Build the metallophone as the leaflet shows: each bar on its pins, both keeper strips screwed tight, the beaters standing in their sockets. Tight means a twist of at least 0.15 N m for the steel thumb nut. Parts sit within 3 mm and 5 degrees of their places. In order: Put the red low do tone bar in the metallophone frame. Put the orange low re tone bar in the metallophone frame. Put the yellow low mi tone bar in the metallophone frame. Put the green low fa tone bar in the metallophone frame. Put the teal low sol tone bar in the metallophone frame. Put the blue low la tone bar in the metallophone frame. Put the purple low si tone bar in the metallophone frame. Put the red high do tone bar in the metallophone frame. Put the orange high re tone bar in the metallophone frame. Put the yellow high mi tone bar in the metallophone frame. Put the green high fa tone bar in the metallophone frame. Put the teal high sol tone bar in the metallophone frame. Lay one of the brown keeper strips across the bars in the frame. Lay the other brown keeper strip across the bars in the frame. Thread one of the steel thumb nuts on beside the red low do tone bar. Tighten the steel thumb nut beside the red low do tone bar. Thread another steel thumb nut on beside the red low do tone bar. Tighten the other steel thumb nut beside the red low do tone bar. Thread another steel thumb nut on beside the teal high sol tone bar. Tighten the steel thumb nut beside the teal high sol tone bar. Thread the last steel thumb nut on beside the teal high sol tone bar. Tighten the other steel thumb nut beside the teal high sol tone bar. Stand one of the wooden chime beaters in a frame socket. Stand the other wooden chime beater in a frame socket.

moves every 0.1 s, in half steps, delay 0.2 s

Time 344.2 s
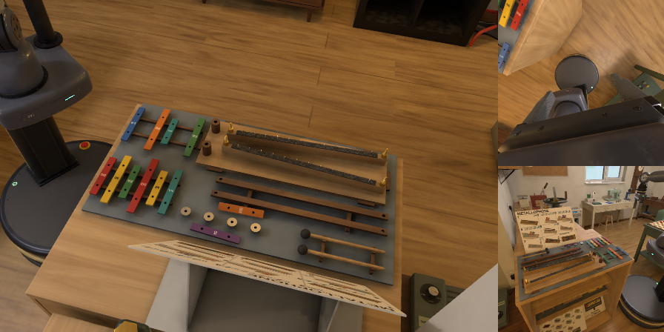C552 R361648413500600500427499431110e344572494

hold
B499503498
B498510493
B497520486
B495530478
B493539471
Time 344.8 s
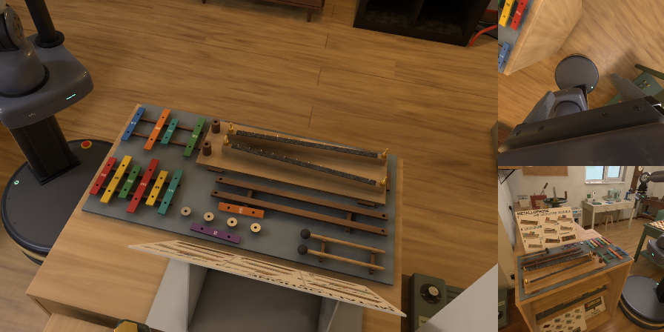C552 R361648416500600500426500433110e347572498

B492546466
B491553461
B491560456
B490565452
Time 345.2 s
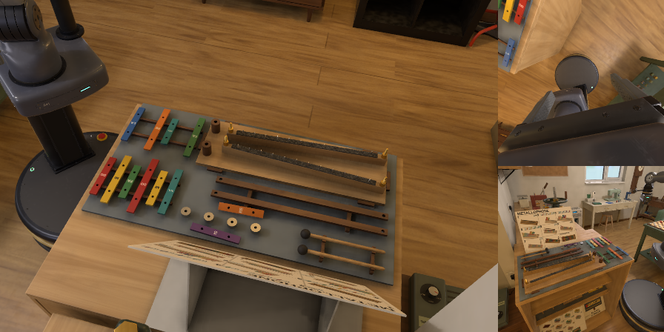C552 R365648429500600500419500441110e359572512

B490566451
B490568450
B490568451
B490564453
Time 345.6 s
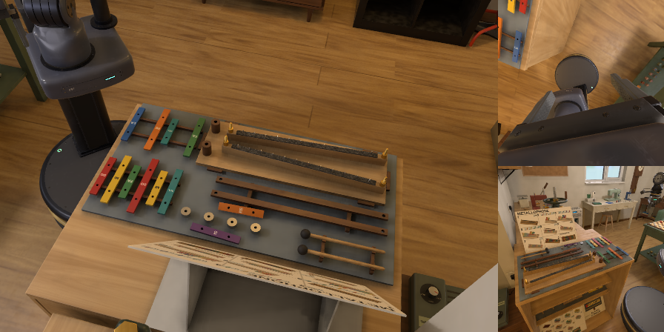C552 R374648448500600500412500453110e379572531

B490561454
B491557458
B492551463
B493543469
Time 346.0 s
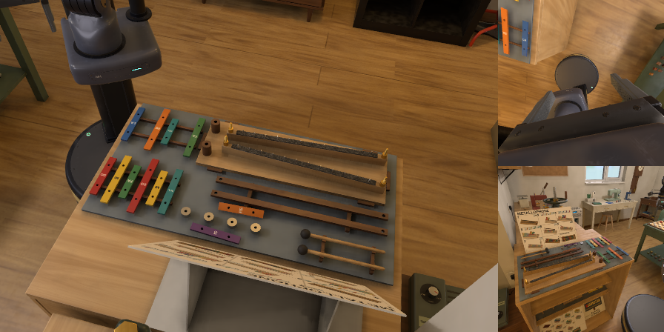C552 R384648464499600500406499466110e400572545

B494533476
B495524482
B497515488
B499506495
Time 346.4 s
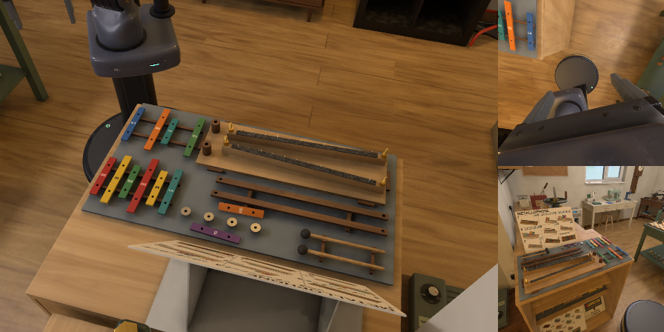C552 R391648472499600500404499473110e414572552

B501505497
B503512494
B505521490
B506528486
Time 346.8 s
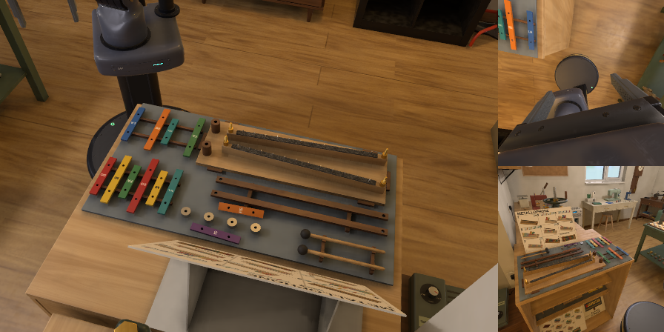C552 R392648473500600500403500475110e417572553

B507535481
B509542477
B511548474
B512554472
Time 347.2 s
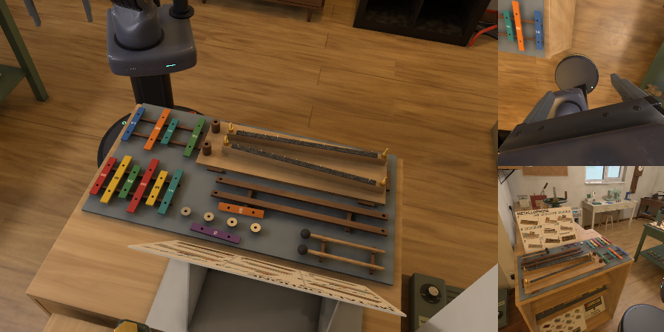C552 R403648475500600500402500480110e432572553

B513558469
B514562467
B515565465
B516569463
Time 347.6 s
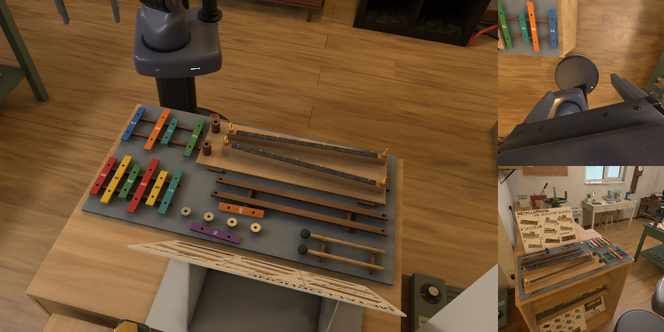C552 R421648476500600500401500489110e456572551

B517570463
B517570463
B516569463
B516568463
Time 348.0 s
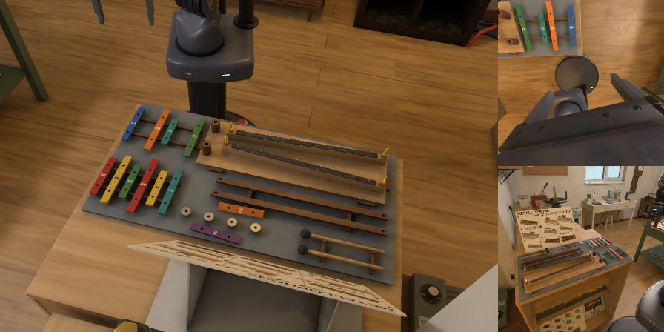C552 R442648476499600500400499500110e486572546

B515566465
B514562467
B513559468
B513555470
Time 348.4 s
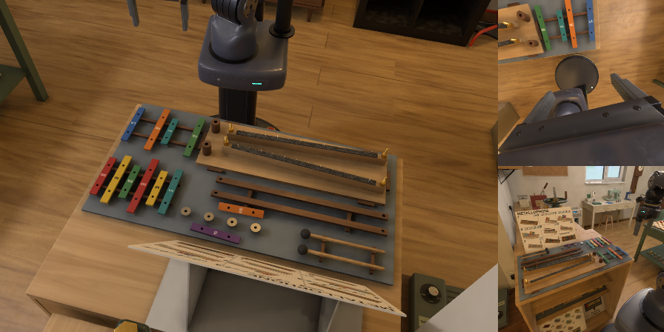C552 R463648473499600500401499511110e513572539

B511550474
B509542478
B508535481
B506529484
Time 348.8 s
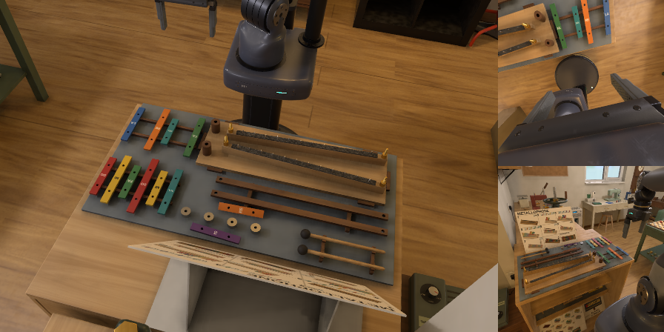C552 R478648469499600500402499519110e534572531

B504522488
B503514493
hold
hold
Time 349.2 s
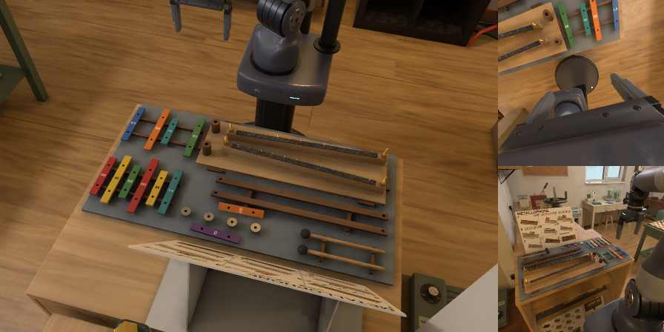C552 R485648467499600500403499523110e543572527

hold
hold
hold
R492508486500500500460
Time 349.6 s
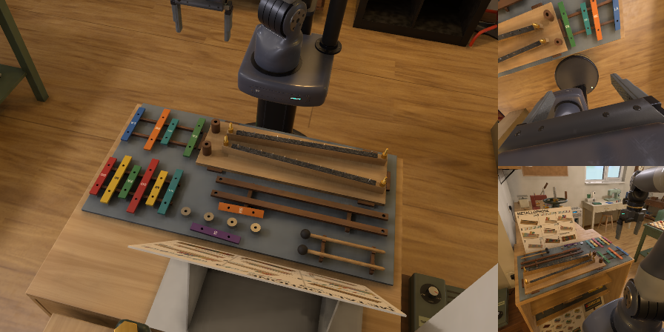C552 R484648467500600500403499523110e543572526

R485516469500500500460
R472530444500500500460
R462540424500500500460
R457546413500502500460
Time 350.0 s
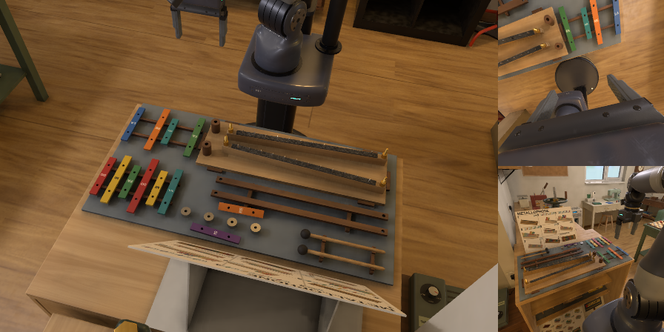C552 R481651461499600500403499523089e537572521

R454548410500502500460
R453550408498500501460
R456548408497500500463
R456548408
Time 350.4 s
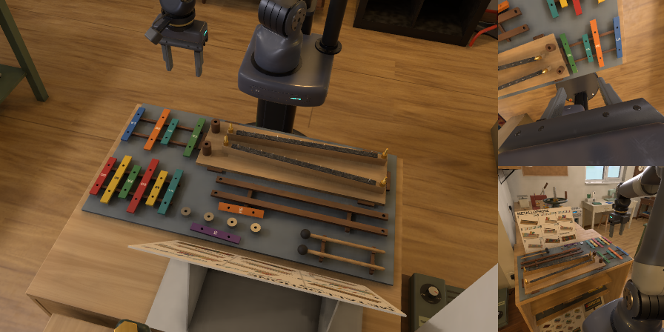C552 R472662441500600501403499523053e522575503

R455548411
R454550410
R455550411
R457554413
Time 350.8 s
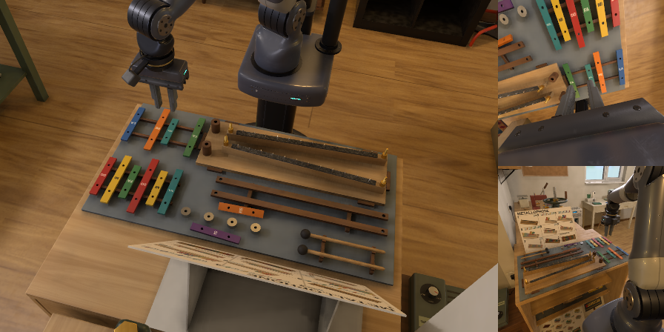C552 R462673421500600500403500524025e510584485

R458558414498502501500
R460564418
R463570425
R472566448
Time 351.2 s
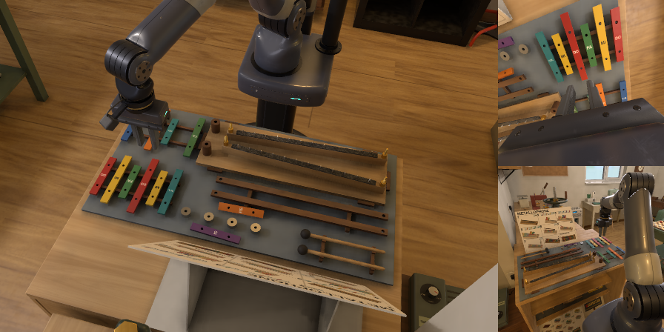C552 R453686402500600501403500524025e500599468

R484556472
R495534489
R499516498
hold
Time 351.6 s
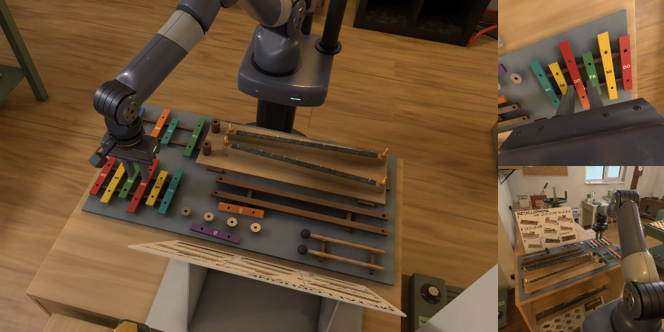C552 R450698395500600500403500524025e495610460

hold
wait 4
R502496503
hold
hold
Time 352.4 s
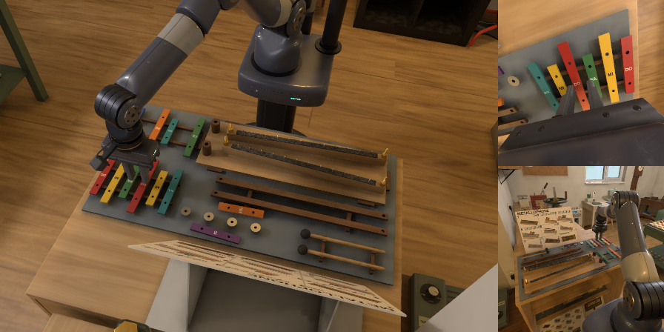C552 R450698395500600500403500524025e495610460

hold
R507512500
R515524497500498500500
R512528496
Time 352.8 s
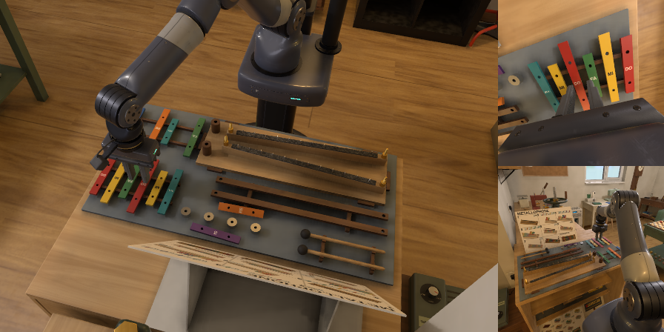C552 R450699394500600500403500524025e495610460

R503522500
R500514503
R500508503
hold
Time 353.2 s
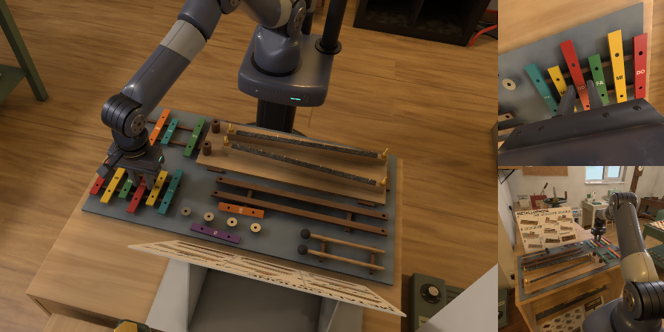C552 R451704394500600500403500523025e495611459

hold
R501498502500500500475
hold
hold
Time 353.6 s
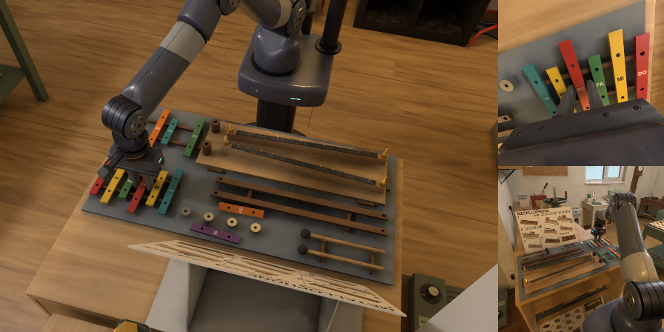C552 R451705394500600500403500523023e495612458

hold
hold
hold
R501482502
R504462502
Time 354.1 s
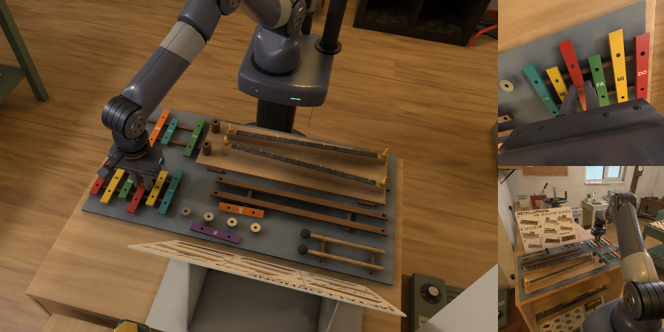C552 R451705394500600500403500523017e495612458

R522438504
R545426507
R573434509
R591452510
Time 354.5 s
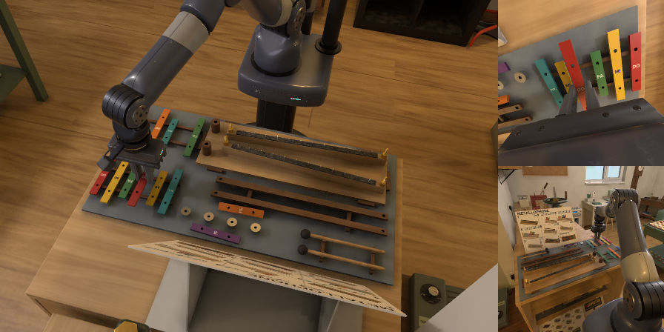C552 R456694394500600500403500524017e499605462

R604468511
R605480513
R607488511
R608492513
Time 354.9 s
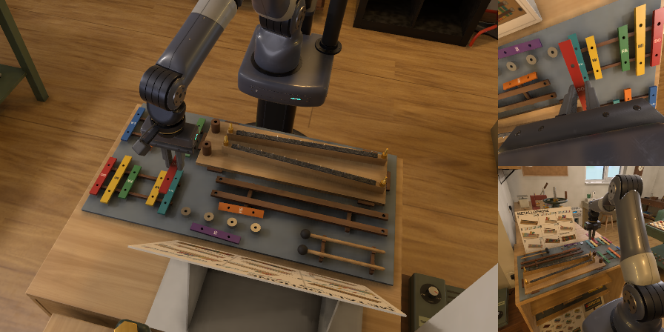C552 R477686396499600500403499524017e511594467

R607496511
R607498511
R607498511
R608498513
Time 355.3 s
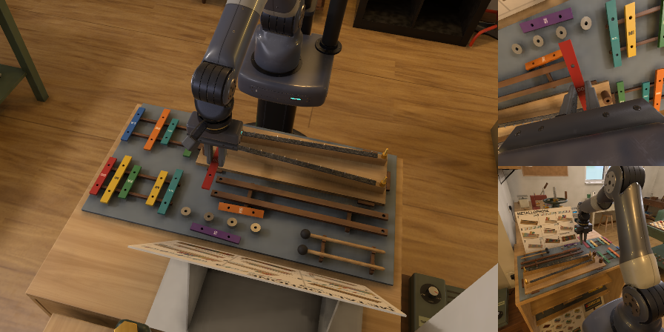C552 R501686399499600500403499524017e522588471

R607500511
R606498510
R607498511
R605498513
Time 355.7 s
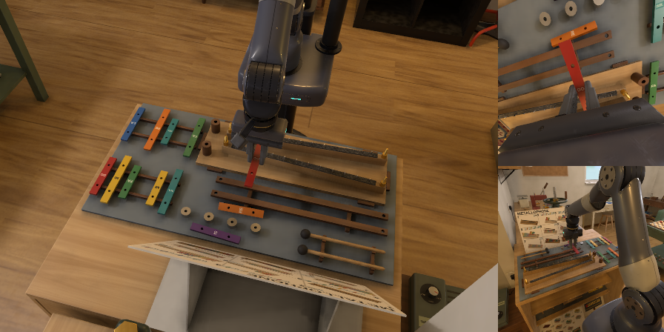C552 R524686401499600500403499523017e532585474

R607500511
R604498511
R605500513502500499500
R607500511
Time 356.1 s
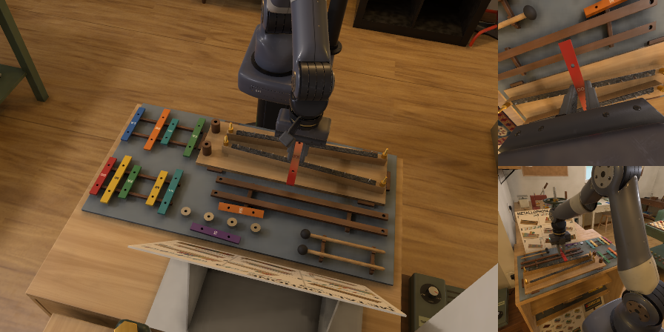C552 R547686403499600500403499524017e541584476

R607502511
R606504510
R606510510
R600514512
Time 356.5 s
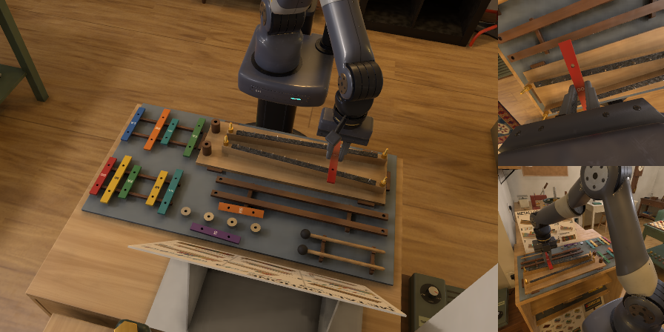C552 R571686405499600500403499523017e550585476

R577520508
R551526505
R522520504
R505510504
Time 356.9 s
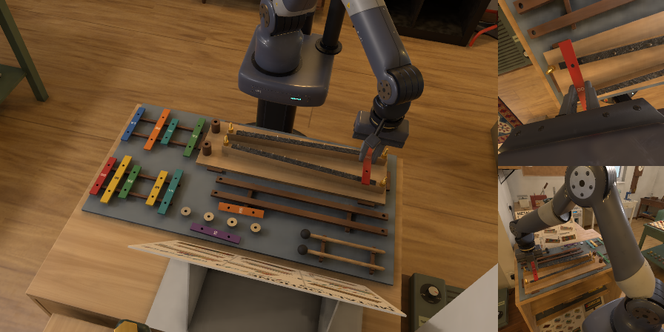C552 R588691407499600500403499523017e559589473

hold
R498500501
hold
hold
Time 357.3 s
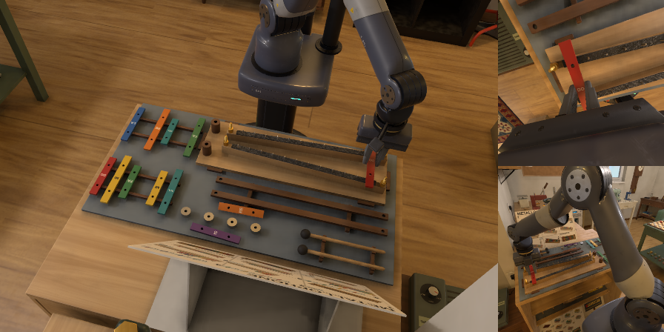C552 R589693407500600500403500523017e559589473

hold
hold
R496498501
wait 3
R502502499
R503508498498500501500
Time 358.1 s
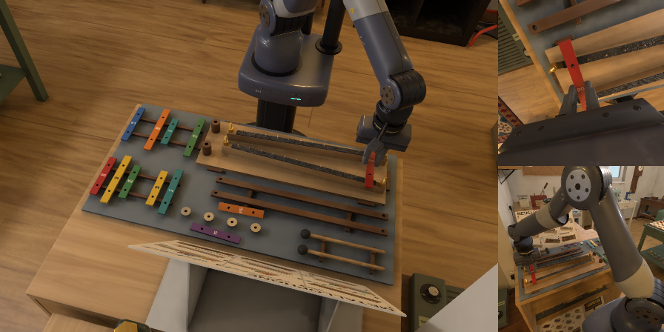C552 R589693407500600500403500523017e559589472

R502510499
R498510501500500500507
R497508502
R498508501
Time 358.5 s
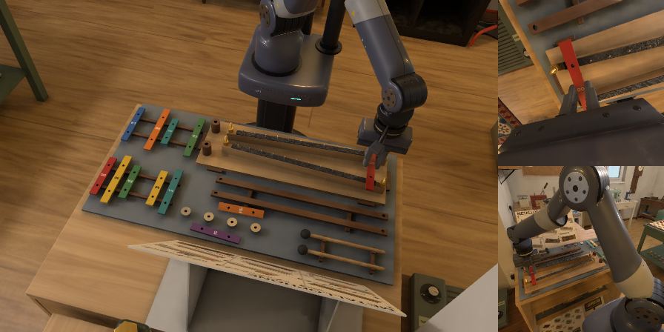C552 R590695406499600500403499523017e560590471

R498508501
R498506501500500500510
R500502503500500500503
hold
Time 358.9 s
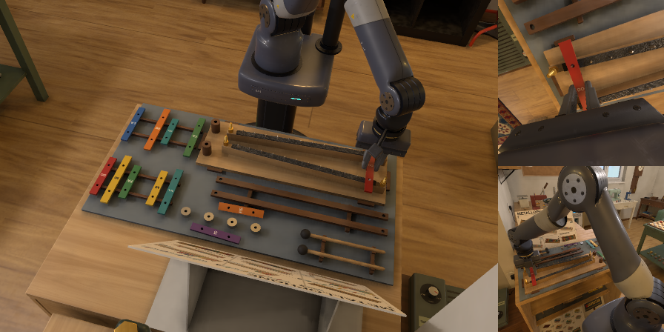C552 R590697406499600500403499523026e560591470

hold
hold
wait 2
R497482502
R492464503499500498505
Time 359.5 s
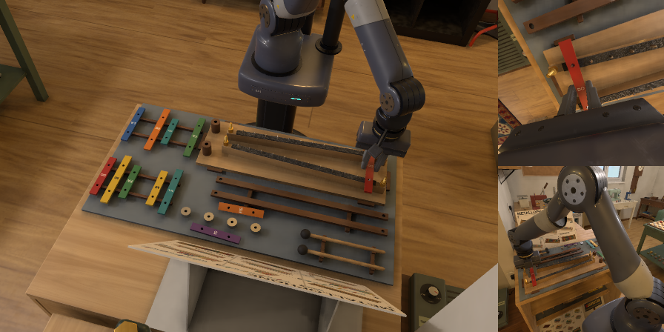C552 R590697406499600500403499523021e560591470

R463454510
R430456519
R407466525
R400480528
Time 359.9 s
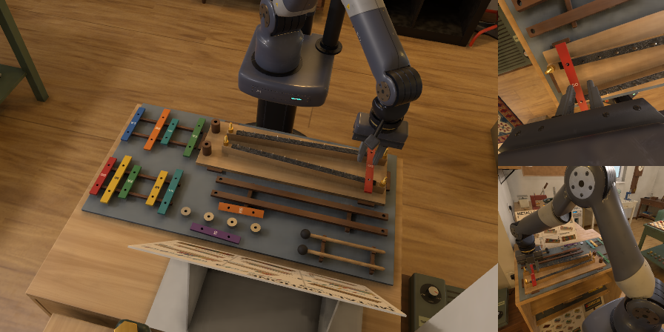C552 R582689408500600500403500523026e555586476

R395488529
R394492527
R394496527
R392498529
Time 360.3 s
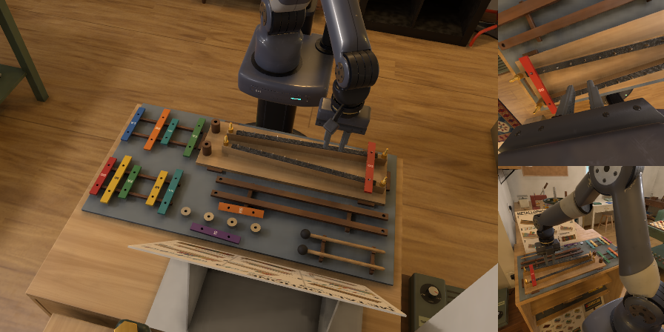C552 R560685414500600500403501523026e545580484

R392498529
R394500527
R396500526
R394498527
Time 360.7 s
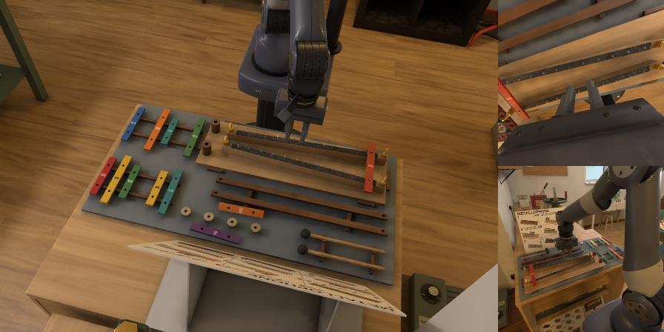C552 R537685419501600500403501523026e537578489

R395498529
R392500529
R394500527
R393500526
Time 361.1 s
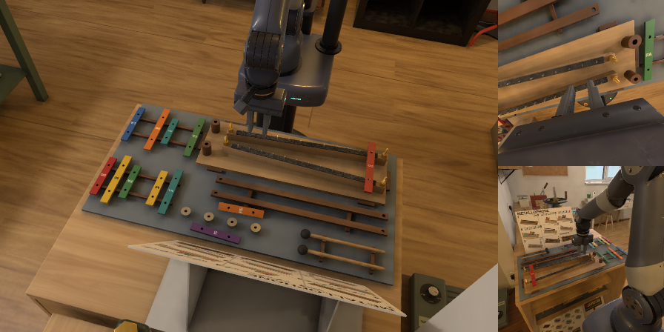C552 R514685425501600500403501523026e530577492

R396500526
R393500526
R394502527
R393504526
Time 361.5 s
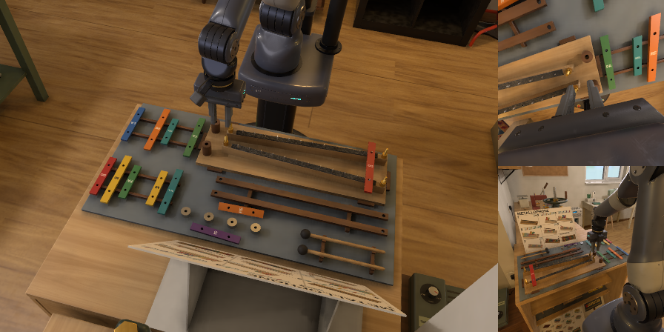C552 R491685431501600500403501523026e522578492

R393510526
R394518525
R402530524
R410542523
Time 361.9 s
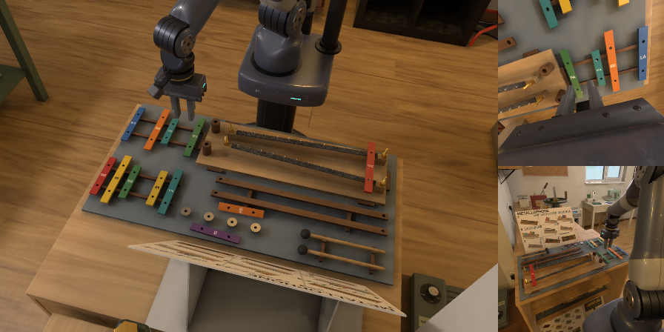C552 R468688436501600500403501523026e512581490

R437550516
R469550508
R488534504
R498516501
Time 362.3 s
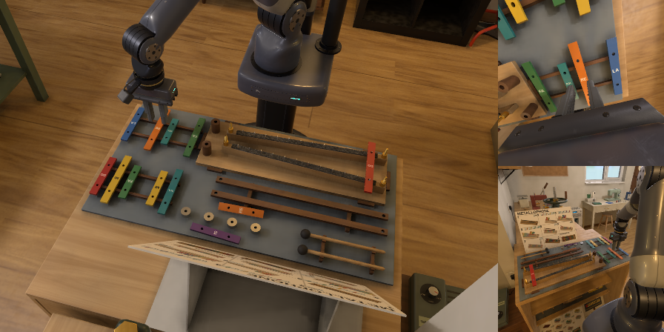C552 R454698440500600500403500523026e501587486

hold
hold
hold
hold
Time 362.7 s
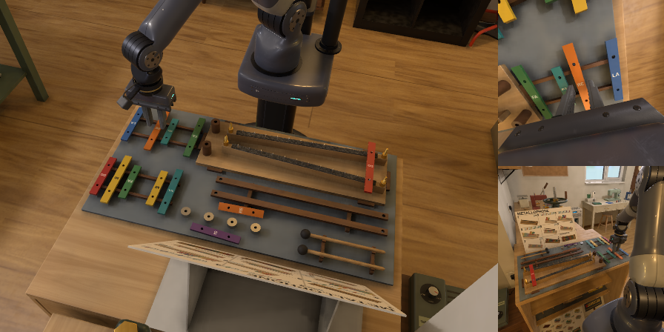C552 R453700440500600500403500523026e501588485

hold
R503500500
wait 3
R501506502
R501514502
R501520502
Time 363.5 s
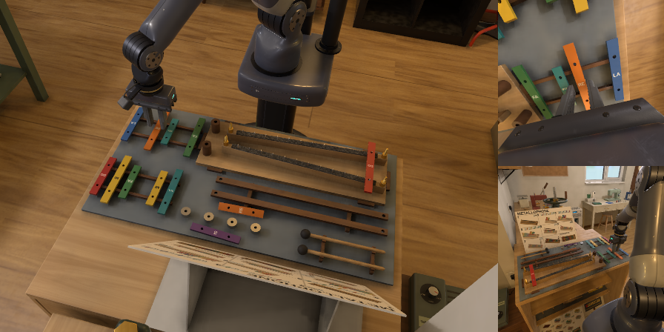C552 R454700439500600500403500523026e501588485

R500520500
R500514500
R501508502
R501504502
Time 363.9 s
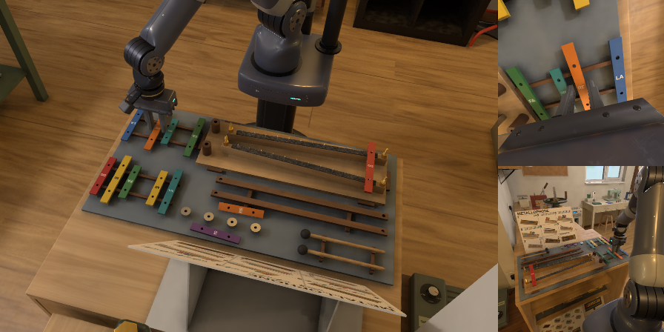C552 R454704439500600500403500523026e499589484

hold
hold
R500498503500500500475
hold
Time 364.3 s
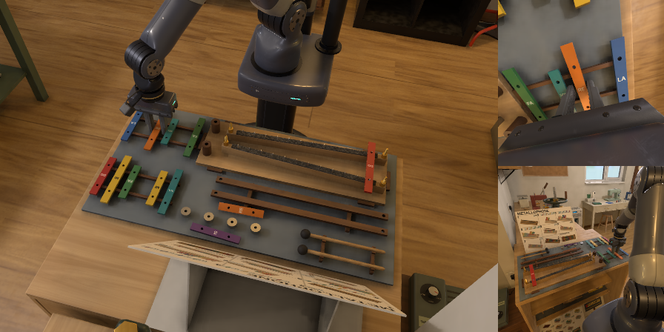C552 R454705439500600500403500523026e499589483

hold
hold
hold
hold
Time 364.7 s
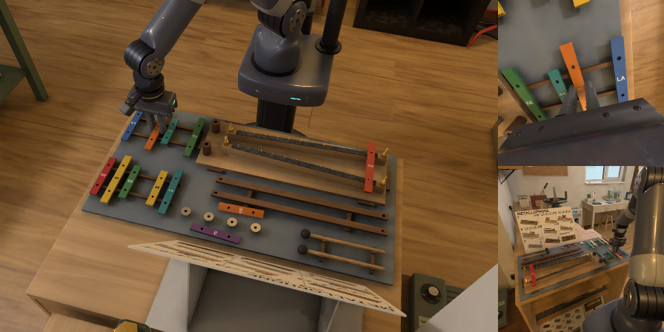C552 R454705440500600500403500523017e499589483

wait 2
R500482500
R504462499
R525438494
R549424489
R574434483
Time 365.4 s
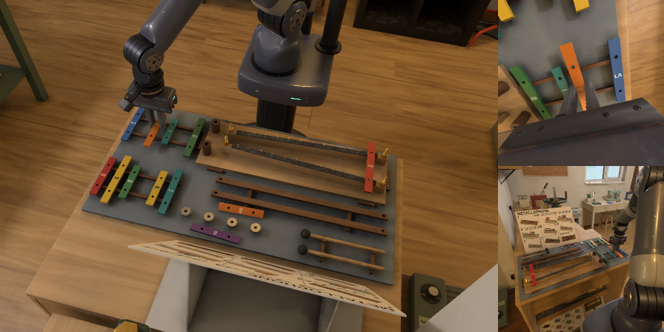C552 R456698439500600500403500523017e503586486

R594454479
R606470475
R607480474
R609490473
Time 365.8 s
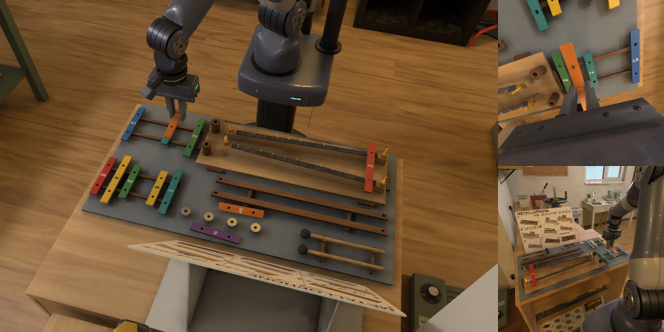C552 R475687435499600500403499523017e516580491

R609496473
R609498473
R609498473
R610500475
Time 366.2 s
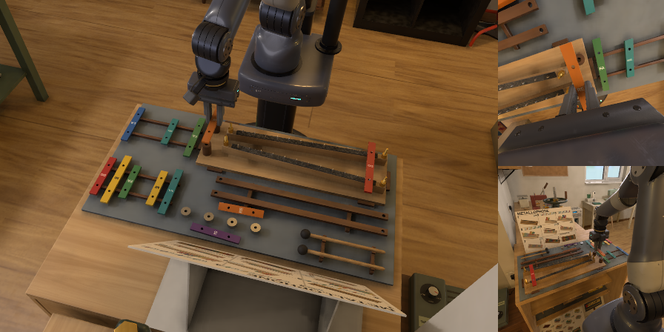C552 R498685429499600500403499523017e525577492

R609500473
R609500473
R609500473
R609500473
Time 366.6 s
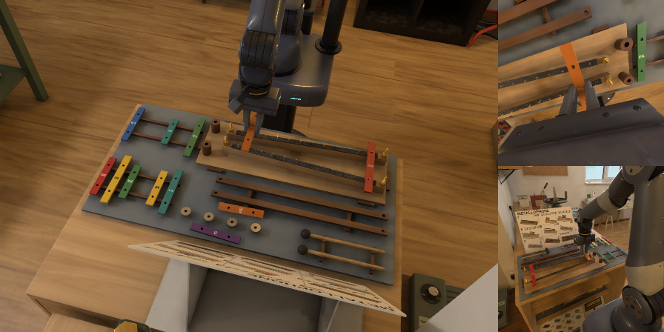C552 R522685423499600500403499523017e533577491

R610500472
R609500473
R608502471
R608504471
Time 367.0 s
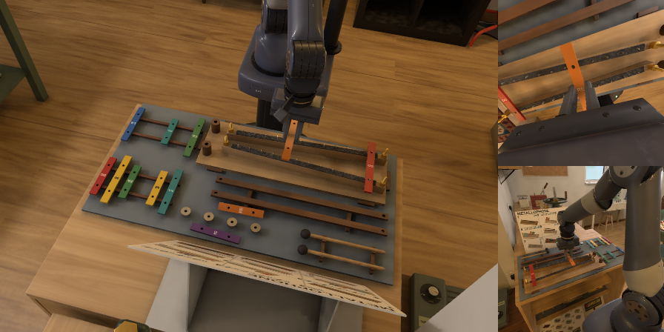C552 R546685417499600500403499523017e540579487

R609506473
R609510473
R602518473
R579526480
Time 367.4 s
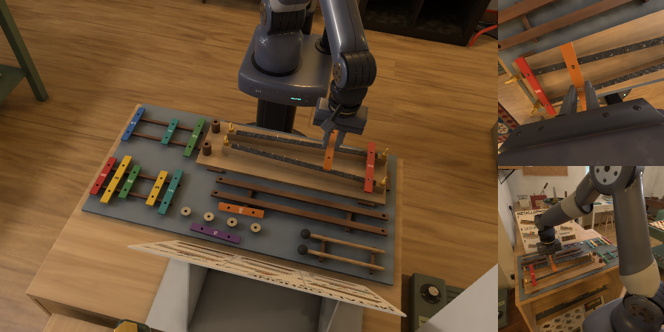C552 R570687411499600500403499523017e549583480

R554532486
R524524492
R508514497
hold
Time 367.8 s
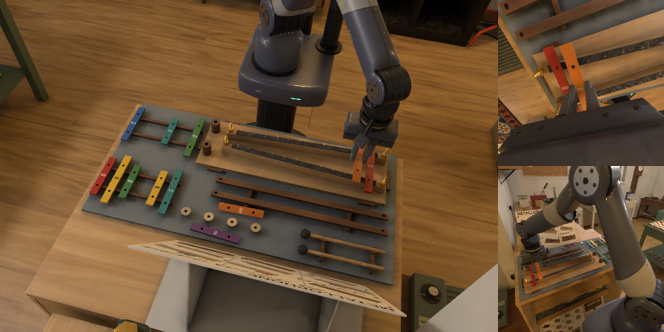C552 R583693408500600500403500523017e556587474

R497500502
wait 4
R497498502
hold
R497498502
hold
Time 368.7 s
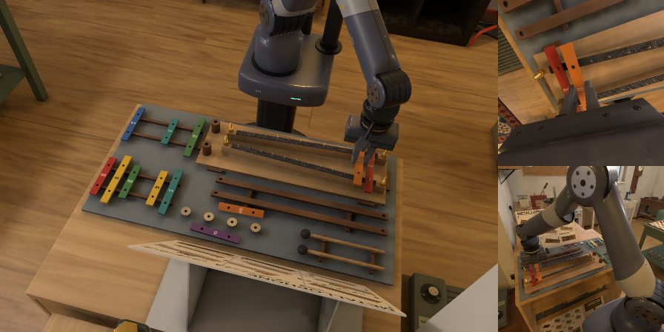C552 R582694408500600500403500523017e556587474

hold
R500500503
R500502503501498502500
R500506503
R498508501500500500507
R497510502
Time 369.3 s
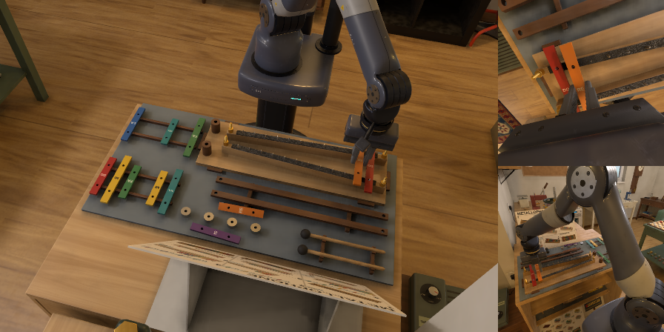C552 R582694408499600500403499523017e556588473

R497510502
R498508501
R498504501500500500510
R500500503500500500503
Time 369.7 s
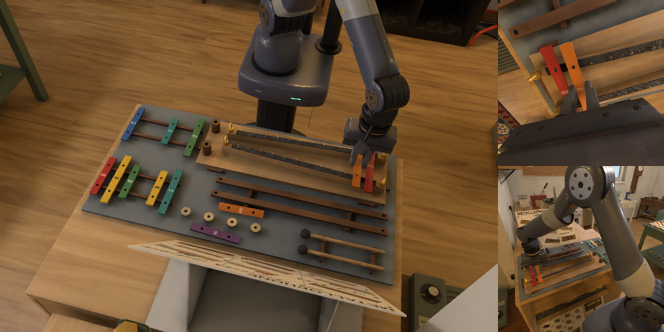C552 R582697408499600500403499523018e557589472

hold
hold
hold
hold
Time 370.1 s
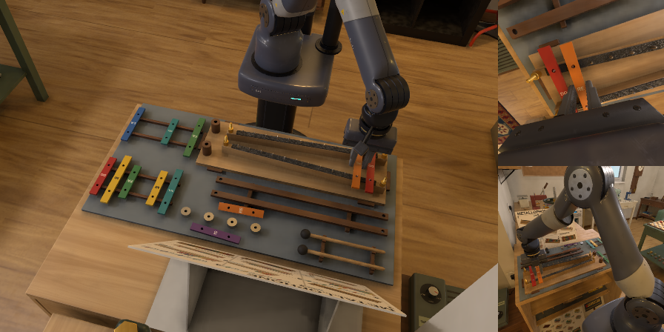C552 R582697408499600500403499523021e557589472

hold
R498484501
R491468501500500500505
R464454499
R432454498
R408464495
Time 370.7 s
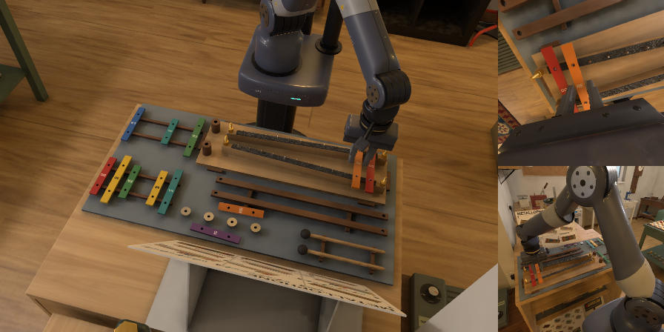C552 R580691408499600500403499523026e555587475

R398478495
R395488495500500500500
R393492496
R390496495
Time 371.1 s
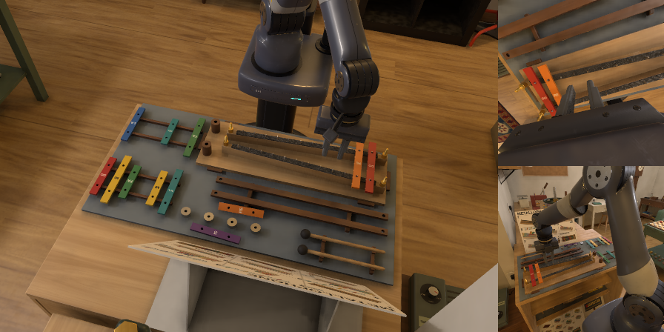C552 R559686406500600500403500523026e545583478

R392498494
R395498495
R395498495
R392500494
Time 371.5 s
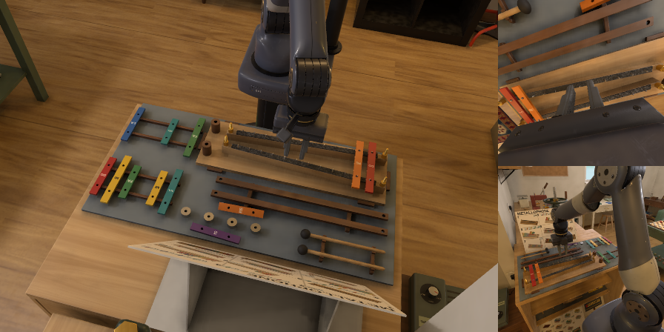C552 R535685405500600501403500523026e536583477

R392500494
R392498494
R392498494
R392500494
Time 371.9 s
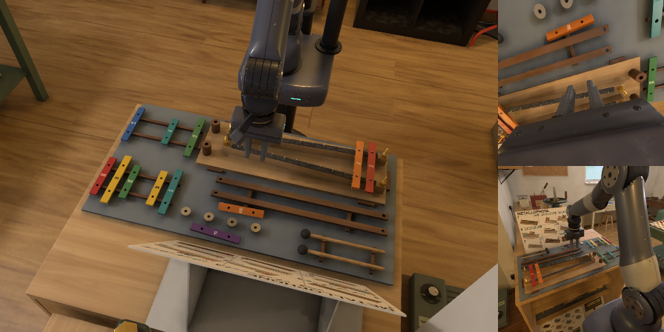C552 R512685403500600501403500523026e527585475

R393498496
R395498495498500501500
R392498494
R394500493
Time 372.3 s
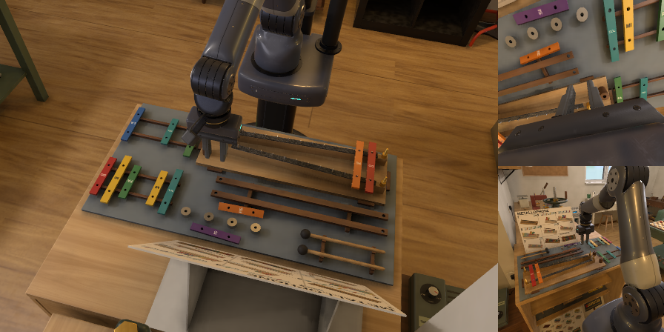C552 R489685402500600500403500523026e517589472

R394500493
R392502494
R393506496
R395512495
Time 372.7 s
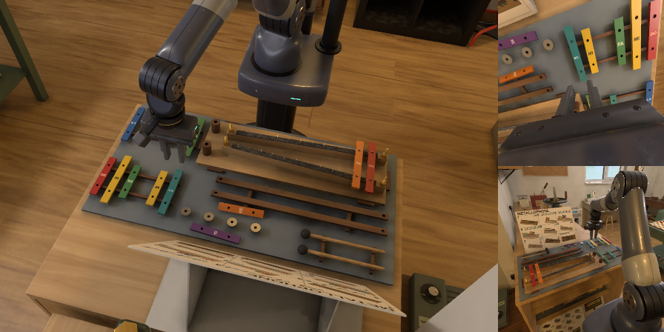C552 R465686400500600500403500523026e506596468

R396518493
R400530496
R412542497
R442550498
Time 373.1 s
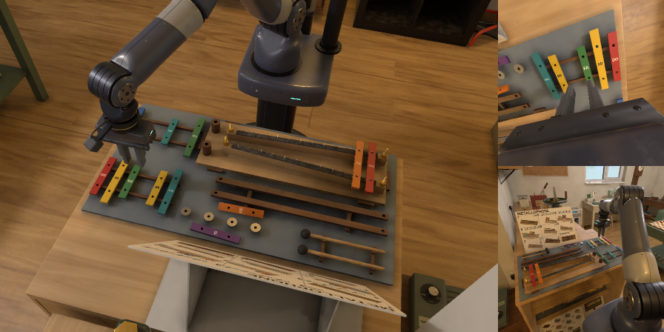C552 R443690398500600501403500523026e493608463

R469548498
R490530500
R498512501
hold
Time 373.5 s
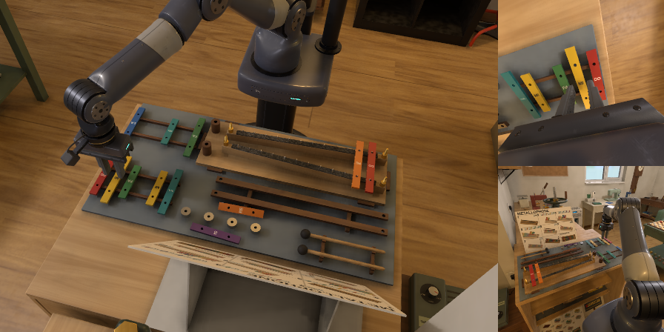C552 R434700398500600501403500523026e487617460

hold
R501498502
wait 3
R504498502
hold
hold
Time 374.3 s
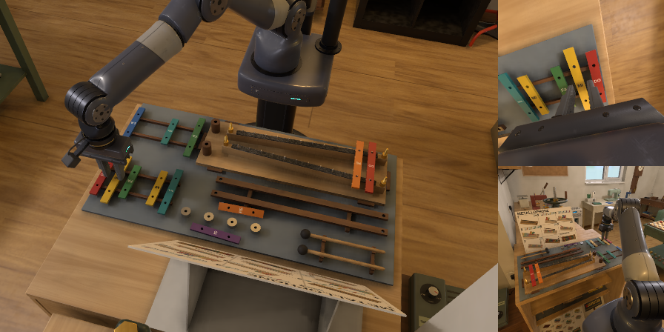C552 R434700398499600500403499523026e487617460

hold
R502506503
R502512503499500498500
R501518502
R500518503
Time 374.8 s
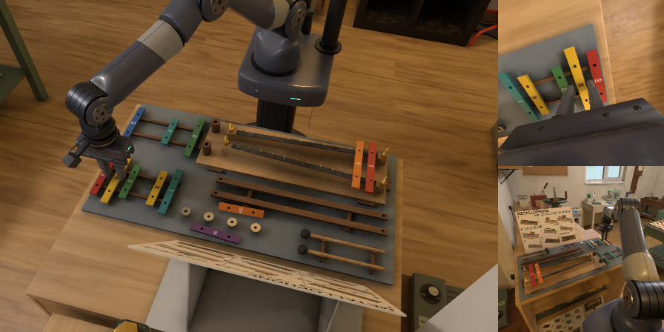C552 R435701398500600500403499523026e487617460

R502514503
R501508502
hold
hold
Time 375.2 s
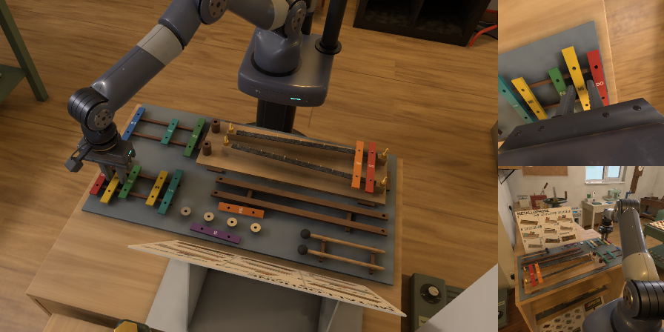C552 R435705398500600500403500523026e486619460

R501498504500500500475
hold
R501498502
hold
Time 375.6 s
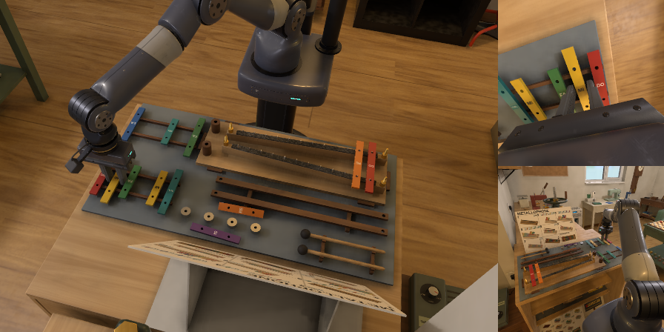C552 R435705398500600500403500523018e486619460

hold
hold
R501482502
R504462502
R524438505
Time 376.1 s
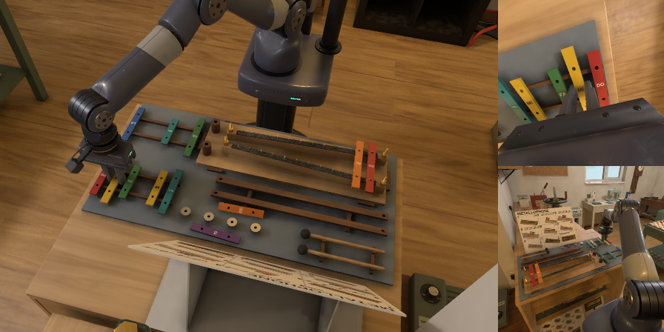C552 R435705398500600500403500523017e486618460

R546424506
R575432508
R596452510
R606470510
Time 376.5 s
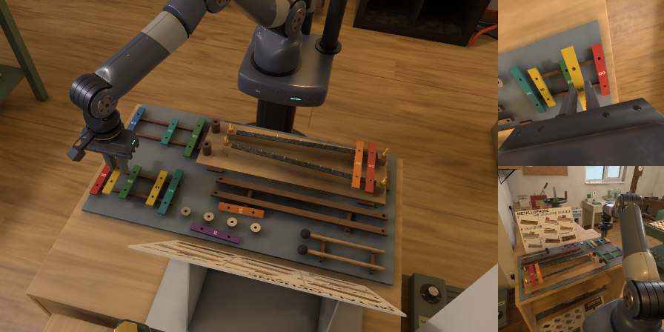C552 R441691399500600500403500523017e493607464

R609480510
R610488512
R610492512
R610496512
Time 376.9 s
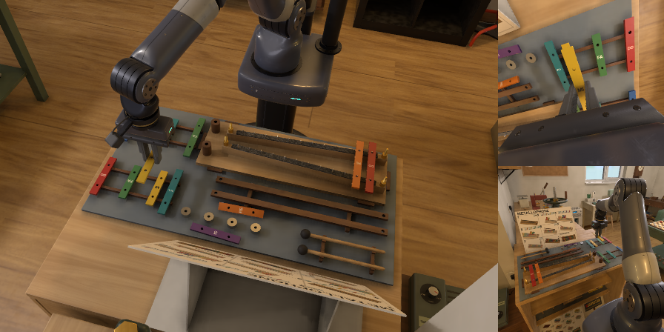C552 R464686400500600500403500523017e507595469

R611498511
R610498509
R609498510
R610498512
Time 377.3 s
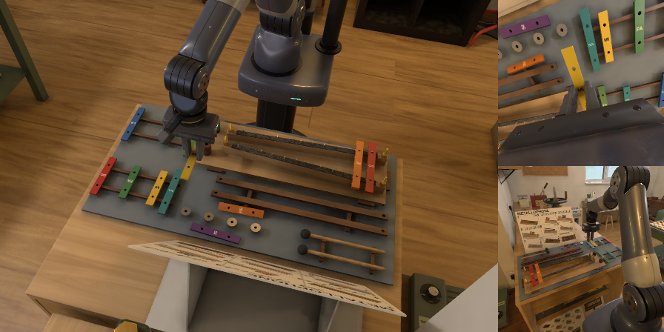C552 R488685402500600500403500523017e519588473

R610498512
R609498510
R609498510
R610498512
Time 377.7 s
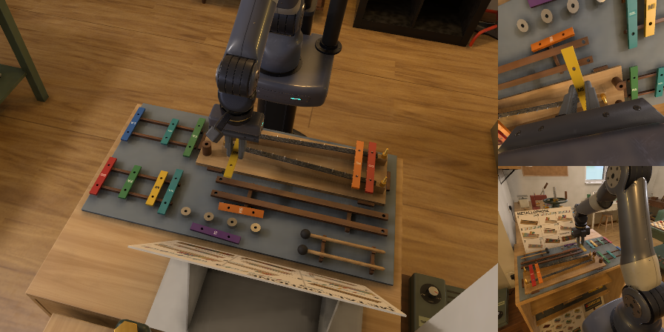C552 R512685404500600500403500523017e529584477

R609500510
R607500509500500500500
R609500510
R609502510
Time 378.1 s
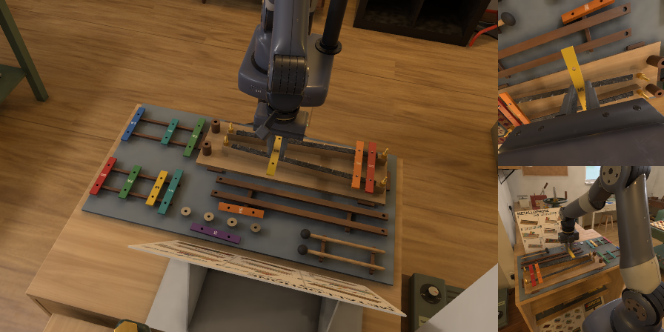C552 R536685406500600500403500523017e538582479

R606504510
R606510510
R601518511
R579526507
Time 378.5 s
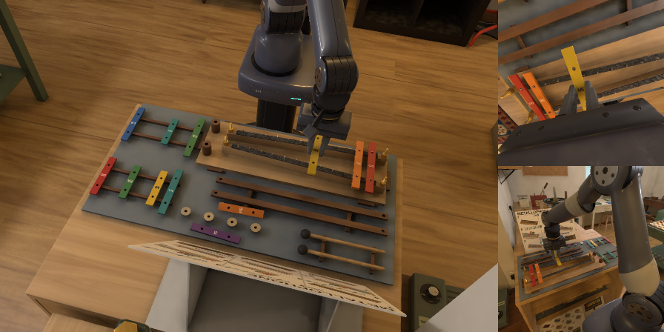C552 R560686408499600500403499523017e547583479

R554530506
R524522502
R504512502
R498504501
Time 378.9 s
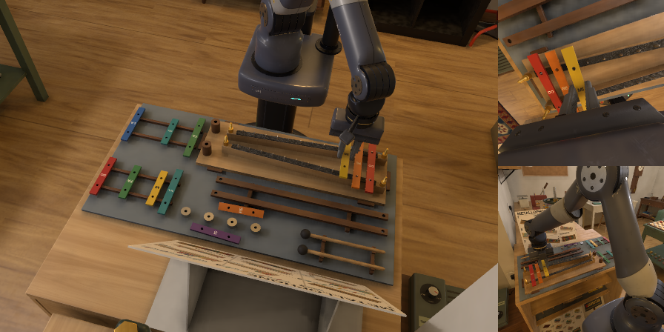C552 R575692410499600500403499523017e553585476

hold
hold
hold
hold
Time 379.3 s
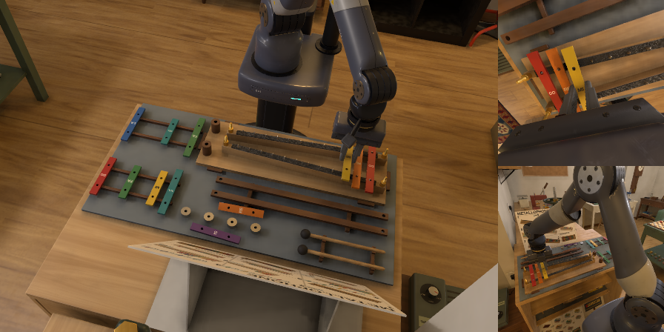C552 R576693410500600500403500523017e553586476

R497498502
R496498501
R496498501
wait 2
R498500501
R498502501502500499500
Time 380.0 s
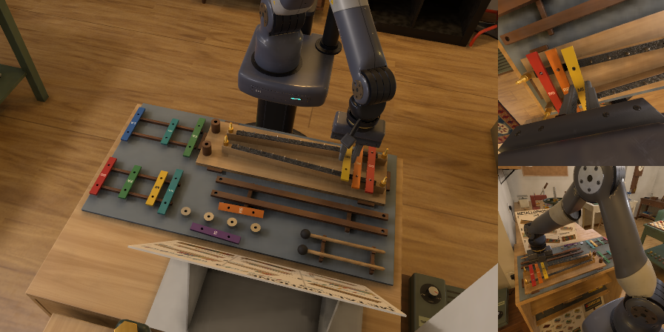C552 R575693410500600500403500523017e553586476

R498506501
R498508501500500500507
R497510502
R498510504
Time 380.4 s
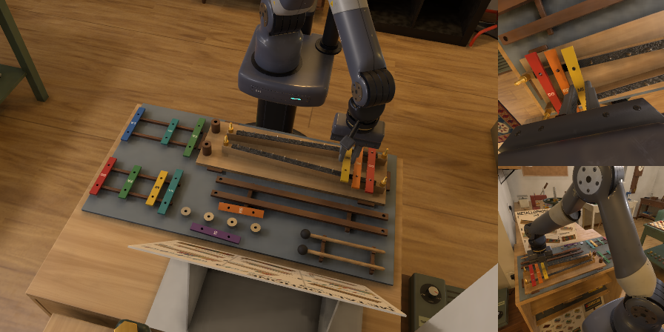C552 R575695410500600500403500523017e553586475

R498508501
R498504501500500500510
R498502501500500500503
hold
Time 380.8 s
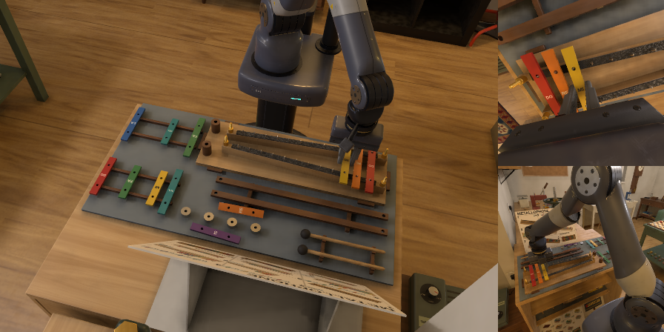C552 R575697410500600500403500523026e553587474

hold
hold
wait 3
R498482501
R492466503500500500505
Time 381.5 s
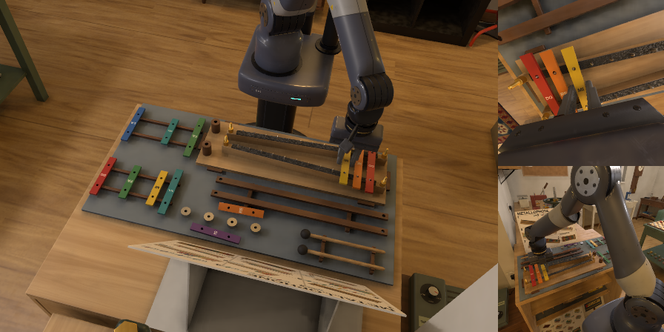C552 R575697410500600500403500523021e553587474

R467456509
R438456517
R414464525
R403478526
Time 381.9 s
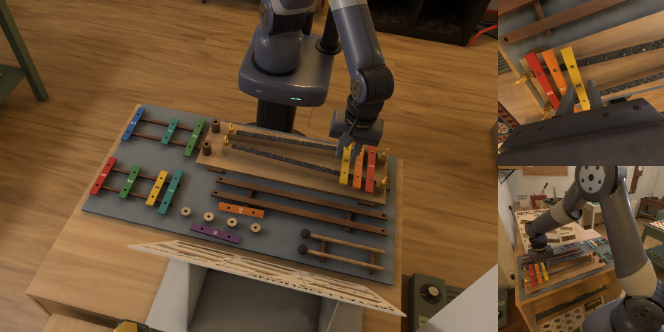C552 R570690411500600500403500523026e549583479

R398488527
R398492527
R398496527
R397498528
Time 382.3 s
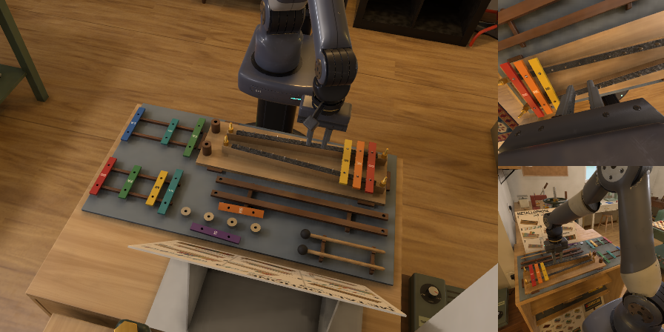C552 R550686416500600500403500523026e540579486

R398498527
R398498527
R398500527
R398502527498500501500
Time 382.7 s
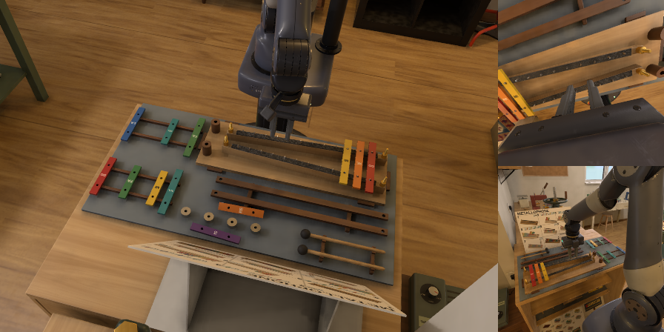C552 R528685421500600501403500523026e533577490

R398502527
R398504527
R399510524
R400518526
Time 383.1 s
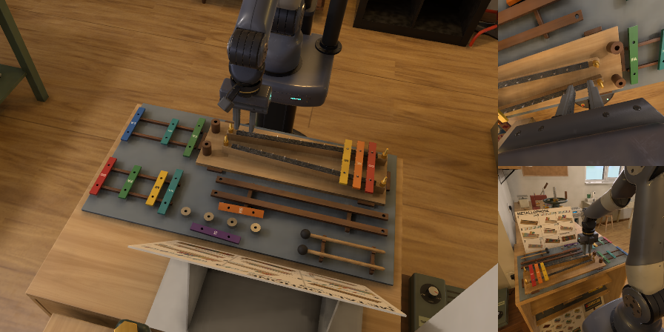C552 R506686427500600500403500523026e526577492

R404528525
R414538521
R441546513
R470544507
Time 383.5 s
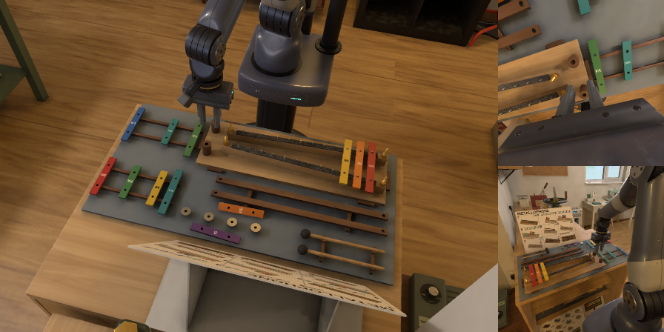C552 R484690432500600500403500523026e517580489

R491530504
R497514502
hold
hold
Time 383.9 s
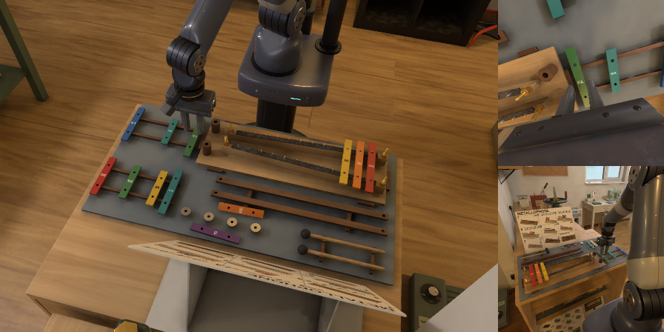C552 R478698434500600500403500523026e513583485

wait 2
R501500502
R503500500
R503500500
hold
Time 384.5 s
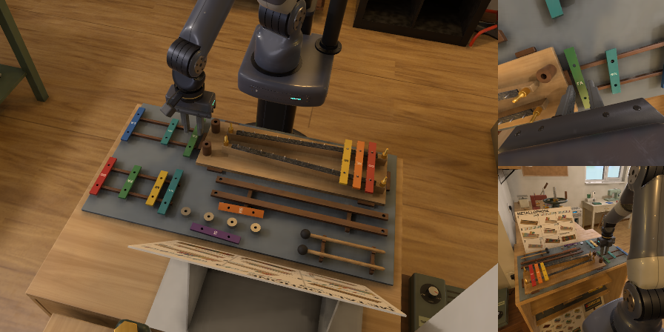C552 R478699433500600500403500523026e513583485

hold
R501506502
R501514502
R501518502
R500520500
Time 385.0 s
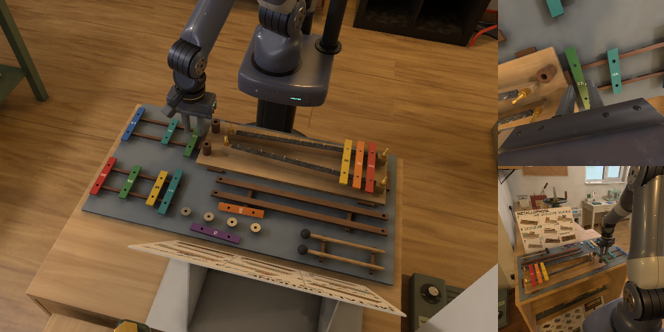C552 R479700433500600500403500523026e513583485

R500516500
R500508500
R500502503
hold
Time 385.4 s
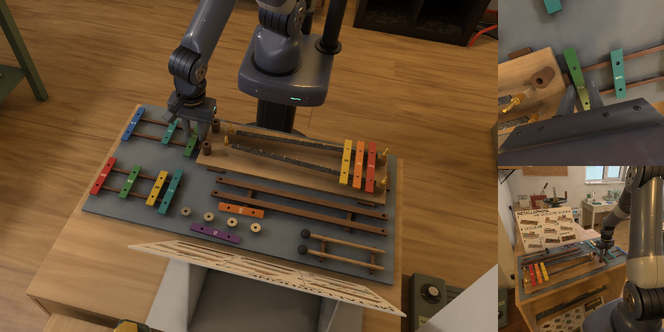C552 R479704433500600500403500523026e512584483

hold
R500500500500502500475
hold
R500498500500500500500
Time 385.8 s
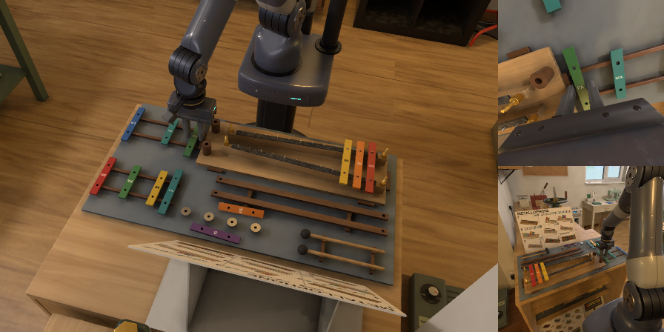C552 R479704434500600500403500523025e512584483

hold
hold
hold
R501484502
R503464500
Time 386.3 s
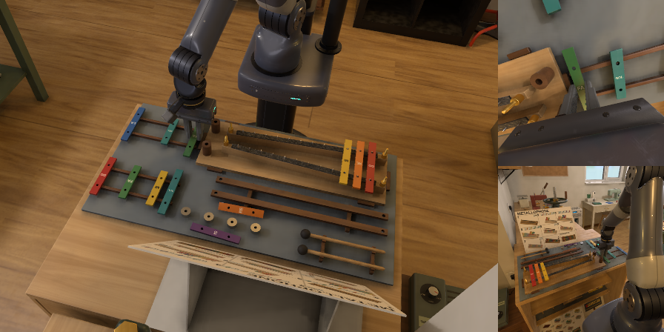C552 R479704433500600500403500523017e512584483

R522440496
R543426491
R570434484
R590452477
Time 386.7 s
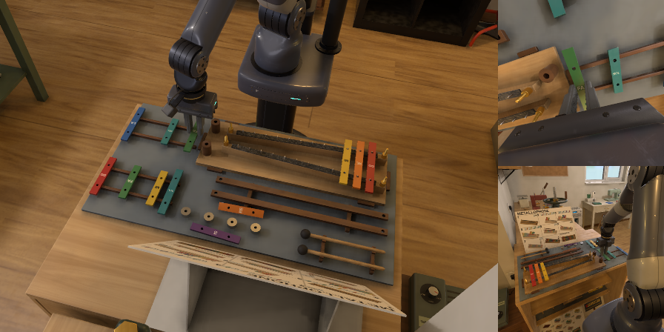C552 R482695433500600500403500523017e518580489

R601470476
R603482475
R606488475
R604494474
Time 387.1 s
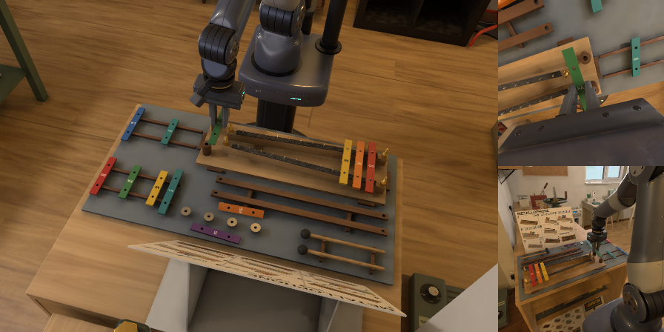C552 R501685428499600500403499523017e527577493

R604498474
R606500473
R604500474
R604502474
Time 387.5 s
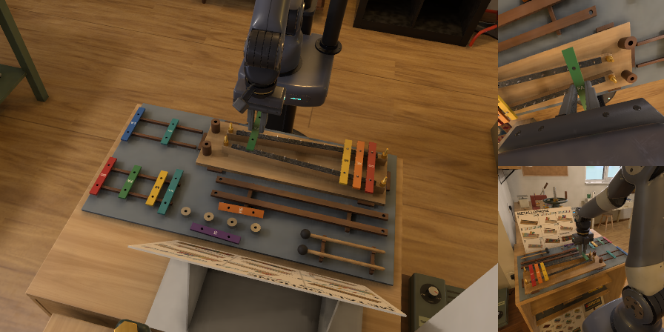C552 R524684422499600500403499523017e534577491

R604504474
R604506474
R604512474
R597520474
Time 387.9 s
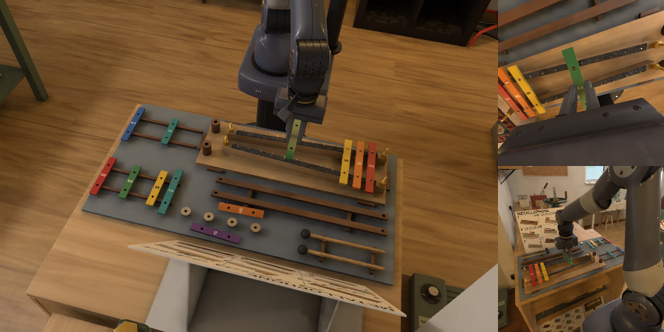C552 R547684416499600500403499523017e542579486

R576528479
R549532489
R522524496
R504512499
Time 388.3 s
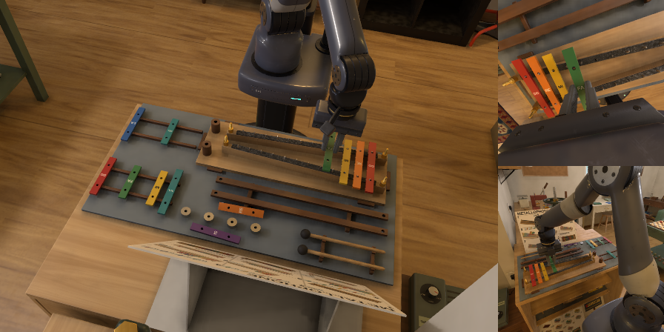C552 R566689412499600500403499523017e549583479

hold
R498500501
hold
hold
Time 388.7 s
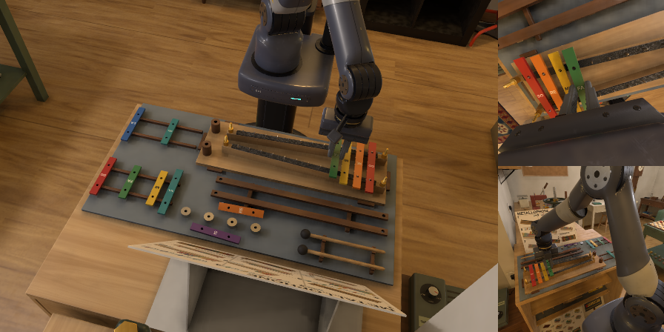C552 R568692411500600500403500523017e549584478

hold
hold
R497498502
hold
R497498502
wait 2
R498498501
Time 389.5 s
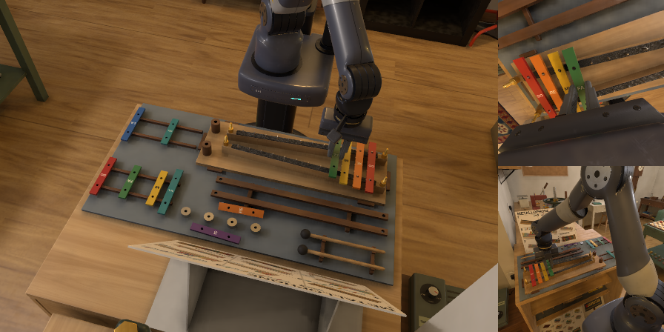C552 R568692411500600500403500523017e549584478

R498500501
R498502501
R498506501
R498508501
R498510501500498500507
R498510501
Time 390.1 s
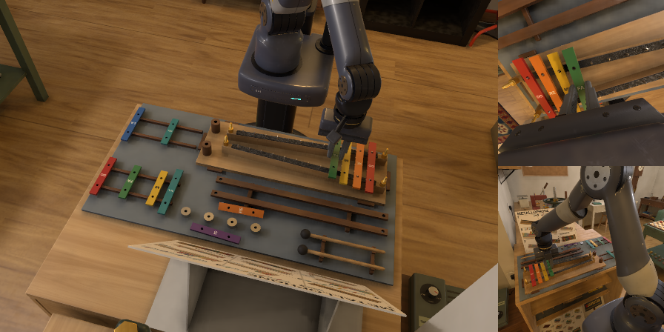C552 R568693411500600500403500523017e549584477

R498508501
R498506501
R498504501500500500510
R498500501500500500503
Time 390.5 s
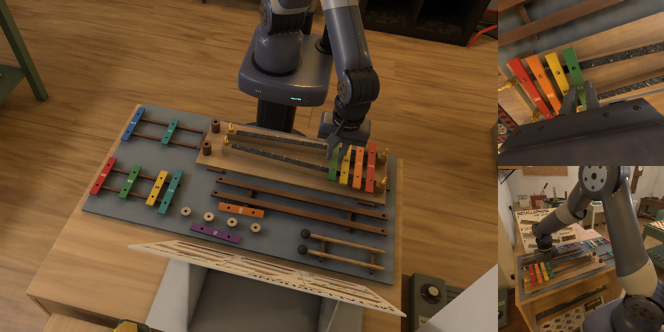C552 R568695411500600500403500522018e550585476

hold
hold
hold
hold
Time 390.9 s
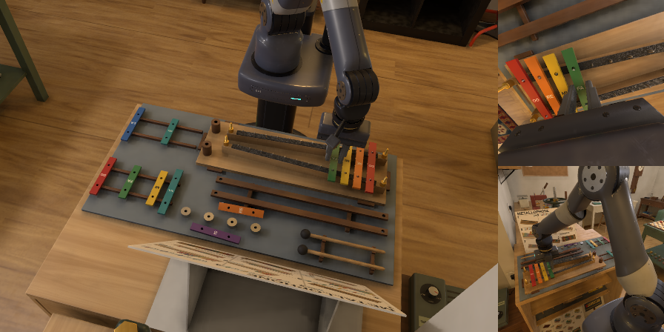C552 R568696411500600500403500522021e550585476

hold
R500484503
R493468500500500500505
R464458494
R429458487
R407470484
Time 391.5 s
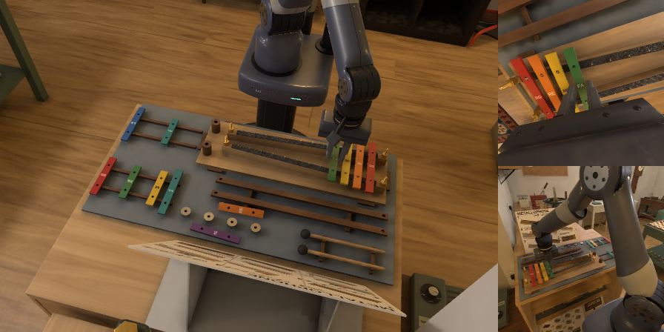C552 R567692411499600500403499522026e548583478

R400482481
R396490479
R394494480
R394496480
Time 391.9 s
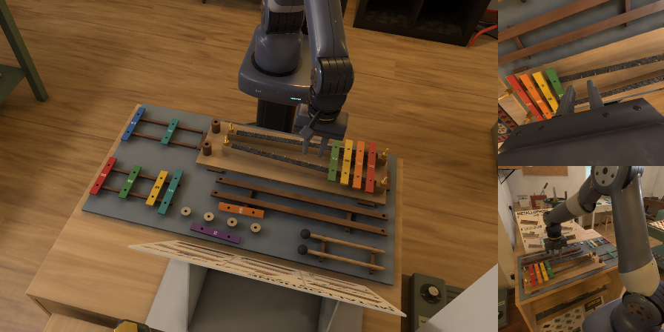C552 R547686407500600500403500522026e540583478

R393498479
R396500479
R394500480498502501500
R394500480
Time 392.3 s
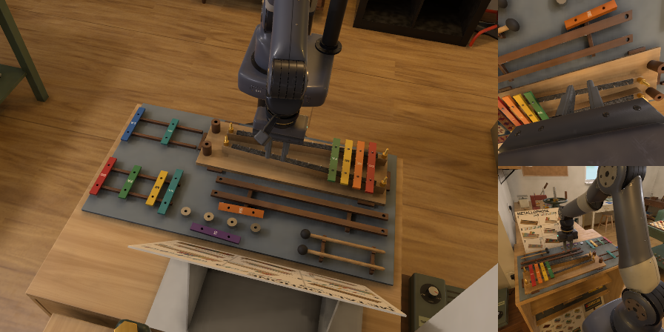C552 R524685402500600501403500522026e531585474

R393498479
R396502479
R396506479
R396510479
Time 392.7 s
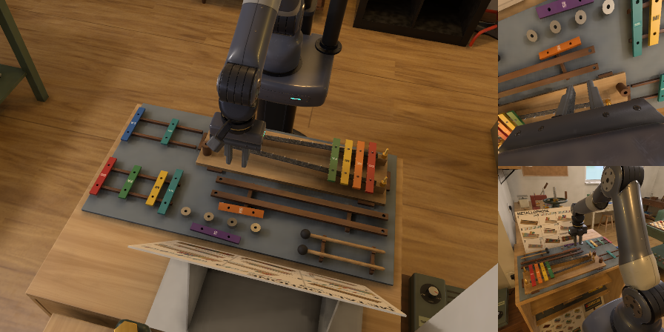C552 R501685397500600500403500523026e521590469

R397516481
R403532482
R414544483
R442550488
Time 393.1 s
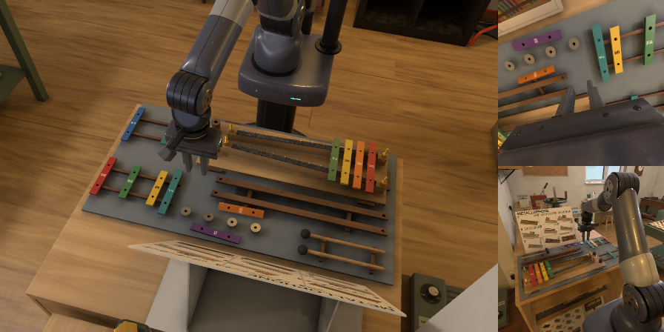C552 R479689392500600500403500523026e510599463

R472546496
R490530500
R498514501
hold
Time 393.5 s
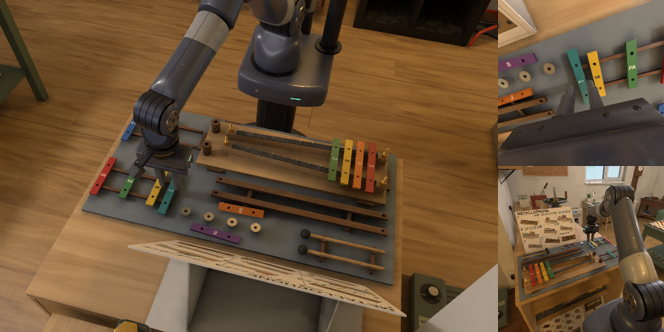C552 R468699390500600500403500523026e504606458

hold
hold
hold
hold
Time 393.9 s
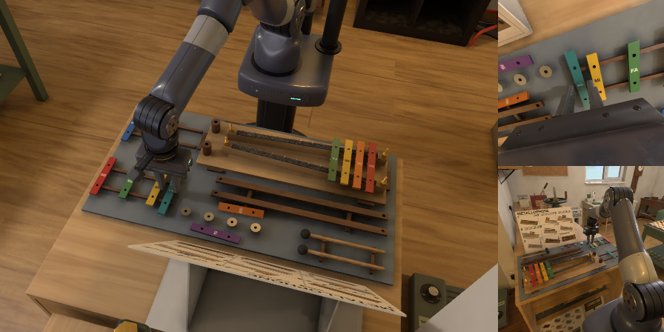C552 R468700390499600500403499523026e504606458

R502498503
hold
hold
R501498502
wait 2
R501504502
R501512502
R500518503
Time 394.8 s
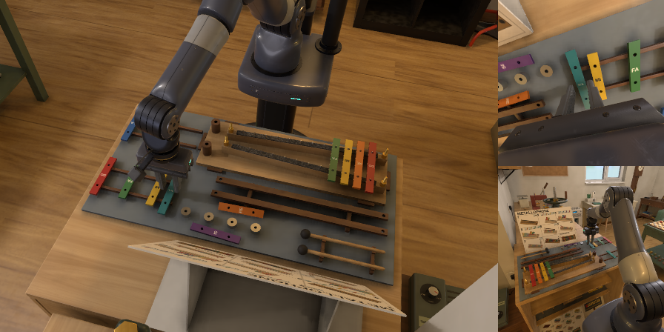C552 R468700390499600500403499523026e504606458

R500518503
R500514503
R501510502
hold
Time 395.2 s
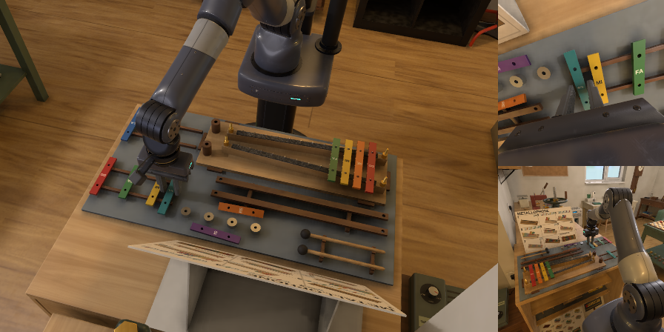C552 R468704390499600500403499523026e504607457

hold
R500498503500500500475
hold
hold
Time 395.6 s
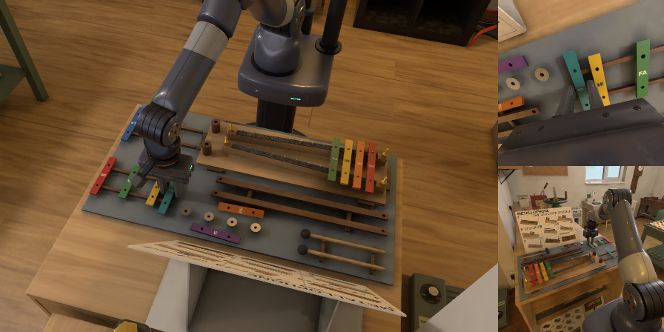C552 R468705390499600500403499523026e504607457

hold
hold
hold
R501480502
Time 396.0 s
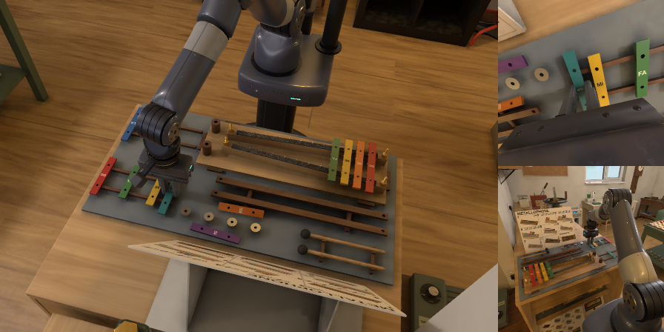C552 R468705390500600500403500523017e504608457

R504460502
R525436507
R548424512
R574432520
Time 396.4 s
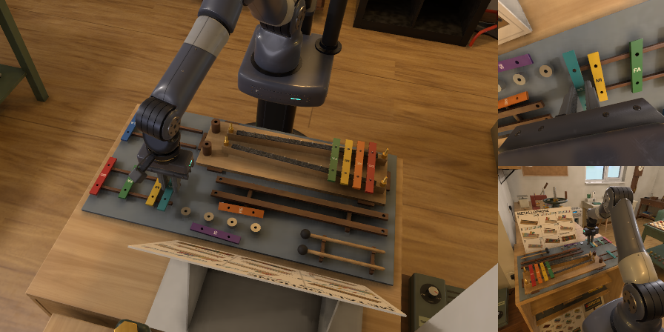C552 R470698390500600500403500523017e506604459

R593452526
R604472528
R607482529
R607488529
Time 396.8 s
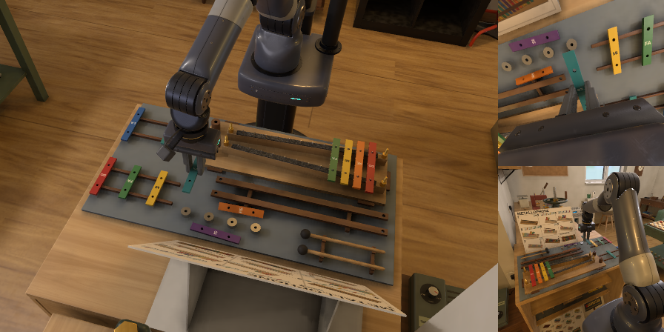C552 R489687395499600500403499523017e517592467

R608492530
R608498530
R607500529
R607500529
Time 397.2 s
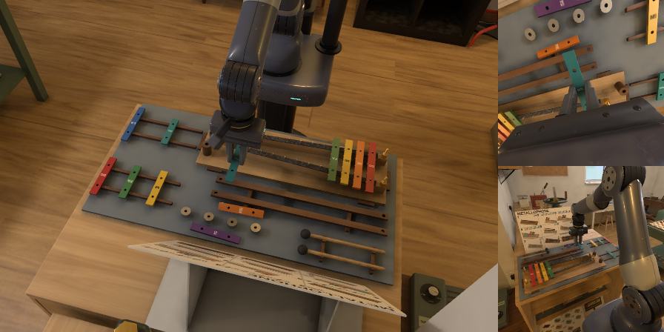C552 R513685401499600500403499523017e528585474

R610500529
R610502529
R606504527
R606510530
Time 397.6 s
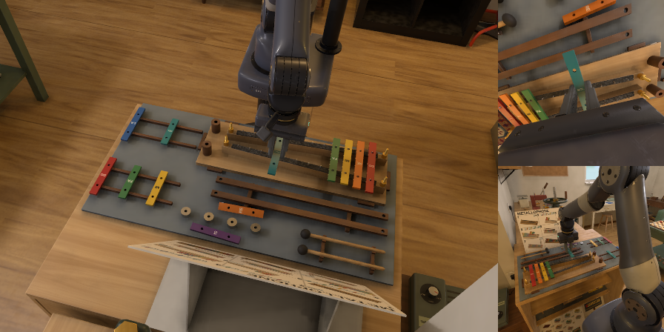C552 R536686407499600500403499523017e537582479

R602516528
R580526521
R552530514
R525524507
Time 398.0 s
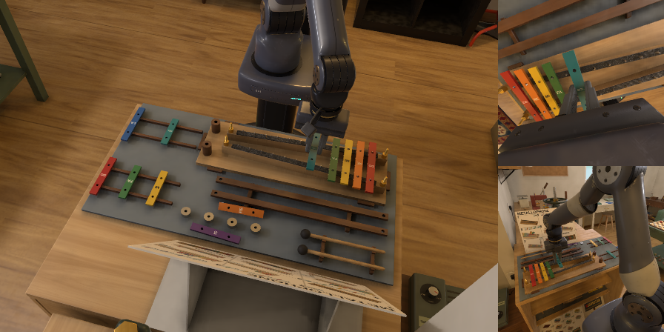C552 R557690412499600500403499523017e545582481

R507514503
hold
hold
hold
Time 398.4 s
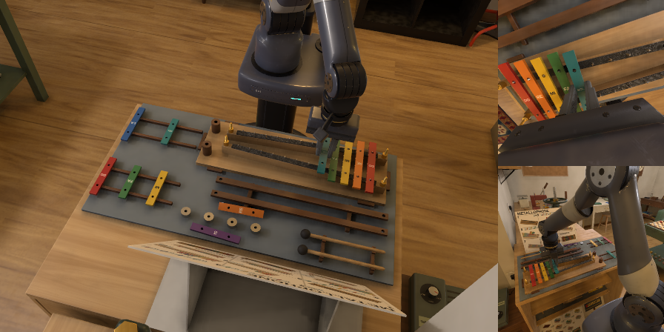C552 R561693413500600500403500523017e546583479

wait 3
R497498502
hold
hold
R498500501
hold
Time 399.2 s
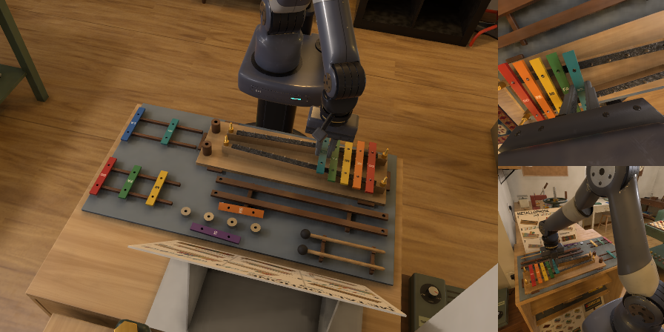C552 R561693413500600500403500523017e546583479

R498500501
R500502503
R500506503
R500510503500500500507
R498510501
R498510501
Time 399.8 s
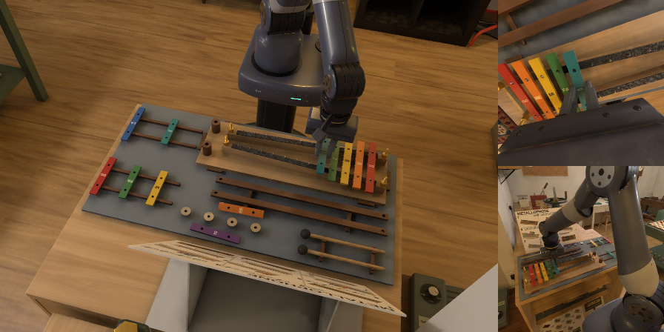C552 R561695413500600500403500523017e546583478

R498508501
R498504501500500500510
R498500501500500500503
hold
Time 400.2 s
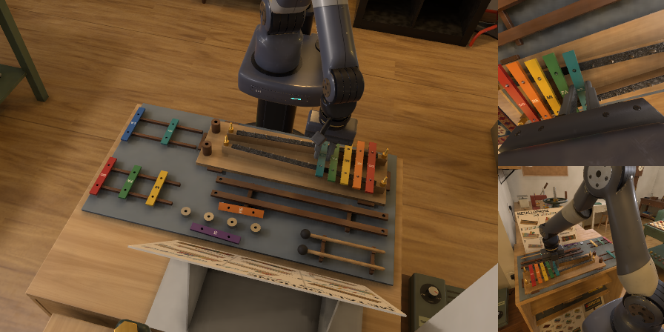C552 R561697413499600500403499523022e547584477

R501500502
hold
hold
hold
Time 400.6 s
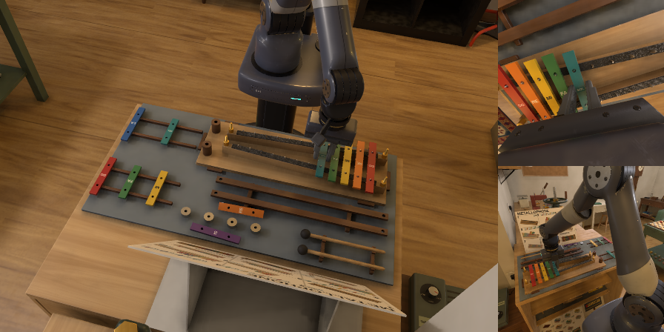C552 R561697413499600500403499523021e547584477

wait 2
R498482501
R492466503499500498505
R465454510
R432454519
R409466524
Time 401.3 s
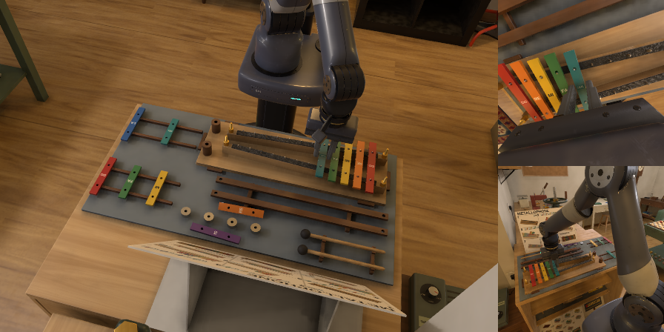C552 R559692413500600500403500523026e545581481

R397480528
R394490527
R394492527
R394496527
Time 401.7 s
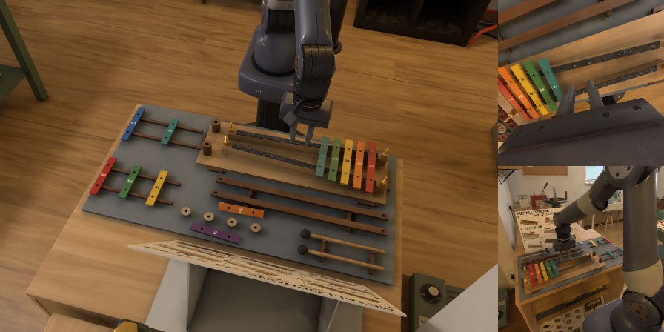C552 R540686418501600500403501523026e537578488

R392498529
R392500529
R392500529
R394500527
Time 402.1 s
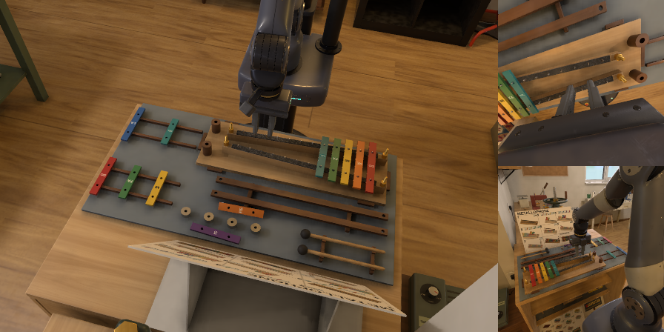C552 R517685424501600500403501523026e530577492

R393500526
R394500527
R392500529
R394500527
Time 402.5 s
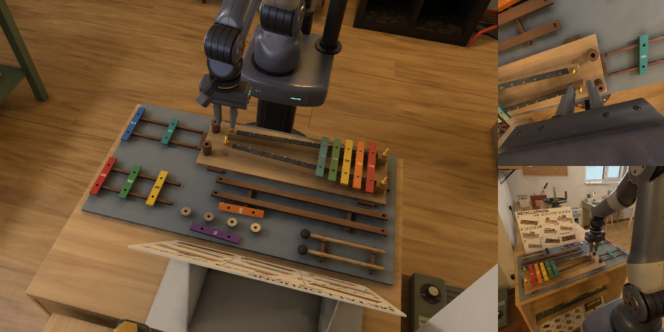C552 R494685429501600500403501523026e522578492

R393502526
R393502526
R393506526
R397510525
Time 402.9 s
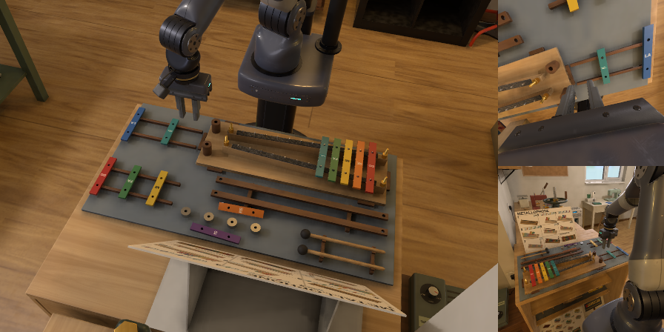C552 R470686435501600500403501523026e512581491

R398518527
R402530524
R409544521
R437550516
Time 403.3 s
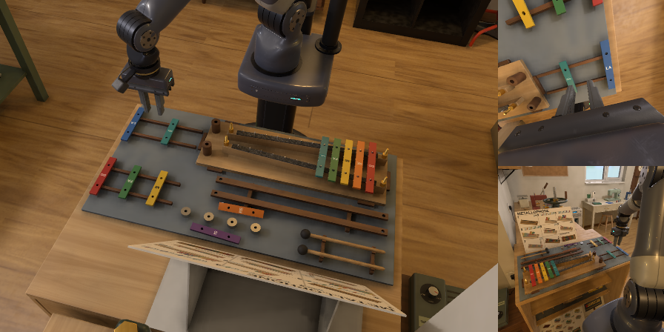C552 R448689441501600500403501523026e500587489

R468548511
R491532504
R498516501
hold
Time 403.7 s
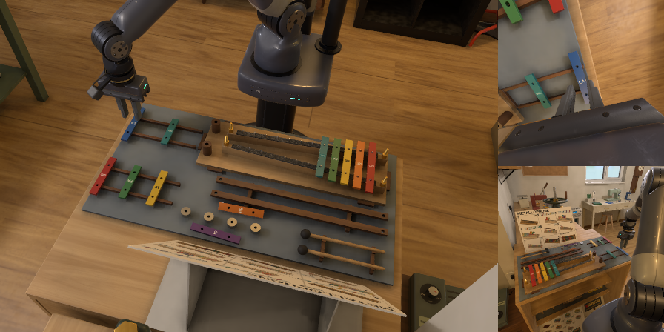C552 R436699444501600500403501523026e491592486

hold
R503500500
hold
hold
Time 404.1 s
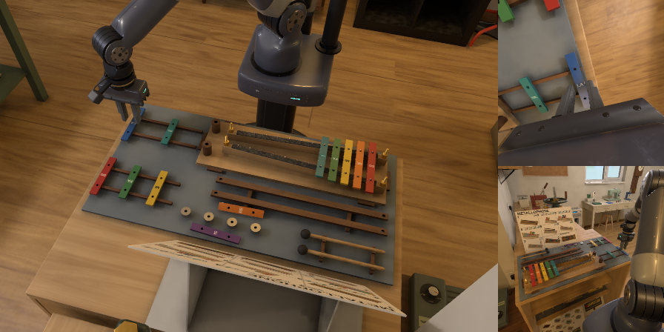C552 R436700444500600500403500523026e491592486

R500506500
R502512499
R503518500
R501520502
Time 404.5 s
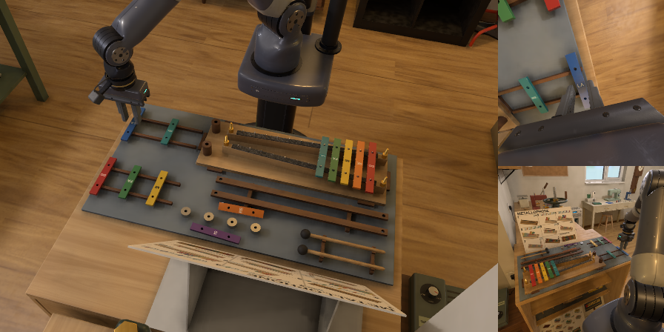C552 R436701444500600500403500523026e491593485

R501516502
R501508502
hold
hold
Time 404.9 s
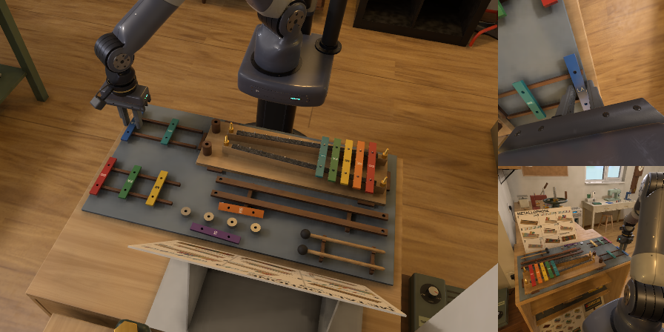C552 R436705443500600500403500523026e490594484

R501500502500500500475
hold
hold
hold
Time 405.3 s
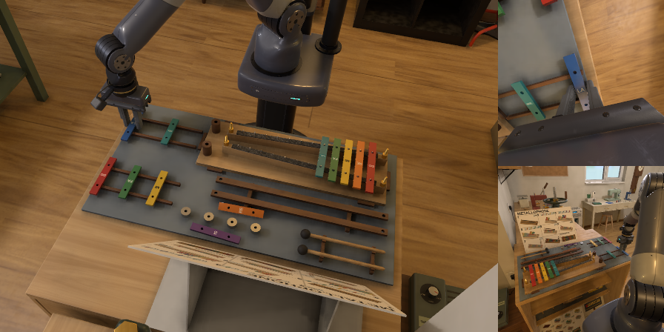C552 R436705444500600500403500523018e490594484

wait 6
R503498500
hold
hold
hold
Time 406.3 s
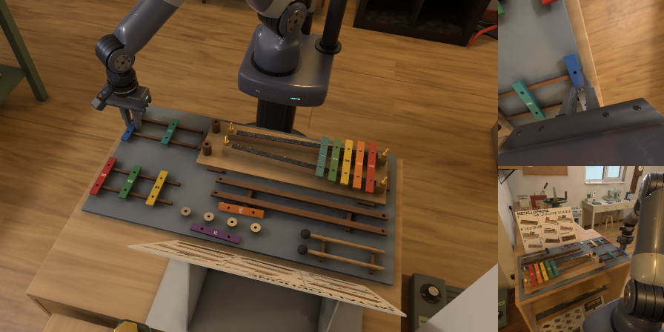C552 R437705443500600500403500523017e490594484

R501482502
R506462501
R525438494
R549424489
R574434483
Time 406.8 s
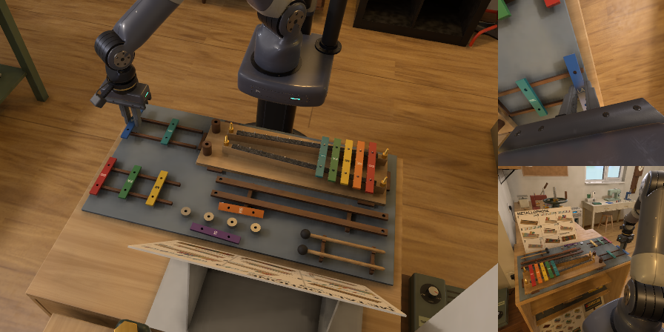C552 R438700443500600500403500523017e494591486

R595452478
R606470475
R607480474
R609490473
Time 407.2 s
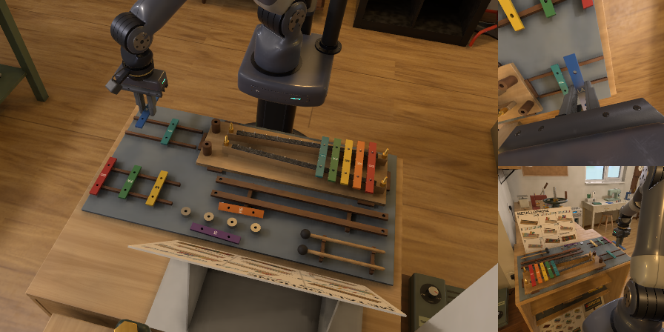C552 R455687439499600500403499523017e508583490

R609496473
R609498473
R607498474
R610500475
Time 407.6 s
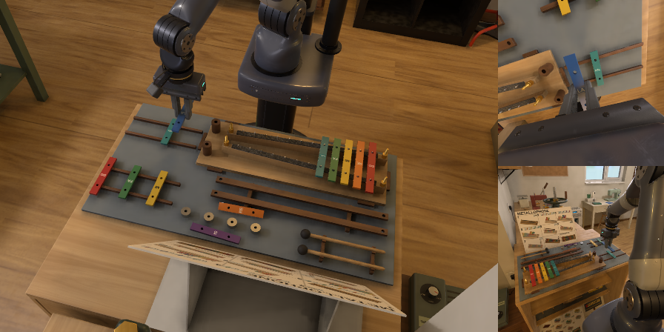C552 R478685433499600500403499523017e519579492

R610500475
R607498474
R609498473
R608500471
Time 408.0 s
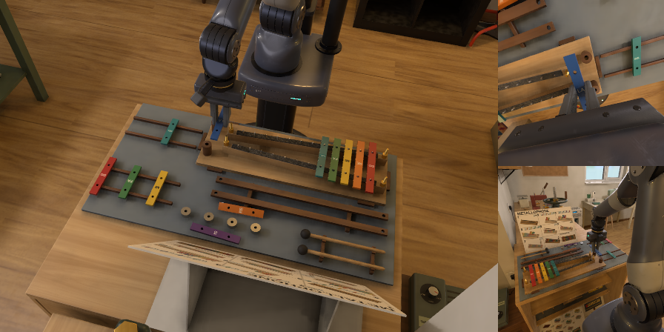C552 R502685428499600500403499523017e527577492

R609502473
R609504473
R609506473
R606510473
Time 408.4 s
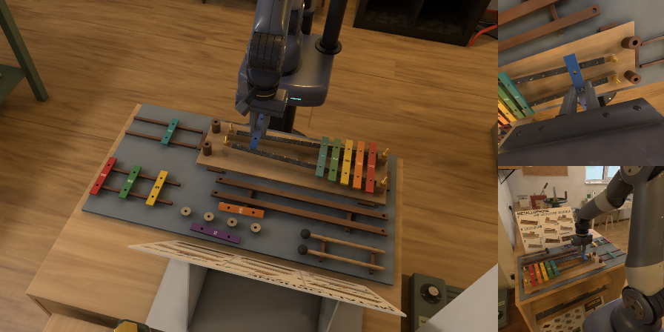C552 R526686422499600500403499523017e535577490

R602516473
R581526479
R554532486
R526524491
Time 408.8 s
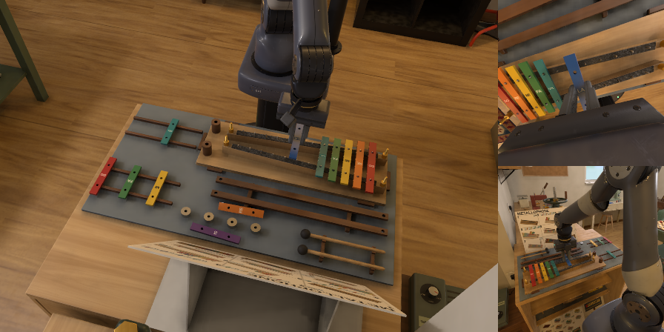C552 R549689416499600500403499523017e542580483

R508514497
hold
hold
hold
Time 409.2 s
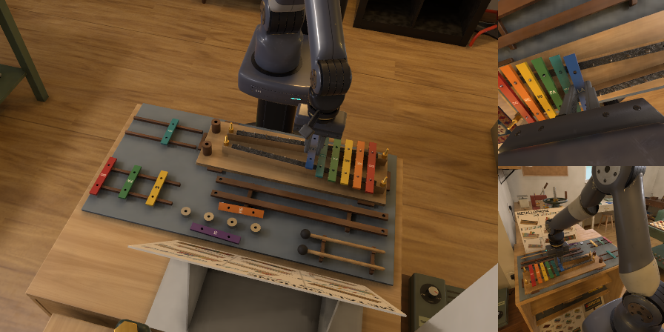C552 R554693415500600500403500523017e543582480

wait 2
R497498502
hold
R497500502
hold
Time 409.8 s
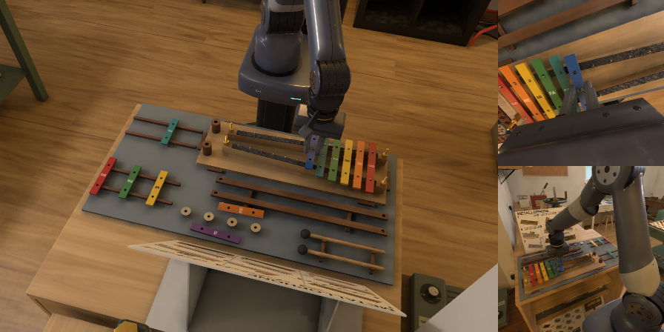C552 R554693415500600500403500523017e543582481

hold
R498500501
R498504501
R498508501
R498510501501500502507
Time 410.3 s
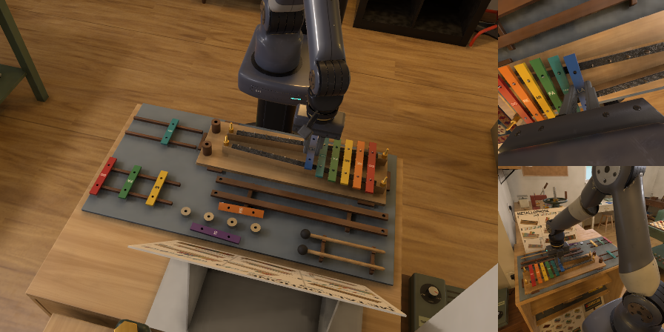C552 R553694415500600500403500523017e543582480

R498510501
R500508500
R500506503
R498506501499500498510
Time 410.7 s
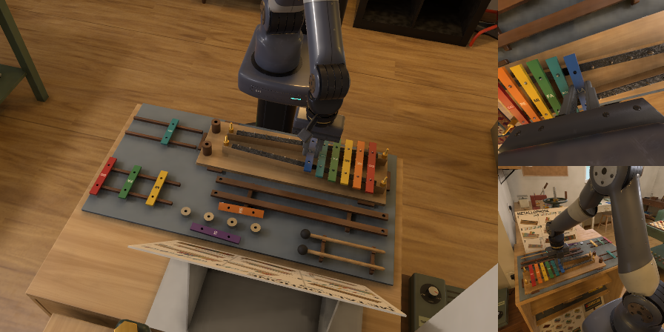C552 R553696415499600500403499523018e544583478

R498502501499500498503
hold
hold
hold
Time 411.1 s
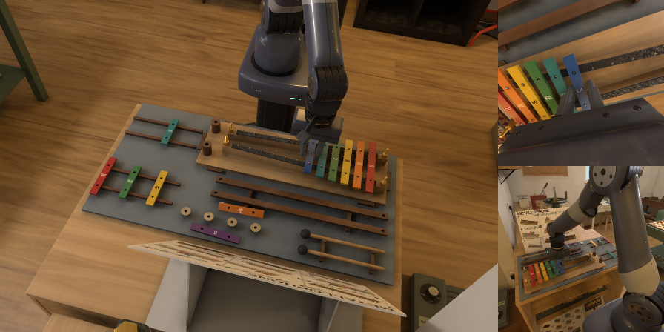C552 R553697415500600500403500523021e544583478

hold
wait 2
R498482501500498500500
R496464498500494500505
R479454485500486500500
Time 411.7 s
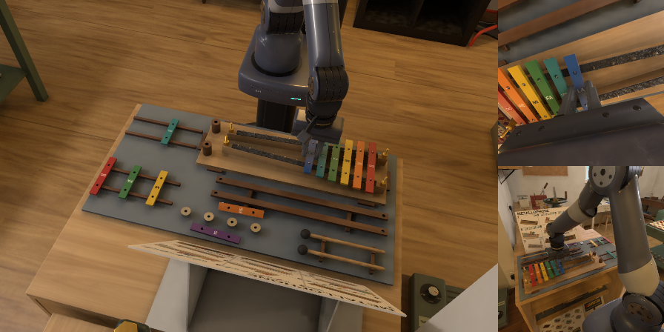C552 R553696415500600500403500523021e543582479

R463456470500476500500
R457468464500468500500
R458482466500464500500
R456490463500464500500
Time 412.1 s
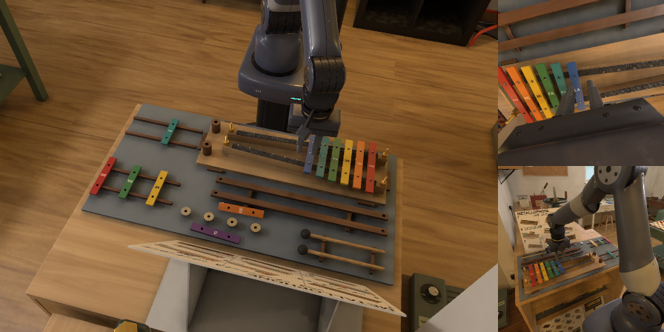C552 R547687409500600500400500506026e541582480

R452492458500462500500
R447494454498462501500
R441496449498462501500
R436498445500462500500
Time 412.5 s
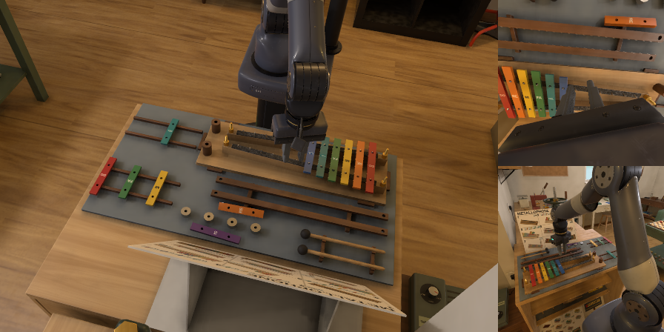C552 R537685400500600500402500478026e537585474

R435500444500462500500
R435500444498462501500
R435498444498462501500
R434498446500462500500
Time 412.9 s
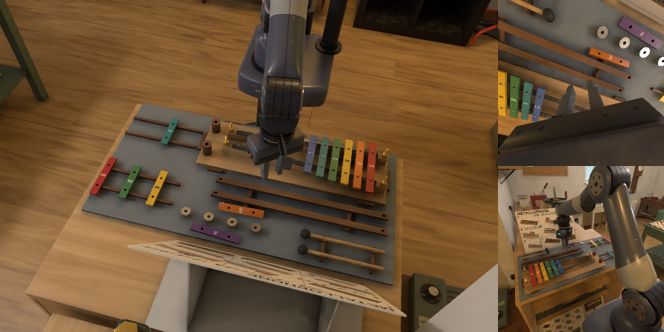C552 R523686387500600500413500451026e531592464

R437502447500462500500
R442504451497462500500
R447506454497462500500
R453510462498462501500
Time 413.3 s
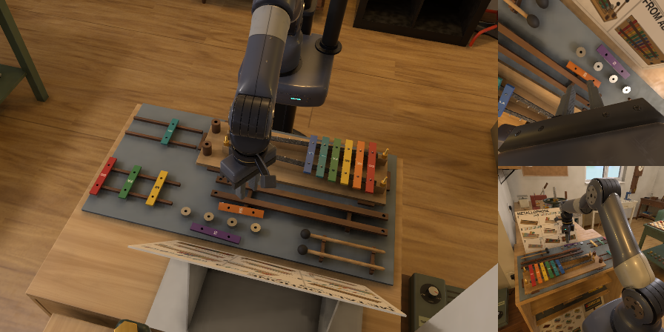C552 R510686376500600500430500429026e525601455

R458516466498462501500
R460526465500464500500
R461538467500466500500
R472548476498468501500
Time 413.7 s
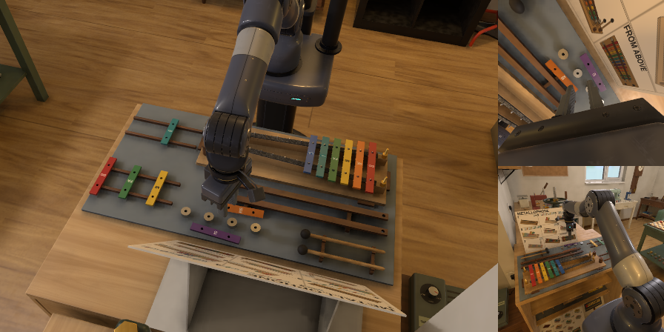C552 R500690367500600500453500412026e519612447

R482548488498472501500
R492532496500484500500
R497516500
hold
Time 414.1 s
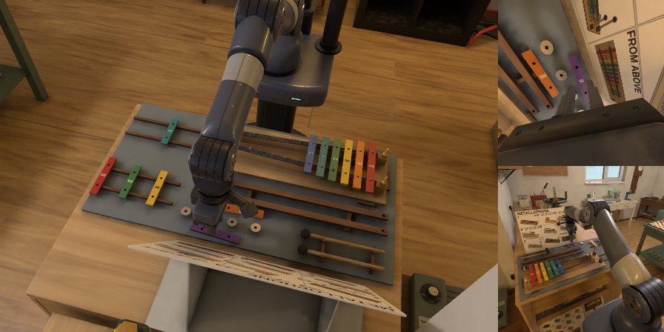C552 R496699363500600501471501404026e517620443

hold
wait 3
R502498503
hold
hold
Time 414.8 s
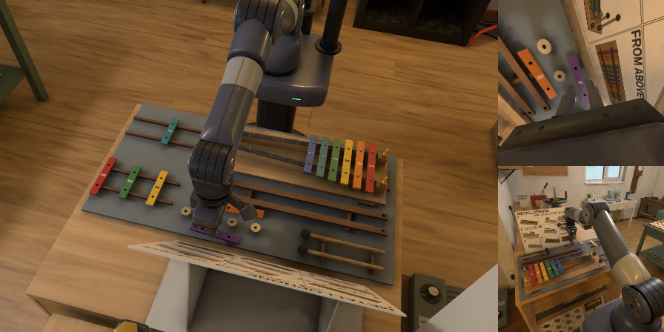C552 R496700363500600500471500404026e517620443

hold
R500510503
R498520504
R498524504
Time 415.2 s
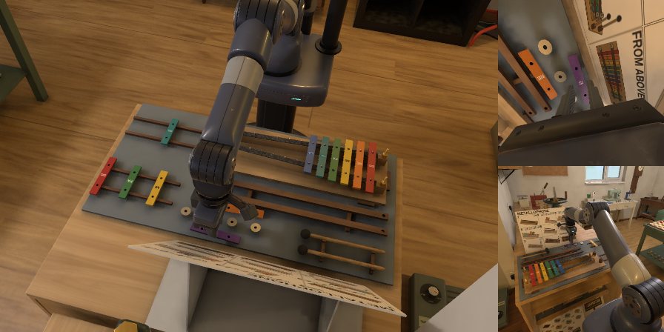C552 R496701363500600500471500404026e517620443

R498522501498500501500
R501516502
R501508502
R500502503
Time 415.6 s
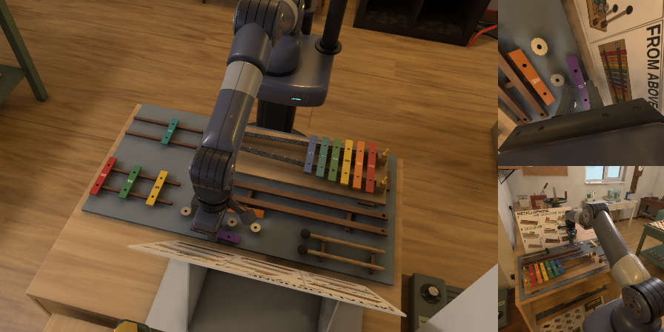C552 R496706364499600500471500404026e517622442

hold
hold
R498498501499500498475
hold
R500498503500500500500
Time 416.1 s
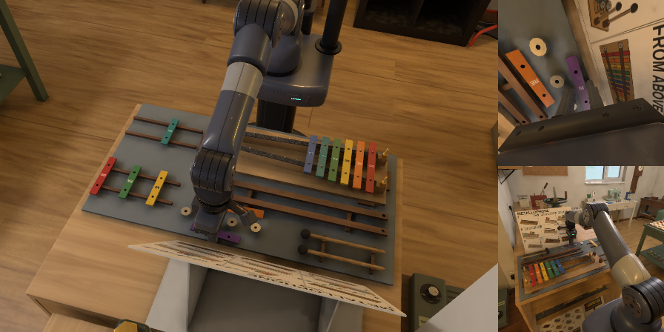C552 R496706364499600500471500404025e517622442

hold
hold
hold
R501482502
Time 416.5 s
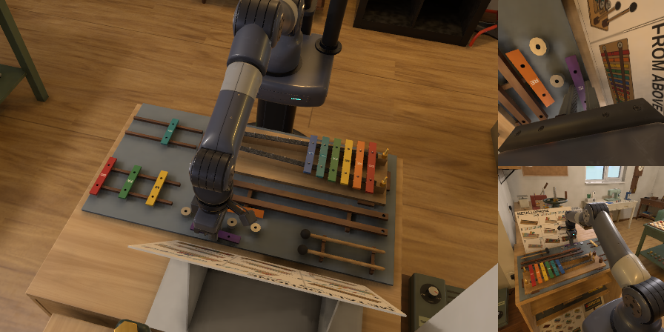C552 R496706364500600500471500404017e517622442

R501462502
R501436502500506500500
R503424508500512500500
R517426520500522500500
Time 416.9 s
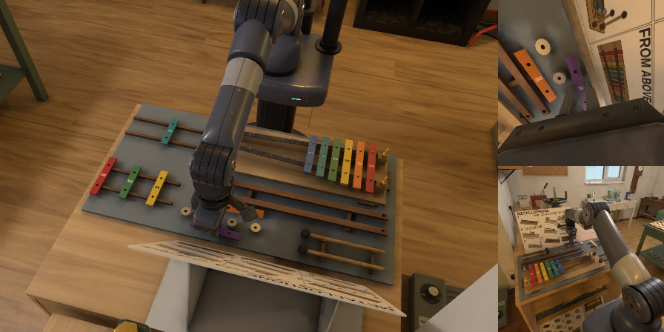C552 R496699364500600500469500405017e517619443

R529444533500530500500
R535462539500534500500
R534478537500536500500
R535486539502536499500
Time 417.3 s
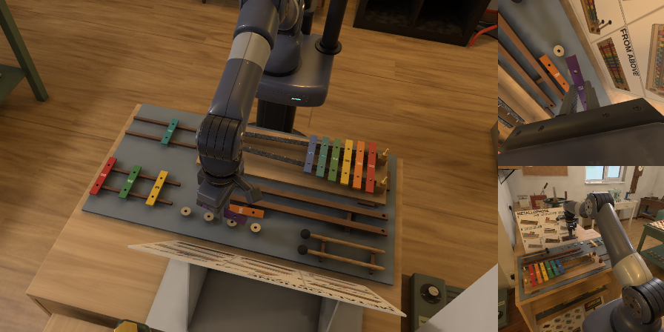C552 R501687369499600499451499413017e520608450

R536488543502536499500
R542490548500538500500
R546492550500538500500
R550496555500538500500
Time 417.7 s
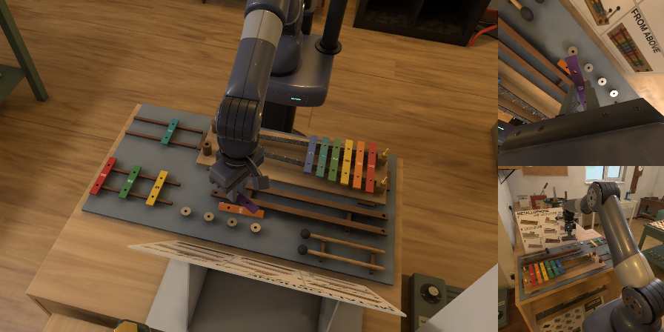C552 R510684378499600500429499430017e525599457

R552498558500538500500
R553498560500536500500
R553498560502536499500
R552498558502538499500
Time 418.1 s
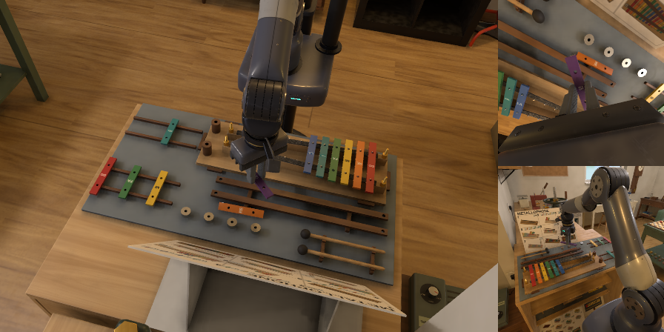C552 R521684390499600499412499453017e531590467

R554498557500538500500
R550500555500538500500
R545502552500538497500
R540502545500538497500
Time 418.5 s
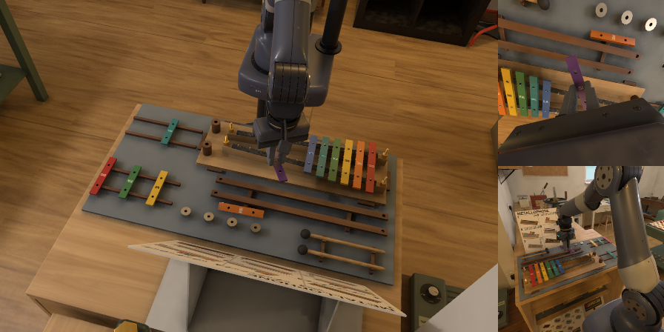C552 R532684402499600500402499479017e535584476

R538504542500536500500
R535508539500534500500
R533512538502530499500
R529524533502526499500
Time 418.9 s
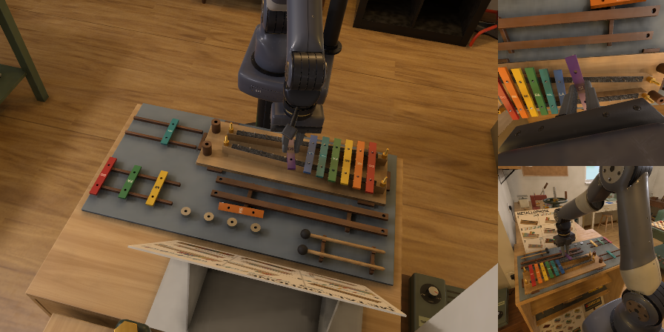C552 R541686411499600500400499507017e538581482

R526532528500522500500
R515526517500514500500
R505512506
hold
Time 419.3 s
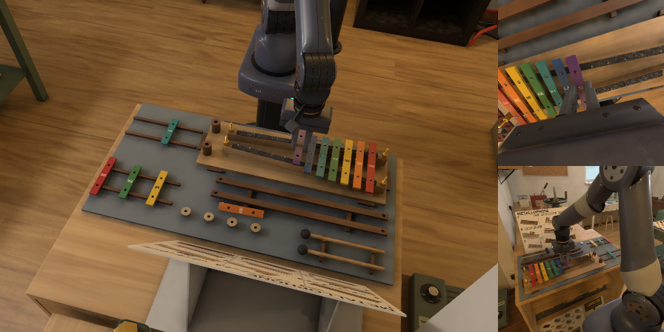C552 R546691416499600500403499523017e540580483

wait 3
R498500501
hold
R496500501
hold
R498498501
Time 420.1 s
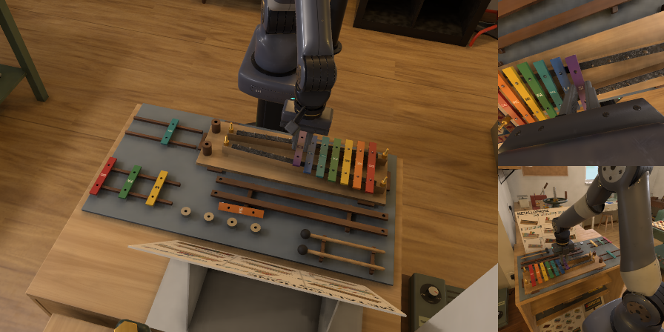C552 R546692416500600500403500523017e540580483

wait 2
R500500503
R500502503
R500506503497502500500
R500510503497502500507
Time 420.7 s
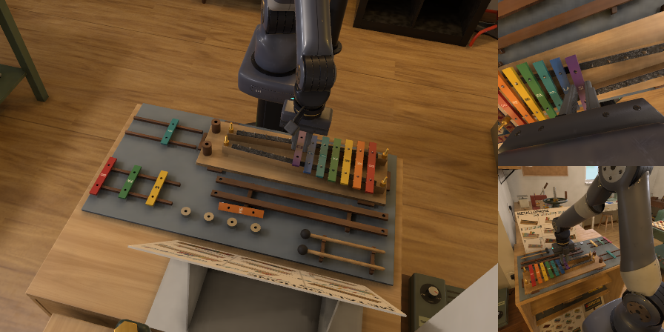C552 R546692417500600500403500523017e540580482

R500510503500500500500
R500510500
R500508500
R498504501500500500510
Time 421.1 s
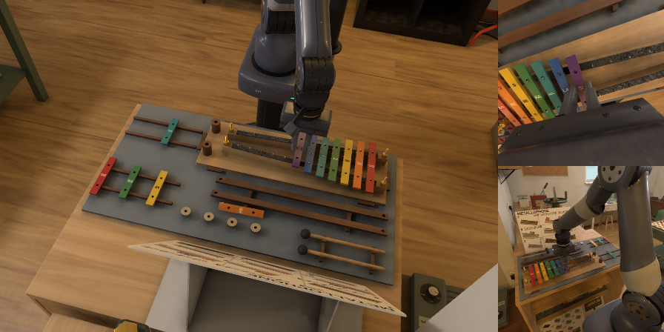C552 R546694417500600500403500523018e541581481

R497502502500500500503
hold
R501500502
hold
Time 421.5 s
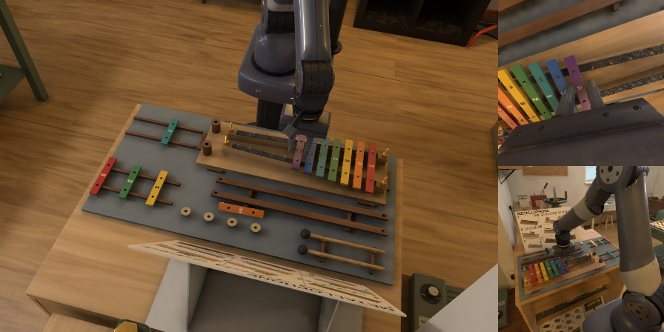C552 R546696417499600500403500523021e541581481

hold
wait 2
R498482501
R493464500500500500505
R459458495
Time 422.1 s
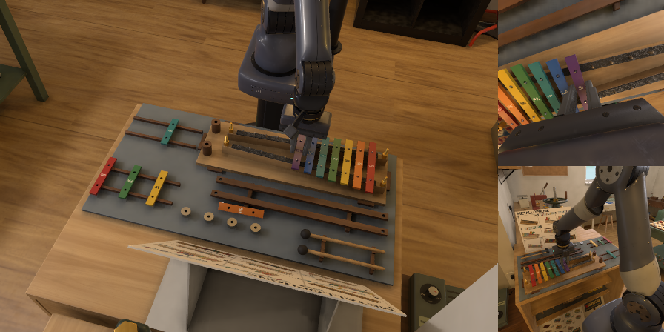C552 R546695417499600500403500523021e541581482

R421462490
R397472488
R392484487
R390494488
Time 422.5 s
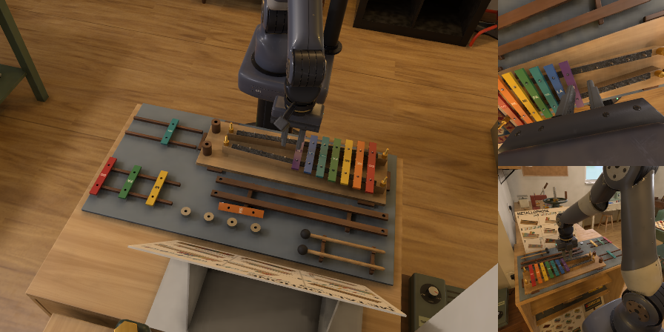C552 R535687415500600500403500523026e535580485

R389496487
R388498485
R388498485
R387500488
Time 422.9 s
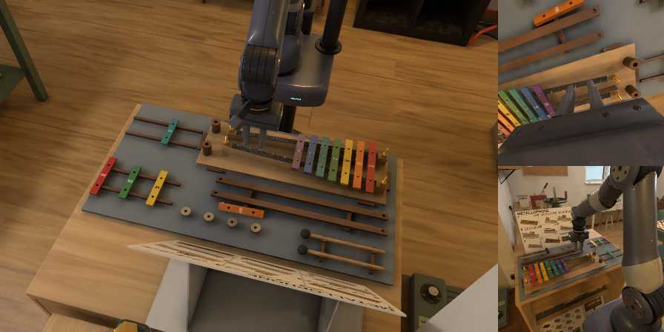C552 R511685412500600500403500523026e526582481

R389500487
R388500485
R388498485
R389498487
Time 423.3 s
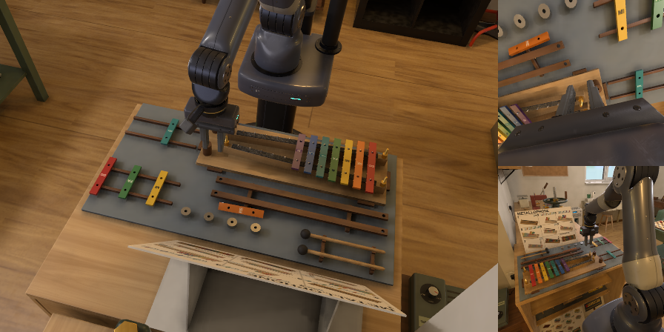C552 R487685408500600500403500523026e516587476

R389500487
R389502487
R392504487
R391510485
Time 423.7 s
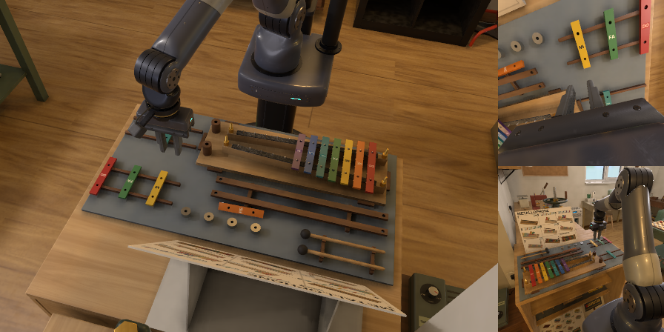C552 R462686405500600500403500523026e503595470

R391516485
R395530487
R406542489
R435550493
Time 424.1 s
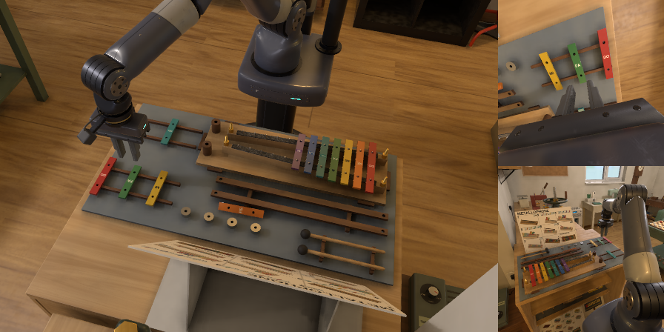C552 R439688402500600500403500523026e489610464

R463550497
R486534498
R497516500
hold
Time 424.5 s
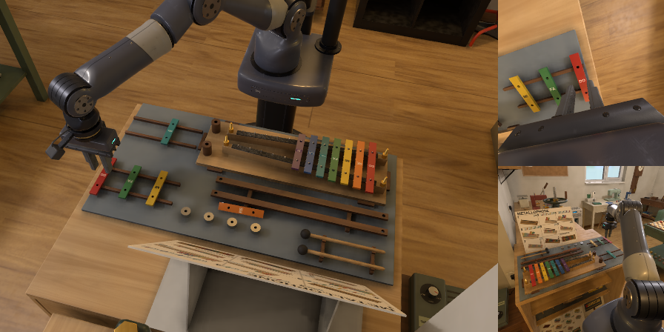C552 R426699400500600501403500523026e482622461

hold
hold
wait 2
R504498502
hold
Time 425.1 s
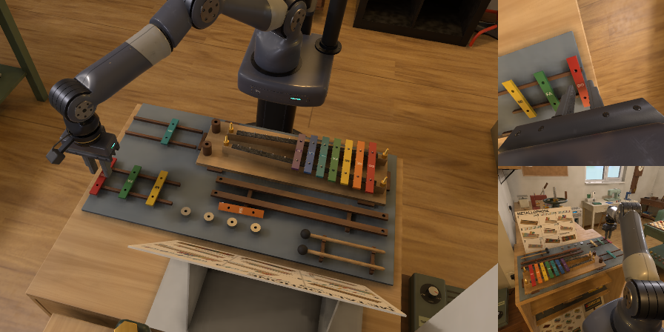C552 R426700400499600500403499523026e482622461

hold
hold
R501504502
R501512502499500498500
R502518503
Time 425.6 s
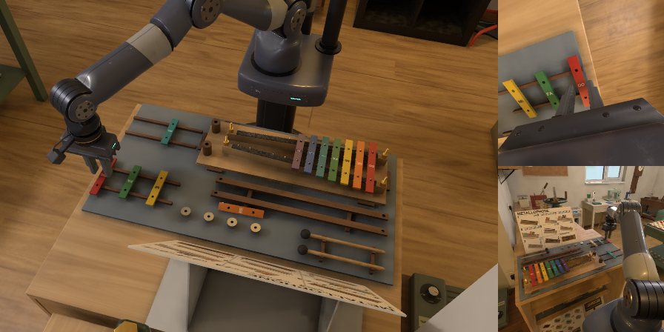C552 R426701400499600500403499523026e482622461

R501520504
R501514502
R500506500
R501500502
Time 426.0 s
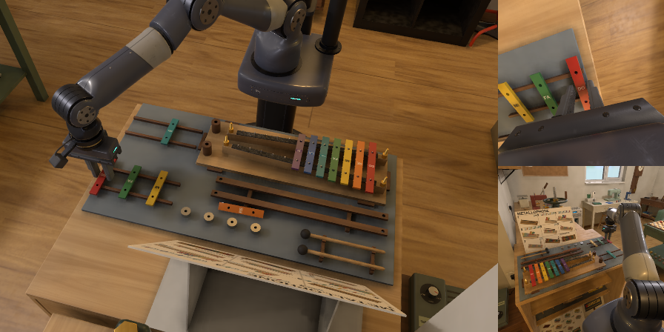C552 R426705400500600500403500523026e482623460

hold
hold
R501498502500500500475
hold
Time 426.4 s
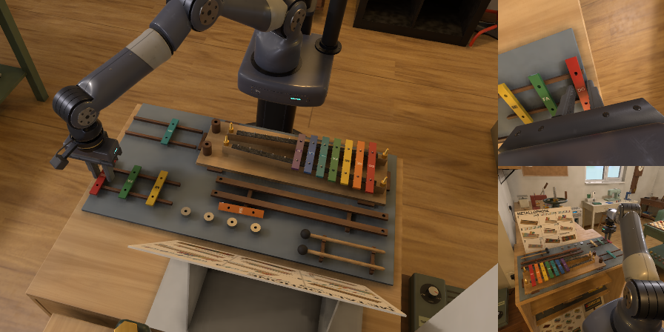C552 R426705400500600500403500523026e482623460

hold
hold
hold
hold
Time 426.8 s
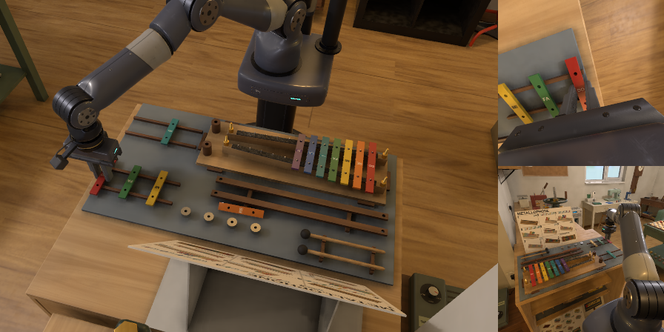C552 R426705400500600500403500523017e482623460

R501482502
R504464502
R521438505
R544426510
R571432513
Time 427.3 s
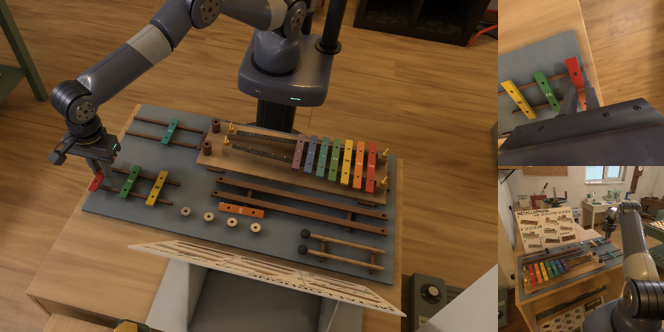C552 R428698400500600500403500523017e483619462

R591450516
R605468518
R607478519
R608486520
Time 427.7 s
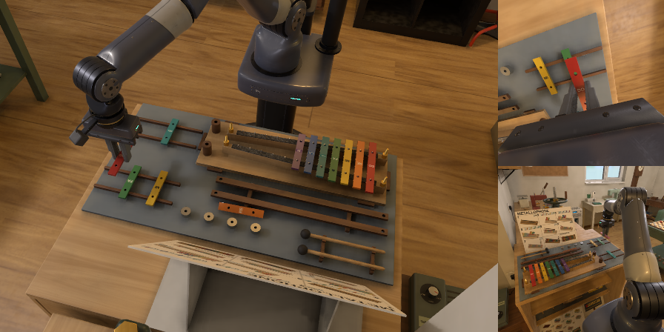C552 R446687403500600500403500523017e496602467

R608492520
R607496519
R607498519
R606498520
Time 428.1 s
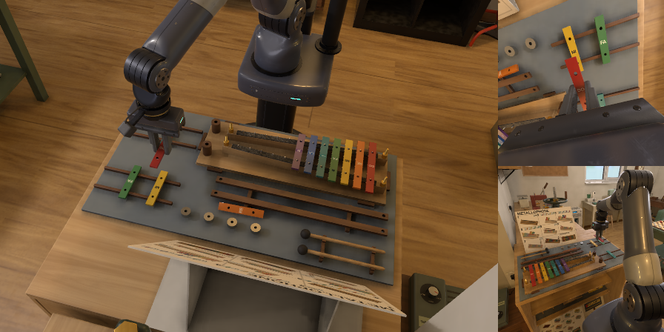C552 R469685407500600500403500523017e509591473

R607498519
R607498519
R606498520
R606498520
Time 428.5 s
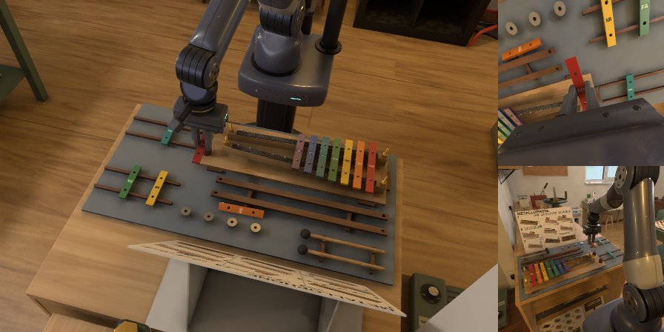C552 R492685411500600500403500523017e520584479

R605500518
R607504519
R606506517500500500500
R605510518
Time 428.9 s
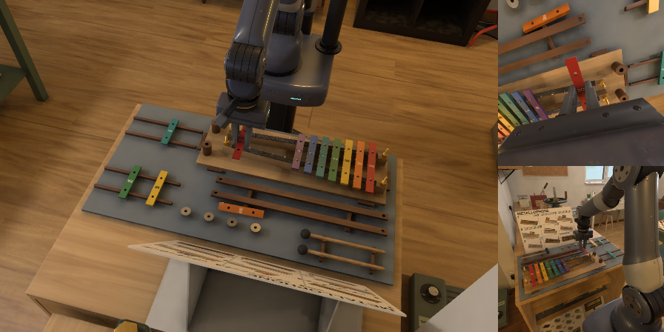C552 R515686414500600500403500523017e530580484

R599516517
R574526513
R546530509
R521524505
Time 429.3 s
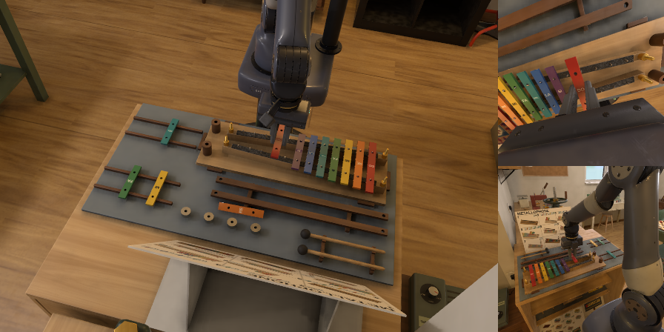C552 R536690418499600500403499523017e537579485

R507512503
R500504500
R498500501
hold
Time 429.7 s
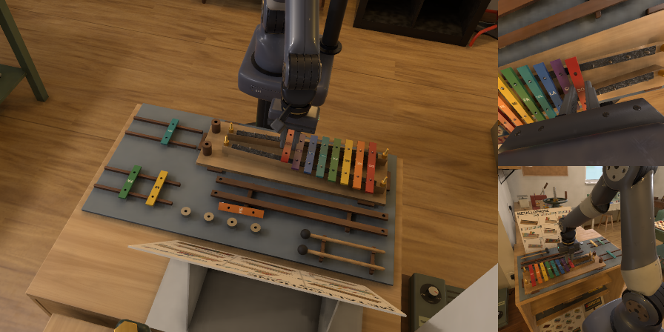C552 R539693418500600500403500523017e538580483

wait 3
R497498500
hold
R498500501
hold
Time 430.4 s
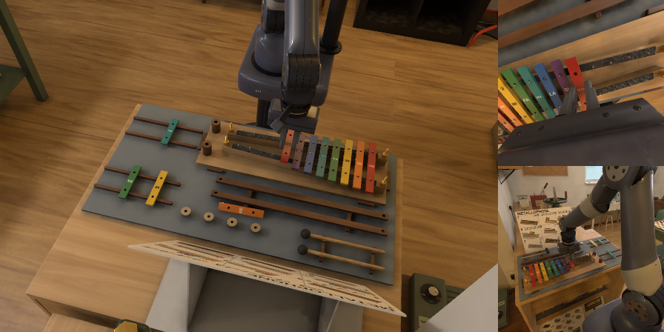C552 R539693418500600500403500523017e538580483

hold
R498500501
R498502501
R500506503
R500508503500500500507
R500510503
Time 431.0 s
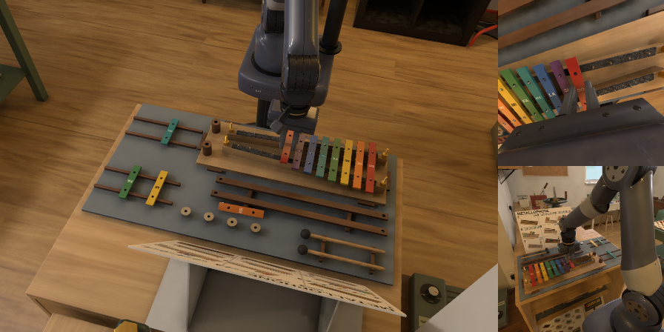C552 R539694418500600500403500523017e538580483

R498510501
R498508501
R498506501500500500510
R500502503500500500503
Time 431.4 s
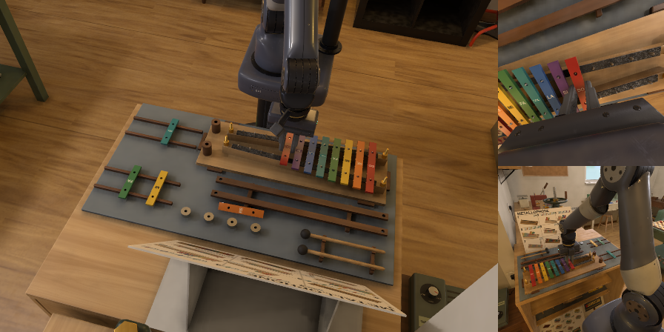C552 R539696418500600500403500523018e538581482

hold
hold
hold
hold
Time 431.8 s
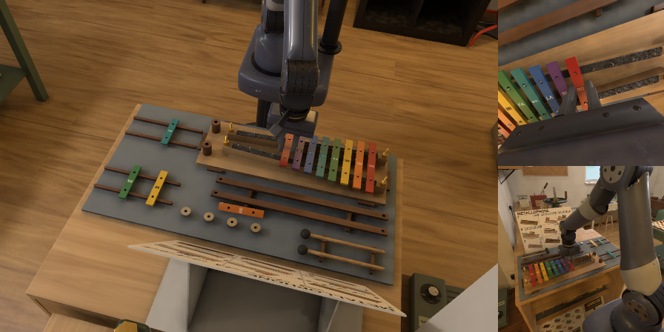C552 R539697418500600500403500523021e538581481

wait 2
R498484501
R495470496
R481460474506498498500
R465460451510498497540
R451474432513498498540
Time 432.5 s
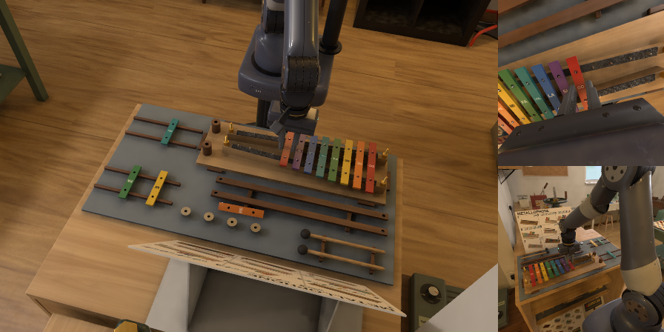C552 R538693417500600500403500523021e537581482

R445488424515498497540
R441496419515498497540
R441498419512498496540
R441502419510498497540
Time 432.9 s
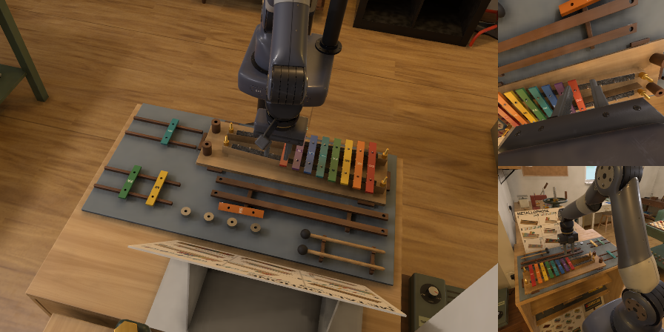C552 R528688402502599511402500521045e532589467

R444508419512498499540
R449522426513498498540
R453538435513498498534
R468546459510498497500
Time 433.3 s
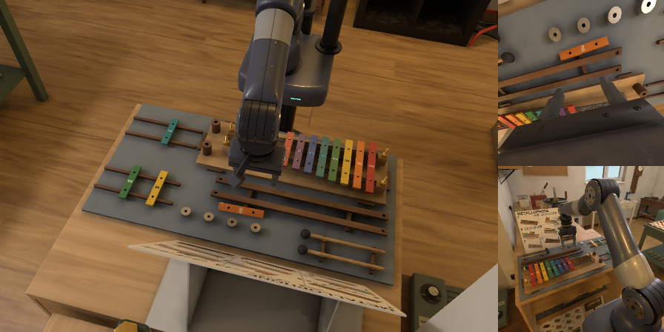C552 R516689385504598521402500520081e525607450

R487544482506498498500
R496528498
R498514501500500500500
hold
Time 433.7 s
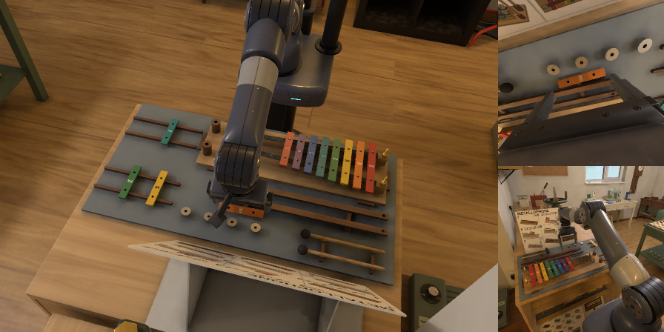C552 R510698377505596528402500518110e522621441

hold
hold
R501508504
R501518509
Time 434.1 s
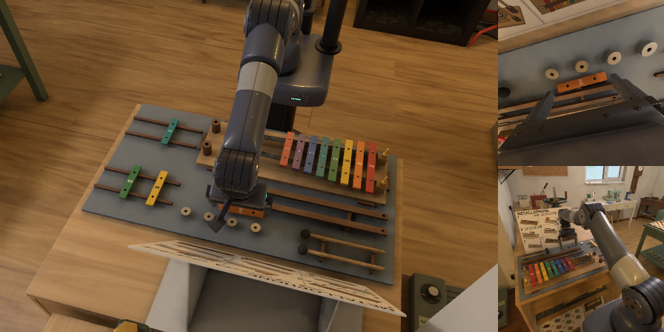C552 R510699377505596528402500519110e522621441

R501520509501500502500
R500514507
R501512504
R501510504
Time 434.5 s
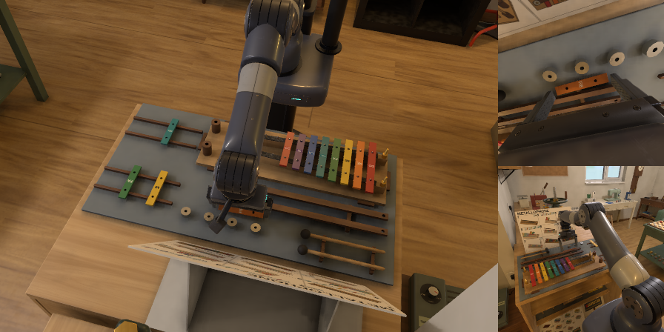C552 R510703378505596528402499519110e522621441

R501508504
R499506506
hold
hold
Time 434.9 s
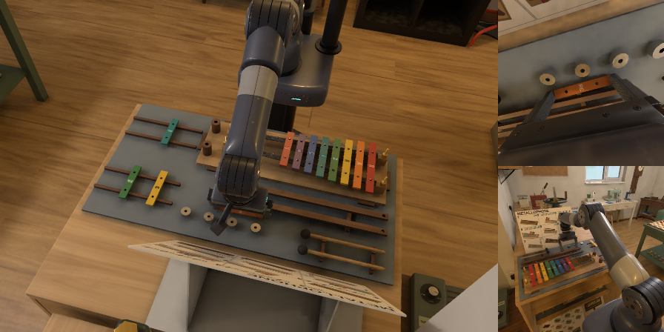C552 R510705378505596528402499519110e522621441

R500498500499500498460
R500498500499500498460
R500500503500500500460
R500500503500500500490
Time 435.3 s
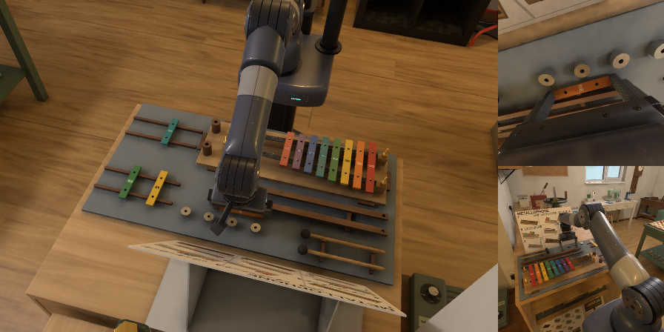C552 R510705378505596528402500519107e522621441

R500498503500500500490
R500498503500500500490
hold
hold
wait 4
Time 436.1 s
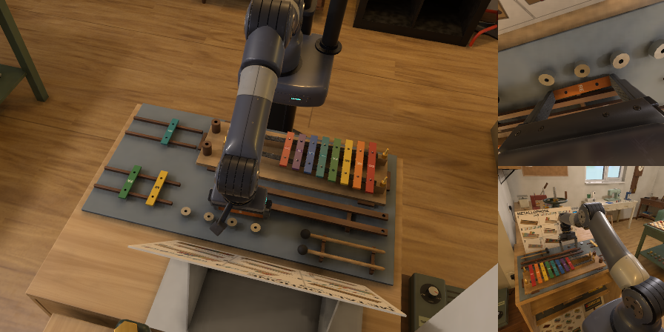C552 R510705379505596528402500519107e522621441

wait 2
R500484503
R500466503
R500446503497498500500
R500436503496494498500
R503442508494482495500
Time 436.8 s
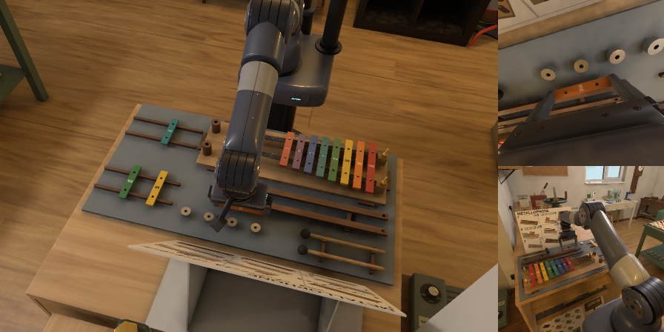C552 R510699379505596528402500518107e522618443

R505454511491472494500
R508462519488468494500
R512470526487468492500
R513476528486468491500
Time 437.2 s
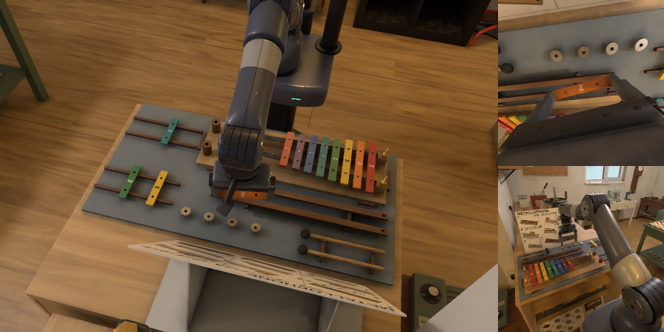C552 R512689381504597522400504500107e524609448

R513484528487468492500
R513488532489468491500
R516490535489468491500
R518492539487468492500
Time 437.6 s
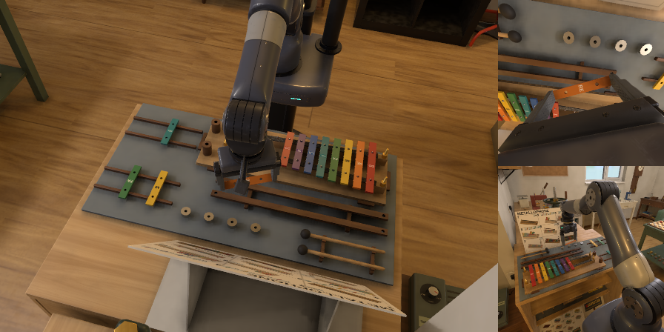C552 R515685387506599514404510475107e525599457

R520494542487468492500
R522496544487468492500
R521498546487468492500
R522498548489468491500
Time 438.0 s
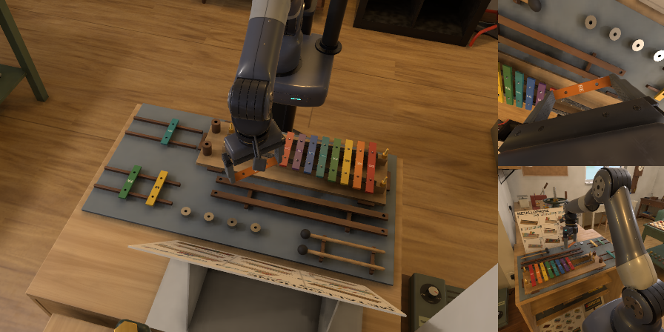C552 R519684395510599506413512452107e527590467

R521498546489468491500
R520498545487468492500
R520498545487468492500
R520500542487468492500
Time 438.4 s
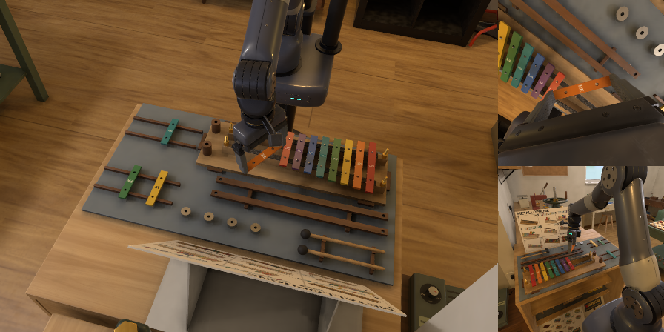C552 R523684405515599500428511431107e529584477

R519502540489468491500
R517504534489468491500
R515506531487468492500
R516510533487468492500
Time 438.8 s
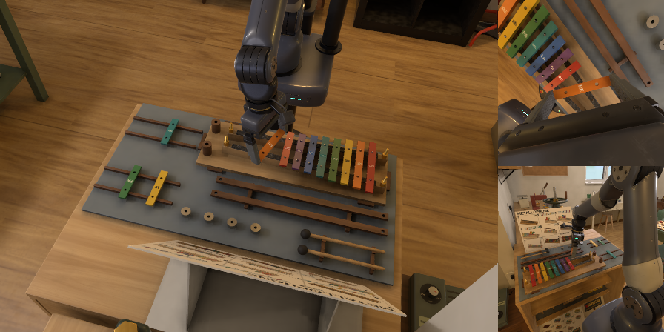C552 R528685413522597496448508415107e529580484

R516516533489468491500
R513524528489470491500
R508530519490474493500
R505524511495484496500
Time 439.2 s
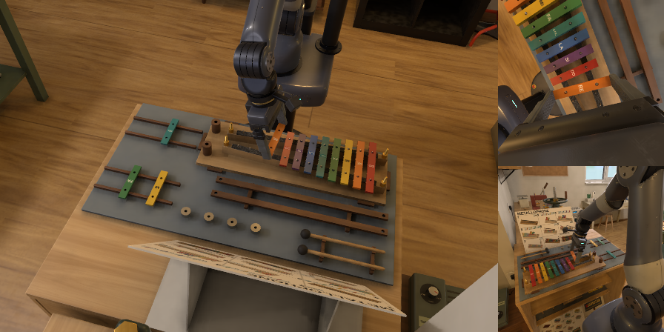C552 R531689419529595493470502405107e529579487

R501512504
hold
hold
R500500500
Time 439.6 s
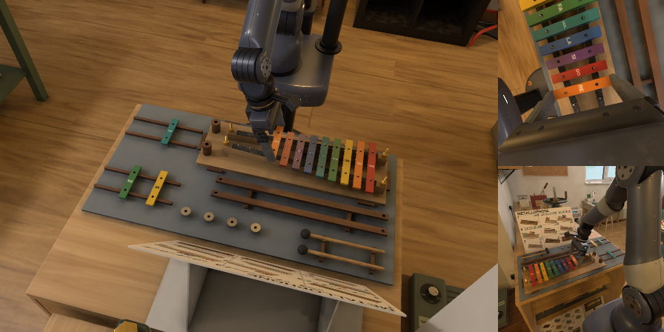C552 R532692420531595493477500403107e528580486

hold
hold
hold
R498502501498500497500
R498504501496500495500
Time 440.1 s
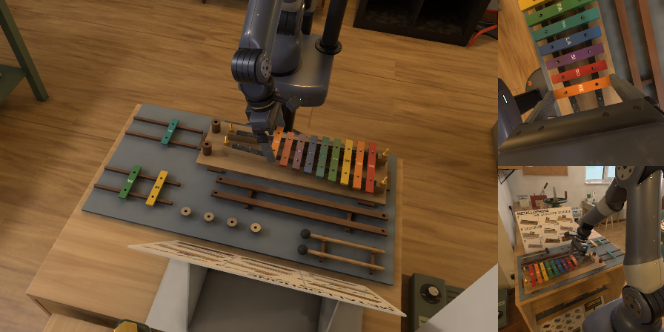C552 R532692420531595493477500403107e528580485

R498508501
R500510500500500500507
R500510500
R500508500
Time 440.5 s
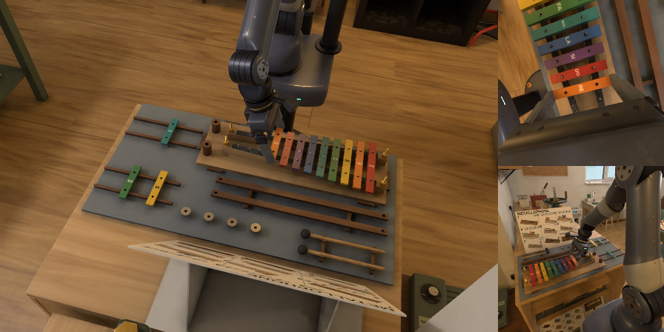C552 R532694420533594492477500403107e528580484

R498508501
R500506503500500500510
hold
hold
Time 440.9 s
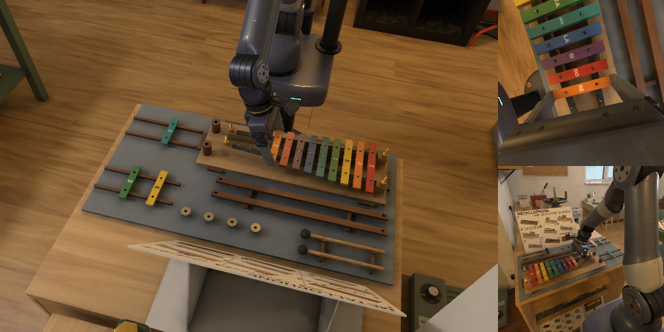C552 R532696420533594492477500403110e527581483

hold
R498482501
R494466499500502500460
R476458490503514500460
R455458483504524502460
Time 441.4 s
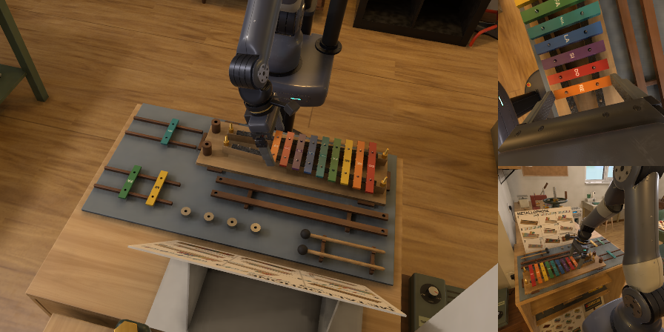C552 R532694420533594492477500403110e528580485

R450470482505530504460
R454484484508532504460
R452492481509534506460
R448494479508536504460
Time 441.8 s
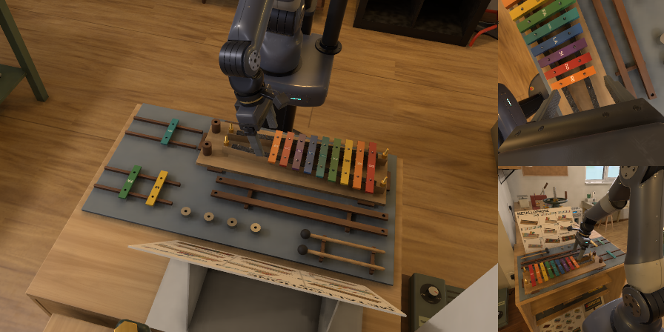C552 R523686416530595489459502409078e526579487

R443496479508536504460
R436496477506536505500
R433498472506536505500
R428498473508536504500
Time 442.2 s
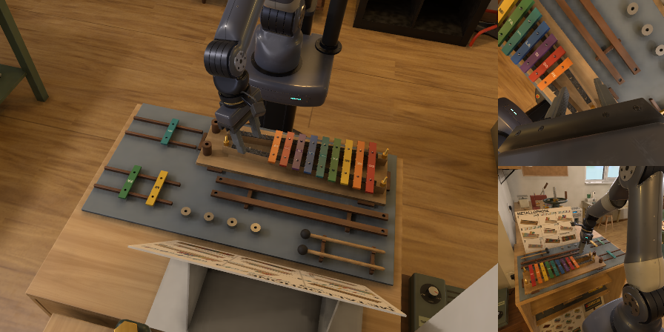C552 R511685412523597488436506423042e522581484

R427500474509536506500
R426500472507536507500
R427500471506536505500
R426500472508536504500
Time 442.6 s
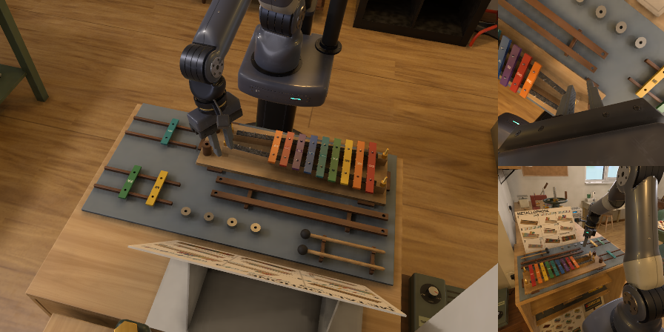C552 R496685405516598489418507444025e516585478

R430500474508536504500
R434502476506536505500
R440506479507534507500
R445510483507534507500
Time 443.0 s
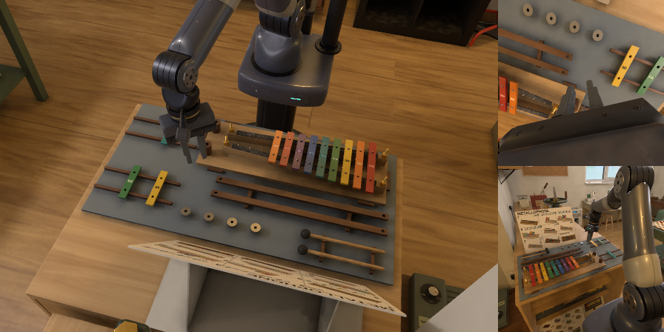C552 R480685399510599491405507469025e510592471

R451512484506536505500
R455516486508536504500
R455526486508534504500
R455538486506532505500
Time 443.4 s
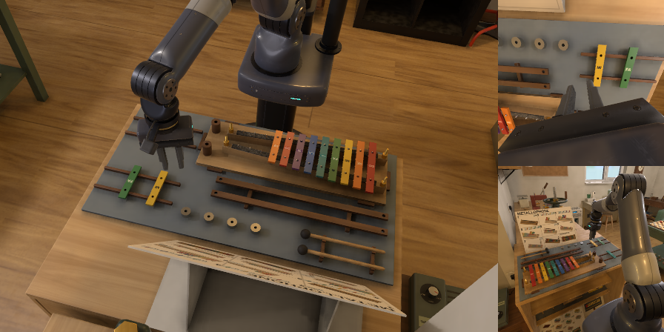C552 R468688395504600494400504495025e505598465

R467546489506530505500
R482546496505526504500
R493532500502516503500
R498512501
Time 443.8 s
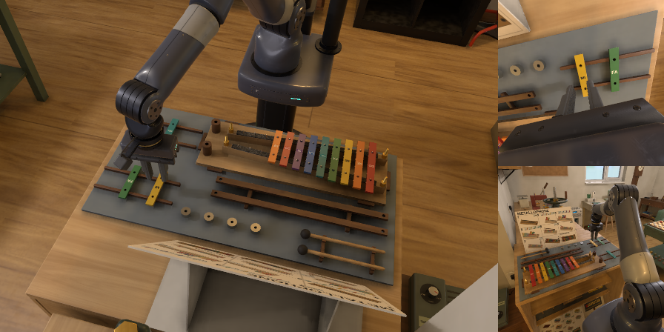C552 R460697392501600500402501519025e500607459

R501504502
hold
R501498502
hold
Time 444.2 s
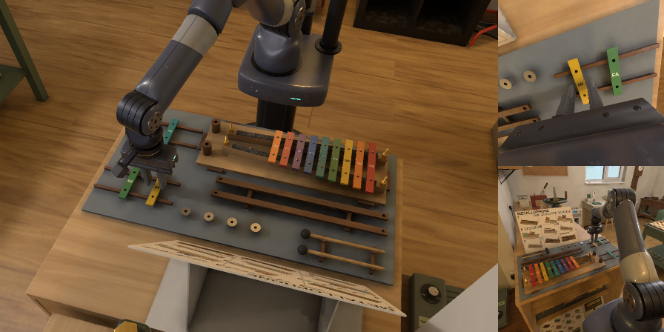C552 R460700392499600500403499523025e500608459

hold
hold
R501506502
R501512502
R501518502
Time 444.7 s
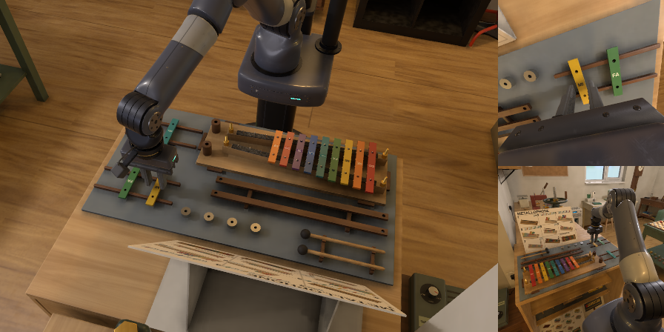C552 R460700392499600500403499523025e500608459

R500518503
R500514503
R500508503
hold
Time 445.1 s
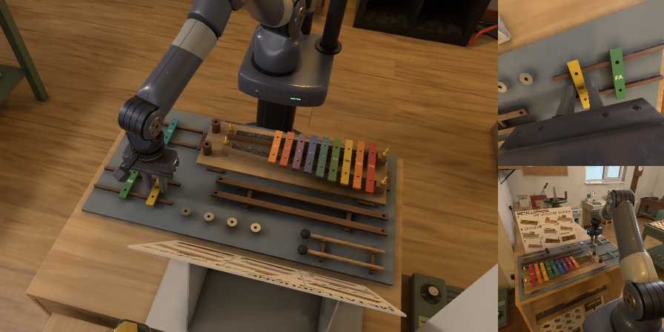C552 R460704392499600500403499523025e499609458

R501500502
R501500502500500500476
hold
hold
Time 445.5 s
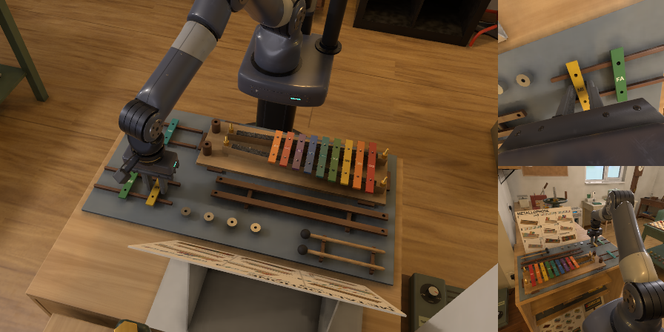C552 R460705392499600500403499523024e499609457

hold
hold
hold
R501482502
R502464503
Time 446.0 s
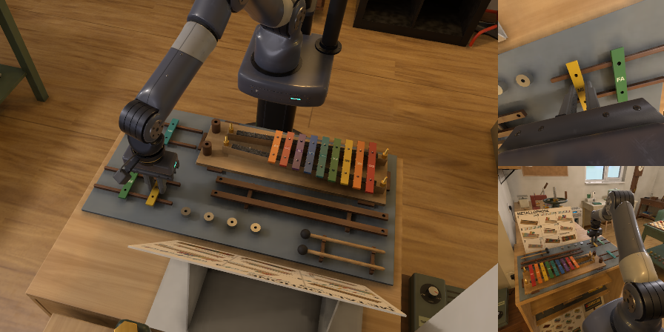C552 R460705392499600500403499523017e499610457

R513440508
R528426514
R550428525
R572446534
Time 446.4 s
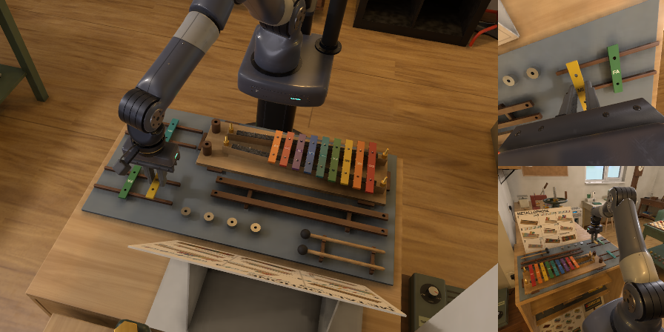C552 R463694393499600500403499523017e503603461

R587466541
R592478545
R592490545
R594496545
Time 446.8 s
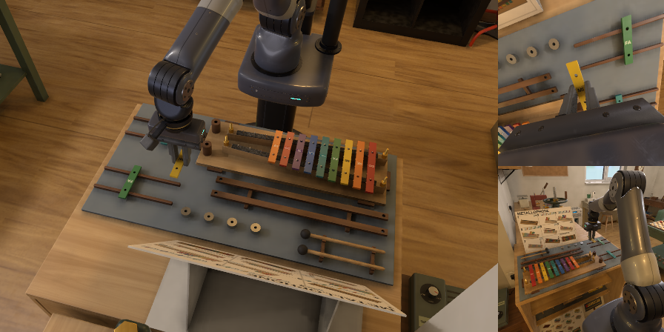C552 R480686401499600500403499523017e513591471

R593498546
R593498546
R592500545
R590504543
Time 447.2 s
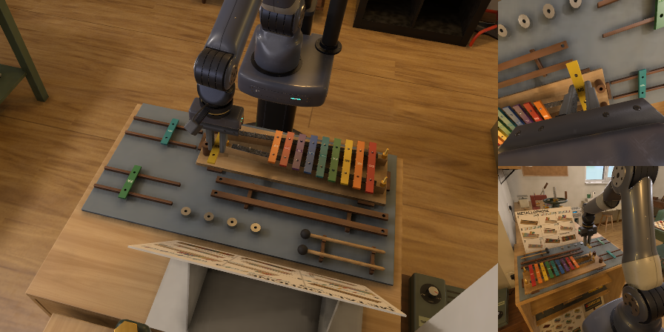C552 R500685411499600500403499523017e524583480

R590512543
R584520541
R561528530
R533532518
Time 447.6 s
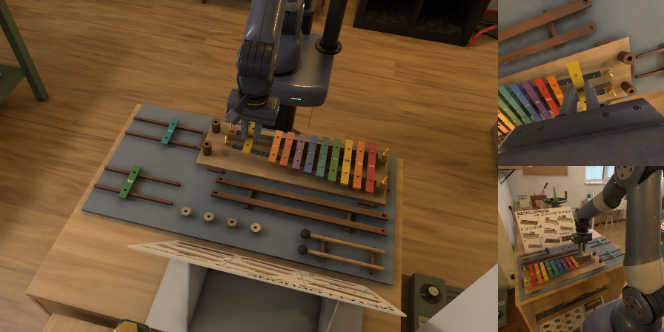C552 R519688420499600500403499523017e531579487

R513524508
R504510502
R500502500
hold
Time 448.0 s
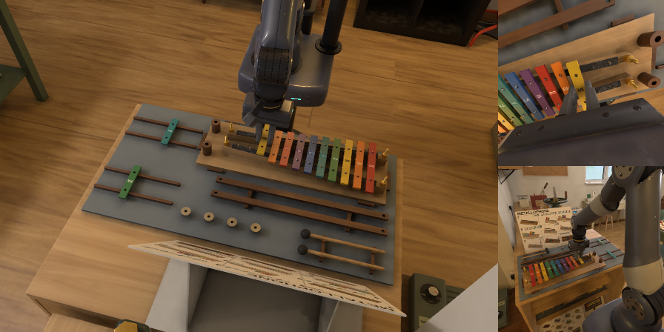C552 R524693422499600500403499523017e533579486

hold
R498502501
R496506501
R497508502
R498510501500500500507
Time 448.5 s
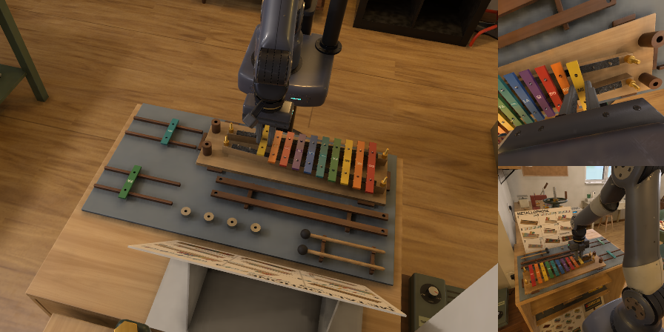C552 R524694422499600500403500523017e532579485

R500510500
R500510500
R500508503
R500506503500500500510
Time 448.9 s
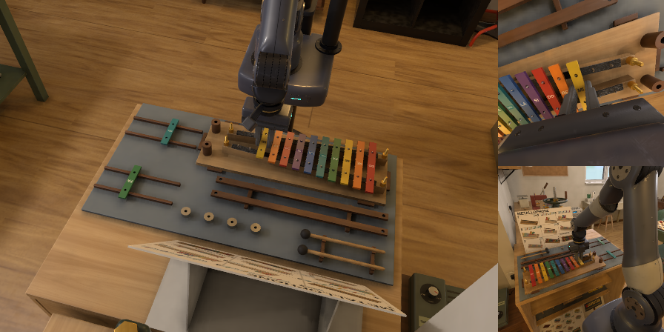C552 R524696422499600500403499523018e532580484

R500502503500500500503
hold
hold
hold
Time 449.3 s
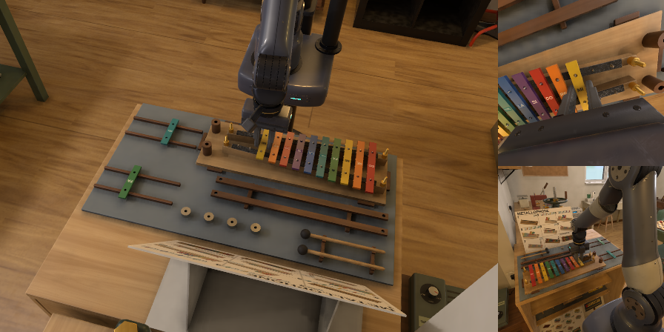C552 R524697422499600500403499523021e532580483

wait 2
R498484501
R494470499499500498505
R471456491
R443454482
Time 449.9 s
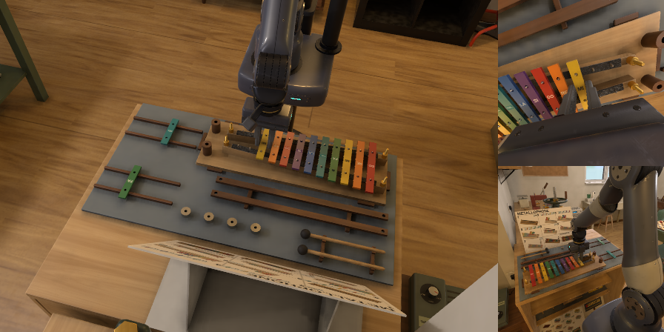C552 R523694422500600500403500523025e532579485

R418462475
R408478472
R403488472
R402492470
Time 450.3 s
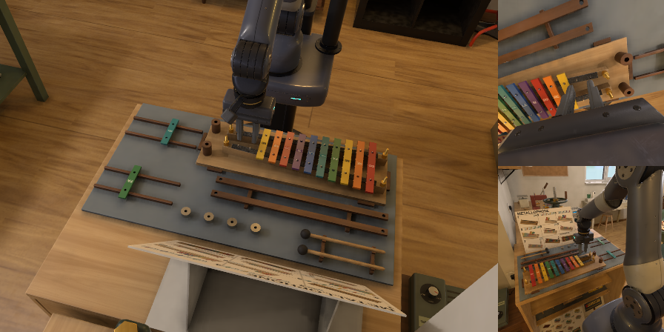C552 R508686417500600500403500523026e527580485

R402496470
R402498470
R402498470
R402500470
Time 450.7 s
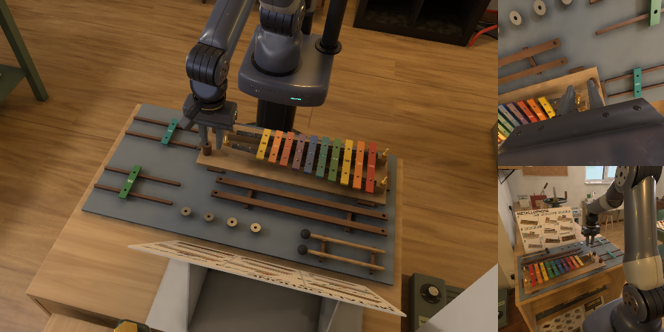C552 R487685410501600500403501523026e517585478

R403504472
R404506470
R404512470
R404520470
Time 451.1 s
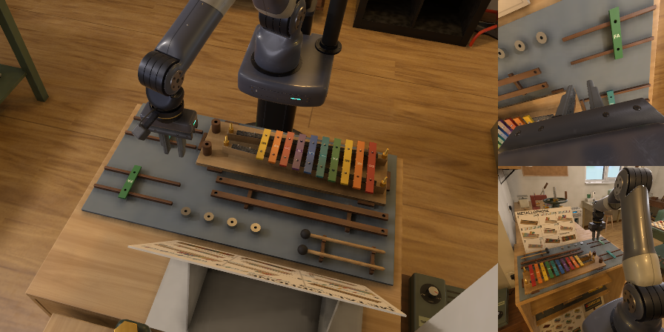C552 R465686403501600500403500523026e506594470

R411534473
R422546477
R448548486
R475542493
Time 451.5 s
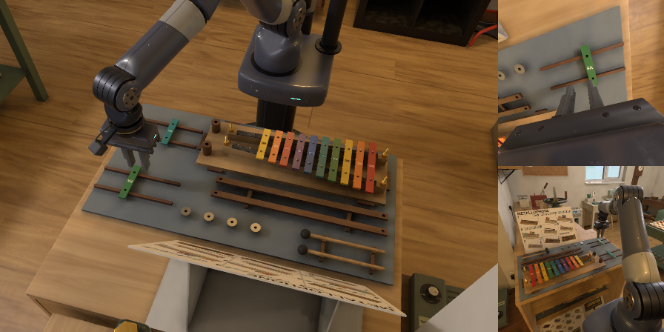C552 R446693397501600500403501523026e494608462

R493528497
R500512500
R501502502
hold
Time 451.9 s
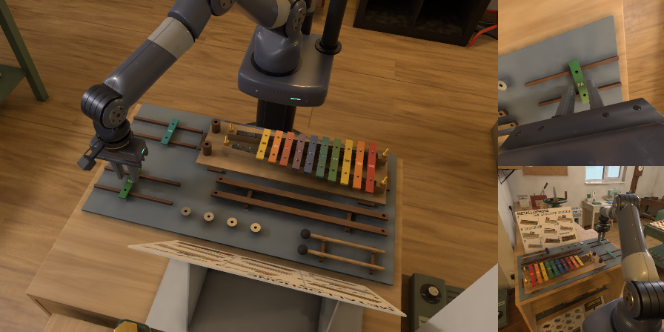C552 R443700396500600500403500523026e491613460

hold
hold
hold
R504498502
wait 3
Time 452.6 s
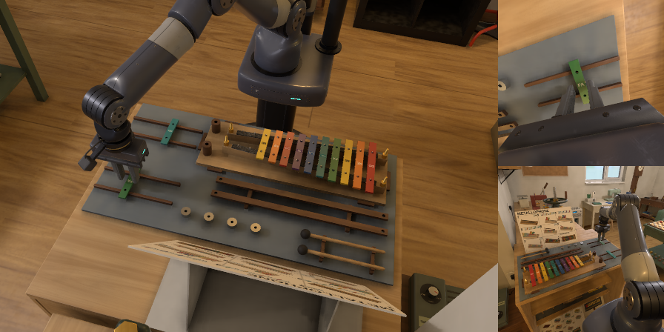C552 R443700396500600500403500523026e491613460

R500504503
R500512503
R501518502
R501520502
R501516502
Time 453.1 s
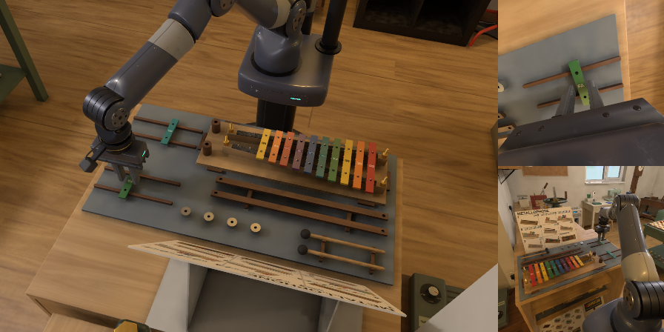C552 R443703396500600500403500523026e491614459

R500508503
hold
hold
R501498502500498500475
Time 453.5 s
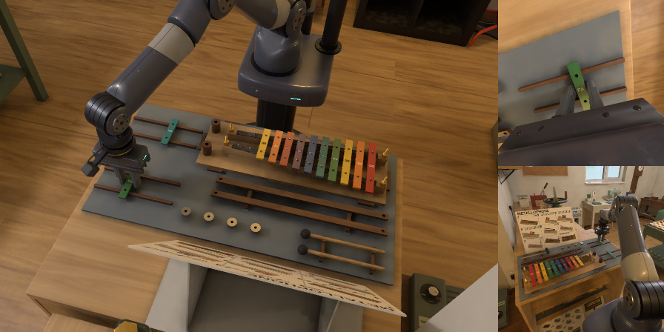C552 R443705396500600500403500523026e490615459

hold
hold
hold
hold
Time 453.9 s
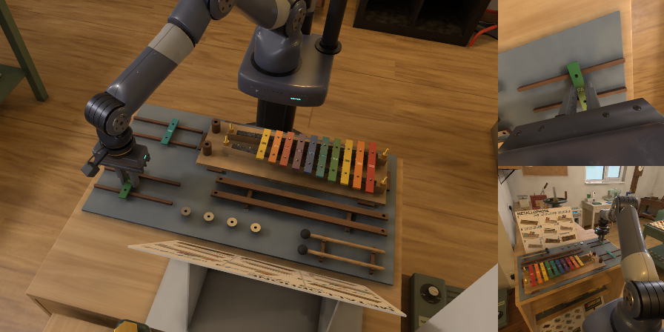C552 R443705396500600500403500522017e490615459

hold
R501482502
R504462502
R517436507
R536422516
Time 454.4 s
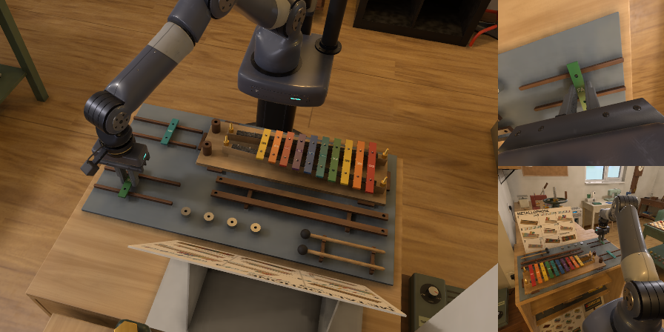C552 R443701396500600500403500522017e491613460

R563426526
R585448532
R596470537
R603484539
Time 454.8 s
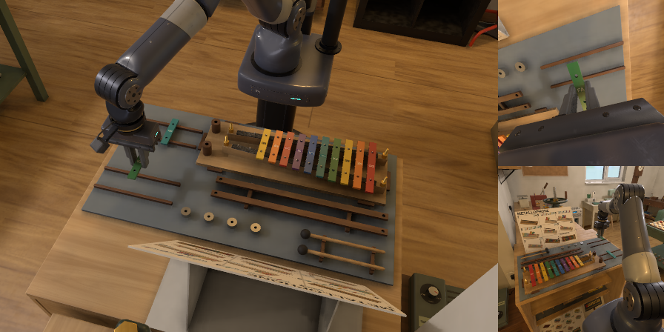C552 R456687401500600500403500523017e501599467

R604492541
R604496541
R604498541
R604498541500502500500
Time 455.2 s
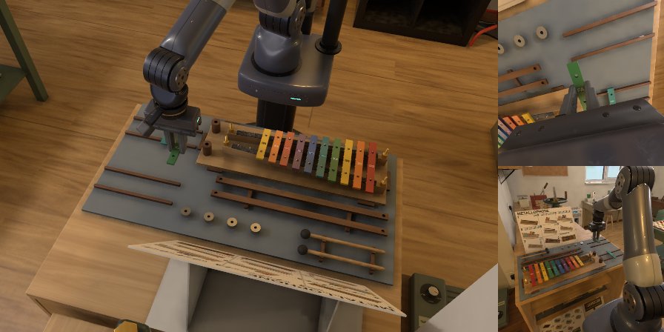C552 R478685409500600500403500522017e513588476

R604500541
R603504539
R600510539
R593516536
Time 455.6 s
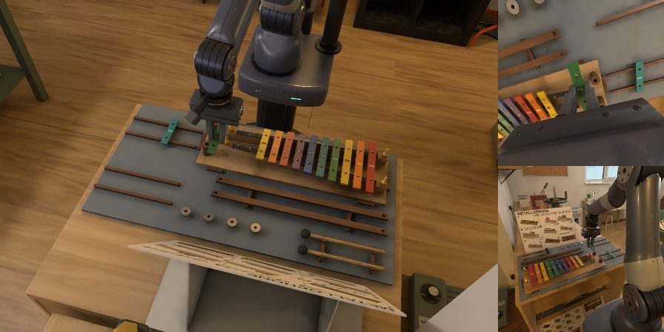C552 R500686417499600500403499523017e524580485

R572526527
R546534519
R520526510
R505514504
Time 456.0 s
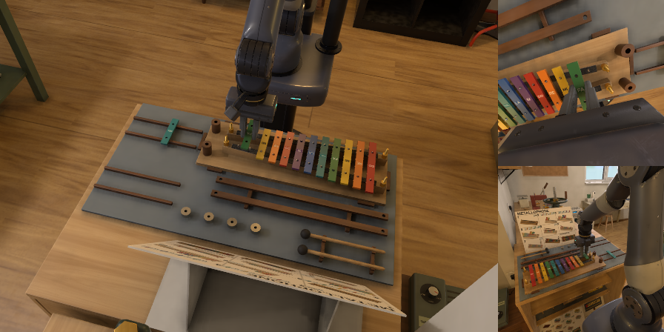C552 R516691423499600500403499523017e530579488

hold
hold
hold
hold
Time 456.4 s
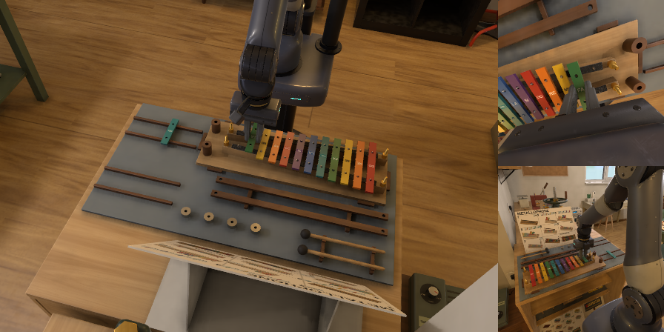C552 R517693423500600500403500523017e530579487

hold
R498500501
hold
R498500501
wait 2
R498500501
R500502503
R500506503
R500510503500500500507
R498512501
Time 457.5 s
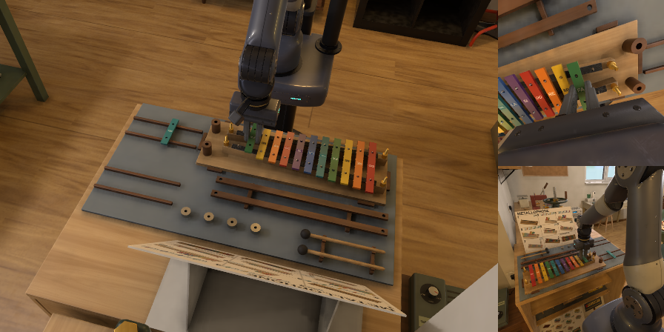C552 R517694424500600500403500523017e530579486

R498510501
R498508501
R501504502500500500510
R501502502500500500503
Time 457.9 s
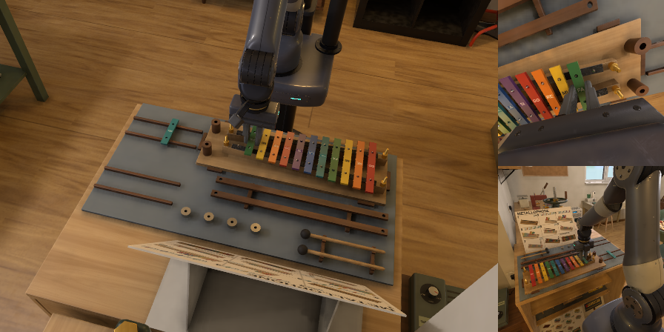C552 R516697424500600500403500523018e529580485

hold
hold
hold
hold
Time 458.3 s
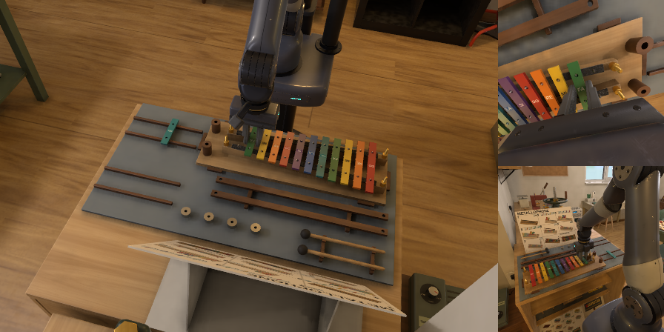C552 R517697424500600500403500523021e529580484

hold
R498482501
R492464503500500500505
R465454510
R434452518
R410464523
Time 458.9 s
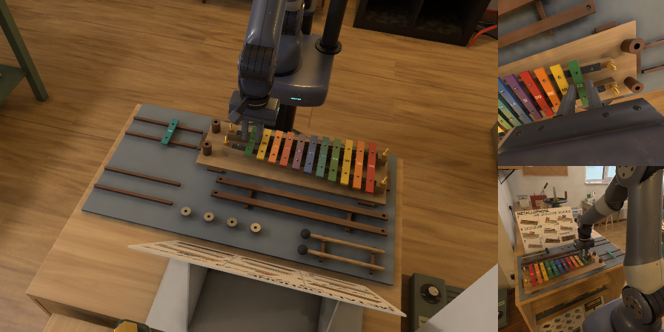C552 R514691424499600500403500523026e529578488

R398480527
R394492527
R392498529
R394506527
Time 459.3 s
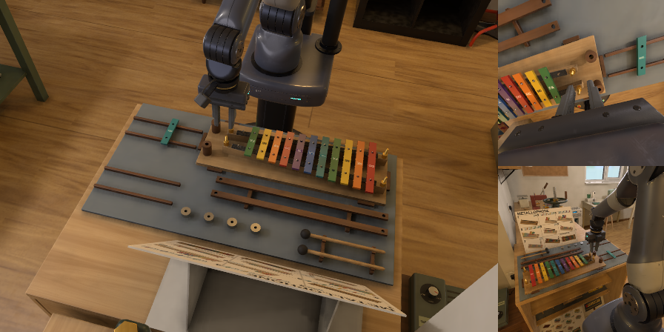C552 R493685430500600500403500523026e523578492

R394514527
R400532526
R413548523
R440556516
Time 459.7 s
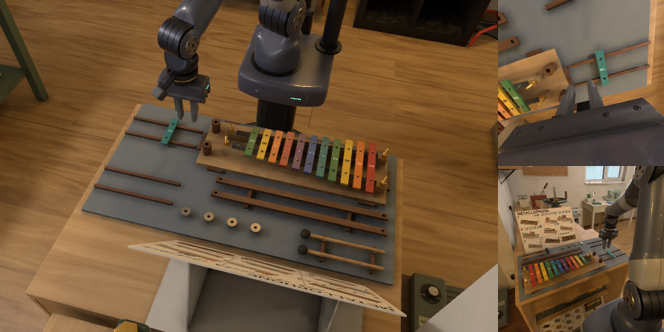C552 R470689435500600500403500523026e513581490

R470554509
R491538504
R498518501
hold
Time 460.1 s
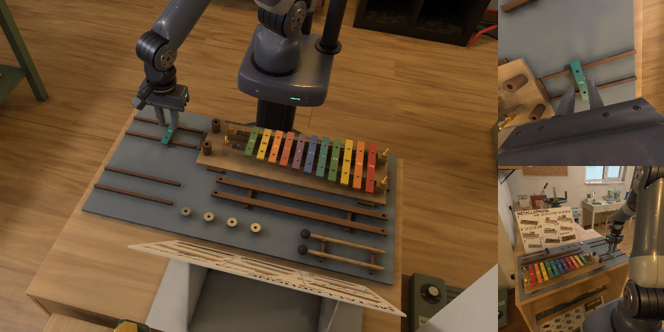C552 R461699438500600500403500523026e505586485

hold
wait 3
R503500500
hold
hold
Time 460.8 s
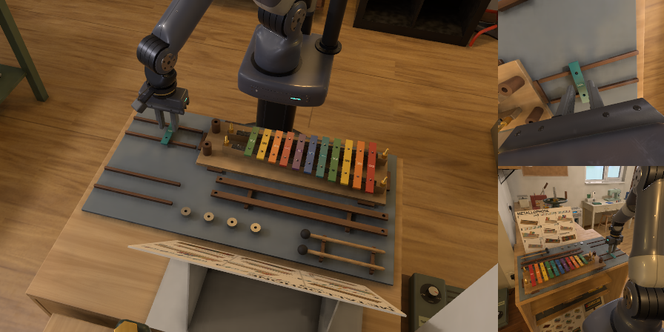C552 R461700437500600500403500523026e505586485

hold
R501506502
R500512503
R500518503
R500520500
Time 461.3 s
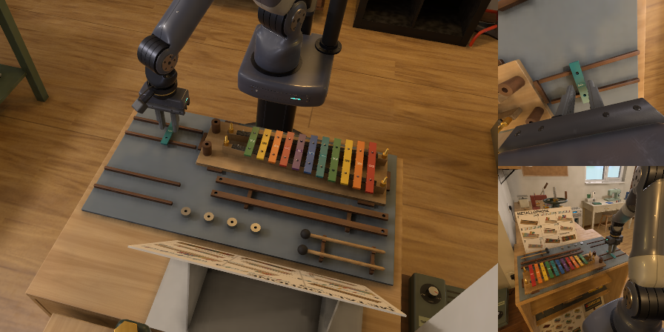C552 R462701437500600500403500523026e504586484

R500516500
R501508502
hold
hold
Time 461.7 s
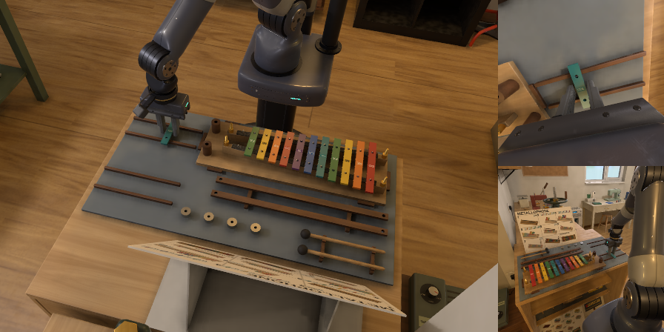C552 R462705437500600500403500523026e503588483

R500500500500500500475
hold
hold
hold
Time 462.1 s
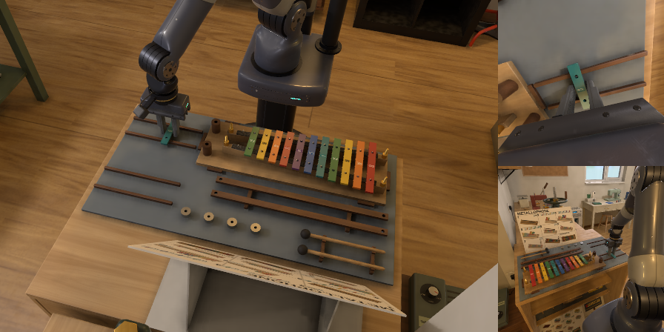C552 R462705437500600500403500523018e503588483

hold
hold
R501484502
R503466500
R512438499
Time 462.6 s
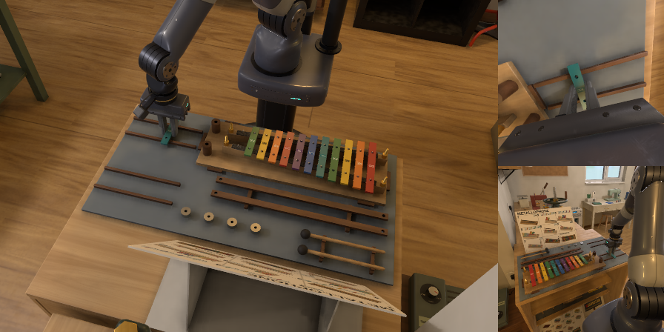C552 R462704437500600500403500523017e503587483

R524420495
R551426488
R575444480
R592468478
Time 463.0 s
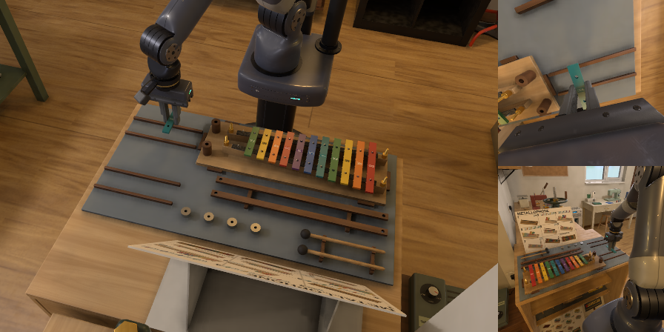C552 R468689436499600500403499523017e512581489

R601488476
R603498475
R600502474
R598510476
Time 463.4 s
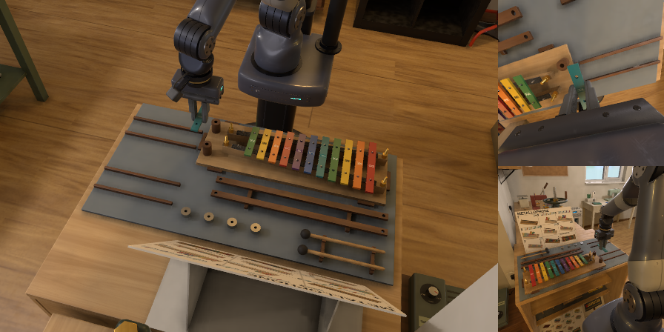C552 R489685431499600500403499523017e522578492

R592518478
R567530484
R536536491
R513528498
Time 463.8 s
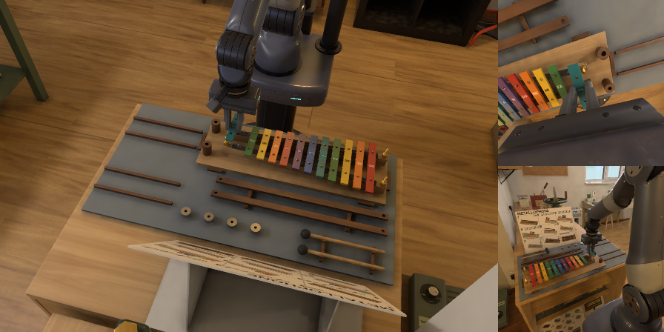C552 R508689426499600500403499523017e527578489

R503514500
hold
R498500501
hold
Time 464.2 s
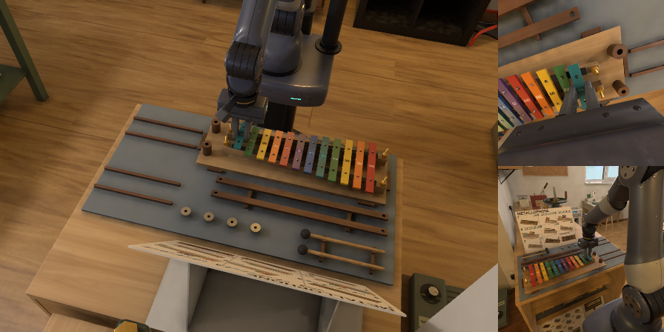C552 R509693425500600500403500523017e527579487

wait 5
R498500501
R498502501498500501500
R500506503
R500510503497500500507
R498512501
R498510501500500500500
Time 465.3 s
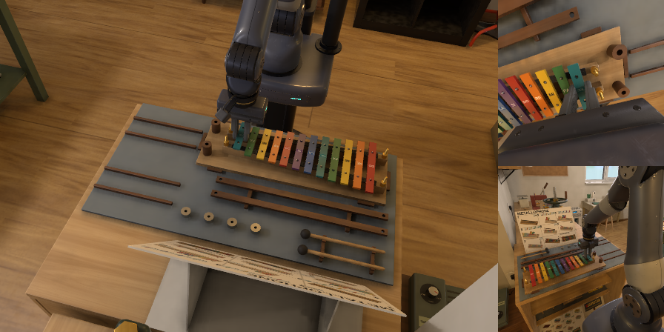C552 R509694425499600499403499523017e527579487

R501508502
R501504502500500500510
R500502500500500500503
R500500500
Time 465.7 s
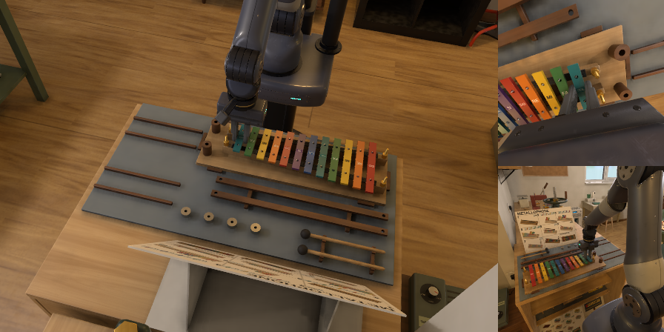C552 R509697425499600499403500523022e527580485

hold
hold
hold
hold
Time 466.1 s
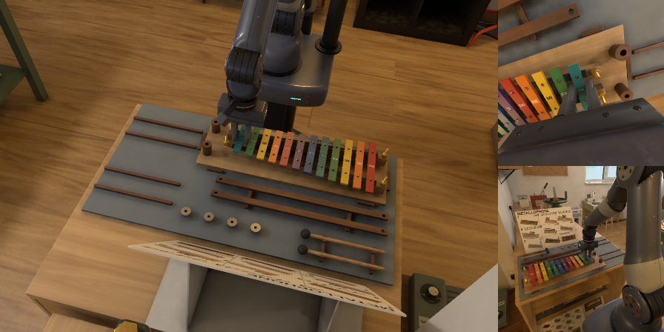C552 R509697425499600499403499523021e527580485

hold
R498482501500498500500
R500466500500494500508
R509456491500482500500
R517456483500470500500
R522466476500464500500
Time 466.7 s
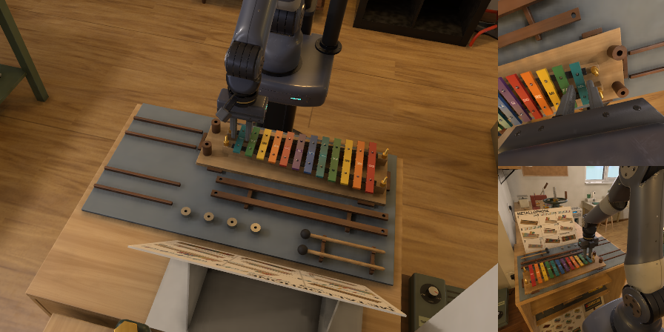C552 R510691425499600499401499517029e528578488

R526478474500462500500
R529486469500462500500
R533492467500462500500
R537496463502462499500
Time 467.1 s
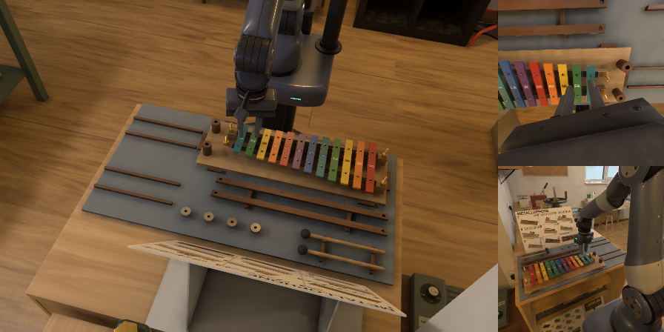C552 R515685419499600499401499489029e530578488

R539496459500462500500
R542498455500462500500
R542498455500462500500
R542500455500462500500
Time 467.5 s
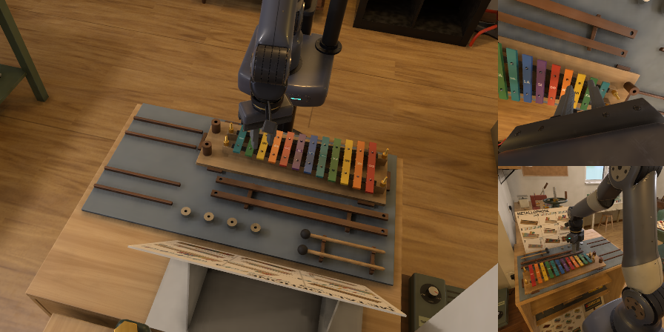C552 R524685410499600500408499462029e533581482

R542500455499462498500
R542500455499462498500
R539502459500462500500
R537506463500462500500
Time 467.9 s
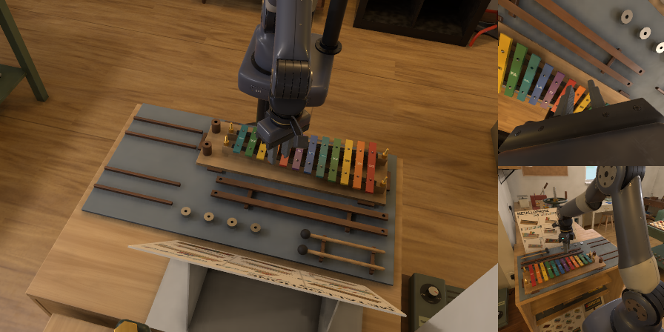C552 R533685400500600500423499437029e536585474

R534508465499462498500
R529514469499462498500
R527520473500462500500
R522530476500462500500
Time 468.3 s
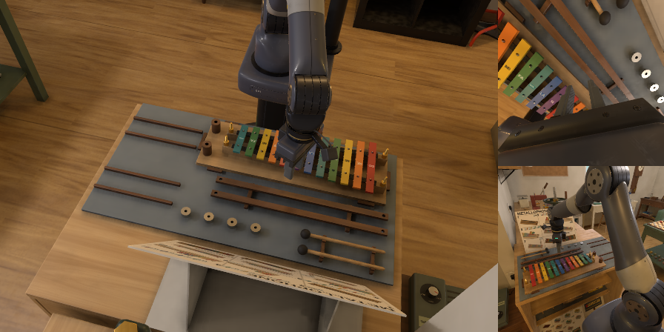C552 R541687392500600500444500417029e539589467

R516536481500464500500
R511542487499464498500
R506542495497468500500
R503530500498482501500
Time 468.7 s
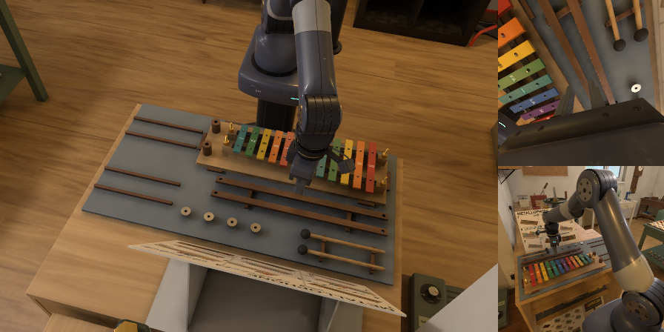C552 R545695387500600500469500405029e541594461

R501514502
R498504501
hold
hold
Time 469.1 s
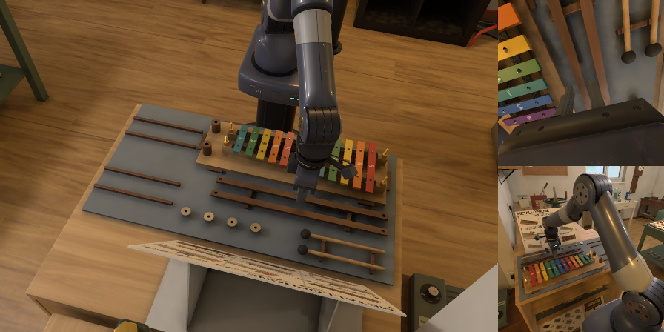C552 R546700387499600500477500403029e541596459

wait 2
R500504503
R501510502
R501518502
R498520501
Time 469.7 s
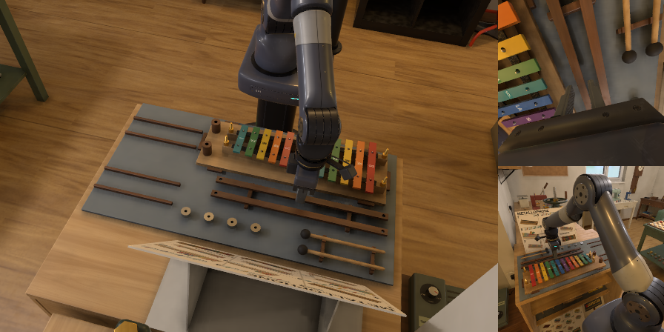C552 R546701387499600500477500403029e541596459

R498514501
R498506501
R500502503
hold
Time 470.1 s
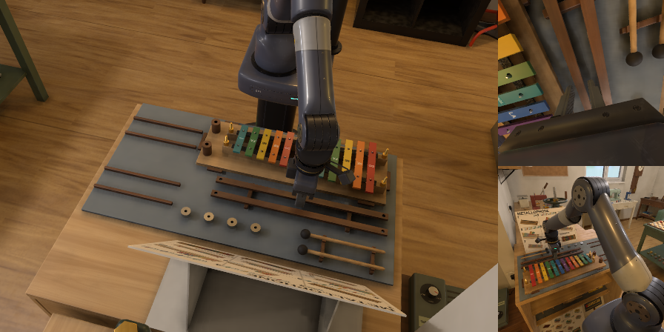C552 R546704387499600500477500403029e541598457

hold
R500498503499498498472
hold
R497498502500500500500
hold
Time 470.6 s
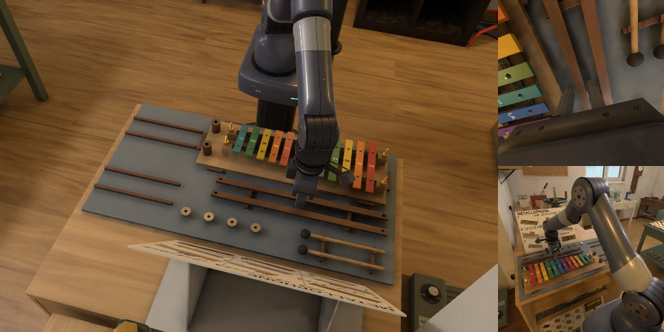C552 R546704387500600499477499403022e541598457

hold
hold
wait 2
R500484503
R500464503
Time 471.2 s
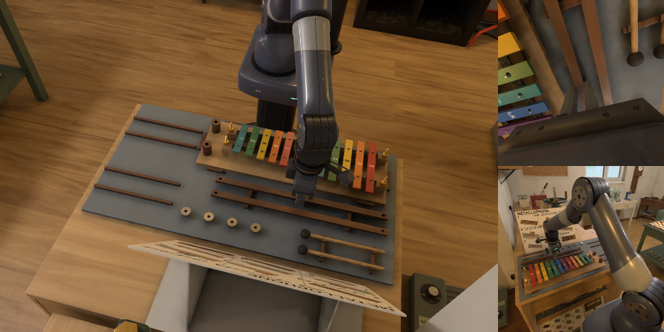C552 R546704387500600500477500403015e541598457

R500434507
R502416516500498500500
R507418544
R511434573502496499500
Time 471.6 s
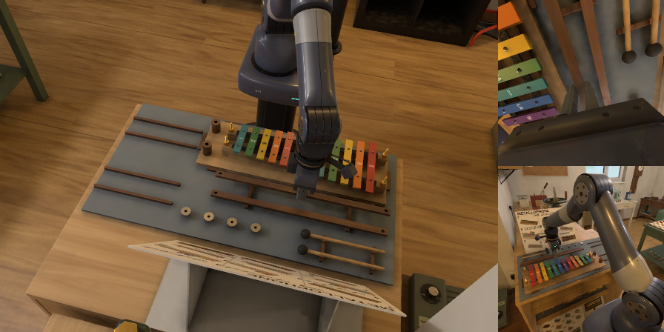C552 R546695388499600499477499403015e541593463

R514460594502496499500
R515482603500496500500
R515496605500496500500
R514504601
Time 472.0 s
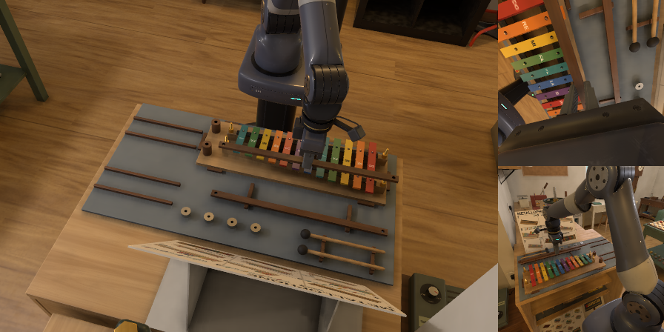C552 R549683403500600500480499402015e541582480

R510516579502498499500
R506524550
R502520523501498502500
R500512507
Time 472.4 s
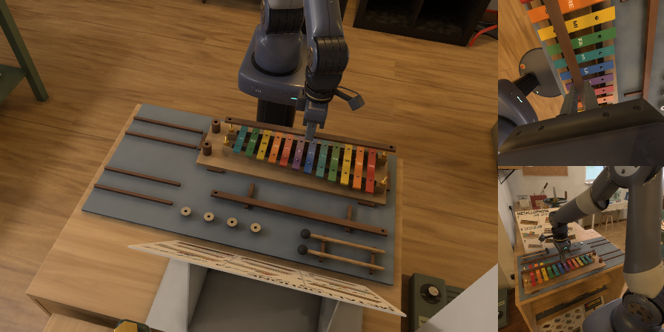C552 R551685422500600499482499402015e541577491

R498504501500500500500
hold
hold
hold
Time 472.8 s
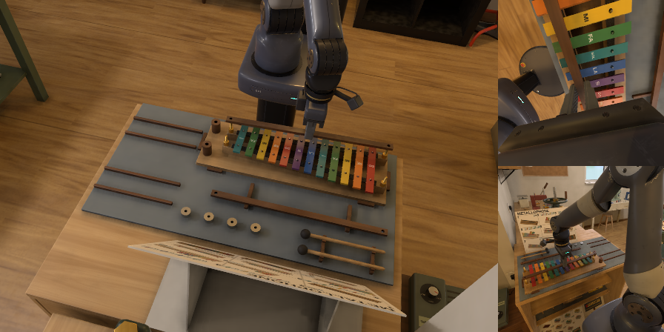C552 R552688424499600500482500402015e542577491

R500504500
R500508500
R500510500
R498510501
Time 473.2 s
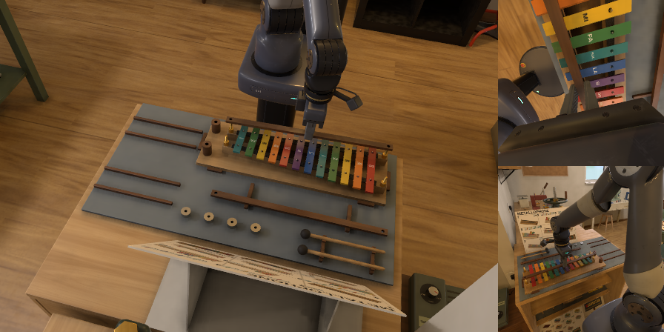C552 R552688424499600500482500402015e542577490

R498508501
R500506503
hold
hold
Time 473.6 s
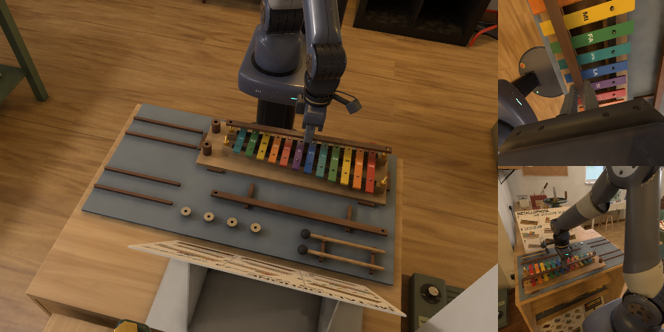C552 R552691424499600500482500402015e542578489

hold
R498508501
R498516501
R498514501
R498508501500500500513
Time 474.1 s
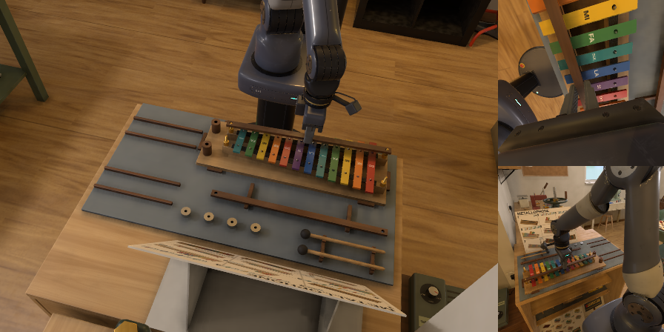C552 R552692424499600500482500402015e542578488

hold
hold
hold
hold
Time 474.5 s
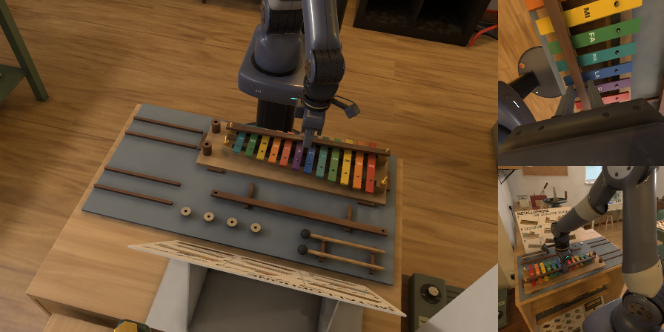C552 R552694424499600500482500402028e542579487

hold
R498486501
R498472497
R494460472
R488460442500502500500
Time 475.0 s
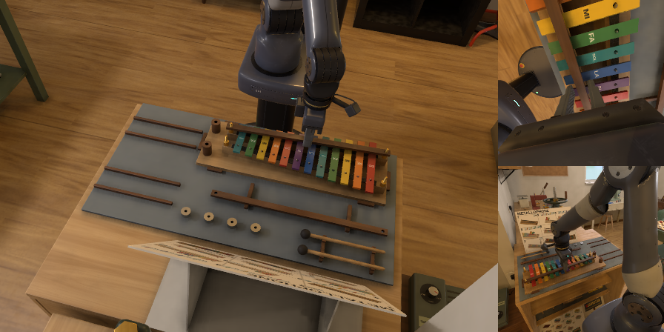C552 R552691423499600500482499402028e542578488

R484474420
R482488407500502500500
R480496401500504500500
R480498401
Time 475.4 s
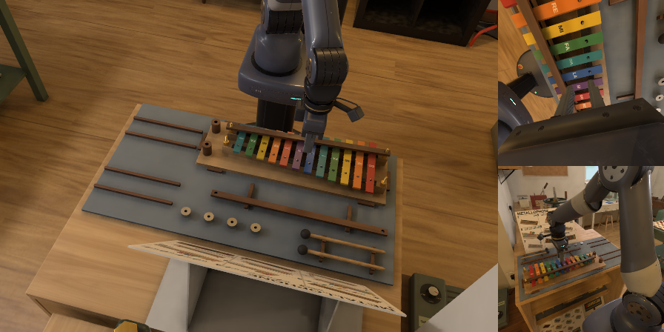C552 R549685407499600500481500402028e541582480

R480504404499502498500
R482516407499502498500
R483538419498504501500
R487556435498504501500
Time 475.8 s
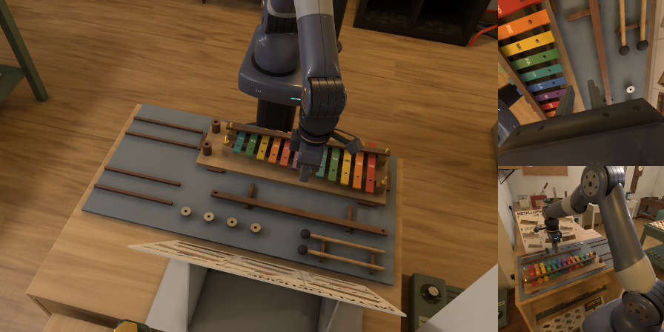C552 R545686386500600500479500402028e540592463

R493556463
R497546485
R499526498
R500510503
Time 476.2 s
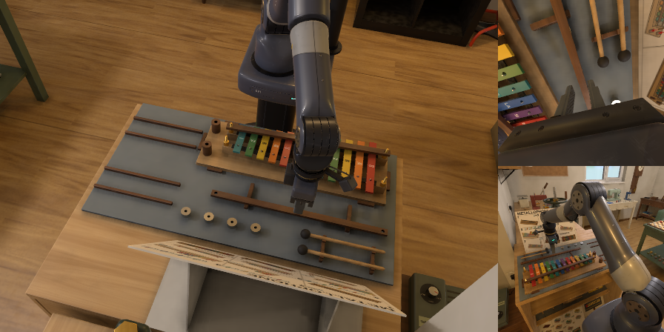C552 R543698376500600500477500403028e540602453

R500502503
hold
hold
hold
hold
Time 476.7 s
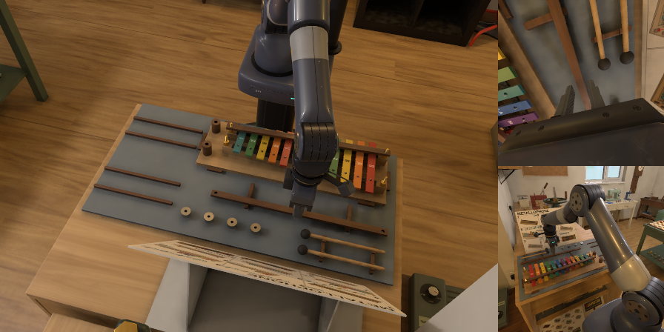C552 R543699377500600500477500403028e540603453

R498498504
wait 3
R500504503
R500512503500502500500
R500518503
R500518503
R498514501
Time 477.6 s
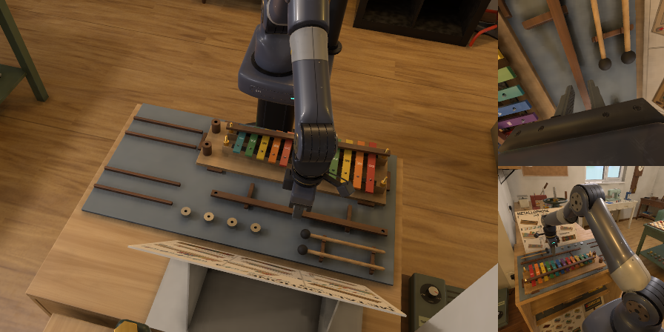C552 R543701377499600500477500403028e540603452

R498508501
hold
hold
R500498503500500500472
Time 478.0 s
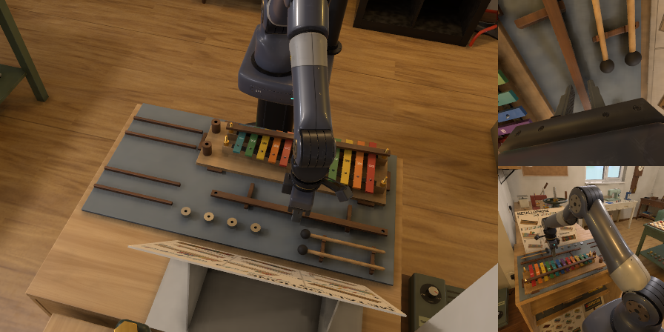C552 R543704376499600500477500403028e540604451

hold
hold
hold
hold
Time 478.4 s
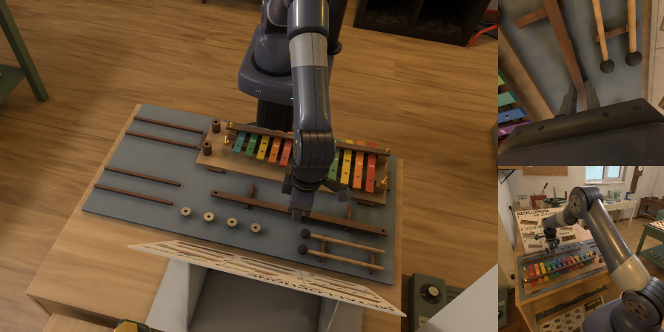C552 R543704377499600500477500403016e540604451

hold
R500484503
R500468503
R499442506
R501422512
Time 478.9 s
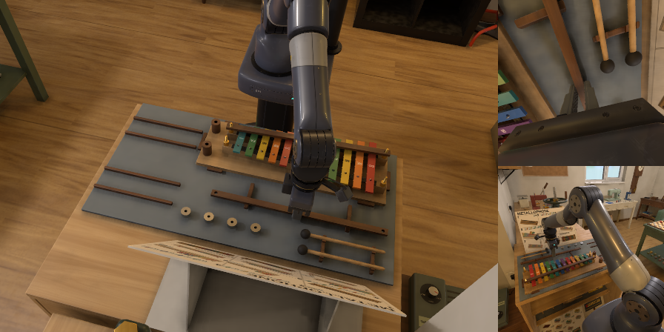C552 R543702377499600500477500403015e540603452

R503418532499502498500
R507430557500504500500
R509452580500504500500
R512474592500504500500
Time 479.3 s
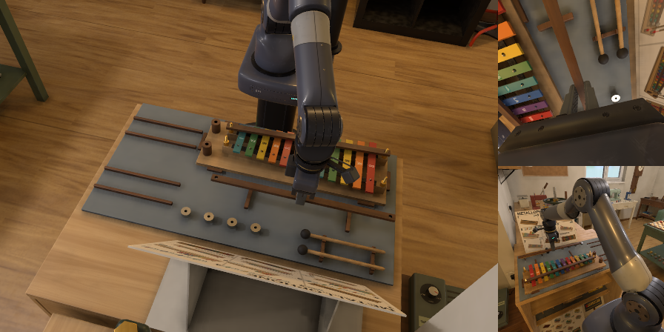C552 R544687381500600499475499403015e540594462

R513494597500504500500
R511506591502504499500
R508518566
R504524539
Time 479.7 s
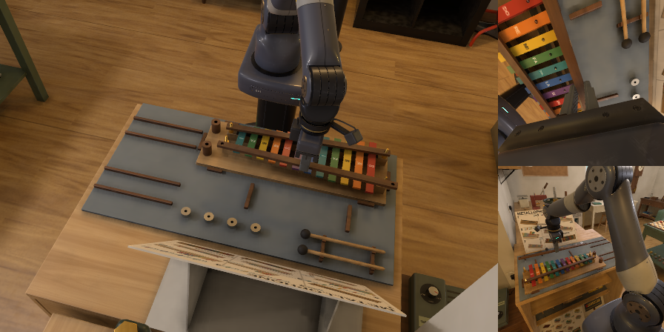C552 R547683400500600499473499404015e541583477

R500518517
R499508506
hold
hold
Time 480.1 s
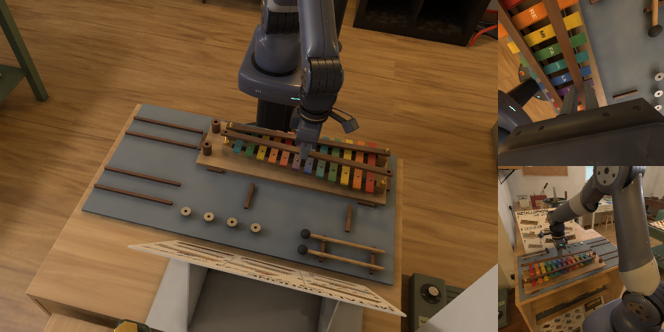C552 R548687408500600500472500404015e541582479

hold
R498504501498502501500
R500510500
R501512502
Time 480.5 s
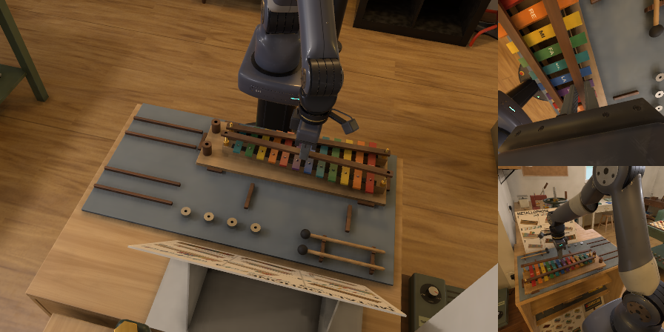C552 R548688407500600499472499404015e541582479

R500510503
R500508503
R498506501
R498504501
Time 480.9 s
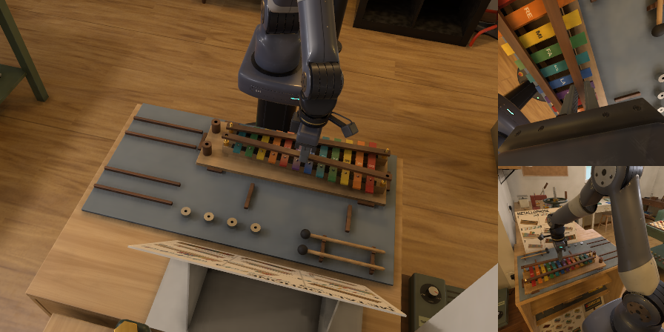C552 R548690407500600499471499404015e541583478

hold
hold
hold
R498506501
R498514501
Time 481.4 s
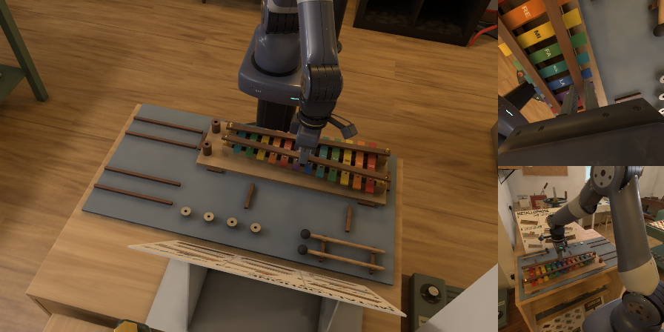C552 R548691407500600499471499404015e541583477

R500514503
R500508503500500500513
hold
hold
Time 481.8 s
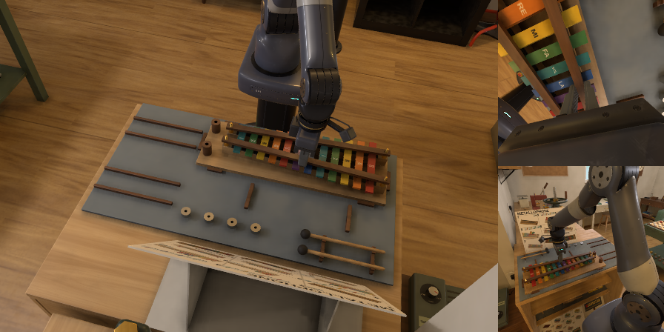C552 R548694407499600499471499404018e541584476

hold
hold
hold
R498484501
R496468498500498500505
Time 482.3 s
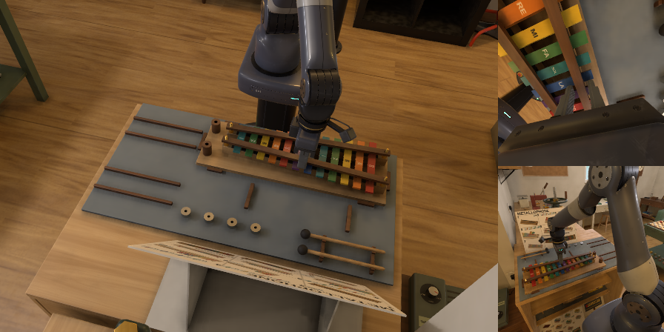C552 R548694407499600499471499404028e541584476

R485460483500488500500
R474460467500478500500
R464472450500472500500
R457484440500466500500
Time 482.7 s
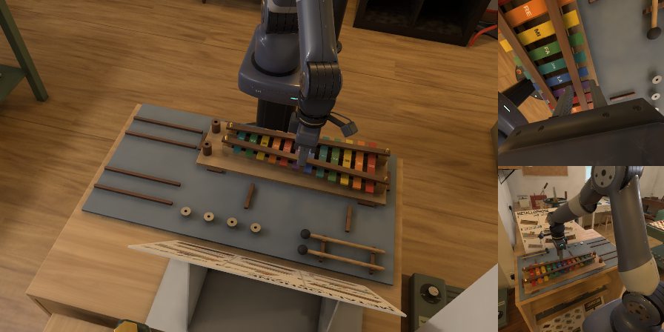C552 R545686404499600499479499402033e540583477

R448494429500464500500
R442498423500464500500
R440500420500464500500
R441500419500464500500
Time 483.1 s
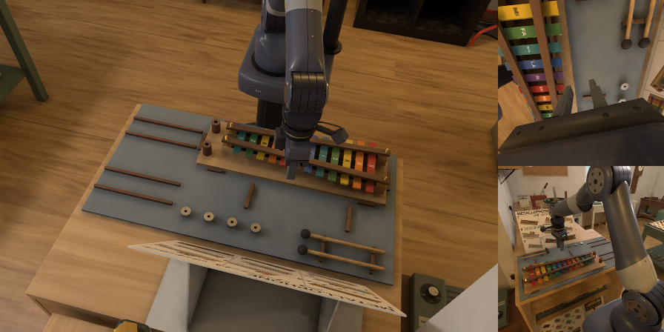C552 R534684388500600500505500400033e536590466

R446508425498464501500
R453520435498464501500
R461538449498464501500
R470550462497466500500
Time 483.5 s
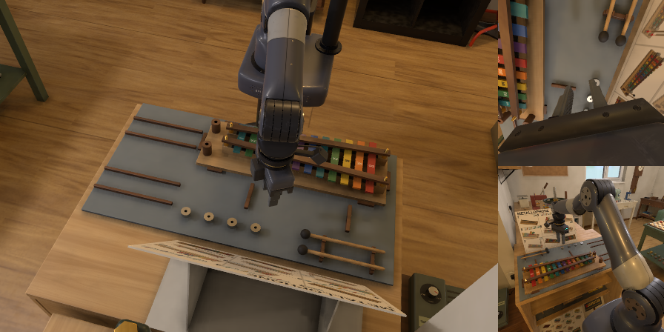C552 R523686372500600500532501405033e531603453

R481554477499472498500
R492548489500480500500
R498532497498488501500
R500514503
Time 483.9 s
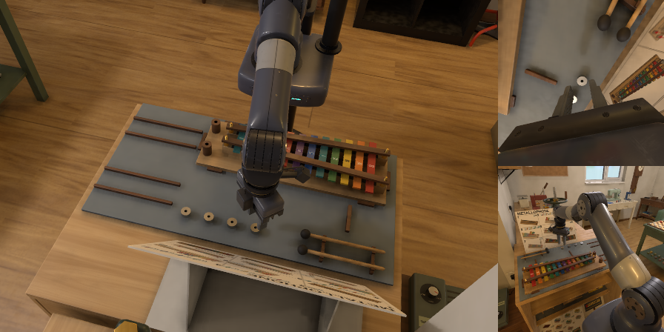C552 R519698366500600501551501414033e528612446

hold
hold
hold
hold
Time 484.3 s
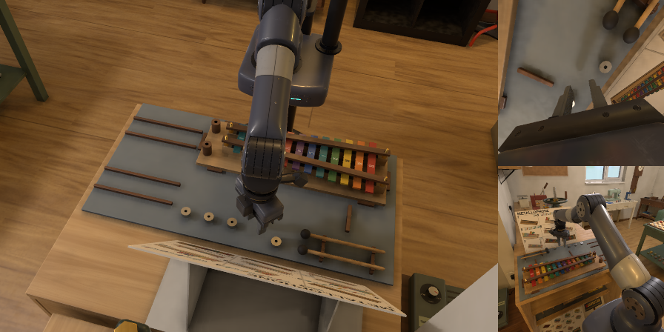C552 R519700366500600500553500415033e528612446

R506496495500498500500
R516496488
R522498486500496500500
R521498488500494500500
R511500495
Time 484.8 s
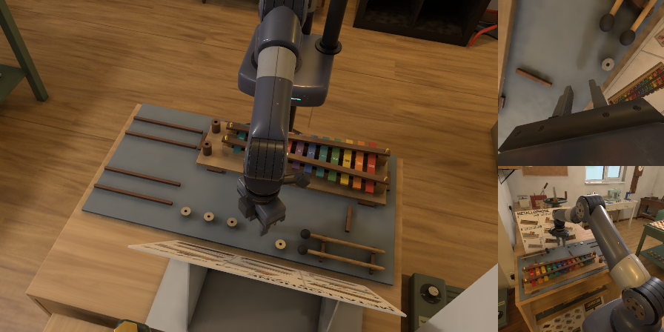C552 R521699364500600500554500416033e530614444

hold
R498500501
hold
hold
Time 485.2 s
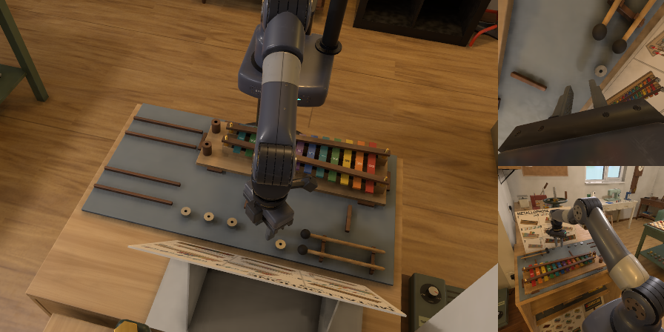C552 R523700363499600500556500417033e530615444

hold
R508496497
R517494490
R532490477
R541490471
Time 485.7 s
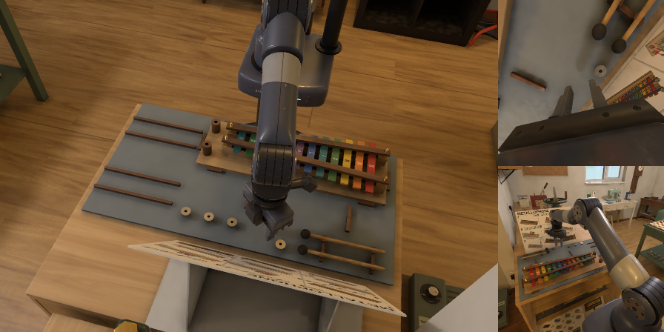C552 R524699362500600500556500417033e531616443

R535498477
R522506486
R508506494
R502504499
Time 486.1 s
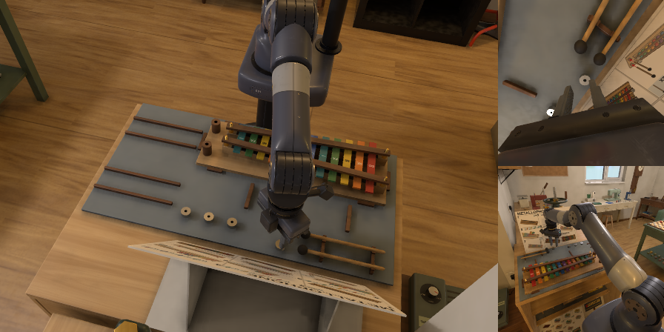C552 R532699357499600500556500417033e535622439

hold
hold
hold
R500508503500498500500
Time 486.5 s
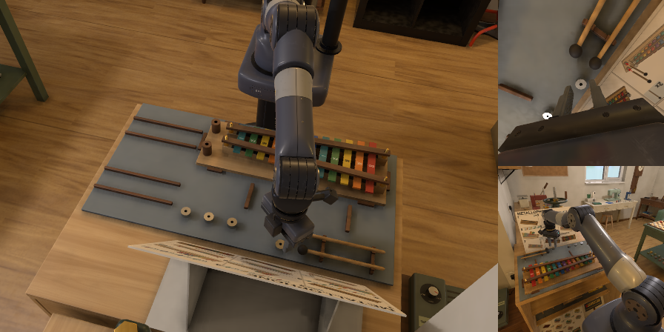C552 R532700356499600500556500417033e535623439

R500518503
R500522503
R498520501
R498516501
hold
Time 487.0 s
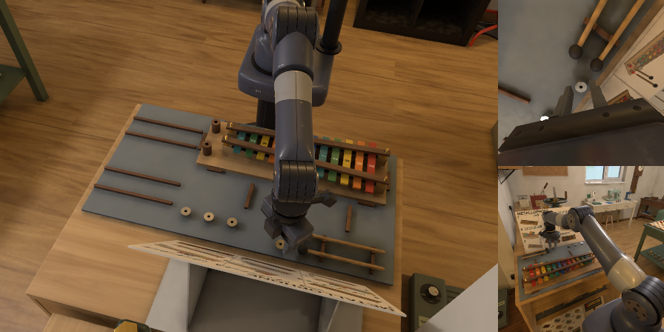C552 R533704356499600500557500418033e535624438

R500502503
R500500503499500498467
hold
hold
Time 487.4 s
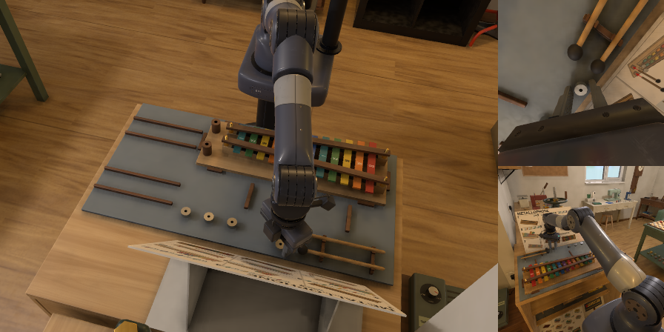C552 R533706356500600500557500418033e535625438

hold
hold
hold
R498480501
R501458504500498500500
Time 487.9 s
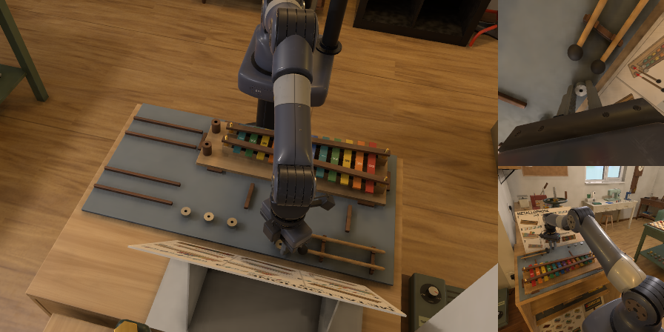C552 R533706356500600500557500418022e535625438

R509432513500484500500
R525416524500472500500
R540422538500468500500
R551444547500466500500
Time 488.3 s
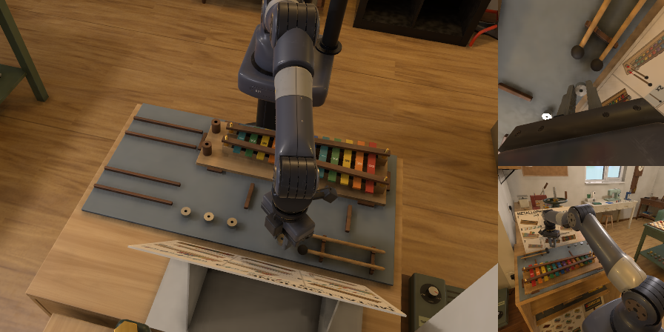C552 R534695357500600500563500422022e536617442

R558460552500464500500
R559472554500464500500
R562480559500464500500
R570484566500462500500
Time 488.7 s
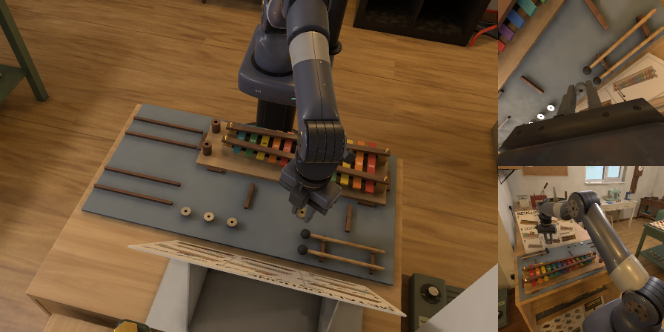C552 R545684367500600499581500441022e542604451

R579488571500462500500
R581492575502464499500
R584496575502464499500
R584496575500464500500
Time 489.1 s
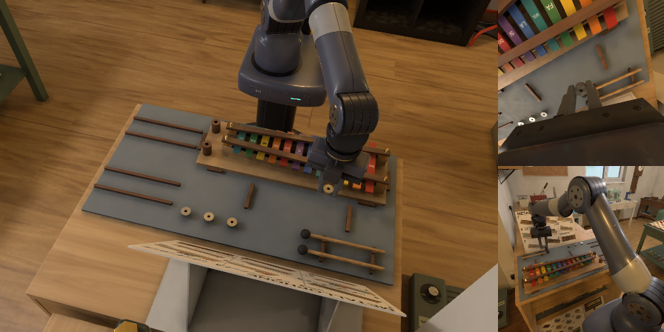C552 R561681381499600499594500466022e548594462

R580498573500464500500
R576498571502462499500
R569500564502462499500
R564502557500464500500
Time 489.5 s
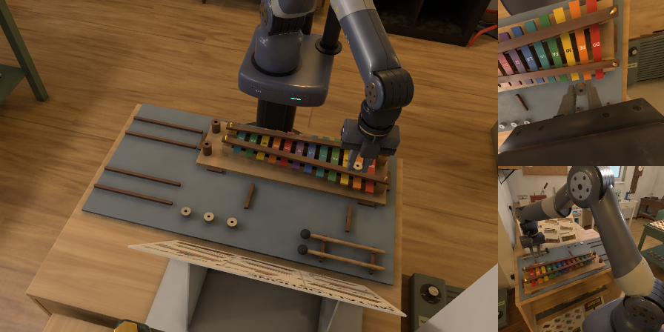C552 R579681397499600499600501493022e555588472

R559504554500468500500
R554506550502474499500
R547512545502482499500
R539518536500490500500
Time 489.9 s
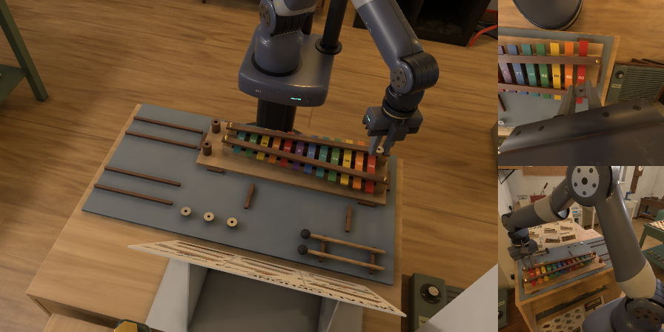C552 R593682409499600499598501519022e560586478

R521516522499494498500
R507512510
hold
hold
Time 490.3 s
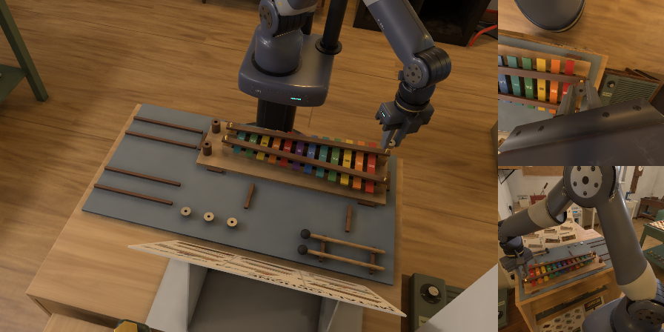C552 R600686415500600499596501526022e562586479

hold
hold
hold
R497500500
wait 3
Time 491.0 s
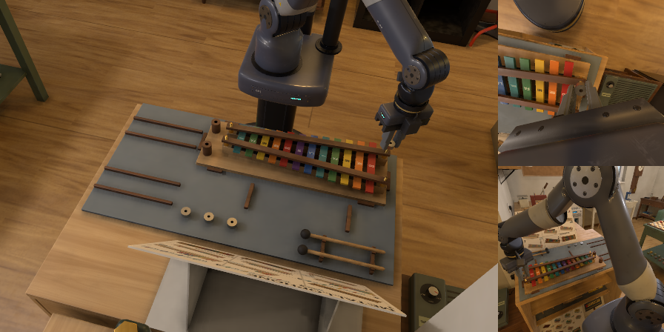C552 R600686415500600499596500526022e562586479

R498500501
R498504501
R498506501
R498508501
R497508502
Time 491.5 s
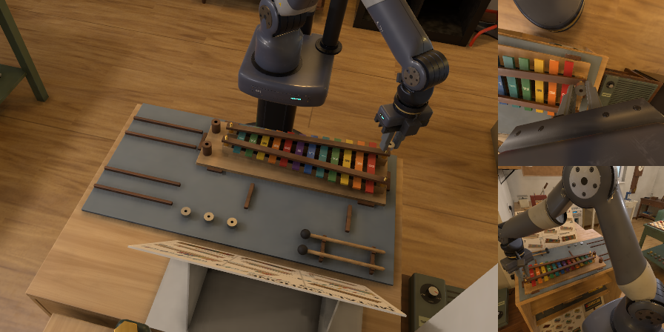C552 R600687415500600499596500526022e562586479

R497506502
R498504501
R498502501500508500500
R498500501500546500500
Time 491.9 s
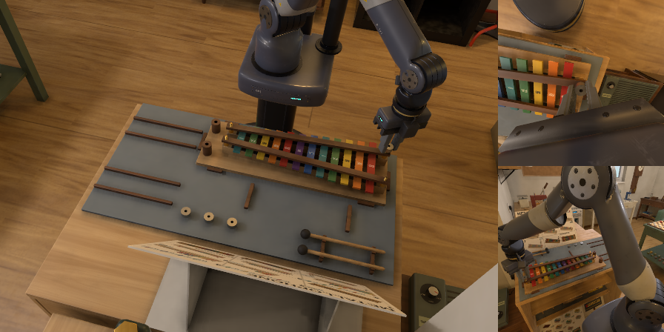C552 R600689415500600500596500526022e563587478

R498498501500586500500
R497498500500606500500
R497498500500608500500
R497498500500610500500
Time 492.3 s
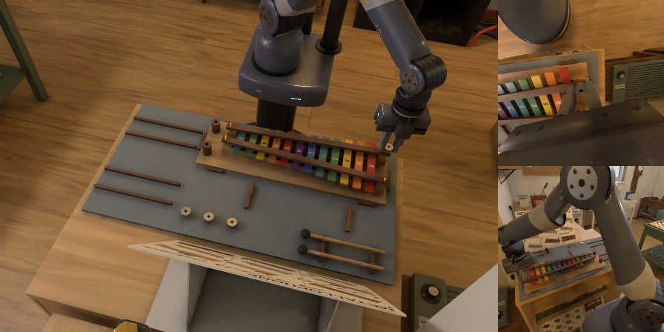C552 R600689415500600500596500474022e563587478

R497498500500610500500
R497498500500610500500
R496498501500612500500
R496498501500612500500
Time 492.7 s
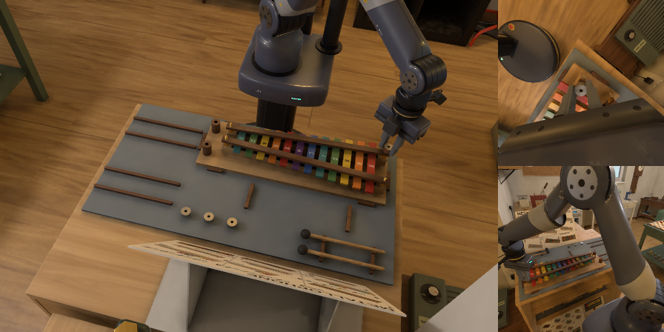C552 R600689415500600500547500412022e563587478

R497498502500610500500
R497498502500610500500
R497498502500610500500
R497498502500610500500
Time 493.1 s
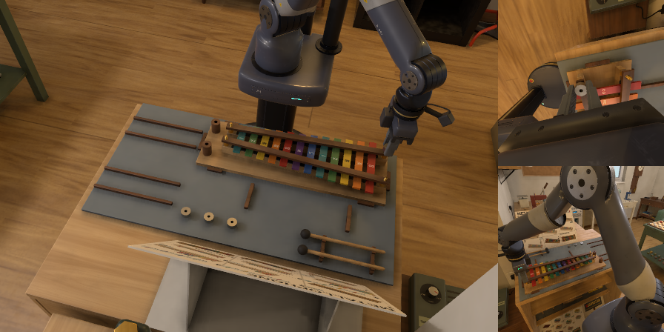C552 R600690415500600499467499406022e563587478

R497498502500610500500
R497498502500610500500
R497498502500612500500
R497498502500612500500
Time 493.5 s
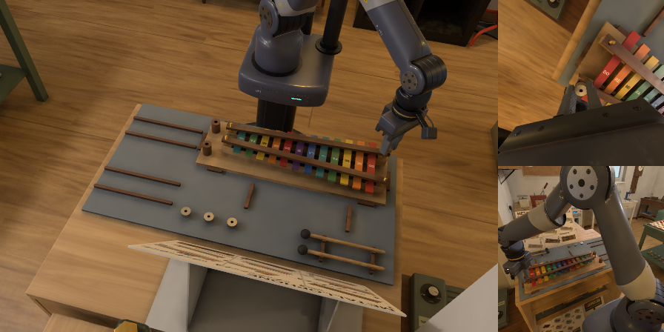C552 R600690415500600499408500460022e563587478

R497498502500610500500
R497498502500610500500
R497498502500610500500
R498498504500610500500
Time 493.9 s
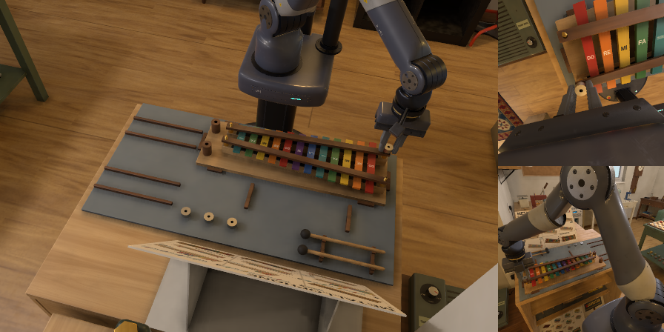C552 R600690415500600499409500541022e563587478

R500498503500610500500
R500498503500610500500
R498498501499610498500
R498498501499610498500
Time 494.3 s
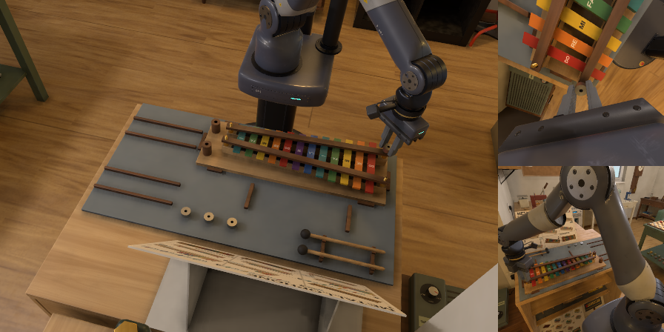C552 R600690415499600499468500595022e563587478

R498498501500608500500
R498498501499608498500
R498498501499602498500
R498498501500566500500
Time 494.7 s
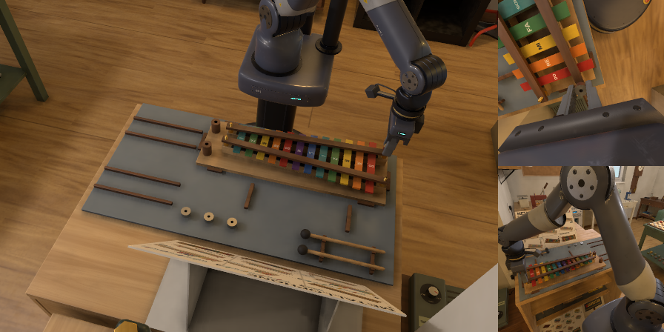C552 R600690415500600499547501589022e563587478

R498498501500524500500
hold
hold
R498498501500500500510
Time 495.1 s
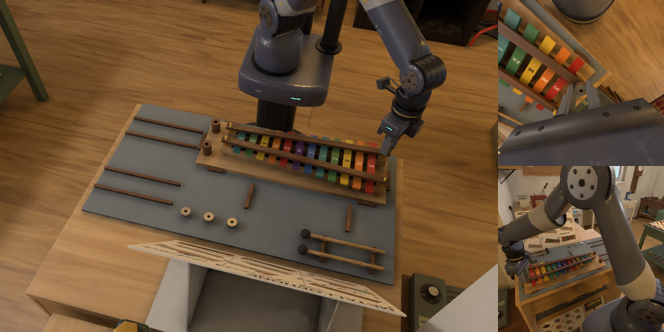C552 R600690415500600499570501571022e563587478

R498498501500500500507
hold
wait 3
R498498501500476500500
R498498501500432500500
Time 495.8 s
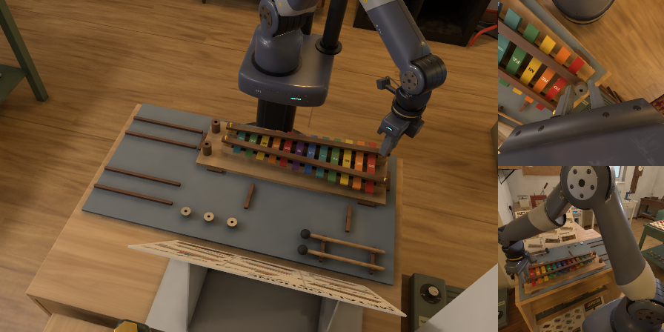C552 R600690415500600499570501571029e563587478

R498500501500402500500
R498500501500392500500
R498498501500390500500
R498498501500390500500
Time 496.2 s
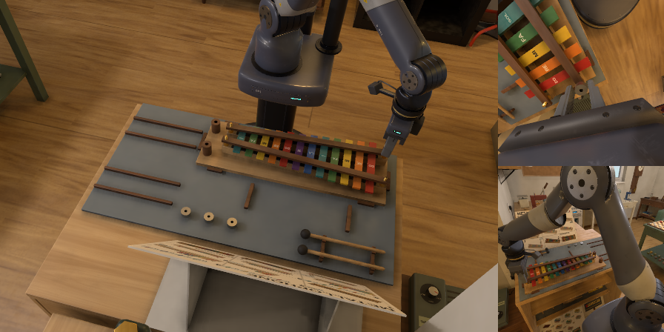C552 R600690415500600499524501597029e563587478

R498498501500390500500
R500498503500390500500
R500498503500390500500
R498500501500392500500
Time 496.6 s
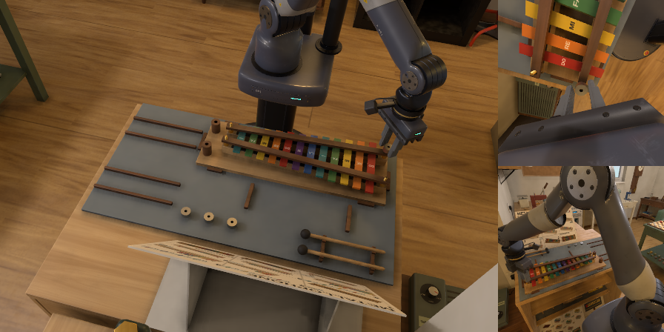C552 R600690415500600499445500583029e563587478

R498500501500392500500
R497498502500388500500
R497498502500388500500
R498498501500390500500
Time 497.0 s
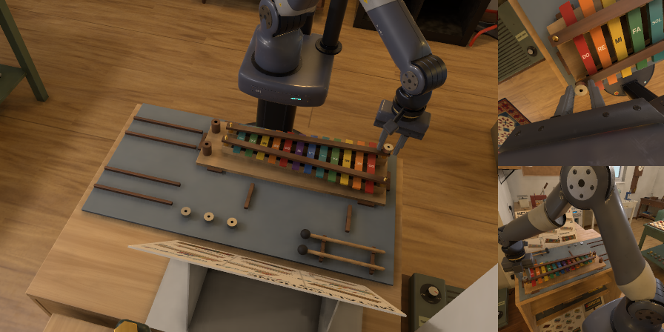C552 R600690415500600499402500517029e563587478

R498498501500390500500
R498498501500390500500
R498498501500390500500
R498500501500390500500
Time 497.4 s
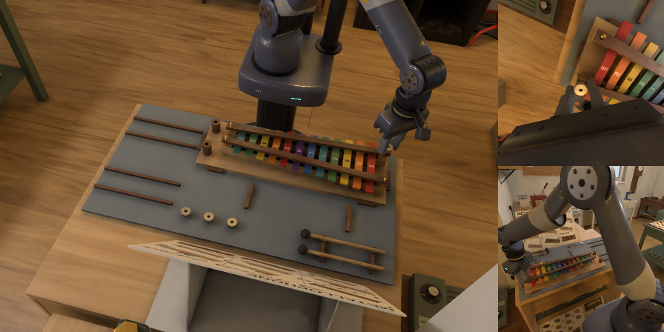C552 R600690415500600499421500439029e563587478

R498500501500392500500
R498498501500392500500
R498498501500388500500
R498498501500388500500
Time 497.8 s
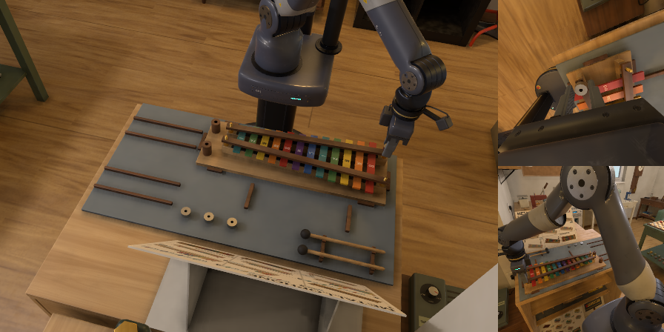C552 R600690415500600500490500401029e563587478

R498500501500390500500
R498500501499390498500
R498498501499390498500
R497498502498392501500
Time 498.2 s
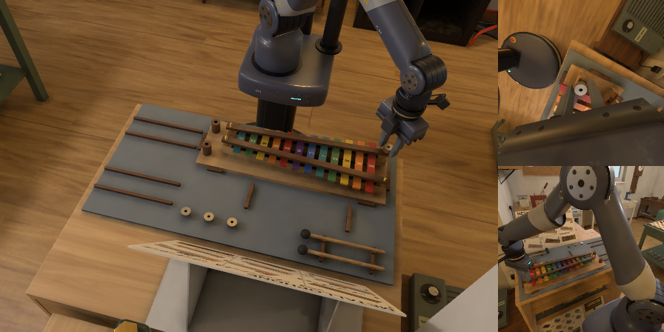C552 R600690415500600500567500425029e563587478

R498498501498390501500
R500498503500388500500
R498498501500414500500
R498498501500460500500
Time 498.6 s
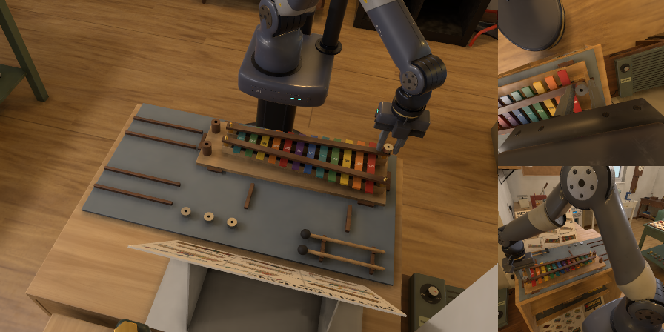C552 R600690415500600499600500498029e563587478

hold
hold
R498500501499500498472
hold
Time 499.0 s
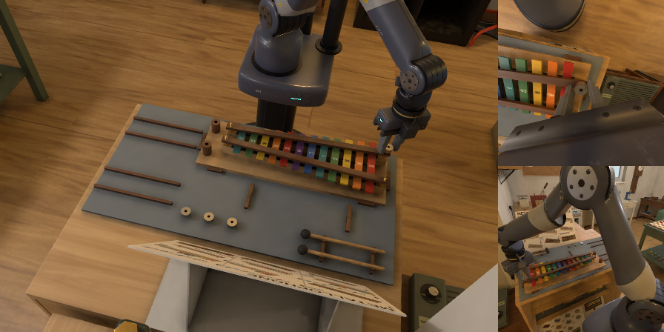C552 R600689415499600500596501526029e563587478

hold
hold
hold
hold
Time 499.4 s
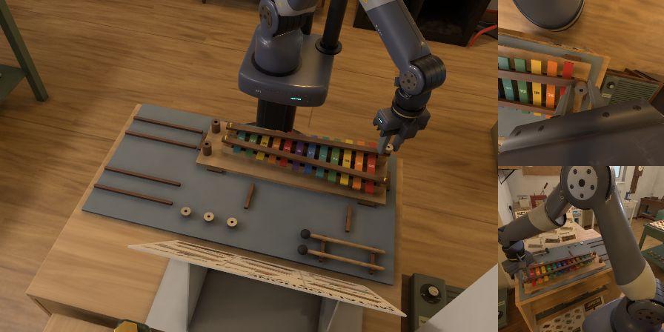C552 R600690415500600499596500527023e563587478

R497498502500524500500
R497498502500568500500
R497498502500600500500
R498498501500610500500
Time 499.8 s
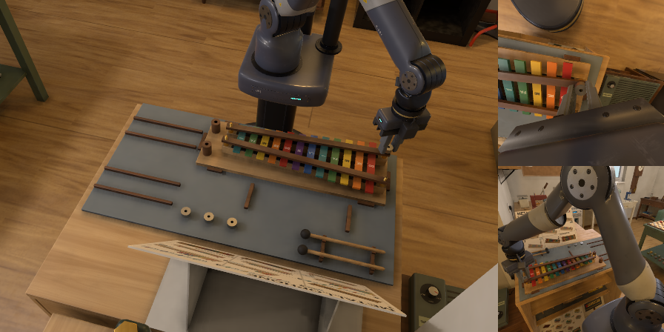C552 R600690415500600499599500513022e563587478

R498498501502610499500
R498498501502610499500
R498498501500610500500
R498498501500610500500
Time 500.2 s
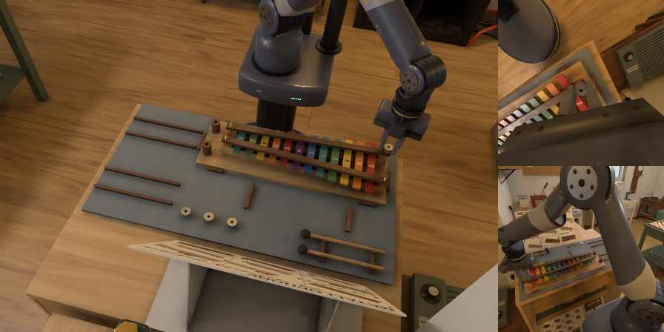C552 R600690415500600499578500437022e563587478

R498498501500610500500
R498498501500610500500
R498498501500610500500
R498498501500610500500
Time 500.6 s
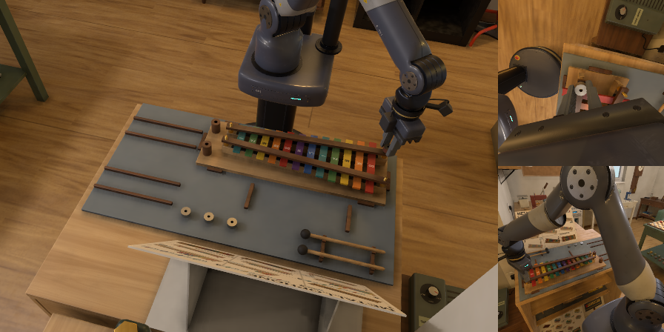C552 R600690415500600499507499400022e563587478

R498498501500610500500
R498498501500610500500
R498498501499610498500
R498498501499610498500
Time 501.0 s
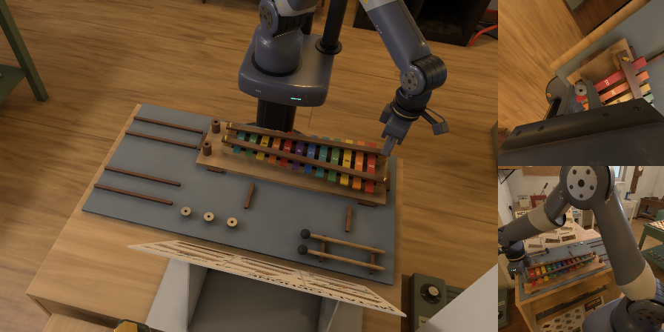C552 R600690415499600499432499427022e563587478

R498498501500610500500
R498498501500612500500
R498498501499612498500
R498498501499610498500
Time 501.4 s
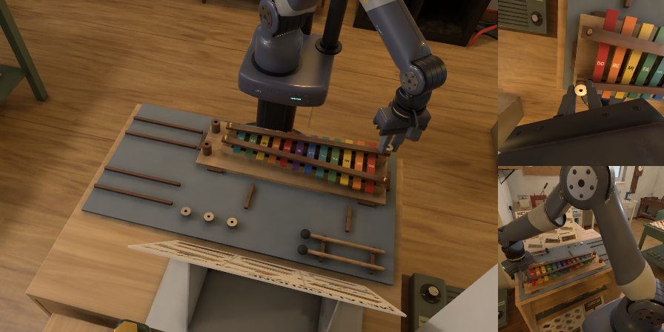C552 R600690415499600500400499500022e563587478

R498498501500608500500
R498498501500610500500
R498498501499612498500
R498498501499610498500
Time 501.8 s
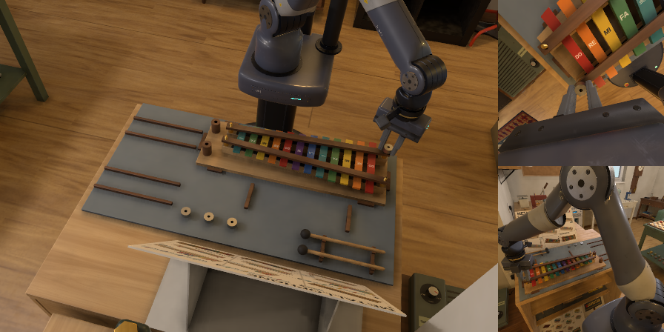C552 R600690415499600500432500574022e563587478

R498498501500610500500
R498498501500610500500
R497498502499608498500
R497498502500610500500
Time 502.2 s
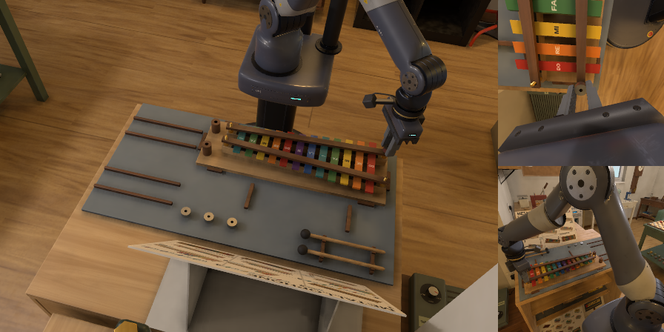C552 R600690415500600500508500600022e563587478

R497498502500586500500
R497498502500544500500
hold
hold
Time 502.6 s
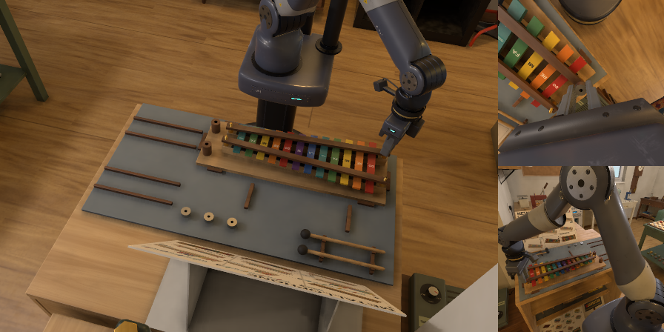C552 R600690415500600499569500572022e563587478

R497498502500498500510
R497498502500498500507
hold
R498498501500500500500
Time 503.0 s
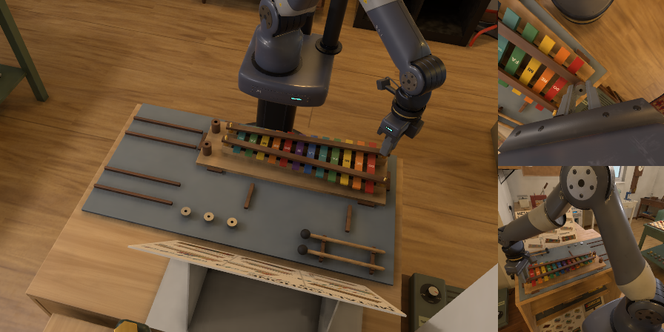C552 R600690415500600499570500571026e563587478

R500498500500492500500
R500498500500454500500
R500498503500414500500
R500500503500394500500
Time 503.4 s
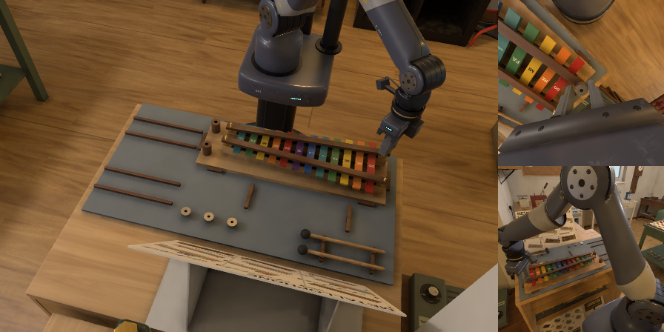C552 R600690415500600500566500576029e563587478

R498500501500390500500
R498498501500388500500
R497498502500390500500
R498498501500390500500
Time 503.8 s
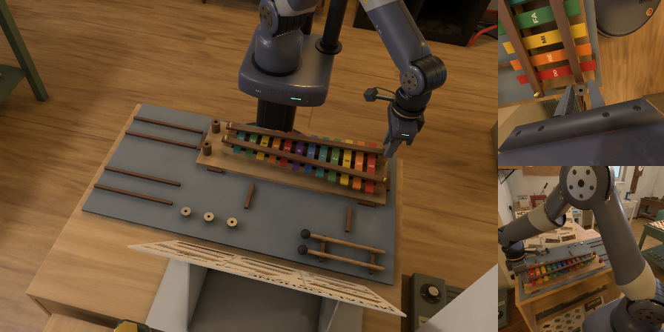C552 R600690415500600500494500600029e563587478

R498498501500392500500
R498498501500392500500
R498500501500388500500
R498500501500388500500
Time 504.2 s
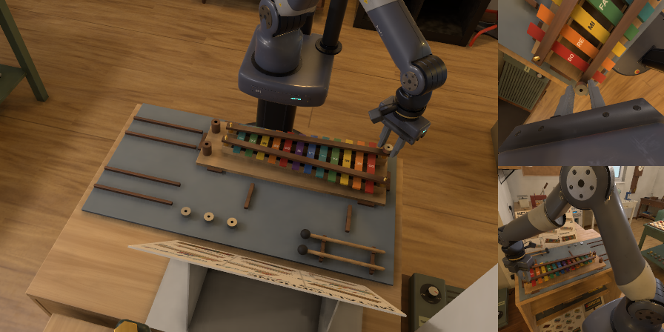C552 R600690415499600500423500564029e563587478

R498498501500390500500
R498498501500390500500
R498498501500390500500
R498498501500390500500
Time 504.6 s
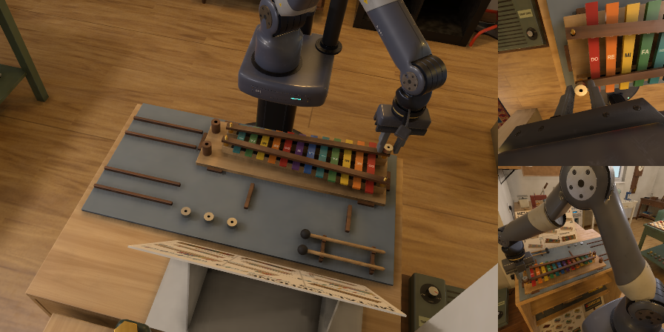C552 R600690415499600499401499486029e563587478

R498498501500390500500
R498498501500390500500
R498500501500392500500
R497500502500390500500
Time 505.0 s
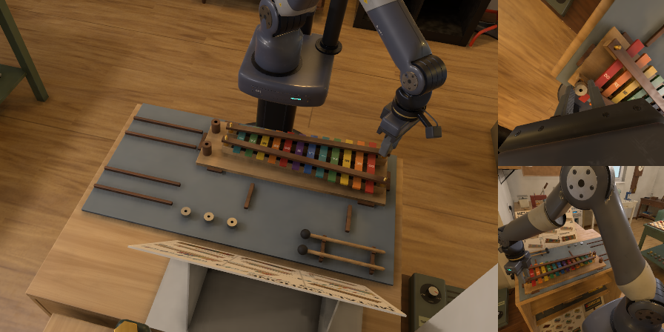C552 R600690415500600499443499418029e563587478

R498498504500388500500
R500498503500388500500
R498498501500390500500
R498498501500392500500
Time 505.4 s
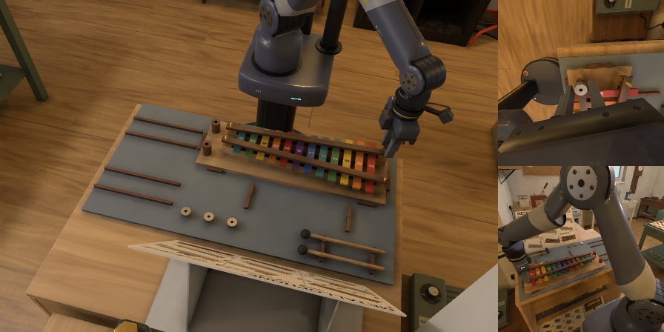C552 R600690415500600500522500402029e563587478

R498498501500390500500
R498498501499390498500
R498500501499390498500
R498500501500390500500
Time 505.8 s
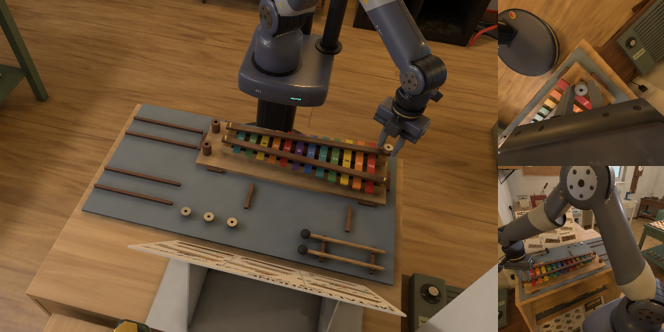C552 R600690415500600500586500449029e563587478

R498498501500396500500
R498498501500436500500
R498498501500478500500
hold
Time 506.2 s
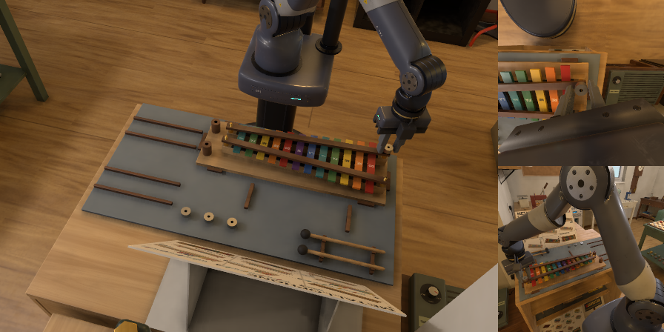C552 R600690415500600500597500523029e563587478

R498498501500500500472
hold
hold
hold
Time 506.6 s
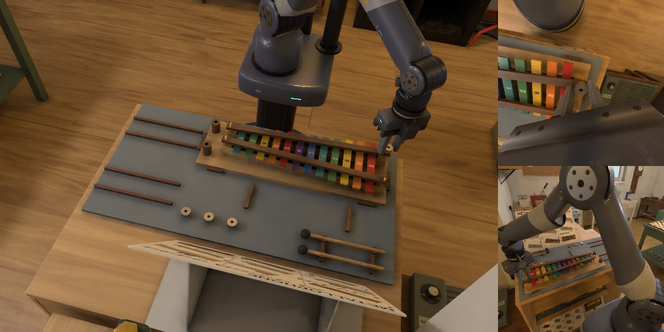C552 R600690415500600500596500527023e563587477

R497500502499508498500
R497500502499546498500
R497500502500586500500
R497500502500608500500
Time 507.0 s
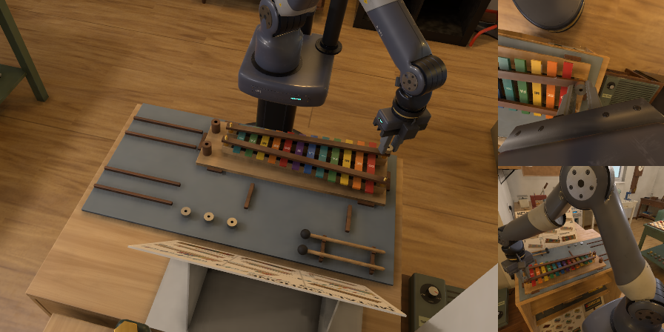C552 R600690415500600499598500521022e563587478

R497500502500610500500
R498500501500612500500
R498500501500610500500
R498500501502610499500
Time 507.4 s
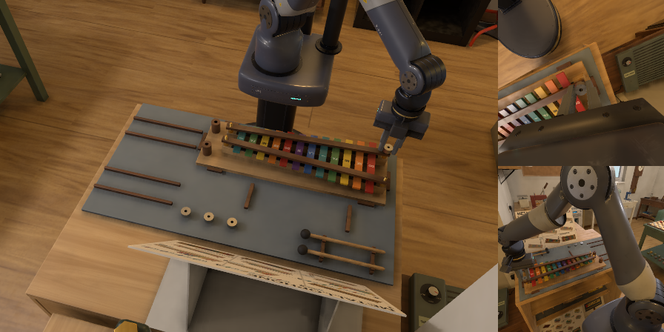C552 R600690415500600499584500446022e563587478

R498500501502610499500
R498500501500610500500
R498500501500610500500
R498500501500610500500
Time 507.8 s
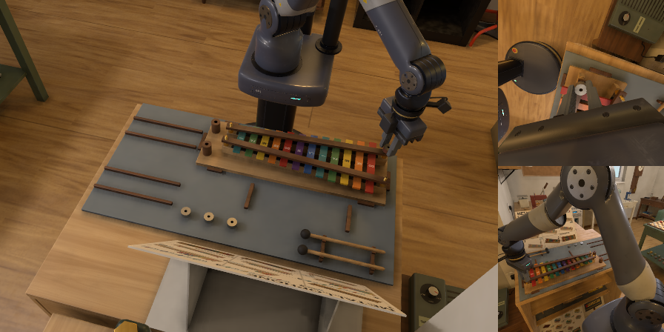C552 R600690415500600499517499401022e563587478

R498500501500610500500
R498500501500608500500
R498500501500610500500
R498500501500610500500
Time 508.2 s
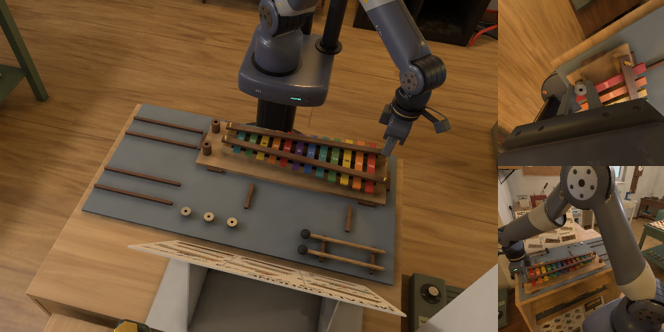C552 R600690415500600499439499420022e563587478

R498500501500610500500
R498500501500610500500
R498500501500612500500
R498500501499610498500
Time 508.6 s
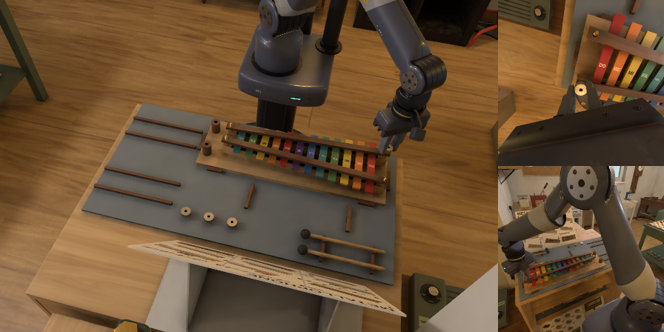C552 R600690415499600499400499490022e563587478

R498500501499610498500
R498500501500610500500
R498500501500612500500
R498500501500610500500
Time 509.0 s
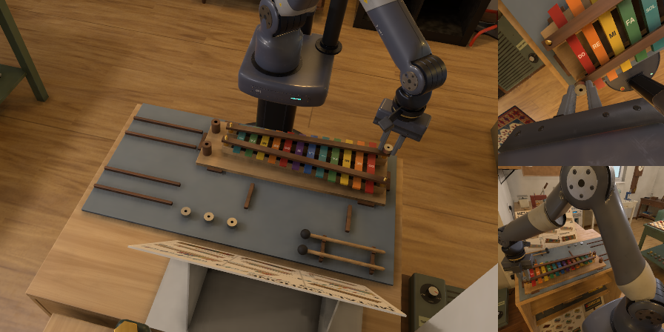C552 R600690415500600499425500566022e563587478

R498500501500610500500
R497500502499610498500
R497500502499612498500
R497500502500610500500
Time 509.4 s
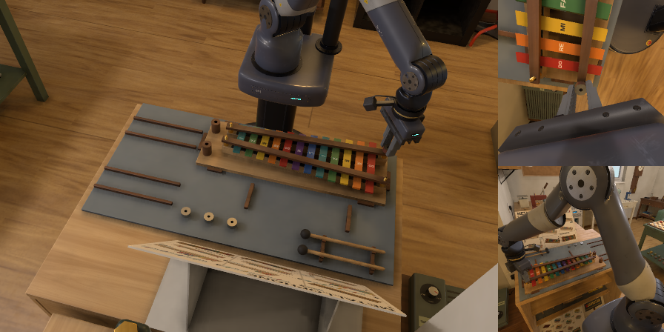C552 R600690415500600500498500600022e563587478

R497500502500602500500
R497500502500564500500
R497500502500524500500
hold
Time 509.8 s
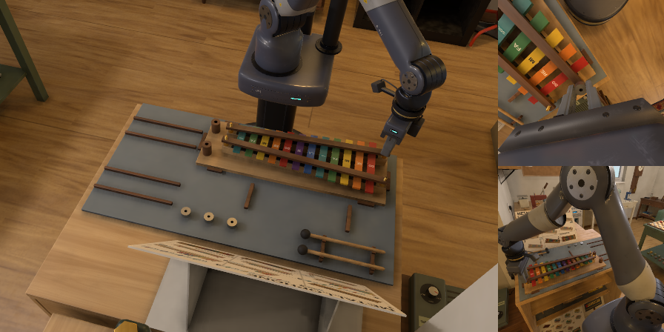C552 R600690415500600499567501574022e563587478

hold
R497500502500498500510
R497500502500498500507
R498498501
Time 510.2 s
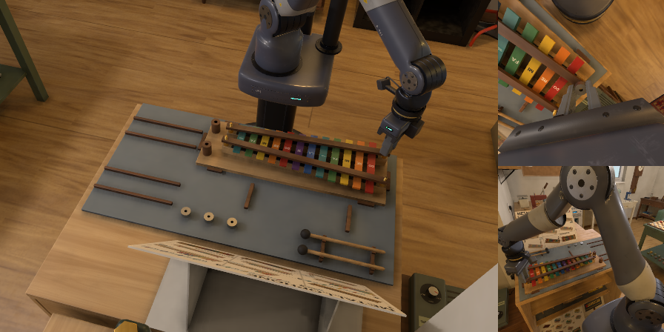C552 R600690415500600499571501571022e563587478

hold
R498498501500492500500
R498498501500454500500
R498498501500414500500
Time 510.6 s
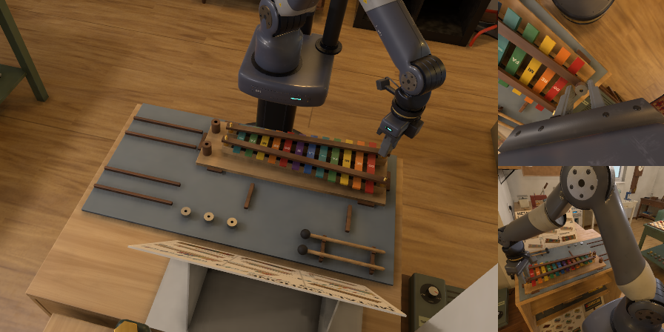C552 R600690415500600499570501572029e563587478

R498498501500394500500
R498498501500392500500
R498498501500390500500
R498500501500388500500
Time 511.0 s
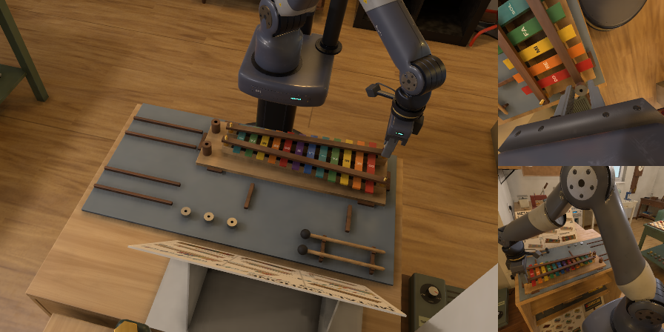C552 R600690415500600499515501599029e563587478

R498500501500390500500
R500498503500390500500
R500498503500390500500
R498498501500390500500
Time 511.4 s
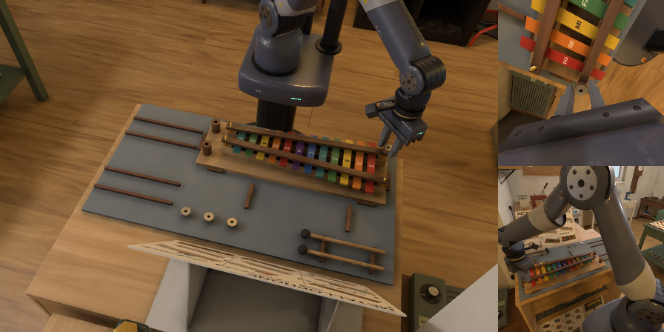C552 R600690415500600499437500578029e563587478

R498500501500390500500
R498498501500392500500
R498498501500390500500
R498498501500390500500
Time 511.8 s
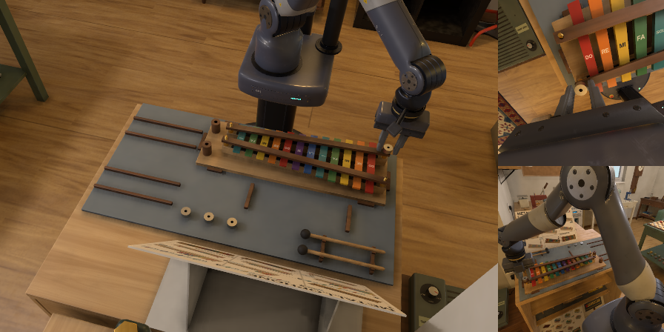C552 R600690415500600499400500507029e563587478

R498500501500390500500
R498500501500390500500
R498498501500390500500
R498498501500390500500
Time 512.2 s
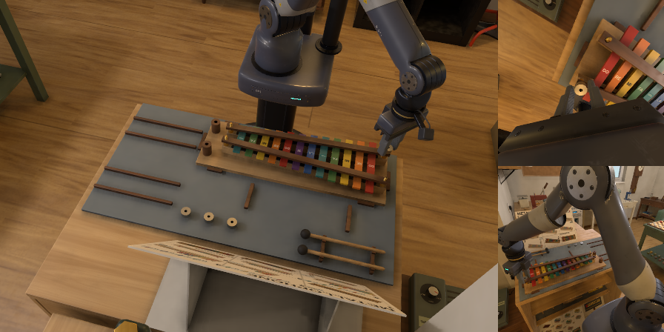C552 R600690415500600500427500432029e563587478

R498498501500390500500
R498498501500388500500
R498498501500388500500
R498500501499390498500
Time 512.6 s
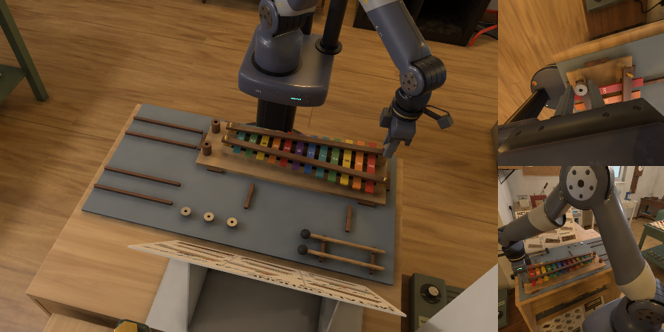C552 R600690415500600500500500400029e563587477

R497500502499392498500
R497498502498390501500
R498498501498390501500
R501498502500390500500
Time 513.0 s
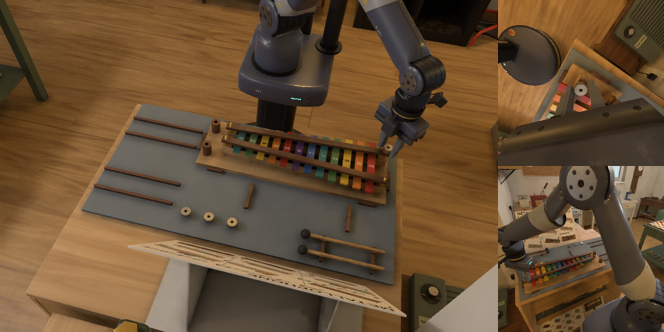C552 R600690415500600500574500433029e563587478

R498498501500390500500
R498498501500398500500
R498500501500436500500
R498500501500478500500
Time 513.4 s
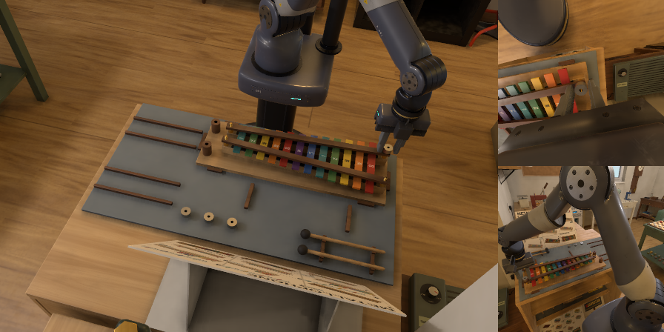C552 R600690415500600500600501508029e563587478

R498498501499496498500
R498498501499500498472
hold
hold
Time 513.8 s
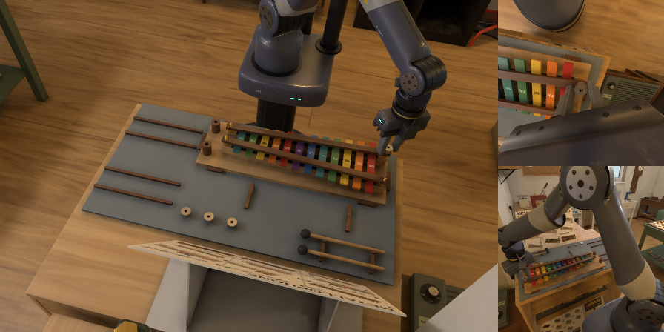C552 R600690415500600499596500527029e563587478

hold
R497498502500508500500
R497498502500546500500
R497498502500586500500
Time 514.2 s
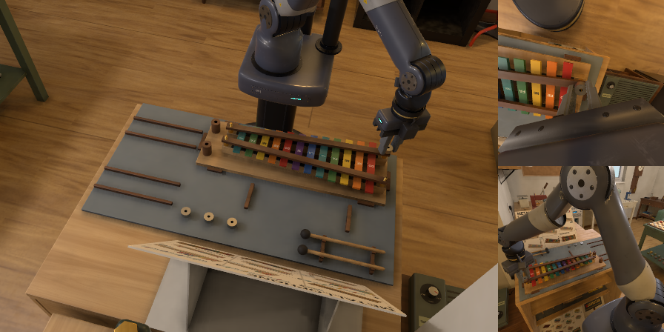C552 R600690415500600499597500526022e563587478

R497498502500606500500
R498498501502610499500
R498498501502612499500
R498498501500610500500
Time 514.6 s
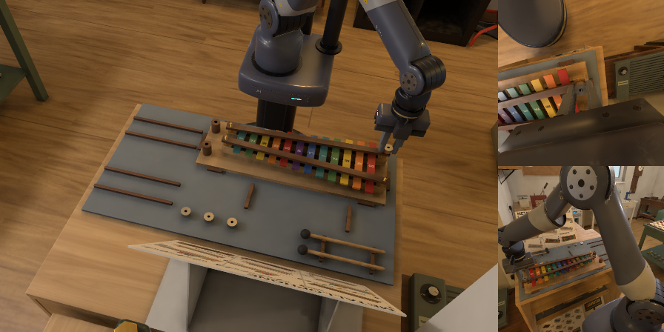C552 R600690415500600499593500464022e563587478

R498498501500610500500
R498498501500608500500
R498498501500610500500
R498498501500610500500
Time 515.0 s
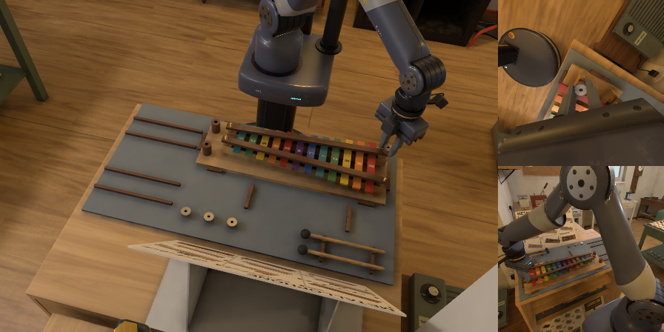C552 R600690415500600499536499407022e563587478

R498498501500610500500
R498498501500610500500
R498498501500610500500
R498498501502608499500
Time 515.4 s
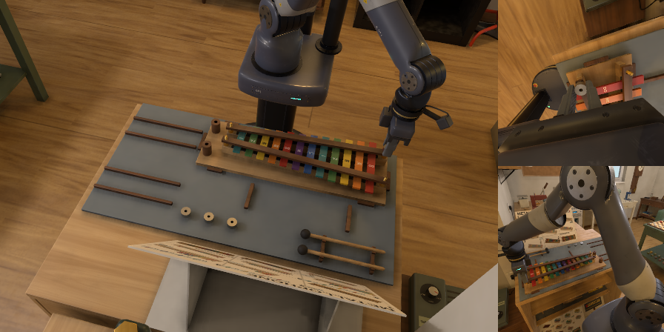C552 R600690415500600499457499410022e563587478

R498498501502610499500
R498498501500610500500
R498498501500610500500
R498498501500610500500
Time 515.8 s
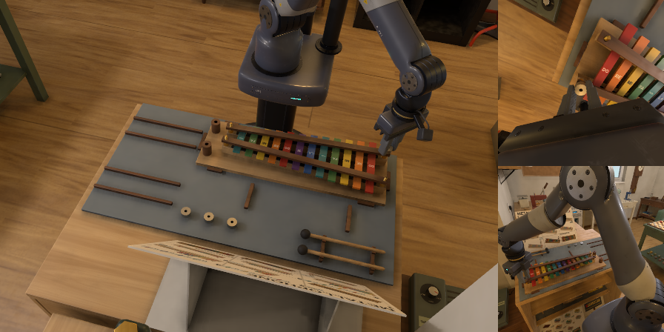C552 R600690415500600500404500471022e563587477

R498498501500610500500
R498498501500608500500
R498498501500610500500
R498498501500610500500
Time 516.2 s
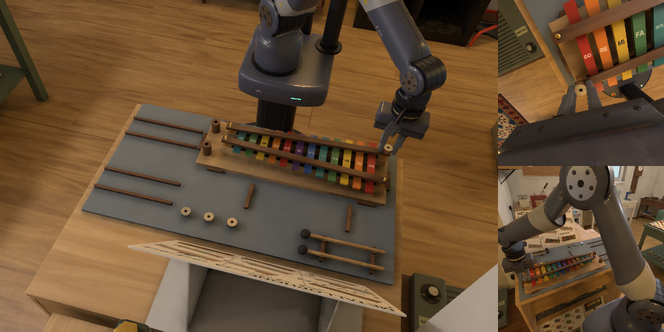C552 R600690415500600500413500550022e563587477

R498498501500610500500
R498498501500610500500
R497498502500610500500
R497498502500612500500
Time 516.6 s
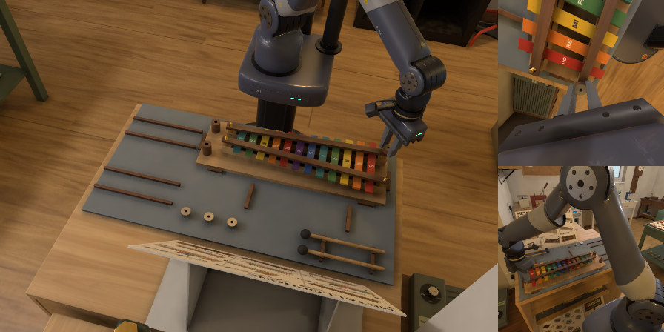C552 R600690415500600500477500597022e563587477

R497498502500610500500
R497498502500602500500
R497498502500564500500
R497498502500524500500
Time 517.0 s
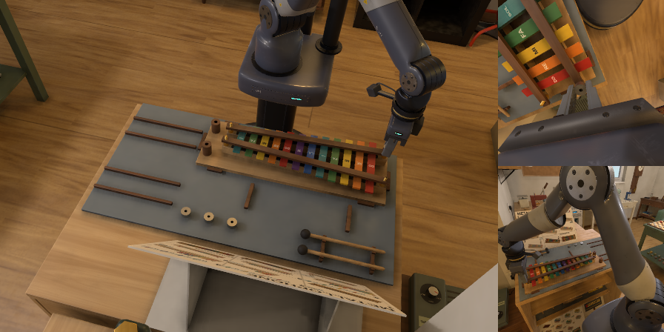C552 R600690415500600500555500583022e563587478

hold
hold
R497498502500498500510
R497498502500498500507
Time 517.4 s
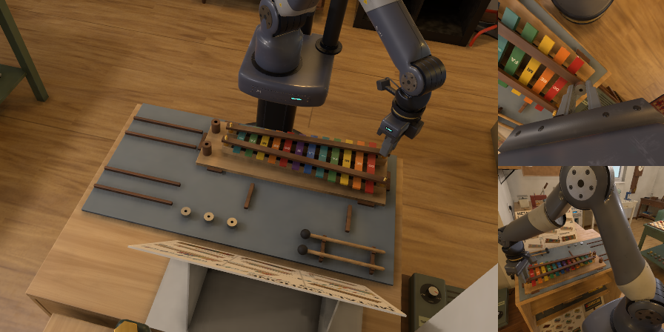C552 R600690415500600499571500571022e563587478

hold
hold
R498500501500492500500
R498500501500454500500
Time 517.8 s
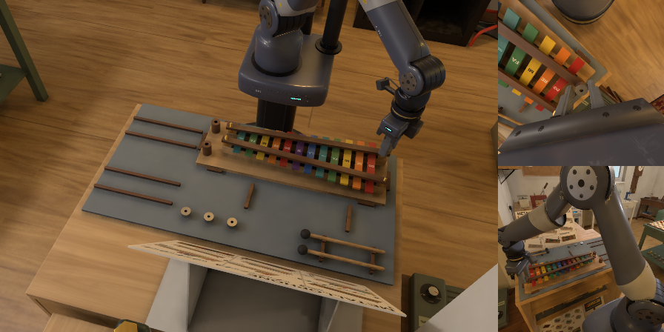C552 R600690415500600500570500571029e563587478

R498498501500414500500
R500498503500394500500
R500498503500392500500
R498498501500390500500
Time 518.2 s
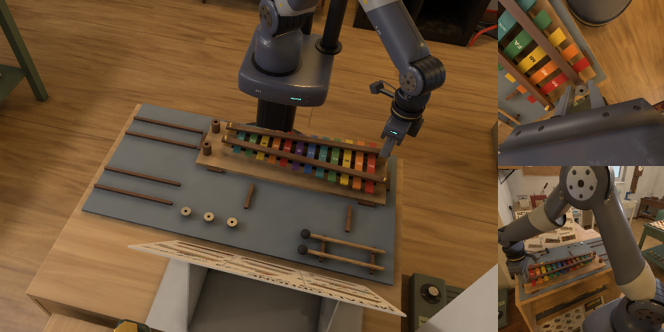C552 R600690415500600500534500594029e563587478

R498498501500390500500
R498500501499390498500
R498500501499390498500
R498498501500390500500
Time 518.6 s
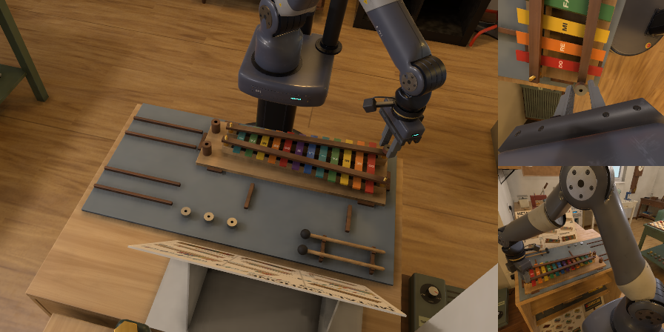C552 R600690415500600500454500589029e563587478

R498498501500388500500
R498498501500390500500
R498498501500392500500
R498498501500390500500
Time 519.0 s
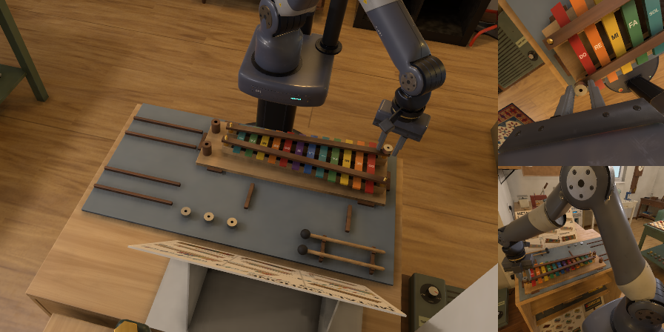C552 R600690415500600500404500527029e563587478

R498500501500390500500
R498498501500392500500
R498498501498390501500
R498498501498390501500
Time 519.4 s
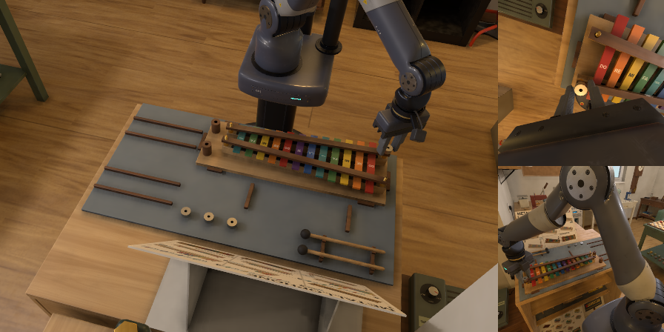C552 R600690415500600500415500447029e563587477

R500500503500390500500
R498498501500390500500
R498498501500390500500
R498498501500390500500
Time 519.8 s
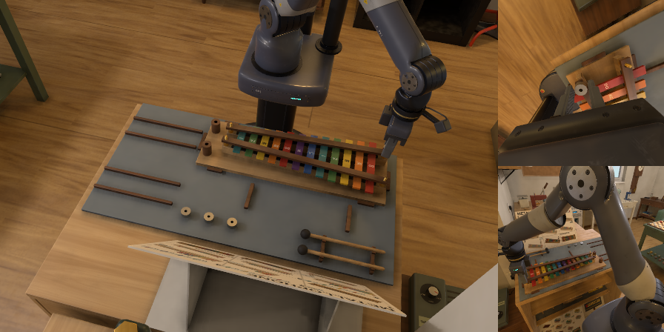C552 R600690415500600500480500402029e563587477

R498500501500390500500
R498500501500390500500
R497498502500388500500
R498498501500390500500
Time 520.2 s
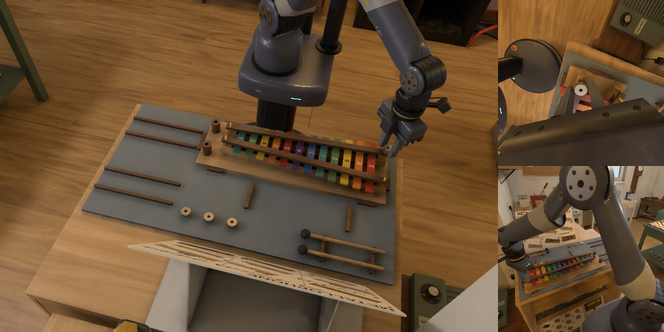C552 R600690415500600500558500419029e563587477

R498498501499390498500
R498498501499390498500
R497498502500396500500
R498498501500436500500
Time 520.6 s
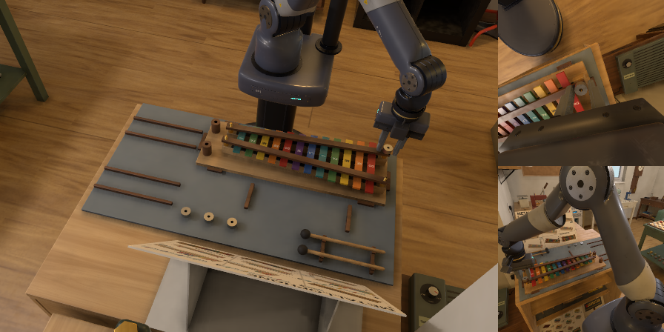C552 R600690415500600499599500488029e563587478

R500500503500476500500
hold
R498498501500500500472
hold
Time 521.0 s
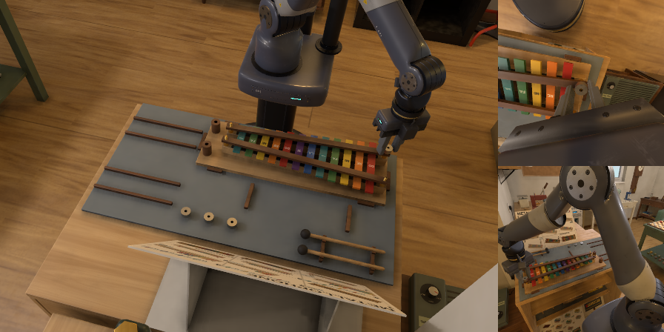C552 R600690415500600500596500527029e563587478

hold
hold
R498500501500508500500
R498500501500546500500
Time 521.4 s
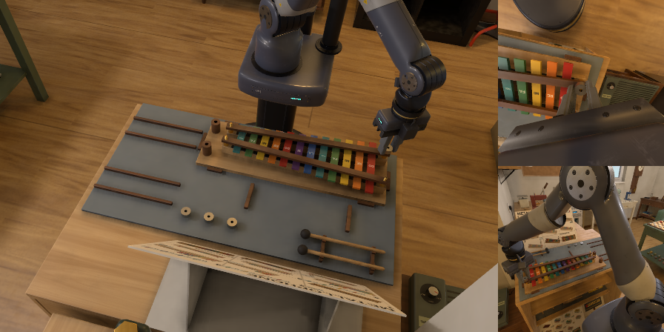C552 R600690415500600500596500527022e563587477

R498500501500586500500
R498500501500604500500
R498500501500606500500
R498500501500608500500
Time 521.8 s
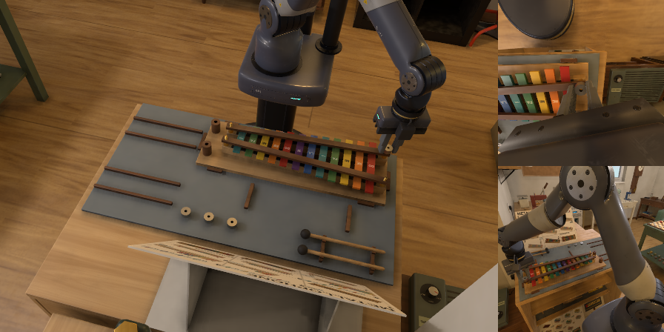C552 R600690415500600500599500484022e563587477

R498500501500610500500
R498500501500610500500
R498500501500608500500
R498500501500608500500
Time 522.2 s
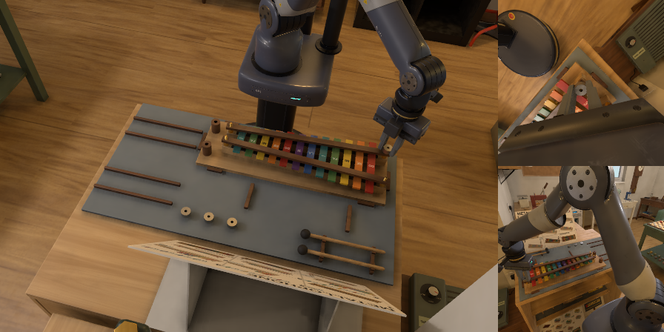C552 R600690415500600500557500418022e563587477

R498500501500608500500
R498498501500608500500
R498498501500610500500
R498498501500610500500
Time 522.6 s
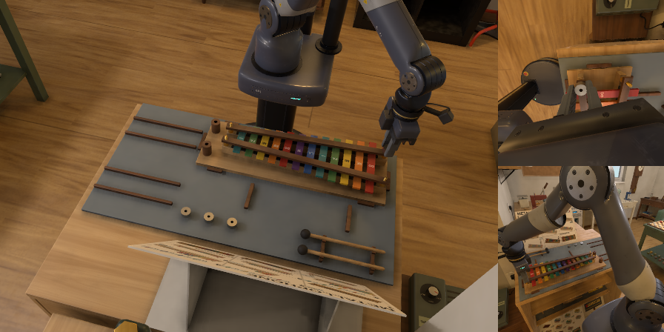C552 R600690415500600499481499402022e563587478

R498500501500608500500
R498500501500610500500
R498498501500602500500
R498498501499564498500
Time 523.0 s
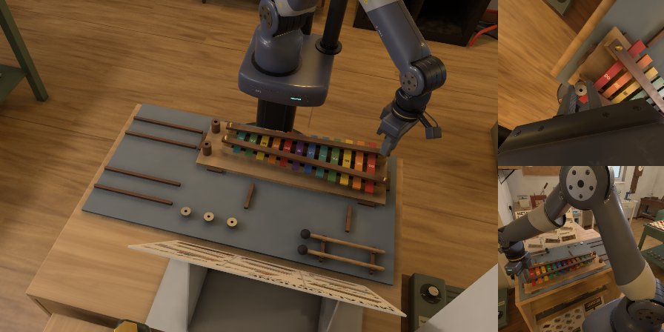C552 R600690415500600500416499446023e563587477

hold
R497498502500506500500
hold
hold
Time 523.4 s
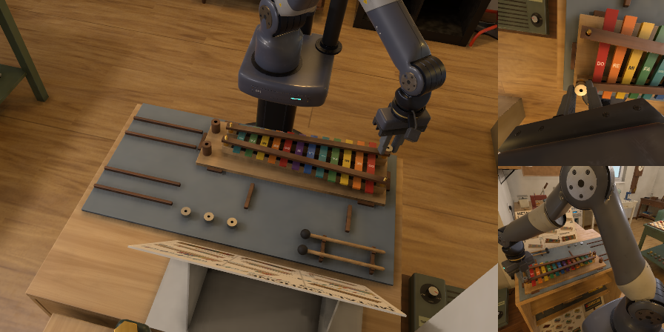C552 R600690415500600499402500482022e563587478

R497498502500502500511
hold
hold
hold
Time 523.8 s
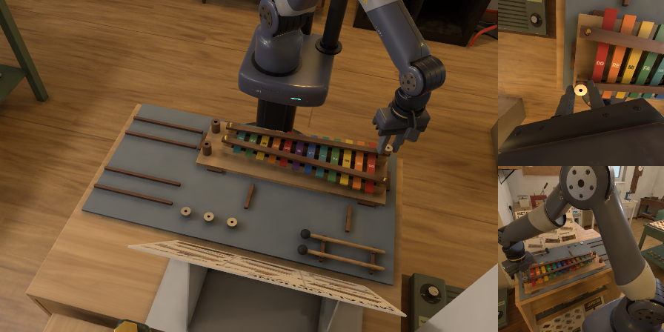C552 R600690415500600499402500483033e563587478

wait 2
R498484501
R494470499500498500500
R467470485500496500500
R438482473500492500500
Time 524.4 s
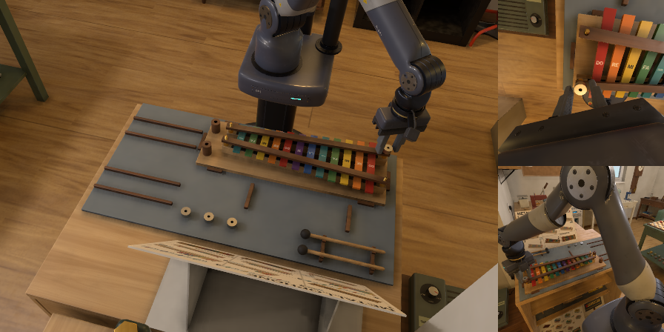C552 R600688415500600499402500483033e562586479

R431490469500482500500
R437494474500472500500
R438496473500466500500
R431496469500464500500
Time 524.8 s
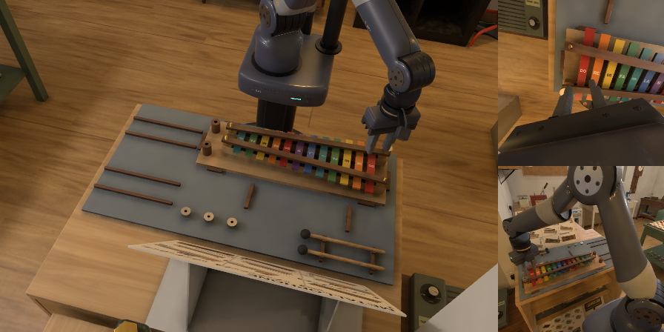C552 R588685409500600500404500473033e556585477

R421498466500464500500
R416498462500464500500
R411498458498464501500
R404498456498464501500
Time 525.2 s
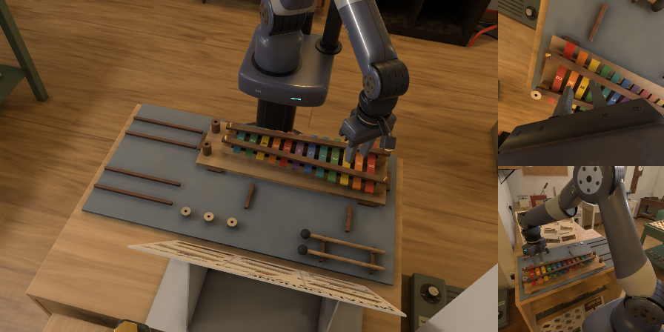C552 R573684402500600500414500448033e550586473

R402498457498464501500
R401500456500464500500
R401500456500464500500
R404500456498464501500
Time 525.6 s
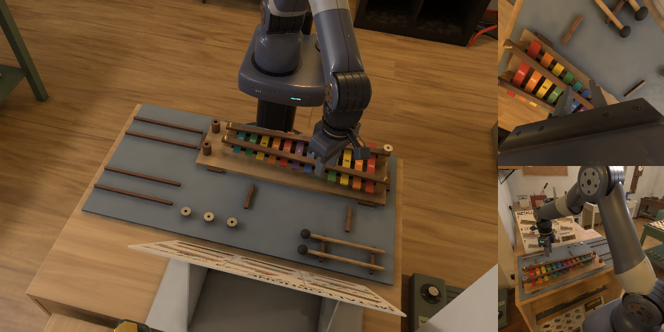C552 R552684392500600500432500427033e542589467

R407500456498464501500
R412502460498464501500
R420506464498462501500
R427508467498462501500
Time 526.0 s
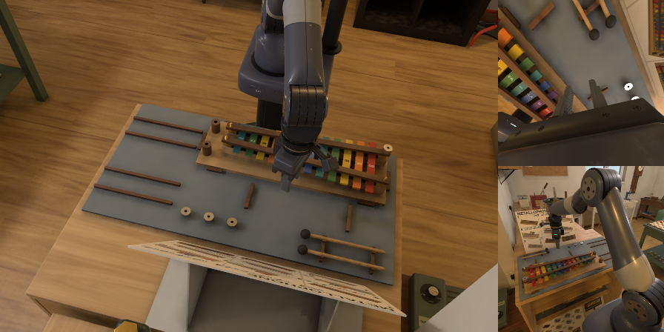C552 R532685382500600500453500411033e534595460

R434512471498464501500
R440516475500464500500
R437528471500468500500
R437542471498474501500
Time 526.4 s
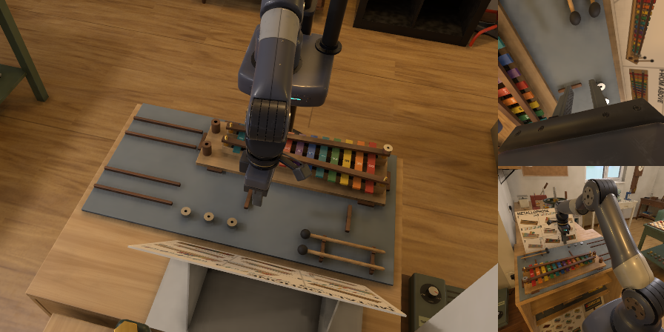C552 R517687375500600500480500402033e527602454

R454550481498478501500
R474546492498480501500
R490530497
R498514501
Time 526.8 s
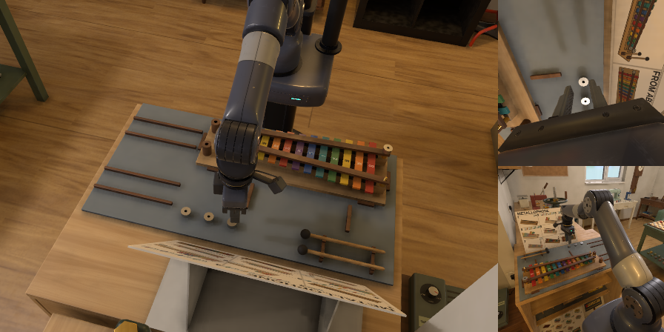C552 R506696369500600500499500400033e522610448

R501504502500500500500
hold
hold
R500498503
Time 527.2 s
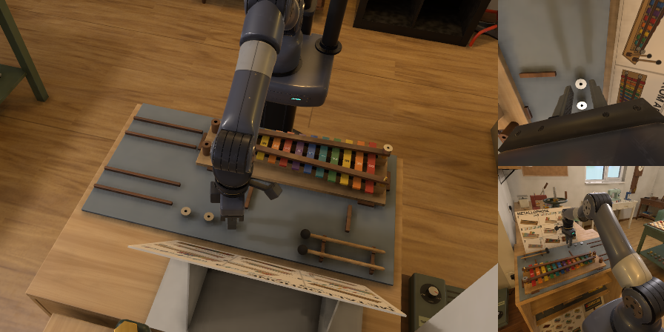C552 R505700369500600500502500400033e522612447

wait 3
R501498504
hold
hold
R500498500
hold
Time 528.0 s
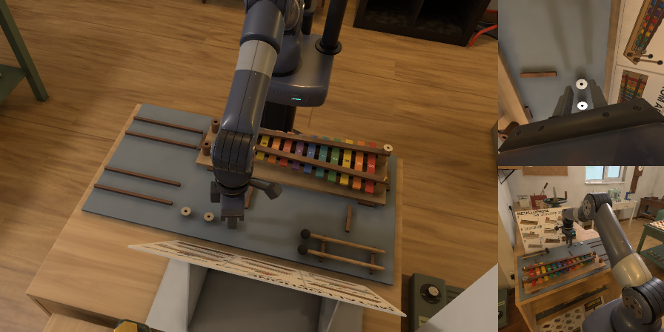C552 R505700369500600500502500400033e522611447

R500504503
R500512503
R500520500
R500522500
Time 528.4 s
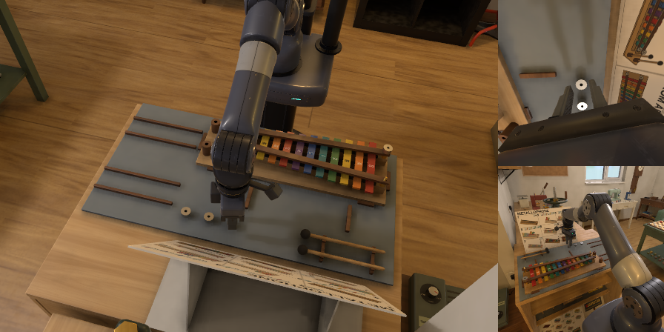C552 R505701369500600500502500400033e522612447

R500518503
R500510503
R498504501
hold
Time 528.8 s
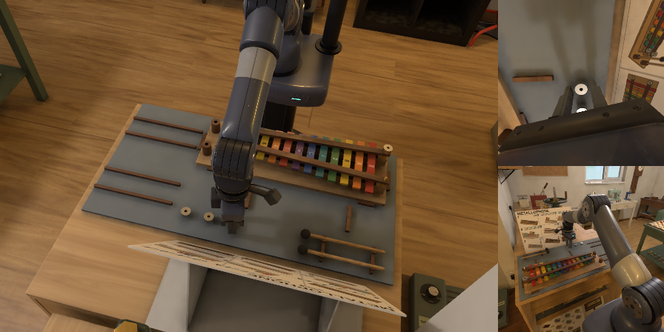C552 R505705369500600500502500400033e521613446

hold
R501498502500500500467
hold
hold
hold
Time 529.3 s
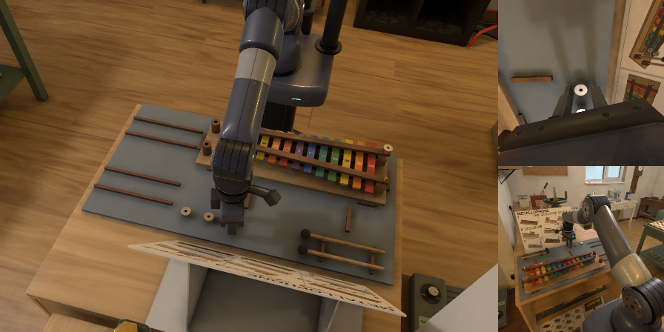C552 R505705369500600500502500400027e521614446

hold
hold
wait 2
R500482503
R500462503500496500500
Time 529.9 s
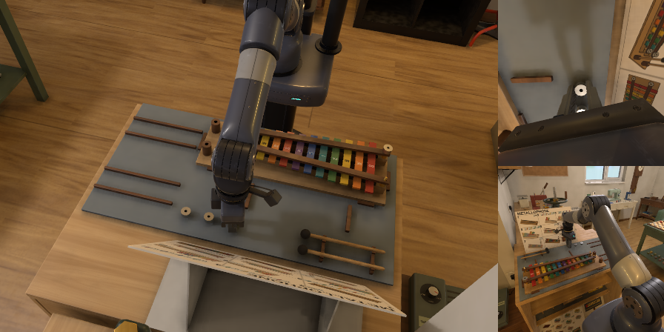C552 R505705369500600500502500400022e521614446

R511436505498484501500
R524424510500472500500
R542428514500466500500
R556442516500466500500
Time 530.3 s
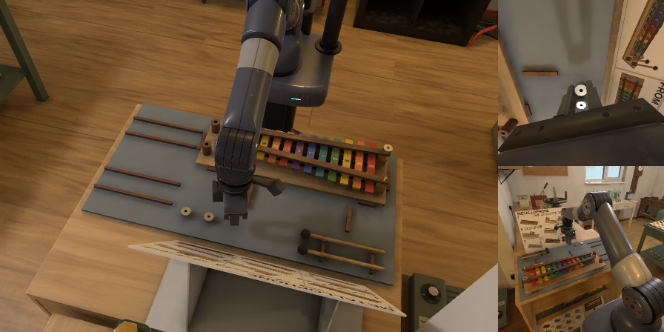C552 R508694370499600500513500401022e523608449

R560460518500466500500
R557472518500464500500
R560480518502462499500
R566482519502462499500
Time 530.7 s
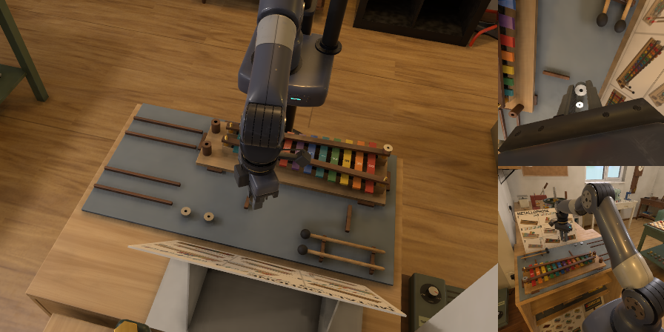C552 R520684373499600499539500408022e530601454

R575486522500462500500
R581488523500462500500
R588492525500462500500
R592496528499462498500
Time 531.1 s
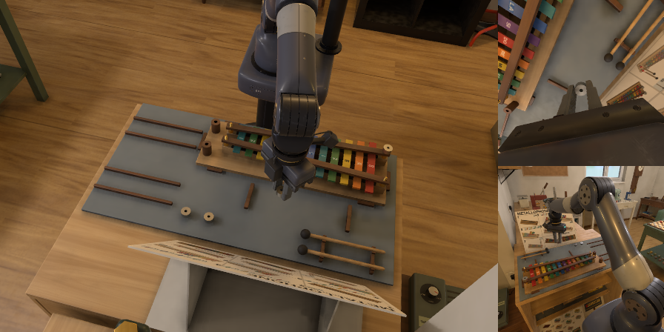C552 R536682377499600500563500423022e537597458

R593498529499464498500
R596496530502464499500
R593496526502462499500
R588498525500462500500
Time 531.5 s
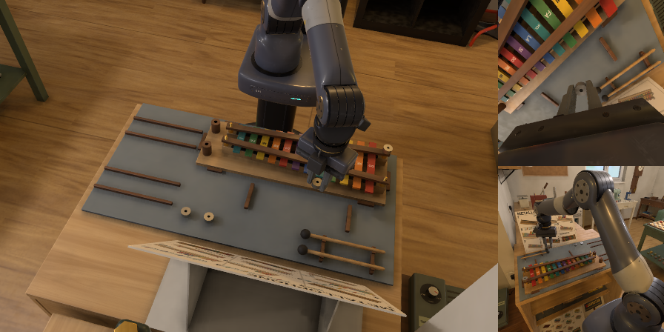C552 R557681383499600500582500443022e545594462

R582498525499462498500
R575500522499462498500
R566500519500462500500
R560502518500464500500
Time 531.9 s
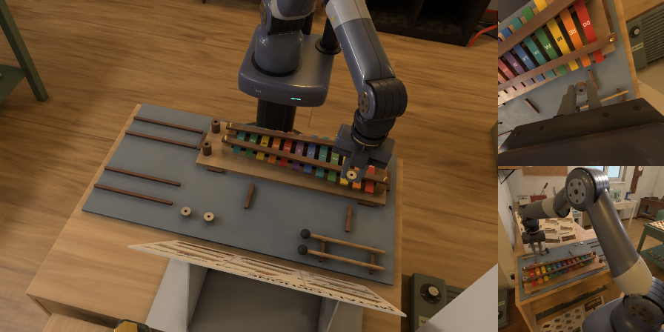C552 R575681388500600499595500469022e553593465

R560504518502470499500
R560506518500478497500
R555512517499482498500
R546518516500488500500
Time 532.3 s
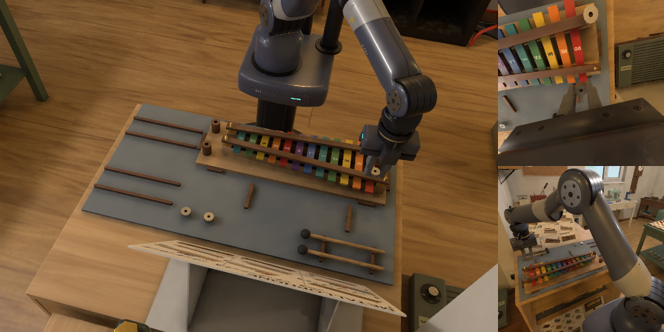C552 R589682391500600500600500491022e559594466

R527516510500494500500
R508510504
hold
R498500501
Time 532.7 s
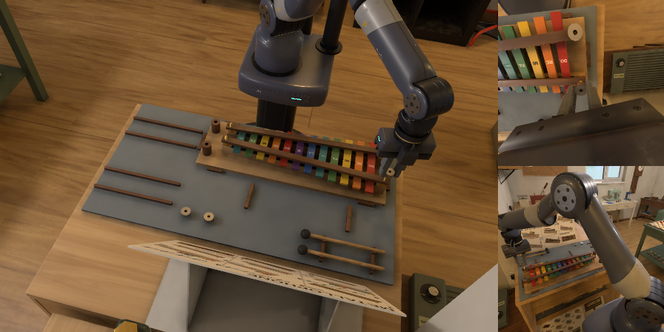C552 R595686393500600500600500498022e562595465

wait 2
R498500501
R497504502
R497506502
R498506501
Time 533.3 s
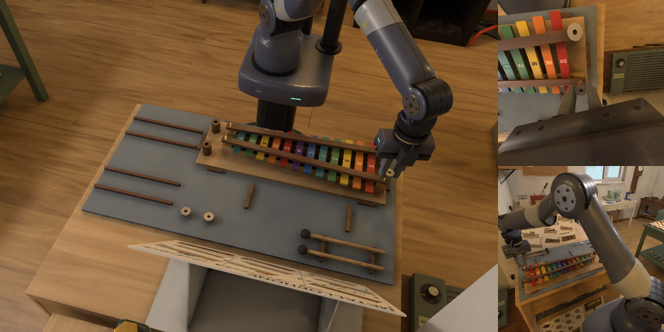C552 R595687393500600500600500497022e562596465

R500506503
R500508503
R498508501
R498504501500506500500
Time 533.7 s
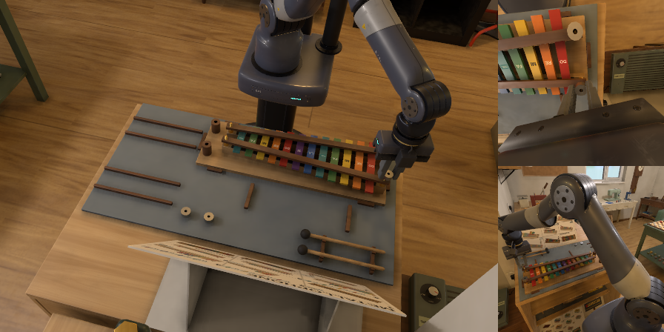C552 R595688393500600500600500497022e563596465

R498500501499544498500
R498498501500584500500
R498498501500602500500
R498498501500604500500
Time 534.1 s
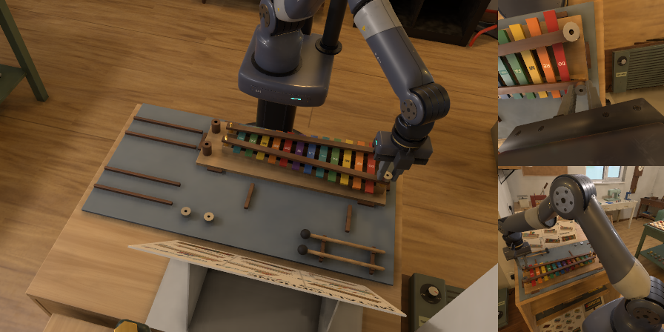C552 R595689393500600500597500475022e563596464

R498498501500606500500
R498498501500608500500
R498498501500608500500
R497498502500608500500
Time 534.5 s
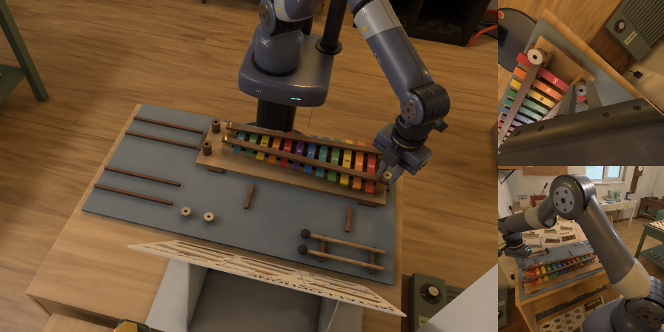C552 R595689393500600500551500414022e563596464

R498498504500606500500
R498498504500606500500
R498498504500606500500
R498498504500606500500
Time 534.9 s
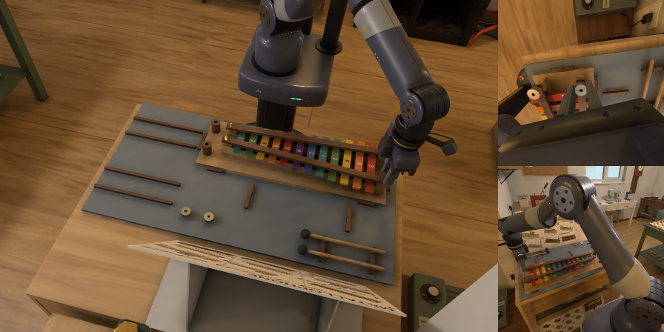C552 R595689393500600500474500404022e563596464

R498498504500608500500
R498498504500608500500
R498498504500606500500
R498498504500606500500
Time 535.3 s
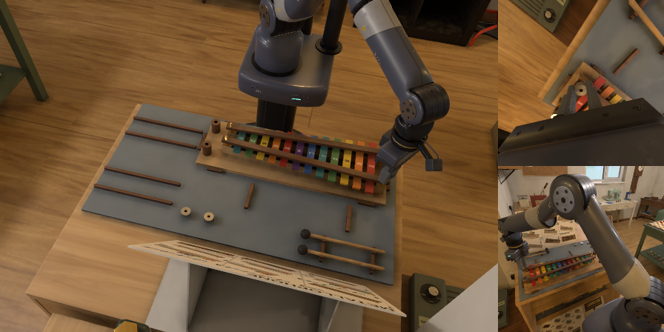C552 R595689393500600499412500452022e563596464

R498498504500606500500
R499498506502606499500
R499498506502608499500
R501498504502606499500
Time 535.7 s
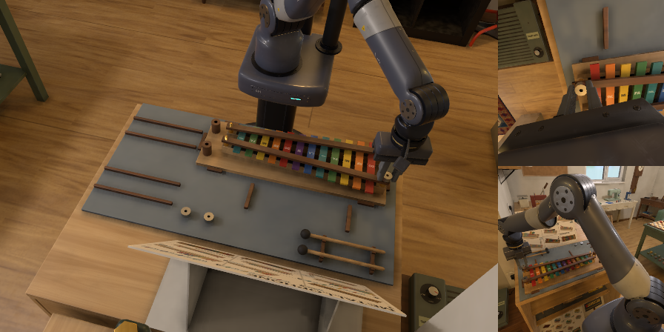C552 R595689393500600499404500529022e563596464

R501498504502606499500
R501498504500604500500
R500498503500606500500
R500498503502606499500
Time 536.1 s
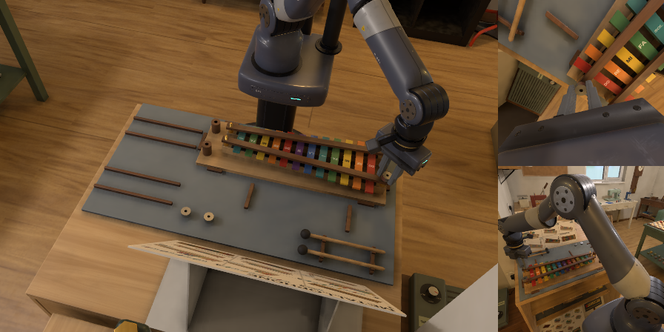C552 R595689393500600499454500589022e563596464

R500498503502606499500
R500498503500606500500
R500498503500608500500
R500498503500600500500
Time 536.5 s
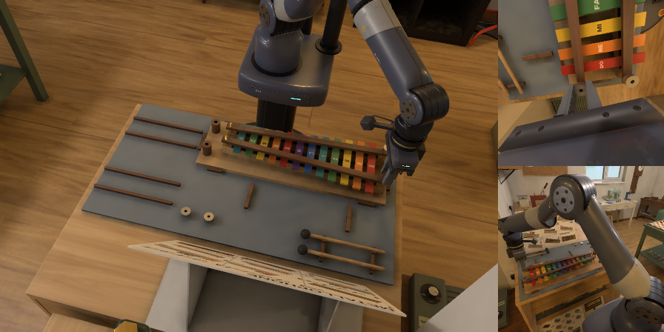C552 R595689393500600500530500595022e563596464

R500498503500562500500
hold
hold
hold
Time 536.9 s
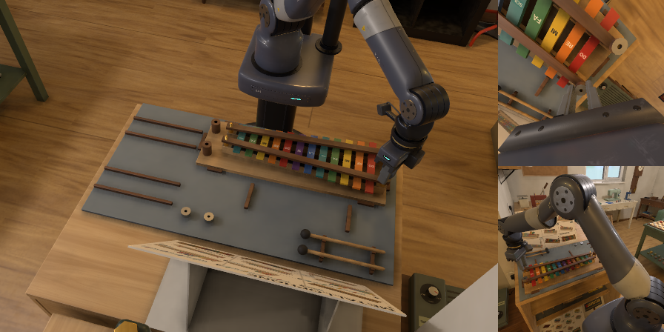C552 R595689393500600500577501563022e563596464

R500498503500500500510
R500498503500500500507
R498498501
hold
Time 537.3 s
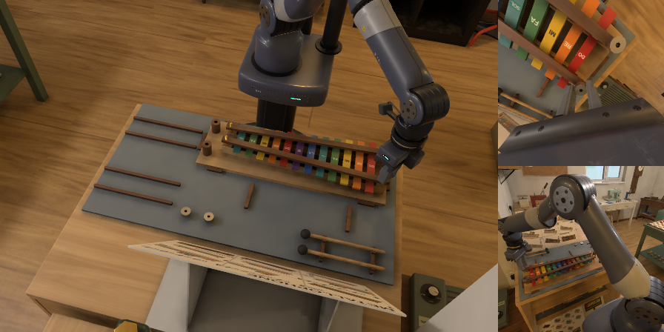C552 R595689393499600500577501563032e563596464

R498500501500476500500
R498500501500432500500
R498498501499400498500
R497498502499392498500
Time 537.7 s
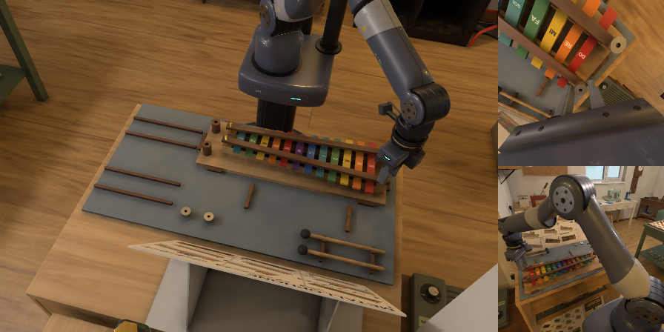C552 R595690393499600500568501573029e563597464

R498498504500390500500
R500498503500392500500
R498498501500390500500
R498498501500390500500
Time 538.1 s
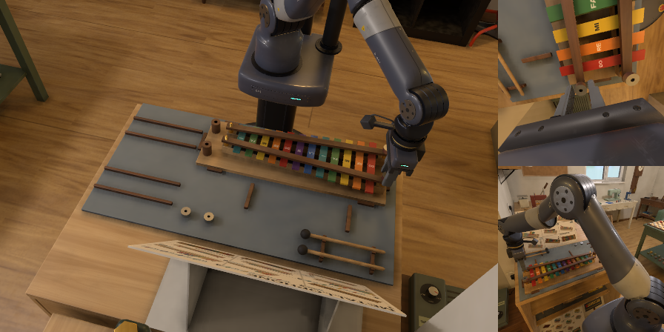C552 R595689393500600500494500600029e563596464

R498498501500390500500
R500498503500390500500
R500498503500390500500
R498498501500390500500
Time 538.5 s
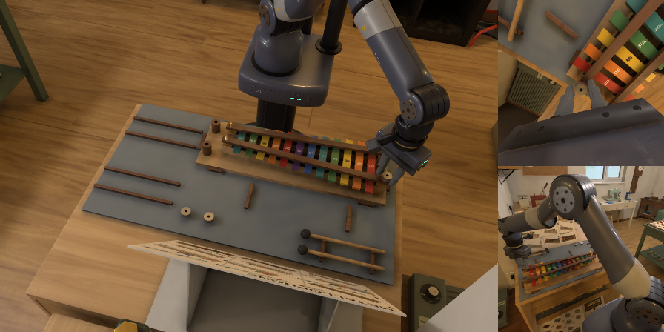C552 R595689393500600500423500564029e563596464

R498498501500390500500
R497498502500390500500
R498498504500390500500
R498498501500392500500
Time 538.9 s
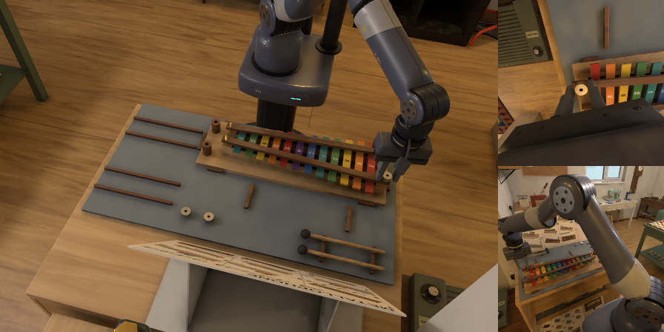C552 R595689393500600500401500486029e563596464

R498498501500390500500
R498500501500390500500
R500498503500390500500
R500498503500390500500
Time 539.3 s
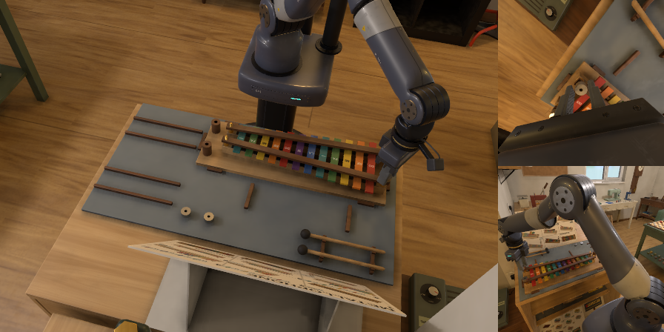C552 R595689393500600500442500418029e563596464

R500498503500390500500
R498498501500390500500
R498498501499392498500
R497498502499390498500
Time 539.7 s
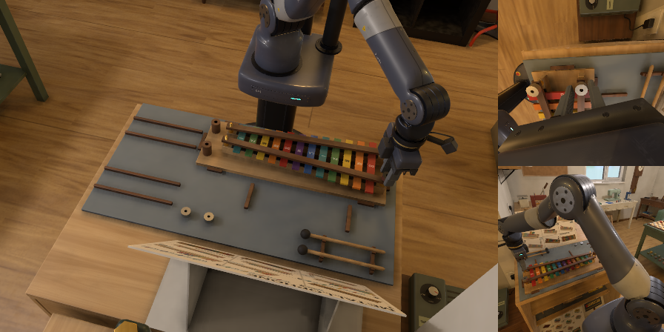C552 R595689393499600500521500402029e563596464

R497498502500388500500
R498498501500390500500
R500500503500390500500
R500498503500390500500
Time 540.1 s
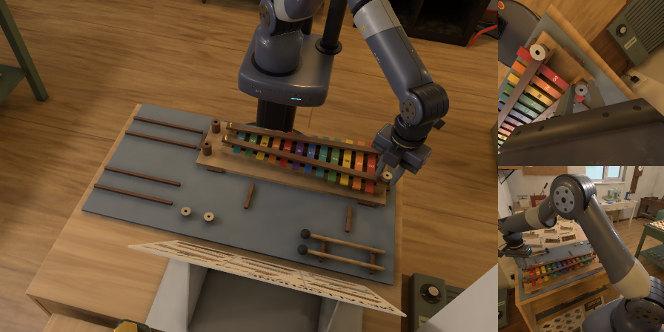C552 R595689393500600500586500449029e563596464

R498498501500414500500
R498498501499460498500
hold
hold
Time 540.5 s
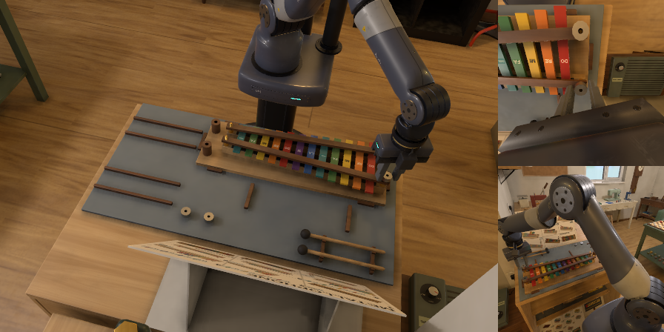C552 R595689393500600500599500515029e563596464

R498498501500500500472
hold
hold
hold
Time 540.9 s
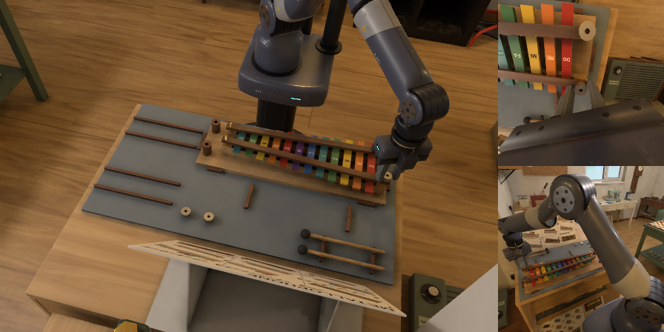C552 R595689393500600500599500516024e563596464

hold
hold
R500500503500524500500
R500500503500568500500
R500500503500600500500
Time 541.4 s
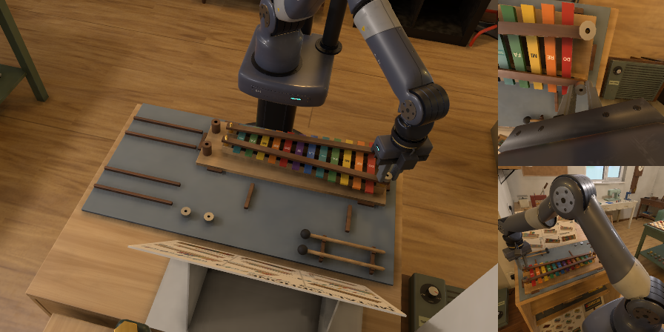C552 R595689393500600500599500514022e563596464

R500500503500610500500
R500500503500610500500
R500500503500608500500
R500500503500610500500
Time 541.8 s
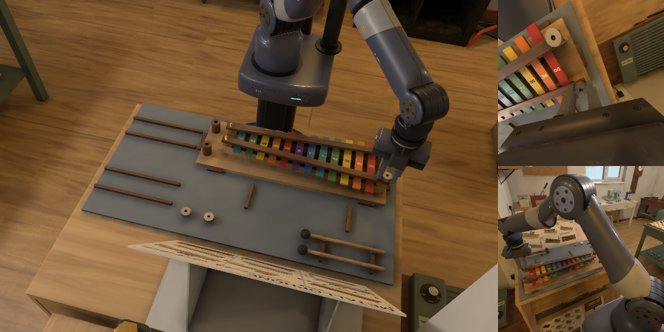C552 R595689393500600500584500445022e563596464

R500500503500612500500
R500500503500612500500
R500500503502612499500
R500500503502610499500
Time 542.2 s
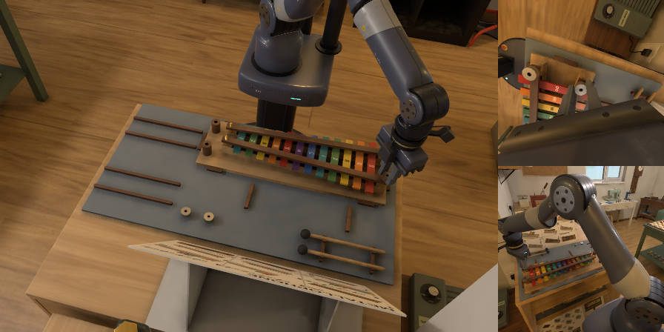C552 R595689393500600499517499401022e563596464

R500500503500610500500
R500500503500610500500
R500500503502610499500
R500500503502610499500
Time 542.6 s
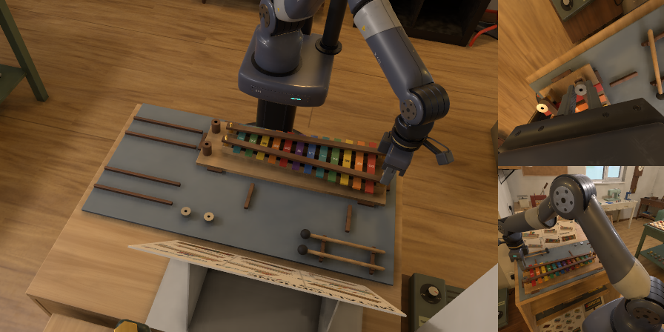C552 R595689393499600499439499421022e563596464

R500500503500608500500
R500500503500610500500
R500500503499610498500
R500500503499610498500
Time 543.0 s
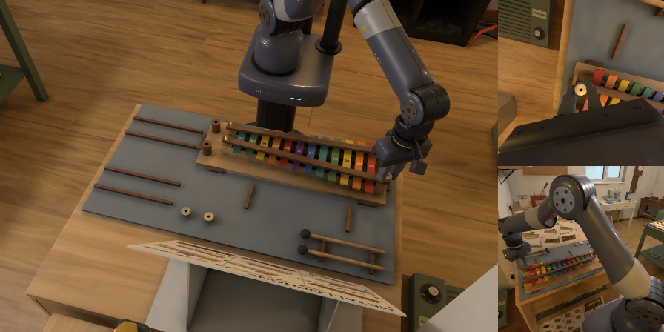C552 R595689393499600500400499490022e563596464

R500500503502608499500
R500500503502612499500
R500500503500612500500
R500500503500610500500
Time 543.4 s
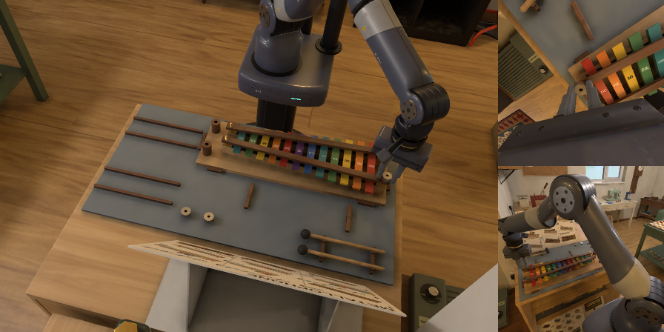C552 R595690393499600500425500566022e563597464

R500500503499610498500
R500500503500610500500
R500500503500612500500
R500498503500610500500
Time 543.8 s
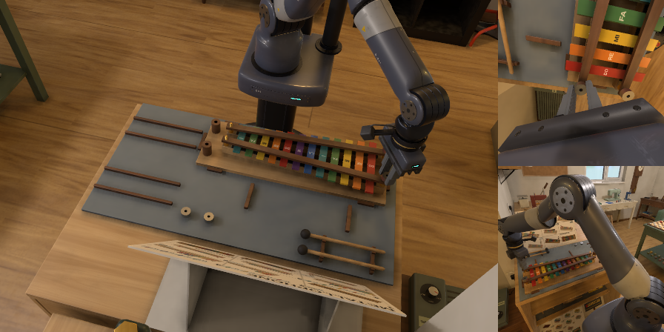C552 R595690393500600500498500600022e563597464

R500500503500610500500
R500498503500586500500
R500498503500542500500
hold
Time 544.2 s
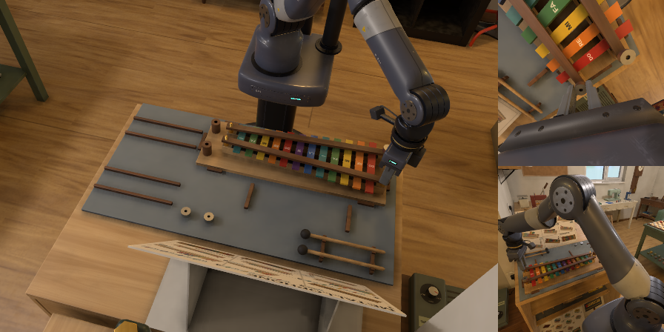C552 R595690393500600500571500571022e563597464

hold
R500498503500498500510
R500498503500498500507
hold
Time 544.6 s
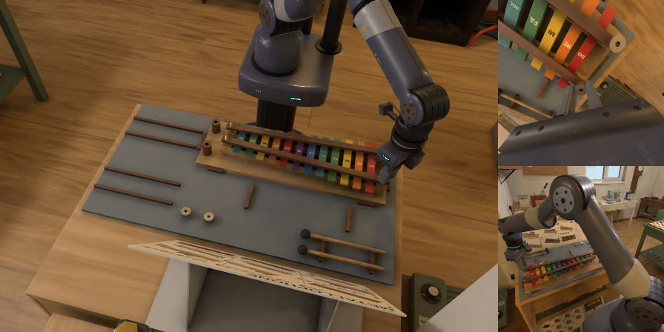C552 R595690393500600500578500563022e563597464

hold
R497498502499492498500
R497498502499454498500
R498498501500414500500
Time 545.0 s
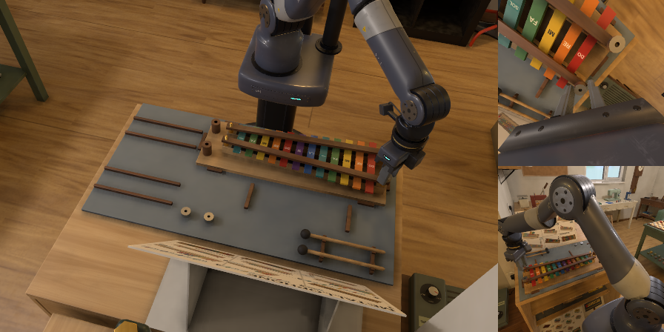C552 R595690393500600500577500564029e563596464

R498498501500394500500
R498500501500390500500
R498498501500390500500
R500498503500390500500
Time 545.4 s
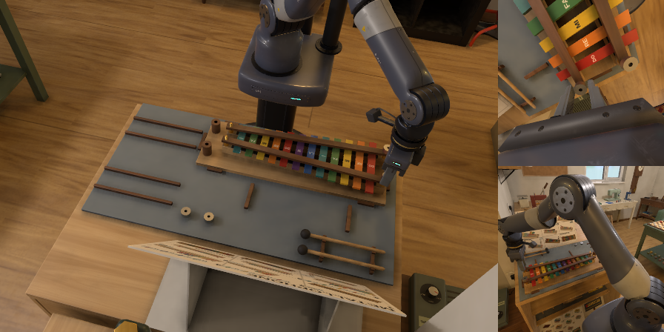C552 R595690393500600500524500597029e563596464

R500498503499390498500
R498498501499390498500
R497498502500390500500
R498498501500390500500
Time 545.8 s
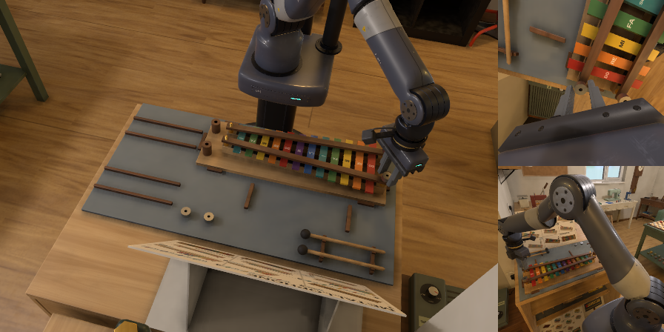C552 R595690393500600500446500584029e563596464

R498498501500390500500
R498500501500390500500
R498500504500390500500
R500498503500390500500
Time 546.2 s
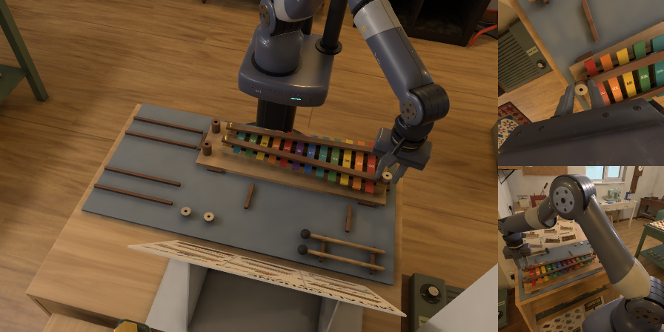C552 R595690393500600500402500518029e563596464

R498498501500388500500
R498498501500388500500
R498498501500390500500
R500498503499392498500
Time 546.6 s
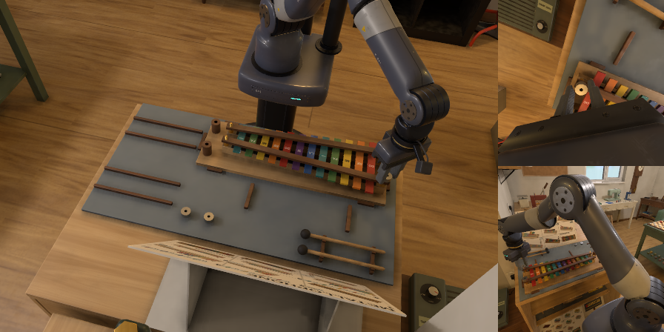C552 R595690393500600500421500439029e563597464

R500498503499392498500
R497498502500390500500
R497498502500388500500
R498498501500390500500
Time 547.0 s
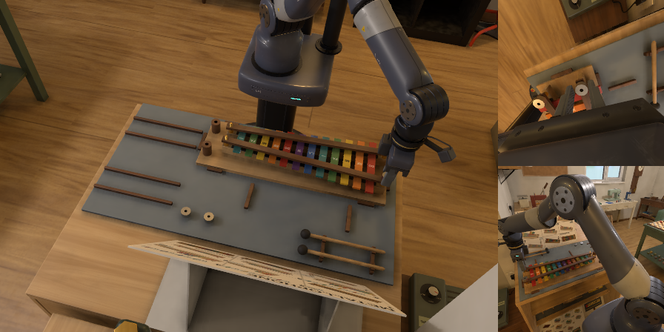C552 R595690393500600500490500401029e563596464

R498498501499390498500
R500500503499390498500
R500498503498390501500
R498498501498390501500
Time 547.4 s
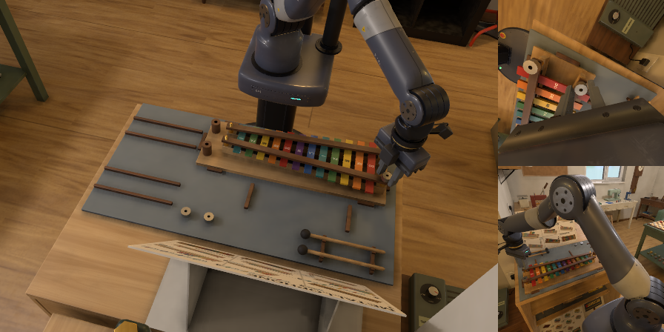C552 R595690393500600500566500425029e563596464

R498498501500392500500
R497498502500398500500
R500498503499436498500
hold
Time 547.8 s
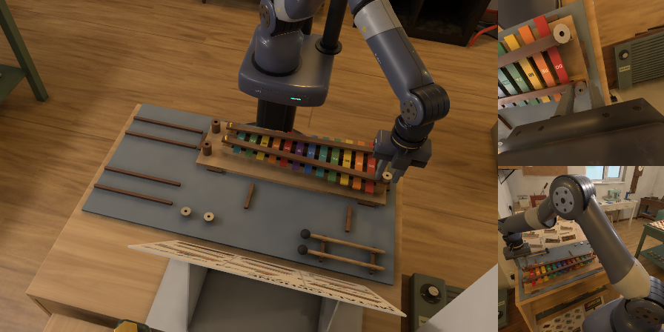C552 R595690393499600500600501497029e563596464

R498498501500496500500
R498498501500500500472
hold
hold
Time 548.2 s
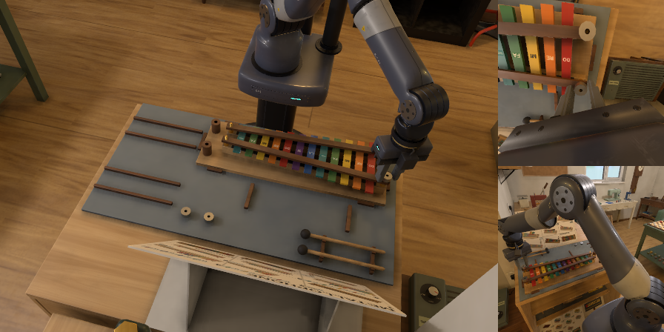C552 R595690393500600500599500516029e563596464

hold
R500498503500508500500
R500498503500546500500
R500498503500586500500
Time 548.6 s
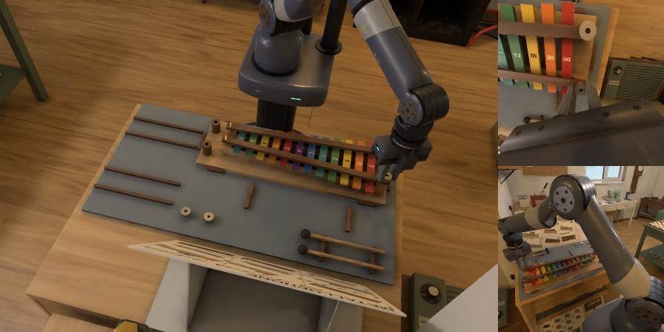C552 R595690393500600500599500516022e563596464

R500498503500606500500
R500498503500610500500
R500498503500610500500
R500498503500610500500
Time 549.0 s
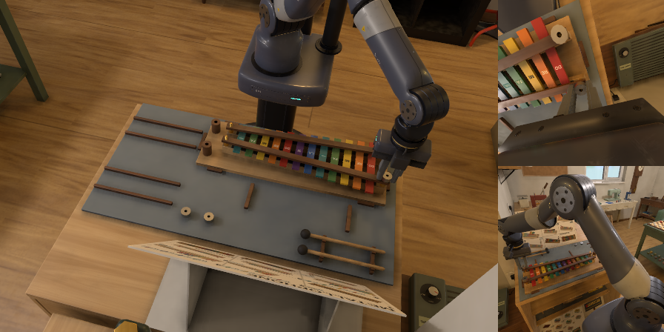C552 R595690393500600500589500454022e563596464

R500498503500610500500
R500498503500610500500
R500498503500612500500
R500498503500610500500
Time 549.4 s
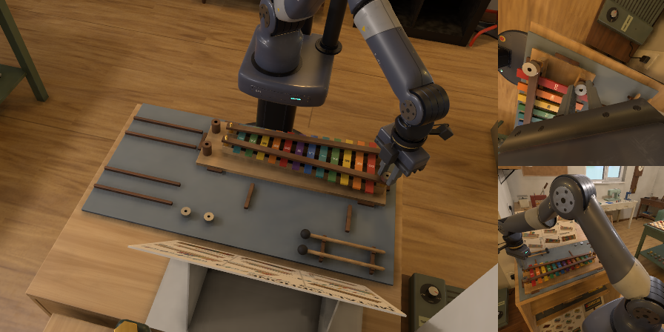C552 R595690393500600499527500404022e563596464

R500498503500610500500
R500498503500610500500
R500498503500610500500
R500498503500610500500
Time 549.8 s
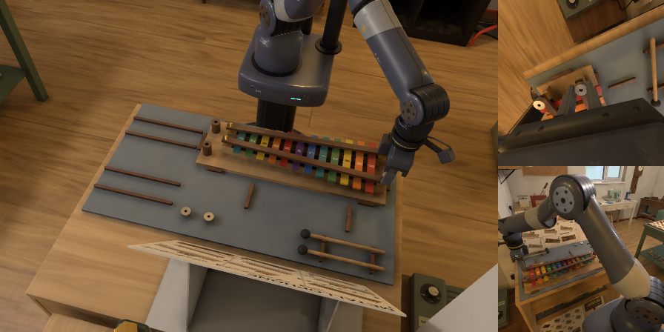C552 R595690393499600500447499415022e563596464

R500498503500610500500
R500498503500610500500
R500498503500610500500
R500498503500610500500
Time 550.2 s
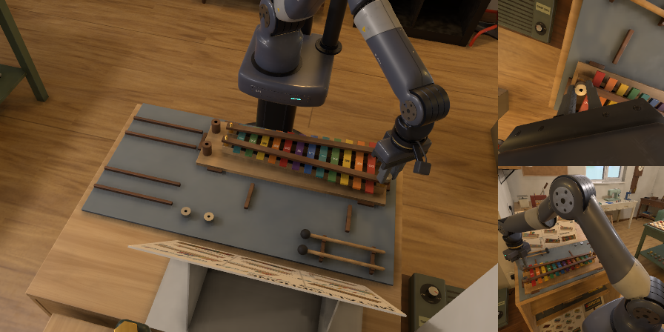C552 R595690393499600500402499481022e563597464

R500498503500610500500
R500498503500610500500
R500498503500610500500
R500498503500610500500
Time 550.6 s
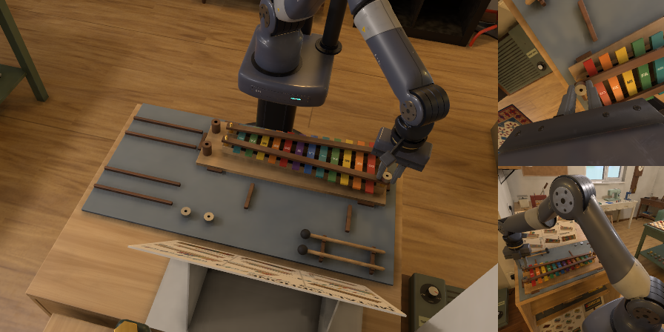C552 R595690393500600500419500559022e563597464

R500498503500610500500
R500498503500610500500
R500498503500610500500
R500498503500610500500
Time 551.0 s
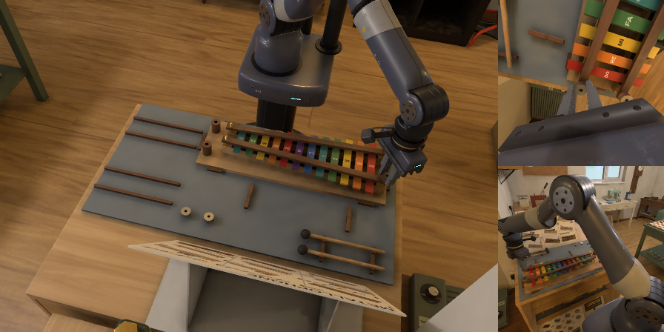C552 R595690393500600500488500599022e563597464

R500498503500610500500
R500498503500600500500
R500498503500564500500
hold
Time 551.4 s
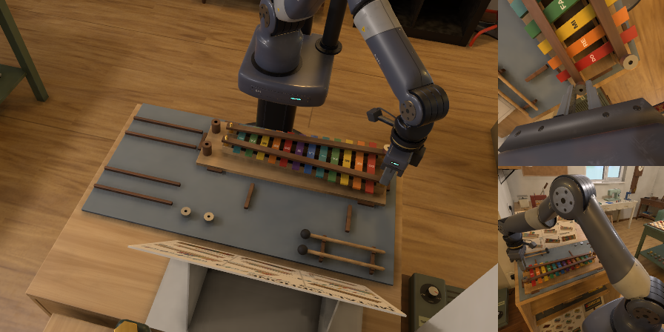C552 R595690393500600500564500577022e563596464

R500498503500504500500
hold
hold
R500498503500498500510
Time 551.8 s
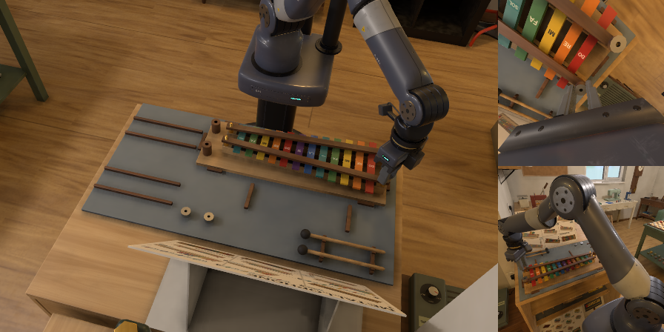C552 R595690393500600500578500563022e563596464

R500498503500498500507
hold
hold
R497498502500492500500
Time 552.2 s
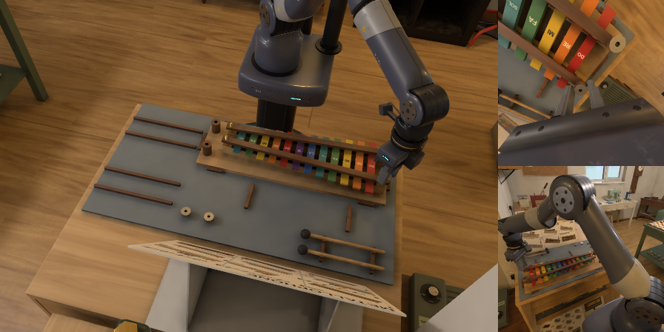C552 R595690393500600500578500563029e563596464

R497498502500454500500
R498498501500414500500
R498498501500394500500
R498500501499390498500
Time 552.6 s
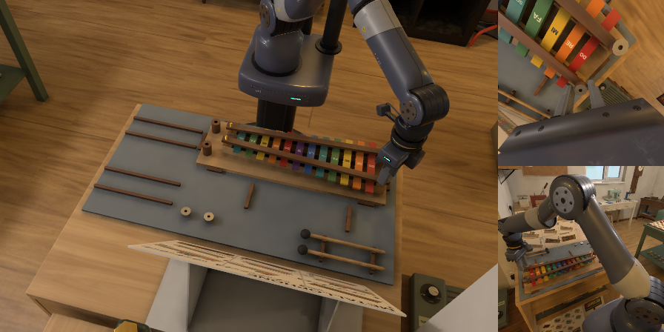C552 R595690393500600500561500579029e563597464

R498498501499390498500
R498498501500390500500
R500498503500390500500
R500500503500388500500
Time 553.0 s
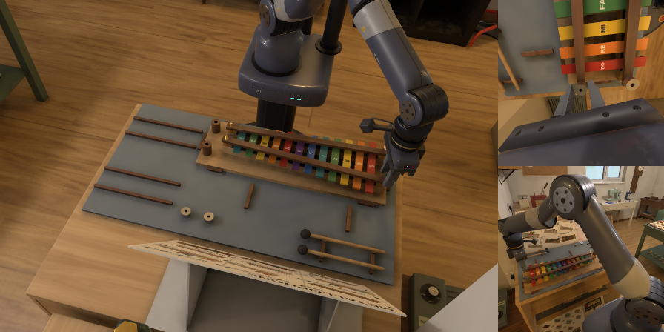C552 R595690393500600500485500599029e563597464

R497498502500390500500
R498498501500390500500
R498498501500392500500
R500498503500390500500
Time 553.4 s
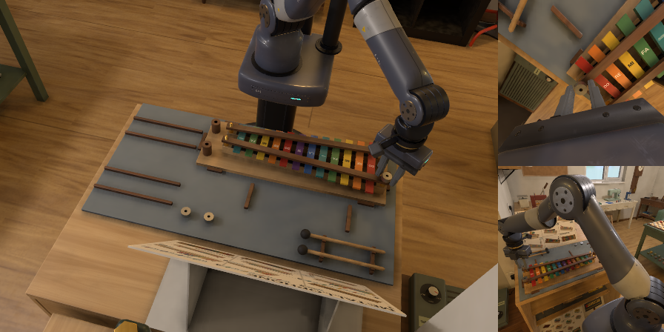C552 R595690393500600500417500555029e563597464

R500498503500390500500
R498498501499388498500
R497498502499390498500
R497498502500390500500
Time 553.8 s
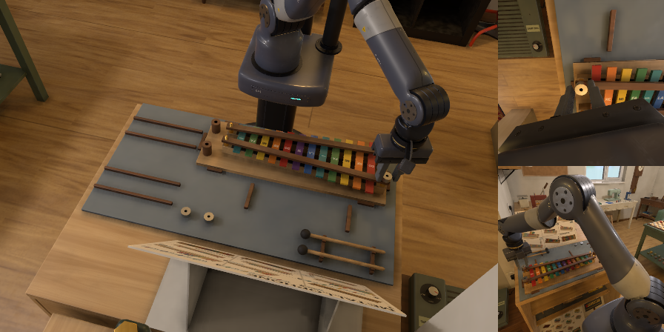C552 R595690393500600500403500477029e563596464

R500498503500390500500
R500498503500390500500
R498498501500390500500
R498498501500392500500
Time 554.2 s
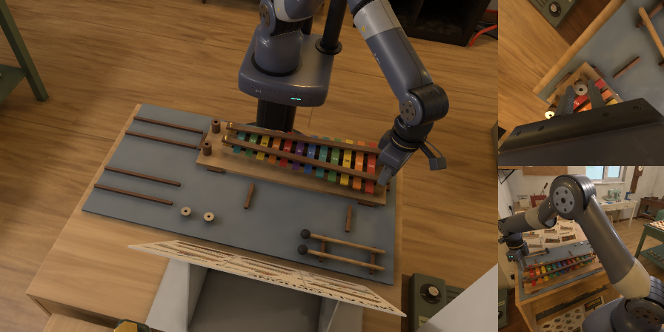C552 R595690393500600500451500413029e563596464

R498500501500390500500
R498498501499388498500
R498498501499388498500
R497498502498390501500
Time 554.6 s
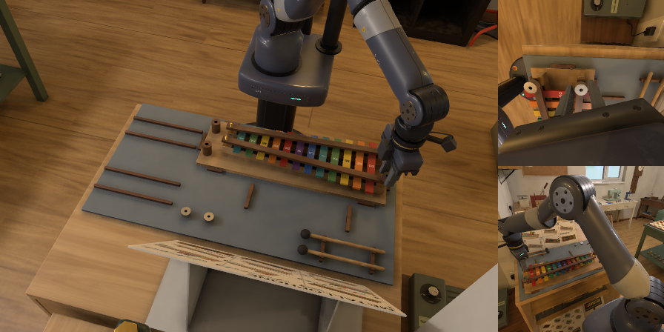C552 R595690393500600500531500405029e563597464

R498498504498390501500
R500498503500390500500
R498498501500390500500
R498500501499398498500
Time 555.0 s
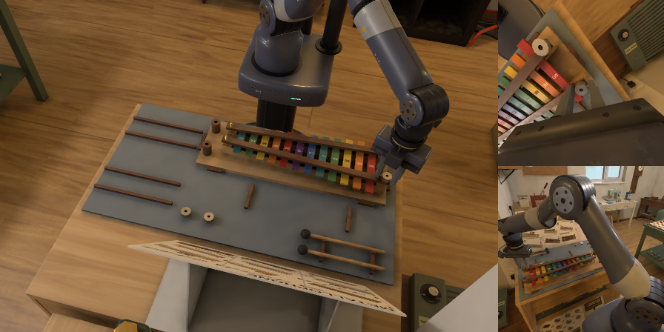C552 R595690393500600500590500457029e563596464

R500498503499436498500
R500498503500478500500
R498498501500496500500
R498498501500500500472
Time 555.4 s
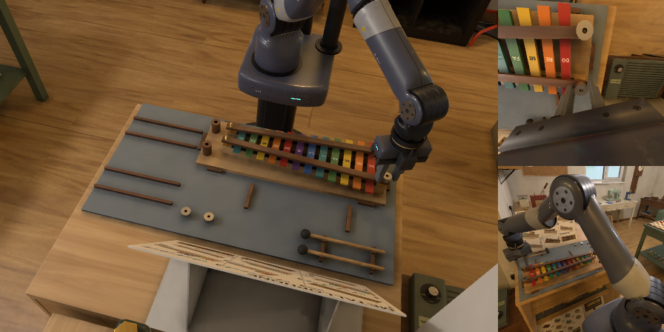C552 R595690393500600500599500515029e563596464

hold
hold
hold
R500498503500508500500
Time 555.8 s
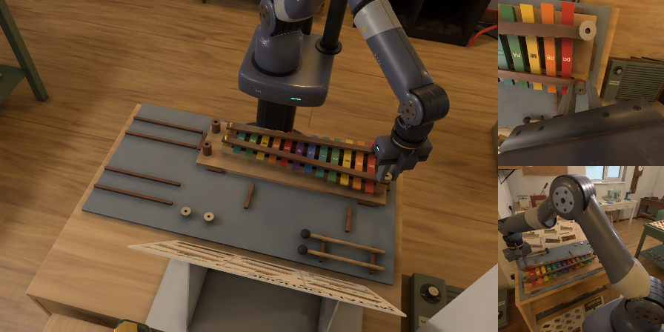C552 R595690393500600500599500516022e563596464

R500498503500546500500
R500498503500586500500
R498498501500606500500
R498498501500610500500
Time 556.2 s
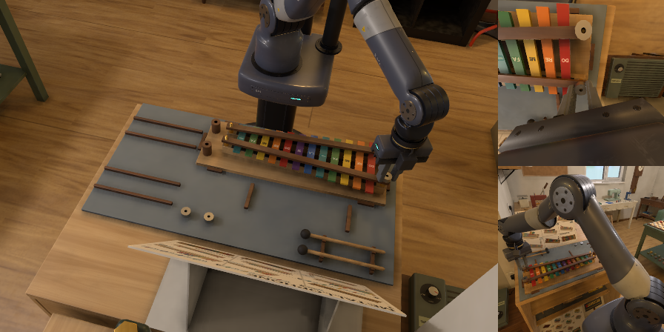C552 R595690393500600500600500493022e563596464

R498498501500612500500
R500498503500610500500
R500498503500608500500
R500498503500610500500
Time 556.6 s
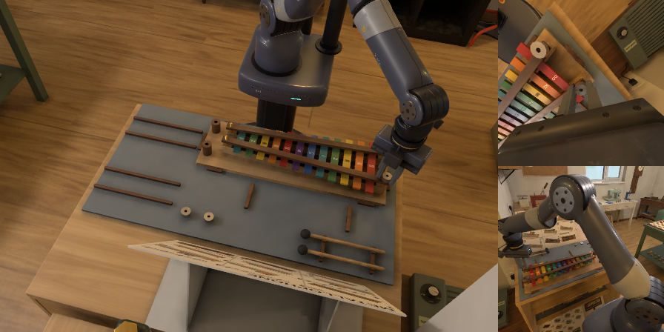C552 R595690393500600500563500422022e563596464

R500498503500610500500
R500498503500612500500
R498498504500612500500
R498498504500610500500
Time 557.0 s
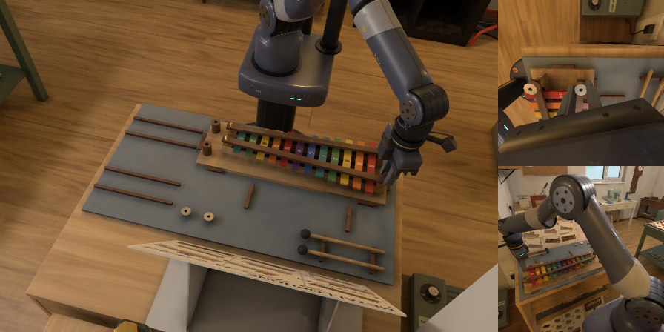C552 R595690393500600500486499401022e563596464

R498498504500610500500
R498498504500608500500
R500498503500610500500
R500498503500612500500
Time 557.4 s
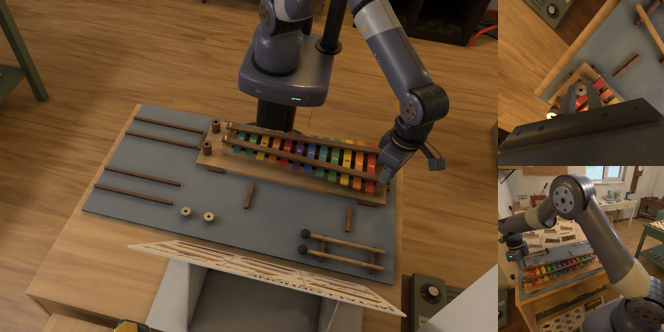C552 R595690393500600499418499443022e563596464

R500498503500612500500
R500498503500610500500
R500498503500608500500
R500498503500610500500
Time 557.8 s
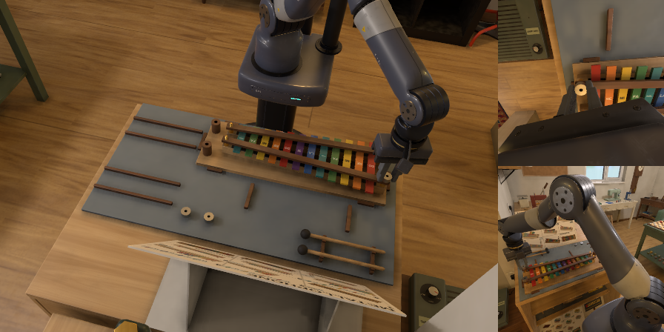C552 R595690393499600500402500522022e563597464

R500498503500612500500
R500498503500610500500
R500498503500608500500
R500498503500610500500
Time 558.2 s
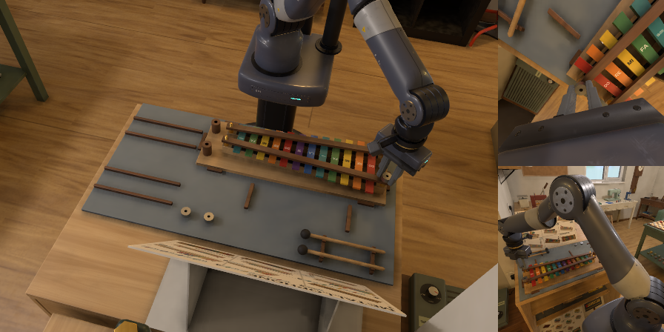C552 R595690393499600500450500586022e563597464

R500498503500610500500
R500498503500610500500
R500498503500610500500
R500498503500602500500
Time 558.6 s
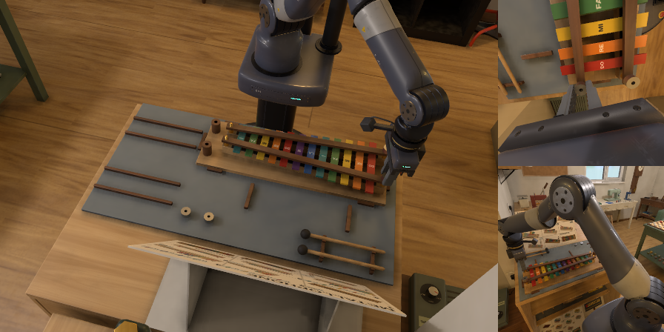C552 R595690393500600500529500596022e563597464

R500498503500564500500
R500498503500524500500
hold
hold
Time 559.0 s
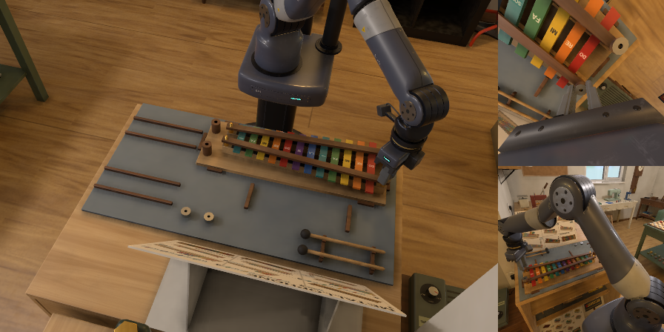C552 R595690393500600500577500563022e563597464

R500498503500500500510
R500498503500500500507
hold
hold
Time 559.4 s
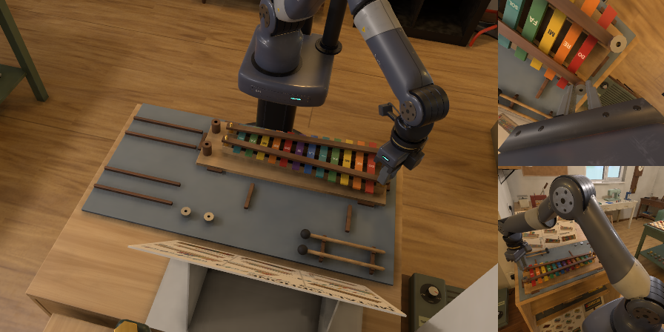C552 R595690393500600500578500563028e563597464

R497498502500492500500
R497498502499454498500
R498498501499412498500
R498498501500392500500
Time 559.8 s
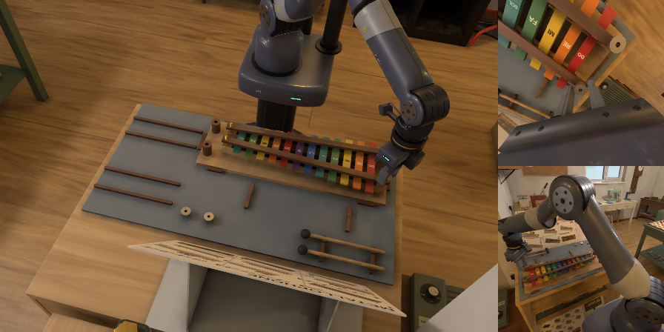C552 R595690393500600500574500567029e563596464

R498500501500390500500
R498500501500390500500
R498498501500390500500
R500498503500390500500
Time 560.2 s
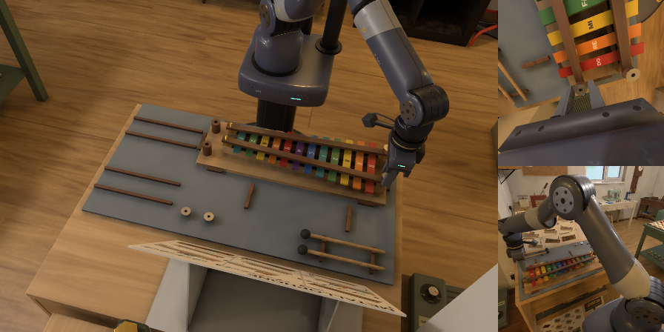C552 R595690393500600500504500600029e563597464

R500498503499390498500
R498498501499390498500
R497498502500390500500
R497498502500388500500
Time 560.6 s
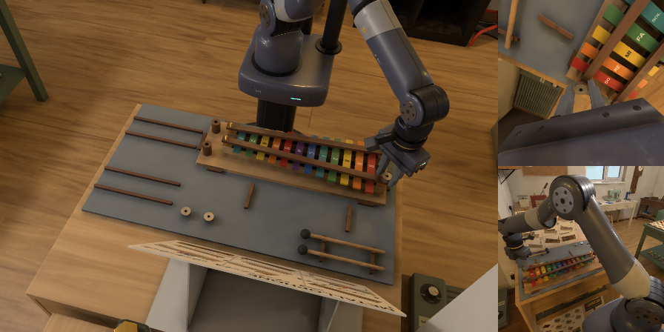C552 R595690393500600500430500572029e563596464

R498498501500392500500
R498498501500392500500
R500498503500390500500
R500498503500390500500
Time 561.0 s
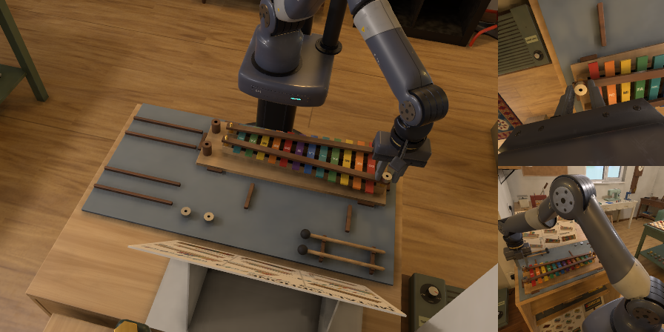C552 R595690393500600500400500497029e563597464

R500498503500390500500
R498498501500390500500
R498498501499390498500
R498500501499392498500
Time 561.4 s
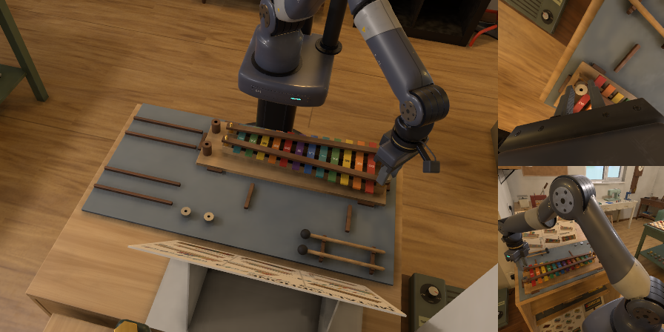C552 R595690393500600500434500425029e563597464

R497498502500392500500
R497498502500390500500
R500498503500390500500
R500498503497390500500
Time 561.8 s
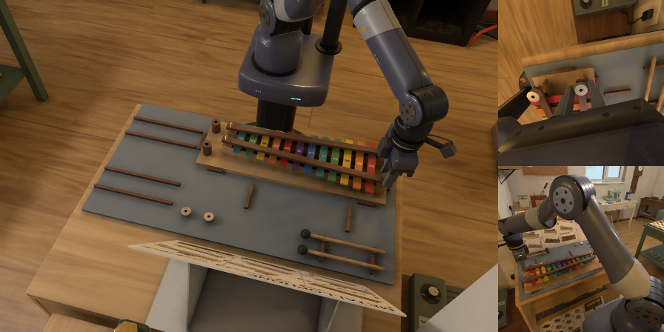C552 R595690393500600500510500401029e563597464

R498498501499390498500
R498498501500390500500
R498500501500390500500
R500498503500388500500
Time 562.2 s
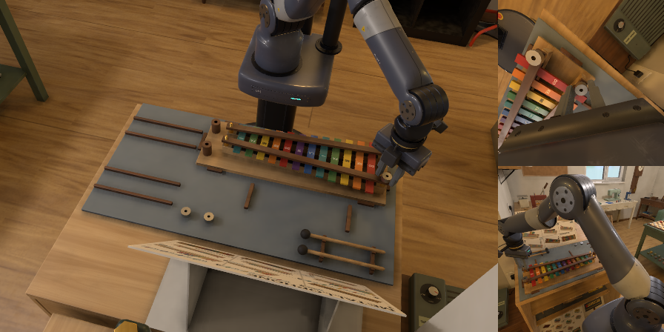C552 R595690393500600500580500440029e563597464

R497498502500398500500
R498498501499436498500
R498498501499476498500
hold
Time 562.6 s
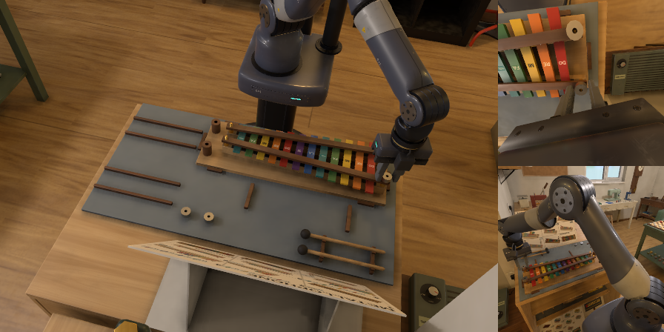C552 R595690393500600500599500511029e563597464

R500498503500500500472
hold
hold
hold
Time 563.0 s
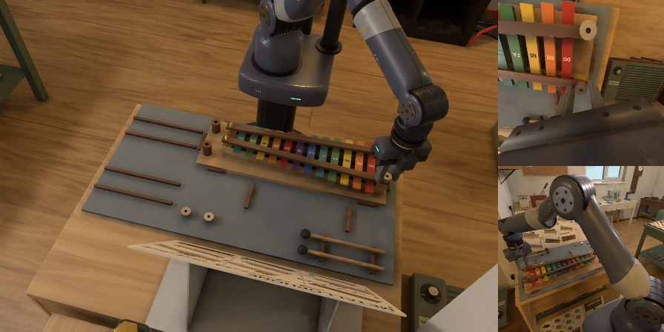C552 R595690393500600500599500516023e563597464

R498498501500508500500
R498498501500544500500
R498498501500580500500
R498500501500598500500
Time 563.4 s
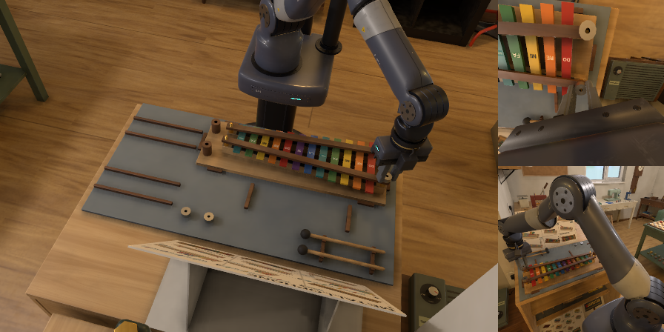C552 R595690393500600500599500510022e563597464

R498500501500602500500
R498500501500600500500
R498498501500602500500
R500500503500602500500
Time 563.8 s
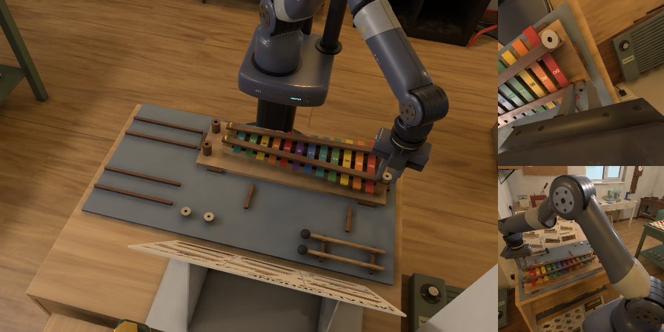C552 R595690393500600500581500442022e563597464

R500500503500600500500
R500498503500600500500
R498498501500602500500
R497498502500600500500
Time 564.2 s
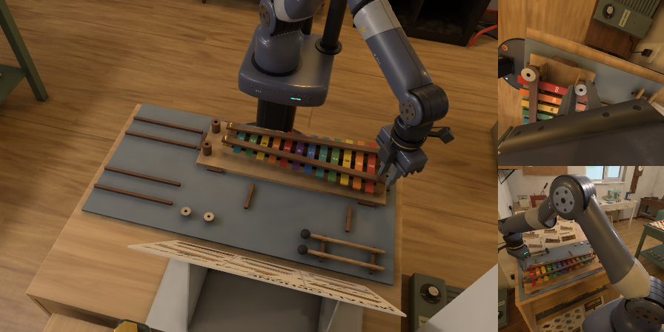C552 R595690393500600499519499402022e563596464

R497498502500600500500
R498498504500602500500
R500498503502604499500
R500498503502602499500
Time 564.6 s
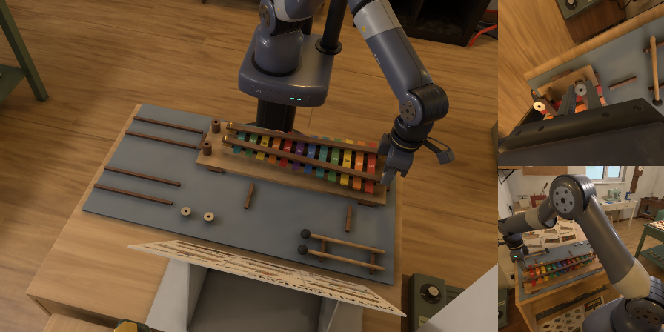C552 R595690393500600499447499415022e563596464

R500498503500602500500
R498498504500604500500
R500500503500596500500
R498500501500560500500
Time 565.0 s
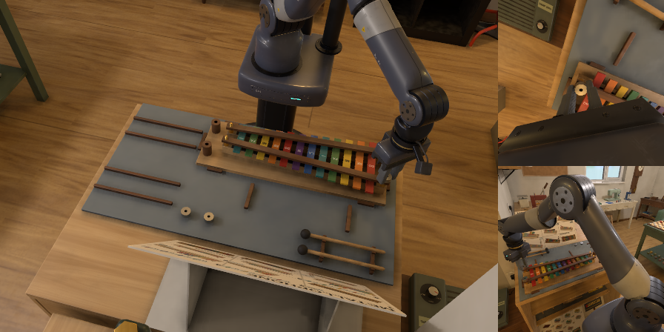C552 R595690393499600499403499475023e563596464

R498498501500524500500
hold
hold
R498498501500500500511
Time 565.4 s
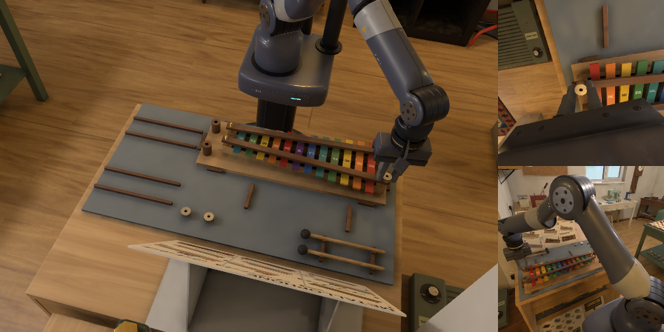C552 R595690393499600500401499511022e563597464

hold
hold
hold
hold
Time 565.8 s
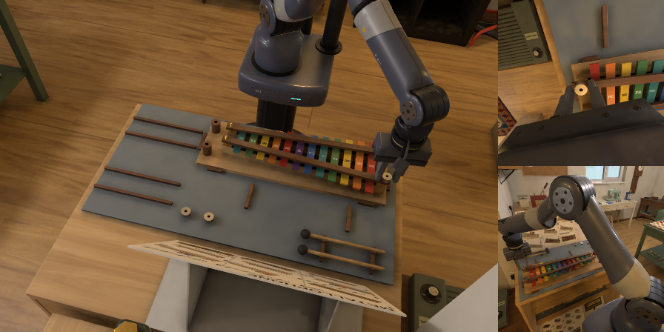C552 R595690393499600500401499511033e563597464

hold
R498484504
R491470501
R462470495499498498500
R429480487499494498500
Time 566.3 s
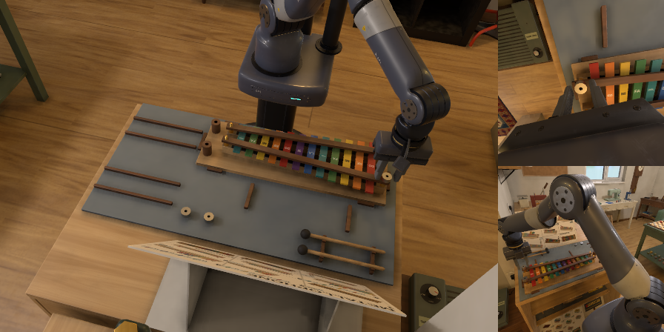C552 R594687393499600500401499511033e562596465

R418488485500482500500
R421494486500470500500
R415496485500464500500
R405496485500464500500
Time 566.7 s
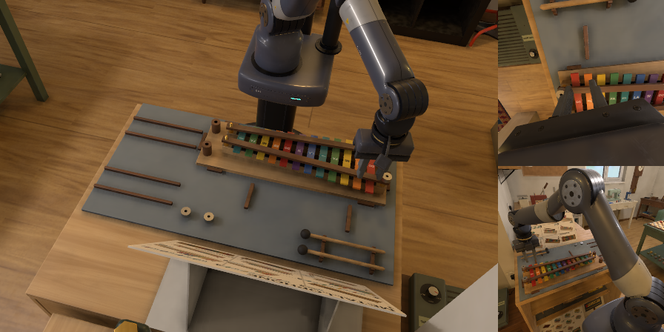C552 R579684390500600500400500498033e555593465

R397498483500466500500
R394498480498468501500
R394498480498468501500
R394498483501468502500
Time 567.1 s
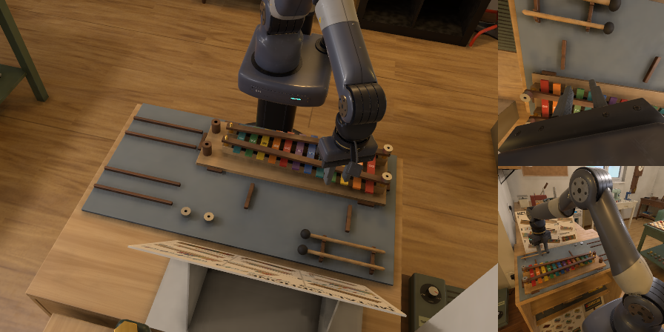C552 R558684386500600500404500472033e546593463

R394498483501470502500
R393498479498470501500
R394500480498470501500
R395502482500468500500
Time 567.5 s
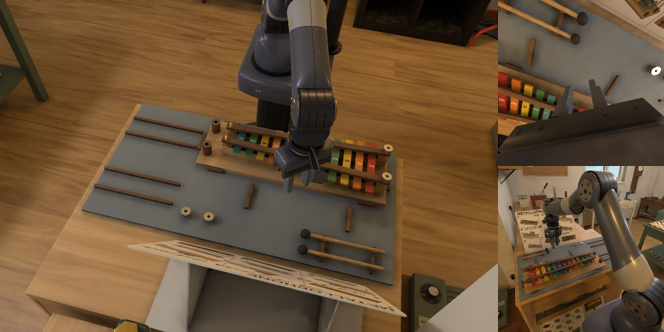C552 R535684381500600500413500451033e536595460

R398504482500466500500
R401508483498464501500
R412512485498464501500
R419518487498464501500
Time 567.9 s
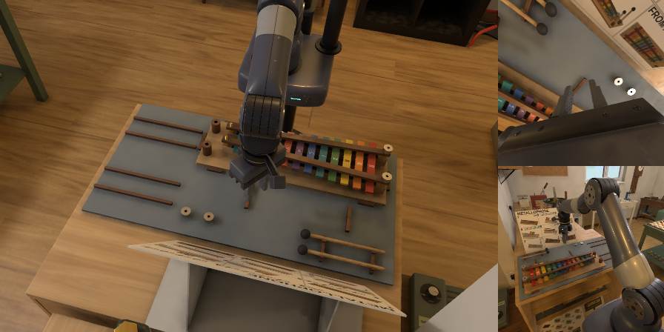C552 R513685376500600500428500430033e526600456

R423530486500470500500
R426542487500474500500
R449550490498480501500
R473548497498484501500
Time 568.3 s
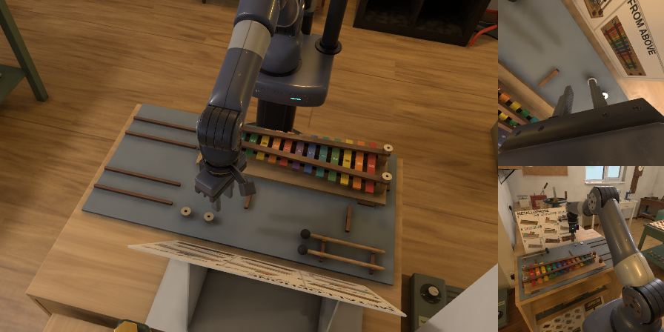C552 R496692373500600500446501416033e517608451

R490530500
R496514501
hold
hold
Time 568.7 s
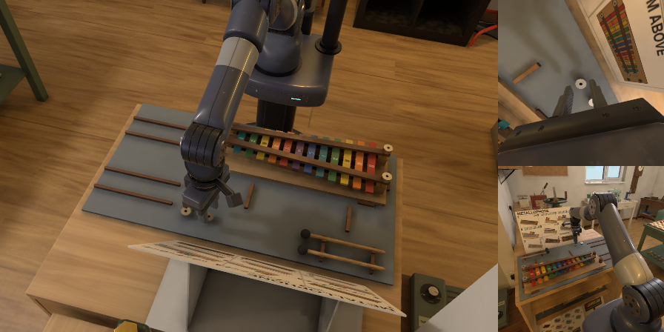C552 R492699372500600500453500412033e515612449

hold
R502508503
R502518503498498501500
R501522502
R500520503500500500500
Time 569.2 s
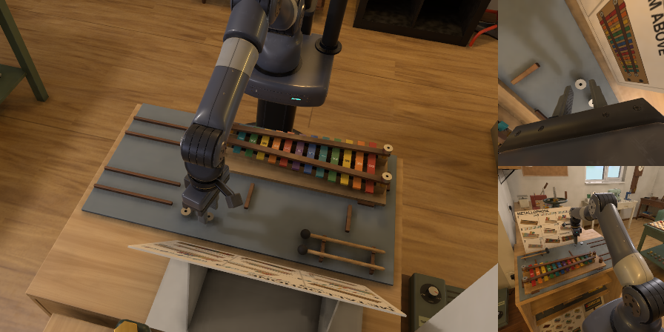C552 R492701372500600500453500412033e515612449

R500514503
R500508503
hold
hold
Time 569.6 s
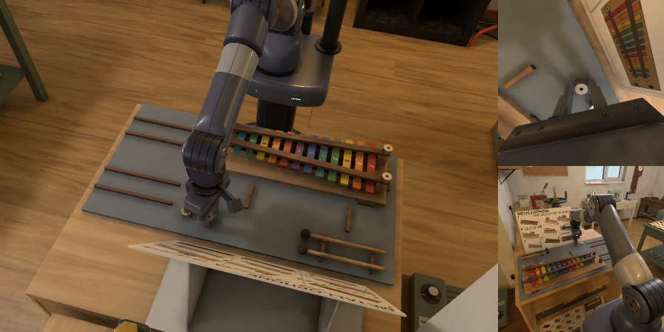C552 R492705372500600500453499412033e515613448

R500498500500500500467
hold
hold
hold
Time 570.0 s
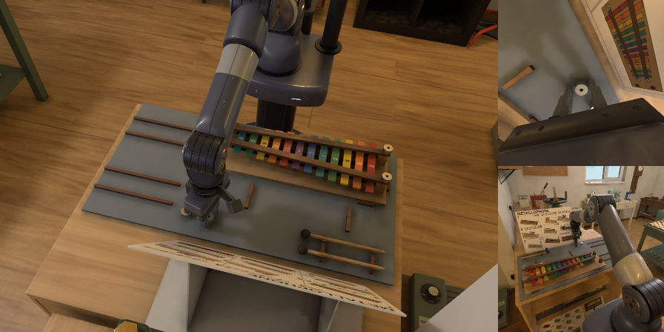C552 R492705372500600500453500412024e515614448

hold
hold
R500482503
R500464503500498500500
R500446507500486500500
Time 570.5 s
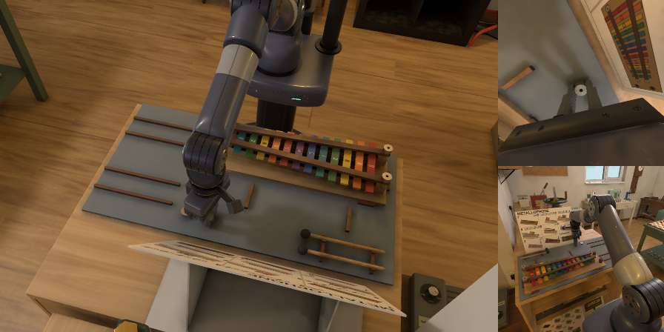C552 R492705372500600500453500412022e515613448

R502436513500472500500
R504436522500466500500
R506442533500464500500
R507454540500464500500
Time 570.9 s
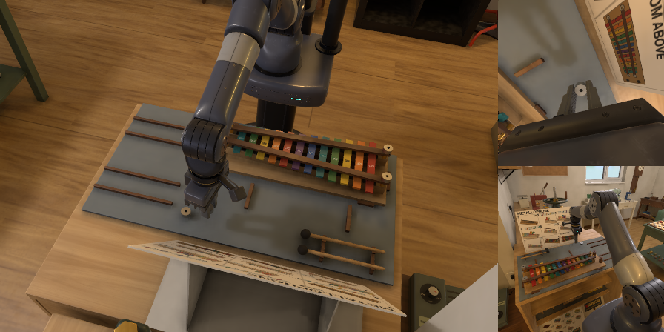C552 R492693374499600500466499406022e516607452

R507464544500464500500
R508474549500464500500
R509480553500464500500
R511484559500464500500
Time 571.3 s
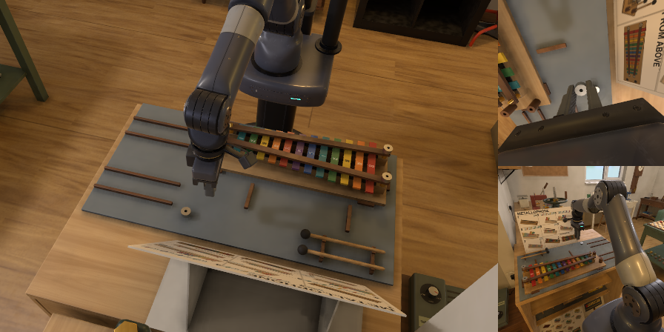C552 R494684382499600499492499400022e518597461

R513486565500464500500
R513490572502464499500
R512494575502464499500
R514496577500464500500
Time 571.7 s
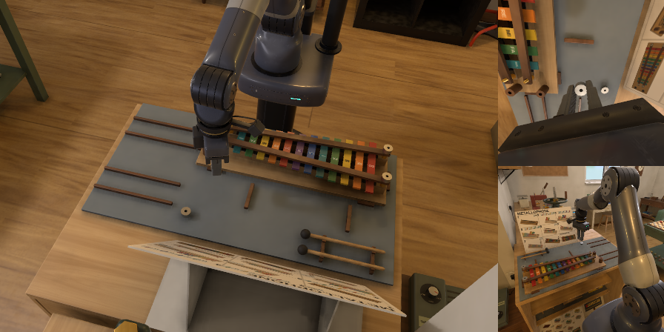C552 R496682395500600499519499402022e521588471

R515496575501464502500
R513498569501464502500
R511500566500464500500
R510500562500464500500
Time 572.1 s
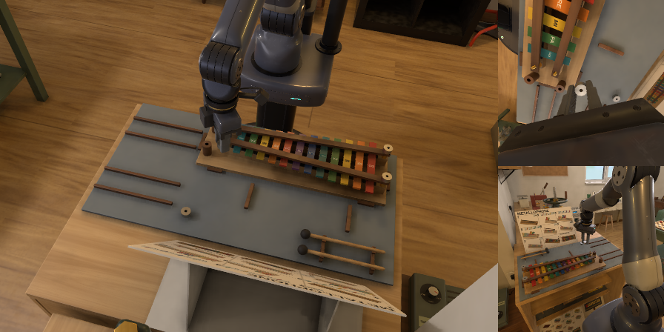C552 R499681411499600500545500411022e524581483

R510502555502464499500
R509504550502468499500
R508506549500472500500
R508514546500478500500
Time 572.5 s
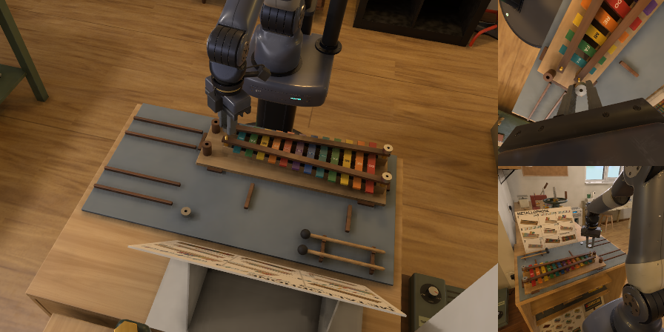C552 R501682423500600500568500426022e526577492

R508522541500484500500
R503518525
R500510510500498500500
hold
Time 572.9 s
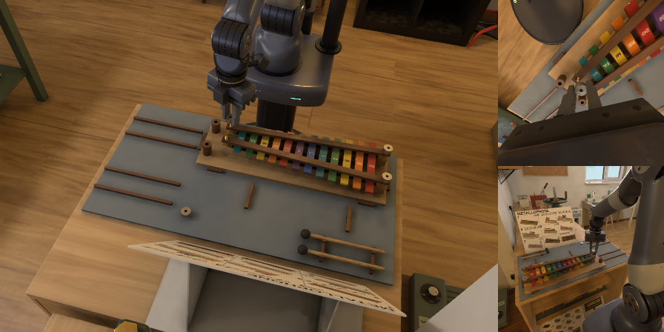C552 R503685433500600500578500437022e528576496

hold
hold
R501502502
R501506502
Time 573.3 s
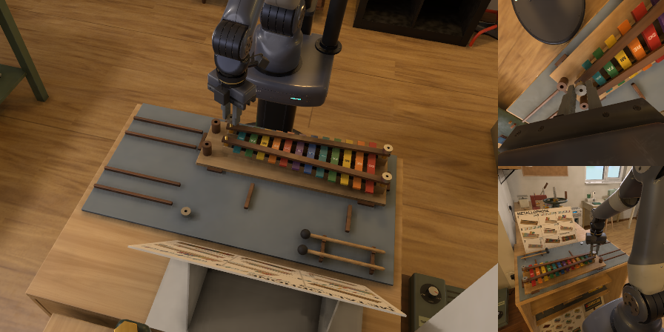C552 R503686433500600500578500437022e527576496

R500508500
R500508500
R498508501
R500508503
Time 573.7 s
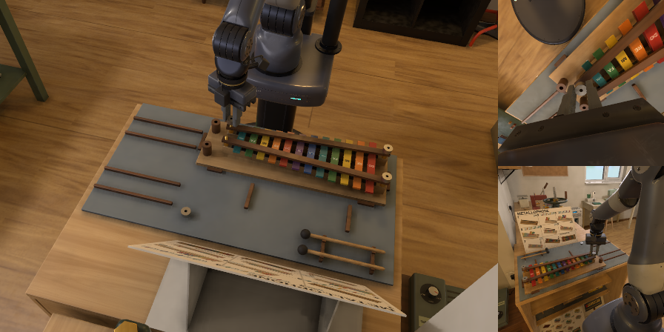C552 R503688433500600500578500437022e527576495

R500506503
R500502500500506500500
R500500500500544500500
R500500500500586500500
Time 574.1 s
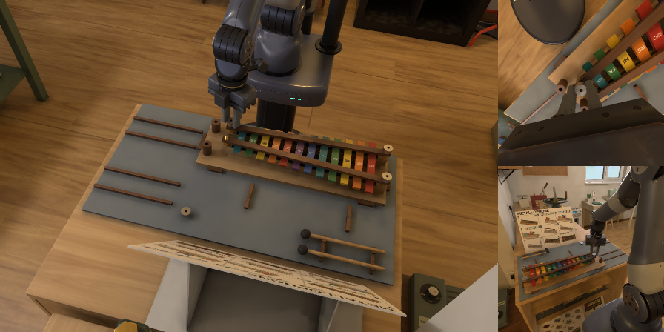C552 R503689433500600500577500436022e527577494

R500500500500606500500
R500500500500610500500
R500500500500610500500
R500500500500610500500
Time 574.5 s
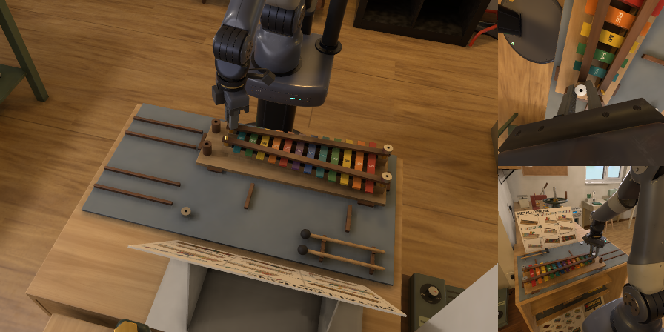C552 R503689433500600500516500401022e527577494

R498500501500608500500
R498500501500608500500
R498500501500610500500
R498500501499610498500
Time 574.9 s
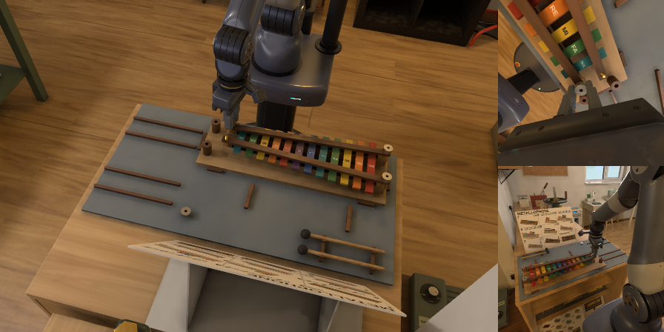C552 R503689433499600500439499421022e527577494

R501500502499610498500
R501500502500610500500
R501500502502610499500
R501500502500610497500
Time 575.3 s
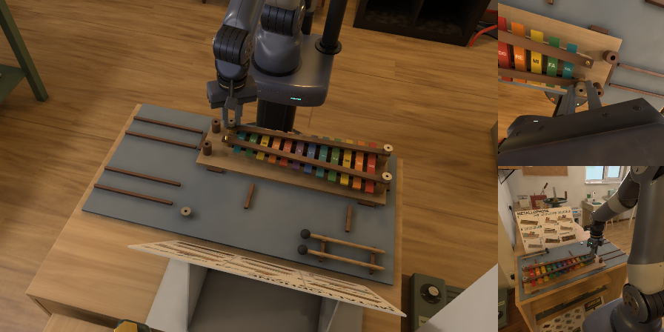C552 R503689433499600500400499490022e527577494

R501500502499610498500
R501500502500608500500
R501500502499610498500
R501500502499610498500
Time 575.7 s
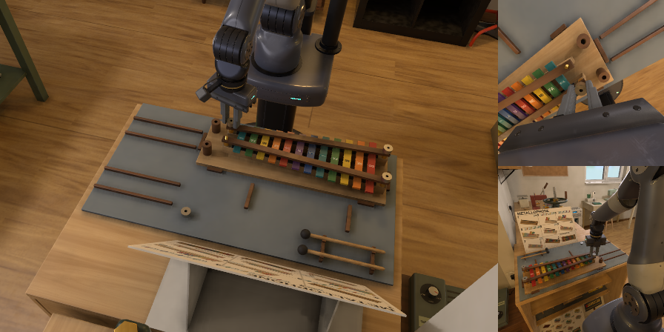C552 R503689433499600500425499566022e527577494

R501500502499610498500
R501500502499610498500
R501500502499610498500
R501500502499610498500
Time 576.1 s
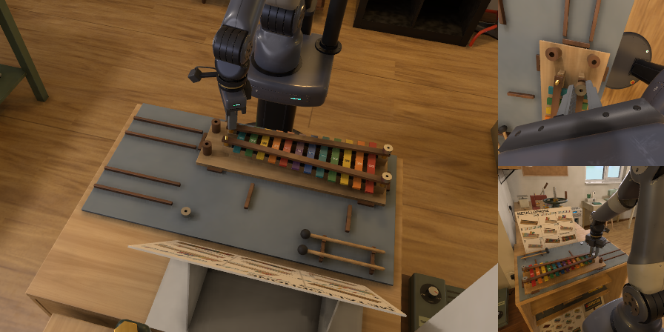C552 R503689433499600500497500600022e527577494

R503500500499610498500
R502500499499610498500
R502500499499610498500
R502500499499610498500
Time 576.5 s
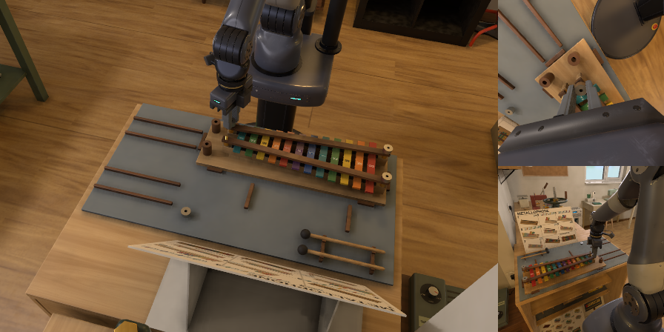C552 R503689433499600500571501570022e527577494

R502500499499610498500
R500500500499602498500
R500500500500564500500
R500500500500524500500
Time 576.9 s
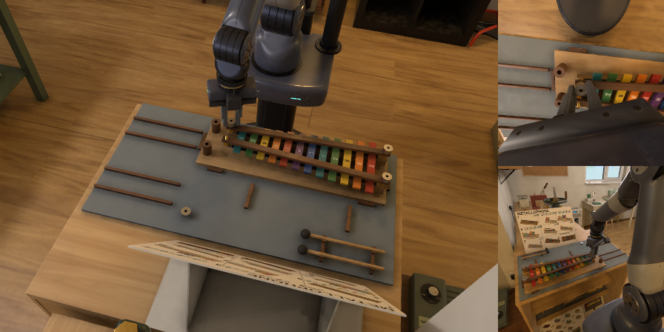C552 R503689433500600500600500498022e527577494

hold
hold
R500500500500498500510
R500500500499500498507
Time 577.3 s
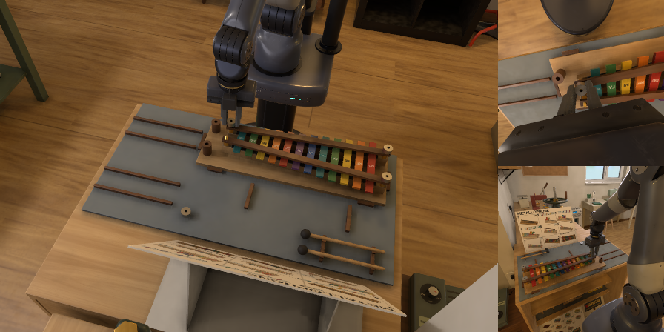C552 R503689433499600500599501488022e527577494

hold
R500498500500500500500
R500498500500492500500
R498500501500454500500
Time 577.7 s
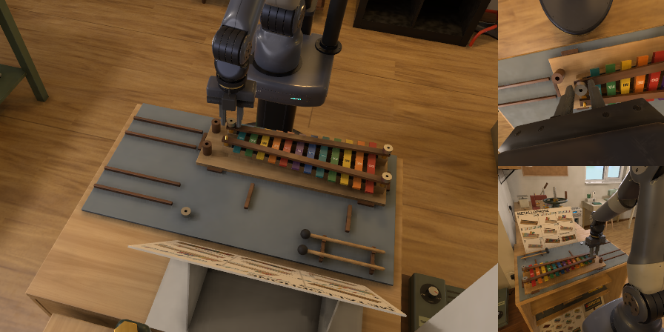C552 R503689433500600500599500488029e527577494

R500500503500414500500
R500500503500394500500
R500498500498390501500
R500498500498390501500
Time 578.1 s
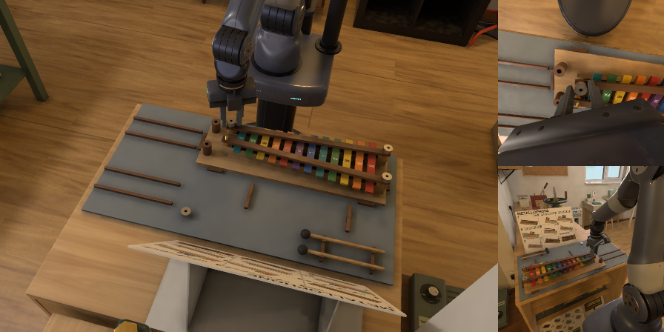C552 R503689433500600500592500540029e527577494

R501500502500390500500
R498500501500388500500
R498500501500390500500
R498498501500390500500
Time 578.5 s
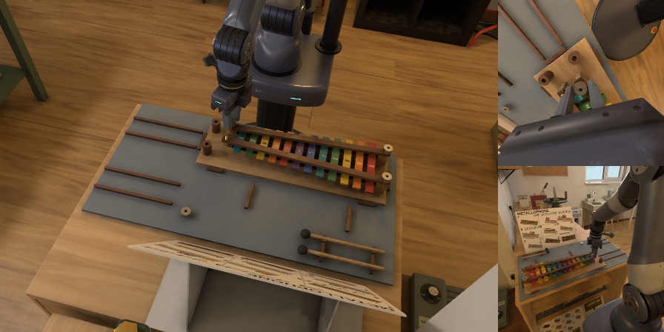C552 R503690433500600500533500594029e527577494

R501500502500390500500
R500500500500390500500
R500500500500390500500
R498498501500390500500
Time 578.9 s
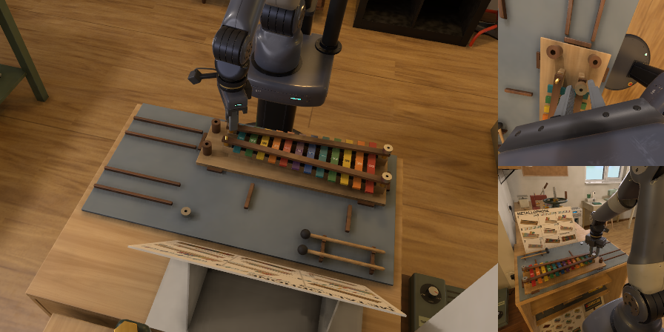C552 R503690433500600500453500588029e527577494

R500498503500390500500
R500498503500390500500
R500500500500390500500
R500500500498390501500
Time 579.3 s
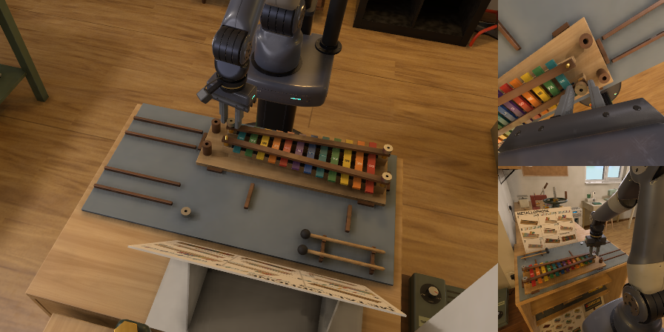C552 R503689433500600500403500525029e527577494

R500500500498388501500
R500498503500390500500
R498500501500390500500
R498500501500390500500
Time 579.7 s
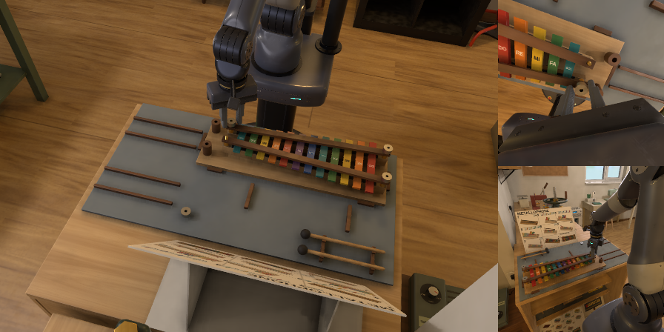C552 R503689433500600500415500447029e527577494

R500500500500390500500
R500498500500390500500
R501498502498390501500
R500500503498392501500
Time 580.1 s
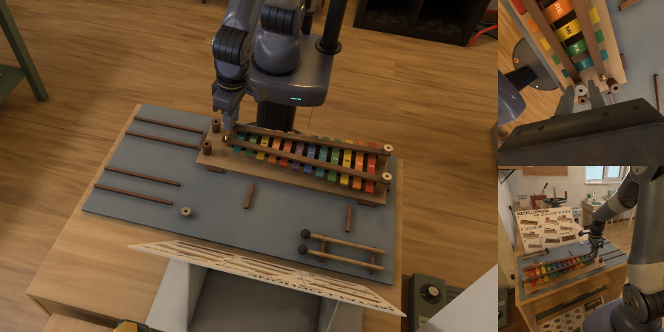C552 R503689433500600500482500402029e527577494

R500500503500392500500
R498500501500390500500
R500498500500398500500
R500498500500434500500
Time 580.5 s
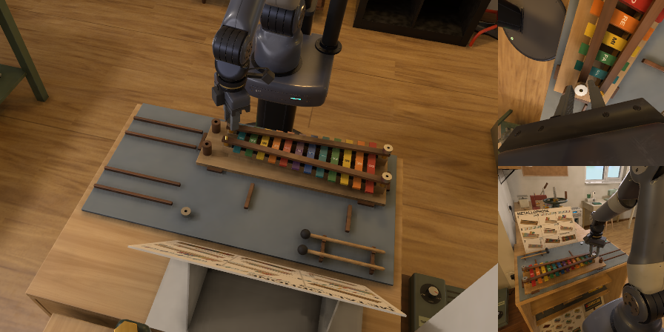C552 R503689433500600500559500420029e527577494

hold
hold
R500500503500500500472
hold
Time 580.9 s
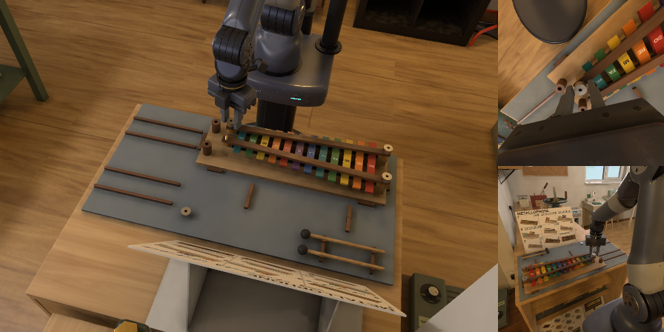C552 R503689433500600500580500440029e527577494

hold
hold
R500500500500508500500
R500500500500546500500
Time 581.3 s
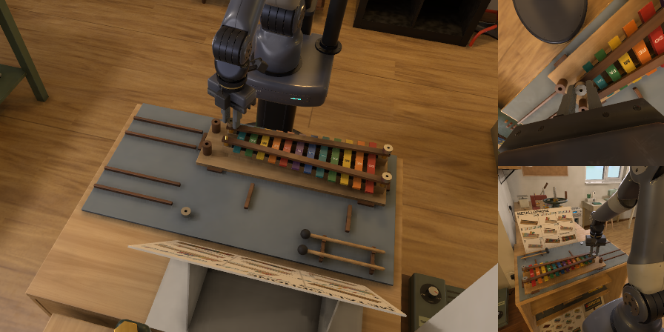C552 R503689433500600500580500440022e527577494

R500500500500588500500
R500500500500606500500
R500500500500610500500
R500500500500612500500
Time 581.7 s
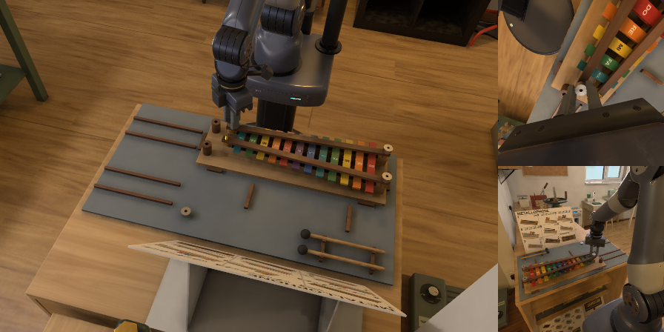C552 R503689433500600500539500408022e527577494

R500500500500610500500
R500500500500610500500
R500500500500610500500
R500500500500612500500
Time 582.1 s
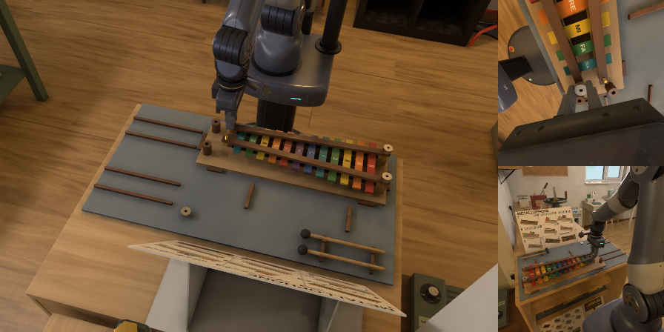C552 R503689433500600500459500409022e527577494

R500500500500610500500
R500500500500608500500
R500500500500608500500
R501500502500610500500
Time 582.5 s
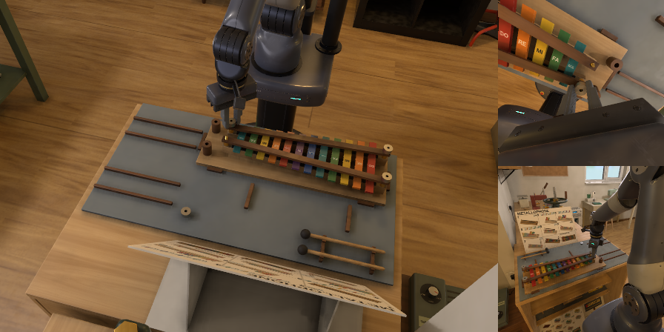C552 R503690433499600500405499468022e527577494

R501500502499610498500
R501500502499610498500
R501500502500612500500
R501500502500610497500
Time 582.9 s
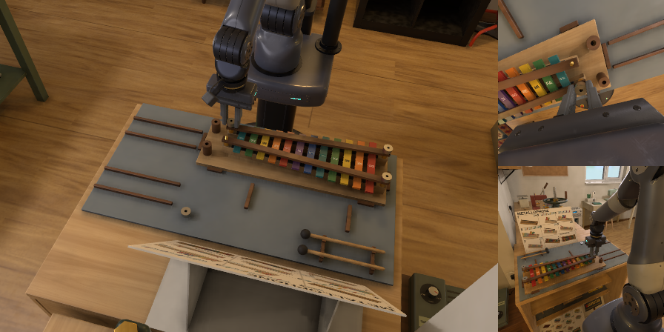C552 R503690433499600500412500548022e527577494

R501500502499612498500
R501500502500610500500
R501500502500610500500
R501500502499610498500
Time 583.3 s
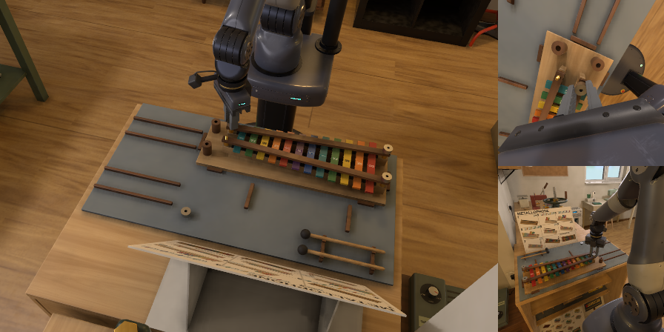C552 R503690433499600500476500597022e527577494

R500500500499612498500
R500500500499612498500
R500500500500610500500
R500500500500608500500
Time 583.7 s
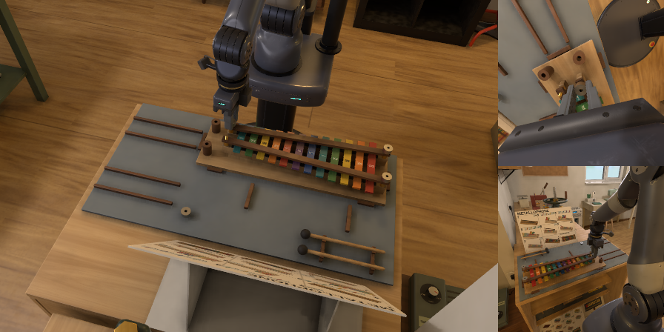C552 R503690433499600500555501583022e527577494

R500500500499610498500
R500500500499612498500
R500500500500604500500
R500500500500564500500
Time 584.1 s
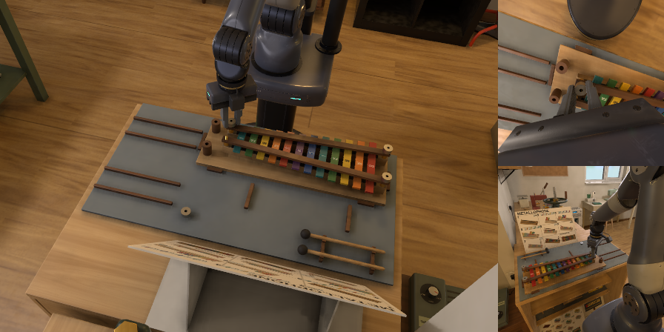C552 R503690433500600500599500517022e527577494

hold
R500500500500504500500
hold
hold
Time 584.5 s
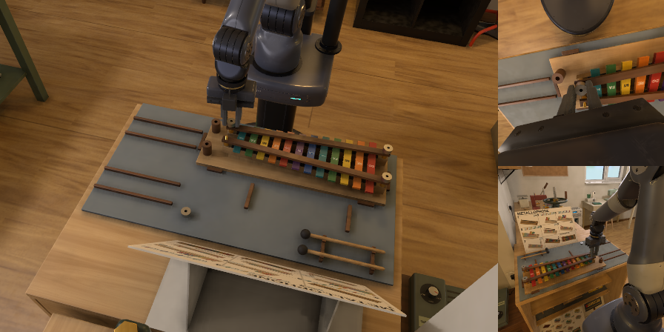C552 R503690433499600500599501488022e527577494

R500500500500500500510
R500500500500500500507
hold
hold
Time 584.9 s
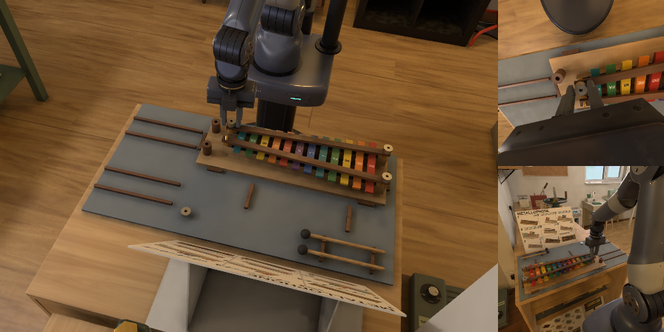C552 R503690433499600500599501488031e527577494

R501498502499492498500
R501498502500454500500
R498500501500414500500
R498500501500394500500
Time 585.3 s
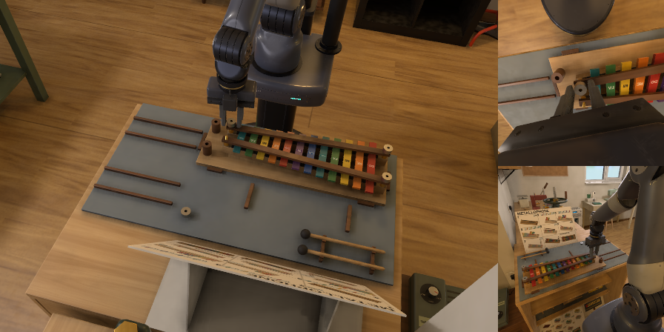C552 R503690433500600500600500502029e527577494

R498500501500390500500
R501498502500390500500
R500498500500390500500
R498498501500390500500
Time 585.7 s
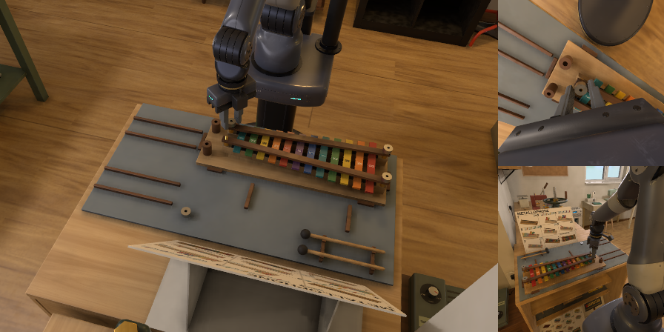C552 R503690433500600500568500574029e527577494

R498500501500390500500
R500500503500390500500
R501500502500390500500
R500500500499390498500
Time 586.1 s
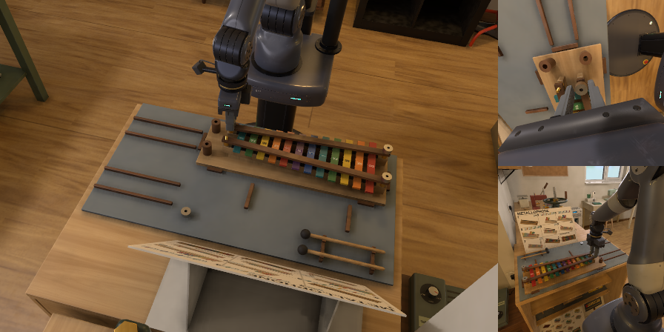C552 R503690433499600500492500600029e527577494

R500500500500390500500
R498498501500390500500
R500498503500390500500
R498500501500390500500
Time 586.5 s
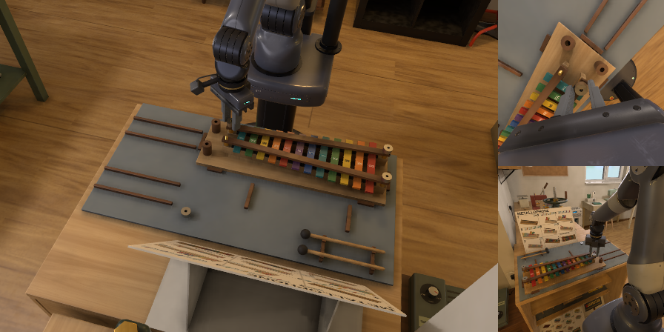C552 R503690433500600500421500562029e527577494

R500500500500390500500
R500500500500390500500
R501498502500388500500
R500500503500388500500
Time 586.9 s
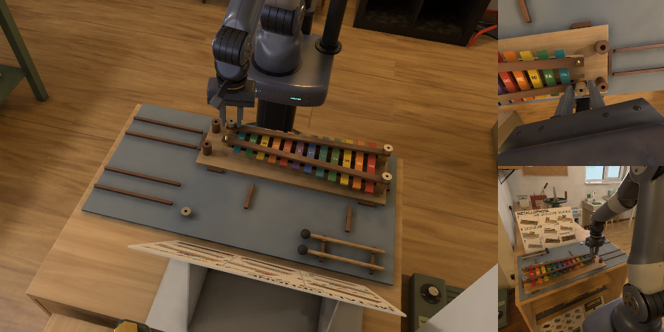C552 R503690433500600500401500485029e527577494

R498500501498390501500
R498500501498392501500
R500498500500390500500
R500498500500388500500
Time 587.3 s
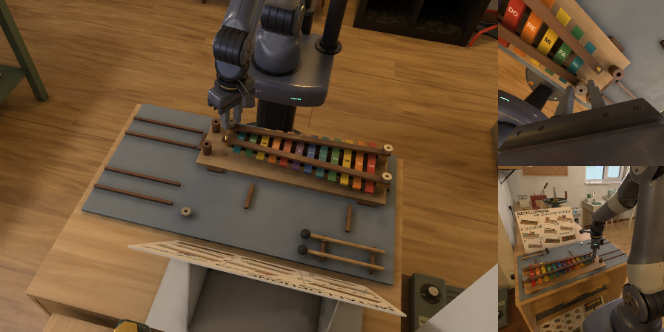C552 R503690433499600499444499417029e527577494

R500500500500388500500
R500500503500390500500
R500500503500390500500
R498498501500392500500
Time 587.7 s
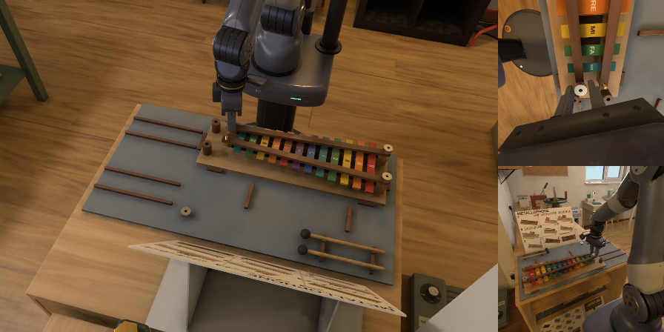C552 R503690433500600500523500403029e527577494

R500498500498398501500
R500500500498436501500
R501500502500476500500
hold
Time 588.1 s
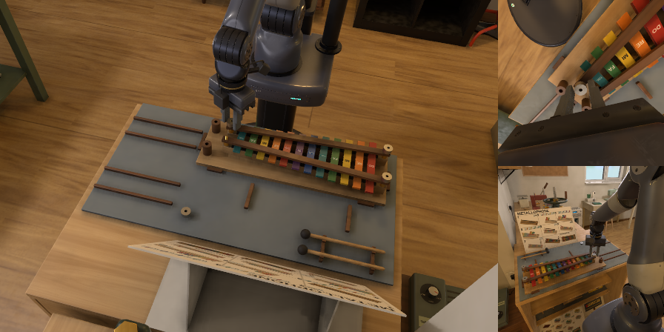C552 R503690433499600500579500439029e527577494

R498498501500500500472
hold
hold
hold
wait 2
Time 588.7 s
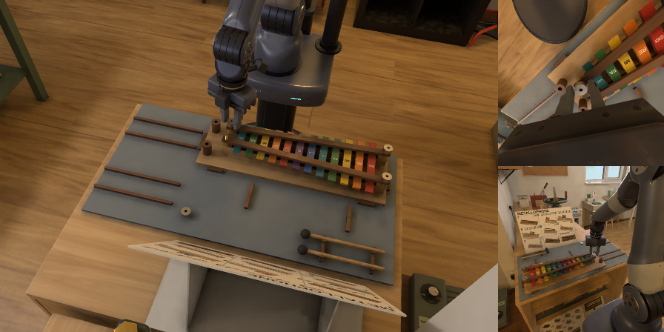C552 R503690433499600500580500440029e527577494

hold
hold
R501500502500508500500
R501500502500546500500
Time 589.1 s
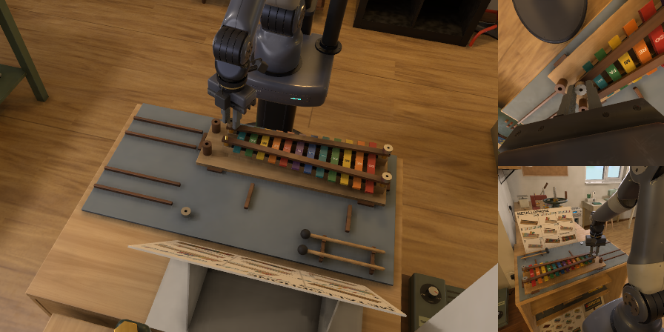C552 R503690433499600500580500440022e527577494

R501500502499586498500
R501500502499606498500
R501500502500612500500
R501500502500610500500
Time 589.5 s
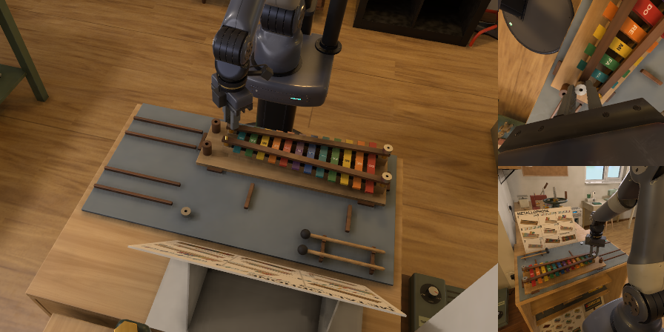C552 R503690433499600500538500408022e527577494

R500500500499610498500
R500500500499610498500
R500500500499612498500
R500500500500610500500
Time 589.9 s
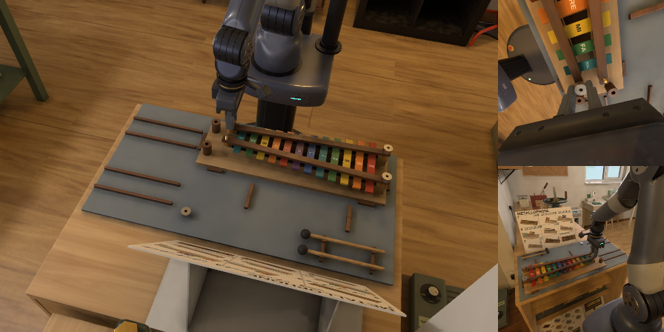C552 R503690433499600500458499409022e527577494

R500500500500610500500
R500500500499610498500
R500500500499610498500
R500500500499610498500
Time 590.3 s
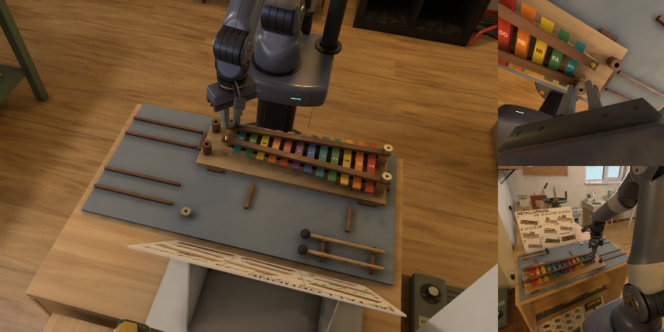C552 R503690433499600500405499469022e527577494

R500500500500610500500
R500500500500610500500
R500500500499610498500
R500500500499608498500
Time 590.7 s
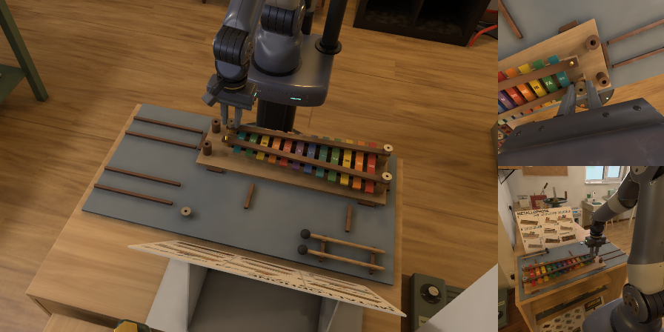C552 R503690433499600500413499549022e527577494

R500500500499610498500
R500500500499610498500
R500500500499612498500
R500500500500610500500
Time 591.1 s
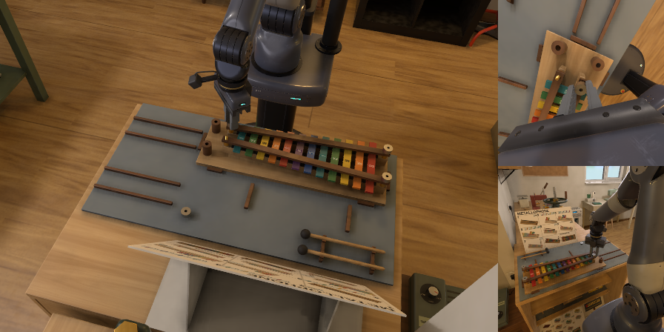C552 R503690433499600500476500597022e527577494

R500500500500610500500
R500500500500610500500
R500500500500610500500
R500500500499610498500
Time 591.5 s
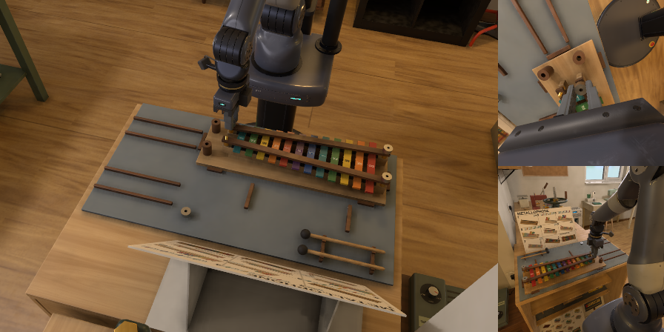C552 R503690433499600500554500584022e527577494

R500500500499610498500
R500500500500612500500
R500500500500604500500
R501500502500564500500
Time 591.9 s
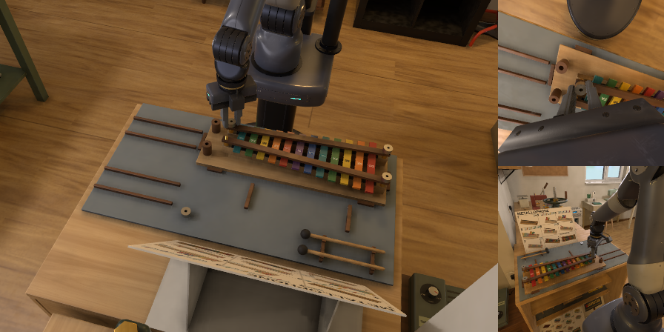C552 R503690433500600500599500517022e527577494

hold
hold
hold
R501500502500500500510
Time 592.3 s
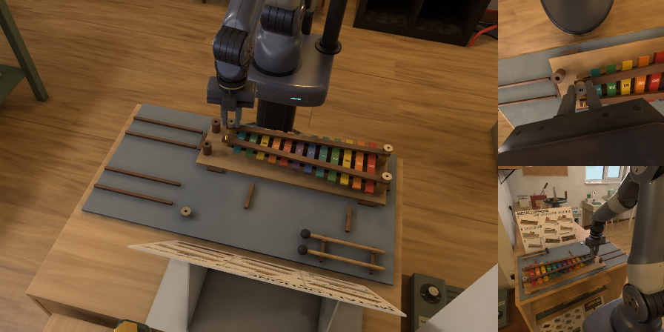C552 R503690433500600500599500488022e527577494

R501500502500500500507
hold
hold
R498500501500474500500
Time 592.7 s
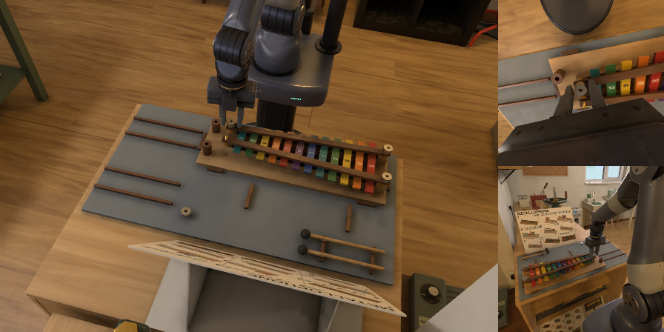C552 R503690433500600500599500488029e527577494

R498500501500432500500
R498498501500400500500
R500498500500390500500
R500498500500390500500
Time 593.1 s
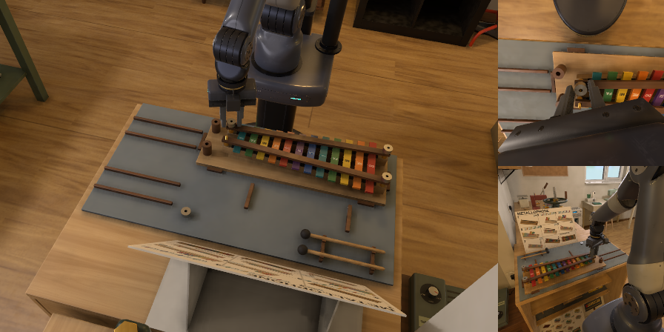C552 R503690433500600500595500531029e527577494

R500500500500390500500
R498500501500392500500
R500500503500390500500
R500500503500390500500
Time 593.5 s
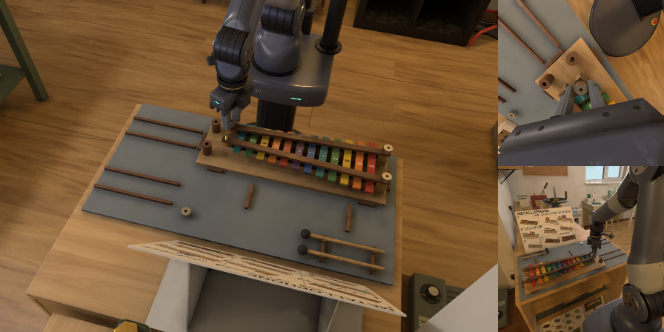C552 R503690433499600500542500591029e527577494

R500498500500390500500
R500498500500390500500
R500500500500390500500
R500500503500390500500
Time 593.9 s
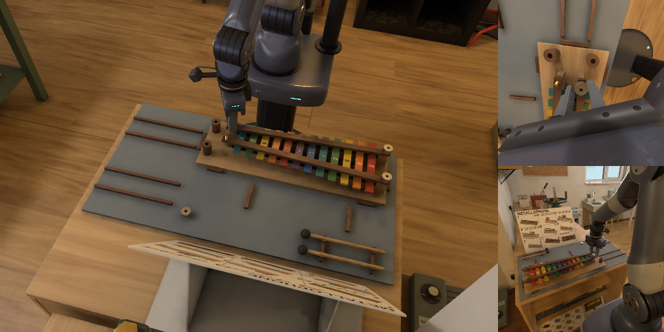C552 R503690433499600500462500592029e527577494

R500500503500390500500
R498498501500390500500
R500498500500392500500
R500500500500390500500
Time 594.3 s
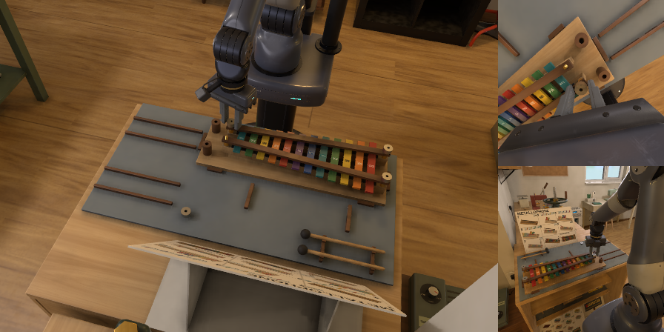C552 R503690433500600500406500535029e527577494

R500500500500388500500
R498500501500390500500
R500500503500390500500
R500500503500392500500
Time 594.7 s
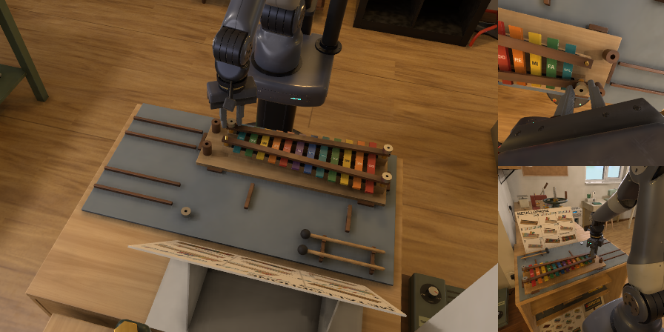C552 R503690433500600500411500455029e526577494

R500498500500390500500
R500498500498390501500
R500500500498390501500
R500500503500390500500
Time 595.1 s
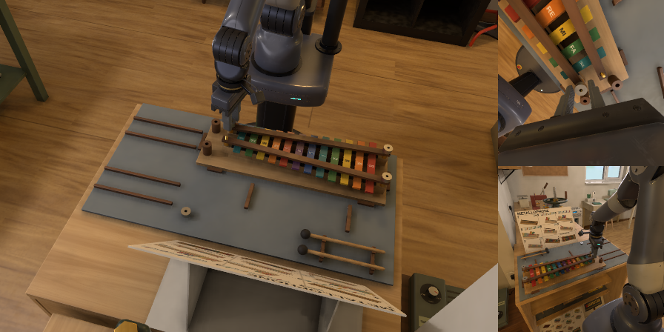C552 R503690433500600500472500404029e527577494

R498500501500390500500
R498498501500392500500
R500498500500392500500
R501500502500414500500
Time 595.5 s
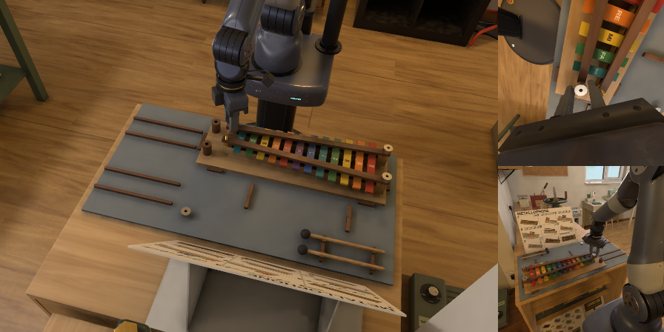C552 R503690433500600500551500414029e526577494

R501500502500458500500
hold
R498498501
R498498501500500500472
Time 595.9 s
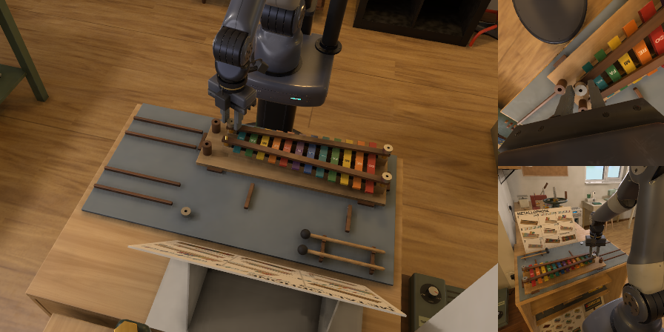C552 R503690433500600500580500441029e527577493

hold
hold
hold
hold
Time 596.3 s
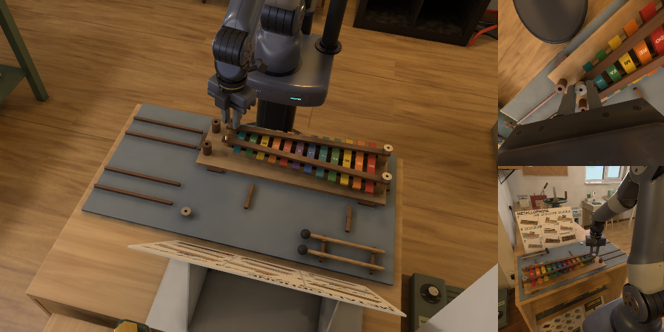C552 R503690433500600500581500441022e526577494

hold
R500500500500526500500
R500500500500570500500
R500500500500598500500
R500500500500608500500
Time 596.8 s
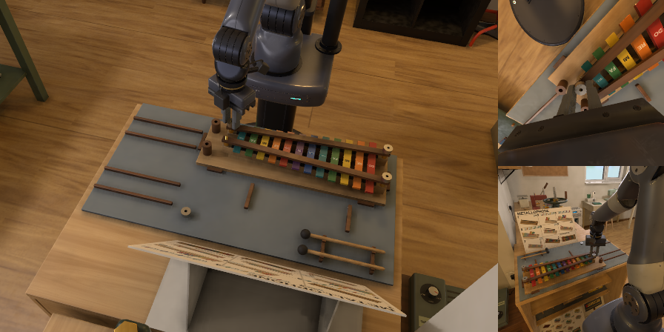C552 R503690433500600500564500423022e526577494

R500500500500610500500
R500500500500610500500
R500500500500612500500
R500500500500612500500
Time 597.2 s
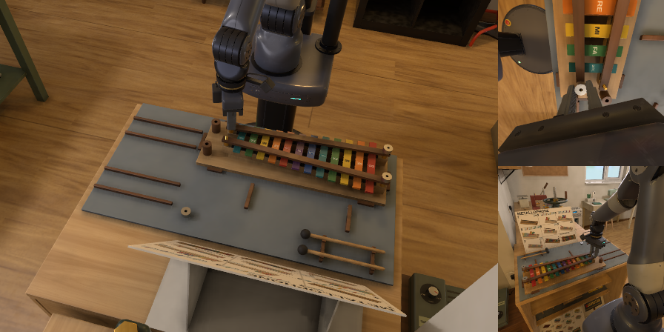C552 R503690433500600500489500401022e526577494

R500500500500610500500
R500500500500610500500
R500500500500610500500
R500500500500610500500
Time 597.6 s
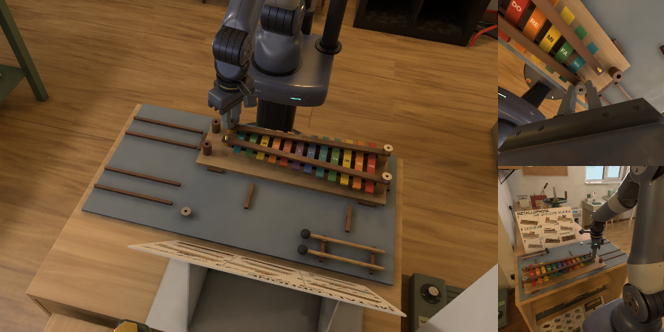C552 R503690433500600500419500441022e526577494

R500500500500610500500
R500500500500610500500
R500500500500610500500
R500500500500610500500
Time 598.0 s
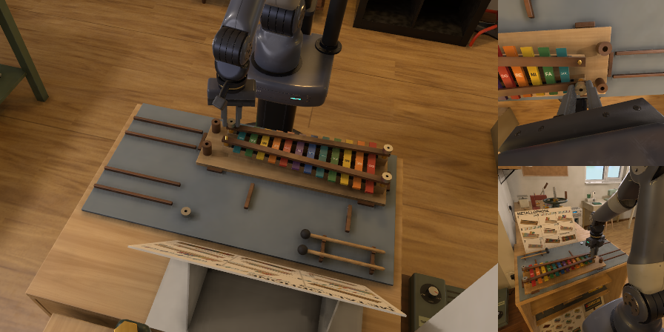C552 R503690433500600500402500519022e527577494

R500500500500610500500
R500500500500610500500
R500500500500610500500
R500500500500610500500
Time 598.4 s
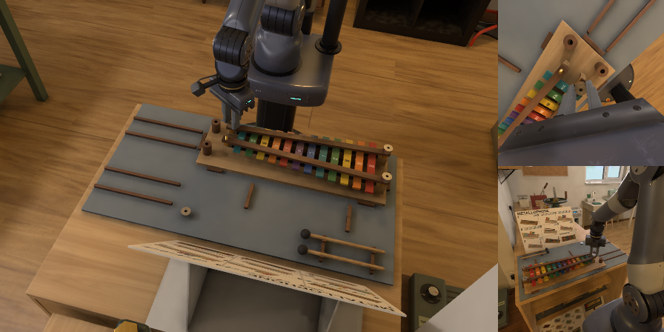C552 R503690433499600500447500585022e527577494

R500500500500610500500
R500500500499612498500
R500500500499612498500
R500500500500610500500
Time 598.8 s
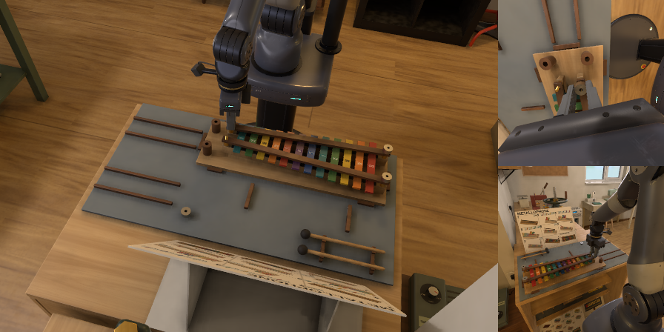C552 R503690433500600500526500596022e527577494

R500500500500610500500
R500500500500610500500
R500500500500610500500
R500500500500610500500
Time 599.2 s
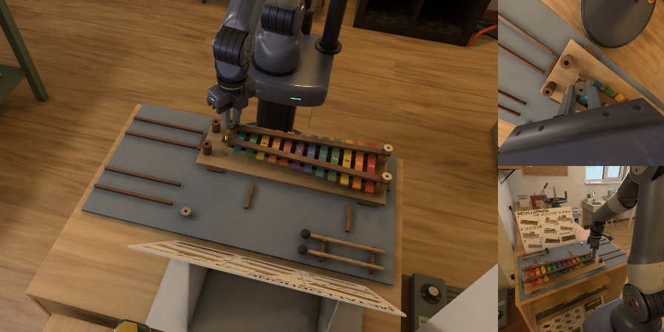C552 R503690433500600500589500546022e527577494

R500500500500586500500
R500500500500542500500
hold
hold
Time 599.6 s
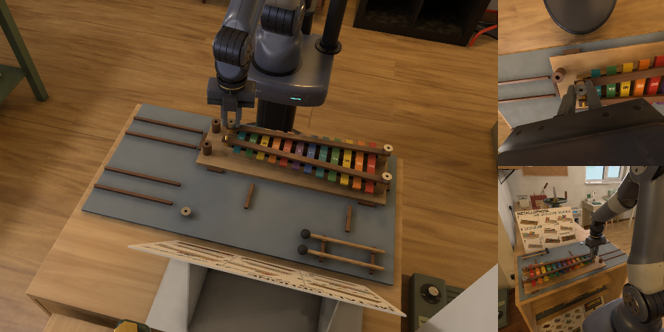C552 R503690433499600500599501489022e527577494

R501500502500500500510
R501500502500500500507
hold
hold
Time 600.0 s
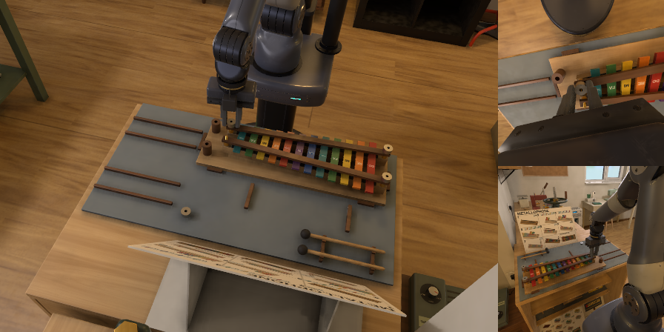C552 R503690433499600500599501488029e527577494

R498500501500492500500
R498500501500454500500
R498500501500414500500
R500498500499396498500
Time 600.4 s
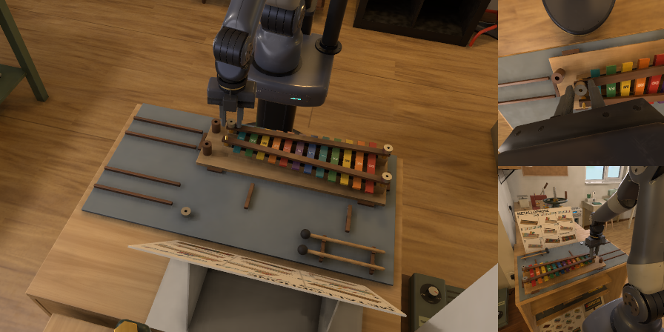C552 R503690433499600500600501503029e527577493

R500498500499390498500
R498500501500390500500
R500500503498388501500
R501500502500390500500
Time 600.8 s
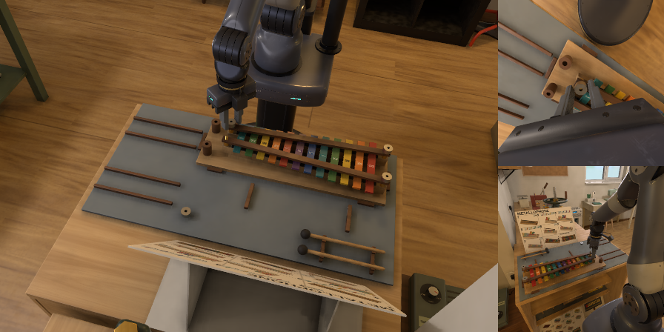C552 R503690433500600500567500574029e526577493

R500498500500392500500
R500500500500390500500
R498498501500388500500
R500498503500390500500
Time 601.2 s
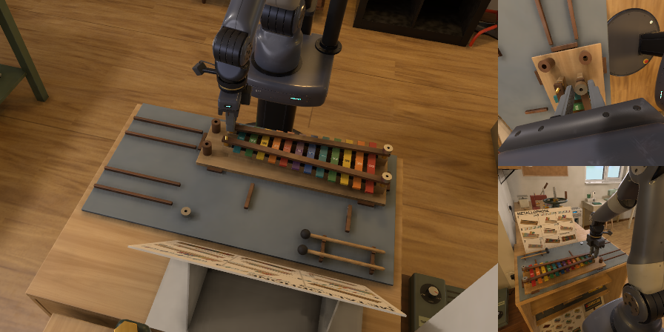C552 R503690433500600500492500600029e526577493

R498500501500390500500
R500500500500390500500
R500500500500390500500
R500500503500390500500
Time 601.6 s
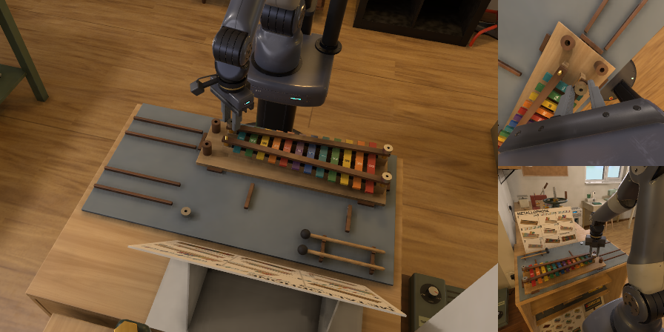C552 R503690433500600500422500562029e526577493

R500500503500390500500
R500498500500390500500
R500498500500390500500
R498500501500390500500
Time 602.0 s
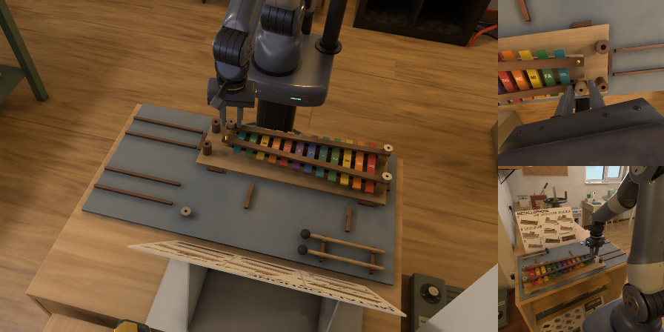C552 R503690433500600500401500485029e526577493

R500500503500388500500
R501500502500388500500
R500498500497390500500
R498498501497390500500
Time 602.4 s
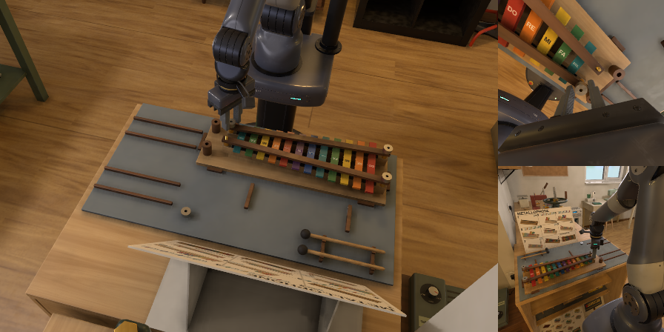C552 R503690433500600500444500417029e526577493

R498498501500390500500
R500500500501390502500
R500500500500390500500
R500500503500390500500
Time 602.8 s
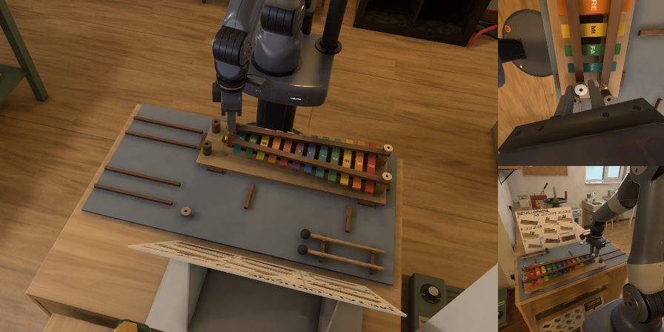C552 R503690433500600500523500403029e526577493

R500500503498398501500
R500500500498434501500
R500498500500478500500
hold
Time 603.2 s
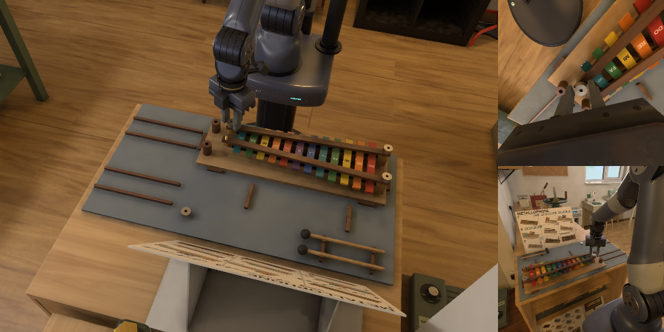C552 R503690433499600500579500439029e527577494

R498500501500500500472
hold
hold
R501498502
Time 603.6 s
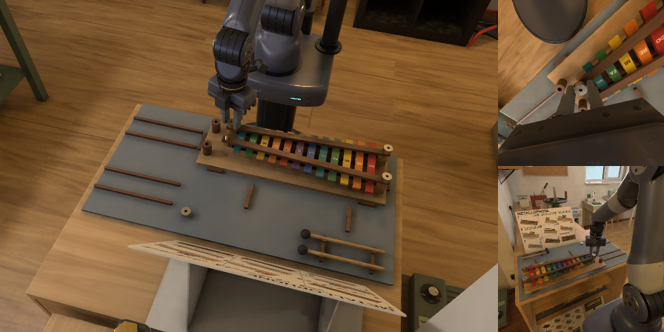C552 R503690433499600500581500441022e526577493

R501498502499508498500
R501498502499546498500
R501498502500586500500
R501498502500606500500
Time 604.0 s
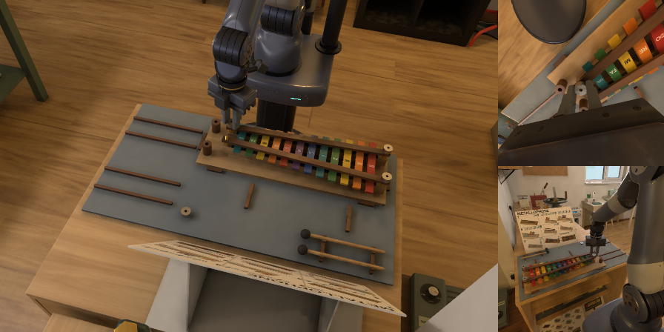C552 R503690433500600500571500430022e526577494

R501498502500608500500
R501498502500608500500
R501498502500610500500
R501498502500608500500
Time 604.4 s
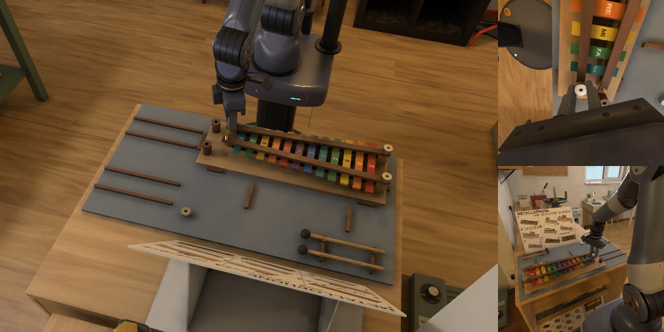C552 R503690433499600500499500400022e527577494

R501498502499610498500
R500498500499610498500
R500498500499610498500
R500498500500608500500
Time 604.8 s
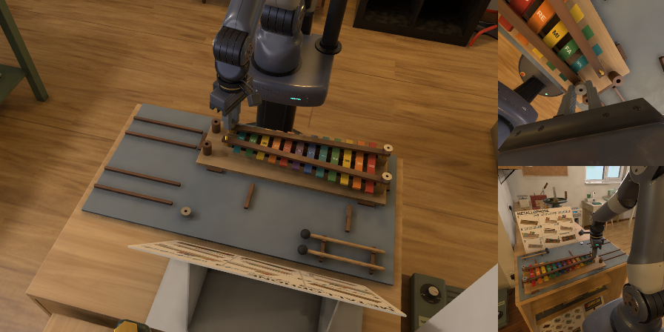C552 R503690433499600500427499432022e527577494

R500498500500610500500
R500498500499610498500
R500498500499610498500
R501498502500610500500
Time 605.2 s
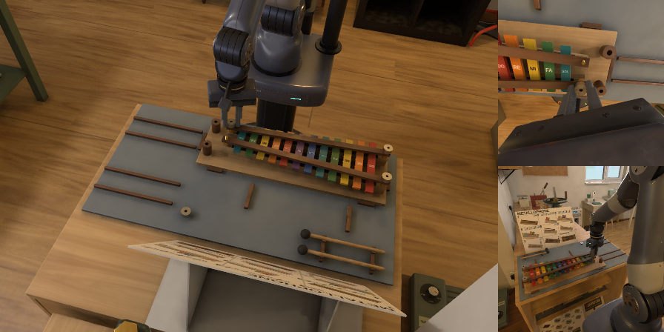C552 R503690433499600500400499506022e527577494

R501500502500604500500
R501500502499564498500
R501500502499524498500
hold
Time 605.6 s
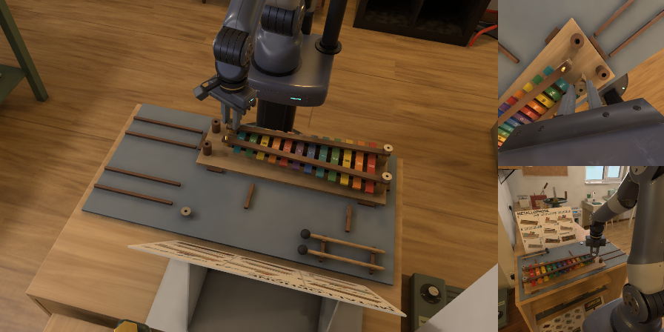C552 R503690433499600499426500567023e527577494

hold
R500500500502502499511
hold
R500498500500500500500
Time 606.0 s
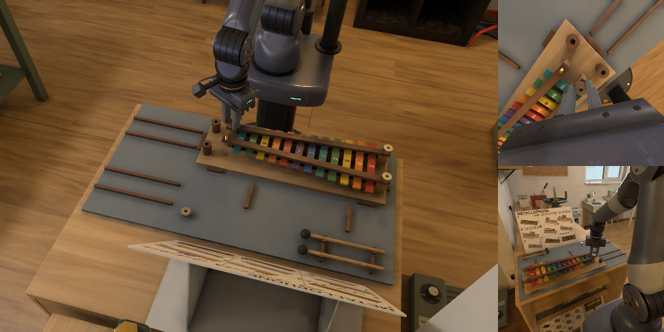C552 R503690433500600500427500569024e526577493

hold
hold
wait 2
R498484501
R496470495500498500500
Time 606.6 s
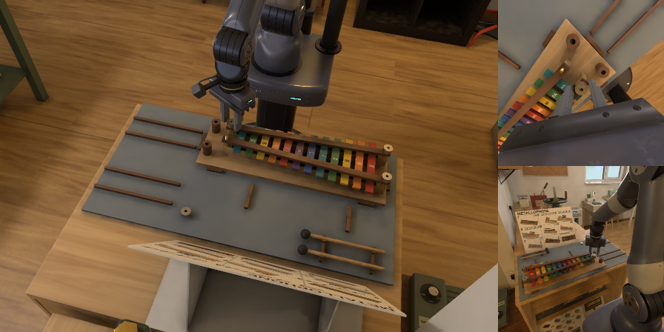C552 R503690433500600500427500569033e527577493

R485470469500492500500
R475482442500486500500
R466492423500476500500
R465494417500468500500
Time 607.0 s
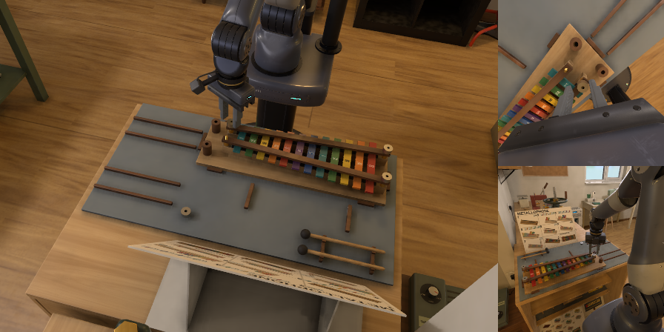C552 R501685428500600500425500566033e526578491

R460496411500464500500
R457498403500464500500
R456502401500466500500
R457504400498466501500
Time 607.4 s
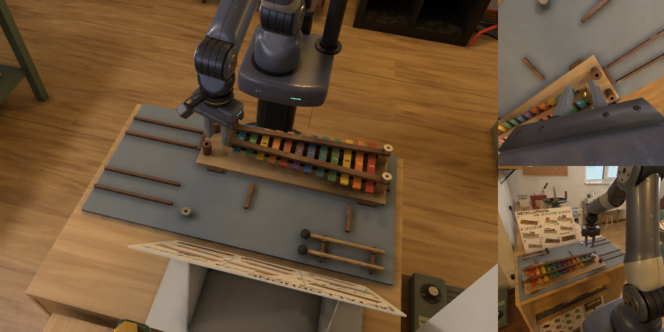C552 R493684409500600500411500546033e519586476

R459510406498466501500
R462518414498464501500
R468532425497466500500
R471544437497468500500
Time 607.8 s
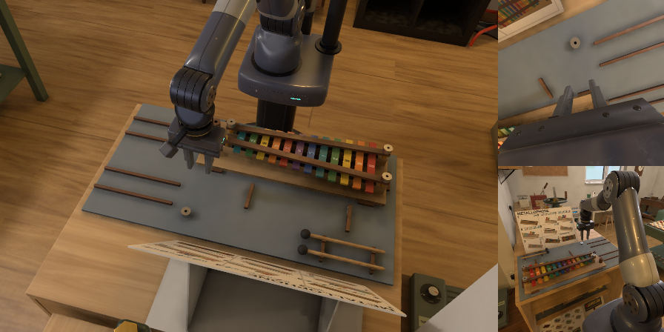C552 R484686388500600501402500522033e513600460

R481554457498474501500
R489554478498480501500
R498534494498488501500
R500514500
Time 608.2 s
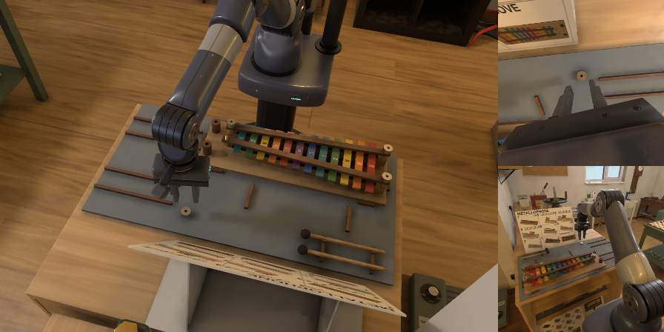C552 R479696376500600500400500500033e509612451

R501502502
R500500503
hold
hold
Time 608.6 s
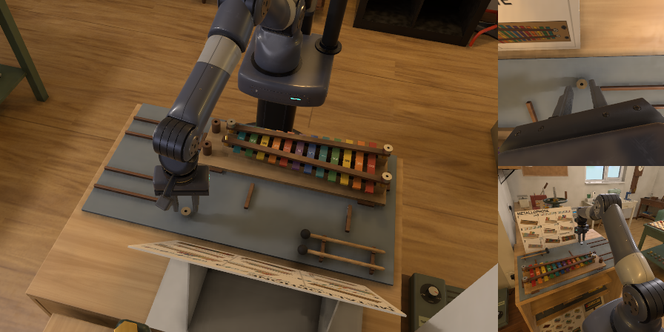C552 R479700376499600500400499496033e509613450

R500508503
R498518501
R498524501
R500522503
R500516503
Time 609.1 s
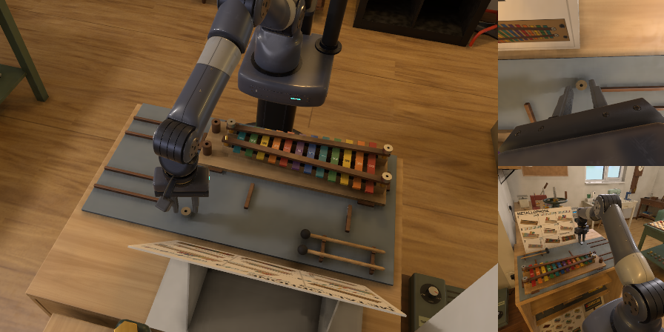C552 R479702375499600500400499497033e508614449

R500508503
hold
hold
R501498502500500500467
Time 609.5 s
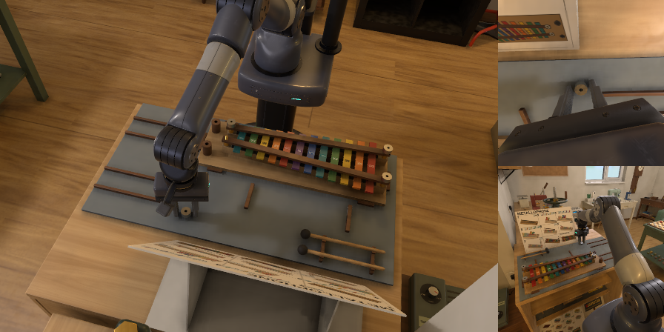C552 R478706376499600500400499497033e508615449

hold
hold
hold
hold
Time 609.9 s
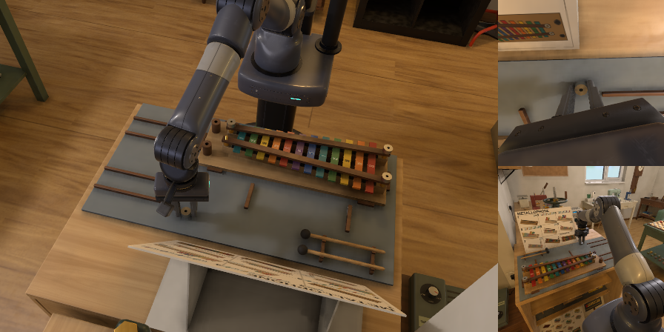C552 R479705376499600500400499497022e508615449

hold
R498482501
R498464501500498500500
R501442504500486500500
R503432508500472500500
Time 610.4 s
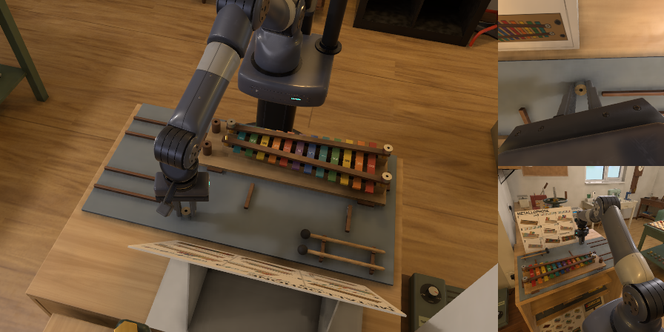C552 R478703376499600500400499496022e508614450

R508430514500466500500
R512440523502464499500
R515452534502462499500
R519460543500462500500
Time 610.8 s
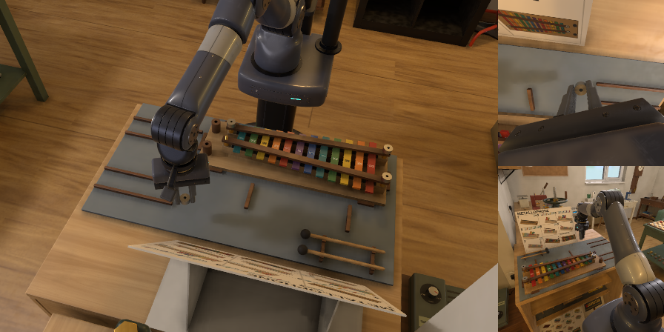C552 R479689377499600500403499476022e510607454

R524470554500464500500
R530480562500464500500
R532490568500464500500
R533494573500464500500
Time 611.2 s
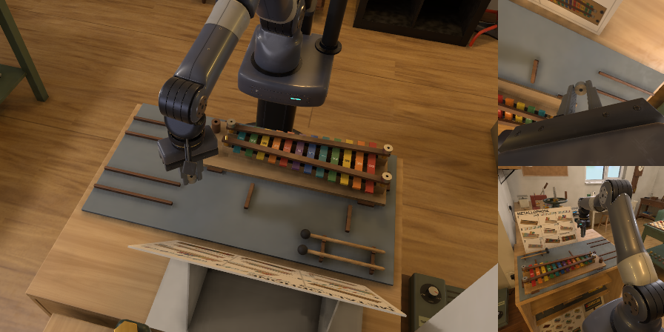C552 R484682387499600500413500450022e515595464

R535496576500464500500
R536496577500462500500
R533498573502462499500
R531500567502464499500
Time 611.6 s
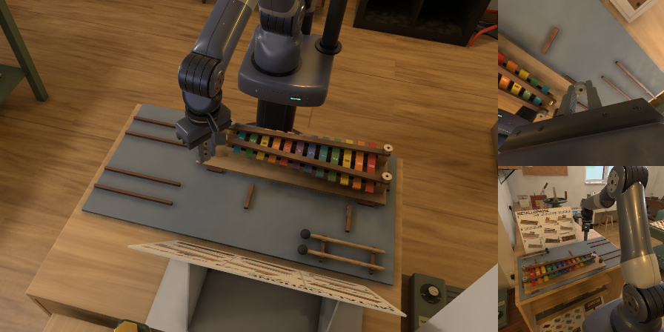C552 R491681403499600499430499428022e520585477

R527502557500466500500
R524506550500466500500
R519516540500472500500
R515522534500480500500
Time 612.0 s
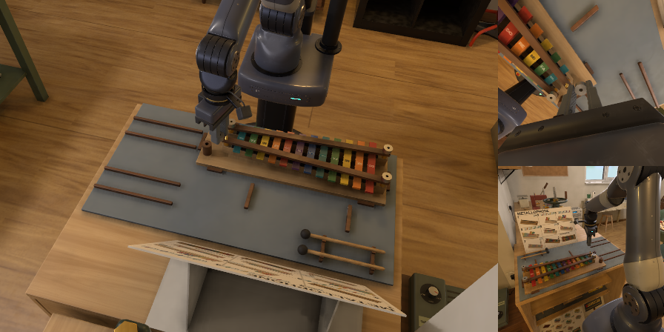C552 R497682416499600499452499412022e524580486

R508518521
R503512508
hold
hold
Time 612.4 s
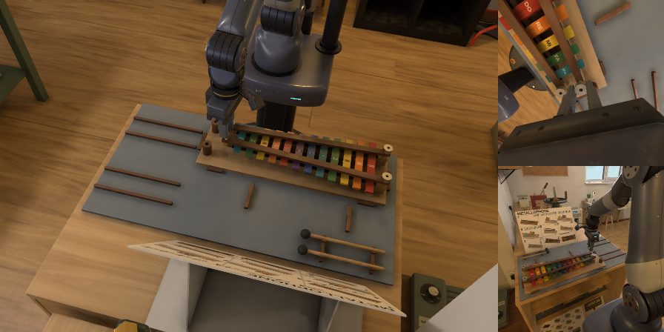C552 R500686422499600500463499407022e525579488

hold
R498502501
R498506501
R500508503
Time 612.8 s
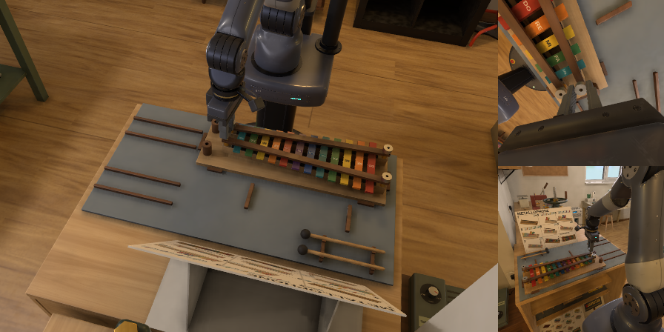C552 R500686422499600500463499407022e525579487

R500508503
R500508503
R500508500
R500506500
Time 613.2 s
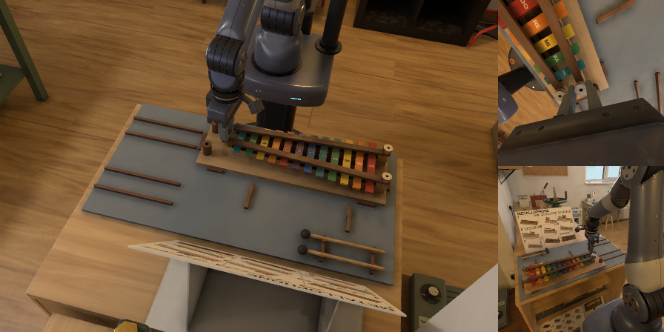C552 R500688422500600500463500407022e524580486

R500502500500506500500
R501500502500544500500
R501500502500584500500
R501500502500604500500
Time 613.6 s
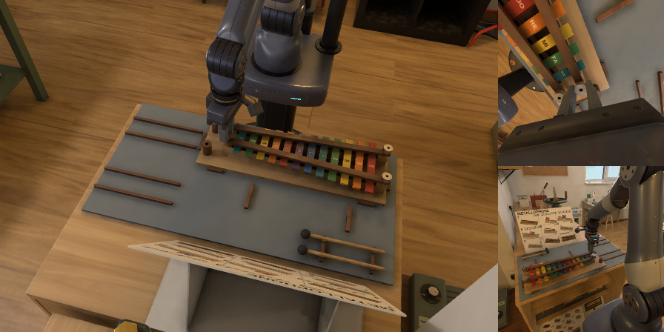C552 R500689422499600500451500413022e524580486

R500500500500608500500
R500500500499608498500
R500500500499608498500
R500500500500608500500
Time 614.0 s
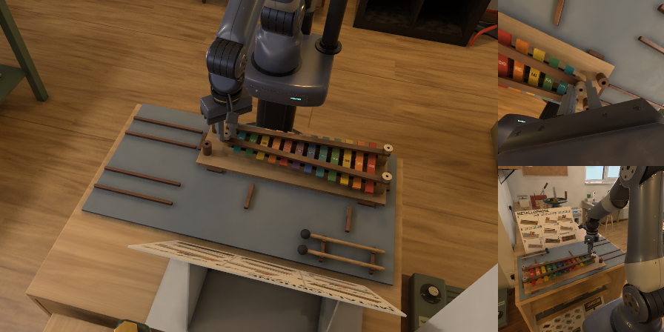C552 R500689422500600500404500474022e524580486

R500500500500608500500
R500500500500608500500
R498500501500608500500
R498500501500608500500
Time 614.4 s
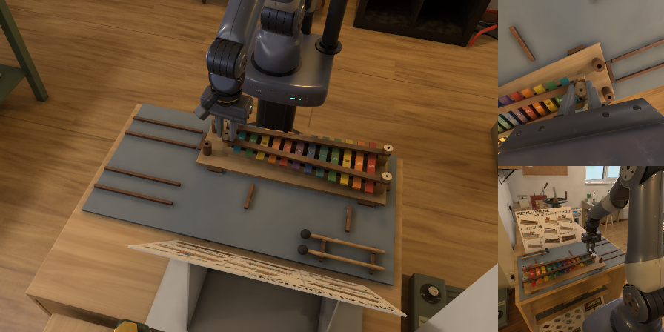C552 R500689422499600500414499551022e524580486

R498500501500608500500
R498500501500606500500
R498500501500608500500
R498500501500610500500
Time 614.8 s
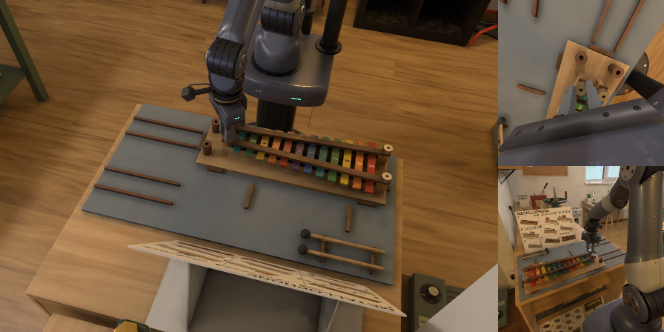C552 R500689422500600500477500597022e524580486

R498500501500608500500
R498500501500608500500
R498500501500608500500
R500500503500608500500
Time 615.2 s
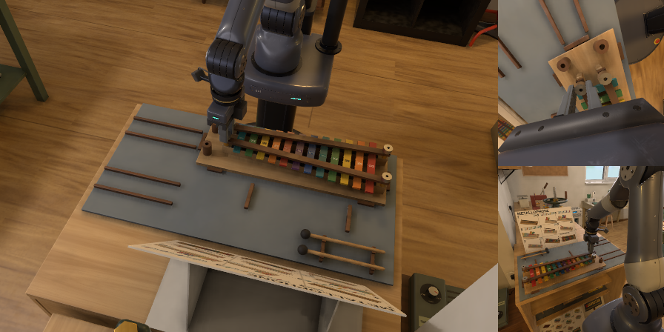C552 R500689422500600500555500584022e524580486

R500500503500610500500
R500500503500610500500
R500500503500600500500
R500500503500562500500
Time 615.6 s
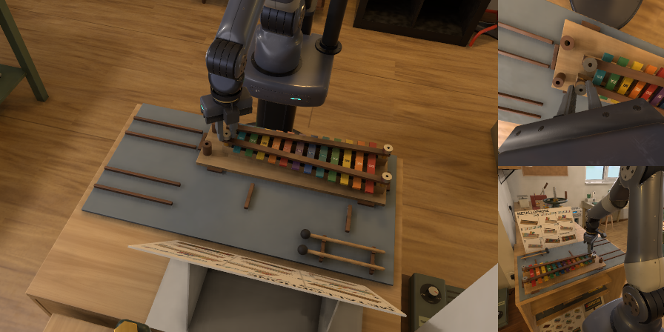C552 R500689422500600500598500518022e524580486

R500500503500522500500
hold
hold
R500500503500500500510
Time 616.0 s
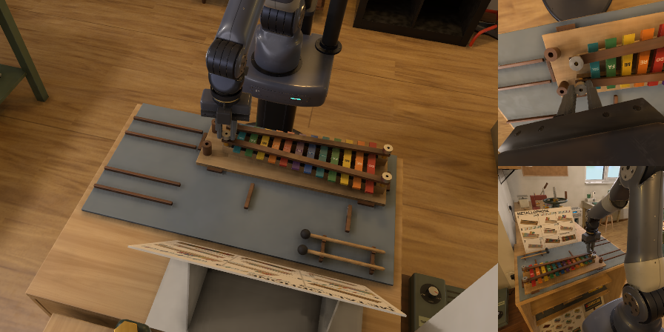C552 R500689422500600500599500490022e524580486

R500500503500500500507
hold
hold
R500498500500492500500
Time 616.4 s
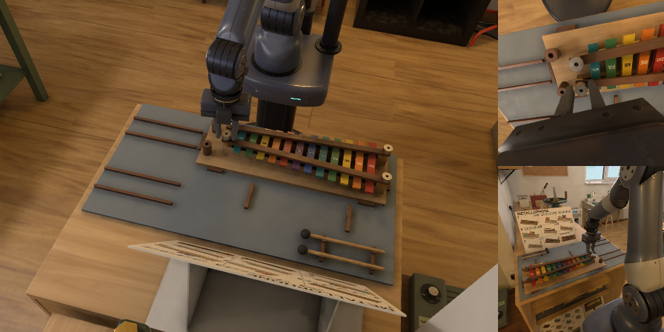C552 R500690422500600500599500490029e524580486

R500498500500454500500
R500500500500412500500
R500500500500392500500
R498498501500390500500
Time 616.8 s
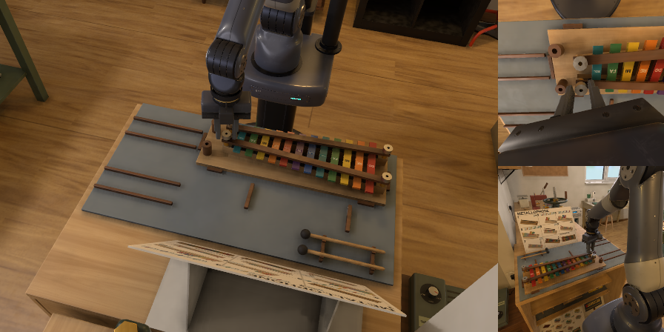C552 R500690422500600500597500523029e524580486

R500498503500392500500
R500500503500390500500
R500500500500390500500
R500498500500390500500
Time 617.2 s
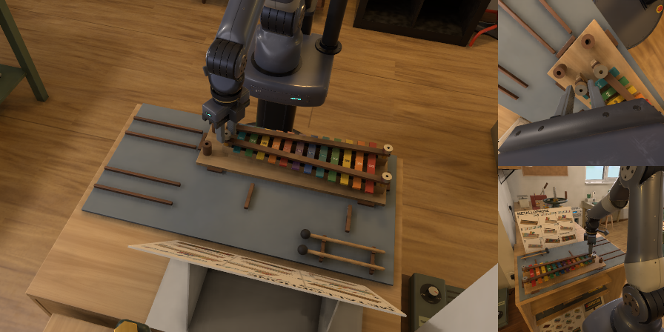C552 R500690422499600500550500587029e524580486

R501498502500390500500
R500500503500390500500
R498500501500390500500
R498500501500392500500
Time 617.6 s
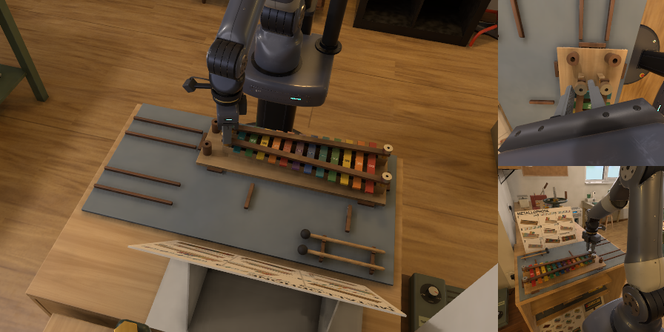C552 R500690422499600500469500595029e524580486

R501498502500390500500
R501498502500390500500
R500498503500388500500
R498500501500390500500
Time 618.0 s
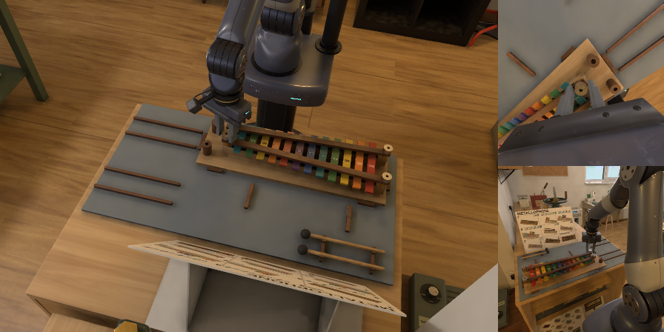C552 R500689422499600500410500543029e524580486

R498500501500390500500
R500500500500390500500
R501498502500388500500
R501498502500390500500
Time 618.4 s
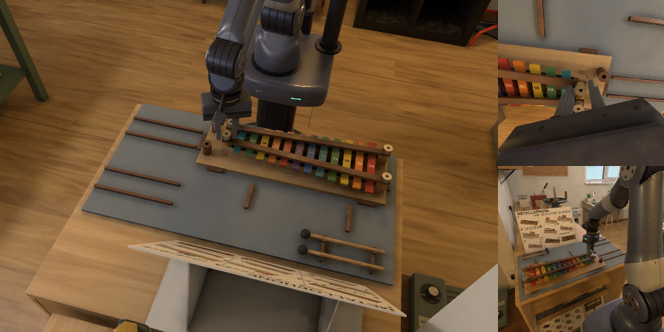C552 R500690422500600500407500463029e524580486

R498498501500392500500
R498500501498390501500
R498500501498390501500
R501498502500390500500
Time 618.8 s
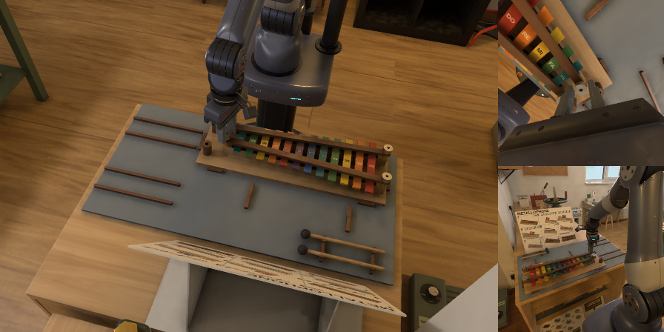C552 R500690422500600500464500407029e524580486

R501498502500390500500
R500500500500390500500
R498500501498392501500
R498500501498398501500
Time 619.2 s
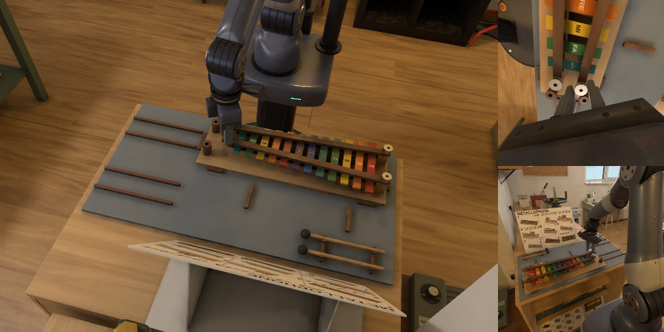C552 R500689422500600500544500410029e524580486

R500498503500434500500
R501498502500476500500
hold
R498500501500500500472
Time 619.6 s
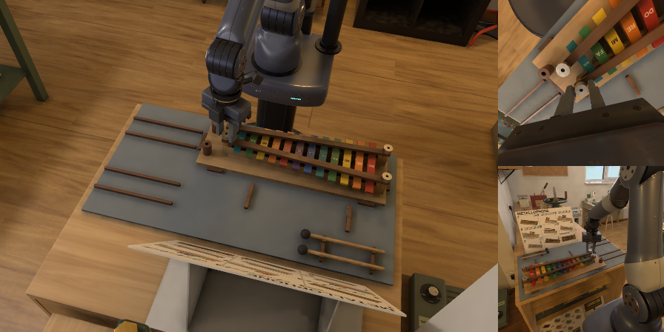C552 R500689422500600500581500442029e524580486

R498500501
hold
hold
R500498503500508500500
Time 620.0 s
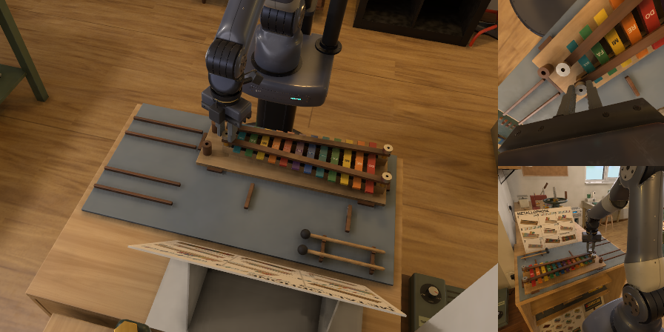C552 R500690422500600500582500442022e524580486

R500498503500546500500
R500498503500588500500
R500498503500606500500
R501498502500610500500
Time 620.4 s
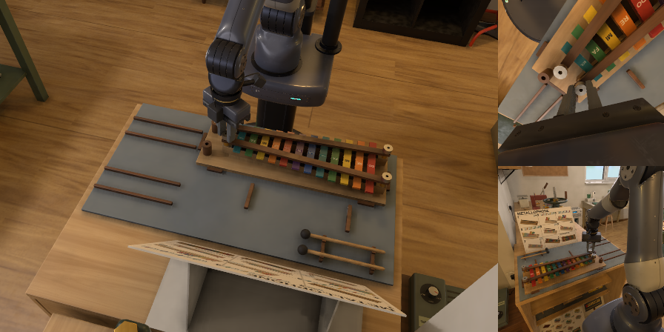C552 R500690422500600500558500418022e524580486

R501498502500610500500
R501498502500610500500
R500498503500610500500
R500498503500610500500
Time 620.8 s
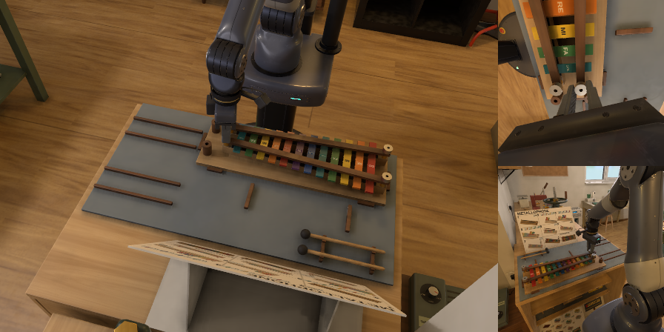C552 R500690422499600500480500402022e524580486

R498498501500612500500
R500498500499610498500
R500498500499610498500
R500498500500610500500
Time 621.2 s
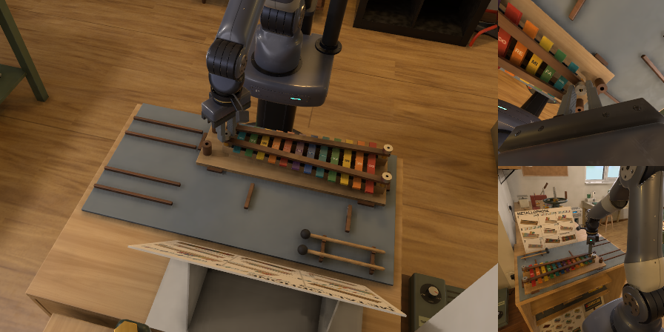C552 R500690422499600500415499448022e524580486

R500498500500610500500
R500498500499610498500
R498498501499610498500
R498498501500610500500
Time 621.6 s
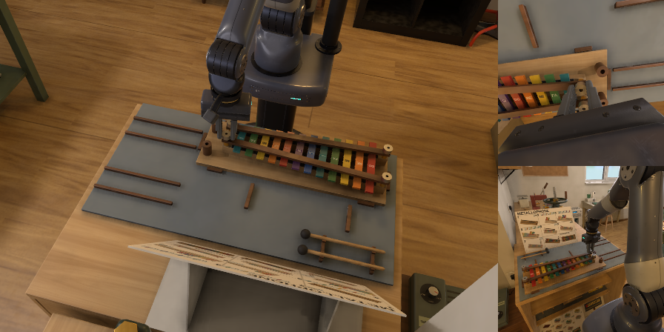C552 R500690422499600500404499527022e524580486

R498498501500610500500
R500498500499610498500
R500498500500612500500
R498498501500610500500
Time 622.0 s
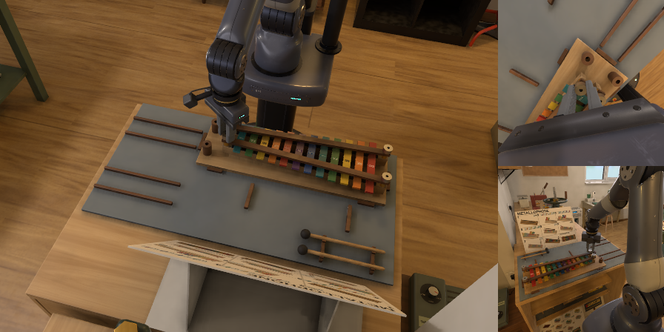C552 R500690422500600500455500589022e524580486

R498498501498610501500
R498498501500610500500
R498498501500612500500
R500498503498610501500
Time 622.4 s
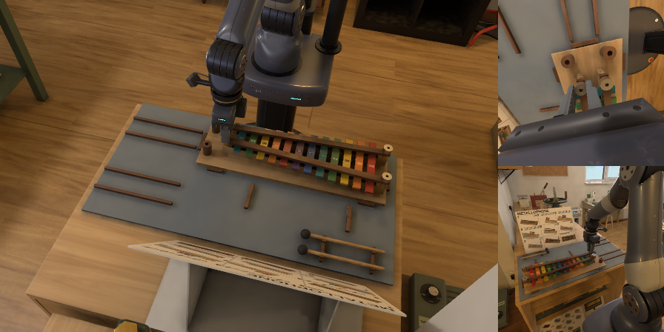C552 R500690422500600500534500594022e524580485

R500498503500610500500
R500500503500610500500
R500498503500610500500
R498498501500602500500
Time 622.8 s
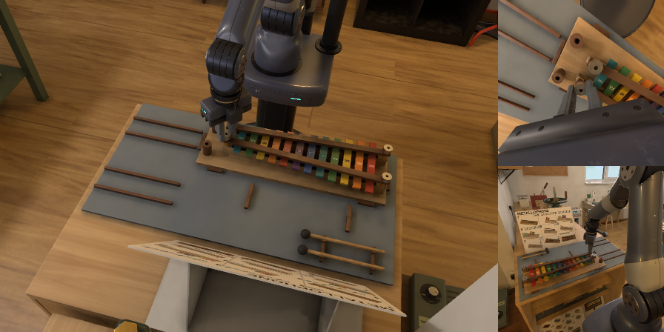C552 R500690422500600500592500538022e524580486

R500498503500564500500
R500498503500524500500
hold
hold
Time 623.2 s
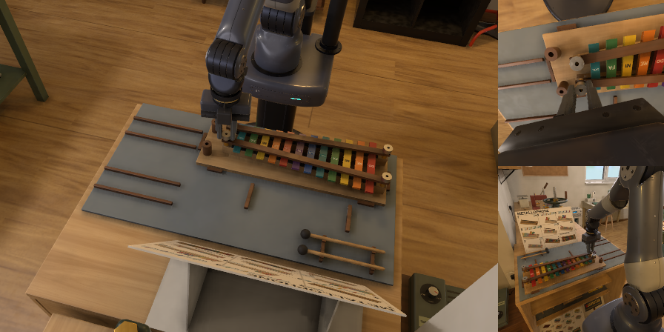C552 R500690422500600500600500490022e524580486

R500498503500500500510
R500498503500500500507
hold
R500500500
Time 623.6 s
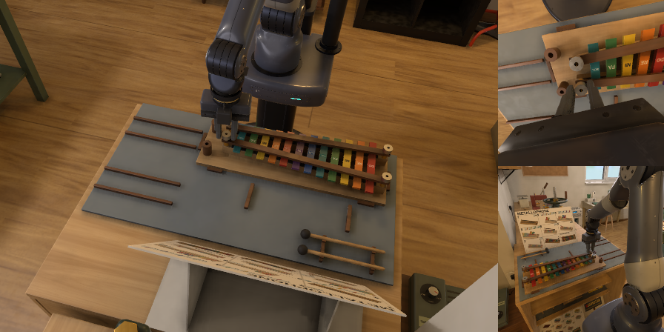C552 R500690422500600500600500490029e524580486

R500500500500492500500
R500500500500454500500
R500500500500414500500
R501498502500394500500
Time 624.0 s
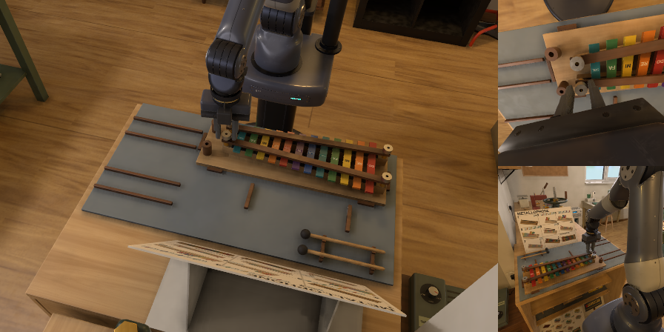C552 R500690422500600500600500504029e524580486

R500498503500390500500
R498498501500390500500
R498500501500392500500
R500500500500392500500
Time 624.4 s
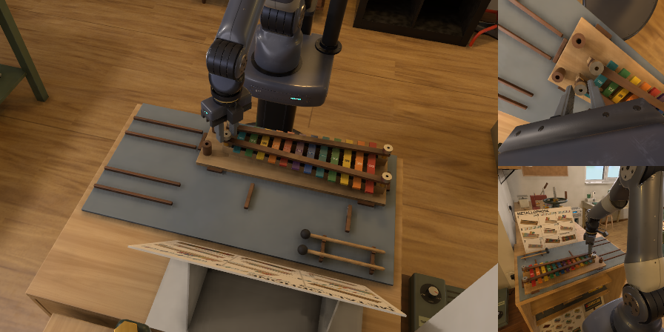C552 R500690422500600500566500575029e524580486

R501500502500390500500
R500498503500390500500
R500498503500390500500
R498500501500392500500
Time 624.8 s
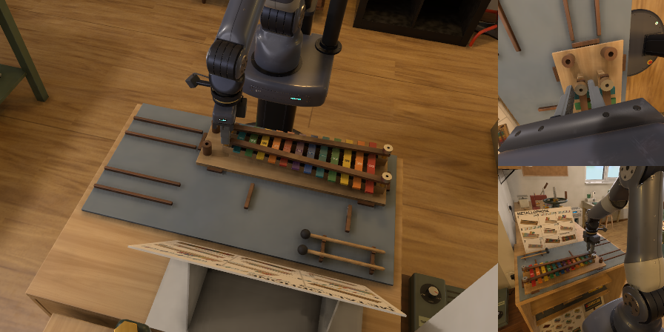C552 R500690422499600500490500599029e524580486

R500500500500390500500
R500498500500390500500
R501498502500390500500
R500500503500390500500
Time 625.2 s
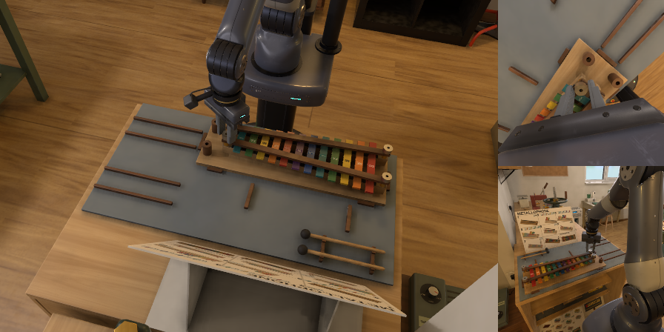C552 R500690422499600500420500561029e524580486

R498500501500390500500
R498498501500390500500
R501498502500388500500
R501500502500390500500
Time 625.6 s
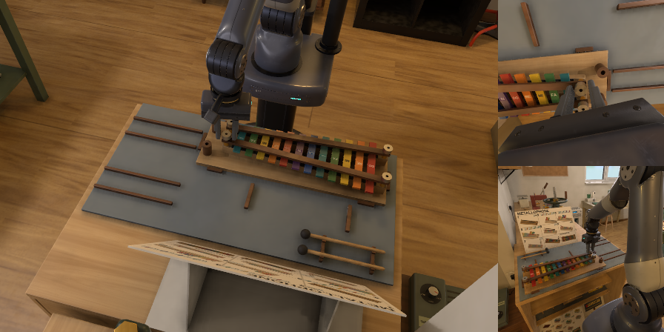C552 R500690422500600500401499483029e524580486

R498500501500390500500
R498498501500390500500
R500498503500390500500
R501500502498390501500
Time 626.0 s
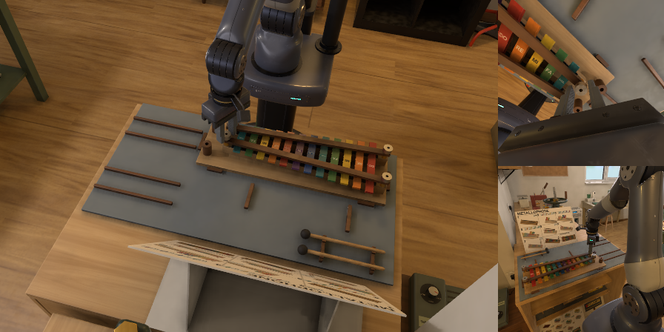C552 R500690422500600500446500416029e524580486

R500500500498392501500
R500498500500390500500
R498498501500388500500
R500500503500390500500
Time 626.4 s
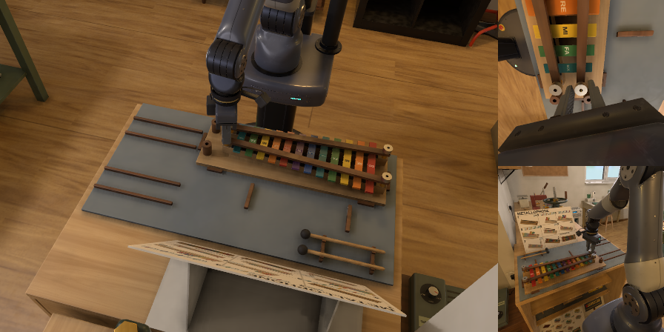C552 R500690422500600500524500403029e524580486

R500500503500398500500
R500500500500434500500
R500498500
hold
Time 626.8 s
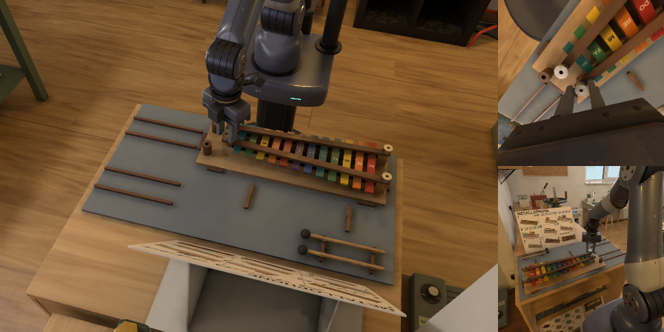C552 R500690422500600500580500441029e524580485

R500498503498500501472
hold
R500500500500500500500
hold
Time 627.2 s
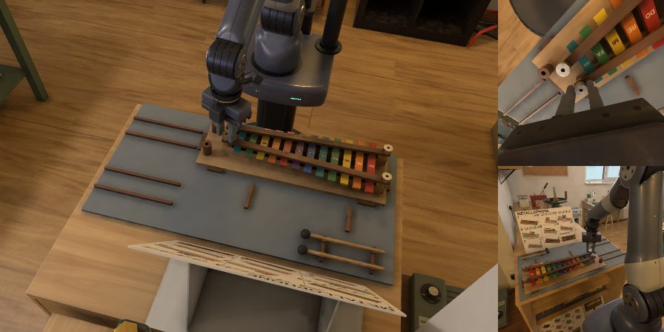C552 R500690422499600499581500442022e524580486

R500500500500508500500
R498500501500546500500
R498500501500586500500
R498500501500606500500
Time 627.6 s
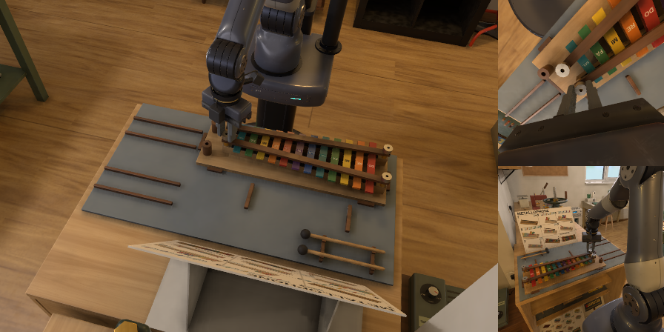C552 R500690422499600500572500431022e524580486

R500500500500612500500
R500500500500610500500
R498500501499610498500
R498500501499610498500
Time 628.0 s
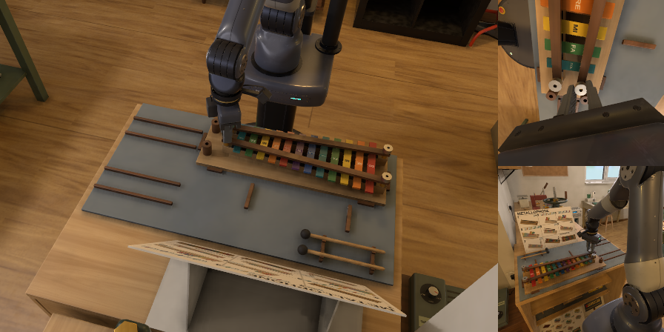C552 R500690422499600500500500400022e524580486

R498500501500610500500
R498500501500610500500
R500500503500610500500
R500500503500610500500
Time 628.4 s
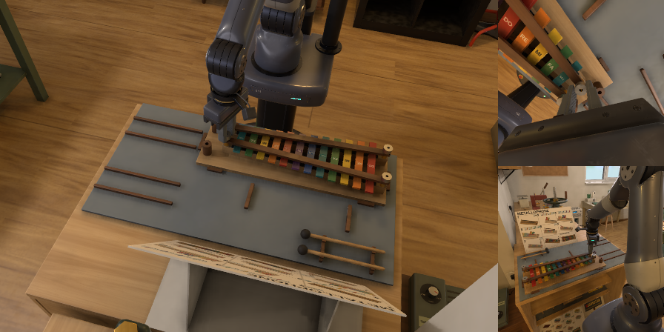C552 R500690422500600500427499432022e524580486

R500500503500610500500
R500500503500612500500
R500500503500608500500
R500500503500610500500
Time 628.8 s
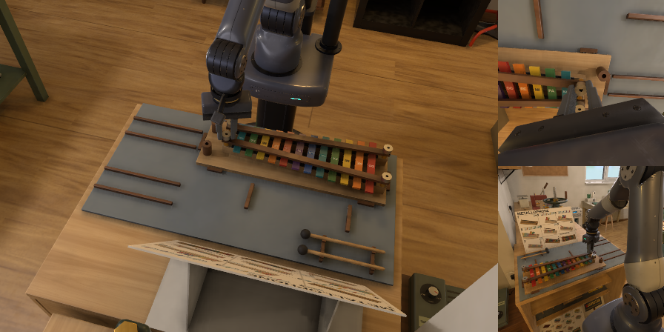C552 R500690422499600500400499508022e524580486

R501500502500610500500
R501500502500610500500
R501500502499610498500
R500500503499610498500
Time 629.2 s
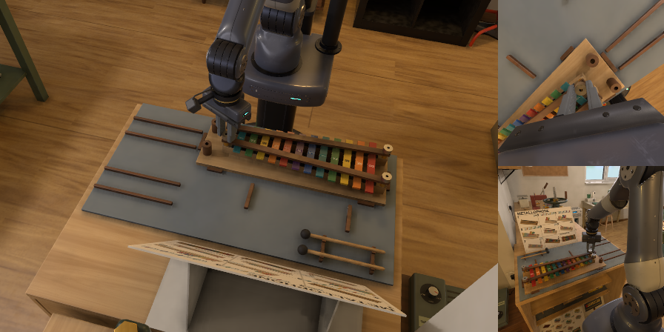C552 R500690422499600500437500578022e524580486

R498500501499608498500
R500500500500610500500
R500500500500612500500
R501500502500610500500
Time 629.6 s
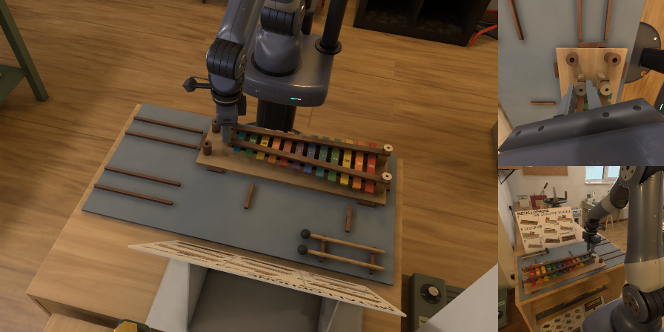C552 R500690422499600500515500599022e524580486

R501500502499610498500
R500500500499610498500
R500500500500610500500
R500500500500610500500
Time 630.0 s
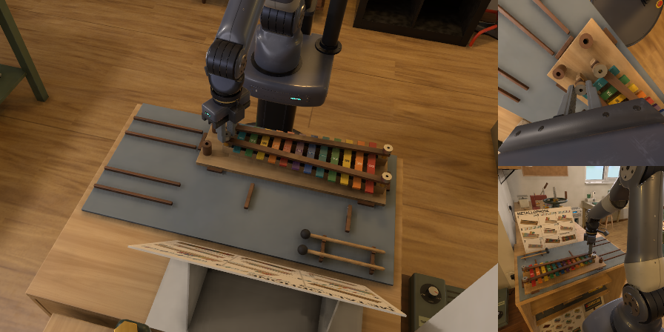C552 R500690422500600500583500556022e524580486

R500500500500602500500
R500500500500564500500
R500500500500524500500
hold
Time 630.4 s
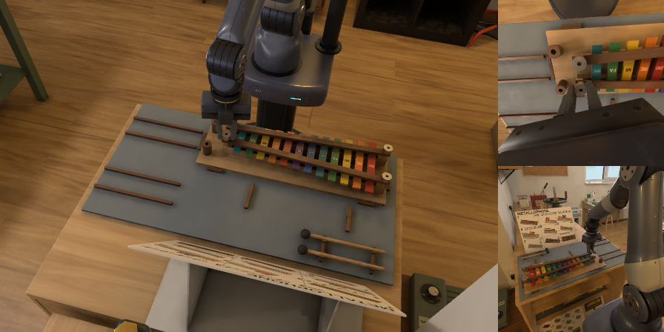C552 R500690422500600500600500492022e524580486

hold
R500500500500500500510
R500500500500500500507
hold
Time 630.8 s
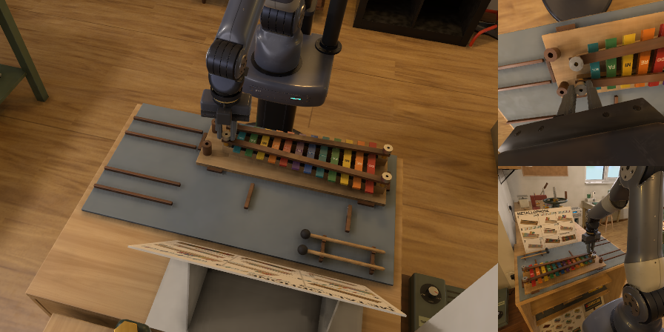C552 R500690422500600500599500490026e524580485

hold
R500498503500492500500
R500498503500454500500
R500500503500414500500
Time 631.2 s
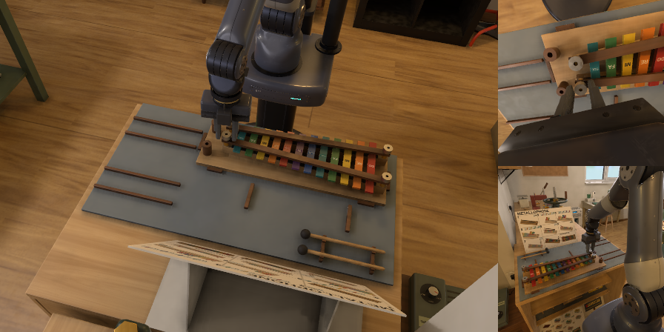C552 R500690422500600500600500492029e524580485

R498500501500394500500
R498500501500390500500
R501498502500390500500
R501498502500388500500
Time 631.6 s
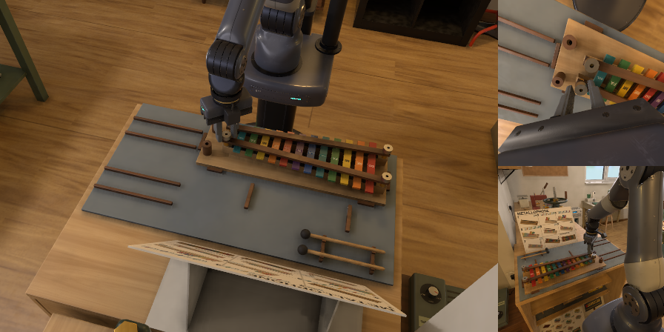C552 R500690422499600500581500559029e524580485

R498500501500390500500
R498500501500390500500
R501498502500390500500
R501498502500390500500
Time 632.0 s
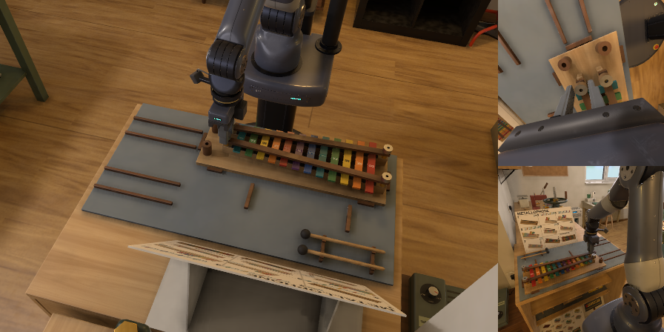C552 R500690422499600500511500599029e524580485

R498500501500390500500
R498500501500390500500
R500500503500390500500
R501498502500390500500
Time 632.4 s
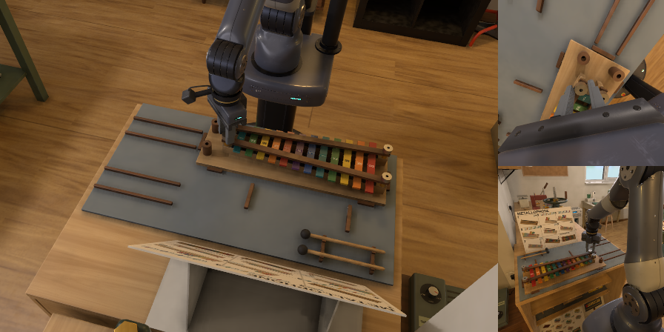C552 R500690422499600500434500575029e524580486

R500498500500390500500
R500498500500390500500
R500500503500390500500
R500500503500390500500
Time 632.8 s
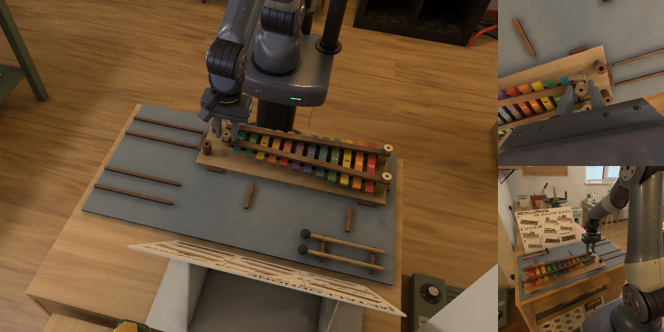C552 R500690422500600500400500503029e524580486

R498500501500390500500
R500500500500390500500
R500498500500390500500
R500498503498388501500
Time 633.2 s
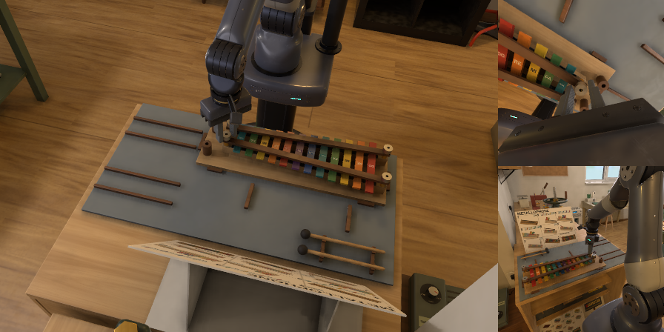C552 R500690422500600500429500429029e524580485

R500500503498388501500
R500500503500390500500
R500498500500390500500
R500498500500390500500
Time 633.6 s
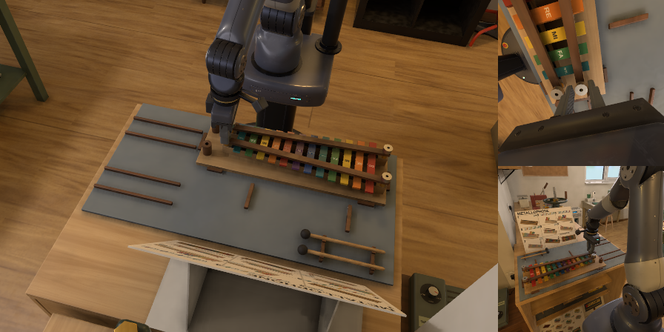C552 R500690422500600500504500400029e524580486

R500500500498390501500
R498500501498396501500
R500498503500436500500
R500498503500478500500
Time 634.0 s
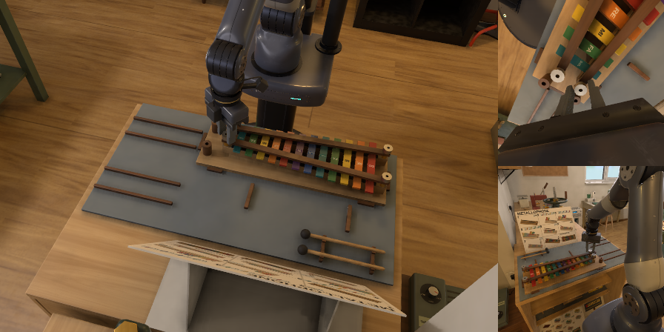C552 R500690422500600499575500434029e524580486

hold
R500500500500500500472
hold
hold
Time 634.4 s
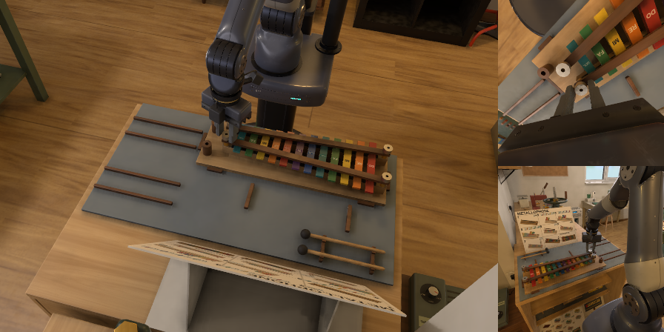C552 R500690422500600500581500442028e524580486

hold
R500498503500508500500
R500498503500546500500
R500498503500588500500
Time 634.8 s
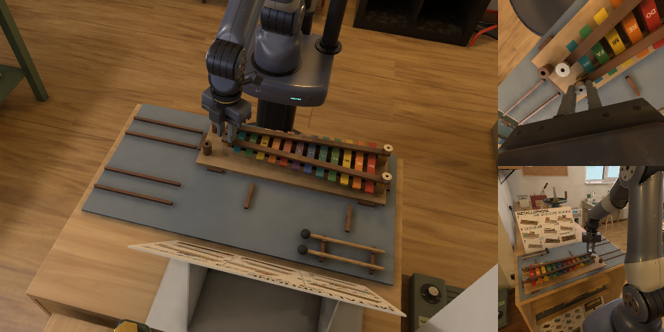C552 R500690422499600500580500440022e524580485

R501498502500606500500
R501498502500610500500
R501498502500610500500
R501498502500610500500
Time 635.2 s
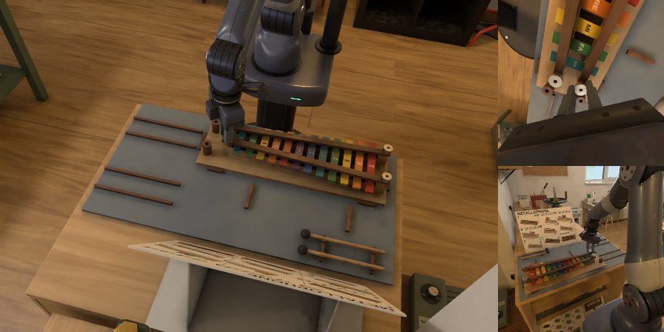C552 R500690422499600500521500402022e524580485

R501498502500612500500
R501498502500612500500
R500498500500610500500
R500498500499610498500
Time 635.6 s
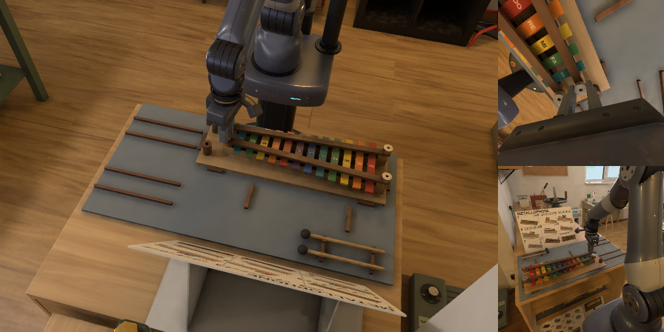C552 R500690422499600500443500418022e524580485

R500498500499610498500
R500498500500610500500
R500498500500610500500
R500498500500610500500
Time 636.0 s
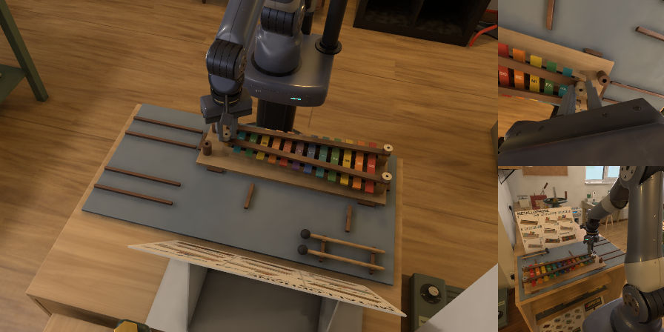C552 R500690422500600500401500487022e524580485

R500498500500610500500
R500498500500610500500
R500498500500610500500
R498498501500610500500
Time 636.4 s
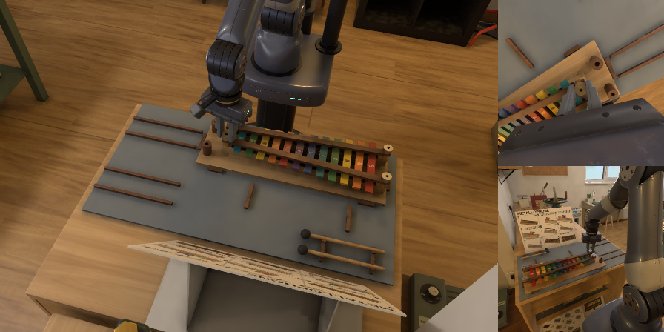C552 R500690422500600500423500564022e524580485

R498498501500612500500
R498498501500612500500
R498498501500610500500
R498498501500608500500
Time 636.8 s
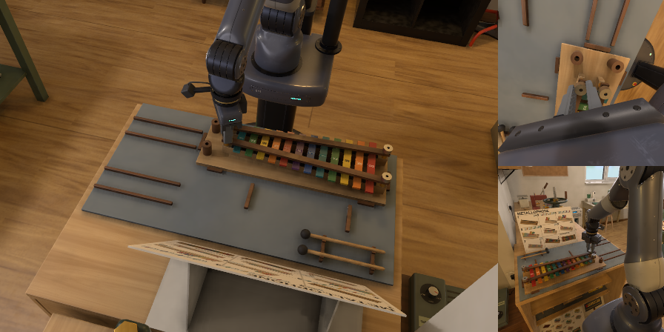C552 R500690422500600500495500600022e524580485

R498498501500612500500
R498498501500610500500
R498498501500608500500
R500498503500610500500
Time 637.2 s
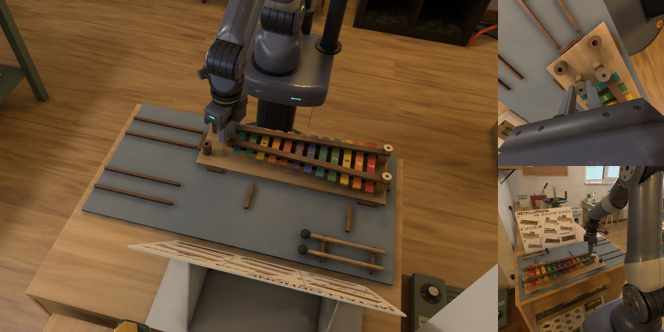C552 R500690422500600500569500572022e524580485

R500498503500612500500
R500498503500602500500
R500498503500566500500
hold
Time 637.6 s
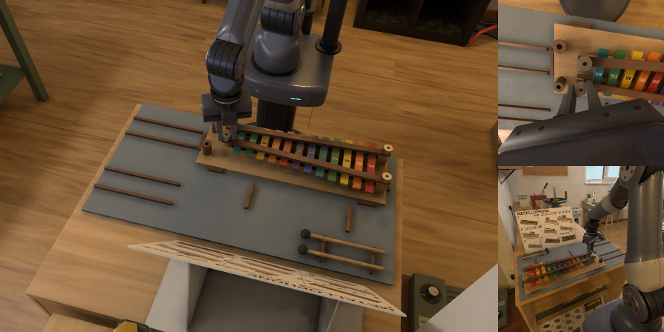C552 R500690422500600500600500501022e524580485

hold
hold
R500498503500500500510
R500498503500500500507
hold
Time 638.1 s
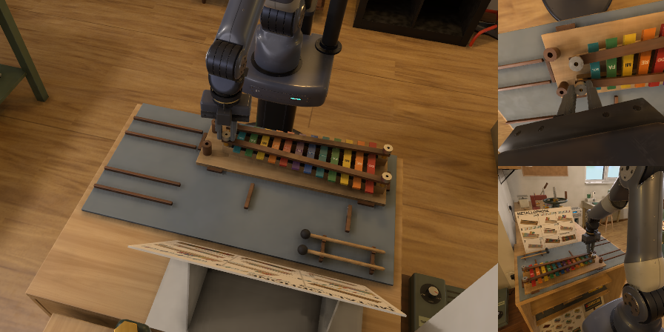C552 R500690422500600500600500490022e524580485

hold
R500500500500476500500
R500500500500432500500
R500500500500400500500
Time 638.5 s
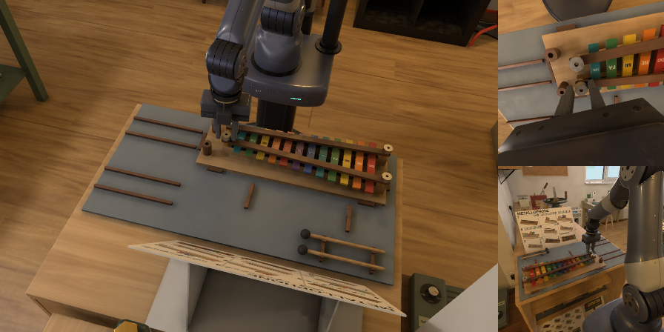C552 R500690422500600500600500492029e524580485

R500498503500390500500
R500498503500388500500
R500500500500390500500
R500500500500392500500
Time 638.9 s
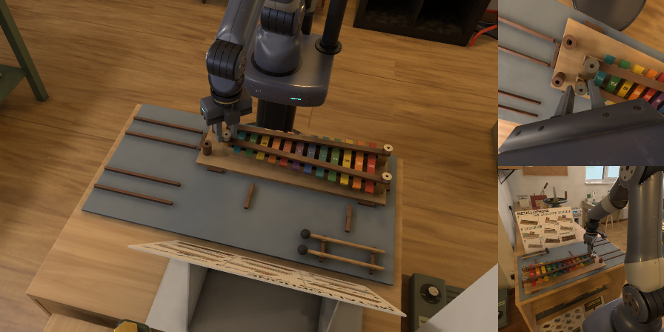C552 R500690422500600500580500560029e524580485

R498498501500392500500
R500498503500388500500
R501500502500390500500
R501500502500390500500
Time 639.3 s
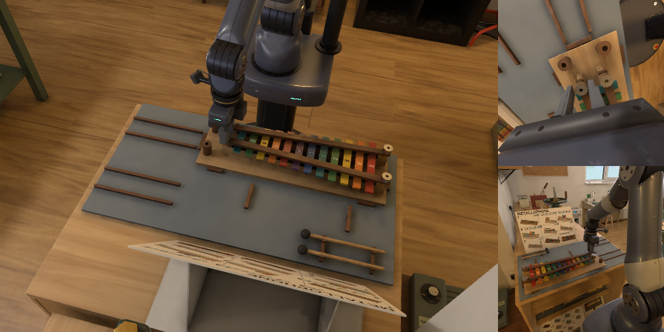C552 R500690422499600500511500599029e524580485

R498500501500390500500
R498498501500390500500
R498498501500390500500
R501498502500388500500
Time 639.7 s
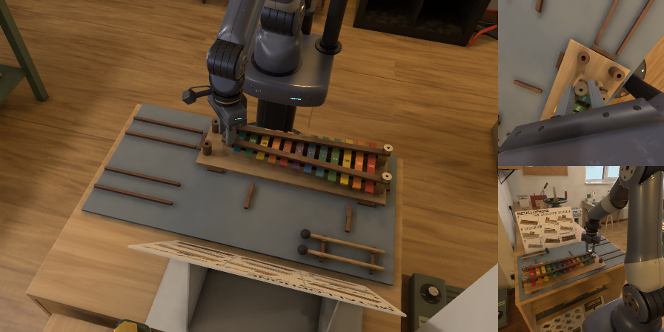C552 R500690422499600500435500576029e524580485

R501500502500388500500
R501500502500390500500
R498500501500390500500
R498498501500390500500
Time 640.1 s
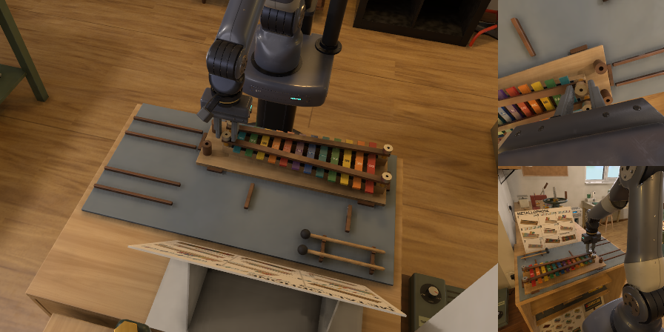C552 R500690422499600500400499503029e524580485

R498498501500390500500
R501498502500390500500
R501500502500388500500
R500500500500388500500
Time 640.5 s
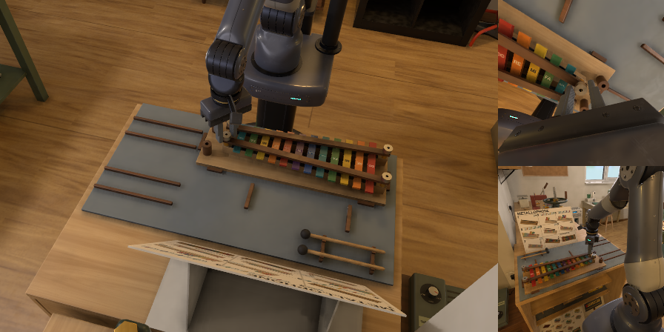C552 R500690422500600500429500429029e524580485

R498500501498390501500
R498498501498392501500
R500498503500390500500
R501500502500390500500
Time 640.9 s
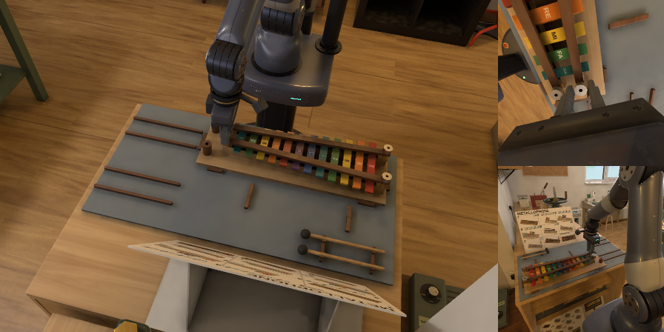C552 R500690422500600500504500400029e524580485

R500500500500388500500
R498498501500414500500
R500498503500460500500
hold
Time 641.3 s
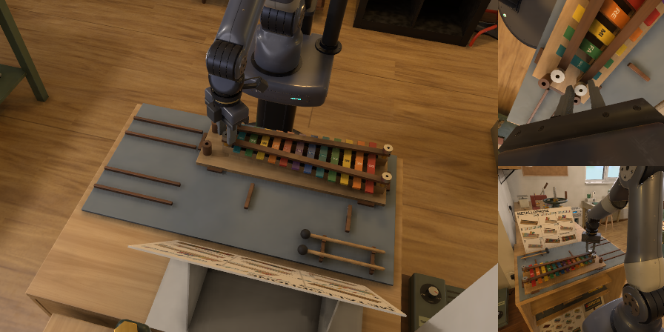C552 R500690422500600500575500434029e524580485

hold
R500500500500500500472
hold
hold
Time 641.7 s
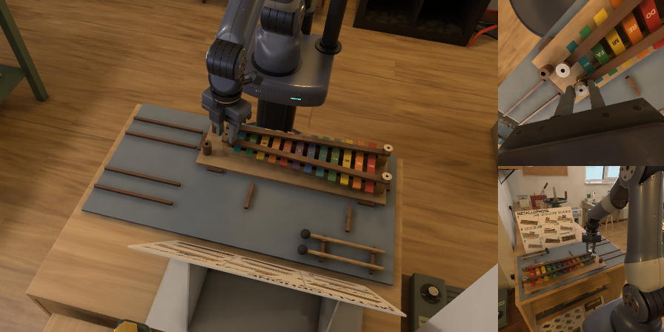C552 R500690422500600500581500442028e524580485

hold
hold
hold
R498498501498526501500
R498498501500568500500
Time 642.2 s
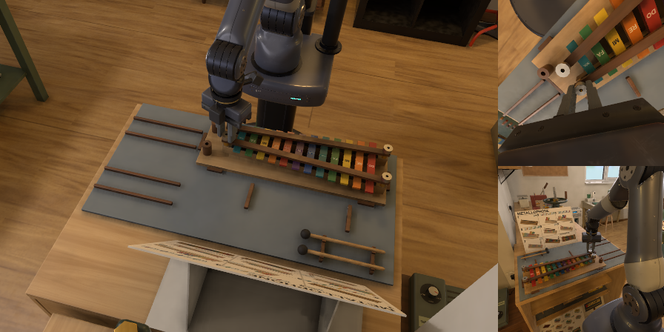C552 R500690422500600500581500442022e524580485

R498498501500598500500
R500498500500608500500
R500498500500610500500
R500498500500610500500
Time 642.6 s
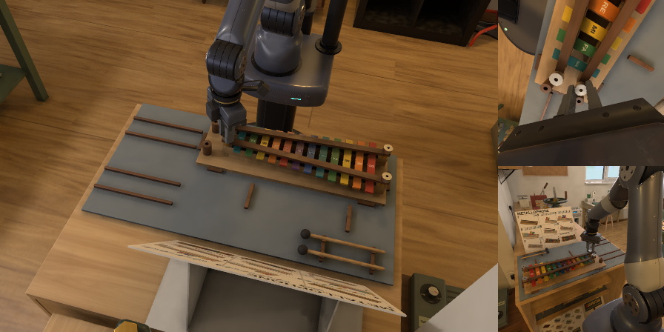C552 R500690422500600500530500405022e524580485

R498498501500612500500
R498498501500610500500
R498498501500610500500
R500498503500610500500
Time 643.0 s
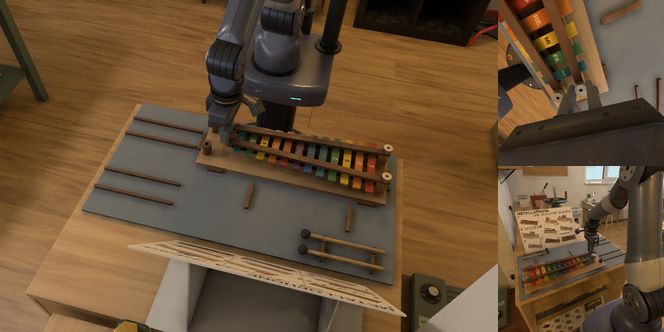C552 R500690422500600500450500413022e524580485

R500498503500610500500
R500498503500612500500
R500498503500610500500
R500498503500610500500
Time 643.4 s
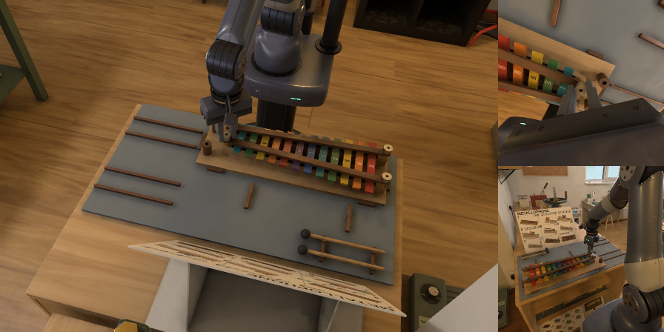C552 R500690422500600500402500478022e524580485

R500498503500612500500
R501498502500612500500
R501498502500612500500
R500498503500612500500
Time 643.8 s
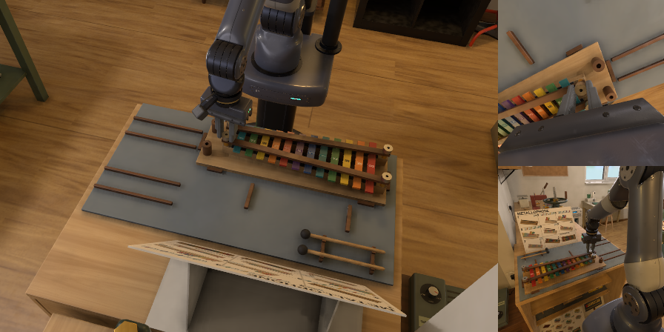C552 R500690422499600500417500556022e524580485

R498498501500610500500
R498498501500610500500
R501498502500612500500
R501498502499614498500
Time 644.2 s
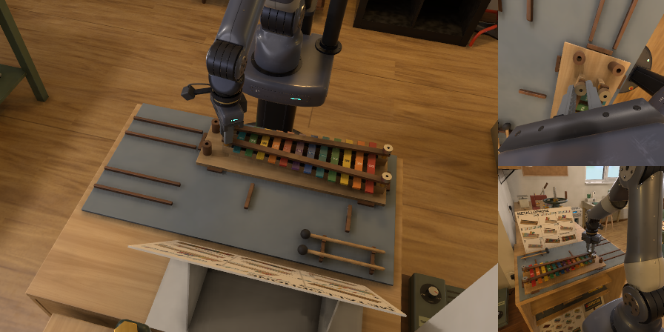C552 R500690422499600500485500599022e524580485

R500500500499586498500
R498500501500544500500
hold
hold
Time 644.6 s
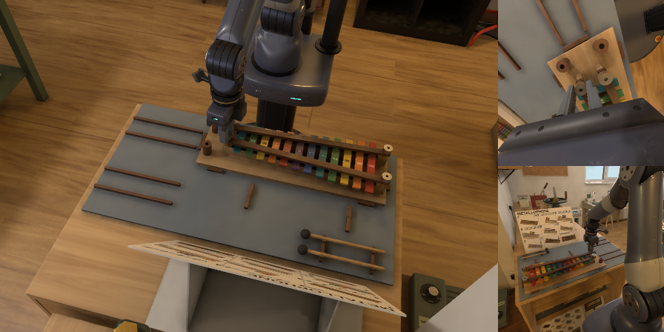C552 R500690422500600500543500590022e524580485

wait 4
R500500500
hold
hold
R500500500500500500511
hold
hold
hold
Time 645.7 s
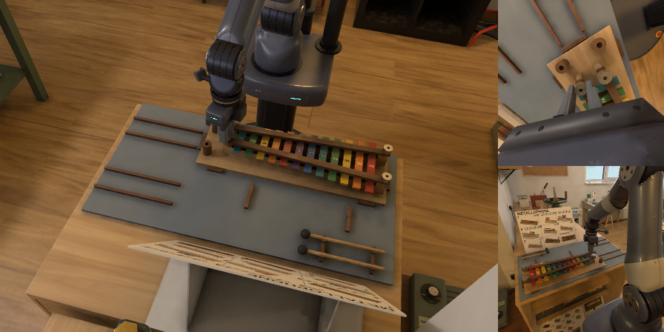C552 R500690422500600500544500590027e524580485

hold
hold
R501484502
R505468496499500498489
R527468473498500497500
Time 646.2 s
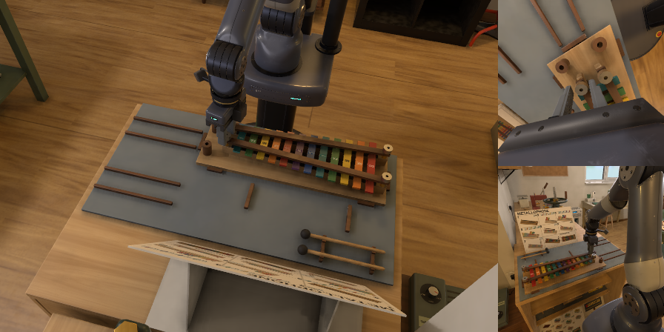C552 R500690422500600500544500590033e524580486

R556476447497498492500
R573484430494494482500
R579490425490492473500
R579494425489492471500
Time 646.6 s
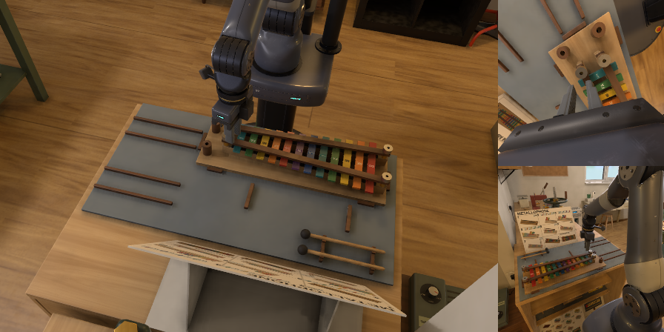C552 R509684414504600498543500590022e526581483

R583494423490492473500
R583496423490494475500
R583498420490494475500
R581498421491494477500
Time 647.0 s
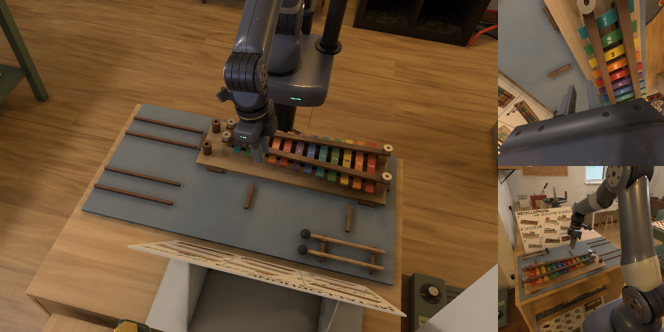C552 R526683397524597493537498593022e528586473

R581498421491494477500
R583500423490494475500
R581504424488494474500
R579510425489492471500
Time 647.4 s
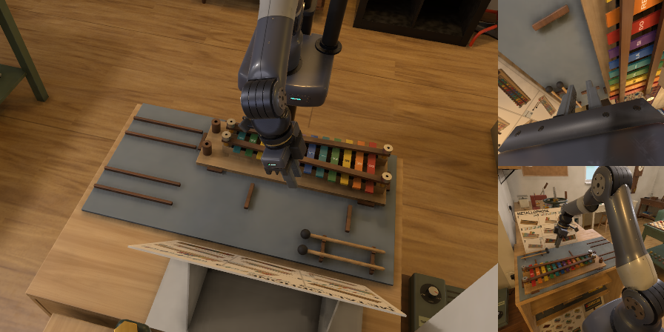C552 R544683380540591488533498595022e530594462

R578518426488492469500
R571534431489494471500
R563548440491494477500
R541552461492496481500
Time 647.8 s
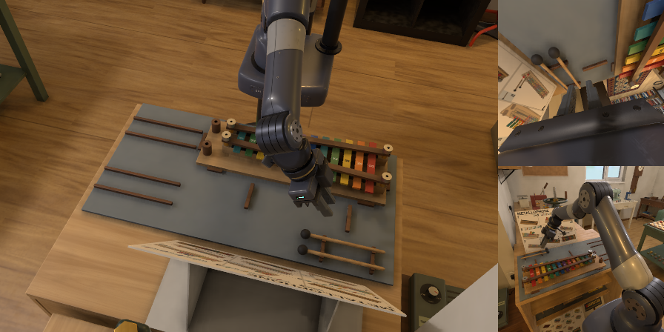C552 R562686364559580485526499596022e533607449

R522550482492498486500
R504532495
R500514500
R498504501499500498500
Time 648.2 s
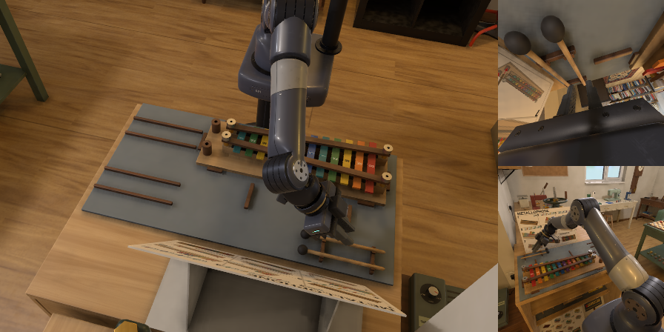C552 R570697357568571484523500597022e533617442

hold
hold
hold
hold
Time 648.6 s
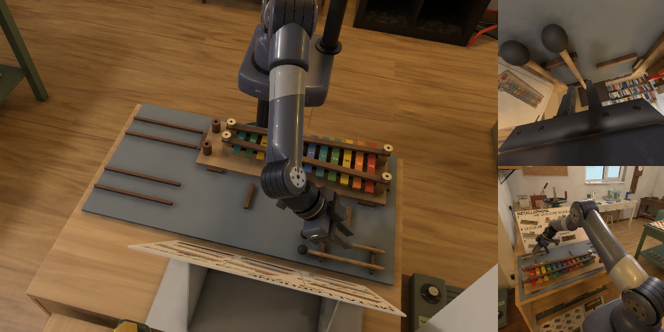C552 R570698357569571483523500597022e533618442

hold
R498496504
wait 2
R498498501
hold
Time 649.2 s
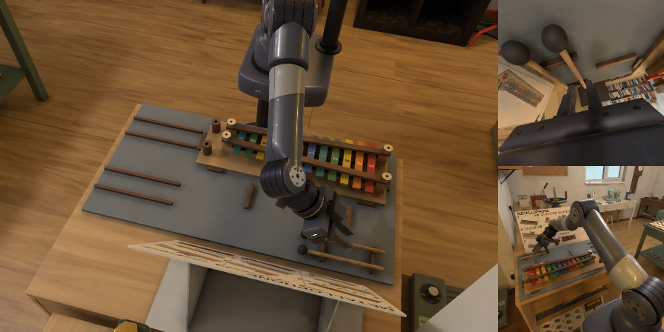C552 R570698357569571483523500597022e533617442

R500500503
R500510503
R500520503
R500524503
R498522504
R498516504
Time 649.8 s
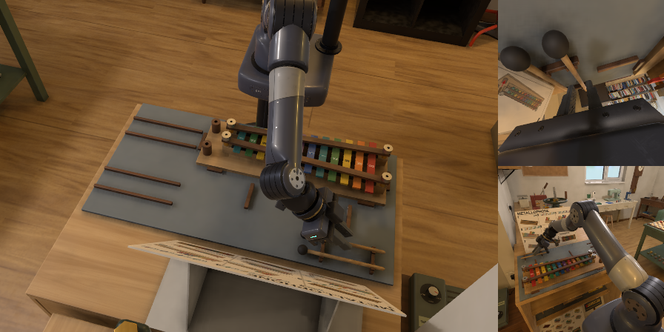C552 R570701357569571483523500597022e533619441

R498508501
hold
hold
R500498503500500500478
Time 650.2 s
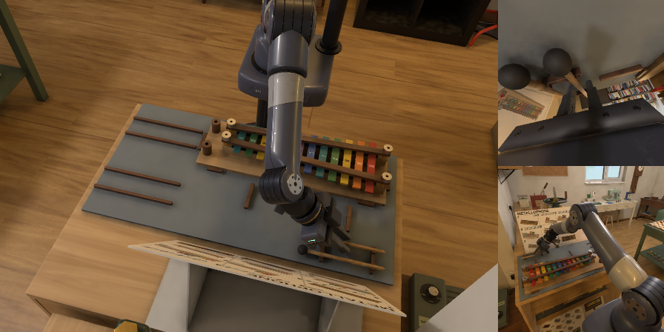C552 R570704357569571483523500597022e533620440

hold
hold
hold
hold
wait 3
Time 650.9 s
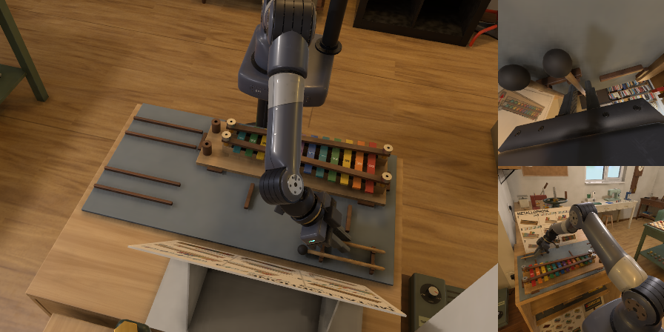C552 R570704357569571484523500597009e533620440

hold
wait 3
R500480503
R496460505501500502500
R486434518501500509500
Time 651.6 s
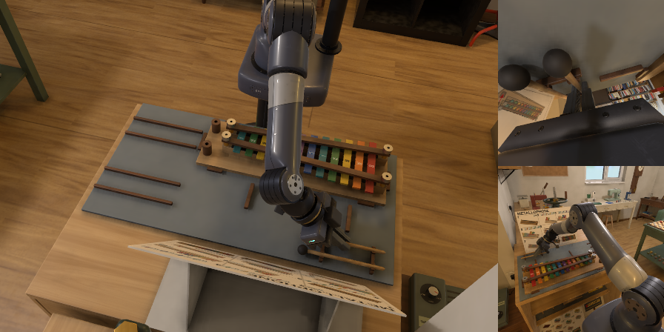C552 R570704357569571484523500597007e533620441

R473418532503500515500
R462410543504498519500
R455416550506498523500
R449430556507500527500
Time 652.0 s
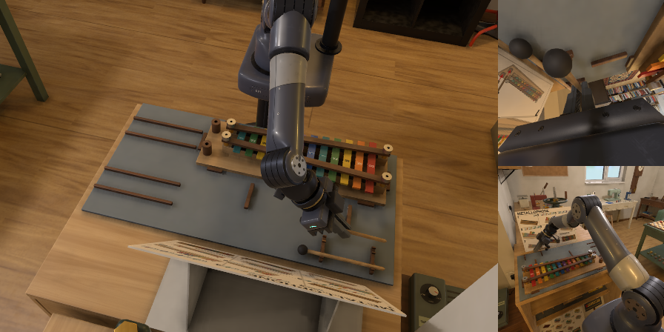C552 R566689361563576484523501597007e533607449

R447450560508500531500
R443466564510498535500
R438476567511498536500
R433482571510500537500
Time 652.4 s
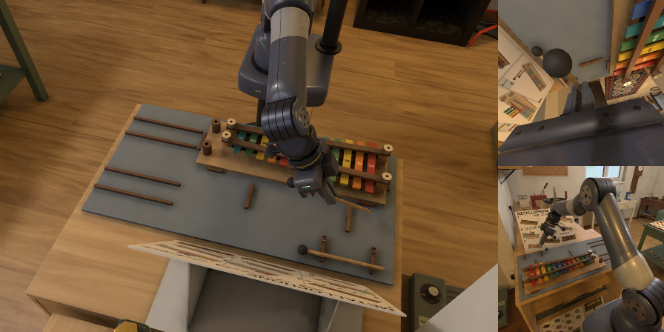C552 R555676373546588488523501597007e533594461

R432486574508500539500
R431486575511500539500
R432486574511500539500
R431486575511500539500
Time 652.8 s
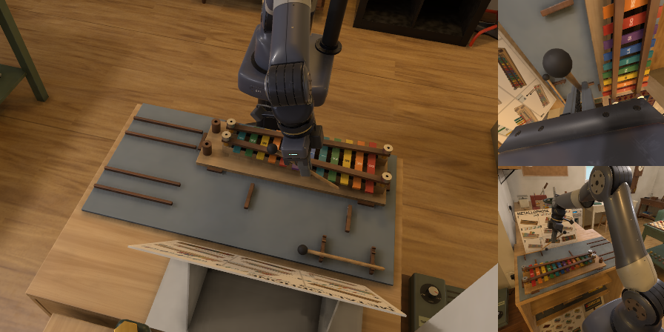C552 R541672388520598494523501597007e534586472

R431484575511498539500
R431482575511498539500
R432482574511500539500
R432482574511500539500
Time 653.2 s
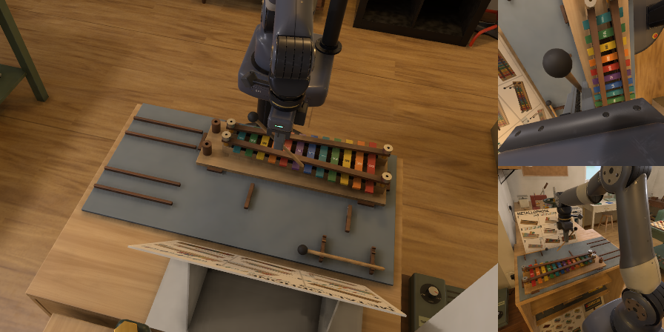C552 R526669403493600501523500597007e535580483

R433482571510500537500
R432482574508500539500
R432480574511500539500
R432478574511500539500
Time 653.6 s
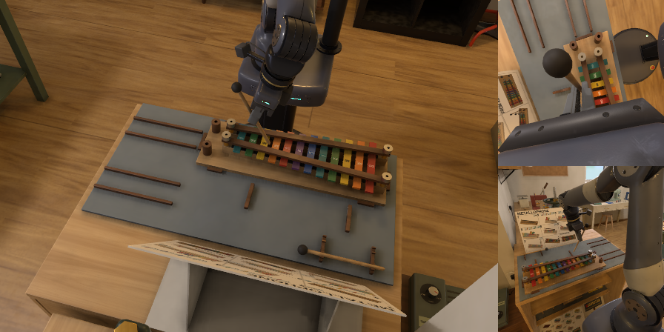C552 R512665418466594508523500597007e536576493

R434482570511500539500
R441492565510500537500
R450504554509500533500
R465524537505500521500
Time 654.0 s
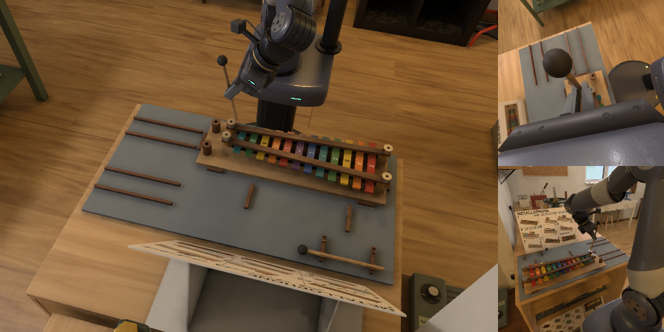C552 R498661433441579514523500597007e536574500

R481540521
R493540510501500502500
R498532504
R498522501
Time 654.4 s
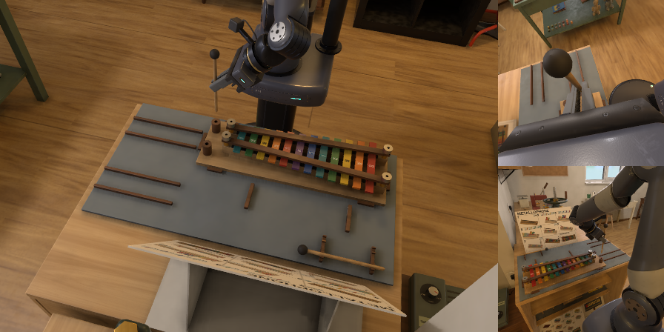C552 R491667440431571516523500597007e536575498

R498512501
R498506501
R498504501
hold
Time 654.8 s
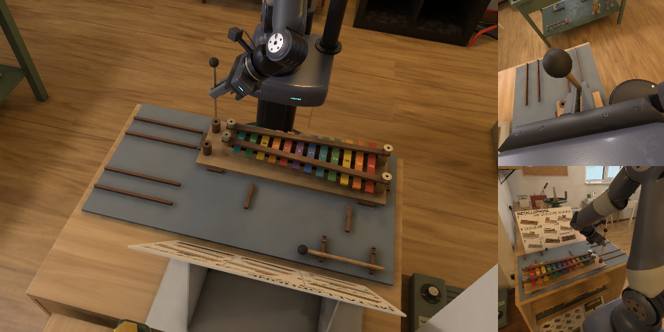C552 R491671440431571516523500597007e536575496

hold
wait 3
R501500502
hold
hold
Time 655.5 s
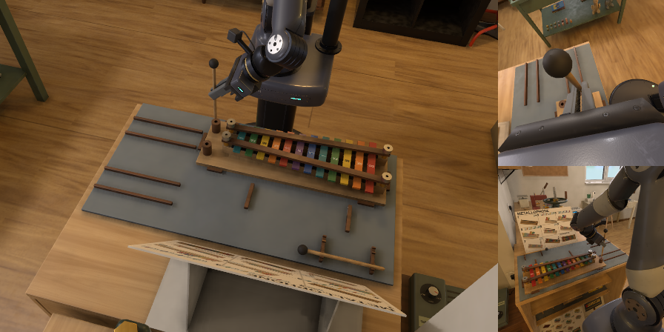C552 R491671440431571516523500597007e536576496

hold
R500504500500500500509
R502510499
R500512500
R498514501500500500509
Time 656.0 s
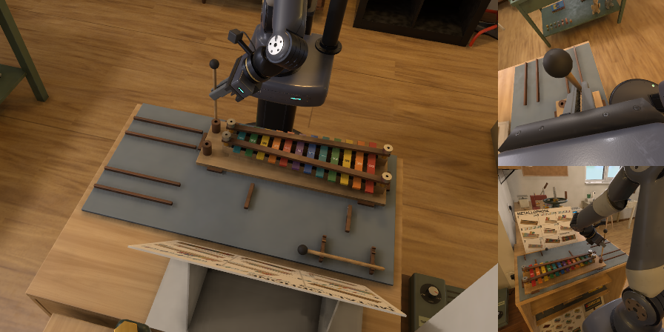C552 R491673440431571516523500597007e536576495

R498518501
R500522500
R499526498502500499509
R499526498
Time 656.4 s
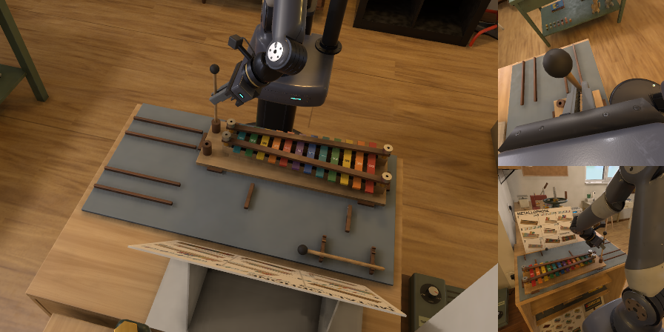C552 R491676440431571517523500597008e535577492

R499520498
R500514500
hold
hold
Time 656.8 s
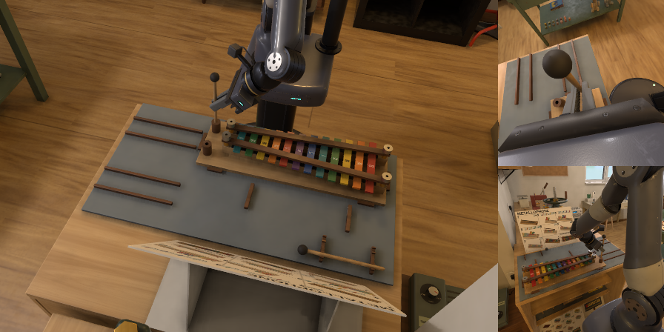C552 R491681439431571517523499597008e535578488

hold
R498504501
R498506501
R498504501
R498502501
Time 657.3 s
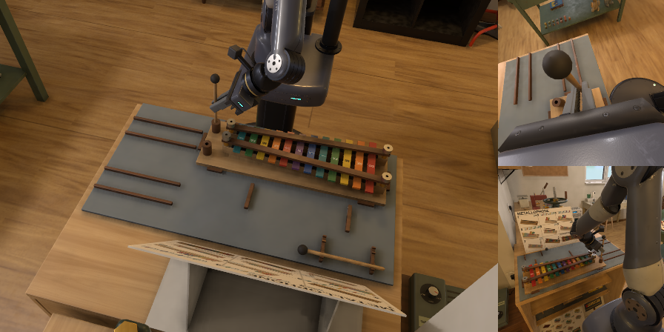C552 R491682439431571517523499597008e535579487

hold
hold
R498500501500500500514
hold
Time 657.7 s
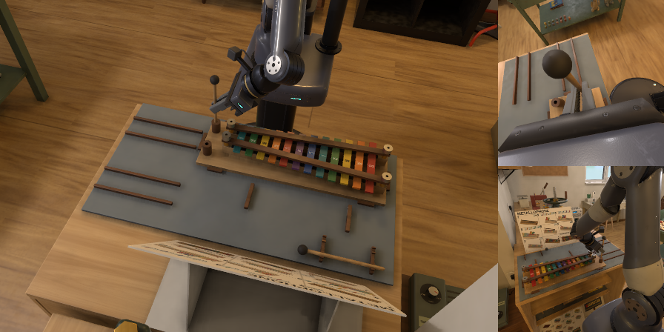C552 R491682439431571517523499597008e535579487

hold
hold
hold
hold
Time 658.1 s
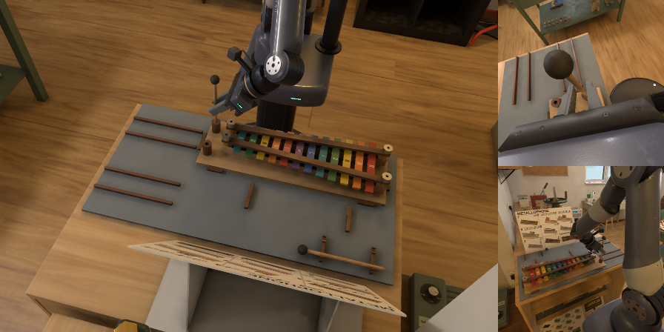C552 R491683439431571517523499597022e535579487

R502498499503500500500
R502498499505500504478
hold
R501500502
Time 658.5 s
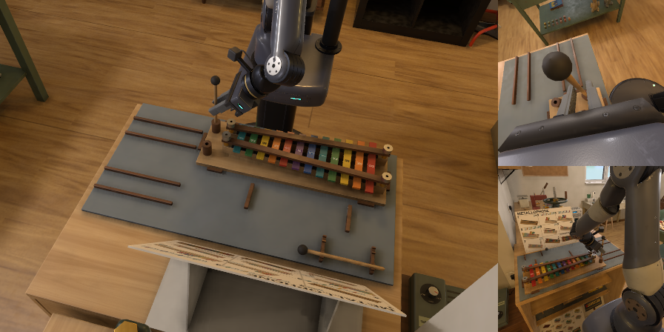C552 R491682439431570519523497597020e535579486

hold
hold
hold
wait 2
R498494501498500497509
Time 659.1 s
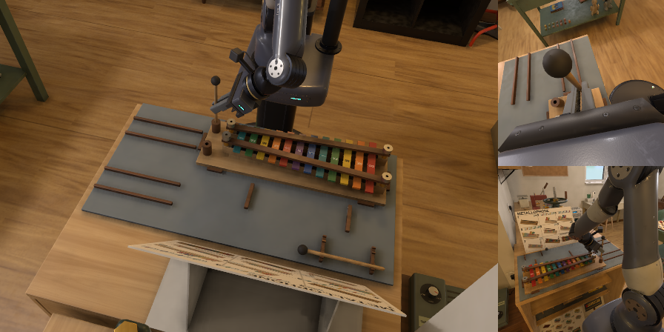C552 R492682439430569519523497597007e535579485

R497490502495500496500
R498490501
R498494501
hold
hold
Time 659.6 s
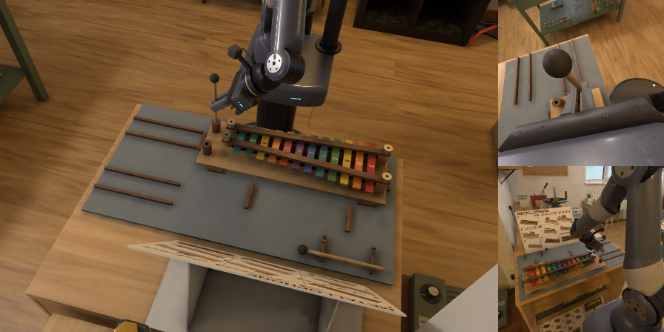C552 R491681439431571517523499597007e535578488

R500498500500500500509
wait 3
R498506501
R498510501
R498508501498500501509
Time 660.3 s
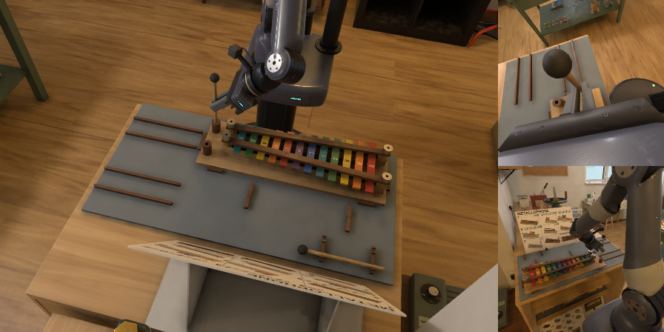C552 R491681439431570518523498597008e535578487

hold
hold
hold
hold
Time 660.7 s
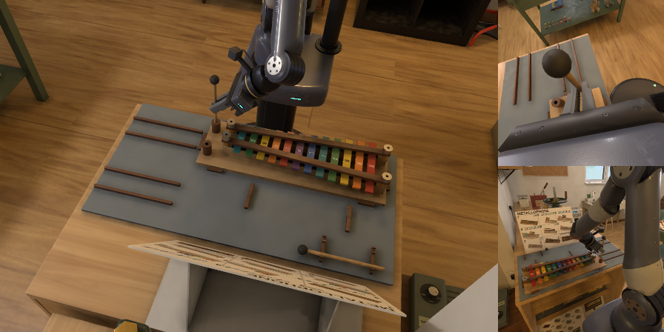C552 R491682439431570517523499597008e535579487

hold
R498500501499500498514
hold
R498498501500500500500
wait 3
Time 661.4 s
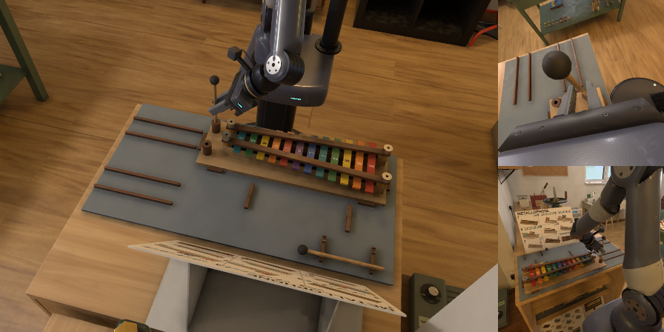C552 R491682439431570517523499597022e535579487

R515492497
R533484491499500498500
R551478475498500494500
R566478457497500485500
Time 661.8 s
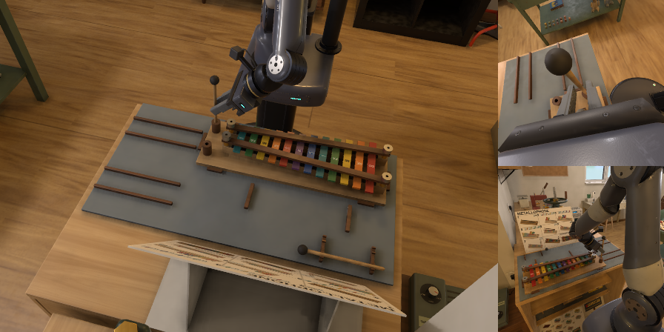C552 R495680438431571517523499597022e536578488

R569490435494500475500
R566502420491500467500
R563510413490500463500
R563510410490500463500
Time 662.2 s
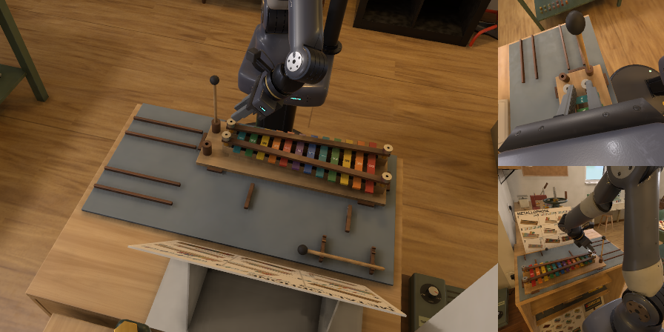C552 R509678426444582514523499597022e539579485

R562508411490500463500
R562506411489500461500
R562506411489500461500
R563506413489500461500
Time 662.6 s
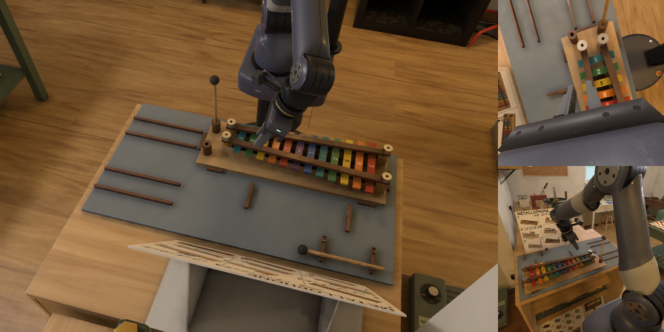C552 R523680406469595508523499597022e539584476

R563506413489500461500
R562504411489500461500
R560504412489500461500
R561504414489500461500
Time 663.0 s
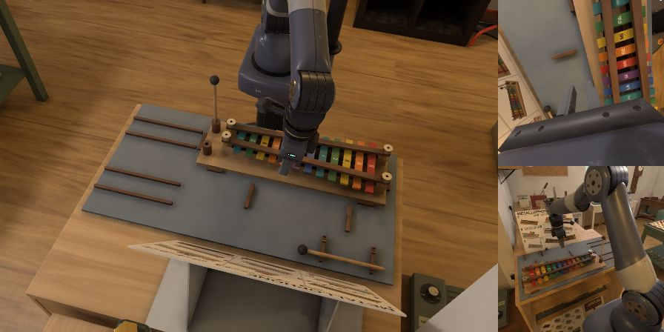C552 R537681387496600501523499597022e538591465

R559506418489500461500
R555508423489502461500
R548508430489502461500
R546510437489500461500
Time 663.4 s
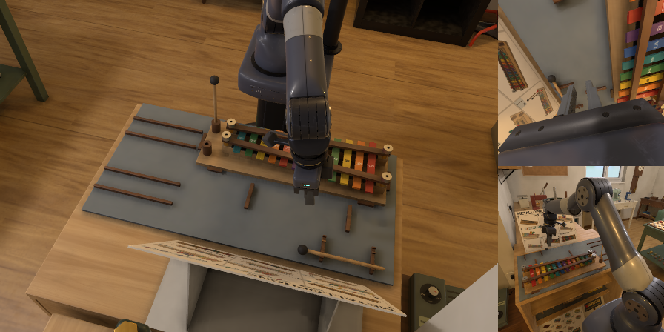C552 R551683370524597495523500597022e537601454

R542512442489500461500
R537518446490502463500
R537530446490502465500
R539544445491500467500
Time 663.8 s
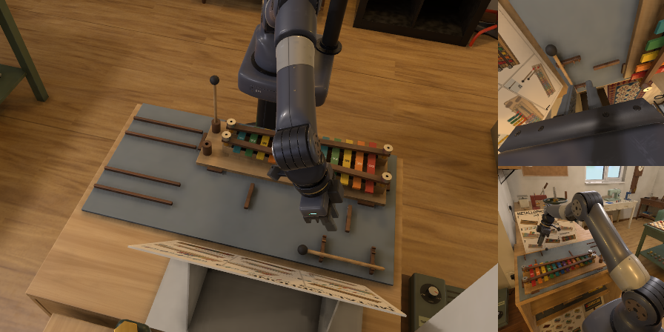C552 R560686357550586489523500597022e534612445

R531552458493500470500
R515552477492502476500
R506534491494502485500
R499518498
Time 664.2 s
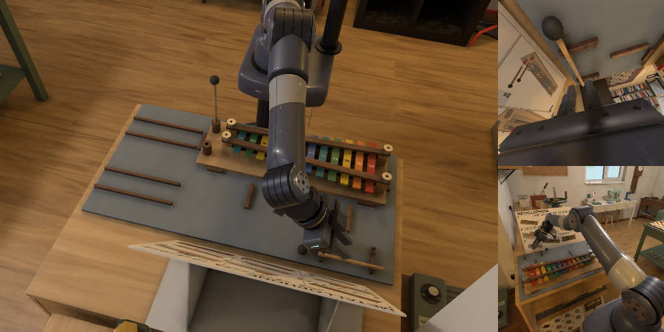C552 R567696348567573485523500597022e533626437

hold
hold
hold
hold
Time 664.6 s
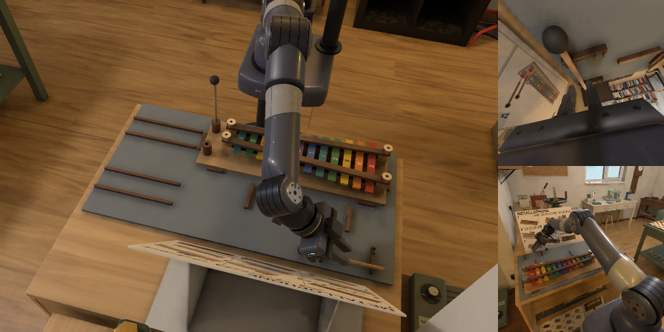C552 R567698347568571484523500597022e532628437

hold
hold
R498496504
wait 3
R498510501
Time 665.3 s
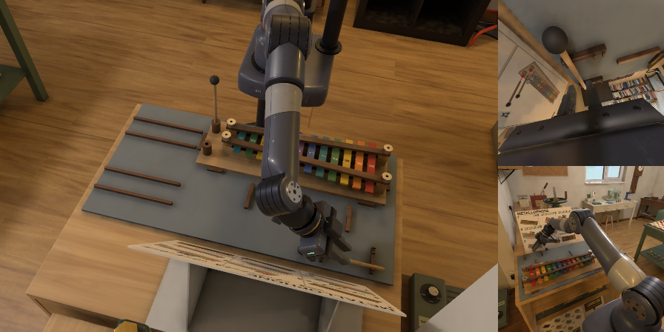C552 R567698347568571484523500597022e532628437

R498520501
R500522503
R500520503
R500516503
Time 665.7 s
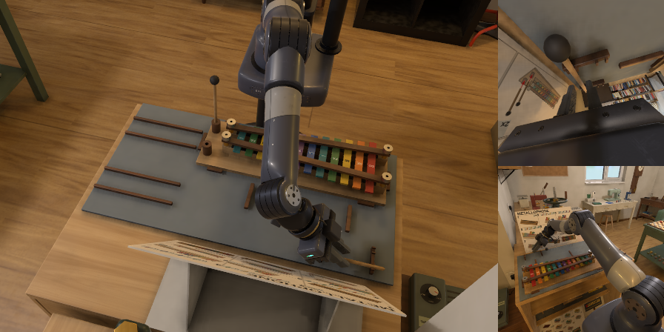C552 R567702347568571484523500597022e532629436

R498508501
hold
R500498503
R500498503499500498478
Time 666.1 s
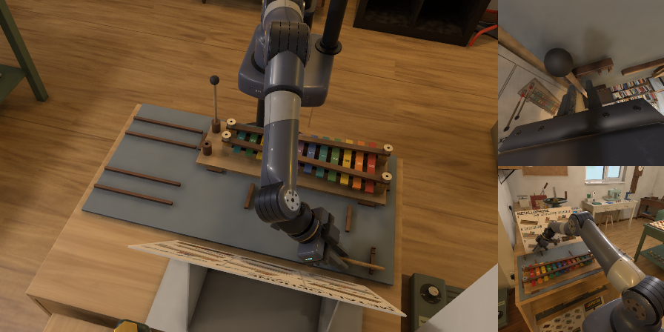C552 R567704347568571484523500597022e532631436

hold
hold
hold
hold
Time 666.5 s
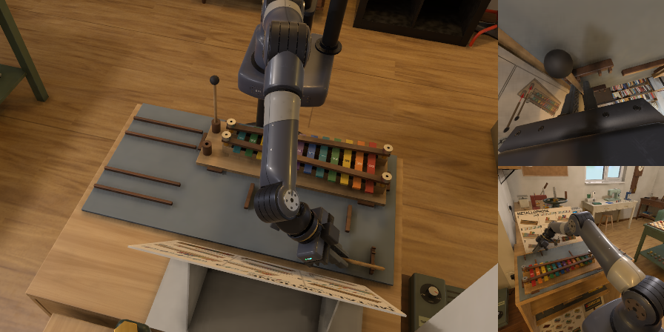C552 R567704347569570483523500597008e532631436

hold
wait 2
R500480503
R496460505501500502500
R485434516501500509500
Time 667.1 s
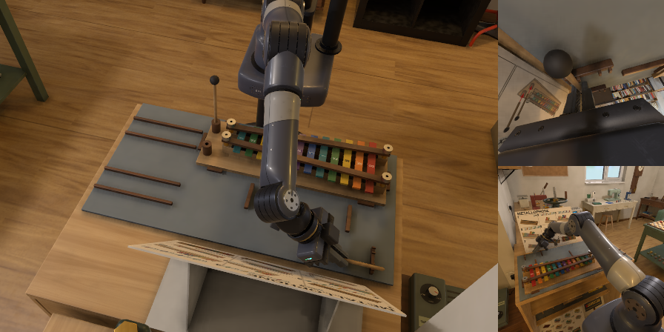C552 R567703347569570483523500597007e532630436

R471416528503500515500
R459408539505500521500
R452416547508500524500
R450432551507500527500
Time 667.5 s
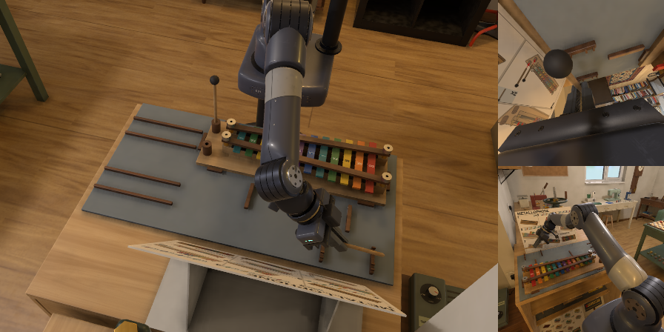C552 R562687352561577485523501597007e531617442

R447450553509498530500
R442466557510498535500
R436476559510500537500
R434482562510500537500
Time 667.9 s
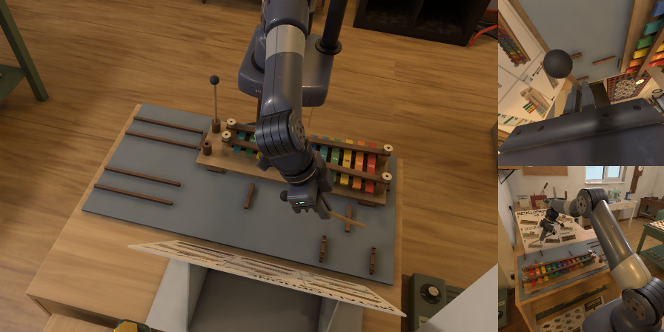C552 R550675363543590490523500597007e532604452

R434486565510500537500
R431486565510498537500
R431484565511498539500
R429484566511500539500
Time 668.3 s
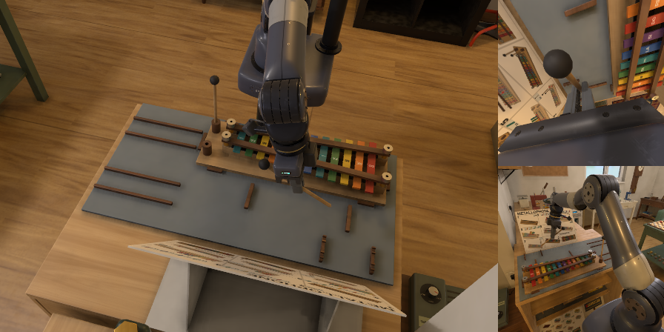C552 R536672376517598495523501597007e532594461

R432484566511500539500
R431484565510500537500
R431484565510500537500
R429482566511500539500
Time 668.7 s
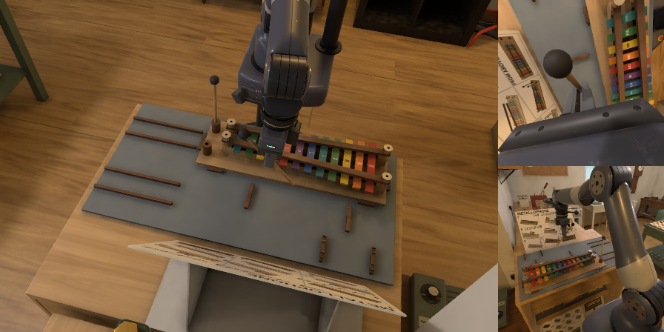C552 R521668389489599502523500597007e533588470

R431480565511498539500
R431480565509498540500
R432480566509500540500
R432480566511500539500
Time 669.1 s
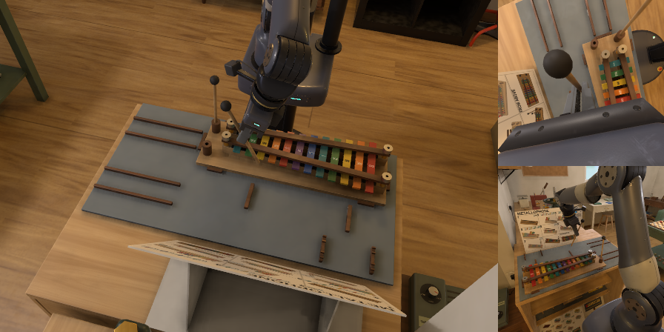C552 R506664403462592508523501597007e534583478

R434480562511500539500
R439490556510500537500
R448504548509500533500
R465524533505500521500
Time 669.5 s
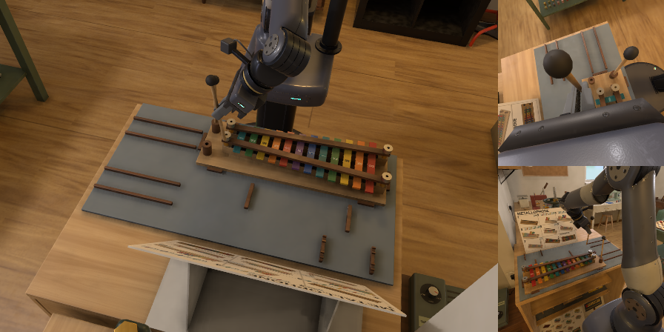C552 R492661416438577514523500597007e534580484

R480540520
R491542511501500502500
R496532505
R500522500
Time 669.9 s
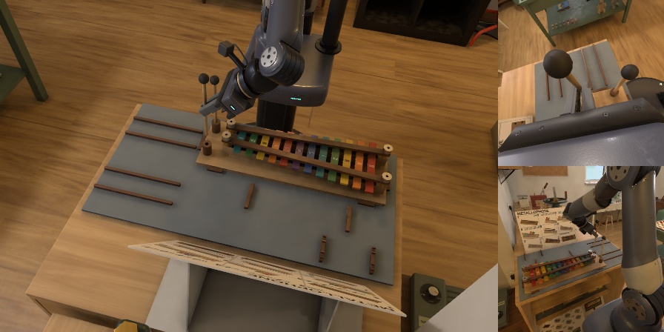C552 R487667420431571516523500597007e534581482

R501512502
R500506503
hold
hold
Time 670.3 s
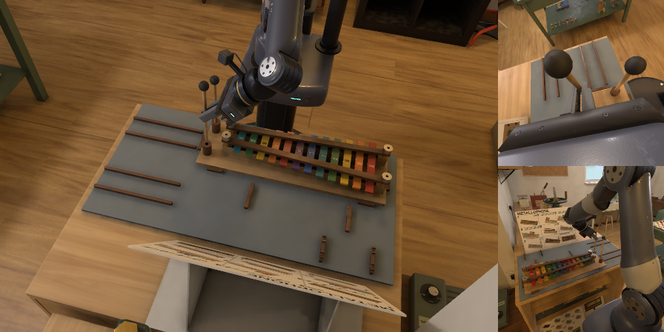C552 R487671420431571516523500597007e533581481

hold
R498504501500500500509
R500508503
R500512503
R498514501499500498509
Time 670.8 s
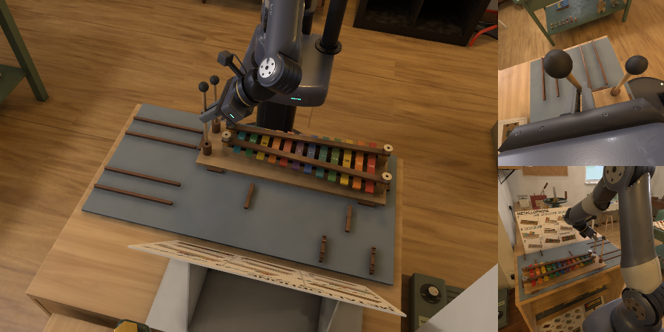C552 R486672421431571516523500597008e533582480

R498518501
R500522503500500500500
R500526500
R499526498502500499500
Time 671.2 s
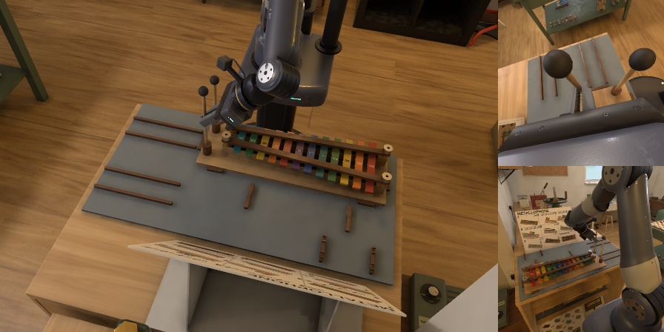C552 R486676421431571516523500597008e533583478

R500522500
R498514501502500499509
hold
hold
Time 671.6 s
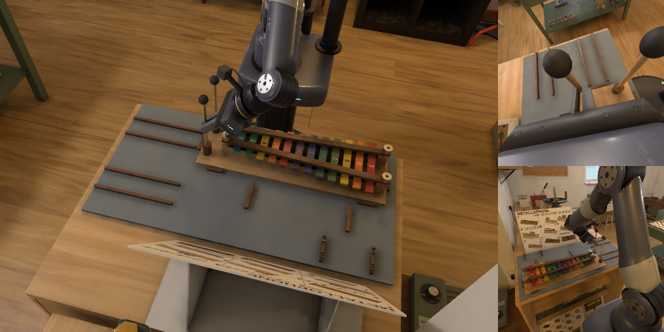C552 R486681420432571517523499597008e533584475

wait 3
R501500502
hold
R500504500498500501500
R498506501
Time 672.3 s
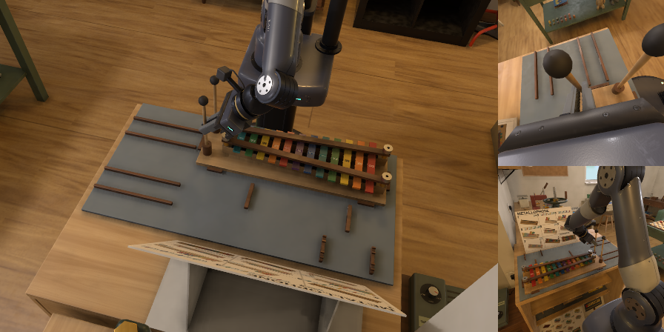C552 R486681420432571517523499597008e533585475

hold
hold
hold
R498500501500500500514
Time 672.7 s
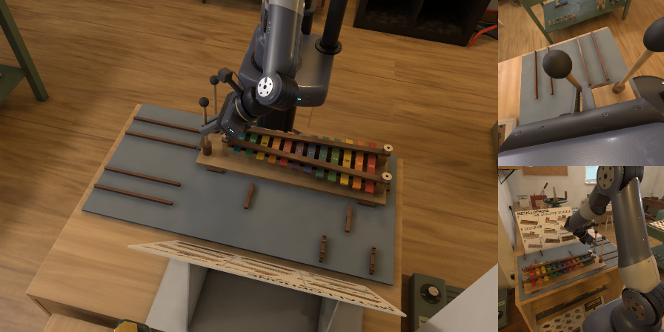C552 R486682420431571517523499597008e533585474

hold
hold
hold
hold
hold
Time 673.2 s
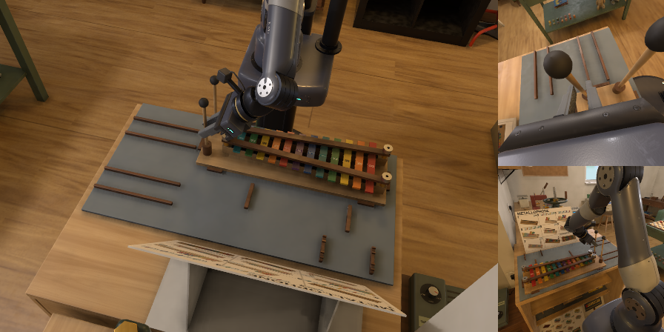C552 R486682420431571517523499597022e533585474

hold
hold
hold
R501498502
hold
R501500502
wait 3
R510492497
R525482494
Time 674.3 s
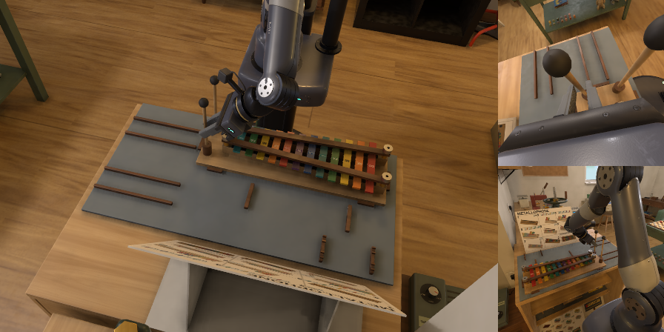C552 R487682420431571517523499597022e533585474

R547466490
R562450487
R563432484
R557422486
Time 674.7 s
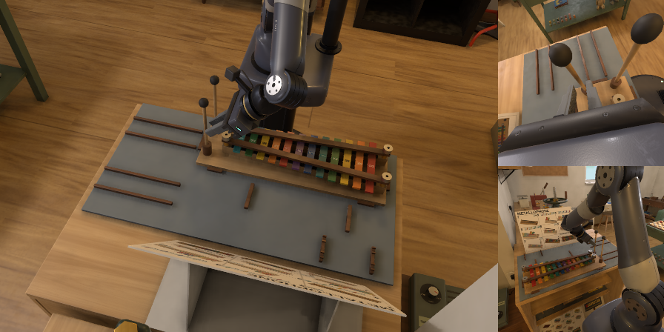C552 R494677418431571517523499597022e537584476

R551420488
R546426489
R536442491501500502500
R522462496
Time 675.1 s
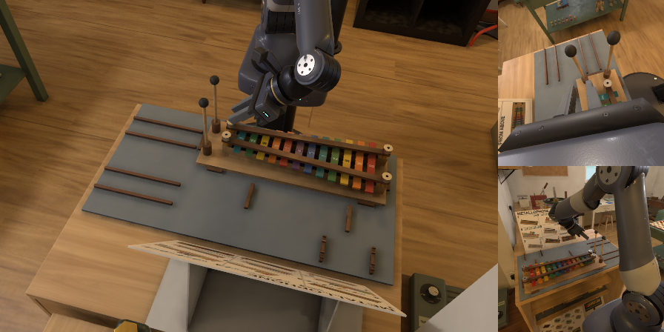C552 R507661415432571517523499597022e541581481

R509484499
R501494502
hold
hold
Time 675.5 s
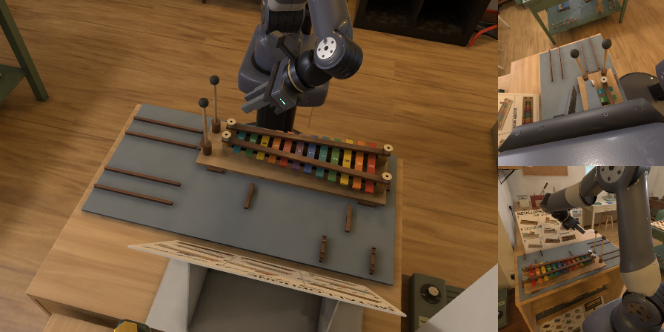C552 R511654414431570517523499597022e542581482

hold
hold
hold
hold
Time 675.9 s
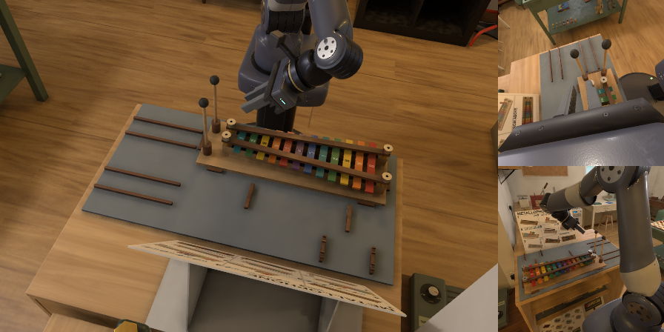C552 R511654414431570517523499597022e542581482

hold
hold
hold
hold
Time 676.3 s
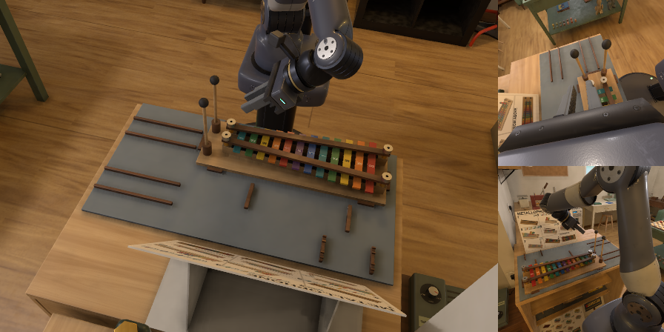C552 R511654414431570517523499597022e542581482

done
